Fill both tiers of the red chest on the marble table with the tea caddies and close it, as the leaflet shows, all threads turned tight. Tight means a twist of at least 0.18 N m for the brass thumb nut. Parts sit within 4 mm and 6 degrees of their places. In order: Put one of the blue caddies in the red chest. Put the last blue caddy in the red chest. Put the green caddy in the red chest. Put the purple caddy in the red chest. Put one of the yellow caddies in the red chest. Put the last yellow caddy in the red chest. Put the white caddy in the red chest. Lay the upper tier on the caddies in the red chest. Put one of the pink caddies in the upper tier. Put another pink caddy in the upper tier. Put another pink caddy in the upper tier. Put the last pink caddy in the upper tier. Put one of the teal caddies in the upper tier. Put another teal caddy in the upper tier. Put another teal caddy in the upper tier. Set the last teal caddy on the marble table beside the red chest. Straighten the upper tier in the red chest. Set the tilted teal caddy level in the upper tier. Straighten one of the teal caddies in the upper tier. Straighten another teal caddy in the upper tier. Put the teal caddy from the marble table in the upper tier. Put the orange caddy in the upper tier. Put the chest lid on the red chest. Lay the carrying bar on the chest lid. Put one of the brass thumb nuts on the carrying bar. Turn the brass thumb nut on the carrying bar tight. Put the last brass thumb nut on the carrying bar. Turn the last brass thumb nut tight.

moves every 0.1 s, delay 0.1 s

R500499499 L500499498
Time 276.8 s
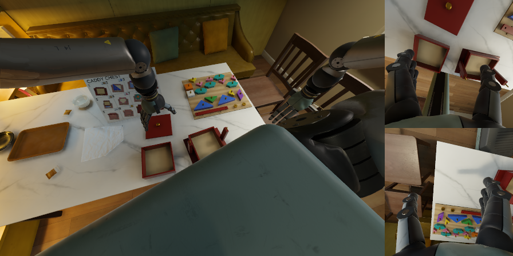C561 R620637341500600500413500450126t500425645i523574647m500574647r477574647e626513284 L464630329500600500587500550126t500576645i523426647m500426647r477426647e415530280 E470560

R500496498 L500496498
R499489498e500492501 L500490499e502491501
R499482498e501485502 L499483498e502484501
R499482498e501483503 L499482498e502482501
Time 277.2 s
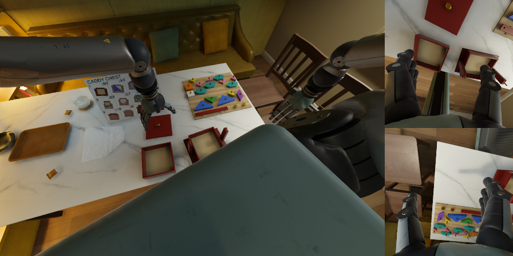C561 R620636341500600500413500450126t500425645i523574647m500574647r477574647e626514284 L464629329500600499587500550126t500576645i523426647m500426647r477426647e415531280 E470560

R500487498e500488503 L499487498e502488501
R500494499
hold
hold
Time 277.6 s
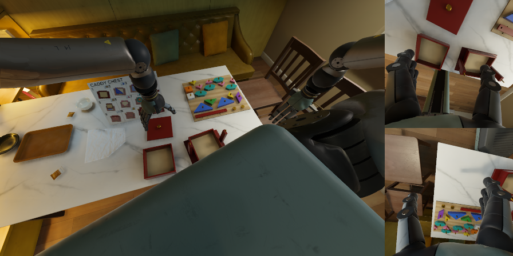C561 R620637341500600500413500450126t500425645i523574647m500574647r477574647e626513284 L464630329500600499587500550126t500576645i523426647m500426647r477426647e415530280 E470560

hold
hold
Ri500501500r500501500
Ri500507497r500507497 L500499498
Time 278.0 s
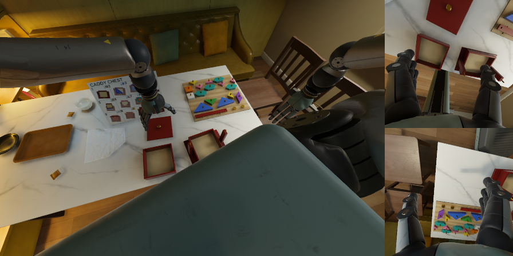C561 R620637341500600500413500450126t500425645i523574647m500574647r477574647e626513284 L464630329500600499587500550126t500576645i523426647m500426647r477426647e415530280 E470560

Ri500516492r500516492
Ri500518490r500518490
Ri500520487r500520487
Ri500514490r500514490
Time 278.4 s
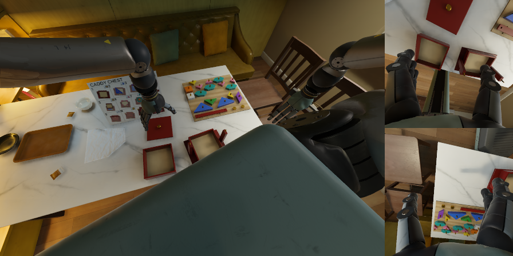C561 R620637341500600500413500450126t500425645i523593637m500574647r477593637e626513284 L464630329500600499587500550126t500576645i523426647m500426647r477426647e415530280 E470560

Ri500510492r500510492
hold
hold
R496503500t500503500m500498500 L496505498
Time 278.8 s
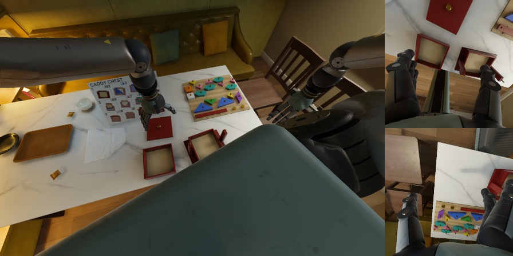C561 R620637341500600500413500450126t500424645i523602630m500574647r477602630e626513284 L464630329500600499587500550126t500576645i523426647m500426647r477426647e415530280 E470560

R490508503t500506500m500494500 L491512498500499500500
R480512508t500509500m500491500 L479516497500496500500
R471515512t500510500m500490500 L466516496501494500500
R461517517t500510500m500490500 L451515491501491500500
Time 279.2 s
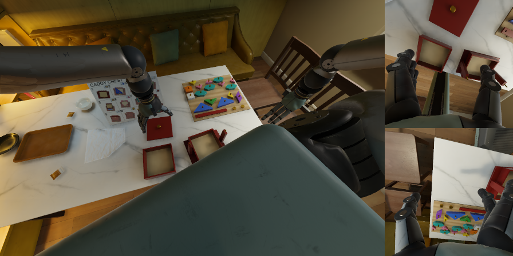C561 R614641344500600500413500450117t500432645i523603629m500566647r477603629e626516287 L457635329500600499585501553126t500576645i523426647m500426647r477426647e412532280 E470560

R453518520500501501500t500508500m500490500 L442511487500489500500
R448518522499501502500t500507499m500489499 L437508483500486500500
R447519523t500506499m500489499 L438506479500485500500
R447519525500501501500t500506500m500489500 L439505474500483500500
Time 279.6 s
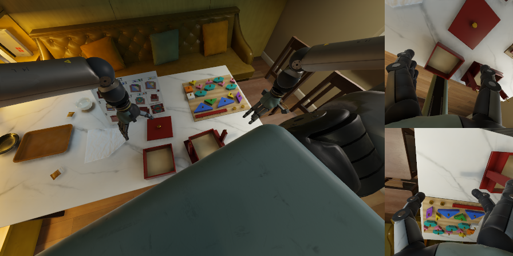C561 R591651354498600499413497451091t500442645i523603629m500551646r477603629e626537303 L430640322500600500572500570126t500576645i523426647m500426647r477426647e392536267 E470560

R447518524500501501500t500507500m500490500 L440503472500482500500e464500463
R446519524499501501500t500508500m500489500 L440502468500481500500
R447520524499501501500t500509500m500489500 L443501464500481500500
R451521521t500509500m500488500e467551528 L445501460500480500500
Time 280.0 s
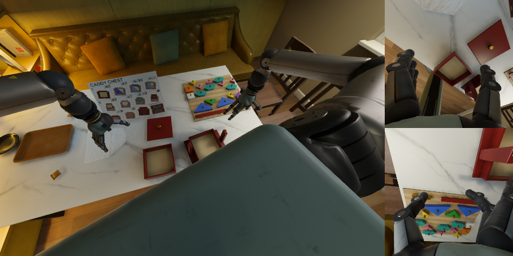C561 R571659364496600498412495452074t500449645i523603629m500540646r477603629e621558313 L407642311500600500553500585126t500576645i523426647m500426647r477426647e380536253 E470560

R456520518500500501500t500509500m500488500e466532527 L447500457500478500500
R464519515t500509500m500488500e470520523 L450500453500478500500
R473519511t500509500m500488500e475513518 L454500450500478500500
R484516507t500509500m500494500 L457500447500477500500
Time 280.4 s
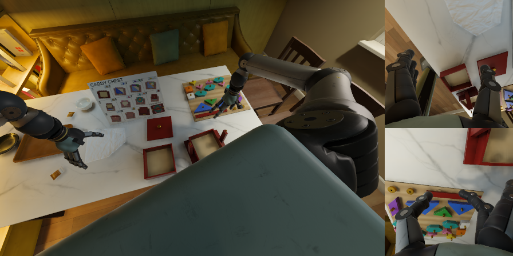C561 R554668372495600497412494453050t500458645i523603629m500526647r477603629e609574324 L385642292501600500523500597126t500576645i523426647m500426647r477426647e368538231 E470560

R492512503t500510500m500495500 L461500446500477500500
R498508500t500511500m500496500 L465501442500477500500
R500502499t500512499 L469500441500478500500e499509442
Rt500513499 L473500438499477501500
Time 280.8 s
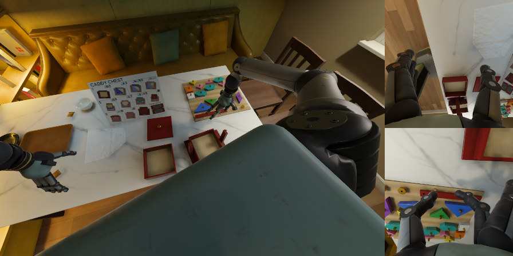C561 R551673374495600497412494453033t500469645i523603629m500519647r477603629e603577327 L369643269501600501489499599126t500576645i523426647m500426647r477426647e363542204 E470560

Rt500506498i500498501m500490497r500498501 L478500437499477500500
Rt500501500i500500501m500499500r500500501 L482501435500478500500
Rt500502500 L487501434500479500500
Rt500502500m500499500 L493502434499479500500
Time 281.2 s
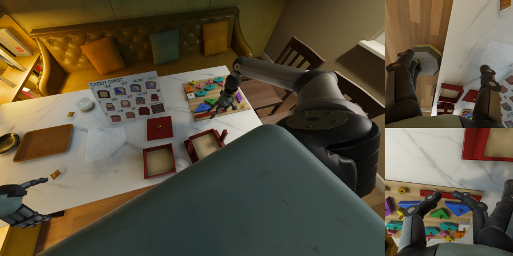C561 R551672374495600497412494453020t500477644i523602630m500514646r477602630e604577327 L360643242501600501457499590126t500576645i523426647m500426647r477426647e367549175 E470560

Rt500510497i500497503m500486494r500497503 L498501434499479500500e530515444
Rt500501500i500501500m500502500r500501500 L503501433499480500500e535503447
Rt500501501m500506502 L507500430499480500500e541491447
Re499499501 L513500432500482501500e545480451
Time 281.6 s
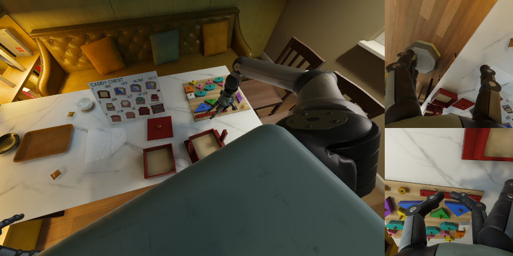C561 R551673374495600497412494453015t500481644i523602629m500514645r477602629e603578327 L360644210501600500429500570126t500576645i523426647m500426647r477426647e386556144 E470560

Re499501501 L519500436500484501500e546469459
L525498437499485500500e548459465
L528495441500486500500e551457471
L530493448500488500500
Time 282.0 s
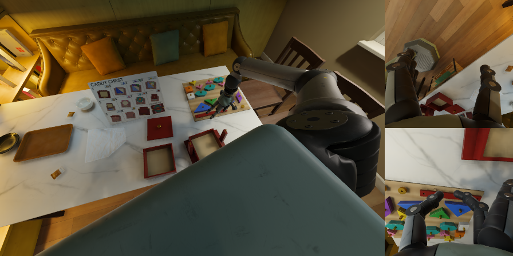C561 R551672374495600497412494453020t500480645i523601630m500517647r477601630e603577328 L368643186500600500416500554126t500576645i523426647m500426647r477426647e401544131 E470560

L530491456500490500500
L527488466500494499500
L521485476500497499500e535490491
L513485486
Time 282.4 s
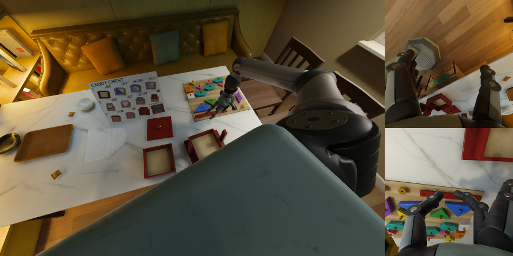C561 R551673375495600497412494453020t500480645i523601631m500517647r477601631e602578328 L379639169500600500410500543126t500576645i523426647m500426647r477426647e422534123 E470560

L506488493
L502493497
hold
L500500499
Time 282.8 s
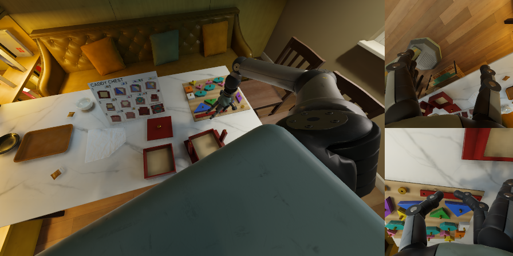C561 R550673374495600497412494453020t500480645i523601631m500517647r477601631e603578328 L382634167500600500410500543126t500576645i523426647m500426647r477426647e430531121 E470560

hold
hold
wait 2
R501499498
L501500498
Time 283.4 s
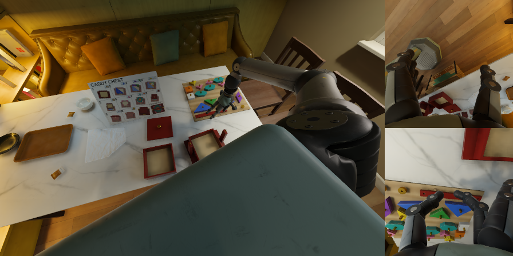C561 R551673374495600497412494453020t500480645i523601631m500517647r477601631e603578328 L382634167500600500410500543126t500576645i523426647m500426647r477426647e430531121 E470560

hold
hold
L500499499
B500497502
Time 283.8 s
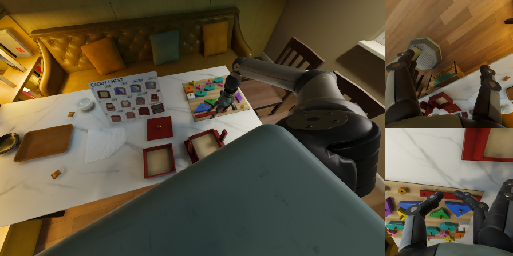C561 R551673374495600497412494453020t500480645i523601631m500517647r477601631e603578328 L382635166500600500410500543126t500576645i523426647m500426647r477426647e430531121 E470560

B498489506
B496477512
B494465519
B493454525
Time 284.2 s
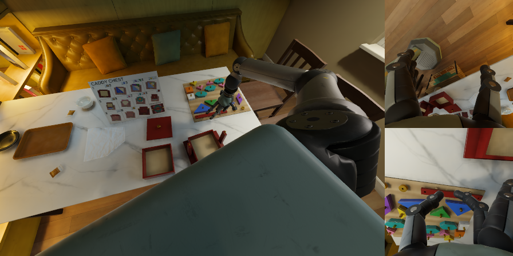C561 R552672375495600497412495453020t500480645i523601631m500517647r477601631e604578327 L383635167501600500410501543126t500576645i523426647m500426647r477426647e430531122 E470560

B492446529
R502500501 B491439532
B491436535
B491436536
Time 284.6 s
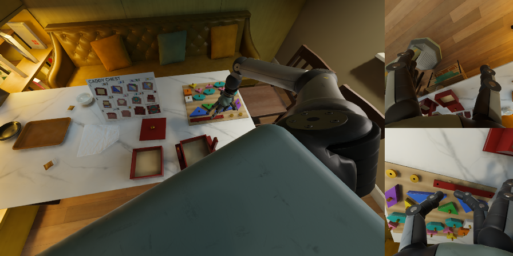C561 R551672375495600497412494453020t500480645i523601631m500517647r477601631e601577326 L382634167500600500410500543126t500576645i523426647m500426647r477426647e425531121 E470560

B491438534
B491441532
B492447529
B494456525
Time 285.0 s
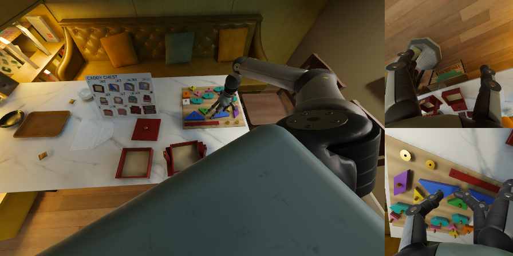C561 R550673374495600497412494453020t500480645i523601631m500517647r477601631e601578326 L382634166500600500410500543126t500576645i523426647m500426647r477426647e425531121 E470560

B495465519
B496476513
B498489506
hold
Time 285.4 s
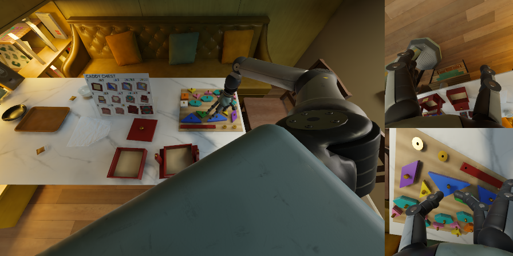C561 R550673374495600497412494453020t500480645i523601631m500517647r477601631e601577327 L381634166500600500410500543126t500576645i523426647m500426647r477426647e427531120 E470560

hold
hold
L502499500
hold
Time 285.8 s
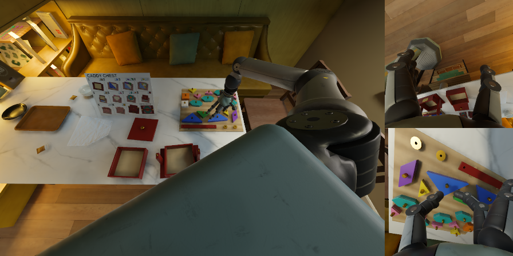C561 R551672375495600497412494453020t500480645i523601631m500517647r477601631e604578328 L382635167501600500410500543126t500576645i523426647m500426647r477426647e431531122 E470560

hold
hold
hold
R498503501
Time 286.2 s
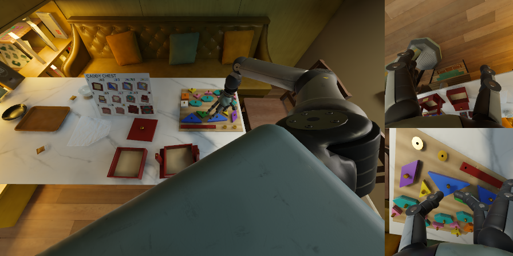C561 R551673374495600497412494453020t500480645i523601631m500517647r477601631e603578328 L382634166500600500410500543126t500576645i523426647m500426647r477426647e429531121 E470560

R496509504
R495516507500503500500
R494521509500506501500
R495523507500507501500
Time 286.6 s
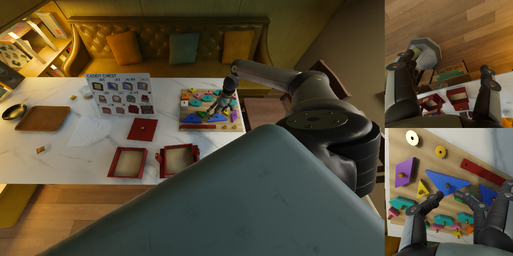C561 R549678377495600497411494455020t500480645i523601631m500517647r477601631e600580329 L382634166500600500410500543126t500576645i523426647m500426647r477426647e430531121 E470560

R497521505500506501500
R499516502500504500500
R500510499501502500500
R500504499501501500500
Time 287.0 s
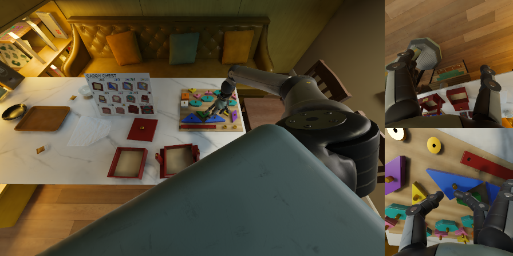C561 R548686379494600497408493462020t500480645i523601631m500517647r477601631e595585330 L382634166500600500410500543126t500576645i523426647m500426647r477426647e430531121 E470560

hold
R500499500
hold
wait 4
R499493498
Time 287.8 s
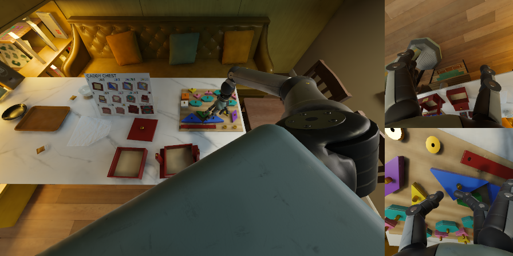C561 R548687379494600498407493463020t500480645i523601631m500517647r477601631e595586330 L382634166500600500410500543126t500576645i523426647m500426647r477426647e430531121 E470560

R497488497
R491491496500502500500
R486500494500503500500
R485506493500503500500
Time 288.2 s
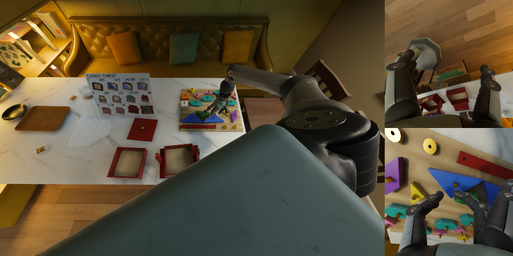C561 R544684378494600498407493465020t500480645i523601631m500517647r477601631e595585330 L382634166500600500410500543126t500576645i523426647m500426647r477426647e430531121 E470560

R489507495
R495504497
R499501499
hold
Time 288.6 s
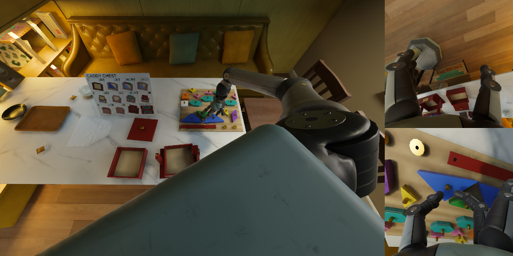C561 R541687376494600498406493466020t500480645i523601631m500517647r477601631e593587330 L382634166500600500410500543126t500576645i523426647m500426647r477426647e430531121 E470560

hold
hold
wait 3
R501504499
R502509499
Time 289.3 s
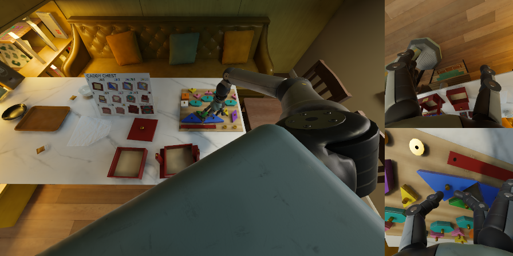C561 R541687376494600498406493466020t500480645i523601631m500517647r477601631e593587330 L382634166500600500410500543126t500576645i523426647m500426647r477426647e430531121 E470560

R501514499
R500516500
R501513499
R501508499
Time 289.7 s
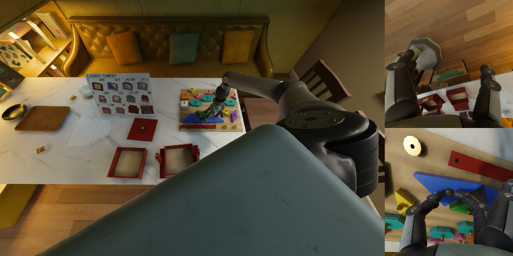C561 R541693376494600498406493466020t500480645i523601631m500517647r477601631e591590330 L382634166500600500410500543126t500576645i523426647m500426647r477426647e430531121 E470560

R500504499
hold
hold
hold
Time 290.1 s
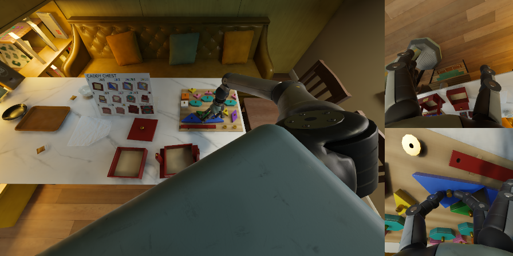C561 R541694377494600498406494466019t500481645i523601631m500517647r477601631e591590330 L382635167500600500410500543126t500576645i523426647m500426647r477426647e430531122 E470560

R500501499t500503500m500497500
Rt500504500m500495500
Rm500495500
R500500498t500504501m500495500
R500500498t500504501m500500499
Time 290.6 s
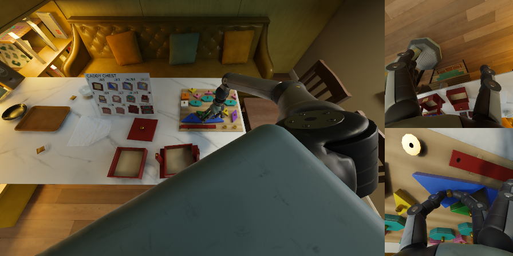C561 R541694377494600498406494466013t500484644i523601631m500514647r477601631e591590330 L382634167500600500410500543126t500576645i523426647m500426647r477426647e430531121 E470560

Rt500504500
Rt500504498i500501499m500491497r500501499
R500500499t500512494i500498501m500477490r500498501
R500494499t500520489i500495504m500467481r500495504
R501486499t500521489i500493505m500468481r500493505
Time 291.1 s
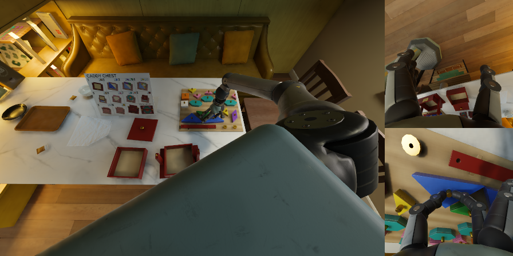C561 R541694377494600498406493466007t500487644i523600632m500512646r477600632e591590330 L382634166500600500410500543126t500576645i523426647m500426647r477426647e430531121 E470560

R501478499t500520490i500495504m500469483r500495504
R500474499t500519490i500497502m500470483r500497502
R493477496i500499501m500471484r500499501
R485482493t500518491
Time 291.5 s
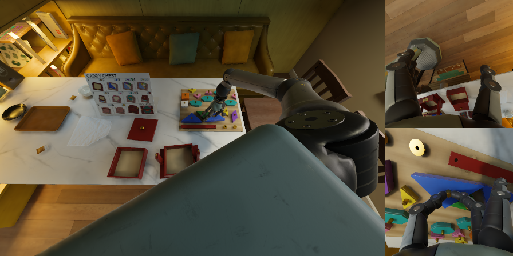C561 R541686376494600498406493466006t500487644i523590639m500511646r477590639e594587330 L382634166500600500410500543126t500576645i523426647m500426647r477426647e430531121 E470560

R474485487t500517492i500498501m500472485r500498501
R464485480i500499501r500499501e488496509
R455485472e484491513
R451485466i500498501m500473485r500498501e480487516
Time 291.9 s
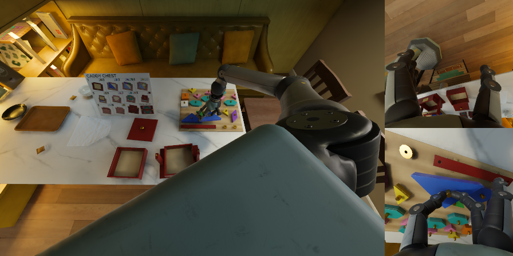C561 R530680371494600498406493466006t500487644i523588640m500511646r477588640e591586332 L382634166500600500410500543126t500576645i523426647m500426647r477426647e430531121 E470560

R451485460i500499501r500499501e476485518
R453485457i500499501m500473486r500499501e472483519
R456485453500499500500t500516492i500498501r500498501e470485517
R460485451i500501500r500501500e467483516
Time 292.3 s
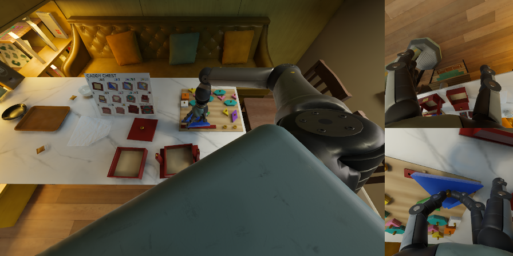C561 R509673355494600498406493466006t500487644i523588641m500511646r477588641e581579340 L382634166500600500410500543126t500576645i523426647m500426647r477426647e430531121 E470560

R464485448e464482515
R467484446e460480514
R472484443499499500500m500474486e457479512
R478484441e455482508
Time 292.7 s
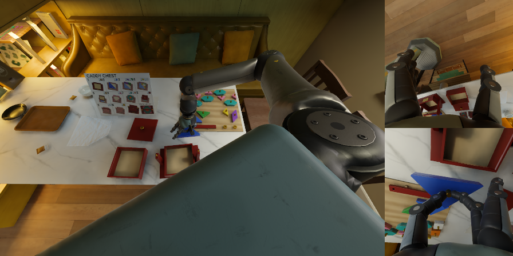C561 R493667332494600498406493465006t500487644i523587642m500511646r477587642e565572346 L382634166500600500410500543126t500576645i523426647m500426647r477426647e430531121 E470560

R483485439e453483505
R487487439e448483501
R493495443e450489497
R498506451e458503493
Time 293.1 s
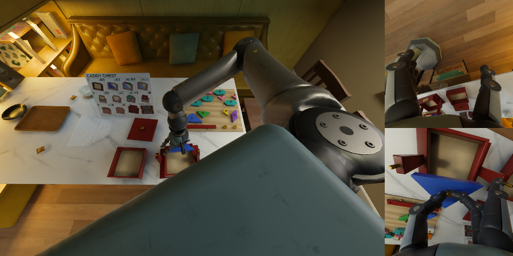C561 R484661306494600498407493464006t500487644i523587641m500511646r477587641e544564348 L382635166500600500410500543126t500576645i523426647m500426647r477426647e430531121 E470560

R501520461500499500500
R503531472
R503534484499500501500
R503530491499500501500e504529493
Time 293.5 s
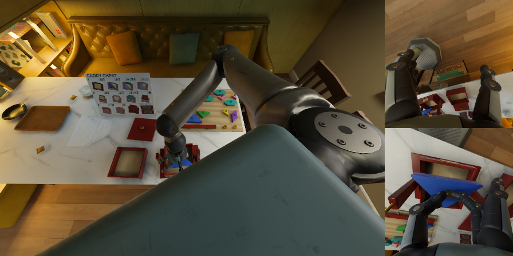C561 R484669289494600498407494464006t500487644i523587641m500511646r477587641e530571345 L382635167501600500410500543126t500576645i523426647m500426647r477426647e431531122 E470560

R502523496t500515493e505522494
R501515498
R501507500
hold
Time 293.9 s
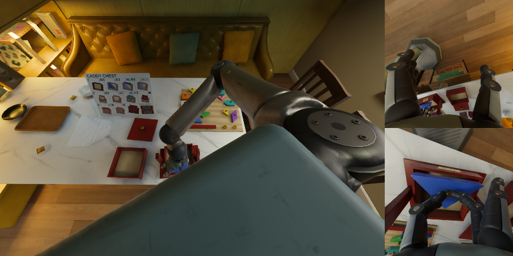C561 R484681287494600497407493464006t500487644i523587641m500511646r477587641e531581342 L382635166501600500410500543126t500576645i523426647m500426647r477426647e430531121 E470560

hold
hold
Ri500506496m500475486r500506496
hold
hold
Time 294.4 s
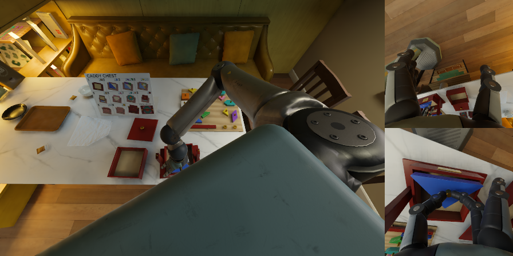C561 R484681287493600497407493464006t500487644i523591639m500511646r477591639e532581342 L382635167501600500410500543126t500576645i523426647m500426647r477426647e430531121 E470560

Ri500505496r500505496
Ri500505496r500505496
Ri500505496r500505496
Ri500505496r500505496
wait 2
R501502501
R500506502
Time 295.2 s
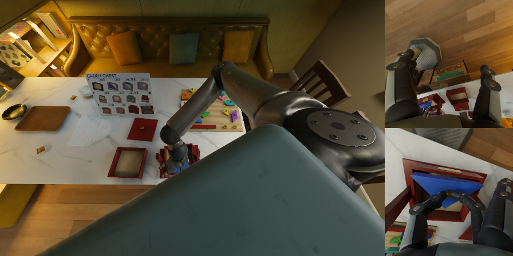C561 R484681287493600497407493464006t500487644i523596635m500511646r477596635e532581342 L382635167501600500410500543126t500576645i523426647m500426647r477426647e430531121 E470560

R500511501
R501514500
R502515500
R502515499
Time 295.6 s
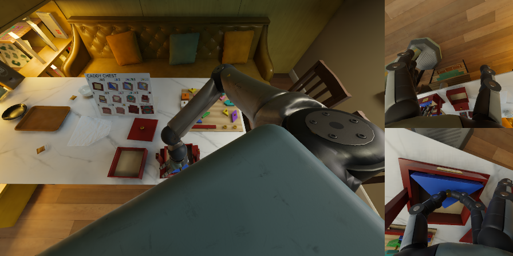C561 R484685288494600497407493464006t500487644i523596635m500511646r477596635e532583342 L382635167501600500410500543126t500576645i523426647m500426647r477426647e430531121 E470560

R502514500
R501510500
R501507499
R501504498
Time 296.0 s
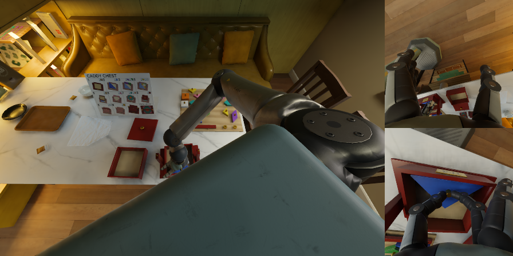C561 R484692288494600497407493464006t500487644i523596635m500511646r477596635e533587340 L382635167501600500410500543126t500576645i523426647m500426647r477426647e430531121 E470560

R501503498
R501502498
hold
hold
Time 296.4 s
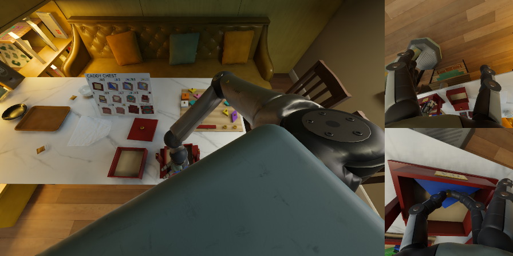C561 R484693287493600497407493464006t500487644i523596635m500511646r477596635e533588339 L382635167501600500410500543126t500576645i523426647m500426647r477426647e430531121 E470560

hold
hold
hold
R502500500
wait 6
Rt500508497i500503498m500487494r500503498
Rt500501500i500501500m500499500r500501500
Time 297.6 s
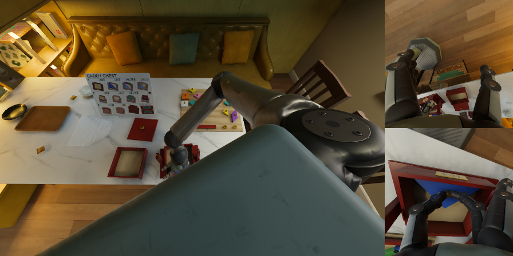C561 R484693287493600497407493464006t500487644i523597634m500511646r477597634e533588340 L382635167501600500410500543126t500576645i523426647m500426647r477426647e430531122 E470560

Rt500499500m500501500
Ri500499501r500499501
Rt500499500
Rt500498500m500500499
Rt500495500m500503500
Rt500495500m500504500
Rt500495500m500503500
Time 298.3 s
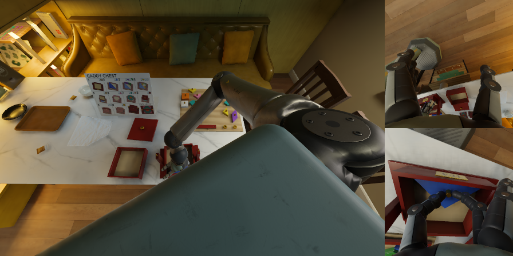C561 R484693287494600497407493464013t500484644i523596635m500514646r477596635e533588340 L382635167501600500410500543126t500576645i523426647m500426647r477426647e430531122 E470560

Rt500496500m500501500
Rt500496500
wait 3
R501496500t500499501
R501490500t500500501
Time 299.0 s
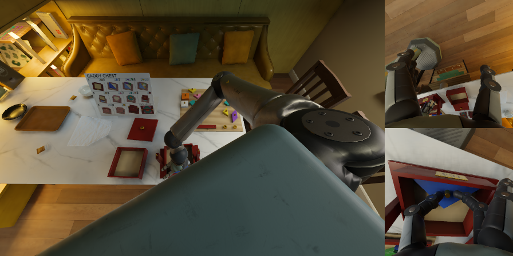C561 R484693287494600497407493464019t500480644i523596635m500516646r477596635e533588340 L382635167501600500410500543126t500576645i523426647m500426647r477426647e430531122 E470560

R501483500t500502501i500502498m500501500r500502498
R501479500500499501500i500504496r500504496e498486506
R501480504500497500500t500501500
R503485510500494500500i500507494m500501500r500507494
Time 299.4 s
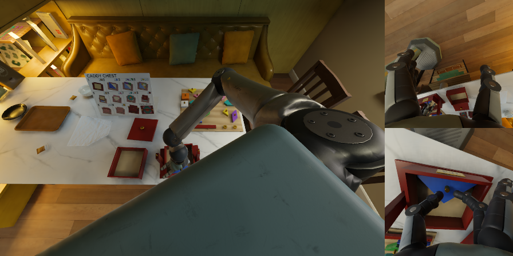C561 R484687287493600497407492463019t500480645i523596635m500517646r477596635e533585341 L382635167501600500410500543126t500576645i523426647m500426647r477426647e430531121 E470560

R505488519500488500500
R507490530500482500500i500507494r500507494
R509491539500475500500i500503497r500503497
R511492545500469500500
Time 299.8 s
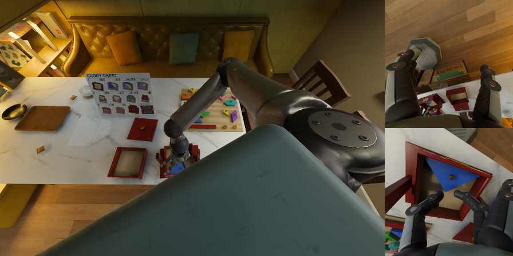C561 R486681295494600496415493448020t500481645i523602630m500518646r477602630e538577345 L382635167501600500410500543126t500576645i523426647m500426647r477426647e431531122 E470560

R510493546499465500500e520473508
R509494544499464500500
R509494542500463500500
R509494540501463500500
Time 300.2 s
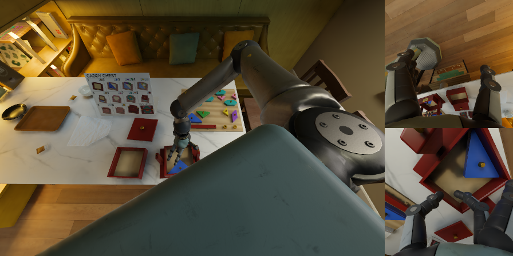C561 R490678316497600493456492411020t500481645i523603629m500518646r477603629e549564349 L382634166500600500410500543126t500576645i523426647m500426647r477426647e430531121 E470560

R509495540501462500500
R508496540500462500500
R509496539500463500500e504491501
R509496539500463500500e505495500
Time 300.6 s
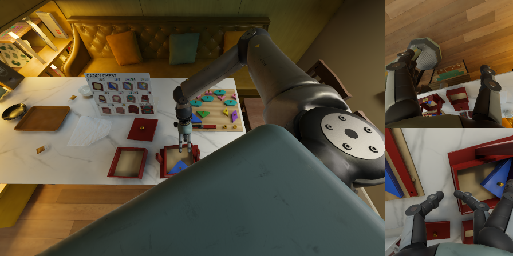C561 R493676332500600493504493400020t500481645i523603629m500518646r477603629e550559349 L382634166501600500410500543126t500576645i523426647m500426647r477426647e430531121 E470560

R509497540500463500500e503498500
R509499541500463500500e499496500
R510501542500463500500
R509501545501463501500e494498501
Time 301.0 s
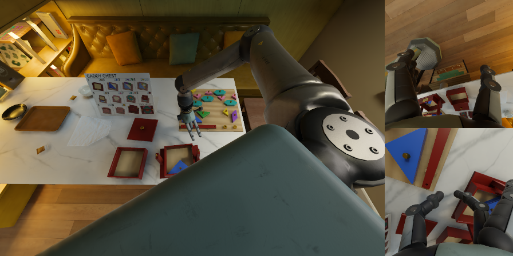C561 R497675352505600494560492421020t500481645i523603629m500518646r477603629e551556349 L382635166500600500410500543126t500576645i523426647m500426647r477426647e430531121 E470560

R509506544501465500500e494504499
R510511543500469500500e492512499
R508514536500476500500e492515498
R507519526500482500500
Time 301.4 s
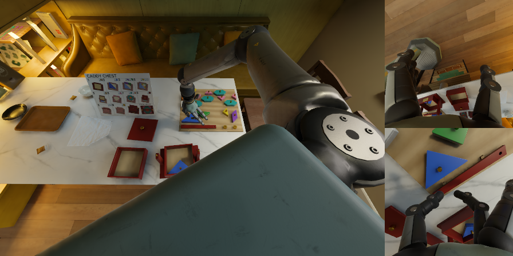C561 R500678369506600497588493454020t500481645i523603629m500518646r477603629e549559349 L382635166501600500410500543126t500576645i523426647m500426647r477426647e430531121 E470560

R505518516501489500500
R502515507
R501509502
R501504499
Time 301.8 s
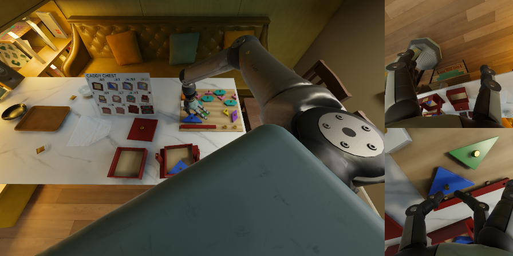C561 R502686377507600498595492471020t500481645i523603629m500518646r477603629e544565348 L382634166501600500410500543126t500576645i523426647m500426647r477426647e431531121 E470560

hold
hold
hold
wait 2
R500504499
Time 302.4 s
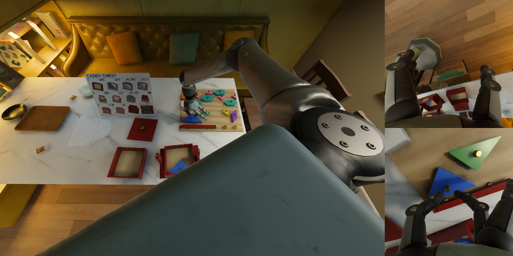C561 R502687377507600498595493470020t500481645i523603629m500518646r477603629e544565348 L382635166501600500410500543126t500576645i523426647m500426647r477426647e431531121 E470560

R499509498500499501500
R499513498
R500515498e496517497
R500513499e497518497
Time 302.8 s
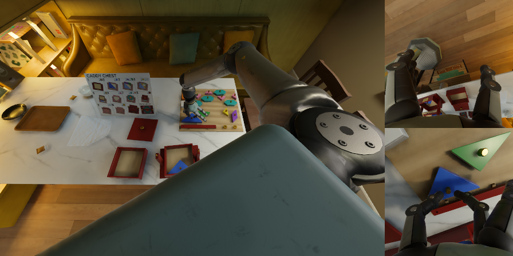C561 R501691376506600498596493471020t500481645i523603629m500518646r477603629e543568348 L382635166501600500410500543126t500576645i523426647m500426647r477426647e430531121 E470560

R501510499500500500500
hold
R502503499
Rt500498501
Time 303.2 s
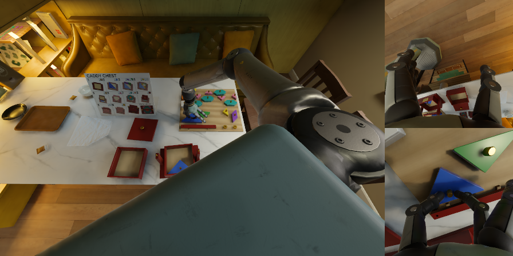C561 R501694377506600498596494471018t500482644i523603629m500518646r477603629e543572347 L382635166501600500410500543126t500576645i523426647m500426647r477426647e430531122 E470560

hold
R503502499t500498501m500499500
R503501499t500502501m500496500
hold
Rt500503501m500496500
R503501499t500503501m500501500
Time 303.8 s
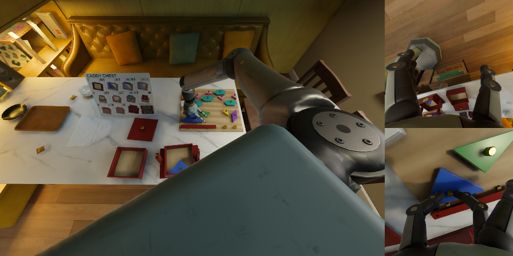C561 R501694377506600498596494471015t500483644i523603629m500516647r477603629e543572347 L382635166501600500410500543126t500576645i523426647m500426647r477426647e430531121 E470560

Rt500504501m500501500
Rt500504500
Rt500504498i500499501m500491497r500499501
R503500499t500513494i500495504m500476490r500495504
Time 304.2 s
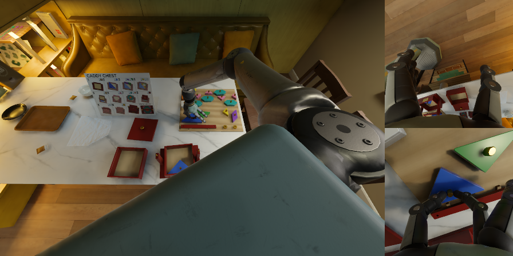C561 R501694377506600498596494471011t500487644i523603629m500515646r477603629e543572347 L382635166501600500410500543126t500576645i523426647m500426647r477426647e431531121 E470560

R503494499t500521489i500494505m500465481r500494505
R502486500t500523488i500494505m500465479r500494505
R500479500t500523487i500494505m500467480r500494505
R500476498500501500500t500522488i500494505m500468481r500494505
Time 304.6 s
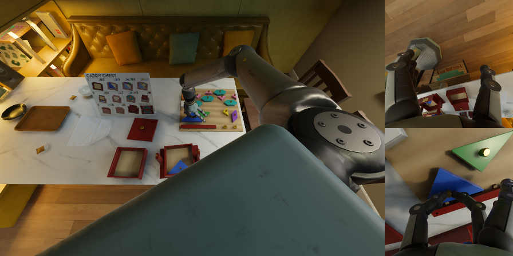C561 R501690376506600498596493471006t500488644i523597634m500511645r477597634e544570347 L382634166501600500410500543126t500576645i523426647m500426647r477426647e431531121 E470560

R498479493500503500500t500521489i500493505m500469482r500493505
R496485487500506500500i500493504r500493504
R491488476500511500500i500494504r500494504
R487489465500515500500t500520489i500494504r500494504
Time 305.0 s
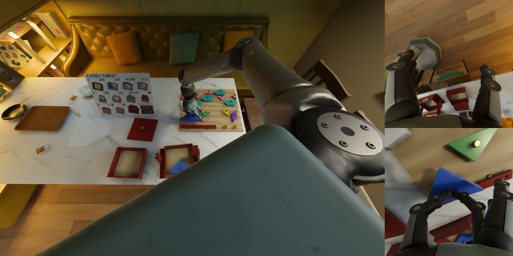C561 R499682371506600498592493462006t500488644i523588640m500512646r477588640e548565348 L382634166501600500410500543126t500576645i523426647m500426647r477426647e430531121 E470560

R483490454500522500500i500494504m500470483r500494504
R480491446500529500500i500497502r500497502
R478491443500533500500t500520490
R477491442499536500500i500501499r500501499e491509498
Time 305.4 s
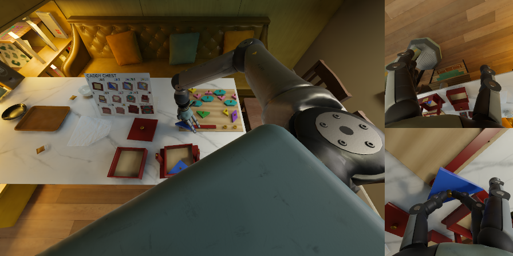C561 R490678349505600496570494429006t500489644i523584643m500512646r477584643e549567348 L382634166501600500410500543126t500576645i523426647m500426647r477426647e430531121 E470560

R478493442499537500500
R478494442500538500500
R478495443500536500500i500499500r500499501
R478496443500534500500i500497501r500497501
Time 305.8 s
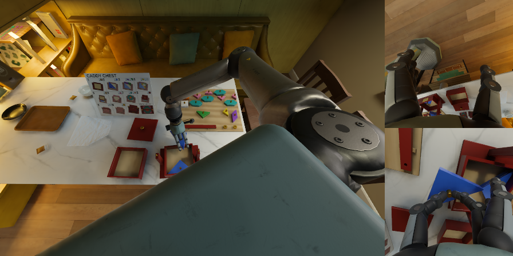C561 R480676324502600494524493403006t500488644i523584643m500512646r477584643e543573346 L382635166501600500410500543126t500576645i523426647m500426647r477426647e430531121 E470560

R480498447500529500500r500498501e474514492
R483501454500522500500i500496502r500500499e470504493
R486505463500516501500i500496502r500499500e473503493
R490507471500511501500e480509492
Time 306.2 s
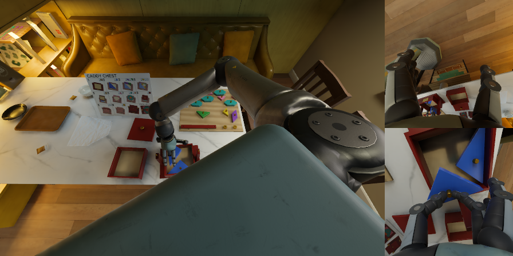C561 R473676306500600494492494401006t500488644i523580644m500512646r477582643e533577344 L382635166501600500410500543126t500576645i523426647m500426647r477426647e430531121 E470560

R495508481499506500500r500496502e487510493
R498508491
R500505497
hold
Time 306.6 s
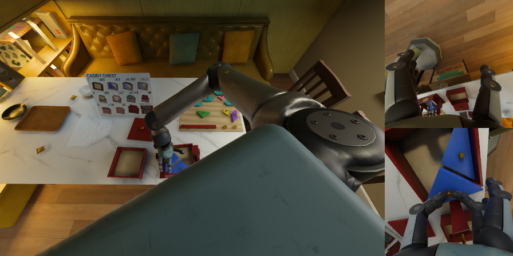C561 R470680299499600493484493402006t500488644i523578645m500512646r477579645e527580341 L382635167501600500410500543126t500576645i523426647m500426647r477426647e431531121 E470560

R501499500
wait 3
Rt500519490i500513493r500513493
Ri500515492r500515492
Ri500515491r500514491
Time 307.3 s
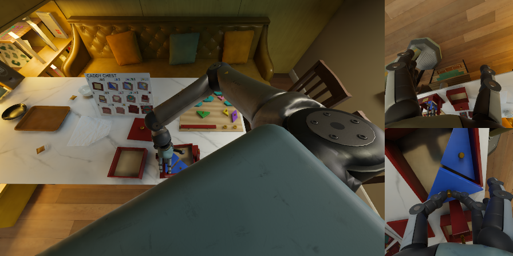C561 R470680299499600493484493402006t500488644i523584643m500512646r477584642e527581341 L382635166501600500410500543126t500576645i523426647m500426647r477426647e431531121 E470560

Ri500512492r500511492
Ri500509493r500508493
Ri500507494r500507494
hold
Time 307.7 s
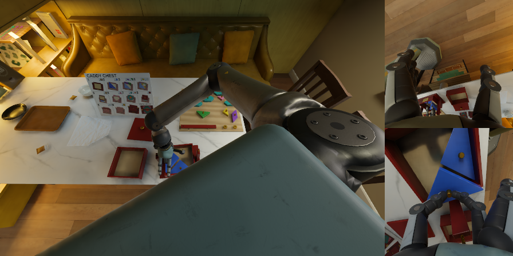C561 R470680299499600493484493402006t500488644i523599632m500512646r477599632e527581341 L382635166501600500410500543126t500576645i523426647m500426647r477426647e431531121 E470560

hold
hold
R502503501501500501500
R502507501502501501500
R502512501
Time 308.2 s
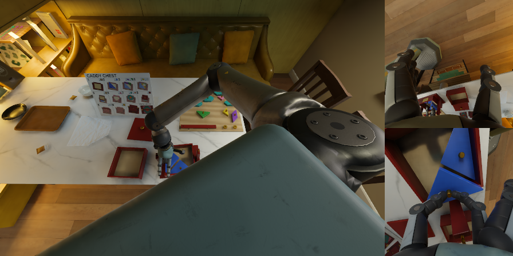C561 R470681299499600493484493401006t500488644i523601630m500512646r477601630e528581341 L382635166501600500410500543126t500576645i523426647m500426647r477426647e431531121 E470560

R501514500
R501515500
R501515499
R501513500
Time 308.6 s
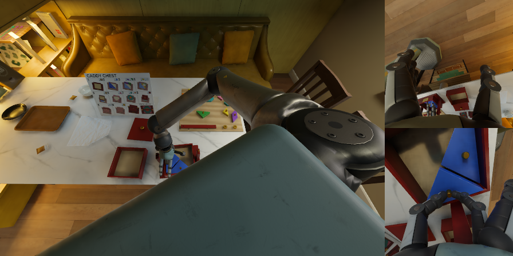C561 R470687299499600495483494402006t500488644i523601630m500512646r477601630e527584340 L382635166501600500410500543126t500576645i523426647m500426647r477426647e431531121 E470560

R501511499
R501508498
R500504498
R500502498
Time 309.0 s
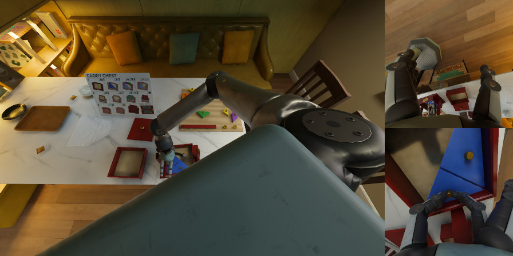C561 R470692299499600495483494402006t500488644i523601630m500512646r477601630e527587338 L382635166501600500410500543126t500576645i523426647m500426647r477426647e431531121 E470560

R500502498
R501501499
hold
hold
hold
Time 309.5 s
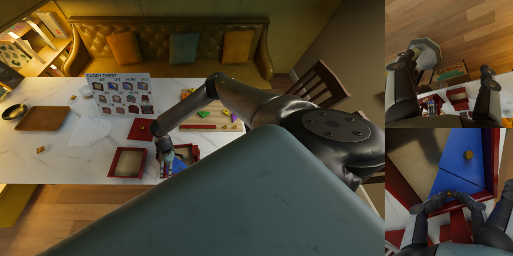C561 R470693299498600495483494402006t500488644i523601630m500512646r477601630e527588338 L382635167501600500410500543126t500576645i523426647m500426647r477426647e431531121 E470560

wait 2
Rt500510496m500484493
R501500500500499500500t500501500m500499500
Rt500499500m500501500
hold
Rt500499500
R502499500t500499500m500500499
R504495504t500496500m500502500
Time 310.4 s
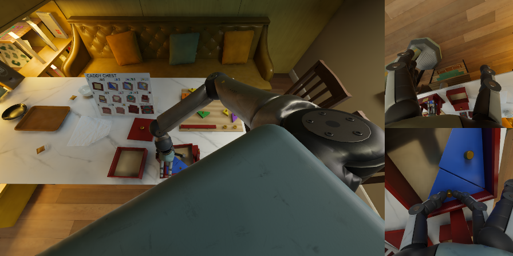C561 R470693299499600495484494401010t500487644i523601630m500514646r477601630e527588338 L382635167501600500410500543126t500576645i523426647m500426647r477426647e431531121 E470560

R507490509t500496500m500503500
R512486519t500497500
R518484529t500499500
R524482540m500499499e531478515
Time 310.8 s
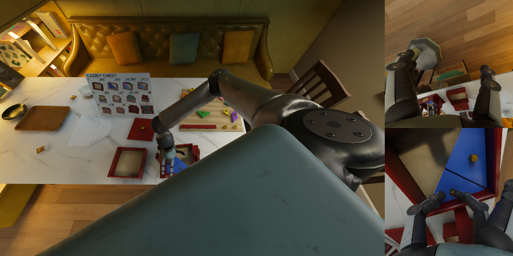C561 R473689305498600495484495401017t500483644i523601630m500518646r477601630e534583342 L382635167501600500410500543126t500576645i523426647m500426647r477426647e431531122 E470560

R529481547500499500500t500499500m500499500r500501499e536474515
R532481551t500498500i500501499m500500501
R533481552500499500500t500498501m500501501r500502499
R533482554501499500500t500498501
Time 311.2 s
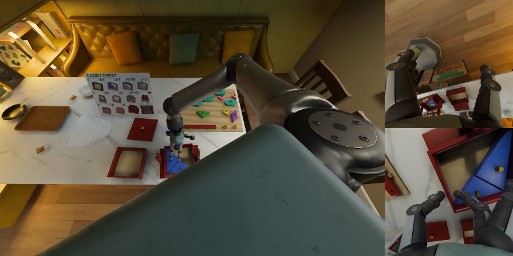C561 R484682322498600495485495401017t500483644i523601630m500517646r477601630e546575346 L382634166501600500410500543126t500576645i523426647m500426647r477426647e431531121 E470560

R533483554501499499500
R533484555500499499500
R532485555500499500500e525481500
R533489554501499500500
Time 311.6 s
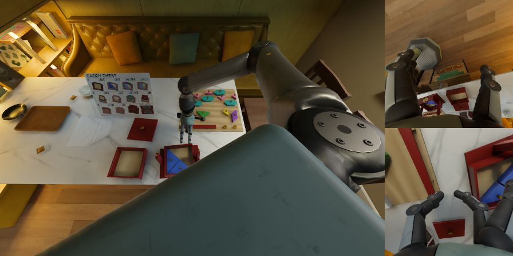C561 R499674349499600495487495401019t500481645i523602629m500518647r477603629e565564348 L382634166501600500410500543126t500576645i523426647m500426647r477426647e430531121 E470560

R533492554501499500500
R533498554501499499500
R533504554501499499500
R529514547501499500500
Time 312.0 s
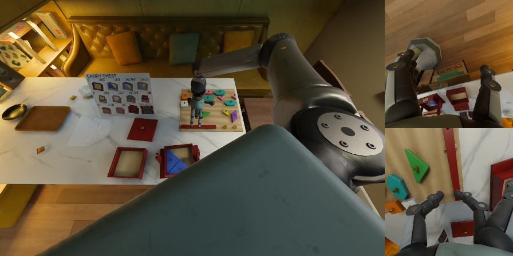C561 R511671370499600496488496401019t500481645i523602629m500518647r477603629e570562347 L382635166500600500410500543126t500576645i523426647m500426647r477426647e430531121 E470560

R522522536
R515527524
R508527513
R504522505
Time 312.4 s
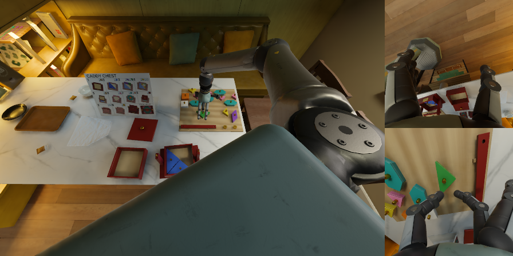C561 R521682387499600496489496401019t500481645i523602629m500518647r477603629e565568347 L382635166500600500410500543126t500576645i523426647m500426647r477426647e430531121 E470560

R502515501501499500500
R501507499
hold
hold
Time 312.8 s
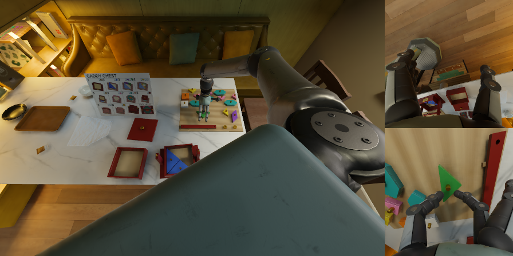C561 R522687388500600497490497401019t500481645i523602629m500518647r477603629e563571346 L382635166500600500410500543126t500576645i523426647m500426647r477426647e430531121 E470560

hold
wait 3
R500499500
hold
hold
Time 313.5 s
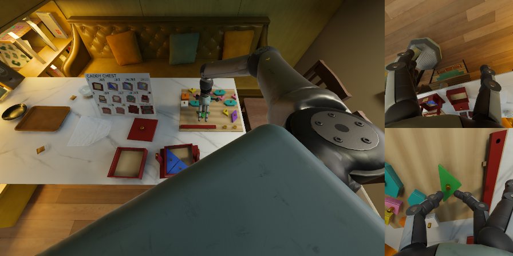C561 R522687388500600497490497401019t500481645i523602629m500518647r477603629e563571347 L382635166500600500410500543126t500576645i523426647m500426647r477426647e430531121 E470560

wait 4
R502503499500501500500
R503507499
R502511500500501500500
R501513500500501500500
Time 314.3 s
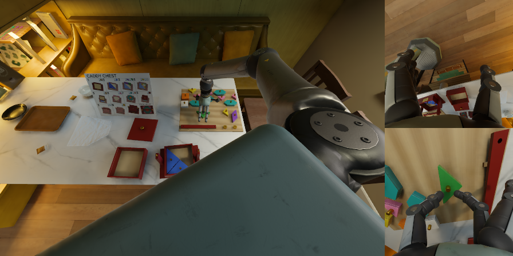C561 R522689388500600497489497401019t500481645i523602629m500518647r477603629e563572346 L382635166500600500410500543126t500576645i523426647m500426647r477426647e430531121 E470560

R501511499
R501506499
R501503499
hold
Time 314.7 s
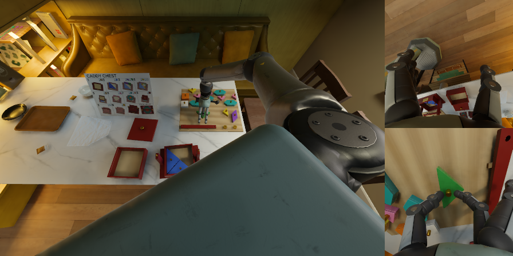C561 R522694388500600497488497401019t500481645i523602629m500518647r477603629e561575346 L382635166500600500410500543126t500576645i523426647m500426647r477426647e430531121 E470560

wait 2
Rt500504500m500496500
Rt500505500m500495500
Rt500505500m500495500
Rt500505500m500495500
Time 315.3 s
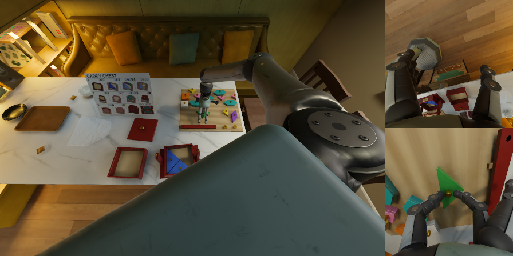C561 R522694388500600497488497401015t500483645i523602629m500515647r477603629e560575346 L382635166500600500410500543126t500576645i523426647m500426647r477426647e430531121 E470560

Rt500503499m500495498
Rt500511495i500497503m500483492r500497502
Rt500518491i500494505m500472485r500494505
Rt500518491i500494505m500473485r500494505
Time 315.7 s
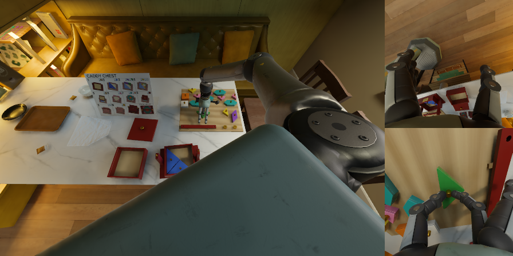C561 R522694388500600497488497401007t500487644i523600631m500511646r477600632e561575346 L382635166500600500410500543126t500576645i523426647m500426647r477426647e430531121 E470560

Rt500518491i500494505m500473485r500494505
Ri500494505r500494505
Rt500515493i500493505m500476488r500493505
Rt500510496i500493504m500484493r500493505
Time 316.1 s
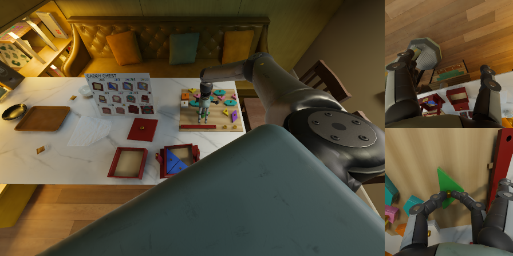C561 R522694388500600497488497401006t500487644i523594637m500511646r477594636e560575346 L382635166500600500410500543126t500576645i523426647m500426647r477426647e430531121 E470560

Rt500507497i500493504m500488495
Ri500493504r500496503
R501495499t500508497i500493504r500498501
R501489499i500493503r500499500e502490503
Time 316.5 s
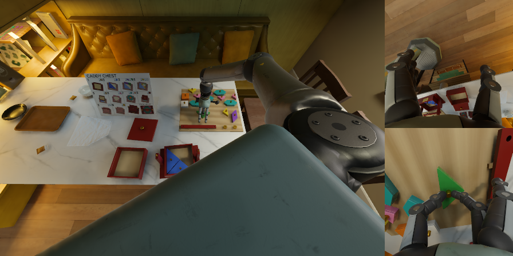C561 R522694388500600497488497401007t500487644i523585642m500511646r477588641e560575346 L382635166500600500410500543126t500576645i523426647m500426647r477426647e430531121 E470560

R500482500i500495502r500501499
R500477500500499500500i500496502
R500477496500496500500t500511496m500484493
R497481490500493500500t500512495m500482492
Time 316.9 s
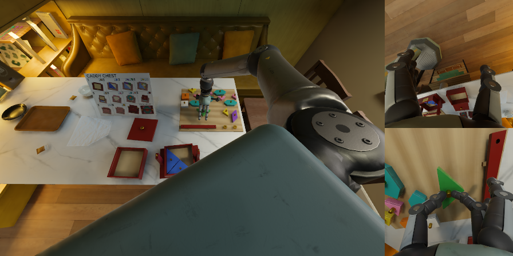C561 R522685388500600497491497400007t500487644i523578645m500511646r477584643e564568347 L382635166500600500410500543126t500576645i523426647m500426647r477426647e430531121 E470560

R494485480500488500500t500514494m500479490
R489485470500481500500t500515493m500477488
R485485462499474500500t500517492m500475487
R484485457499468500500m500474486
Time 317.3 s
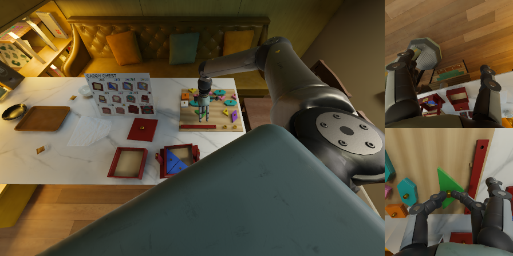C561 R517678376501600497518497402007t500487644i523578645m500511646r477584643e568563347 L382635166500600500410500543126t500576645i523426647m500426647r477426647e430531121 E470560

R484486456500465500500
R484487458500463500500
R485489460499463500500e490488503
R486490461499463500500
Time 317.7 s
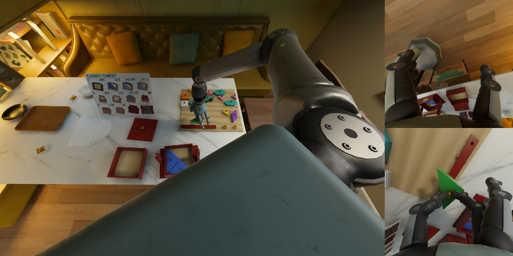C561 R511673358502600498566497425006t500487644i523578645m500511646r477584643e568558348 L382635166500600500410500543126t500576645i523426647m500426647r477426647e430531121 E470560

R485489462499463500500
R486490463499463500500
R486491462500463500500m500475487
R487492462500463500500
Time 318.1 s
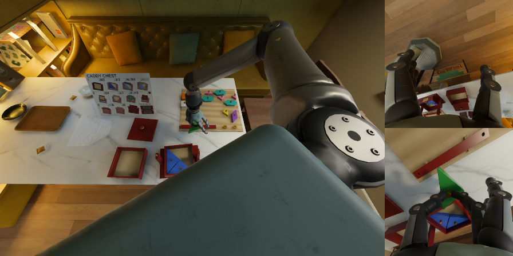C561 R505670344504600499594496466006t500487644i523578645m500511646r477584643e563555349 L382635166501600500410500543126t500576645i523426647m500426647r477426647e430531121 E470560

R486492462499463500500e475492502
R485493461499463500500
R485495460499464500500
R485498459499466500500
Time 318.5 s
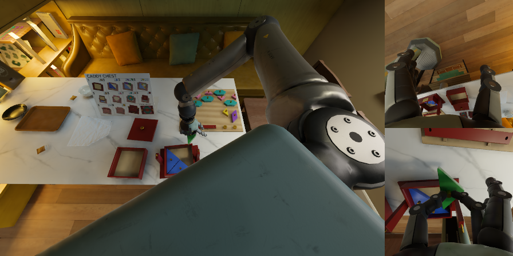C561 R497667325504600501596496528006t500487644i523578645m500511646r477584643e550553350 L382635166501600500410500543126t500576645i523426647m500426647r477426647e430531121 E470560

R487503464500470501500
R490510471500475501500
R495518481500480500500
R498526491500482500500
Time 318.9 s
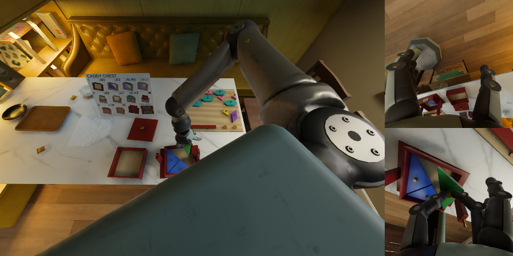C561 R493670313503600502580496560006t500487644i523578645m500511646r477584643e540555349 L382635167501600500410500543126t500576645i523426647m500426647r477426647e430531122 E470560

R500530498499483500500e497526497
R502530500499486501500e502528496
R502525500500491501500e501521497
R502518499
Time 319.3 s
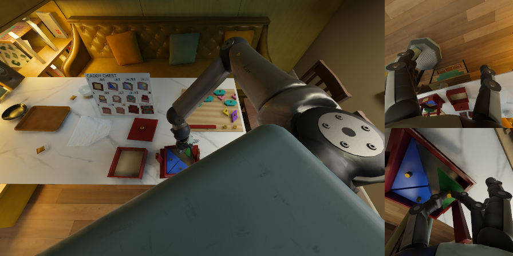C561 R492684312503600502563497577006t500487644i523578645m500511646r477584643e537566347 L382634166500600500410500543126t500576645i523426647m500426647r477426647e430531121 E470560

R501510499
R501504499500500500500t500513494m500479490
Rt500508497i500499500m500486494
R501499500t500507498m500489496
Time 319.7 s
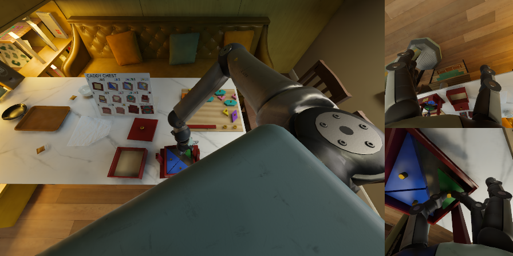C561 R492686312503600502563496578007t500487644i523577645m500511646r477584643e536568347 L382635166501600500410500543126t500576645i523426647m500426647r477426647e431531121 E470560

Rm500489495
Rt500507497i500501500
Rm500489496
hold
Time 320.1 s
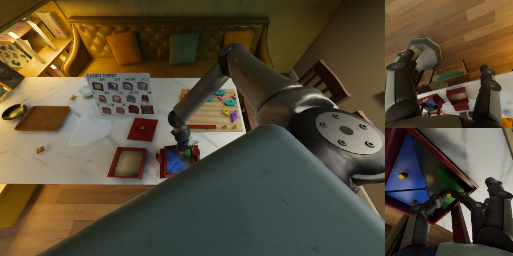C561 R492686312502600502563497578008t500487645i523578645m500512646r477584643e536568347 L382635166501600500410500543126t500576645i523426647m500426647r477426647e430531121 E470560

hold
Rt500506497
Rm500489495
hold
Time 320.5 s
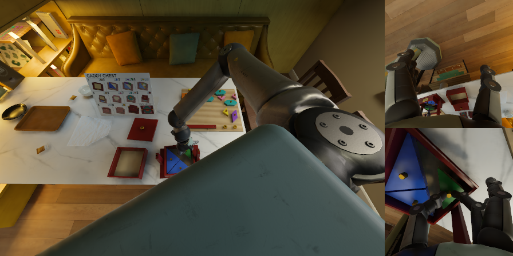C561 R492686312502600502563497578008t500487645i523578645m500512647r477584643e536568347 L382635166501600500410500543126t500576645i523426647m500426647r477426647e430531121 E470560

hold
R501499500501498501500t500508497m500489495
R500499500502496501500m500488495e504505500
R500501500502497501500
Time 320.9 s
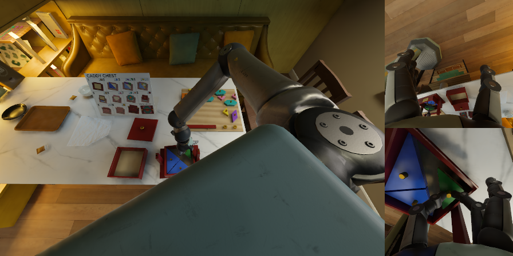C561 R492686312502600503561496579008t500486644i523578645m500511646r477584643e536568347 L382635166501600500410500543126t500576645i523426647m500426647r477426647e430531121 E470560

R501504499e505510499
R502507500e503510498
R502508500e501508498
R501508500t500509496m500487494
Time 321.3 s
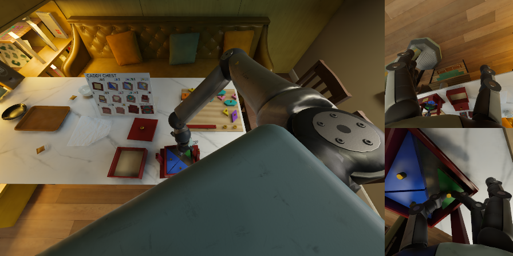C561 R492689312501600505560495580008t500486644i523578645m500511646r477584643e538573346 L382634166501600500410500543126t500576645i523426647m500426647r477426647e430531121 E470560

R501508500t500511496m500484493
R501506499t500513495m500481491
R501504499t500515494m500478489
R501503500t500516493m500476488
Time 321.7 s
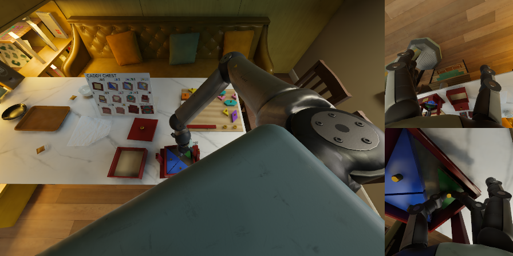C561 R492692312501600505560496580007t500487644i523578645m500511646r477584643e538575346 L382635166501600500410500543126t500576645i523426647m500426647r477426647e430531121 E470560

R501502500t500517492m500474486
R501501500t500516492m500475486
Rt500515493m500475487
hold
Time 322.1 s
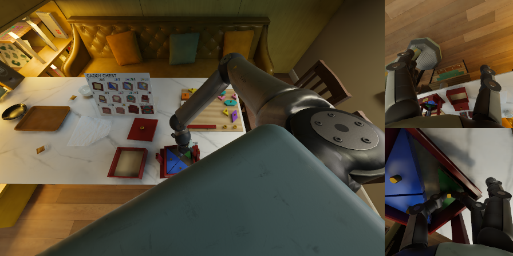C561 R492693312501600505560496580006t500487644i523578645m500511646r477584643e538575345 L382635166501600500410500543126t500576645i523426647m500426647r477426647e430531121 E470560

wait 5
R502500500
Rm500476488
hold
hold
Rt500508497m500487495r500502499
Rt500499500m500499500r500501500
Rm500501500
hold
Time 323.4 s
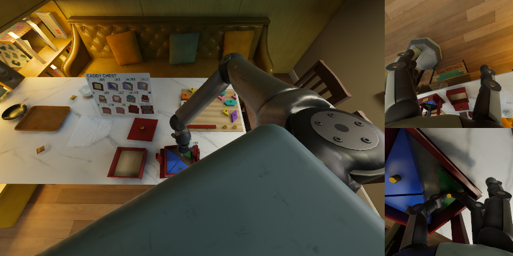C561 R492693312501600505560495580009t500486645i523578645m500512647r477585643e538575345 L382635167501600500410500543126t500576645i523426647m500426647r477426647e430531121 E470560

Rt500500499m500501500r500499500
Rt500499500i500502499m500501500r500501500
Rt500496500i500505498m500505500r500502499
Rt500495500r500501500
Rt500497500i500506497m500503500r500505497
Rt500498500i500508495r500507495
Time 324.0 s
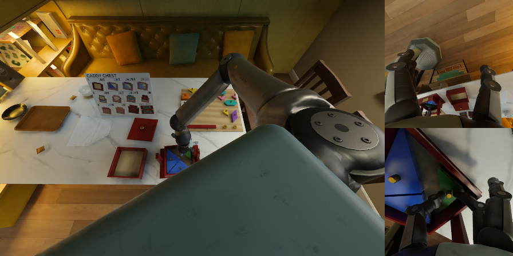C561 R492693312501600505560496580018t500482645i523582644m500517647r477586642e538575345 L382635166501600500410500543126t500576645i523426647m500426647r477426647e430531121 E470560

Ri500511493r500511492
Ri500512492
Ri500512491r500506496
Ri500509493m500501500r500504497
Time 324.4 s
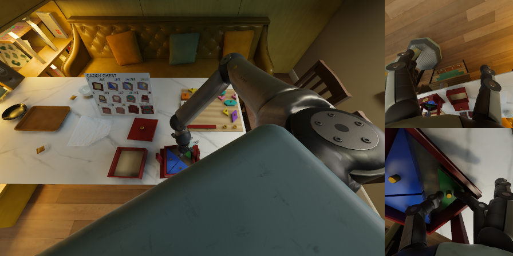C561 R492693312501600505560496580019t500481645i523593637m500517647r477594637e538575345 L382635166501600500410500543126t500576645i523426647m500426647r477426647e430531121 E470560

R500496498i500506495r500504496
R498491496i500503497r500505495
R493486490499500501500
R486483481497500503500i500501499r500507494
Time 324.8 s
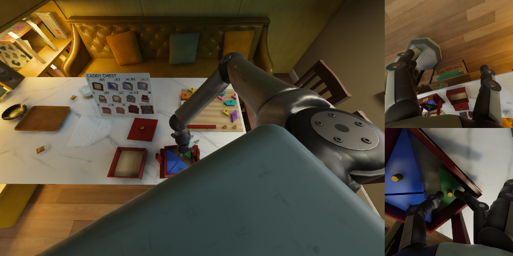C561 R492691311501600505560496580020t500481645i523602630m500518647r477597634e537575345 L382634166501600500410500543126t500576645i523426647m500426647r477426647e430531121 E470560

R479483472491500506500i500504496
R474484465484501510500i500504496r500504496
R474489464481502513500r500502498
R477496466482502513500i500502498
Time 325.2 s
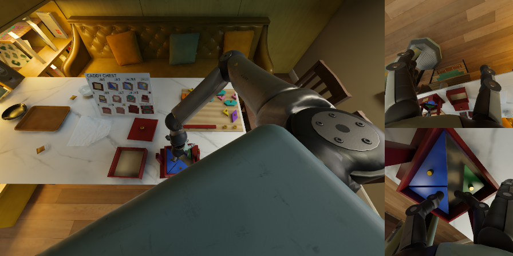C561 R483684300492599492560511579020t500481645i523600631m500518647r477602630e538574346 L382635167501600500410500543126t500576645i523426647m500426647r477426647e431531122 E470560

R481505473485501512500
R486514481488500509500
R492517489492500506500
R497515495
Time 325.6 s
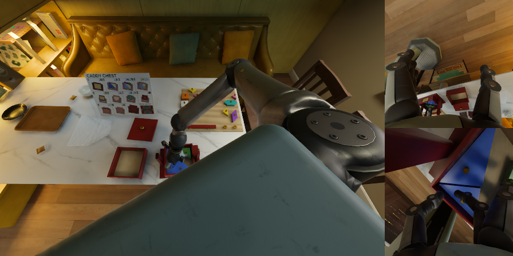C561 R473687287476592469557539572020t500481645i523599632m500518647r477603629e545583344 L382634166500600500410500543126t500576645i523426647m500426647r477426647e430531121 E470560

R500510498499501502500
hold
hold
hold
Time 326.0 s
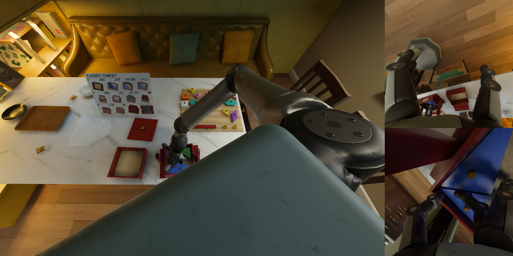C561 R472690287474591467557542571020t500481645i523599632m500518647r477603629e546585343 L382635166501600500410500543126t500576645i523426647m500426647r477426647e430531121 E470560

hold
R501500500
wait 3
R500499503500503500500
R499498506500506500500
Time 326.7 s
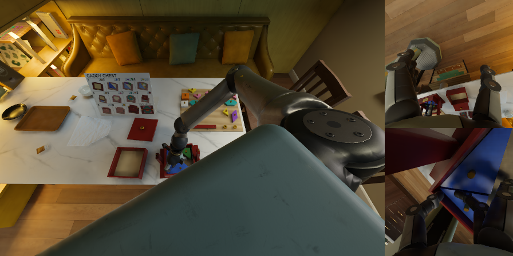C561 R472691287474591467557542571020t500481645i523599632m500518647r477603629e546585343 L382635166501600500410500543126t500576645i523426647m500426647r477426647e430531121 E470560

R500498508500507500500
R502498508500506500500
R505499508
R507499509
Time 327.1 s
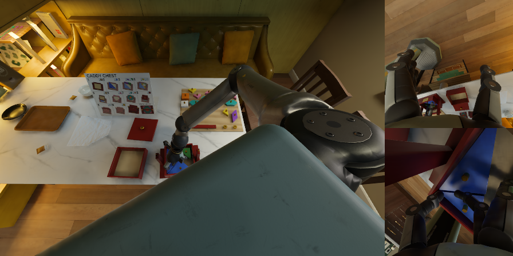C561 R472690290471591470563542566020t500481645i523599632m500518647r477603629e549585343 L382635166501600500410500543126t500576645i523426647m500426647r477426647e430531121 E470560

R507499508i500499500
R506500506i500504496
R504500503500501500500i500504496
Ri500508493
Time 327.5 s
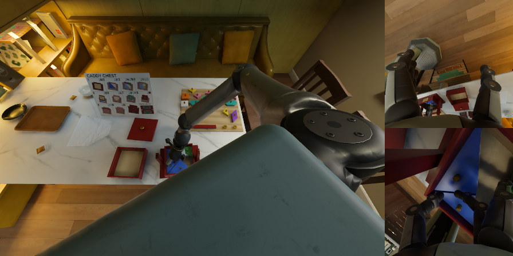C561 R474690293471591470563542565020t500481645i523596634m500518647r477602629e552584344 L382635166501600500410500543126t500576645i523426647m500426647r477426647e430531121 E470560

hold
Ri500502498
Ri500502498
Ri500503497
R501498500i500505496
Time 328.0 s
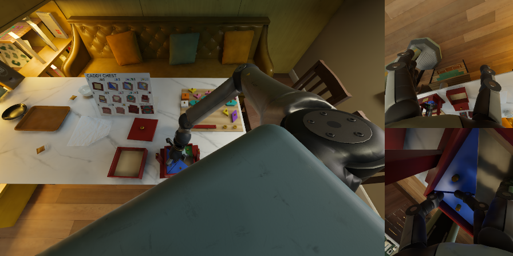C561 R474690293471591470564542564020t500481645i523598633m500518647r477602629e552584344 L382635167501600500410500543126t500576645i523426647m500426647r477426647e430531121 E470560

R500493498i500504496
R498487496i500502498
R498479496i500504496
R499474497i500502498e499483506
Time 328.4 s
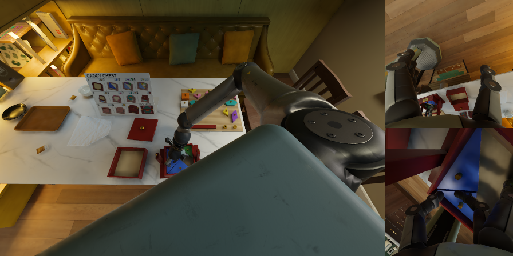C561 R474685292471591470564542565020t500481645i523601630m500518647r477603629e552581345 L382635166501600500410500543126t500576645i523426647m500426647r477426647e430531121 E470560

R502478500
R506484504
R515490511
R523494519
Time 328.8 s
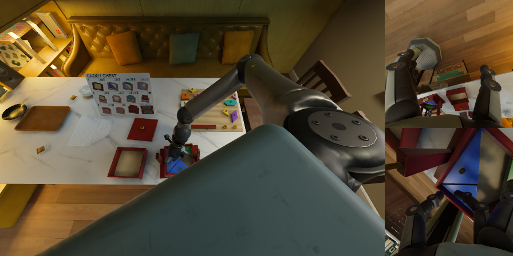C561 R475678294471591470564542565020t500481645i523602629m500518647r477603629e554577346 L382635167501600500410500543126t500576645i523426647m500426647r477426647e430531121 E470560

R534497527
R542497533
R547498538
R549499541500502500500
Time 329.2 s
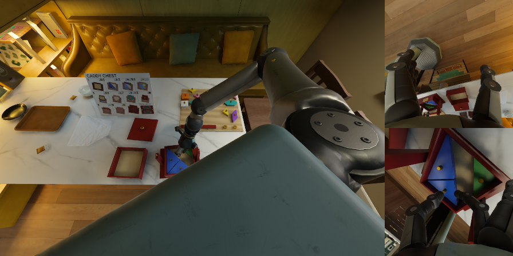C561 R490676306470591470564542565020t500481645i523602629m500518647r477603629e569571346 L382635166501600500410500543126t500576645i523426647m500426647r477426647e430531121 E470560

R550500541501512498500
R550501539503524496500e551488479
R548501537503531495500e547488477
R544500535503535494500
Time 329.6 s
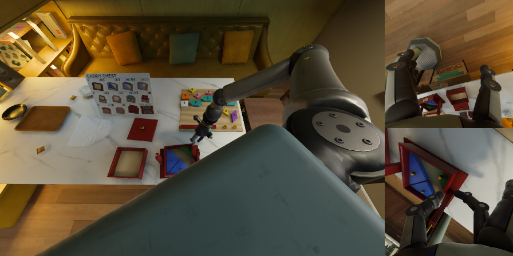C561 R511677324468593480579538548020t500481645i523602629m500518647r477603629e592566339 L382635166501600500410500543126t500576645i523426647m500426647r477426647e430531121 E470560

R541500532503536493500
R538501531502536492500
R536501530501537492500
R534501529500537493500
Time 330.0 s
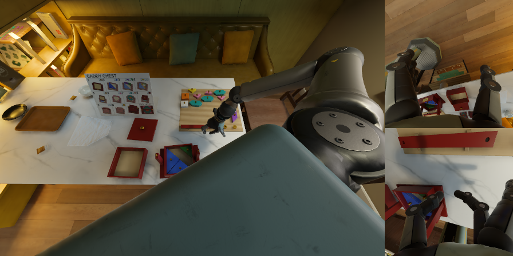C561 R528677339472596499596528501020t500481645i523602629m500518647r477603629e606562330 L382635167500600500410500543126t500576645i523426647m500426647r477426647e430531122 E470560

R533502528499537493500
R533502528498537493500
R534501528497537493500
R534502529496536493500e497496504
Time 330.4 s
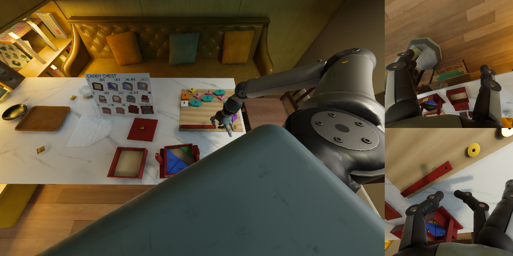C561 R543678351485598509584518449020t500481645i523602629m500518647r477603629e610561326 L382635167500600500410500543126t500576645i523426647m500426647r477426647e430531121 E470560

R535503531495537494500
R536503532494537495500
R538504533494536496500
R540505534494535497500
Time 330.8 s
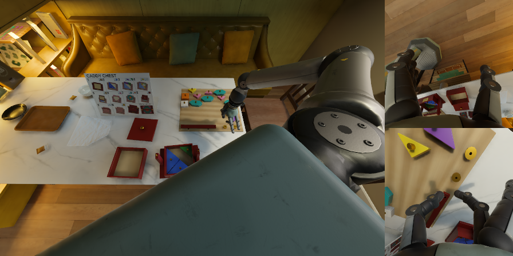C561 R559679365497600505545506411020t500481645i523603629m500518647r477603629e609560327 L382634166500600500410500543126t500576645i523426647m500426647r477426647e430531121 E470560

R539506533494531498500
R537507531495526499500
R530508526497518499500
R525509520499511499500
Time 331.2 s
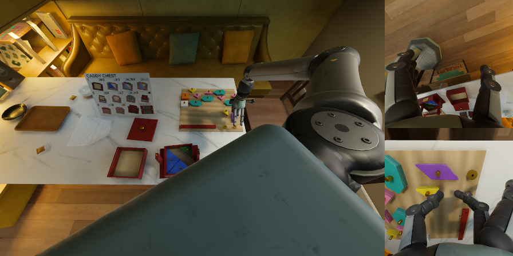C561 R575683379499600497503497400020t500481645i523602629m500518647r477603629e605563330 L382634166500600500410500543126t500576645i523426647m500426647r477426647e430531121 E470560

R516509512
R508508506
R503505502500500500500
hold
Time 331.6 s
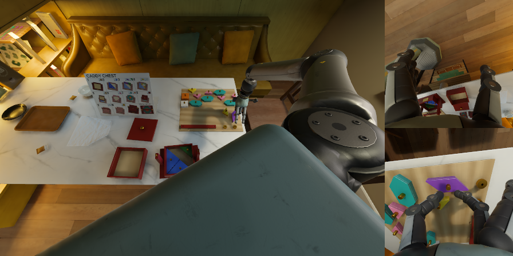C561 R581687384500600496497496400020t500481645i523602629m500518647r477603629e600566333 L382634166500600500410500543126t500576645i523426647m500426647r477426647e430531121 E470560

hold
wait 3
R500498499
hold
hold
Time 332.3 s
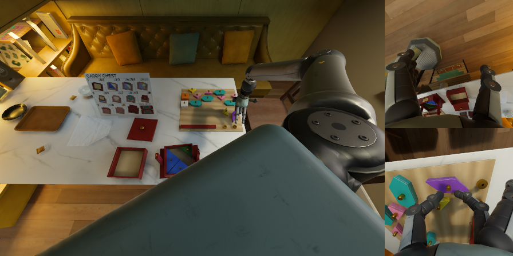C561 R581687384500600496497496400020t500481645i523602629m500518647r477603629e600566333 L382634166500600500410500543126t500576645i523426647m500426647r477426647e430531121 E470560

hold
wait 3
R500504498
R499509498
R499513499e492504504
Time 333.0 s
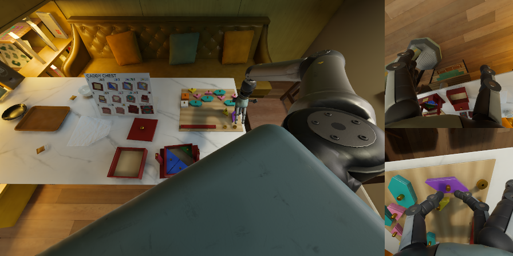C561 R580689384500600496497496400020t500481645i523602629m500518647r477603629e600567333 L382634166500600500410500543126t500576645i523426647m500426647r477426647e430531121 E470560

R500515500
R500513500
R501509499
R500503499
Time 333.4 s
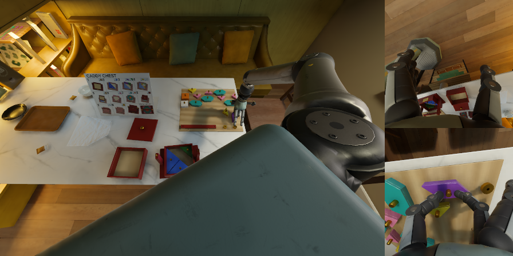C561 R581694384500600496497496400020t500481644i523602629m500518647r477603629e597569335 L382634166500600500410500543126t500576645i523426647m500426647r477426647e430531121 E470560

hold
Rt500498501
hold
Rt500500501m500498500
Rt500503501m500495500
Rm500495500
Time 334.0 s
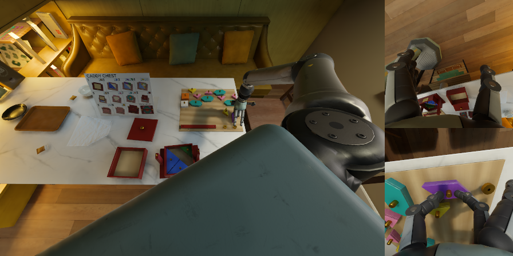C561 R581694384500600497497497400019t500481644i523602629m500518647r477603629e597569335 L382634167500600500410500543126t500576645i523426647m500426647r477426647e430531121 E470560

R500500498t500504500m500495500
Rt500505500m500495500
Rt500505500m500500499
Rt500503499i500500501m500493497
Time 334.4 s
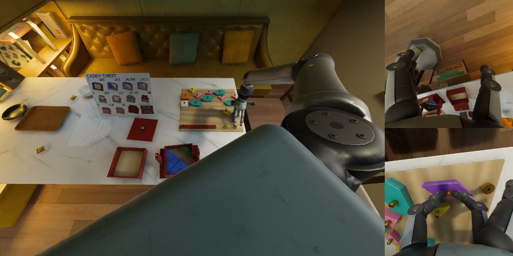C561 R580694384500600497497497400011t500485645i523602629m500513647r477603629e597569335 L382634166500600500410500543126t500576645i523426647m500426647r477426647e430531121 E470560

Rt500512495i500497503m500479490r500495504
Rt500519490i500494505m500468482r500494505
Rt500520490i500494505m500468482r500494505
Ri500494505r500494505
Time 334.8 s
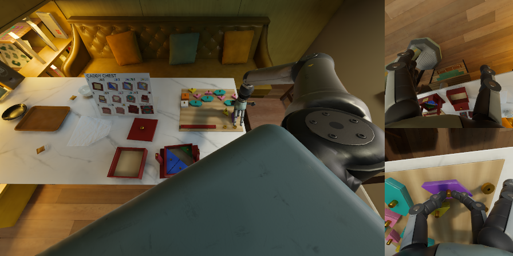C561 R580694384500600497497497400006t500487644i523599632m500511646r477598633e597569335 L382634166500600500410500543126t500576645i523426647m500426647r477426647e430531121 E470560

R501500499t500514494i500494505m500477489r500494505
Rt500508497i500493505m500486495r500493505
Ri500493505m500485494r500493504
Rt500510496i500493504m500482492r500495503
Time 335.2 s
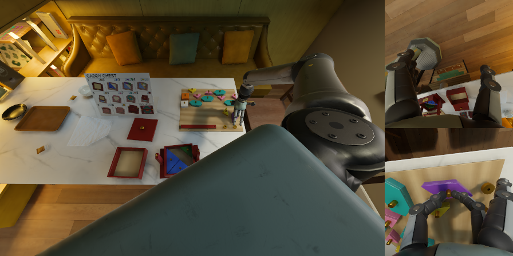C561 R580694384500600497497497400007t500487644i523592638m500511646r477591639e597570335 L382634166500600500410500543126t500576645i523426647m500426647r477426647e430531121 E470560

Rt500512495i500494504m500480491r500494504
R501499499t500513494i500495503m500478489r500493504
R501494499t500515493i500496502m500476488r500495503
R500487499t500513494i500498501m500479490r500498501
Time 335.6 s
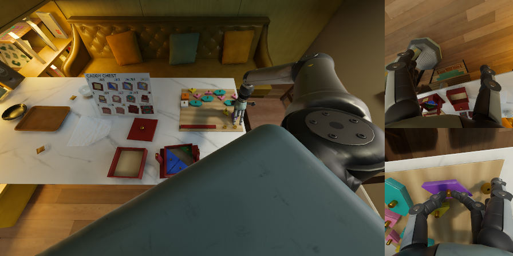C561 R581694383500600496497496400007t500487644i523585642m500511646r477583643e597569335 L382634166500600500410500543126t500576645i523426647m500426647r477426647e430531121 E470560

R499479500t500507497i500498501m500487495r500498501
R499476499t500506497i500497501m500489495
R496480496500502500500t500508497i500498501m500486494r500499500
R491486492500504500500t500510496i500498501m500484493r500499500
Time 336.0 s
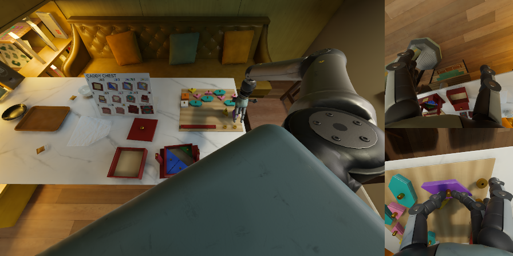C561 R580686383500600497497497400008t500486644i523581644m500511646r477581644e600565333 L382634166500600500410500543126t500576645i523426647m500426647r477426647e430531121 E470560

R480490486500506500500t500513495i500498501m500481491r500499500
R472491480500508500500t500514493m500479489r500498501
R461491473500512500500t500516493i500499500m500477488r500497501
R454492468500516500500i500499500m500476487
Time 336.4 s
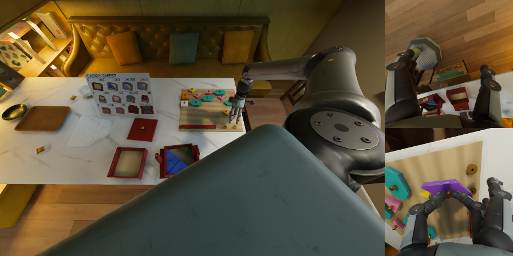C561 R571682377500600497486497401007t500487644i523579645m500511646r477579645e603563331 L382634166500600500410500543126t500576645i523426647m500426647r477426647e430531121 E470560

R450493465500520500500i500499500e495500504
R448493464500523500500e490501507
R448493464500524500500e486504509
R448494464499525500500e482507511
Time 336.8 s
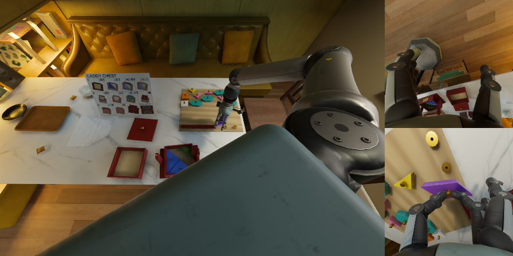C561 R548679362499600498457497410006t500487644i523578645m500511646r477577645e602564333 L382634166500600500410500543126t500576645i523426647m500426647r477426647e430531121 E470560

R448495463499526500500e477509513
R447494463500527500500e474509514
R448494464500527501500e468511514
R449496464500527500500e463512515
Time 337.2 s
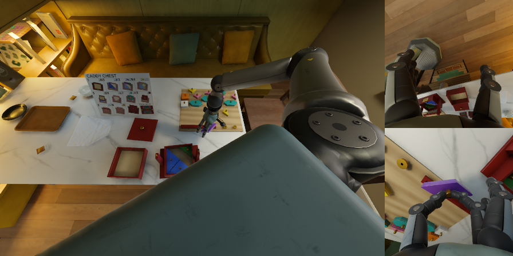C561 R526677347498600498426497433006t500487644i523578645m500511646r477577645e592567338 L382635166500600500410500543126t500576645i523426647m500426647r477426647e430531121 E470560

R447496464500526500500
R448497464500524500500
R449498465500522500500
R450499465500521501500
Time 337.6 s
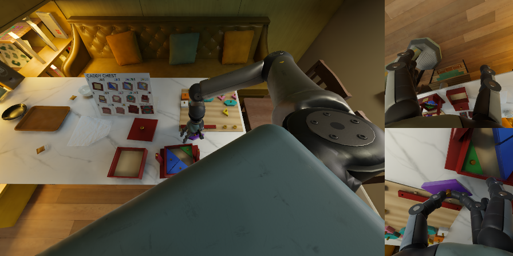C561 R500675329497600499405497468006t500487644i523578645m500511646r477577645e568575345 L382634166500600500410500543126t500576645i523426647m500426647r477426647e430531121 E470560

R454501468500517501500e448513502
R461503472500513500500e449505501
R467505477500509500500e454500500
R475506482500506501500e466502497
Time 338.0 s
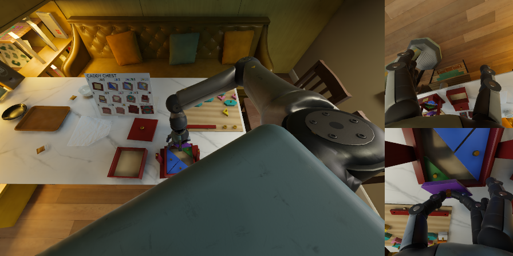C561 R484677318497600500401497487006t500487644i523578645m500511646r477577645e551579345 L382635166500600500410500543126t500576645i523426647m500426647r477426647e430531121 E470560

R486507489
R494508494
R499505498500500500500
hold
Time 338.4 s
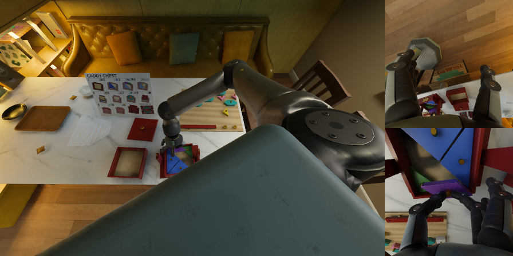C561 R478680314496600500401496490006t500487644i523578645m500511646r477577645e542580344 L382635166501600500410500543126t500576645i523426647m500426647r477426647e431531121 E470560

hold
hold
hold
hold
R502500500
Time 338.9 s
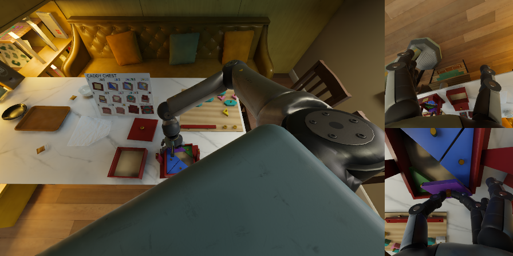C561 R478680314497600500401497490006t500487644i523578645m500511646r477577645e541581344 L382635166501600500410500543126t500576645i523426647m500426647r477426647e430531121 E470560

hold
hold
hold
Rt500516493i500513493m500476488r500512494
Ri500515492r500515492
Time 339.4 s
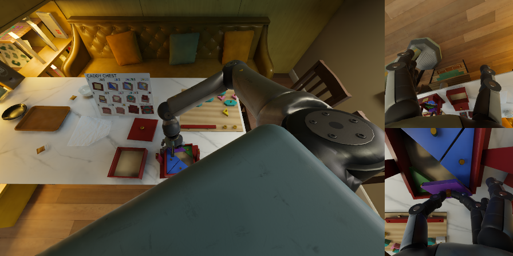C561 R478680314497600500401497490006t500487644i523578645m500511646r477578645e541581344 L382635166501600500410500543126t500576645i523426647m500426647r477426647e430531121 E470560

Ri500514491r500515491
Ri500511492r500512492
Ri500507495
hold
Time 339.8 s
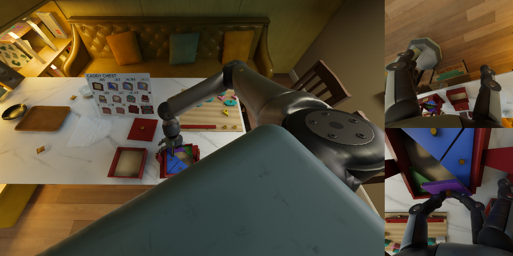C561 R478680314497600500401497490006t500487644i523595635m500511646r477595635e541581344 L382635166501600500410500543126t500576645i523426647m500426647r477426647e430531121 E470560

hold
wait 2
R501502501500502500500
R500507502500503500500
R500512501
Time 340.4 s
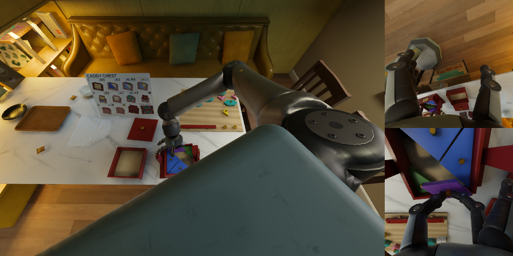C561 R478682314497600500400497493006t500487644i523598633m500511646r477598633e541582344 L382635166501600500410500543126t500576645i523426647m500426647r477426647e430531121 E470560

R501514500500501500500
R501515500
R501515500
R501514499
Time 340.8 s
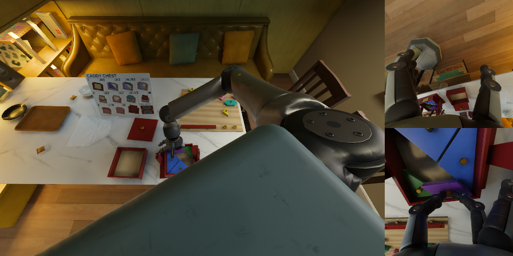C561 R478688315497600500400497493006t500487644i523598633m500511646r477598633e541585343 L382635166501600500410500543126t500576645i523426647m500426647r477426647e430531121 E470560

R501511499
R500508500
R498504501
R498502501500499501500
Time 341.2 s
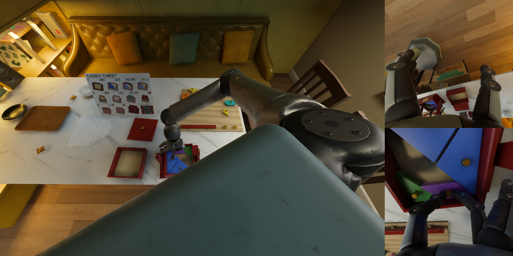C561 R477692315497600500400497493006t500487644i523598633m500511646r477598633e540587341 L382635166501600500410500543126t500576645i523426647m500426647r477426647e430531121 E470560

R499502501
hold
hold
hold
hold
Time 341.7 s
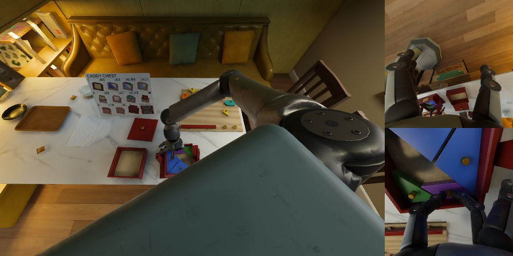C561 R476693315496600500400496493006t500487644i523598633m500511646r477598633e540588341 L382635166501600500410500543126t500576645i523426647m500426647r477426647e430531121 E470560

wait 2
Rt500508497m500487495
Rt500499500m500499500
Rm500501500
R501500500
Rt500500499m500500499
Rt500499500m500501500
Rt500495500m500504500
Rt500495500m500505500
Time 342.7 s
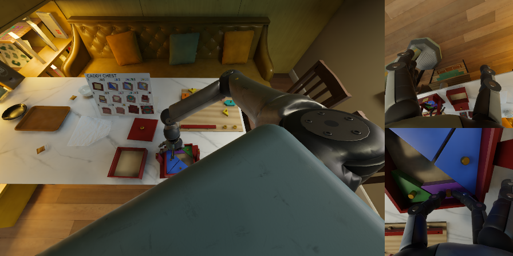C561 R476693315496600500400496493011t500485644i523598633m500513647r477598633e540588341 L382635166501600500410500543126t500576645i523426647m500426647r477426647e430531121 E470560

Rt500495500m500503500
Rt500496500
Rt500497500
hold
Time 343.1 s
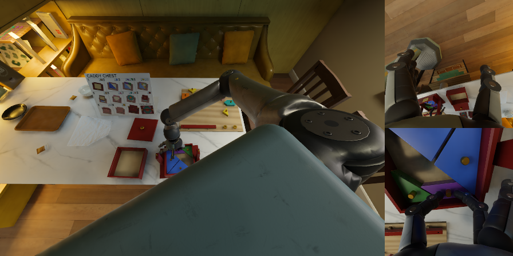C561 R476693315496600500400496493020t500480644i523598633m500517647r477598633e540588341 L382635166501600500410500543126t500576645i523426647m500426647r477426647e430531121 E470560

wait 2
R501496500
R501489500t500500501
R501482500t500502501i500502499m500501500r500502499
R501478500i500503498r500503497
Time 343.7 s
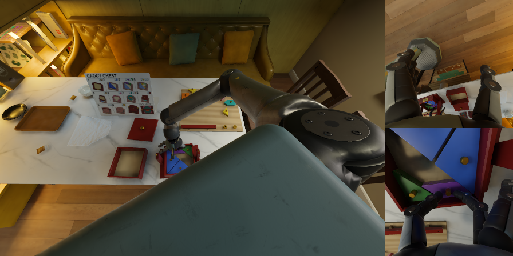C561 R476690315496600500400496493021t500479644i523598633m500517647r477598633e541586342 L382635166501600500410500543126t500576645i523426647m500426647r477426647e430531121 E470560

R504480502i500503498r500503497
R509486507i500502498r500503497e507488506
R519491515r500502498
R528493523i500502498
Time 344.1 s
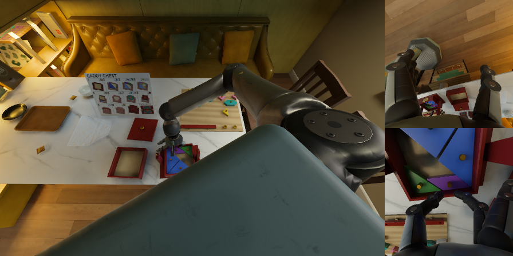C561 R479683317496600500400496493020t500481645i523601631m500518647r477598633e545581345 L382635166501600500410500543126t500576645i523426647m500426647r477426647e431531121 E470560

R537494530i500503497
R545496537500501500500r500502498
R549497541e550484499
R550497542e549483496
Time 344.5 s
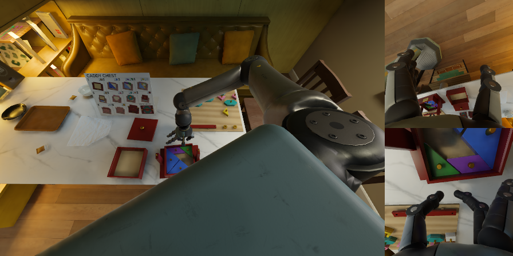C561 R495681332496600500400496493020t500481645i523600631m500518647r477596635e565575345 L382634166501600500410500543126t500576645i523426647m500426647r477426647e430531121 E470560

R550497542r500504496e546485493
R551498542500501500500e542486491
R551498543
R551499543
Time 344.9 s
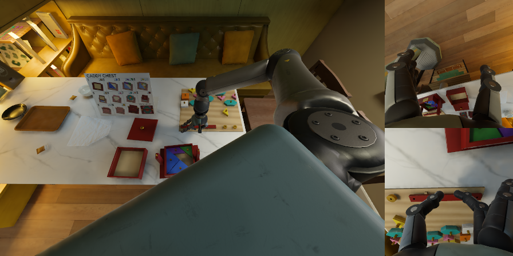C561 R514680348496600500400496494020t500481645i523600631m500518647r477595636e580570343 L382634166501600500410500543126t500576645i523426647m500426647r477426647e430531121 E470560

R551500542
R550500542500501500500
R550501542e514493494
R550502542
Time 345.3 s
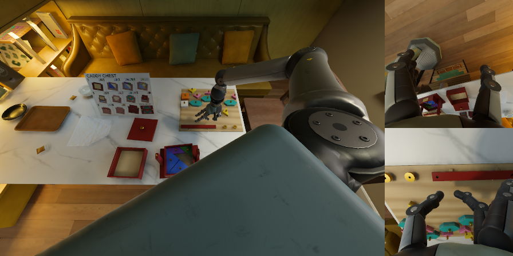C561 R536680367496600500400496495020t500481645i523600631m500518647r477595636e592567338 L382634166500600500410500543126t500576645i523426647m500426647r477426647e430531121 E470560

R548503541
R545505536
R537507530
R529508525501501499500
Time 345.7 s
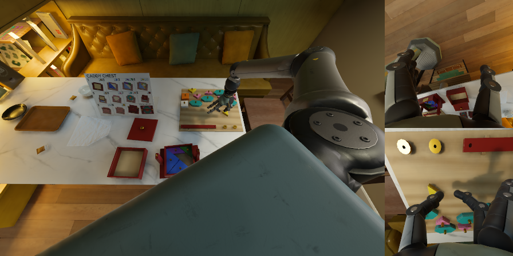C561 R556682384496600499400496495020t500481645i523600631m500518647r477595636e595566336 L382634166500600500410500543126t500576645i523426647m500426647r477426647e430531121 E470560

R520509517
R511509509
R506506503
R502503501
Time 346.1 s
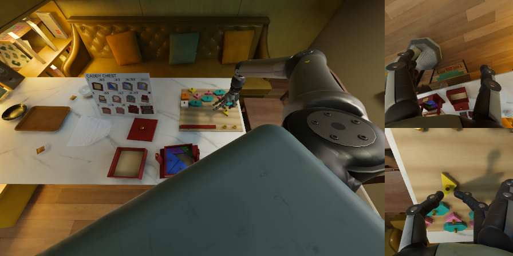C561 R566686392497600500400497496020t500481645i523600631m500518647r477595636e592569338 L382634166500600500410500543126t500576645i523426647m500426647r477426647e430531121 E470560

hold
R500499499
hold
hold
hold
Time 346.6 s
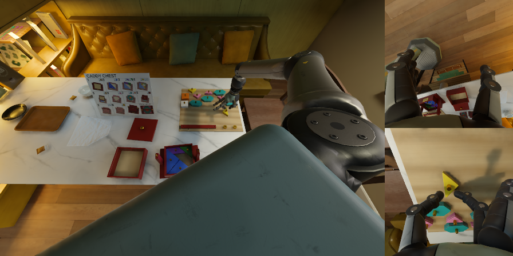C561 R566687393497600500400497496020t500481645i523600631m500518647r477595636e591569338 L382634166500600500410500543126t500576645i523426647m500426647r477426647e430531121 E470560

hold
hold
hold
hold
R499499499
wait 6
R500504499
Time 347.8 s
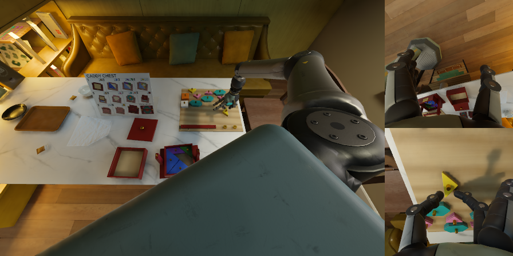C561 R566687393497600500400497496020t500481645i523600631m500518647r477595636e591569338 L382634166500600500410500543126t500576645i523426647m500426647r477426647e430531121 E470560

R500509499
R500513499
R500514499
R500512499500499501500
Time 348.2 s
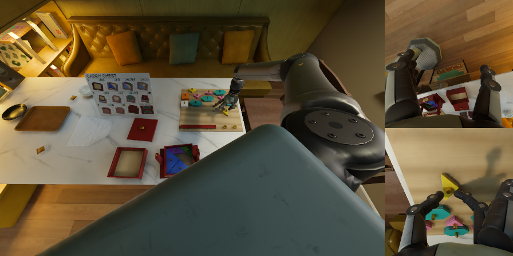C561 R566692393497600500400497496020t500481645i523600631m500518647r477595636e588573338 L382634166500600500410500543126t500576645i523426647m500426647r477426647e430531121 E470560

R501508499
R501504499500500500500
hold
hold
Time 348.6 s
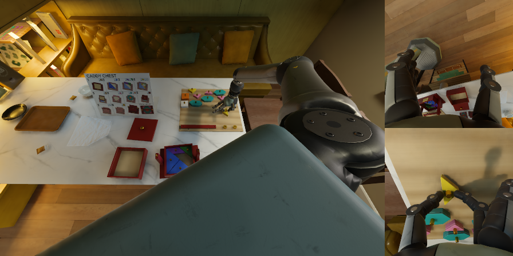C561 R566694393496600500400496495019t500481645i523600631m500517646r477595636e588574339 L382634166500600500410500543126t500576645i523426647m500426647r477426647e430531121 E470560

hold
hold
R501501500m500501501
Rm500502501
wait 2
R500500499
R501498499
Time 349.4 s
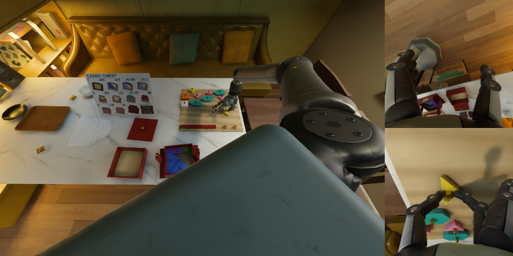C561 R566694393496600500400496495019t500481645i523600631m500517646r477595636e587574339 L382635167500600500410500543126t500576645i523426647m500426647r477426647e430531121 E470560

R501498500
R500499501
hold
hold
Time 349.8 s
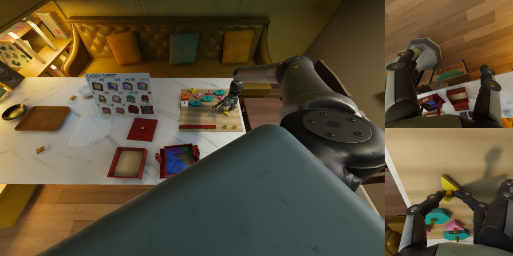C561 R566694393496600500400496495020t500481645i523600631m500518647r477595636e587574338 L382634166500600500410500543126t500576645i523426647m500426647r477426647e430531121 E470560

hold
Rt500504500i500502498m500496500r500508494
Rt500505500m500494500
Rt500505500
Rt500505500i500503497m500494500
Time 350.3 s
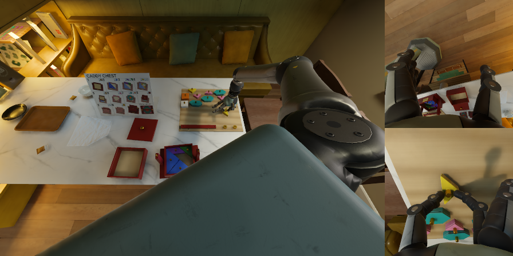C561 R566694393496600500400496495014t500484645i523600632m500515647r477600632e587574339 L382634166500600500410500543126t500576645i523426647m500426647r477426647e430531121 E470560

Rt500505498m500492497r500502498
Rt500513494i500500499m500480490r500499501
Rt500521489i500497503m500470481r500495504
Rt500514493i500494505m500478489r500492506
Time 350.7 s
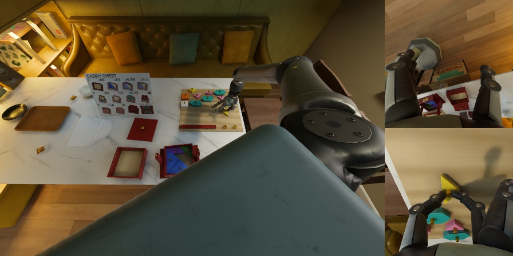C561 R566694393496600500400496495008t500486645i523599633m500511646r477600631e587574339 L382634166500600500410500543126t500576645i523426647m500426647r477426647e430531121 E470560

Rt500507497i500493505m500488495r500493506
Rm500489495r500493505
Ri500496503r500493504
Ri500496503r500494504
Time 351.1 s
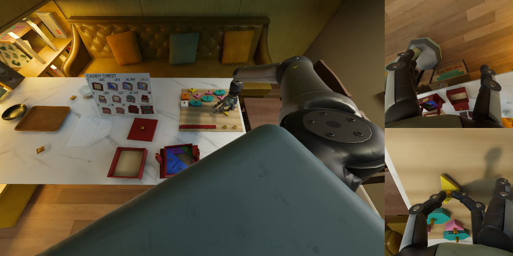C561 R566694393496600500400496495007t500487644i523590639m500511646r477591638e587574339 L382634166500600500410500543126t500576645i523426647m500426647r477426647e430531121 E470560

Rm500487495r500494504
Ri500499500m500487494r500494503
R500496499r500497502e500495501
R500490499i500501499
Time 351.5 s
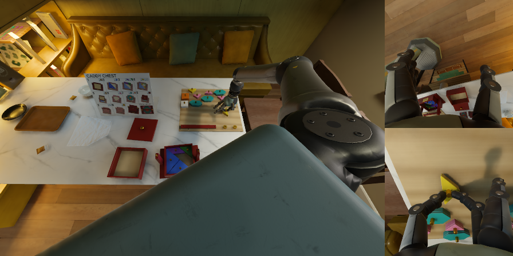C561 R566694393496600500400496495007t500487644i523587641m500511646r477584643e587574339 L382634166500600500410500543126t500576645i523426647m500426647r477426647e430531121 E470560

R499487498i500496502r500498501
R497489495t500508496i500494503r500500499
R492491489
R483492482i500496502r500499500
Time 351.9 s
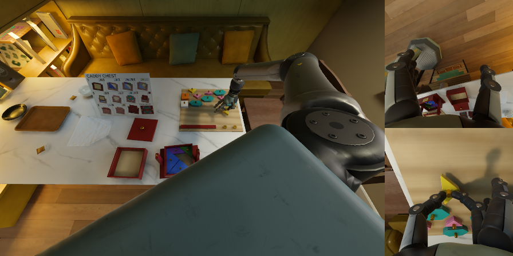C561 R565690392496600500400496495007t500487644i523584642m500511646r477582644e589571338 L382635166500600500410500543126t500576645i523426647m500426647r477426647e430531121 E470560

R474491473i500496502m500486494r500495502
R466490463t500510497i500496502m500485494
R459489456500499500500t500510496m500485493
R456489453500498500500e502495500
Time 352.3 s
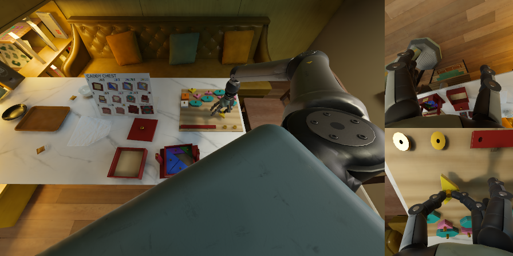C561 R554687381496600500400496495007t500487644i523580644m500511646r477579644e594568336 L382635166500600500410500543126t500576645i523426647m500426647r477426647e430531121 E470560

R455489453500491500500e495495504
R454489451499481500500
R454490452499472500500
R456491454500466500500t500509496i500499500m500486494
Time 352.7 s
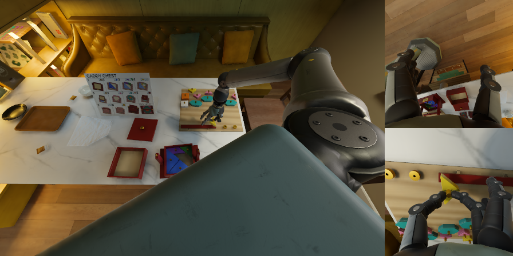C561 R532682359497600499403497476007t500487644i523578645m500511646r477578645e590567339 L382634166500600500410500543126t500576645i523426647m500426647r477426647e430531121 E470560

R457491455500463501500e471500513
R460492457499462501500
R461493458499462500500t500510496m500484493
R461494458499462500500
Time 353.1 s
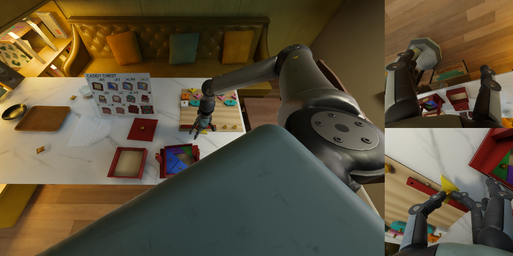C561 R516679342497600498426496433007t500487644i523577645m500511646r477578645e581567343 L382634167500600500410500543126t500576645i523426647m500426647r477426647e430531121 E470560

R459496457500462500500t500512495m500481491
R458498456500462500500t500515494m500478489
R459502456500466500500t500513494m500480490e441507504
R463506461500472500500t500514494m500479489e444508499
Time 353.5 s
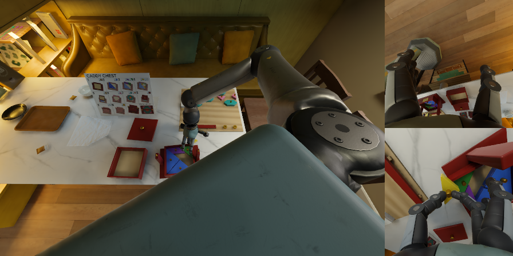C561 R498677323499600497474497403006t500487644i523577645m500511646r477578645e560571347 L382634166500600500410500543126t500576645i523426647m500426647r477426647e430531121 E470560

R470510468500479500500t500512495m500480491r500499501e454511495
R478515475499486500500t500508497i500499501m500487495e466514493
R487517484499492501500i500499500e478513493
R495515492500497501500
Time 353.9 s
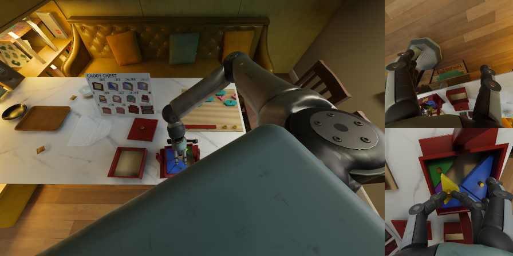C561 R485682309501600497507497400007t500487644i523577645m500511646r477578645e540575346 L382635166501600500410500543126t500576645i523426647m500426647r477426647e431531121 E470560

R499510498t500508497i500501500m500487494
hold
hold
hold
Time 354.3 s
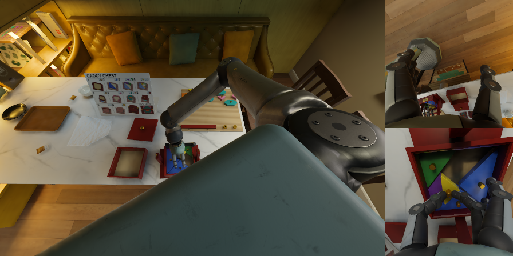C561 R483686307500600497510497401007t500487644i523578645m500511646r477577646e537578344 L382635166500600500410500543126t500576645i523426647m500426647r477426647e430531121 E470560

hold
hold
Rt500507497m500488495
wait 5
R502499500501500501500
R503500499
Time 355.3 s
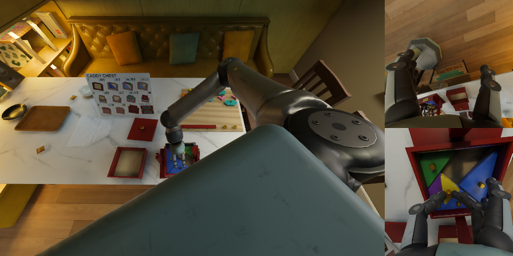C561 R483686307500600497510497401007t500487644i523578645m500511646r477577646e537578344 L382635166501600500410500543126t500576645i523426647m500426647r477426647e431531121 E470560

R503502499
R502504499
R501506500
R501508500
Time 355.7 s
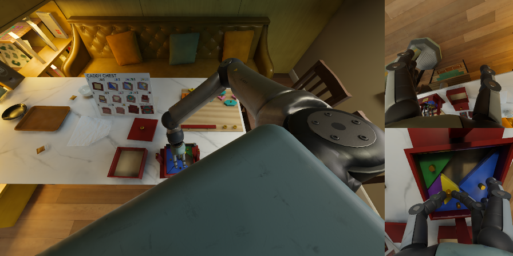C561 R483688307499600497510497401007t500487644i523578645m500511646r477577646e537579344 L382635166501600500410500543126t500576645i523426647m500426647r477426647e430531121 E470560

R501509500
R501508500
R500506500
R499505500
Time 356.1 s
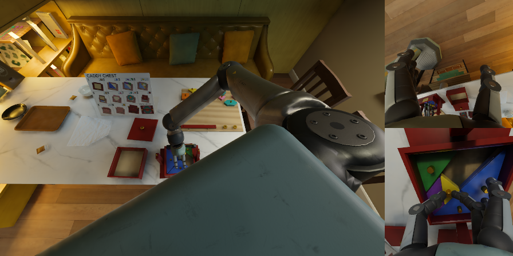C561 R483692307500600497510497401007t500487644i523578645m500511646r477577646e537581343 L382635166501600500410500543126t500576645i523426647m500426647r477426647e430531121 E470560

R499503500
R499502500
hold
hold
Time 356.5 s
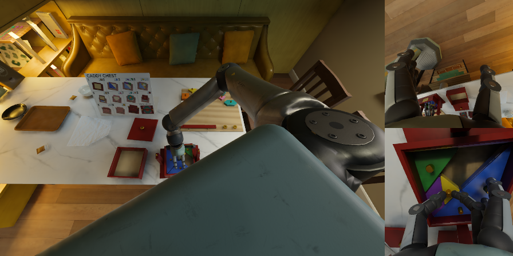C561 R482693307500600497510497401007t500487644i523578645m500511646r477577646e536582343 L382635166501600500410500543126t500576645i523426647m500426647r477426647e431531121 E470560

Rt500508497r500501499
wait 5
Rt500504499m500494498
Rt500501500m500499500
Rt500499500m500501500
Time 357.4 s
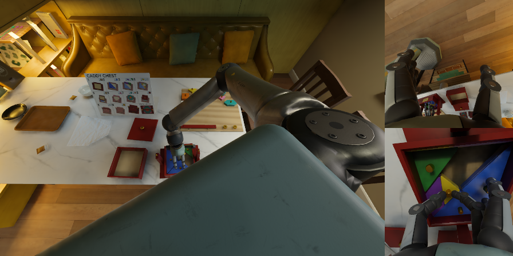C561 R482693307499600497510497401008t500486645i523578645m500512646r477578645e536582343 L382635166501600500410500543126t500576645i523426647m500426647r477426647e430531121 E470560

hold
Rt500499500m500500499
Rt500498500m500501500
Rt500496500m500502500
hold
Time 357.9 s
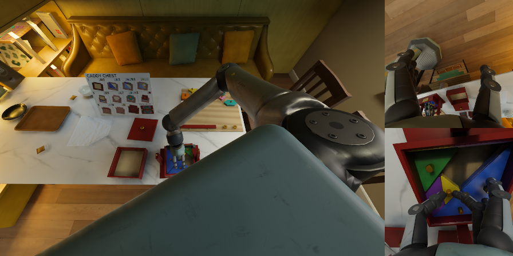C561 R482693307499600497510497401011t500485645i523578645m500514646r477578645e536582343 L382635166501600500410500543126t500576645i523426647m500426647r477426647e430531121 E470560

Rt500496500
hold
hold
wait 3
R501496500t500501500
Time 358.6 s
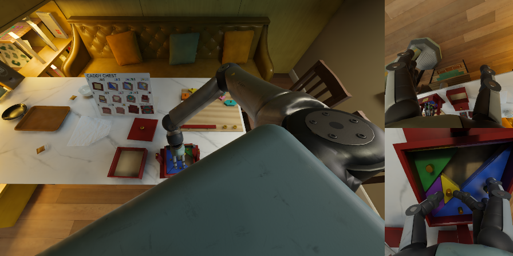C561 R482693307500600497510497401017t500481644i523578645m500515647r477578645e536582343 L382635166501600500410500543126t500576645i523426647m500426647r477426647e430531121 E470560

R501489500
R502478500500501500500i500510495m500501500r500510495
R502467500500502501500i500517490r500514492
R502463500500504501500i500517489m500501500r500514492
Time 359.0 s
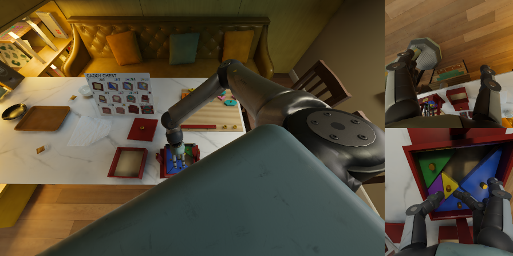C561 R483684307499600497508497400017t500482644i523586641m500516647r477585641e538578345 L382635166501600500410500543126t500576645i523426647m500426647r477426647e431531121 E470560

R502465500500506500500t500499501i500514490r500513492
R510469504500508500500i500510492r500510493e511479507
R522472510500509501500r500508494
R537476516500512501500r500504496
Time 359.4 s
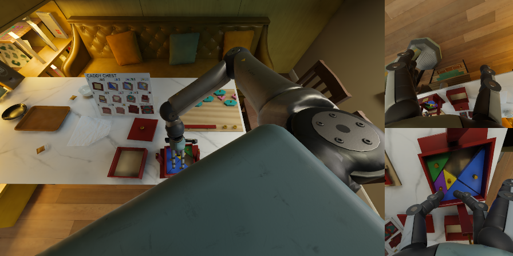C561 R485672309498600498499498400018t500481645i523600631m500516647r477599633e541571347 L382635166501600500410500543126t500576645i523426647m500426647r477426647e431531121 E470560

R549479521500515501500i500503497
R556482525500518502500r500504497
R559484527500521502500r500502498
R560486527500522502500r500504497
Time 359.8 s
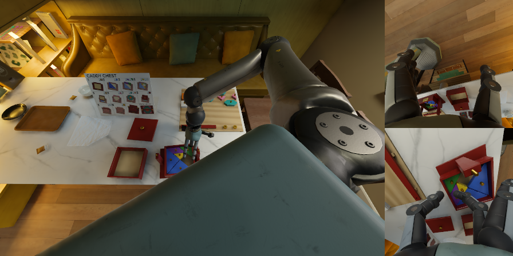C561 R509663320494600499471497404018t500481645i523600632m500516647r477601631e576563345 L382634166500600500410500543126t500576645i523426647m500426647r477426647e430531121 E470560

R559487527500523502500e577484468
R560488527500525502500r500501499e573486459
R561490527501526502500e568489452
R562491527501526501500r500501499
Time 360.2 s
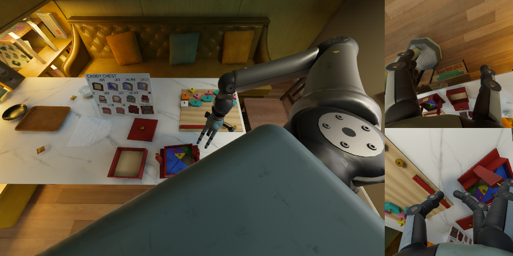C561 R531658331491600501443496418018t500481645i523600632m500516647r477601630e601558334 L382635166501600500410500543126t500576645i523426647m500426647r477426647e430531121 E470560

R561491527501527501500
R560491527502527502500
R560492527502527502500
R559493527502527501500e525498456
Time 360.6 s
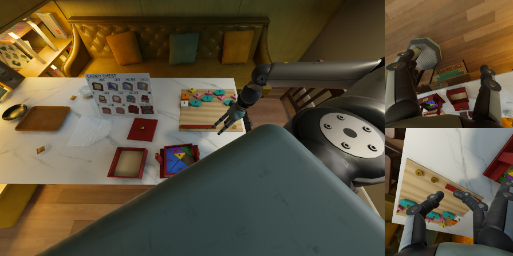C561 R560654344490599507413495451018t500481645i523600632m500516647r477601631e627554306 L382635167500600500410500543126t500576645i523426647m500426647r477426647e429531121 E470560

R560493528502528501500e519500462
R559493528502527501500e514501468
R560493528502526500500e510501475
R559494528502525500500e506501483
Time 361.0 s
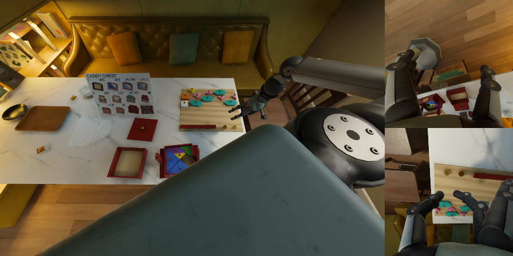C561 R583651355492599513401494485018t500481645i523600632m500516647r477601631e632554294 L382634167500600500410500543126t500576645i523426647m500426647r477426647e430531122 E470560

R560494528502525500500e504501488
R558494528503523499500
R559494528503523499500
R560495528502521499500
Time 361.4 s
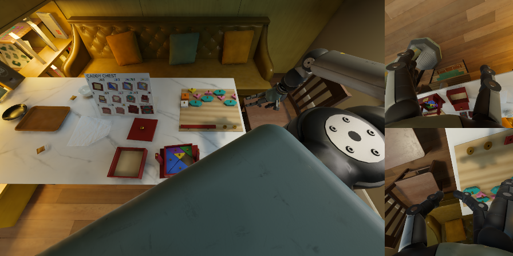C561 R609649367497598518402493521018t500481645i523600632m500516647r477601631e634554289 L382634167500600500410500543126t500576645i523426647m500426647r477426647e429531122 E470560

R560496528502520499500
R557498527502517499500e494502517
R553498526502514499500e493503522
R547500523501511499500
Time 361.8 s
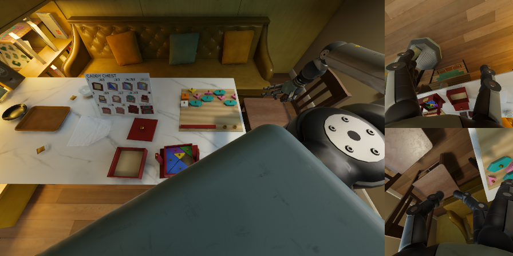C561 R635647379502598520412492547018t500481645i523600632m500516647r477601631e632554294 L382634167500600500410500543126t500576645i523426647m500426647r477426647e429531121 E470560

R539502518501508499500
R529504514
R519506509
R510506505
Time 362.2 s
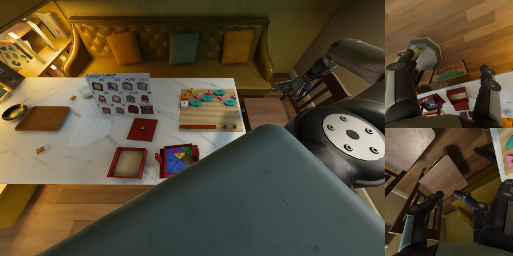C561 R650649387504598521417492555018t500481645i523600632m500516647r477601631e628554304 L382634166500600500410500543126t500576645i523426647m500426647r477426647e429531121 E470560

R504503501500501499500
hold
hold
hold
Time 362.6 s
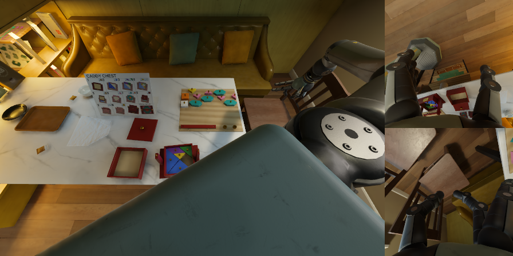C561 R652651388505598521417493556018t500481645i523600632m500516647r477601631e626555307 L382634166500600500410500543126t500576645i523426647m500426647r477426647e429531121 E470560

hold
R499499499
R498499499
hold
hold
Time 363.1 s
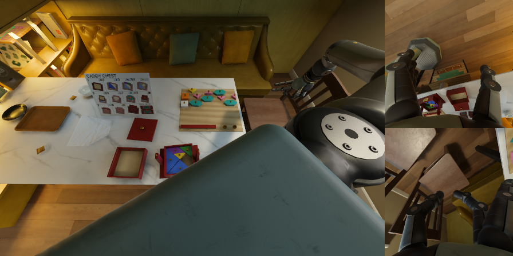C561 R652651388506598521417493556018t500481645i523600632m500516647r477601631e626554306 L382634166500600500410500543126t500576645i523426647m500426647r477426647e429531121 E470560

hold
B501500503
B502500512
B505501525
B507502538
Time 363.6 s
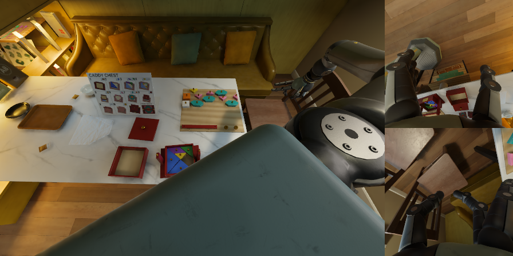C561 R652651388505598521417493556018t500481645i523600632m500516647r477601631e627555305 L382634167500600500410500543126t500576645i523426647m500426647r477426647e428531122 E470560

B510503548
R497498500 B512503558
B513504567
B514504572
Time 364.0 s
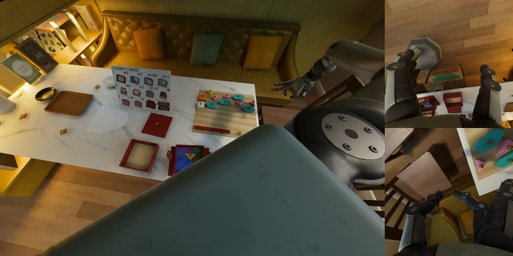C561 R652650388505598521417493556018t500481645i523600632m500516647r477601631e629554303 L382634166500600500410500543126t500576645i523426647m500426647r477426647e427531123 E470560

B515504575
B515504576
B514505576
B514504572
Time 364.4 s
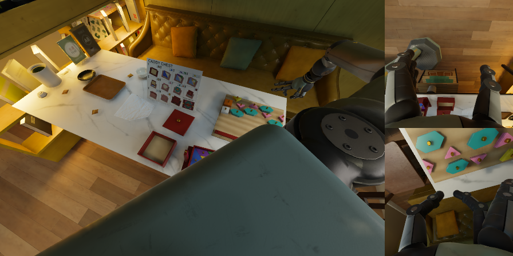C561 R652651388505598521417493556018t500481645i523600632m500516647r477601631e629554302 L382634166500600500410500543126t500576645i523426647m500426647r477426647e427531123 E470560

B513503567
B511503558
B509503547
B507502536
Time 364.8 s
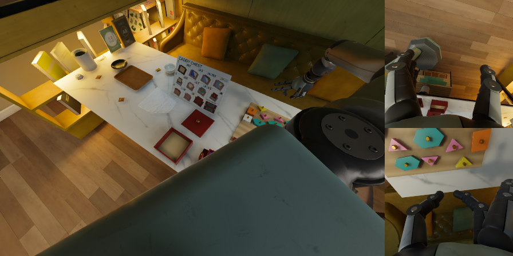C561 R652651387506598520417493556018t500481645i523600632m500516647r477601631e628554303 L382634166500600500410500543126t500576645i523426647m500426647r477426647e428531122 E470560

B505501524
B502500512
hold
hold
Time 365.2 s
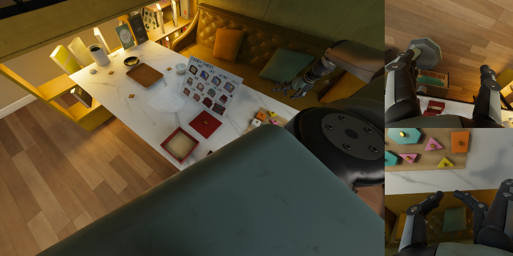C561 R652650387506598520417493556018t500481645i523600632m500516647r477601631e627554306 L382634166500600500410500543126t500576645i523426647m500426647r477426647e430531121 E470560

hold
hold
hold
hold
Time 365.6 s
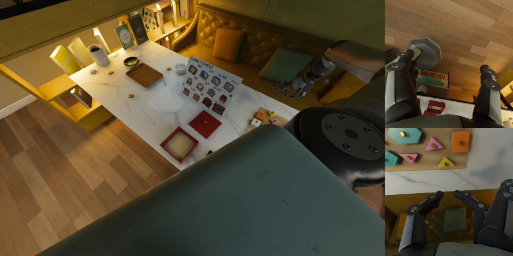C561 R652650388506598521417493556018t500481645i523600632m500516647r477601631e626554306 L382634167500600500410500543126t500576645i523426647m500426647r477426647e429531121 E470560

R499501499 L499503499
R500507499e500508500 L500508499e500508500
R500513499e500516500 L500514499e501515500
R500519499e500520500 L500519500e501520500
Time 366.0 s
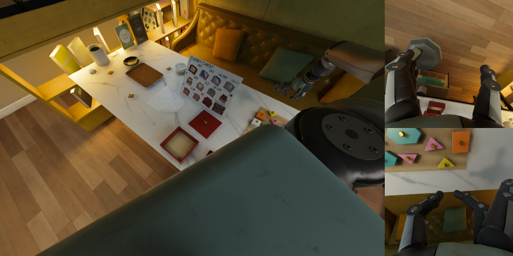C561 R652651388505598521417493556018t500481645i523600632m500516647r477601631e626553306 L382635166500600500410500543126t500576645i523426647m500426647r477426647e429530121 E470560

R500523500e499521501 L499524500e499522500
R499526499e499523502 L499528499e498524500
R499523499e500522500 L499524499e499522500
R499520500e500521500 L499521499e500521500
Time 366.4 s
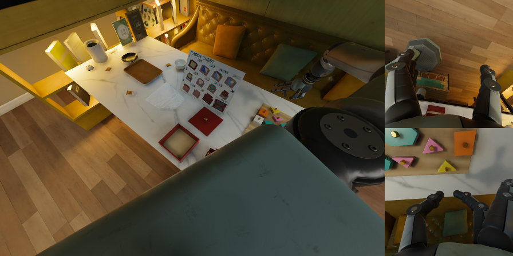C561 R652652387506598521417493556018t500481645i523600632m500516647r477601631e626553307 L382636166500600500410500543126t500576645i523426647m500426647r477426647e429530121 E470560

R500519500e500521500 L500520499e500520500
R500520499e500521500 L500521499e500521500
R499517499e500519499 L500519500e501520500
R499519499e500520500 L499521499e500521500
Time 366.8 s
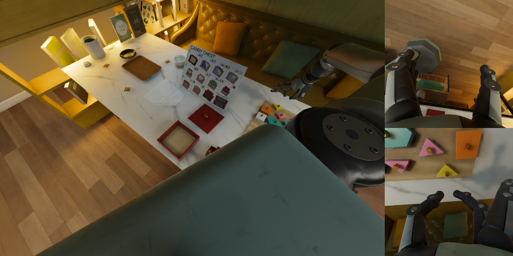C561 R652652388505598521417493556018t500481645i523600632m500516647r477601631e626554307 L382636166500600500410500543126t500576645i523426647m500426647r477426647e429530121 E470560

R500520499e500521500 L499521499e500521500
R499518500e500521500 L499520500e500520500
R500520499e500521500 L500521500e500520500
R500519500e500520500 L500520499e501520500
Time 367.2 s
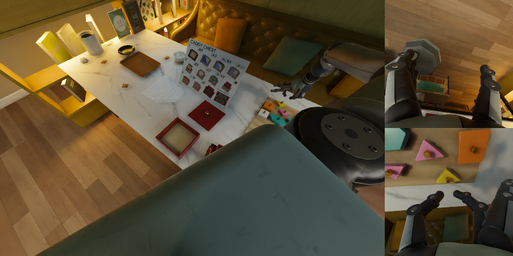C561 R652652388506598521417493556018t500481645i523600632m500516647r477601631e626554307 L382636167500600500410500543126t500576645i523426647m500426647r477426647e429530121 E470560

R499519500e500521500 L500520499e501521500
R499517499e501522499 L499517499e502520500
R500512499e501518498 L499513499e502516500
R500505499e501509499 Le501508500
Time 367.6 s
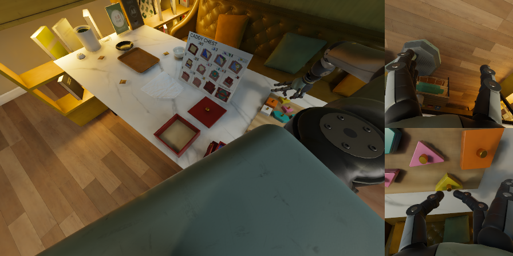C561 R652651388506598521417493556018t500481645i523600632m500516647r477601631e626554306 L382634166500600500410500543126t500576645i523426647m500426647r477426647e429531121 E470560

L500502499
hold
hold
L499501500
hold
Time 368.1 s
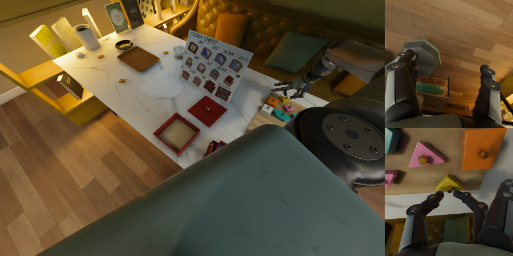C561 R652651388506598521417493556018t500481645i523600632m500516647r477601631e626555306 L382634166500600500410500543126t500576645i523426647m500426647r477426647e429531121 E470560

hold
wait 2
R498502501
R498505503
R499507502
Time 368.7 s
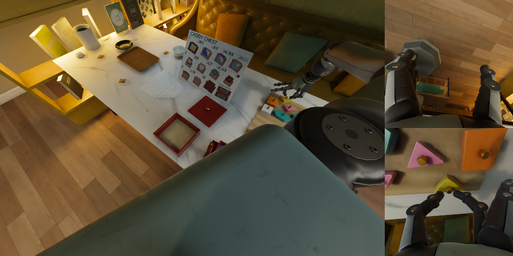C561 R651652388505598521417493556018t500481645i523600632m500516647r477601631e626555307 L382634167500600500410500543126t500576645i523426647m500426647r477426647e429531121 E470560

R499507500
R499504499
hold
hold
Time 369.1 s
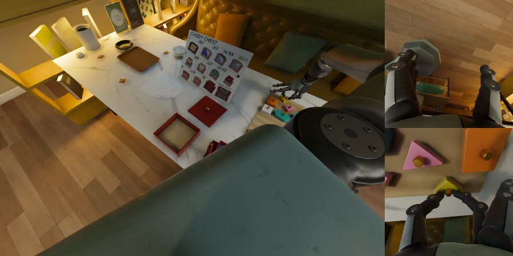C561 R652654388506598521417493556018t500481645i523600632m500516647r477601631e625555308 L382634167500600500410500543126t500576645i523426647m500426647r477426647e429531121 E470560

hold
Rt500504500i500503497m500497500
R500500500t500505500m500495500
Rt500505500m500495500
Rt500505500m500495500
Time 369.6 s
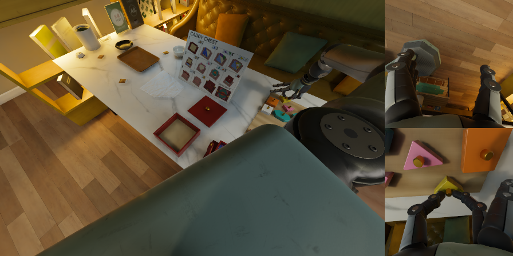C561 R652654388506598521417493556011t500485645i523600632m500513647r477601631e625555308 L382634167500600500410500543126t500576645i523426647m500426647r477426647e429531121 E470560

Rt500508496i500502498m500487494r500500499
Rt500517492i500499501m500474486r500497502
Rt500520489i500495504m500470482r500494505
Rt500518491i500494505m500473485r500494504
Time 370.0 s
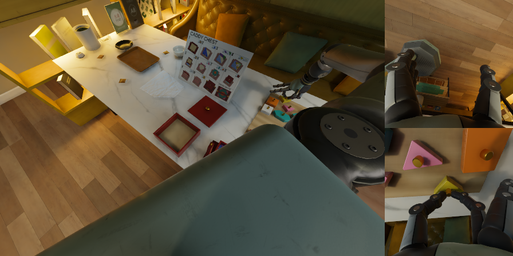C561 R652654388506598521417493556006t500487644i523598633m500511646r477596635e625555308 L382634167500600500410500543126t500576645i523426647m500426647r477426647e429531121 E470560

Ri500493505m500473485r500496503
Rm500472484r500497502
Rt500518491i500496503
Ri500495503m500471484r500499500
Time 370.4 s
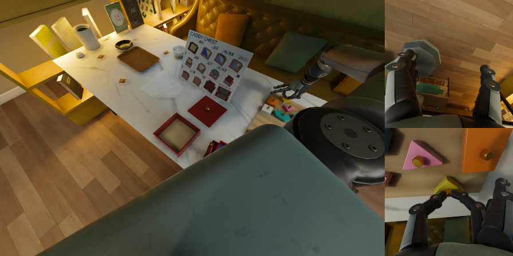C561 R651654388506598521417493556006t500488644i523591639m500511646r477588641e625555308 L382634167500600500410500543126t500576645i523426647m500426647r477426647e429531121 E470560

hold
Ri500498501
R499498499i500497501
R499495499 L499497499
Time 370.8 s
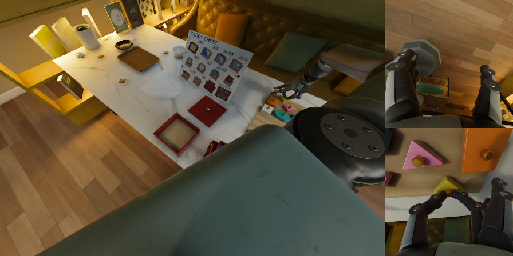C561 R651654388506598521417493556006t500488644i523587641m500511646r477584643e625555308 L382634167500600500410500543126t500576645i523426647m500426647r477426647e429531121 E470560

R500490499i500496502m500472484e501491499 L499491499e500491500
R500484499i500495503e500483500 L500485499e500484500
R499478500e500480499 L500480499e500479500
R499473500e501480498 L499475500e502477500
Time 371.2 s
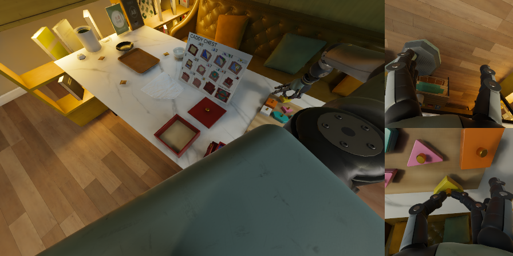C561 R652653388506598521417493556006t500488644i523582644m500511646r477583643e625556308 L382634166500600500410500543126t500576645i523426647m500426647r477426647e430532121 E470560

R499475500e501480498 L499476500e501479500
R500480499e500481499 L500481499e500481500
R499481499e500482500 L500483499e500482500
R499480500e500481499 L499482499e500482500
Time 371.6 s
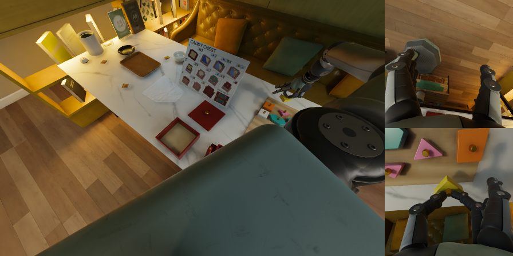C561 R651652388506598521417493556006t500488644i523579645m500511646r477583643e626555307 L382632166500600500410500543126t500576645i523426647m500426647r477426647e430531122 E470560

R500481499e500482499 L499483499e500483500
R500484499e500483500 L499485499e499484500
R499482500e500483500 L499484499e499483500
R499482500e500483500 L499484500e499483500
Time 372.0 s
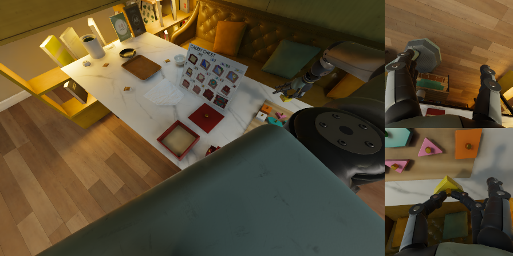C561 R652652388506598521417493556006t500488644i523579645m500511646r477583643e626555307 L382632166500600500410500543126t500576645i523426647m500426647r477426647e430530122 E470560

R499482500e500483499 L500483500e500483500
R500483499500500499500e500484499 L500484499e500484499
R499480500e500481499 L499482499e500482499
R499479499e500479500 L499481499e499480500
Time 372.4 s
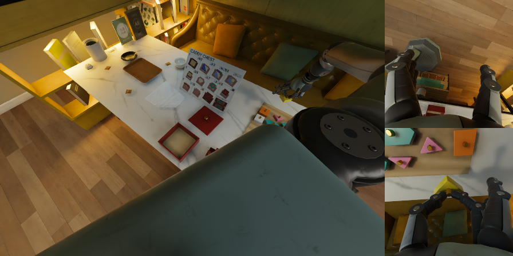C561 R651652388506598521417493556006t500488644i523579645m500511646r477583643e626556307 L382632166500600500410500543126t500576645i523426647m500426647r477426647e430531121 E470560

R500479498e500479500 L500480499e500479500
R500479499e500479500 L500480499e500479500
R500483499e499480501 L499484499e498481500
R499488499e499485502 L499490499e498487500
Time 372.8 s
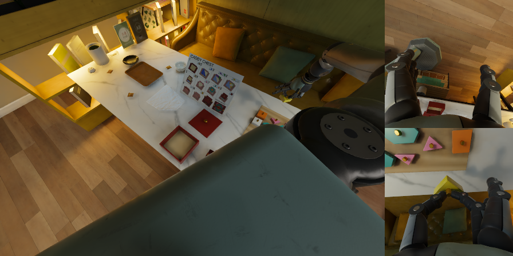C561 R652652388506598521417493556006t500488644i523579645m500511646r477583643e626556307 L382633166500600500410500543126t500576645i523426647m500426647r477426647e430531121 E470560

hold
hold
hold
R500498500
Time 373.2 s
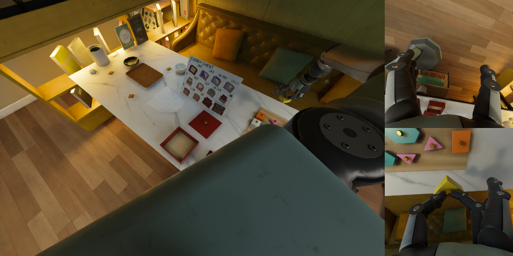C561 R651654388506598521417494556006t500488644i523579645m500511646r477583643e625555308 L382634166500600500410500543126t500576645i523426647m500426647r477426647e429531121 E470560

hold
R499499498
R497500491
R494502482500502500500
R492505471500505500500
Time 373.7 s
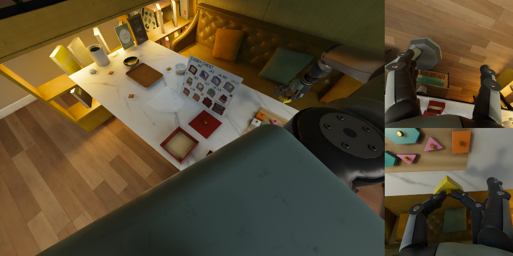C561 R651654386506598521417494556006t500488644i523579645m500511646r477583643e628554304 L382634166500600500410500543126t500576645i523426647m500426647r477426647e429531121 E470560

R489507462500508500500
R487509454500512501500
R485511449501516501500
R485512448500518500500e512503456
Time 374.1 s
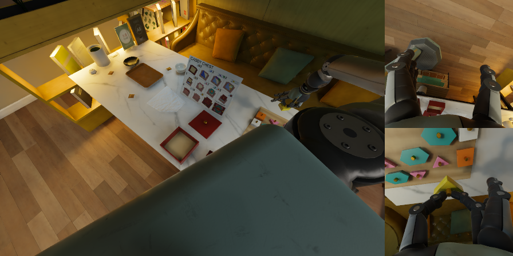C561 R647657372509598520424493565006t500488644i523579645m500511646r477583643e633554292 L382634166500600500410500543126t500576645i523426647m500426647r477426647e429531121 E470560

R484513448500519500500
R484515450500518501500
R486517452500516501500
R488517460500512500500
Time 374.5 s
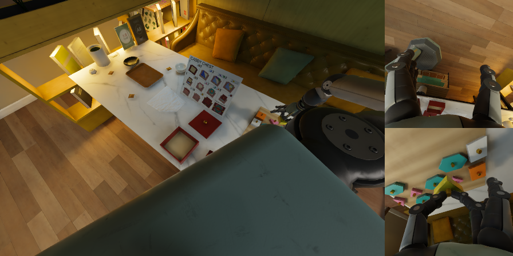C561 R640664347514598517448492585006t500488644i523579645m500511646r477583643e638554271 L382634167500600500410500543126t500576645i523426647m500426647r477426647e430531122 E470560

R490516468499508500500
R494515479499505501500e500506490
R496512489
R498507495500501500500
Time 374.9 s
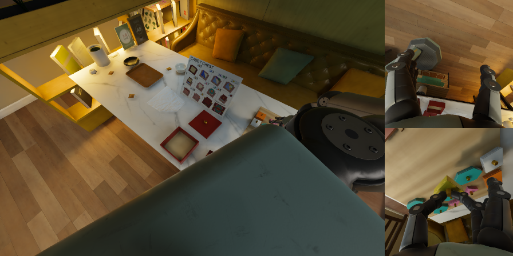C561 R637672335515598515458493590006t500488644i523579645m500511646r477583643e638556266 L382634167500600500410500543126t500576645i523426647m500426647r477426647e430531122 E470560

hold
hold
hold
hold
hold
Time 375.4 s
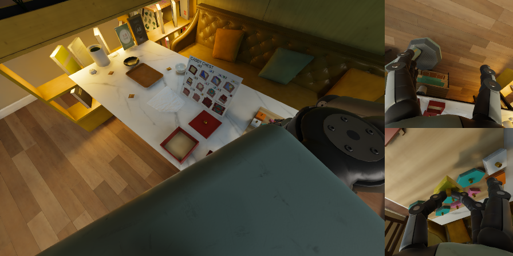C561 R636673334516598515458493591006t500488644i523579645m500511646r477583643e638556266 L382634167500600500410500543126t500576645i523426647m500426647r477426647e429531122 E470560

R500499501
hold
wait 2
B502502498
B506506492
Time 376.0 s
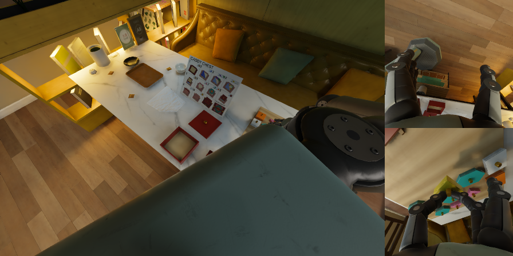C561 R636673335515598515458493590006t500488644i523579645m500511646r477583643e638556266 L382634167500600500410500543126t500576645i523426647m500426647r477426647e429531122 E470560

B513512483
B520518474
B527524467
B532528460
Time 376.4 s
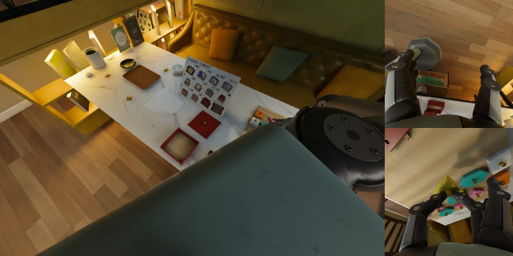C561 R635673335515598515458492591006t500488644i523579645m500511646r477583643e636556267 L381634167500600501410500543126t500576645i523426647m500426647r477426647e427531122 E470560

R498499501 B537532454
B543537447
B547540442
B549542438
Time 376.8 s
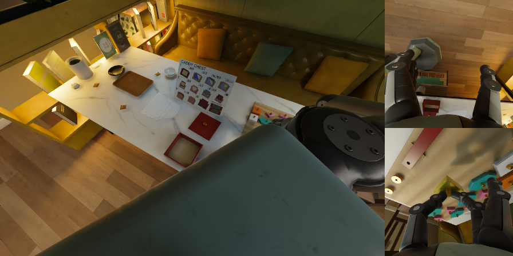C561 R636673335515598515458492590006t500488644i523579645m500511646r477583643e637556267 L381634167500600501410500543126t500576645i523426647m500426647r477426647e429531122 E470560

B551543436
B554545433
B555546432
B553545434
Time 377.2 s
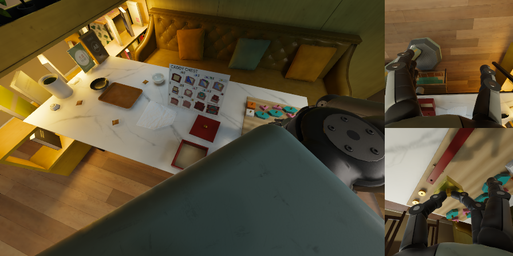C561 R636673335515598515458492590006t500488644i523579645m500511646r477583643e638556267 L382634167500600501410500543126t500576645i523426647m500426647r477426647e429531122 E470560

B551543436
B549541439
B547540441
B542536447
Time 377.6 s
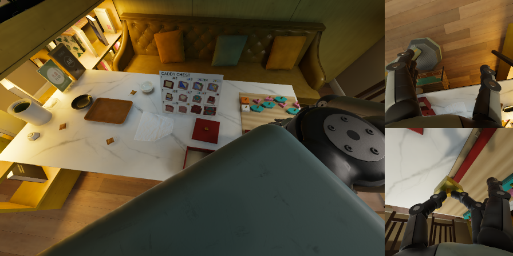C561 R637673335516598515458493590006t500488644i523579645m500511646r477583643e638556267 L382634167501600500410500543126t500576645i523426647m500426647r477426647e430531122 E470560

B539533452
B533528459
B527524466
B520518474
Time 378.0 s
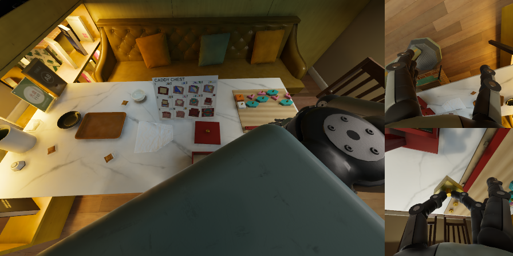C561 R637672335516598515458493590006t500488644i523579645m500511646r477583643e639556266 L382634167501600500410501543126t500576645i523426647m500426647r477426647e431531122 E470560

B514513482
B507507490
hold
hold
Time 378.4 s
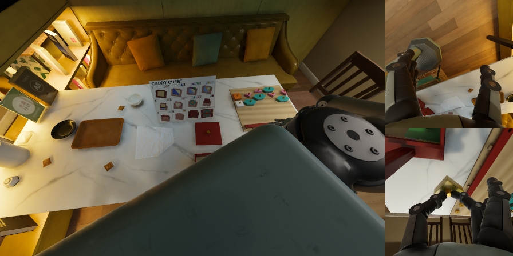C561 R637673334516598515458493590006t500488644i523579645m500511646r477583643e639556266 L382634166501600500410501543126t500576645i523426647m500426647r477426647e430531121 E470560

hold
hold
hold
hold
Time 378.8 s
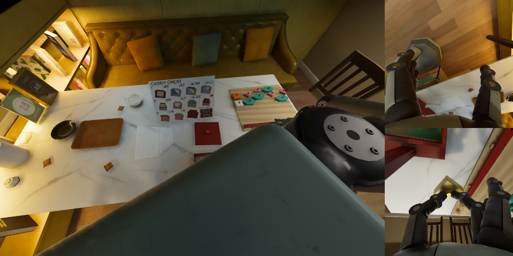C561 R636673335515598515458493590006t500488644i523579645m500511646r477583643e637556267 L382634167500600500410500543126t500576645i523426647m500426647r477426647e429531122 E470560

R499493500
R499485499
R499476497500501500500
R498468495500502500500
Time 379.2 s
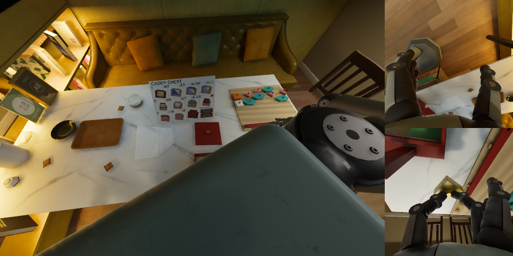C561 R636670335516598515458493591006t500488644i523579645m500511646r477583643e638555265 L382634167500600500410500543126t500576645i523426647m500426647r477426647e430531122 E470560

R494461488500503500500e500490476
R490459481500503500500e499490471
R487464472500504499500
R484473464499504499500
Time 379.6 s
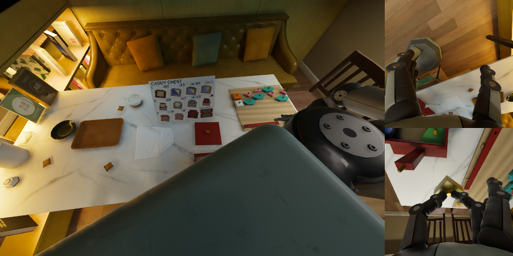C561 R634654329516598515462492592006t500488644i523579645m500511646r477583643e638550255 L382634167500600500410500543126t500576645i523426647m500426647r477426647e429531122 E470560

R482484458499504500500
R481495457500505500500
R482508459500505500500e492486476
R484520464499504501500e495477492
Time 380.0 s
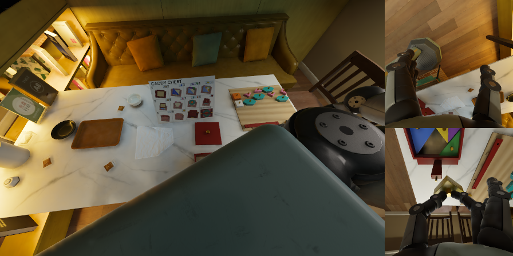C561 R627647312518597514468493594006t500488644i523579645m500511646r477583643e635545240 L382634167500600500410500543126t500576645i523426647m500426647r477426647e430531122 E470560

R487532472499504501500e500478511
R490541479500504500500e505487527
R494544487500504500500e508498536
R497543491500503500500e508512530
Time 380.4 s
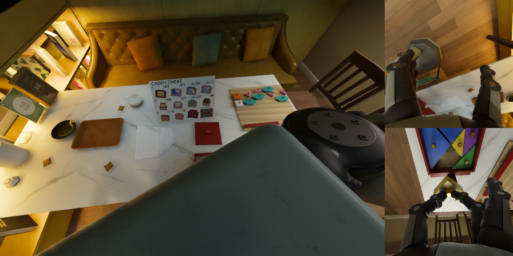C561 R621662299519598512475493596006t500488644i523579645m500511646r477583643e636538248 L382635167500600500410500543126t500576645i523426647m500426647r477426647e430531122 E470560

R498536496500502500500
R499528498
R499520499
R499513500
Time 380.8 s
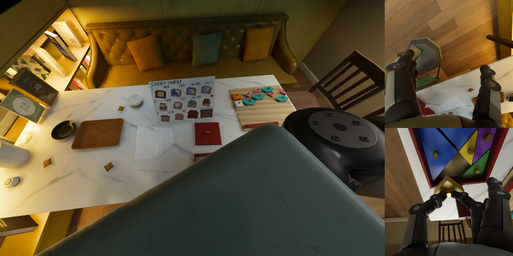C561 R620676297519598511477493597006t500488644i523579645m500511646r477583643e637544253 L382635167500600500410500543126t500576645i523426647m500426647r477426647e429531122 E470560

R499506500
hold
hold
hold
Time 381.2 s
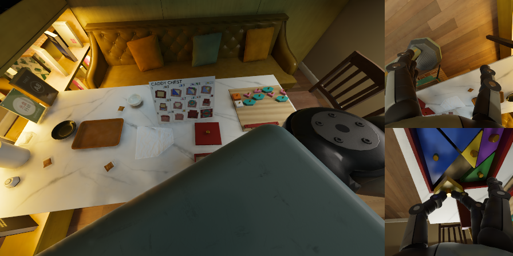C561 R620680296519598511477493597006t500488644i523579645m500511646r477583643e638547255 L382635167500600500410500543126t500576645i523426647m500426647r477426647e429531122 E470560

Rt500518492i500501499m500471484r500506496
hold
hold
Rr500506496
hold
Rr500506496
Rr500506496
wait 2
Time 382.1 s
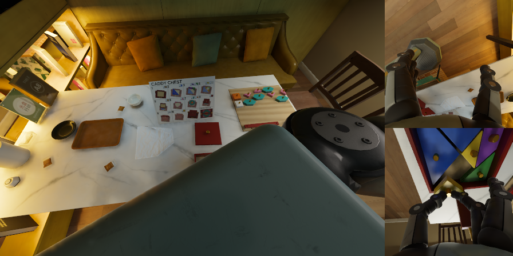C561 R620680296519598511477493597006t500488644i523580644m500511646r477589640e638547255 L382635167500600500410500543126t500576645i523426647m500426647r477426647e429531122 E470560

Rr500506496
hold
Rr500505496
Rr500505496
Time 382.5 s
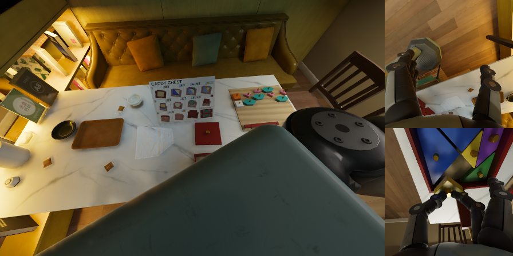C561 R620680296519598511477493597006t500488644i523580644m500511646r477593637e638547255 L382635167500600500410500543126t500576645i523426647m500426647r477426647e429531122 E470560

Rr500507494
Rr500508493
hold
hold
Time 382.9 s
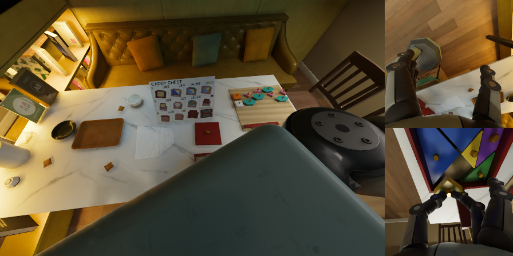C561 R620680296519598511477493597006t500488644i523580644m500511646r477601630e638547255 L382635167500600500410500543126t500576645i523426647m500426647r477426647e429531122 E470560

hold
R503501501500501499500
R505503501
R504506501500500499500
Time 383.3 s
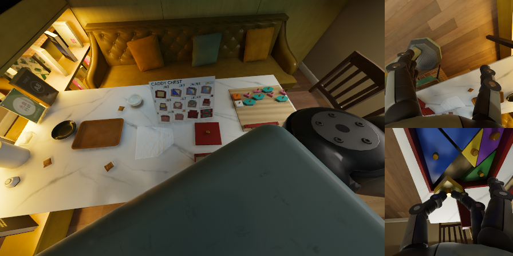C561 R622681297520597511478493597006t500488644i523580644m500511646r477603628e638547256 L382635167500600500410500543126t500576645i523426647m500426647r477426647e429531122 E470560

R502508501
R501511501
R500514501e501508513
R501514501e500497545
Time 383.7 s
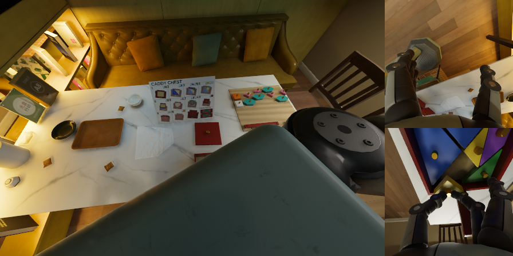C561 R622685297520597511478493597006t500488644i523580644m500511646r477603628e638549258 L382635167500600500410500543126t500576645i523426647m500426647r477426647e429531122 E470560

R500514501e496491566
R500513500e492496562
R499511501e492504541
R500507499e494503526
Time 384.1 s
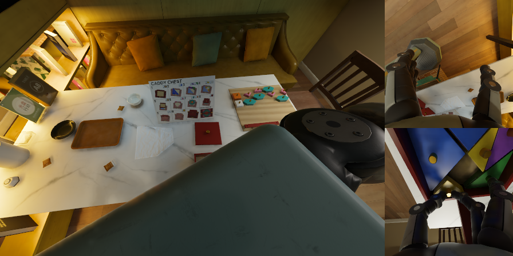C561 R622690296520597511477494597006t500488644i523580644m500511646r477603628e636547282 L382634166500600500410500543126t500576645i523426647m500426647r477426647e430530121 E470560

R501505497e496503516
R501504496e497503511
R501503498i500496502e496503512
R501502500i500492504e497502509
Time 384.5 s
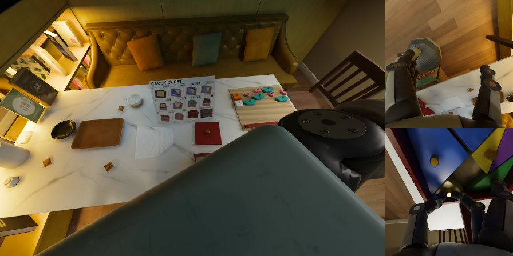C561 R623692296520597512478493597006t500488644i523585642m500511646r477603628e635549288 L382634167500600500410500543126t500576645i523426647m500426647r477426647e430531122 E470560

Ri500490505e499502503
hold
Ri500490505
hold
hold
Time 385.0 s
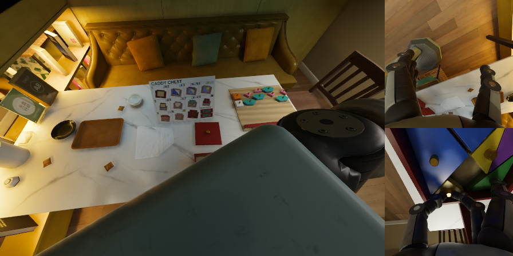C561 R623693296519597513477492597006t500488644i523583643m500511646r477603628e634549289 L382634167500600500410500543126t500576645i523426647m500426647r477426647e430531122 E470560

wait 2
R500501498t500511496i500495502m500482492
Rt500502499i500499500m500497499
Rt500499500i500501500m500501500e497503507
Ri500503499
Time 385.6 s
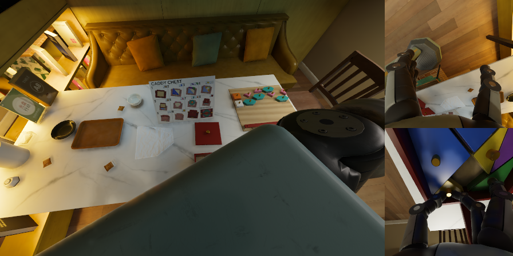C561 R623693295520597512478493597008t500487645i523581644m500512646r477603628e634549289 L382634167500600500410500543126t500576645i523426647m500426647r477426647e429531122 E470560

R499500500m500500499
R499499501t500499500
R498495504t500497500i500501499m500502500
R497489510t500496500m500502500e500491497
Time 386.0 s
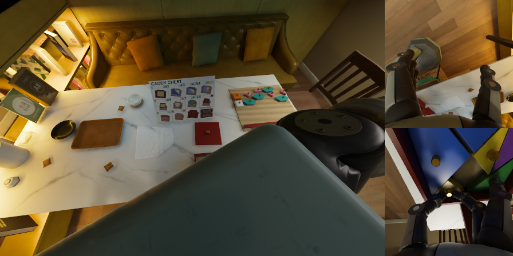C561 R622693295520597511477493597011t500485645i523582644m500514646r477603628e634549291 L382634167500600500410500543126t500576645i523426647m500426647r477426647e430531122 E470560

R495484521500499500500i500503498e499486500
R492480532499497500500t500499500e499486499
R489476543499495499500i500508495m500501500e500488496
R487474551499493499500i500512492m500501500
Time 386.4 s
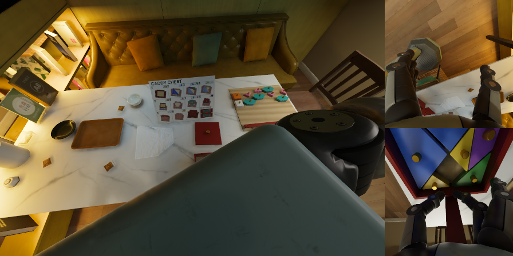C561 R619684309520597512473494596016t500482645i523585642m500515646r477603628e634542289 L382634167500600500410500543126t500576645i523426647m500426647r477426647e430531122 E470560

R486474556499491500500t500499500i500514490r500499500
R486474558499490500500i500512492m500501500
R486474559499489500500i500508494
R485474559499488499500r500500501
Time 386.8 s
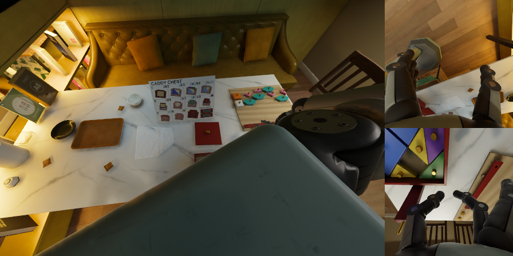C561 R614673330518597513461495592017t500482645i523599632m500516646r477602629e633542290 L382634167500600500410500543126t500576645i523426647m500426647r477426647e430531122 E470560

R485475559499487499500i500502498r500499501
R485476559499486499500r500500501
R485475560499486499500
R485476559498487499500
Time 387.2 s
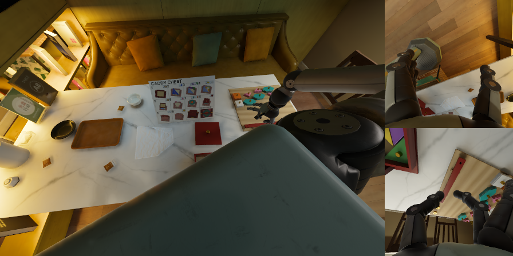C561 R607661359516598515441497581018t500482645i523602629m500517646r477603629e630547300 L382634166500600500410500543126t500576645i523426647m500426647r477426647e430531122 E470560

R485477559499487500500
R485477560499487499500
R486477559499488499500
R485479558499490499500e473514537
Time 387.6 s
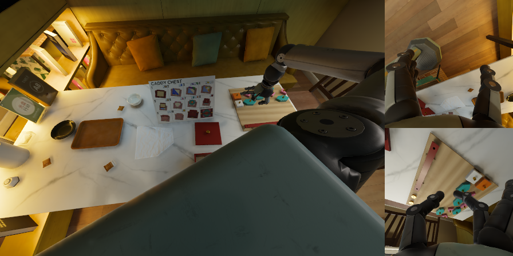C561 R601652382514598515429499570018t500482645i523602629m500517646r477603629e624553310 L382634166500600500410500543126t500576645i523426647m500426647r477426647e430531121 E470560

R486482555500491499500e469510537
R487485550501493499500
R490490540500495499500
R492494532
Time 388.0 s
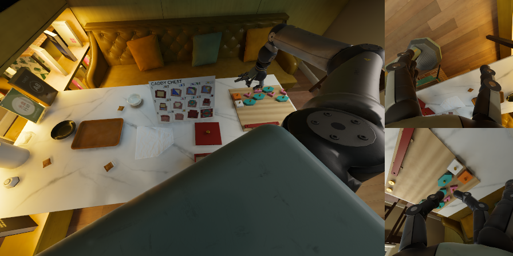C561 R595645406512598516420500560018t500482645i523602629m500517646r477603629e608559328 L382634166500600500410500543126t500576645i523426647m500426647r477426647e430531121 E470560

R495500521501499499500
R498505511
hold
hold
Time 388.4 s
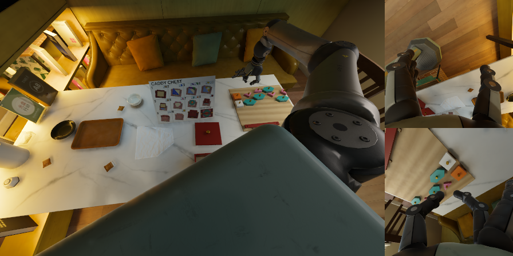C561 R593647413513598516420501559018t500482645i523602629m500517646r477603629e603560332 L382634166500600500410500543126t500576645i523426647m500426647r477426647e430531121 E470560

R500499499
hold
hold
R500502499e500502500 L500503499e500504500
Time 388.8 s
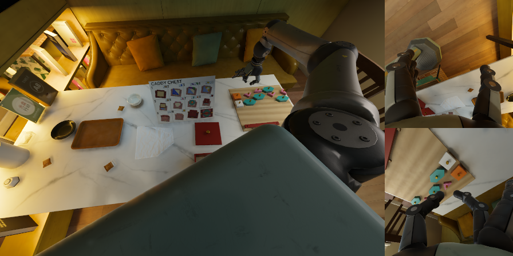C561 R593647413513598517420501559018t500482645i523602629m500517646r477603629e602560333 L382634166500600500410500543126t500576645i523426647m500426647r477426647e430531121 E470560

R500508499e500508500 L500509499e500509500
R500514499e500515500 L500515499e500515500
R500520498e500520500 L500520498e500519500
R500524498e500522500 L500525498e499522500
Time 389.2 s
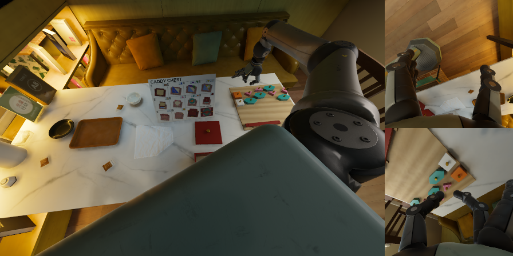C561 R593647413513598517420501559018t500482645i523602629m500517646r477603629e602559333 L382634166500600500410500543126t500576645i523426647m500426647r477426647e430530121 E470560

R500524499e500523500 L501525499e499523500
R500522499e500523500 L501523499e499523500
R501519499e500521500 L500520499e500521500
R501518499e500520500 L500519499e500520500
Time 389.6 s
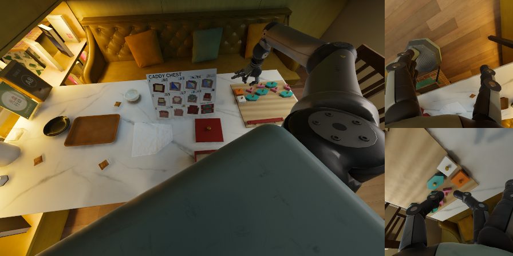C561 R593649413513598517420501559018t500482645i523602629m500517646r477603629e602560333 L382636166500600500410500543126t500576645i523426647m500426647r477426647e429530121 E470560

R500519499e500520500 L500520499e500520500
R500520499e500520500 L500521499e500520500
R500520499e500521500 L500522499e500521500
R500520499e500522500 L500521499e500522500
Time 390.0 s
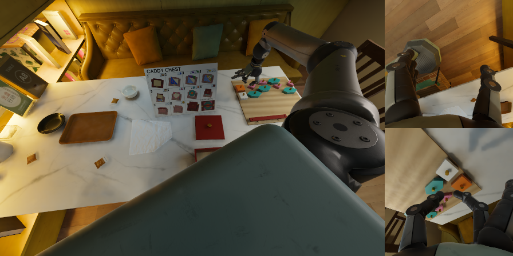C561 R593648413513598517420501559018t500482645i523602629m500517646r477603629e602559333 L382636166500600500410500543126t500576645i523426647m500426647r477426647e429530121 E470560

R500519499e500522500 L500520498e501522500
R500521499e500522500 L501522498e500522500
R500520499e500521500 L501521499e500521500
R500518499e500520500 L500519499e500520500
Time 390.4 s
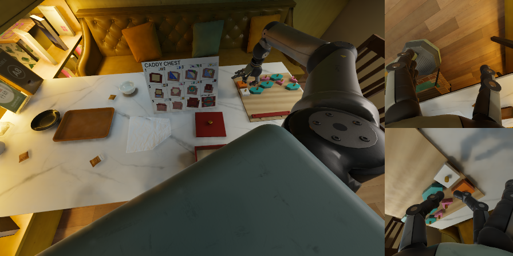C561 R593648413513598517420501559018t500482645i523602629m500517646r477603629e602560333 L382636166500600500410500543126t500576645i523426647m500426647r477426647e429530121 E470560

R500515499e501519500 L500516499e501519500
R500510498e501515500 L500511499e502515500
hold
hold
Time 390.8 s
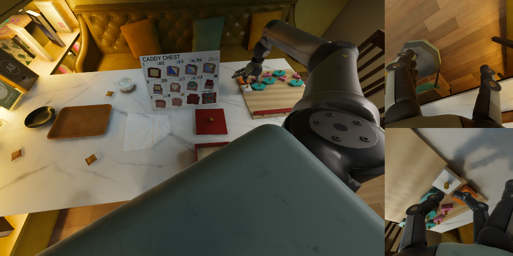C561 R593646413513598516419501559018t500482645i523602629m500517646r477603629e602560332 L382634166500600500410500543126t500576645i523426647m500426647r477426647e430531121 E470560

hold
hold
R500500500
hold
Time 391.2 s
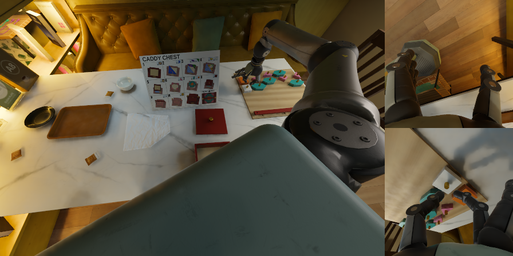C561 R593647413513598517420501559018t500482645i523602629m500517646r477603629e602560333 L382634166500600500410500543126t500576645i523426647m500426647r477426647e430531121 E470560

hold
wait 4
R501499498
R501499497
hold
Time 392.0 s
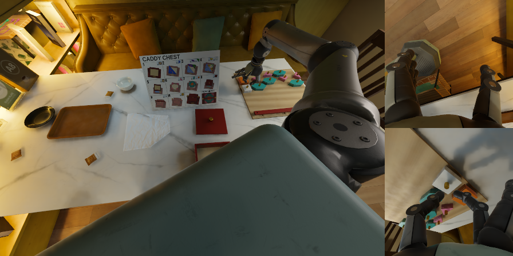C561 R593647413513598517420501559018t500482645i523602629m500517646r477603629e602560332 L382634166500600500410500543126t500576645i523426647m500426647r477426647e430531121 E470560

hold
hold
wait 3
R502503499
R504507500500499501500
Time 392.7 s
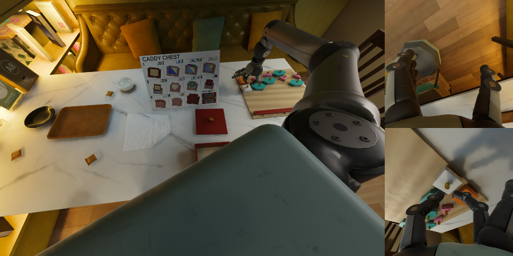C561 R593647412513598517420501559018t500482645i523602629m500517646r477603629e603560332 L382634166500600500410500543126t500576645i523426647m500426647r477426647e430531121 E470560

R504512500
R502514499
R500512499
R500508499
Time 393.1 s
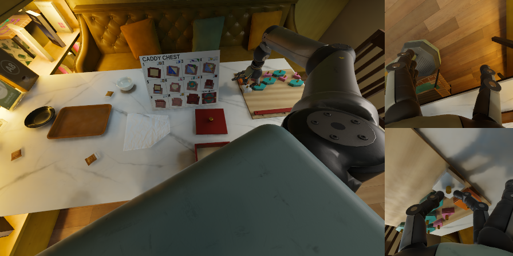C561 R595652413512598516419500559018t500482645i523602629m500517646r477603629e602562332 L382634166500600500410500543126t500576645i523426647m500426647r477426647e430531121 E470560

R500504498
hold
hold
hold
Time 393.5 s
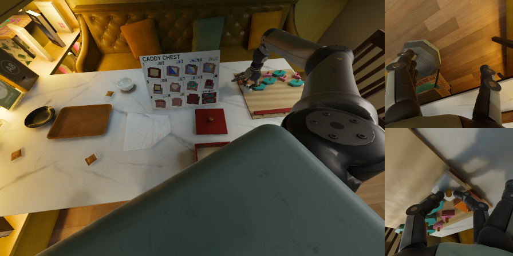C561 R595654413512598517419500559017t500482645i523602629m500517646r477603629e602563333 L382634166500600500410500543126t500576645i523426647m500426647r477426647e430531121 E470560

Rt500499501
hold
R500500500
R500501500
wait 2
Rt500502500m500498500
Rt500505500m500496500
hold
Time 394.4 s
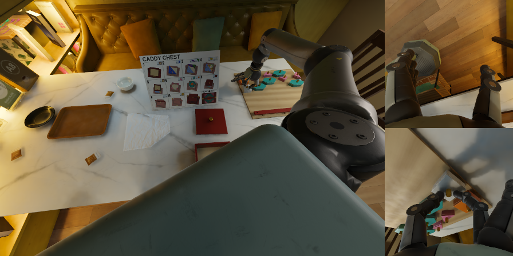C561 R595654413512598517419500559016t500482645i523602629m500516646r477603629e602563333 L382634166500600500410500543126t500576645i523426647m500426647r477426647e430531121 E470560

Rt500505500m500496500
Rt500501500m500498500
Rt500510496i500497503m500484493r500498502
Rt500518491i500495504m500471484r500495504
R501500499t500522488i500494505m500467480r500494505
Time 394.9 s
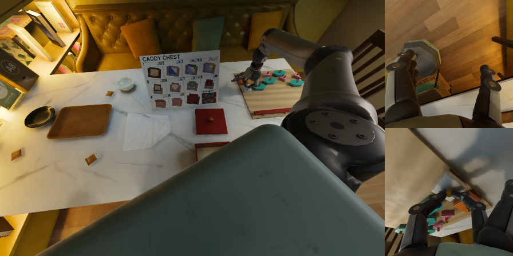C561 R595654413512598517419500559008t500487644i523601630m500512646r477602630e602563333 L382634166500600500410500543126t500576645i523426647m500426647r477426647e430531121 E470560

Rt500520489i500494505m500469481r500494505
Rt500521490i500494505m500469482r500494505
Rt500514494i500493505m500477489r500494505
Rt500509497i500493504m500485494r500493505
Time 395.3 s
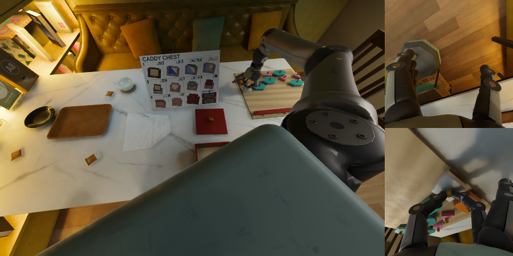C561 R595654413512598517419500559006t500488644i523593637m500511646r477593637e602563333 L382634166500600500410500543126t500576645i523426647m500426647r477426647e430531121 E470560

Ri500493504
Ri500493504
Ri500493504m500484493r500498501
Rt500509496i500493504m500485493r500498501
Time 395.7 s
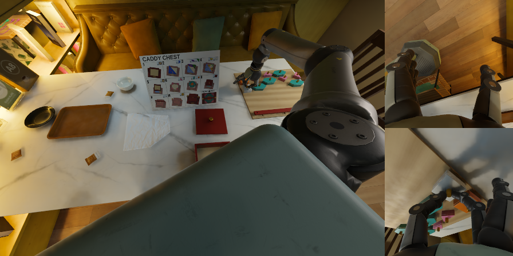C561 R595654413512598517419500559007t500487644i523584642m500512646r477588640e602563333 L382634166500600500410500543126t500576645i523426647m500426647r477426647e430531121 E470560

Rt500511495i500494503m500482492r500498501
Rt500508497i500495502m500486494r500496502
hold
Rm500487494r500496502
Rm500486494r500496502
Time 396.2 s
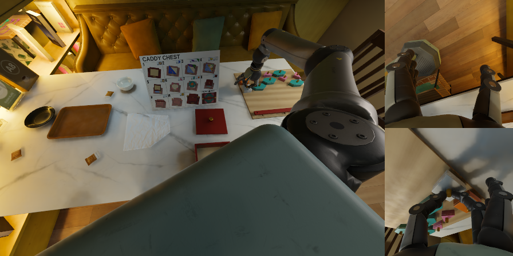C561 R595654413512598517419500559007t500487644i523577645m500512646r477583643e602563333 L382634166500600500410500543126t500576645i523426647m500426647r477426647e430531121 E470560

Rm500487495 L500499499
R500496499t500509496m500485493r500497501e501496500 L500496499e500496500
R500489499t500512495m500481491e501489500 L500490499e500489500
R500482500t500508496m500486494r500497501e501483500 L500483499e500483500
R500477499t500508497m500487495e501480499 L500478499e501480500
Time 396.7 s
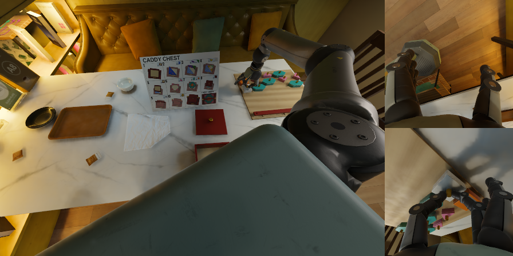C561 R595653412512598517419500559007t500487644i523577645m500512646r477579644e602563332 L382634166500600500410500543126t500576645i523426647m500426647r477426647e430531121 E470560

R500475499t500509496m500486494e501480499 L500477499e501479500
R500477499t500511495m500482492e500481500 L500479499e500480500
R500479499t500512495m500481491e500480500 L500480499e500480500
R500481499t500513494m500480490e500481500 L500482499e500482500
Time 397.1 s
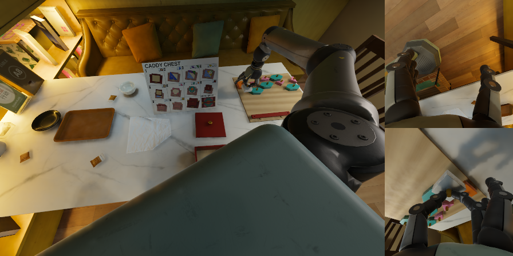C561 R595652413512598517419500559007t500487644i523577645m500511646r477578645e602563332 L382632166500600500410500543126t500576645i523426647m500426647r477426647e430531121 E470560

R500481499t500514494m500478489e500483500 L500483499e500483500
R500481499t500515493m500477488e500483500 L500483498e500483500
R500481499t500516492m500476487e500482500 L500482498e500482500
R500481499t500517492m500475486e500482500 L500483499e499483500
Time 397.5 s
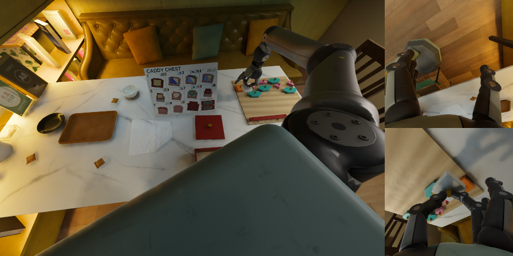C561 R595652412512598517419500559006t500487644i523577645m500511646r477578645e602562332 L382632166500600500410500543126t500576645i523426647m500426647r477426647e431529121 E470560

R500481499m500474486e500482500 L500483499e499483500
R500481499t500518491m500472484e500482500 L500482499e499482500
R500480499e500481500 L500481499e500481500
R500480499e500482500 L500482499e500482500
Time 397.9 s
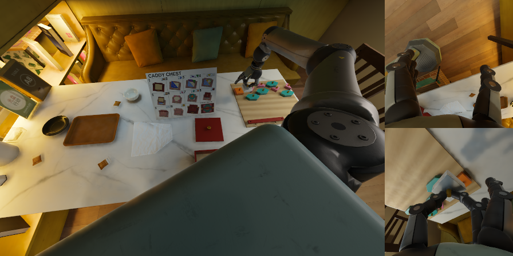C561 R595652413512598517419500559006t500488644i523577645m500511646r477578645e602563332 L382632166500600500410500543126t500576645i523426647m500426647r477426647e430531121 E470560

R500482499e500483500 L501483498e500483500
R500482499e500482500 L500482498e499482500
R500481499e500481500 L500482499e499481500
R500483499e500482500 L500485499e498483500
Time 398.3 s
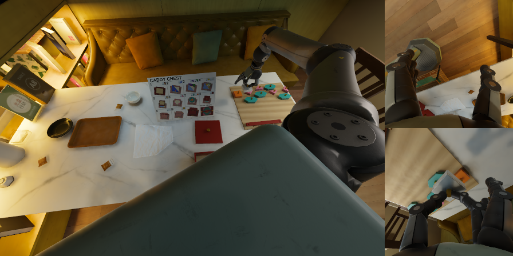C561 R595652413512598517419500559006t500488644i523577645m500511646r477578645e602562332 L382632166500600500410500543126t500576645i523426647m500426647r477426647e430530121 E470560

R500488499e499485500 L500490499e497487499
R500494498
L500499499
hold
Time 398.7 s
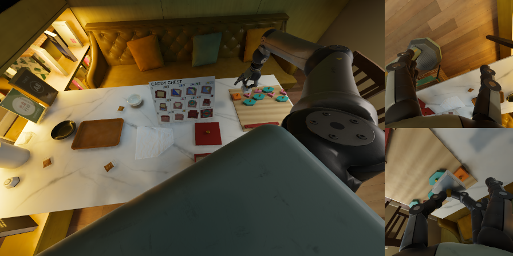C561 R595655412512598517419500559006t500488644i523577645m500511646r477578645e602563333 L382635166500600500410500543126t500576645i523426647m500426647r477426647e430531121 E470560

hold
hold
R501494494500499500500
R502490487
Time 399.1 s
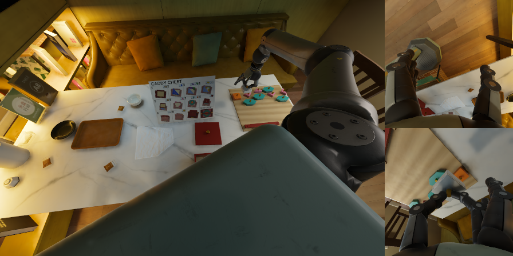C561 R595654412512598517419500558006t500488644i523577645m500511646r477578645e602563332 L382634166500600500410500543126t500576645i523426647m500426647r477426647e430531121 E470560

R505492474500497500500
R508496462500495500500
R510500452500492500500
R510504446500490501500
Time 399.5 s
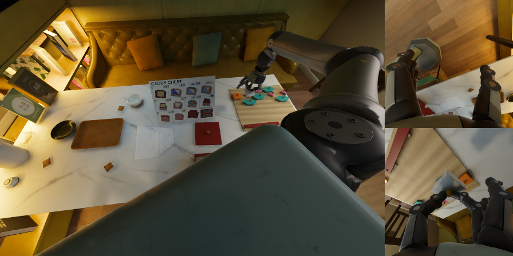C561 R597652400511598518416500554006t500488644i523577645m500511646r477578645e612560324 L382634166500600500410500543126t500576645i523426647m500426647r477426647e430531121 E470560

R510507445500489501500
R510509445500488501500
R510510445499486500500
R510510446499485500500e519481463
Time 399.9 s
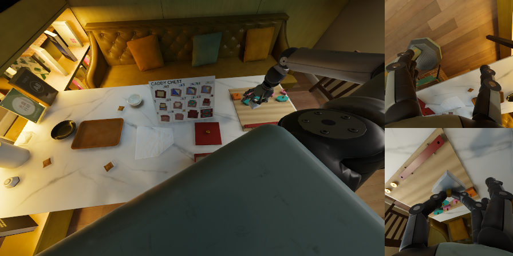C561 R601656377508598520408500538006t500488644i523577645m500511646r477578645e626552308 L382634166500600500410500543126t500576645i523426647m500426647r477426647e430531121 E470560

R510511446500486501500e516482463
R510512446500486501500e513481464
R510512446500485500500e510481466
R510512447500485500500
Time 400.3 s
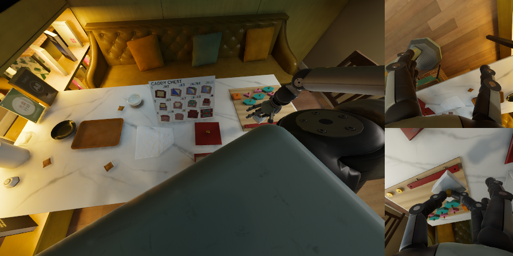C561 R606662351503598521401500514006t500488644i523577645m500511646r477578645e634541288 L382634167500600500410500543126t500576645i523426647m500426647r477426647e430531122 E470560

R510513447500485501500
R510513447500486501500
R510514448500487500500e502487478
R510515449500488500500e501491482
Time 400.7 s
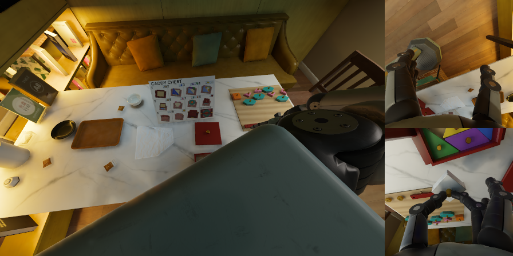C561 R610667331499598521400500495006t500488644i523577645m500511646r477578645e635535280 L382634167500600500410500543126t500576645i523426647m500426647r477426647e430531122 E470560

R509517450500489500500e501495486
R509518453500491500500
R507517461500493500500
R505516471499496500500t500516492m500475487
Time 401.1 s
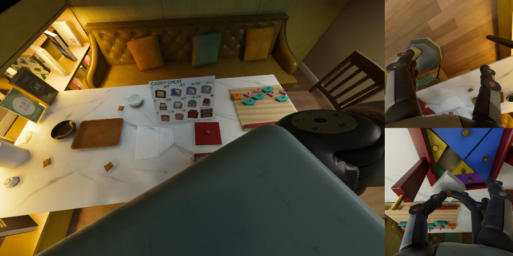C561 R614675310496598521402500480006t500488644i523577645m500511646r477578645e635533274 L382634167500600500410500543126t500576645i523426647m500426647r477426647e430531122 E470560

R503514482499498500500t500510496i500499500m500484493r500499501
R502511491t500507497m500488495
R500506497r500499500
Rt500509497i500501500m500486494
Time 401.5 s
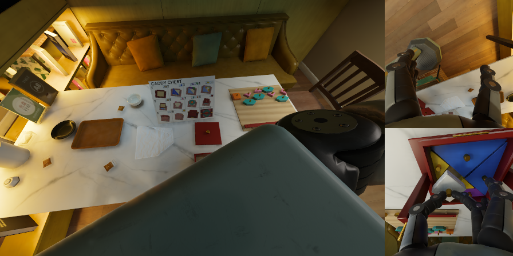C561 R615681303495598520403500478007t500487644i523576645m500512646r477577646e636536276 L382634167500600500410500543126t500576645i523426647m500426647r477426647e429531122 E470560

Rt500511495m500483492r500501499
R500499500t500513494i500501500m500480490
Rt500515493m500477488
Rt500517492m500475487
R500500501t500518491m500472485
R499500502
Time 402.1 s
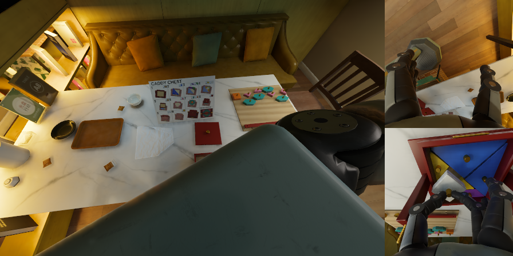C561 R615681303495598520403500478006t500488644i523578645m500511646r477578645e636536277 L382634167500600500410500543126t500576645i523426647m500426647r477426647e430531122 E470560

hold
Rm500473485
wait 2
Ri500513493
Ri500515492
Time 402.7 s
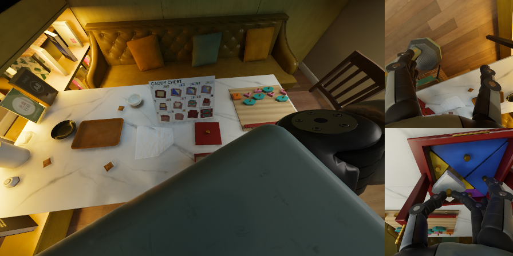C561 R615681303495598520403500478006t500488644i523578645m500511646r477578645e636537277 L382634167500600500410500543126t500576645i523426647m500426647r477426647e430531122 E470560

Ri500515491
Ri500511492
hold
hold
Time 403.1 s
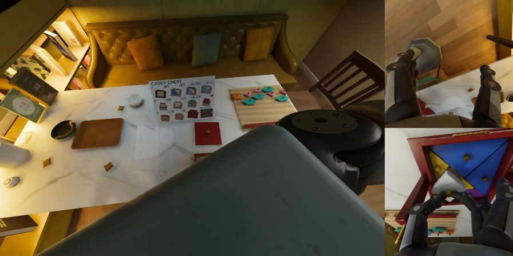C561 R615681303495598520403500478006t500488644i523595635m500511646r477578645e636537277 L382634167500600500410500543126t500576645i523426647m500426647r477426647e430531122 E470560

hold
hold
hold
R498501502499500500500
R496502503498499499500
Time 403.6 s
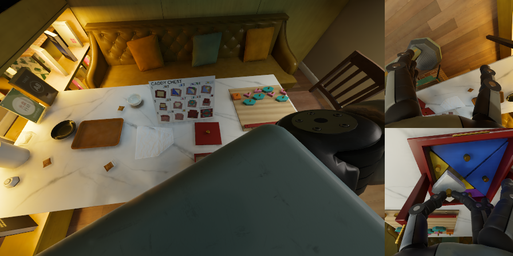C561 R615681303495598520403500478006t500488644i523598633m500511646r477578645e636537277 L382634167500600500410500543126t500576645i523426647m500426647r477426647e430531122 E470560

R496505503
R497507502
R499509501e498507515
R500510500e497507518
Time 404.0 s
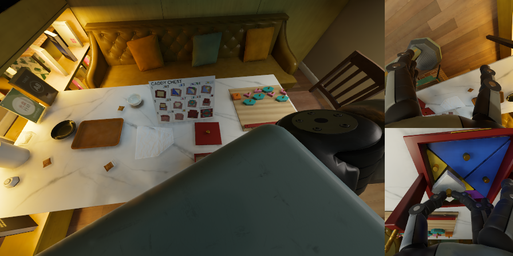C561 R614684305496598518403500477006t500488644i523598633m500511646r477578645e635539282 L382634167500600500410500543126t500576645i523426647m500426647r477426647e430531122 E470560

R500509500e497507516
R499506500e498505510
Re498503507
hold
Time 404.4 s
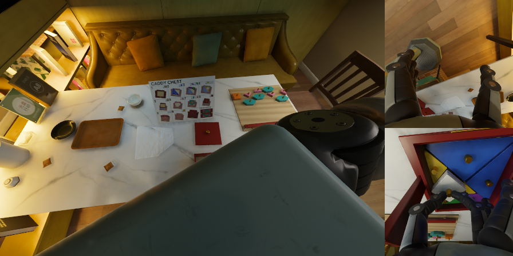C561 R614687304496598518403500477006t500488644i523598633m500511646r477578645e634541286 L382634167500600500410500543126t500576645i523426647m500426647r477426647e429531122 E470560

R500499500
hold
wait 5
R499500500499501501500e499500503
R499502500e498501507
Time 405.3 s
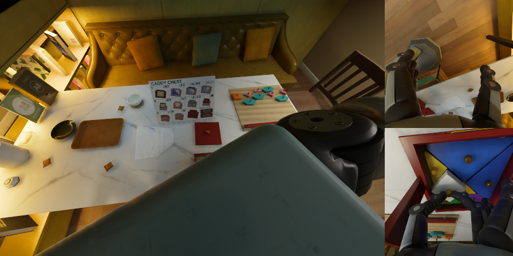C561 R614687304496598518403500477006t500488644i523598633m500511646r477578645e634542287 L382634167500600500410500543126t500576645i523426647m500426647r477426647e430531122 E470560

R500504500e497505510
R500505500e497504511
R500504500e497504510
R499502500
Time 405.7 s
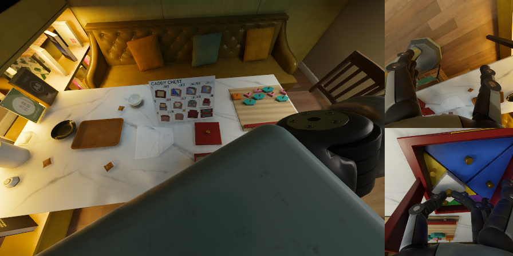C561 R614688304495598518403499478006t500488644i523598633m500511646r477578645e633543291 L382634167500600500410500543126t500576645i523426647m500426647r477426647e430531122 E470560

hold
hold
hold
hold
hold
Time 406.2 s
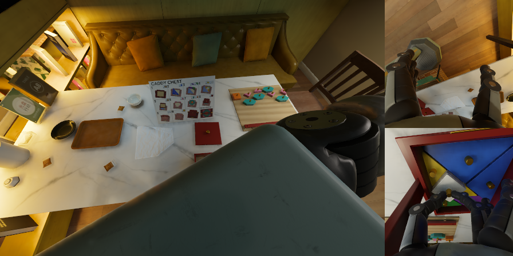C561 R614689304495598518403499478006t500488644i523598633m500511646r477578645e633543292 L382634167500600500410500543126t500576645i523426647m500426647r477426647e430531122 E470560

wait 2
R500502500
R500504500
R500506500e497506509
R500506500e496507511
R500505500e496507510
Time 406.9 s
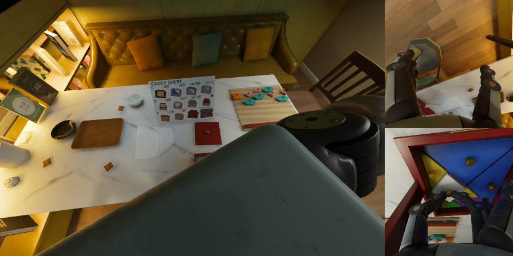C561 R614691304495598518403499478006t500488644i523598633m500511646r477578645e632545296 L382634167500600500410500543126t500576645i523426647m500426647r477426647e430531122 E470560

R499504499
R499503500
R500502500
R500501500
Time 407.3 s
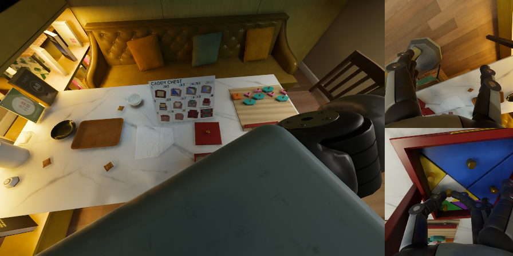C561 R614693304495598518403499478006t500488644i523598633m500511646r477578645e631547297 L382634167500600500410500543126t500576645i523426647m500426647r477426647e430531122 E470560

hold
hold
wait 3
R499500500500499500500t500509496m500485494e498501504 L499501507t500496500i500504500m500504500r500504500
Rt500501500m500499500e497502506 L498502516500499500500t500495500i500505500m500505500r500505500
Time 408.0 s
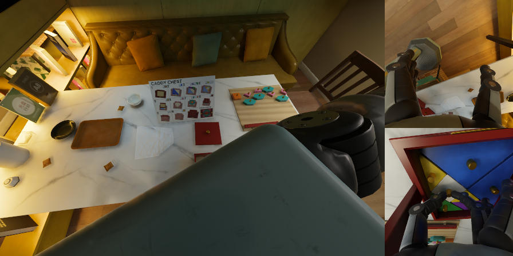C561 R614693304495598518403499477006t500488644i523598633m500511646r477578645e630547298 L382634168500600500410500543126t500575645i523427647m500427647r477427647e429531122 E470560

Rt500499500m500501500 L496504528500497500500t500495500i500505500m500505500r500505500
L495507539500494500500t500496500i500504500m500504500r500504500
R499501500t500499500 L496509551500491500500t500496500i500504500m500504500r500504500
R500500500t500499500m500500499 L497510559500488500500i500504500m500504500r500504500
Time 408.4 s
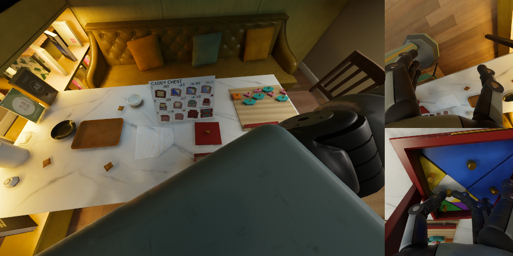C561 R614693304495598518403499477010t500486644i523598633m500513646r477578645e630547299 L380636181500600500407500537119t500569645i523433647m500433647r477433647e419533124 E470560

R500494500t500496500m500503500 L500510564500486500500t500497500e435512537
R500486500t500496500m500504500 L504511566500484500500t500496501i500502500m500502500r500502500
R500473500r500502499 L508511567500482500500t500501500i500500499m500500499r500500499
R499463500t500498500i500502498r500512494 L511511565500481500500t500499500i500501500m500501500r500501500
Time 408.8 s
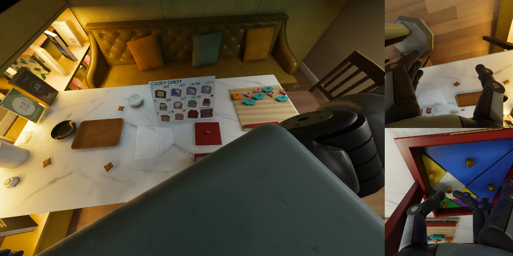C561 R614687304495598518403499477017t500483644i523598633m500517646r477578645e631541295 L382642211500600500401500513111t500566646i523437647m500437647r477437647e386543144 E470560

R500451499497500500500t500498500i500504497r500517491 L514511565501482500500t500493501i500504501m500504501r500504501
R500443500494500499500i500503498r500514492 L516511563501483500500t500499499i500499500m500499500r500499500
R501437500491500497500i500502499r500513491 L519510559500485500500t500501499
R502437500489500497500i500501499m500501500r500509493 L520509553500488500500
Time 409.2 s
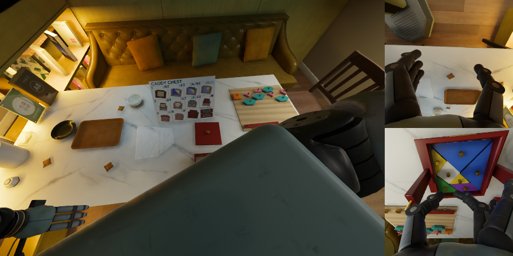C561 R614664304497599510403500477019t500481644i523602630m500517646r477595635e629518284 L388647238500600500401500488109t500564645i523437647m500437647r477437647e368556173 E470560

R503442500491501498500r500507494 L518507545501491500500e485516553
R504448499494501499500t500499501 L516505536501493500500e491507547
R505457498 L513503525e494501535
R505467498499500500500r500503497 L510503515e497499524
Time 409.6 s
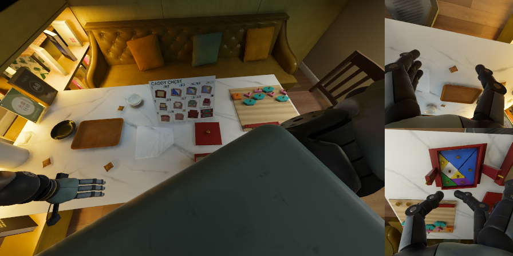C561 R615643303500600501403500477020t500480645i523602629m500518646r477600631e622502276 L395650253500600500402500478112t500565645i523436647m500436647r477436647e364561189 E470560

R504477498 L505501507e499499513
R502485498 L502500502e499498503
R501493499
hold
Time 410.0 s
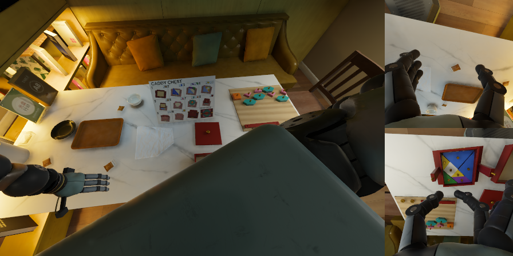C561 R617634303500600500403500477021t500480645i523602629m500518646r477600632e615493271 L396650257500600500402500478112t500566645i523436647m500436647r477436647e363560196 E470560

hold
hold
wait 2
R501499498
hold
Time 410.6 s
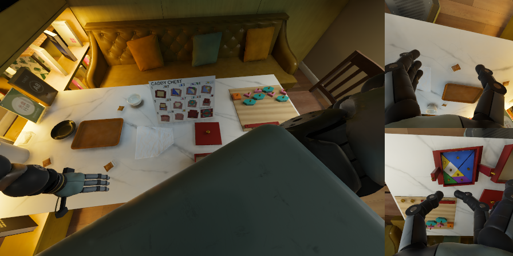C561 R617634303500600500403500477021t500480645i523602629m500518646r477600632e615493271 L396650257500600500402500478112t500566645i523436647m500436647r477436647e363560196 E470560

hold
hold
B498498497
B493492489
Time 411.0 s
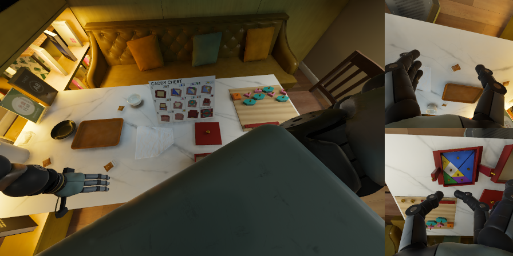C561 R617634303500600500403500477021t500480645i523602629m500518646r477600632e615493271 L396650257500600500402500478112t500566645i523436647m500436647r477436647e363560196 E470560

R501500498 B487484476
B480475463
B473468453
B466461443
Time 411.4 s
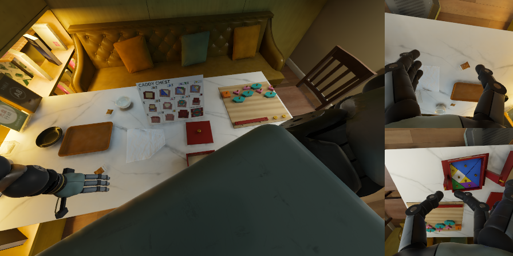C561 R618633303500600500403501477021t500480645i523602629m500518646r477600631e614493272 L398651257500600501402501478112t500566645i523436647m500436647r477436647e363560193 E470560

B462457435
B458454429
B456452425
B455450423
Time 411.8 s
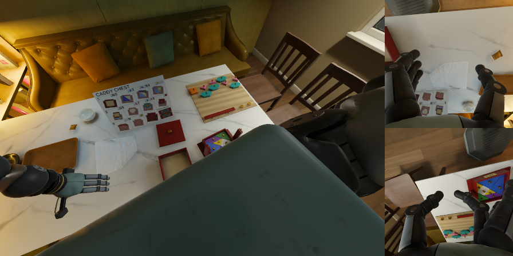C561 R617634302500600500403500477021t500480645i523602629m500518646r477600631e610493273 L397650256500600500402500478112t500566645i523436647m500436647r477436647e360560191 E470560

B456451424
B457453426
B460456432
B464459438
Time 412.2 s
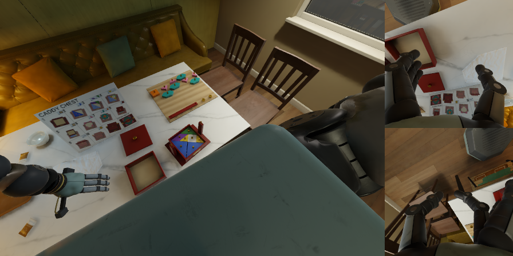C561 R616634303499600500403500477021t500480645i523602629m500518646r477600631e614493270 L396650257500600500402500478112t500566645i523436647m500436647r477436647e362560195 E470560

B470465447
B476473457
B483480469
B490488481
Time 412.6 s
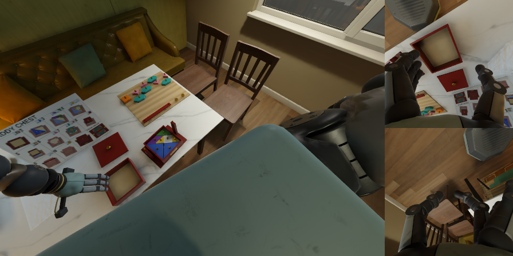C561 R616634303499600500403499477021t500480645i523602629m500518646r477600631e611493272 L395650257499600500402500478112t500566645i523436647m500436647r477436647e360560194 E470560

hold
hold
hold
hold
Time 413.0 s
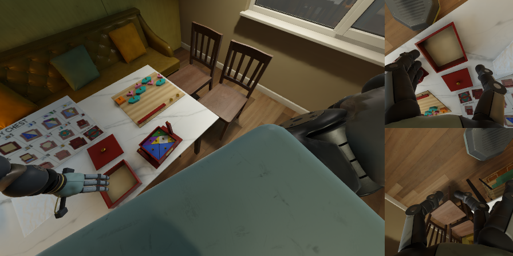C561 R616634303500600500403500477021t500480645i523602629m500518646r477600631e615493270 L396650257500600500403500478112t500566645i523436647m500436647r477436647e363560196 E470560

hold
hold
hold
hold
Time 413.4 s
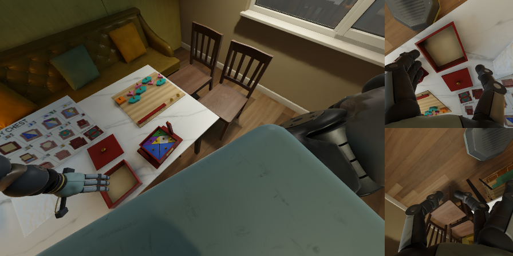C561 R617634303500600500403500477021t500480645i523602629m500518646r477600631e614493270 L396650257500600500402500478112t500566645i523436647m500436647r477436647e362560196 E470560

hold
hold
E504500
E522497
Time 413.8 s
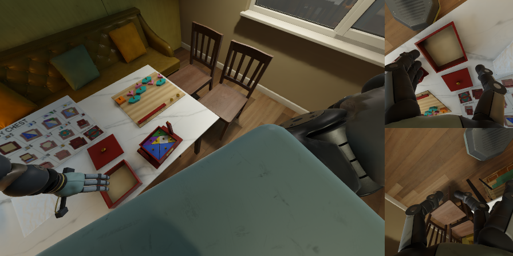C561 R617634303500600500403500477021t500480645i523602629m500518646r477600631e615493270 L396650257500600500402500478112t500566645i523436647m500436647r477436647e363560196 E470560

E552494
E587490
E616487
E632485
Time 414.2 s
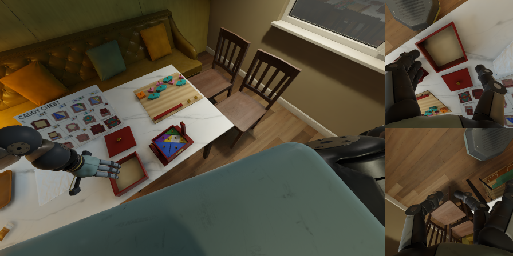C559 R631635273500600500400500501021t500480645i523602629m500518646r477600631e621493242 L406651281500600500400500502112t500566645i523436647m500436647r477436647e359561230 E484559

E633485
E618486
E590490
E554494
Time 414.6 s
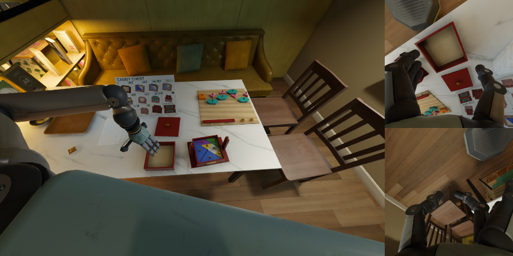C556 R635636199500600500415500553021t500480645i523602629m500518646r477600631e611495178 L447652323500600500415500553112t500566645i523436647m500436647r477436647e380562303 E515555

hold
hold
hold
hold
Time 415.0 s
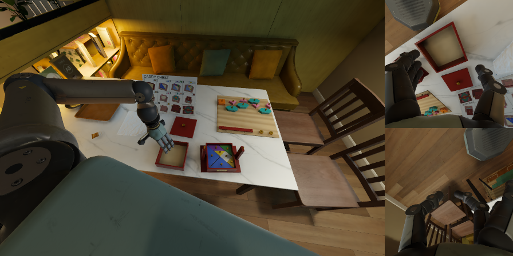C555 R630636182500600500423500564021t500480645i523602629m500518646r477600631e604495163 L460652329500600500423500564112t500566645i523436647m500436647r477436647e392562319 E523554

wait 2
L502505500
L504511501500499500500e506503505
L507519502500494500500e511502509
L510526503500489500500
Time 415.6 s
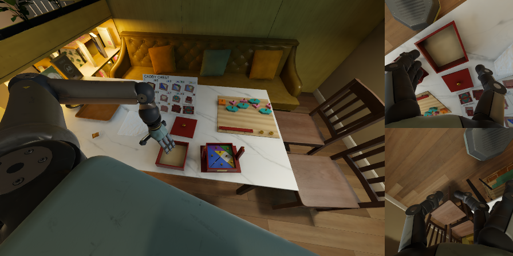C555 R630636182500600500423500564021t500480645i523602629m500518646r477600631e604495164 L462656330500600500422500563112t500566645i523436647m500436647r477436647e394563321 E523554

L512535504500482500500
L514540504500477500500
L513540503500477500500
L511537503500479499500
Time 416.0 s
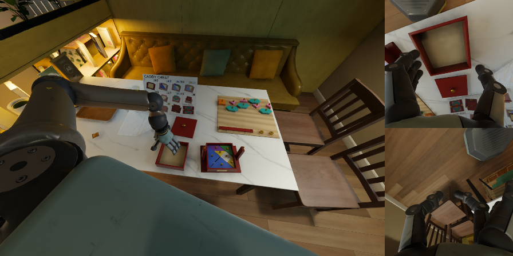C555 R630636182500600500423500564021t500480645i523602629m500518646r477600631e603495163 L468672332499600500408499539112t500566645i523436647m500436647r477436647e403572326 E523554

L507531502501483499500
L505524501501488499500
L503517500500494500500
L501511500500498500500
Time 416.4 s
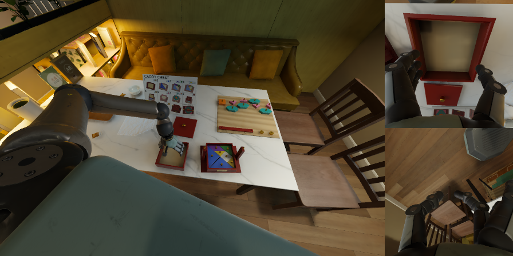C555 R630636181500600500423500564021t500480645i523602629m500518646r477600631e603495163 L471683332500600500402500518112t500566645i523436647m500436647r477436647e406577326 E523554

L500505500
hold
hold
hold
hold
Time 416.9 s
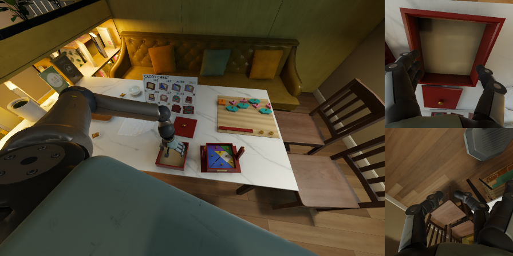C555 R630636181500600500423500564021t500480645i523602629m500518646r477600631e603495163 L471687333500600500401500516112t500566645i523436647m500436647r477436647e407579327 E523554

hold
L498504499
L498510498
L498514498
L499516499
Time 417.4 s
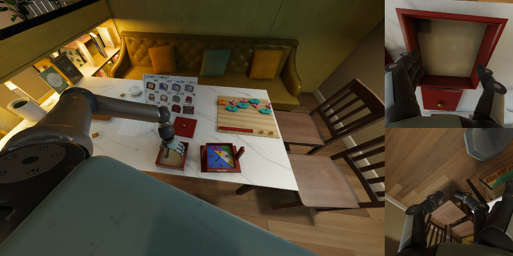C555 R630636181500600500423500564021t500480645i523602629m500518646r477600631e603495163 L471690332500600500401500516112t500566645i523436647m500436647r477436647e407581326 E523554

L498518499
L499517499
L499513499
L500509499
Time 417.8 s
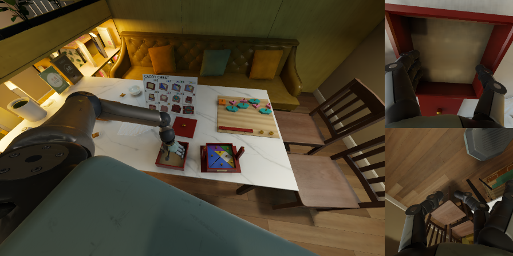C555 R630636181500600500423500564021t500480645i523602629m500518646r477600631e603495163 L471697332500600500401500516112t500566645i523436647m500436647r477436647e409583326 E523554

L499504500
hold
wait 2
Lt500502502i500496500m500496500r500496500
L500500499500499500500t500505500i500493499m500493499r500493499
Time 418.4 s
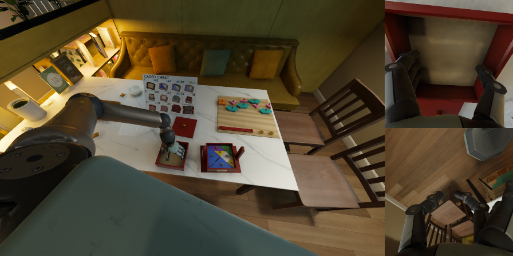C555 R630636181500600500423500564021t500480645i523602629m500518646r477600631e603495163 L471699332500600500401500516112t500566645i523436647m500436647r477436647e409585326 E523554

Lt500506499i500493499m500493499r500493499
Lt500508497i500493498m500493498r500493498
Lt500508497i500494498m500494498r500494498
Lt500507498i500494499m500494499r500494499
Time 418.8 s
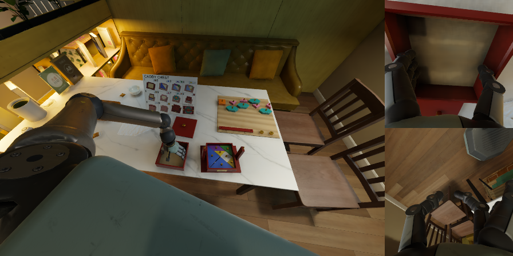C555 R630636181500600500423500564021t500480645i523602629m500518646r477600631e603495163 L471699332500600500401500516125t500571645i523429646m500429646r477429646e409585326 E523554

Lt500505499r500495499
Li500493498m500493498r500494498
Lt500508497i500488495m500489495r500490496
Lt500512495i500485493m500485493r500488495
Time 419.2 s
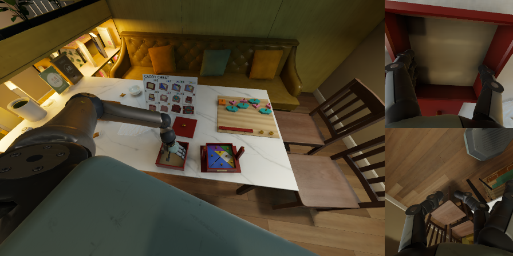C555 R630636181500600500423500564021t500480645i523602629m500518646r477600631e603495163 L471699332499600500401499516126t500571646i523427646m500426646r477426646e410585326 E523554

Lt500516492m500485492r500486493
Lt500520489i500485492m500485492r500485492
L499499499t500517492i500490495m500491496r500491496
L498493499t500521490i500487493r500490495
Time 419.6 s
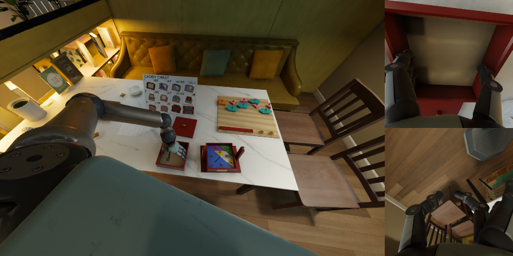C555 R630636182500600500423500564021t500480645i523602629m500518646r477600631e603495163 L471699332499600500401499516126t500568646i523425645m500424645r477424645e410585326 E523554

L499484499t500524488i500485492m500489495r500488494
L499471500t500527486m500486493r500486493
L500458500i500485492m500485492r500485492
L500446500
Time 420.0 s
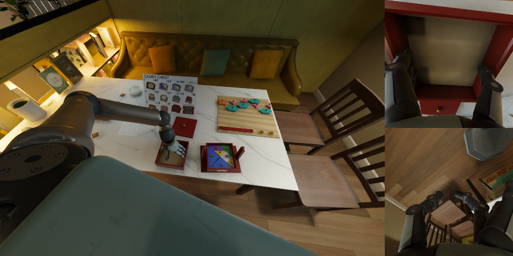C555 R630636181500600500423500564021t500480645i523602629m500518646r477600631e603495163 L470690332500600500401500516126t500570646i523425646m500425646r477425645e406580325 E523554

L500439499e490471503
L502437500500499500500e494464506
L506440501500498500500e503458510
L517449503e517457516
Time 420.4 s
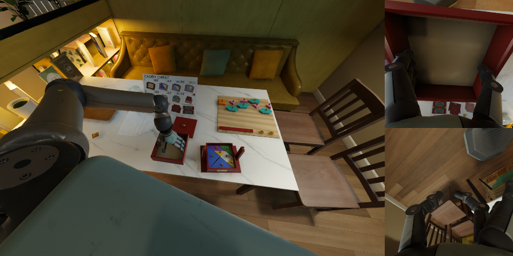C555 R630636181500600500423500564021t500480645i523602629m500518646r477600631e603495163 L471668332500600500401500515126t500570646i523426645m500425646r477425645e403570327 E523554

L531459505499498500500e532457522
Re500501500 L546473509499498500500e550463525
L557483512500497501500e562467525
L564491511e568480521
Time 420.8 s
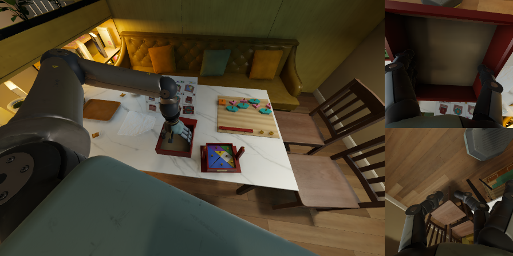C555 R630636182500600500423500564021t500480645i523602629m500518646r477600631e604495163 L487650336500600500401500511126t500570646i523426645m500425646r477425645e423549338 E523554

L565495508500498500500e567493514
L565498502500497499500e564501508
L564499497500497499500e563501503
L562499488500497499500e565494497
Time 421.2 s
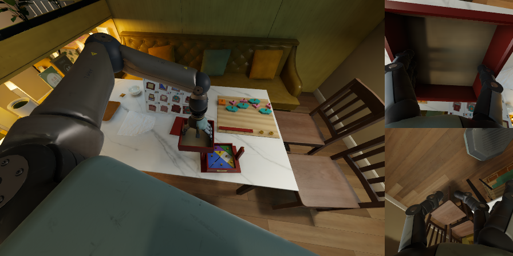C555 R630637181500600500423500564021t500480645i523602629m500518646r477600631e603495163 L511649338499600500400500508126t500570646i523426645m500425646r477425645e444548341 E523554

L559500481501498499500e563495492
L551505479501498499500e553503490
L541513479
L526522486500499499500
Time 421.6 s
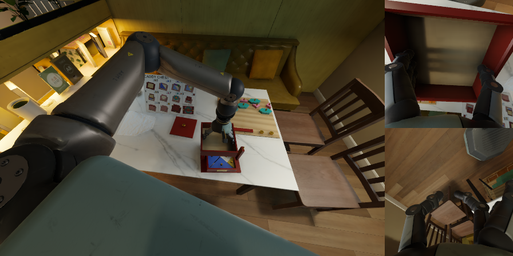C555 R630636181500600500423500564021t500480645i523602629m500518646r477600631e602495163 L537650332500600500400500504126t500570646i523426645m500425646r477425645e471547339 E523554

L513532492500499499500
L504541497500498500500
L500545499
L499542499
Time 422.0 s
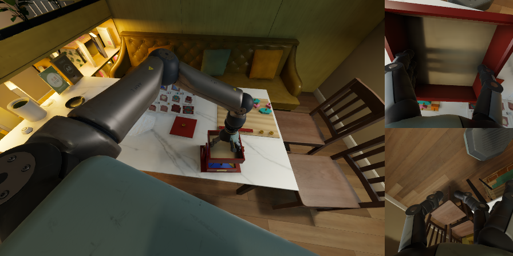C555 R630636181500600500423500564021t500480645i523602629m500518646r477600631e602494163 L545664328499600500400499502126t500570646i523426645m500425646r477425645e481557336 E523554

L499534499
L498522500
L498513500
L498506500
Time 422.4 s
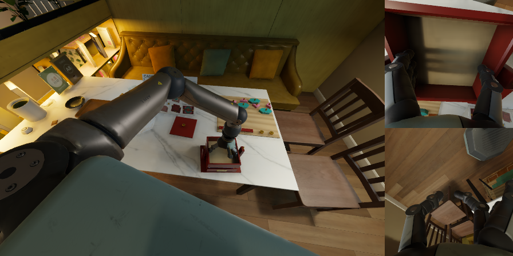C555 R630636181500600500423500564021t500480645i523602629m500518646r477600631e602494163 L545680328499600500400499501126t500570646i523426645m500425646r477425645e483568334 E523554

hold
L499498499
hold
hold
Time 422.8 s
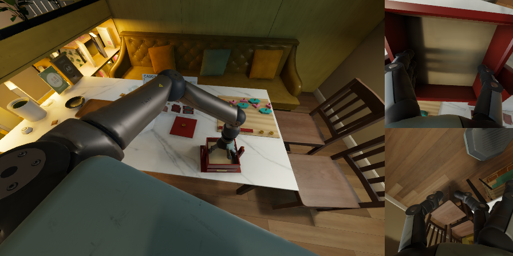C555 R630636181500600500423500564021t500480645i523602629m500518646r477600631e602494163 L545681328500600500400500501126t500570646i523426645m500425646r477425645e484568333 E523554

hold
hold
L498497500500499499500
hold
L499498500
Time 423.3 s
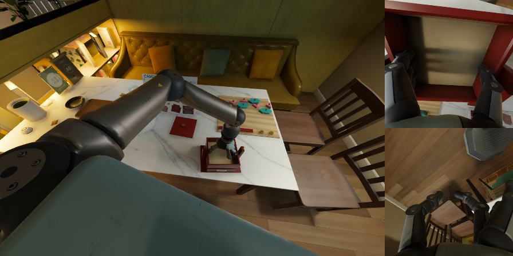C555 R630636181500600500423500564021t500480645i523602629m500518646r477600631e602494163 L545681328500600500400500500126t500570646i523426645m500425646r477425645e483568334 E523554

hold
hold
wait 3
L500500499501500501500
L501503499
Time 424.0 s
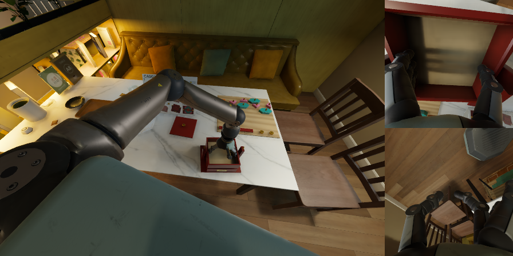C555 R630636181500600500423500564021t500480645i523602629m500518646r477600631e602494163 L545681328500600500400500500126t500570646i523426645m500425646r477425645e483568334 E523554

L500504499
L499505499
L499505500
L499505499
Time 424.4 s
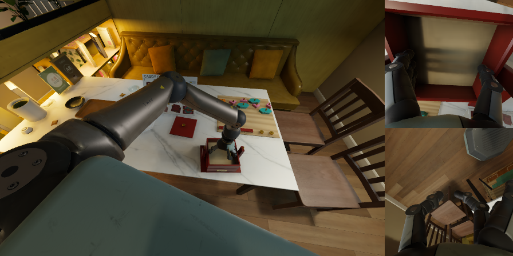C555 R630636181500600500423500564021t500480645i523602629m500518646r477600631e602494163 L546683328499600500400499500126t500570646i523426645m500425646r477425645e485570333 E523554

L499503499
L499502499
hold
L498500499
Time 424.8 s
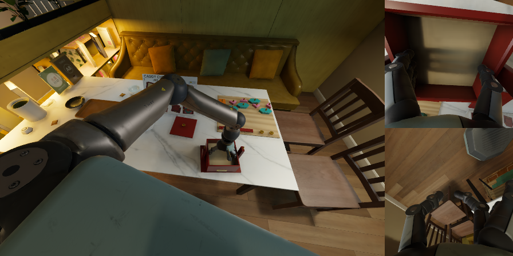C555 R630636181500600500423500564021t500480645i523602629m500518646r477600631e602494163 L546685328499600500400499500126t500570646i523426645m500426646r477425645e485571332 E523554

L498500500500500500500
hold
hold
hold
hold
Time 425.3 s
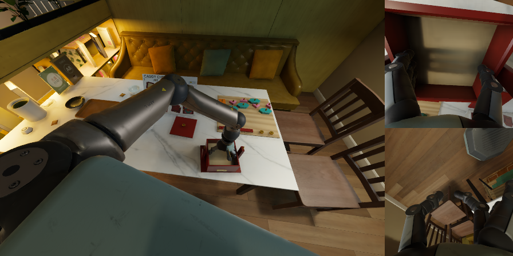C555 R630636181500600500423500564021t500480645i523602629m500518646r477600631e602495163 L546685328499600500400499500126t500570646i523426645m500426645r477425645e486572332 E523554

hold
R500503505 Lt500498499i500506501m500506501r500507501
R502506512 Lt500497499i500508501m500508501r500508501
R505507523501502499500 Li500508501r500508501
R508507534502504499500 L499500499t500497500i500506501m500507501r500506501
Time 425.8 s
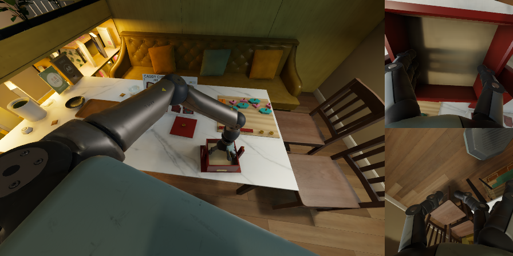C555 R631638185500600500423500564021t500480645i523602629m500518646r477600631e605496164 L546686328499600500400499500120t500568645i523431646m500431646r477431646e486572332 E523554

R510507546502506498500 Lt500496501i500504501m500503501r500504501
R513506554502507498500 L499498499t500485503i500509502m500508502r500509502
R514504560503509497500 L499492500t500501500i500501500m500501500r500501500
R514503562504510496500 L499484500t500498501i500502500m500502500r500502500
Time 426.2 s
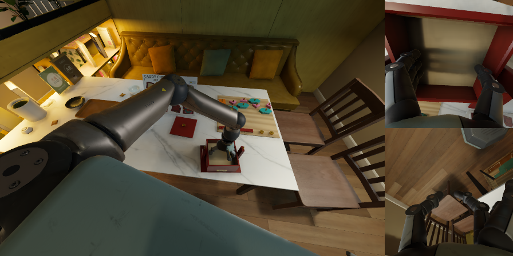C555 R636641206503600503430500571021t500480645i523602629m500518646r477600631e614503167 L546685328499600500400499500105t500561646i523439648m500438648r477438647e485572332 E523554

R514503562504511496500 L499472499t500492501i500505501m500506501r500505501
R514503561504512496500 L498462499t500503498i500498499m500498499r500498499
R514502562504513495500 L498458499m500497499r500497499
R514501561504512494500 L497462500t500507498e495474504
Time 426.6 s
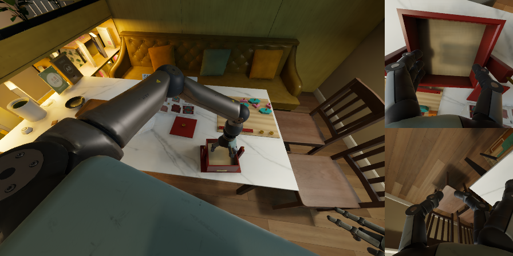C555 R643643233509599508443499582021t500480645i523602629m500518646r477600631e628517172 L546672328499600501400499500103t500560646i523439647m500439647r477439647e483565334 E523554

R512501553503511495500 L493470504
R510501543502509496500 L489479509i500499500
R508500539502508496500 L486484510
R506499530502507496500 L486487509
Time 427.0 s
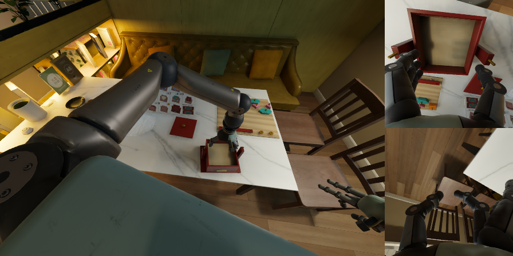C555 R649644255517598510456499590021t500480645i523602629m500518646r477600631e639541180 L543662330499600501400499500111t500565645i523436646m500436647r477437646e478557336 E523554

R504499519501505497500 L486492508
R502499514501503498500e502529514 L487495508
R502499514501502498500e503513517 L488495508
R502499515501503498500e504506517 L487495508
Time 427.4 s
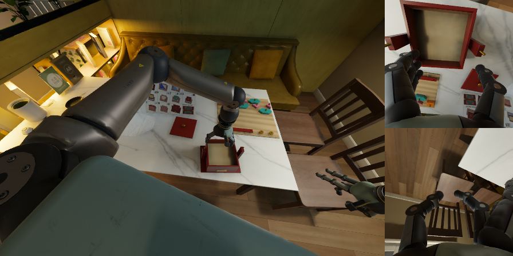C555 R651644264520597510463498593021t500480645i523602629m500518646r477600631e641563185 L538658334499600500400499500112t500566645i523436646m500436647r477437646e473554338 E523554

R502500514501503499500e503506517 L487495508
R503499514501503498500e503504517 L487496508
R503499514501503498500e503502518 L488495508
R503498517501504498500e504499520 L485495509
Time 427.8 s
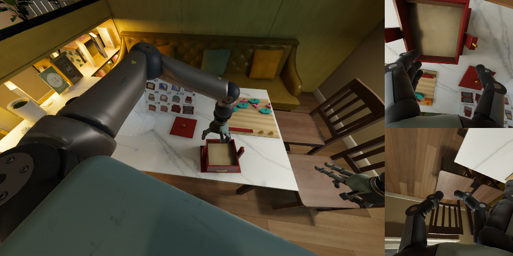C555 R653644270523597510467498594021t500480645i523602629m500518646r477600631e642565191 L533656338499600500400499500112t500566645i523436646m500436647r477437646e468552339 E523554

R504499525501505498500e504500530 L477494512
R506499533501506497500e504500537 L469494516
R507499536501507496500e502502542 L466494519
R510499544501509495500e500500550 L457495521
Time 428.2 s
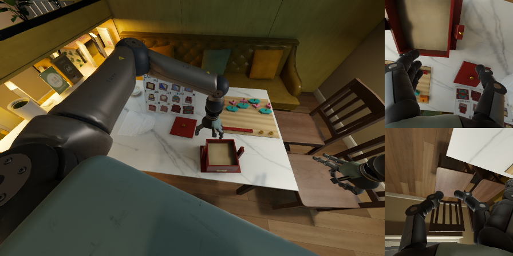C555 R656645282527596509475498597021t500480645i523602629m500518646r477600631e644564203 L522654344499600500400499500112t500566645i523436646m500436647r477437646e459550341 E523554

R512500554501511495500e496497561 L446494523
R513500561502511495500e491490568 L438495522
R512500561501510495500e484483572 L436496519
R513499558501508495500e478483570 L433497514
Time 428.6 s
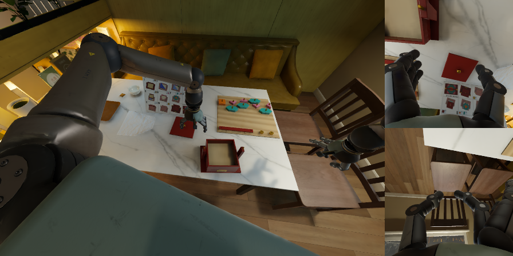C555 R661645305534594506490497599021t500480645i523602629m500518646r477600631e642562227 L500652353499600500400499500112t500566645i523436646m500436647r477436646e438547340 E523554

R513498553501507496500e474486562 L433496510
R510499542501505497500e473495552 L433497505500500500500
R507499533501503498500e475501541 L433497501
R506500526 L434497496e448501471
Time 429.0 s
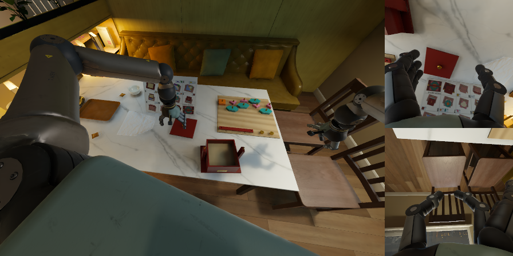C555 R668645328539592502500497600021t500480645i523602629m500518646r477600631e631556257 L468651357500600500400500500112t500566645i523436646m500436647r477436646e407546329 E523554

R506500524501501499500 L435496491e450502467
R504500517 L436496487e451506462
L436498483e453511457
L437498477e457515452
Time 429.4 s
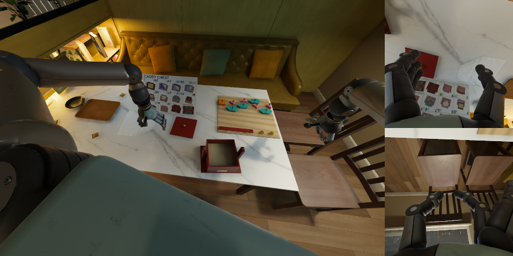C555 R670645336540592502501497600021t500480645i523602629m500518646r477600631e624558265 L440650352500600500400500501112t500566645i523436646m500436647r477436646e385549311 E523554

L439496472500500500500
L443497468
R500500498 L445498464e471518442
L447497459e477507440
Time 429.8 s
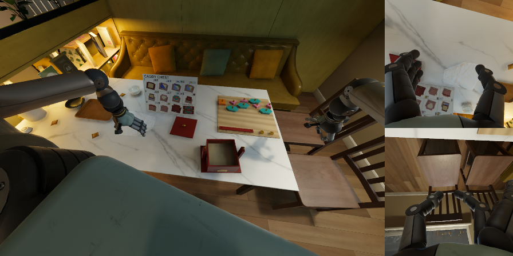C555 R670645336540592503501497600021t500480645i523602629m500518646r477600631e624558266 L418649341501600500400501501112t500566645i523436646m500436647r477436646e372557293 E523554

L450497455e482494439
Re497501504 L454496452e487482439
L458496448e494469440
L463494444e500457442
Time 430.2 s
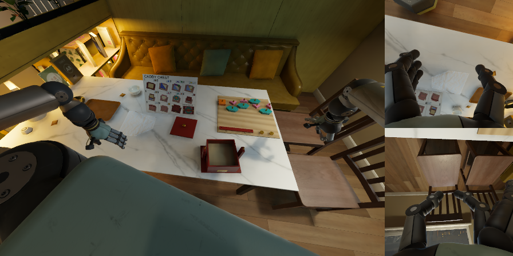C555 R670645336540592503501497600021t500480645i523602629m500518646r477600631e624558266 L396648322500600500400500501112t500566645i523436646m500436647r477436646e364556264 E523554

L468492442e506459442
L474489444
L481488447
L487486456
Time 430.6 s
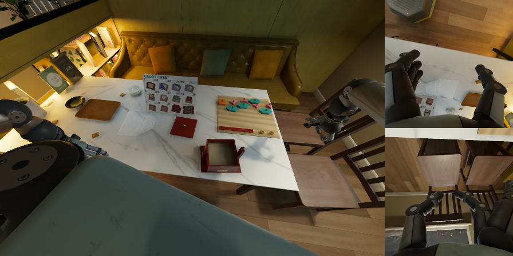C555 R670645336540592503501497600021t500480645i523602629m500518646r477600631e624558267 L383644299500600500400500501112t500566645i523436646m500436647r477436646e366540238 E523554

L492483466
L496483479e511491476
L499486489e506496488
L500491496
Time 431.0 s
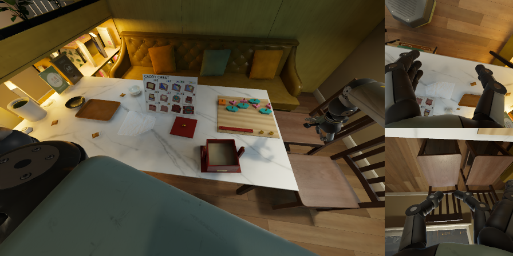C555 R670645337540592503501497600021t500480645i523602629m500518646r477600631e624558267 L380637287500600500400500501112t500566645i523436646m500436647r477436646e372533222 E523554

hold
hold
hold
hold
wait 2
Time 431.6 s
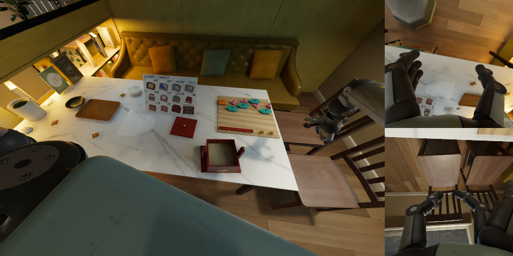C555 R670645336540592503501497600021t500480645i523602629m500518646r477600631e624558267 L380636286500600500400500500112t500566645i523436646m500436647r477436646e373533220 E523554

L501500498
hold
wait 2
B503497504
B509490515
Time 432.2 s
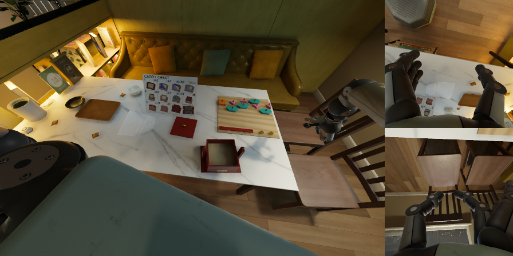C555 R670645336540592503501497600021t500480645i523602629m500518646r477600631e624558267 L381636286500600500400500500112t500566645i523436646m500436647r477436646e373533220 E523554

R501500499 B518481529
B527472542
B535465552
B541460561
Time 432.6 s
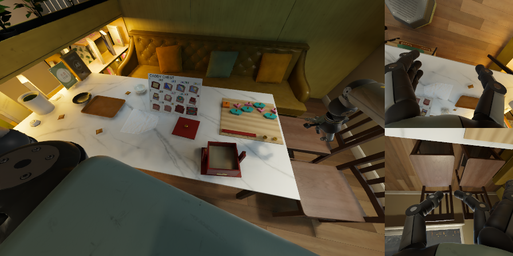C555 R671645337540591503501496600021t500480645i523602629m500518646r477600631e626558268 L382637286501600500400501501112t500566645i523436646m500436647r477436646e375533221 E523554

B545458566
B546456568
B546456570
B544458568
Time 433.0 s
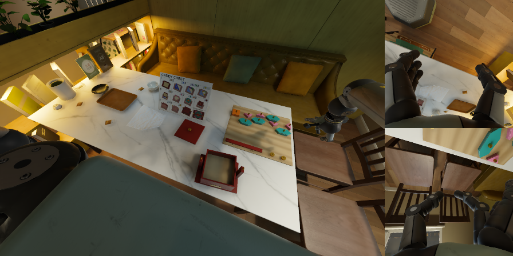C555 R670646337540592503501497600021t500480645i523602629m500518646r477600631e625558272 L381636286500600500400500501112t500566645i523436646m500436647r477436646e376533218 E523554

R500498498 B540462561
B534466552
B528472542
B519481529
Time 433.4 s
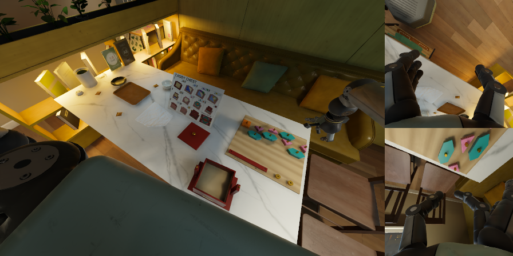C555 R670646336540592503501497600021t500480645i523602629m500518646r477600631e623558266 L380636286500600500400500500112t500566645i523436646m500436647r477436646e372533219 E523554

B510490516
hold
hold
R497497498
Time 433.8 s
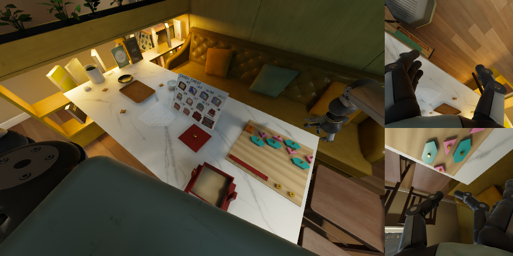C555 R670645336540592503501497600021t500480645i523602629m500518646r477600631e623558266 L380636285500600500400500500112t500566645i523436646m500436647r477436646e372533219 E523554

hold
hold
hold
hold
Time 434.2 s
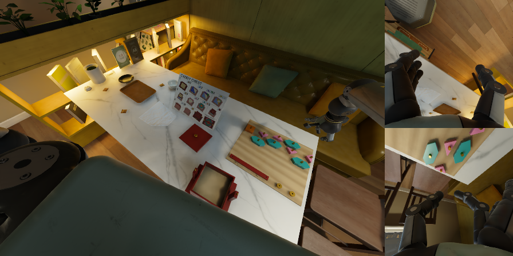C555 R670645337540592503501497600021t500480645i523602629m500518646r477600631e624558267 L381637286500600500400500501112t500566645i523436646m500436647r477436646e373533220 E523554

hold
hold
hold
E492500
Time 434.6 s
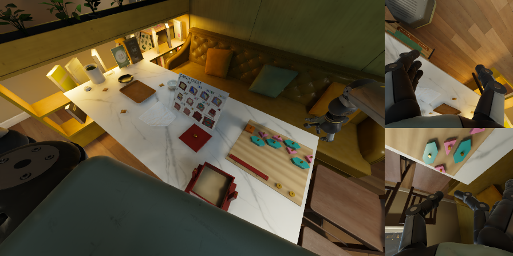C555 R670645336540592503501497600021t500480645i523602629m500518646r477600631e624558267 L381636286500600500400500500112t500566645i523436646m500436647r477436646e373533220 E523554

E469500
E436500
E403500
E380500
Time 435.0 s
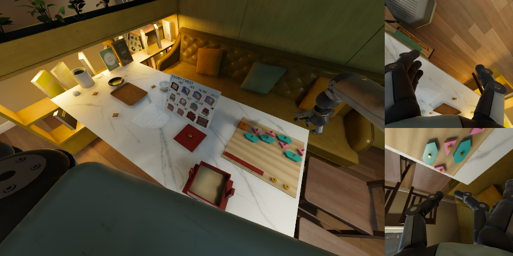C555 R657645354540592507490497599021t500480645i523602629m500518646r477600631e619558279 L375636272500600500401500490112t500566645i523436646m500436647r477436646e375533206 E517554

E374500
E385500
E412500
hold
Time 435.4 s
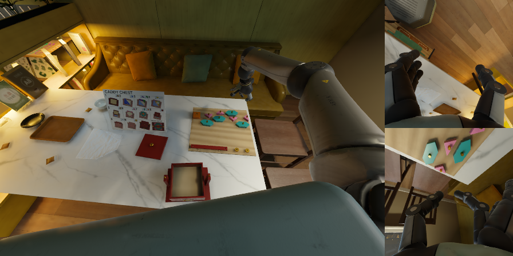C555 R576645413531592525443497582021t500480645i523602629m500518646r477600631e579558330 L370636204500600500418500442112t500566645i523436646m500436647r477436646e402533146 E487554

hold
hold
hold
hold
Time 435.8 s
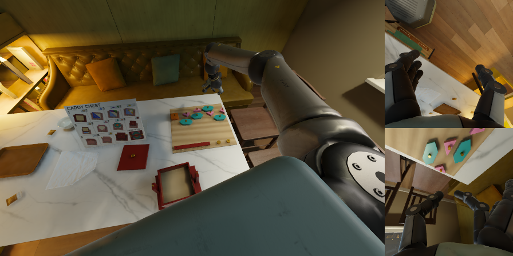C555 R543645423526592531429497571021t500480645i523602629m500518646r477600631e560558341 L376636181500600500430500429112t500566645i523436646m500436647r477436646e418533130 E477554

hold
hold
R497503500
R492506501
R491507501
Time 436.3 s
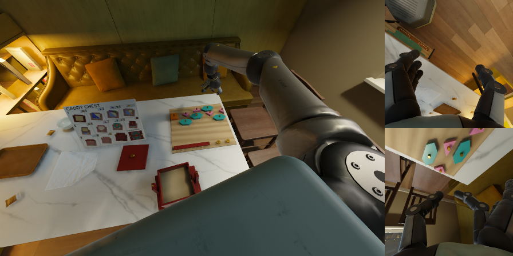C555 R540647424526592530429497570021t500480645i523602629m500518646r477600631e557559342 L376636181500600500430500429112t500566645i523436646m500436647r477436646e418533130 E477554

R492505500501501500500
R496502500
hold
hold
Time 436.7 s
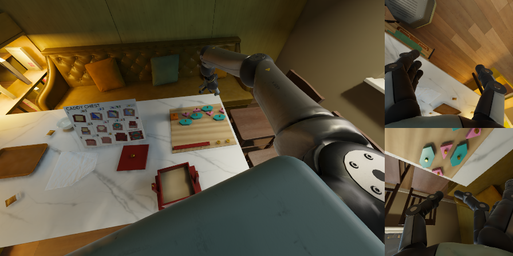C555 R538648424526591531430496571021t500480645i523602629m500518646r477600631e554561341 L376636181500600500430500429112t500566645i523436646m500436647r477436646e418533129 E477554

hold
R501501499 L501501499
R501506499e498507500 L501505499e498506501
R501512498e498513500 L501511500e498513501
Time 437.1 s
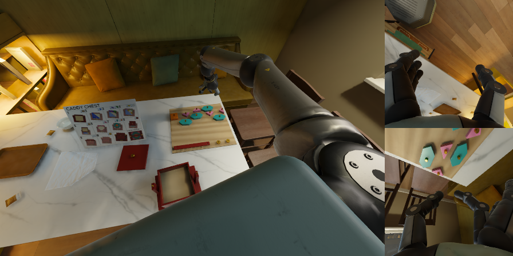C555 R538649424526591531430496571021t500480645i523602629m500518646r477600631e554561341 L376637181500600500430500429112t500566645i523436646m500436647r477436646e418533130 E477554

R501518498e498519500 L501518500e498518501
R501522499e497522500 L501522499e497521501
R501522499e496522500 L501522499e497521501
R501520499e497521500 L501520499e498519501
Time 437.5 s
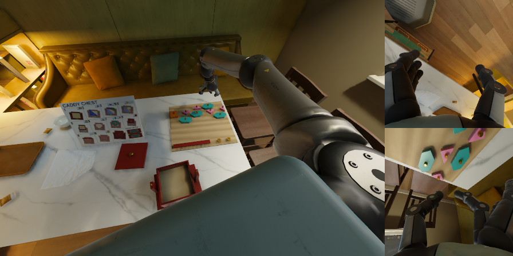C555 R538650424526591531430496571021t500480645i523602629m500518646r477600631e553561341 L376638181500600500430500429112t500566645i523436646m500436647r477436646e417533130 E477554

R501518500e498520500 L501519499e498519501
R501517500e498519500 L501518499e499519501
R501518499e498520500 L501518499e499521501
R501520499e498521500 L501519499e499521500
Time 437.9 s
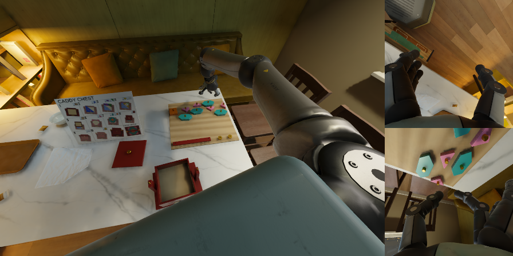C555 R538650424526591531430496571021t500480645i523602629m500518646r477600631e553560341 L376638181500600500430500429112t500566645i523436646m500436647r477436646e417532130 E477554

R502518499e498520500 L501518499e499519501
R501519499e498521500 L501519500e498520501
R501519499e499521500 L501519500e498520501
R501518499e498520500 L501519499e499520501
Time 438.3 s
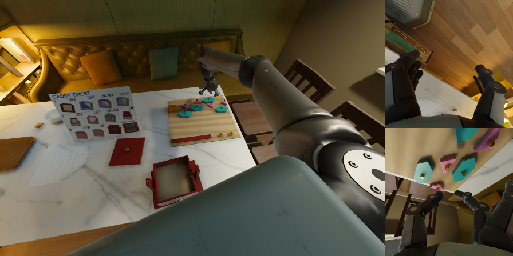C555 R538650424526591531430496571021t500480645i523602629m500518646r477600631e553561341 L376638181500600500430500429112t500566645i523436646m500436647r477436646e417533130 E477554

R501519499e498521500 L501520499e499520501
R501520499e498522500 L501520499e499521500
R501519499e498521500 L501518499e499520500
R501516499e498518500 L501516499e499518501
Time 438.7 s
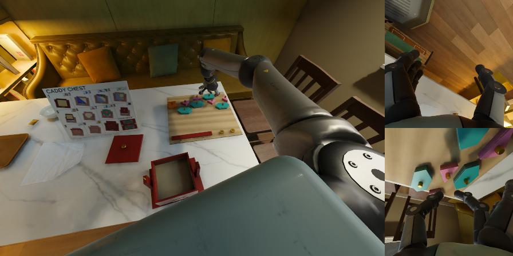C555 R538650424526591531430496571021t500480645i523602629m500518646r477600631e553561341 L376638181500600500430500429112t500566645i523436646m500436647r477436646e417533130 E477554

R501513499e499516500 L501513500e500517501
R501507499e500511500 L501507500e501512501
L501502499
hold
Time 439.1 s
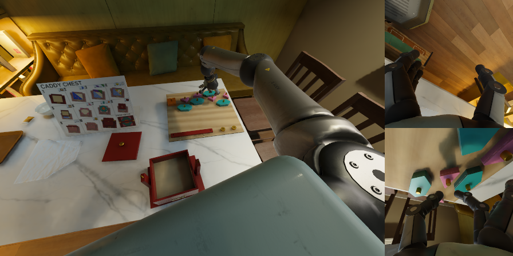C555 R538648424526591531430496571021t500480645i523602629m500518646r477600631e554560341 L376636181500600500430500429112t500566645i523436646m500436647r477436646e418533129 E477554

hold
hold
hold
hold
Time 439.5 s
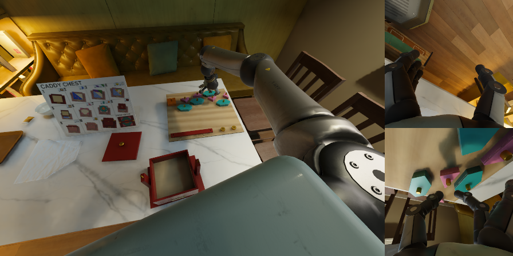C555 R538648424526591531430496571021t500480645i523602629m500518646r477600631e554560342 L376636181500600500430500429112t500566645i523436646m500436647r477436646e418533130 E477554

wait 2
R501504500
R501509501
R501513501
R502514501
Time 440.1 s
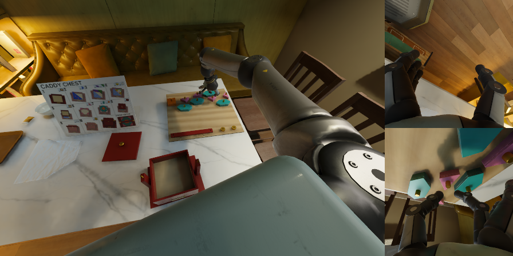C555 R538651425526591531430496571021t500480645i523602629m500518646r477600631e553562341 L376636181500600500430500429112t500566645i523436646m500436647r477436646e418533130 E477554

R501512500
R501509499
R501504499
hold
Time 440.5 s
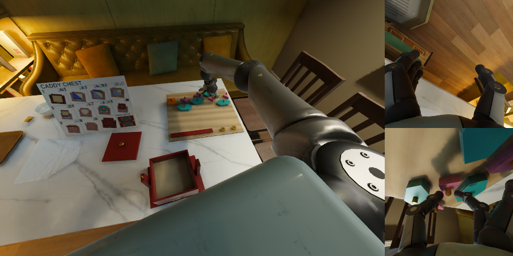C555 R538656425526591531430496571021t500480645i523602629m500518646r477600631e550565341 L376636181500600500430500429112t500566645i523436646m500436647r477436646e418533130 E477554

hold
Rt500504500m500497501r500503498
Rt500506500m500496501
Rm500495500
Rt500506500m500494500
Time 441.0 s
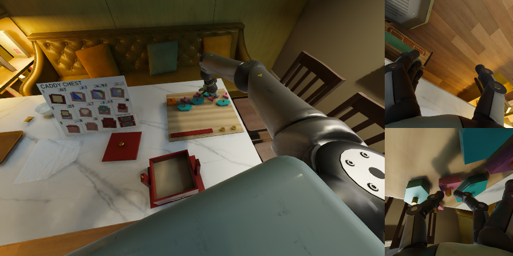C555 R538656425526591531430496571017t500482645i523602629m500516647r477601630e550565341 L376636181500600500430500429112t500566645i523436646m500436647r477436646e418533130 E477554

Rt500504499m500494498
Rt500511496i500498502m500484493r500496503
Rt500517492i500495504m500474486r500494505
Rt500517491i500494505m500474486r500494505
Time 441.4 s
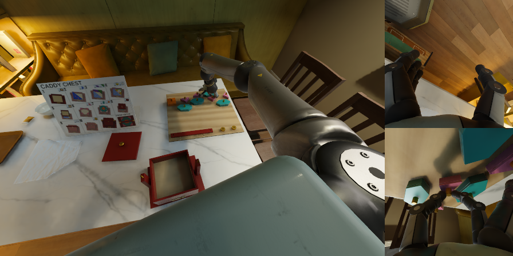C555 R538656425526591531430496571008t500486645i523602629m500512646r477602630e550565341 L376636181500600500430500429112t500566645i523436646m500436647r477436646e418533130 E477554

Rt500517492i500494505m500475487r500494505
Rt500516493i500494505m500476488r500494505
Rt500515493i500493505r500493505
Ri500493504r500493504
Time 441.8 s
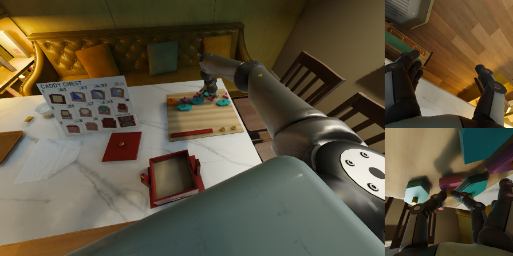C555 R538656425526591531430496571006t500488644i523595635m500511646r477594636e550565341 L376636181500600500430500429112t500566645i523436646m500436647r477436646e418533130 E477554

Ri500493504r500493504
Ri500493504r500493504
Ri500493504r500493504
hold
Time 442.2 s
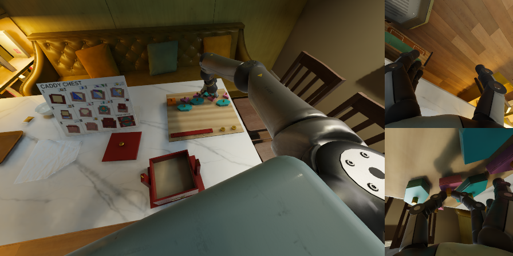C555 R538656425526591531430496571006t500488644i523586641m500511646r477585642e550565341 L376636181500600500430500429112t500566645i523436646m500436647r477436646e418533130 E477554

Ri500494503r500495502
hold
hold
R501498498 L501498499
R501493498e496495500 L501493499e498494501
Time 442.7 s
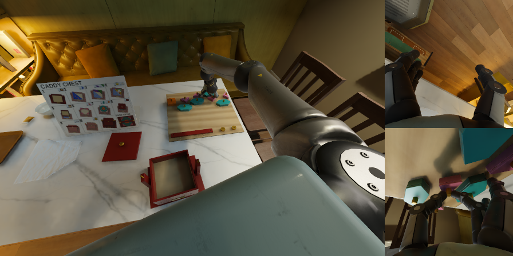C555 R538656425526591531430496571006t500488644i523579644m500511646r477579645e551565341 L376636181500600500430500429112t500566645i523436646m500436647r477436646e418533130 E477554

R501486499e494488499 L501487500e498488501
R500481499500500500500e495482500 L501482500e497482501
R501477499e498479500 L501477499e499478501
R501471499e500475500 L501471499e501475501
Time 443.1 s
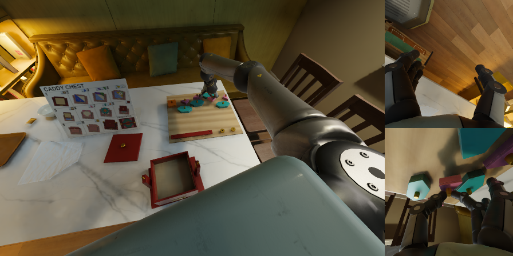C555 R538656425527591531430497571006t500488644i523579644m500511646r477579645e550566341 L376637181500600500430500429112t500566645i523436646m500436647r477436646e418533129 E477554

R501472499e500476500 L501472499e500475501
R501476499e498479500 L501477499e498478501
R502477499e498479500 L501478500e498478501
R501479499e498480500 L501479500e498480501
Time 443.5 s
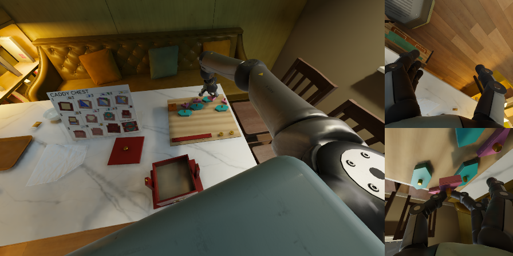C555 R538654425527591531430497571006t500488644i523579644m500511646r477579645e550565341 L376635181500600500430500429112t500566645i523436646m500436647r477436646e418532130 E477554

R501480499e498481500 L501479499e499480500
R501480499e497481500 L501479499e499480500
R501479499e498480500 L501479499e498480501
R501479499e498481500 L501480499e498481501
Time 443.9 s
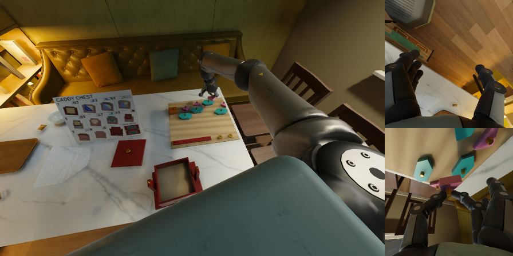C555 R538654425527591531430497571006t500488644i523579644m500511646r477579645e550564341 L376635181500600500430500429112t500566645i523436646m500436647r477436646e419532130 E477554

R501479499e498481500 L501480499e498481500
R501479499e498481500 L501480499e498480500
R501480498e498481500 L501480499e498480501
R501481498e497482500 L501481499e497481501
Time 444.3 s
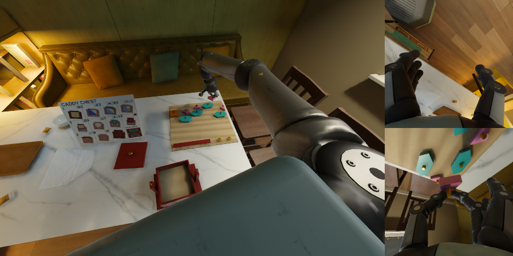C555 R538654425527591531430497571006t500488644i523579644m500511646r477579645e550565341 L376635181500600500430500429112t500566645i523436646m500436647r477436646e418532129 E477554

R501485499e495484499 L501485500e496483501
R501491499e495491499 L501491500e496489501
hold
hold
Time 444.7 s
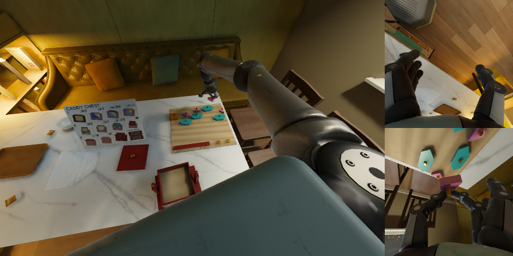C555 R538656425527591531430497571006t500488644i523579644m500511646r477579645e550566341 L376637181500600500430500429112t500566645i523436646m500436647r477436646e418533130 E477554

L501499499
hold
hold
R500494494
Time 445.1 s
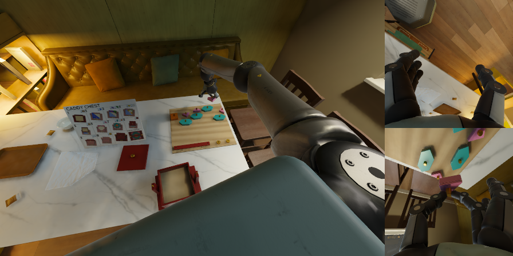C555 R538656425527591531430497571006t500488644i523579644m500511646r477579645e550566341 L376637181500600500430500429112t500566645i523436646m500436647r477436646e418533129 E477554

R497490488500498500500
R493490479500494500500
R490493469500490500500
R488495462500486500500
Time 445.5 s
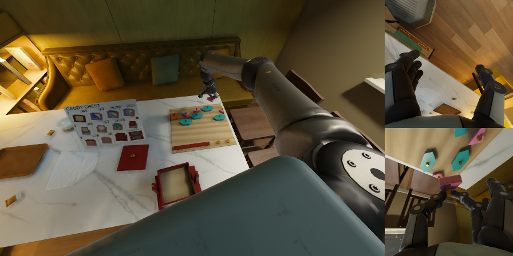C555 R536653420526591532427497568006t500488644i523579644m500511646r477579645e558562341 L376637181500600500430500429112t500566645i523436646m500436647r477436646e418533129 E477554

R487497458500483500500
R486499459499482500500
R487500462499482500500e525495495
R487501464499482501500e522493495
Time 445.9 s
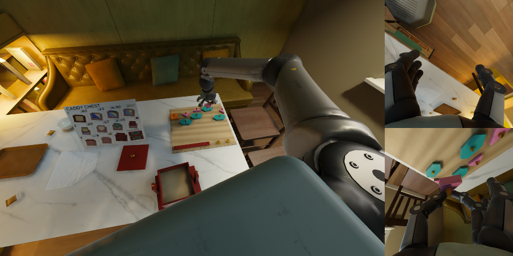C555 R530652404518591537413497549006t500488644i523579644m500511646r477579645e574560340 L376637181500600500430500429112t500566645i523436646m500436647r477436646e417533130 E477554

R489501466499482501500e519496494
R490501468499482500500
R490501470500482500500
R490502470500481500500
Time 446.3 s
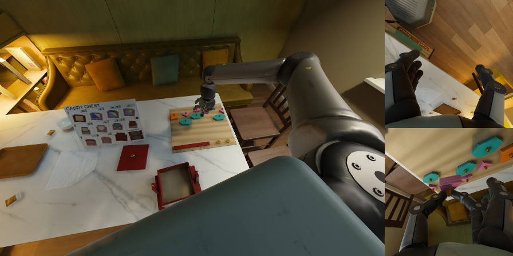C555 R524652388506591541402497521006t500488644i523579644m500511646r477579645e585558337 L376636181500600500430500429112t500566645i523436646m500436647r477436646e418533130 E477554

R490502471499481500500
R491502472499482500500
R491502472500482501500
R491502472500481500500
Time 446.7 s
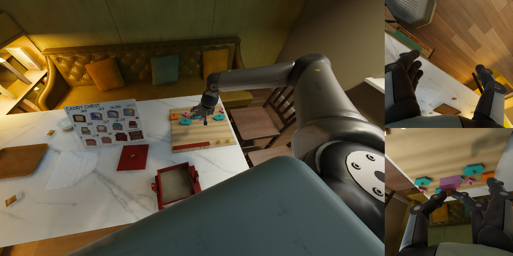C555 R520653377496591541400497496006t500488644i523579644m500511646r477579645e589558335 L376636181500600500430500429112t500566645i523436646m500436647r477436646e418533130 E477554

R492502472500481500500
R491502473500482500500e510500496
R491502473499482500500e509500496
R491501473499481501500e509500494
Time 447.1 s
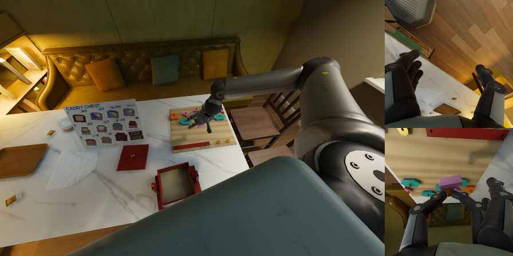C555 R515655364484591538406497466006t500488644i523579644m500511646r477579645e595559332 L376637181500600500430500429112t500566645i523436646m500436647r477436646e417533130 E477554

R492502473500481501500e509501494
R492502474500482500500
R491502474500482500500
R491503473500481500500
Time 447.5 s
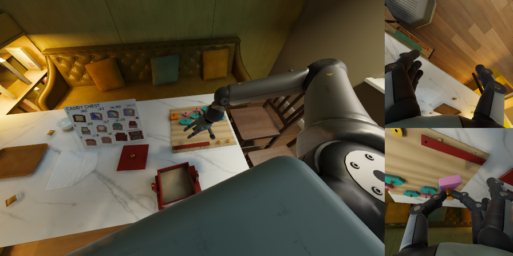C555 R510656353474591532419497441006t500488644i523579644m500511646r477579645e598560331 L376636181500600500430500429112t500566645i523436646m500436647r477436646e417533130 E477554

R491503473500481500500
R491503473499482500500
R490504472499482501500
R490504472500481501500
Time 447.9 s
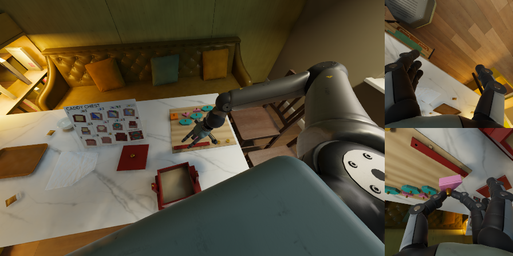C555 R506658341467591523439497421006t500488644i523579644m500511646r477579645e599561330 L376636181500600500430500429112t500566645i523436646m500436647r477436646e417533130 E477554

R491504472500482500500e497501503
R490504471499482500500
R489505470499481500500
R489506469500481500500
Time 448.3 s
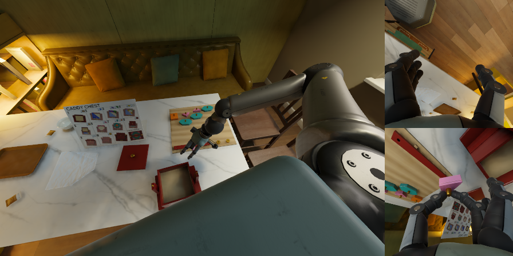C555 R502660330462591514459497409006t500488644i523579644m500511646r477579645e597562331 L376636181500600500430500429112t500566645i523436646m500436647r477436646e417533130 E477554

R489507468500482501500
R489509467500482501500
R488511464500482500500
R487514463500483500500e474511509
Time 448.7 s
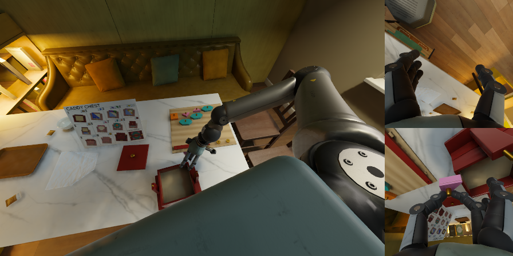C555 R496663316459591503486497401006t500488644i523579644m500511646r477579645e592566333 L376636181500600500430500429112t500566645i523436646m500436647r477436646e417533130 E477554

R487517463500484500500
R489519470500487500500
R492520477500491500500
R496518486
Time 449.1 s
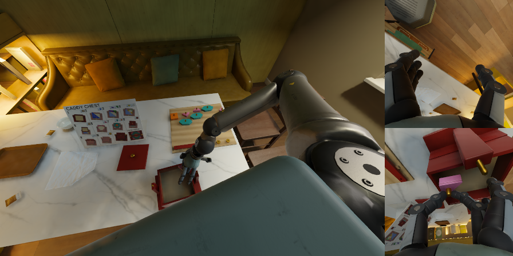C555 R490671300460592493511497401006t500488644i523579644m500511646r477579645e580574336 L376636181500600500430500429112t500566645i523436646m500436647r477436646e418533130 E477554

R499514493
R501507498
hold
hold
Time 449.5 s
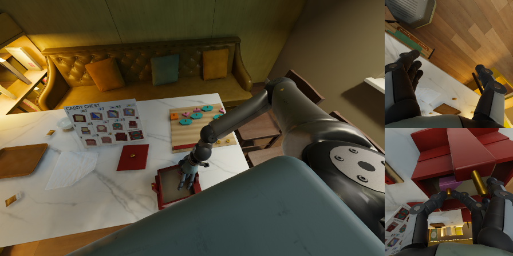C555 R489676297460591492513497401006t500488644i523579644m500511646r477579645e578577336 L376636181500600500430500429112t500566645i523436646m500436647r477436646e418533130 E477554

R501500499500499500500
hold
R502499500
R502499500
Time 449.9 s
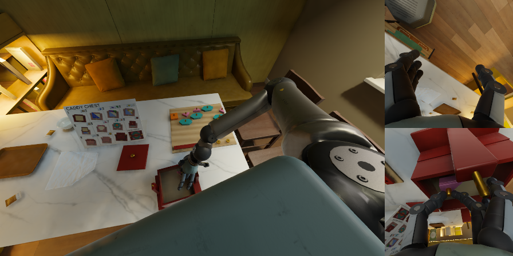C555 R489677297461591492514497401006t500488644i523579644m500511646r477579645e578577336 L376636181500600500430500429112t500566645i523436646m500436647r477436646e418533130 E477554

hold
hold
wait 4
R498499502
R496499505500499500500
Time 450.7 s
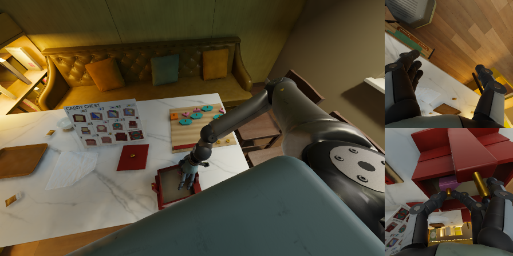C555 R489676298461592492514497401006t500488644i523579644m500511646r477579645e578577336 L376636181500600500430500429112t500566645i523436646m500436647r477436646e417533130 E477554

hold
R500500500500499501500
R501501499
R501502500
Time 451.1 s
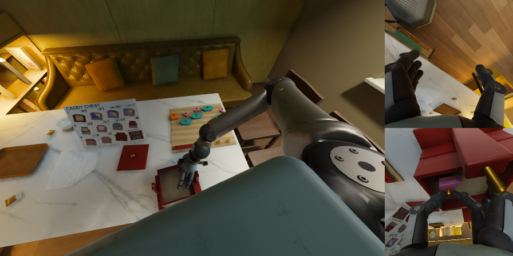C555 R488677299460591491515497401006t500488644i523579644m500511646r477579645e578577336 L376636181500600500430500429112t500566645i523436646m500436647r477436646e418533130 E477554

R501505500
R501508500
R501508500
R501507500500500500500
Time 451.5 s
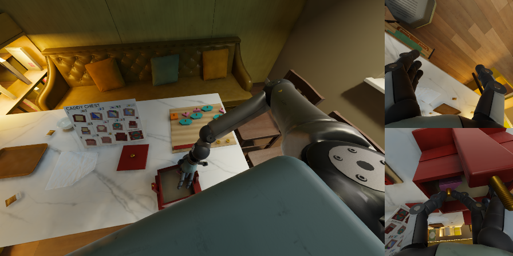C555 R488679299460591491515497401006t500488644i523579644m500511646r477579645e578578336 L376636181500600500430500429112t500566645i523436646m500436647r477436646e418533130 E477554

R501506499
R501505499
R501503499
R501502500
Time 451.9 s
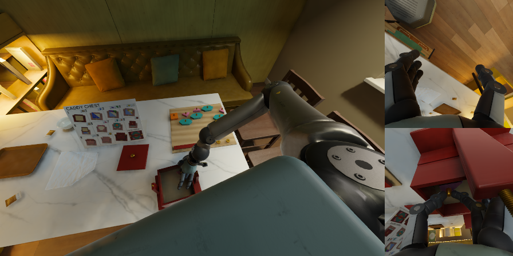C555 R488682299460591491515497401006t500488644i523579644m500511646r477579645e577580335 L376636181500600500430500429112t500566645i523436646m500436647r477436646e417533130 E477554

hold
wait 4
R503501499500499500500t500508497m500487495
R503501498t500499500m500499500
R503501498500499500500m500501500
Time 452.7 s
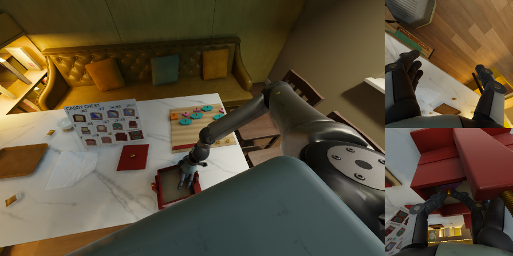C555 R488682299460591491516497401006t500488644i523579644m500512646r477579645e577580335 L376636181500600500430500429112t500566645i523436646m500436647r477436646e417533130 E477554

hold
Rt500499500m500501500
hold
R502495499t500496500m500504500e498494502
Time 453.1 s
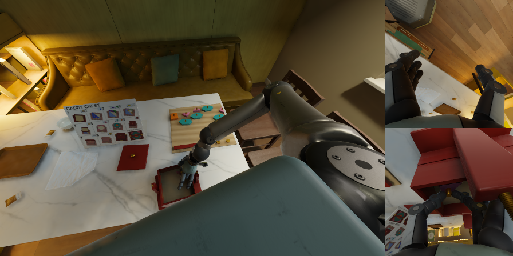C555 R488682299460591491517497401010t500486644i523579644m500513647r477579645e578580335 L376636181500600500430500429112t500566645i523436646m500436647r477436646e418533130 E477554

R502488499t500495500
R500483499i500502499r500502499
R500483497500497499500i500512494r500512494
R496486491502488498500i500514492m500501500r500514492
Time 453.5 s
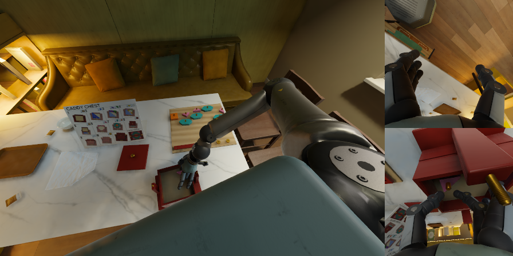C555 R488677299461591490517497402018t500482644i523580644m500517647r477580644e578577336 L376636181500600500430500429112t500566645i523436646m500436647r477436646e417533130 E477554

R492490486504478497500i500514492r500514492
R490493483506470497500i500513491r500513491
R489494483507465497500i500510492r500510492e454487508
R490495482507463497500e450485506
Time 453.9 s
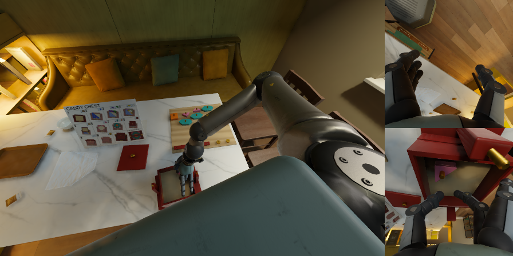C555 R484673292471594483556503417019t500481644i523599632m500518647r477599632e562572340 L376636181500600500430500429112t500566645i523436646m500436647r477436646e417533130 E477554

R491496483508462498500i500503497r500503497
R492496484508463500500i500504496
R492496485507464501500i500504496r500503498
R493497486507463502500
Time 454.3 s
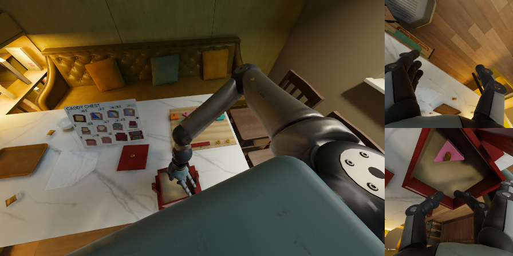C555 R481672286481596481589509455019t500481644i523599632m500518647r477599632e548568341 L376637181500600500430500429112t500566645i523436646m500436647r477436646e418533130 E477554

R493498486507463503500t500499501r500504497e464489494
R493499485507463504500e466490493
R492501485506464505500e472493494
R492504485505463506500e474497492
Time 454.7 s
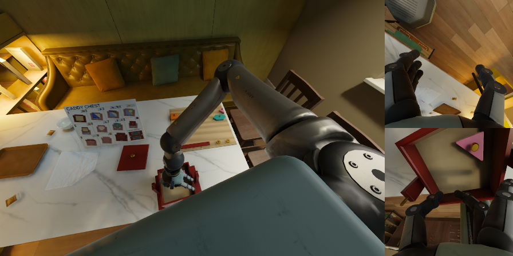C555 R477672279487598482597516516020t500480645i523599632m500518647r477602630e530563338 L376637181500600500430500429112t500566645i523436646m500436647r477436646e418533130 E477554

R493506485504464507500e478499492
R494509486503464508500
R495514489502464508500
R496518492501466507500
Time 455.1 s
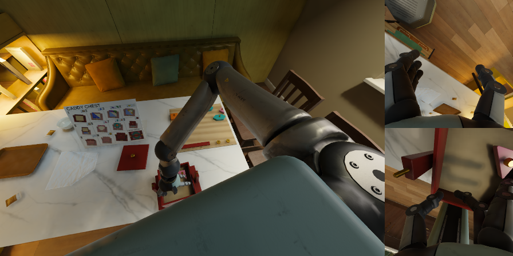C555 R474675273487597481577522559020t500480645i523599632m500518647r477601630e524563336 L376637181500600500430500429112t500566645i523436646m500436647r477436646e418533130 E477554

R498520494501471506500
R500517496500481505500
R501512498500490503500e502512499
R502506500500496501500e503508500
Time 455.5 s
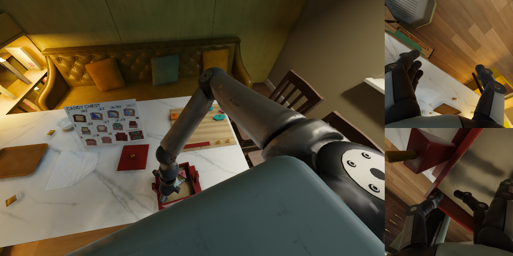C555 R473684271487596477548527584020t500480645i523599632m500518647r477601630e521568334 L376637181500600500430500429112t500566645i523436646m500436647r477436646e418533130 E477554

Re501505499
hold
hold
hold
hold
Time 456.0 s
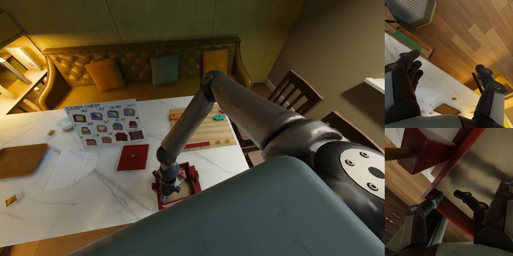C555 R473684271487596477547527584020t500480645i523599632m500518647r477601630e521569334 L376637181500600500430500429112t500566645i523436646m500436647r477436646e418533130 E477554

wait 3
R501499503500502500500
R501498506500503500500
R504498510500504500500
R507498512500504500500e517503506
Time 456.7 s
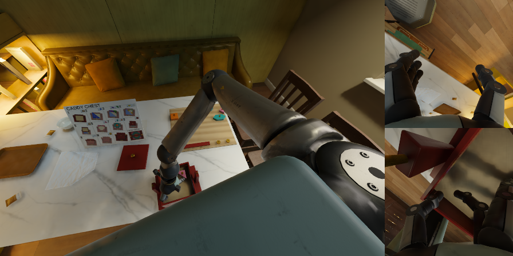C555 R473684274486596477550527582020t500480645i523599632m500518647r477601630e524568335 L376637181500600500430500429112t500566645i523436646m500436647r477436646e418533130 E477554

R509499513e523508507
R509500512500501501500
R507500511
R505499508500500500500
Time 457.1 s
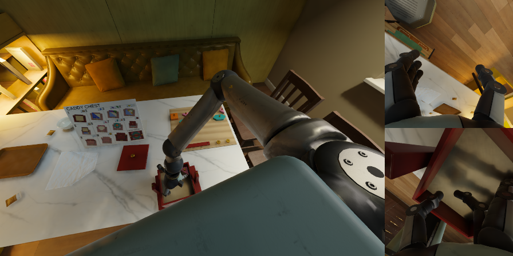C555 R476684279485596477552527581020t500480645i523599632m500518647r477601631e530571337 L376637181500600500430500429112t500566645i523436646m500436647r477436646e418533130 E477554

hold
R502500501i500502498
Ri500504496
hold
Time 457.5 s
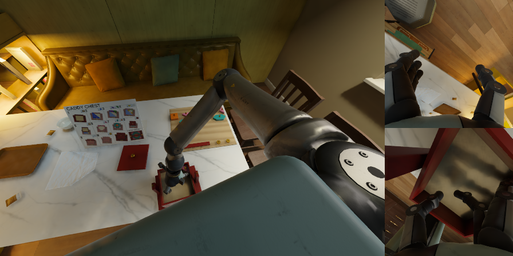C555 R477684281485596477552527581020t500480645i523598633m500518647r477601631e532570338 L376637181500600500430500429112t500566645i523436646m500436647r477436646e418533130 E477554

Ri500504496
hold
R501498499
R499493497r500503497
R498487495i500504496
R499479494
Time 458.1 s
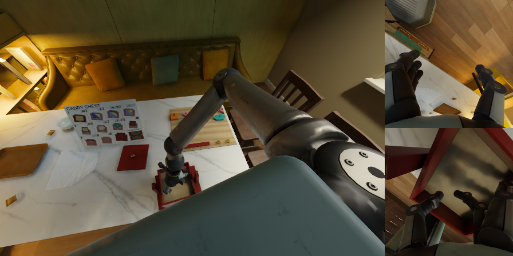C555 R476683280485596477552527581020t500480645i523598633m500518647r477601631e532569337 L376637181500600500430500429112t500566645i523436646m500436647r477436646e418533130 E477554

R500474497
R502477500i500506494
R505484504
R513488512i500504496
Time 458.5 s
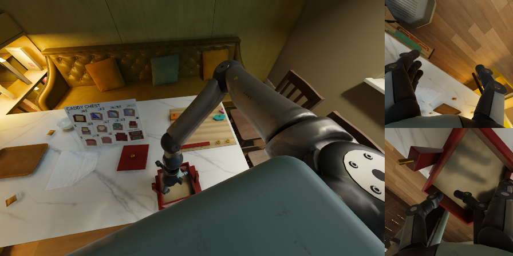C555 R476673279485596477552527581020t500480645i523598633m500518647r477601631e533562339 L376637181500600500430500429112t500566645i523436646m500436647r477436646e418533130 E477554

R521490522i500504496
R530490531
R537489538i500504496e555486507
R541489543e565490503
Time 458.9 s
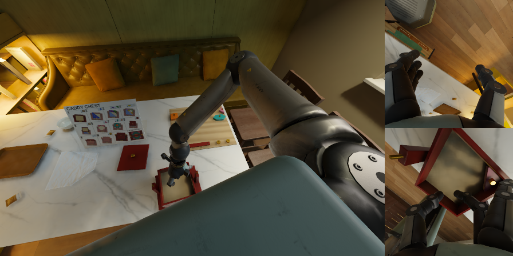C555 R484669288485596477552527581020t500480645i523598633m500518647r477601631e545557341 L376637181500600500430500429112t500566645i523436646m500436647r477436646e418533130 E477554

R543490545e566495497
R544490547500501500500e567496493
R544489547500502500500i500504496
R544490547502506499500
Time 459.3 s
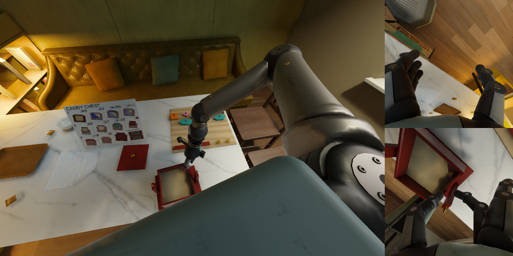C555 R502664308485596477553527581020t500480645i523598633m500518647r477601631e573554340 L376636181500600500430500429112t500566645i523436646m500436647r477436646e418533130 E477554

R545491547504511499500
R544491546504515499500i500506494e549497478
R544491545505517499500e544501476
R545491547506519498500i500504496e540500476
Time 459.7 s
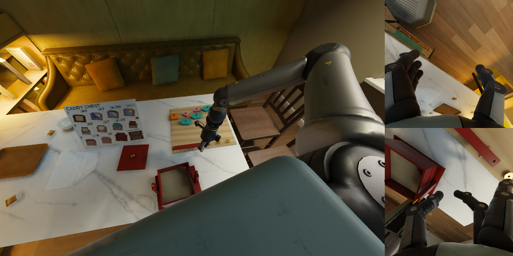C555 R520660328482597484564524573020t500480645i523598633m500518647r477601631e596551332 L376636181500600500430500429112t500566645i523436646m500436647r477436646e417533130 E477554

R544491546506520497500i500504496
R543492546506521497500
R543491547507522497500i500504496
R543492546506523496500
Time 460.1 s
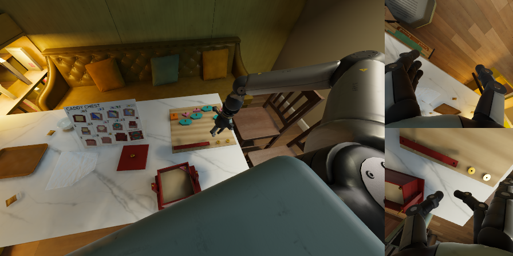C555 R541656352483599499586515549020t500480645i523598633m500518647r477601631e613551320 L376636181500600500430500429112t500566645i523436646m500436647r477436646e417533130 E477554

R543492546506523495500
R542492546506522495500
R543492547505522494500i500504496e499496501
R543493548505522494500e493495506
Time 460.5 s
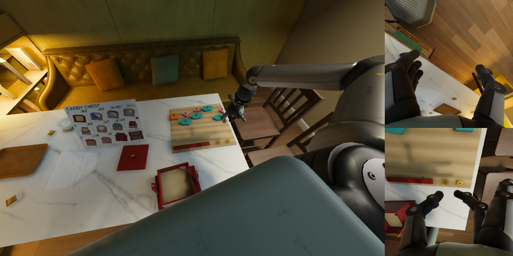C555 R558653370490599510597508522020t500480645i523598633m500518647r477601631e615551318 L376636181500600500430500429112t500566645i523436646m500436647r477436646e417533130 E477554

R542493547504520494500e489500510
R543494547503519494500e488503511
R543496546503518495500i500506494e482503515
R540497544503515495500
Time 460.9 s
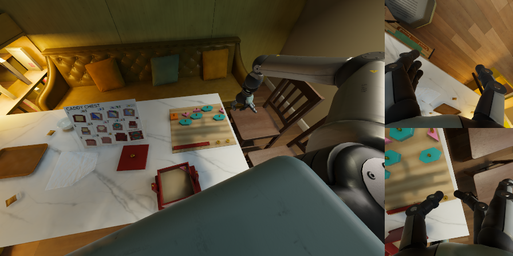C555 R577650391502599516600499492020t500480645i523598633m500518647r477601631e611551322 L376636181500600500430500429112t500566645i523436646m500436647r477436646e417533130 E477554

R536497541502511496500i500504496
R530500534502508497500i500504496
R525502527501505497500
R518505518501502498500i500504496
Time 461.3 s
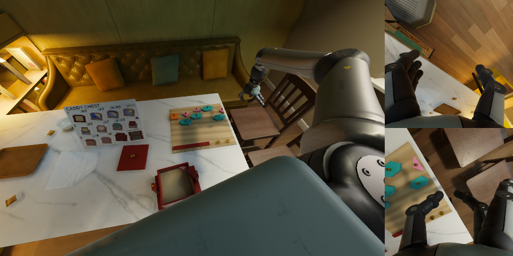C555 R594650410511598518596494473020t500480645i523598633m500518647r477601631e598553330 L376636181500600500430500429112t500566645i523436646m500436647r477436646e417533130 E477554

R511506511
R505504504
hold
R500499499i500504496
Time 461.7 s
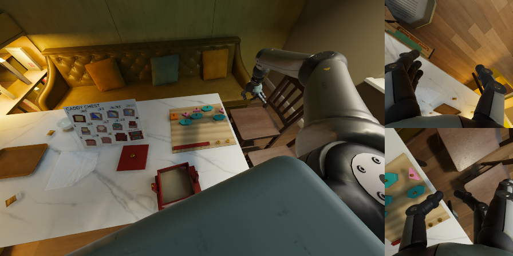C555 R598653414512598518596494472020t500480645i523598633m500518647r477601631e595555332 L376636181500600500430500429112t500566645i523436646m500436647r477436646e417533129 E477554

hold
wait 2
Ri500506494
R499499499
Ri500504496
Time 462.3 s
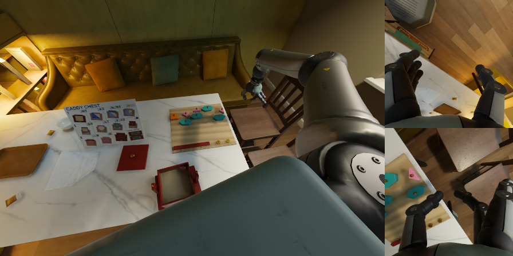C555 R598653414512598518596493472020t500480645i523598633m500518647r477601631e595555332 L376636181500600500430500429112t500566645i523436646m500436647r477436646e417533130 E477554

Ri500504496
hold
Ri500504496
B500500504
B500500515
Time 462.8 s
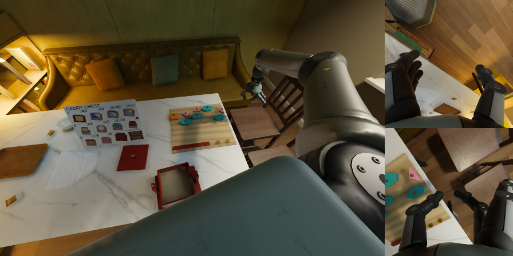C555 R598653414512598518596493472020t500480645i523598633m500518647r477601631e595555332 L376636181500600500430500429112t500566645i523436646m500436647r477436646e417533130 E477554

B500500531
Ri500504496 B500500546
B500500558
B500499565
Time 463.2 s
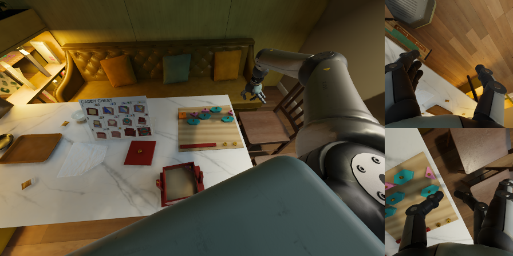C555 R598653414512598518596494472020t500480645i523598633m500518647r477601630e597555330 L376636181500600500430500429112t500566645i523436646m500436647r477436646e415533132 E477554

B499499568
Ri500504496 B499500568
R501499499 B500500564
B500500554
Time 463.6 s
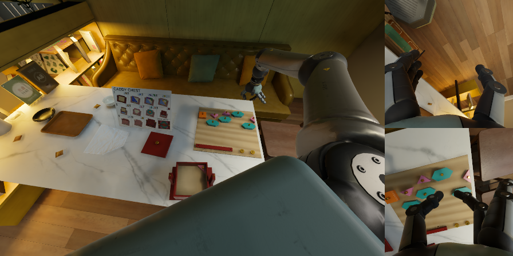C555 R598653414512598518596494472020t500480645i523598633m500518647r477601630e597555330 L376636181500600500430500429112t500566645i523436646m500436647r477436646e415533132 E477554

B500500541
Ri500504496 B500500526
hold
hold
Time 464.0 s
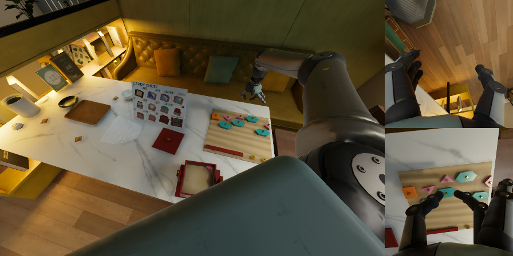C555 R598653415512598518596493472020t500480645i523597634m500518647r477601630e595555332 L376636181500600500430500429112t500566645i523436646m500436647r477436646e417533130 E477554

hold
Ri500504496
hold
hold
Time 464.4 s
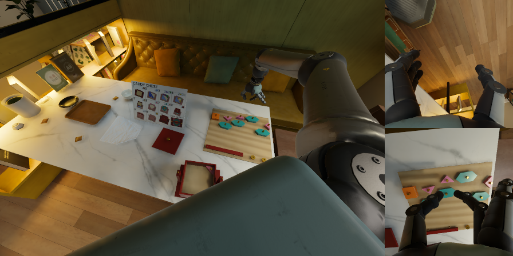C555 R598653415512598518596493472020t500480645i523597634m500518647r477601630e595555332 L376636181500600500430500429112t500566645i523436646m500436647r477436646e417533130 E477554

hold
Ri500504497
hold
hold
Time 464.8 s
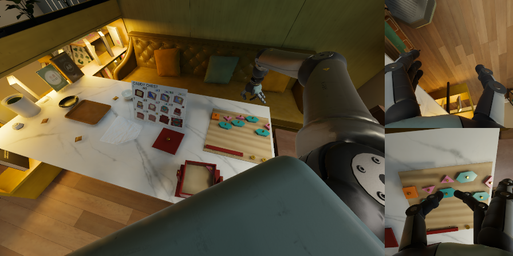C555 R598653415512598518596493472020t500480645i523598633m500518647r477601630e595555332 L376636181500600500430500429112t500566645i523436646m500436647r477436646e417533130 E477554

R501494499i500504496
R502490499
R503488499500499500500i500504497
R503490499i500502498
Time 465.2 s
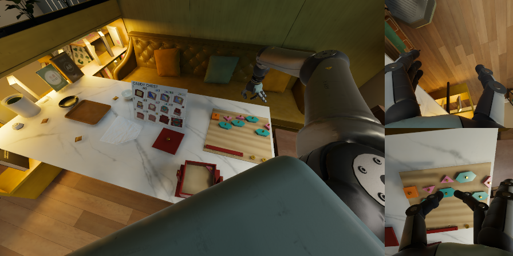C555 R598650415512598518596493472020t500480645i523599632m500518647r477601630e595554332 L376636181500600500430500429112t500566645i523436646m500436647r477436646e417533130 E477554

R502494499500499500500i500503497
hold
hold
hold
R500501499r500502498 L500501499
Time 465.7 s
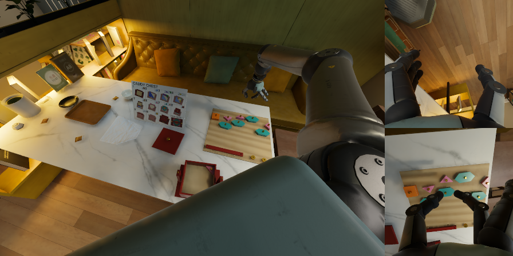C555 R599648415512598518596493473020t500480645i523602629m500518647r477601630e596553332 L376636181500600500430500429112t500566645i523436646m500436647r477436646e417533130 E477554

R500505499e498506501 L500506499e499506500
R500511499e499513501 L500512499e500513500
R500517499e499519500 L500518499e500519500
R500521499e499522501 L500522499e499521500
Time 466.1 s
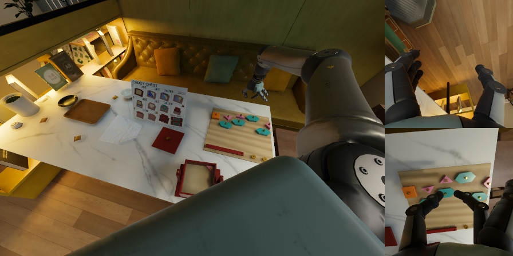C555 R599649415512598518596493473020t500480645i523602629m500518647r477601631e595553332 L376637181500600500430500429112t500566645i523436646m500436647r477436646e417533130 E477554

R501525499e498523501 L500526499e497522500
R501523499e498522501 L501524499e498521500
R500517499e499519500 L500518499e500519500
R500517499e500519500 L500518499e500519500
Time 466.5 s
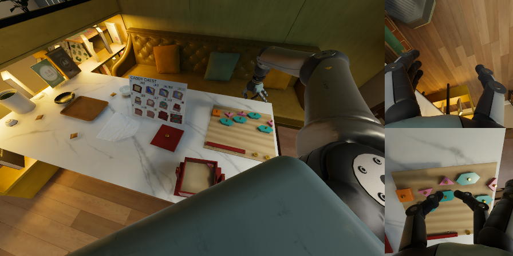C555 R599650415512598518596493473020t500480645i523602629m500518647r477601631e595553332 L376638181500600500430500429112t500566645i523436646m500436647r477436646e416533130 E477554

R500519498e499521500 L500520498e500521500
R500519499e499520500 L501519499e500520500
R500518499e499520501 L500519499e499519500
R500516499e499518500 L500517499e499517501
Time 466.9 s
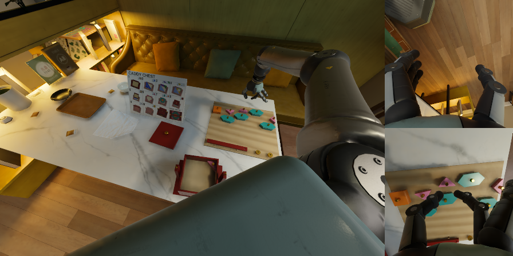C555 R599650415512598518596493473020t500480645i523602629m500518647r477601631e595554332 L376638181500600500430500429112t500566645i523436646m500436647r477436646e417534130 E477554

R501518499e499519500 L500519499e499518501
R500519499e499520500 L500519499e500520500
R500519499e499521500 L500520499e500521500
R500519499e499521500 L500520499e500521500
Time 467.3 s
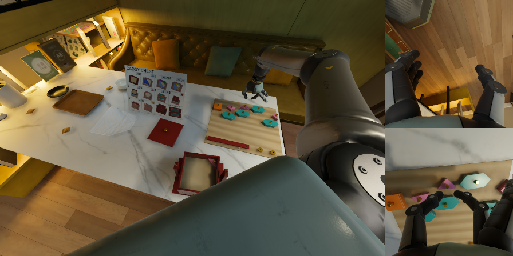C555 R599650415512598518596493473020t500480645i523602629m500518647r477601631e595553332 L376638181500600500430500429112t500566645i523436646m500436647r477436646e416532130 E477554

R500520499e499521500 L501521499e499521500
R500517499e499519500 L500518499e500519500
R500511499e500516500 L500512499e502516500
R500505499 L500505499e502509500
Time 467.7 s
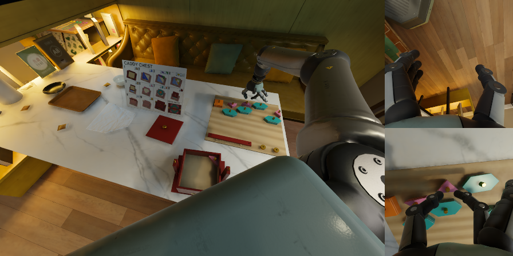C555 R599650415512598518596493473020t500480645i523602629m500518647r477601631e595553332 L376638181500600500430500429112t500566645i523436646m500436647r477436646e417533130 E477554

hold
R500499499
hold
hold
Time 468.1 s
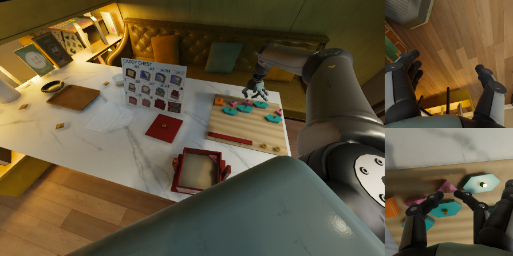C555 R599648415512598518596493473020t500480645i523602629m500518647r477601631e596553332 L376636181500600500430500429112t500566645i523436646m500436647r477436646e417533130 E477554

hold
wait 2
R500504499
R499510498500500499500
R499514498
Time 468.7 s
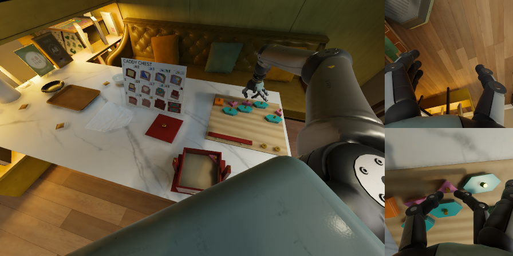C555 R599649415512598518596493473020t500480645i523602629m500518647r477601631e595553332 L376636181500600500430500429112t500566645i523436646m500436647r477436646e417533130 E477554

R500515499
R500513499
R500509499
R500504499
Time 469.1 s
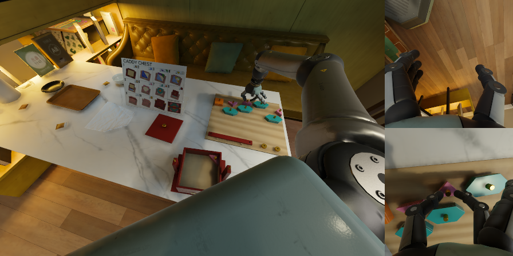C555 R599655414513598518596492473020t500480645i523602629m500518647r477601631e594557333 L376636181500600500430500429112t500566645i523436646m500436647r477436646e417533130 E477554

hold
hold
R501501499t500501500m500498500r500502498
R501500499t500504500m500495500
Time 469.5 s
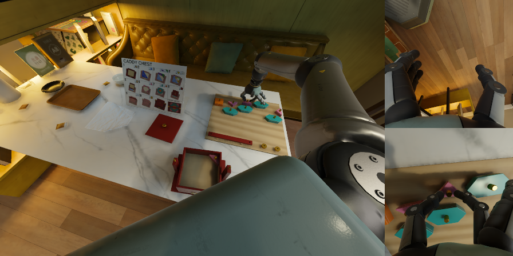C555 R599656415512598518596493473019t500481645i523602629m500518647r477601631e594557333 L376636181500600500430500429112t500566645i523436646m500436647r477436646e417533130 E477554

hold
Rt500504500m500495500r500502498
Rt500504500m500495500
Rt500504501m500500499
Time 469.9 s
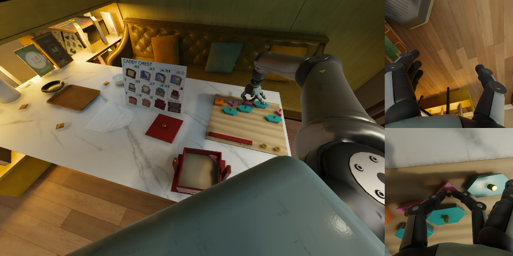C555 R599656415512598518596493473010t500485645i523602629m500513647r477600631e594557333 L376636181500600500430500429112t500566645i523436646m500436647r477436646e417533130 E477554

Rt500504499i500499501m500492497r500502498
Rt500512494i500495504m500478489r500499500
Rt500519490i500494505m500468482r500496503
Ri500494505m500470483r500494504
Rt500512495i500494505m500479490r500495504
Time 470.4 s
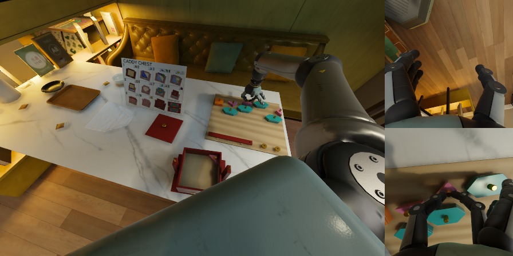C555 R599656415513598518596493473006t500487644i523598633m500511646r477594636e594557333 L376636181500600500430500429112t500566645i523436646m500436647r477436646e417533130 E477554

Rt500506497i500494505m500488495r500497502
Ri500493505r500499501
Ri500493504
Ri500494504r500498501
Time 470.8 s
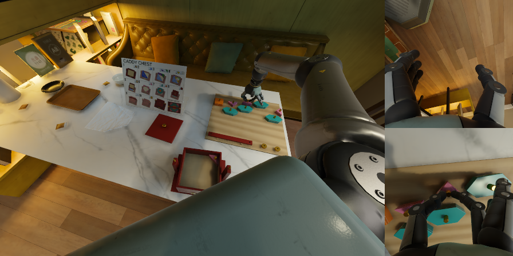C555 R599656415513598518596493473007t500486644i523591639m500511646r477589640e594557333 L376636181500600500430500429112t500566645i523436646m500436647r477436646e417533130 E477554

R500496500t500508497i500494504m500487495r500499500e498497501 L500497499e499497500
R500490500i500494503m500487494r500499501e498491501 L500491499e499491500
R500484499i500497501r500497502e498485501 L500485499e499485500
R500478498i500499500r500496502e499479500 L501479499e499479500
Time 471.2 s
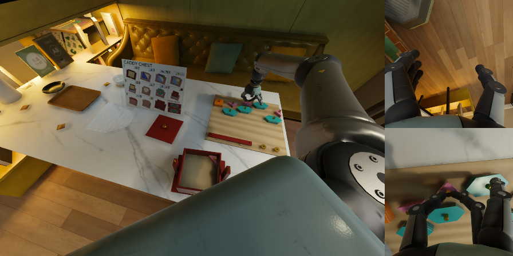C555 R599656415513598518596492473007t500486644i523582643m500511646r477588641e594557333 L376636181500600500430500429112t500566645i523436646m500436647r477436646e417533129 E477554

R501473499i500497501r500499501e500475500 L501474499e500475501
R501471499i500496502r500499500e500475500 L500472499e501475501
R500475499e500478500 L500476499e500478500
R500476499i500497501r500502499e499479501 L501477499e500478500
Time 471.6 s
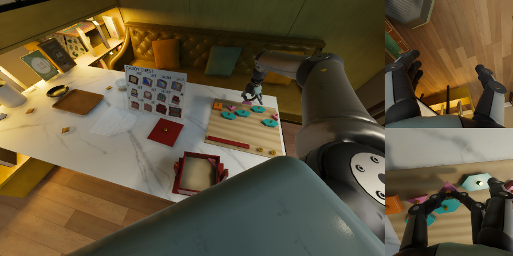C555 R599654415513597518596493473007t500486644i523580644m500511646r477585642e594557333 L376635181500600500430500429112t500566645i523436646m500436647r477436646e418533130 E477554

R500477499e498478501 L500478499e499478500
R500476499e499477501 L500477499e499477501
R500478498e499480501 L500480499e499479501
R500479498e499481500 L500481499e499480500
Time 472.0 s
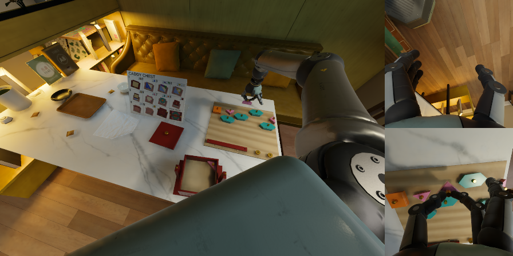C555 R599654415513598518596493473007t500486644i523577645m500511646r477587642e594557333 L376634181500600500430500429112t500566645i523436646m500436647r477436646e418533130 E477554

R500479499e498480501 L500480499e499480500
R500478499e498479501 L500478499e499479500
R500477499e499478501 L501478499e499478500
R500477499e499478501 L500478499e499477501
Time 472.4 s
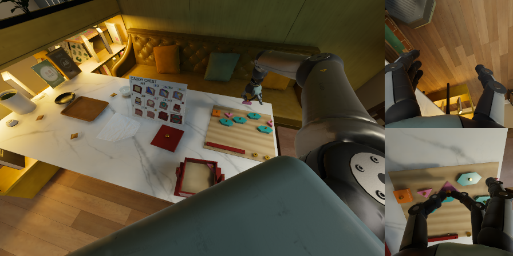C555 R599655415513598518596492473007t500486644i523577645m500511646r477587641e594558333 L376635181500600500430500429112t500566645i523436646m500436647r477436646e418534130 E477554

R500480499e498481501 L500481499e499480501
R500485499e498485501 L500486499e498484500
R500492499e497491501 L500493499e497491500
L500498499
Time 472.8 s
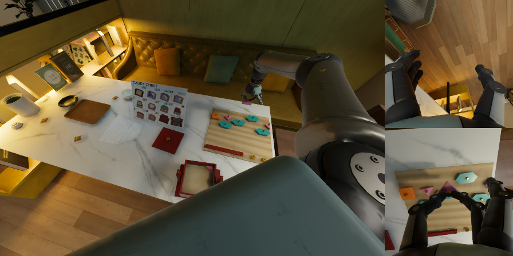C555 R599656415513598518596493473007t500486644i523577645m500511646r477587641e594557333 L376636181500600500430500429112t500566645i523436646m500436647r477436646e417533130 E477554

hold
hold
hold
R499498498
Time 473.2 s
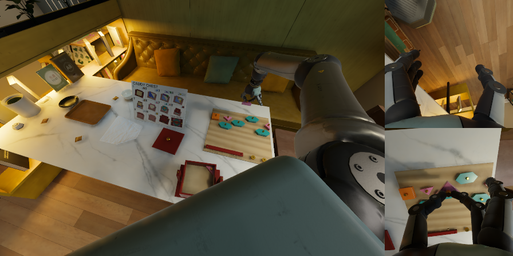C555 R599656415513598518596493473007t500486644i523577645m500511646r477587641e594557333 L376636181500600500430500429112t500566645i523436646m500436647r477436646e417533130 E477554

R493498495
R485499491
R475500486500498500500
R468500481500496500500
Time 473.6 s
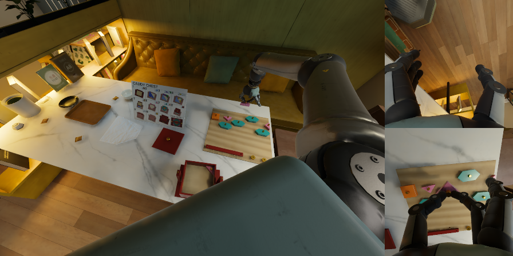C555 R594656412513597518596493473007t500486644i523577645m500511646r477587641e595556332 L376636181500600500430500429112t500566645i523436646m500436647r477436646e417533130 E477554

R461501476500494500500
R456501473500493501500
R454501470500491501500
R455501468500490500500
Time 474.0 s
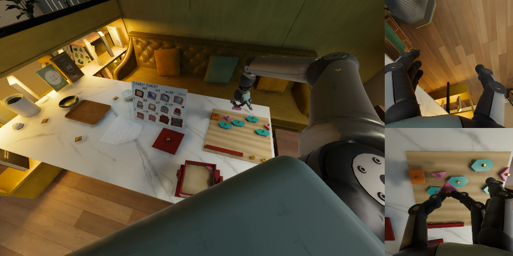C555 R577657402511597520598493483007t500486644i523577645m500511646r477587641e600555330 L376636181500600500430500429112t500566645i523436646m500436647r477436646e417533130 E477554

R456501466499490500500
R457501465499490500500
R458501463500489501500e497497502
R460501462500488501500
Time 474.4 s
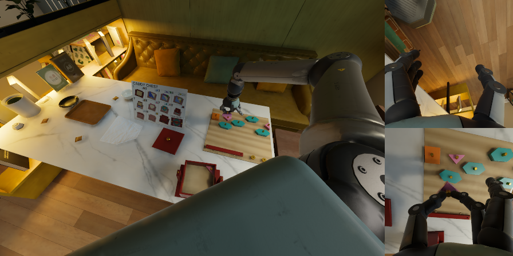C555 R555658386507597521600493500007t500486644i523577645m500511646r477587641e601554329 L376636181500600500430500429112t500566645i523436646m500436647r477436646e417533130 E477554

R462501461499488500500
R463501459499488500500
R464501459500487501500t500509496m500488495
R466501457500487501500
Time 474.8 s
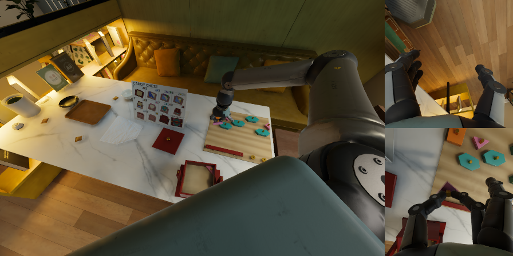C555 R541659371504598522598493516007t500486644i523577645m500511646r477587641e598553331 L376636181500600500430500429112t500566645i523436646m500436647r477436646e417533130 E477554

R469501455500488500500e486500508
R470501454499488500500e482500508
R472501454499489500500e480501510
R473501452500489501500
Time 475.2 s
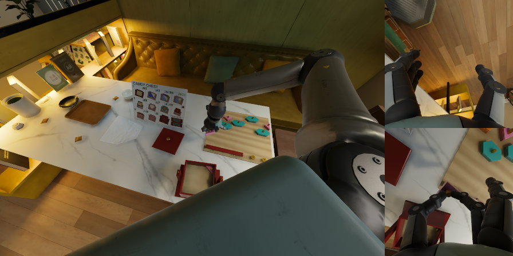C555 R525660349499598522593493536007t500486644i523577645m500511646r477587641e591554335 L376637181500600500430500429112t500566645i523436646m500436647r477436646e417533130 E477554

R473501452500489501500
R474502452499489500500
R474503452499490500500
R474504452500491500500
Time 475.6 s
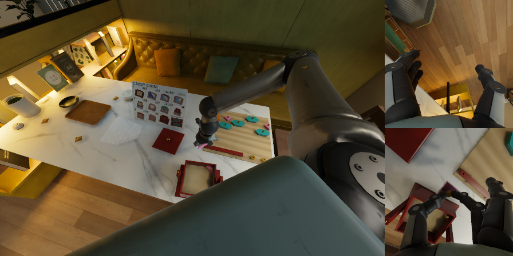C555 R515661331496598521587493549007t500486644i523577645m500511646r477587641e581557338 L376637181500600500430500429112t500566645i523436646m500436647r477436646e417533130 E477554

R475506454500492500500e448509509
R477508456500493500500
R481509463500495500500e449510501
R485511471e453503499
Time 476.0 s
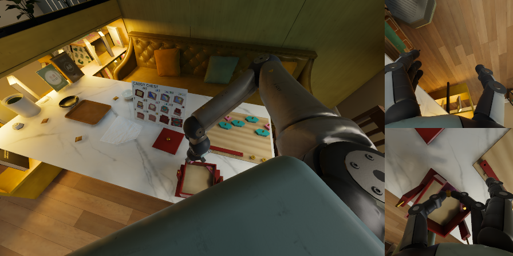C555 R503664310493598521581493559007t500486644i523577645m500511646r477587641e555562342 L376637181500600500430500429112t500566645i523436646m500436647r477436646e418533130 E477554

R492511482e467500498
R497509491e486504499
R500506496
hold
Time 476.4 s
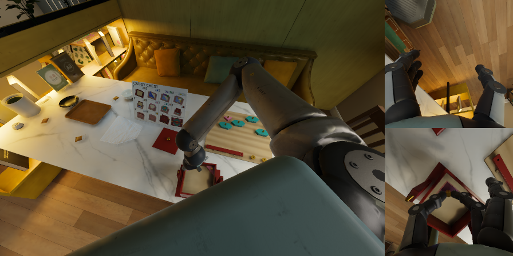C555 R501668305493598521580493559007t500486644i523577645m500511646r477587641e545563341 L376637181500600500430500429112t500566645i523436646m500436647r477436646e418533130 E477554

R501499500500499501500
R501499500
R501499500500500500500
hold
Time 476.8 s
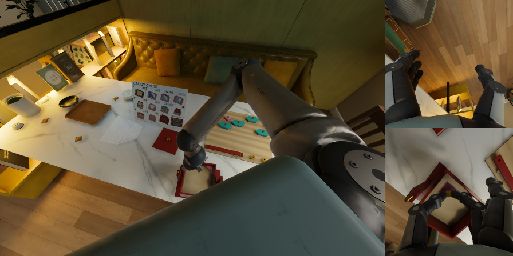C555 R501668305493598521580493560007t500486644i523577645m500511646r477587641e546563341 L376637181500600500430500429112t500566645i523436646m500436647r477436646e418533130 E477554

hold
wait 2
R502500500
hold
hold
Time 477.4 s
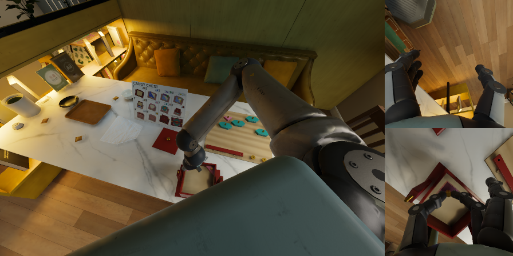C555 R501668305493598521580493559007t500486644i523577645m500511646r477587641e546563341 L376637181500600500430500429112t500566645i523436646m500436647r477436646e418533130 E477554

hold
Rt500509496r500506496
hold
hold
Rr500505496
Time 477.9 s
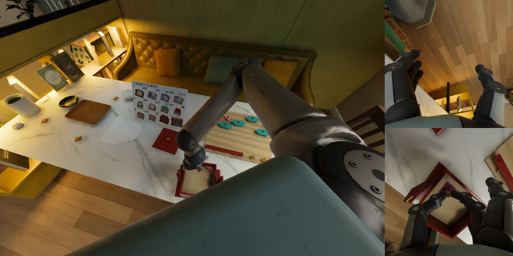C555 R501668305493598521580493559007t500486644i523577645m500511646r477592638e546563341 L376637181500600500430500429112t500566645i523436646m500436647r477436646e418533130 E477554

Rr500505496
Rr500505496
Rr500505496
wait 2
R502504499500500499500
R502508498
R502513499
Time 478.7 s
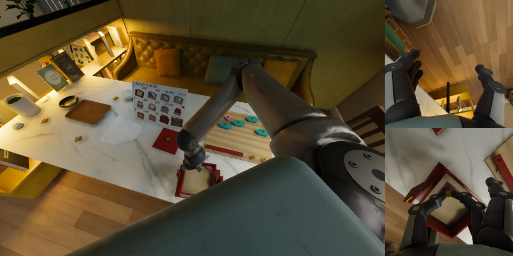C555 R501669305494598521580493559007t500486644i523577645m500511646r477596635e546564341 L376637181500600500430500429112t500566645i523436646m500436647r477436646e418533130 E477554

R502516500
R502517500
R501516499
R501514499
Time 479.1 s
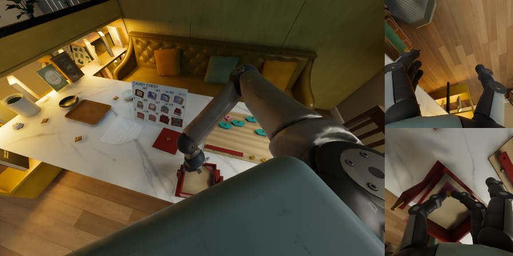C555 R501676305494598521580492559007t500486644i523577645m500511646r477596635e546569340 L376637181500600500430500429112t500566645i523436646m500436647r477436646e418533130 E477554

R501511499
R501508499
R501505500
R501503500
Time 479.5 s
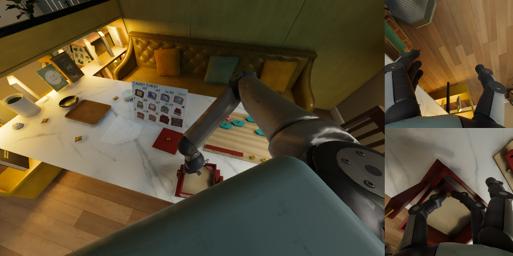C555 R501681305494598521580492559007t500486644i523577645m500511646r477596635e546573340 L376637181500600500430500429112t500566645i523436646m500436647r477436646e418533130 E477554

R501502499
hold
hold
hold
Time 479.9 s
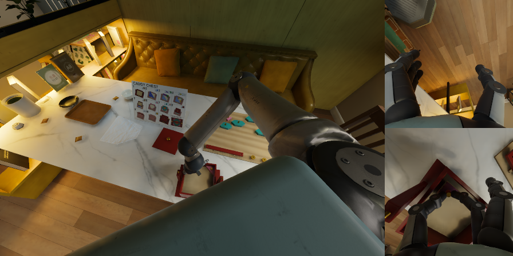C555 R501682305494598521580492559007t500486644i523577645m500511646r477596635e546574339 L376637181500600500430500429112t500566645i523436646m500436647r477436646e418533130 E477554

hold
R502500500
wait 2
Rt500507497m500491496r500504497
Rt500502499m500497499r500501499
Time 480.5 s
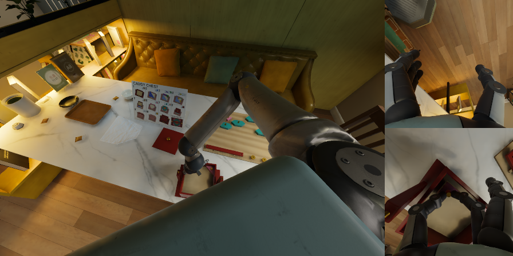C555 R501682305494598521580492559007t500486644i523577645m500511646r477596635e547574339 L376637181500600500430500429112t500566645i523436646m500436647r477436646e418533130 E477554

Rt500499500m500501500r500499500
hold
Rt500499500r500498502
Rt500499500m500501500r500498502
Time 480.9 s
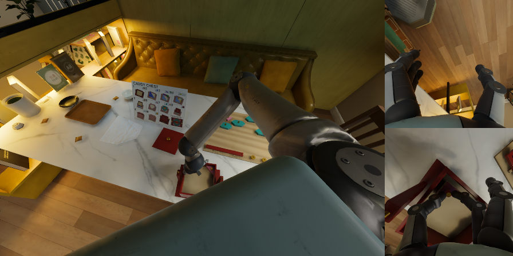C555 R501682305494598521580492559011t500485644i523577645m500513646r477596634e547574339 L376637181500600500430500429112t500566645i523436646m500436647r477436646e418533130 E477554

Rt500497500m500503500
Rt500496500m500503500r500501500
Rt500496500
Rt500496500
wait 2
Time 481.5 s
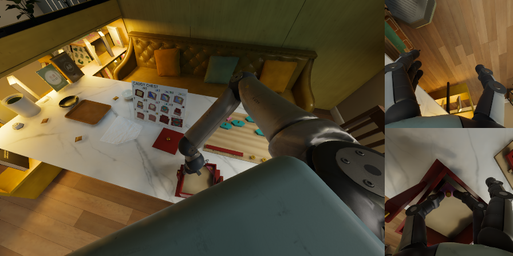C555 R501682305494598521580492559017t500481644i523577645m500516646r477596635e547574339 L376637181500600500430500429112t500566645i523436646m500436647r477436646e418533130 E477554

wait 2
R501498499t500499501
R502493496
R504488492500499500500t500500501i500507497m500501500r500503498
R509484483497493501500t500501500i500516491m500502500r500505496
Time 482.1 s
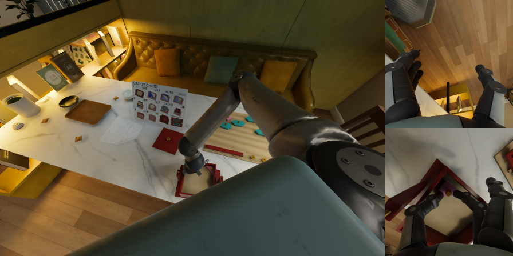C555 R501681304494598521580492559019t500480644i523577645m500516646r477595635e546573339 L376637181500600500430500429112t500566645i523436646m500436647r477436646e418533130 E477554

R513482475492486502500t500501500i500517491r500505496
R516485473486478502500i500515490r500505496
R515488474482471502500i500511492
R513490476480467501500i500507494
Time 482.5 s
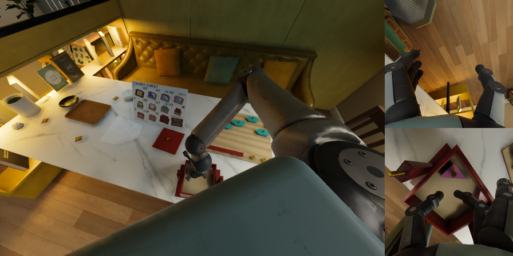C555 R507674294489599504562504578020t500480644i523596634m500518647r477600631e562568341 L376637181500600500430500429112t500566645i523436646m500436647r477436646e418533130 E477554

R511493477480465499500r500502498e517487500
R510497477481465496500i500501499e491492501
R509502477482465494500
R508510481484469493500r500503497
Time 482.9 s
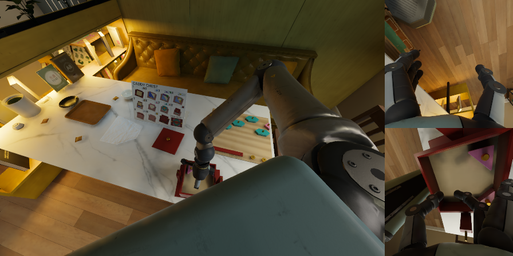C555 R510672284496597475523525594020t500480644i523599632m500518647r477601631e564565341 L376636181500600500430500429112t500566645i523436646m500436647r477436646e417533130 E477554

R506516486488475493500i500504497
R505516491493484495500
R503513496497492498500i500502498
R502507499
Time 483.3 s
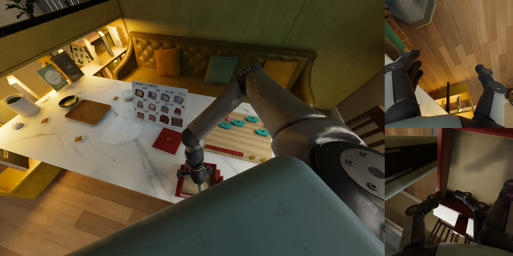C555 R514677277517590460491541591020t500480644i523602630m500518647r477600631e551569341 L376636181500600500430500429112t500566645i523436646m500436647r477436646e418533130 E477554

hold
R501500500500500500500
hold
hold
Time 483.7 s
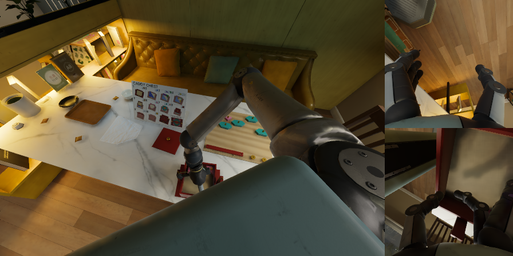C555 R514679277519590460489542590020t500480644i523603629m500518647r477600631e549570340 L376636181500600500430500429112t500566645i523436646m500436647r477436646e418533130 E477554

hold
hold
hold
R499498502
R496497505
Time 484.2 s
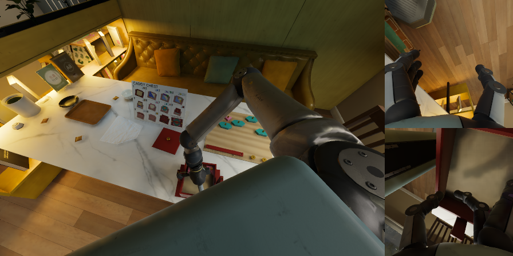C555 R514679277519590460489542590020t500480644i523603629m500518647r477600631e549570340 L376636181500600500430500429112t500566645i523436646m500436647r477436646e418533130 E477554

R494498508
R493499509
R494500508
R496500506
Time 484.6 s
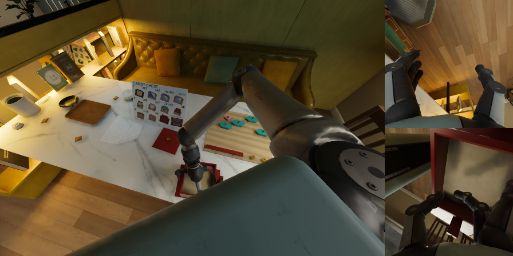C555 R511678281519590460489542590020t500480644i523603629m500518647r477600631e548569341 L376636181500600500430500429112t500566645i523436646m500436647r477436646e418533130 E477554

R498500503
hold
hold
R503493497
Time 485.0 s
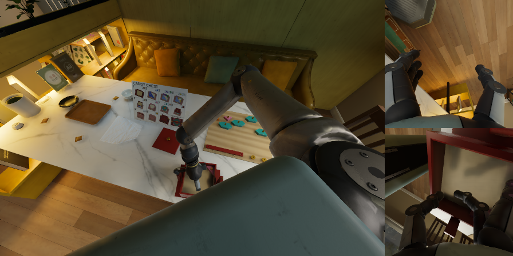C555 R510678282519590460489542590020t500480644i523602630m500518647r477600631e547569341 L376636181500600500430500429112t500566645i523436646m500436647r477436646e418533130 E477554

R505486495
R504479496
R503474498
R504477501500503500500
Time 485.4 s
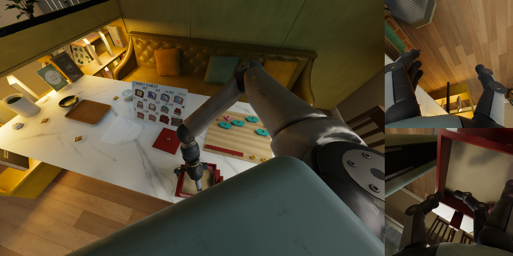C555 R511672281518590460489542590020t500480644i523602629m500518647r477600631e549566341 L376636181500600500430500429112t500566645i523436646m500436647r477436646e418533130 E477554

R505483505501507500500
R509488514501512500500
R513489524501518500500
R518490532502526499500
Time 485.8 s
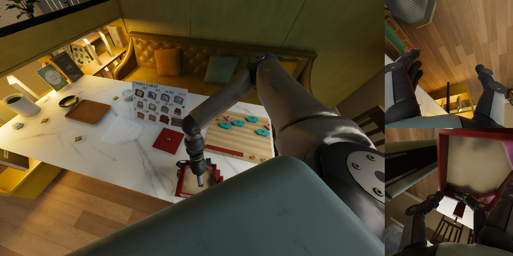C555 R514664287511590459506541591020t500480644i523602629m500518647r477600631e563559342 L376636181500600500430500429112t500566645i523436646m500436647r477436646e418533130 E477554

R521490536503531499500e562487490
R521491537503535498500e562488484 Le499500500
R520491535503536498500e558491480
R518492533503536497500
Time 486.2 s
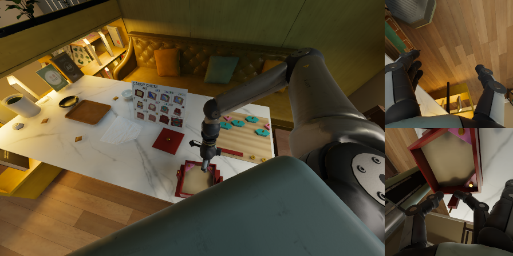C555 R520661301495592461545537581020t500480644i523602629m500518647r477600631e583555337 L376637181500600500430500429112t500566645i523436646m500436647r477436646e417533130 E477554

R517493531503536497500
R517494531503537496500
R517494529502537496500
R515494528501537496500
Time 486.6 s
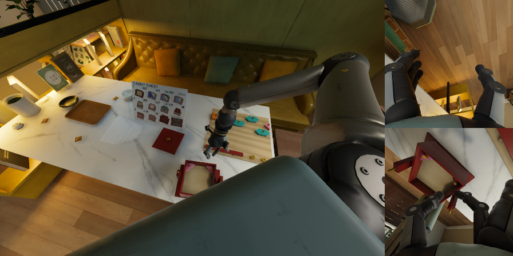C555 R528658315481594471583531546020t500480644i523602629m500518647r477600631e603554328 L376636181500600500430500429112t500566645i523436646m500436647r477436646e417533130 E477554

R514494527501537496500
R514494527501536496500e520498483
R514494526500536496500e516498485
R514494526499537496500e512499486
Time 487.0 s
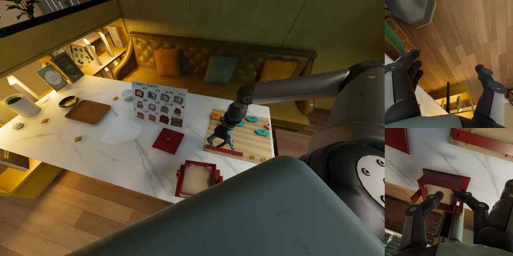C555 R533656328474595485597526496020t500480644i523602629m500518647r477600631e614554319 L376637181500600500430500429112t500566645i523436646m500436647r477436646e417533130 E477554

R513495526499537496500e510500490
R513495526499537497500e509499491
R513495526498538497500
R513495525497537497500
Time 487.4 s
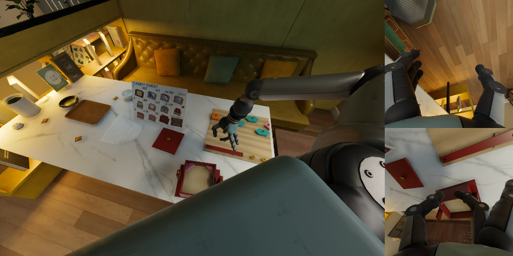C555 R540653341474597499576520438020t500480644i523602629m500518647r477600631e620553313 L376636181500600500430500429112t500566645i523436646m500436647r477436646e417533130 E477554

R513495525497537497500
R513495526497537498500
R513495526497537499500
R513495526496537499500
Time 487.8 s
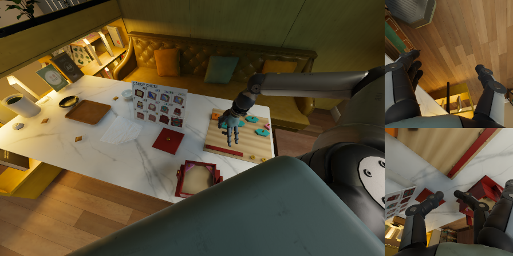C555 R546651353478597507532514406020t500480644i523602629m500518647r477600631e620554313 L376636181500600500430500429112t500566645i523436646m500436647r477436646e417533130 E477554

R513495526496537500500
R513495528497538500500e494496505
R514495528497538500500e494495506
R514494528497537501500e494497506
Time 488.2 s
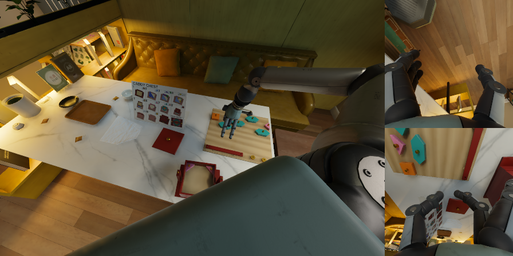C555 R550650364483598512484509402020t500480644i523602629m500518647r477600631e619553314 L376637181500600500430500429112t500566645i523436646m500436647r477436646e417533130 E477554

R514495528497537502500e494499506
R514494530497537502500e492498508
R516495530497537502500e493500508
R516495532498537503500e491500508
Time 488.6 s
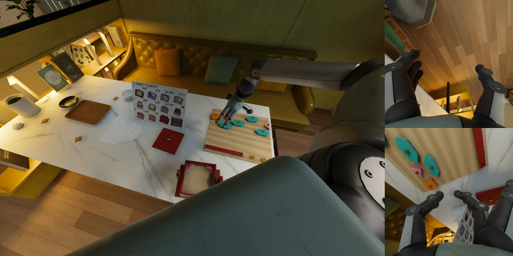C555 R557647377487598515434503425020t500480644i523602629m500518647r477600631e616552317 L376636181500600500430500429112t500566645i523436646m500436647r477436646e417533130 E477554

R517496533499537503500e490499509
R517495536500537503500e487499511
R518496537500536503500
R519497539500534503500
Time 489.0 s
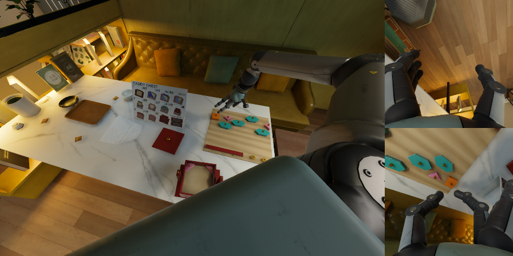C555 R564646392492598518404497471020t500480644i523602629m500518647r477600631e611551321 L376636181500600500430500429112t500566645i523436646m500436647r477436646e417533130 E477554

R519498539500530503500
R517501534501522502500
R514503527501514501500
R509505517501507500500
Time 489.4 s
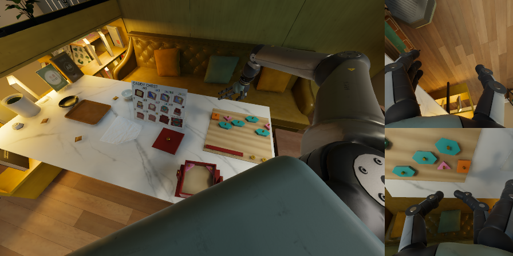C555 R572646409496598521401493512020t500480644i523602629m500518647r477600631e601553329 L376636181500600500430500429112t500566645i523436646m500436647r477436646e417533129 E477554

R505506509
R503504503
hold
hold
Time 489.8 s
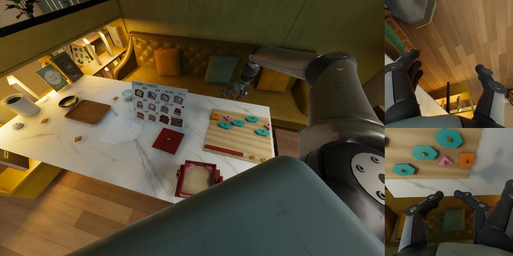C555 R574648412496598521401493514020t500480644i523602629m500518647r477600631e599555330 L376636181500600500430500429112t500566645i523436646m500436647r477436646e417533130 E477554

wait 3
R499499499
hold
R499499498
hold
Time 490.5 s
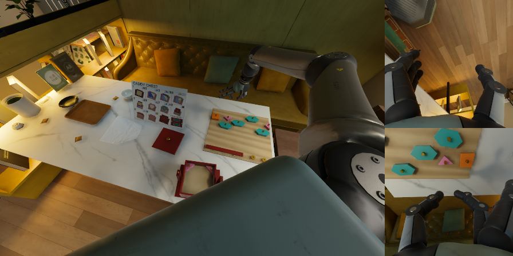C555 R573648412496598521401493514020t500480644i523602629m500518647r477600631e599555330 L376636181500600500430500429112t500566645i523436646m500436647r477436646e417533130 E477554

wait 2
R500500499 L500501499
R500505499e499504500 L500505499e499505500
R500511499e499511500 L500512499e499512500
R500517499e499517500 L501518499e499517500
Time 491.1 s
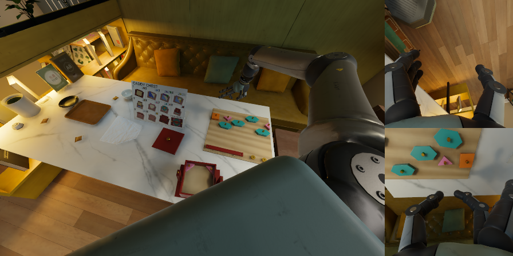C555 R573649412496598521401493514020t500480644i523602629m500518647r477600631e599555330 L376637181500600500430500429112t500566645i523436646m500436647r477436646e417534130 E477554

R500522499e499520501 L501523499e498520501
R500524499e499522501 L500525499e498522501
R500522500e500523500 L500523499e499523500
R500520499e500522500 L500521499e500522500
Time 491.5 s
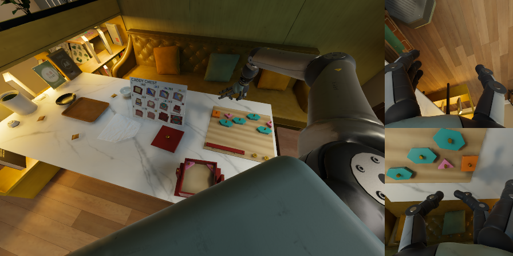C555 R573650412496598521401493514020t500480644i523602629m500518647r477600631e598555330 L376638181500600500430500429112t500566645i523436646m500436647r477436646e416534130 E477554

R501521499e500522500 L501521499e499522500
R501520499e500521500 L501520499e499520500
R500518499e500519500 L500518499e500519500
R500519499e500521500 L500520499e499520501
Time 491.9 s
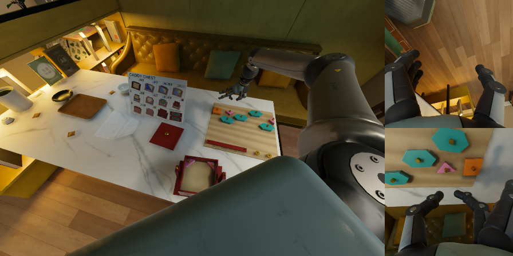C555 R573650412496598521401493514020t500480644i523602629m500518647r477600631e598555330 L376638181500600500430500429112t500566645i523436646m500436647r477436646e416534130 E477554

R500520499e500521500 L500521499e499521500
R501519499e500520500 L500520499e499520500
R500517499e500519500 L500518499e500519500
R500519499e500520500 L501519499e500520500
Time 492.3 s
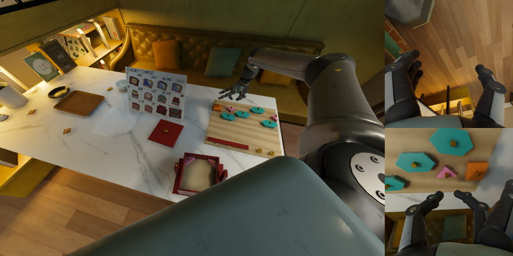C555 R573650412496598521401493514020t500480644i523602629m500518647r477600631e599556330 L376638181500600500430500429112t500566645i523436646m500436647r477436646e416535130 E477554

R500520499e499521500 L501520499e500521500
R500519499e499521500 L500520499e500521500
R500515499e500519500 L500516499e501519500
R500509500e501513500 L500509499e502513500
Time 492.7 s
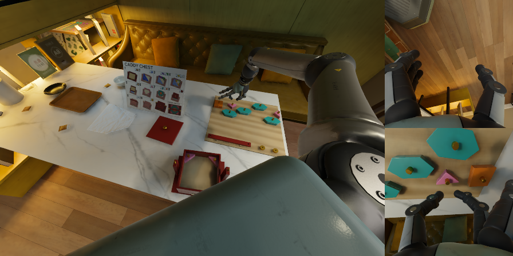C555 R573650412496598521401493514020t500480644i523602629m500518647r477600631e599556330 L376638181500600500430500429112t500566645i523436646m500436647r477436646e417534130 E477554

hold
R501499499
hold
hold
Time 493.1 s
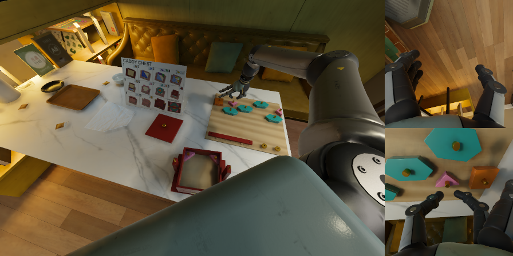C555 R573647412496598522401493514020t500480644i523602629m500518647r477600631e599554330 L376635181500600500430500429112t500566645i523436646m500436647r477436646e417532130 E477554

hold
hold
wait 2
R500504500
R500509500
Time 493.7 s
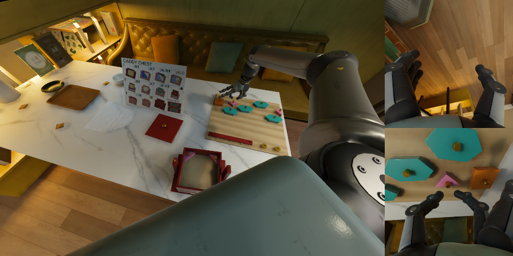C555 R573648412496598521401493514020t500480644i523602629m500518647r477600631e599554330 L376636181500600500430500429112t500566645i523436646m500436647r477436646e417532130 E477554

R500514500
R500515500
R500513499
R500508499
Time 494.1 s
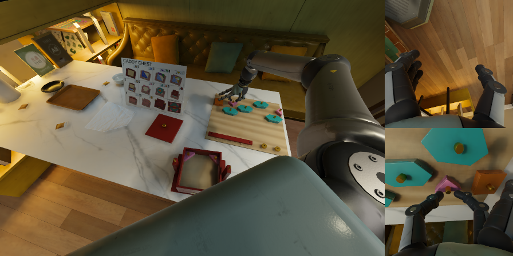C555 R573654412496598521401493514020t500480644i523602629m500518647r477600631e597556331 L376636181500600500430500429112t500566645i523436646m500436647r477436646e417532130 E477554

R500504499
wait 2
Rt500499501
R500501499500500501500t500500501m500498500r500502498
Rt500503501m500495500
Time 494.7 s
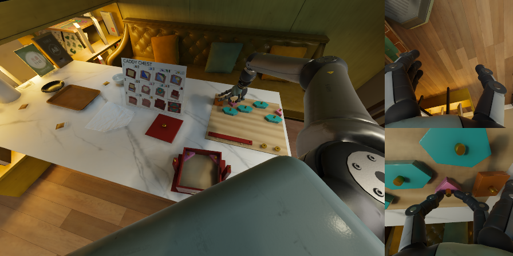C555 R573656413497598521401493514020t500481644i523602629m500518647r477600631e597558331 L376636181500600500430500429112t500566645i523436646m500436647r477436646e417533130 E477554

R501500499t500504500
Rt500505500m500495500
Rt500505500m500495500
Rt500504500
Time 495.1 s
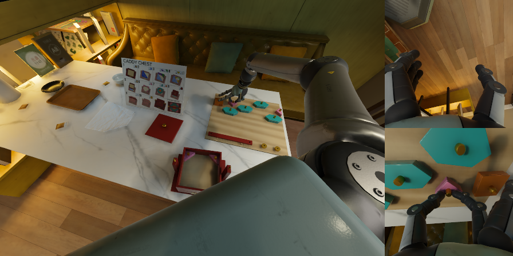C555 R573655413496598521401493514013t500484645i523602629m500513647r477600632e597558331 L376636181500600500430500429112t500566645i523436646m500436647r477436646e417533130 E477554

Rt500501500m500498499
Rt500508496i500497502m500485493r500501499
Rt500516492i500494505m500474486r500498502
Rt500519491i500494505m500471484r500495504
Ri500494505r500494505
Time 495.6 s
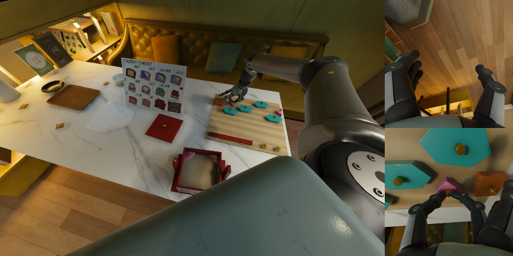C555 R573656412496598521401493514006t500487644i523599632m500511646r477598633e597558331 L376636181500600500430500429112t500566645i523436646m500436647r477436646e417532130 E477554

Ri500494505r500494505
Ri500493505r500494504
Ri500493504
Ri500493504m500473485
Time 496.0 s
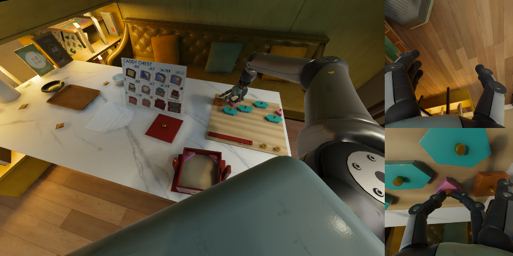C555 R573656412496598521401493514006t500487644i523593637m500510646r477591639e597558331 L376636181500600500430500429112t500566645i523436646m500436647r477436646e417532130 E477554

Rt500517492i500493504
R500496499i500493504e499496501 L500497499e499497500
R500490499i500493504e499490501 L500491499e499491500
R500483500e499484501 L501485499e499485500
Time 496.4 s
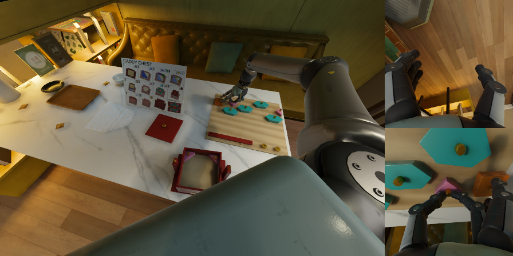C555 R573656412496598521401493514006t500487644i523584642m500510646r477585643e597558331 L376636181500600500430500429112t500566645i523436646m500436647r477436646e417533130 E477554

R500478500e499481500 L501479499e500480500
R500473499e500478500 L500474499e501477500
R500475499e500478500 L500475499e500477500
R500476499e500478500 L501477499e499478500
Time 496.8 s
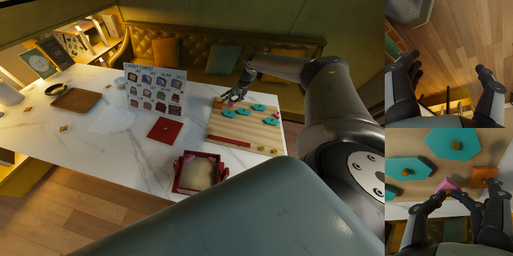C555 R573654412496598521401493514006t500487644i523579645m500510646r477585643e597556331 L376635181500600500430500429112t500566645i523436646m500436647r477436646e418531130 E477554

R500476499e499477500 L501477499e499477500
R500476499e499477500 L500478499e499477501
R500479499e499480501 L500480499e499480501
R500482499e499482500 L500482499e499482500
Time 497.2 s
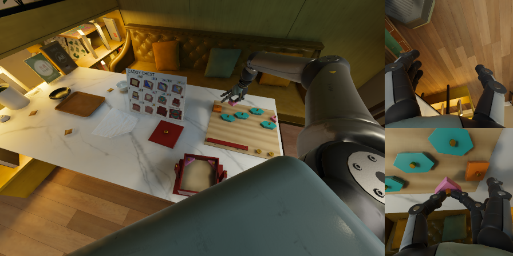C555 R573654412496598521401492514006t500487644i523579645m500510646r477585643e597557331 L376635181500600500430500429112t500566645i523436646m500436647r477436646e418532130 E477554

R501481499e499481500 L500481499e499481500
R501478499e499479500 L500479499e499479500
R501477499e499479500 L501479499e499479500
R500477499e499478500 L501478499e499478500
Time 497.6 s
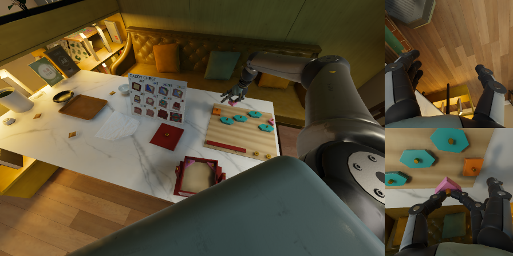C555 R573654412496598521401493514006t500487644i523579645m500510646r477585643e597557331 L376635181500600500430500429112t500566645i523436646m500436647r477436646e418532130 E477554

R500477499e499477500 L500477499e499477500
R500478499e499478501 L500479499e498478501
R500483499e498481501 L500484499e497482500
R500489499e498488501 L500490499e497488500
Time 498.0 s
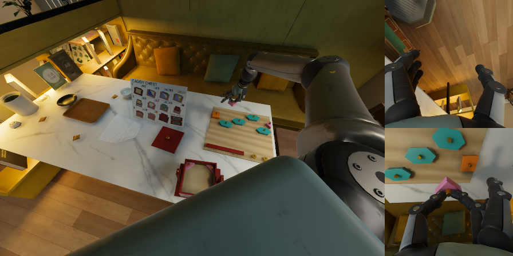C555 R573655412496598521401493514006t500487644i523579645m500510646r477585643e597556331 L376635181500600500430500429112t500566645i523436646m500436647r477436646e417532130 E477554

L500496499
hold
hold
hold
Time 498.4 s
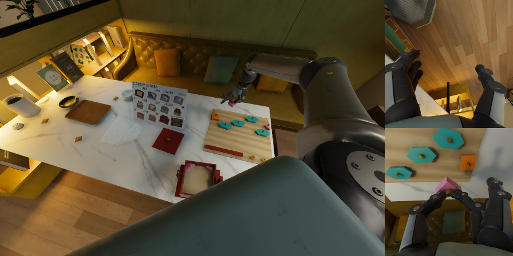C555 R573657412496598521401493514006t500487644i523579645m500510646r477585643e597558331 L376637181500600500430500429112t500566645i523436646m500436647r477436646e417533130 E477554

hold
R493499493
R486500486500499500500
R479500480500497500500
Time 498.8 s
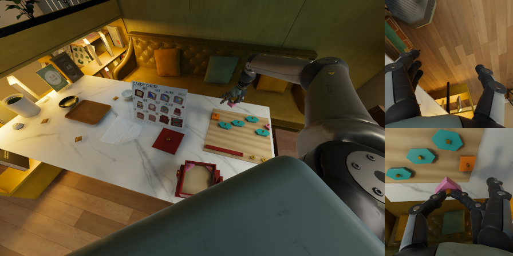C555 R571657411496598521401493514006t500487644i523579645m500510646r477585643e598558331 L376637181500600500430500429112t500566645i523436646m500436647r477436646e417533129 E477554

R474501475500495500500
R467502470500493500500
R463502466500491500500
R460502463500489500500e503497498
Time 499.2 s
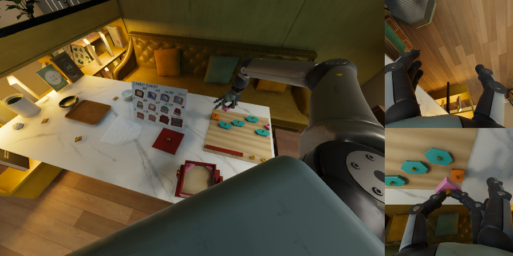C555 R559658400494598521400493505006t500487644i523579645m500510646r477585643e601558328 L376637181500600500430500429112t500566645i523436646m500436647r477436646e417533130 E477554

R460503463500488500500e500497500
R459504463500487500500e497500502
R460505463499487500500e492502505
R460504465499488500500
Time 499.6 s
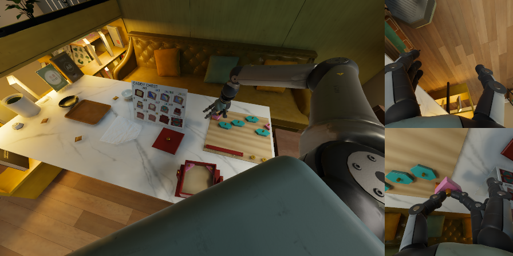C555 R541659384491598520401493487006t500487644i523579645m500510646r477585643e602557329 L376636181500600500430500429112t500566645i523436646m500436647r477436646e417533130 E477554

R460505464500488500500
R461507464500489501500
R463508465500490501500
R467509470500492500500e479504510
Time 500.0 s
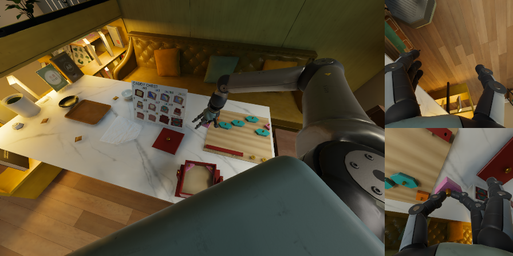C555 R524662369487598518405493470006t500487644i523579645m500510646r477585643e596559331 L376636181500600500430500429112t500566645i523436646m500436647r477436646e417533130 E477554

R474509476500495500500
R482510483500497501500
R490510489
R496506495
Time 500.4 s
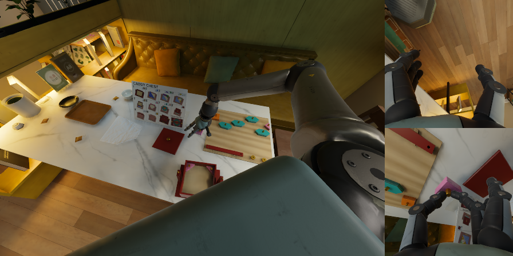C555 R514667360486597517407493464006t500487644i523579645m500510646r477585643e589562335 L376637181500600500430500429112t500566645i523436646m500436647r477436646e418533130 E477554

hold
hold
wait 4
R502499500
hold
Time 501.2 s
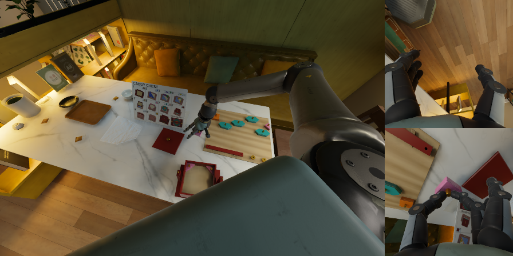C555 R513668359486597517407493464006t500487644i523579645m500510646r477585643e588563335 L376637181500600500430500429112t500566645i523436646m500436647r477436646e417533130 E477554

hold
hold
B496500496
B485500486
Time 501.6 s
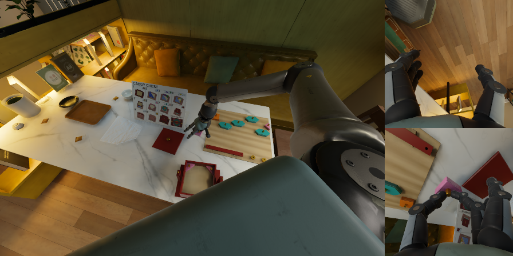C555 R513668359486597517407493464006t500487644i523579645m500510646r477585643e588563335 L376637181500600500430500429112t500566645i523436646m500436647r477436646e417533130 E477554

B470501472
B456502459
B447503450
B443504447
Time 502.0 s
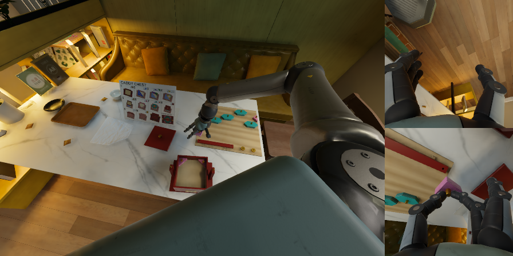C555 R513668358486597517407493464006t500487644i523579645m500510646r477585643e589563334 L376636180500600500430500429112t500566645i523436646m500436647r477436646e419533128 E477554

B445504449
B453503455
B466502466
B481501480
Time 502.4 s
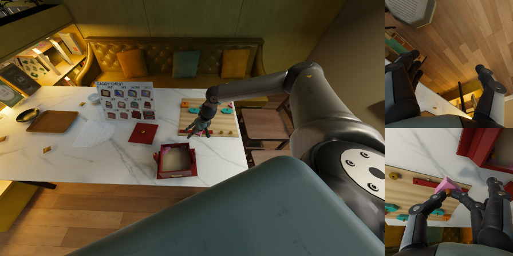C555 R512668360485597518407493464006t500487644i523579645m500510646r477585643e585564340 L375637182500600501430500429112t500566645i523436646m500436647r477436646e417533132 E477554

R498501504499500499500
R499502504
hold
hold
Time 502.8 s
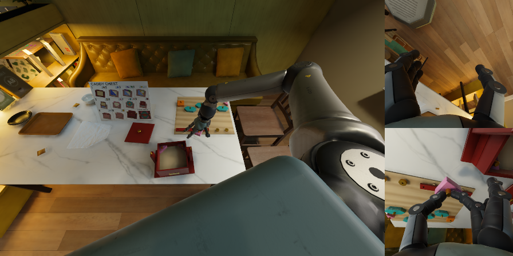C555 R513668359486598517407493464006t500487644i523579645m500510646r477585643e588563335 L376637181500600500430500429112t500566645i523436646m500436647r477436646e417533130 E477554

hold
hold
hold
hold
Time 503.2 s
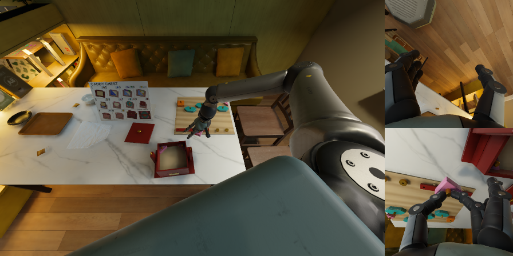C555 R513668359486598517407493464006t500487644i523579645m500510646r477585643e588563336 L376637181500600500430500429112t500566645i523436646m500436647r477436646e417533130 E477554

hold
hold
R500493497
R498486494500499500500
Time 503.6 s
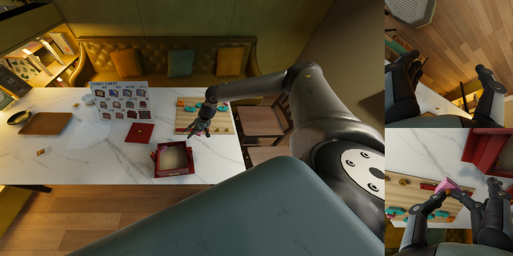C555 R513667359486598517407493464006t500487644i523579645m500510646r477585643e588563335 L376637181500600500430500429112t500566645i523436646m500436647r477436646e417533129 E477554

R493481487500497500500
R487479479500495500500
R481478471500492500500m500474486
R476479464500490500500
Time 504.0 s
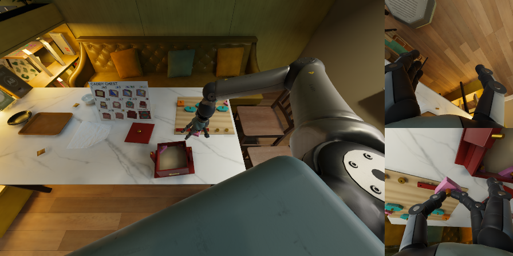C555 R508660352485598516409493459006t500487644i523579645m500510646r477585643e587561336 L376637181500600500430500429112t500566645i523436646m500436647r477436646e417533130 E477554

R475481461500488500500e478491507
R474483460500487500500e474491508
R474487459500486500500e471493508
R473492459500485500500
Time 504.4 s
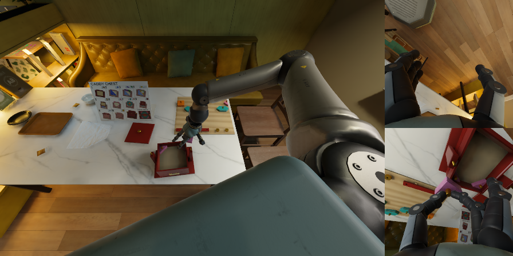C555 R497652336483598513418493443006t500487644i523579645m500510646r477585643e579557339 L376637181500600500430500429112t500566645i523436646m500436647r477436646e417533130 E477554

R475500461499486500500
R477511464499488500500
R482521472500490501500
R488529480500491501500
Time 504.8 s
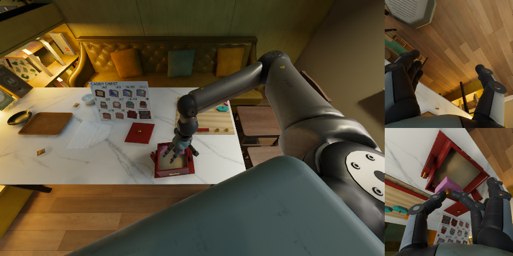C555 R486655319481598509431493428006t500487644i523579645m500510646r477585643e565559342 L376637181500600500430500429112t500566645i523436646m500436647r477436646e418533130 E477554

R494531488500493500500
R498528493500495500500
R500520497
R501513499e499507499
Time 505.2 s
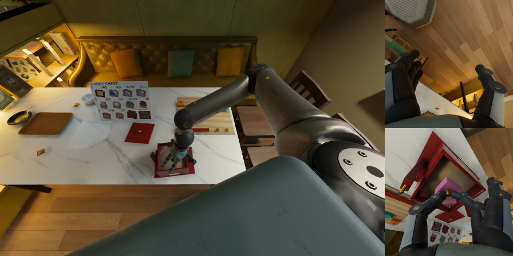C555 R483668315480598508438493422006t500487644i523579645m500510646r477585643e559569341 L376637181500600500430500429112t500566645i523436646m500436647r477436646e418533130 E477554

Re499501500
R501501500
hold
hold
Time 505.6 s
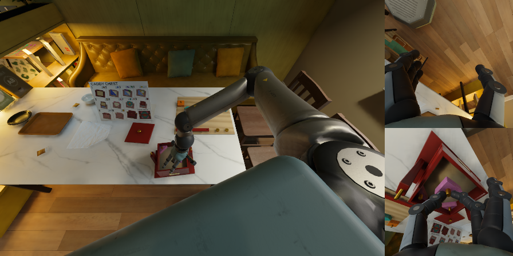C555 R483670315480598508438493422006t500487644i523579645m500510646r477585643e558570341 L376637181500600500430500429112t500566645i523436646m500436647r477436646e418533130 E477554

Rr500506496
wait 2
Rr500506496
hold
Rr500506496
Rr500505496
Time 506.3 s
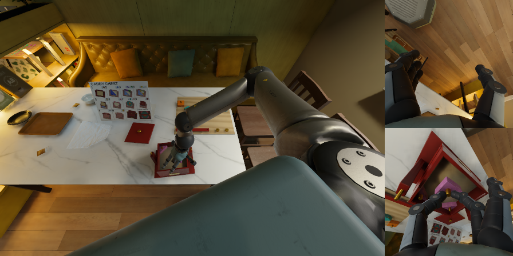C555 R483670315480598508438493422006t500487644i523579645m500510646r477589640e558570341 L376637181500600500430500429112t500566645i523436646m500436647r477436646e418533130 E477554

hold
hold
R503502500499499501500
R504506500498499501500
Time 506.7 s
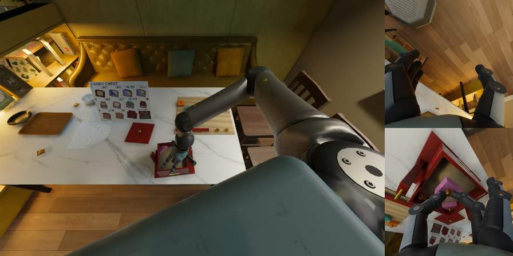C555 R483670315479598507438493422006t500487644i523579645m500510646r477590639e559570341 L376637181500600500430500429112t500566645i523436646m500436647r477436646e418533130 E477554

R504510500
R502514500
R501516499
R501515499
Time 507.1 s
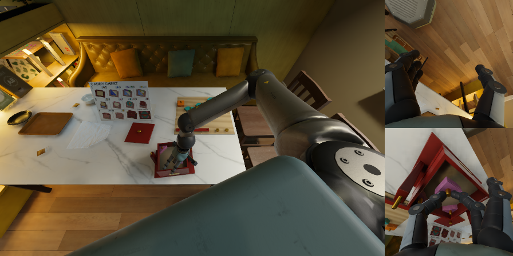C555 R484674315479598506439491421006t500487644i523579645m500510646r477590639e560573340 L376637181500600500430500429112t500566645i523436646m500436647r477436646e417533130 E477554

R501513499500500501500
R501511500
R501508500
R501505499
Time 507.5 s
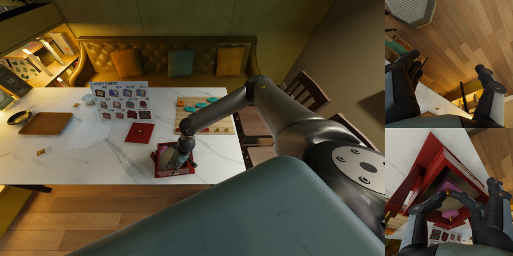C555 R484680315478597506439491421006t500487644i523579645m500510646r477590639e561577339 L376637181500600500430500429112t500566645i523436646m500436647r477436646e418533130 E477554

R501503499
hold
R502500500
R502500500
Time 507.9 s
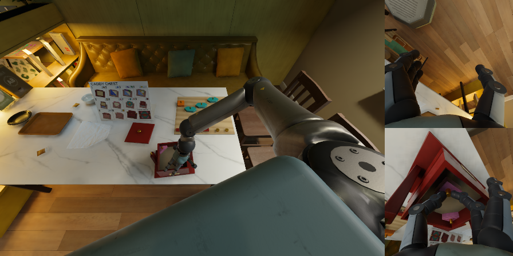C555 R484682315478597506439491421006t500487644i523579645m500510646r477590639e560578339 L376637181500600500430500429112t500566645i523436646m500436647r477436646e418533130 E477554

hold
hold
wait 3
Rt500509496m500486494r500503498
Rt500499500m500499500r500501500
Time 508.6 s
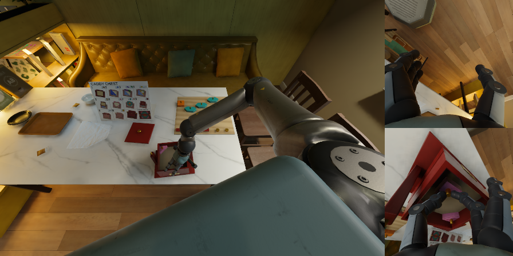C555 R484682315478597506439491421006t500487644i523579645m500510646r477590639e561578339 L376637181500600500430500429112t500566645i523436646m500436647r477436646e418533130 E477554

Rm500501500
hold
Rt500500499m500500499r500499501
Rt500499500m500500499r500498502
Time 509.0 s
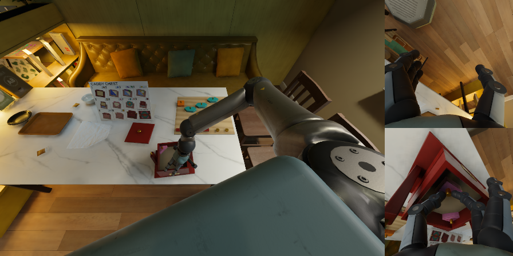C555 R484682315478597506439491421010t500485644i523579645m500513647r477590639e561578339 L376637181500600500430500429112t500566645i523436646m500436647r477436646e418533130 E477554

Rt500496500m500503500r500498501
Rt500496500m500504500r500500499
Rt500497500m500503500r500502499
Rt500500499m500501500
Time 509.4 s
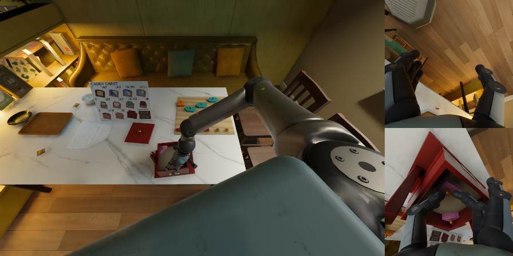C555 R484682315478597506439491421016t500482644i523579645m500516646r477587641e561578339 L376637181500600500430500429112t500566645i523436646m500436647r477436646e418533130 E477554

Rt500501500r500504497
hold
Rr500504498
hold
R500496500
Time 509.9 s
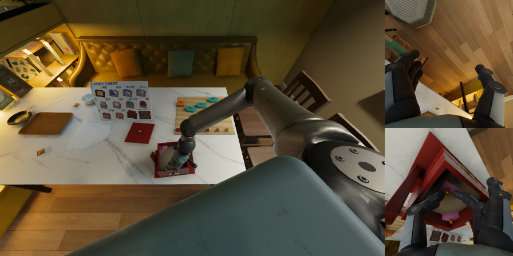C555 R484682315478597506439491421016t500482644i523579645m500516646r477589640e561578339 L376637181500600500430500429112t500566645i523436646m500436647r477436646e418533130 E477554

R498491502t500499500i500510495m500501500r500506496
R492486506501496499500i500514492r500508494
R485482512502491497500i500512492m500502500r500508493e480483505
R480482515504483495500t500499500i500508494r500507494e470479505
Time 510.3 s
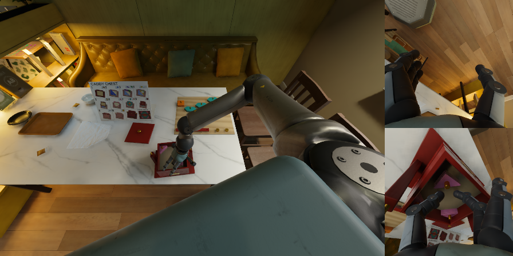C555 R481678317479598506442492419018t500482644i523589640m500517646r477596635e559576339 L376637181500600500430500429112t500566645i523436646m500436647r477436646e417533130 E477554

R480485515506474493500i500509493e465479503
R482488514508469492500i500509493e465480501
R484489513509468493500i500507494e468481499
R485491511511467494500r500501499e471482498
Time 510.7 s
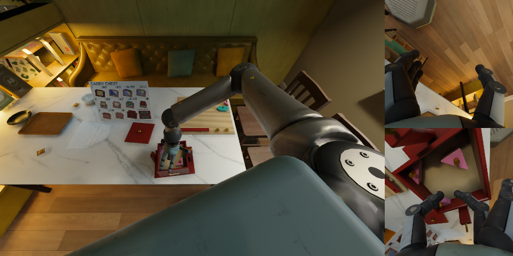C555 R472671324487599509484507402020t500481644i523600631m500518646r477602630e542565340 L376637181500600500430500429112t500566645i523436646m500436647r477436646e418533130 E477554

R486493511512467496500i500502498
R486495511512467497500
R486497512512468498500
R486502512512468500500
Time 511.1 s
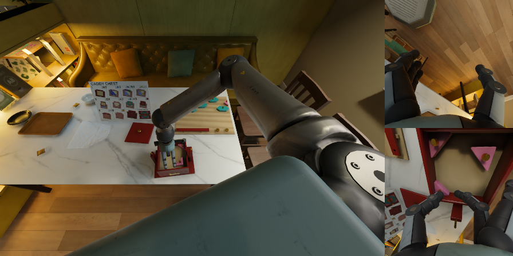C555 R466670329486597519527522406020t500481644i523602629m500518646r477602629e535560339 L376637181500600500430500429112t500566645i523436646m500436647r477436646e418533130 E477554

R487509511512468502500e496497499
R490515509511470503500
R494518506509474504500e513515502
R498518503506481504500e516519502
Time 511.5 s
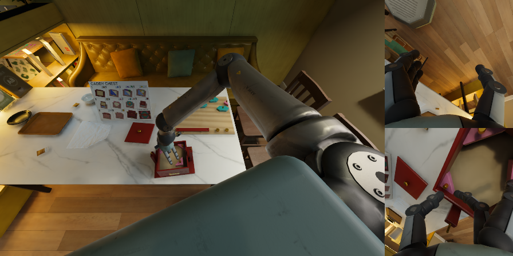C555 R460674334473593526564537432020t500481644i523602629m500518646r477602629e533559339 L376637181500600500430500429112t500566645i523436646m500436647r477436646e418533130 E477554

R501515501504489503500e511515501
R501509499
hold
R500499499500500500500
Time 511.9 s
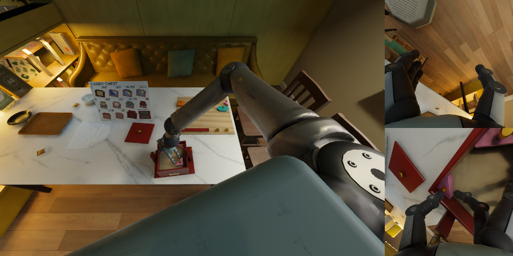C555 R459680334467591526571542444020t500481644i523602629m500518646r477602629e537565339 L376637181500600500430500429112t500566645i523436646m500436647r477436646e418533130 E477554

hold
hold
hold
hold
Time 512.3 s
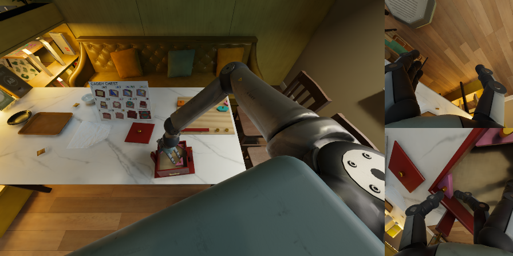C555 R459680334467591526571542444020t500481644i523602629m500518646r477602629e537565339 L376637181500600500430500429112t500566645i523436646m500436647r477436646e418533130 E477554

hold
R505499497
R508499495e511505502
R511500492e515512501
R513500491e514509501
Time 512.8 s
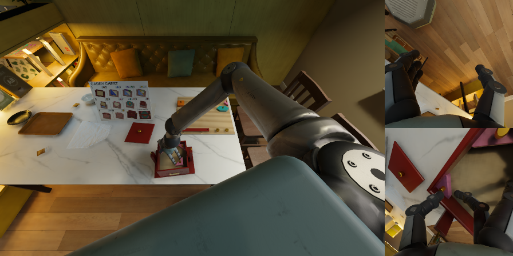C555 R461680333467591526571542444020t500481644i523602629m500518646r477602629e539566340 L376637181500600500430500429112t500566645i523436646m500436647r477436646e418533130 E477554

R512499490
R511499490
R510500491
R508500494
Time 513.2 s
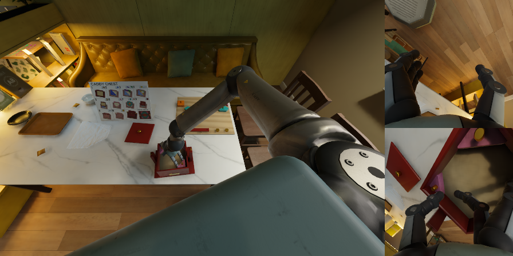C555 R465680329467591526571542444020t500481644i523602629m500518646r477602629e544569340 L376637181500600500430500429112t500566645i523436646m500436647r477436646e418533130 E477554

hold
hold
R501499500
hold
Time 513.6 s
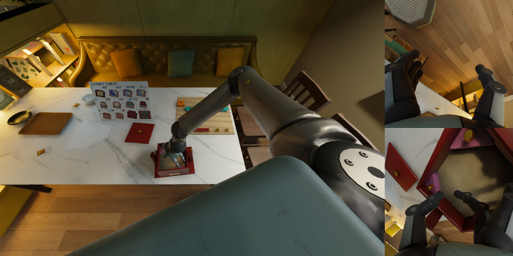C555 R467680328467591526571542444020t500481644i523602629m500518646r477602629e545569340 L376637181500600500430500429112t500566645i523436646m500436647r477436646e418533130 E477554

hold
R499493501
R497484503
R497473503
R499463501
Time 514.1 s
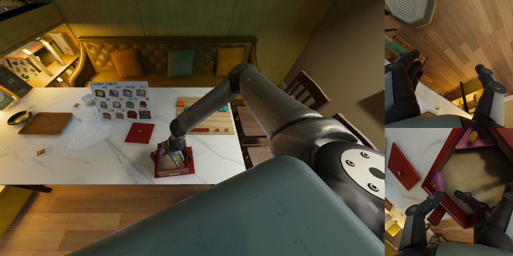C555 R466676329467591526571542444020t500481644i523602629m500518646r477602629e545567340 L376637181500600500430500429112t500566645i523436646m500436647r477436646e418533130 E477554

R500460500500500499500e499472502
R502462501e500471502
R510468504499501498500
R521474507499501498500
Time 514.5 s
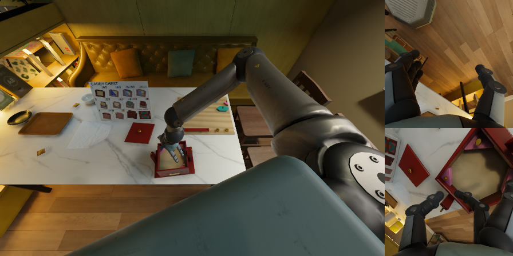C555 R466660329468591526572541444020t500481644i523602629m500518646r477602629e546556342 L376637181500600500430500429112t500566645i523436646m500436647r477436646e418533130 E477554

R536479512499501497500
R549483518499501497500
R557487521499501496500
R561490521498501495500e559485490
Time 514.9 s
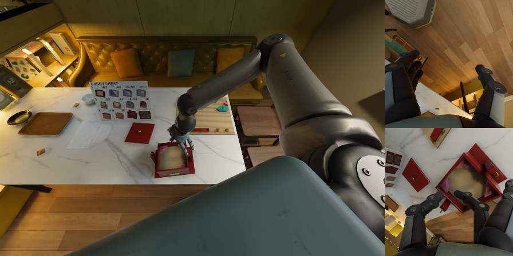C555 R483651336472593525572537442020t500481644i523602629m500518646r477602629e561548342 L376637181500600500430500429112t500566645i523436646m500436647r477436646e418533130 E477554

R562491522498501495500e557488486
R562493522499502495500e557493482
R561495523499502494500e555500479
R562497523498502494500e552509476
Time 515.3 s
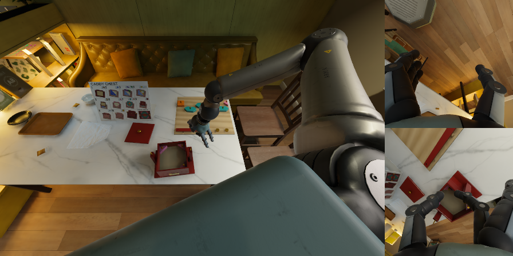C555 R509648345480595524574531440020t500481644i523602629m500518646r477602629e586543336 L376637181500600500430500429112t500566645i523436646m500436647r477436646e417533130 E477554

R562497523498502494500
R563498522498501494500
R562498522498501494500
R562498523499502494500e533510473
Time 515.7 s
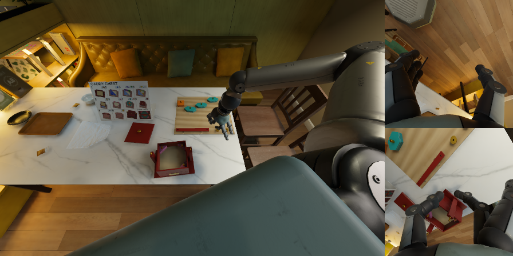C555 R536647356488597521575522438020t500481644i523602629m500518646r477602629e607546324 L376636181500600500430500429112t500566645i523436646m500436647r477436646e417533130 E477554

R561499523499502493500
R562500523498501493500
R561499523499501494500
R562500523499501495500
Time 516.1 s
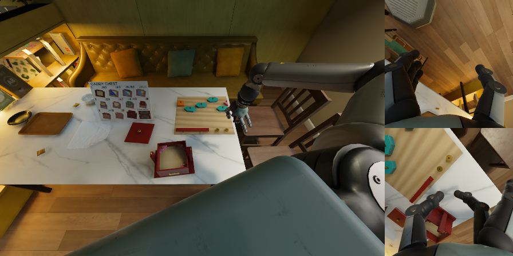C555 R566646367499598518575513435020t500481644i523602629m500518646r477602629e621550311 L376636181500600500430500429112t500566645i523436646m500436647r477436646e417533130 E477554

R562500522499501494500
R561501522499501494500
R561502523499501495500e503500495
R560503522499501496500e501498498
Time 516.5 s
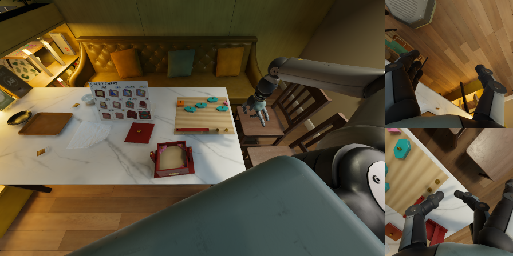C555 R590647376505599516575507434020t500481644i523602629m500518646r477602629e624552308 L376636181500600500430500429112t500566645i523436646m500436647r477436646e417533130 E477554

R558503521499501496500
R553504519500501496500
R544506516500500497500
R535508512500500498500
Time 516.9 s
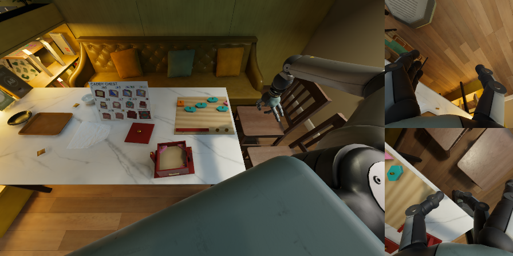C555 R616650386510598514575502434020t500481644i523602629m500518646r477602629e623552309 L376637181500600500430500429112t500566645i523436646m500436647r477436646e417533130 E477554

R523508509
R515508505
R506505502
R501501499
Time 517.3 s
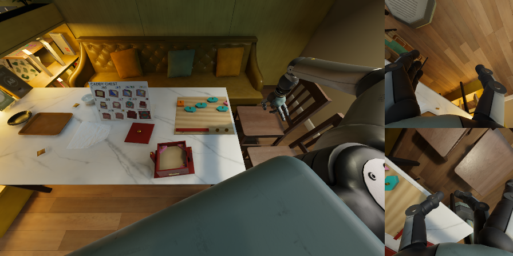C555 R624653389511598514575501433020t500481644i523602629m500518646r477602629e622553311 L376637181500600500430500429112t500566645i523436646m500436647r477436646e417533130 E477554

hold
hold
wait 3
R499499498
hold
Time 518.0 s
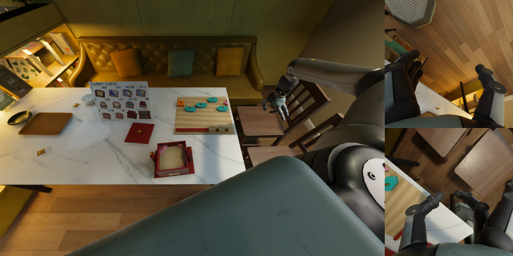C555 R623653389511598515575501433020t500481644i523602629m500518646r477602629e622553311 L376637181500600500430500429112t500566645i523436646m500436647r477436646e417533130 E477554

hold
hold
B503500504
B514499516
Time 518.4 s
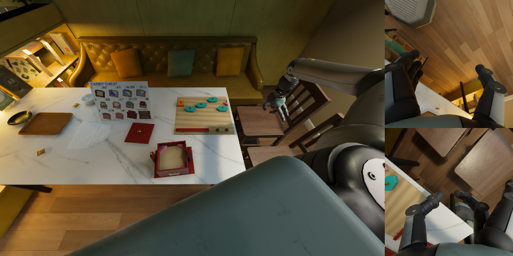C555 R623653389511598515575501433020t500481644i523602629m500518646r477602629e622553311 L376637181500600500430500429112t500566645i523436646m500436647r477436646e416533130 E477554

B529499533
R497501504t500499501 B542499547
B550499555
B552499557
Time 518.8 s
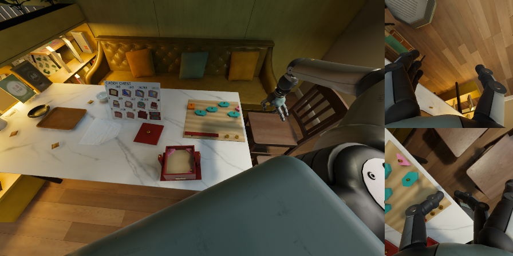C555 R622653390511598515575502434020t500480645i523602629m500518646r477602629e623554308 L375637182500600500430500429112t500566645i523436646m500436647r477436646e414534131 E477554

B547499553
B537499543
B523499528
hold
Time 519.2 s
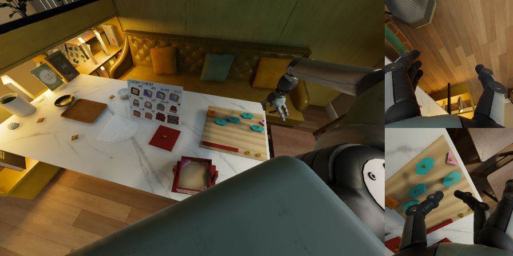C555 R623654387512598514575501434021t500480645i523602629m500518646r477602629e624553305 L376637180500600499430500429112t500566645i523436646m500436647r477436646e417533127 E477554

hold
hold
hold
hold
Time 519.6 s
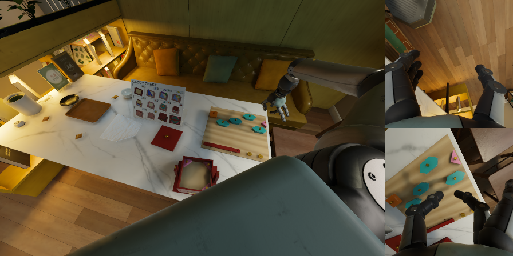C555 R623653389511598515575502433021t500480645i523602629m500518646r477602629e621553312 L375637182500600500430500429112t500566645i523436646m500436647r477436646e416533131 E477554

hold
hold
hold
hold
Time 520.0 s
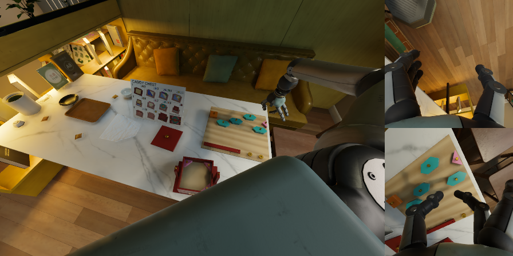C555 R623654388512598515575501433021t500480645i523602629m500518646r477602629e622553310 L376637181500600500430500429112t500566645i523436646m500436647r477436646e417533129 E477554

R507497501
R514495506500499500500
R524493512500497498500
R532492515499495497500
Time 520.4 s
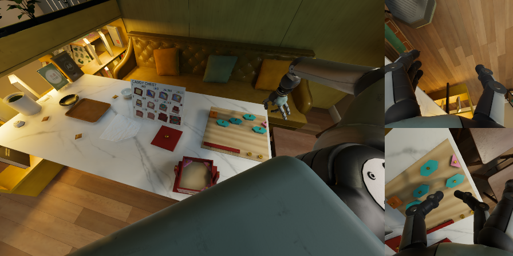C555 R627652391511598515575501434021t500480645i523602629m500518646r477602629e621553312 L376637181500600500430500429112t500566645i523436646m500436647r477436646e417533130 E477554

R533492515499495497500
R530492513500496497500
R523493509500497498500
R515495505
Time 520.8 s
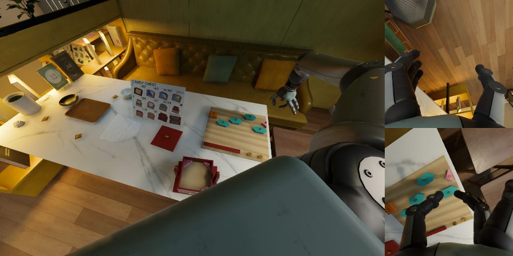C555 R642649397514598514580497440021t500480645i523602629m500518646r477602629e614554319 L376637181500600500430500429112t500566645i523436646m500436647r477436646e417533130 E477554

R507496503
R502498500
hold
hold
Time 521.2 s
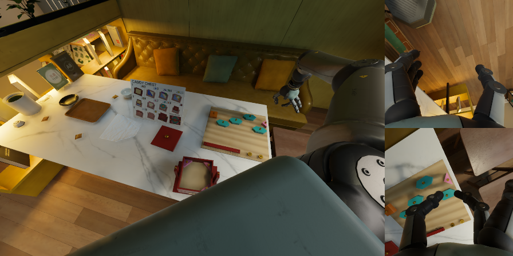C555 R644649398515598514580497440021t500480645i523602629m500518646r477602629e613554320 L376637181500600500430500429112t500566645i523436646m500436647r477436646e417533130 E477554

hold
R500502499e501505499 L500503499e500503500
R500508499e501511499 L500509499e500509500
R500514498e501517499 L500515499e500516500
R500519499e501520500 L500521499e499520500
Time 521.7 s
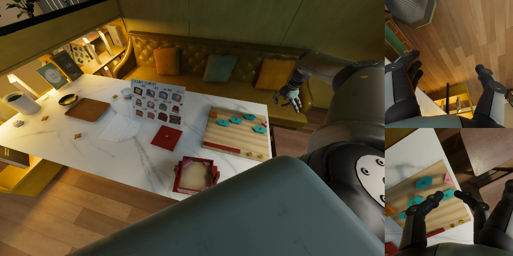C555 R644649398515598515580497440021t500480645i523602629m500518646r477602629e613556320 L376637181500600500430500429112t500566645i523436646m500436647r477436646e417534130 E477554

R500524499e500524500 L499526499e498523500
R499526499e499525501 L499528499e498525500
R499525499e500524500 L500526499e499524500
R500522499e500523500 L500523498e500523500
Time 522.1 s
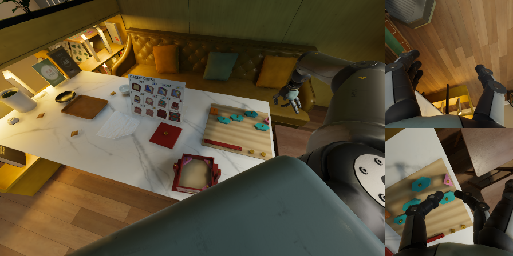C555 R644650398515598515580497440021t500480645i523602629m500518646r477602629e612555320 L375638181500600500430500429112t500566645i523436646m500436647r477436646e416534130 E477554

R500520499e501522499 L500521498e501522500
R500521499e501522499 L500522498e500522500
R500520499e501522499 L500521499e500522500
R499521499e500523500 L500522499e500523500
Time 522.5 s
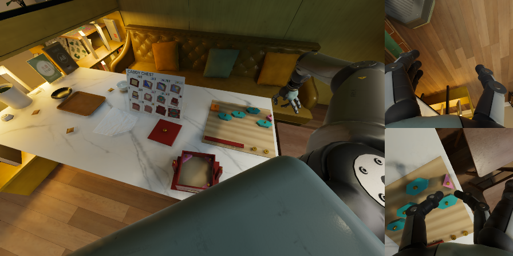C555 R644650398515598515580497440021t500480645i523602629m500518646r477602629e612555320 L376638181500600500430500429112t500566645i523436646m500436647r477436646e416534130 E477554

R500521499e500522500 L500522499e500523500
R500521499e500522500 L500522499e500523500
R499522499e501523499 L500523499e500523500
R500521499e501523499 L500522499e500522500
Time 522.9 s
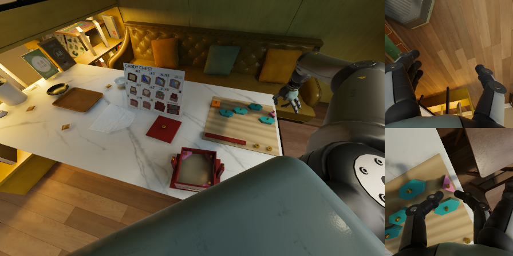C555 R643650398515598515580497440021t500480645i523602629m500518646r477602629e612557320 L376638181500600500430500429112t500566645i523436646m500436647r477436646e416535130 E477554

R500516499e502520499 L499517499e502521500
R500509499e502513499 L499510498e502515499
Re500506500 L500505498
hold
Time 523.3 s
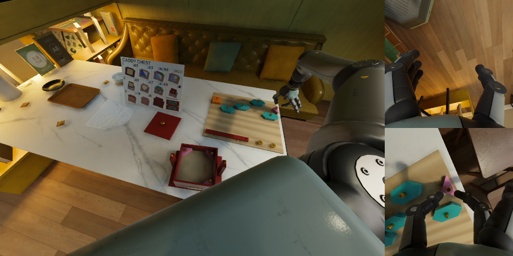C555 R643649398515598515580497440021t500480645i523602629m500518646r477602629e613555320 L375636181500600500430500429112t500566645i523436646m500436647r477436646e417533130 E477554

hold
hold
hold
hold
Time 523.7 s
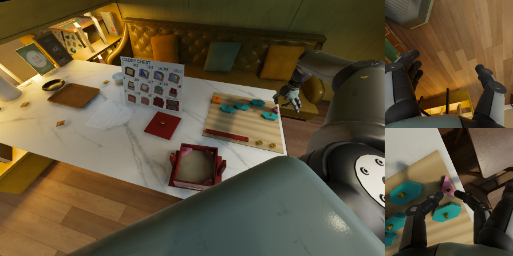C555 R644649398515598515580497440021t500480645i523602629m500518646r477602629e613555320 L376637181500600500430500429112t500566645i523436646m500436647r477436646e417534130 E477554

hold
R499503499
R499508499500499499500
R499513500
R500514500
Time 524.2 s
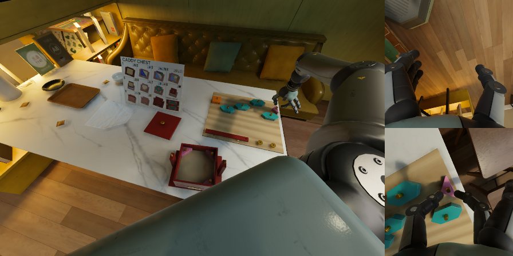C555 R643651398515598515581496441021t500480645i523602629m500518646r477602629e612556320 L376637181500600500430500429112t500566645i523436646m500436647r477436646e417534130 E477554

R500511499
R500507499
R500503499
hold
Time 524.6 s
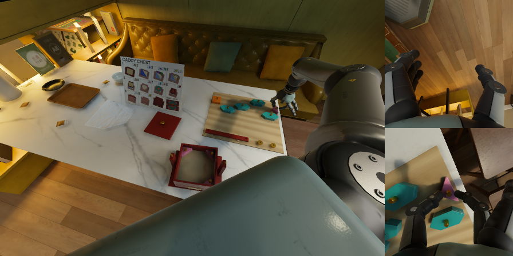C555 R643656398515598515581496441021t500480645i523602629m500518646r477602629e611558321 L376637181500600500430500429112t500566645i523436646m500436647r477436646e417534130 E477554

hold
Rt500502500m500499500
R501499500t500506500m500496500
hold
Rt500506500m500496500
Rt500505500m500496500
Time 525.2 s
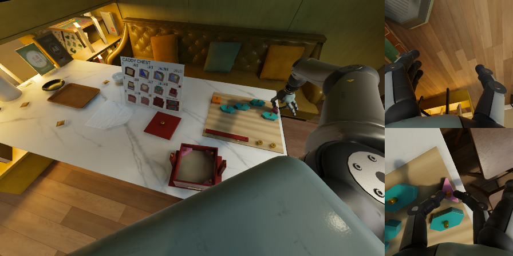C555 R644656399515598515581496441014t500484645i523602629m500515646r477602629e610559322 L376637181500600500430500429112t500566645i523436646m500436647r477436646e417534130 E477554

Rm500496500
Rt500505498m500494498
Rt500513494i500496503m500481491r500495504
Rt500520490i500494505m500471484r500494505
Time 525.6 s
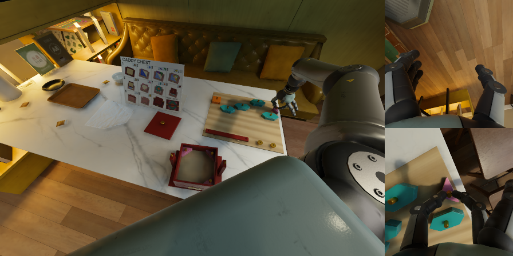C555 R644656399515598515581496441008t500488645i523601630m500513646r477602630e610559322 L376637181500600500430500429112t500566645i523436646m500436647r477436646e417534130 E477554

Rt500517491i500494505m500475486r500494505
Rt500517492i500494505m500475487r500494505
Rt500516492i500494505m500476488r500494505
Ri500493504r500493505
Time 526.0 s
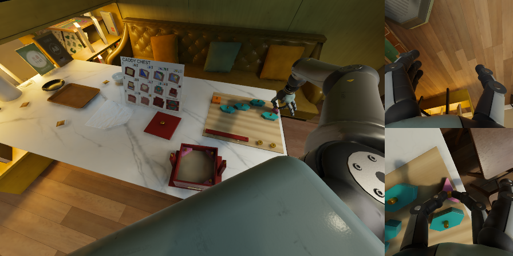C555 R644656399515598515581496441006t500489644i523595635m500512646r477595635e610559322 L376637181500600500430500429112t500566645i523436646m500436647r477436646e417534130 E477554

Ri500493504r500493504
R499498499i500493504r500494504
R499495499i500493504r500493504 L500497499
R500489499i500493504r500493504e501491499 L500491499e500490500
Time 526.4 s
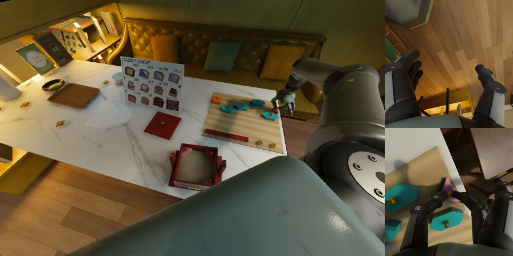C555 R643656399515598515581496441006t500489644i523586641m500512646r477586641e611558322 L376636181500600500430500429112t500566645i523436646m500436647r477436646e417533130 E477554

R500483499i500493503r500496502e501484499 L500484499e499483500
R500478499t500516493i500494503r500497501e501479499 L500479499e500479500
R500475498e502479499 L500477499e501479500
R500476499r500497501e501479499 L500478498e501479500
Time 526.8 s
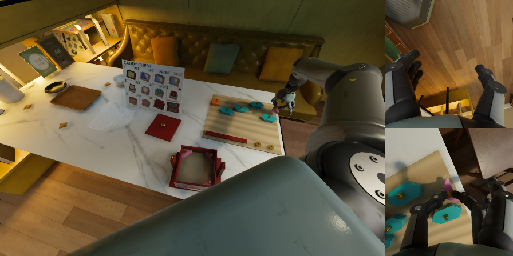C555 R643655399515598515581496441006t500488644i523579644m500512646r477581644e611559321 L376635181500600500430500429112t500566645i523436646m500436647r477436646e417534130 E477554

R500479499e500480500 L500480499e500480500
R500481499e500483500 L500483499e499483500
R500481499e500483500 L500483499e499483500
R500482498e500482500 L499483499e499482500
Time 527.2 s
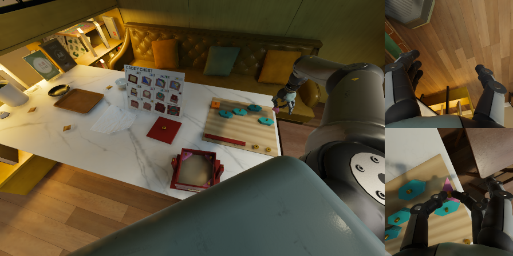C555 R643654399515598515581496441006t500488645i523577645m500512646r477579644e611558321 L376635181500600500430500429112t500566645i523436646m500436647r477436646e417533130 E477554

R500482498e500482500 L500483499e499482500
R500480499e500481500 L500481498e500481500
R500478499e501480500 L500480498e501481500
R499481499t500515493m500477489r500499501e500482500 L500483499e500483500
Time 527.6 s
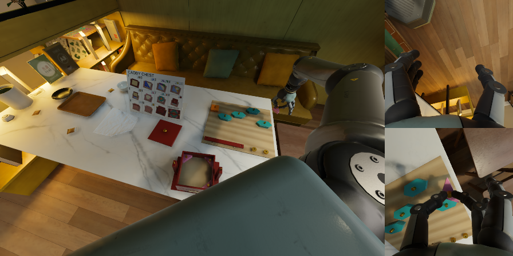C555 R644654399515598515581496441006t500488645i523577645m500512646r477579644e611558321 L376635181500600500430500429112t500566645i523436646m500436647r477436646e417533130 E477554

R500482499e500483500 L500483499e499483500
R500481499e500483500 L499483499e499482500
R500481499r500499500e500482500 L500483498e500482500
R500482498e500483500 L500483498e500483500
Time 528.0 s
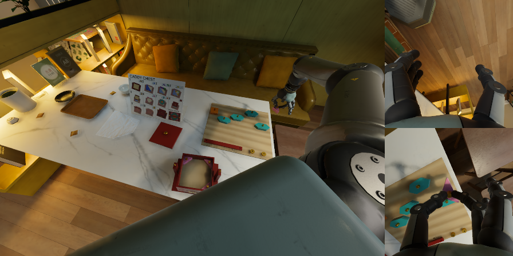C555 R644654399515598515581496441006t500488645i523577645m500512646r477578645e611557321 L376635181500600500430500429112t500566645i523436646m500436647r477436646e417532130 E477554

R499480499e500482500 L500482499e500482500
R500482499e500483500 L500483499e499483500
R500487499e499485501 L500488499e498486500
Re499492501 Le497492500
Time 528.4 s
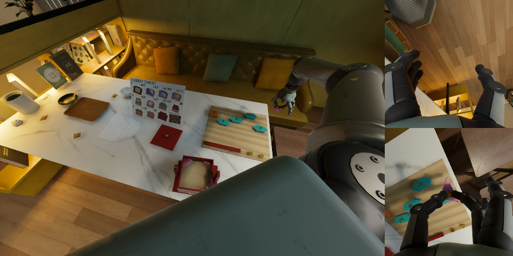C555 R643655399515598515581496441006t500488645i523577645m500512646r477578645e611558321 L376635181500600500430500429112t500566645i523436646m500436647r477436646e417533130 E477554

hold
hold
hold
hold
R496492498
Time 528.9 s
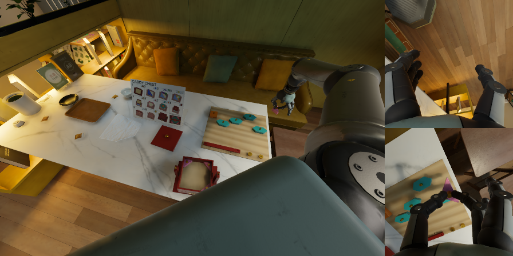C555 R644656399515598515581496441006t500488645i523577645m500512646r477578645e611558322 L376636181500600500430500429112t500566645i523436646m500436647r477436646e417533130 E477554

R490487497
R478487496500499500500
R466490494500498500500
R455495493500496500500
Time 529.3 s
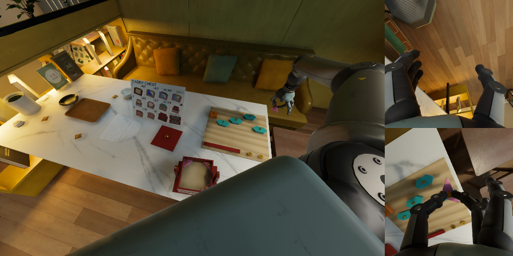C555 R639653398515598515581496441006t500488645i523577645m500512646r477578645e613555319 L376636181500600500430500429112t500566645i523436646m500436647r477436646e417533130 E477554

R449499492500494500500
R446503491500492500500
R446505492500491500500
R448506489500490500500
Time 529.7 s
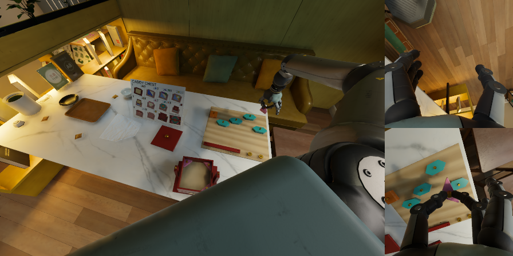C555 R615653395514598517586496450006t500488645i523577645m500512646r477578645e617553316 L376636181500600500430500429112t500566645i523436646m500436647r477436646e417533130 E477554

R448506486500489501500
R450506481500489501500e498499501
R452506478500489501500e499498502
R453505474500488501500e499499502
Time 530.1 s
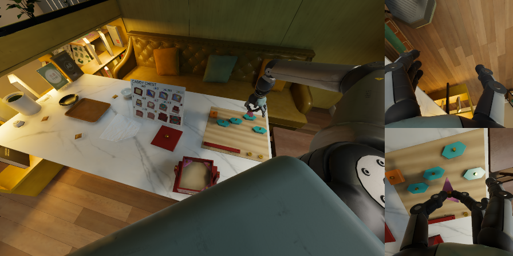C555 R595656390512598518593496462006t500488645i523577645m500512646r477578645e616554317 L376637181500600500430500429112t500566645i523436646m500436647r477436646e417533130 E477554

R454506471500487500500e499501502
R456505468500487500500e498501502
R458504466499487501500e498501502
R459504464499487501500e497501504
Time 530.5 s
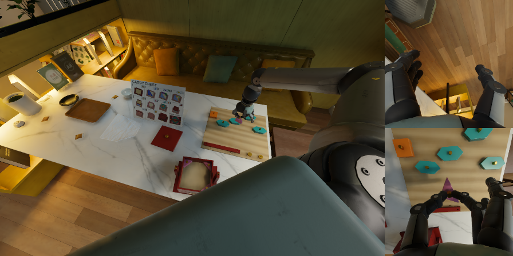C555 R575659378508598520598496480006t500488645i523577645m500512646r477578645e616554317 L376637182500600500430500429112t500566645i523436646m500436647r477436646e417533130 E477554

R461504463500487500500e495501506
R462504462500487500500e492502507
R463504461500488501500e491502508
R465504460500489501500
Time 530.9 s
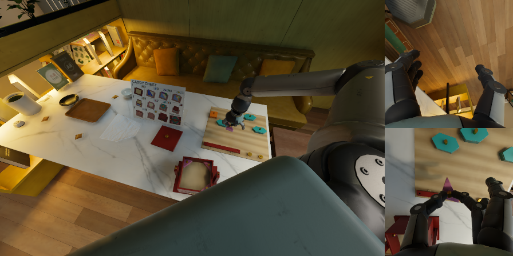C555 R558661363504598521600496500006t500488645i523577645m500512646r477578645e613554320 L376637182500600500430500429112t500566645i523436646m500436647r477436646e417533130 E477554

R465503459500489500500
R466504458499490500500
R466504458499491501500
R467504458500493501500
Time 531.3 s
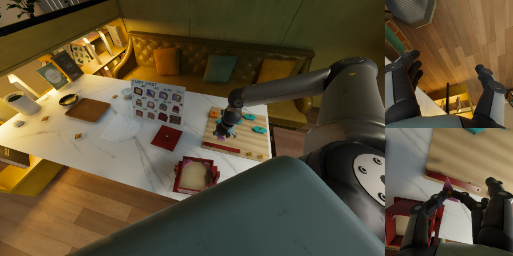C555 R542662345500598522599496516006t500488645i523577645m500512646r477578645e606555326 L376636181500600500430500429112t500566645i523436646m500436647r477436646e417533130 E477554

R468503458500494500500e460504523
R467504457
R467504458500498500500
R467505457
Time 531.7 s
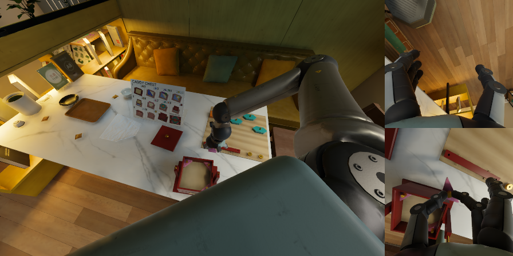C555 R528664327498598522597496524006t500488645i523577645m500512646r477578645e589558335 L376637182500600500430500429112t500566645i523436646m500436647r477436646e417533130 E477554

R467505457e428513515
R467506457e417505510
R468508458e410499501
R470509460e414500492
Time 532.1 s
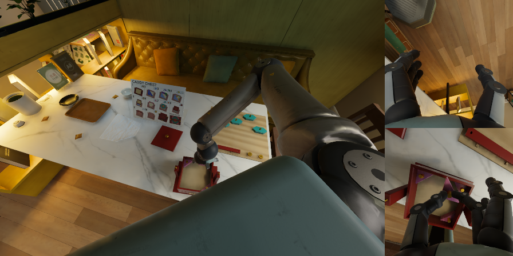C555 R513667308498598521597497525006t500488645i523577645m500512646r477578645e558564341 L376637181500600500430500429112t500566645i523436646m500436647r477436646e417533130 E477554

R471510462e422502484
R476510467e438505481
R482511475e457509482
R490511484e476511487
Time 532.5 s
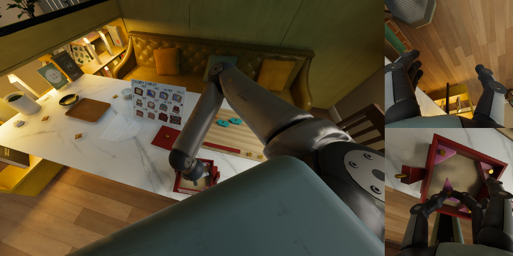C555 R501672292498598521597496525006t500488645i523577645m500512646r477578645e525564336 L376637182500600500430500429112t500566645i523436646m500436647r477436646e418533130 E477554

R496509492
R499505497
hold
hold
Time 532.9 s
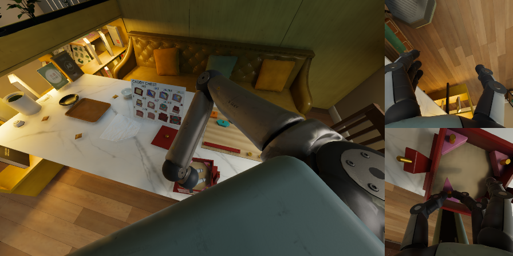C555 R497676288498598521597496525006t500488645i523577645m500512646r477578645e518568333 L376637182500600500430500429112t500566645i523436646m500436647r477436646e418533130 E477554

R501499499
hold
Rt500514494
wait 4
R502500500
hold
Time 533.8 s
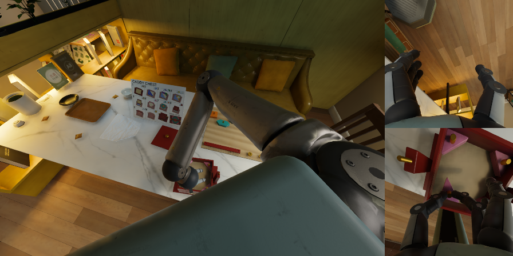C555 R497676288498598521597496525006t500488645i523577645m500512646r477578645e519568333 L376637182500600500430500429112t500566645i523436646m500436647r477436646e418533130 E477554

R502500500
hold
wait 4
R499499500
R498500501500499500500
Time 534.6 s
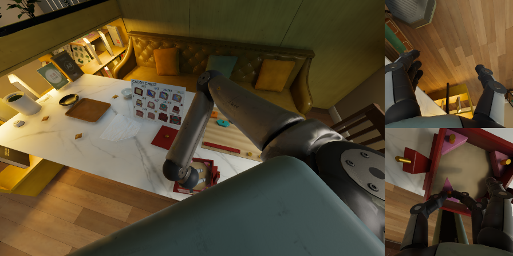C555 R498676288498598521597496525006t500488645i523577645m500512646r477578645e519568333 L376637182500600500430500429112t500566645i523436646m500436647r477436646e418533130 E477554

R498500500
R500501500
R501503500
R502506500
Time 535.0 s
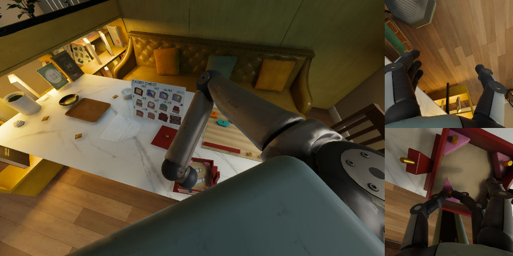C555 R497676288498598521596496526006t500488645i523577645m500512646r477578645e519568333 L376637182500600500430500429112t500566645i523436646m500436647r477436646e418533130 E477554

R501507499
R501508499
R501508499
R502508500
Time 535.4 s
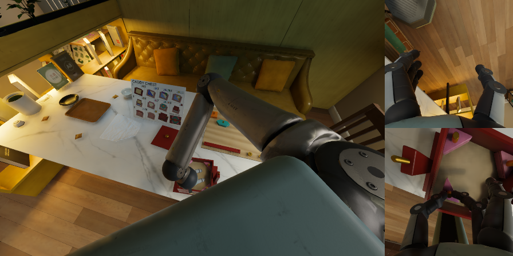C555 R496679288498598521596496526006t500488645i523577645m500512646r477578645e519571332 L376637182500600500430500429112t500566645i523436646m500436647r477436646e418533130 E477554

R502506500
R501504499
R501503499
R501502499
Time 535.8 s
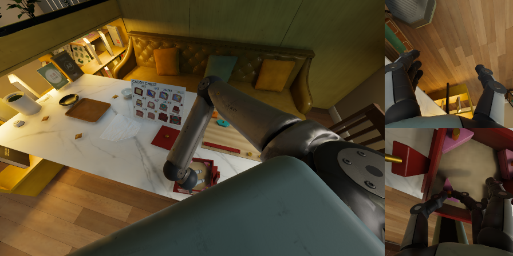C555 R497682288498598521596496526006t500488645i523577645m500512646r477578645e519573332 L376637182500600500430500429112t500566645i523436646m500436647r477436646e418533130 E477554

R501501500
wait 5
Rt500507497m500489495
Rt500501500m500499500
Rt500499500m500501500
hold
Rt500499500
Rt500498500m500500499
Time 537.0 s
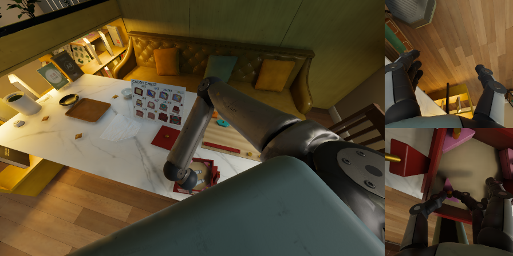C555 R497683288498598521596496526010t500487645i523577645m500514646r477578645e520573332 L376637182500600500430500429112t500566645i523436646m500436647r477436646e418533130 E477554

Rt500494500i500502499m500504500r500502499
Rt500492500i500512493m500506500r500512494
Rt500492500i500514492m500504501r500514492
Rt500493500i500514492m500501500r500514492
Rt500495500i500514491r500513491
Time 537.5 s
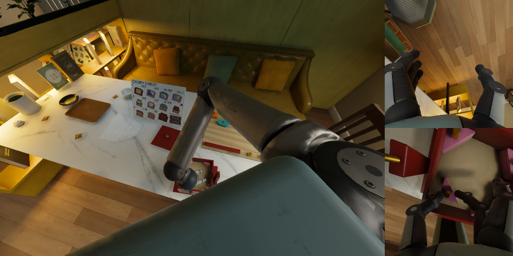C555 R497683288498598521596496526022t500479645i523590638m500519647r477591638e520573332 L376637182500600500430500429112t500566645i523436646m500436647r477436646e418533130 E477554

Rt500499500i500511492m500499500r500510492
Rt500502500i500508494r500508494
Rt500503500
R501496499i500502498
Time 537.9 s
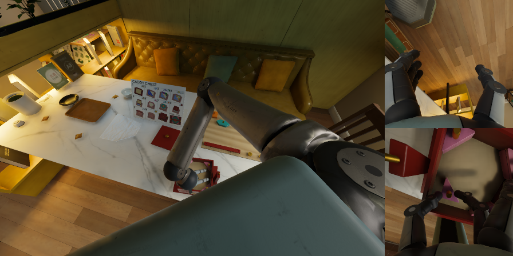C555 R497683288498598521596496526022t500478645i523602630m500518647r477601630e520573332 L376637182500600500430500429112t500566645i523436646m500436647r477436646e418533130 E477554

R501489499
R501482500500504501500
R501477500499511502500i500503497
R503478501498520503500e504483505
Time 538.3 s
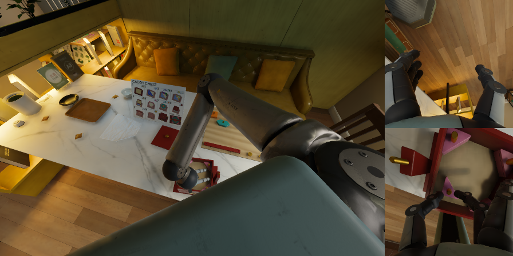C555 R497677288498598521598497522021t500480645i523599632m500518647r477602629e519571332 L376637182500600500430500429112t500566645i523436646m500436647r477436646e418533130 E477554

R506483503498529505500i500504496e502478504
R508490505498534506500e506482505
R509494506499536507500i500504496
R510495506500536507500i500504496
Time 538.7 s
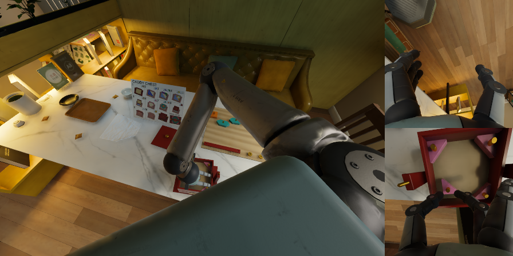C555 R499671290499598518597505478020t500480645i523599632m500518647r477602629e521563335 L376637182500600500430500429112t500566645i523436646m500436647r477436646e418533130 E477554

R510496506500536507500
R510498506501536507500
R510499505502537507500e504501501 L501499499
R509498505503536506500e490490497
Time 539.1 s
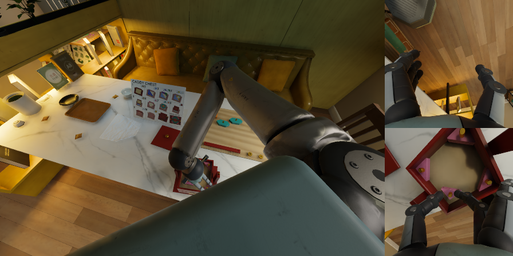C555 R502670293499598519571514431020t500480645i523600632m500518647r477602629e528563337 L376637182500600500430500429112t500566645i523436646m500436647r477436646e417533130 E477554

R508498505504536506500e484489494
R508499505505536505500e480490493
R509499505506537505500e477491491
R509499506507537504500e474490489
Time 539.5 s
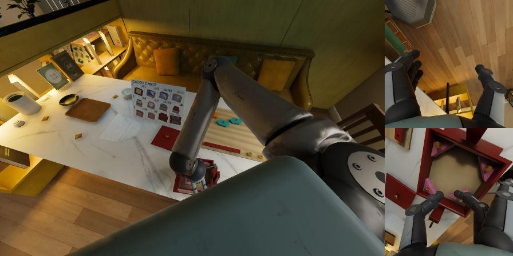C555 R506670295503597525524524406020t500480645i523600632m500518647r477602629e523560336 L376637182500600500430500429112t500566645i523436646m500436647r477436646e418533130 E477554

R509499506506536503500e479490489
R509499506507536502500e482494491
R510500507507536501500e482490491
R511501507507536500500e487493494
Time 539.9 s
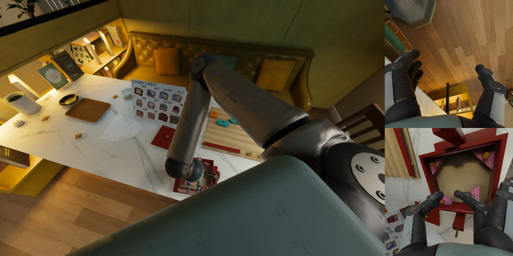C555 R510670298514594530472533410020t500480645i523600632m500518647r477602629e514556331 L376637182500600500430500429112t500566645i523436646m500436647r477436646e418533130 E477554

R510501508507536499500e498500500
R513503509506532499500e507504505
R519507513504526499500
R521513514503517499500
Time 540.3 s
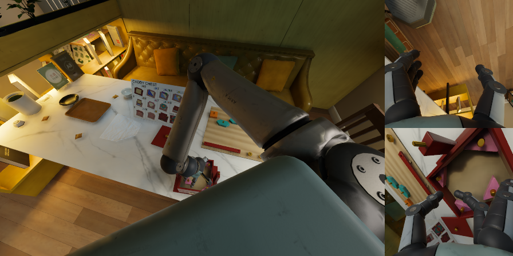C555 R516671303531591527431541441020t500480645i523600632m500518647r477602629e515556332 L376637182500600500430500429112t500566645i523436646m500436647r477436646e418533130 E477554

R518520512
R511521507500501500500
R505516503e507515502
R503510500e505512501
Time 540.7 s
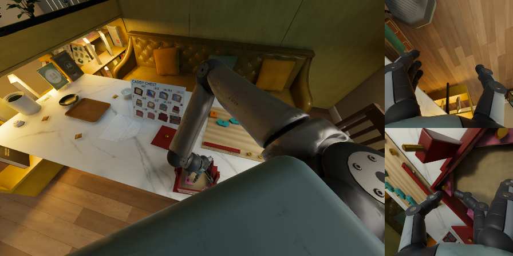C555 R521678307534591526428542446020t500480645i523600632m500518647r477602629e518560333 L376637181500600500430500429112t500566645i523436646m500436647r477436646e418533130 E477554

Re504507501
R501501500
hold
hold
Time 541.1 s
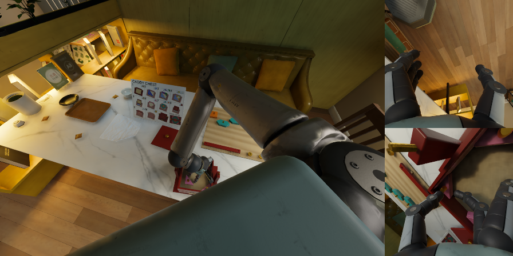C555 R521680307534591526428542445020t500480645i523600632m500518647r477602629e520564334 L376637181500600500430500429112t500566645i523436646m500436647r477436646e418533130 E477554

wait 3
R501498496500502500500
R501498492500504500500
R498498491500505500500
R495499493500505500500
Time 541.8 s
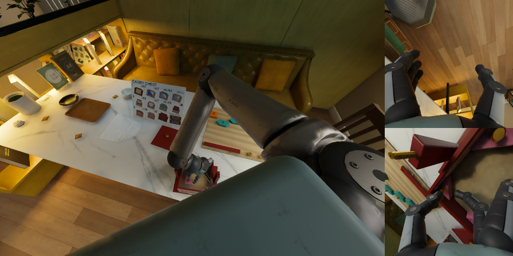C555 R521680305535591524426542448020t500480645i523600632m500518647r477602629e520564334 L376637181500600500430500429112t500566645i523436646m500436647r477436646e418533130 E477554

R493500492
R491500491500502500500
R490500491
R490499491
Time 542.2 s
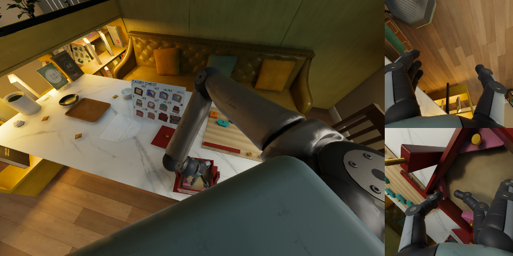C555 R517680301536590523424543452020t500480645i523600632m500518647r477602629e516566332 L376637181500600500430500429112t500566645i523436646m500436647r477436646e418533130 E477554

R492499492
R495500495
R498500497
Ri500506495r500501499
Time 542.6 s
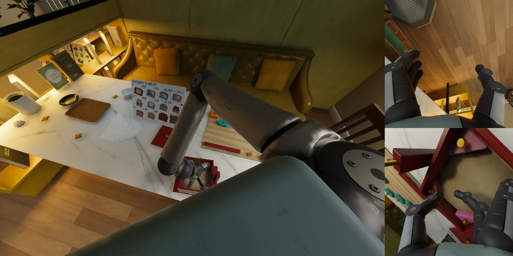C555 R514680299536590523424543452020t500480645i523599633m500518647r477602630e513567330 L376637182500600500430500429112t500566645i523436646m500436647r477436646e418533130 E477554

Ri500504496
hold
Ri500504496
Ri500504497
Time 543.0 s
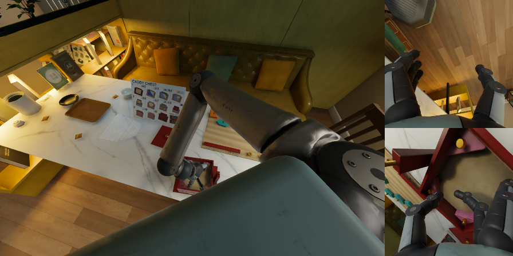C555 R514680299536590523424543452020t500480645i523599633m500518647r477602630e513567330 L376637181500600500430500429112t500566645i523436646m500436647r477436646e418533130 E477554

R502499500e498495500
R504494502i500504496e494487498
R505489503i500505495e494480499
R506486504i500503497e500481502
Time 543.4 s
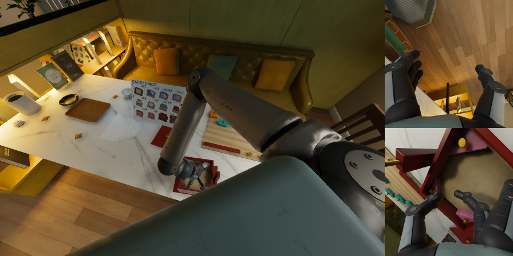C555 R515677299536590523424543452020t500480645i523602629m500518647r477603629e511562330 L376637181500600500430500429112t500566645i523436646m500436647r477436646e418533130 E477554

R507486507i500501500e507485505
R512487514500498501500e514483509
R518488522499496501500e525482514
R525486532498491501500e542481519
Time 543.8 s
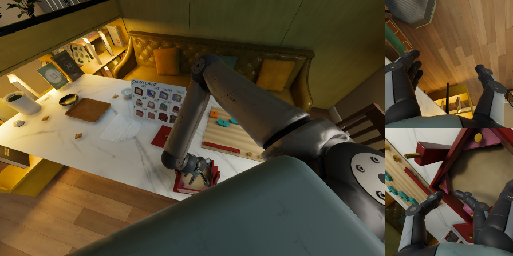C555 R519672305534591523425542449020t500480645i523602629m500518647r477603629e518554334 L376637182500600500430500429112t500566645i523436646m500436647r477436646e418533130 E477554

R530485540496484502500
R535484545495478502500
R536483547494474502500
R535484545493472502500
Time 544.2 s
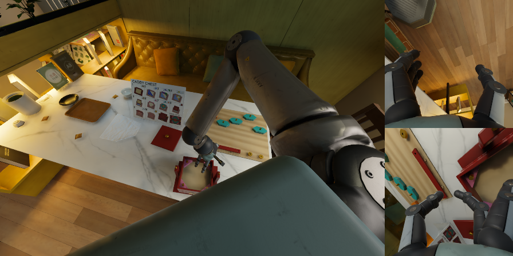C555 R533665325525593526443535426020t500480645i523602630m500518647r477603629e548542341 L376637181500600500430500429112t500566645i523436646m500436647r477436646e418533130 E477554

R531486540493472501500e590481493
R529487539493472500500e589493485
R529488539493471499500e583499478
R529488541493470499500e572502473
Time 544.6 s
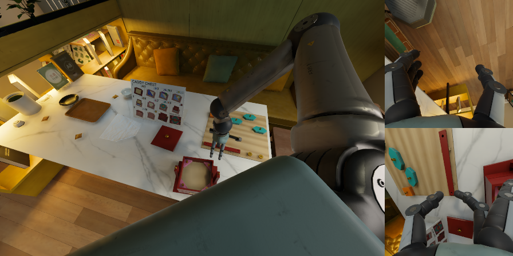C555 R544660342514596524478526406020t500480645i523601630m500518647r477603629e585537335 L376637181500600500430500429112t500566645i523436646m500436647r477436646e417533130 E477554

R530488542493468498500e559506472
R531486544493467496500e551515473
R532486545493465495500e538519478
R534487546493465494500e526519484
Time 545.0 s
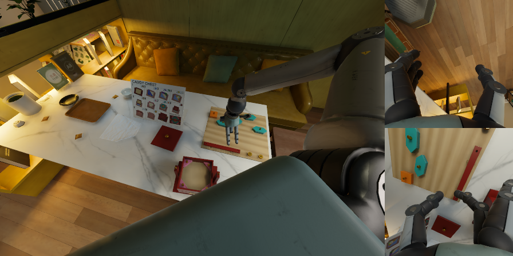C555 R556655359509598519519517403020t500480645i523601630m500518647r477603629e604540326 L376637181500600500430500429112t500566645i523436646m500436647r477436646e417533130 E477554

R535487549494465493500e514519492
R535487549496465493500e505515498
R535488549497467493500e497505503
R534489549498470493500e490501508
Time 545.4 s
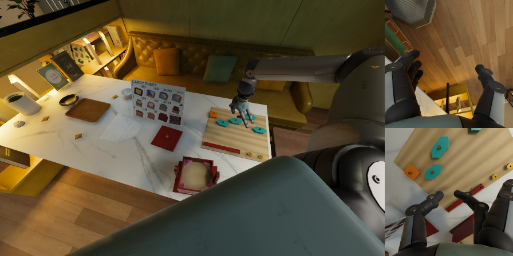C555 R571650380509598515565505424020t500480645i523601630m500518647r477603629e611548322 L376637181500600500430500429112t500566645i523436646m500436647r477436646e417533130 E477554

R531490545499476494500e487501510
R527494538500481495500e487502510
R523498531500487496500
R518500525501492497500
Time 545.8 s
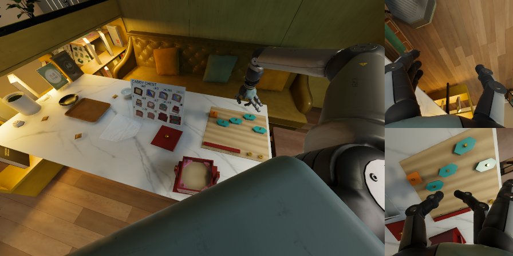C555 R584646399512598516586498450020t500480645i523601630m500518647r477603629e606548325 L376636181500600500430500429112t500566645i523436646m500436647r477436646e417533130 E477554

R512504517501496499500
R506505508
R503504502
hold
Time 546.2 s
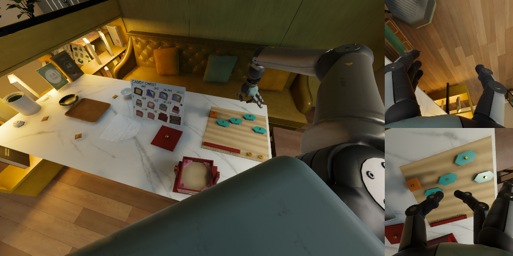C555 R588649405512598517589497454020t500480645i523601630m500518647r477603629e601549328 L376637181500600500430500429112t500566645i523436646m500436647r477436646e417533130 E477554

R500499499
hold
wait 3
R499499498
hold
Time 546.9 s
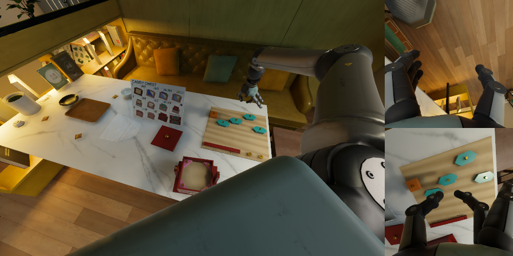C555 R588649405512598517589497454020t500480645i523601630m500518647r477603629e601549328 L376637181500600500430500429112t500566645i523436646m500436647r477436646e417533130 E477554

R500499499
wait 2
R500500499 L500501499
R500505499e499505501 L500506499e499506500
R500511499e499512501 L500512499e500513500
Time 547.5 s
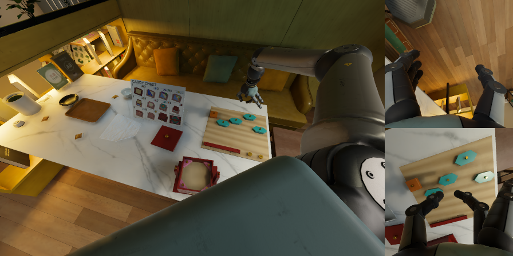C555 R588649405512598517589497454020t500480645i523601630m500518647r477603629e601549329 L376637181500600500430500429112t500566645i523436646m500436647r477436646e417533130 E477554

R500517499e499519500 L500518499e500520500
R500521499e499522501 L501522499e499522500
R501526499e498523501 L501526499e497522500
R501521499e498520501 L500522499e498519501
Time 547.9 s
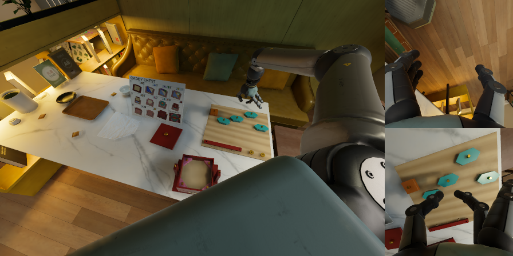C555 R588650405512598517589497454020t500480645i523601630m500518647r477603629e601549329 L376638181500600500430500429112t500566645i523436646m500436647r477436646e417533130 E477554

R500520499e499520501 L500520499e499520500
R500517499e500519500 L500517499e500519500
R501517499e500519500 L500518499e500519500
R500518499e500520500 L501520499e500520500
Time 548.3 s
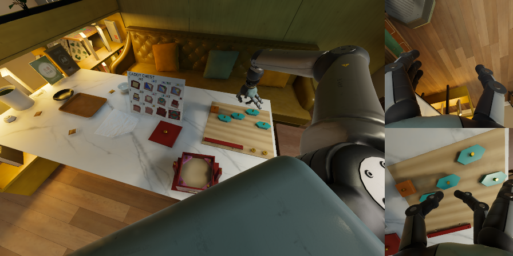C555 R588650405512598517589497454020t500480645i523601630m500518647r477603629e601550329 L376638181500600500430500429112t500566645i523436646m500436647r477436646e416534130 E477554

R500520499e499521501 L500521499e500521500
R500521499e499522501 L500521499e499521500
R500519499e499520500 L500519499e499519500
R500517499e499519500 L500518499e500518500
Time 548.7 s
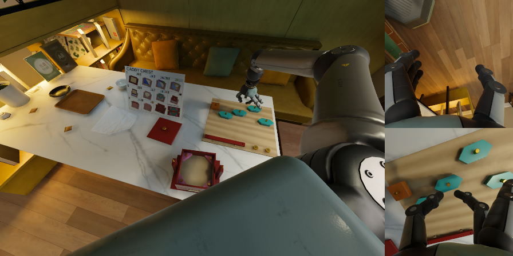C555 R588651405512598517589497454020t500480645i523601630m500518647r477603629e601549329 L376639181500600500430500429112t500566645i523436646m500436647r477436646e416533130 E477554

R500519499e499520500 L500520499e500520500
R500520499e499522500 L501521499e500522500
R500519499e500522500 L501520499e500521500
R501516499e500520500 L500516499e501520500
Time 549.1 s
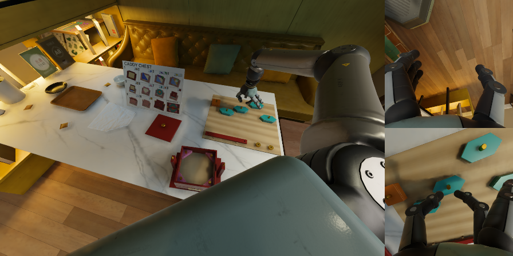C555 R588650405512598517589497454020t500480645i523601630m500518647r477603629e601550329 L376638181500600500430500429112t500566645i523436646m500436647r477436646e416534130 E477554

R501510499e500515500 L500511499e502515500
R500504499 Le501507500
R500500499
hold
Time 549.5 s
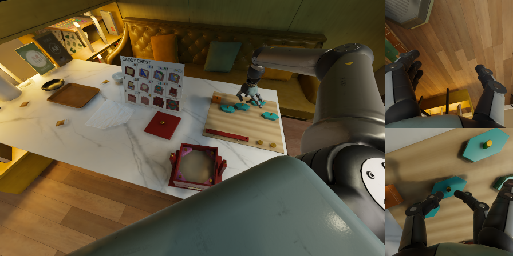C555 R588648405512598517589497454020t500480645i523601630m500518647r477603629e601549328 L376636181500600500430500429112t500566645i523436646m500436647r477436646e417533130 E477554

hold
hold
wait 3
R500504500
R500509500
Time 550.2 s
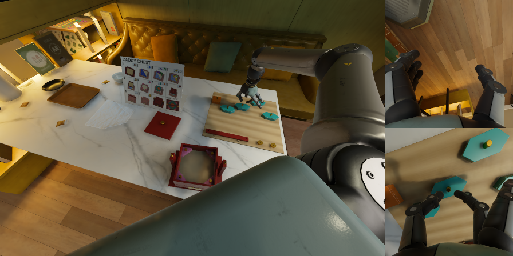C555 R588649405512598517589497454020t500480645i523601630m500518647r477603629e601550329 L376637181500600500430500429112t500566645i523436646m500436647r477436646e417533130 E477554

R500514500500500499500
R501516500
R501513499
R500508499
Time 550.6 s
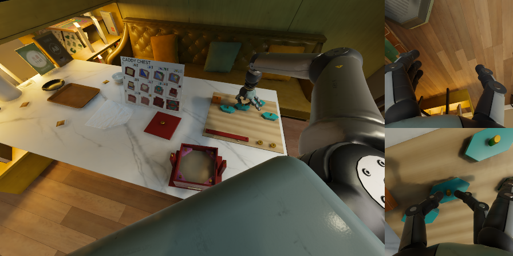C555 R588655405513598517589496454020t500480645i523601630m500518647r477603629e599552330 L376637181500600500430500429112t500566645i523436646m500436647r477436646e417533130 E477554

R500504499
hold
hold
Rt500499501
Rt500500501m500498500
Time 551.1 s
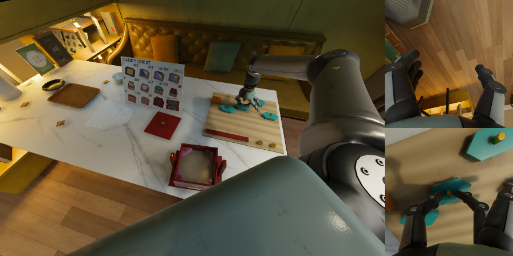C555 R588657406513598517589496454019t500481644i523601630m500518647r477603629e599553330 L376637181500600500430500429112t500566645i523436646m500436647r477436646e417533130 E477554

R501500499t500503501m500495500
Rt500504501
Rt500504500m500495500
Rt500505500m500499500
Rt500504498i500501499m500493497r500499501
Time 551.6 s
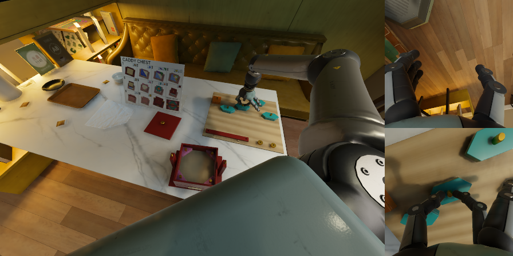C555 R588656406513598517589496454013t500484645i523601630m500515647r477603629e599553330 L376637181500600500430500429112t500566645i523436646m500436647r477436646e417533130 E477554

Rt500513494i500498501m500479490r500495504
Rt500520489i500495504m500467481r500494505
Rt500521489i500493505m500467480r500494505
Rt500516492i500494504m500474486r500494505
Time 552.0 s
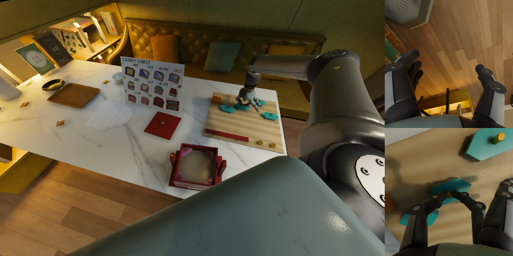C555 R588657406513598517589496454006t500488644i523597634m500511646r477599632e599553330 L376637181500600500430500429112t500566645i523436646m500436647r477436646e417533130 E477554

Rt500510496i500496503m500483492r500494505
Rt500508497i500499501m500485494r500493505
R500499499r500493504
Rr500496503
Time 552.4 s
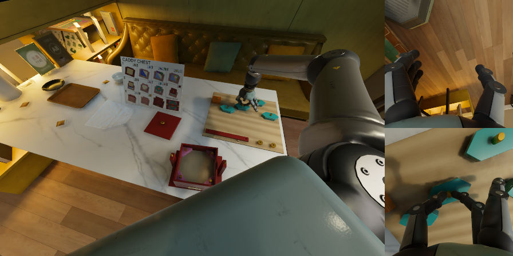C555 R588657406513598517589496454007t500487644i523588641m500512646r477592638e599553330 L376637181500600500430500429112t500566645i523436646m500436647r477436646e417533130 E477554

Rr500495503
hold
R500496499m500485494r500498501e499497501 L500496499e499497500
R500490499r500498501e499491501 L500491499e499491500
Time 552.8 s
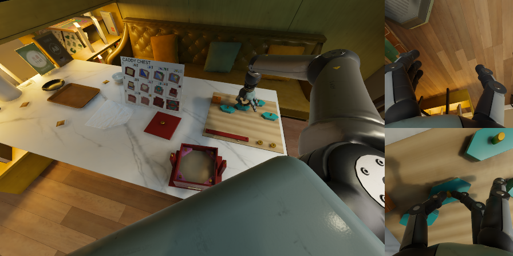C555 R588657405513598517589496454007t500487644i523589640m500512646r477586642e599553330 L376637181500600500430500429112t500566645i523436646m500436647r477436646e417533130 E477554

R500484499e499485501 L500485499e499485500
R500478499e499480500 L500480499e499480501
R500473499t500510496m500483492r500498501e500476500 L500474499e501476501
R501474499t500512494m500480490e500478500 L501475499e501477500
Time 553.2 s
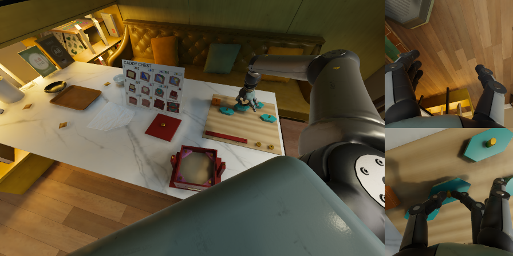C555 R588656405513598517589496454007t500487644i523589640m500512646r477584643e599551330 L376636181500600500430500429112t500566645i523436646m500436647r477436646e417532130 E477554

R501475499t500513494m500479489e500479500 L500476499e500478500
R500478499t500514494m500478489r500498501e499479501 L500478499e499479500
R500476499t500516492m500475486e499478501 L500478499e499478500
R500477499t500517491m500473485e499478501 L501478499e499478501
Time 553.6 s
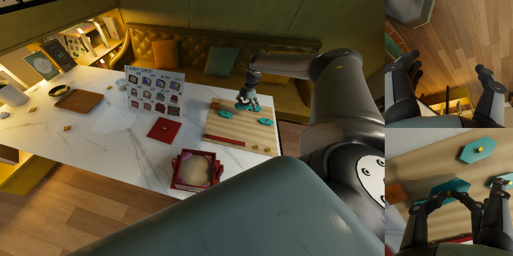C555 R588655405513598517589496454006t500487644i523589640m500511646r477582643e599552330 L375635181500600500430500429112t500566645i523436646m500436647r477436646e418533130 E477554

R500477499t500518491m500472484e499479501 L500479499e499478501
R500479499t500519491m500470483r500499500e499480501 L500480499e499480500
R500477499t500519490m500470482e499479501 L500479499e499479500
R500478499r500499500e499479501 L501479499e499478500
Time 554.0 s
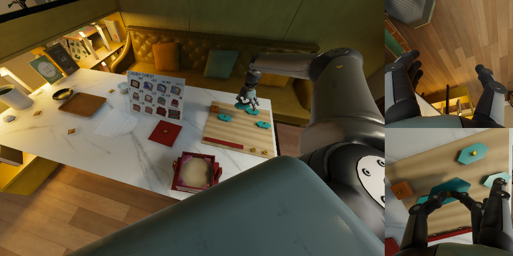C555 R588655405513598517589496454006t500488644i523589640m500511646r477581644e599551330 L376635181500600500430500429112t500566645i523436646m500436647r477436646e418531130 E477554

R500477499r500497501e499478501 L500478499e499478500
R500477499e499478501 L500478499e499478500
R500479499m500469482e498479501 L500480499e498479500
R501485499t500520490e497482502 L500485499e497483500
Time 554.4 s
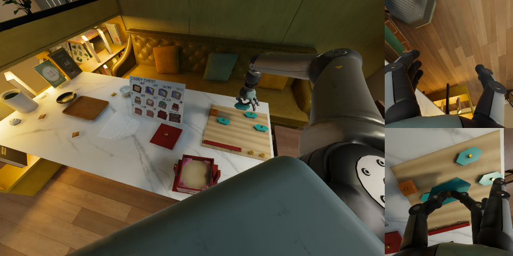C555 R588655405513598517589496454006t500488643i523589640m500511646r477578645e599552330 L376635181500600500430500429112t500566645i523436646m500436647r477436646e418533130 E477554

R500491499 L500492499e498490500
hold
hold
hold
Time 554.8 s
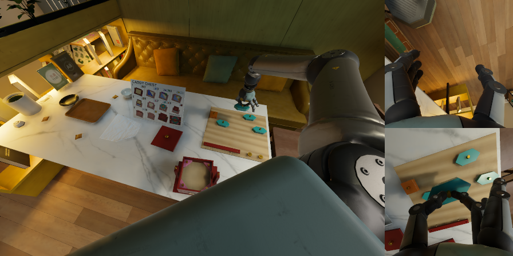C555 R588657405513598517589496454006t500488643i523589640m500511646r477578645e599553330 L376637181500600500430500429112t500566645i523436646m500436647r477436646e417534130 E477554

hold
hold
R497493495
R492489490500501500500
R484489481500504500500
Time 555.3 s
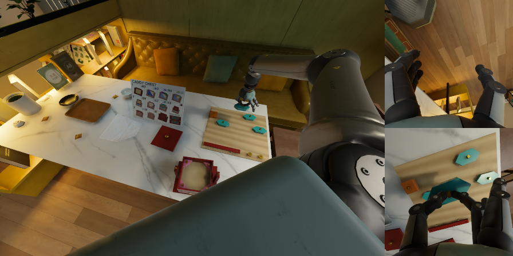C555 R587656405513598517589496454006t500488643i523589640m500511646r477578645e599552330 L376637181500600500430500429112t500566645i523436646m500436647r477436646e417533129 E477554

R477492472500507500500
R470494464500510500500
R466496460500513500500
R464499459499515500500
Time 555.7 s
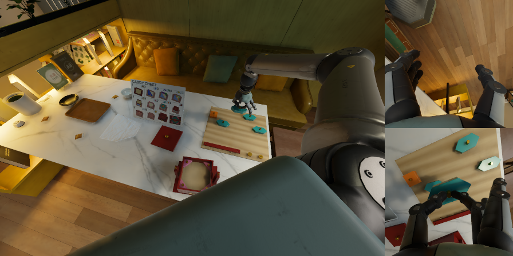C555 R578653394515598516584496446006t500488643i523589640m500511646r477578645e603550327 L376637181500600500430500429112t500566645i523436646m500436647r477436646e417533130 E477554

R463500458499516500500
R464501459500517500500e489500507
R465501460500518500500e485498509
R466502461499519501500
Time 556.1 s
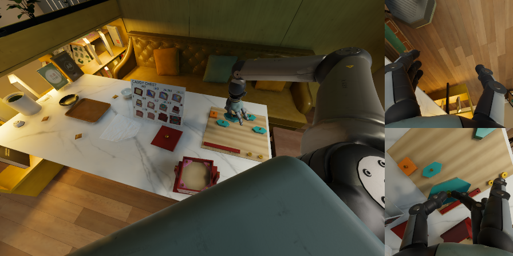C555 R560653374518598512566496425006t500488643i523589640m500511646r477578645e600551330 L376637181500600500430500429112t500566645i523436646m500436647r477436646e417534130 E477554

R467502462499519501500e479500511
R468503463500519500500e477496512
R469503463500519500500e471491513
R468503463500519500500e471493512
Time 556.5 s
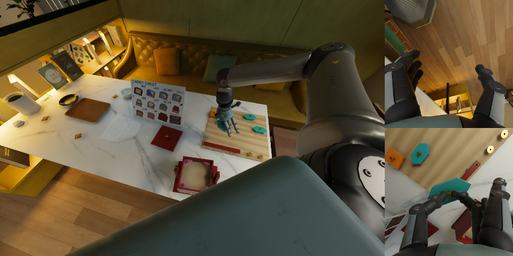C555 R548654360520598507546496412006t500488643i523589640m500511646r477578645e593550333 L376637181500600500430500429112t500566645i523436646m500436647r477436646e417533130 E477554

R468503463500519500500e472500511
R469503463500519500500e470500510
R469503464500519501500e466496509
R468505463500519501500e467501508
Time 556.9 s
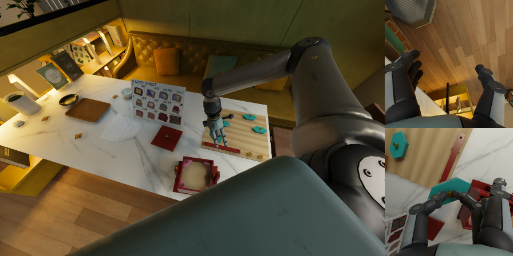C555 R534656344521598501520497402006t500488643i523589640m500511646r477578645e580548338 L376637181500600500430500429112t500566645i523436646m500436647r477436646e417533130 E477554

R467505462499519500500t500519491m500470482e467509507
R467505461499519500500e464504506
R466505460500518501500e461500504
R466506460500517501500e460506501
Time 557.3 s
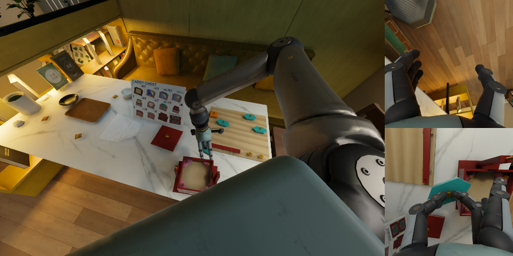C555 R519659327521598494492496400006t500488644i523589640m500511646r477578645e565550341 L376637181500600500430500429112t500566645i523436646m500436647r477436646e417533130 E477554

R466508460500516500500
R467509461500514500500
R469510463500512501500
R475511469500509501500
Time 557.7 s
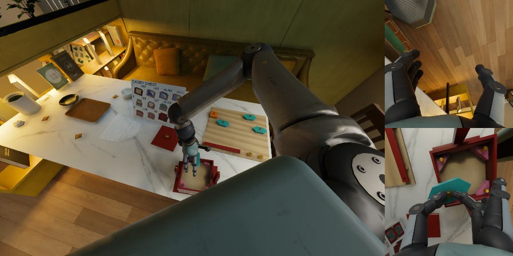C555 R502663308519598490467497406006t500488644i523589640m500511646r477578645e545557341 L376637181500600500430500429112t500566645i523436646m500436647r477436646e418533130 E477554

R480511477500505501500
R488511485500502500500
R494509491t500518491m500471483
R499505497
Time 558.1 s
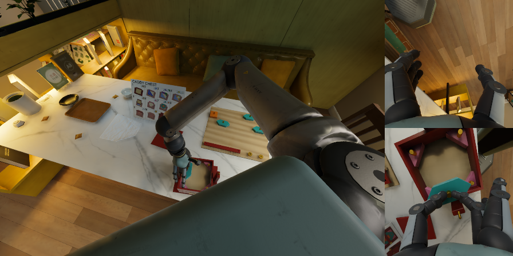C555 R495668299518598489460497408006t500488644i523589640m500511646r477578645e536562340 L376637181500600500430500429112t500566645i523436646m500436647r477436646e418533130 E477554

R501501499500500501500
hold
hold
hold
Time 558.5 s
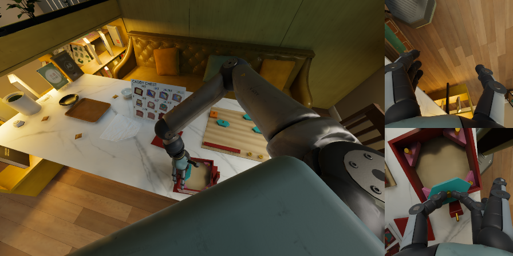C555 R494669299517598489460496408006t500488644i523589640m500511646r477578645e536563339 L376637181500600500430500429112t500566645i523436646m500436647r477436646e418533130 E477554

hold
hold
R502500500
hold
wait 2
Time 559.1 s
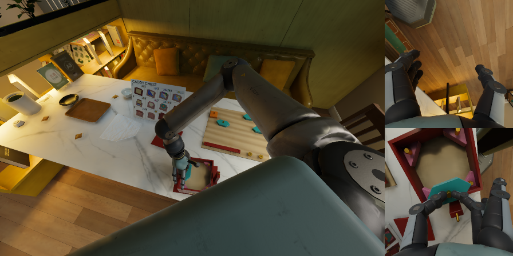C555 R494669299517598489460496408006t500488644i523589640m500511646r477578645e537563340 L376637181500600500430500429112t500566645i523436646m500436647r477436646e418533130 E477554

Ri500505496r500513493
Rr500515492
Ri500505496r500515491
Ri500506496r500511492
hold
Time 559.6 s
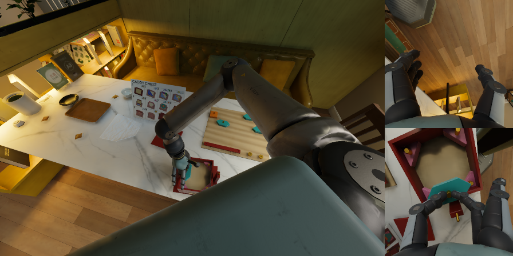C555 R494669299517598489460496408006t500488644i523590639m500511646r477591638e537563340 L376637181500600500430500429112t500566645i523436646m500436647r477436646e418533130 E477554

hold
Ri500505496
hold
hold
R503502499500501501500
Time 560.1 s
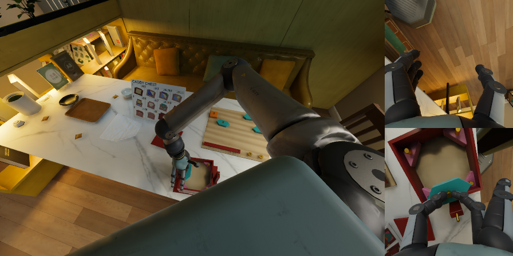C555 R494669299517598489460496408006t500488644i523595636m500511646r477598632e537563340 L376637181500600500430500429112t500566645i523436646m500436647r477436646e418533130 E477554

R504507498500501503500
R504512498
R502515499
R501517500e497510498
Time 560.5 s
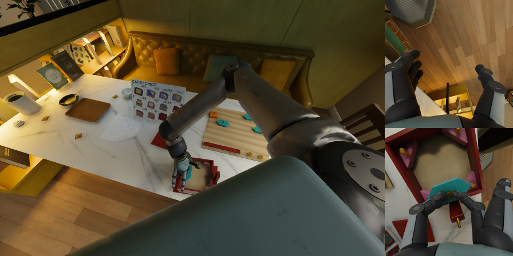C555 R495673299515598489460495409006t500488644i523595636m500511646r477598632e539565340 L376637181500600500430500429112t500566645i523436646m500436647r477436646e418533130 E477554

R500517500e497509498
R501515500e497508498
R501513499
R500508499
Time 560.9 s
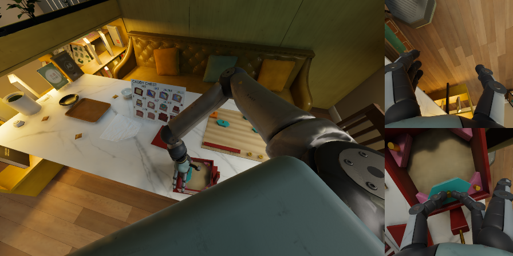C555 R495681299515598488460495409006t500488644i523595636m500511646r477598632e537570339 L376637181500600500430500429112t500566645i523436646m500436647r477436646e418533130 E477554

R499505500
R499503500
R500502499
hold
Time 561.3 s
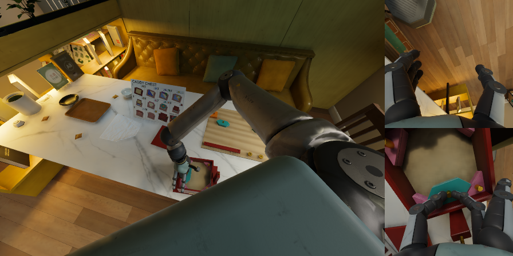C555 R494683299515598488460495409006t500488644i523595636m500511646r477598632e536571338 L376637181500600500430500429112t500566645i523436646m500436647r477436646e418533130 E477554

hold
hold
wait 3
R501500500t500509496m500484493
Rt500499500i500501500m500499500
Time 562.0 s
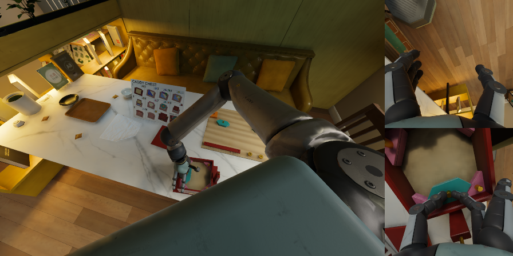C555 R494683299515598489460495409006t500488644i523595636m500511646r477598632e536572338 L376637181500600500430500429112t500566645i523436646m500436647r477436646e418533130 E477554

R501499500m500501500
hold
Rt500500499i500499501
R501499500t500499500i500498502m500500499
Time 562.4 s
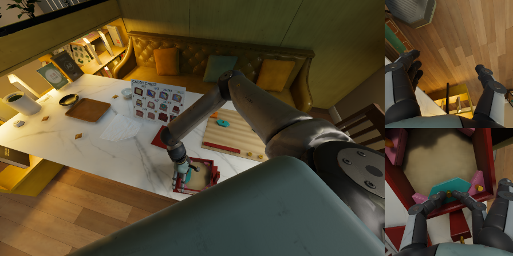C555 R494683299515598489460495409010t500486644i523595635m500513646r477598632e536572338 L376637181500600500430500429112t500566645i523436646m500436647r477436646e418533130 E477554

R501493500t500497500i500498501m500503500
R501486500t500497500i500501500m500503500
R501481499i500502498m500503500
R502479500t500498500i500506495r500502498
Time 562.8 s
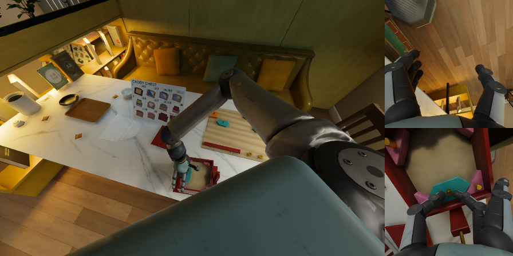C555 R494679299515598489460495409015t500483644i523593637m500516646r477598632e537569339 L376637181500600500430500429112t500566645i523436646m500436647r477436646e418533130 E477554

R504483504i500507494r500503498
R508490510t500498501i500506495r500503498
R515495519i500504496m500501501r500503498
R521497528i500503498
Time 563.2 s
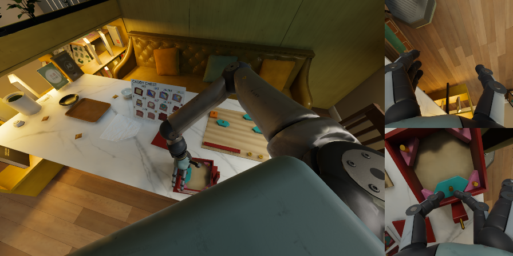C555 R496673301515598489460496409018t500482644i523600632m500517646r477601630e540565340 L376637181500600500430500429112t500566645i523436646m500436647r477436646e418533130 E477554

R527499539e534486505
R532501546e536488503
R535502549500503501500e543491501
R537504550501508502500e544492499
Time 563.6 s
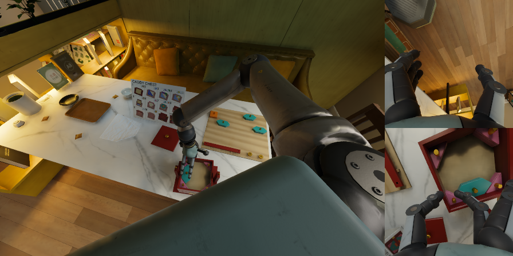C555 R506673317515598489460495409020t500481645i523603629m500518647r477603629e554561342 L376637181500600500430500429112t500566645i523436646m500436647r477436646e417534130 E477554

R537504551502514504500
R536503551504520505500
R537504550505525506500
R537505550506528506500
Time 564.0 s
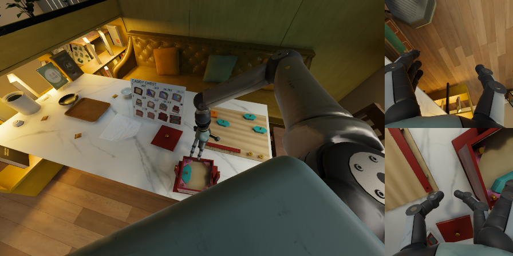C555 R521674339507599489442495418020t500481645i523602629m500518647r477603629e574557340 L376636181500600500430500429112t500566645i523436646m500436647r477436646e418533130 E477554

R537506550508529506500e537503487
R536506550509531505500e531504487
R536507551510532504500e525505488
R535507549510530503500e517506491
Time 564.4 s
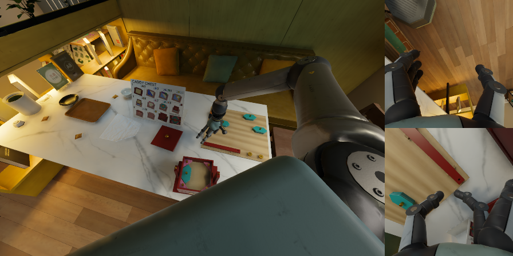C555 R536677362496600499413496450020t500481645i523602629m500518647r477603629e591560334 L376637181500600500430500429112t500566645i523436646m500436647r477436646e417533130 E477554

R535508549509528502500
R533509547508526502500
R530510543507522501500
R526510537506516500500
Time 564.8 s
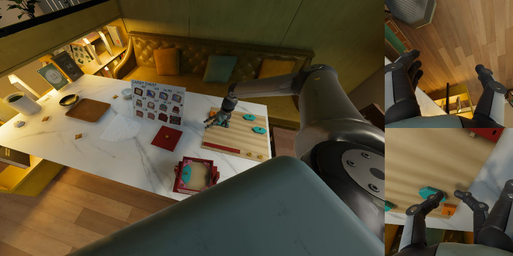C555 R553682386495599515400496495020t500481645i523602629m500518647r477603629e595565331 L376637181500600500430500429112t500566645i523436646m500436647r477436646e417534130 E477554

R520511530505511499500
R515511522503507499500
R509510514
R505509506
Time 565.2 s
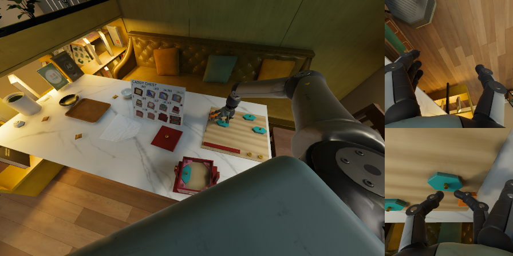C555 R561686398498598520401496509020t500481645i523602629m500518647r477603629e592569332 L376637181500600500430500429112t500566645i523436646m500436647r477436646e417534130 E477554

R502505502
hold
hold
hold
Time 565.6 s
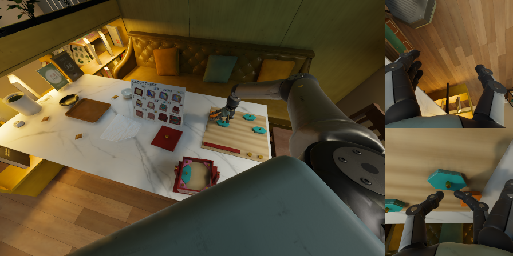C555 R562689400498598520401496510020t500481645i523602629m500518647r477603629e590571333 L376637181500600500430500429112t500566645i523436646m500436647r477436646e417534130 E477554

hold
hold
hold
R500499499
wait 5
R501504500
R501509501
R500514500
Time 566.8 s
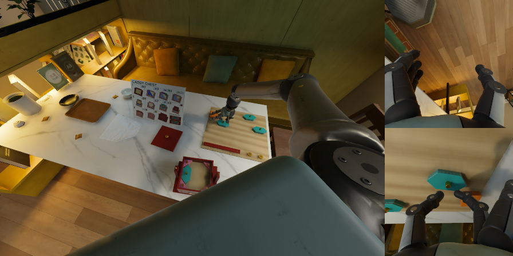C555 R562691400499598521401497510020t500481645i523602629m500518647r477603629e589573333 L376637181500600500430500429112t500566645i523436646m500436647r477436646e417534130 E477554

R500515500
R500513499
R501509499
R501504499501501500500
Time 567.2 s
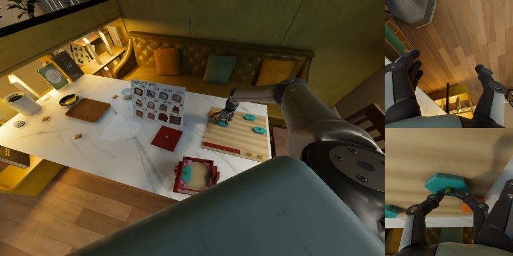C555 R562696400499598520401497510020t500481645i523602629m500518647r477603629e586576333 L376637181500600500430500429112t500566645i523436646m500436647r477436646e417534130 E477554

Rt500499500
hold
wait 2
Rt500498501
hold
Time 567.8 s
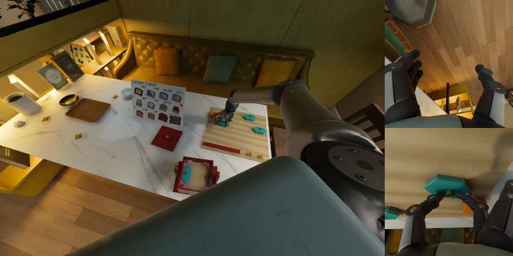C555 R562697400499598521401497511019t500481644i523602629m500518647r477603629e586577333 L376637181500600500430500429112t500566645i523436646m500436647r477436646e417534130 E477554

hold
hold
Rt500498501
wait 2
R500500499t500499501m500498500
Rt500503500m500495499
R501500499t500505500m500494500
Rt500505500m500494500
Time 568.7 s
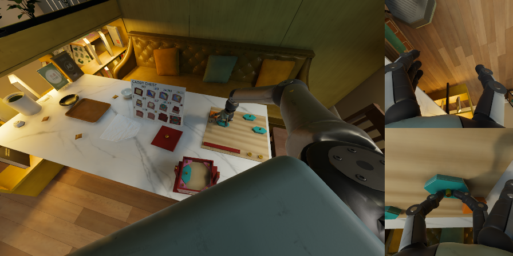C555 R562697400499598521401497511017t500481645i523602629m500515647r477603629e586577333 L376637181500600500430500429112t500566645i523436646m500436647r477436646e417534130 E477554

Rt500505500m500495500
Rt500505500m500500499
Rt500504498m500491496r500499501
R500499499t500512494i500497503m500478489r500496504
R500493499t500518490i500494505m500468482r500494505e501494503
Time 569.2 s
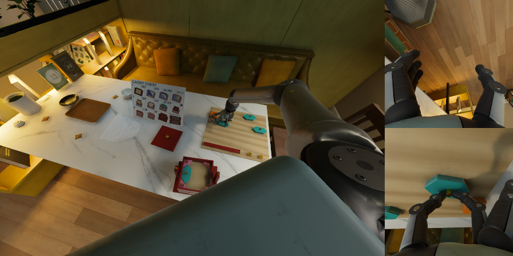C555 R562697400499598521401497510009t500486645i523602629m500513647r477603629e586577333 L376637181500600500430500429112t500566645i523436646m500436647r477436646e417534130 E477554

R501485500i500494505m500471484r500493506e505487502
R501477500500499501500t500512494i500494505m500479490r500492506
R500475498500497500500t500507498i500494505m500487495r500494504
R497479493500494500500t500509496i500494505m500484493r500495503
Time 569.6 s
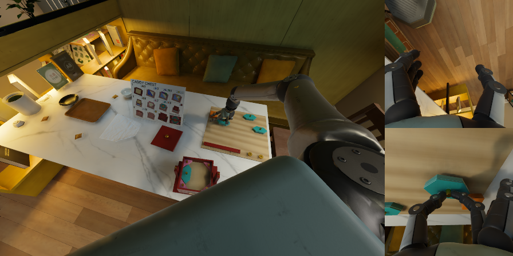C555 R562691400498598521401496510006t500487644i523596634m500510646r477594636e589572333 L376637181500600500430500429112t500566645i523436646m500436647r477436646e417533129 E477554

R494485487500490500500t500511495i500494504m500481491r500495503
R491489481500486500500t500513494m500479489r500494504
R488490478500483500500t500515493m500477488r500494504
R489491478499482500500t500516492m500474486r500496502
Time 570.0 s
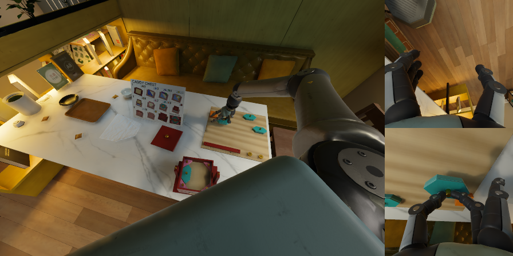C555 R559684395495598521400496495007t500486644i523587641m500510646r477587641e595566331 L376637181500600500430500429112t500566645i523436646m500436647r477436646e417533130 E477554

R488491478499481500500t500517492m500473486r500499500
R489493480500481500500e512498493
R490494481500481501500m500474486r500498501e512500493
R491495481500481501500e509497495
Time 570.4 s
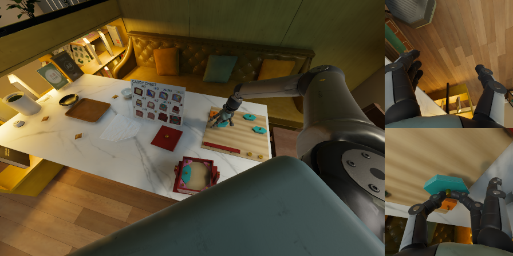C555 R554681386490598518406497465006t500487644i523585643m500510646r477584643e601563328 L376637181500600500430500429112t500566645i523436646m500436647r477436646e417533130 E477554

R491493482500481500500r500496502e506494497
R491494483500482500500e504494498
R491495484500482500500t500516493m500475487
R492495483499481500500
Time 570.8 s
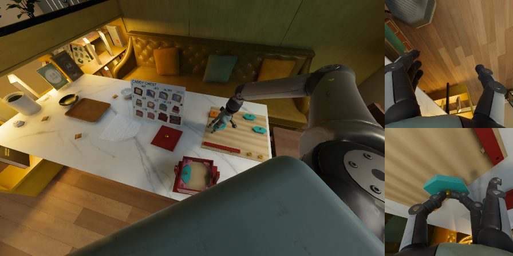C555 R550678379485598515418496443006t500487644i523585643m500510646r477580644e603561327 L376636181500600500430500429112t500566645i523436646m500436647r477436646e417533130 E477554

R492495484499481500500
R492495485500482501500m500476487r500498500e504502497
R492495484500482501500e505502496
R492495484500481500500
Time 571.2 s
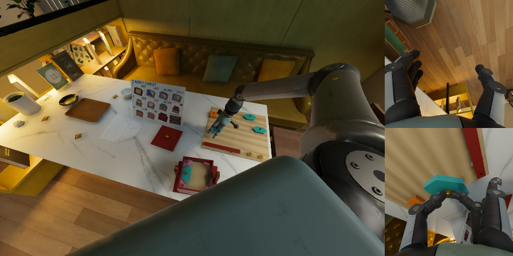C555 R546677372481598510437496422006t500487644i523585643m500510646r477579645e605561326 L376637181500600500430500429112t500566645i523436646m500436647r477436646e417533130 E477554

R492496485500481500500
R492496486500481500500
R492495485500481500500
R492495485500482500500
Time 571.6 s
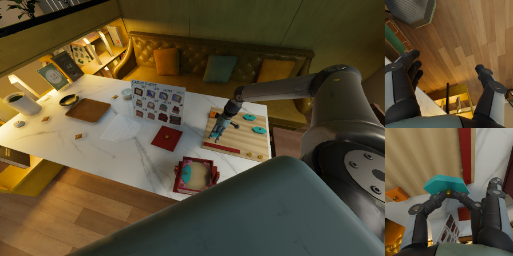C555 R542676365479598504465496406006t500487644i523585643m500510646r477578645e605560326 L376638181500600500430500429112t500566645i523436646m500436647r477436646e417534130 E477554

R492495485500481501500
R493496486500481501500
R493496485500481500500
R492496485500482500500
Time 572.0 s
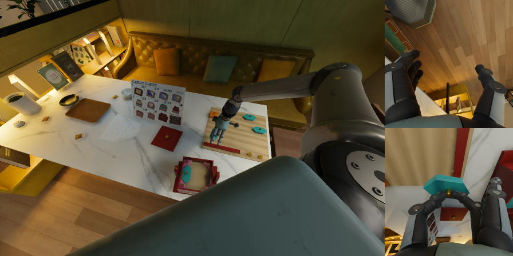C555 R539674360478598499489496401006t500487644i523585643m500510646r477578645e604559327 L376638181500600500430500429112t500566645i523436646m500436647r477436646e417534130 E477554

R491495485500481500500
R492495485500481500500
R492496486500481500500e495501503
R492496486500481500500
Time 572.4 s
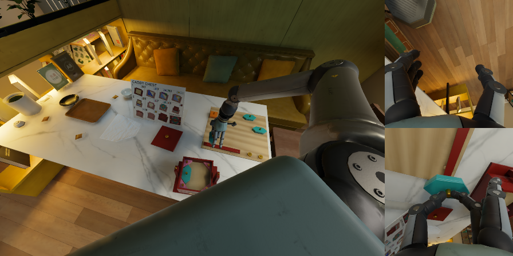C555 R535673353480598493518497402006t500487644i523585643m500510646r477578645e602558328 L376638181500600500430500429112t500566645i523436646m500436647r477436646e417534130 E477554

R492496485500482500500
R492495485500482500500
R493496484499481500500
R492496484500481500500
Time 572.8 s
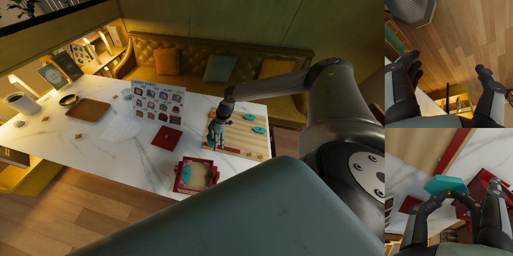C555 R532671347483598488544497410006t500487644i523585643m500510646r477578645e599558330 L376637181500600500430500429112t500566645i523436646m500436647r477436646e417533130 E477554

R492496485500482500500
R491496485500481500500
R491496484500481500500
R491496483500481500500
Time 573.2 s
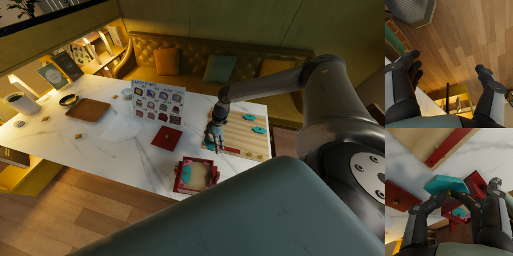C555 R527670340488598483571497429006t500487644i523585643m500510646r477578645e593556333 L376637181500600500430500429112t500566645i523436646m500436647r477436646e417533130 E477554

R491496483500482500500e485495508
R491496483500482500500e484495508
R490496483500482500500e483495508
R490497482500481501500
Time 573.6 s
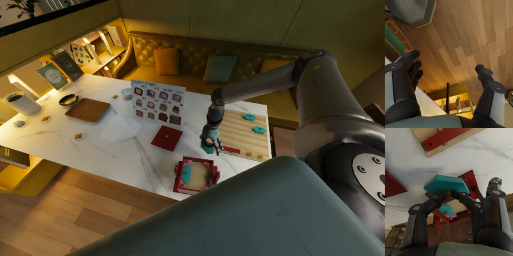C555 R523668332493598480587496451006t500487644i523585643m500510646r477578645e587554336 L376637181500600500430500429112t500566645i523436646m500436647r477436646e417533130 E477554

R490497481499481501500
R489496480500482500500
R488497479500482500500 L501499499
R487498477500481500500
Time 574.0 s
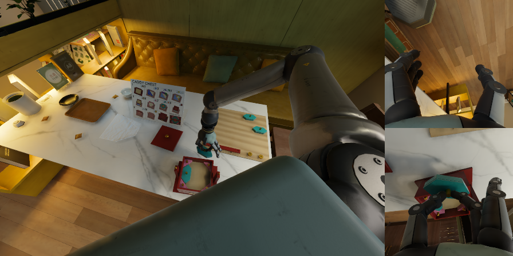C555 R518667324498598479597497478006t500487644i523585643m500510646r477578645e579553339 L376637181500600500430500429112t500566645i523436646m500436647r477436646e417533130 E477554

R487498475500481500500
R487500474500484500500
R487503475500487500500
R491506482500492500500
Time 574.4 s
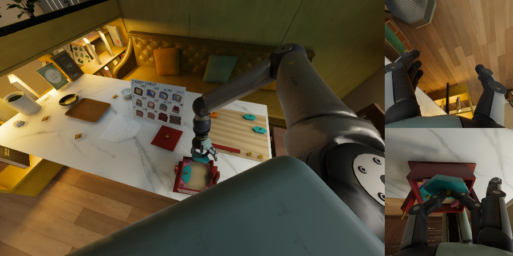C555 R513667315504598479600497501006t500487644i523585643m500510646r477578645e570554341 L376637181500600500430500429112t500566645i523436646m500436647r477436646e418533130 E477554

R495507490e486504502
R499505496
hold
hold
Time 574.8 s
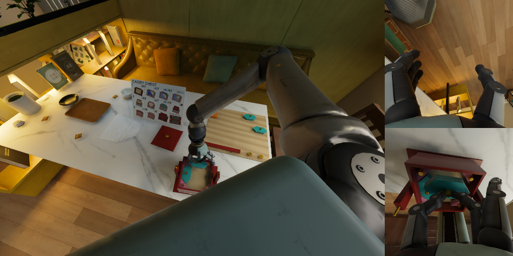C555 R510669310505598480600496508006t500487644i523585643m500510646r477578645e564555342 L376637181500600500430500429112t500566645i523436646m500436647r477436646e418533130 E477554

hold
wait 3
R502500500
hold
hold
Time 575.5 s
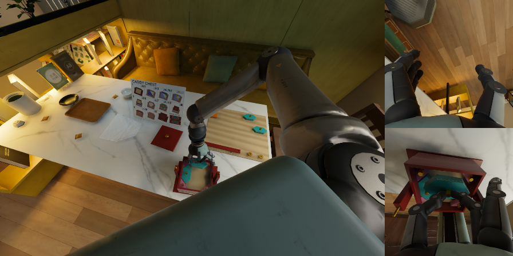C555 R510670310505598479600496508006t500487644i523585643m500510646r477578645e564556342 L376637181500600500430500429112t500566645i523436646m500436647r477436646e417533130 E477554

hold
Ri500506496m500476488r500511495
Rr500515492
Rr500514491
Ri500506496r500514490
hold
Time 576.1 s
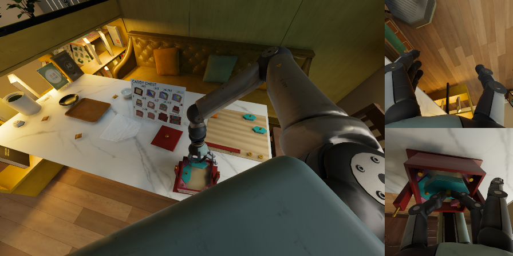C555 R510670310505598479600496508006t500487644i523587641m500510646r477591638e564556342 L376637181500600500430500429112t500566645i523436646m500436647r477436646e418533130 E477554

Ri500506496
Rt500515493i500505496
Ri500505496
hold
hold
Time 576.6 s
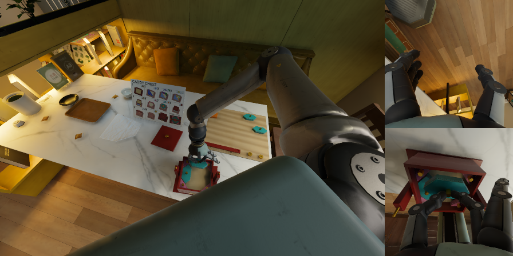C555 R510670310505598479600496508006t500487644i523593637m500510646r477600631e564556342 L376637181500600500430500429112t500566645i523436646m500436647r477436646e418533130 E477554

R501503499501500501500
R502507499502499501500
R502512499e500514499
R501515500e502521498
R501516500
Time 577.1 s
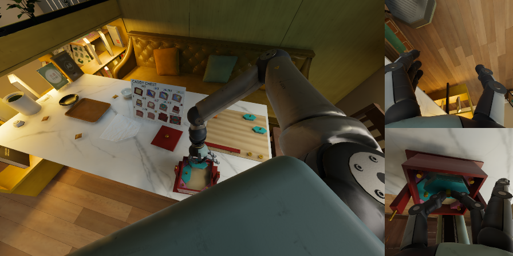C555 R511673310505598481600497509006t500487644i523593637m500510646r477600631e564559342 L376637181500600500430500429112t500566645i523436646m500436647r477436646e417533130 E477554

R502515500
R501513499
R501511500
R500507501500499500500
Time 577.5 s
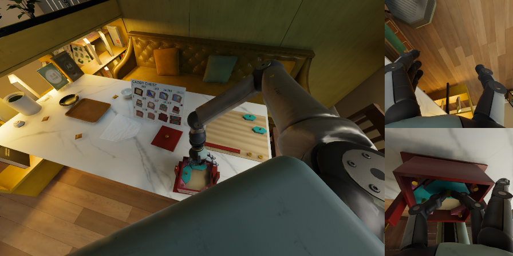C555 R511681310505598481600497509006t500487644i523593637m500510646r477600631e564566341 L376637181500600500430500429112t500566645i523436646m500436647r477436646e417534130 E477554

R499504502500497500500
R500503502
R500502502500498501500
R501501501
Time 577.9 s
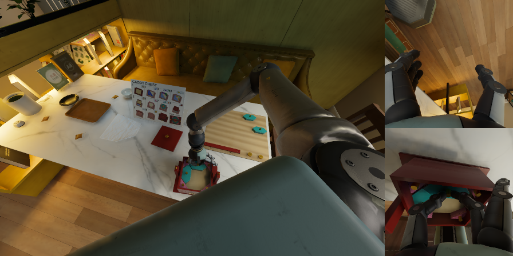C555 R510683311505598481599497511006t500487644i523594637m500510646r477600631e563567341 L376637181500600500430500429112t500566645i523436646m500436647r477436646e417534130 E477554

hold
hold
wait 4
Rt500508497m500487495
Rt500501500i500501500m500499500
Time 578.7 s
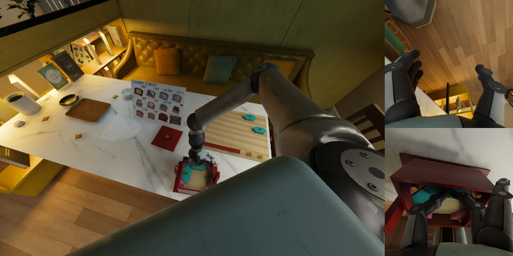C555 R510683311505598481599497512007t500486644i523594637m500510646r477600631e563567341 L376637181500600500430500429112t500566645i523436646m500436647r477436646e417534130 E477554

Rt500499500m500501500
hold
Rt500499499i500499501m500500499
Ri500498502m500501499
Rt500496500i500498501m500504500
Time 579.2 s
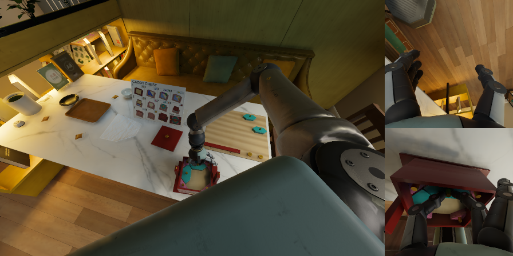C555 R510683311505598481599497512010t500484644i523594636m500512647r477600631e563567341 L376637181500600500430500429112t500566645i523436646m500436647r477436646e417534130 E477554

Rt500495500i500501500m500505500
Rt500496500m500503500
Ri500502499m500501500
hold
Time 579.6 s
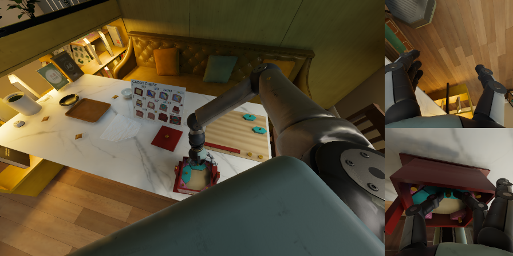C555 R510683311505598481599498512019t500480644i523594636m500516646r477600631e563567341 L376637181500600500430500429112t500566645i523436646m500436647r477436646e417534130 E477554

Rt500501500
Rt500501500
hold
R501496499i500503498m500501500
R501489499i500506495m500502500r500502499
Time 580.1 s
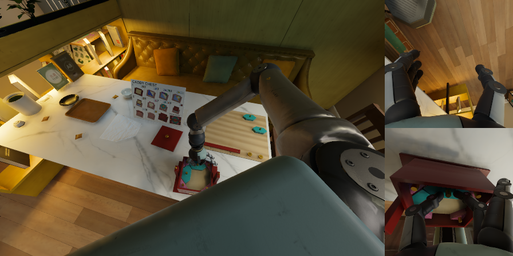C555 R510683311505598481599497512018t500481644i523594636m500516646r477600631e563567341 L376637181500600500430500429112t500566645i523436646m500436647r477436646e417534130 E477554

R501483500t500500501i500505496
R501479500500501500500m500501500
R504480501500503500500i500504497
R510484504500505500500i500504496
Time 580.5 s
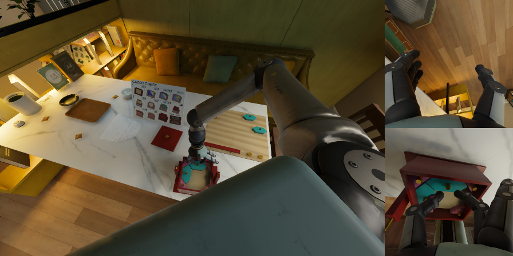C555 R510676311505598481599498511020t500481645i523599633m500518646r477602630e565563341 L376637181500600500430500429112t500566645i523436646m500436647r477436646e417534130 E477554

R520488510499509500500r500500499
R531488516499514500500i500504496
R542488521498520500500i500504496r500501499
R550487526498526500500i500504496
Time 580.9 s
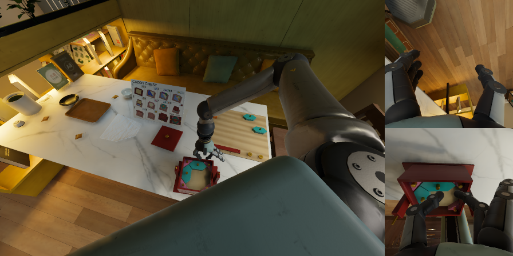C555 R520670317501598480600497494020t500481645i523599633m500518646r477601629e577559339 L376637181500600500430500429112t500566645i523436646m500436647r477436646e418534130 E477554

R554487529498532501500
R554487528498536501500e565491463
R552489527498537501500
R550489526498537502500i500504496
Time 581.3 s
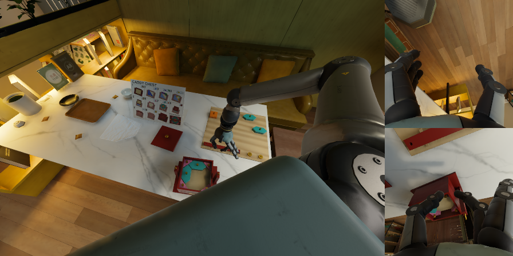C555 R542665329489597479585498448020t500481645i523598633m500518646r477603629e605555326 L376637181500600500430500429112t500566645i523436646m500436647r477436646e417534130 E477554

R549490525498537502500
R547491524499537502500
R546491524499537502500
R546491524499537502500i500504496
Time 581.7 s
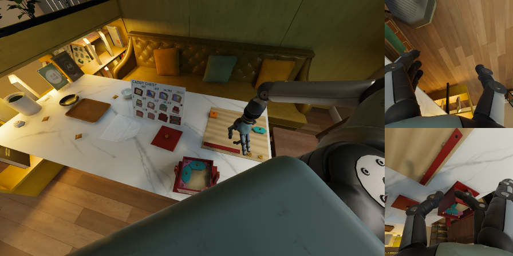C555 R563661341476596486544498410020t500481645i523598633m500518646r477603629e625556307 L376637181500600500430500429112t500566645i523436646m500436647r477436646e417534130 E477554

R545490524500538502500
R545491523500538502500
R546491523501537502500e514508468
R545492524501536502500i500504496e511508472
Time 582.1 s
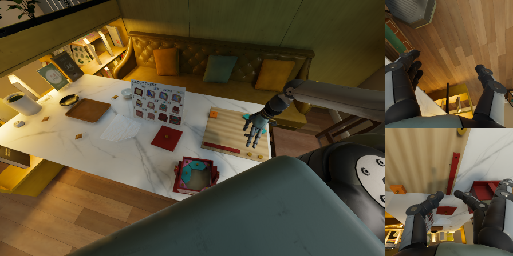C555 R582657351468595501489498401020t500481645i523598633m500518646r477603629e634557291 L376637181500600500430500429112t500566645i523436646m500436647r477436646e417534130 E477554

R546492525502537502500e509507477
R549492526502537501500e506505479
R551491527502537501500e505505487
R552492529502536501500i500504496e502503493
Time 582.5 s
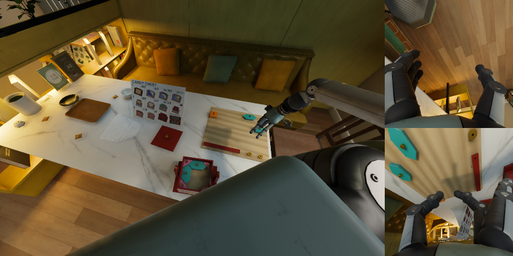C555 R603653363471594521438499421020t500481645i523597634m500518646r477603629e638560281 L376637181500600500430500429112t500566645i523436646m500436647r477436646e417534130 E477554

R552494528502532500500e500502499
R549495528502527500500e498499506
R543499524501521500500e496498510
R535500520501515500500i500504497
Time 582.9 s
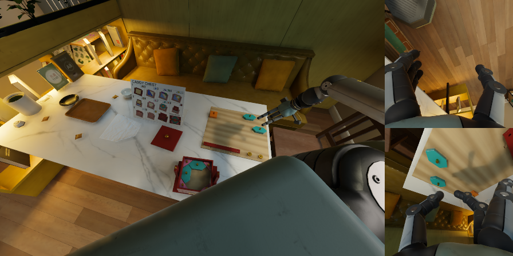C555 R628651377483593534409498459020t500481645i523597634m500518646r477603629e638560282 L376637181500600500430500429112t500566645i523436646m500436647r477436646e417533130 E477554

R525503515501508499500
R517507509501503499500
R509506504i500504496
hold
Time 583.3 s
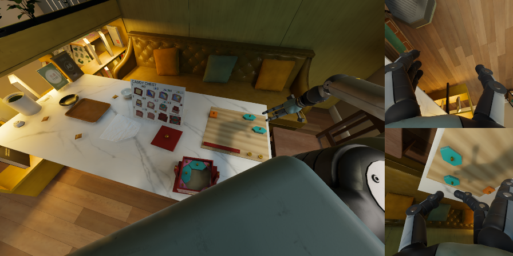C555 R636653381486592536406499466020t500481645i523599632m500518646r477603629e636559286 L376637181500600500430500429112t500566645i523436646m500436647r477436646e417533130 E477554

Ri500504497
R499499499i500503498
Ri500503497
B501501505
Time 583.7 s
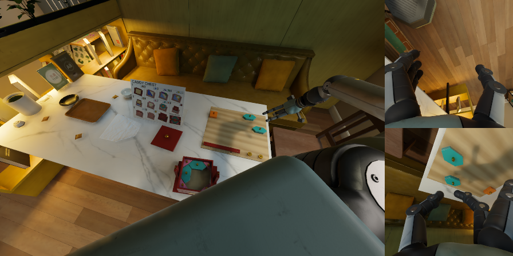C555 R636653382486592536406499466020t500481645i523602630m500518646r477603629e636559286 L376637181500600500430500429112t500566645i523436646m500436647r477436646e417533130 E477554

Ri500502498 B505504519
B509508535
R497498501 B512511543
B510510539
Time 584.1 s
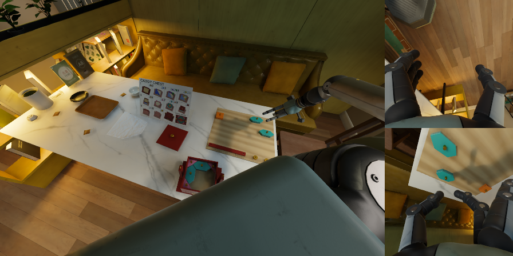C555 R636654382486592536406499466020t500481645i523601631m500518646r477603629e635559287 L375637181500600500430500429112t500566645i523436646m500436647r477436646e416533130 E477554

B506506523
hold
hold
hold
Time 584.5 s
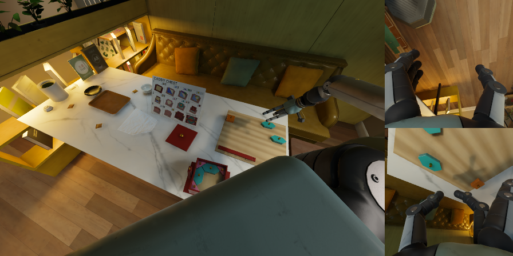C555 R637653381487592536406500466020t500481645i523601631m500518646r477603629e637559286 L376637181500600500430500429112t500566645i523436646m500436647r477436646e418533129 E477554

hold
hold
hold
hold
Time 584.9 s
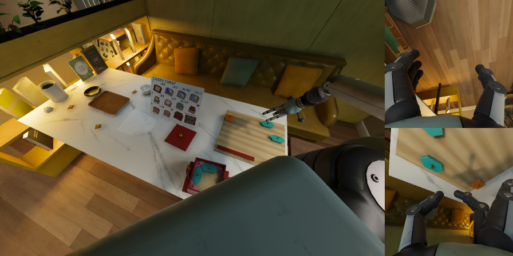C555 R636653382486592536406499466020t500481645i523601631m500518646r477603629e636559286 L376637181500600500430500429112t500566645i523436646m500436647r477436646e417533130 E477554

hold
hold
R502493501
R504487506500501500500
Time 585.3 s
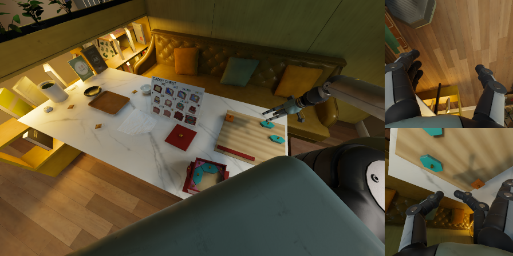C555 R636652382486592536406499466020t500481645i523601631m500518646r477603629e636559287 L375637181500600500430500429112t500566645i523436646m500436647r477436646e416533130 E477554

R511487515501504500500
R519490524501507500500
R522496527501508500500
R520500525502508499500
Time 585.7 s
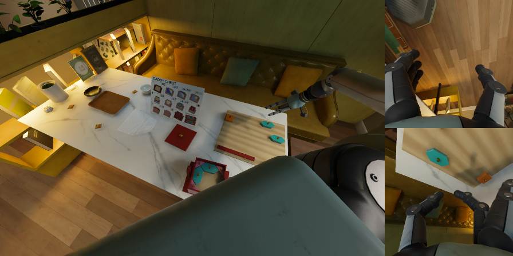C555 R643648390488592538404499473020t500481645i523601631m500518646r477603629e634558292 L376637182500600500430500429112t500566645i523436646m500436647r477436646e417533130 E477554

R515502517501506499500
R510501511
R504500505
hold
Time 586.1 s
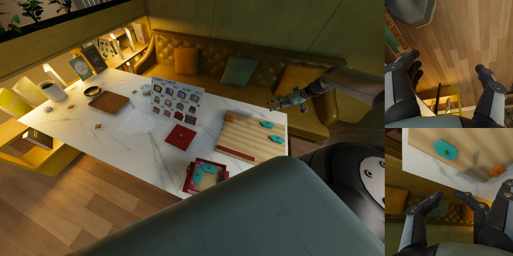C555 R648650397491592539402500479020t500481645i523601631m500518646r477603629e628556302 L376637181500600500430500429112t500566645i523436646m500436647r477436646e417533130 E477554

hold
hold
hold
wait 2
R498498498
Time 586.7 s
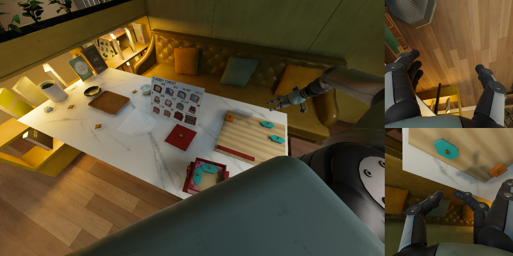C555 R648650397491591540402500479020t500481645i523601631m500518646r477603629e628556302 L376637181500600500430500429112t500566645i523436646m500436647r477436646e417533130 E477554

hold
hold
hold
hold
R500503499e500504499 L499503499e500503500
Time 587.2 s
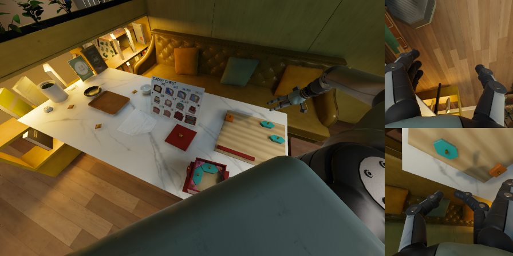C555 R648649397492591540402500479020t500481645i523601631m500518646r477603629e629556301 L376637181500600500430500429112t500566645i523436646m500436647r477436646e417533130 E477554

R500508499e500510499 L499509499e500509500
R500514499e500516499 L500516499e500516500
R500519499e500521500 L500521499e500521500
R499524500e500523500 L500525499e499523500
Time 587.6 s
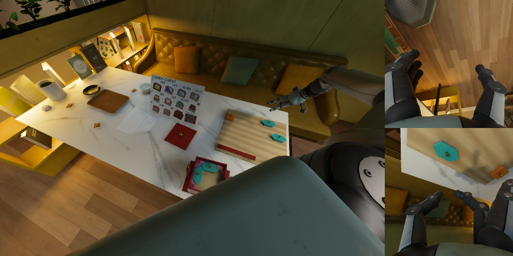C555 R648650396492591540402500479020t500481645i523601631m500518646r477603629e629555301 L376637181500600500430500429112t500566645i523436646m500436647r477436646e416532130 E477554

R499527500e499524501 L499528499e498524500
R499525500e500523501 L499526499e498524500
R500521499e500522499 L499523499e500523500
R500520499e501522499 L500522499e500522500
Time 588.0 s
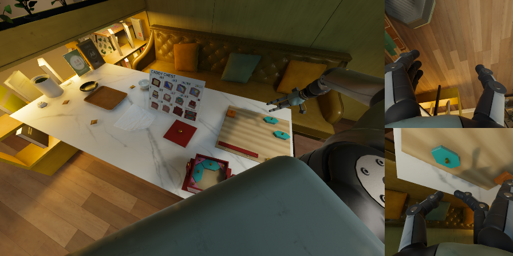C555 R648651397492591540402500479020t500481645i523601631m500518646r477603629e628557302 L375638181500600500430500429112t500566645i523436646m500436647r477436646e416534130 E477554

R500521499e500523499 L500522499e500522500
R500522499e500523500 L500523499e500523500
R499522500e500523500 L499523499e500523500
R499521500e500522499 L499522499e500523500
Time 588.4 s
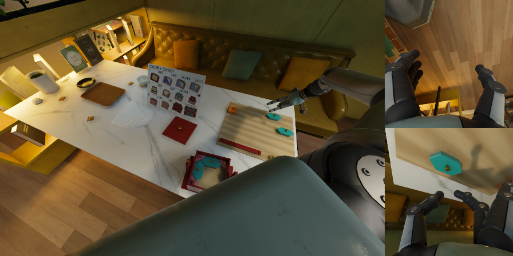C555 R648651397491591540402500479020t500481645i523601631m500518646r477603629e628557302 L375638181500600500430500429112t500566645i523436646m500436647r477436646e416534130 E477554

R500521499e501523499 L500522499e500523500
R499520499e501523499 L500522499e500523500
R500520498e501522499 L500521499e500522500
R500515499e501520498 L499516500e501519500
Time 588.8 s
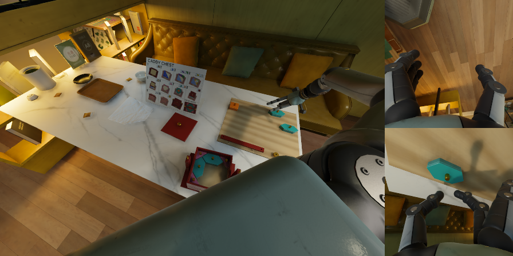C555 R648651397491591540402500479020t500481645i523601631m500518646r477603629e628556302 L376638181500600500430500429112t500566645i523436646m500436647r477436646e416533130 E477554

R500510499e501515498 L499511500e502514500
Le501507500
hold
hold
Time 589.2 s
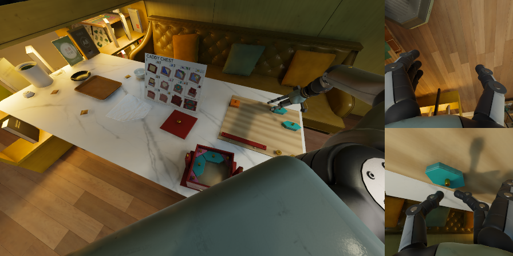C555 R648649397491591540402500479020t500481645i523601631m500518646r477603629e629556301 L375636181500600500430500429112t500566645i523436646m500436647r477436646e417533130 E477554

hold
hold
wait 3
R501503499500501500500
R501508499
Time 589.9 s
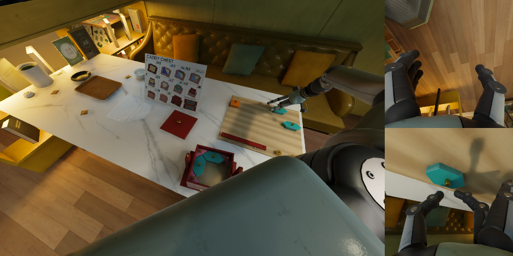C555 R648649397492591540402500479020t500481645i523601631m500518646r477603629e629556301 L375636182500600500430500429112t500566645i523436646m500436647r477436646e416533130 E477554

R501512499501501500500
R500514500
R500511500
R500507500
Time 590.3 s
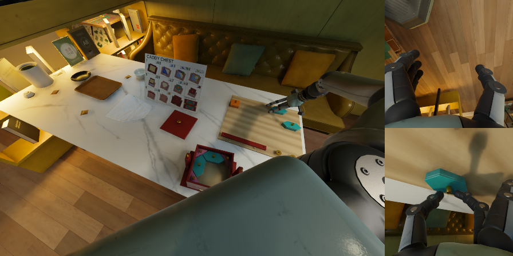C555 R648655397492591540402500480020t500481645i523601631m500518646r477603629e627558303 L375636182500600500430500429112t500566645i523436646m500436647r477436646e416533130 E477554

R500503499
hold
Rt500499500
L500500499
hold
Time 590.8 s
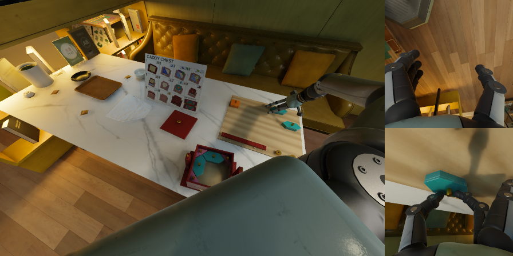C555 R649656397492591540402500481020t500481645i523601631m500518646r477603629e627558303 L375637182500600500430500429112t500566645i523436646m500436647r477436646e417533130 E477554

R499501499
hold
R500501499
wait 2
R500500499
R500499499t500499501
R500498500
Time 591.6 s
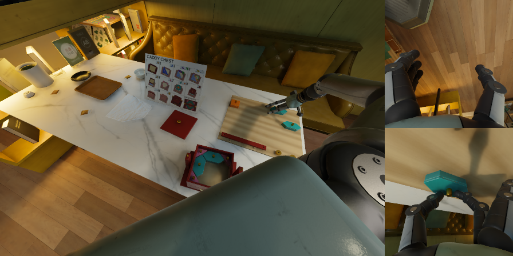C555 R649656397492591540402500480020t500481645i523601631m500518646r477603629e627558303 L376637181500600500430500429112t500566645i523436646m500436647r477436646e417533130 E477554

hold
hold
R499499500
hold
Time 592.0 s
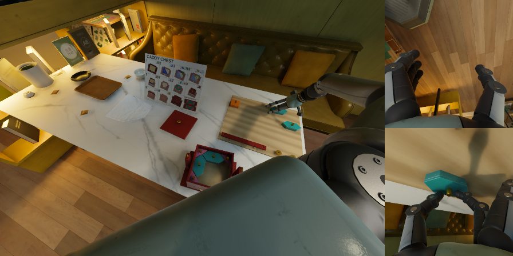C555 R649656397492591540402500481021t500480645i523601631m500518646r477603629e627558303 L375636181500600500430500429112t500566645i523436646m500436647r477436646e417533130 E477554

hold
R500500499t500503499i500502498m500499500
R500501499t500506499m500495500
Rt500506500
R499501499t500505500i500502498m500495500
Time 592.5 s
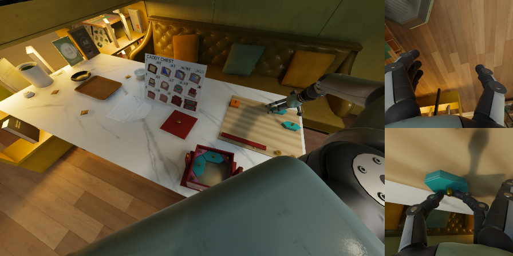C555 R649656397492591541402500481018t500481645i523601631m500517646r477603629e627558303 L376637181500600500430500429112t500566645i523436646m500436647r477436646e417533130 E477554

Rt500505500m500501500
Rt500504498i500502498m500493497r500499501
Rt500513494i500499500m500478490r500495504
Rt500520489i500497503m500466481r500494505
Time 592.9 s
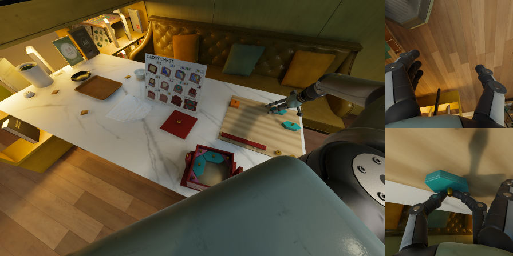C555 R649656397492591541402500481011t500486645i523600632m500515647r477603629e627558304 L376637181500600500430500429112t500566645i523436646m500436647r477436646e417533130 E477554

Rt500522488i500495504m500465479r500494505
Ri500495504r500494505
Ri500494504r500494505
Ri500495504r500493505
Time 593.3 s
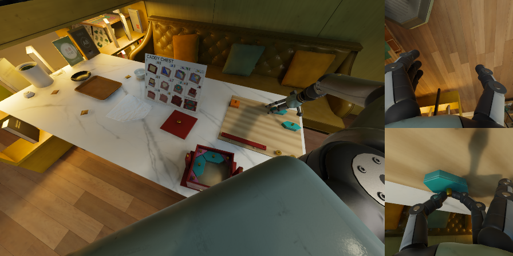C555 R649657397492591540402500480005t500489643i523595636m500511645r477596635e627558303 L376637181500600500430500429112t500566645i523436646m500436647r477436646e417533130 E477554

Ri500496503r500493504
Ri500496503r500494504
Ri500498501r500494504
R500496500r500494504e500500500 L500497499e500497500
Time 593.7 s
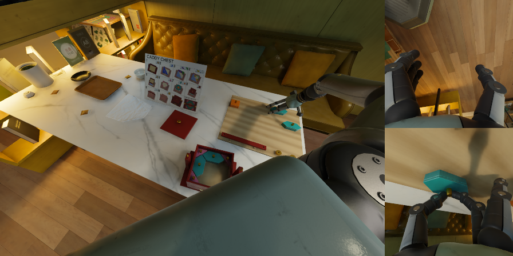C555 R649657397492591540402500481005t500489643i523589640m500511645r477588640e627558304 L376637181500600500430500429112t500566645i523436646m500436647r477436646e417533130 E477554

R500490500i500501499r500497502e500494500 L500491499e500491500
R500484499t500516493i500503498m500474486e500485500 L500485499e500484500
R499477499t500510496i500503498m500482492e500479500 L499480499e500479500
R499472499t500509496m500483492e501476499 L499475499e501476500
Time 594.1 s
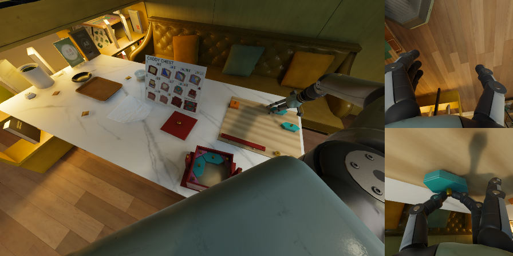C555 R648657397492591540402500480005t500488643i523585643m500511645r477584643e627557303 L376636181500600500430500429112t500566645i523436646m500436647r477436646e417532130 E477554

R500472499t500512495i500504498m500480490r500501499e501477499 L499474499e501476500
R500473499t500513494m500478489e500478500 L500475499e501477500
R500474499t500516493m500475487e500477500 L500476499e501476500
R499477499t500517492m500473486r500498501e500478500 L500478499e500478500
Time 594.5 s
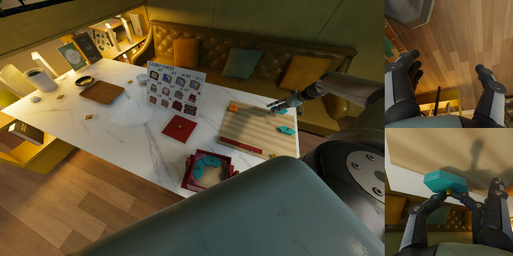C555 R649655397492591540402500480006t500488644i523587642m500511646r477584643e627558303 L375635181500600500430500429112t500566645i523436646m500436647r477436646e417533130 E477554

R499477499m500472484e500478501 L500479499e499478500
R499476499t500519490i500499500m500470482e500477501 L499479499e499478500
R499475499t500520490m500469481r500498501e500477501 L499478499e500477500
R499476499i500498501e500477501 L499477499e500477500
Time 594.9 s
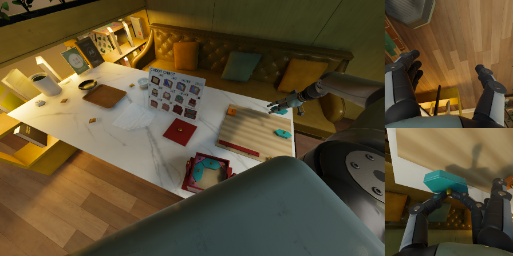C555 R649655397492591540402500481005t500488643i523588641m500511646r477583643e627558303 L375635181500600500430500429112t500566645i523436646m500436647r477436646e417533130 E477554

R500477499t500519490i500496502m500469482e500477501 L500478499e500477500
R500477499i500495503m500470482r500499500e500478501 L500478499e500478500
R500477499e500478500 L500479499e500478500
R500481498e499479501 L499483499e499480500
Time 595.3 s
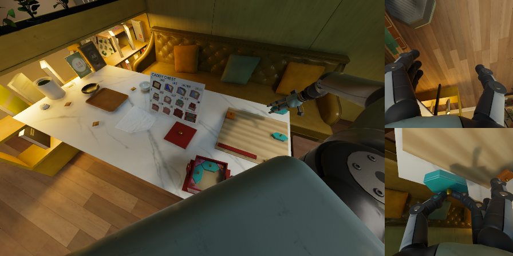C555 R648655397492591540402500480005t500489643i523584643m500511646r477581644e627558303 L376635181500600500430500429112t500566645i523436646m500436647r477436646e417533130 E477554

R499486499t500518491m500470483r500497501e498484502 L499489499e498485500
L499495499
hold
hold
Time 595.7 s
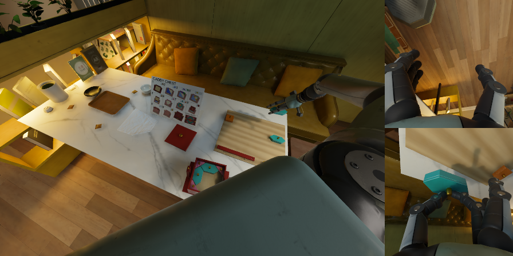C555 R649657397492591540402500480005t500489643i523582644m500511646r477579645e627559303 L376637181500600500430500429112t500566645i523436646m500436647r477436646e416533130 E477554

hold
hold
R495493497
R489489494500498500500
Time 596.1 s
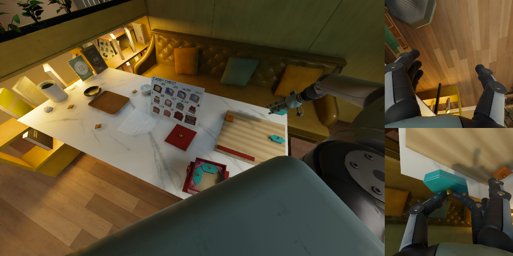C555 R648656396492591540402500481005t500489643i523582644m500511646r477578645e628558302 L376637181500600500430500429112t500566645i523436646m500436647r477436646e416533130 E477554

R479489488500493500500
R470493483500489500500
R464496480500485500500
R463499479500483500500
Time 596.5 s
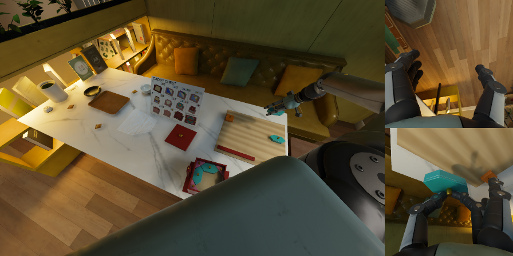C555 R638654392488591539405500469005t500489643i523582644m500511646r477578645e631557297 L376637181500600500430500429112t500566645i523436646m500436647r477436646e417533130 E477554

R464500481500481501500
R467502482499481501500
R469502484500481501500
R471502485500482500500
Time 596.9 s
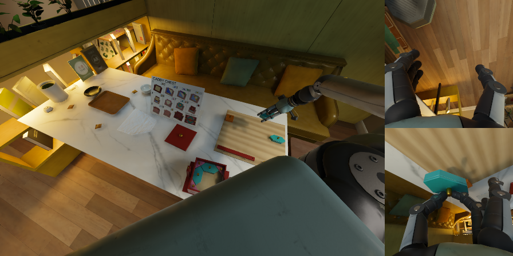C555 R623654384477591534417500444005t500489643i523582644m500511646r477578645e634557291 L376637181500600500430500429112t500566645i523436646m500436647r477436646e417533130 E477554

R472502485500482500500
R472502485500481500500
R473503485500481501500
R474503486500481501500
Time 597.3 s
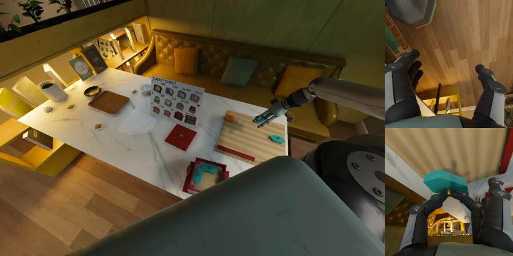C555 R611656377469591527435500424005t500489643i523582644m500511646r477578645e635557290 L376637181500600500430500429112t500566645i523436646m500436647r477436646e417533130 E477554

R474503487499481500500
R474503487499481500500
R475503487500481500500
R475503487500482500500
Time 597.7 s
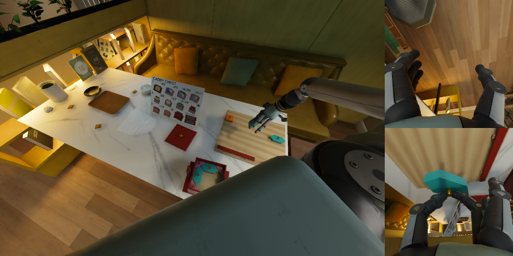C555 R600658371463591516460500409005t500489643i523582644m500511646r477578645e633557292 L376637181500600500430500429112t500566645i523436646m500436647r477436646e417533130 E477554

R475503487500482500500
R475503487500481501500
R475503487500481501500
R474503486500481500500
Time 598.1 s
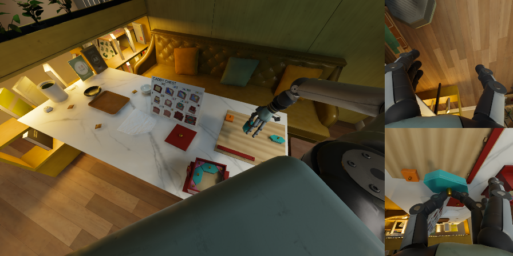C555 R589660366459591505487500401005t500489643i523582644m500511646r477578645e632558296 L376637181500600500430500429112t500566645i523436646m500436647r477436646e417533130 E477554

R474504486500482500500
R474504487500482500500e491498515
R474504487500481500500e490497517
R473504487500482500500
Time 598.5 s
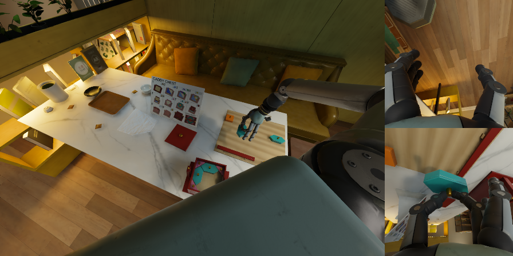C555 R578663360459591494514500401005t500489643i523582644m500511646r477578645e628559302 L376637181500600500430500429112t500566645i523436646m500436647r477436646e416534130 E477554

R472505485500482500500
R471505484500481500500
R470507484500481500500
R468508483500482500500
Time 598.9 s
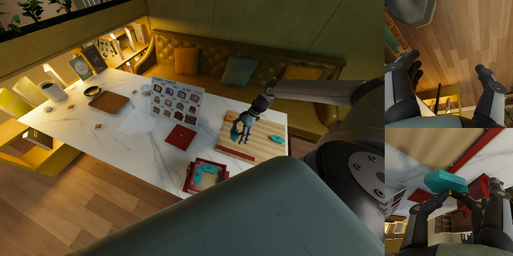C555 R566665354463591483541500409005t500489643i523582644m500511646r477578645e623558309 L376637181500600500430500429112t500566645i523436646m500436647r477436646e417533130 E477554

R465509482500482500500
R464510481500483500500
R466512482500485500500e477503522
R471513484500489500500e478502520
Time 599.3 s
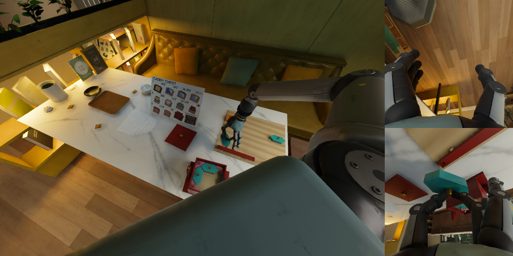C555 R551669346468591474563500423005t500489643i523582644m500511646r477578645e615559318 L376637181500600500430500429112t500566645i523436646m500436647r477436646e417533130 E477554

R480513489500494500500e484504513
R489511493
R496506497
hold
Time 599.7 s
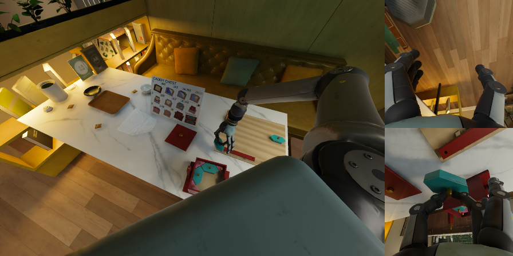C555 R543675342471591471569499428005t500489643i523582644m500511646r477578645e608561324 L376637181500600500430500429112t500566645i523436646m500436647r477436646e417533130 E477554

hold
hold
hold
hold
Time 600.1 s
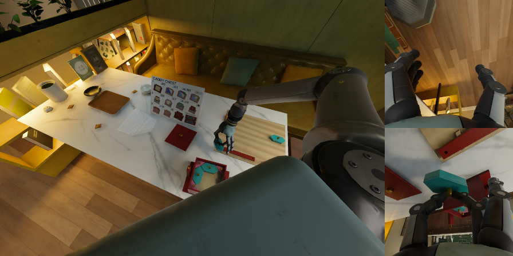C555 R543675342471591471569500428005t500489643i523582644m500511646r477578645e608561324 L376637181500600500430500429112t500566645i523436646m500436647r477436646e417533130 E477554

R501499499
R502500499
hold
R501499499
hold
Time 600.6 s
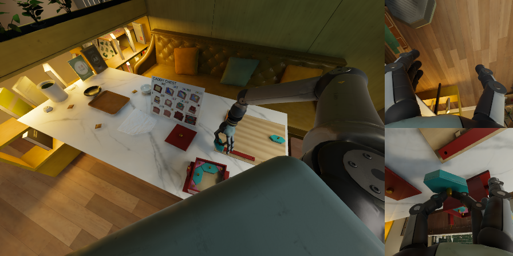C555 R543675342471591471569500428005t500489643i523582644m500511646r477578645e608561324 L376637181500600500430500429112t500566645i523436646m500436647r477436646e417533130 E477554

hold
B496499497
B485495490
B469490480
B457486472
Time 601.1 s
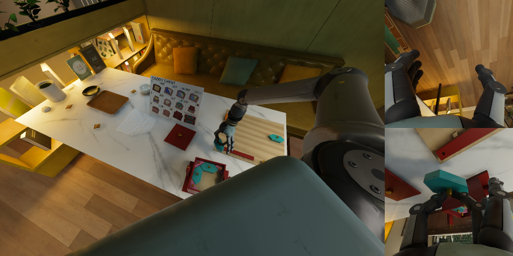C555 R544675341471591471569499428005t500489643i523582644m500511646r477578645e610561322 L376637181500600500430500429112t500566645i523436646m500436647r477436646e419533128 E477554

R506498495501500501500 B451485468
B452485469
B461488475
B475492484
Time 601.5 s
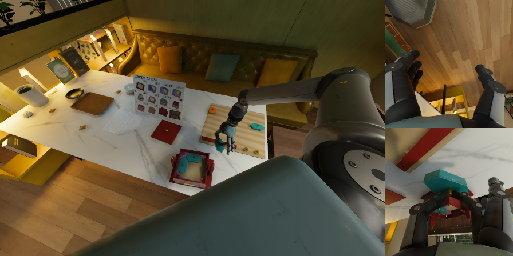C555 R543675342470591472569501428005t500489643i523582644m500511646r477578645e608561323 L375636181500600500430500429112t500566645i523436646m500436647r477436646e416533130 E477554

hold
hold
hold
hold
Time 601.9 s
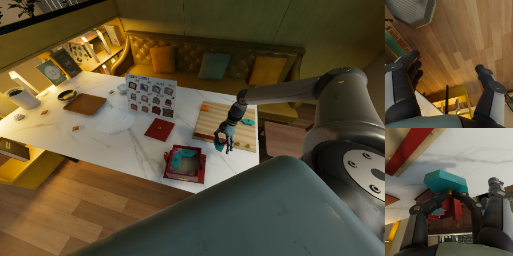C555 R543675343470591472569500428005t500489643i523582644m500511646r477578645e607562325 L375637182500600500430500429112t500566645i523436646m500436647r477436646e416533131 E477554

hold
hold
hold
hold
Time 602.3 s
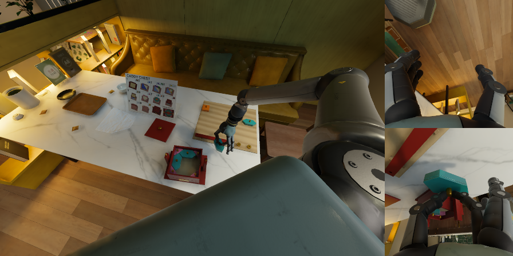C555 R543675342471591472569500428005t500489643i523582644m500511646r477578645e608561324 L376636181500600500430500429112t500566645i523436646m500436647r477436646e417533130 E477554

hold
hold
R499493499
R496486498500498500500
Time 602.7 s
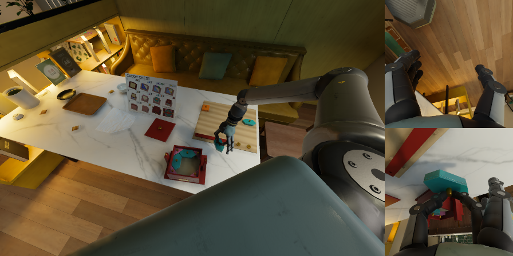C555 R543675342471591472569500428005t500489643i523582644m500511646r477578645e608561323 L376637181500600500430500429112t500566645i523436646m500436647r477436646e417533130 E477554

R486480496500494500500
R474479494500490500500
R465481494500486500500
R462486493500483500500
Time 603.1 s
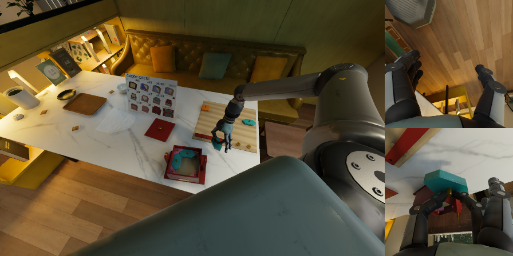C555 R537668341473591470575500434005t500489643i523582644m500511646r477578645e605559326 L376636181500600500430500429112t500566645i523436646m500436647r477436646e417533130 E477554

R462490493500482500500
R465492491500482500500
R469493488500482500500e461492517
R472493486500482500500e462492515
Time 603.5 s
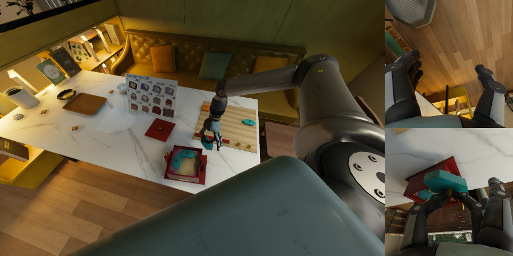C555 R521664338482591464590500455005t500489643i523582644m500511646r477578645e591557334 L376637181500600500430500429112t500566645i523436646m500436647r477436646e417533130 E477554

R473493484500482500500
R475493482500482500500
R477493479500482500500
R478493477500482501500
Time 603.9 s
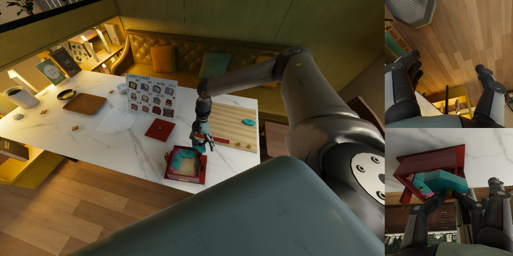C555 R508661330494591460599499485005t500489643i523582644m500511646r477578645e571554340 L376637181500600500430500429112t500566645i523436646m500436647r477436646e418533130 E477554

R480494475500482501500
R482494473500482500500
R482495470500482500500
R482498469500482500500
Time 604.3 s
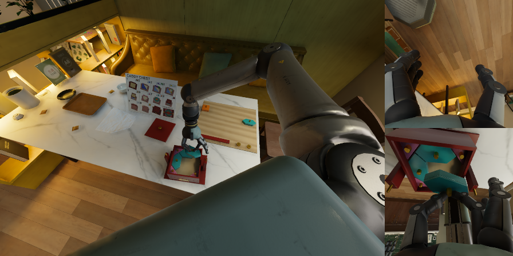C555 R501659320504591460600500508005t500489643i523582644m500511646r477578645e561553342 L376637181500600500430500429112t500566645i523436646m500436647r477436646e418533130 E477554

R483506469500483500500
R484514471499484500500
R489521478499487500500
R494524487500491501500
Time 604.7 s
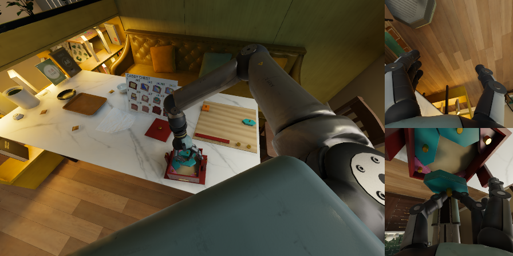C555 R493661307514591462594500534005t500489643i523582644m500511646r477578645e545555341 L376637181500600500430500429112t500566645i523436646m500436647r477436646e418533130 E477554

R498520494501495501500
R501513497
R502506499500500500500
hold
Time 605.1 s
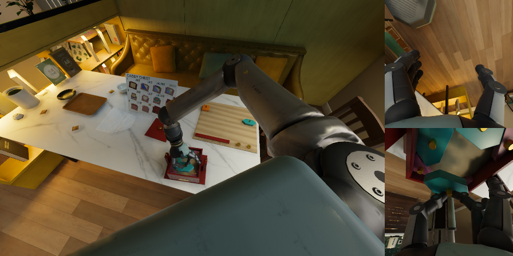C555 R491670304517591463591500542005t500489643i523582644m500511646r477578645e538561340 L376637181500600500430500429112t500566645i523436646m500436647r477436646e418533130 E477554

hold
hold
Rt500517492m500471483r500513493
Rr500515492
Rr500514491
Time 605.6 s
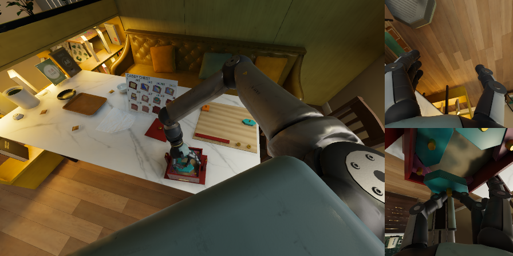C555 R491670304517591463591500542005t500489643i523582644m500511646r477580644e539561340 L376637181500600500430500429112t500566645i523436646m500436647r477436646e418533130 E477554

Rr500511492
hold
hold
hold
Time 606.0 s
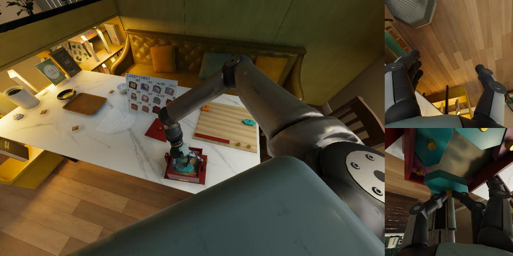C555 R491670304517591463591500542005t500489644i523582644m500511646r477596634e538561340 L376637181500600500430500429112t500566645i523436646m500436647r477436646e418533130 E477554

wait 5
R502500499
hold
hold
R501499500
hold
R502500497
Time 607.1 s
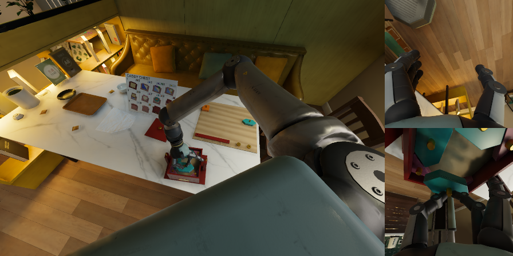C555 R491671304517591463591500542005t500489644i523582644m500511646r477598633e539561340 L376637181500600500430500429112t500566645i523436646m500436647r477436646e418533130 E477554

R503502494
R503505495501500500500
R502507497
R501510499e494505499
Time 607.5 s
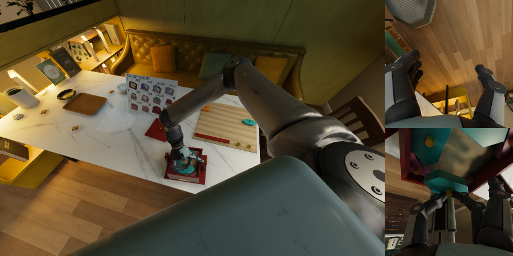C555 R492672302518591464591499542005t500489644i523582644m500511646r477598633e539562340 L376637181500600500430500429112t500566645i523436646m500436647r477436646e418533130 E477554

R501513499e495505498
R502514500
R503516500r500497503
R505516500r500493506
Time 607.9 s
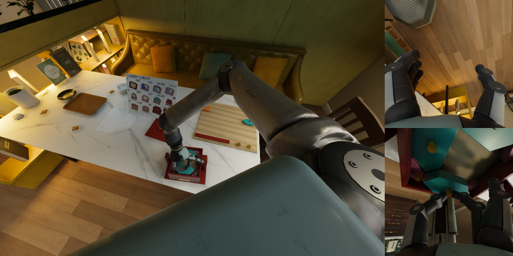C555 R491677302520591464591497542005t500489644i523582644m500511646r477604627e536564339 L376637181500600500430500429112t500566645i523436646m500436647r477436646e418533130 E477554

R506515501r500491508
R505514500499502505500r500490509
R504514499498504506500
R504513498498504507500
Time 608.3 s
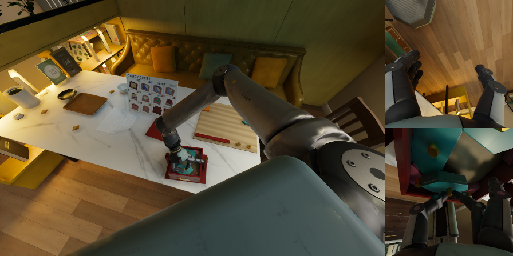C555 R491680303522591465591493541005t500489643i523582644m500512646r477610621e532567338 L377637182500600500430500429112t500566645i523436646m500436647r477436646e418533131 E477554

R505511497498504507500
R505510497498503508500
hold
hold
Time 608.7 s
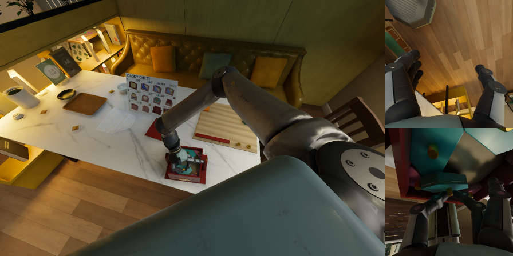C555 R490681302523591465592493539005t500490643i523582644m500512646r477612619e531568338 L376637182500600500430500429112t500566645i523436646m500436647r477436646e418533130 E477554

hold
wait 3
R506503498
R506497498
R505490498
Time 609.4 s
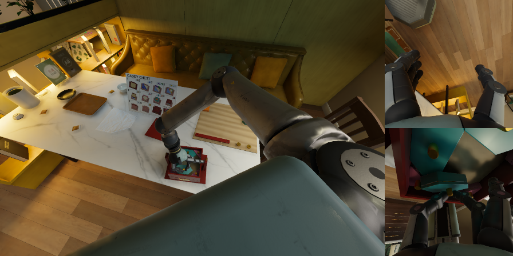C555 R490680302522591465592493540005t500490643i523582644m500512646r477611620e531567338 L376637182500600500430500429112t500566645i523436646m500436647r477436646e418533130 E477554

R505484497r500490510
R504481497r500499502
R501479499r500498502
R500483500
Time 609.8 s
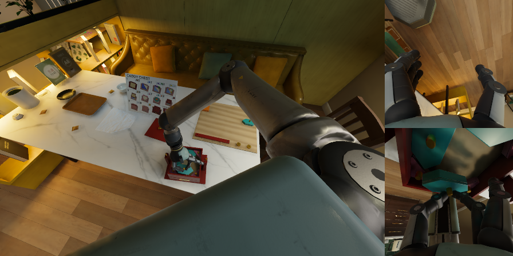C555 R491674301517591463593498538005t500490643i523582644m500512646r477602630e537564339 L376636181500600500430500429112t500566645i523436646m500436647r477436646e418533130 E477554

R500488500
R501494500
hold
hold
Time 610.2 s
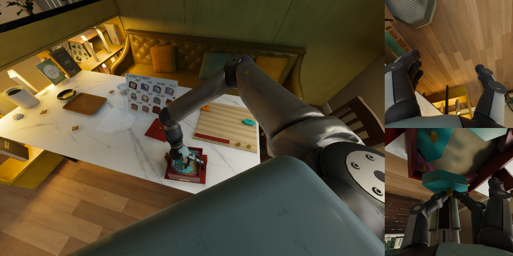C555 R491669301515592463593499537005t500490643i523582644m500512646r477599633e540560340 L376637181500600500430500429112t500566645i523436646m500436647r477436646e418533130 E477554

hold
hold
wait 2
R504500500501502500500
R507501500502504500500
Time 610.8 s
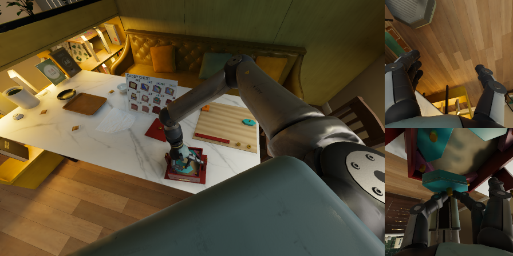C555 R491669301515592463593500537005t500490643i523582644m500512646r477598633e540561340 L376637181500600500430500429112t500566645i523436646m500436647r477436646e418533130 E477554

R507504500501504500500
R505506500
R503509500501501500500
R501513500
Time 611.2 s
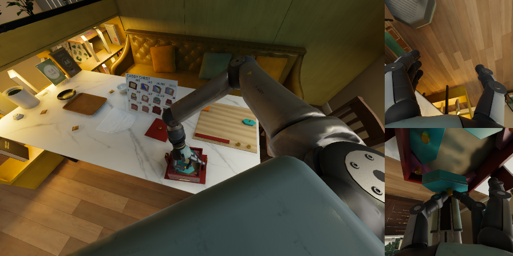C555 R493671301514592463595499533005t500490643i523582644m500512646r477598633e542562341 L376637181500600500430500429112t500566645i523436646m500436647r477436646e418533130 E477554

R501514499500500500500
R501513499
R501510500
R501507500
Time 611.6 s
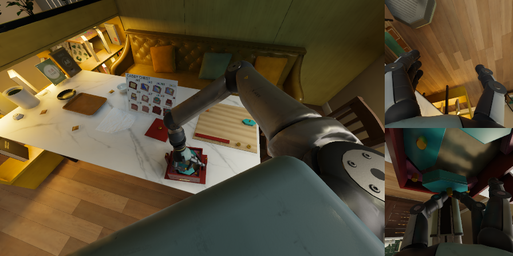C555 R493677301514592464595499532005t500490643i523582644m500512646r477598633e541566340 L376637181500600500430500429112t500566645i523436646m500436647r477436646e418533130 E477554

hold
hold
hold
hold
R502500499
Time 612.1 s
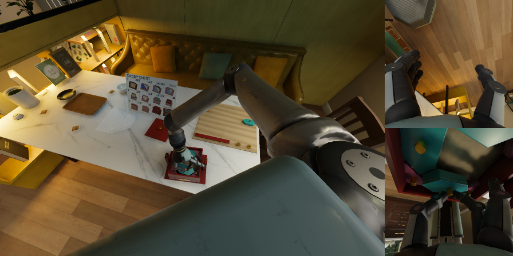C555 R493679302514592464595499532005t500490643i523582644m500512646r477598633e541567340 L376637181500600500430500429112t500566645i523436646m500436647r477436646e418533130 E477554

hold
hold
R501499500
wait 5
R501501499501503499500
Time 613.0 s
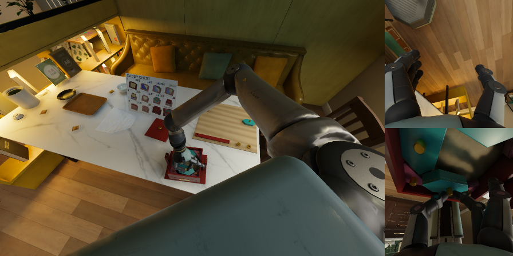C555 R493679301514592464595499532005t500490643i523582644m500512646r477598633e541567340 L376637181500600500430500429112t500566645i523436646m500436647r477436646e418533130 E477554

R500503499502506498500
R501505499501504498500
R501506499500502499500
R500506498500502500500
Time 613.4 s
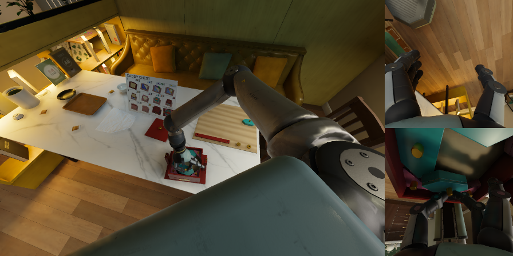C555 R493680301514592464596496527005t500490643i523581644m500512646r477598633e540568340 L376637181500600500430500429112t500566645i523436646m500436647r477436646e418533130 E477554

R499506498500503500500
R499507498500503500500
R499506499
R499501499
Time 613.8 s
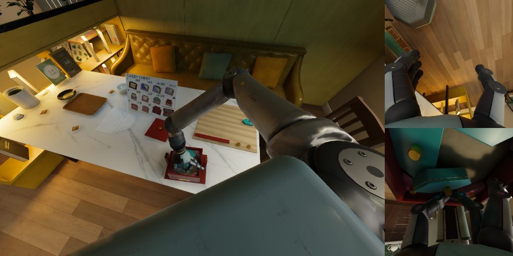C555 R492683301513592463597496524000t500494641i523581644m500505643r477598633e540571339 L376637181500600500430500429112t500566645i523436646m500436647r477436646e418533130 E477554

R500500499
hold
hold
hold
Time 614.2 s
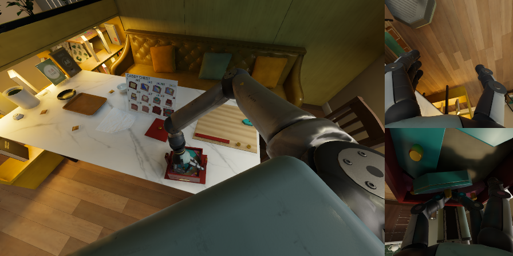C555 R491683301513592464597496524000t500494641i523581644m500505643r477598633e540571339 L376637181500600500430500429112t500566645i523436646m500436647r477436646e418533130 E477554

hold
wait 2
Rt500488503i500518488m500511503r500504496
Rt500485503m500514503
Rt500486503i500515490
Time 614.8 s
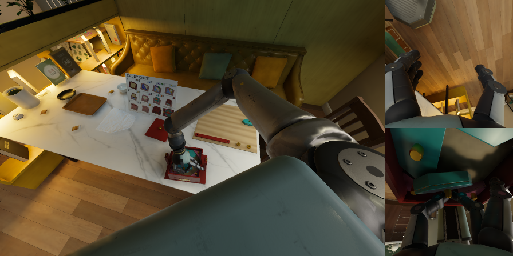C555 R491683301513592463597496524006t500488643i523587641m500511645r477599633e540571339 L376637181500600500430500429112t500566645i523436646m500436647r477436646e418533130 E477554

Rt500490503i500514490m500508502r500503498
Rt500494502i500515488m500503501
Ri500516487r500504496
Ri500517486
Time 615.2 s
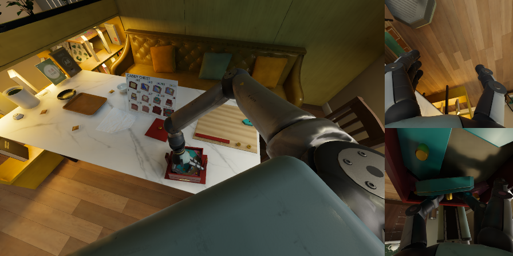C555 R491683301512592463597497524021t500480645i523590639m500519647r477601631e540571339 L376637181500600500430500429112t500566645i523436646m500436647r477436646e418533130 E477554

Ri500518484m500499500
Ri500518484
Ri500519482
R506496499i500520481
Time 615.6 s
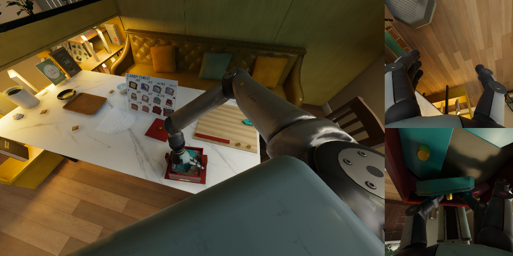C555 R491683301512592463597497524020t500480645i523592638m500518647r477603629e540571339 L376637181500600500430500429112t500566645i523436646m500436647r477436646e418533130 E477554

R506489499i500521480
R506479500i500522479
R503470500t500499501
R503469502t500501500i500498502
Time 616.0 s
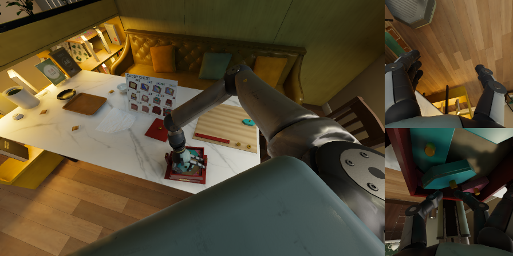C555 R492677301512592464597496524022t500478645i523610622m500518647r477603629e541568340 L376637181500600500430500429112t500566645i523436646m500436647r477436646e418533130 E477554

R506473505i500498502
R513477514t500502499i500493508e514480504
R524480524e524479504
R534482535i500497503e533478503
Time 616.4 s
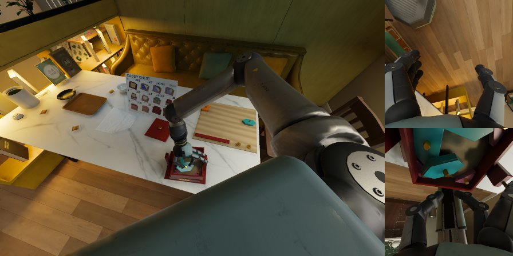C555 R497665307513592464597496524021t500480645i523604628m500518647r477603629e550557342 L376637181500600500430500429112t500566645i523436646m500436647r477436646e418533130 E477554

R541484542
R545487546500501500500
R545489547501502500500
R546490548502505500500
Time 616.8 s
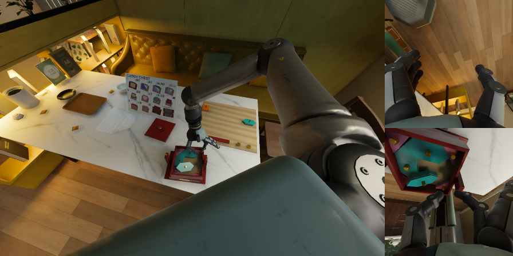C555 R515659326512593464597496522020t500480645i523603629m500518647r477603629e566549341 L376636181500600500430500429112t500566645i523436646m500436647r477436646e418533130 E477554

R546490547505509500500
R547491546507513501500
R548492545509516501500
R549491544510518500500e541492484
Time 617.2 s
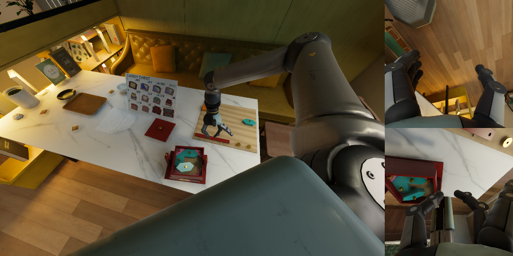C555 R535655347504596471600496503020t500480645i523603629m500518647r477603629e585546336 L376636181500600500430500429112t500566645i523436646m500436647r477436646e418533130 E477554

R549491543511520499500e538499483
R550490542512521498500e539504481
R551491540512522497500
R552490539512523496500
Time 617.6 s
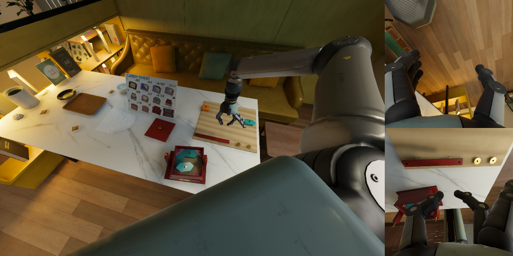C555 R553652364500599485597496476020t500480645i523603629m500518647r477603629e598545330 L376636181500600500430500429112t500566645i523436646m500436647r477436646e417533130 E477554

R552490537511522495500
R553490536511522494500
R554490535510522493500
R555490533509520493500e506497495
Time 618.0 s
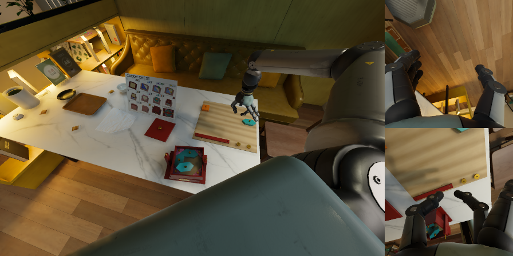C555 R576647380504600500583496445020t500480645i523603629m500518647r477603629e608546324 L376636181500600500430500429112t500566645i523436646m500436647r477436646e417533130 E477554

R556491532508518493500e501497499
R552493530507516494500e497499502
R548496528506513494500e493504506
R541499524504509495500e491510508
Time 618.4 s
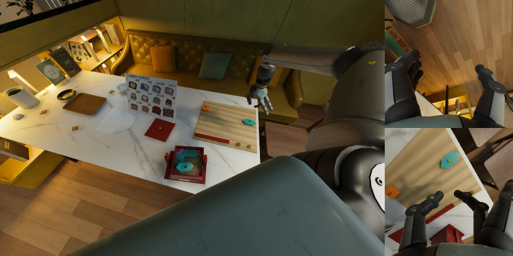C555 R599644394514599508565496424020t500480645i523603629m500518647r477603629e608545323 L376636181500600500430500429112t500566645i523436646m500436647r477436646e417533130 E477554

R533504519502506497500
R523508512502503498500
R513509506
R505507502
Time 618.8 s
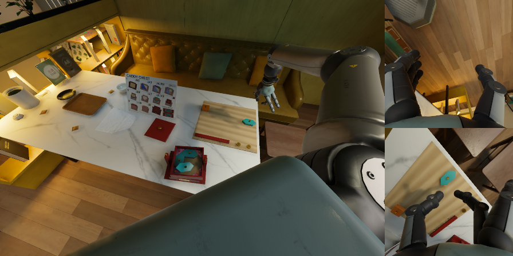C555 R612647402519598509559496419020t500480645i523603629m500518647r477603629e604550326 L376636181500600500430500429112t500566645i523436646m500436647r477436646e417533129 E477554

R501503500500500500500
hold
hold
hold
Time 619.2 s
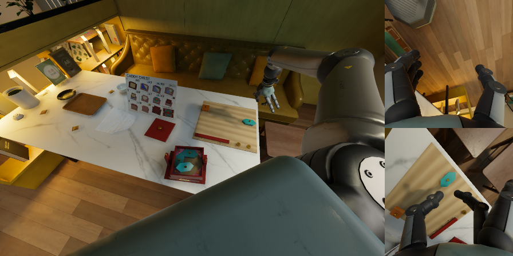C555 R613649402519598509559496419020t500480645i523603629m500518647r477603629e603551327 L376636181500600500430500429112t500566645i523436646m500436647r477436646e417533130 E477554

hold
hold
R499498498
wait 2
R500499499
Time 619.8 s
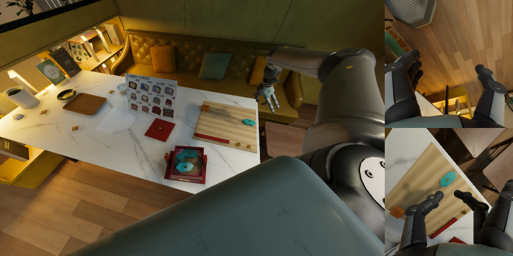C555 R613648402519598509559496419020t500480645i523603629m500518647r477603629e604551327 L376636181500600500430500429112t500566645i523436646m500436647r477436646e417533130 E477554

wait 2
R500502499e500503500 L500503499e499503500
R500508499e500509500 L500509499e499509500
R500515499e500516500 L500515499e500516500
R500520499e500521500 L500521499e500521500
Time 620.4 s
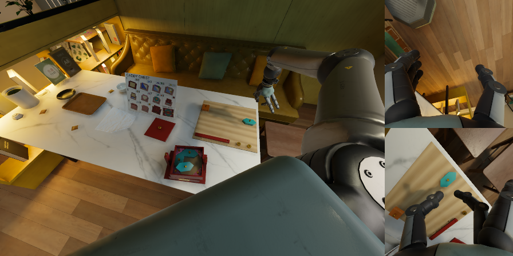C555 R613649402519598509559496419020t500480645i523603629m500518647r477603629e603550327 L376637181500600500430500429112t500566645i523436646m500436647r477436646e417533130 E477554

R500524499e499524501 L500525499e499523500
R500525499e499523501 L500526499e498523500
R500523499e499522500 L500524499e499522500
R500521499e500522500 L500522499e500522500
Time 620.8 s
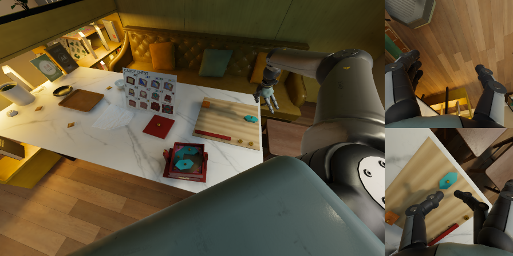C555 R613650402519598509559496419020t500480645i523603629m500518647r477603629e603551327 L376638181500600500430500429112t500566645i523436646m500436647r477436646e416534130 E477554

R500522499e500523500 L500523499e500523500
R501522498e500523500 L500523499e500523500
R500521499e500522500 L500522499e500522500
R500521499e500523500 L501521499e500522500
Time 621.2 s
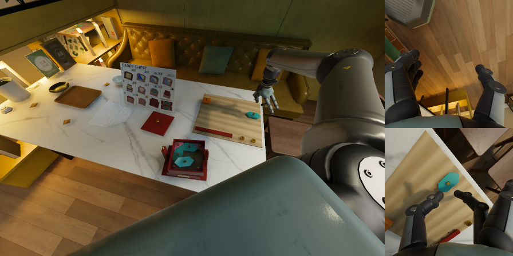C555 R613650402519598509559496419020t500480645i523603629m500518647r477603629e603551327 L376638181500600500430500429112t500566645i523436646m500436647r477436646e416534130 E477554

R500521499e500522500 L500521499e500522500
R500521499e500522500 L500522499e500522500
R500521499e500523500 L500523499e500523500
R500520499e500522500 L500521499e500522500
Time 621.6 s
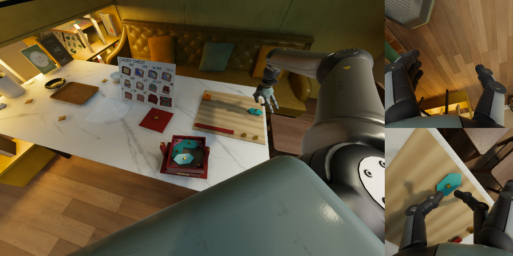C555 R613650402519598509559496419020t500480645i523603629m500518647r477603629e603550327 L376638181500600500430500429112t500566645i523436646m500436647r477436646e416532130 E477554

R500517499e501520500 L500518499e501521500
R500511499e501516499 L500512499e502516500
R501505499 L500505499
hold
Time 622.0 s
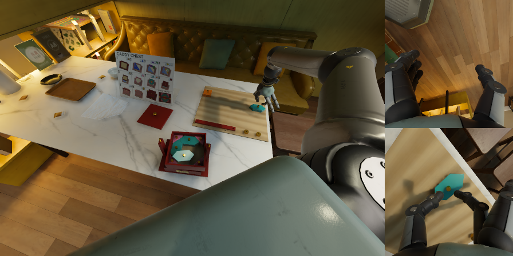C555 R613648402519598509559496419020t500480645i523603629m500518647r477603629e604550327 L376636181500600500430500429112t500566645i523436646m500436647r477436646e417532130 E477554

hold
hold
L500501499
hold
hold
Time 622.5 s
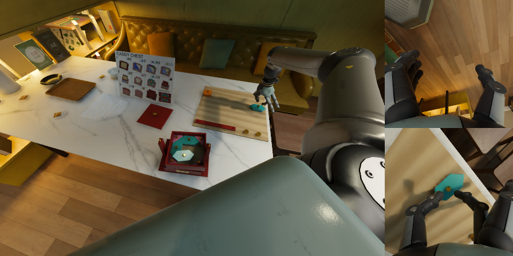C555 R613648402519598509559496419020t500480645i523603629m500518647r477603629e603551327 L376636181500600500430500429112t500566645i523436646m500436647r477436646e417533130 E477554

hold
hold
R500504499
R501509499
R501514500e498512502
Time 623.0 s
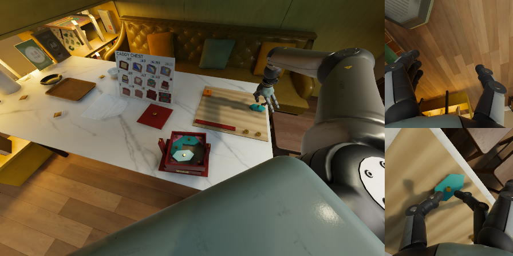C555 R613650402519598509559496419020t500480645i523603629m500518647r477603629e603551327 L376636181500600500430500429112t500566645i523436646m500436647r477436646e417533130 E477554

R501515499 Le500502499
R501513499e498509502
R500508500e500507500 Le498498499
R500505498
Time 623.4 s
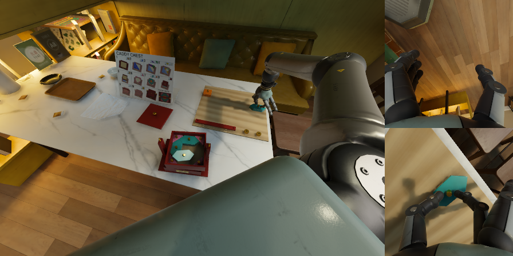C555 R613655403519598509559496419020t500481645i523603629m500518647r477603629e602553328 L376635181500600500430500429112t500566645i523436646m500436647r477436646e417532130 E477554

hold
hold
R500501499500500500500t500499501
Rt500498501
hold
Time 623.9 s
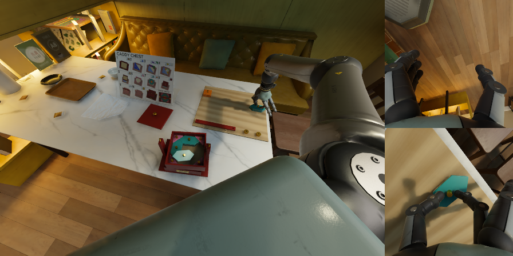C555 R613656403519598510559497419019t500482644i523603629m500518647r477603629e602556328 L376637181500600500430500429112t500566645i523436646m500436647r477436646e417534130 E477554

R501501498
Rt500497502
hold
Rt500501501m500497500
R501501499t500504501m500495500
R501500499t500505500m500495500
Rt500505500m500494500
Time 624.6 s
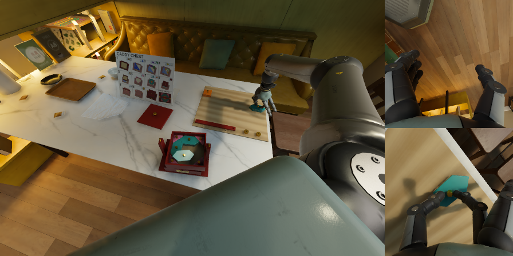C555 R613656403519598510559497419015t500483645i523603629m500516647r477603629e603556328 L376637181500600500430500429112t500566645i523436646m500436647r477436646e417534130 E477554

Rt500503499m500494498r500500501
Rt500511495i500497502m500480491r500497503
Rt500519490i500494505m500469482r500494505
Rt500518491i500494505m500472484r500492507
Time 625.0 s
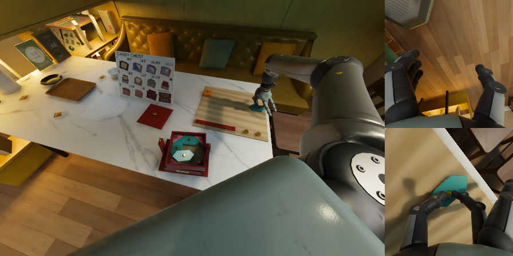C555 R613656402519598510559497419007t500487644i523600632m500511646r477599632e602556328 L376637181500600500430500429112t500566645i523436646m500436647r477436646e417533130 E477554

Rt500511495i500494505m500482491r500492506
Rt500506497i500494505m500488495r500494504
Ri500493505
Rt500507497i500493505r500495503
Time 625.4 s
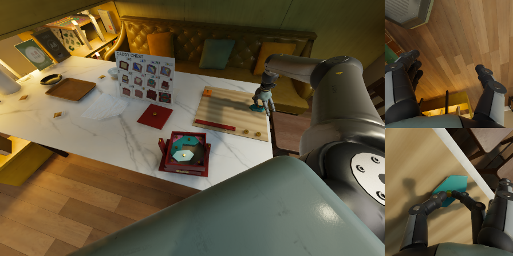C555 R613656402519598509559496419007t500487644i523593637m500512646r477590639e602556328 L376637181500600500430500429112t500566645i523436646m500436647r477436646e417533130 E477554

Rt500508497m500487494r500494503
Ri500496503r500494503
Rt500509497i500498501r500495503
R500498499i500500499r500495503 L500499499
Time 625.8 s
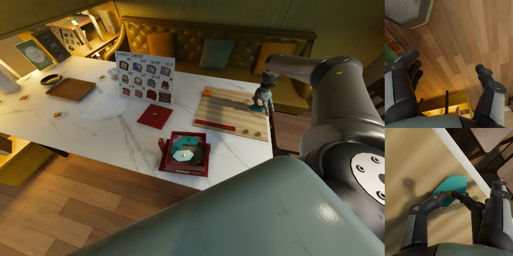C555 R613656402519598509559496419007t500487644i523588641m500512646r477584643e602556328 L376637181500600500430500429112t500566645i523436646m500436647r477436646e417533130 E477554

R500494499r500495502e500494500 L500495499e499493501
R500488499r500498501e500488500 L500488499e499487501
R500481499t500508496r500499500e500482500 L500482499e500482500
R500476499r500498500e501479500 L500478499e501480500
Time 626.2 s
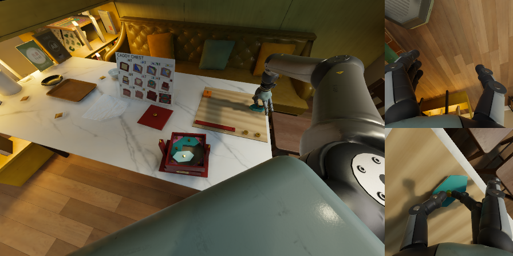C555 R613656402519598510559496419007t500487644i523584643m500512646r477580644e603555328 L376636181500600500430500429112t500566645i523436646m500436647r477436646e417533130 E477554

R500475499t500510496m500484493e501480499 L500477499e501480500
R500478499t500511495m500482492e500481500 L500479499e500481500
R500481499t500513494m500480490e499482500 L500482499e499481500
R499480499m500479489e499481500 L500482499e499481500
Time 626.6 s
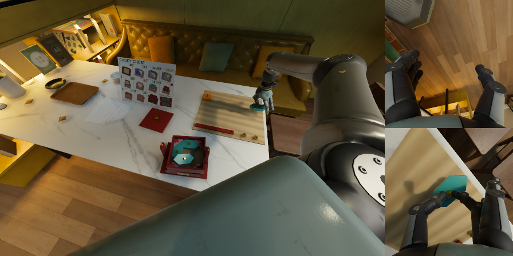C555 R613654402519598510559496419007t500487644i523583643m500511646r477577645e603556328 L376634181500600500430500429112t500566645i523436646m500436647r477436646e418533130 E477554

R500479499t500515493m500478488e500480500 L500481499e499480500
R500480499t500516492m500476487e499480500 L500481499e499480500
R500480499t500517491m500474486e500481500 L500481499e499481500
R500480499t500518491m500473485e500482500 L500481499e500482500
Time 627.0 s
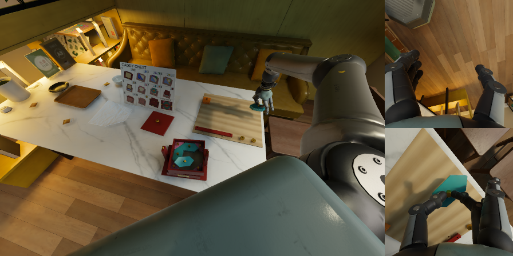C555 R613655402519598510559497419006t500488643i523583643m500511646r477577645e603555328 L376635181500600500430500429112t500566645i523436646m500436647r477436646e418532130 E477554

R500481499t500519490m500471483e500483500 L500482499e500483500
R500482499t500520489m500469481e499483500 L500484499e499483500
R500481499t500521489m500468481e499482500 L500483499e499483500
R500481499e499482500 L500483499e499482500
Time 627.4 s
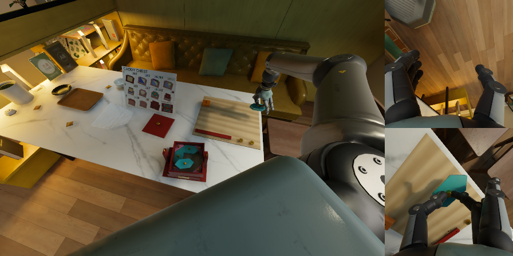C555 R613654402519598510559496419006t500488643i523583643m500511646r477577645e603556328 L376634181500600500430500429112t500566645i523436646m500436647r477436646e418533130 E477554

R499481499t500521489e500482500 L500482498e499482500
R500480499e500481500 L500481498e499480500
R500481499e499481501 L500482499e499481500
R500485499e498483501 L500486499e498484500
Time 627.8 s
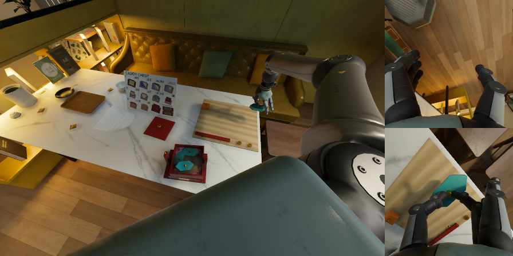C555 R613655402519598510559497419006t500488643i523583643m500511646r477577645e603556328 L376635181500600500430500429112t500566645i523436646m500436647r477436646e418533130 E477554

R500491499e498490501 L500493499e498491500
Le498496500
hold
hold
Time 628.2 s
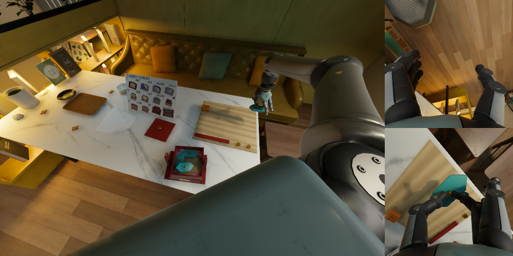C555 R613657402519598509559496419006t500488643i523583643m500511646r477577645e602556328 L376637181500600500430500429112t500566645i523436646m500436647r477436646e417533130 E477554

hold
R499497499
R496493498
R491489498500501500500
R479488497500503500500
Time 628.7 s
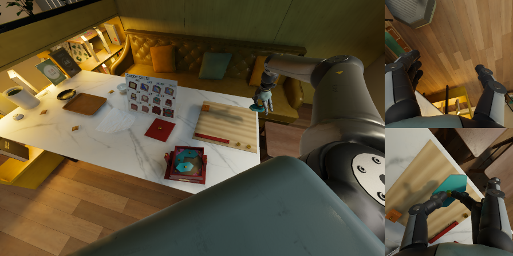C555 R613656402519598509559496419006t500488643i523583643m500511646r477577645e602555328 L376637181500600500430500429112t500566645i523436646m500436647r477436646e417533130 E477554

R467489495500505500500
R457491493500508500500
R451494490500511500500
R448498488500512500500
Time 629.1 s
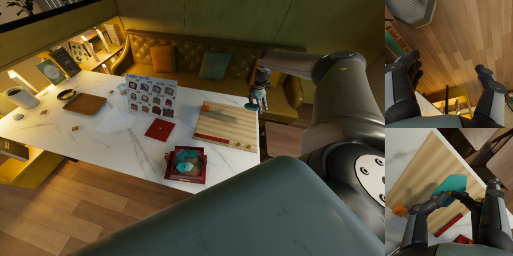C555 R600652401519598508553497415006t500488643i523583643m500511646r477577645e601553329 L376637181500600500430500429112t500566645i523436646m500436647r477436646e417533130 E477554

R449500486500513500500
R449500483500514500500
R451501481500515500500
R452502479500516500500e477494510
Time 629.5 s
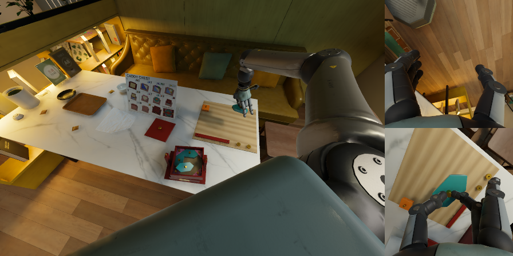C555 R578652395521598504535497406006t500488643i523583643m500511646r477577645e595553332 L376637181500600500430500429112t500566645i523436646m500436647r477436646e417533130 E477554

R453503478500517500500e474489511
R454502476500517500500e473488510
R455503473500518501500e475494508
R457502472500518501500e477494507
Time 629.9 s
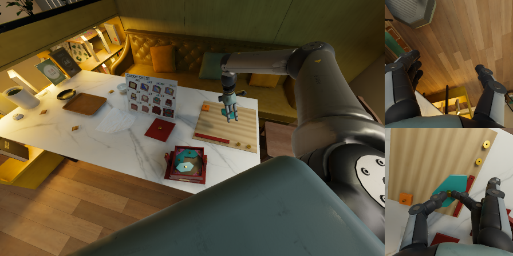C555 R554653384522598499508497400006t500488643i523583643m500511646r477577645e582549337 L376637181500600500430500429112t500566645i523436646m500436647r477436646e417533130 E477554

R459503469500518500500e479496506
R460503467500518500500e481500505
R462504465500519500500e482498504
R464503463500518501500e484498503
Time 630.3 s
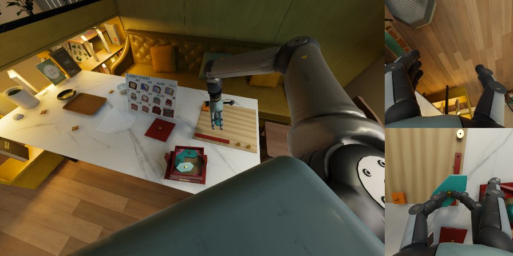C555 R538655372521598494485497401006t500488643i523583643m500511646r477577645e575549339 L376637181500600500430500429112t500566645i523436646m500436647r477436646e417533130 E477554

R466504461500517501500e486501503
R469504459499517501500e486499503
R471504458499517500500e486501503
R473505455500516500500e489506502
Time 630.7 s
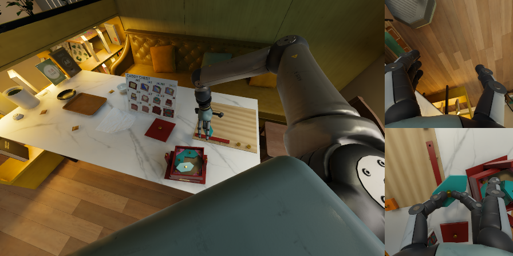C555 R523658356517598489460497409006t500488643i523583643m500511646r477577645e569549341 L376637181500600500430500429112t500566645i523436646m500436647r477436646e417533130 E477554

R476504454500515500500
R480504454500514501500
R483506452500512501500
R487509453500511500500
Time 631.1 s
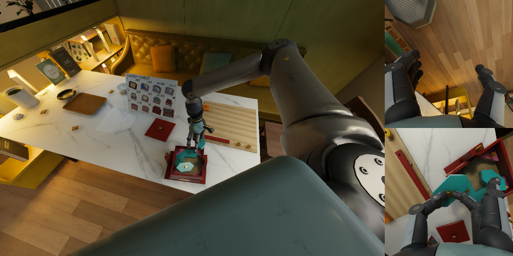C555 R512659336515598485440497420006t500488643i523583643m500511646r477577645e565552341 L376637181500600500430500429112t500566645i523436646m500436647r477436646e418533130 E477554

R490511456499509500500
R493513463499507501500
R497514473500504501500e491512500
R500514483500502500500
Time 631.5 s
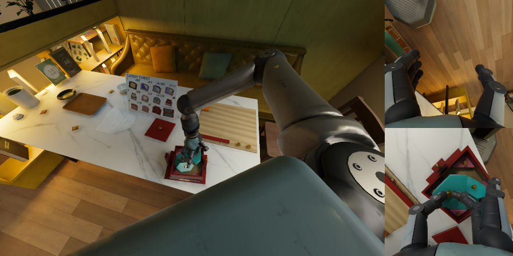C555 R507665316512598483429497429006t500488643i523583643m500511646r477577645e560560342 L376637181500600500430500429112t500566645i523436646m500436647r477436646e418533130 E477554

R501511491
R501506498
hold
hold
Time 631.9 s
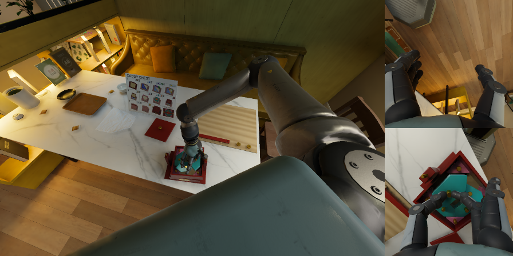C555 R506669313512598483429497430006t500488643i523583643m500511646r477577645e559562342 L376637181500600500430500429112t500566645i523436646m500436647r477436646e418533130 E477554

hold
hold
hold
R502499500
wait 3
Ri500506496r500510495
Rr500515492
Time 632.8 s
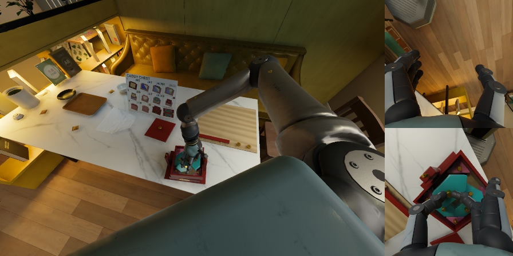C555 R507669313512598483429497430006t500488643i523583643m500511646r477577645e559562342 L376637181500600500430500429112t500566645i523436646m500436647r477436646e418533130 E477554

Rr500514492
Ri500506496r500511493
Rr500508495
Ri500506496
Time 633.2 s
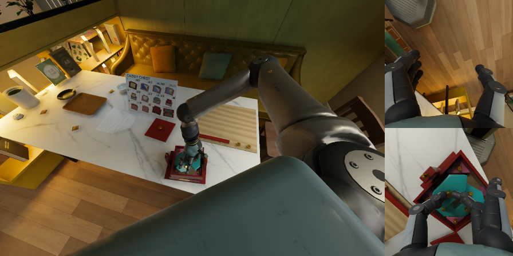C555 R507669313512598483429497430006t500488643i523585642m500511646r477592637e559562342 L376637181500600500430500429112t500566645i523436646m500436647r477436646e418533130 E477554

Ri500506496r500503498
hold
hold
R502493500
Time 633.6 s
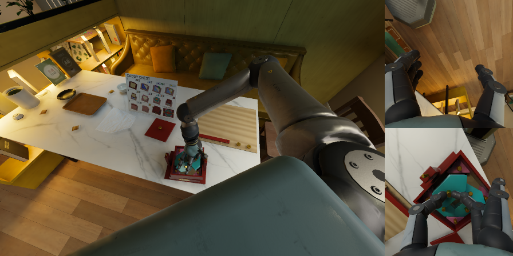C555 R507669313512598483429497430006t500488643i523589640m500511646r477598633e559562342 L376637181500600500430500429112t500566645i523436646m500436647r477436646e418533130 E477554

R502484500
R501474499
R501468499500499500500e502474501
R506469500500498500500e505467501
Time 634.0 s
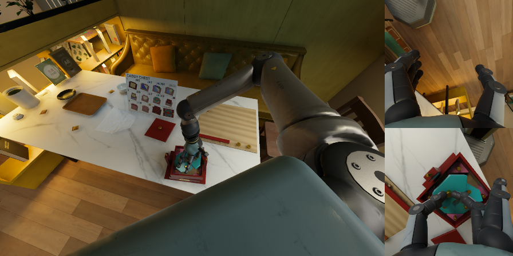C555 R507663313512598483429497430006t500488643i523590639m500511646r477598633e561558342 L376637181500600500430500429112t500566645i523436646m500436647r477436646e418533130 E477554

R513475502500498500500e510473498
R526485504500497500500
R540495506500496500500 L502499500
R550501507500495501500
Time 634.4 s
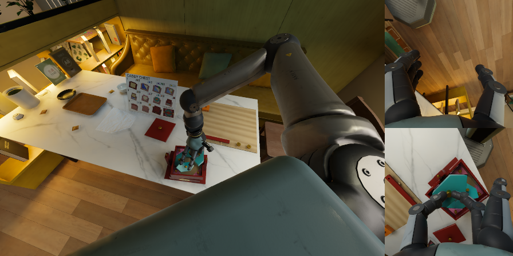C555 R512653314513598484431497427006t500488643i523590639m500511646r477598633e566547341 L376637181500600500430500429112t500566645i523436646m500436647r477436646e418533130 E477554

R553507508499495500500
R551515508499494500500
R548522507500493500500
R541532505500493500500
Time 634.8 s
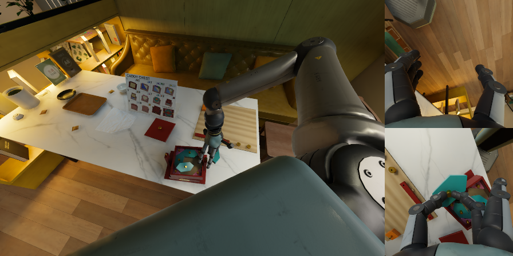C555 R536657318513598484438495421006t500488643i523590639m500511646r477598633e591551334 L376636181500600500430500429112t500566645i523436646m500436647r477436646e417533130 E477554

R534540504500494500500
R525546504501494500500e514530492
R517548503501495500500e509536493
R512547501500496500500e500530497
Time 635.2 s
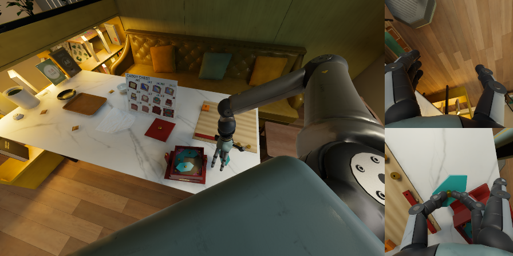C555 R548673320514598485445496417006t500488643i523590639m500511646r477598633e597559331 L376637181500600500430500429112t500566645i523436646m500436647r477436646e417533130 E477554

R506540500500497501500
R502531500501498501500e495519499
R501523499e498519497
R500515499e499514497
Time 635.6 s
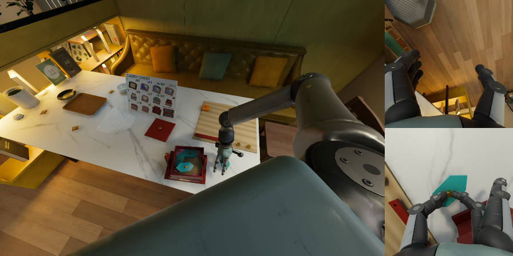C555 R551691321515598486449495414006t500488643i523590639m500511646r477598633e595571330 L376637181500600500430500429112t500566645i523436646m500436647r477436646e417533130 E477554

R500510499
R501509500
R501508500
R500506499
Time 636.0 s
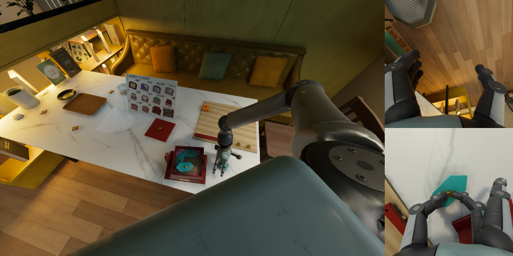C555 R551697321515598486449495414006t500488643i523590639m500511646r477598633e595575330 L376637181500600500430500429112t500566645i523436646m500436647r477436646e417533130 E477554

R500504499
hold
hold
hold
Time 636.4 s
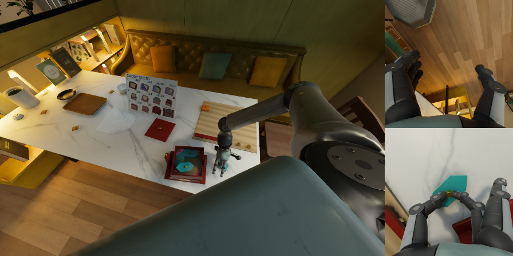C555 R551699321514598486449495414006t500488643i523590639m500511646r477598633e594576330 L376637181500600500430500429112t500566645i523436646m500436647r477436646e417533130 E477554

R501501499
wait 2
Rt500511495i500503498m500483492
Rt500501500i500501500m500499500
Rt500499500m500501500
Ri500499501
Rt500499500i500499501
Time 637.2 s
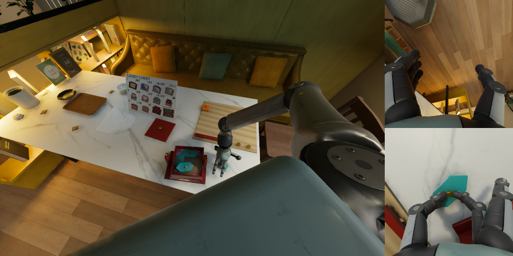C555 R551699321514598486449496414009t500487643i523590639m500514646r477598633e594576330 L376637181500600500430500429112t500566645i523436646m500436647r477436646e417533130 E477554

Rt500498500m500500499
Rt500496500i500499500m500502499
Rt500496500
Rt500496501
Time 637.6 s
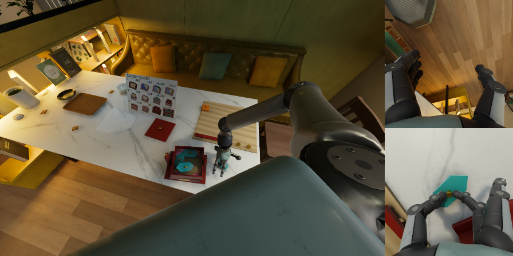C555 R551699321514598486449496414012t500486643i523588640m500515645r477598633e594576330 L376637181500600500430500429112t500566645i523436646m500436647r477436646e417533130 E477554

Rt500496501i500503498
Rt500496501
hold
hold
hold
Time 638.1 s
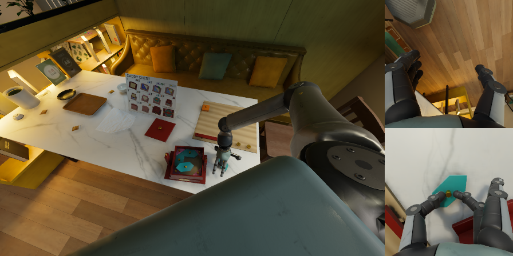C555 R551699321514598486449496414015t500484643i523587641m500516645r477598633e594576330 L376637181500600500430500429112t500566645i523436646m500436647r477436646e417533130 E477554

R501498500m500500501
R501493500t500497502
R500489500t500499501i500505496m500501500r500501499
R500488499t500500501i500506496m500501500r500503498
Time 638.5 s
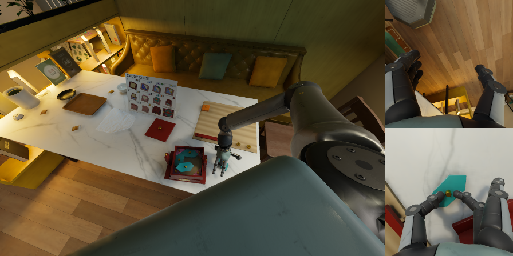C555 R552698321514598486449496414017t500482643i523588641m500516646r477598633e595576330 L376637181500600500430500429112t500566645i523436646m500436647r477436646e417533130 E477554

R501491499i500511492r500503497
Rt500500501i500509493m500501501r500503498
Rt500499501i500505496r500501499
Ri500506495r500504497
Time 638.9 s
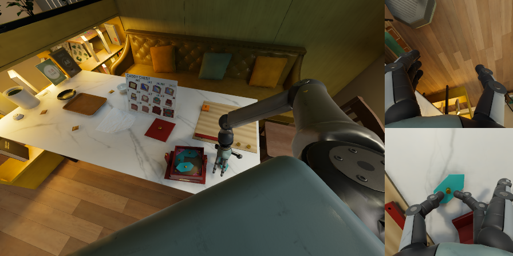C555 R551694321514598486449496414019t500481645i523596635m500517646r477600632e596574330 L376637181500600500430500429112t500566645i523436646m500436647r477436646e417533130 E477554

Ri500506495r500503497
hold
hold
R500499499
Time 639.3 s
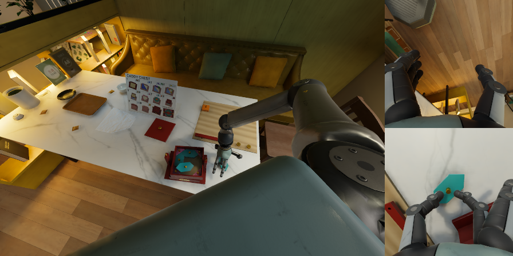C555 R551694321514598486449496414020t500481645i523602630m500518647r477603629e596574329 L376637181500600500430500429112t500566645i523436646m500436647r477436646e417533130 E477554

hold
R500500499
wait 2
Rt500499500m500501500r500499501
Rt500492503i500496503m500508502r500496504
Rt500478505i500489508m500524504r500487510
Rt500457503i500482512m500542503r500479514
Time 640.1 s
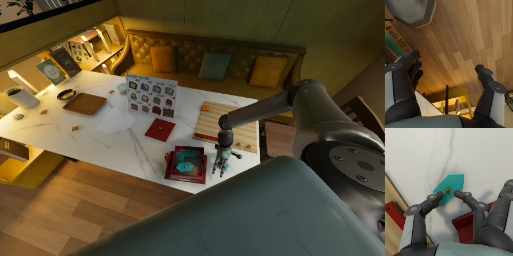C555 R551694321514598486449496414028t500477647i523600632m500522648r477601631e596574330 L376637181500600500430500429112t500566645i523436646m500436647r477436646e417533130 E477554

Rt500452498i500477513m500544499r500480513
Rt500462495m500533496r500483509
Rt500479494i500489505m500518495
Rt500490496
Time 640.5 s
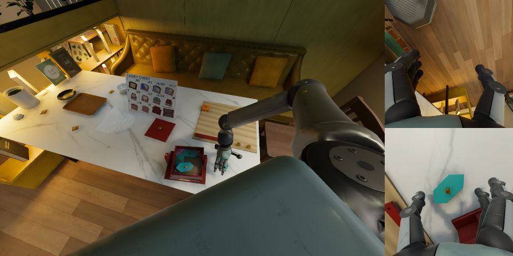C555 R551694321514598486449496414115t500434649i523579645m500566649r477580645e596574330 L376637181500600500430500429112t500566645i523436646m500436647r477436646e417533130 E477554

Rt500496498
R500498499500499500500t500499499i500497501m500499500r500497500
R499493499t500504500i500494501m500495500r500494500
R496487499500497500500i500494500
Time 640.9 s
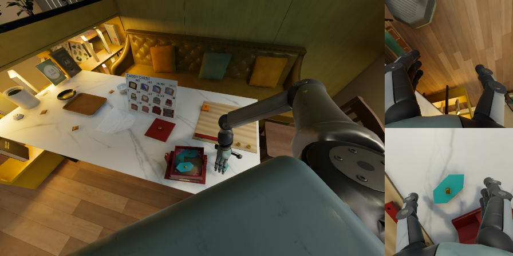C555 R551694321515598486449496414126t500426645i523574646m500573647r477574647e596574330 L376637181500600500430500429112t500566645i523436646m500436647r477436646e417533130 E477554

R489479499501491501500t500504500m500496500r500496500
R481473499501484502500t500503500i500497500m500497500r500497500
R474469499501475502500i500499500m500499500r500499500e480484513
R469468499502469502500t500510502i500495501m500495501r500495501
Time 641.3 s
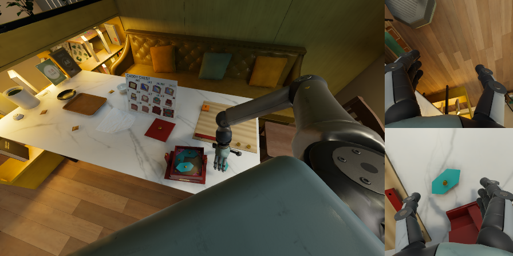C555 R545684321515598490466496406118t500431646i523567647m500566647r477567647e591569333 L376637181500600500430500429112t500566645i523436646m500436647r477436646e417533130 E477554

R468470499502466503500t500500499i500499500m500500499r500499500
R469473498500465503500t500503500i500498500m500498500r500498500
R470474498500464503500t500509502i500494501m500495501r500495501
R470475499500463504500t500498499i500501499m500501499r500501499
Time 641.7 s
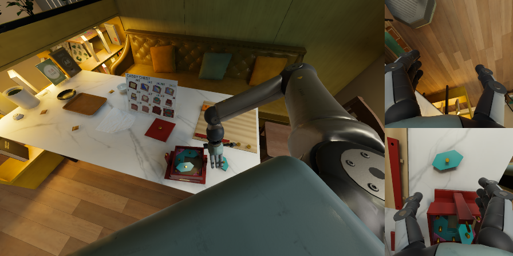C555 R533673320514599498510497401113t500435646i523565647m500565647r477565647e584564337 L376637181500600500430500429112t500566645i523436646m500436647r477436646e417533130 E477554

R471477499499464504500m500502499e481484507
R471478499498464504500i500504499m500504499e480484505
R469479499498464503500e478485505
R467481499498464503500e478487505
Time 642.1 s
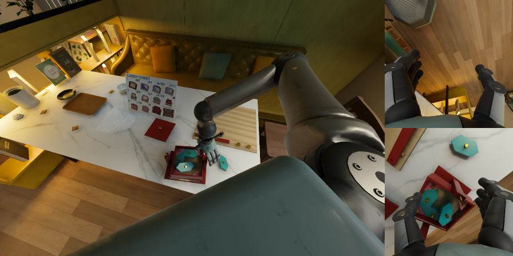C555 R519662320508600504561498421114t500434645i523565646m500565646r477565647e575557340 L376636181500600500430500429112t500566645i523436646m500436647r477436646e417533130 E477554

R465486499498466503500e475491505
R465494499498469503500e474496504
R470505500498473502500e475501503
R477516500498478501500
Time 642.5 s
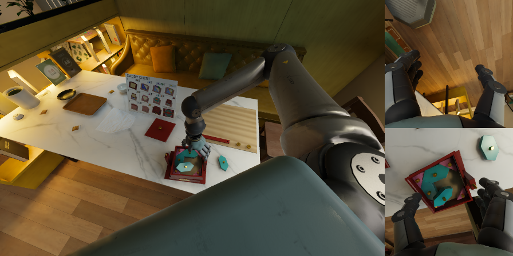C555 R504657320502600503592499461116t500433645i523566646m500566646r477566646e564554342 L376637181500600500430500429112t500566645i523436646m500436647r477436646e417533130 E477554

R486524499498482501500
R494525500498486501500
R499521500499492501500
R501514500
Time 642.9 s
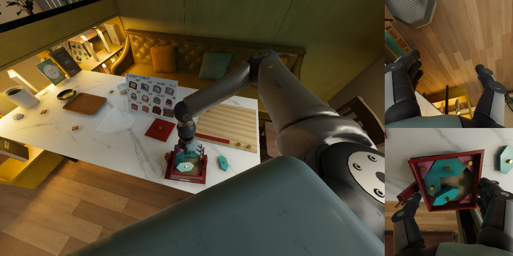C555 R497667320501600500599499490116t500433645i523566646m500566646r477566646e556560342 L376637181500600500430500429112t500566645i523436646m500436647r477436646e418533130 E477554

R501507499
hold
hold
hold
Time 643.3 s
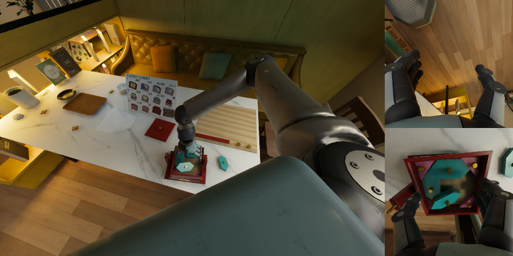C555 R496670320500600500600500490116t500433645i523566646m500566646r477566646e556561342 L376637181500600500430500429112t500566645i523436646m500436647r477436646e418533130 E477554

R502499500
hold
R502499500
R502499500
R502499500
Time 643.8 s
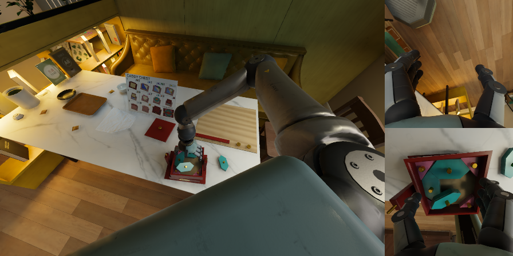C555 R497670320500600500600500490116t500433645i523566646m500566646r477566646e556561342 L376637181500600500430500429112t500566645i523436646m500436647r477436646e418533130 E477554

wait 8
R500500499
hold
hold
hold
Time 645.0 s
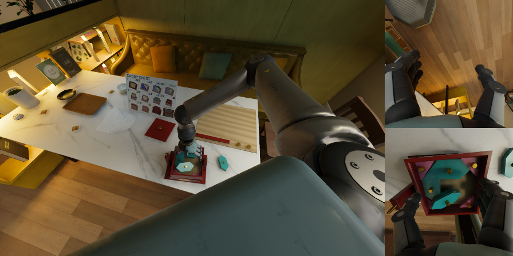C555 R496670320500600500600500490116t500433645i523566646m500566646r477566646e556561342 L376637181500600500430500429112t500566645i523436646m500436647r477436646e418533130 E477554

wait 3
R502503499
R501508499500499500500
R501513499
R501516499
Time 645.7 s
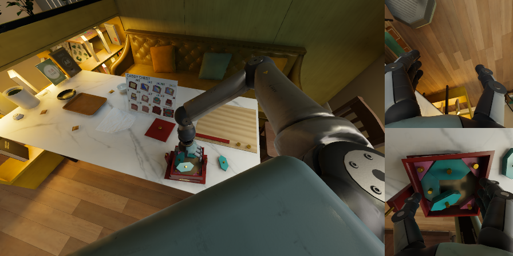C555 R496672320500600500600500491116t500433645i523566646m500566646r477566646e556562342 L376637181500600500430500429112t500566645i523436646m500436647r477436646e418533130 E477554

R501517499
R501515499
R502512500
R502508500
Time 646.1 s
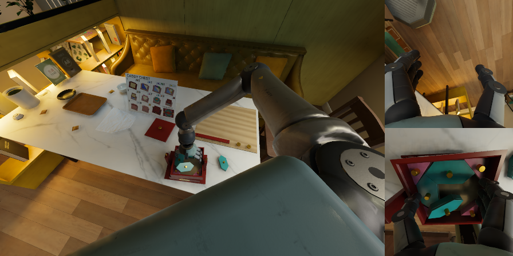C555 R496679320500600500600500491116t500433645i523566646m500566646r477566646e555567341 L376637181500600500430500429112t500566645i523436646m500436647r477436646e418533130 E477554

R501504499
hold
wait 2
Rt500497501i500505500m500505500r500505500
Rt500494499i500507499m500507499r500507499
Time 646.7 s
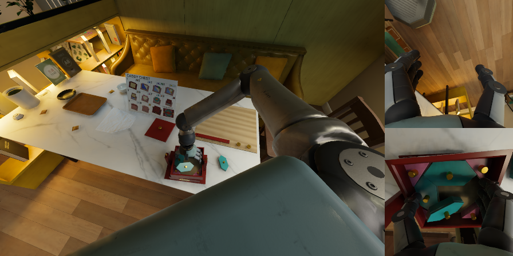C555 R496681320500600500600500491116t500433645i523566646m500566646r477566646e554569341 L376637181500600500430500429112t500566645i523436646m500436647r477436646e418533130 E477554

Rt500493499i500507499m500507499r500507499
Rt500492498i500507498m500507498r500507498
Rt500493498i500507498m500507498r500507498
Rt500491497i500509497m500509497r500508498
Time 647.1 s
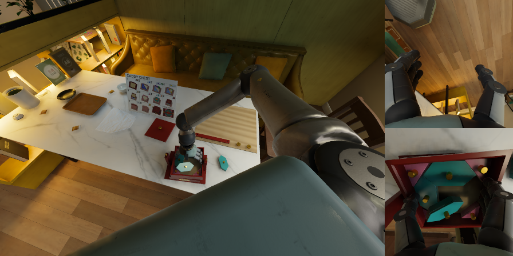C555 R496681320500600500600500491126t500429646i523573646m500573646r477573646e555569341 L376637181500600500430500429112t500566645i523436646m500436647r477436646e418533130 E477554

Rt500488494i500511495m500512495r500510496
Rt500483491i500514493m500515492r500514493
Rt500479488i500515492r500515492
Rt500476487m500515492
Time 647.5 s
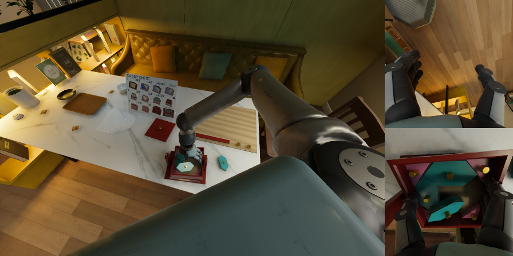C555 R496681320499600500600501491126t500431645i523575645m500575645r477575645e555569341 L376637181500600500430500429112t500566645i523436646m500436647r477436646e418533130 E477554

Rt500474486i500515492r500515492
hold
hold
R502498499
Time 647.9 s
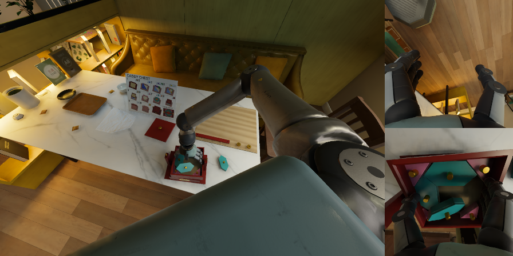C555 R496681320499600500600501491126t500431644i523575645m500575645r477575645e555569341 L376637181500600500430500429112t500566645i523436646m500436647r477436646e418533130 E477554

hold
R500497499
R499497499500500500500
R498498499500501500500
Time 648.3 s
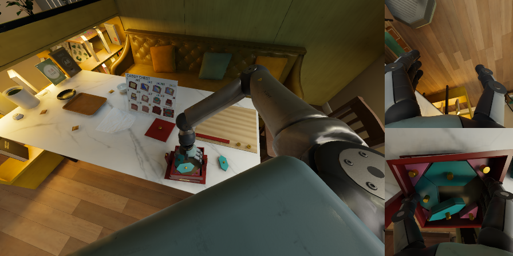C555 R496681320500600500600500491126t500431644i523575645m500575645r477575645e555569341 L376637181500600500430500429112t500566645i523436646m500436647r477436646e418533130 E477554

R497498499
R496497500500501500500
R496497500500502500500
R497498499
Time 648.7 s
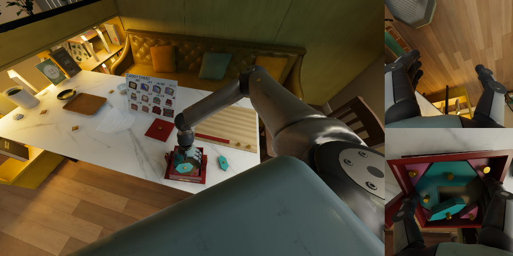C555 R494681320500600500599500489126t500431644i523576645m500576645r477576645e553569341 L376637181500600500430500429112t500566645i523436646m500436647r477436646e418533130 E477554

R498498499
hold
hold
hold
hold
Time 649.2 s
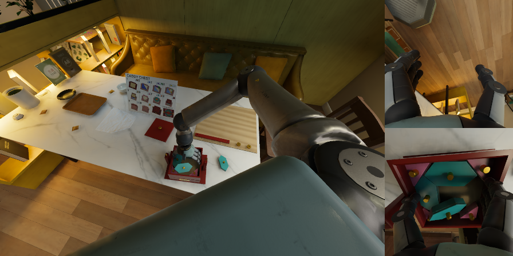C555 R493681320500600500599500488126t500431644i523576645m500576645r477576645e552569341 L376637181500600500430500429112t500566645i523436646m500436647r477436646e418533130 E477554

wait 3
R502499499
R502499499501500501500
R502500499500500502500
hold
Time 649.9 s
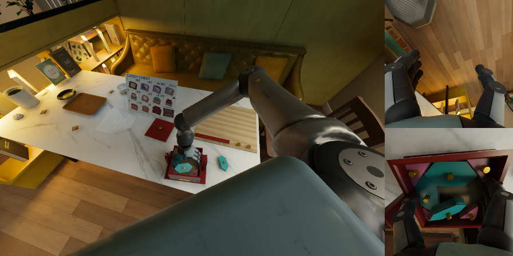C555 R494681320498600500599502488126t500431644i523576645m500576645r477576645e553569341 L376637181500600500430500429112t500566645i523436646m500436647r477436646e418533130 E477554

R501500500500500501500
R501500500
R502500500500500501500
hold
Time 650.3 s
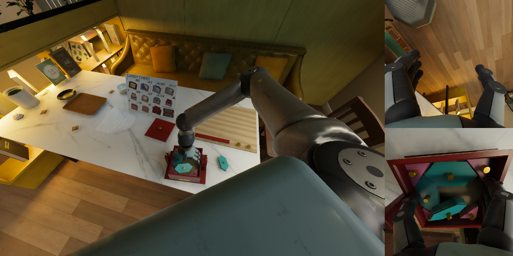C555 R494682320496600500599504488126t500431644i523576645m500576645r477576645e555570341 L376637181500600500430500429112t500566645i523436646m500436647r477436646e418533130 E477554

hold
Rt500489499i500506498m500507497r500507497
Rt500491500i500507497m500508497r500509496
Ri500509497m500510496r500511495
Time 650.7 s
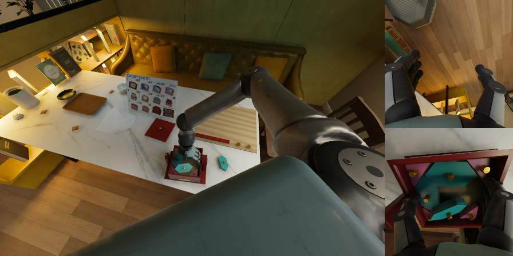C555 R494682320496600500599504488126t500431645i523576645m500576645r477576645e555570341 L376637181500600500430500429112t500566645i523436646m500436647r477436646e418533130 E477554

R501500499t500483494i500511495m500512494r500513494
R502500499500500499500t500474488i500514493m500515492r500515492
R502501499t500472485i500515492
hold
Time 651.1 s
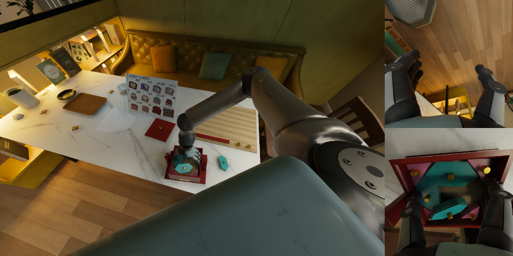C555 R494682320495600501599505488126t500432649i523577645m500577645r477577645e556570341 L376637181500600500430500429112t500566645i523436646m500436647r477436646e418533130 E477554

hold
R501500499t500495497i500493501m500493502r500493502
R501499500t500499498i500492501m500492502r500491502
R500499500t500500498m500492501
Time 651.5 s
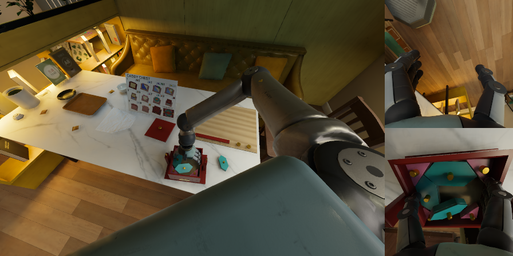C555 R494682320495600501599505488126t500431646i523574646m500574646r477574646e556570341 L376637181500600500430500429112t500566645i523436646m500436647r477436646e417533130 E477554

Ri500494501m500494501r500494501
Rt500502501i500497501m500498501r500498501
Rt500513503i500492502m500493502r500492502
Rt500525504i500487503m500488503r500487503
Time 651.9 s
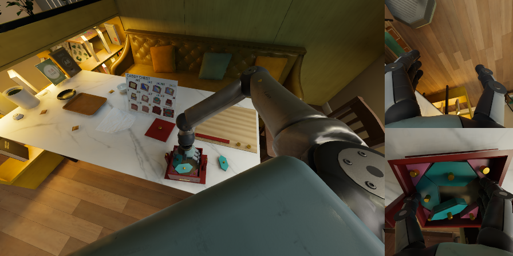C555 R493681320496600500599504488115t500434646i523566648m500567648r477566648e555570341 L376637181500600500430500429112t500566645i523436646m500436647r477436646e418533130 E477554

R501498499t500523503i500488502m500488502r500488502
R501492499t500490497i500505498m500505498r500505498
R501485499i500509497m500508497r500509497
R501476500t500481495e502481503
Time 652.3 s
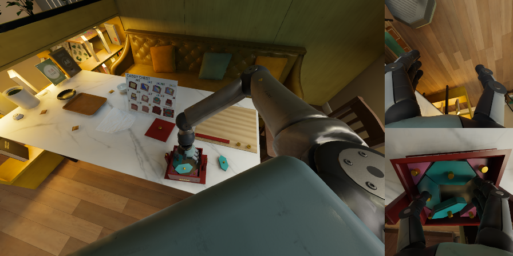C555 R493679320496600500599504488099t500444649i523560648m500561649r477560648e555569341 L376637181500600500430500429112t500566645i523436646m500436647r477436646e418533130 E477554

R501469499500502500500t500492497e502477503
R501473498500513498500
R500481496499525495500
R499488493498533494500
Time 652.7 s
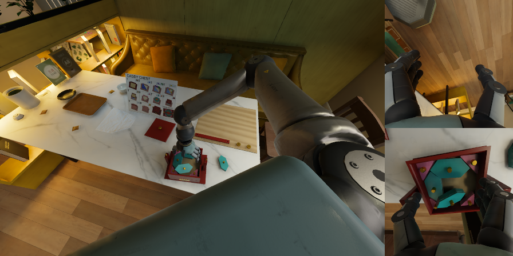C555 R493668319499600500595501470116t500433645i523566647m500566647r477566647e554561342 L376637181500600500430500429112t500566645i523436646m500436647r477436646e417533130 E477554

R497492491497536495500
R498495489496536495500
R499497488496536495500e492499500
R500497489496536496500e492494500
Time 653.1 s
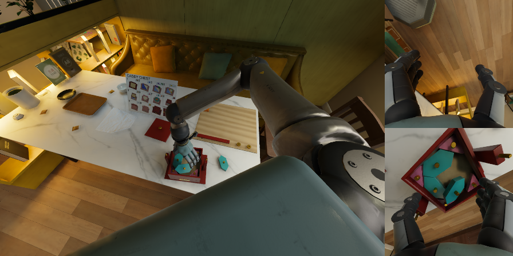C555 R492665314505600493566491425116t500432645i523566646m500566647r477566647e550562341 L376637181500600500430500429112t500566645i523436646m500436647r477436646e418533130 E477554

R500498491495536497500e501500500
R499499491494536498500e510506500
R500499490493537498500e514512499
R500499490493536499500e519512499
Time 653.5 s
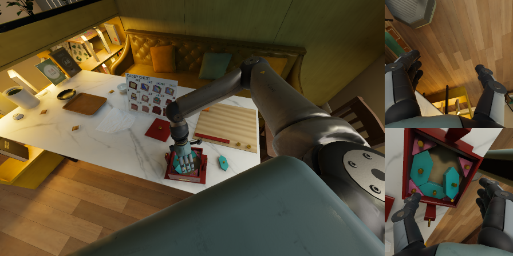C555 R492665311504599484525483404116t500432645i523566646m500566647r477566647e552563342 L376637181500600500430500429112t500566645i523436646m500436647r477436646e418533130 E477554

R500499490494536500500
R500499490494536501500
R500500489494536502500
R501502489494536503500e534520492
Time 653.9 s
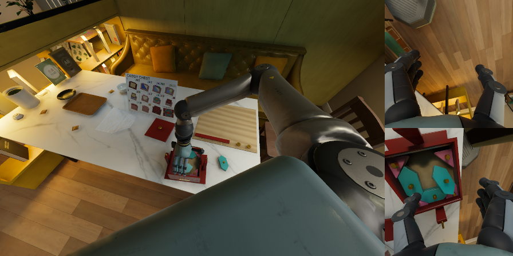C555 R491664307492597475472474408116t500432645i523566646m500566647r477566647e562568341 L376637181500600500430500429112t500566645i523436646m500436647r477436646e418533130 E477554

R501502489494536504500
R501504489495536504500
R500506488496536505500
R500509489496534505500
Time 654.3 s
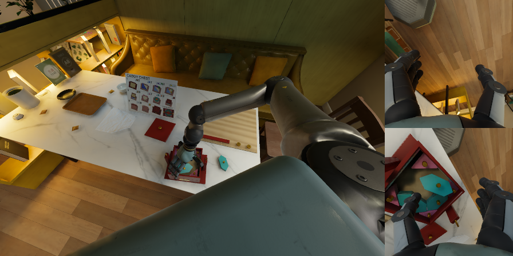C555 R490666301471593478427464443116t500432645i523566646m500566647r477566647e579578335 L376636181500600500430500429112t500566645i523436646m500436647r477436646e417533130 E477554

R501511491497531505500
R501511494499522504500
R501509496500512503500
R501505498
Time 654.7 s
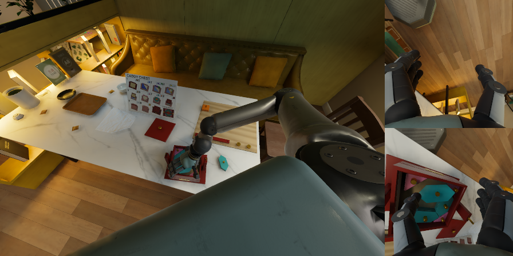C555 R489670299461591487414458470116t500432645i523566646m500566647r477566647e586584331 L376636182500600500430500429112t500566645i523436646m500436647r477436646e417533130 E477554

hold
R501500500500500500500
hold
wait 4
R499502500
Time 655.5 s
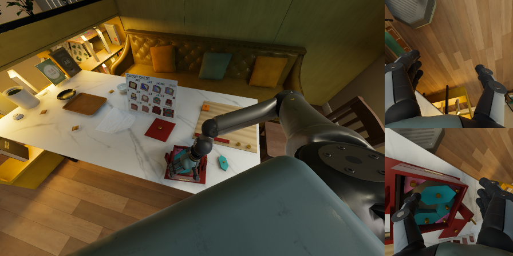C555 R490671299460591487414458472116t500432645i523566646m500566647r477566647e588585330 L376636181500600500430500429112t500566645i523436646m500436647r477436646e417533130 E477554

R498506500
R499509499
R499510499
R500510499e497502500
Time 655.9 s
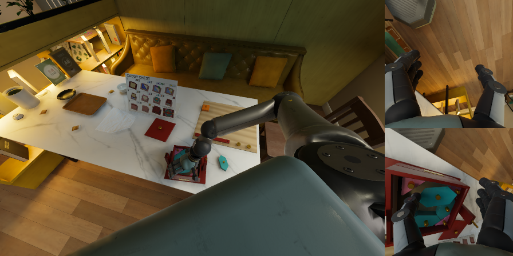C555 R489674299460591487414458472116t500432645i523566646m500566647r477566647e587586330 L376636181500600500430500429112t500566645i523436646m500436647r477436646e417533130 E477554

R500510500
R501509500
R502508499
R503504498
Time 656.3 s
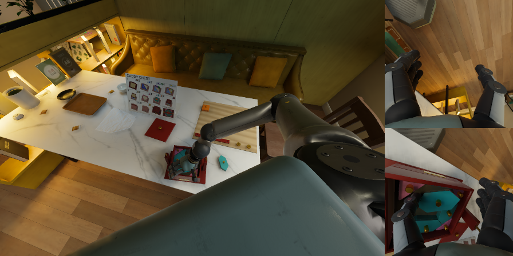C555 R488679299460591487414458472116t500432645i523566646m500566647r477566647e586588329 L376637181500600500430500429112t500566645i523436646m500436647r477436646e417533130 E477554

R504501497
R506500496
R506500497
R505500497
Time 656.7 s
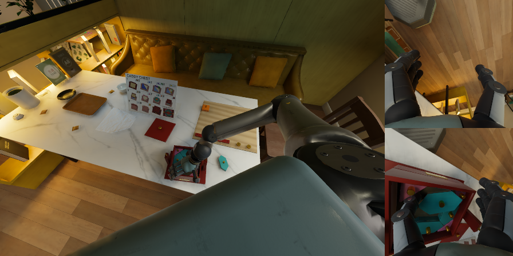C555 R490680298460591488414458472116t500432645i523566646m500566647r477566647e587589328 L376637181500600500430500429112t500566645i523436646m500436647r477436646e417533130 E477554

hold
hold
hold
R500500499
R498500500
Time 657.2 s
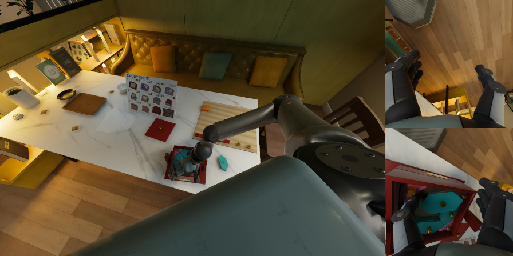C555 R490680298460591488414458471116t500432645i523566646m500566647r477566647e588589328 L376637181500600500430500429112t500566645i523436646m500436647r477436646e417533130 E477554

R496500499
R496500497
R497499496
R498499496
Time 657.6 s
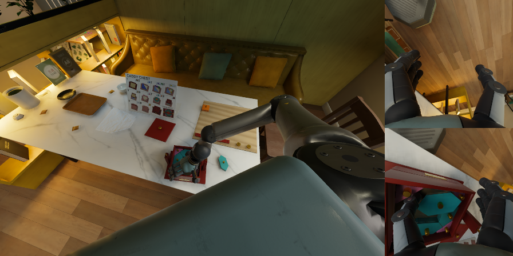C555 R488680298460591487414458472116t500432645i523566646m500566647r477566647e586589329 L376637181500600500430500429112t500566645i523436646m500436647r477436646e417533130 E477554

hold
R500499499
hold
hold
hold
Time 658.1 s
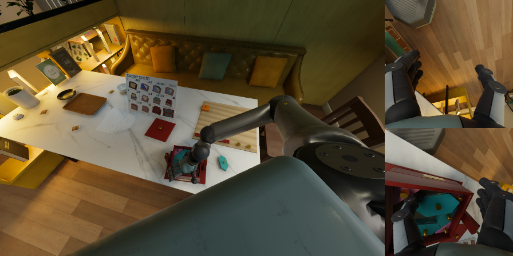C555 R488680297460591487414458472116t500432645i523566646m500566647r477566647e585590329 L376637181500600500430500429112t500566645i523436646m500436647r477436646e417533130 E477554

R502500499
R503500499
R504500499
R504499499
hold
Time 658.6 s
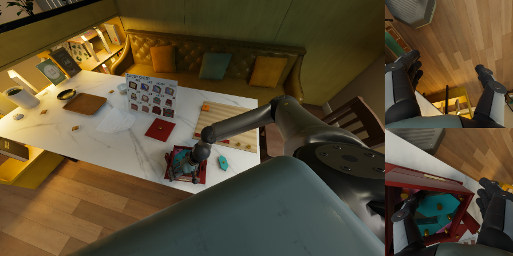C555 R489680297460591487414458472116t500432645i523566646m500566647r477566647e586590329 L376637181500600500430500429112t500566645i523436646m500436647r477436646e417533130 E477554

R503499499
hold
hold
R501500500
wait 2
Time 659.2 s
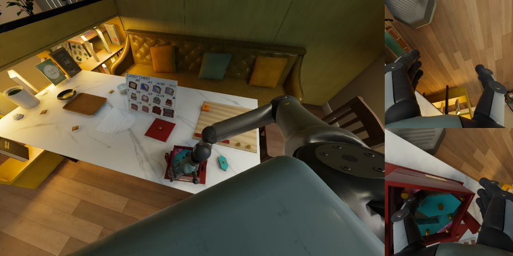C555 R489680297460591487414458472116t500432645i523566646m500566647r477566647e586589328 L376637181500600500430500429112t500566645i523436646m500436647r477436646e417533130 E477554

hold
R502496502
R503492505500499500500
R505488507498493500500
R507487507497487499500
R509489507497483499500
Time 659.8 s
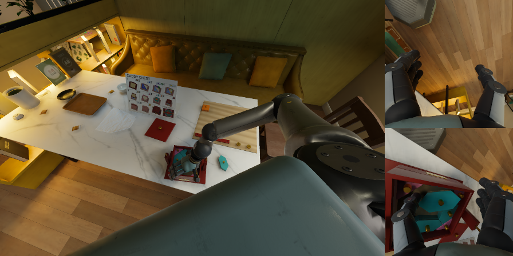C555 R490677299461591485415458469116t500432645i523566646m500566647r477566647e587587329 L376637181500600500430500429112t500566645i523436646m500436647r477436646e417533130 E477554

R510492507497481498500
R510495507497481498500
R509497507496481498500
R509500507496480497500e481490510
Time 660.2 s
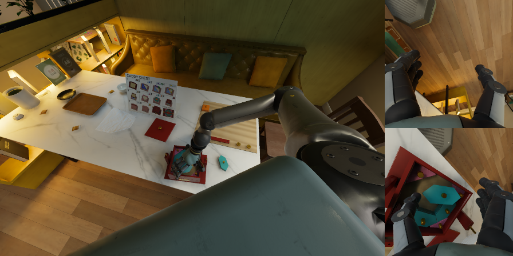C555 R494674302468590471425458449116t500432645i523566646m500566647r477566647e585582332 L376637181500600500430500429112t500566645i523436646m500436647r477436646e417533130 E477554

R508502508497480497500
R508505509498481497500
R509508509498482497500
R508510509498485497500
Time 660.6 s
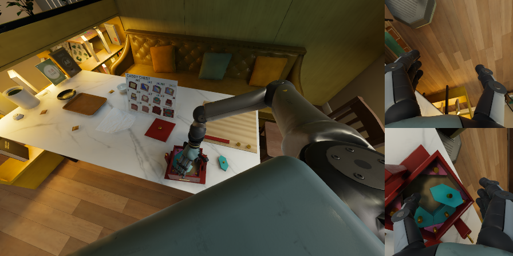C555 R498675305483590460441457431116t500432645i523566646m500566647r477566647e577579336 L376637181500600500430500429112t500566645i523436646m500436647r477436646e417533130 E477554

R506511508499490498500
R505510505500495499500
R503507503
R502504501
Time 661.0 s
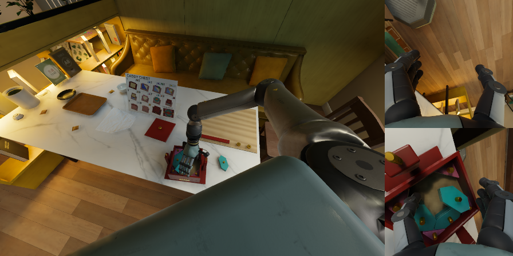C555 R500679308492589456452458423116t500432645i523566646m500566647r477566647e571579337 L376637181500600500430500429112t500566645i523436646m500436647r477436646e418533130 E477554

R501501500500500500500
hold
hold
hold
hold
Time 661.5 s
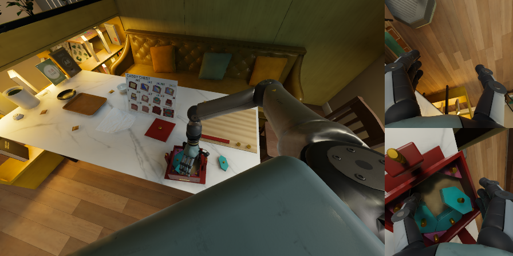C555 R500680309493589456452458423116t500432645i523566646m500566647r477566647e570579337 L376637181500600500430500429112t500566645i523436646m500436647r477436646e417533130 E477554

hold
R503499501
hold
R504500501
R504500501
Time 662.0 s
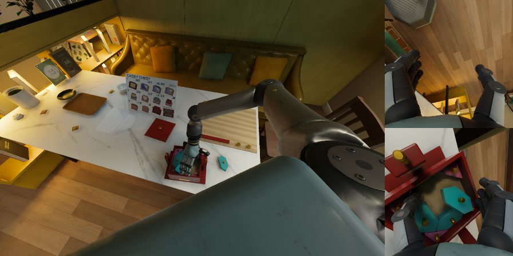C555 R501680309492589456452458423116t500432645i523566646m500566647r477566647e570579337 L376637181500600500430500429112t500566645i523436646m500436647r477436646e417533130 E477554

R503500501
R502499501
hold
hold
hold
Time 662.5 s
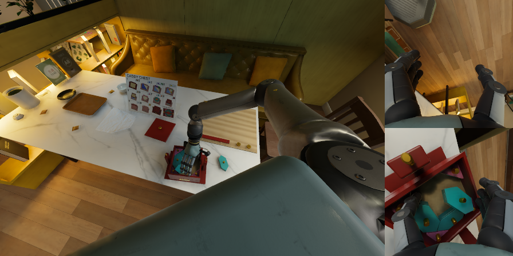C555 R502680310492589456452458423116t500433645i523566646m500566647r477566647e571579337 L376637181500600500430500429112t500566645i523436646m500436647r477436646e417533130 E477554

R500494499
R499487497t500499500
R498480496
R498476497
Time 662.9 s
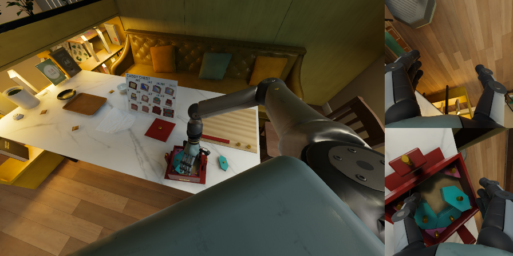C555 R501676309493589456452458423116t500432645i523566646m500566647r477566647e572577337 L376637181500600500430500429112t500566645i523436646m500436647r477436646e417533130 E477554

R498479498
R500486498
R501493499
hold
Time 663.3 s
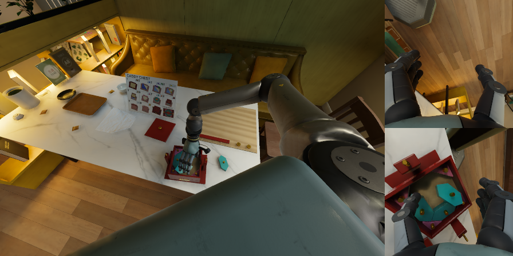C555 R500669309492589456452458423117t500432645i523566646m500566647r477566647e573574338 L376637181500600500430500429112t500566645i523436646m500436647r477436646e417533130 E477554

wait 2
Ri500502500r500502500
Rt500498500i500509498m500503500r500509498
Rt500495500i500525491m500505500r500525491
Rt500493500i500526489m500507500r500526489
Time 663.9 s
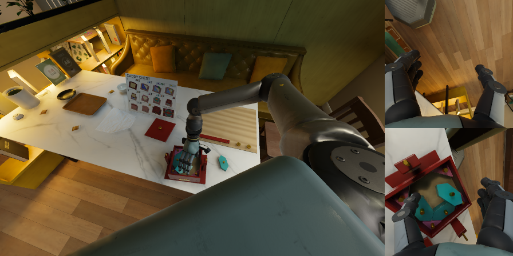C555 R500669309492589456452458423122t500430645i523577644m500569646r477577644e573574338 L376637181500600500430500429112t500566645i523436646m500436647r477436646e417533130 E477554

Ri500524486m500505500r500524486
Ri500515490r500515490
hold
Ri500504497
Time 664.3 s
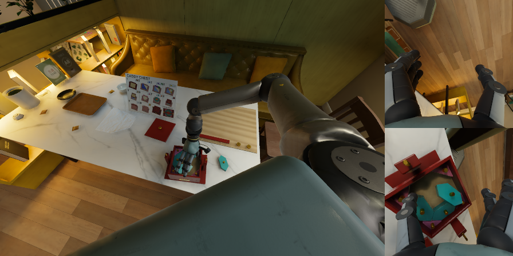C555 R500669309492589456452458423126t500424645i523601630m500574646r477601630e573574338 L376637181500600500430500429112t500566645i523436646m500436647r477436646e417533130 E477554

Rr500501499
R498498499500498500500t500504500m500496500
R494496497501495500500t500507500m500492500e486495504
R491496496502486500500t500510500m500490500e474492506
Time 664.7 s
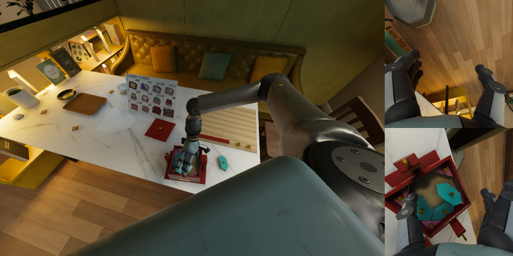C555 R499669308493589455454458422126t500427645i523603629m500571647r477602630e572574338 L376637181500600500430500429112t500566645i523436646m500436647r477436646e417533130 E477554

R492497496503474501500t500511500m500490500
R493497496504466501500t500509500m500490500e453483506
R495497496504463501500t500508500m500490500e450477504
R496498497504462502500t500506500m500489500e452479501
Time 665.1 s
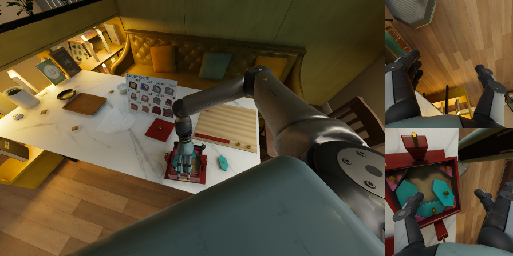C555 R496668307509591461489462408103t500438645i523603629m500558647r477602629e557570341 L376637181500600500430500429112t500566645i523436646m500436647r477436646e417533130 E477554

R497499497503463502500t500506499m500489500e457485498
R497499497503463503500t500507499m500488500e456478496
R498499498503463503500t500507499m500488500
R498499498502463504500t500508500m500488500
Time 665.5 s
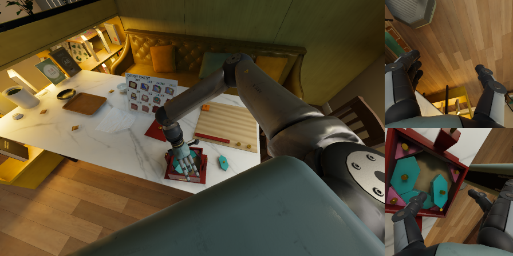C555 R495667306525594475541467415082t500446645i523603629m500545647r477602629e538560340 L376636181500600500430500429112t500566645i523436646m500436647r477436646e418533130 E477554

R498500497501462504500t500509500m500488500e472489493
R498500497501462504500t500509500m500488500
R498501497500462504500t500509500m500488500
R499501497499463504500t500509500m500488500
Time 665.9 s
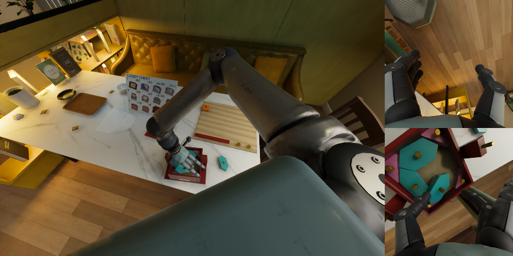C555 R493668305528596494586472457056t500456645i523603629m500529647r477602629e524554336 L376637181500600500430500429112t500566645i523436646m500436647r477436646e418533130 E477554

R499501497499463504500t500510500m500489500
R499502497498463504500t500511500m500495500
R500502498498462504500t500511500m500496500
R500502498497462503500t500512500
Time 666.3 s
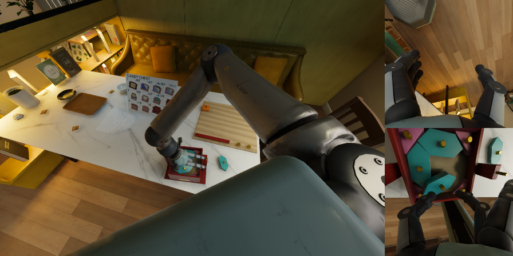C555 R492669305524597505597476504037t500465645i523603629m500520647r477602629e520551335 L376637181500600500430500429112t500566645i523436646m500436647r477436646e418533130 E477554

R500503498497462503500t500512500
R500504499496463503500t500503499m500495498e506503503
R501504499496463502500t500509497i500498502m500484494r500496503e510508505
R502504499497469501500t500503500i500500499m500501500r500501500e506507503
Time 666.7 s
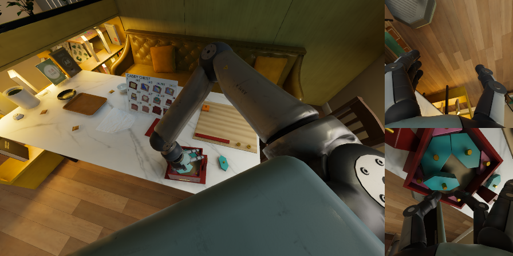C555 R492671305514598512576482562020t500476644i523602630m500513645r477601630e521551335 L376637181500600500430500429112t500566645i523436646m500436647r477436646e418533130 E477554

R501504499498476501500t500503501m500505502e502503501
R501503499498485500500t500499501i500501499m500506502e500500500
R501501500499494500500t500506498i500501499m500491497r500498502
Rt500502500i500504496m500502500r500501500
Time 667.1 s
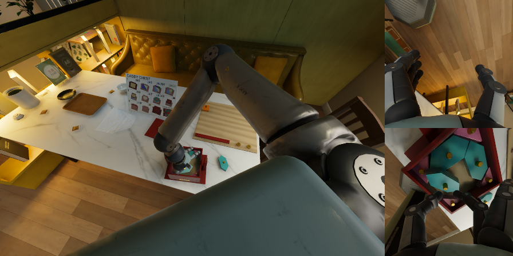C555 R492672304511599512559484579020t500478645i523599632m500516646r477602629e522552335 L376637181500600500430500429112t500566645i523436646m500436647r477436646e418533130 E477554

Rm500504501
R502500499500500500500i500504496
hold
hold
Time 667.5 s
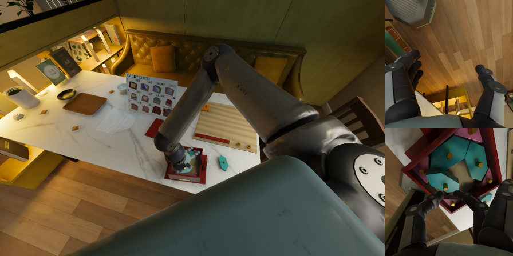C555 R492672304510599512559484579020t500480645i523599632m500518646r477601630e522552335 L376637181500600500430500429112t500566645i523436646m500436647r477436646e418533130 E477554

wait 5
R501504498
R501509497
R501514497e501519500
R501515498e504525500
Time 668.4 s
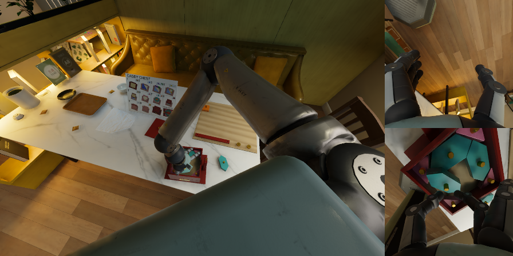C555 R492674304510599512559484579020t500480645i523599632m500518646r477601630e521553335 L376637181500600500430500429112t500566645i523436646m500436647r477436646e418533130 E477554

R501513499e503519500
R502509500e500510499
R501504500e499504499
hold
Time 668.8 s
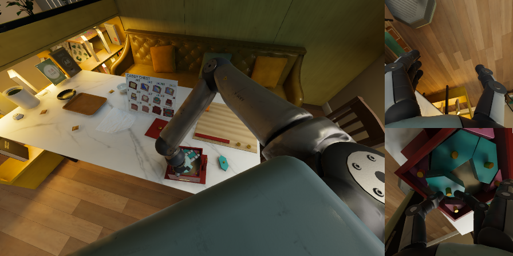C555 R492680303511599512559484579020t500480645i523599632m500518646r477601630e523560335 L376637181500600500430500429112t500566645i523436646m500436647r477436646e418533130 E477554

R501500500
hold
hold
hold
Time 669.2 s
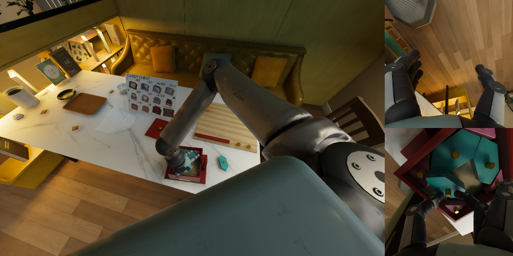C555 R492680304510599512559484579020t500481645i523599632m500518646r477601630e523561335 L376637181500600500430500429112t500566645i523436646m500436647r477436646e418533130 E477554

hold
R501501500
hold
Rt500499501
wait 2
R501502500502500498500
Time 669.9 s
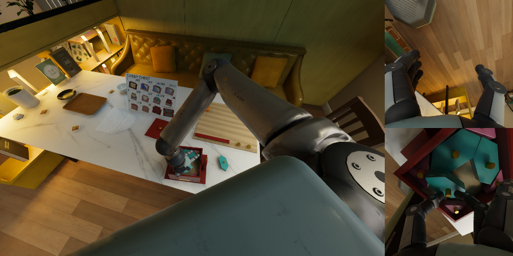C555 R491680304510599512559484579020t500481645i523599632m500518646r477601630e523561336 L376637182500600500430500429112t500566645i523436646m500436647r477436646e418533130 E477554

R501502500504500497500
R500502500504500497500
R500503500504500497500m500501501
hold
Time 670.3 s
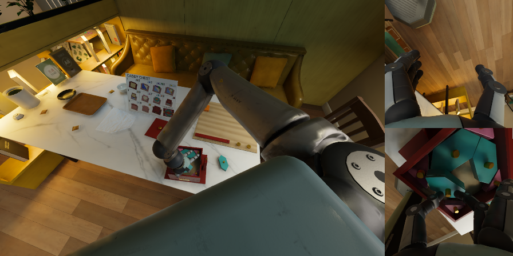C555 R491680304513598515558480579020t500481645i523599632m500518646r477601630e519561334 L376637182500600500430500429112t500566645i523436646m500436647r477436646e418533130 E477554

hold
Rt500498501
hold
Rt500501500i500504497m500498500
R502501501t500504500m500495500
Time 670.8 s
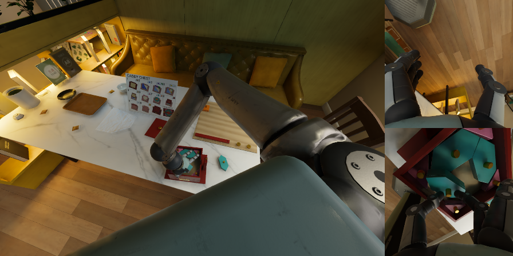C555 R491680303515597517558477578019t500481645i523599632m500518647r477601630e517562333 L376637182500600500430500429112t500566645i523436646m500436647r477436646e418533130 E477554

hold
R501500500t500504500m500494500
Rt500504500m500495500
Rt500504500m500500499
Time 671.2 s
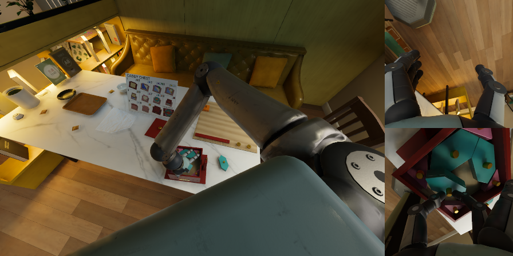C555 R491680303515597517558477578011t500485645i523602629m500513647r477601630e517562333 L376637182500600500430500429112t500566645i523436646m500436647r477436646e418533130 E477554

R501500499t500506498i500498502m500488495r500500499
Rt500513494i500495504m500476488r500497502
Rt500517491i500494505m500470484r500494505
Rt500511494i500494505m500480490r500494505
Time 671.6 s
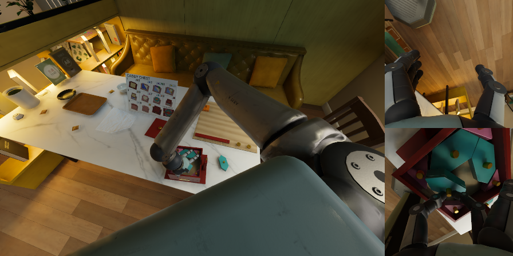C555 R491680303515597518558477578006t500487644i523598633m500511646r477595635e517562332 L376637181500600500430500429112t500566645i523436646m500436647r477436646e418533130 E477554

Rt500506497i500494505m500488495r500495504
Ri500494505r500496503
Ri500493505
Rt500507497
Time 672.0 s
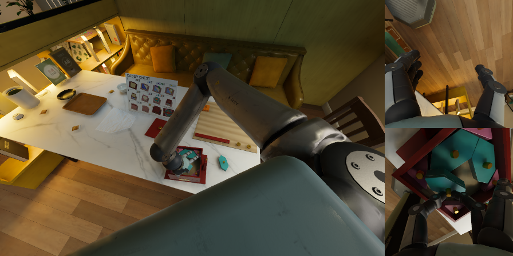C555 R491680303515597518558477578007t500486644i523593638m500511646r477591639e516562332 L376637181500600500430500429112t500566645i523436646m500436647r477436646e418533130 E477554

hold
R501499499
R501494499t500508497i500498501m500487494r500499501
R501489500499501500500
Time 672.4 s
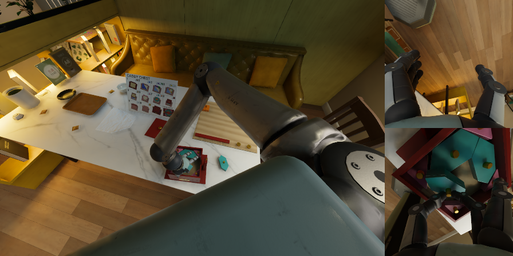C555 R491680303515597518558477578007t500486644i523589640m500511646r477590640e516562332 L376637181500600500430500429112t500566645i523436646m500436647r477436646e418533130 E477554

R501488500496503498500i500498501
R501489501492506496500i500497502
R501492501488509495500t500510496i500497502m500484493
R502496501486510494500t500512495m500481491
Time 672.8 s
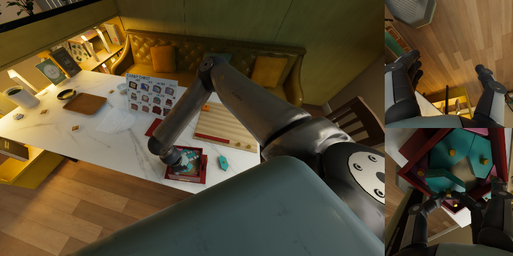C555 R491675303520598508562481576007t500486644i523586642m500511646r477588640e519559334 L376637182500600500430500429112t500566645i523436646m500436647r477436646e418533130 E477554

R502497500486510494500t500514493i500499500m500478489
R502497500486510495500t500516492i500501499m500476487
R501497499485509496500t500518491i500500499m500473485
R502497500485509496500t500519491i500498501m500472484
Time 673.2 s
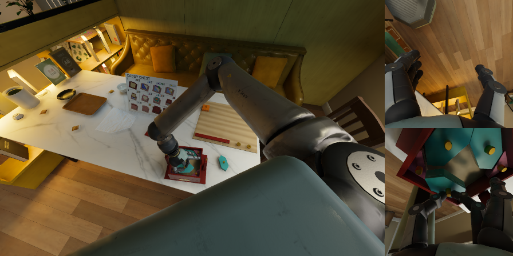C555 R492674303527595484572491569006t500487644i523584642m500511646r477588640e525560336 L376637181500600500430500429112t500566645i523436646m500436647r477436646e418533130 E477554

R503496499487507497500i500496502
R503496499490506497500i500495502m500471484
R502498499494503498500
R501499499498501500500
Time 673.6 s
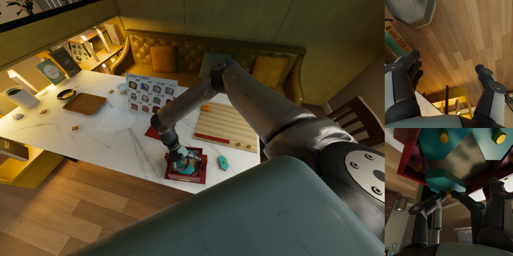C555 R492673302529589464578499562006t500487644i523579645m500511646r477588640e529562337 L376637181500600500430500429112t500566645i523436646m500436647r477436646e418533130 E477554

hold
Rt500518491i500499501m500472484
Ri500507497r500505496
Ri500515492r500506495
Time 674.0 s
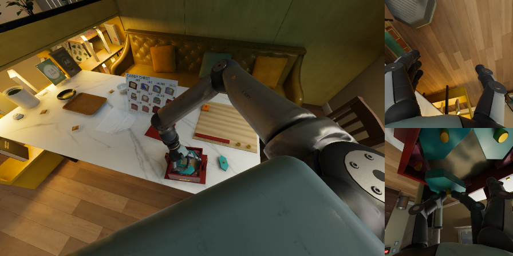C555 R492673302529589464578500562006t500487644i523580644m500511646r477589640e529562338 L376637181500600500430500429112t500566645i523436646m500436647r477436646e418533130 E477554

Ri500515491r500508494
Ri500514490r500511492
Ri500511491r500510492
Ri500510492
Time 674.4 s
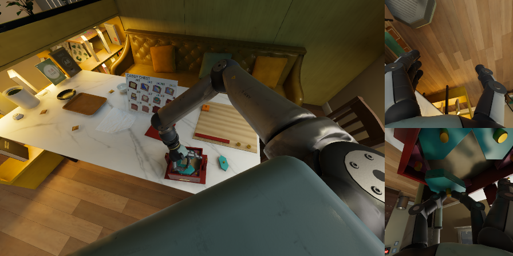C555 R492673302529589464578500562006t500487644i523596635m500511646r477600632e529562337 L376637181500600500430500429112t500566645i523436646m500436647r477436646e418533130 E477554

Rr500504496
hold
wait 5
R500503500502501500500
R500508500503502499500
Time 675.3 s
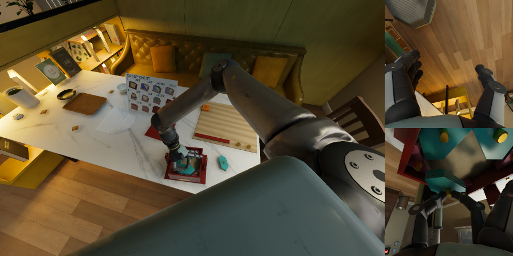C555 R492673302529589464578500562006t500487644i523604628m500511646r477602629e529562338 L376637181500600500430500429112t500566645i523436646m500436647r477436646e418533130 E477554

R501513499502501499500
R501515499
R501514500
R501512500
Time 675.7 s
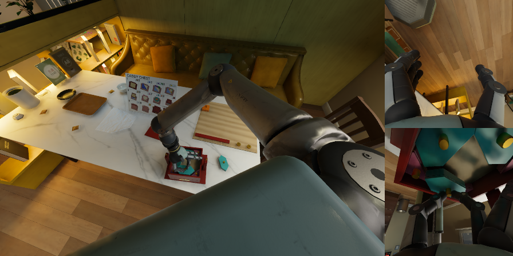C555 R492679302529589466579497561006t500487644i523604628m500511646r477602629e527567336 L376637181500600500430500429112t500566645i523436646m500436647r477436646e418533130 E477554

R501508498
R501504498
R501503498
R501502498
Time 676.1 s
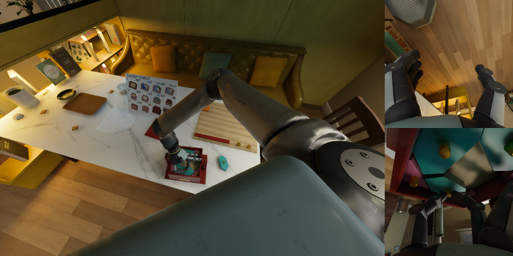C555 R492682302529589466579497561006t500487644i523604628m500511646r477602629e526569336 L376637181500600500430500429112t500566645i523436646m500436647r477436646e418533130 E477554

hold
R501500499
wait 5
Rt500494500m500507500r500503497
Rt500491500m500506499
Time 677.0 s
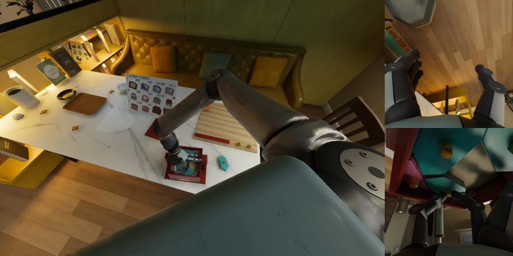C555 R492683302529589466579497561006t500487644i523604628m500511646r477602629e526569336 L376637181500600500430500429112t500566645i523436646m500436647r477436646e418533130 E477554

Rt500489500m500506499
Rt500490500m500507500
Rt500495500m500503501
Rt500501500m500500501
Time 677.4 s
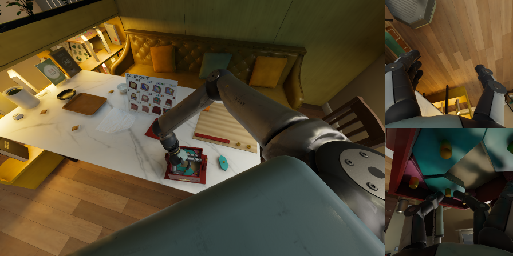C555 R492683302529589466579497561022t500479643i523604628m500518645r477603629e526569335 L376637181500600500430500429112t500566645i523436646m500436647r477436646e418533130 E477554

Rt500508501
Rt500512500
Rt500510500
hold
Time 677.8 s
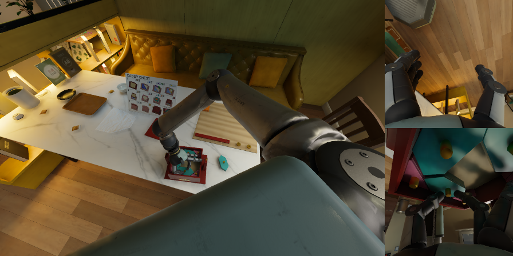C555 R492683302529589466579497561015t500485643i523604628m500517646r477603629e526569336 L376637181500600500430500429112t500566645i523436646m500436647r477436646e418533130 E477554

hold
hold
hold
Rm500499500
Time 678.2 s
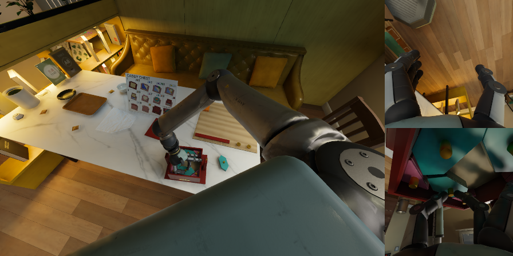C555 R492683302529589466579497561011t500489643i523604628m500518646r477603629e526569335 L376637181500600500430500429112t500566645i523436646m500436647r477436646e418533130 E477554

hold
R500500499m500498500
R499500498
R499499498m500497499
R499499498
R499499498m500496498
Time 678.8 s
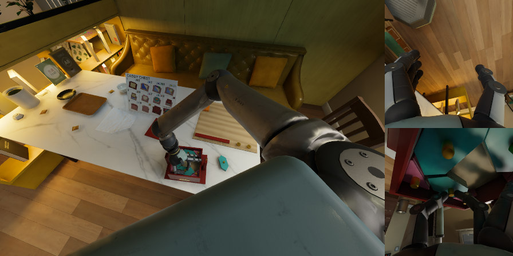C555 R491683301529589466579497561010t500490643i523604628m500517646r477603629e526569335 L376637181500600500430500429112t500566645i523436646m500436647r477436646e418533130 E477554

hold
hold
Rt500499500m500498499
Rt500492500m500499500
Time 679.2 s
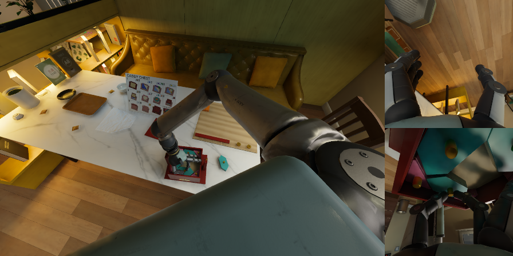C555 R491683301529589466579497561010t500489643i523604628m500516646r477603628e525569335 L376637181500600500430500429112t500566645i523436646m500436647r477436646e418533130 E477554

Rt500487499m500500501
Rt500488499m500501501
Rt500494500
Rt500498501
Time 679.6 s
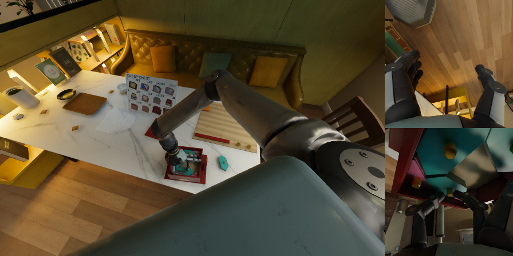C555 R491683301529590466579497561018t500481643i523604628m500516646r477603628e525569335 L376637181500600500430500429112t500566645i523436646m500436647r477436646e418533130 E477554

Rt500501503
Rt500504503
Rt500506503
R501500499t500507502
Rt500505500
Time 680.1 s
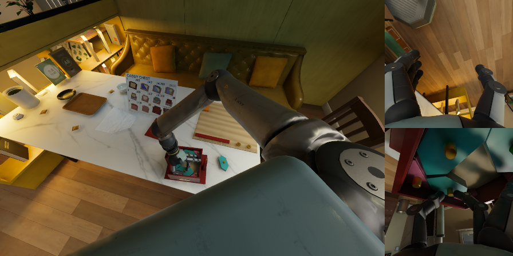C555 R491682301529589466579497561016t500483645i523604628m500517647r477603628e525569335 L376637181500600500430500429112t500566645i523436646m500436647r477436646e418533130 E477554

Rt500502498m500499499
R502500500t500497496m500497498
R502494500t500492496m500496497
R501486500t500492498m500498499
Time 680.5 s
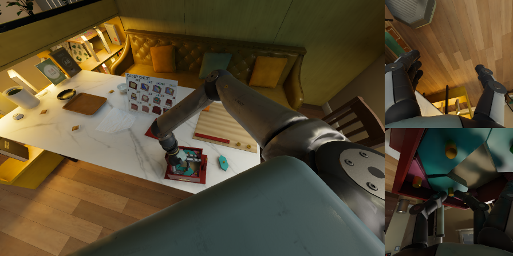C555 R491682301529589466579497561013t500487644i523604628m500517646r477603628e525569335 L376637181500600500430500429112t500566645i523436646m500436647r477436646e418533130 E477554

R501478499501499500500t500496501m500500501
R501474500502497501500t500499502m500502501
R498477504504492503500t500500502m500502501
R495482509506487505500t500500502
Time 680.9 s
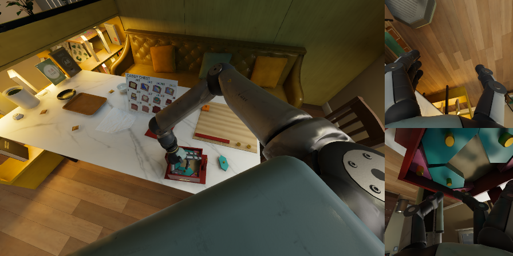C555 R491674301529590468578497562018t500481643i523604628m500516646r477604628e527564337 L376637181500600500430500429112t500566645i523436646m500436647r477436646e418533130 E477554

R491487515509479509500m500501501
R488492521512473512500
R486497523512470514500
R487502523510470516500
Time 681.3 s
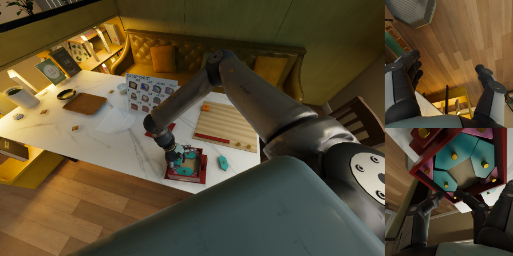C555 R486669308524596488557496582020t500480645i523604628m500518647r477604628e524554336 L376637181500600500430500429112t500566645i523436646m500436647r477436646e418533130 E477554

R490508519507474514500
R494513515505481511500
R497514508503488508500
R499511503502494504500
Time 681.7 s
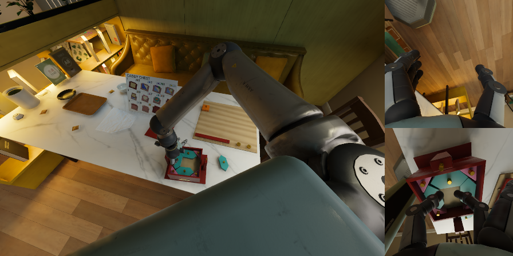C555 R481673317504600506521493597020t500480645i523604628m500518647r477604628e528552338 L376636181500600500430500429112t500566645i523436646m500436647r477436646e418533130 E477554

R500506500501498502500e497501499
Re497498499
hold
hold
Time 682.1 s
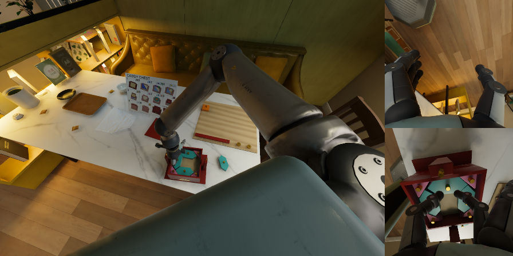C555 R480675318501600507518493598020t500480645i523604628m500518647r477604628e528552337 L376637181500600500430500429112t500566645i523436646m500436647r477436646e418533130 E477554

hold
hold
hold
hold
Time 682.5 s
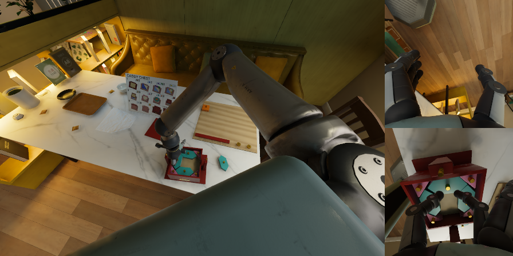C555 R480675318501600507519493598020t500480645i523604628m500518647r477604628e528552337 L376637181500600500430500429112t500566645i523436646m500436647r477436646e418533130 E477554

hold
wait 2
R501504499e502508501
R501510499e504514502
R502514500e503521500
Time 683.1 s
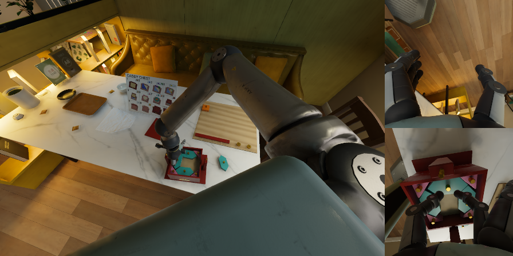C555 R480678317501600507519493598020t500480645i523604628m500518647r477604628e528556338 L376637181500600500430500429112t500566645i523436646m500436647r477436646e418533130 E477554

R501515500e503520500
R501513499e500514499
R501509499e498506499
R501504499
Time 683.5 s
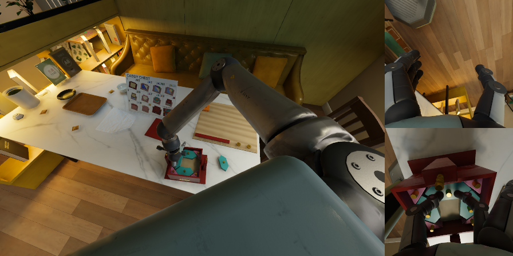C555 R480683318501600507519493598019t500481645i523604628m500518647r477604628e529561338 L376637181500600500430500429112t500566645i523436646m500436647r477436646e418533130 E477554

Rt500499501
Rt500497502
Rt500496502
Rt500494503
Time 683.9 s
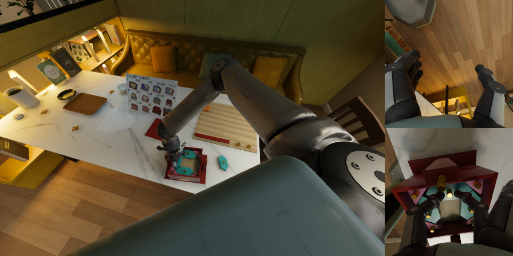C555 R480683318501600507519493598018t500482644i523604628m500518647r477604628e529561338 L376637182500600500430500429112t500566645i523436646m500436647r477436646e418533130 E477554

R502503500t500493503
Rt500492503
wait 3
R502503499t500493502
R502502499t500494501
hold
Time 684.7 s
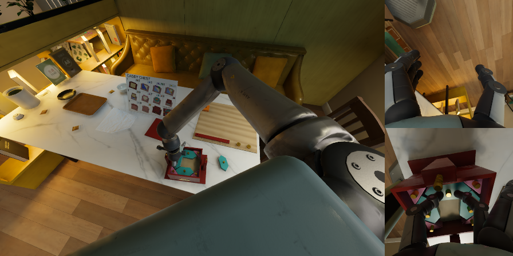C555 R480682318501600507519493598021t500479645i523604628m500518647r477604628e529561338 L376637182500600500430500429112t500566645i523436646m500436647r477436646e418533130 E477554

Rt500496500
Rt500498500
R501501498t500499500
Rt500501501
Rt500500501m500497500
Rt500511501m500495500
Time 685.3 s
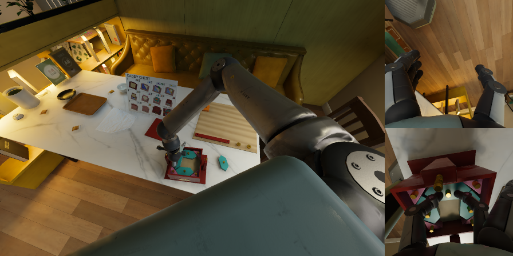C555 R480683318501600507519493598021t500480644i523604628m500518647r477604628e529561338 L376637181500600500430500429112t500566645i523436646m500436647r477436646e418533130 E477554

Rt500510502
Rt500509502
Rt500511501
Rt500509499m500496499
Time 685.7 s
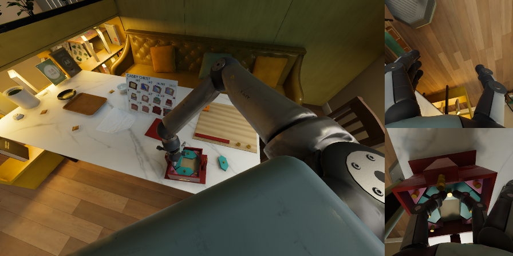C555 R480682318501600507518493598010t500488647i523604628m500515647r477604628e529561338 L376637182500600500430500429112t500566645i523436646m500436647r477436646e418533130 E477554

Rt500506497m500493498
Rt500501495m500490496
Rt500493497m500487495
Rt500492497m500486495
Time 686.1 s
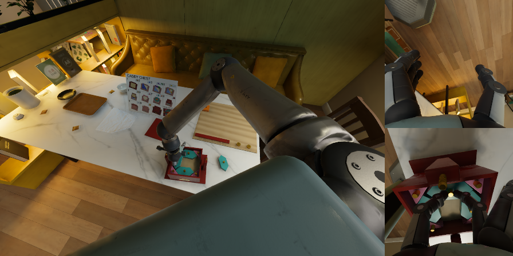C555 R480682318501600507519493598009t500488646i523604628m500514647r477604628e529561338 L376637182500600500430500429112t500566645i523436646m500436647r477436646e418533130 E477554

Rt500492497m500487495
hold
hold
Rt500503500m500507502
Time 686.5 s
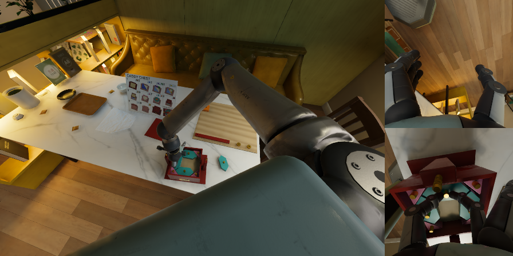C555 R480683318501600507519493598009t500480643i523604628m500507644r477604628e529561337 L376637181500600500430500429112t500566645i523436646m500436647r477436646e418533130 E477554

Rt500502500m500514505
Rt500503501m500515505
R501500500500499500500t500503501m500507502
R501500500500498500500m500499499
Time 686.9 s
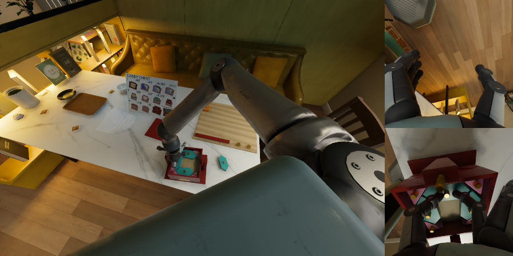C555 R480683318501600507519493598018t500480643i523604628m500516648r477604628e529561338 L376637181500600500430500429112t500566645i523436646m500436647r477436646e418533130 E477554

R500500500500497500500m500494497
R500500500500496500500t500503501
R500500500500496500500t500504501m500497499
R500500500500497500500t500504501m500500501
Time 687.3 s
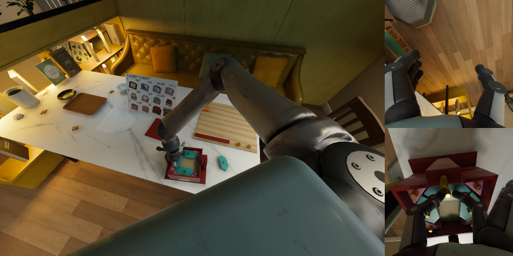C555 R480683318501600507514493599012t500484644i523604628m500513646r477604628e528561337 L376637181500600500430500429112t500566645i523436646m500436647r477436646e418533130 E477554

R501501500500498500500t500504501
R501501500500498500500t500504501
Rm500498501
Rm500496500
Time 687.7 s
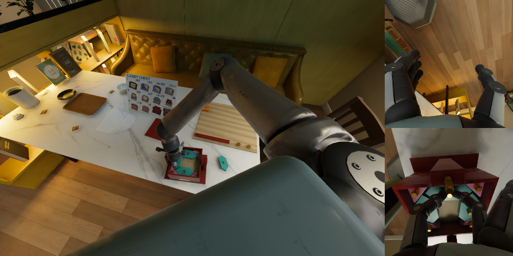C555 R479683317501600506510493599010t500487645i523604628m500514647r477604628e528561338 L376637182500600500430500429112t500566645i523436646m500436647r477436646e418533130 E477554

Rm500494499
Rm500493497
hold
Rm500494497
hold
R501500501
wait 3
R501500500
hold
hold
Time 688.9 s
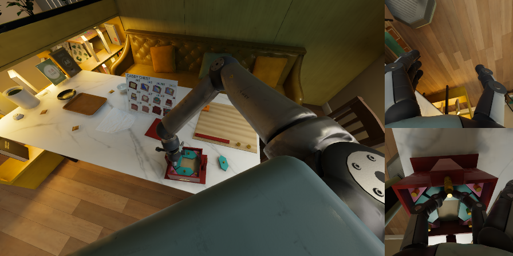C555 R479682317501600506510493599009t500487646i523604628m500514647r477604628e528560337 L376637181500600500430500429112t500566645i523436646m500436647r477436646e418533130 E477554

hold
R501500499501499500500
R501500498501498500500
R500500498500498500500m500499500
R500500498500498501500m500498499
R500500498500498501500m500497498
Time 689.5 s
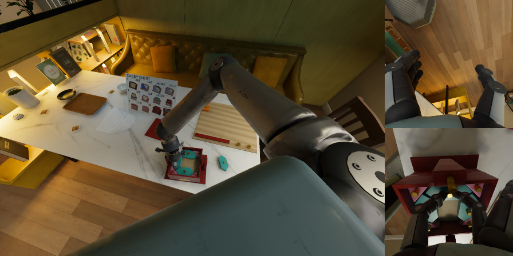C555 R479682317501600507508493599009t500488646i523604628m500514647r477604628e527560337 L376637181500600500430500429112t500566645i523436646m500436647r477436646e418533130 E477554

R501500498500498500500m500495497
R501500498m500493497
Rm500491496
Rm500489496
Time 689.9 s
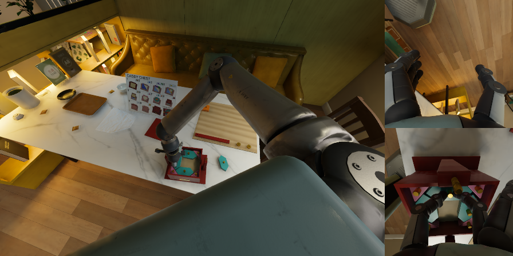C555 R479682316500600507505493600009t500488646i523604628m500515647r477604628e527560337 L376637181500600500430500429112t500566645i523436646m500436647r477436646e418533130 E477554

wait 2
R501500499
R500500498
hold
R501500498
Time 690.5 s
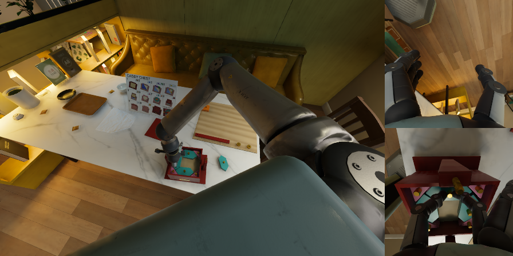C555 R479682316500600507505493600008t500488646i523604628m500514646r477604628e527560337 L376637181500600500430500429112t500566645i523436646m500436647r477436646e418533130 E477554

R501500498
hold
hold
Rt500487499m500508500
Rt500491498m500507499
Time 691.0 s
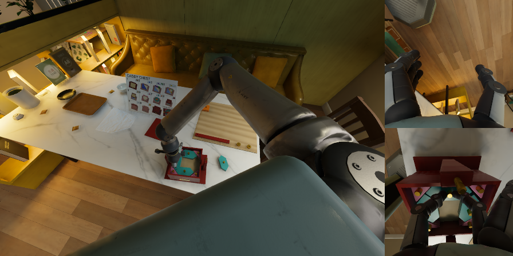C555 R479682316500600507505493600009t500487646i523604628m500514646r477604628e527560337 L376637181500600500430500429112t500566645i523436646m500436647r477436646e418533130 E477554

Rt500492497m500506499
Rt500490497m500505500
Rt500492500m500502501
Rt500496502
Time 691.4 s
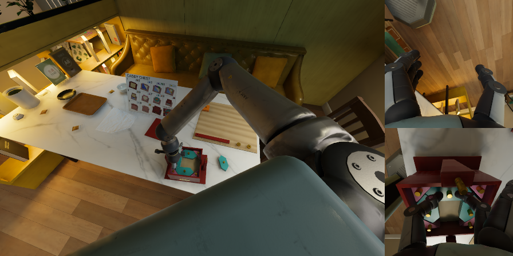C555 R479683316500600507505493600027t500476643i523604628m500521646r477604628e527560337 L376637181500600500430500429112t500566645i523436646m500436647r477436646e418533130 E477554

Rt500500502
hold
Rt500503501
Rt500504501
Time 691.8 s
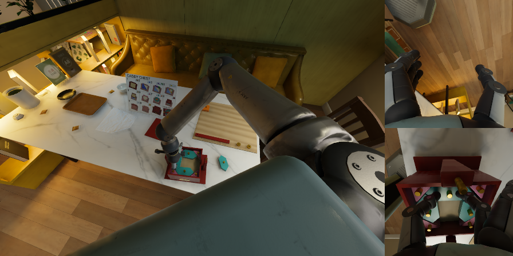C555 R479682316500600507505493600029t500474645i523604628m500521646r477604628e527560337 L376637181500600500430500429112t500566645i523436646m500436647r477436646e418533130 E477554

Rt500504501
R501500500
Rt500501500
Rt500499500
Rt500496499
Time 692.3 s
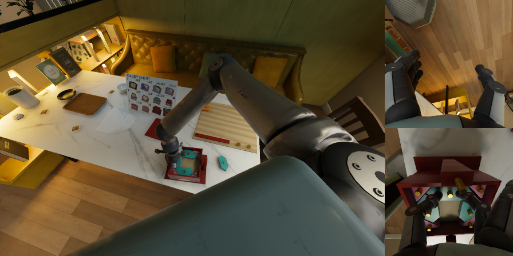C555 R479682316500600507505493600026t500478646i523604628m500521646r477604628e527560337 L376637181500600500430500429112t500566645i523436646m500436647r477436646e418533130 E477554

Rt500494498
Rt500493498
R501499499t500493499
R501493499t500499500
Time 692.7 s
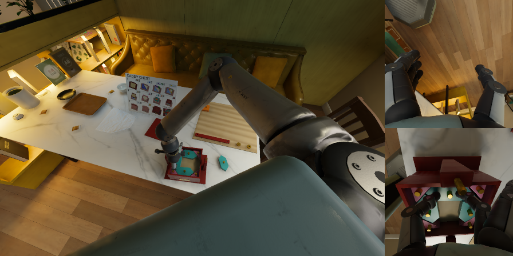C555 R479683316500600507505493600031t500473644i523604628m500521646r477604628e527560337 L376637181500600500430500429112t500566645i523436646m500436647r477436646e418533130 E477554

R501486499t500503501
R501479500500501500500
R502475500500504500500t500504501
R504477503501512500500
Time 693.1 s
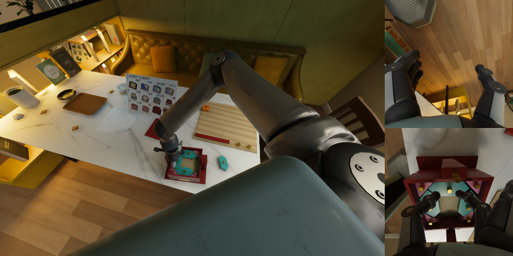C555 R479676316500600507507493600030t500474644i523604628m500521646r477604628e528557337 L376637181500600500430500429112t500566645i523436646m500436647r477436646e418533130 E477554

R508483504500520500500
R513488507500527500500
R516493510500532500500
R517496510500534500500
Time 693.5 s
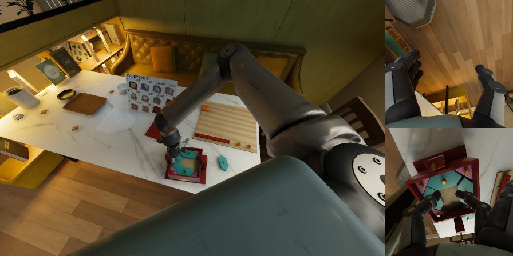C555 R483669318503600507538493592028t500476645i523604628m500521646r477604628e533553339 L376637181500600500430500429112t500566645i523436646m500436647r477436646e418533130 E477554

R517498510500535500500
R516499510500535500500
R516500510500535500500
R516502510500535500500
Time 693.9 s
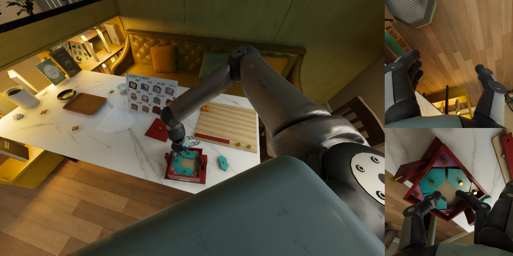C555 R489669323506600504579493560028t500476645i523604628m500521646r477604628e541555341 L376637181500600500430500429112t500566645i523436646m500436647r477436646e418533130 E477554

R516505510501534500500
R515510509501532500500e514509501
R512513507500526500500
R507513504500517500500
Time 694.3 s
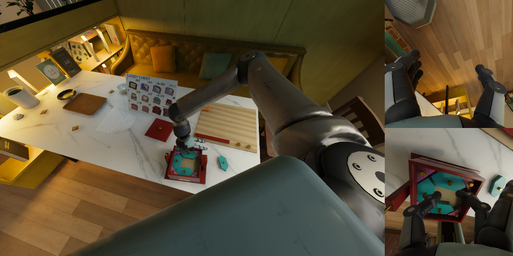C555 R496673327507600501599493512028t500476645i523604628m500521646r477604628e550560342 L376637181500600500430500429112t500566645i523436646m500436647r477436646e418533130 E477554

R503510501500508501500
R501505500500503501500
R502501500
hold
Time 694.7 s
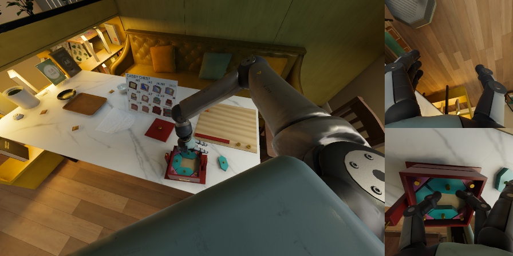C555 R496676328506600500600494504028t500476645i523604628m500521646r477604628e551562341 L376637181500600500430500429112t500566645i523436646m500436647r477436646e418533130 E477554

hold
hold
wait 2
R500504499
R500509499500499500500
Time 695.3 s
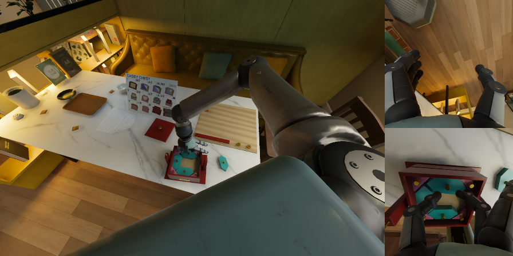C555 R496676328506600500600494504028t500476645i523604628m500521646r477604628e551562342 L376637181500600500430500429112t500566645i523436646m500436647r477436646e418533130 E477554

R501513499
R501515500500499500500
R501513500
R501509499
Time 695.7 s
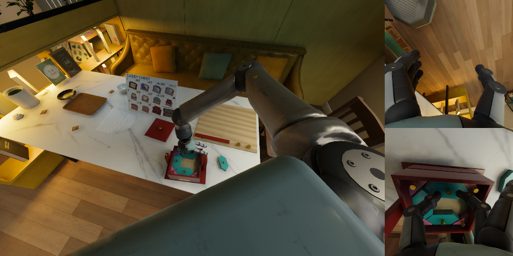C555 R496682328507600500600493505028t500476645i523604628m500521646r477604628e550566341 L376637181500600500430500429112t500566645i523436646m500436647r477436646e418533130 E477554

hold
Rt500498501
Rt500496501
Rt500495502
Rt500494502
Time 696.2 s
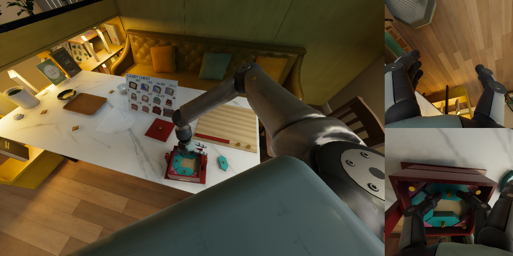C555 R496683328506600500600494505027t500477644i523604628m500521646r477604628e549567341 L376637181500600500430500429112t500566645i523436646m500436647r477436646e417533130 E477554

Rt500493503
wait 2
R501502499t500493502
R501500499
Rt500494501
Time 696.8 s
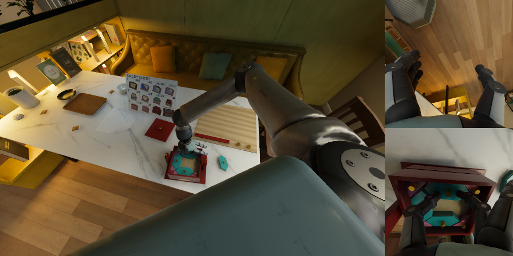C555 R496682328506600500600494505029t500475646i523604628m500521646r477604628e550567341 L376637182500600500430500429112t500566645i523436646m500436647r477436646e417533130 E477554

Rt500496500
Rt500498499
Rt500500498
Rt500502498
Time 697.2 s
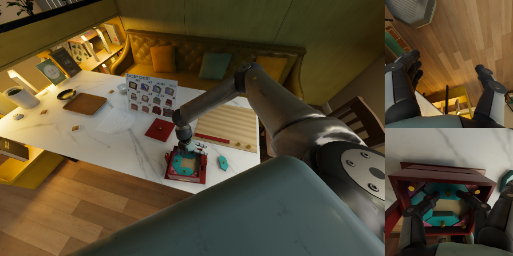C555 R496682328506600500600494505030t500473645i523604628m500521646r477604628e550567341 L376637181500600500430500429112t500566645i523436646m500436647r477436646e417533130 E477554

Rt500499499m500492500
R501499500t500513500
Rt500512501
Rt500511501
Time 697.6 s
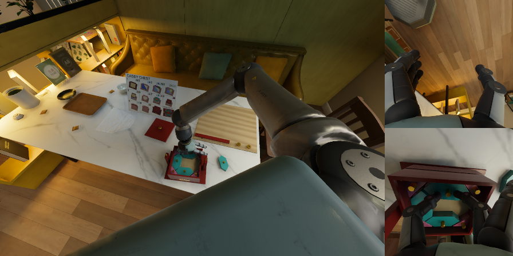C555 R496683328507600500600493505019t500478644i523604628m500515647r477604628e549567341 L376637181500600500430500429112t500566645i523436646m500436647r477436646e418533130 E477554

hold
hold
Rt500504500
Rt500505500m500499500
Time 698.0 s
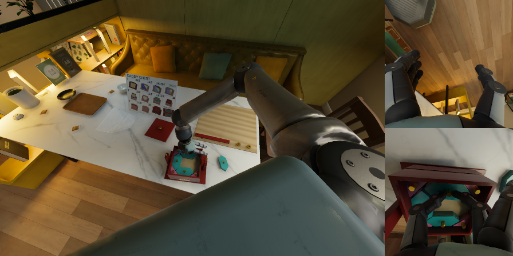C555 R496682328507600500600493505011t500486645i523604628m500514647r477604628e549567341 L376637181500600500430500429112t500566645i523436646m500436647r477436646e418533130 E477554

Rt500506499
Rt500506499m500498500
Rt500505498m500496499
Rm500495499
Rt500503497m500494499
Rt500502496m500493498
hold
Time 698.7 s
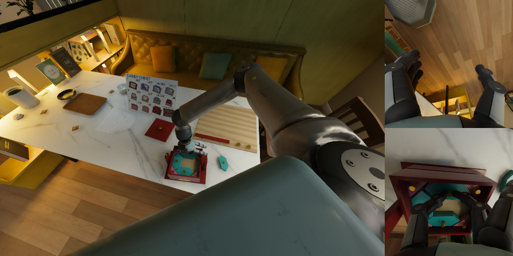C555 R496682328507600500600493505009t500487645i523604628m500513647r477604628e549567341 L376637181500600500430500429112t500566645i523436646m500436647r477436646e418533130 E477554

hold
hold
hold
hold
R500499500501499500500
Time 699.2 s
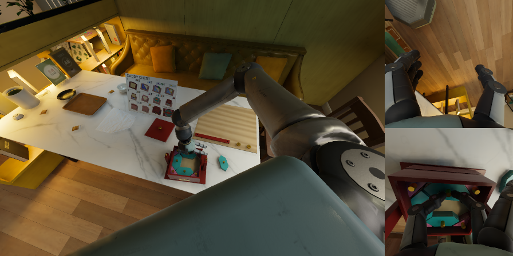C555 R496683328507600500600493505008t500486643i523604628m500512647r477604628e549567341 L376637181500600500430500429112t500566645i523436646m500436647r477436646e418533130 E477554

hold
R499499500500498500500
R499499501500497500500
R499499501500497500500
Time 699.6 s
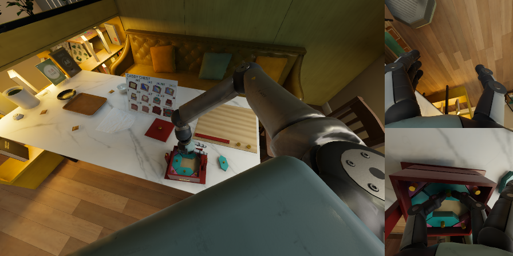C555 R496682328507600501600493507008t500486643i523604628m500512647r477604628e548567341 L376637181500600500430500429112t500566645i523436646m500436647r477436646e418533130 E477554

R499500500500498501500
R500500500500498501500
R501499500
R500499500500499500500
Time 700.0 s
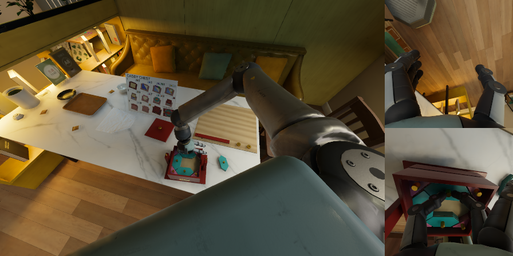C555 R495683328507600501599493511008t500486643i523604628m500512647r477604628e548566341 L376637181500600500430500429112t500566645i523436646m500436647r477436646e418533130 E477554

hold
hold
hold
Rt500488500m500507499
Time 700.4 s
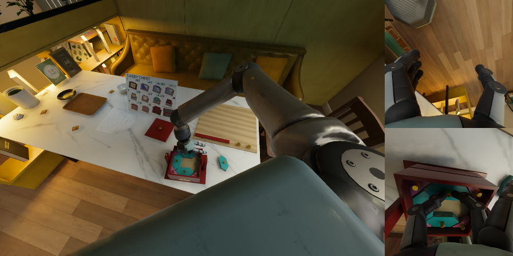C555 R495683329507600501599493512008t500486643i523604628m500512647r477604628e548566341 L376637181500600500430500429112t500566645i523436646m500436647r477436646e418533130 E477554

Rt500487499
hold
Rt500493500m500507500
Rt500499502m500504501
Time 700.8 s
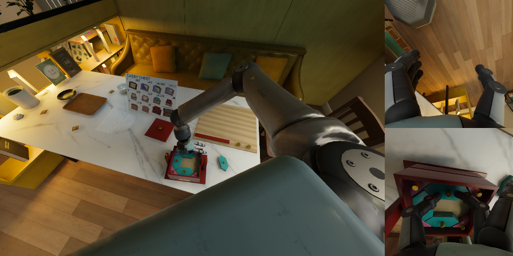C555 R495683329507600501599493512026t500475643i523604628m500518646r477604628e548566341 L376637181500600500430500429112t500566645i523436646m500436647r477436646e418533130 E477554

Rt500501502
hold
hold
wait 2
R502493500t500502500i500499501m500496500r500499501
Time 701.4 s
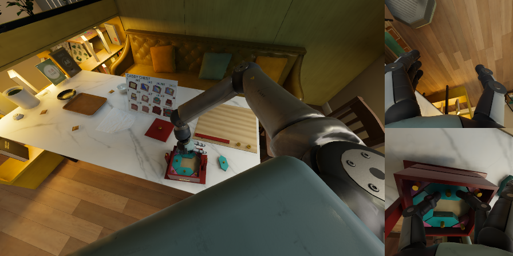C555 R495682329507600501599493512029t500475645i523604628m500522647r477604628e548566341 L376637181500600500430500429112t500566645i523436646m500436647r477436646e418533130 E477554

R502485500t500504500
R501478499i500499501m500497500
R502475499500501500500t500499500
R506479499500503500500t500503499i500499501m500493498r500499501
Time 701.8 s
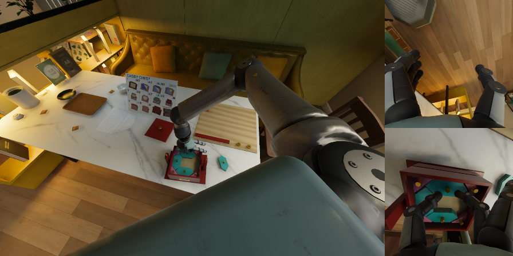C555 R495676328506600501599493511023t500478644i523603629m500518647r477603629e550561341 L376637181500600500430500429112t500566645i523436646m500436647r477436646e418533130 E477554

R512486498500506500500t500501500m500499500r500499500
R523493496500510500500t500501500m500498499
R534498495500515500500t500504499i500498501m500494498r500499501
R546502493500523500500t500501501i500500499m500503501r500502498e543499498
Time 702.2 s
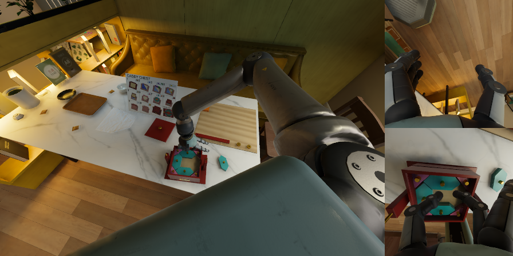C555 R502670327507600501600493500019t500479644i523602630m500515646r477599632e560559342 L376637181500600500430500429112t500566645i523436646m500436647r477436646e418533130 E477554

R554504491500530500500t500501501i500501499m500504501
R556506491500534500500r500504496
R557508490499537500500
R555511491500537500500r500503498
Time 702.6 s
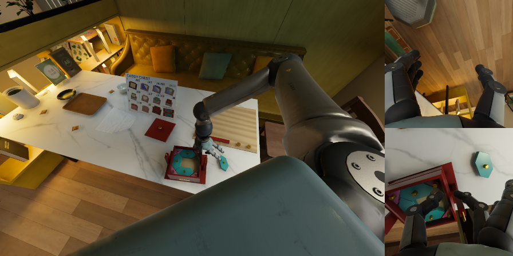C555 R524673324506600497589494455020t500480645i523603629m500517646r477599633e584561337 L376637181500600500430500429112t500566645i523436646m500436647r477436646e417533130 E477554

R554515491500535500500
R548521491500531500500r500504497
R540525493500525500500e537514475
R529527496500518500500r500501499e524515481
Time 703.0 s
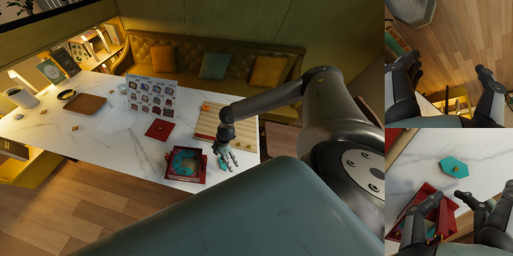C555 R545680321504600495557493418020t500480645i523603629m500518646r477602629e604566326 L376637181500600500430500429112t500566645i523436646m500436647r477436646e417533130 E477554

R518525497500512500500
R509520498500507500500r500501499
R503514499r500502498
R500507499
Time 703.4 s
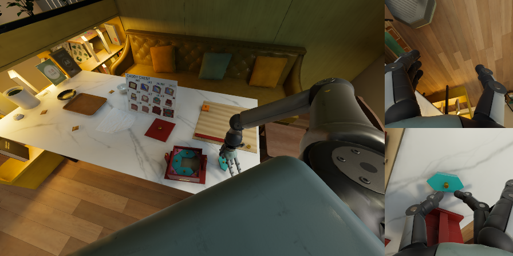C555 R552690320503600494543493410020t500480645i523603629m500518646r477601631e607570323 L376637181500600500430500429112t500566645i523436646m500436647r477436646e417533130 E477554

hold
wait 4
R500499500
hold
hold
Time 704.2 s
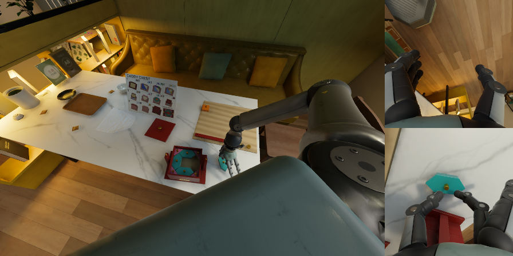C555 R552691320503600494543493410020t500480645i523603629m500518646r477601631e606571324 L376637181500600500430500429112t500566645i523436646m500436647r477436646e417533130 E477554

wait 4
R500504501
R499510502
R499514501
R500516500
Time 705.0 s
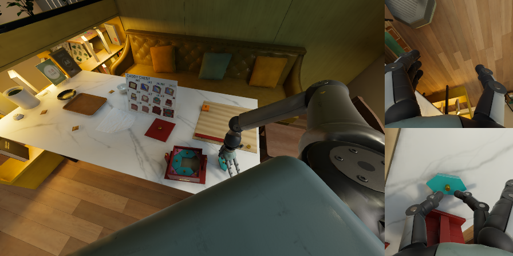C555 R552694321503600494543493410020t500480645i523603629m500518646r477601631e605572324 L376637181500600500430500429112t500566645i523436646m500436647r477436646e417533130 E477554

R500513500
R501509499
hold
hold
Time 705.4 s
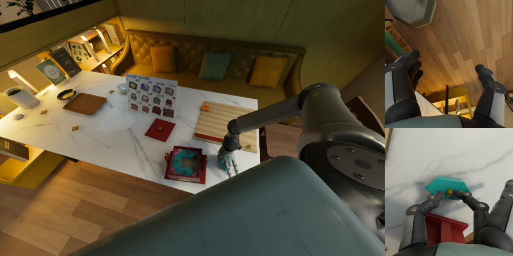C555 R551699321502600494543494410018t500482644i523603629m500518646r477601631e603574325 L376637181500600500430500429112t500566645i523436646m500436647r477436646e417533130 E477554

Rt500497501
hold
R502503499
Rt500496502
hold
Rt500495502
hold
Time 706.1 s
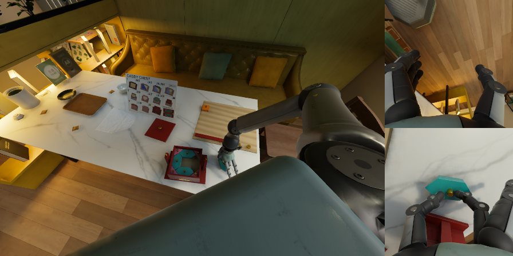C555 R551699321502600494543494410018t500482644i523603629m500518646r477601631e604574325 L376637182500600500430500429112t500566645i523436646m500436647r477436646e417533130 E477554

Rt500494502
R502502499
R502500499t500494503
R502499499t500494503
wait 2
R501501501
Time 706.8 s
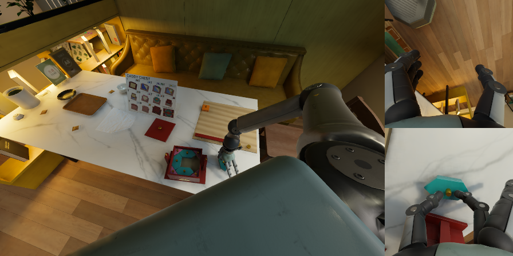C555 R551698321502600494543493410021t500479646i523603629m500518646r477601631e604574325 L376637182500600500430500429112t500566645i523436646m500436647r477436646e417533130 E477554

hold
Rt500497501
hold
hold
Rt500497500
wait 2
Rt500498500
hold
Rt500503500m500497500r500502498
R501502500t500505500m500495500
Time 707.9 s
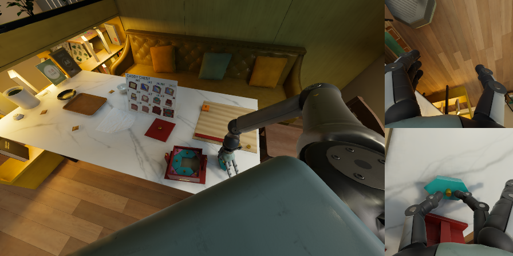C555 R552698321503600494543493410021t500479645i523603629m500518646r477601631e604574325 L376637181500600500430500429112t500566645i523436646m500436647r477436646e417533130 E477554

hold
Rt500504500m500495500
Rt500504500m500501500
Rt500504501m500501500
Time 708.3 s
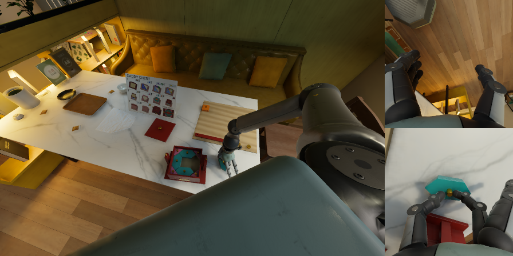C555 R551699321502600494543494410012t500485644i523603629m500515647r477600632e604574325 L376637181500600500430500429112t500566645i523436646m500436647r477436646e417533130 E477554

Rt500504501
Rt500503499m500491497r500502498
R502498498t500511494i500495504m500477489r500499500
R502492498t500519489i500494505m500465481r500497503
R501481500t500520488i500494505m500468481r500495504
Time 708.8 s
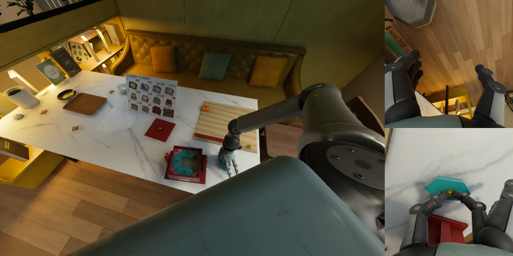C555 R552698321503600494543493410007t500488644i523600631m500512646r477598634e604574324 L376637181500600500430500429112t500566645i523436646m500436647r477436646e417533130 E477554

R500470500t500518491i500494505m500472485r500495504
R499461499500501500500t500515493i500494505m500477489r500494504
R498453499500503500500t500517492i500493505m500473486e513477495
R492450498500504500500t500519490i500493504m500469482r500496503e506479498
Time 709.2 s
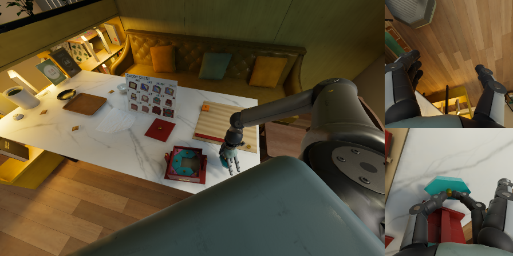C555 R551684321502600494542494410006t500489643i523593637m500512646r477591638e608569323 L376637181500600500430500429112t500566645i523436646m500436647r477436646e417533130 E477554

R480449496500505500500t500520489i500496503m500468481r500495503e494481506
R469452494500506499500t500520490i500495503m500469482
R460456494500507499500t500519490i500495503r500498501
R453460493500507500500i500498501m500470483r500498501
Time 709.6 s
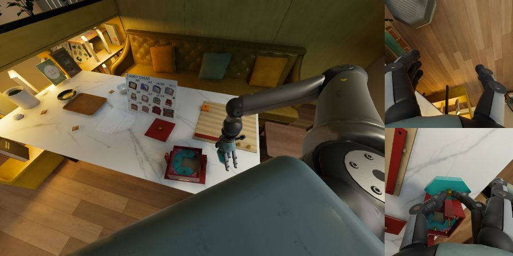C555 R541663319502600494534494406005t500489643i523587641m500511646r477586642e607560325 L376637181500600500430500429112t500566645i523436646m500436647r477436646e417533130 E477554

R452466492499507500500i500498501r500497501e452476527 Le500500500
R454473492499507500500e449475524
R457483493500506500500i500498501m500471483r500497501e452484519
R462499493500505500500t500518491i500498501r500496502
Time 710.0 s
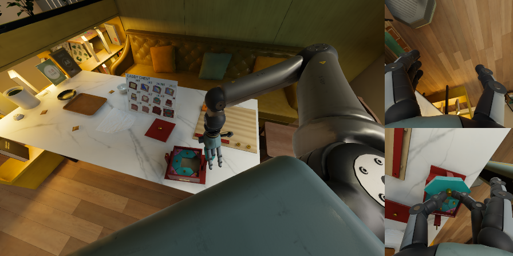C555 R521650316501600494525493403005t500489643i523584643m500511646r477583643e588552336 L376638181500600500430500429112t500566645i523436646m500436647r477436646e417534130 E477554

R469514494500505500500r500495502
R477527496500504501500
R485537497500504501500
R492539498
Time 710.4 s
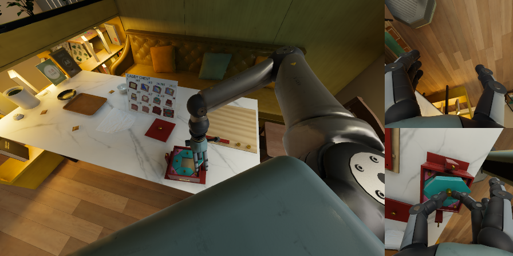C555 R508658314501600493518493402005t500489643i523583643m500511646r477578645e572555341 L376637181500600500430500429112t500566645i523436646m500436647r477436646e417533130 E477554

R496534498500502500500i500498501
R499525499
R500517499
R501509500
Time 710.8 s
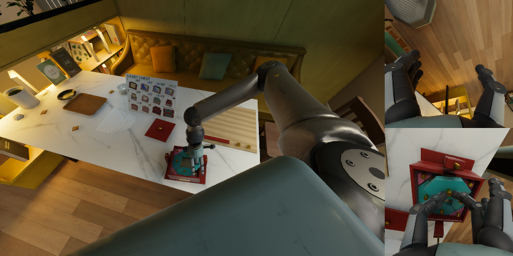C555 R506672313502600493515493401005t500489643i523581644m500511646r477577645e566566340 L376637181500600500430500429112t500566645i523436646m500436647r477436646e417533130 E477554

R502503499
hold
hold
hold
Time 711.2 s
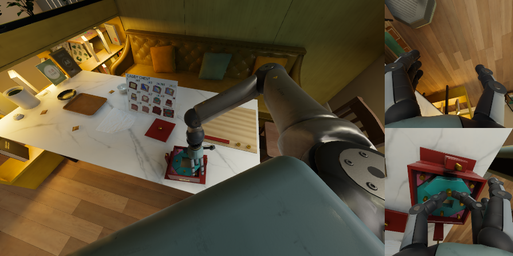C555 R506673313501600493516493401005t500488644i523581644m500511646r477577645e566567340 L376637181500600500430500429112t500566645i523436646m500436647r477436646e417533130 E477554

Ri500511493r500512494
Ri500514491r500515492
Ri500514491r500515491
Ri500513490r500514490
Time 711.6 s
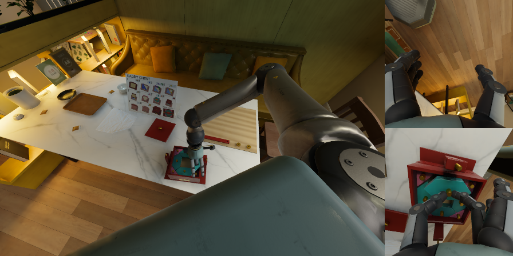C555 R506673313501600493516493401005t500488644i523591638m500511646r477589639e566567340 L376637181500600500430500429112t500566645i523436646m500436647r477436646e417533130 E477554

Ri500510491r500513490
Ri500507494
hold
hold
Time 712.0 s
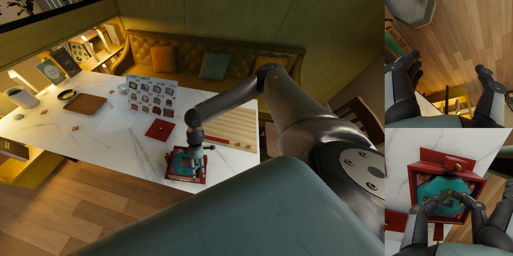C555 R506673313501600493516493401005t500488644i523603628m500511646r477603629e566567340 L376637181500600500430500429112t500566645i523436646m500436647r477436646e417533130 E477554

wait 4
R500501500501504499500
R500503500502507498500
R500506500502506498500
R500508500
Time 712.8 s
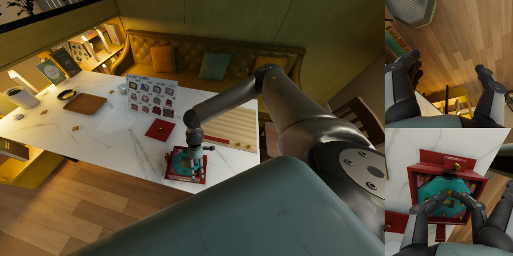C555 R506674314503600495509494401005t500488644i523604628m500511646r477603629e564568340 L376637181500600500430500429112t500566645i523436646m500436647r477436646e417533130 E477554

R500507500
R501505500500500500500
R501503499
hold
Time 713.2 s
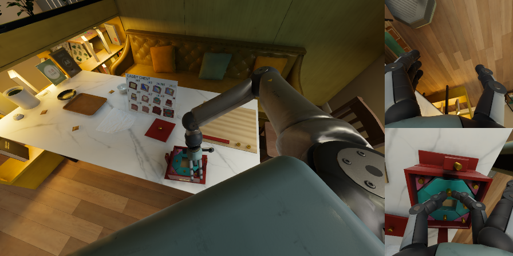C555 R506677314504600495508495400005t500488644i523604628m500511646r477603629e563570340 L376637181500600500430500429112t500566645i523436646m500436647r477436646e417533130 E477554

hold
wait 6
R502499500
hold
hold
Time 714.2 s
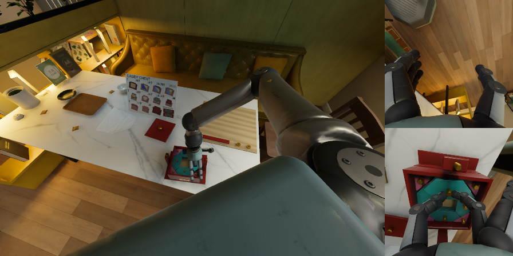C555 R506677314504600495508495400005t500488644i523604628m500511646r477603629e563570340 L376637181500600500430500429112t500566645i523436646m500436647r477436646e417533130 E477554

hold
R501499499500502500500
R501499499499505500500
R502501499
R502504500
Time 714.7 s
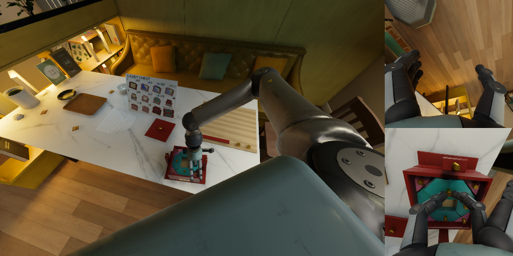C555 R506677314503600494504494400005t500488644i523604628m500511646r477603629e564570340 L376637181500600500430500429112t500566645i523436646m500436647r477436646e417533130 E477554

R501506500
R501507499
R501508499
R501507499
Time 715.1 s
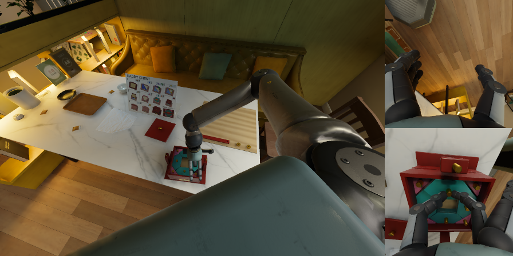C555 R506680314503600494503494400005t500488644i523604628m500511646r477603629e564572340 L376637181500600500430500429112t500566645i523436646m500436647r477436646e417533130 E477554

R502505499
R502504499
R502503499
R502502499
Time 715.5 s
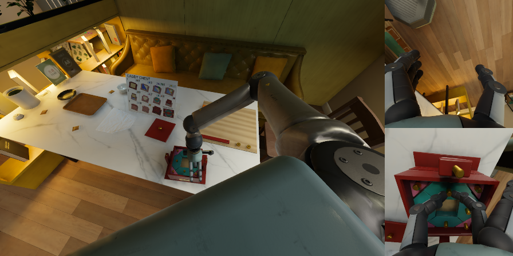C555 R506683313503600494503494400005t500488644i523604628m500511646r477603629e563574339 L376637181500600500430500429112t500566645i523436646m500436647r477436646e417533130 E477554

hold
hold
hold
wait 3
Rt500486500m500507499
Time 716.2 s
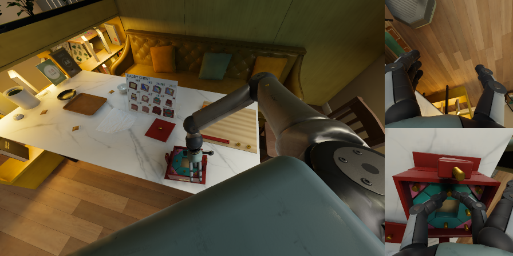C555 R506683313503600494503494400005t500488644i523604628m500511646r477603629e564574339 L376637181500600500430500429112t500566645i523436646m500436647r477436646e417533130 E477554

Rt500488499m500506499
Rt500490498m500506499
R501500500t500491499m500509500
Rt500496501m500507501
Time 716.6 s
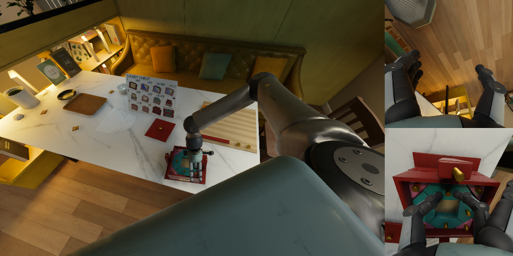C555 R506683313503600494503494400021t500478642i523604628m500516644r477603629e563574339 L376637181500600500430500429112t500566645i523436646m500436647r477436646e417533130 E477554

Rt500498502m500504502
Rt500500502
Rt500501503
Rt500502503
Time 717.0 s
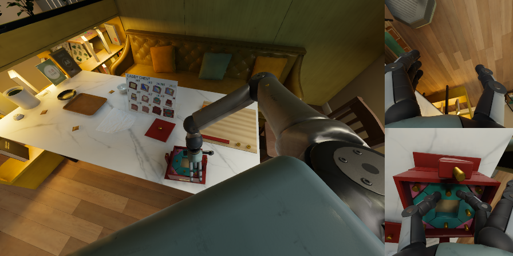C555 R506683314503600494503494400029t500476644i523604628m500522646r477603629e563574339 L376637181500600500430500429112t500566645i523436646m500436647r477436646e417533130 E477554

Rt500502503
hold
Rt500500501
Rt500498500
Rt500496498
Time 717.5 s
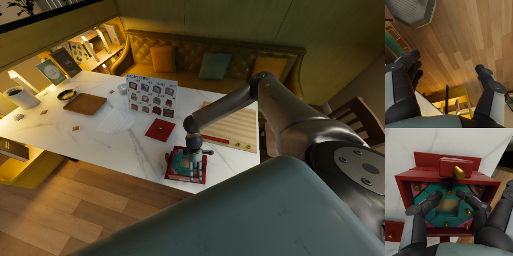C555 R506683314503600495503495400026t500478646i523604628m500522646r477603629e563574340 L376637182500600500430500429112t500566645i523436646m500436647r477436646e417533130 E477554

R502500498t500494497
R502494499t500493496
R501485500t500497498
R501478500t500501501
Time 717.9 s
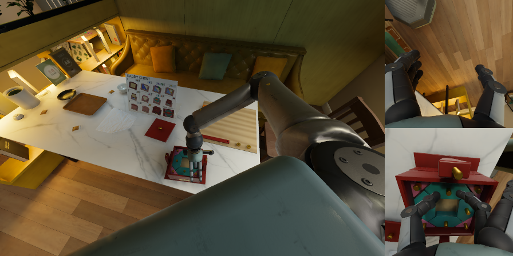C555 R507681313503600494503494400031t500473643i523604628m500522646r477603629e564573339 L376637181500600500430500429112t500566645i523436646m500436647r477436646e417533130 E477554

R502475501500501500500t500503502
R503479504500503501500
R505485512500506501500
R510491523500509501500
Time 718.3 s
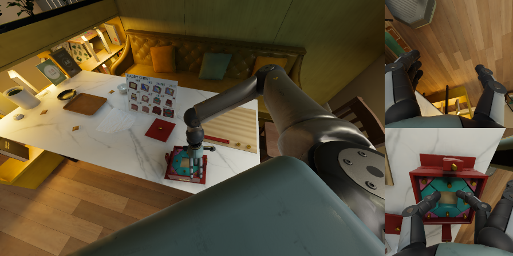C555 R507671316502600494499494400029t500475645i523604628m500522646r477603629e568567340 L376637181500600500430500429112t500566645i523436646m500436647r477436646e417533130 E477554

R516493534500513501500
R523495543500518502500
R530497548501524502500
R537498549501529503500
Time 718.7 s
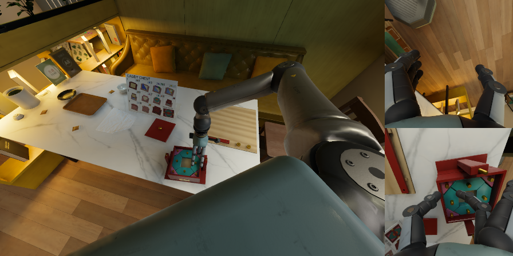C555 R514669331499600494478494403029t500475645i523604628m500522646r477603629e578565338 L376637181500600500430500429112t500566645i523436646m500436647r477436646e417533130 E477554

R541499548501532503500e542495484
R545500545502534503500e540494482
R548499542503535503500
R550499536503536503500
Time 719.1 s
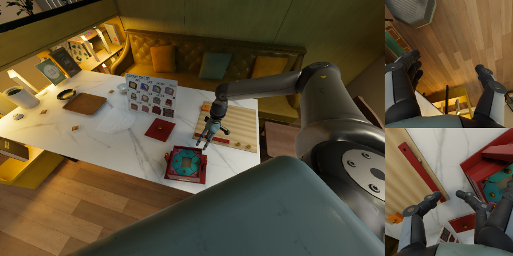C555 R532668352492600498434494425029t500475645i523604628m500522646r477603629e596562331 L376636181500600500430500429112t500566645i523436646m500436647r477436646e417533130 E477554

R553499532503536502500
R555499530503537501500
R557499527504536501500
R559500522504535501500
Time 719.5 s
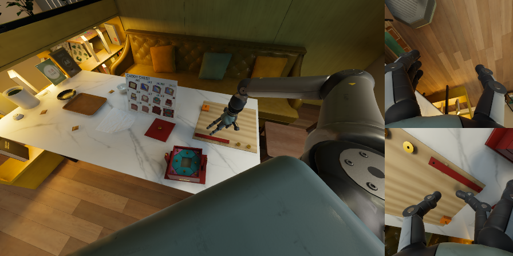C555 R555668366491599507405493470029t500475645i523604628m500522646r477603629e611562322 L376636181500600500430500429112t500566645i523436646m500436647r477436646e417533130 E477554

R560500518504533500500e522494479
R561500514503532500500
R559501511503528500500
R555504507503523499500
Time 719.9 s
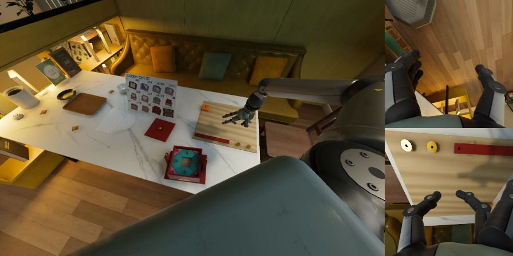C555 R584669375496599516403492523029t500475645i523604628m500522646r477603629e622560310 L376636181500600500430500429112t500566645i523436646m500436647r477436646e417533130 E477554

R549506504502518499500
R540508502502513499500
R531511500501509499500
R519512499
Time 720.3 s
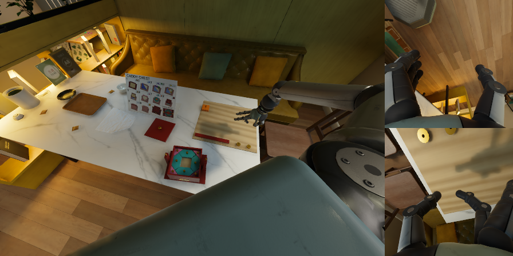C555 R602672376501598518410493543029t500475645i523604628m500522646r477603629e625561306 L376636181500600500430500429112t500566645i523436646m500436647r477436646e417533130 E477554

R510510499
R503505500
hold
hold
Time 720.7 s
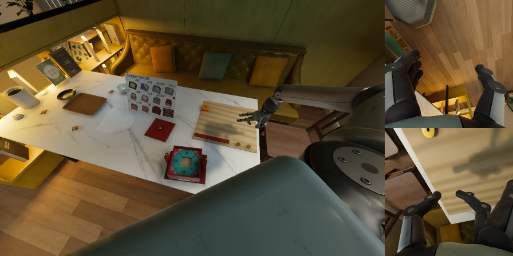C555 R605675376501598518410493544029t500475645i523604628m500522646r477603629e625561306 L376636181500600500430500429112t500566645i523436646m500436647r477436646e417533130 E477554

R500499499
hold
R500499499
R499499499
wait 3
B504502503
B514506511
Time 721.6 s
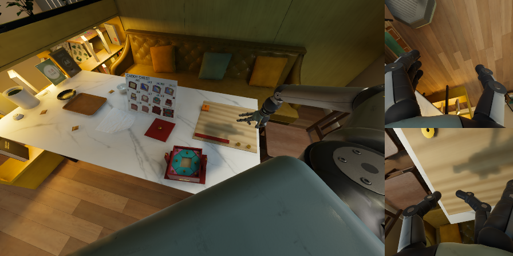C555 R605675376501598518410493543029t500475645i523604628m500522646r477603629e625561307 L376636181500600500430500429112t500566645i523436646m500436647r477436646e417533130 E477554

B527512521
B539518529
B548522536
B554525541
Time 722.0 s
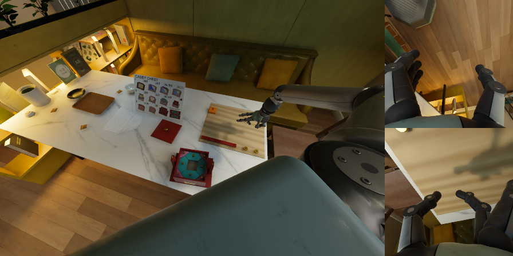C555 R604675377501598519410492543029t500475645i523604628m500522646r477603629e623562308 L375636182499600500430500429112t500566645i523436646m500436647r477436646e414533132 E477554

B555526543
B553526541
B550524539
B543520534
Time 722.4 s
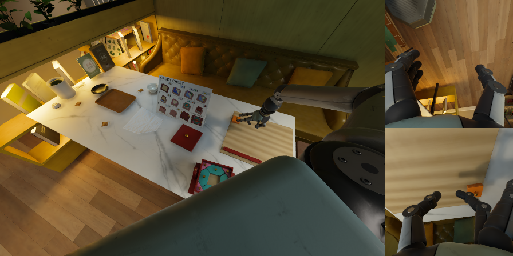C555 R605676376501598518410493543029t500475645i523604628m500522646r477603629e626561305 L376636181500600500430500429112t500566645i523436646m500436647r477436646e417533129 E477554

B532515526
B521510517
B509504507
hold
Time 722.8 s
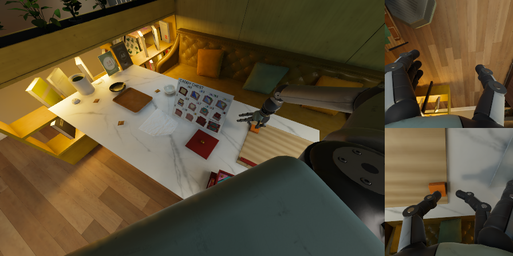C555 R606675375502598518410494543029t500475645i523604628m500522646r477603629e627561304 L376637180500600500430500429112t500566645i523436646m500436647r477436646e419533128 E477554

hold
hold
hold
R496500502500500500500
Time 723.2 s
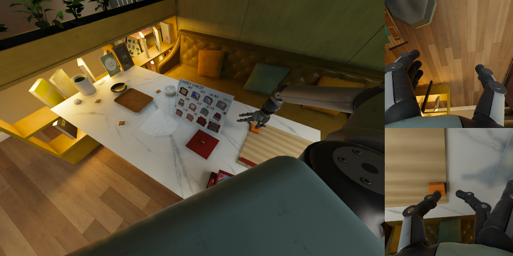C555 R604675377501598518410493543029t500475645i523604628m500522646r477603629e624561307 L375636182500600500430500429112t500566645i523436646m500436647r477436646e416533131 E477554

hold
hold
hold
hold
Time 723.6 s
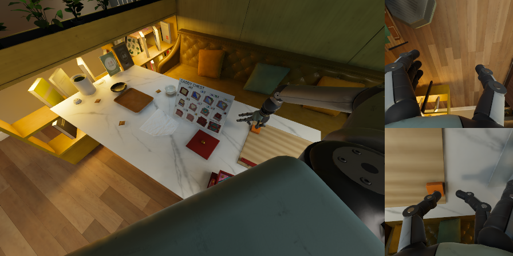C555 R605675376501598518410493544029t500475645i523604628m500522646r477603629e626561306 L376636181500600500430500429112t500566645i523436646m500436647r477436646e417533130 E477554

R505501502t500501500i500499501m500499500r500500501
R510503506500501500500t500504500m500496500
R517506509501505500500
R523509512501509499500t500500501m500499500
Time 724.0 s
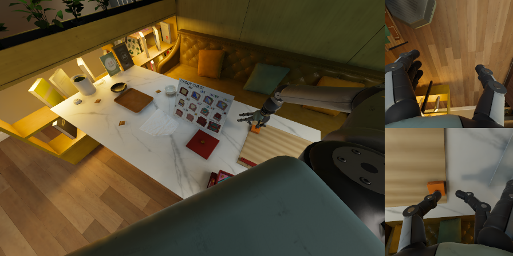C555 R607676378501598518411493544027t500476645i523603629m500521646r477604628e625562307 L376636181500600500430500429112t500566645i523436646m500436647r477436646e417533130 E477554

R528513513501514499500t500505499i500498502m500492498r500499501
R528515515502516499500t500501500i500499500m500499500r500501499
R524517511502514498500t500503499m500497499r500501499
R516517508502510498500t500501500i500501499m500503501
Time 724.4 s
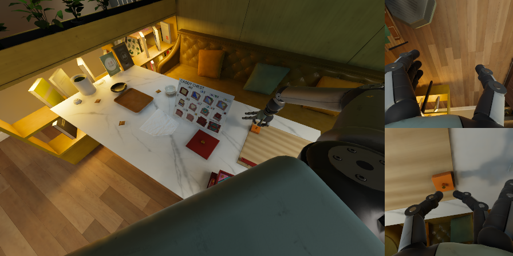C555 R618682383506598519420493560018t500480645i523602630m500515645r477602630e621565311 L376636181500600500430500429112t500566645i523436646m500436647r477436646e417533130 E477554

R508513504501506499500i500502498
R503509501r500502498
R501505499i500504496
R500501499i500504496 L500500499
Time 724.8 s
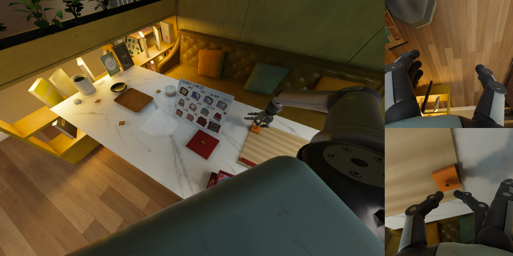C555 R623688386509598520427493568020t500480644i523599632m500517646r477601631e617569314 L376636181500600500430500429112t500566645i523436646m500436647r477436646e417533130 E477554

hold
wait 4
R500498500
hold
R499499499
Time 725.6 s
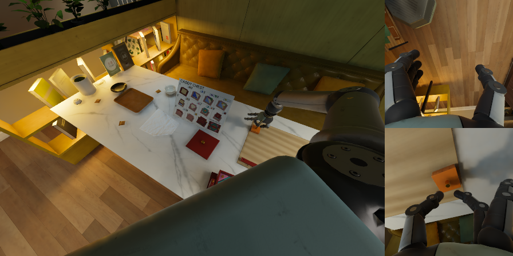C555 R623688386509598520426493567020t500481644i523599632m500518646r477601631e617570314 L376636182500600500430500429112t500566645i523436646m500436647r477436646e417533130 E477554

hold
R500499499
hold
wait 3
R499503498
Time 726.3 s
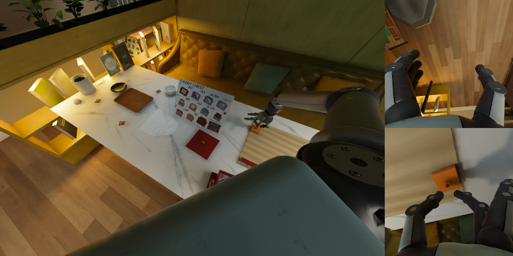C555 R622689386509598520426493567020t500481644i523599632m500518646r477601631e617570314 L376636182500600500430500429112t500566645i523436646m500436647r477436646e417533130 E477554

R498508497
R499513498
R500514499
R500512499
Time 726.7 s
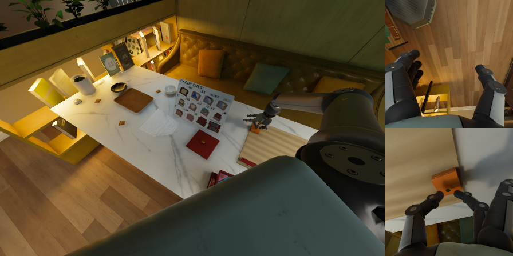C555 R622694386509598520426493567020t500481644i523599632m500518646r477601631e615573315 L376636182500600500430500429112t500566645i523436646m500436647r477436646e417533130 E477554

R500508499
R500503499
hold
hold
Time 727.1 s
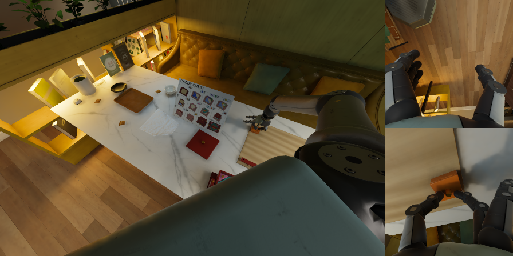C555 R622696386509598520426493567020t500481644i523599632m500518646r477601631e614574316 L376636182500600500430500429112t500566645i523436646m500436647r477436646e417533130 E477554

Rt500499501
hold
R500500499
R500501499
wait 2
Rt500503500i500503497m500497500r500502498
Rt500504500m500496500
R500500500t500504500m500495500
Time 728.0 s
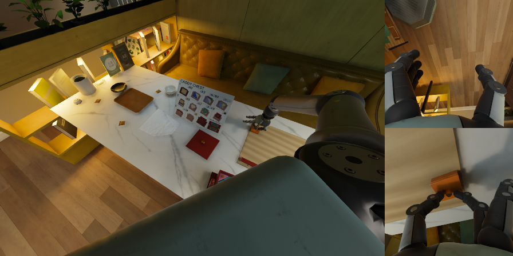C555 R622696386509598520426493567017t500482645i523599632m500517646r477601631e614574316 L376636182500600500430500429112t500566645i523436646m500436647r477436646e417533130 E477554

Rt500504500m500495500r500502498
Rt500504500m500495500
Rt500499500m500499499
Rt500508496i500503498m500485493r500501499
R500499499t500517492i500499500m500473485r500498502
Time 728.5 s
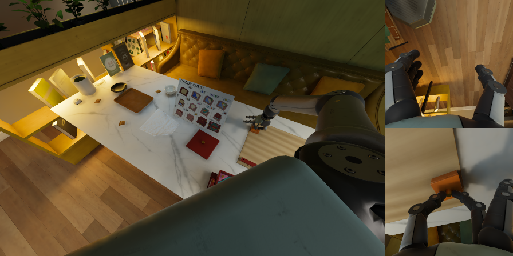C555 R622696386509598520426493567010t500486645i523598633m500513647r477600631e614574316 L376636182500600500430500429112t500566645i523436646m500436647r477436646e417533130 E477554

R500493499t500522489i500496503m500468481r500495504
R500485499t500520490i500494505m500471483r500493505
R500478499t500513494i500494505m500480490r500492506
R500475498t500508496i500493505m500486494r500493505
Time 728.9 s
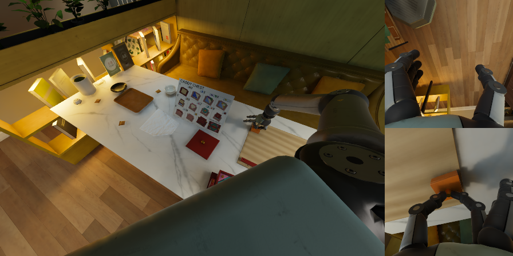C555 R622693385509598520426493567006t500487644i523596635m500511645r477595636e615572315 L376636181500600500430500429112t500566645i523436646m500436647r477436646e417533130 E477554

R494478496500497500500t500511495m500483492r500493504
R486483493500494500500t500513494m500479490r500496503
R476483489500490500500t500516492i500496502m500476487r500497502e510486492
R468482486500487500500t500518491i500496502m500473485r500497502
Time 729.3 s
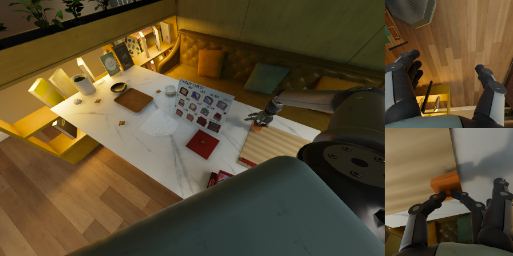C555 R618684384508598520422493563007t500487644i523589640m500511646r477588641e621565310 L376636182500600500430500429112t500566645i523436646m500436647r477436646e417533130 E477554

R463482483500484500500t500520490i500496502m500470483r500501499
R464483482500482500500t500521489i500495502m500469481
R466484484500482501500i500495502
R467486486500482501500i500495502
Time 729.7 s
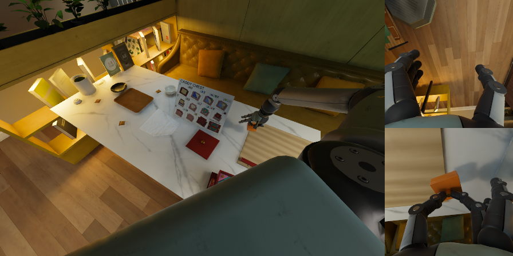C555 R603677377503597522409493542006t500487644i523582643m500510645r477584643e626562306 L376636182500600500430500429112t500566645i523436646m500436647r477436646e417533130 E477554

R468487486500481500500i500496502
R469488486499481500500
R470488486499482500500
R470488487500481501500
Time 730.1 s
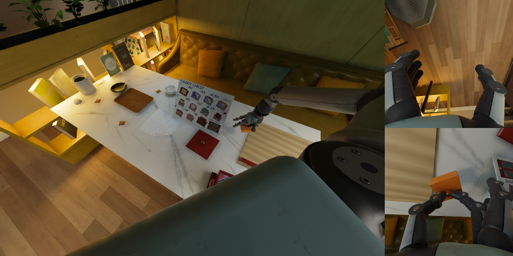C555 R589671371497598522401493515006t500487643i523578645m500511645r477584643e627560304 L376636182500600500430500429112t500566645i523436646m500436647r477436646e417533130 E477554

R471488487500481501500
R472488487500482500500
R472489487500482500500
R472489487500481500500
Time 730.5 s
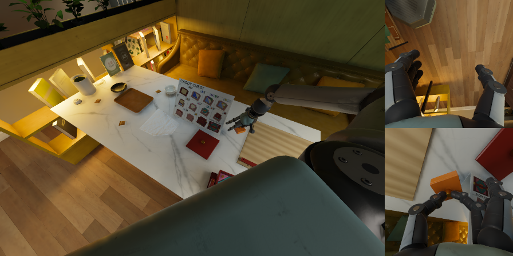C555 R578667367491598520401493491006t500487643i523578645m500511645r477584643e627560304 L376636182500600500430500429112t500566645i523436646m500436647r477436646e417533130 E477554

R472489488500481500500
R471489488500481500500
R472489487499481500500
R472489487499482500500e494496510
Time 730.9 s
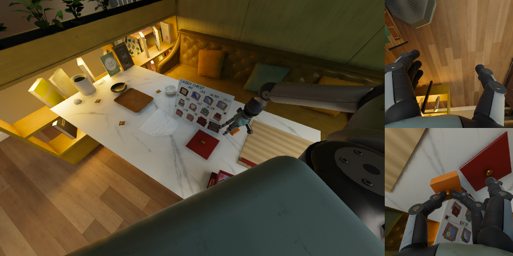C555 R564662360486598517409494460006t500487643i523578645m500511645r477584643e625560306 L376636182500600500430500429112t500566645i523436646m500436647r477436646e417533130 E477554

R471489487500482501500
R470489487500481501500
R469489486500481500500
R468489486500482500500
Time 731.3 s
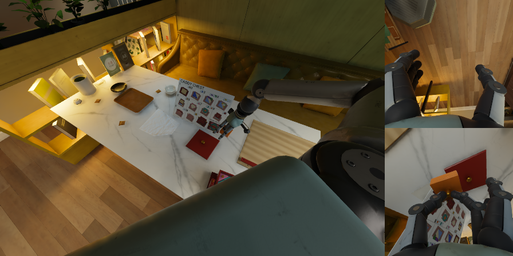C555 R551658355481598512424493436006t500487643i523578645m500511645r477584643e621559311 L376636182500600500430500429112t500566645i523436646m500436647r477436646e417533130 E477554

R466489485500482500500
R464489484500482500500
R461489483499482500500e478497522
R460490482499483500500e475496523
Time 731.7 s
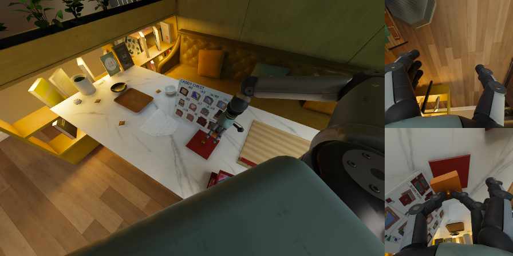C555 R537654349479598507441493419006t500487643i523578645m500511645r477584643e616559317 L376636182500600500430500429112t500566645i523436646m500436647r477436646e417533130 E477554

R462493484500486500500e474496522
R467496485500490500500e474501519
R477502489500495500500e482503513
R487506493
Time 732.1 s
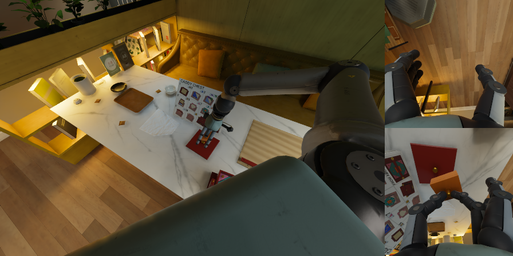C555 R521651342479598502460493409006t500487643i523578645m500511645r477584643e605558326 L376637182500600500430500429112t500566645i523436646m500436647r477436646e417533130 E477554

R494504496500500501500
hold
hold
hold
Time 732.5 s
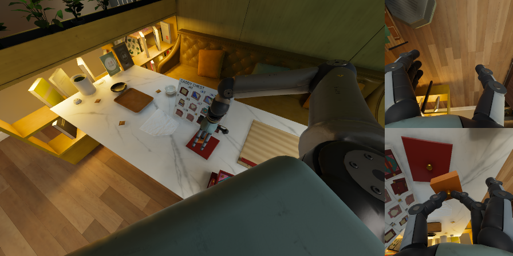C555 R517653340478598502461493408006t500487643i523578645m500511645r477584643e602559328 L376636181500600500430500429112t500566645i523436646m500436647r477436646e417533130 E477554

hold
hold
R502500500
hold
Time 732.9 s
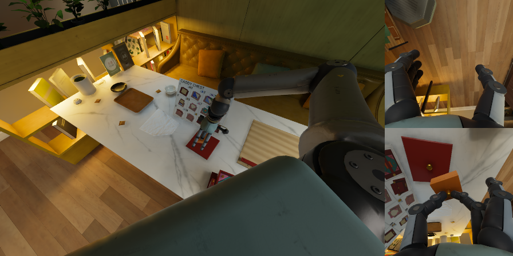C555 R517653341478598502461493408006t500487643i523578645m500511645r477584643e602559328 L376636182500600500430500429112t500566645i523436646m500436647r477436646e417533130 E477554

hold
hold
B500500498
B499501492
B498502482
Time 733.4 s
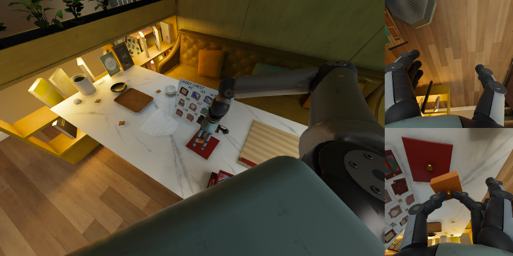C555 R517653341478598502461493408006t500487643i523578645m500511645r477584643e602559328 L376636181500600500430500429112t500566645i523436646m500436647r477436646e417533130 E477554

B496503472
B495503463
B494504456
B493505447
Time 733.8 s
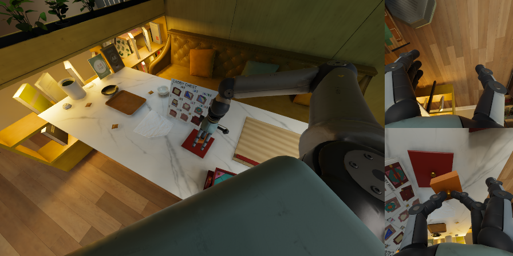C555 R517653340478598502461493408006t500487643i523578645m500511645r477584643e602559328 L376636181500600500430500429112t500566645i523436646m500436647r477436646e417533130 E477554

B491506440
B491506435
B490507429
B490508425
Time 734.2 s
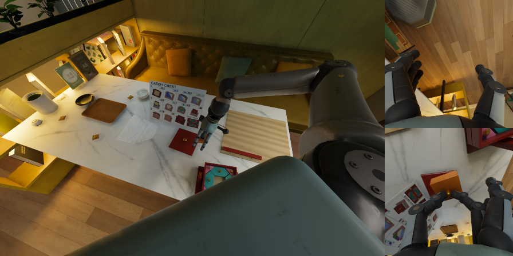C555 R517653341478598502461493408006t500487643i523578645m500511645r477584643e602559328 L376636181500600500430500429112t500566645i523436646m500436647r477436646e417533130 E477554

B489508420
B490508420
B489508419
B489509418
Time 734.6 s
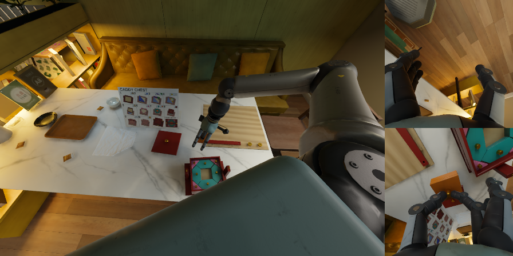C555 R517653341478598502461493408006t500487643i523578645m500511645r477584643e602559328 L376636182500600500430500429112t500566645i523436646m500436647r477436646e417533130 E477554

B489508420
B490508423
B490507427
B491507431
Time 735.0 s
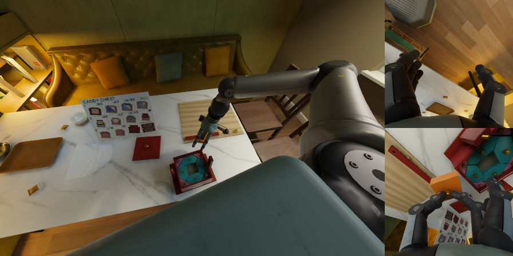C555 R517653341478598502461493408006t500487643i523578645m500511645r477584643e602559328 L376636182500600500430500429112t500566645i523436646m500436647r477436646e417533130 E477554

B491506436
B492506443
B493505451
B495504458
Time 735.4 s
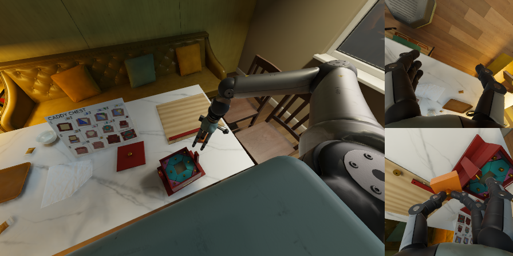C555 R517653341478597502461493408006t500487643i523578645m500511645r477584643e602559328 L376636182500600500430500429112t500566645i523436646m500436647r477436646e417533130 E477554

B496503466
B497502476
B498501486
B499500494
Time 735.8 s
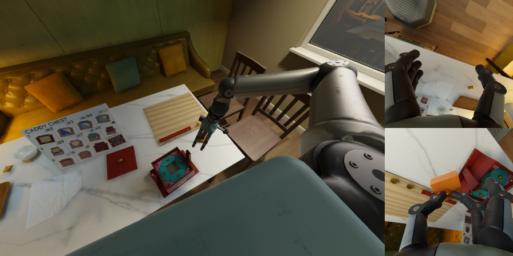C555 R517653341478598502461493408006t500487643i523578645m500511645r477584643e602559328 L376636182500600500430500429112t500566645i523436646m500436647r477436646e417533130 E477554

hold
hold
R501498499m500470482
R500492498
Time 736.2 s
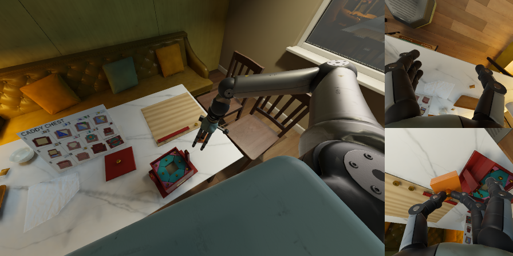C555 R517653341478598502461493408006t500487643i523578645m500511645r477584643e602559328 L376636182500600500430500429112t500566645i523436646m500436647r477436646e417533130 E477554

R498485497500499500500
R491480492500496500500
R483479486500492500500
R473486478500488500500
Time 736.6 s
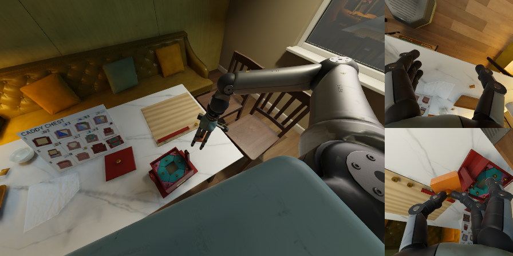C555 R514646338478597501465493407006t500487643i523578645m500511646r477584643e601557329 L376636181500600500430500429112t500566645i523436646m500436647r477436646e417533130 E477554

R464496473500485500500
R462504470500483500500e458502519
R464509471500482500500e456503517
R466513473500481500500
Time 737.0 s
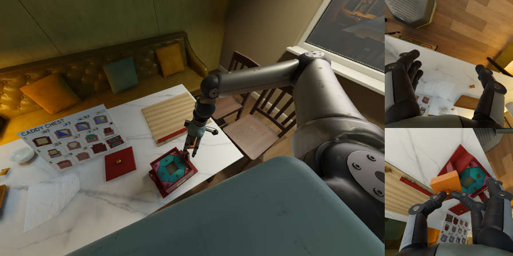C555 R498646325479598495490493401006t500487643i523578645m500511646r477584643e583556337 L376636182500600500430500429112t500566645i523436646m500436647r477436646e417533130 E477554

R467515473500481500500
R467518473500481501500
R468522473500482501500
R470526476500483500500
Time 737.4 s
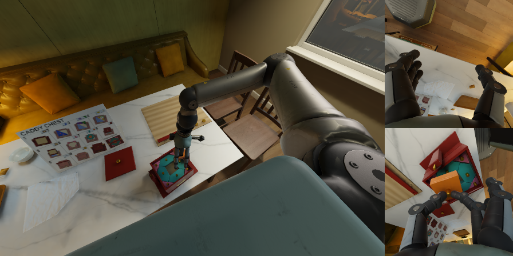C555 R483654314481598489518493402006t500487643i523578645m500511646r477584643e564562341 L376636181500600500430500429112t500566645i523436646m500436647r477436646e418533130 E477554

R473530479500484500500
R481531484500488501500
R489528489500492501500e480515496
R496520495
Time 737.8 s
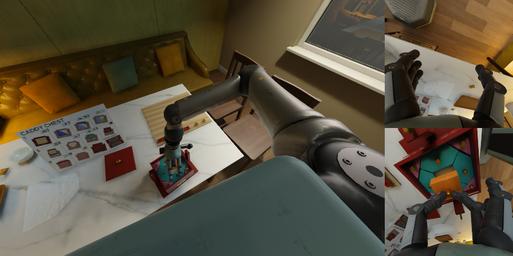C555 R474667306484598486536492407006t500487643i523578645m500511646r477584643e551570340 L376636181500600500430500429112t500566645i523436646m500436647r477436646e418533130 E477554

R500514498
R502507499500499500500
R501501500
hold
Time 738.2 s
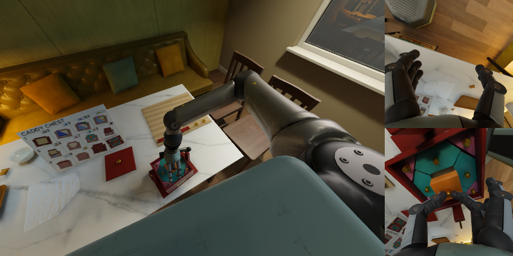C555 R473672306484598485538493408006t500487643i523578645m500511646r477584643e549573340 L376636181500600500430500429112t500566645i523436646m500436647r477436646e418533130 E477554

hold
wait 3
R502499500
hold
hold
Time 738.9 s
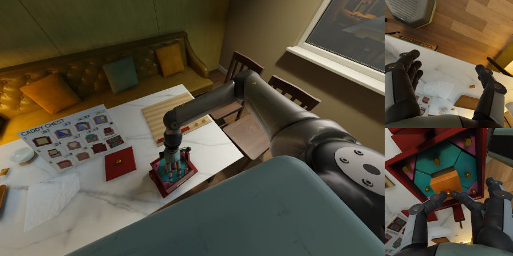C555 R473672306484598485538493408006t500487643i523578645m500511646r477585643e549573340 L376636181500600500430500429112t500566645i523436646m500436647r477436646e418533130 E477554

hold
Ri500513493r500506496
Ri500515492
Ri500515491
Ri500514490r500506496
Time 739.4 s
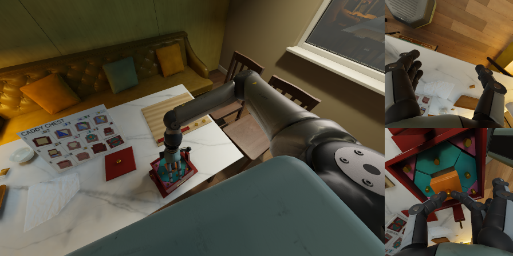C555 R473672306484598485538493408006t500487643i523589639m500511646r477587642e549573340 L376636181500600500430500429112t500566645i523436646m500436647r477436646e418533130 E477554

Ri500512491
Ri500509493r500506496
Rr500505496
Rr500505496
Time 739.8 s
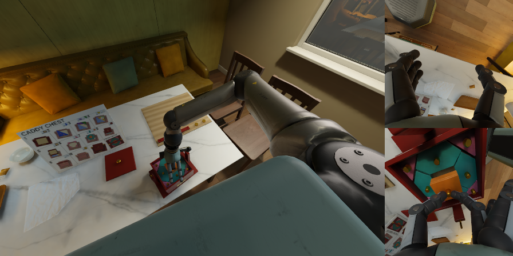C555 R473672306484598485538493408006t500487643i523603629m500511646r477591638e549573340 L376636181500600500430500429112t500566645i523436646m500436647r477436646e418533130 E477554

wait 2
Rr500506496
hold
Rr500505496
Rr500506495
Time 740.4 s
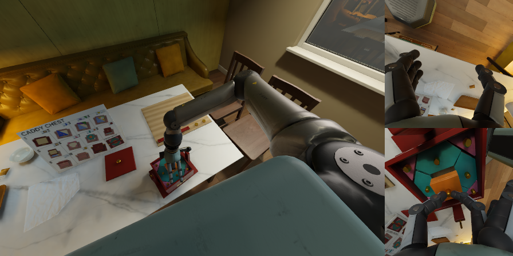C555 R473672306484598485538493408006t500487643i523603628m500511646r477595636e549573340 L376636181500600500430500429112t500566645i523436646m500436647r477436646e418533130 E477554

Rr500507494
hold
hold
hold
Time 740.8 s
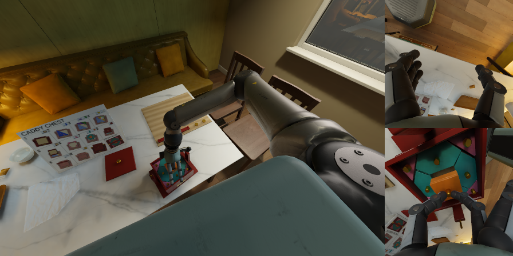C555 R473672306484598485538493408006t500487643i523603628m500511646r477603629e549573340 L376636181500600500430500429112t500566645i523436646m500436647r477436646e418533130 E477554

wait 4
R500501501500500501500
R500503502
R500506501
R501508500
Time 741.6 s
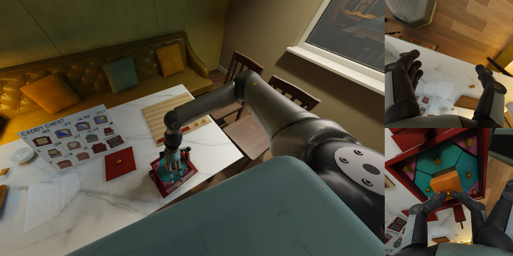C555 R473673307483597485538493408006t500487643i523603628m500511646r477603629e550573340 L376636181500600500430500429112t500566645i523436646m500436647r477436646e418533130 E477554

R501507500
R501505500
R501502499
hold
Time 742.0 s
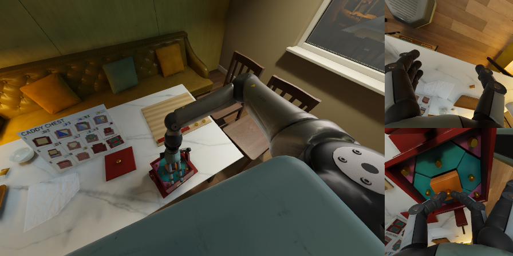C555 R473676307483597485538493408006t500487643i523603628m500511646r477603629e549575339 L376636181500600500430500429112t500566645i523436646m500436647r477436646e418533130 E477554

hold
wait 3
R501499500499499500500
hold
R501502500
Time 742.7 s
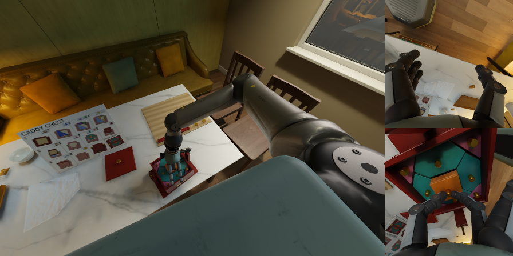C555 R473676307483597485538492408006t500487643i523603628m500511646r477603629e549575339 L376636181500600500430500429112t500566645i523436646m500436647r477436646e418533130 E477554

R501505500
R502507499
R502507499
R501507499
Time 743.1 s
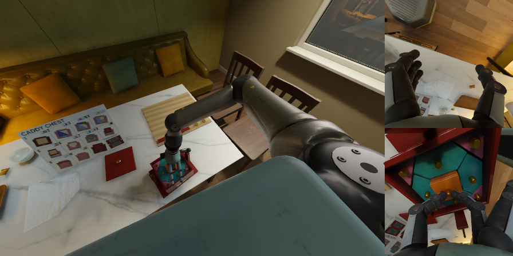C555 R473678307483597484539492408006t500487643i523603628m500511646r477603629e549576339 L376636181500600500430500429112t500566645i523436646m500436647r477436646e418533130 E477554

R501507500
R502505500
R502504499500499500500
R502503499
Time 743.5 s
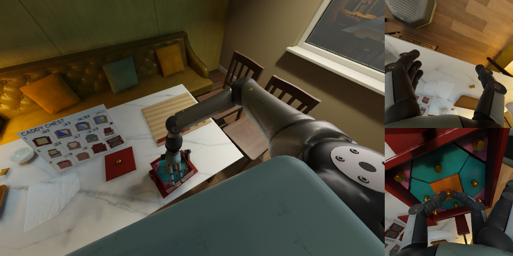C555 R473681307483597484539492408006t500487643i523603628m500511646r477603629e549579338 L376636181500600500430500429112t500566645i523436646m500436647r477436646e418533130 E477554

R501502499
hold
hold
hold
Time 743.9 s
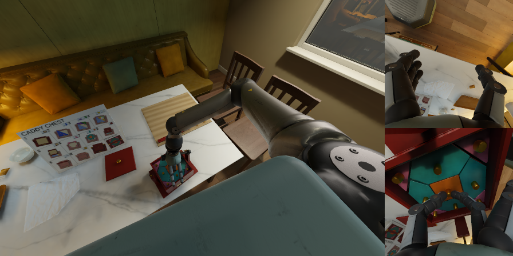C555 R473682307484597484540492409006t500488643i523603628m500511646r477603629e548579338 L376636182500600500430500429112t500566645i523436646m500436647r477436646e418533130 E477554

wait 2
Rt500487500m500507499r500501499
Rt500488499m500506499
Rt500490498m500506499r500501499
Rt500488498m500509500
Rt500492500m500506501
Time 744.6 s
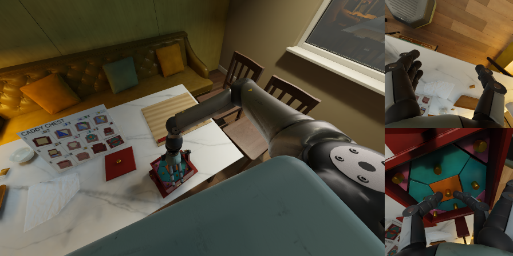C555 R473682307484597484540492409021t500478642i523603628m500516644r477603629e548579338 L376636182500600500430500429112t500566645i523436646m500436647r477436646e418533130 E477554

Rt500497502m500504502r500501498
Rt500502503
Rt500505504m500500501r500502498
Rt500507504r500504496
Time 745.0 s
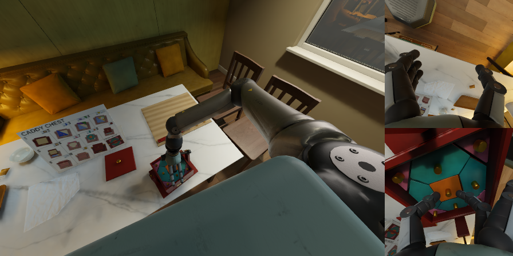C555 R473682307483597484540492408030t500474643i523603628m500522646r477601630e548579338 L376636182500600500430500429112t500566645i523436646m500436647r477436646e418533130 E477554

Rt500508504
R502502498t500507503
Rt500504501
Rt500498498
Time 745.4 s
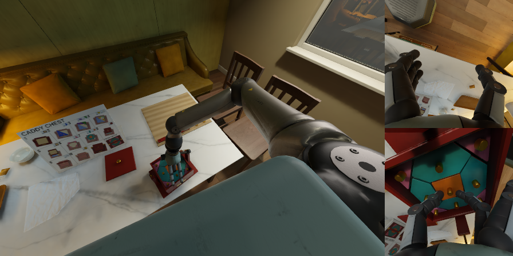C555 R473681307483597485539493408022t500482647i523603628m500521646r477603629e548578338 L376637182500600500430500429112t500566645i523436646m500436647r477436646e418533130 E477554

Rt500492496
hold
R502501499t500492496 Lt500498500i500502500m500501500r500502500
R502494500t500490497 L502503503t500494500i500505500m500505500r500505500
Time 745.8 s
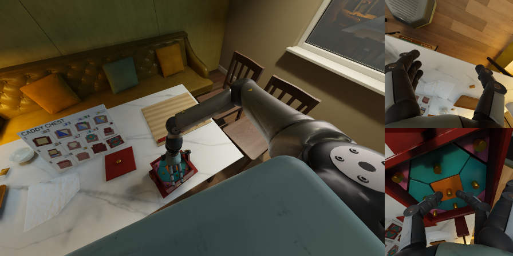C555 R473682307483597484540492409026t500478643i523603628m500521646r477603629e548579338 L376636182500600500430500429112t500566645i523436646m500436647r477437646e418533130 E477554

R501486500t500492499 L502509508t500491500i500508500m500508500r500509500
R501475500t500499502 L502514518500501500500t500489500i500510500m500510500r500511500
R502467500t500503503 L503517528i500511500m500511500r500511500
R503467501500501500500t500505503 L504520540500502500500t500494500i500512500m500511500r500511500
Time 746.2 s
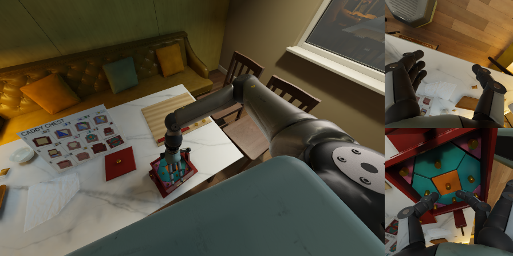C555 R473674307483597484540492409033t500471643i523603628m500521646r477603629e549576339 L376641187500600500429500429093t500556645i523445646m500445647r477447646e413535132 E477554

R507473502e506481504 L505521549500503500500t500495500i500512500m500511500r500511500e449521527
R518477509500502499500 L505521556500504500500t500494500i500512500m500512500r500512500e444525536
R531480516500503499500 L505520558500505500500t500492500i500511500m500512500r500512500e444523544
R544484522501504499500 L506519559500505501500t500491500i500511500m500512500r500512500e447521551
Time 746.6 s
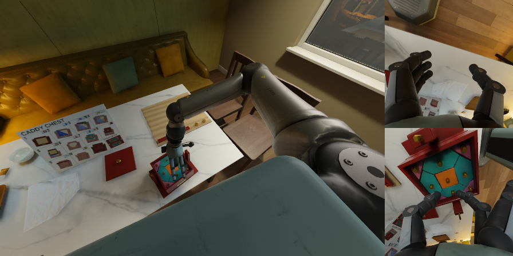C555 R481662311484598485537492407029t500475645i523603628m500521646r477603629e559565341 L378652212501600500425500434071t500550645i523461646m500461647r477462646e386546148 E477554

R554487526501505499500 L507518559501505501500t500490500i500512500m500512500r500512500e453522557
R559489529501506498500 L507518560501505500500t500490500i500511500m500511500r500510500
R558491529501506498500 L506518559500505500500t500490500i500505500m500505500r500505500
R559492527502506498500 L505518559500506500500t500489500i500504500m500504500r500503500
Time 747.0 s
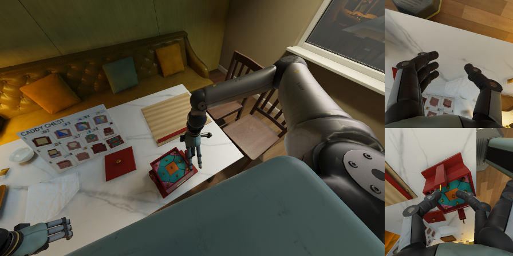C555 R501657321485598488529493405029t500475645i523603628m500521646r477603629e577561339 L380659235500600500421500439050t500540645i523473647m500473647r477473646e371553167 E477554

R560493524502507497500 L504517559500506500500t500489500r500502500
R564493518502508497500e552489473 L505517560501506500500t500498500
R566494510501508497500 L506517560501505501500t500491498i500507499m500507499r500506499
R567493502501508497500 L506518560501505501500t500497500i500501500m500501500r500500501e497515565
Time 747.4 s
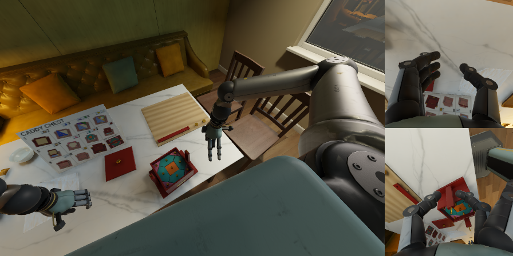C555 R528655331487599492519495402029t500475645i523603628m500521646r477603629e602557328 L381668260500600500416500446039t500532645i523475646m500475647r477476646e362562194 E477554

R565494495502508497500 L505518558501505500500t500498500r500500501
R564494488502508497500 L504518559501505500500t500491498i500503499m500503499r500503499
R563494481501508497500 L505520557500505500500t500498500i500498500m500498500r500499500
R561494476501508497500 L505520558500505500500m500498500
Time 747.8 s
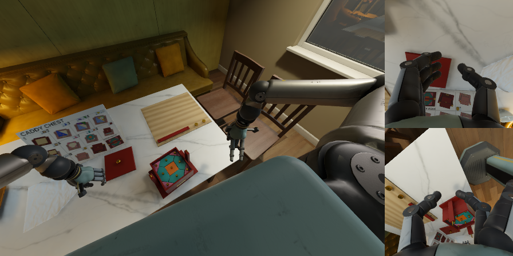C555 R555652328490599496507496400029t500475645i523603628m500521646r477603629e624556308 L383676286500600500412500452030t500525644i523478646m500478646r477478646e362568221 E477554

R560494471501508497500 L504520557501504501500
R557495467501508497500 L503520551501503501500
R555495464501508497500e520491431 L503520543501503500500
R554494461501507497500 L502519534
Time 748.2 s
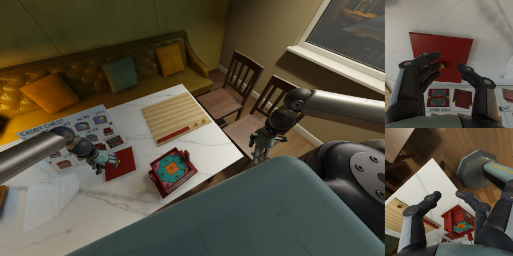C555 R584650314494600499493498400029t500475645i523603628m500521646r477603629e641556270 L385687312501600499409500458033t500526645i523475646m500476646r477476647e373578249 E477554

R554493462501507497500e504465434 L500516526501501501500
R554491461500506497500 L500514516
R553488463500505497500 L500510508
R548487466501505498500 L499506502
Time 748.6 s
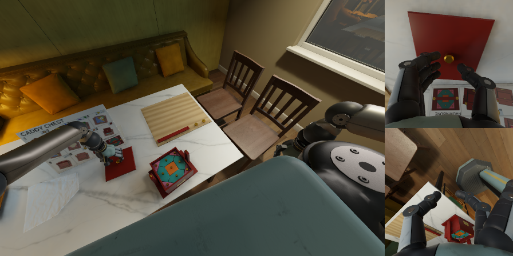C555 R604647300497600499486499401029t500475645i523603628m500521646r477603629e641545247 L385692320500600500409500459033t500526645i523475646m500476646r477476647e379581257 E477554

R543486469500504498500e486486450
R534484475500503499500
R525483482500502499500
R515484488
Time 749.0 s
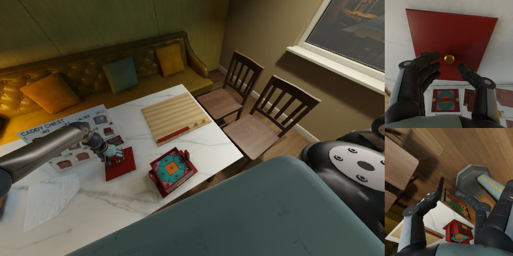C555 R622641288499600500480500402029t500475645i523603628m500521646r477603629e635538225 L385693321500600500409500459033t500526645i523475646m500476646r477476647e380582259 E477554

R507487494e494485495
R502492497
R500497499
L500499499
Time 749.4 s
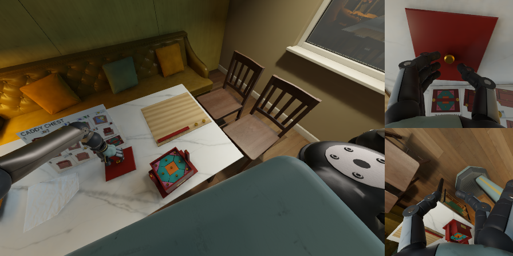C555 R625636286500600500480500402029t500475645i523603628m500521646r477603629e632532220 L385693321500600500409500459033t500526645i523475646m500476646r477476647e381582259 E477554

hold
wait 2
R499500498
R498500498 L499500499
hold
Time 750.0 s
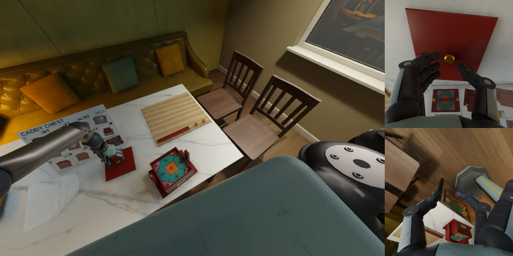C555 R625636286500600500480500402029t500475645i523603628m500521646r477603629e632532220 L385693321500600500409500459033t500526645i523475646m500476646r477476647e380582259 E477554

hold
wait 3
L499503500
L499508501
L500513501
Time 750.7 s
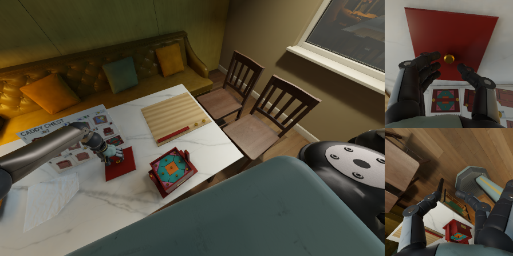C555 R624636286500600500480500402029t500475645i523603628m500521646r477603629e632532221 L384694321500600500409500458033t500526645i523475646m500476646r477476647e382583259 E477554

L500515500
L500512499
L500508499
hold
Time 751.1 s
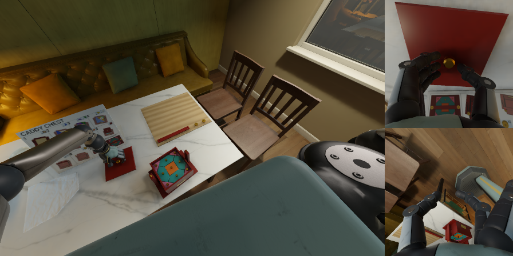C555 R624636286500600500480500402029t500475645i523603628m500521646r477603629e632532220 L384700322500600500409500459033t500526645i523475646m500476646r477476647e384586261 E477554

hold
L500499499500499500500
hold
L500500499
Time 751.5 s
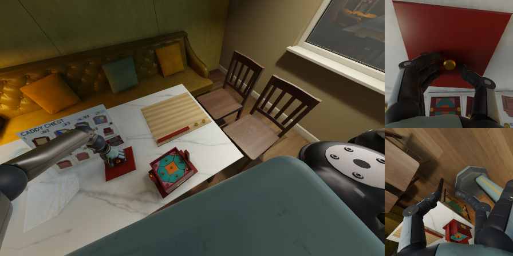C555 R624636286500600500480500402029t500475645i523603628m500521646r477603629e632532220 L384701322500600500409500458033t500526645i523475646m500476646r477476647e384586261 E477554

Lt500499500i500501500m500501500r500502499
Lt500496500i500504500m500504500r500505500
L499499499r500505500
Lt500496500i500504500m500504500r500504500
Lt500496500i500504500m500504500r500505500
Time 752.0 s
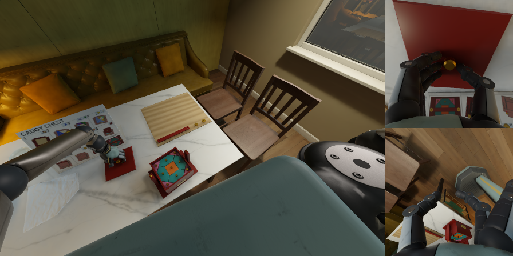C555 R624636286500600500480500402029t500475645i523603628m500521646r477603629e632532220 L385701322500600500409500458028t500523645i523478646m500478646r477479647e385586261 E477554

Lt500496500i500504500m500504500r500505500
Lt500496500i500504500m500504500r500505500
Lt500496500i500504500m500504500r500505500
Lt500501500i500504500m500504500r500505500
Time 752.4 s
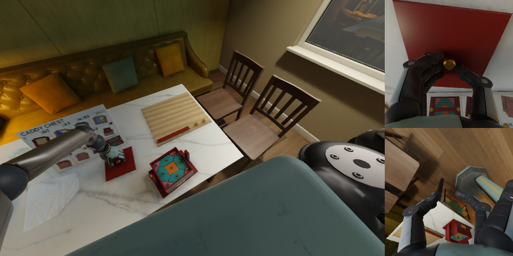C555 R624636286500600500480500402029t500475645i523603628m500521646r477603629e632532220 L384701322500600500409500458019t500520645i523482646m500483646r477485647e385586261 E477554

Li500504500m500499500r500505500
Li500504500m500499500r500505500
Li500504500r500505500
Li500504500r500505500
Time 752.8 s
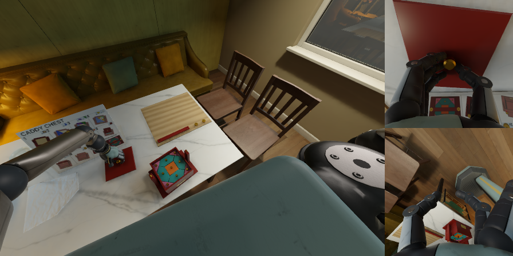C555 R624636286500600500480500402029t500475645i523603628m500521646r477603629e632532220 L384701322500600500409500458020t500520645i523487646m500483647r477490647e384586261 E477554

Li500504500r500504500
Li500502500
Lt500493498i500503499m500504499r500503498
Lt500488496i500505498m500507498r500505497
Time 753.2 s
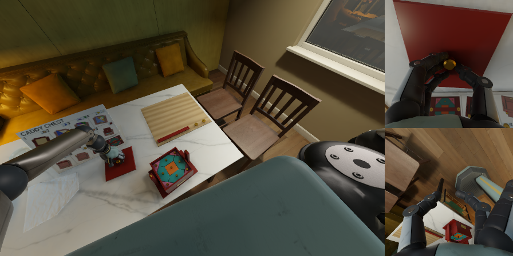C555 R624636286500600500480500402029t500475645i523603628m500521646r477603629e632532220 L384701322500600500409500458019t500520645i523490647m500483647r477496646e384586261 E477554

hold
Lt500488495i500507497m500507498r500504498
Lt500486494i500508496m500509497r500504498
Lt500485494i500509496
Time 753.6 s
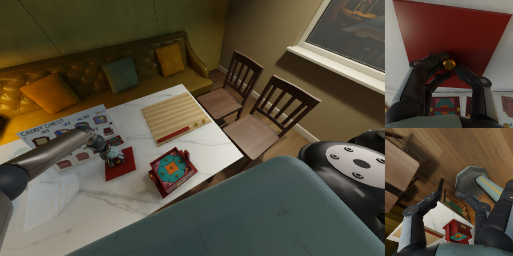C555 R624636286500600500480500402029t500475645i523603628m500521646r477603629e632532220 L384701322500600500409500458015t500517644i523491646m500484646r477501643e385586261 E477554

Lt500484493i500510496m500511496r500503499
Lm500512496r500503499
Lt500484493i500511496
Lt500483493m500513496
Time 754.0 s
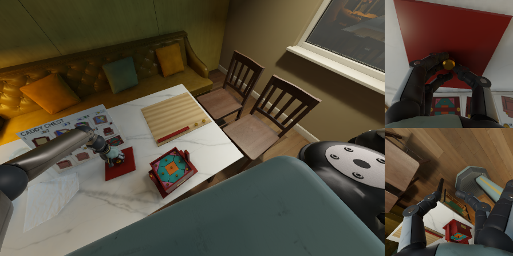C555 R624636286500600500480500402029t500475645i523603628m500521646r477603629e632532220 L384701322500600500409500458015t500516644i523491646m500484646r477504642e385586261 E477554

Li500511495m500513495
Lt500482492i500512495m500514495r500501500
Lr500502500
hold
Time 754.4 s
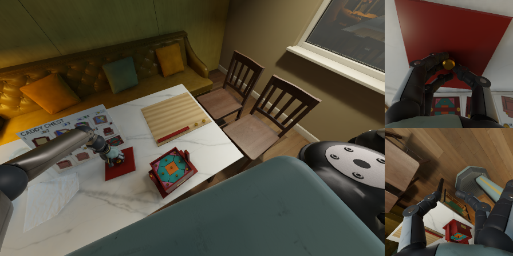C555 R624636286500600500480500402029t500475645i523603628m500521646r477603629e632532220 L384701322500600500409500458014t500516644i523491646m500484647r477505642e385586261 E477554

Lt500481491i500513494m500515494r500501499
Lr500501499
L500498499t500480490m500516494
L500492499
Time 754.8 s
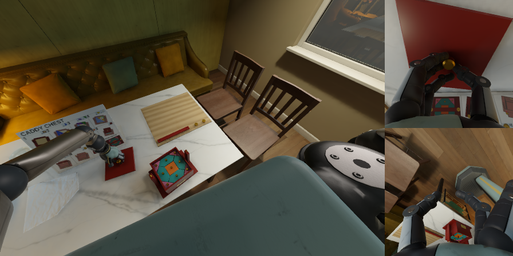C555 R624636286500600500480500402029t500475645i523603628m500521646r477603629e632532220 L384701322500600500409500458014t500516644i523491646m500484646r477507641e385586261 E477554

L500484499i500514494r500501500
L501475499t500480490r500501499e490482496
L503468499i500515493m500517493
L513466501
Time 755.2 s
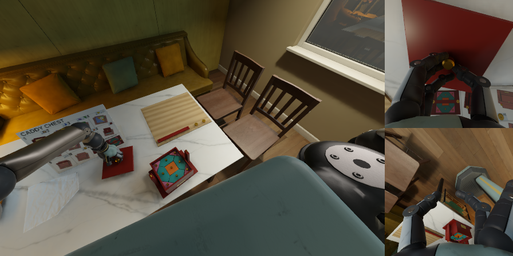C555 R625636286500600500480500402029t500475645i523603628m500521646r477603629e632532220 L385694322500600500409500458013t500514643i523491646m500484647r477508641e382583260 E477554

L527467503
L541467507500498500500
L551467508500496500500
L558468508500494499500
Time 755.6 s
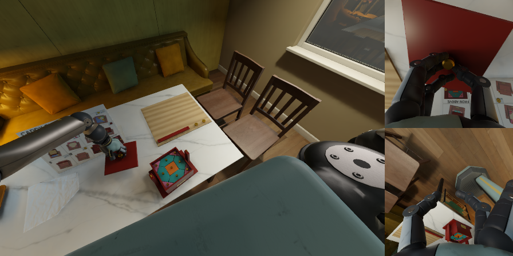C555 R625636286500600500480500402029t500475645i523603628m500521646r477603629e633532220 L398679324499600501410500456013t500514643i523491646m500484647r477508640e380576260 E477554

L559469505500493499500e515483524
L560470499500493500500e516472526
L560471493500493500500e517468525
L560472486499493499500e519467524
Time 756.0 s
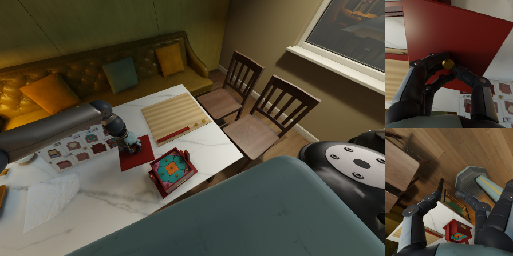C555 R624637286500600500480500402029t500475645i523603628m500521646r477603629e632532220 L427665325499600501416500446013t500514643i523491646m500484647r477508640e387566271 E477554

L557472482499493499500e521468523
Re501501500 L556474477500495499500e522472520
Re501500501 L556478474500496499500e525476519
L552487474e526486518
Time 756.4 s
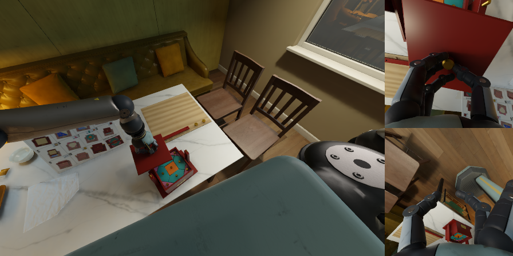C555 R624637286500600500480500402029t500475645i523603628m500521646r477603629e632533220 L449656318500600501420500440013t500514643i523491646m500484647r477508640e393556278 E477554

L547498476
L537512481
L528525485
L516531491t500481492m500518493
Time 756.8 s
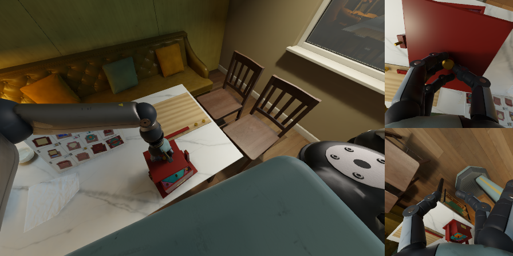C555 R624637286500600500480500402029t500475645i523603628m500521646r477603629e632533220 L469660308500600500421500439013t500514643i523491646m500484647r477508640e406558286 E477554

L507530495500500500500
L503522497
L501514497
L500506499
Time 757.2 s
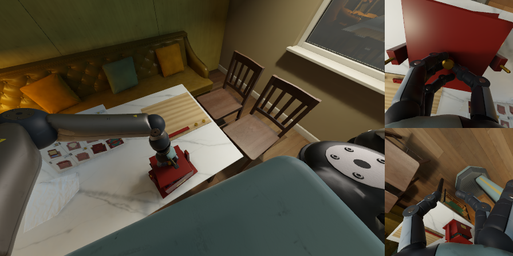C555 R624637286500600500480500402029t500475645i523603628m500521646r477603629e632533220 L471670307500600500421500439013t500514644i523490647m500484647r477508640e409564287 E477554

L500501499
hold
hold
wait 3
L498499497500497499500
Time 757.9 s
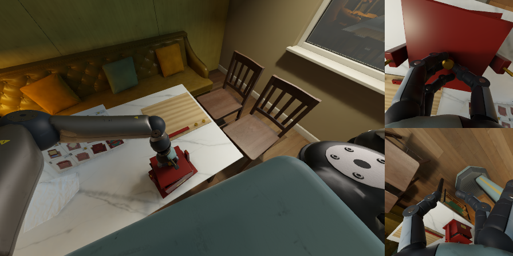C555 R624637286500600500480500402029t500475645i523603628m500521646r477603629e632533220 L471671307500600500421500439013t500514644i523490647m500484647r477508640e409566287 E477554

L497500496501494497500
R499499498 L497501496501492496500
L497502497501491496500
L499504498501494498500
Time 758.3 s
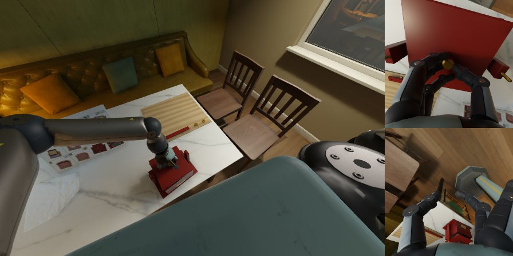C555 R624637286500600500480500402029t500475645i523603628m500521646r477603629e632533220 L470672306504600501427504432013t500514644i523490647m500484647r477508640e406567285 E477554

L500505498501497499500
L500505498e502501501
L499505499
L500504499
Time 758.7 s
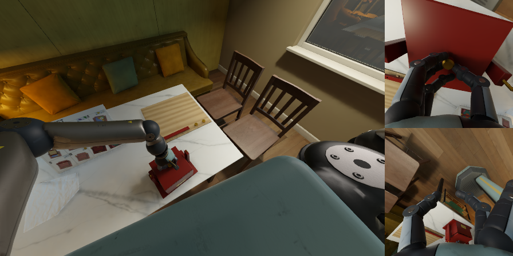C555 R624637286500600500480500402029t500475645i523603628m500521646r477603629e632532220 L470674306505600502430505429013t500514644i523490647m500484647r477508640e404569284 E477554

L499503499
hold
Lt500482491i500516492m500519492
hold
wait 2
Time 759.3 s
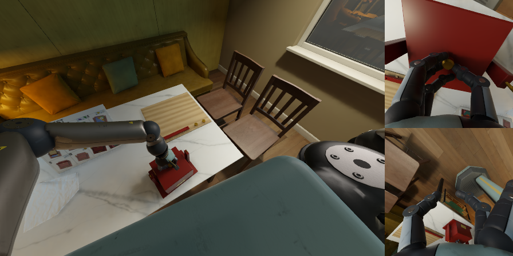C555 R624636286500600500480500402029t500475645i523603628m500521646r477603629e632532220 L470675306505600502430505429013t500514644i523490647m500483647r477508640e405569284 E477554

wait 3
L500499499
L500498501
L500498504
hold
L499499502
hold
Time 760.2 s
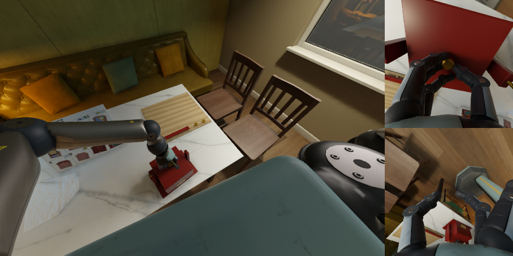C555 R624636286500600500480500402029t500475645i523603628m500521646r477603629e632532220 L471675307505600502430505429013t500514644i523491646m500484647r477508640e405569284 E477554

hold
hold
L499499502
hold
L498500502
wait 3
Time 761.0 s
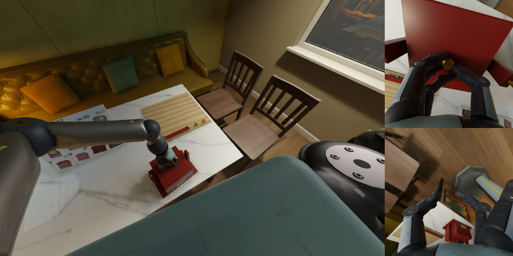C555 R624636286500600500480500402029t500475645i523603628m500521646r477603629e632532221 L470675308505600502430505429013t500514644i523491646m500484647r477508640e405569285 E477554

L499500500
L499500499t500483492
L499500498
L499500497
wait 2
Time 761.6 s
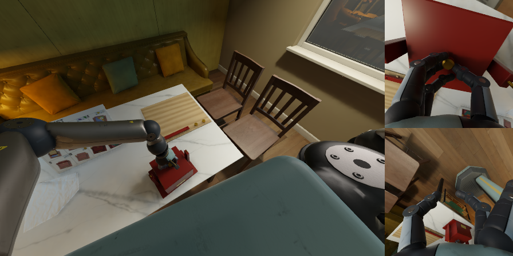C555 R624636286500600500480500402029t500475645i523603628m500521646r477603629e632532220 L470675307505600502430505429013t500514644i523491646m500484647r477508640e405569284 E477554

hold
Rt500498501i500499501m500503501r500501499
Rt500488504i500492506m500515504r500494505
Rt500470505i500483513m500528505r500484512
Rt500459501i500477515m500542501r500476515
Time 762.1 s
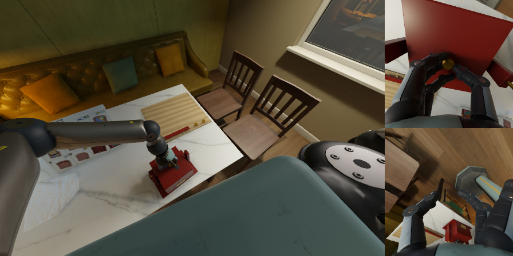C555 R624636286500600500480500402043t500469647i523599632m500530649r477598633e632532220 L470675307505600502430505429013t500514644i523491646m500484647r477508640e405569284 E477554

Rt500460497i500481511m500539496r500483510
Rt500473495i500486507
Rt500487496i500492503r500498500
Rt500492497r500499499 Lm500519491
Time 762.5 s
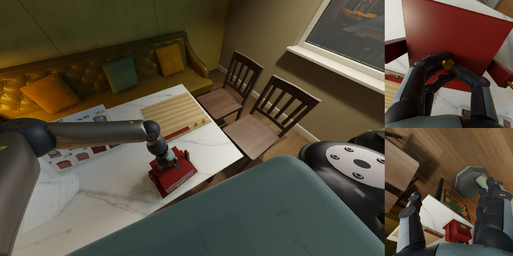C555 R624636286500600500480500402125t500429647i523577646m500572647r477573649e632532220 L470675307505600502430505429013t500514644i523491646m500484647r477508640e405569284 E477554

Rt500495498r500503498
R498502500t500501499i500496500m500497500r500500497 Lt500491496i500509496m500510496
R495507503t500507499i500493500m500493500r500497496 Lt500499500i500501500m500500501
R488511508t500510500i500491500m500490500r500493497 Lt500501500i500499500m500499500r500499500
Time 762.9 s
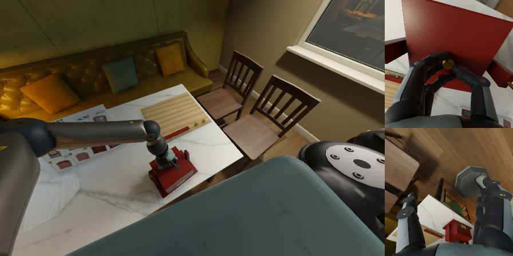C555 R623638287500600500480500402125t500428645i523570647m500570647r477568649e633533222 L470675307505600502430505429014t500515644i523490647m500483647r477508640e405569284 E477554

R479513515500499500500t500510500i500490500m500490500r500494498
R469515524500498500500t500509500i500490500m500490500r500493499 Lt500501499i500500499m500500499r500498500
R461516531500497500500t500508500i500489500m500490500r500492500e517519555 Li500499499m500500499r500498500
R455515535500497500500t500507500i500489500m500489500r500490500e515522564 L499497499t500505500i500495499m500496499r500494501
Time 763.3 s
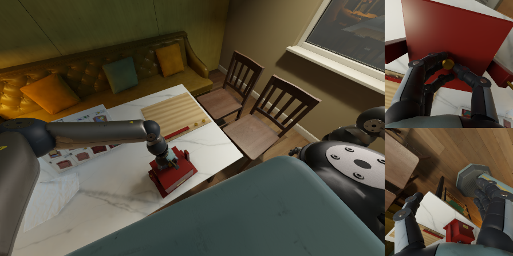C555 R613644295500600500482500402103t500438646i523559647m500559647r477560647e637536232 L470675307505600502430505429018t500517644i523488647m500481647r477507640e405569284 E477554

R452514537500497500500t500506500i500489500m500489500r500490500e509522573 L499490499t500511501i500488500m500491500r500483504
R451513538500496500500t500507500i500489500m500489500r500490500e502523576 L499481499t500513501i500485499m500490500r500476505
R451512538500495500500t500507499i500488500m500489500r500490499e493525578 L500474498t500508501i500491500m500495500r500478505
R450511539500495500500t500508499i500488500m500489500r500489500e486525576 L498474498t500503501i500497500m500499500r500484503
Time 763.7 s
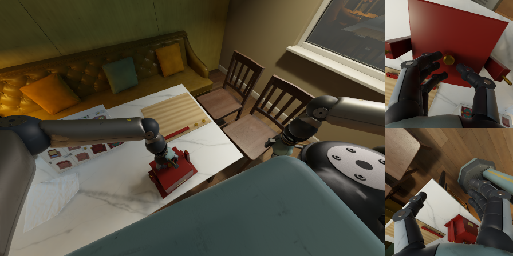C555 R593650311500600499487499401083t500445646i523546647m500545647r477548647e641546262 L470670307505600503430506429036t500526644i523476646m500473646r477488644e404567284 E477554

R450511539500495500500t500509500i500488500m500488500r500489500 L494480499t500499500m500502500
R450511539500495500500t500509500i500488500m500488500r500489500 L486487500t500498500m500503500r500495500
R450510539500495500500t500510500i500490500m500489500r500488500 L474490501r500497500
R450510539500495500500t500510500i500495500m500495500r500494500 L461491500
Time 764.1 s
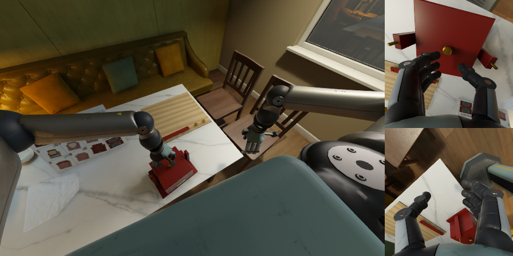C555 R571656328500600498494498400060t500454645i523531647m500532647r477535647e632556293 L466662307505600502430505429035t500527645i523475646m500475646r477477646e400561282 E477554

R450510538500495500500t500510500i500496500m500496500r500495500 L449491498e466488475
R451511537501495500500t500511500i500498500r500496500 L441492494500500501500e463486469
R451511538501495500500t500507500i500499500r500499500e452511543 L437493491e461488465
R451512538500496500500t500507499i500496499m500496499r500495499e448505541 L437494487e463490459
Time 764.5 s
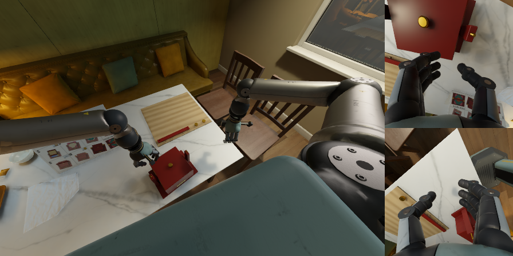C555 R550661346500600498502498400044t500466645i523527647m500527647r477528647e615565316 L444659306505600503430505429033t500526645i523475646m500476646r477476646e386556271 E477554

R452513538500496500500t500502500i500499500m500500499r500498500e446504536 L437494482
R454514537501496500500t500504500m500501500 L438494477499500501500
R458514533501497500500t500507499i500498500m500498500r500497500 L441495473
R464514528501498500500t500503500i500501500m500501500r500501500 L444495468
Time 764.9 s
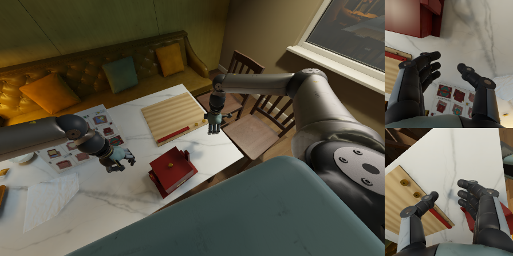C555 R530667362500600497508497400039t500470645i523525647m500526646r477526647e593567331 L417657298504600502430504429033t500526645i523475646m500476646r477476646e371552251 E477554

R471513523t500501500r500501500 L446495464500500501500e480496445
R479513516501499500500 L447495460e485495444
R488512510 L452494456
R494509505 L456494452499500501500
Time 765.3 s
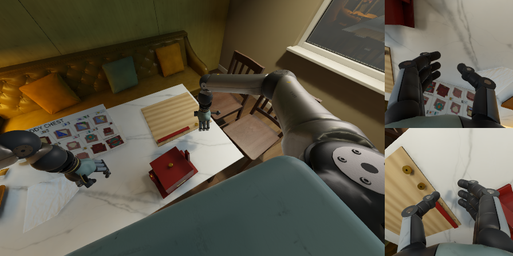C555 R519673372501600497510497401036t500473645i523526647m500526646r477526647e576571337 L394655282503600502430504429033t500526645i523475646m500476646r477476646e362550226 E477554

L459495449
L463495447
L467495443499500502500
L473495441
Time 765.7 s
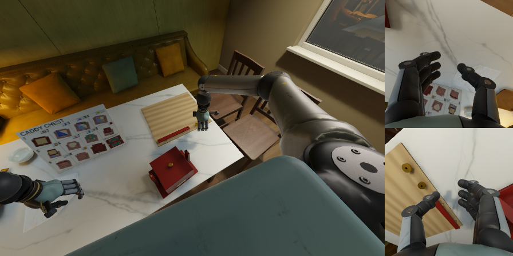C555 R518675373501600498510498400037t500473645i523526647m500527646r477527647e573573337 L377652260503600501429503429033t500526645i523475646m500476646r477476646e361553196 E477554

L478495439
L483495439e526506439
L488495436e530493443
Re498500500 L493494434e534480447
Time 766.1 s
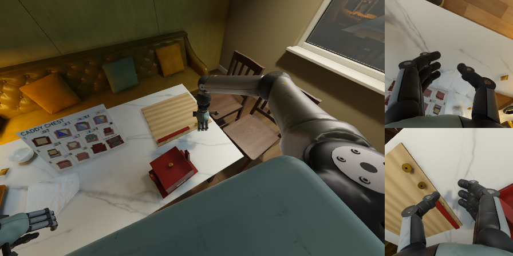C555 R518675373501600498510498400037t500473645i523526647m500527646r477527647e573573338 L368651234502600501429502429033t500526645i523475646m500476646r477476646e371559167 E477554

L499493435e537469453
L505492435499500502500e540460459
L510490437
L514488442
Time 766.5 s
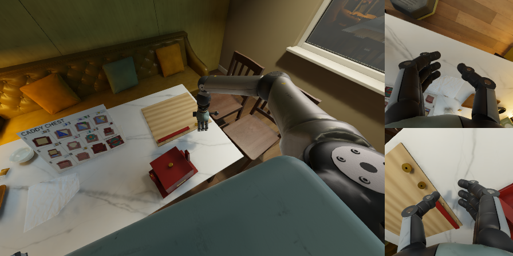C555 R518675373501600498510498400037t500473645i523526647m500527646r477527647e573573338 L367648206500600500429500429033t500526645i523475646m500476646r477476646e387546146 E477554

L516486448
L517485458e544487477
L515482468
L511483480
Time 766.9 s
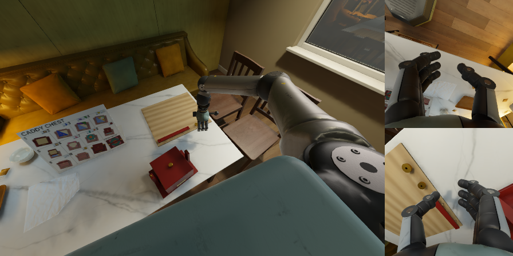C555 R517675374500600498510498400037t500473645i523526647m500527646r477527647e572573338 L373642186500600500429500429033t500526645i523475646m500476646r477476646e408537133 E477554

L506485490
L503490496
hold
hold
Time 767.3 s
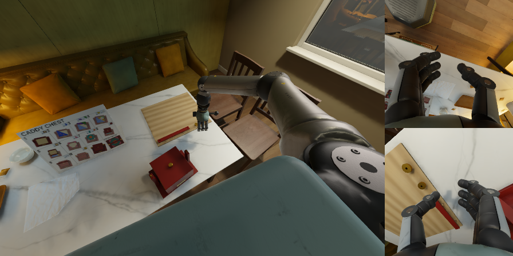C555 R517675374501600498510498400037t500473645i523526647m500527646r477527647e572573338 L376637182500600500429500429033t500526645i523475646m500476646r477476646e417533130 E477554

hold
hold
L501499499
hold
R502500500 L501499500
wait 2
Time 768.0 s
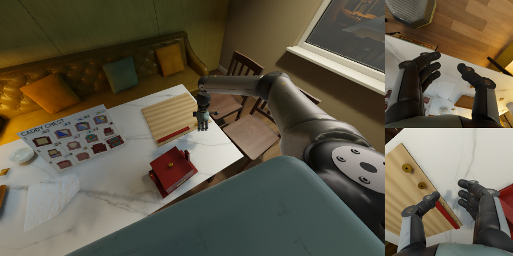C555 R518675374501600498510498400037t500473645i523526647m500527646r477527647e572573338 L376637182500600500429500429033t500526645i523475646m500476646r477476646e417533130 E477554

L501499499
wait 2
B499496507
B497489521
R502499499 B495481536
B493475549
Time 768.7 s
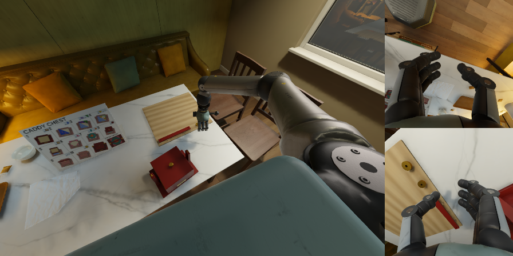C555 R518675374501600498510498400037t500473645i523526647m500527646r477527647e574573338 L376637182501600500429500429033t500526645i523475646m500476646r477476646e418533130 E477554

B491469559
B490465567
B491463572
B491462574
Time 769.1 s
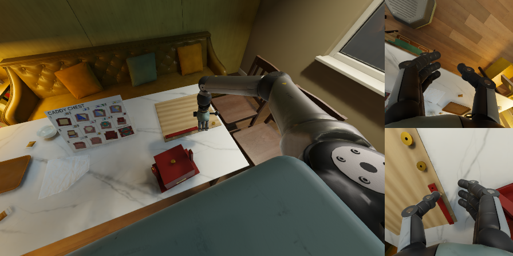C555 R518675374500600498510498400037t500473645i523526647m500527646r477527647e571573340 L376636182500600500429500429033t500526645i523475646m500476646r477476646e421533128 E477554

B491463572
B491466566
B493471557
B494477547
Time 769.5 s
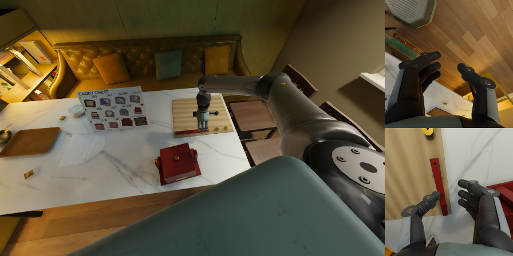C555 R517675374500600498510498400037t500473645i523526647m500527646r477527647e572573338 L375636182500600500429500429033t500526645i523475646m500476646r477476646e416533130 E477554

B495483534
B497491518
hold
hold
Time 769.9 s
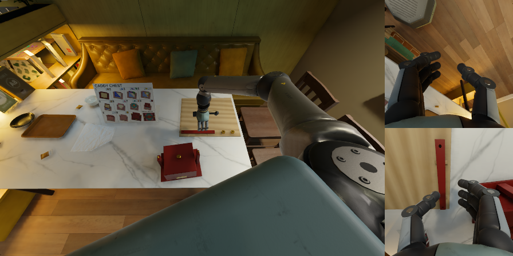C555 R517675374500600498510498400037t500473645i523526647m500527646r477527647e571573338 L375636182500600500429500429033t500526645i523475646m500476646r477476646e416533130 E477554

hold
hold
hold
hold
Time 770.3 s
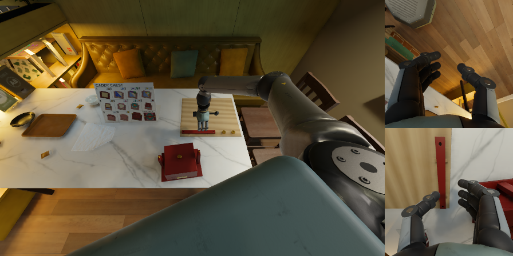C555 R518675374501600498510498400037t500473645i523526647m500527646r477527647e573573338 L376637182500600500429500429033t500526645i523475646m500476646r477476646e417533130 E477554

hold
hold
hold
R498504502
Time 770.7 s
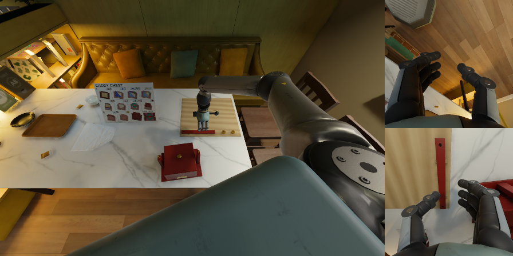C555 R518675374501600498510498400037t500473645i523526647m500527646r477527647e573573338 L376636182500600500429500429033t500526645i523475646m500476646r477476646e417533130 E477554

R495509505
R492517507500503500500
R490523509500505500500
R491525508500506500500
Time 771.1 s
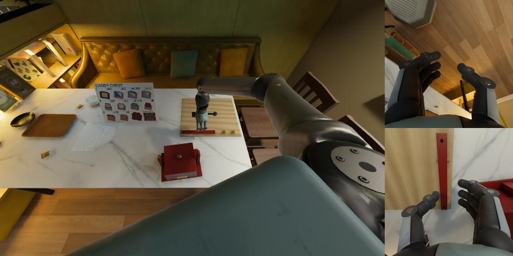C555 R516679376501600498508498400037t500473645i523526647m500527646r477527647e568575338 L376636182500600500429500429033t500526645i523475646m500476646r477476646e417533130 E477554

R494523505500505500500
R497518503500504501500
R500512501
R501505500
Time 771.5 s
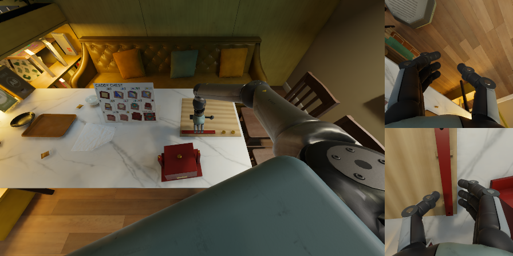C555 R513689378500600497500497400037t500473645i523526647m500527646r477527647e560581337 L376637182500600500429500429033t500526645i523475646m500476646r477476646e417533130 E477554

hold
hold
hold
hold
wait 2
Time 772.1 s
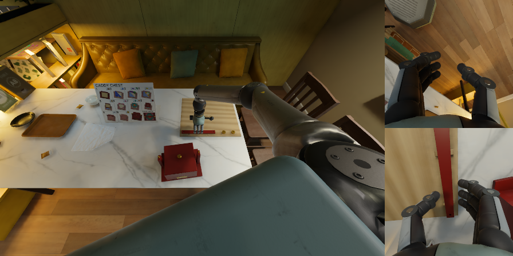C555 R512691378500600497500497400037t500473645i523526647m500527646r477527647e559582337 L376637182500600500429500429033t500526645i523475646m500476646r477476646e417533130 E477554

R503503500
R504508501
R504514501
R503516501
R502517500
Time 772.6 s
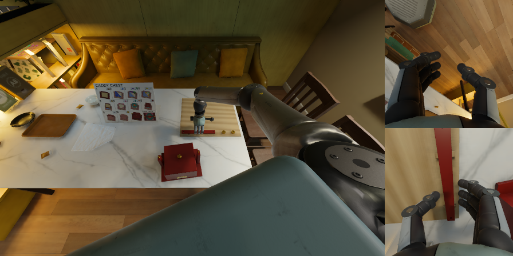C555 R513695379500600497500497400037t500473645i523526647m500527646r477527647e557585336 L376637182500600500429500429033t500526645i523475646m500476646r477476646e417533130 E477554

R502516500
R501512499
R501508499
hold
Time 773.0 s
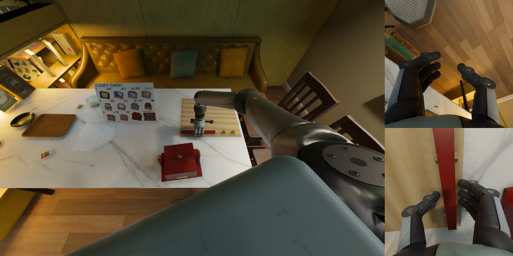C555 R514701379500600497500497400037t500473645i523526647m500527646r477527647e554588335 L376637182500600500429500429033t500526645i523475646m500476646r477476646e417533130 E477554

R501503499
R501503499500500500500t500498500
Rt500498501
Rt500497501
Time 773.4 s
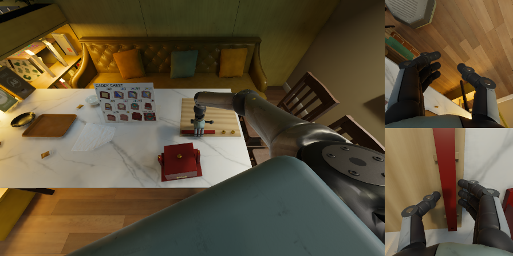C555 R514702380500600498500498400036t500474644i523526647m500527646r477527647e554588335 L376637182500600500429500429033t500526645i523475646m500476646r477476646e417533130 E477554

hold
R502501498t500499501i500498500m500499500r500498500
R502499498t500503501i500495500m500496500r500495500
R502496498r500495500
Rt500505500i500495500m500496500r500495500
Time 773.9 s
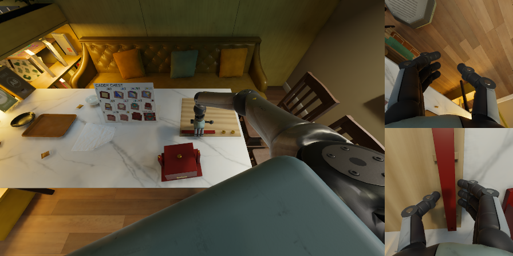C555 R514702380500600498500498400035t500473645i523525647m500526646r477525647e555588335 L376637182500600500429500429033t500526645i523475646m500476646r477476646e417533130 E477554

R501497500t500505500i500495500m500496500r500495500
Rt500505500i500495500m500496500r500495500
Rt500505500i500495500m500496500r500495500
R501499499t500500499i500499500m500496501r500499500
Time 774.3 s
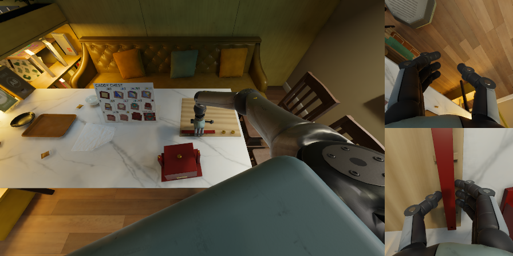C555 R514701379500600497500497400025t500478645i523519647m500521646r477519647e555588335 L376636182500600500429500429033t500526645i523475646m500476646r477476646e417533130 E477554

Rt500500499m500496500
Rt500503499i500498499m500500499r500498499
Rt500508498i500496499m500500499r500496499
Rt500511497i500495498m500498499r500495498
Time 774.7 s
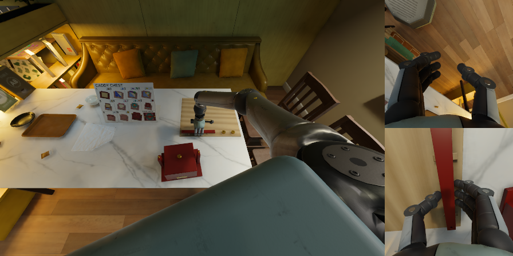C555 R514701379500600497500497400024t500477645i523518647m500519647r477518647e555588335 L376637182500600500429500429033t500526645i523475646m500476646r477476646e417533130 E477554

Rt500511497i500494498m500496499r500494498
hold
hold
R501492499
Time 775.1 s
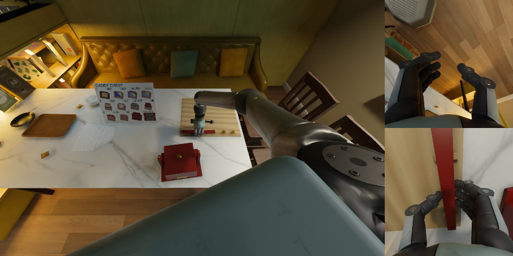C555 R514701379500600497500497400022t500479645i523518647m500519646r477518647e555588335 L376637182500600500429500429033t500526645i523475646m500476646r477476646e417533130 E477554

R501485499
R501478500
R500475498
R498476493
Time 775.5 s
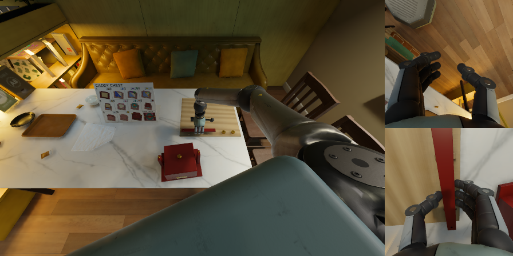C555 R514693379500600498500498400022t500479645i523518647m500519646r477518647e560583337 L376637182500600500429500429033t500526645i523475646m500476646r477476646e417533130 E477554

R494479486500499500500
R489477475
R485474466500498500500
R481470457499497500500
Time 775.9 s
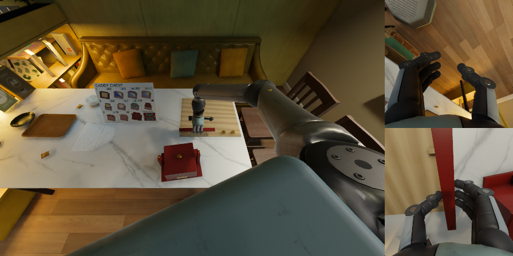C555 R510684371500600498501498400022t500479645i523518647m500519646r477518647e564580337 L376636182500600500429500429033t500526645i523475646m500476646r477476646e417533130 E477554

R478468452499496500500e504487503
R475467449500496500500e494476507
R475468448500496500500e486466509
R476470447499496500500e480467508
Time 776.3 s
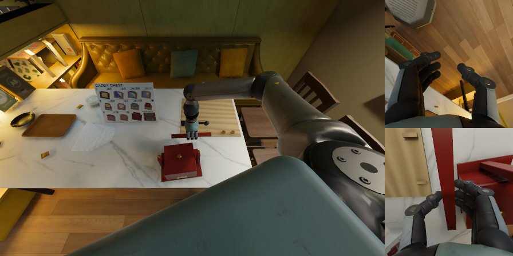C555 R500671351500600498507498400022t500479645i523518647m500519646r477518647e567573339 L375636182500600500429500429033t500526645i523475646m500476646r477476646e417533130 E477554

R476471447499496500500e475470506
R478475452499496500500e472472504
R481480457499497500500e471476502
R484488463499498500500e473488500
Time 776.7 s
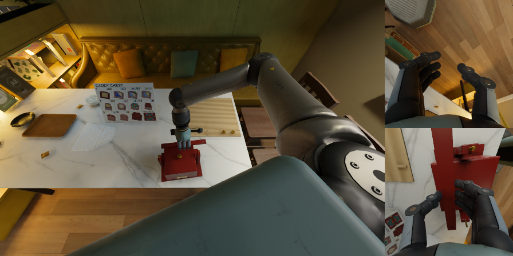C555 R490660330500600498513498401022t500479645i523518647m500519646r477518647e557560342 L376637182500600500429500429033t500526645i523475646m500476646r477476646e417533130 E477554

R487494471e477498499
R492501481
R497505490
R500504496
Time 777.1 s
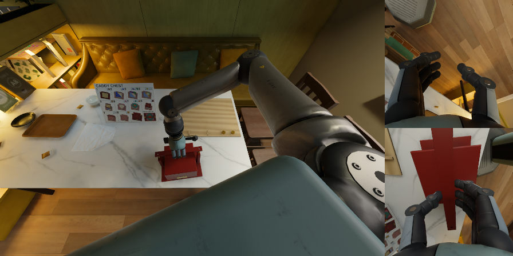C555 R485659319500600497514497401022t500479645i523518647m500519646r477518647e549558342 L376638182500600500429500429033t500526645i523475646m500476646r477476646e417534130 E477554

hold
hold
hold
hold
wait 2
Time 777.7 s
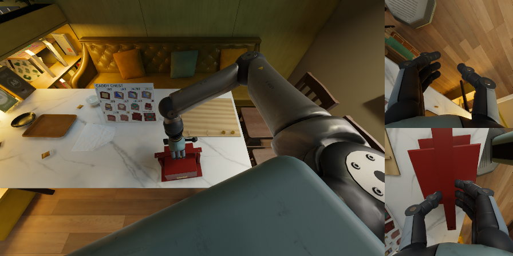C555 R484660318500600497514497401022t500479645i523518647m500519646r477518647e548559342 L376637182500600500429500429033t500526645i523475646m500476646r477476646e417534130 E477554

R502502500
R502504501500499500500
R502504501
R501503500
R501502499
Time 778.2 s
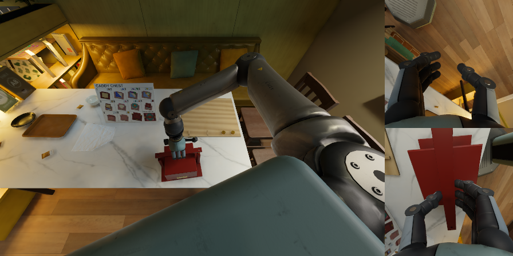C555 R485661319500600497514497401022t500479645i523518647m500519646r477518647e548560341 L376637182500600500429500429033t500526645i523475646m500476646r477476646e417534130 E477554

hold
hold
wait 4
R501499500500500501500
hold
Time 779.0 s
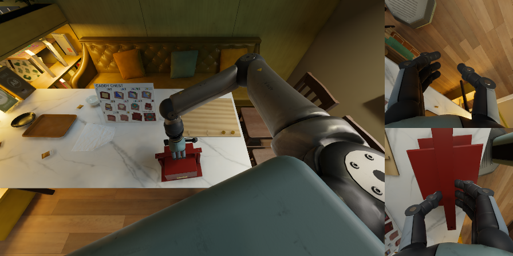C555 R485662319500600497515497401022t500479645i523518647m500519646r477518647e548560341 L376637182500600500429500429033t500526645i523475646m500476646r477476646e417534130 E477554

hold
R501501499
R501502499
R501503500
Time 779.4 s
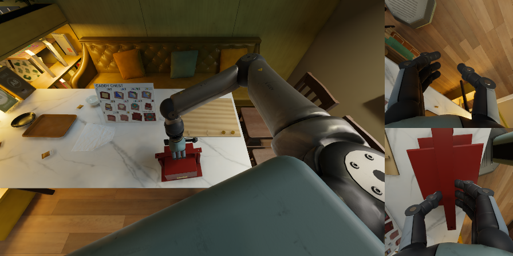C555 R484662319500600497515497401022t500479645i523518647m500519646r477518647e548560341 L376637182500600500429500429033t500526645i523475646m500476646r477476646e417534130 E477554

R501503500
R502503499
hold
R501500500
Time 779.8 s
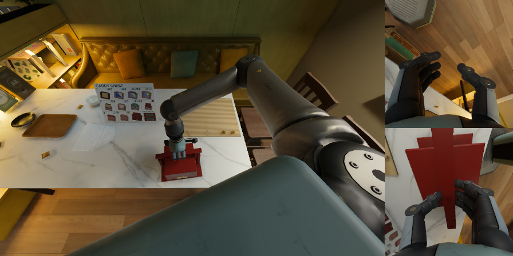C555 R484664319500600497515497401022t500479645i523518647m500519646r477518647e548561341 L376637182500600500429500429033t500526645i523475646m500476646r477476646e417534130 E477554

hold
hold
hold
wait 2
R502502499
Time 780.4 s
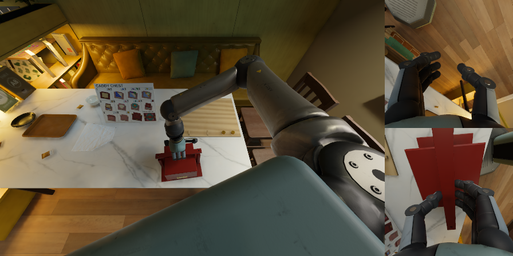C555 R484664319500600497514497401022t500479645i523518647m500519646r477518647e548562341 L376637182500600500429500429033t500526645i523475646m500476646r477476646e417534130 E477554

R502506499500500501500
R502508500
R501507500
R501506500
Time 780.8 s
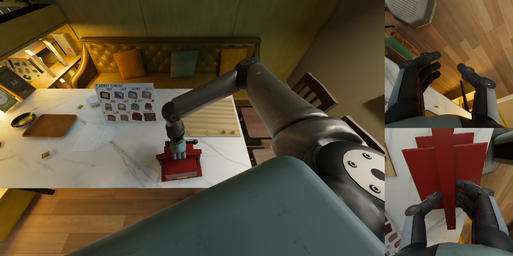C555 R485667319499600497514497401022t500479645i523518647m500519646r477518647e548564341 L376637182500600500429500429033t500526645i523475646m500476646r477476646e417534130 E477554

R501505499500499501500
R501503499
hold
hold
hold
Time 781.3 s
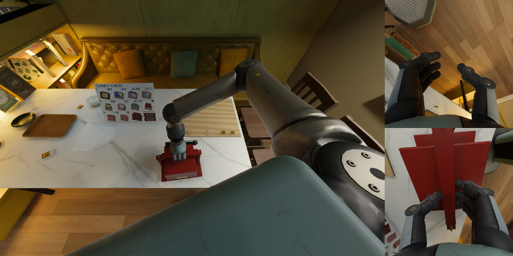C555 R484668319498600497515497401022t500479645i523518647m500518646r477518647e549565341 L376637182500600500429500429033t500526645i523475646m500476646r477476646e417534130 E477554

Rt500509497m500495498
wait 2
Rt500504499i500497499m500498499r500497499
Rt500501500i500500501m500500501r500500501
Rt500499500i500501500m500501500r500501500
Rm500501500r500501500
Rt500499500i500501500m500501500
Rt500499500i500501500m500502500r500501500
Rt500495500i500505500m500505500r500505500
Rt500493500i500507500m500506500r500507500
Rt500495499m500505500
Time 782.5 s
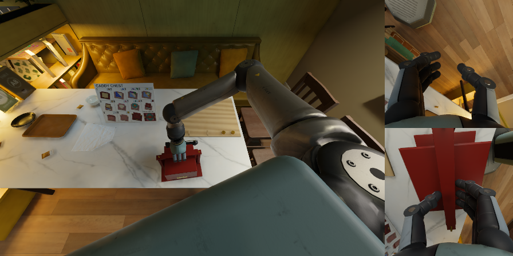C555 R484669319498600497515497401030t500475645i523522647m500523646r477522647e549565341 L376637182500600500429500429033t500526645i523475646m500476646r477476646e417534130 E477554

hold
hold
Rm500501500
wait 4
R501495500
R501489500
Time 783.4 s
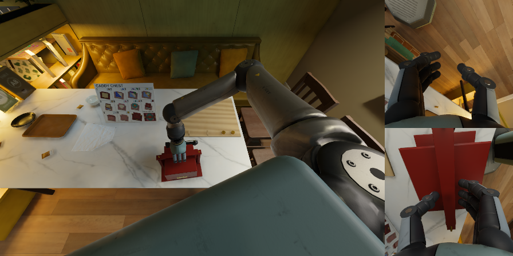C555 R485668319498600497515497401038t500471644i523527647m500527646r477527647e549564341 L376637182500600500429500429033t500526645i523475646m500476646r477476646e417534130 E477554

R501485499
R501486499
R501489499
hold
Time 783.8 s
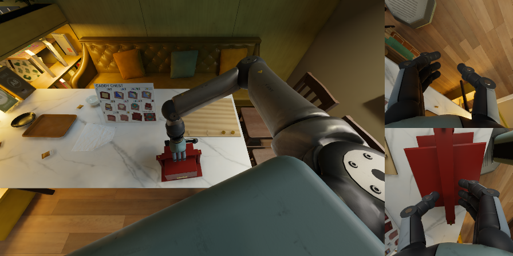C555 R484663319498600497515497401038t500471644i523527647m500527646r477527647e549562341 L376637182500600500429500429033t500526645i523475646m500476646r477476646e417534130 E477554

hold
hold
Rt500498502i500504501m500502501r500504501
Rt500486504i500521503m500514503r500521503
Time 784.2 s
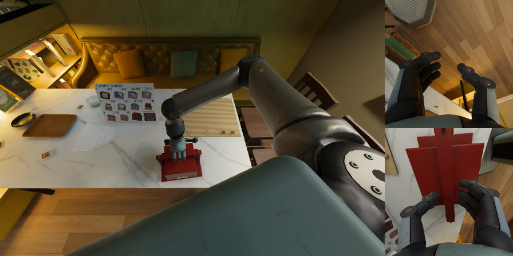C555 R484662319498600497515497401039t500471645i523528647m500527647r477527647e550561341 L376637182500600500429500429033t500526645i523475646m500476646r477476646e417534130 E477554

Rt500474505i500543500m500530504r500546499
Rt500463501i500565484m500540500r500558490
Rt500467498i500553480m500533497r500548485
Rt500477496i500531483r500526487
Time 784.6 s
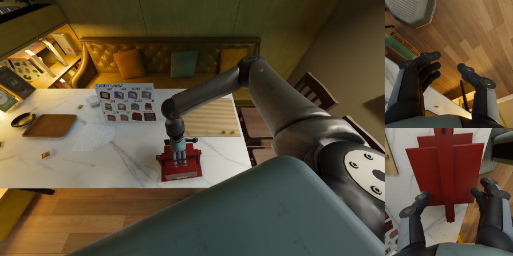C555 R484662319498600497515497401110t500438649i523589639m500566649r477585642e550561342 L376637182500600500429500429033t500526645i523475646m500476646r477476646e417534130 E477554

Rt500486496i500514490m500508497r500513491
Rt500491497r500508493
Rt500495498r500509493
R503497501t500502499m500497500
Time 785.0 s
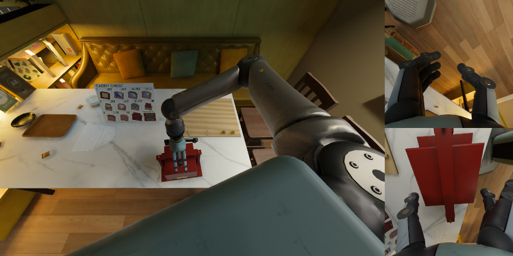C555 R484662319498600497515497401126t500425645i523603629m500573647r477598633e549561342 L376637182500600500429500429033t500526645i523475646m500476646r477476646e417534130 E477554

R506493504t500507500m500494500
R513491509500499500500t500510500m500491500
R522493516500497500500t500510500m500490500
R532498523500495500500t500509500m500490500e531492500
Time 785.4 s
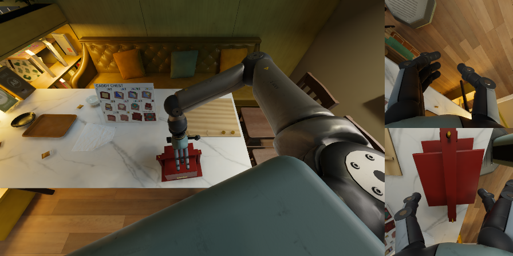C555 R488660322498600497516497401115t500433646i523603629m500565647r477603629e553559342 L376638182500600500429500429033t500526645i523475646m500476646r477476646e417534130 E477554

R541504530500493500500t500508500m500489500e540493498
R546507535501491500500t500506499m500489500e542495496
R548510536501490500500t500506499m500489500e541498494
R548511536501488500500t500506499m500489500e539499492
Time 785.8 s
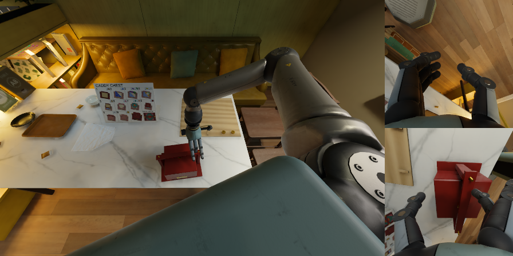C555 R505661335499600497528498404093t500442645i523603629m500552647r477603629e569556341 L376636182500600500429500429033t500526645i523475646m500476646r477476646e417533130 E477554

R549513537501487500500t500507500m500489500e536499490
R548514537501487500500t500508500m500488500
R549515537501486500500t500509500m500488500
R548517536501486500500t500509500m500488500
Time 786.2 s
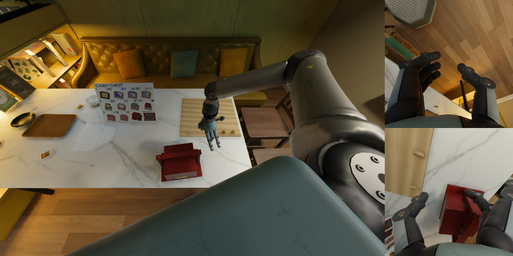C555 R526667352499600498545499411072t500449645i523603629m500539647r477603629e585556337 L376637182500600500429500429033t500526645i523475646m500476646r477476646e417533130 E477554

R547517535501487500500t500509500m500489500
R546520535501488500500t500509500m500495500e514510493
R545522534501488500500t500509500m500496500e510515495
R541525530501490500500t500510500e504513497
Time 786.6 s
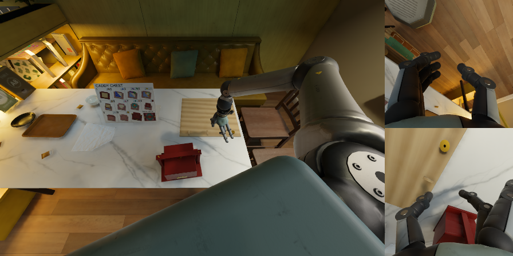C555 R548677369500600499563499423050t500460645i523603629m500528647r477603629e594560333 L375637182500600500429500429033t500526645i523475646m500476646r477476646e416533130 E477554

R534526525501492500500t500511500
R525525520501494500500t500502499m500496499
R518525513501496500500t500504499i500498502m500491498r500498502
R511520508501498500500t500503500i500499500m500501500r500499500
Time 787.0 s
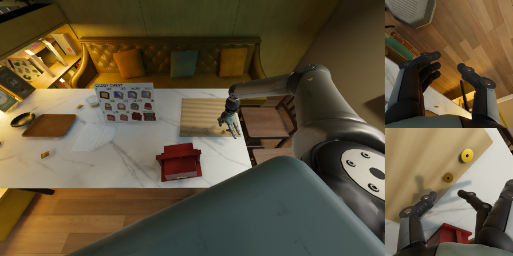C555 R559687378500600499570500428040t500467645i523603629m500525646r477603629e593564333 L375636182500600500429500429033t500526645i523475646m500476646r477476646e416533130 E477554

R505515503t500505500
R502509500t500501500i500501499m500502500
R500504499t500503500i500502498m500502500
Rt500502500r500502498
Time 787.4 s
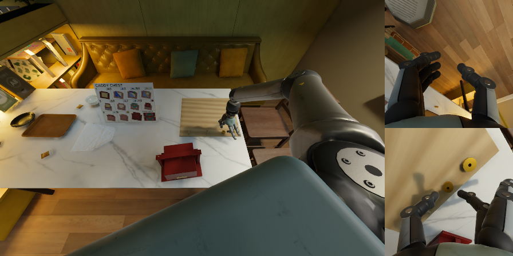C555 R561693379500600500571500429037t500470645i523599632m500525646r477598633e590569333 L375636182500600500429500429033t500526645i523475646m500476646r477476646e417533130 E477554

Ri500504496
Ri500504496r500505496
hold
hold
R500498499
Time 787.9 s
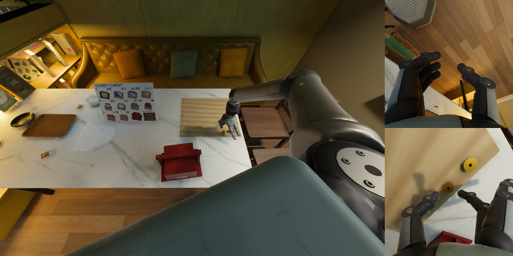C555 R561693380500600500571500429036t500472645i523599633m500526646r477600632e590569333 L375636182500600500429500429033t500526645i523475646m500476646r477476646e417533130 E477554

Rr500502498
R500499499
hold
Rr500502498
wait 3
Rr500503497
hold
hold
R500503500
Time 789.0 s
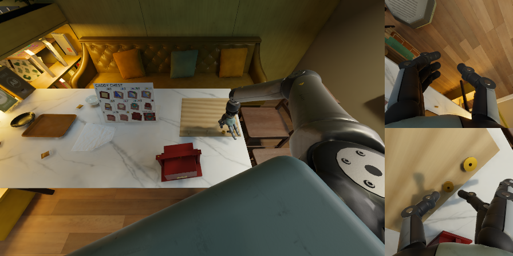C555 R561693379500600500571500429036t500472645i523599633m500526646r477601631e590569333 L375636182500600500429500429033t500526645i523475646m500476646r477476646e417533130 E477554

R499508500
R499512500
R500514499
R500514499
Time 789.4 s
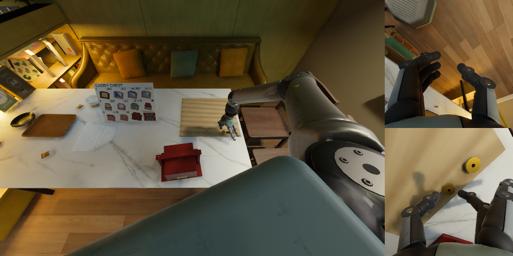C555 R561697380500600500571500429036t500472645i523599633m500526646r477601631e588571334 L375636182500600500429500429033t500526645i523475646m500476646r477476646e417533130 E477554

R501514499
R501510500
R500507499
R500503499
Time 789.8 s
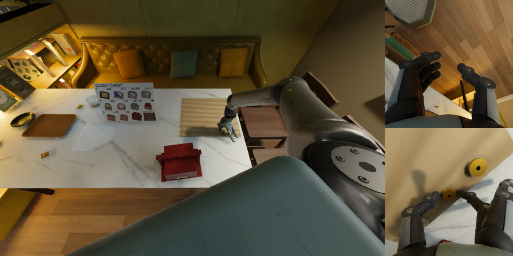C555 R560702380500600500571500429036t500473644i523599633m500526646r477601631e585575334 L375636182500600500429500429033t500526645i523475646m500476646r477476646e417533130 E477554

hold
Rt500499501
Rm500500501
hold
Rt500498501
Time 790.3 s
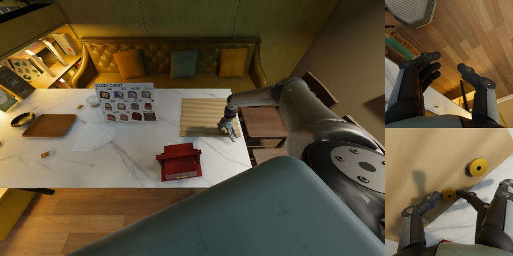C555 R560702380499600500570501429035t500473645i523599633m500526646r477601631e585575334 L375637182500600500429500429033t500526645i523475646m500476646r477476646e416533130 E477554

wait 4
R502501498t500501500m500498500r500502498
R502499498t500505500m500495500
hold
R501499499t500505500m500495500
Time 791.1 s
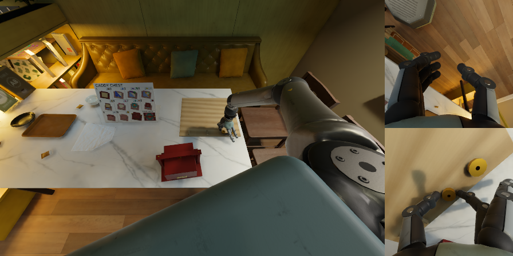C555 R560702380500600500571500429031t500474645i523599633m500523646r477600631e586575334 L375636182500600500429500429033t500526645i523475646m500476646r477476646e416533130 E477554

Rt500505500m500495500
Rt500504499i500504497m500494498
Rt500513495i500501499m500480492r500500499
R500498499t500522491i500498502m500468484r500497503
R500492499t500521491i500494505r500494505
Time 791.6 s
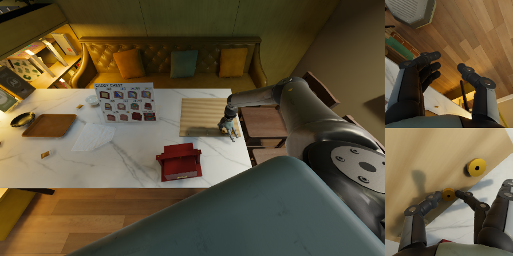C555 R560702380500600500571500429024t500478645i523600631m500519646r477599632e586575334 L375636182500600500429500429033t500526645i523475646m500476646r477476646e417533130 E477554

R501484500t500516494i500494505m500476490r500494505
R501478500500499500500t500510497i500494505m500486495r500493505
R499475498500497500500t500508498i500493505m500488496
R495476493500494500500r500496502
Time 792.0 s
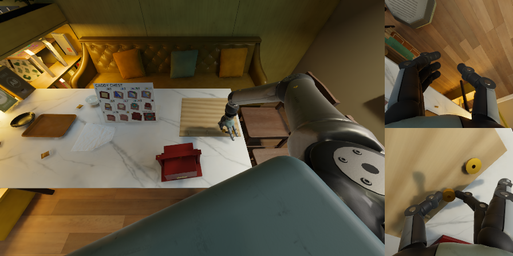C555 R560695380500600500571500430022t500479644i523593637m500519646r477591639e590569333 L375636182500600500429500429033t500526645i523475646m500476646r477476646e417533130 E477554

R490479486500491500500t500509497m500486495r500497502
R482478478500484500500t500511496i500498501m500484494r500496502e511488497
R475475471500477500500t500513496i500498501m500482493r500495503e510487497
R470473465499470500500t500514495i500498501m500479492r500497502
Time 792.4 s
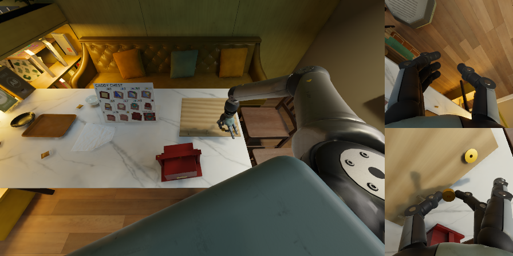C555 R556686374500600500581500441023t500479645i523589640m500519646r477587641e593565332 L375636182500600500429500429033t500526645i523475646m500476646r477476646e416533130 E477554

R467471462499465500500t500516494i500497502m500477490r500497502
R467473462500463500500t500517493i500496502m500475489r500498501e500490501
R468475463500462500500m500476489r500499500e499493501
R469475464499461500500t500516494
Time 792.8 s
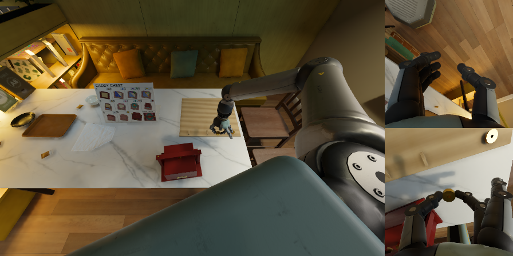C555 R540673357500600501600500494022t500479644i523584643m500518646r477583643e595557332 L375636182500600500429500429033t500526645i523475646m500476646r477476646e417533130 E477554

R469475464499461500500i500498501r500499500
R467475462499462500500i500497501r500497501
R466476461499464500500
R467479461499468500500i500497501r500496501
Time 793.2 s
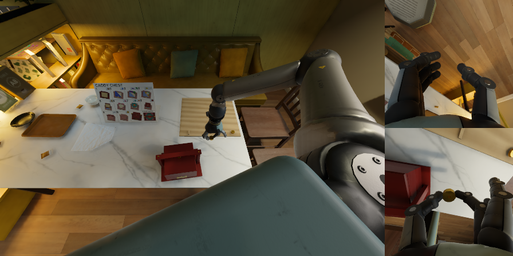C555 R528664343500600500590500544021t500480644i523582644m500518646r477581644e590554335 L375636182500600500429500429033t500526645i523475646m500476646r477476646e417533130 E477554

R470482464499473501500i500497501
R475488469500480501500
R479494475500487500500e472494508
R486501483499494500500
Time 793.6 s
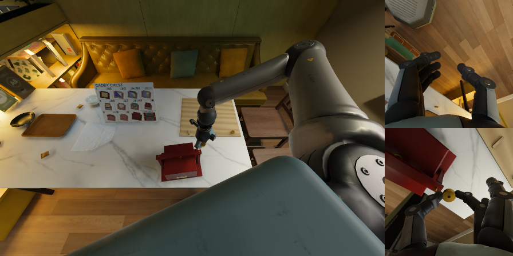C555 R514656326500600501563500578021t500480644i523578645m500518646r477577645e576550340 L376636182500600500429500429033t500526645i523475646m500476646r477476646e417533130 E477554

R493506491t500513495m500479491r500500501
R499506495t500508497i500499501m500487495
Rt500506498m500489496
hold
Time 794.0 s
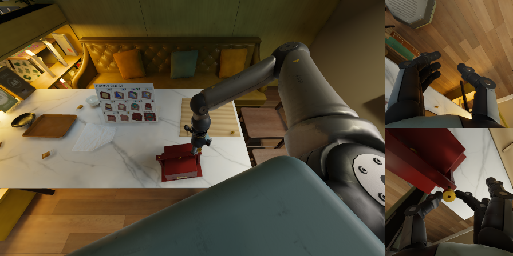C555 R511659323500600500561500580022t500479644i523578645m500519646r477578645e573552340 L376638182500600500429500429033t500526645i523475646m500476646r477476646e416534130 E477554

Rt500508498m500488496
R501499500m500487496
Ri500500499
hold
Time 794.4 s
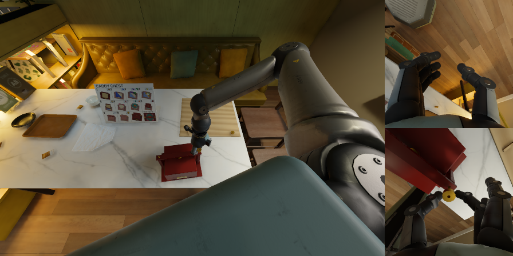C555 R511659323500600500561500579023t500479645i523577646m500519646r477577646e573552340 L376638182500600500429500429033t500526645i523475646m500476646r477476646e416534130 E477554

R502500501
hold
Rt500508498i500501500m500489496
R501499499
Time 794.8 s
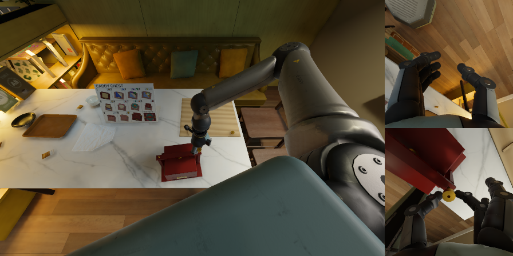C555 R511659323500600500561500579023t500479645i523577645m500519646r477577646e573552340 L376638182500600500429500429033t500526645i523475646m500476646r477476646e416534130 E477554

hold
Rt500507497
Rt500507498m500490497
hold
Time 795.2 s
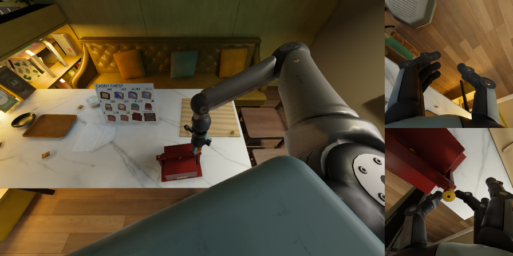C555 R511659323500600500561500579023t500479645i523578645m500519646r477577646e573552340 L376638182500600500429500429033t500526645i523475646m500476646r477476646e416534130 E477554

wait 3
R501500499
Rt500506498
hold
hold
R501501499
R500503498
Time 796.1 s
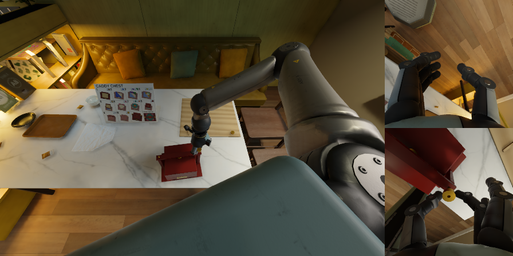C555 R511660323500600500561500579023t500479645i523578645m500519646r477577646e573552340 L376638182500600500429500429033t500526645i523475646m500476646r477476646e416534130 E477554

R500504499
R501505499
R501505499
R501504499
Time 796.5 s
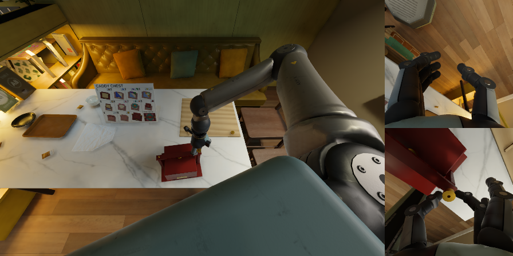C555 R511662323500600499561500579023t500479645i523578645m500519646r477577646e572554340 L376638182500600500429500429033t500526645i523475646m500476646r477476646e416534130 E477554

R501504500
R502504500t500507497m500489496
Rt500509497m500486495r500500499
Rt500507498m500490497
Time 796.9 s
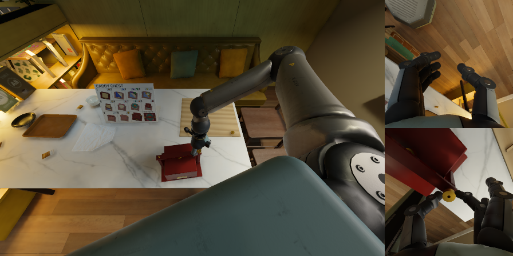C555 R511663323500600500561500579023t500479645i523578645m500519646r477577646e572555340 L376638182500600500429500429033t500526645i523475646m500476646r477476646e416534130 E477554

R501500499m500489496
Rr500501500
hold
hold
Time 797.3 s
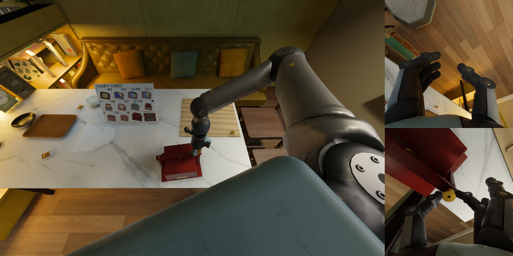C555 R511664323500600500561500579023t500479645i523578645m500519646r477578645e572555340 L376638182500600500429500429033t500526645i523475646m500476646r477476646e416534130 E477554

R501501499
R501502499
R501502499
R501502499500501500500
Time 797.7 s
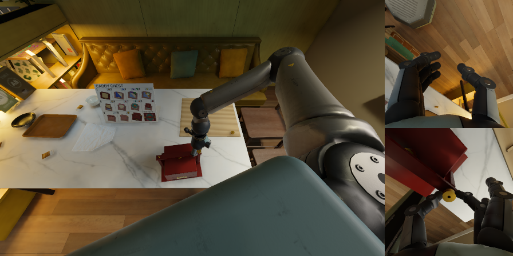C555 R511664323500600500561500579023t500479645i523578645m500519646r477578645e572556340 L376638182500600500429500429033t500526645i523475646m500476646r477476646e416534130 E477554

R501502499500511500500t500508497m500486495
R501501499500524500500t500510497m500483494
R502501499500538500500t500512496m500480492
R502501499501548500500t500514495m500477490
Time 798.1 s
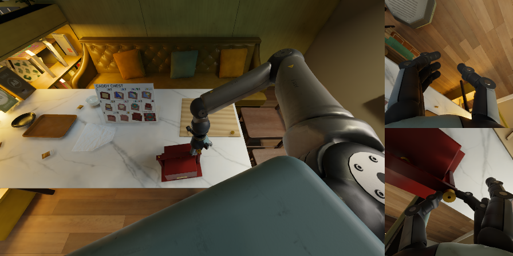C555 R511665323500600500583500556022t500480644i523578645m500519646r477578645e573557340 L376638182500600500429500429033t500526645i523475646m500476646r477476646e416534130 E477554

R502501499501552500500t500515494m500474489e502507499
R502501498500552500500t500516494m500474489
R502501498500552500500
R502501497500552500500
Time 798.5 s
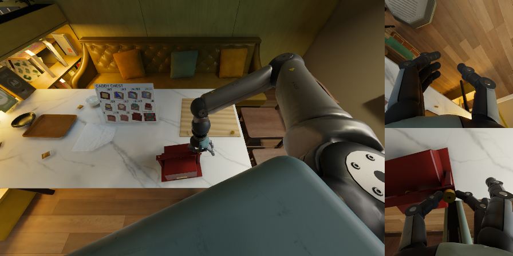C555 R511665323500600500600500492021t500480644i523578645m500518646r477578645e574559340 L375638182500600500429500429033t500526645i523475646m500476646r477476646e416534130 E477554

R501500497500552500500e501506499
R501501497500553500500
R500501497500553500500
R500500497500553500500e502506499
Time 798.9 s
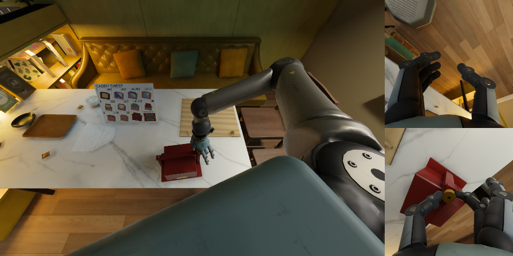C555 R511665323500600500558500419021t500480644i523578645m500518646r477578645e576563339 L375638182500600500429500429033t500526645i523475646m500476646r477476646e416534130 E477554

R500500497500553500500
R499501497500553500500e500503500
R499501497501552500500e496495502
R498500497501552500500
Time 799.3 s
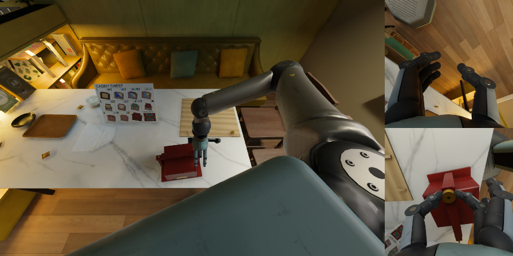C555 R512665323500600500494500400021t500480644i523578645m500518646r477578645e576564339 L375638182500600500429500429033t500526645i523475646m500476646r477476646e416534130 E477554

R498500498500553500500m500476490
R498500499500553501500e502505499
R498500499501553501500t500516494m500478491e498497501
R498500499501553500500e495495502
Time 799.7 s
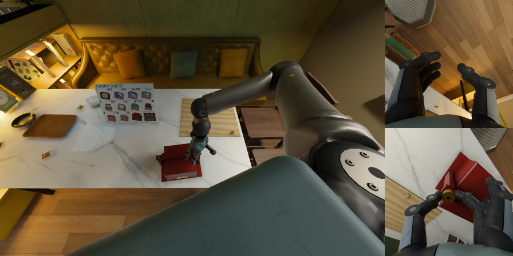C555 R511665322500600500426500433020t500479645i523578645m500517646r477578645e576565339 L375638182500600500429500429033t500526645i523475646m500476646r477476646e416534130 E477554

R498500500500553500500t500515494m500479491
R499500500500553500500e501502500
R499500501501553500500m500480492
R499500501501553500500e497498501
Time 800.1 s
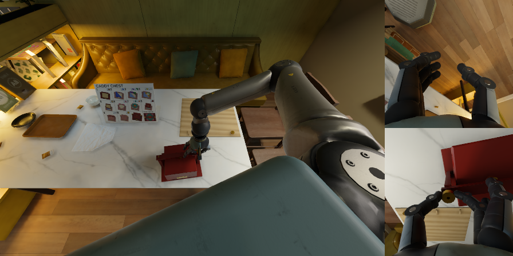C555 R511665322500600500401500515020t500479645i523578645m500517645r477578645e575565339 L375638182500600500429500429033t500526645i523475646m500476646r477476646e416534130 E477554

R500500501500552500500e499496501
R500500501500550500500
R501500500501543500500e502502500
R501500500501532500500
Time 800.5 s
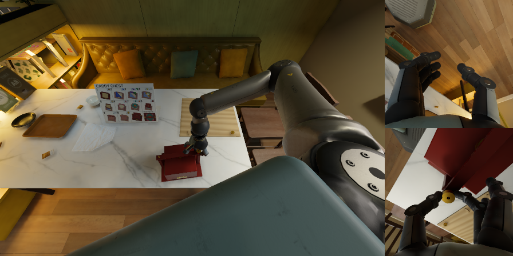C555 R510665322500600500430500572020t500479644i523578645m500517645r477578645e575564339 L375638182500600500429500429033t500526645i523475646m500476646r477476646e416534130 E477554

R501500500500517500500
R501500500500506500500t500510496m500486495r500499500
Rt500506498i500499500m500492498
R502500499
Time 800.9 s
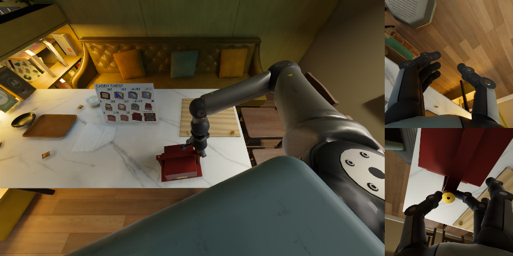C555 R510665322500600500448500585022t500479644i523577645m500518646r477577645e575565339 L376638182500600500429500429033t500526645i523475646m500476646r477476646e416534130 E477554

Rt500505498m500494498
Rt500502499i500501500m500497499
Rt500499500m500499500
Rm500500499
Rt500499500
Rt500499500m500500499
Rt500497500m500502500
Rt500496500m500504500
Rt500497500
Ri500504498m500503500r500505498
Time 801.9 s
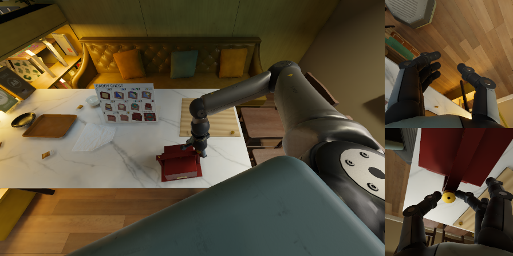C555 R510665322500600500448500585029t500475645i523578645m500521646r477577645e575565339 L376638182500600500429500429033t500526645i523475646m500476646r477476646e416534130 E477554

R501499500500498501500i500513493m500502501r500515492
R502497500500488501500t500499500i500517490r500517491
R503495500500475500500i500516490r500516490
R503495500500460500500i500513491m500501500r500512491e499491501
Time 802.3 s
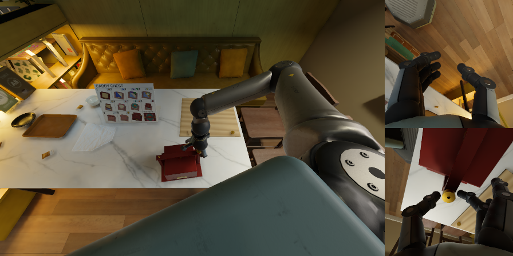C555 R511664322500600500442500581034t500474645i523588640m500525646r477589639e576564339 L376638182500600500429500429033t500526645i523475646m500476646r477476646e416534130 E477554

R503496501500450500500r500508493e500491501
R502498500500446500500i500505496e497492501
R502499500500446500500r500503497
R501500499499446500500
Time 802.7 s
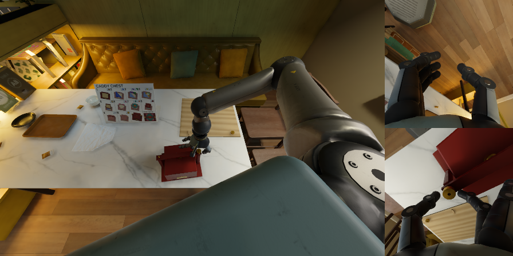C555 R511663323500600500403500526035t500473645i523601630m500525646r477601631e576561339 L376638182500600500429500429033t500526645i523475646m500476646r477476646e416534130 E477554

R501500499499445500500e496494501
R501499500500445500500
R501499500500445500500
R501500499500445500500e497492502
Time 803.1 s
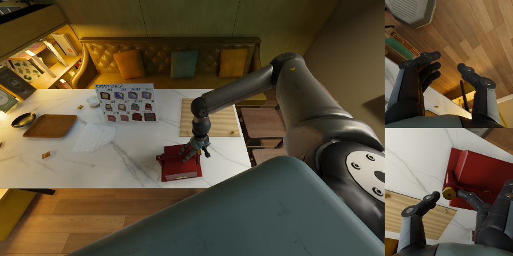C555 R511664323500600500415500447035t500473645i523602630m500526646r477602629e574559340 L376638182500600500429500429033t500526645i523475646m500476646r477476646e416534130 E477554

R501500500500445501500
R501499500500445501500
R502499499500445500500e496492502
R502499499500445500500
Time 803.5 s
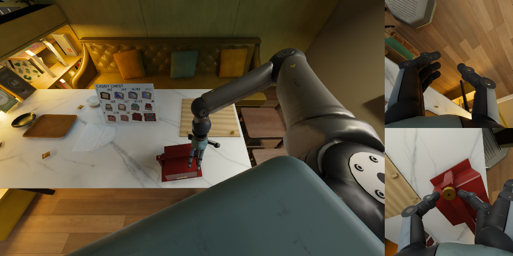C555 R511663323500600500491500400035t500473645i523602630m500526646r477602629e573555340 L376638182500600500429500429033t500526645i523475646m500476646r477476646e416534130 E477554

R501500499500446500500
R501500500500445500500e494491501
R501500500500444500500
R501499499500445500500
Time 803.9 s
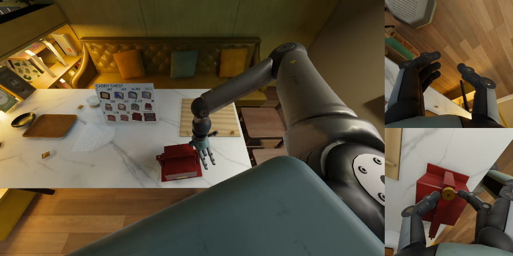C555 R511663323500600500559500419035t500473645i523602630m500526646r477602629e571552341 L375638182500600500429500429033t500526645i523475646m500476646r477476646e416534130 E477554

R501499499499446500500
R501499500499446500500e501501500
R501499500500445500500
R502500499500445501500
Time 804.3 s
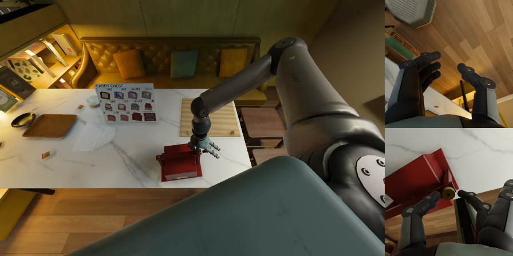C555 R511663323500600500599500488035t500473645i523602630m500526646r477602629e570550341 L376638182500600500429500429033t500526645i523475646m500476646r477476646e416534130 E477554

R501500499500445501500e500499500
R501499499500446500500e502503500
R501499500500445500500
R502500500500445500500
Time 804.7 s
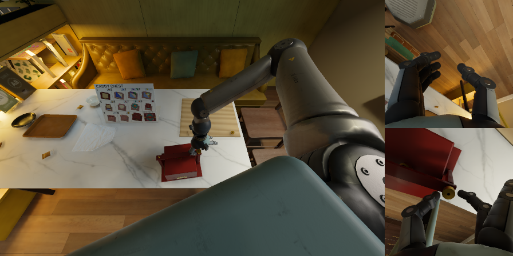C555 R511663323500600500577500564035t500473645i523602630m500526646r477602629e570551341 L376638182500600500429500429033t500526645i523475646m500476646r477476646e416534130 E477554

R501500500500447500500
R501501499500455500500
R501502499499467500500
R501502499499481500500
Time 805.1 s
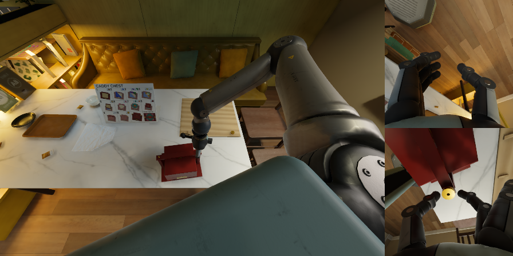C555 R511663323500600500512500599035t500473645i523602630m500526646r477602629e569549341 L376638182500600500429500429033t500526645i523475646m500476646r477476646e416534130 E477554

hold
hold
hold
Rt500503500m500497500
Rt500504500m500495500
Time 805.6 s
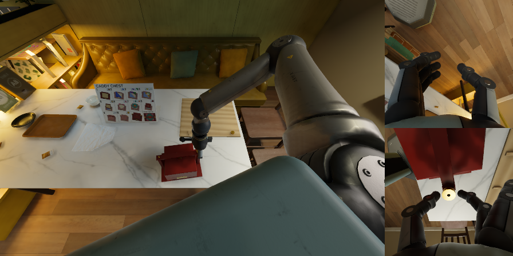C555 R511664323500600500495500600035t500473645i523602630m500526646r477602629e568549341 L376638182500600500429500429033t500526645i523475646m500476646r477476646e416534130 E477554

Rt500504500
Rt500504500m500496500
Rt500504500m500495500
Rt500504500m500496500
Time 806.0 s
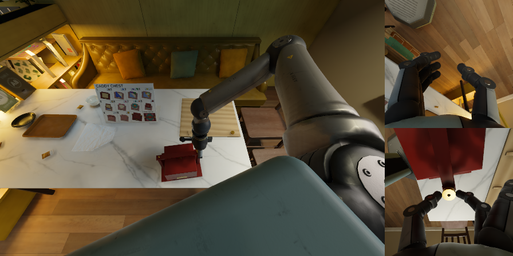C555 R511664323500600500495500600027t500477645i523602630m500521646r477602629e568549341 L376638182500600500429500429033t500526645i523475646m500476646r477476646e416534130 E477554

Rt500505499m500490497r500499501
Rt500514495i500497503m500477490r500497503
Rt500519492i500493506m500470485r500495504
Rt500517493i500492506m500474488r500494505
R501499499501506501500t500517493i500493506r500494505e500497500
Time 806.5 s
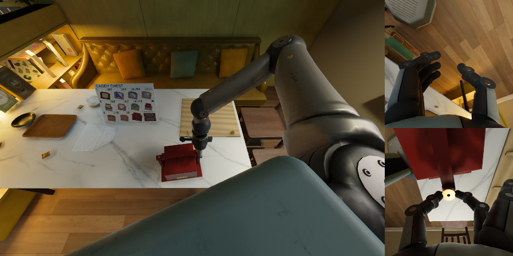C555 R511664323500600500495500600021t500480644i523600632m500518646r477600631e568549341 L376638182500600500429500429033t500526645i523475646m500476646r477476646e416534130 E477554

R501499499501518500500t500516494i500494505m500475489r500494505
R501499499500533500500i500493504m500476490r500493505
R501499499500545500500t500515494i500495503r500493504
R501499500500553500500i500498501r500493504
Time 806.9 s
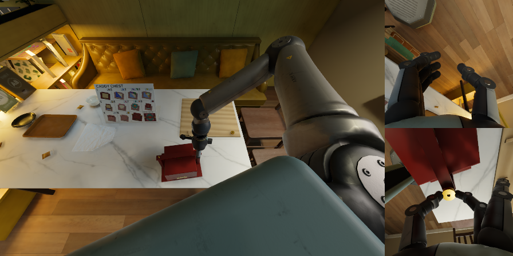C555 R511664323500600500521500598021t500480644i523591639m500518646r477593637e569549341 L376638182500600500429500429033t500526645i523475646m500476646r477476646e416534130 E477554

R501499500500554500500m500477490r500493504
R501499500501555500500t500514495r500493504e504506499 Le500500500
R501499500501555500500m500478491r500493504
R501499500501555500500r500493503
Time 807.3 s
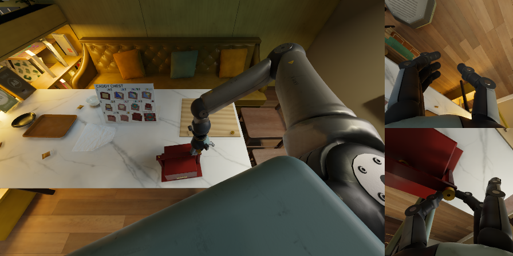C555 R511664323500600500585500553021t500480644i523584643m500518646r477584642e571553341 L375638182500600500429500429033t500526645i523475646m500476646r477476646e416534130 E477554

R501499500500555500500
R501499500500556500500e505505500
R501499500501555500500t500513495m500479491
R502499500501555500500
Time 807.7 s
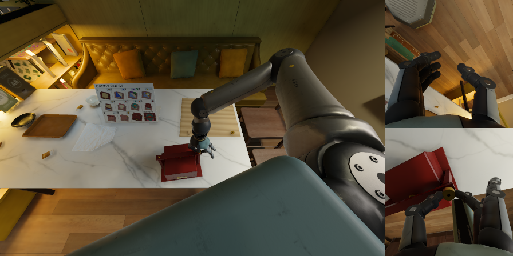C555 R511664323500600500596500474021t500480644i523584643m500518646r477577645e573556340 L376638182500600500429500429033t500526645i523475646m500476646r477476646e416534130 E477554

R502499500500556500500
R502499500500555500500m500480492e504506499
R502499500500555500500
R502499500500555500500e502504499
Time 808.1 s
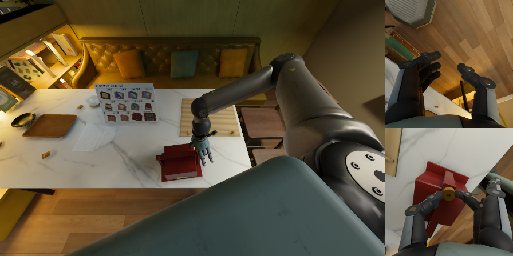C555 R511664323500600500538500408021t500480644i523584643m500518646r477577645e575560340 L376638182500600500429500429033t500526645i523475646m500476646r477476646e416534130 E477554

R502499500500556500500
R502499499500555500500
R502499499500555500500
R502499499500554499500e500503500
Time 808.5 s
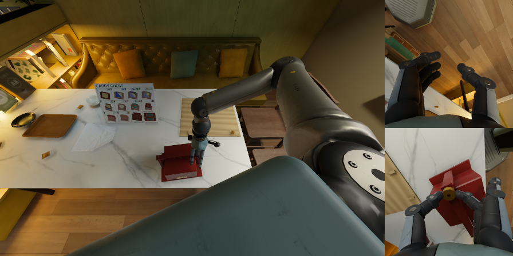C555 R511664323500600500467500406021t500480644i523584643m500518646r477577645e576562339 L376638182500600500429500429033t500526645i523475646m500476646r477476646e416534130 E477554

R502499499500555499500
R502499499501555500500e498495501
R502499499501555500500
R502499499500555500500e499499500
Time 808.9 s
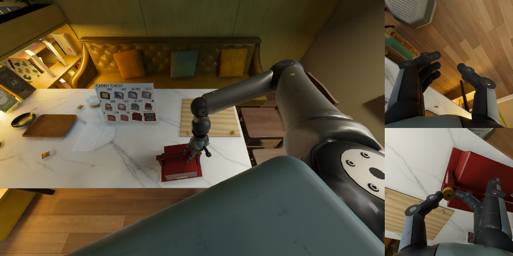C555 R511664323500600500409500459021t500480644i523584643m500518646r477577645e576563339 L376638182500600500429500429033t500526645i523475646m500476646r477476646e417534130 E477554

R502499499500555500500
R502499499500555500500e499498500
R501499499500556500500e498495501
R501499499500550500500
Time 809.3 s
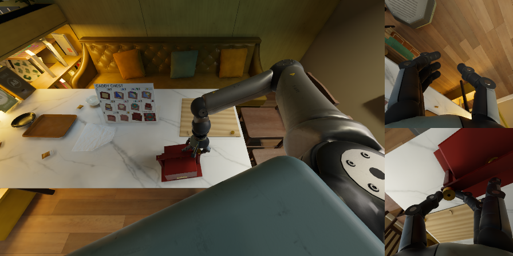C555 R511664323500600500408500539021t500480644i523584643m500519646r477577645e576563339 L376638182500600500429500429033t500526645i523475646m500476646r477476646e416534130 E477554

R501498499500540500500
R501499499500525500500
R501499499500511500500
hold
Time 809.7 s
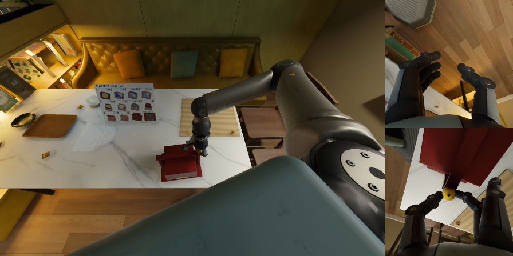C555 R511664323500600500446500584021t500480644i523584643m500518646r477577645e576564339 L376638182500600500429500429033t500526645i523475646m500476646r477476646e416534130 E477554

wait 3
R501498499
hold
hold
Rt500509497i500504498m500484494
Rt500503499i500501499m500495498
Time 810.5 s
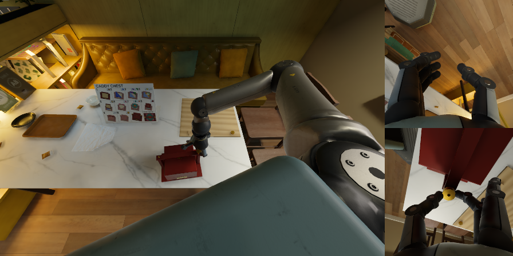C555 R511664323500600500448500585021t500480644i523584643m500518646r477577645e576564339 L376638182500600500429500429033t500526645i523475646m500476646r477476646e416534130 E477554

Rt500499500i500499500m500501500
Ri500499501
Rt500499500
Rt500499500m500500499
R501499499t500497500i500502499m500503500r500505498
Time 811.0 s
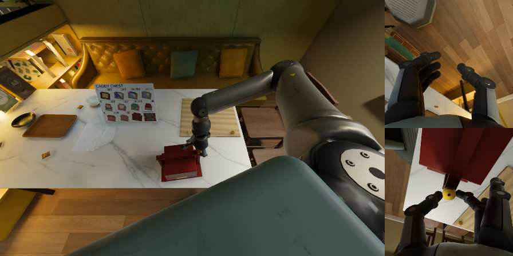C555 R511664323500600500448500585025t500478645i523585643m500521647r477577645e576564339 L376638182500600500429500429033t500526645i523475646m500476646r477476646e416534130 E477554

Rt500494500i500508495m500505500r500511495
Rt500495500i500512491r500517491
Ri500508494r500516490
R501499500501498500500i500511491m500501500r500512491e498497501
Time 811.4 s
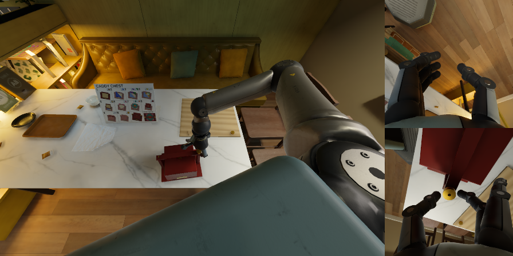C555 R511664323500600500448500585034t500474645i523591638m500525647r477591639e576564339 L376638182500600500429500429033t500526645i523475646m500476646r477476646e416534130 E477554

R501498500500488500500r500509493e498495501
R501497499500475500500i500509492r500506495
R501498499500461500500
R501500499500450500500i500505495e498493502
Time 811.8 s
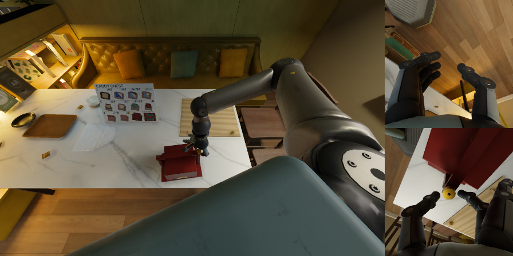C555 R511663323500600500427500569035t500473645i523597634m500526647r477602630e576563339 L376638182500600500429500429033t500526645i523475646m500476646r477476646e416534130 E477554

R501500500500446501500r500503498
R502499500499445500500
R502499499499445500500r500502498e495491501
R501500499500445500500
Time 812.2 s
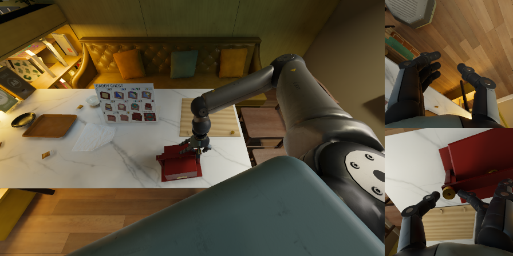C555 R511663323500600500400500496035t500473645i523598634m500526647r477602629e575560340 L375638182500600500429500429033t500526645i523475646m500476646r477476646e416534130 E477554

R501500500500445500500
R501499500500446500500
R501499500500445501500e497492501 Le499500501
R501500499500445500500
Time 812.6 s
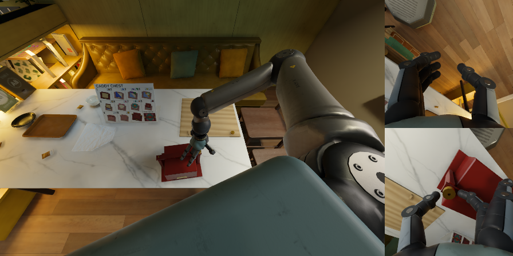C555 R511663323500600500443500418035t500473645i523598634m500526647r477603629e573556340 L375638182500600500429500429033t500526645i523475646m500476646r477476646e416534130 E477554

R501499499500445500500
R501499499499445500500e496492501
R501499500499445500500
R502500500500445500500
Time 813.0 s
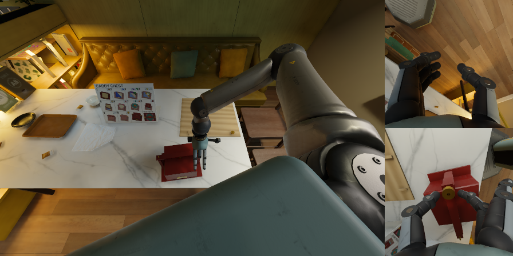C555 R511663323500600500511500401035t500473645i523598634m500526647r477602629e572554341 L376638182500600500429500429033t500526645i523475646m500476646r477476646e416534130 E477554

R501500499500444501500e496493500
R501499499500444501500
R501499499500445500500
R501499500500445500500e500501501
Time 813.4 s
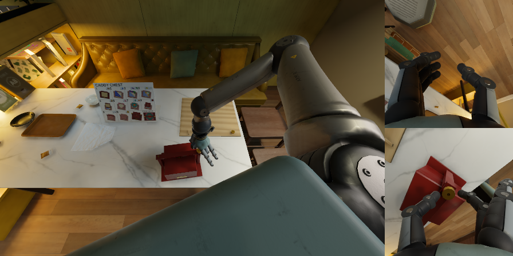C555 R511661323500600500580500440035t500473645i523598634m500526647r477602629e570549341 L376636182500600500429500429033t500526645i523475646m500476646r477476646e417533130 E477554

R501500500500445500500
R501500500500445500500
R502501499500444500500e499500500
R501499499499445500500e502503500
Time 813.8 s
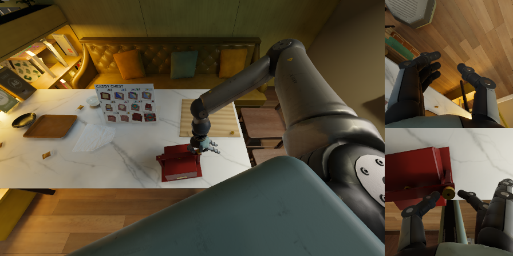C555 R511664323500600500596500529035t500473645i523598634m500526647r477602629e569550341 L376639182500600500429500429033t500526645i523475646m500476646r477476646e416534130 E477554

R502499499499445500500 Le501501500
R501499500500445501500
R501500499500445501500
R501498500500447500500e492490500
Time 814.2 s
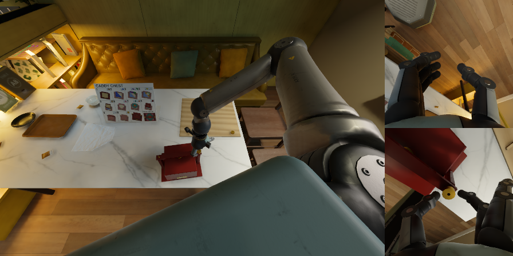C555 R511663323500600500553500585035t500473645i523598634m500526647r477602629e570550341 L375637182500600500429500429033t500526645i523475646m500476646r477476646e416533130 E477554

R502502499500456500500
R501502499500466500500
R501501499500482500500
R501500500500494500500
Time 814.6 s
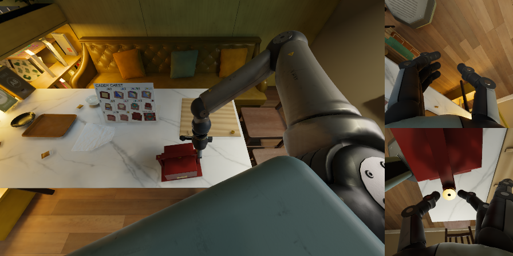C555 R511663322500600500497500600035t500473645i523598634m500526647r477602629e567546341 L376637182500600500429500429033t500526645i523475646m500476646r477476646e417533130 E477554

hold
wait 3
R502500500
R502501500
hold
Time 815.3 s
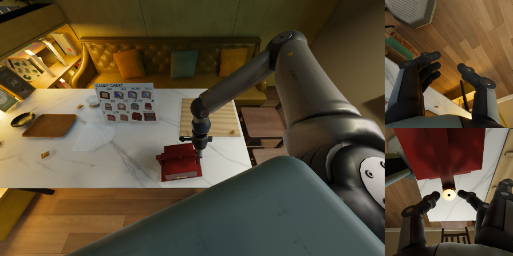C555 R511663323500600500495500600035t500473645i523598634m500526647r477602629e567546341 L376637182500600500429500429033t500526645i523475646m500476646r477476646e417533130 E477554

hold
hold
Rt500503500m500496500
Rt500504500m500495500
Rt500504500m500495500
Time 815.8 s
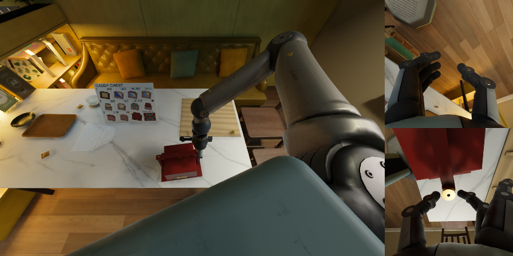C555 R511663323500600500495500600033t500474645i523598634m500524647r477602629e567546341 L376637182500600500429500429033t500526645i523475646m500476646r477476646e417533130 E477554

Rt500504500m500495500
Rt500504500m500496500
Rt500504500
Rt500504499m500492497r500499501
Rt500512496i500502498m500480492r500495504
Rt500518492i500498501m500470485r500494505
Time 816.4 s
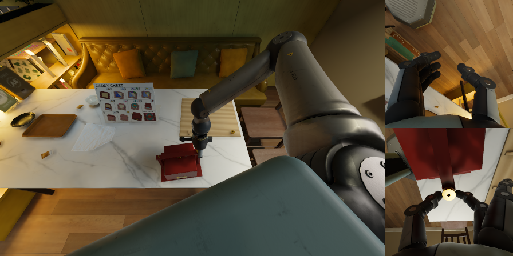C555 R511663323500600500495500600024t500478645i523598634m500519647r477602629e567546341 L376637182500600500429500429033t500526645i523475646m500476646r477476646e417533130 E477554

R500499499t500517493i500496503m500473488r500494505
R500499499500506500500i500496503m500475489r500494505
R501499499500518500500t500515494i500498502m500476489r500494505
R501499499500533501500t500515495i500499501m500477490r500493505
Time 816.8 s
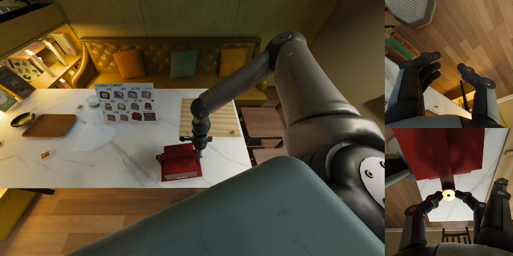C555 R511663323500600500499500600020t500480644i523591639m500517646r477596635e567547341 L376637182500600500429500429033t500526645i523475646m500476646r477476646e417533130 E477554

R500499499500546501500r500493504e504504500
R501499499500552500500t500514495r500496502
R500499499500554500500i500499501m500478491r500495503
R500499500501555500500t500513495m500479491r500493504
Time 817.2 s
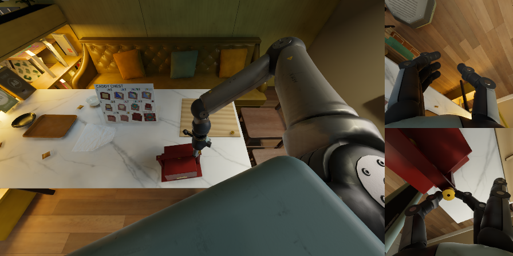C555 R511665323500600500565500576021t500480644i523589640m500518646r477587640e570552341 L375638182500600500429500429033t500526645i523475646m500476646r477476646e416534130 E477554

R500499500501556500500
R501499500500555500500m500480492r500496502e503506500
R501499500500555500500t500512496r500498501
R501499500500555500500
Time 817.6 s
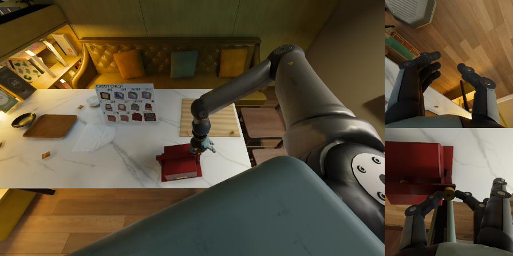C555 R511664323500600500600500504021t500480644i523589640m500518646r477581644e571554341 L375638182500600500429500429033t500526645i523475646m500476646r477476646e416534130 E477554

R501499500501555500500
R501499500501556500500
R501499500500555500500m500481493r500499500e502505499
R501499500500554500500
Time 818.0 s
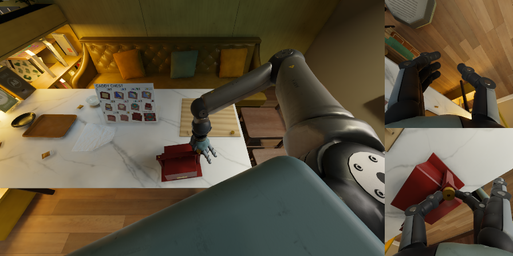C555 R511664323500600500578500437021t500480644i523589640m500518646r477581644e573557340 L376638182500600500429500429033t500526645i523475646m500476646r477476646e416533130 E477554

R501499500500555500500r500499500
R502499500500555500500t500511496m500482493r500498501
R502499500500555500500e502504499
R502499499501555500500t500510496m500483493
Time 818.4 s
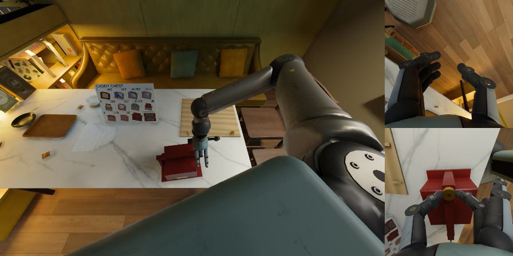C555 R511664323500600500498500400021t500480644i523589640m500518647r477579645e575561340 L376638182500600500429500429033t500526645i523475646m500476646r477476646e416534130 E477554

R502499499501555499500
R502499499500555500500
R502499499500556500500e503504499
R502499499500555500500
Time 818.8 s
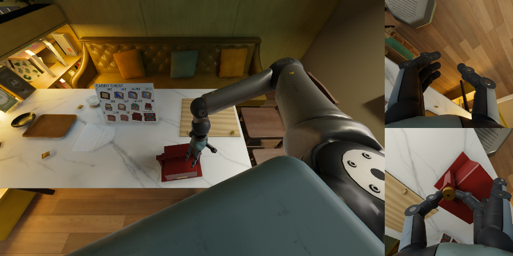C555 R511664323500600500432500427021t500479644i523589640m500518646r477578645e576563339 L376638182500600500429500429033t500526645i523475646m500476646r477476646e417533130 E477554

R502499499500554500500t500511496m500482493e498494501
R502499499500555500500
R501499499500555500500
R501499499500555500500e501505499
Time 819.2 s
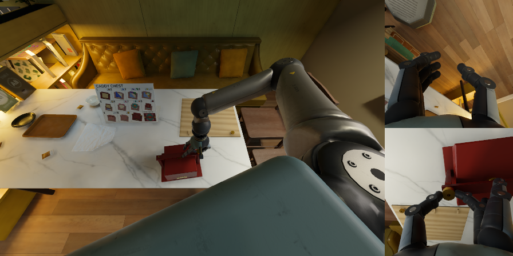C555 R511665323500600500400500499021t500480644i523589640m500518646r477578645e576563339 L376638182500600500429500429033t500526645i523475646m500476646r477476646e416534130 E477554

R501499499500554500500
R501499498500550500500
R501499498500540500500
R501499499500526500500e498500500
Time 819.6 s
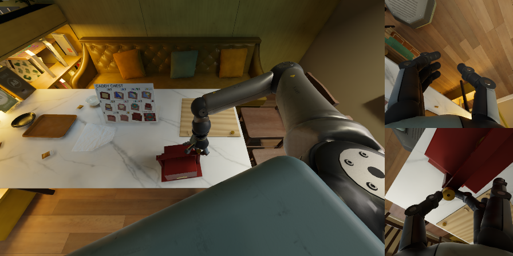C555 R511664323500600500435500576021t500480644i523589640m500518646r477578645e577566338 L375638182500600500429500429033t500526645i523475646m500476646r477476646e416533130 E477554

R501499499500511500500
R501498499500503500500
hold
hold
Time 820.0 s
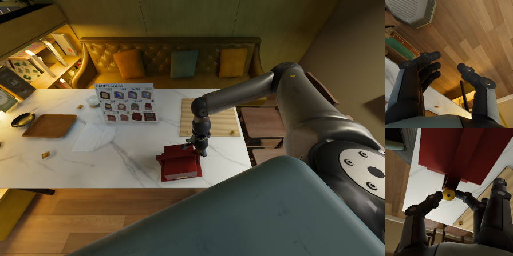C555 R511664323500600500448500585021t500480644i523589640m500518646r477578645e577565338 L376638182500600500429500429033t500526645i523475646m500476646r477476646e416533130 E477554

Rt500506498m500491497
Rt500501500m500500501
Rt500499500m500501500
hold
Rt500499500m500500499
Rt500499500m500500499
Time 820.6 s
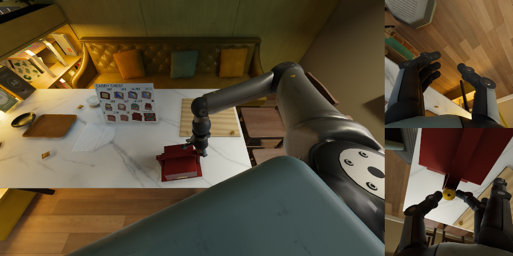C555 R511664323500600500448500585025t500478645i523589640m500520647r477578645e577565339 L376638182500600500429500429033t500526645i523475646m500476646r477476646e416533130 E477554

Rt500495500i500501499m500505500r500502499
Rt500494500i500507495m500506500r500513493
Ri500508494m500504500r500516491
Rt500498500i500508494r500515491
R501499499500493500500i500507494r500512491
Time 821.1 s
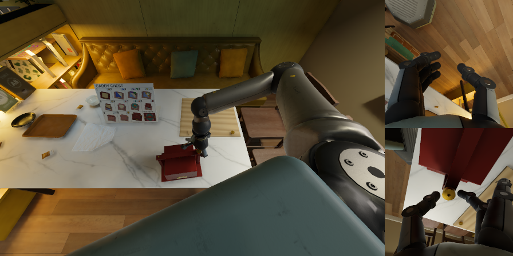C555 R511664323500600500448500585035t500473645i523595636m500525647r477592638e577565339 L376638182500600500429500429033t500526645i523475646m500476646r477476646e416533130 E477554

R501498499500481500500i500507494r500509492
R501497499500467500500i500506494r500507494e493485503
R501498499500455500500i500504496
R500499500500448500500i500504496e494487503
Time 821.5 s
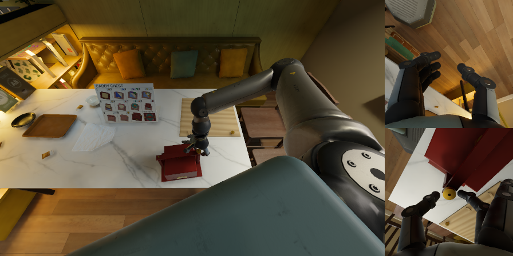C555 R511663323500600500421500562035t500473645i523599632m500525647r477601630e576563339 L375638182500600500429500429033t500526645i523475646m500476646r477476646e416534130 E477554

R501500499500445500500i500502498
R501499500500445501500
R502500500499446500500e498494501
R502500500500446500500i500502498
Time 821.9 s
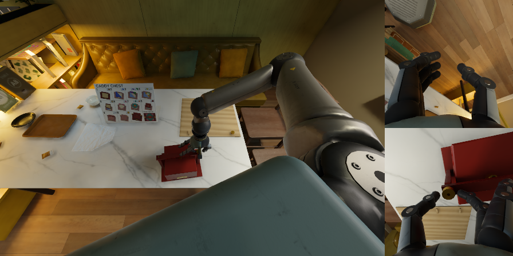C555 R511663323500600500401500485035t500473645i523597634m500525647r477602629e574559340 L376638182500600500429500429033t500526645i523475646m500476646r477476646e416533130 E477554

R501499500500445500500
R501499499500445500500
R501500499500445500500
R501500499500445501500
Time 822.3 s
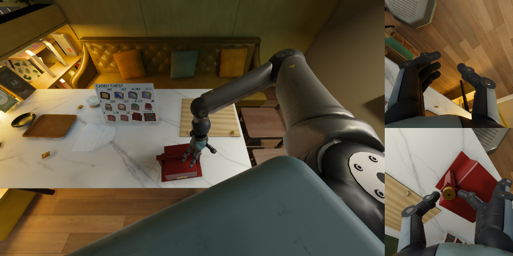C555 R511664323500600500443500418035t500473645i523596635m500525647r477602629e573557340 L376638182500600500429500429033t500526645i523475646m500476646r477476646e416533130 E477554

R501499500499445500500e497493501
R501499500500445500500
R501499499500445500500e495491501
R501500499500446500500
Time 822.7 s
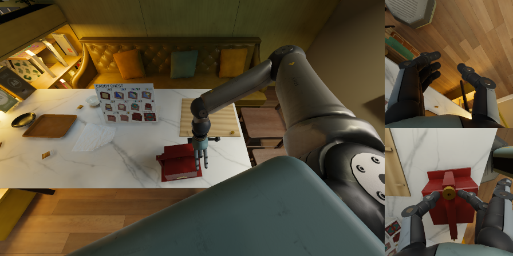C555 R511663323500600500531500405035t500473645i523596635m500525647r477602629e571553341 L375638182500600500429500429033t500526645i523475646m500476646r477476646e416533130 E477554

R501499499499445500500
R501499500499445500500e494490501
R501500500500445501500
R501500499500446501500
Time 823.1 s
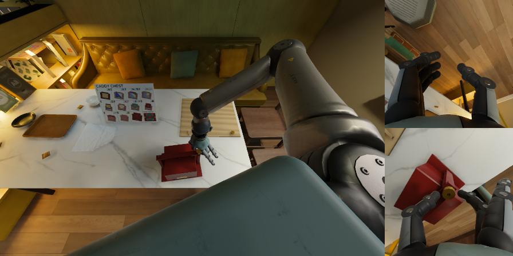C555 R511664323500600500591500458035t500473645i523596635m500525647r477602629e569551341 L376639182500600500429500429033t500526645i523475646m500476646r477476646e416534130 E477554

R502500499500445500500e499499500
R501499500500445500500e503506500
R501499500500445500500 Le501503499
R502499500500445500500
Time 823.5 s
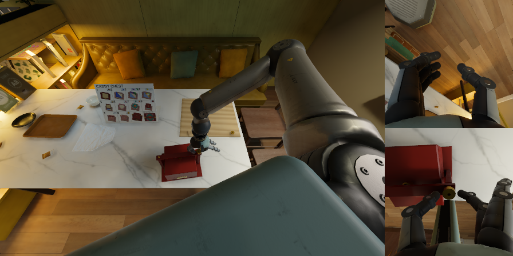C555 R511664323500600500592500538035t500473645i523596635m500525647r477602629e569551341 L375639182500600500429500429033t500526645i523475646m500476646r477476646e416534130 E477554

R502500499499445500500e501498500
R500499499499445501500e502502500
R501500499500445500500
R501500500500450500500
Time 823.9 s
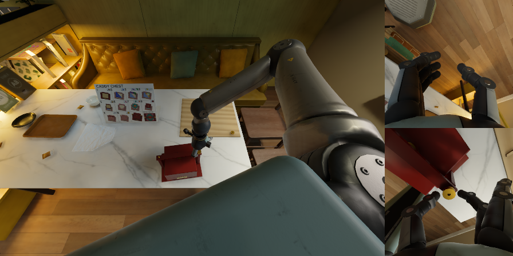C555 R511665323500600500545500589035t500473645i523596635m500525647r477602629e570552341 L376639182500600500429500429033t500526645i523475646m500476646r477476646e416535130 E477554

R501502500500460500500
R501502499500474501500
hold
R502500500500498500500
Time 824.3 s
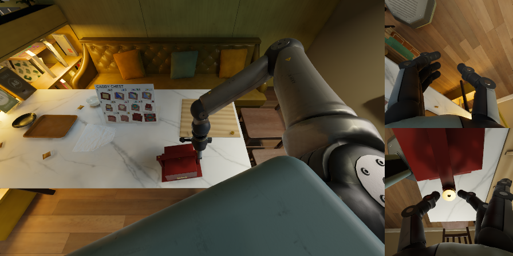C555 R511666323500600500495500600035t500473645i523596635m500525647r477602629e568550341 L376639182500600500429500429033t500526645i523475646m500476646r477476646e416535130 E477554

hold
hold
Rt500503500i500507494m500496500
Rt500505500m500495500
Rm500495500
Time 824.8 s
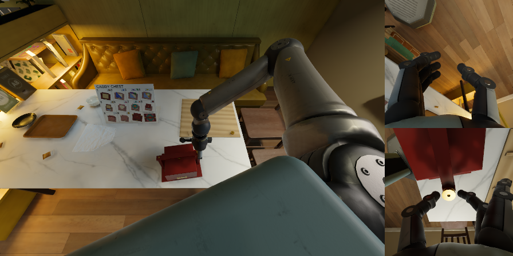C555 R511666323500600500495500600034t500473645i523596635m500525647r477602629e568550341 L376639182500600500429500429033t500526645i523475646m500476646r477476646e416535130 E477554

Rt500505500m500495500
Rt500505500m500496500
Rt500504499m500492498
Rt500513495i500499501m500478491r500495504
Rt500521491i500496504m500467483r500494505
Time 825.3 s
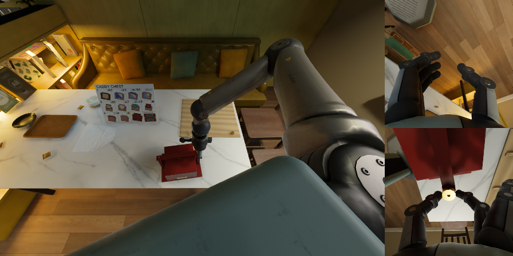C555 R511666323500600500495500600024t500478645i523601631m500520647r477602629e568550341 L376639182500600500429500429033t500526645i523475646m500476646r477476646e416535130 E477554

Rt500518492i500493506m500471486r500494505
Rt500518493i500493506m500472487r500494505
R501499500500506500500i500494505m500473488r500494505
R501499500500518500500t500517494i500495504r500493505
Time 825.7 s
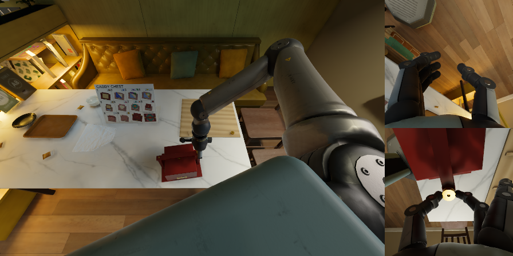C555 R511666323500600500495500600022t500479644i523595636m500519646r477596635e568551341 L376639182500600500429500429033t500526645i523475646m500476646r477476646e416535130 E477554

R501499500500533500500m500474489r500493504
R501499500500546500500t500514495i500498502m500479491r500494504
R501499499501552500500r500493504
R501499499501554500500t500516494m500477490r500493504e505507500
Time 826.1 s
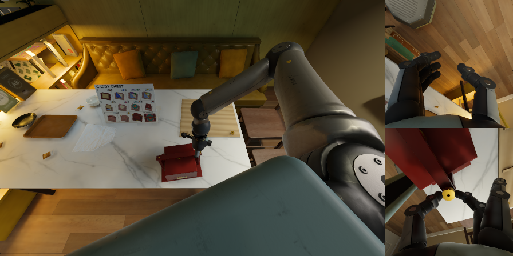C555 R511666323500600499539500592022t500479645i523589640m500518646r477588640e570553341 L376639182500600500429500429033t500526645i523475646m500476646r477476646e416535130 E477554

R501499500500555500500t500515494i500498501r500496502
R501499500500555500500i500497502m500478491r500497501
R501499500501556500500e503507499
R501499499501555500500i500497501r500497501
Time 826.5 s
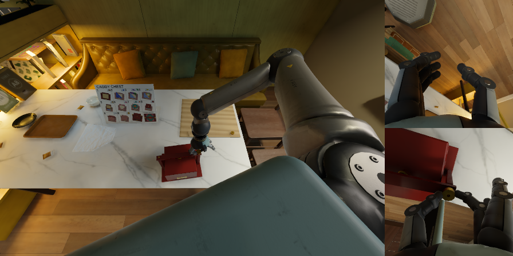C555 R511666323500600499594500535021t500479644i523587641m500518646r477582644e572557340 L376639182500600500429500429033t500526645i523475646m500476646r477476646e416535130 E477554

R501499499501555500500t500514495i500499500r500497501
R501499500500555500500e503505499
R501499500500555500500i500496502
R501499499500555500500
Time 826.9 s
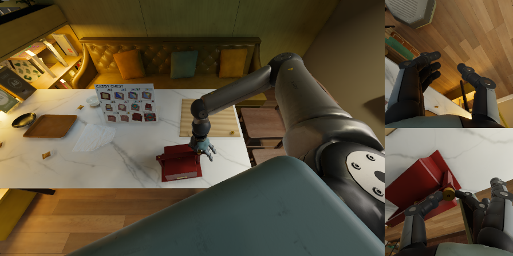C555 R511666323500600500589500455021t500479644i523585642m500518646r477578645e574559340 L376639182500600500429500429033t500526645i523475646m500476646r477476646e416535130 E477554

R501499499501555500500
R501499500501555500500
R501499500500555500500i500498501m500479491e502504499
R501499500500555500500
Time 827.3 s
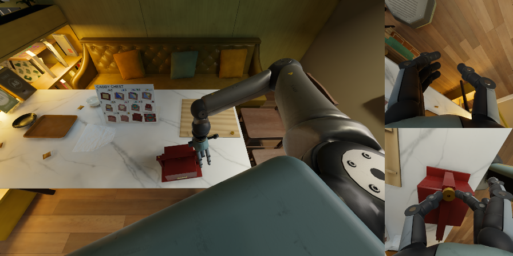C555 R511666323500600500528500404021t500480644i523581644m500518646r477578645e575564339 L375639182500600500429500429033t500526645i523475646m500476646r477476646e416535130 E477554

R501499500501555500500
R501499500501555500500
R501499500500555500500e500500500
R501499500500555500500t500512496i500499500m500480492e497492502
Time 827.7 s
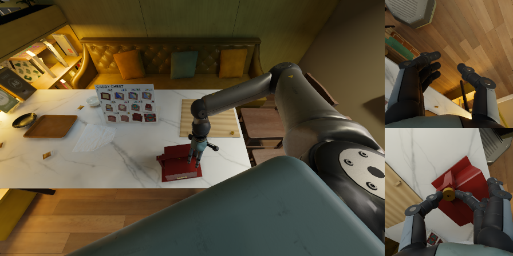C555 R511666323500600500449500414021t500480644i523579645m500518646r477578645e576566339 L376639182500600500429500429033t500526645i523475646m500476646r477476646e416535130 E477554

R501499500501556500500
R501499500501555500500
R501499500500555500500e502504499
R502499500500555500500i500499500e497494501
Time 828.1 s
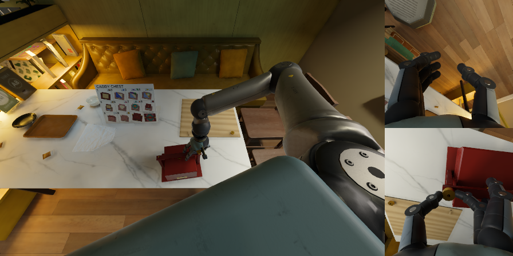C555 R511666323500600500402500479021t500480644i523578645m500518646r477578645e576566339 L376639182500600500429500429033t500526645i523475646m500476646r477476646e416535130 E477554

R502499500500555500500e498494501
R502499500500555500500
R502499500500549500500
R502499499501540500500e501501500
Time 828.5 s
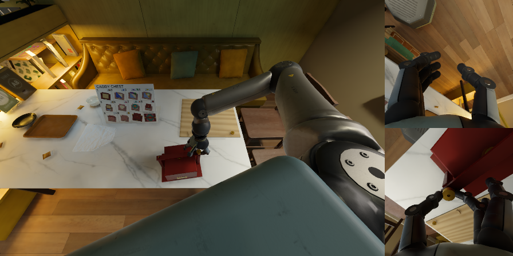C555 R511666323500600500418500557021t500479645i523577645m500518646r477578645e577565339 L376639182500600500429500429033t500526645i523475646m500476646r477476646e416535130 E477554

R502499499501527500500
R501499499500512500500t500512496m500481493
hold
hold
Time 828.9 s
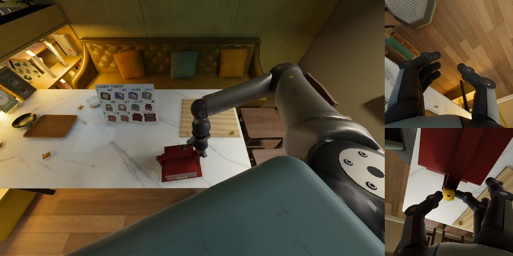C555 R511666323500600500448500586021t500480645i523577645m500518646r477578645e577566339 L376639182500600500429500429033t500526645i523475646m500476646r477476646e416535130 E477554

Rt500509497m500486495
Rt500503499m500495498
Rt500499500m500501500
hold
Rt500499500
Rt500499500m500500499
Rt500497500i500502499m500503500r500502499
Rt500494500i500510495m500506500r500509495
Rt500495500i500514493m500505500r500516491
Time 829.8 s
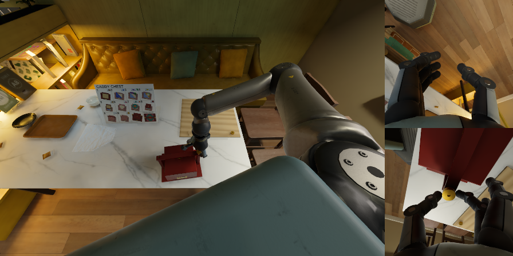C555 R511666323500600500448500585028t500476645i523578644m500522647r477579644e577566339 L376639182500600500429500429033t500526645i523475646m500476646r477476646e416535130 E477554

Rt500497500i500517490m500503500r500516490
R501499500500498500500i500515490r500511493
R501498500500487500500i500511492r500508494
R501496500500474500500r500506496
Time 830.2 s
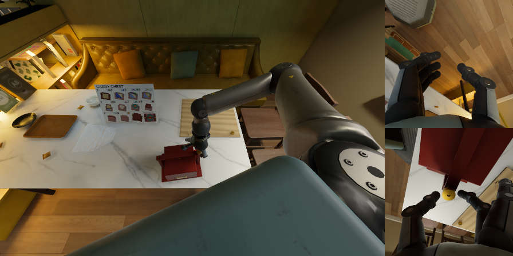C555 R511666323500600500441500581036t500473645i523599632m500526647r477596634e576566339 L376639182500600500429500429033t500526645i523475646m500476646r477476646e416535130 E477554

R502497499500461500500i500503497r500505496
R502499499500451500500r500504497
R501500499500446500500i500501499e497492502
R501499499499445500500
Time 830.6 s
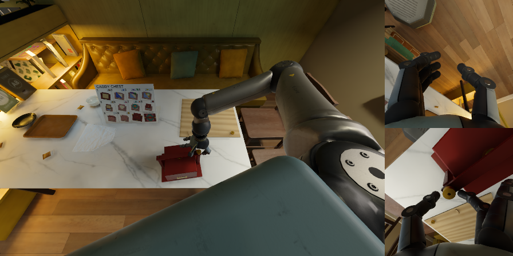C555 R511665323500600500404500527036t500473645i523599632m500526647r477603629e576564339 L376639182500600500429500429033t500526645i523475646m500476646r477476646e416535130 E477554

R501499500499444500500
R501500500500445500500i500504497e497492502
R501499500500445501500
R501499499500445500500i500502498
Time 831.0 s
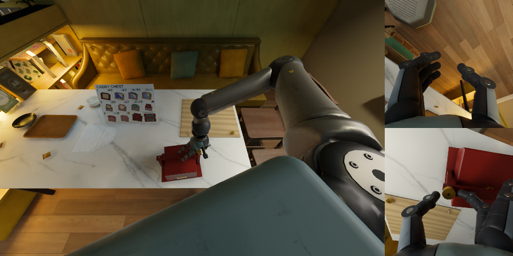C555 R511665323500600500415500447036t500473645i523602630m500526647r477603629e574560340 L376639182500600500429500429033t500526645i523475646m500476646r477476646e416535130 E477554

R501500499500445500500
R502500500500445500500e496493501
R502499500500445500500
R501499500500445500500e496490502
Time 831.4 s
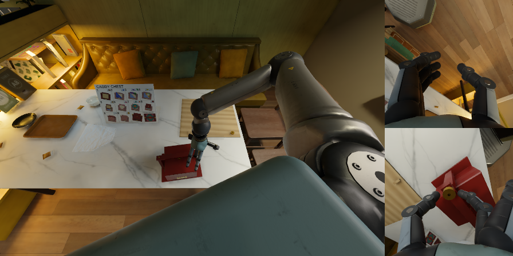C555 R511665323500600500481500402036t500473645i523603629m500526647r477603629e573557340 L376639182500600500429500429033t500526645i523475646m500476646r477476646e416535130 E477554

R501500499499445500500
R501500499499445500500
R501499500500445500500e496492501
R501499500500445501500
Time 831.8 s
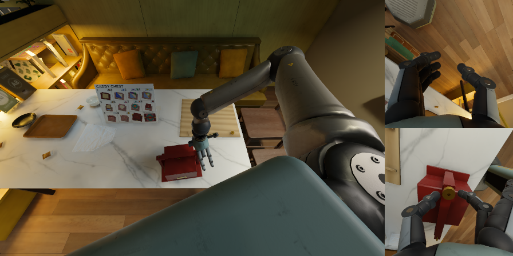C555 R511665323500600500550500413036t500473645i523603629m500526647r477603629e572555341 L376639182500600500429500429033t500526645i523475646m500476646r477476646e416535130 E477554

R501499500500445501500e494491501
R502500499500446500500
R501499499500446500500
R501499499499444500500e501502500
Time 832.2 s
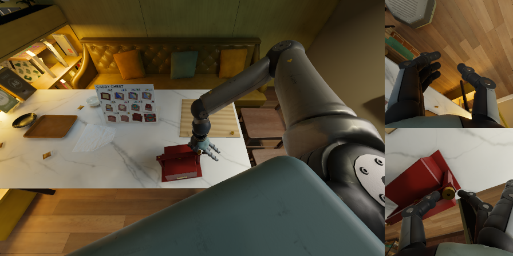C555 R511665323500600500599500487036t500473645i523603629m500526647r477603629e569551341 L376639182500600500429500429033t500526645i523475646m500476646r477476646e416535130 E477554

R501500499499445500500
R501500500500445501500
R501499500500445501500e500502500
R501500499500445500500
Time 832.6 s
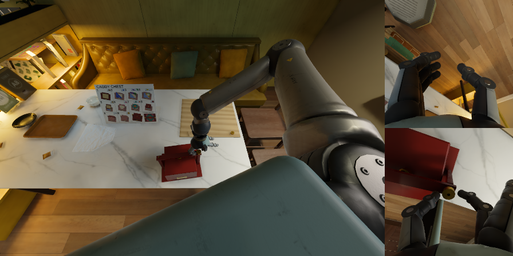C555 R511665323500600500577500564036t500473645i523603629m500526647r477603629e569551341 L376639182500600500429500429033t500526645i523475646m500476646r477476646e416535130 E477554

R502500499500445500500
R501499500500447500500
R501501499500455500500
R501502500500467500500
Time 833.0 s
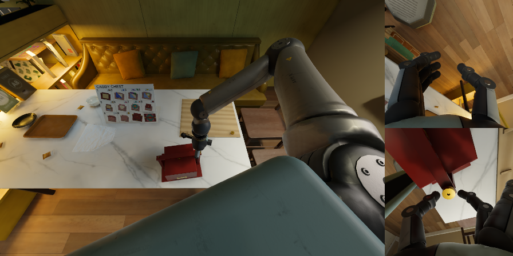C555 R511665323500600500518500598036t500473645i523603629m500526647r477603629e568550341 L376639182500600500429500429033t500526645i523475646m500476646r477476646e416535130 E477554

R502502500500482500500
hold
hold
R501499499500500501500
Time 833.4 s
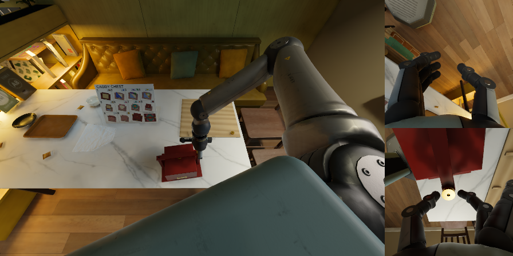C555 R511666323500600500495500600036t500473645i523603629m500526647r477603629e567550341 L376639182500600500429500429033t500526645i523475646m500476646r477476646e416535130 E477554

hold
hold
Rt500502500m500498500
Rt500505500m500495500
hold
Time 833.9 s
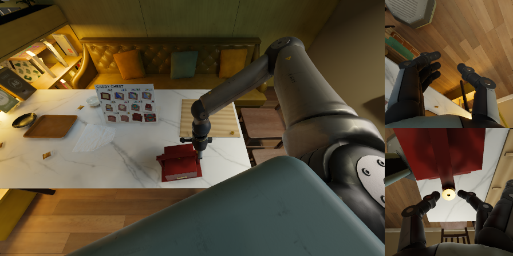C555 R511666323500600500495500600032t500474645i523603629m500524647r477603629e568550341 L376639182500600500429500429033t500526645i523475646m500476646r477476646e416535130 E477554

R501500499t500505500m500495500
Rt500505500m500495500
Rt500505499i500499501m500492498
Rt500513495i500495504m500478491r500497503
Rt500521491i500494505m500467483r500493506
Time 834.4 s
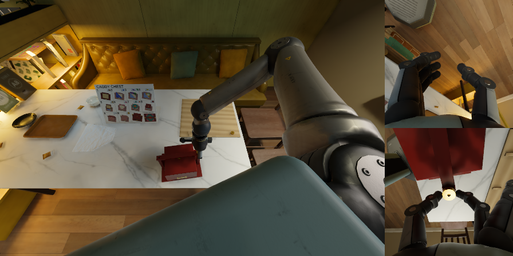C555 R511666323500600500495500600025t500478645i523603629m500520647r477603629e568550341 L376639182500600500429500429033t500526645i523475646m500476646r477476646e416535130 E477554

Rt500519491i500494505m500470485r500492506
Rt500519493i500494505m500471487r500493506
R501499499500502500500t500518493i500494505m500473488r500494505
R501499500500512500500i500493505r500493504
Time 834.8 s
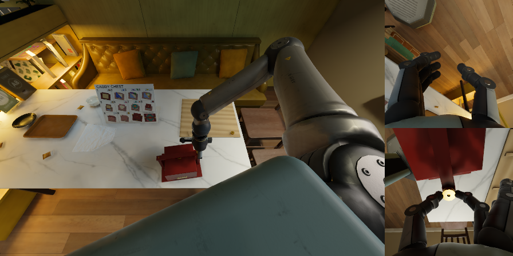C555 R511666323500600500495500600021t500480644i523595635m500519646r477595636e568550341 L376639182500600500429500429033t500526645i523475646m500476646r477476646e416535130 E477554

R501499500500525500500t500517493i500493504m500473488
R501499500500539500500m500474488r500497502
R501499500500548500500t500517494i500495503e504506499
R501499500500552500500i500493504m500474489
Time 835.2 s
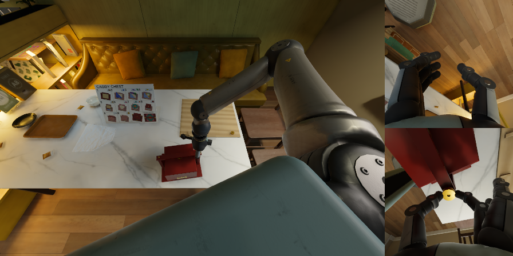C555 R511666323500600500538500592021t500480644i523587640m500519646r477585643e569552341 L376639182500600500429500429033t500526645i523475646m500476646r477476646e416535130 E477554

R501499499500553500500i500493504
R501499499500553500500
R501499500501553500500t500516494m500475489e503505500
R501499500501553500500t500515494i500498501m500476490
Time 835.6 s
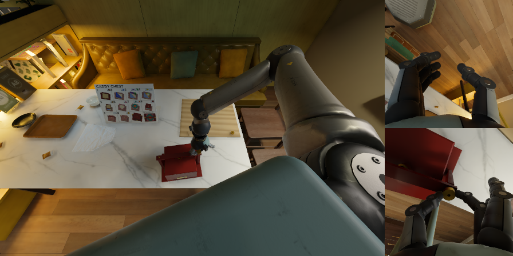C555 R511666323500600500592500538021t500480645i523581644m500519646r477586642e571555341 L376639182500600500429500429033t500526645i523475646m500476646r477476646e416535130 E477554

R501499499500553500500m500477490
R501499500500553500500t500514495m500478491
R501499500500553500500
R501499499501553500500e501506499
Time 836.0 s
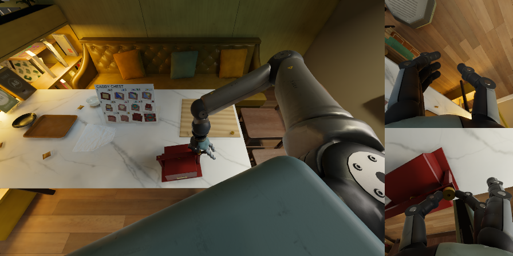C555 R511666323500600500592500461022t500480645i523579645m500519646r477586642e573559340 L376639182500600500429500429033t500526645i523475646m500476646r477476646e416535130 E477554

R501499499501553500500t500513495m500479491
R501499499500552500500
R501499500500553500500e503505499
R501499500500554500500
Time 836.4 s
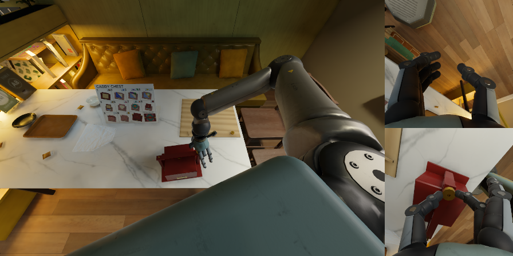C555 R511666323500600500547500412022t500480645i523579645m500519646r477586642e575561340 L376639182500600500429500429033t500526645i523475646m500476646r477476646e416535130 E477554

R501499499501553500500
R501499499501553500500
R501499499500553500500e502505499
R501499500500553500500
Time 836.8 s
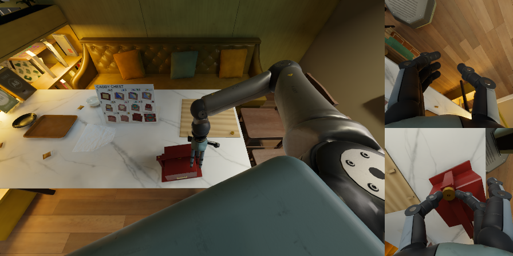C555 R511666323500600500469500405022t500479645i523579645m500519646r477586642e576565339 L376639182500600500429500429033t500526645i523475646m500476646r477476646e416535130 E477554

R501499499500552500500
R502499499500543500500e499498500
R502499499500532500500t500515494m500479491e495490502
R501499500500518500500
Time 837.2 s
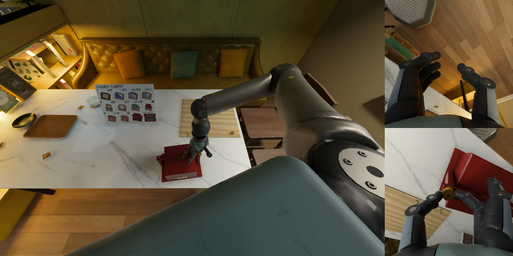C555 R511666322500600500414500450021t500480644i523579645m500518646r477586642e576566339 L376639182500600500429500429033t500526645i523475646m500476646r477476646e416535130 E477554

R501499499500507500500
hold
hold
R501499500500507500500
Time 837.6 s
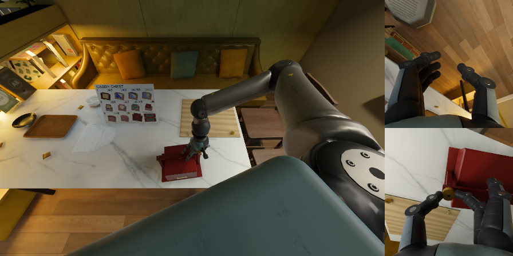C555 R511666323500600500407500464020t500480644i523579645m500518646r477586642e575564339 L376639182500600500429500429033t500526645i523475646m500476646r477476646e416535130 E477554

R501499500500516500500
R501499500501524500500
R501499499501528500500
R501499499500526500500e502501500
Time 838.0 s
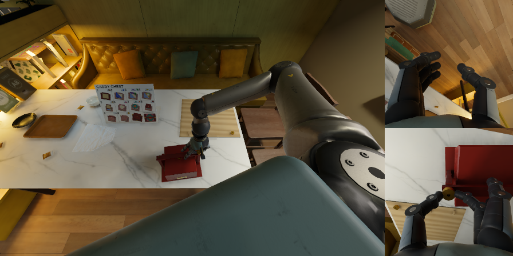C555 R511666323500600500401500484020t500480644i523579645m500518646r477586642e576565339 L376639182500600500429500429033t500526645i523475646m500476646r477476646e416535130 E477554

R501499499500520500500
R501499499500511500500
hold
hold
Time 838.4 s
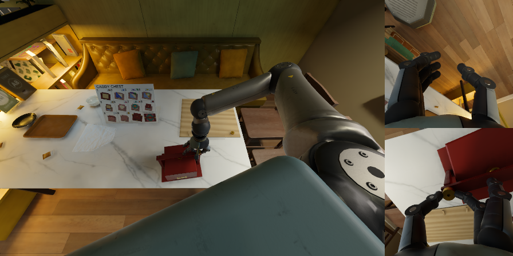C555 R511666323500600500401500512021t500480644i523579645m500518646r477586642e576566339 L376639182500600500429500429033t500526645i523475646m500476646r477476646e416535130 E477554

R501499500500508500500t500515494m500477491
R501499500500516500500
R501499499501524500500e500498501
R501499499501529500500e496492502
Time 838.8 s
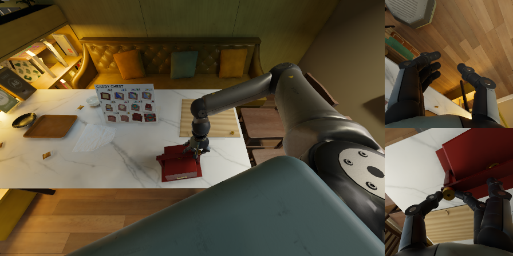C555 R511666323500600500404500527021t500480644i523579645m500518646r477586642e576566339 L376639182500600500429500429033t500526645i523475646m500476646r477476646e416535130 E477554

R501499499500526500500
R501500500500520500500t500515495m500478491e499496501
R503500502500512500500
Rt500513495m500480491
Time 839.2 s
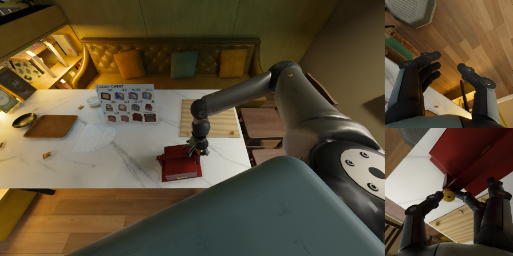C555 R511666322500600500417500556020t500480644i523579645m500518646r477586642e576564339 L376639182500600500429500429033t500526645i523475646m500476646r477476646e416535130 E477554

Rm500481492
Rt500511496m500482493
Rt500509497m500486495
Rt500503499m500495498r500501500
Rt500499500m500500499
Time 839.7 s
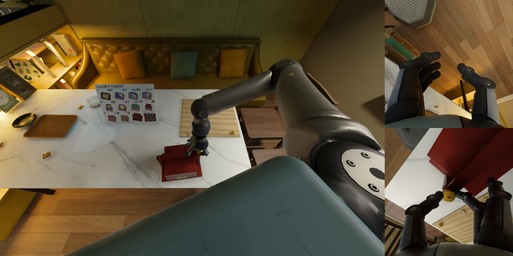C555 R511666322499600499419500559021t500480644i523579645m500519646r477587642e576564339 L376639182500600500429500429033t500526645i523475646m500476646r477476646e416535130 E477554

Rm500500499
Rt500499500m500499500
Rm500499500r500498501
Rt500497500i500502499m500502500r500499501
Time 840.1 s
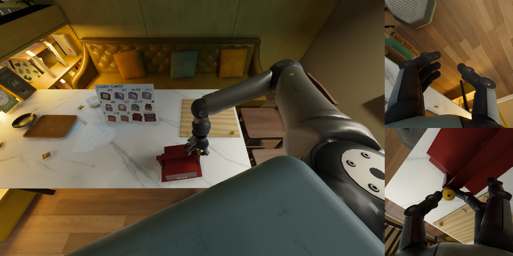C555 R511666323500600500419500559026t500478645i523579645m500521647r477586642e576564339 L375639182500600500429500429033t500526645i523475646m500476646r477476646e416535130 E477554

Rt500493500i500509495m500507500r500506496
Rt500492500i500514492m500508500r500511492
Rt500495500i500514492m500505500r500510492
Rt500498500i500512492m500501500r500508494
Ri500507494
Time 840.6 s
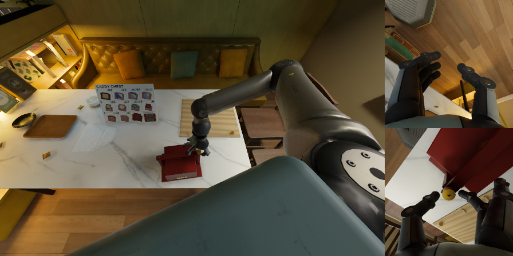C555 R511666323500600500419500559039t500471645i523592638m500528647r477592638e576564339 L376639182500600500429500429033t500526645i523475646m500476646r477476646e416535130 E477554

Ri500507494
Rr500504497
Rr500504497
Rr500504497
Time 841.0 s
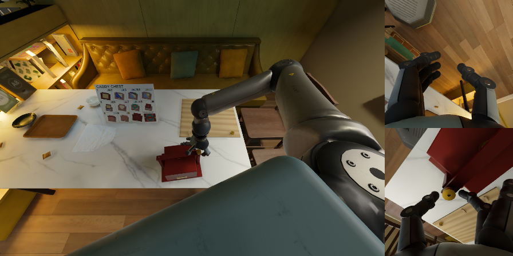C555 R511666323500600500419500559039t500471645i523601630m500527647r477597634e576564339 L376639182500600500429500429033t500526645i523475646m500476646r477476646e416535130 E477554

R501499500i500501499r500504496
R505496503r500504496
R510494508r500503497
R520497515500497500500
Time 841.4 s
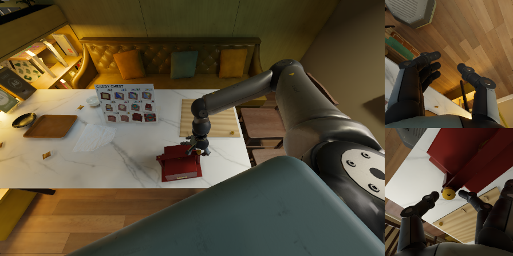C555 R512665323500600500419500559039t500471645i523602629m500527647r477601631e577563339 L376639182500600500429500429033t500526645i523475646m500476646r477476646e416535130 E477554

R529503522500492500500
R537508529500483500500
R541511533500474500500
R541513534500467500500e530495487
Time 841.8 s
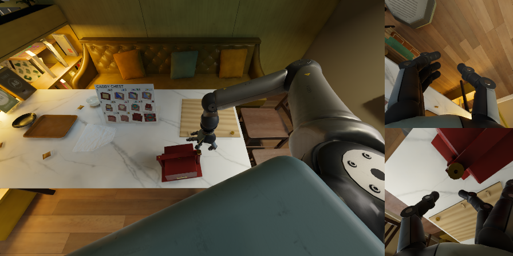C555 R525667334500600500410500543039t500471645i523603629m500527647r477602629e592562334 L376639182500600500429500429033t500526645i523475646m500476646r477476646e416535130 E477554

R539514532500464500500e523495489
R537513530500463500500e519497490
R535513528500462500500e516498491
R534513527501462501500e511499493
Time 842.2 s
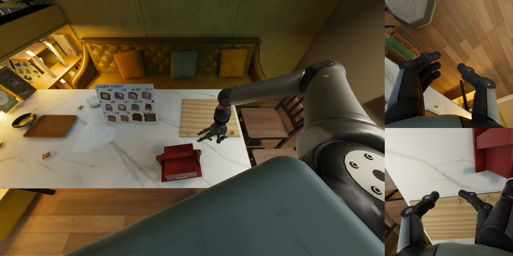C555 R539672347500600499400500499039t500471645i523603629m500527647r477602629e599560330 L375639182500600500429500429033t500526645i523475646m500476646r477476646e416535130 E477554

R534514527501462501500e508499495
R533514528500462500500e506502496
R533514528500463500500e505507496
R535516528500463500500e502509498
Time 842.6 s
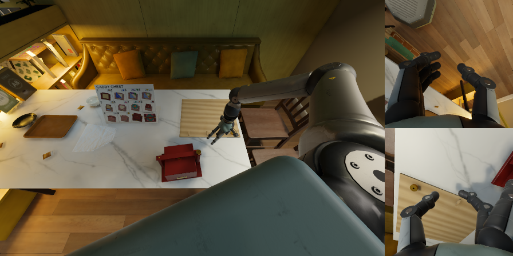C555 R553678359500600500416500446039t500471645i523603629m500527647r477602629e603560328 L375639182500600500429500429033t500526645i523475646m500476646r477476646e415535130 E477554

R536517528501464500500e500510499
R534519528501467500500e496511501
R533520526500472500500e490511505
R526519521500479500500e488509505
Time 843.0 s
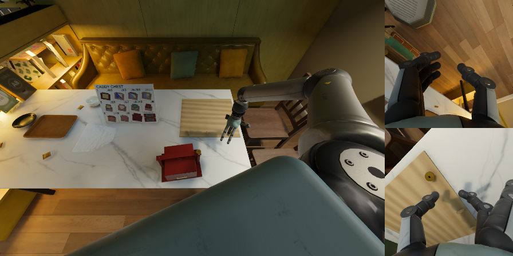C555 R569686372500600500455500411039t500471645i523603629m500527647r477602629e602565327 L375639182500600500429500429033t500526645i523475646m500476646r477476646e415535130 E477554

R519517516501486500500
R512515509501492500500
R506511504
R502505501
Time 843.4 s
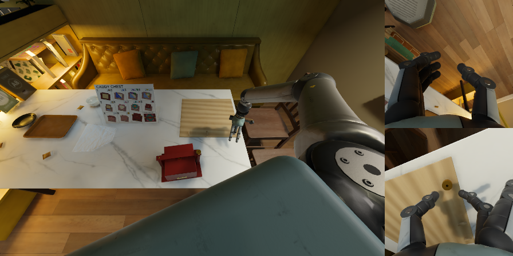C555 R577694379500600499476499403039t500471645i523603629m500527647r477602629e597569329 L375639182500600500429500429033t500526645i523475646m500476646r477476646e416535130 E477554

R501501500
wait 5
R500499499
hold
hold
hold
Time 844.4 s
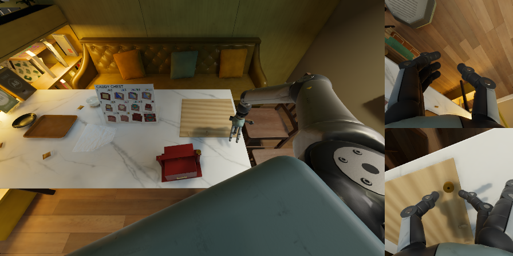C555 R578696380500600500476500403039t500471645i523603629m500527647r477602629e597570330 L375639182500600500429500429033t500526645i523475646m500476646r477476646e416535130 E477554

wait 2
R500505500e500507500 Le502505500
R499511500
R500516499
R500517500
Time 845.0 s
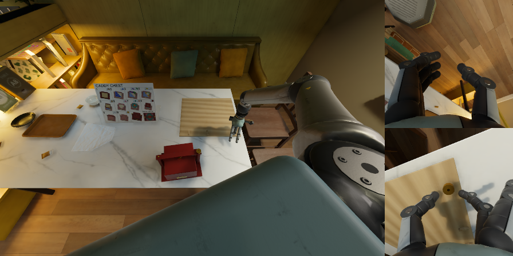C555 R578697380500600500476500403039t500471645i523603629m500527647r477602629e596571330 L375637182500600500429500429033t500526645i523475646m500476646r477476646e416534130 E477554

R500515499
R500510500
R500505499
hold
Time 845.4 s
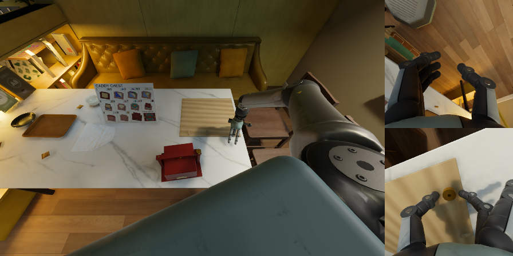C555 R578703380500600500476500403039t500471645i523603629m500527646r477602629e593576330 L375637182500600500429500429033t500526645i523475646m500476646r477476646e416534130 E477554

hold
hold
R501500499t500503500m500497500
R501498499t500506500m500494500
Rt500510500m500490500
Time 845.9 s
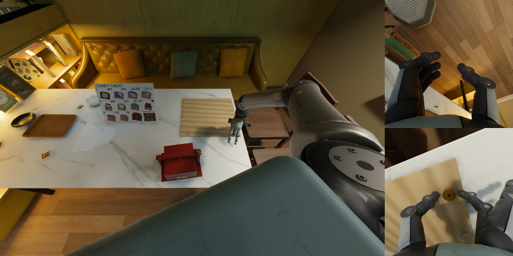C555 R578703380500600500476500403037t500472645i523603629m500526646r477602629e593576330 L375637182500600500429500429033t500526645i523475646m500476646r477476646e416534130 E477554

Rt500505499i500499501m500492498r500499501
R500498499t500515495i500496504m500478491r500496504
Rt500523490i500494505m500467483r500494505
Rt500524489i500493506m500467483r500494505
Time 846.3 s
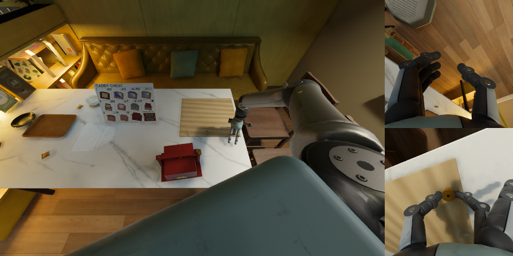C555 R577702380500600500476500403021t500479644i523601631m500517645r477601631e593575330 L375637182500600500429500429033t500526645i523475646m500476646r477476646e416534130 E477554

R500498499t500524490i500492506m500467483r500494505
R500492499i500494504r500494505
R501485500t500523490r500493505
R501480499t500521491i500495503m500467484
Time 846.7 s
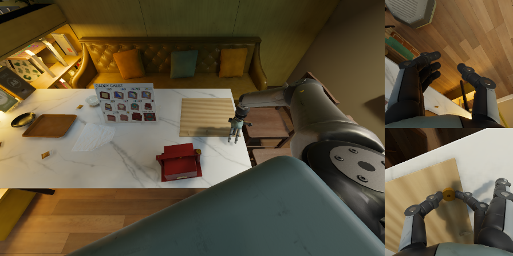C555 R577699380500600500477500403020t500481644i523590639m500518645r477592638e595573330 L375637182500600500429500429033t500526645i523475646m500476646r477476646e416534130 E477554

R500477498500499500500t500520491i500494504m500468484
R495480496500497500500t500520492i500494504m500469485r500496502
R489484494500494500500
R479486489500490500500t500518493i500499500m500471486r500496502
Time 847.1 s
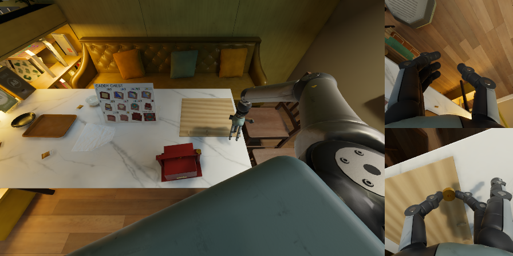C555 R575691379500600500481500402020t500480644i523584643m500518645r477586641e599568329 L375637182500600500429500429033t500526645i523475646m500476646r477476646e416534130 E477554

R470485483500486500500i500501499r500495503
R459482477500479500500i500500499m500472487r500495503
R453481474500473500500t500518493i500498501r500496502
R449481472499468500500i500496502m500473487
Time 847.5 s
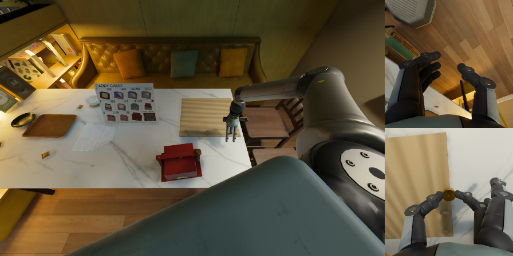C555 R561685371500600500505500400020t500480644i523584642m500518645r477582644e599564329 L375637182500600500429500429033t500526645i523475646m500476646r477476646e416534130 E477554

R449481471499465500500t500517493i500495502
R450482473500463500500
R453484474500463500500i500497501m500473488r500498500
R454485474499464500500
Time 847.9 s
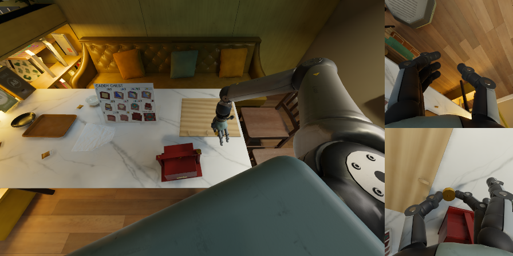C555 R540677360500600500555500417020t500480644i523578645m500518645r477580644e593560333 L375637182500600500429500429033t500526645i523475646m500476646r477476646e416534130 E477554

R454484475499463501500
R456485475499463501500
R456485476500463501500m500474488r500500501
R455485476500463500500
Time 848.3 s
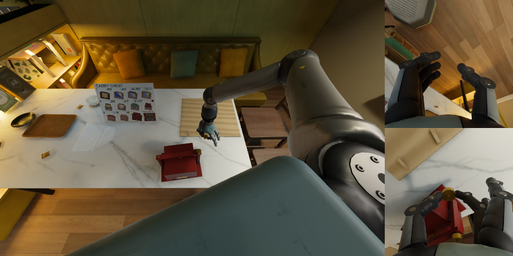C555 R520671349500600500591500459020t500480644i523578645m500518646r477578645e581556338 L375637182500600500429500429033t500526645i523475646m500476646r477476646e416534130 E477554

R455485475500464500500e456489508
R454485475500464500500r500499500e453487506
R454486474499464500500e452489503
R452486474499464501500e451489500
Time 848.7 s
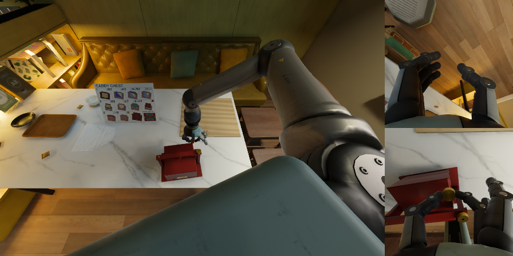C555 R500665338501600500599499513020t500480644i523578645m500518646r477578645e563551342 L376637182500600500429500429033t500526645i523475646m500476646r477476646e417534130 E477554

R451485473500465501500
R448485472500466501500
R449488471500469500500
R453490474500475500500
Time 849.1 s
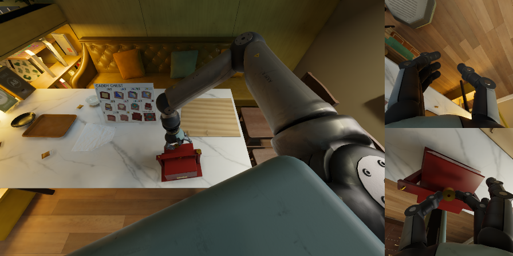C555 R478659326500600500579500561020t500480644i523578645m500518646r477578645e541547340 L376637182500600500429500429033t500526645i523475646m500476646r477476646e417534130 E477554

R458492476500480501500
R466496481500486501500
R473499485500491501500
R484503490
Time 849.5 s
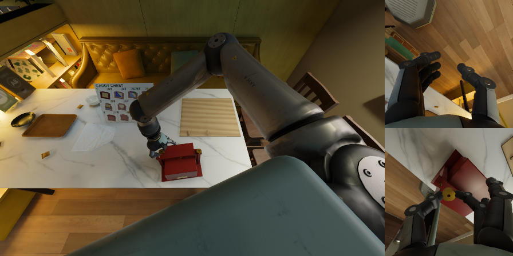C555 R461657317500600500560500580020t500480644i523578645m500518646r477578645e523545335 L376637182500600500429500429033t500526645i523475646m500476646r477476646e417534130 E477554

R491505494
R497504497500500500500
hold
hold
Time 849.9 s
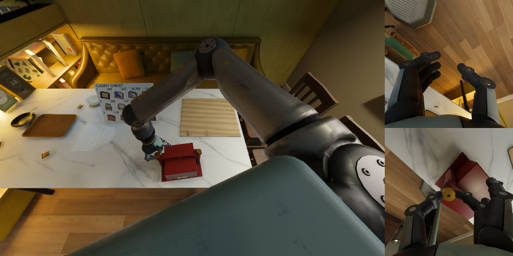C555 R456659315500600500558500581020t500480644i523578645m500518646r477578645e517547333 L376637182500600500429500429033t500526645i523475646m500476646r477476646e417534130 E477554

hold
hold
hold
R502499500
hold
R502499500
R502499500
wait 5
R501502500
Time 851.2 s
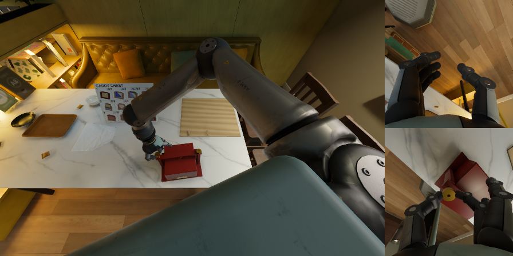C555 R457659315500600500559500581020t500480644i523578645m500518646r477578645e517547333 L376637182500600500429500429033t500526645i523475646m500476646r477476646e417534130 E477554

R501504500
R501505499
R501504499
R501504499
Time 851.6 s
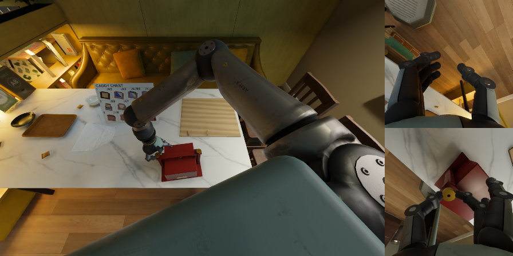C555 R457661315500600500559500581020t500480644i523578645m500518646r477578645e517548333 L376637182500600500429500429033t500526645i523475646m500476646r477476646e417534130 E477554

R501505500
R501505500
R502504499
hold
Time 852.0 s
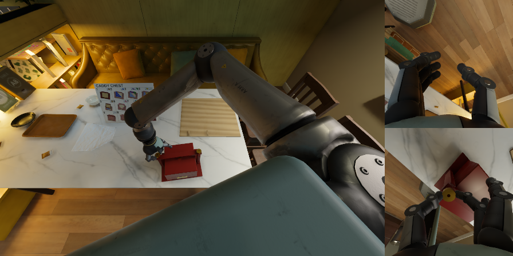C555 R456662315500600500559500581020t500480644i523578645m500518645r477578645e516550333 L376637182500600500429500429033t500526645i523475646m500476646r477476646e417534130 E477554

hold
hold
R502500499
R502497499m500473488
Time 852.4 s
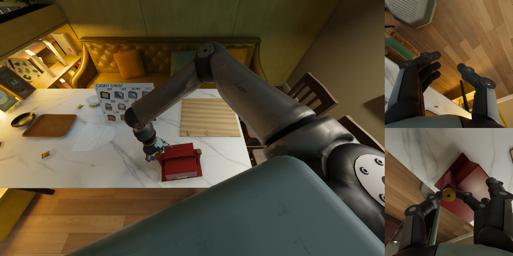C555 R456662315500600500559500581020t500480644i523578645m500518645r477578645e516550333 L376637182500600500429500429033t500526645i523475646m500476646r477476646e417534130 E477554

R502495499
R502493499
R502494499
hold
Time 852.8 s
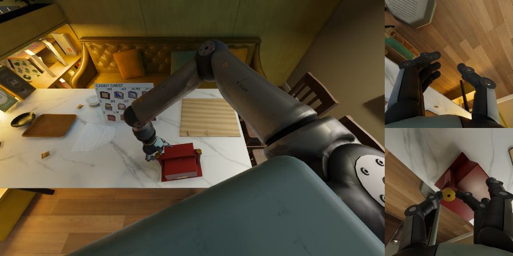C555 R457660315500600500559500581020t500480644i523578645m500518646r477578645e517548333 L376637182500600500429500429033t500526645i523475646m500476646r477476646e417534130 E477554

hold
R501499500
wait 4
R501501499
R501504499
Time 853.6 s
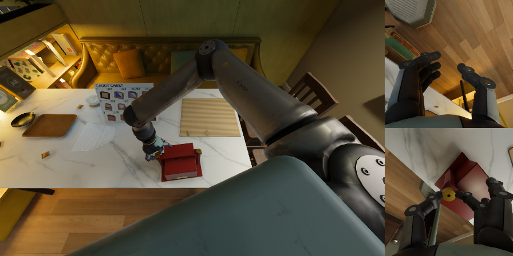C555 R457660315500600500559500581020t500480644i523578645m500518646r477578645e517548333 L376637182500600500429500429033t500526645i523475646m500476646r477476646e417534130 E477554

R501505500
R501505500
R501504499t500516494m500474488
R502504499
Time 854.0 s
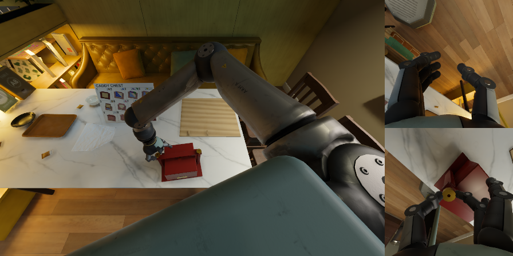C555 R456662315500600500559500581020t500480644i523578645m500518646r477578645e516549333 L376637182500600500429500429033t500526645i523475646m500476646r477476646e417534130 E477554

hold
hold
hold
hold
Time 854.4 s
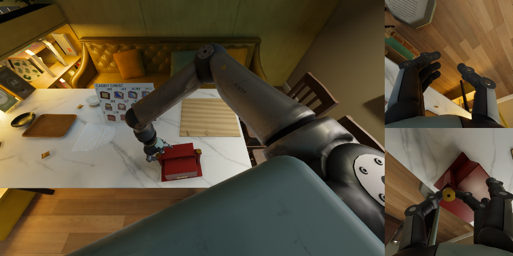C555 R457663315500600500558500581020t500480644i523578645m500518645r477578645e516550332 L376637182500600500429500429033t500526645i523475646m500476646r477476646e417534130 E477554

R500499499
hold
hold
R500501500
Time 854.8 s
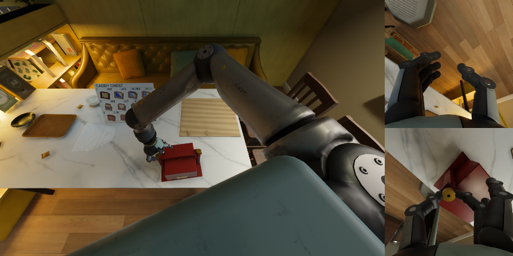C555 R457663315500600500559500581020t500480644i523578645m500518645r477578645e516550333 L376637182500600500429500429033t500526645i523475646m500476646r477476646e417534130 E477554

R500502500
R500502499
R500502500500502500500
R500502500500512500500
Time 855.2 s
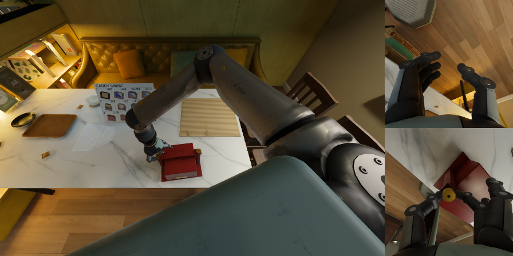C555 R457664315500600500559500581020t500480644i523578645m500518645r477578645e516551333 L376637182500600500429500429033t500526645i523475646m500476646r477476646e417534130 E477554

R500502499500524500500
R500502499500537501500
R500502499500547501500
R500502499500552500500
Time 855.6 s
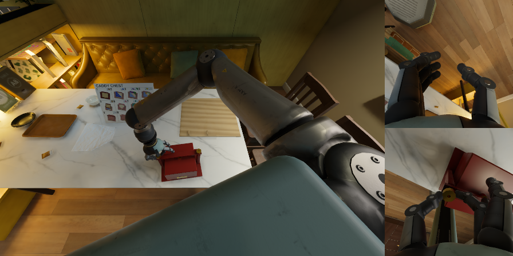C555 R457664315500600500591500542020t500480644i523578645m500518645r477578645e518556334 L376637182500600500429500429033t500526645i523475646m500476646r477476646e417534130 E477554

R501502499500553500500e503513501
R501502499501552500500
R501502499501553500500
R501502499500554500500
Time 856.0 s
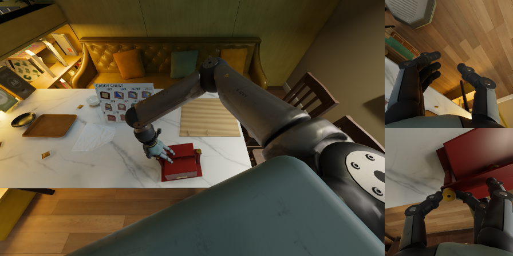C555 R457664315500600500597500476020t500480644i523578645m500518645r477578645e520560334 L376637182500600500429500429033t500526645i523475646m500476646r477476646e417534130 E477554

R501502499500553500500e502507500
R501502499500552500500
R501502499500553500500e497499499
R501502498500553500500
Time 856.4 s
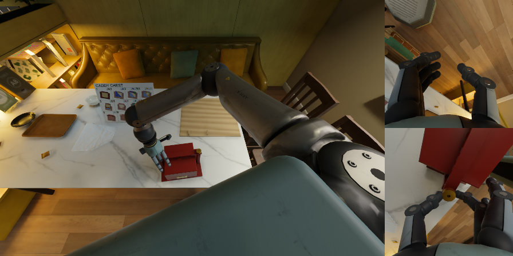C555 R457664315500600500552500414020t500480644i523578645m500518645r477578645e521563334 L376637182500600500429500429033t500526645i523475646m500476646r477476646e417534130 E477554

R501502498501552500500e499501499
R501502498501553500500e499502499
R501502498500552500500t500517493m500475489e497498499
R501501498500552501500e500501500
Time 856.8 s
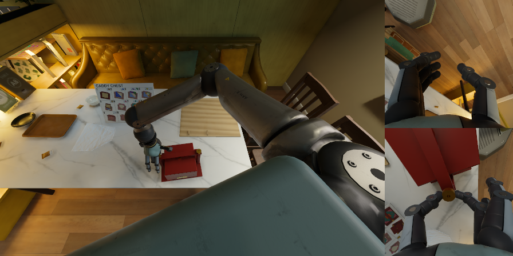C555 R457664315500600500468500405020t500480644i523578645m500517645r477578645e520563334 L376637182500600500429500429033t500526645i523475646m500476646r477476646e417534130 E477554

R501501498500553500500e498502499
R501502498500553500500e498502499
R500502498500553500500t500519492m500474488e499503499
R500501498500553500500e498501499
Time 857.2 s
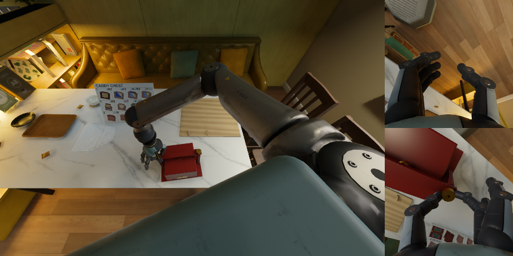C555 R456664315500600500415500447020t500480644i523578645m500517645r477578645e520563334 L376637182500600500429500429033t500526645i523475646m500476646r477476646e417534130 E477554

R500501498500552500500e499502499
R500501498500552501500e500500500
R500501498500553501500
R500501498500553500500e501511499
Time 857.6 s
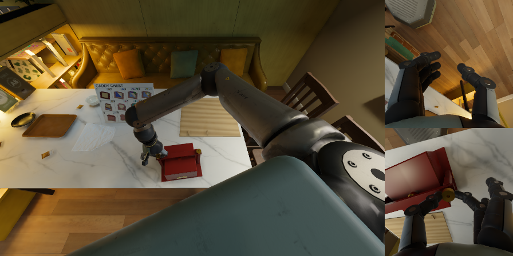C555 R456664315500600500405500531020t500479644i523578645m500517645r477578645e521564334 L376637182500600500429500429033t500526645i523475646m500476646r477476646e417534130 E477554

R500501498500551500500
R500501498500542500500e498501499
R500501498500532500500
R500501498500519500500
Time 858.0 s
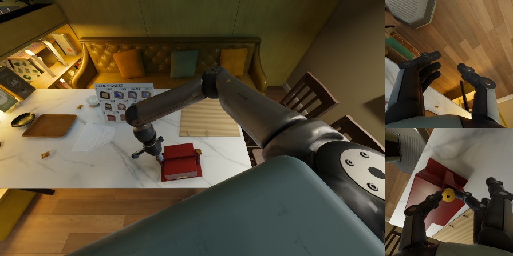C555 R456664315500600500437500577020t500480644i523578645m500517645r477578645e521566334 L376637182500600500429500429033t500526645i523475646m500476646r477476646e417534130 E477554

hold
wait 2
Rt500510496m500486495
Rt500499500m500499500
Rm500501500
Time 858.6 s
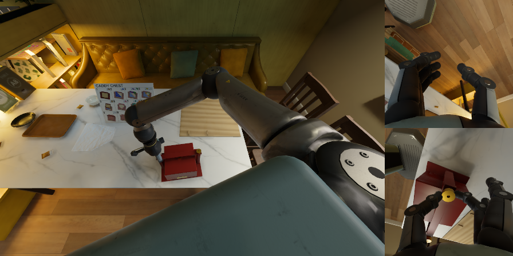C555 R456664315500600500446500584022t500479644i523578645m500518645r477578645e521566334 L376637182500600500429500429033t500526645i523475646m500476646r477476646e417534130 E477554

hold
Rt500499500
Rm500500499
Rt500497500m500503500
Rt500497500
Rt500498500
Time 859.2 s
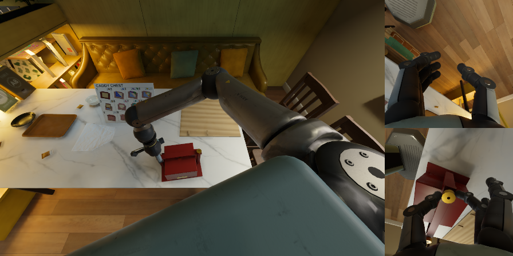C555 R456665315500600500446500584027t500476644i523578645m500521645r477578645e522567334 L376637182500600500429500429033t500526645i523475646m500476646r477476646e417534130 E477554

Rt500498500i500511494m500502500r500511494
R501498500500493500500i500514492m500503501r500514492e499495500
R502495500500482500500i500514492r500514492
R503494500500468501500t500499501i500512492m500502501r500512492
R503496500500456501500i500510493r500510493e498484501
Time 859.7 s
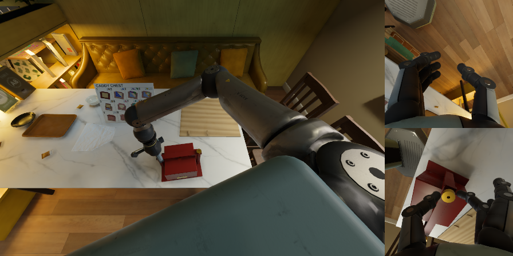C555 R457664315500600500436500577032t500474644i523590638m500524646r477590638e521565334 L376637182500600500429500429033t500526645i523475646m500476646r477476646e417534130 E477554

R503497500500448500500i500508494r500508494e494481499
R502498500500446500500i500506495m500501500r500506495
R501499499500446500500
R502500499500446500500e492483498
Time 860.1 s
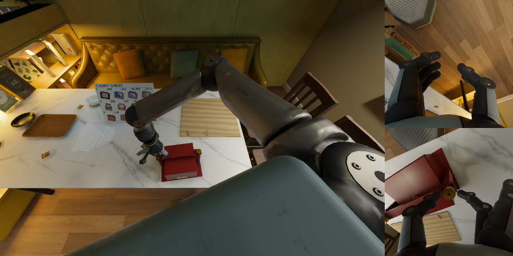C555 R457663315500600500401500514034t500473645i523601631m500525646r477600631e520558334 L376637182500600500429500429033t500526645i523475646m500476646r477476646e417534130 E477554

R501499500500446500500
R501499500500446500500
R501499499500447500500
R502499500499446500500e491482494
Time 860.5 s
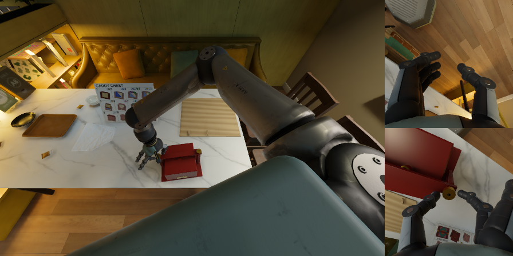C555 R457663315500600500427500431035t500473645i523602629m500525646r477602629e517550333 L376637182500600500429500429033t500526645i523475646m500476646r477476646e417534130 E477554

R502499500499446500500
R501499499500445500500
R501499499500446500500
R501499500500446500500
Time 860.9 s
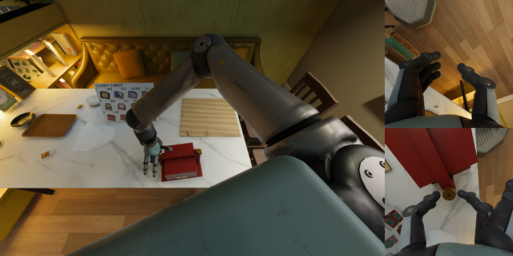C555 R457662315500600500500500400035t500473645i523602629m500525646r477602629e513542330 L376637182500600500429500429033t500526645i523475646m500476646r477476646e417534130 E477554

R501499500500446500500e494490495
R501499500500446500500e496495497
R502499500499447500500e499497499
R502500500499447500500e500500500
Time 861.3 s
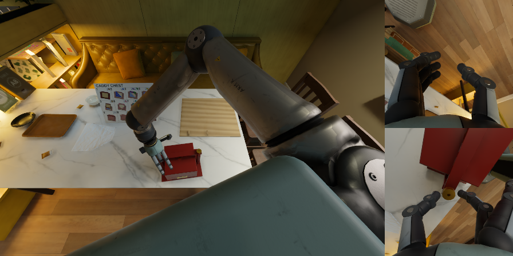C555 R457663315500600500565500424035t500473645i523602629m500525646r477602629e511540328 L376637182500600500429500429033t500526645i523475646m500476646r477476646e417534130 E477554

R501500499500445500500e499498499
R501499499500446501500e500500500
R501499499500446500500e501502501
R501499499500446500500e498501499
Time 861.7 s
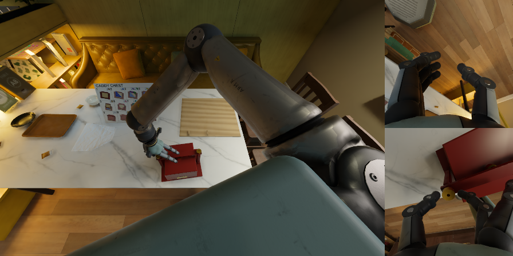C555 R457663315500600500600500504035t500473645i523602629m500525646r477602629e511539328 L376637182500600500429500429033t500526645i523475646m500476646r477476646e417534130 E477554

R501499500500446500500e498501499
R502499500500445500500e500500500
R502500499500445500500e500500500
R501499499500446500500e501501501
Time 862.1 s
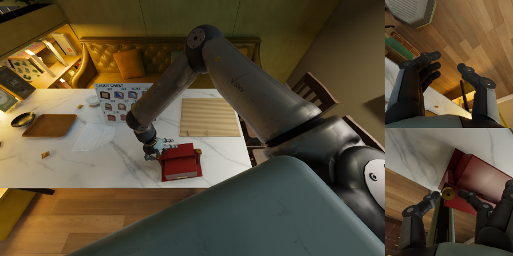C555 R457663315500600500565500576035t500473645i523602629m500525646r477602629e511539328 L376637182500600500429500429033t500526645i523475646m500476646r477476646e417534130 E477554

R501499500499447500500
R501500500499446500500
R501500500500452500500
R501501499500461500500
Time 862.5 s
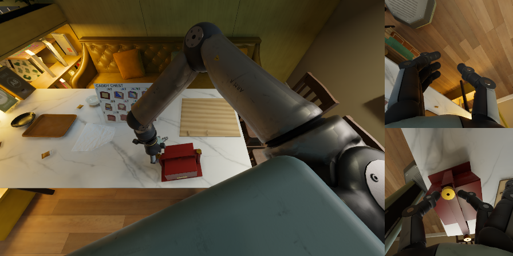C555 R457663315500600500502500600035t500473645i523602629m500525646r477602629e510537327 L376637182500600500429500429033t500526645i523475646m500476646r477476646e417534130 E477554

R502502499500475500500
R502501499500488500500
hold
hold
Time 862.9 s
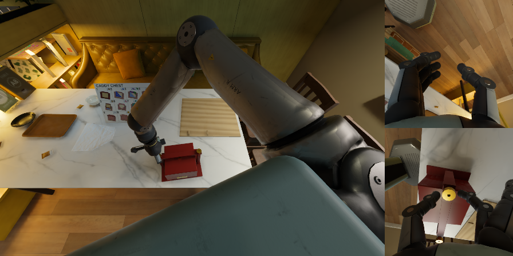C555 R457664315500600500462500592035t500473645i523603629m500525646r477602629e507535324 L376637182500600500429500429033t500526645i523475646m500476646r477476646e417534130 E477554

hold
Rt500504500m500497500
Rt500506500m500495500
hold
R501499500t500505500m500495500
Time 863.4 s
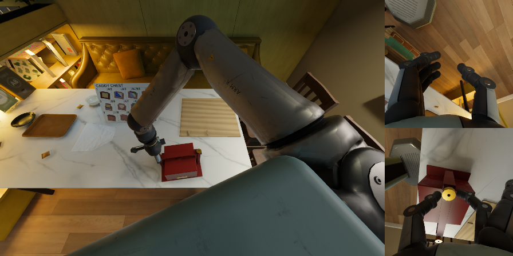C555 R457664315500600500462500592027t500478645i523603629m500522646r477602629e507535324 L376637182500600500429500429033t500526645i523475646m500476646r477476646e417534130 E477554

Rt500501500m500498500
Rt500507498i500498502m500491497r500499501
Rt500514494i500495504m500481492r500496504
Rt500519492i500494505m500474488r500494505
Rt500517493i500494505m500477490r500494505
Ri500494505m500477490r500494505
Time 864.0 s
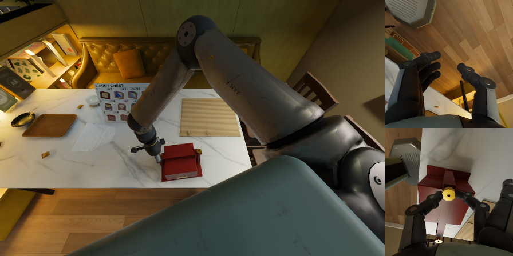C555 R457664315500600500462500592021t500480645i523599632m500518646r477599632e507535324 L376637182500600500429500429033t500526645i523475646m500476646r477476646e417534130 E477554

R501499500500507501500i500493505r500494505
R501499500500518501500i500493505m500477491r500493505
R501499500500531500500i500493504
R501499500500544500500i500493504m500478491
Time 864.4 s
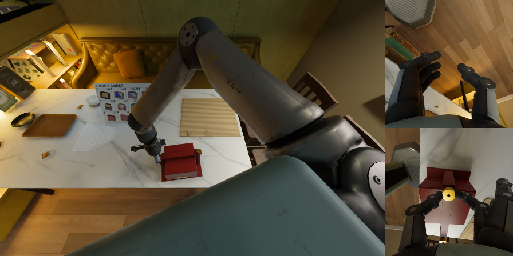C555 R457664315500600500473500596021t500480645i523591638m500518646r477592638e508536326 L376637182500600500429500429033t500526645i523475646m500476646r477476646e417534130 E477554

R501499500500550500500t500516494i500493504r500496502
R501499500501552500500i500493504m500479491r500495503
R501499500501553500500
R501499500500553500500t500515495i500496502m500480492r500495502
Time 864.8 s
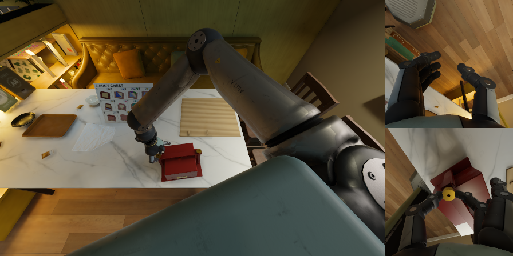C555 R457664315500600500551500586021t500480645i523582643m500518646r477586642e513544330 L376637182500600500429500429033t500526645i523475646m500476646r477476646e417534130 E477554

R501499500500553500500r500497501
R501499500501553500500r500497501
R501499500501553500500i500498500m500481492r500496502
R501499500500553500500e506514504
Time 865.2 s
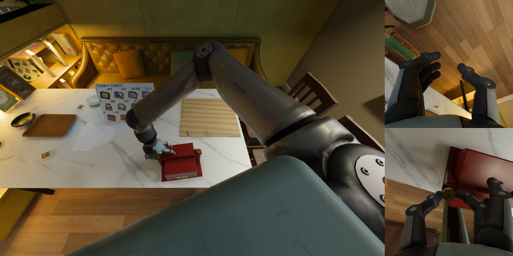C555 R457664315500600500594500534021t500480645i523579645m500518646r477582643e516550332 L376637182500600500429500429033t500526645i523475646m500476646r477476646e417534130 E477554

R501499500500553500500t500513495i500499500m500482493
R502499500501553500500
R502499500501553500500m500482493
R502499500500553500500
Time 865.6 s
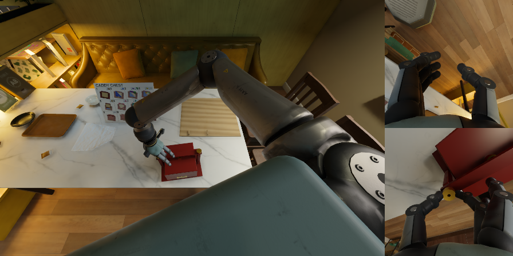C555 R457663315500600500586500449021t500480645i523578645m500519646r477578645e520558334 L376637182500600500429500429033t500526645i523475646m500476646r477476646e418534130 E477554

R502499500500553500500
R502499499501553500500e503511500
R502499499501553500500e498499499
R502499499500553500500
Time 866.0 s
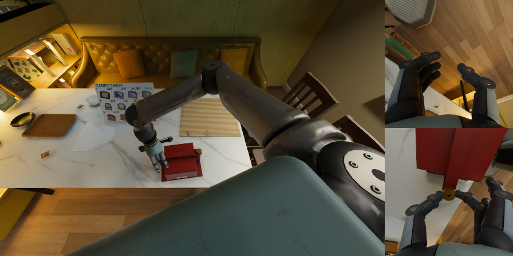C555 R457663315500600500524500403021t500480645i523578645m500519646r477578645e521562334 L376637182500600500429500429033t500526645i523475646m500476646r477476646e417534130 E477554

R502499499500553500500t500512496m500483494e500499500
R502499499500553500500
R502499499501553500500e498498499
R502499499500553500500e497498499
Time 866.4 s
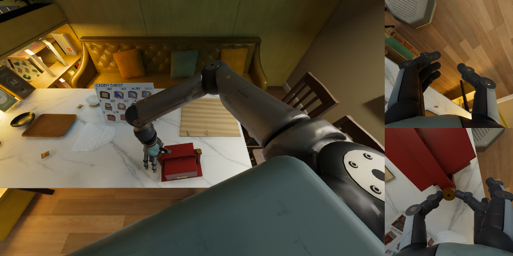C555 R457663315500600500457500410021t500480645i523578645m500519646r477578645e522563335 L376637182500600500429500429033t500526645i523475646m500476646r477476646e418534130 E477554

R502499499500553500500t500511496m500483494e497497499
R502499499500553500500m500484494e500500500
R501499498501552500500e498501499
R501499498501553500500t500510496m500485494e498501499
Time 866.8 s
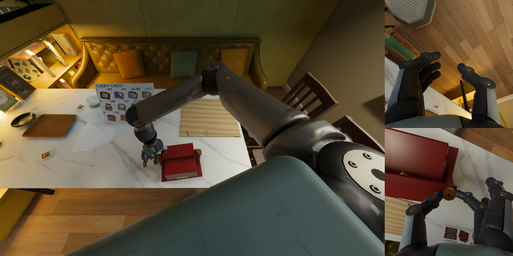C555 R457664315500600500403500477021t500481645i523578645m500519646r477578645e521563334 L376637182500600500429500429033t500526645i523475646m500476646r477476646e417534130 E477554

R501499499500553500500e500498500
R501499499500553501500e499499500
R501499499500548500500t500511496m500484494
R501499499500539500500t500512495m500482493
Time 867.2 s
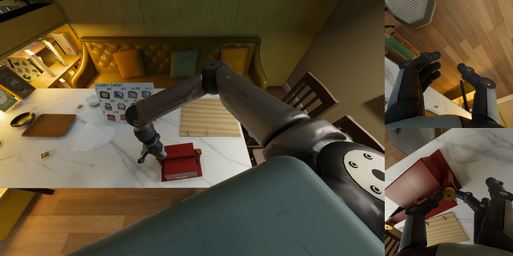C555 R457663315500600500415500552021t500480645i523578645m500519646r477578645e522563334 L376637182500600500429500429033t500526645i523475646m500476646r477476646e417534130 E477554

R501499499500525500500t500513495
R501499499500511500500
hold
hold
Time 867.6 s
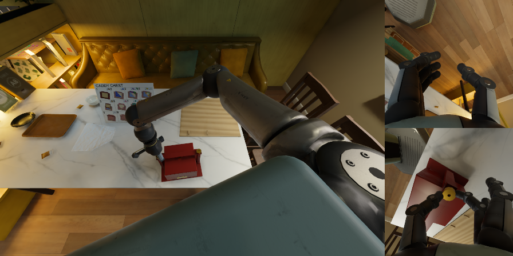C555 R457664315500600500434501576021t500481645i523578645m500519646r477578645e522565334 L376637182500600500429500429033t500526645i523475646m500476646r477476646e417534130 E477554

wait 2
Rt500506498m500490497
Rt500501500m500499500
Rt500499500m500501500
hold
Rt500499500m500501500
hold
Rt500495500i500502499m500505500r500502499
Rt500493500i500512494r500513493
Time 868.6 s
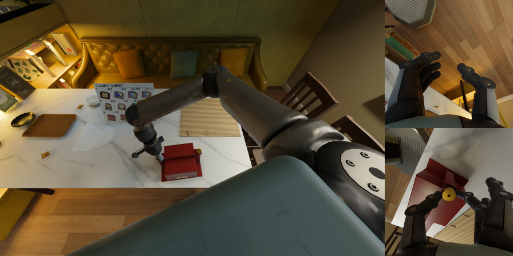C555 R457664315500600500434501575026t500478645i523578645m500521646r477578645e522565334 L376637182500600500429500429033t500526645i523475646m500476646r477476646e417534130 E477554

Rt500495500i500514492r500518489
Ri500517490m500501500r500518488
R501498500501494500500i500514490r500512491
R501497500500482500500i500510492r500508494e498489500
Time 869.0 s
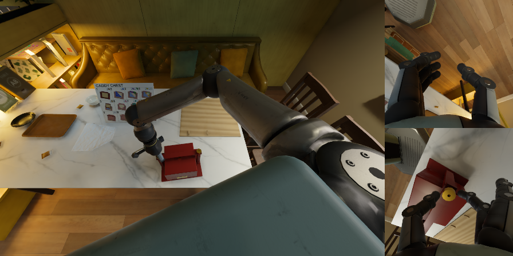C555 R457663315500600500434500575035t500473645i523595636m500525646r477596634e522565334 L376637182500600500429500429033t500526645i523475646m500476646r477476646e417534130 E477554

R501496499500468500500
R502498499500456500500i500503497r500502498
R502499499500450500500
R502499500499447500500i500501499r500501499e494484498
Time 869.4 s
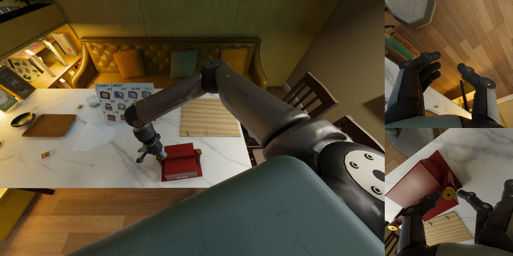C555 R457663315500600500405500531035t500473645i523601630m500525646r477601631e521561334 L376637182500600500429500429033t500526645i523475646m500476646r477476646e417534130 E477554

R501499500499448500500
R501500500500447500500i500501500r500503498
R502500499500447500500r500503497e493486497
R501499499500447500500r500502498
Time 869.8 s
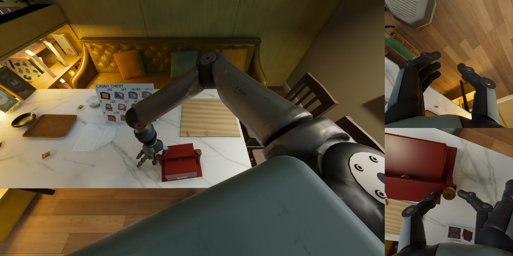C555 R457663315500600500415500447035t500473645i523603628m500525646r477601630e518553333 L376638182500600500429500429033t500526645i523475646m500476646r477476646e417534130 E477554

R501499499499447500500r500501499e491481495
R501498500499448500500
R501499500500447501500
R502500500500447501500
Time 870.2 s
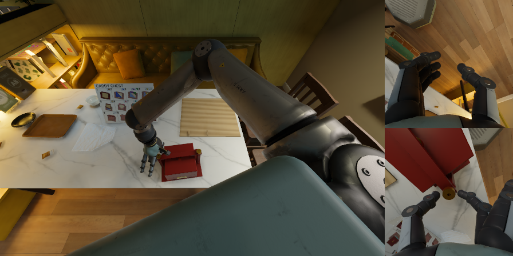C555 R457663315500600500479500402035t500473645i523603629m500525646r477603629e514546331 L376638182500600500429500429033t500526645i523475646m500476646r477476646e417534130 E477554

R502499500500448500500e490485492
R501499499500447500500
R501499499500448500500e494492495
R501499500500448500500e496498497
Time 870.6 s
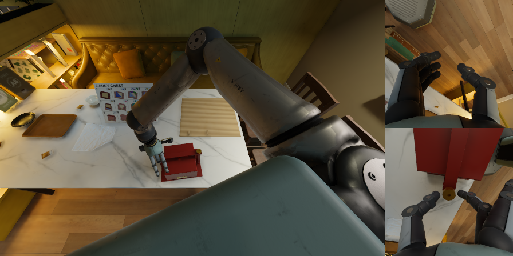C555 R457663315500600500546500411035t500473645i523603629m500525646r477603629e512541329 L376637182500600500429500429033t500526645i523475646m500476646r477476646e417534130 E477554

R501499500500448500500e499498499
R501499500499447500500e500500500
R502499499500447500500e498501499
R502499499500447500500e498501499
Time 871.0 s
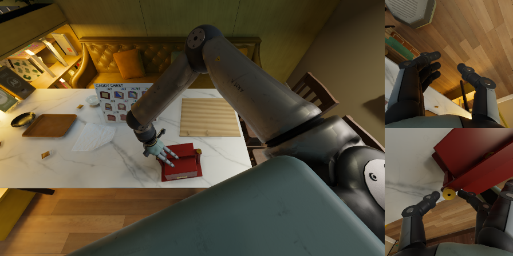C555 R457663315500600500595500470035t500473645i523603629m500525646r477603629e511540328 L376637182500600500429500429033t500526645i523475646m500476646r477476646e417534130 E477554

R501499499500447500500e498501499
R501500500500448500500e498502499
R501499500500448500500e501502501
R502499500499447500500e500501500
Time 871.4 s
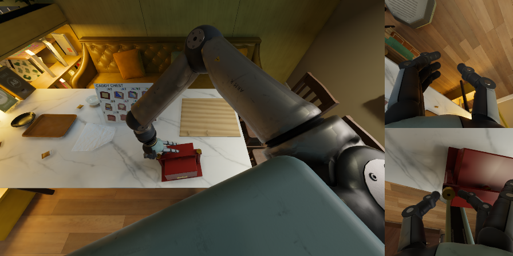C555 R457663315500600500589500546035t500473645i523603629m500525646r477603629e511540328 L376637182500600500429500429033t500526645i523475646m500476646r477476646e417534130 E477554

R502499499499447500500e499498499
R501499499500447500500e500499500
R501499499500447500500
R501500500500447500500
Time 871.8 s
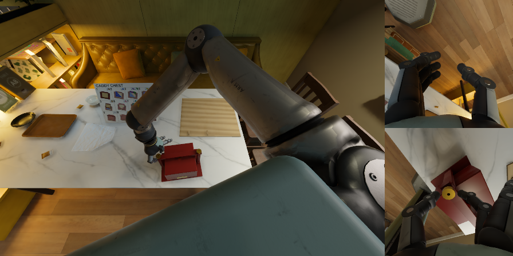C555 R457663315500600500529500596035t500473645i523603629m500525646r477603629e511539328 L376637182500600500429500429033t500526645i523475646m500476646r477476646e417534130 E477554

R501500500500453500500
R501502499500463500500
R501502499500475500500
hold
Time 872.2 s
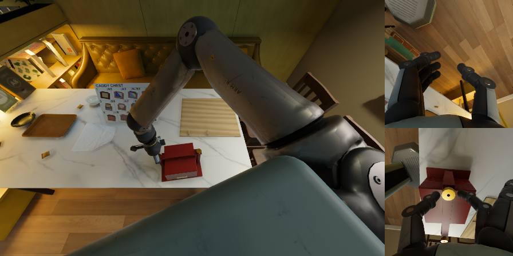C555 R457664315500600500464500593035t500473645i523603629m500525646r477603629e507535324 L376637182500600500429500429033t500526645i523475646m500476646r477476646e417534130 E477554

hold
R502499500499500501500
hold
R501499499500500500500
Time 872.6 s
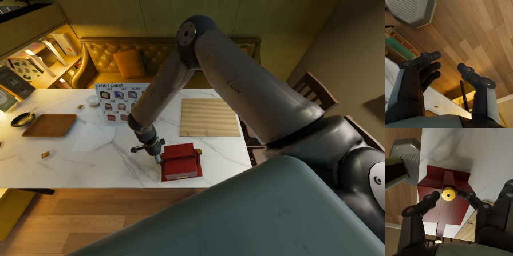C555 R457664315500600500462500592035t500473645i523603629m500525646r477603629e507535325 L376637182500600500429500429033t500526645i523475646m500476646r477476646e417534130 E477554

R501499499t500504500m500497500
Rt500506500m500495500
hold
Rt500506500m500495500
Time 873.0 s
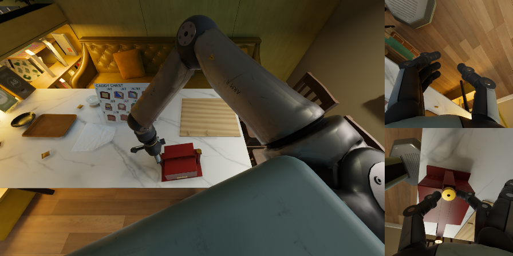C555 R457664315500600500462500592029t500476645i523603629m500522646r477603629e507535324 L376637182500600500429500429033t500526645i523475646m500476646r477476646e417534130 E477554

Rt500501500m500499500
Rt500510496i500498501m500486495r500497502
Rt500518492i500495504m500474488r500494505
Rt500521491i500494505m500470486r500494505
Rt500519492i500494505m500473487r500494505
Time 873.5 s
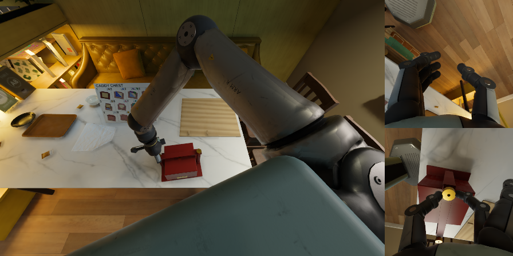C555 R457664315500600500462500592022t500479644i523599632m500519646r477598633e507535324 L376637182500600500429500429033t500526645i523475646m500476646r477476646e417534130 E477554

Rt500520492i500494505m500472487r500494505
R501499499500506500500t500517493i500493505m500476490r500493505
R501499499500518500500t500511496i500493505m500485495r500493504
R501499499500532500500t500508498i500493504m500489497r500493504
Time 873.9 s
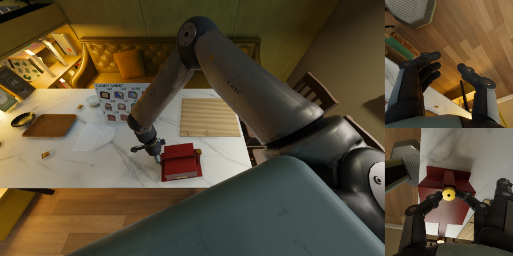C555 R457664315500600500473500596022t500479644i523591638m500519646r477590639e508536325 L376637182500600500429500429033t500526645i523475646m500476646r477476646e417534130 E477554

R501499500500544501500t500509497i500493504m500488496r500493504
R501499500501550500500t500510497m500486495r500493504
R501500500501552500500t500512496i500494503m500484494r500493504
R501500499500553500500t500513495m500482493
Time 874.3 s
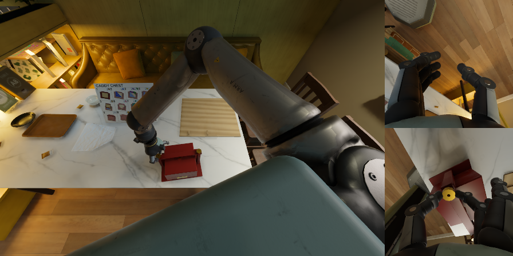C555 R457664315500600500543500591022t500480645i523584643m500519646r477582643e512542329 L376637182500600500429500429033t500526645i523475646m500476646r477476646e417534130 E477554

R501499500500552500500t500514495i500496502m500480492r500497501
R501499500500553500500t500515494i500496502m500478491
R502499499501553500500t500516494m500477490r500498500
R502499499501553500500
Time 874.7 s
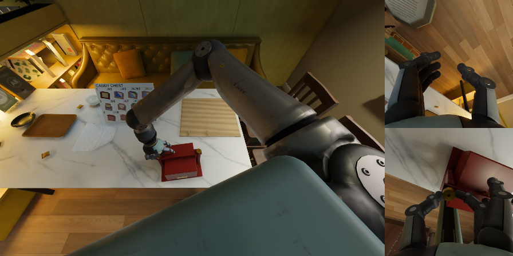C555 R457664315500600500594500534021t500480644i523579645m500518646r477578645e516550332 L376637182500600500429500429033t500526645i523475646m500476646r477476646e417534130 E477554

R501499500500553500500
R501499500500553500500t500515494m500478491
R502499499501553500500
R502499499501552500500
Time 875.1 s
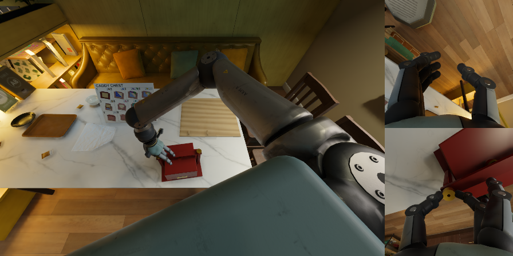C555 R457664315500600500594500466021t500480644i523578645m500518646r477577645e519555334 L376637182500600500429500429033t500526645i523475646m500476646r477476646e417534130 E477554

R501499499500552500500
R501499499500553500500t500514495m500479492e505512501
R502499499501553500500e502506500
R502499499501553500500e501500500
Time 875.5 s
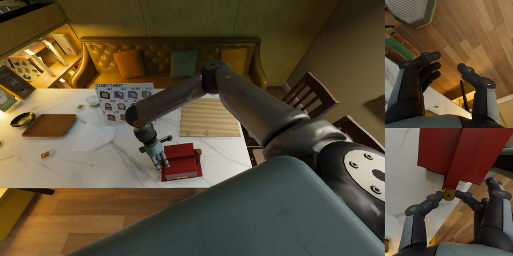C555 R457663315500600500542500409021t500480644i523578645m500518646r477577645e521561334 L376637182500600500429500429033t500526645i523475646m500476646r477476646e417534130 E477554

R502499499500553500500m500480492
R502499499500553500500m500481492e498501499
R502499500500552500500t500513495e497498499
R502499499501553500500m500482492e497497499
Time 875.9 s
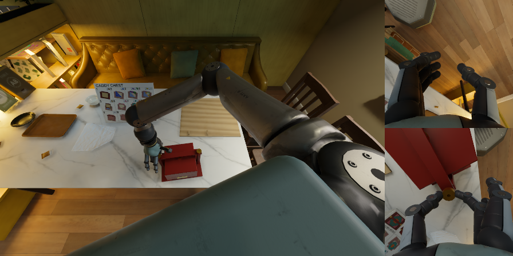C555 R457664315500600500456500410021t500480645i523578645m500518646r477577645e521563334 L376637182500600500429500429033t500526645i523475646m500476646r477476646e417534130 E477554

R502499499501553500500m500482493e500500500
R502499499500553500500e500497500
R502499499500553500500m500481492
R501499499501553500500e499501499
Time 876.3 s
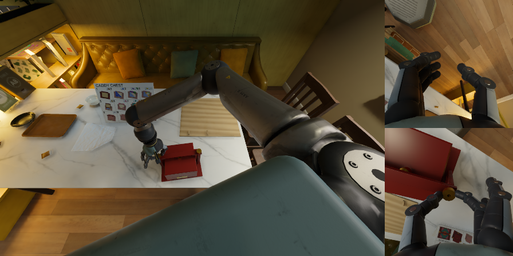C555 R457664315500600500409500458021t500480645i523578645m500518646r477577645e521562334 L376637182500600500429500429033t500526645i523475646m500476646r477476646e418534130 E477554

R501499499501554500500e498500499
R502499499500553500500e499495500
R502499499500552501500e499500500
R501499499500547500500
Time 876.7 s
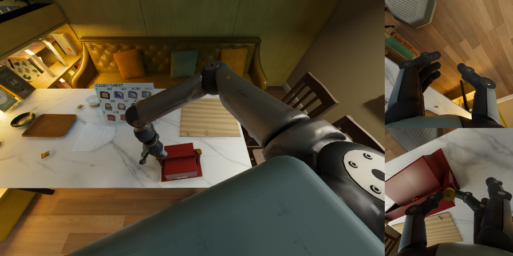C555 R457664315500600500410500544021t500480644i523578645m500518646r477577645e522562334 L376637182500600500429500429033t500526645i523475646m500476646r477476646e418534130 E477554

R501499499500539500500
R501499499500525500500
R502499499500511500500
Rt500513495m500479491
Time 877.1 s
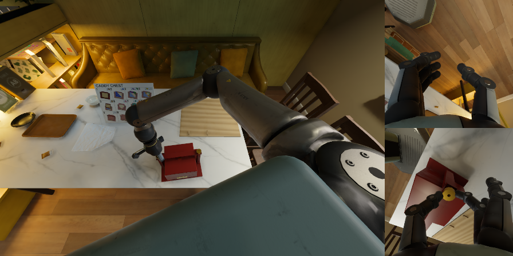C555 R457664315500600500434500575021t500480644i523578645m500518646r477577645e522566334 L376637182500600500429500429033t500526645i523475646m500476646r477476646e417534130 E477554

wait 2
Rt500507498m500489496
Rt500499500m500499500
Rm500501500
Rt500499500
Rt500499500
R501499500t500498500i500502499m500500499r500502499
Rt500495500i500504498m500504500r500505498
Ri500514492m500505500r500514493
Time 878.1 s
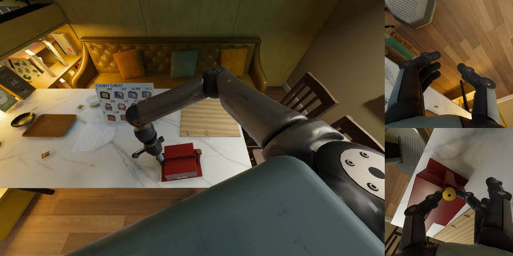C555 R457664315500600500434500575026t500478645i523578645m500521646r477578645e522566335 L376637182500600500429500429033t500526645i523475646m500476646r477476646e417534130 E477554

Rt500496500i500516490r500515492
Ri500513491m500502500r500513491
R501498499500494500500i500512491r500512491
R501497499500483500500r500509493e498491500
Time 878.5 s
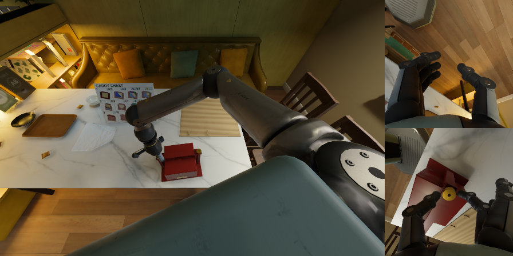C555 R457664315500600500434500575035t500474645i523593636m500526646r477593637e522566335 L376637182500600500429500429033t500526645i523475646m500476646r477476646e417534130 E477554

R501497500500469500500
R501498500500456500500i500503498r500503498
R501499499500450501500e494486499
R502499499500448501500i500501499r500501499
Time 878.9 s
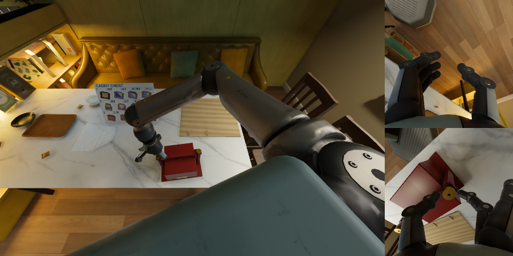C555 R457663315500600500408500540035t500473645i523602630m500526646r477602630e521562334 L376637182500600500429500429033t500526645i523475646m500476646r477476646e417534130 E477554

R502499500500447500500
R502500500500447500500e492483498
R501499500500447500500i500503497r500503498
R501499500500447500500
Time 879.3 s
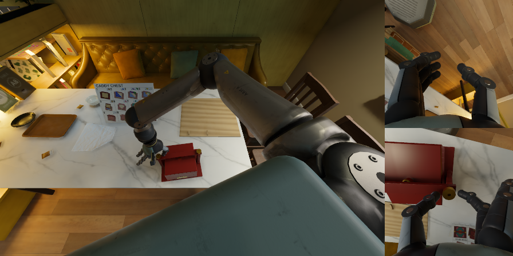C555 R457663315500600500407500464035t500473645i523600632m500526646r477600631e519555334 L376637182500600500429500429033t500526645i523475646m500476646r477476646e417534130 E477554

R501499499499447500500r500502498
R501499499499447500500e492484495
R501499500500447500500
R502499500500447500500
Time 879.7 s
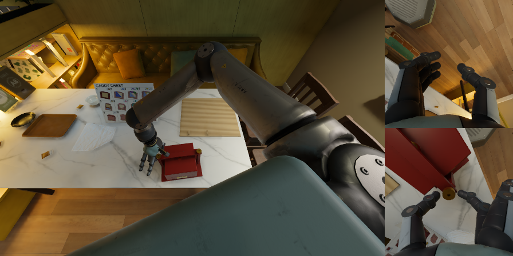C555 R457663315500600500470500405035t500473645i523601631m500526646r477603629e515546331 L376637182500600500429500429033t500526645i523475646m500476646r477476646e417534130 E477554

R502499500500448500500e491483493
R501499500500448500500
R501499499500448500500e494490495
R501500499500448500500
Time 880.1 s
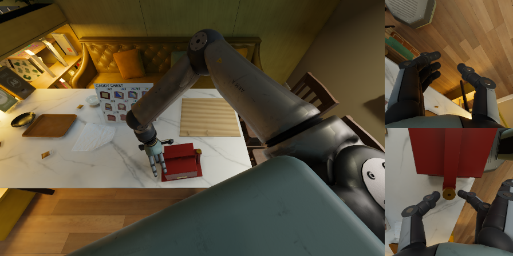C555 R457663315500600500537500407035t500473645i523601631m500526646r477603629e512541329 L376637182500600500429500429033t500526645i523475646m500476646r477476646e417534130 E477554

R501499500500447500500e497499498
R501499500500448500500e501502501
R502499500499448500500e500500500
R502500500499447500500e500500500
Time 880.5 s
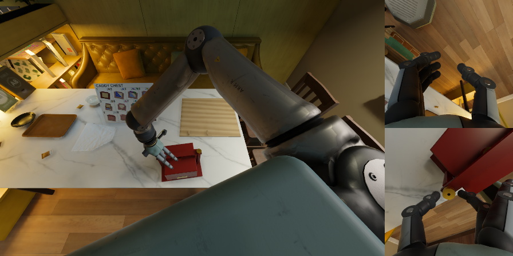C555 R457663315500600500592500461035t500473645i523601631m500526646r477603629e511540328 L376637182500600500429500429033t500526645i523475646m500476646r477476646e417534130 E477554

R501499499500447500500e497499498
R501499499500447500500e500499500
R501499499500448500500e502503502
R501500499500448500500e501501501
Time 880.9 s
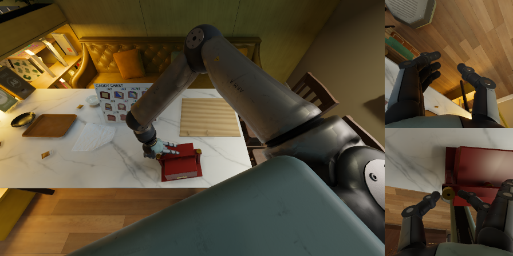C555 R457663315500600500593500538035t500473645i523601631m500526646r477603629e511539328 L376637182500600500429500429033t500526645i523475646m500476646r477476646e417534130 E477554

R502500500500447500500e500500500
R501499500499447500500e499499499
R501499499499448500500e499498499
R501499499500447500500
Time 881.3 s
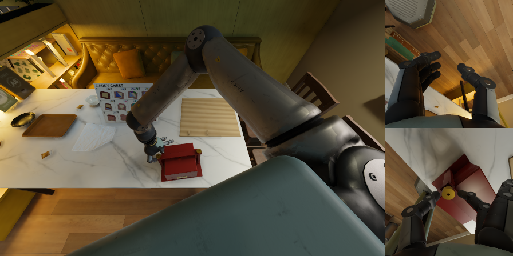C555 R457663315500600500539500592035t500473645i523601631m500526646r477603629e511540328 L376637182500600500429500429033t500526645i523475646m500476646r477476646e417534130 E477554

R502500499500452500500
R501501500500461500500
R501502500500475500500
hold
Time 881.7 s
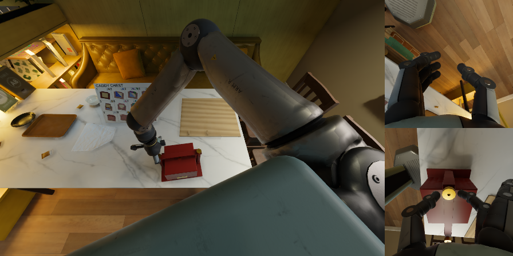C555 R457663315500600500467500594035t500473645i523601631m500526646r477603629e507536325 L376637182500600500429500429033t500526645i523475646m500476646r477476646e417534130 E477554

hold
R502499500500500501500
hold
hold
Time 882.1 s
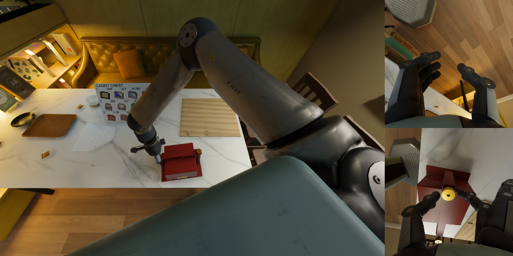C555 R457664315500600500462500592035t500473645i523601631m500526646r477603629e508536325 L376637182500600500429500429033t500526645i523475646m500476646r477476646e417534130 E477554

Rt500503500i500502498m500497500
R501500499t500505500m500496500
Rm500496500
Rt500505500m500496500
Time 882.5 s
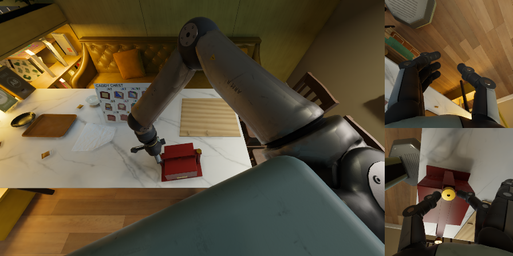C555 R457664315500600500462500592028t500477645i523600631m500522646r477603629e508536325 L376637182500600500429500429033t500526645i523475646m500476646r477476646e417534130 E477554

R501499499t500505500m500496500
Rt500499500m500496500
Rt500506498i500502498m500491497r500498502
Rt500514494i500499501m500479491r500494505
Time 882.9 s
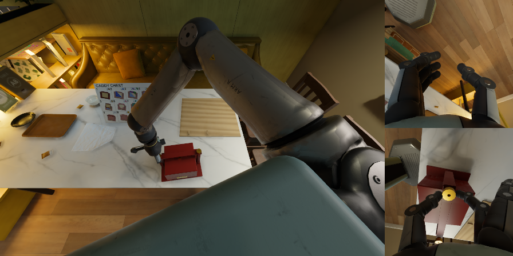C555 R457664315500600500462500592024t500478645i523600632m500520646r477602629e508536325 L376637182500600500429500429033t500526645i523475646m500476646r477476646e417534130 E477554

Rt500521491i500496504m500471485
Rt500519492i500494505m500473487r500494505
Rt500519492i500493505m500473487r500494505
Rt500519492i500494505m500472487r500494505
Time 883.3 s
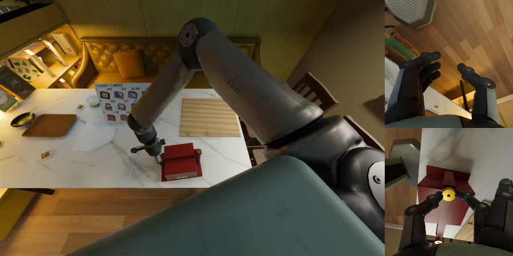C555 R457664315500600500462500592021t500480644i523595636m500518645r477596634e508536325 L376637182500600500429500429033t500526645i523475646m500476646r477476646e417534130 E477554

R501498499500507500500i500495503r500493505
R501498499500519500500i500496503
R501499499500532500500
R501499499500545500500i500501499r500498501
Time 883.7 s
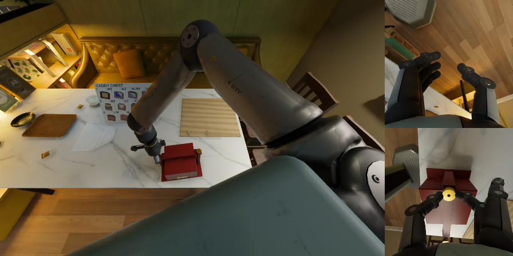C555 R457664315500600500480500598020t500480644i523587641m500518645r477589640e508537326 L376637182500600500429500429033t500526645i523475646m500476646r477476646e417534130 E477554

R501498499500552500500m500473488r500497501
R501499499500554500500
R501499500501554500500t500518493r500496502
R502498500501554500500r500494503
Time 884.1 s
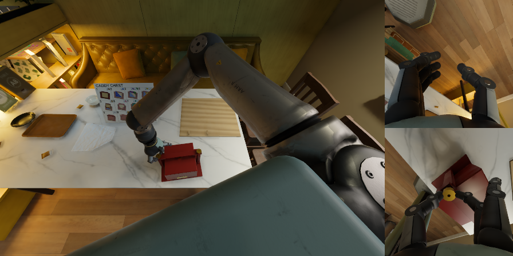C555 R457664315500600500554500584020t500481644i523584643m500518646r477586641e512544330 L376637182500600500429500429033t500526645i523475646m500476646r477476646e417534130 E477554

R502499500500554501500
R501499499500554501500t500518493m500474488r500495502
R501498499500555500500t500517493r500496502
R501499499500555500500m500475489
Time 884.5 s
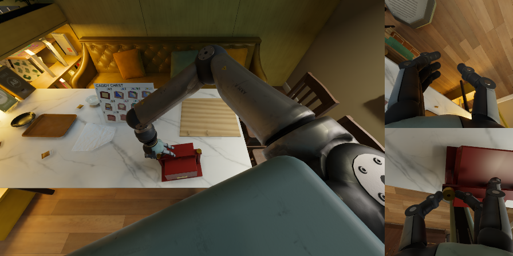C555 R457664315500600500598500519021t500480644i523584643m500518646r477579644e517551333 L376637182500600500429500429033t500526645i523475646m500476646r477476646e417534130 E477554

R501499499501554500500e503513501
R502498499501554500500
R502499499500554500500
R502499499500555500500
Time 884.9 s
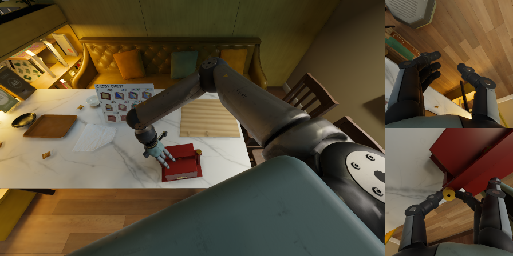C555 R457666315500600500582500443021t500480644i523584643m500518646r477578645e520559334 L376639182500600500429500429033t500526645i523475646m500476646r477476646e417535130 E477554

R502498499500555500500
R502499499501554500500e499501500
R502499499501554500500
R502498499500554500500t500516494m500476490e498497500
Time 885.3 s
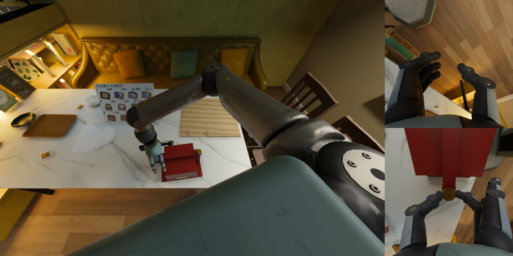C555 R457664315500600500515500401020t500480644i523584643m500518646r477577645e521563334 L376637182500600500429500429033t500526645i523475646m500476646r477476646e417534130 E477554

R502499499500555500500e498499499
R502499499500555500500e497498499
R502498499500554500500m500477490e500500500
R502498499501554500500t500516494e500497500
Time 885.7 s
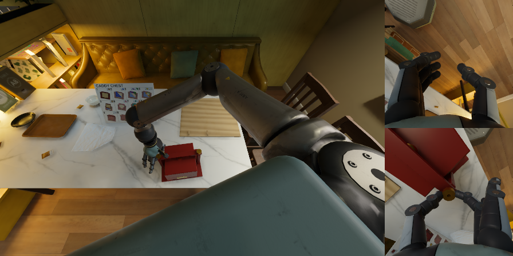C555 R457664315500600500430500428021t500480644i523584643m500518646r477577645e521563334 L376637182500600500429500429033t500526645i523475646m500476646r477476646e417534130 E477554

R502499499501554500500
R502498499500554500500t500515494e500500500
R502498499500555500500e500498500
R501499499501554500500e498497499
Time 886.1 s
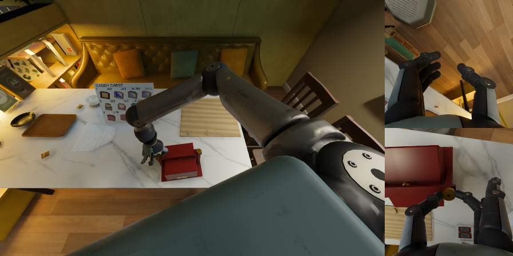C555 R457664315500600500400500491021t500480644i523584643m500518646r477577645e522563334 L376637182500600500429500429033t500526645i523475646m500476646r477476646e418534130 E477554

R501498499501554500500e498501499
R501498499500555500500m500478491
R501499499500549501500e503511500
R501498499500539500500
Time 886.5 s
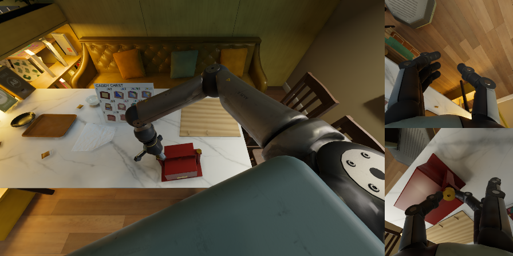C555 R457664315500600500430500571021t500480644i523584643m500518646r477577645e522566334 L376637182500600500429500429033t500526645i523475646m500476646r477476646e417534130 E477554

R501498499500526500500
R501499499500512500500
hold
R501498499
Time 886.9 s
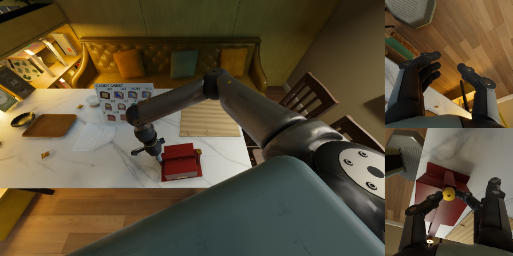C555 R457664315500600500449500586021t500480644i523584643m500518646r477577645e523568334 L376637182500600500429500429033t500526645i523475646m500476646r477476646e417534130 E477554

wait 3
R501498498
hold
hold
Rt500507498i500503499m500489496
R501497498t500499500i500501500m500499500
Rm500501500
Rt500499500i500498501
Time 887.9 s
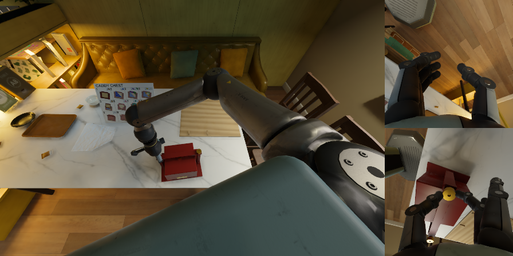C555 R457664315500600500448500586023t500480645i523585643m500520646r477577645e523567334 L376637182500600500429500429033t500526645i523475646m500476646r477476646e417534130 E477554

Rt500499500
Rt500498500i500499500m500500499r500502499
Rt500495500i500504498m500503500r500505498
Rt500496500m500504500
Ri500504498m500503500r500504498
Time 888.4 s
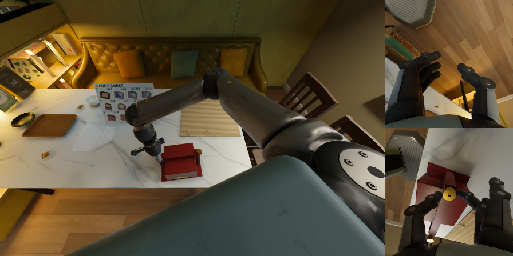C555 R457663315500600500448500586028t500477645i523584643m500522646r477579645e523567334 L376637182500600500429500429033t500526645i523475646m500476646r477476646e417534130 E477554

Rt500498500i500509494r500511493
R501499500500493500500i500506495r500515490
R501497500500481500500i500510492r500513491
R501496500500467500500t500499500i500507494r500511492
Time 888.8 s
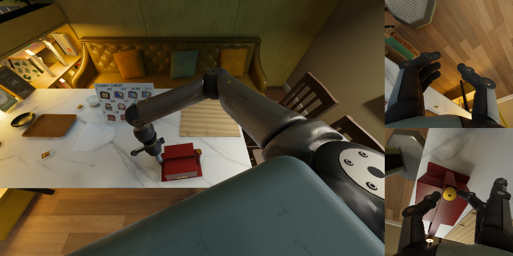C555 R457663315500600500445500584034t500474645i523591638m500525646r477590639e522567334 L376637182500600500429500429033t500526645i523475646m500476646r477476646e417534130 E477554

R502498499500454500500r500507494e496485500
R502499499500447500500r500505496
R501499500500446500500i500505496
R501499500499445500500e494483498
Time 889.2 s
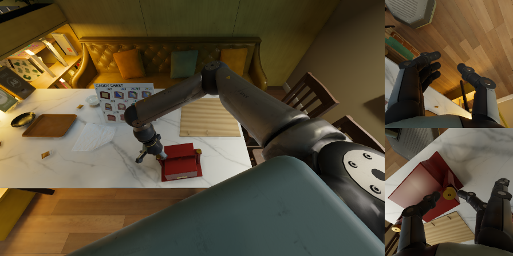C555 R457663315500600500406500535034t500473645i523593637m500525646r477601631e521562334 L376637182500600500429500429033t500526645i523475646m500476646r477476646e417534130 E477554

R501499500499444500500
R501499500500444501500
R502500499500445501500i500504497e494484497
R502499499500445500500
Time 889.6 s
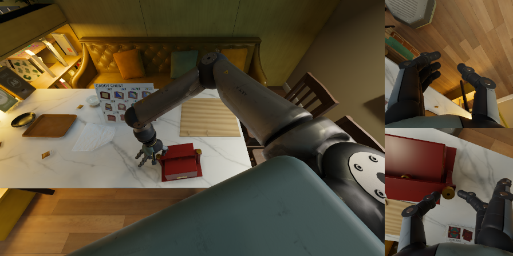C555 R457663315500600500411500455034t500473645i523595635m500525646r477602629e519555334 L376638182500600500429500429033t500526645i523475646m500476646r477476646e417534130 E477554

R501499500500445500500i500504497
R501499500499444500500i500504496e489482493
R501499500500445500500i500504496
R501498499500445500500
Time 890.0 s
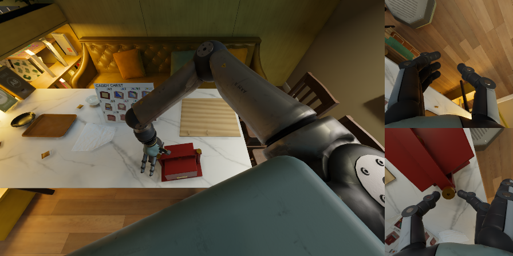C555 R457663315500600500473500404034t500473645i523599633m500525646r477602629e515547332 L376637182500600500429500429033t500526645i523475646m500476646r477476646e417534130 E477554

R502499499500445500500
R501499500500444500500
R501499500500444500500e493491494
R501499499499445500500e497495497
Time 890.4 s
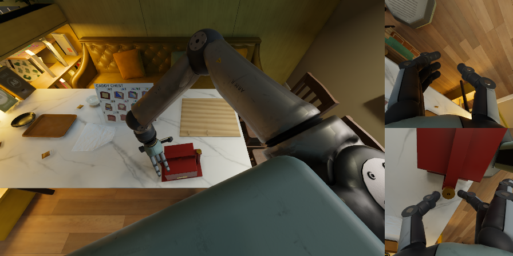C555 R457663315500600500553500415034t500473645i523598633m500525646r477602629e511541329 L376638182500600500429500429033t500526645i523475646m500476646r477476646e417534130 E477554

R502500500499445500500e499499499
R502499500500445500500e501502501
R501499499500445500500e499502500
R501499499500445500500e498500499
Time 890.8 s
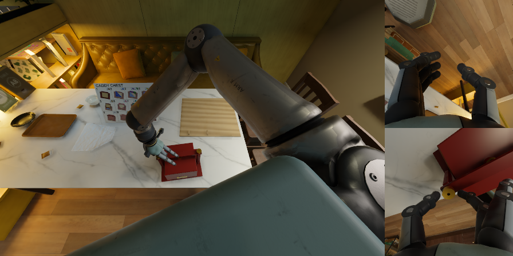C555 R457662315500600500598500481034t500473645i523598633m500525646r477602629e511539328 L376637182500600500429500429033t500526645i523475646m500476646r477476646e417534130 E477554

R501499500500445500500e501501501
R501499499500444500500e501501501
R501500499499444500500e499497499
R502500500499444500500e499499499
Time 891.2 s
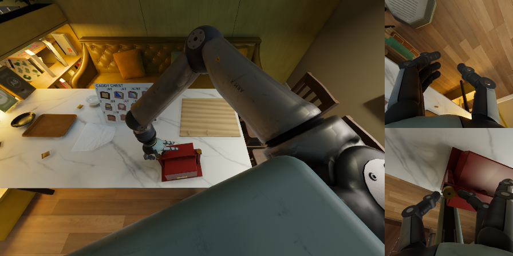C555 R457663315500600500580500560034t500473645i523598633m500525646r477602629e511540328 L376637182500600500429500429033t500526645i523475646m500476646r477476646e417534130 E477554

R502499500500445500500
R501500499500450500500
R501501499500459500500
R501502499500473500500
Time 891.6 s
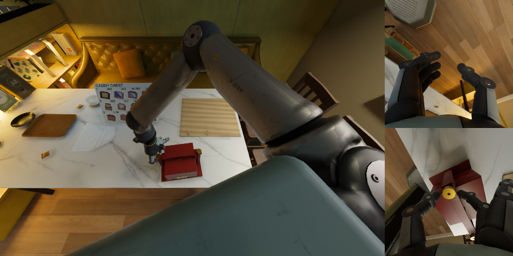C555 R457663315500600500506500600034t500473645i523598633m500525646r477602629e508536325 L376637182500600500429500429033t500526645i523475646m500476646r477476646e417534130 E477554

R501501500500489501500
hold
hold
hold
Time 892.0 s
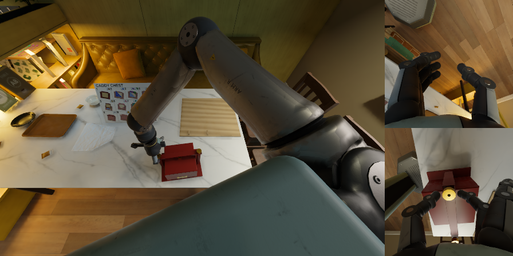C555 R457663315500600500489500599034t500473645i523598633m500525646r477602629e508536325 L376637182500600500429500429033t500526645i523475646m500476646r477476646e417534130 E477554

hold
hold
hold
R502500499
hold
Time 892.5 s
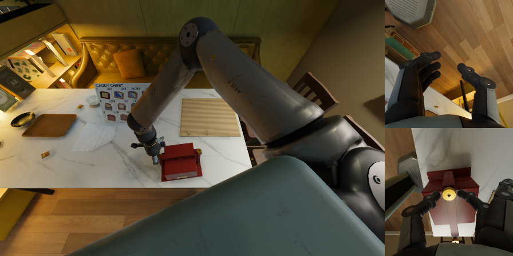C555 R457663315500600500490500599034t500473645i523598633m500525646r477602629e508536325 L376637182500600500429500429033t500526645i523475646m500476646r477476646e417534130 E477554

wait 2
Rt500503500m500497500
Rt500505500m500495500
R501499500
Rt500504500m500495500
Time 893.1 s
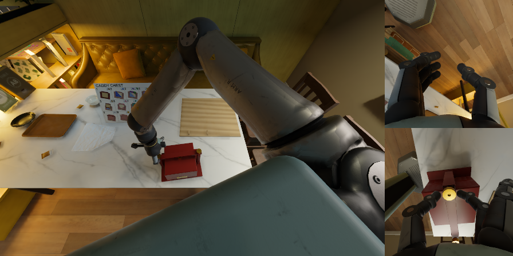C555 R457664315500600500490500599030t500475645i523598633m500523646r477602629e508536325 L376637182500600500429500429033t500526645i523475646m500476646r477476646e417534130 E477554

Rt500502500m500499500
Rt500507498i500503497m500489496r500499501
Rt500516494i500501499m500476489r500496503
Rt500523490i500498502m500466482r500494505
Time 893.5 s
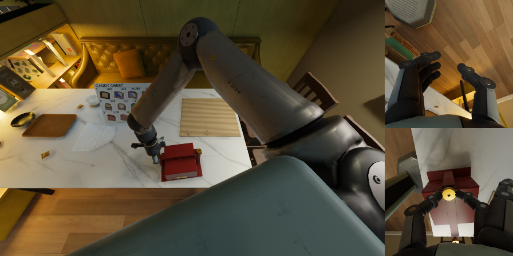C555 R457664315500600500490500599023t500479645i523598634m500519646r477602630e508536325 L376637182500600500429500429033t500526645i523475646m500476646r477476646e417534130 E477554

Rt500521491i500496503m500469485r500494505
Ri500495504r500494505
R501499499500506500500t500519492i500495503m500471486r500494505
R501499499500518500500i500495503m500472487r500493505
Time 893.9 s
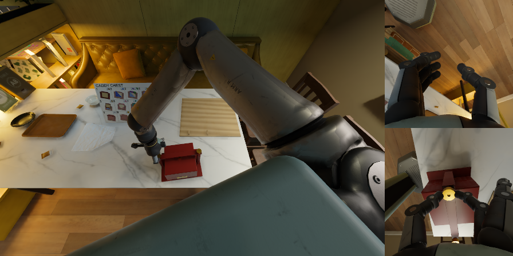C555 R457664315500600500491500600020t500480644i523593637m500518645r477595636e508536325 L376637182500600500429500429033t500526645i523475646m500476646r477476646e417534130 E477554

R501499499500532500500t500518493i500496503
R501499499500545500500i500494504m500473488
R501499499500552500500t500517493i500495503r500497502
R501499499500555500500i500499500r500497502
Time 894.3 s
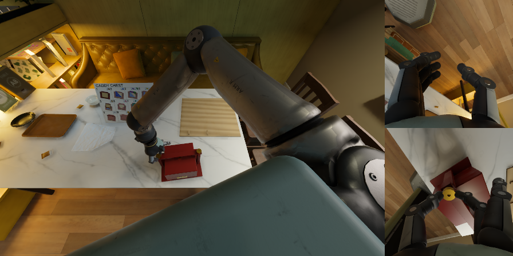C555 R457664315500600500543500590020t500481644i523587642m500518646r477589640e510540328 L376637182500600500429500429033t500526645i523475646m500476646r477476646e417534130 E477554

R501499499500555500500i500500499m500474488
R501499499501554500500i500498501m500474489r500499500
R501499499501553500500t500516494i500495502
R501499499500554500500i500495503r500499500
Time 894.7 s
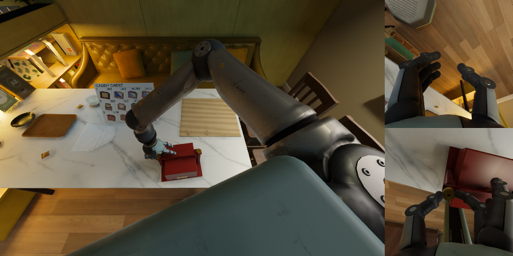C555 R457664315500600500598500522020t500480644i523583643m500518646r477586642e516550332 L376637182500600500429500429033t500526645i523475646m500476646r477476646e417534130 E477554

R502499499500555501500i500496502r500496502
R502499499501555500500i500497501m500475489r500495503
R501499499501554500500
R501499499500554500500t500515494i500498500m500477490r500497501
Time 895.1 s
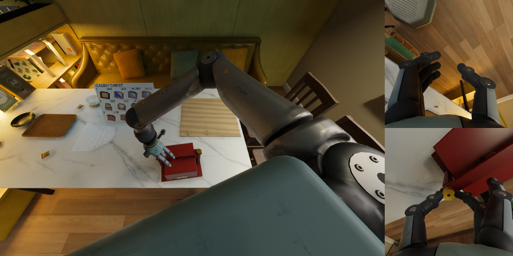C555 R457664315500600500583500444020t500480644i523578645m500518646r477582644e519557334 L376637182500600500429500429033t500526645i523475646m500476646r477476646e417534130 E477554

R501499499500554500500m500478491r500499500e505513501
R501499499500555500500r500499500
R501499499501555500500m500479491r500498501e503509500
R502499499501554500500e501502500
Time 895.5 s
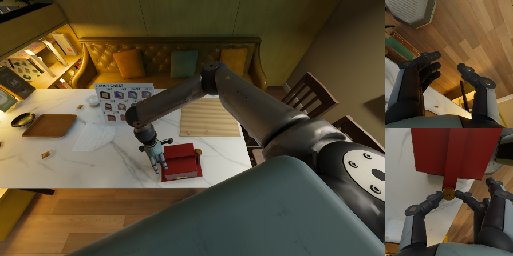C555 R457664315500600500516500401021t500480644i523577645m500518646r477580644e521563334 L376637182500600500429500429033t500526645i523475646m500476646r477476646e417534130 E477554

R502499499500549500500t500514494r500498501e500500500
R501499499500539500500e497496499
R501499499500526500500m500480492
R501499499501512500500m500479492
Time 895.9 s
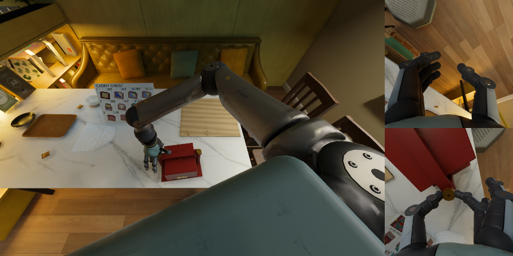C555 R457664315500600500462500407021t500480644i523577645m500518646r477578645e521563334 L376638182500600500429500429033t500526645i523475646m500476646r477476646e417534130 E477554

hold
R501499499500501501500t500516494m500478491
hold
hold
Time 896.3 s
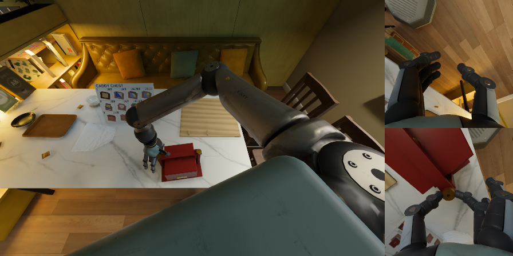C555 R457664315500600500457500410021t500480644i523577645m500518646r477578645e521563334 L376638182500600500429500429033t500526645i523475646m500476646r477476646e417534130 E477554

R501499499500508500500
R501499499500516500500
R501499499500524500500e500501500
R501499499500529500500e495494499
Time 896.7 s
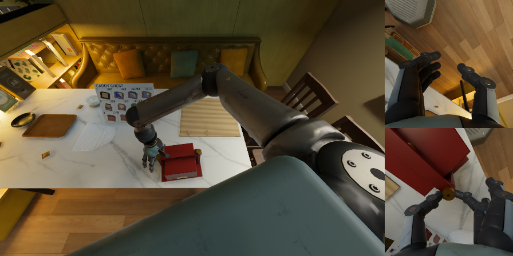C555 R457664315500600500444500417021t500479644i523577645m500518646r477578645e522564334 L376638182500600500429500429033t500526645i523475646m500476646r477476646e417534130 E477554

R501499499500526500500
R502499499500520500500
R502499499500512500500
Rt500515494m500479491
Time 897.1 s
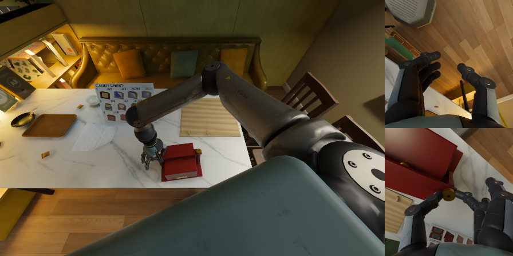C555 R457664314500600499420500440021t500479644i523577645m500518646r477578645e521563335 L376637182500600500429500429033t500526645i523475646m500476646r477476646e417534130 E477554

hold
Rt500514495m500481492
R500499501501501500500
R500499501501507500500
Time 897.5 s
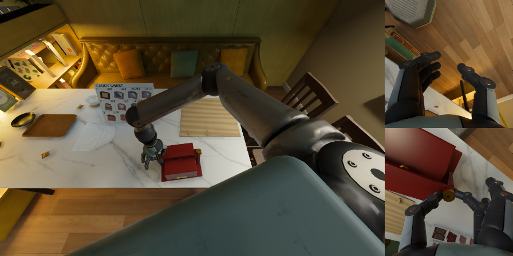C555 R457664314500600499418500442021t500480644i523577645m500518646r477578645e521563335 L376637182500600500429500429033t500526645i523475646m500476646r477476646e417534130 E477554

R500499501501514500500
R500499502501517501500e500500500
R500499502501517501500e499496500
R500499503500511500500
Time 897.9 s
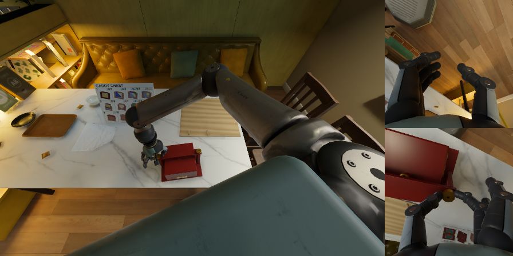C555 R457664314500600500409500459020t500480644i523577645m500518646r477578645e521564335 L376637182500600500429500429033t500526645i523475646m500476646r477476646e417534130 E477554

hold
hold
R500499503501501501500t500510496m500486495
Rt500503499m500495499
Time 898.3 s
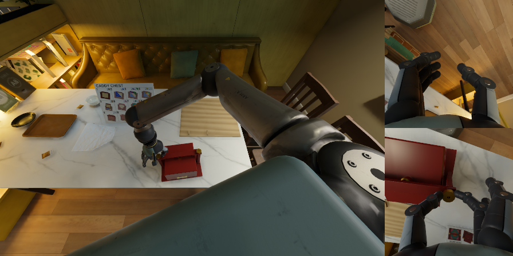C555 R457664314500600499406500465020t500480644i523577645m500518646r477578645e521564335 L376637182500600500429500429033t500526645i523475646m500476646r477476646e417534130 E477554

Rt500499500m500501500
R501499502
hold
Rt500499500m500500499
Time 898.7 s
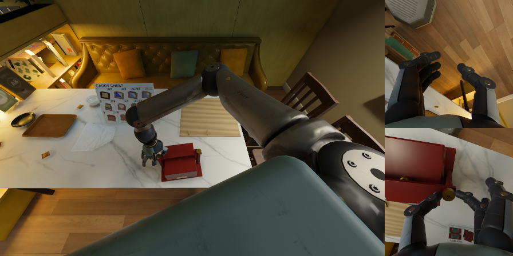C555 R457664315500600500406500466024t500478645i523577645m500520646r477578645e522564335 L376637182500600500429500429033t500526645i523475646m500476646r477476646e417534130 E477554

Rt500497500i500503499m500503500r500503499
Rt500492500i500510495m500508500r500510495
Rt500489500i500514493m500511500r500514492
Rt500488500i500514492m500512500r500516489
Rt500488500i500512492m500512500r500514490
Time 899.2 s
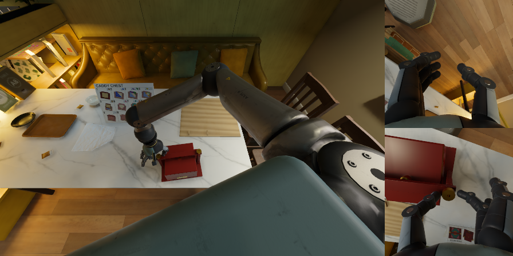C555 R457664315500600500406500466037t500472645i523586641m500526646r477587641e522564335 L376637182500600500429500429033t500526645i523475646m500476646r477476646e417534130 E477554

Rt500488500i500511492m500512500r500510492
Rt500488500i500509493m500512500r500506495
Rt500488500m500512500
Rt500487500m500512500r500502498
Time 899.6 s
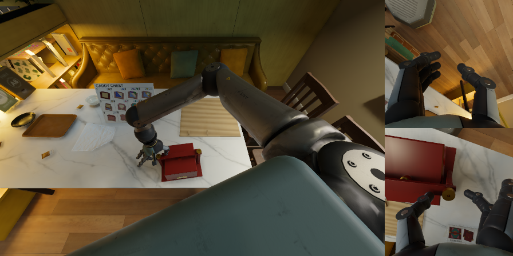C555 R457664315500600500406500466064t500458645i523600631m500540646r477600631e522564335 L376637182500600500429500429033t500526645i523475646m500476646r477476646e417534130 E477554

Rt500487500m500512500
Rt500487500m500511500
Rt500487500m500511500
Rt500488500m500511500
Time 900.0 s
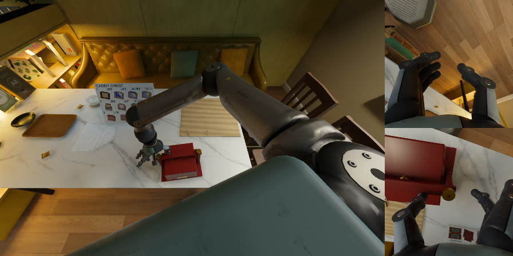C555 R457664315500600500406500466093t500444645i523602630m500555647r477602629e522564335 L376637182500600500429500429033t500526645i523475646m500476646r477476646e417534130 E477554

Rt500488500m500512500
Rt500488500m500511500
Rt500493501m500508500
Rt500496500
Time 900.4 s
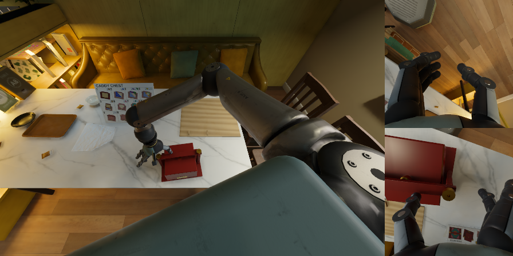C555 R457664315500600500406500466122t500430645i523602630m500570647r477602629e522564335 L376637182500600500429500429033t500526645i523475646m500476646r477476646e417534130 E477554

Rt500497499
Rt500498499
hold
hold
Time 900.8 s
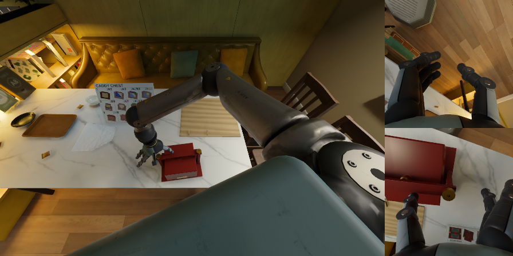C555 R457664315500600500406500466126t500425645i523602630m500574647r477602629e522564335 L376637182500600500429500429033t500526645i523475646m500476646r477476646e417534130 E477554

hold
R501498500
R501492500
R501485500e496483500
R501479500e495473501
R503476499e498469500
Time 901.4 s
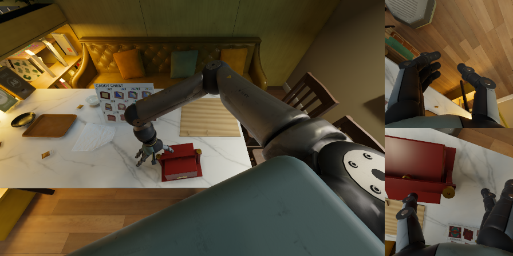C555 R457660315500600500406500466126t500425645i523602630m500574647r477602629e521557335 L376638182500600500429500429033t500526645i523475646m500476646r477476646e417535130 E477554

R509480500e503474500
R517484503e512480504
R531488506
R541486509
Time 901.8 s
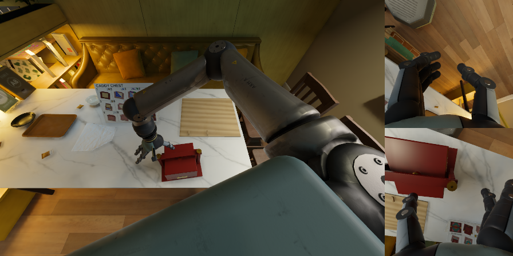C555 R461652315500600500406500466126t500425645i523602630m500574647r477602629e524549336 L376637182500600500429500429033t500526645i523475646m500476646r477476646e418534130 E477554

R553487511
R561487512e556487509
R564488513
R564488513
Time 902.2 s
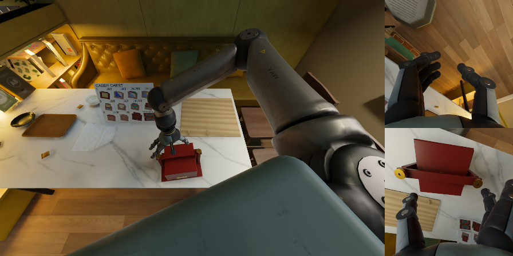C555 R481647320499600500406499466126t500425645i523602630m500574647r477602629e545544341 L376637182500600500429500429033t500526645i523475646m500476646r477476646e417534130 E477554

R564490513
R564492513e564494489
R560495512e560495485
R552498510
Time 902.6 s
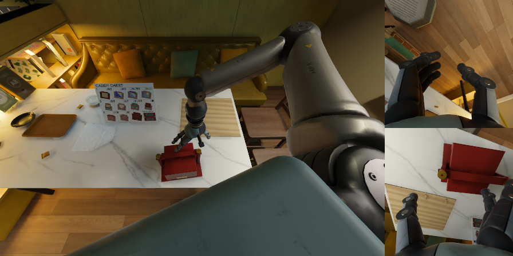C555 R509643326499600500406499466126t500425645i523602630m500574647r477602629e575541339 L376637182500600500429500429033t500526645i523475646m500476646r477476646e417534130 E477554

R543503508
R533506507
R521508504500500499500
R510509501
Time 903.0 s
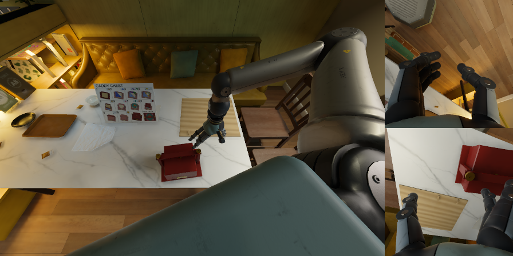C555 R528644331499600500406499466126t500425645i523602630m500574647r477602629e596543331 L375637182500600500429500429033t500526645i523475646m500476646r477476646e416534130 E477554

R504506500
hold
hold
hold
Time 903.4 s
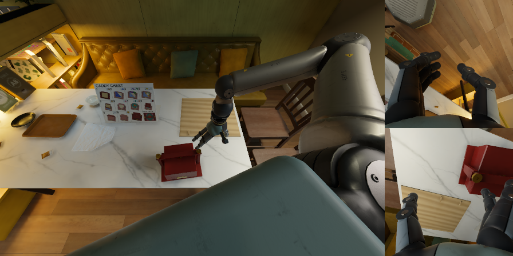C555 R530646331500600500406500466126t500425645i523602630m500574647r477602629e597544331 L375637182500600500429500429033t500526645i523475646m500476646r477476646e416534130 E477554

hold
hold
hold
hold
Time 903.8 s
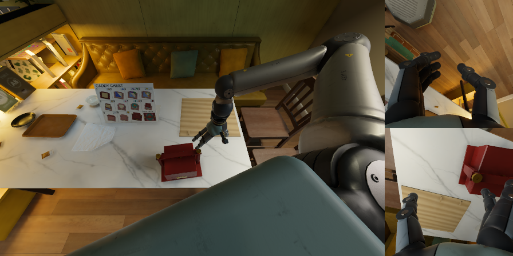C555 R530646331500600500406500466126t500425645i523602630m500574647r477602629e596544331 L375637182500600500429500429033t500526645i523475646m500476646r477476646e416534130 E477554

hold
hold
hold
hold
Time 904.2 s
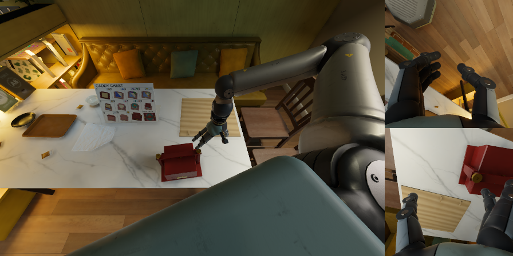C555 R530646331500600500406500466126t500425645i523602630m500574647r477602629e596544331 L375637182500600500429500429033t500526645i523475646m500476646r477476646e416534130 E477554

done
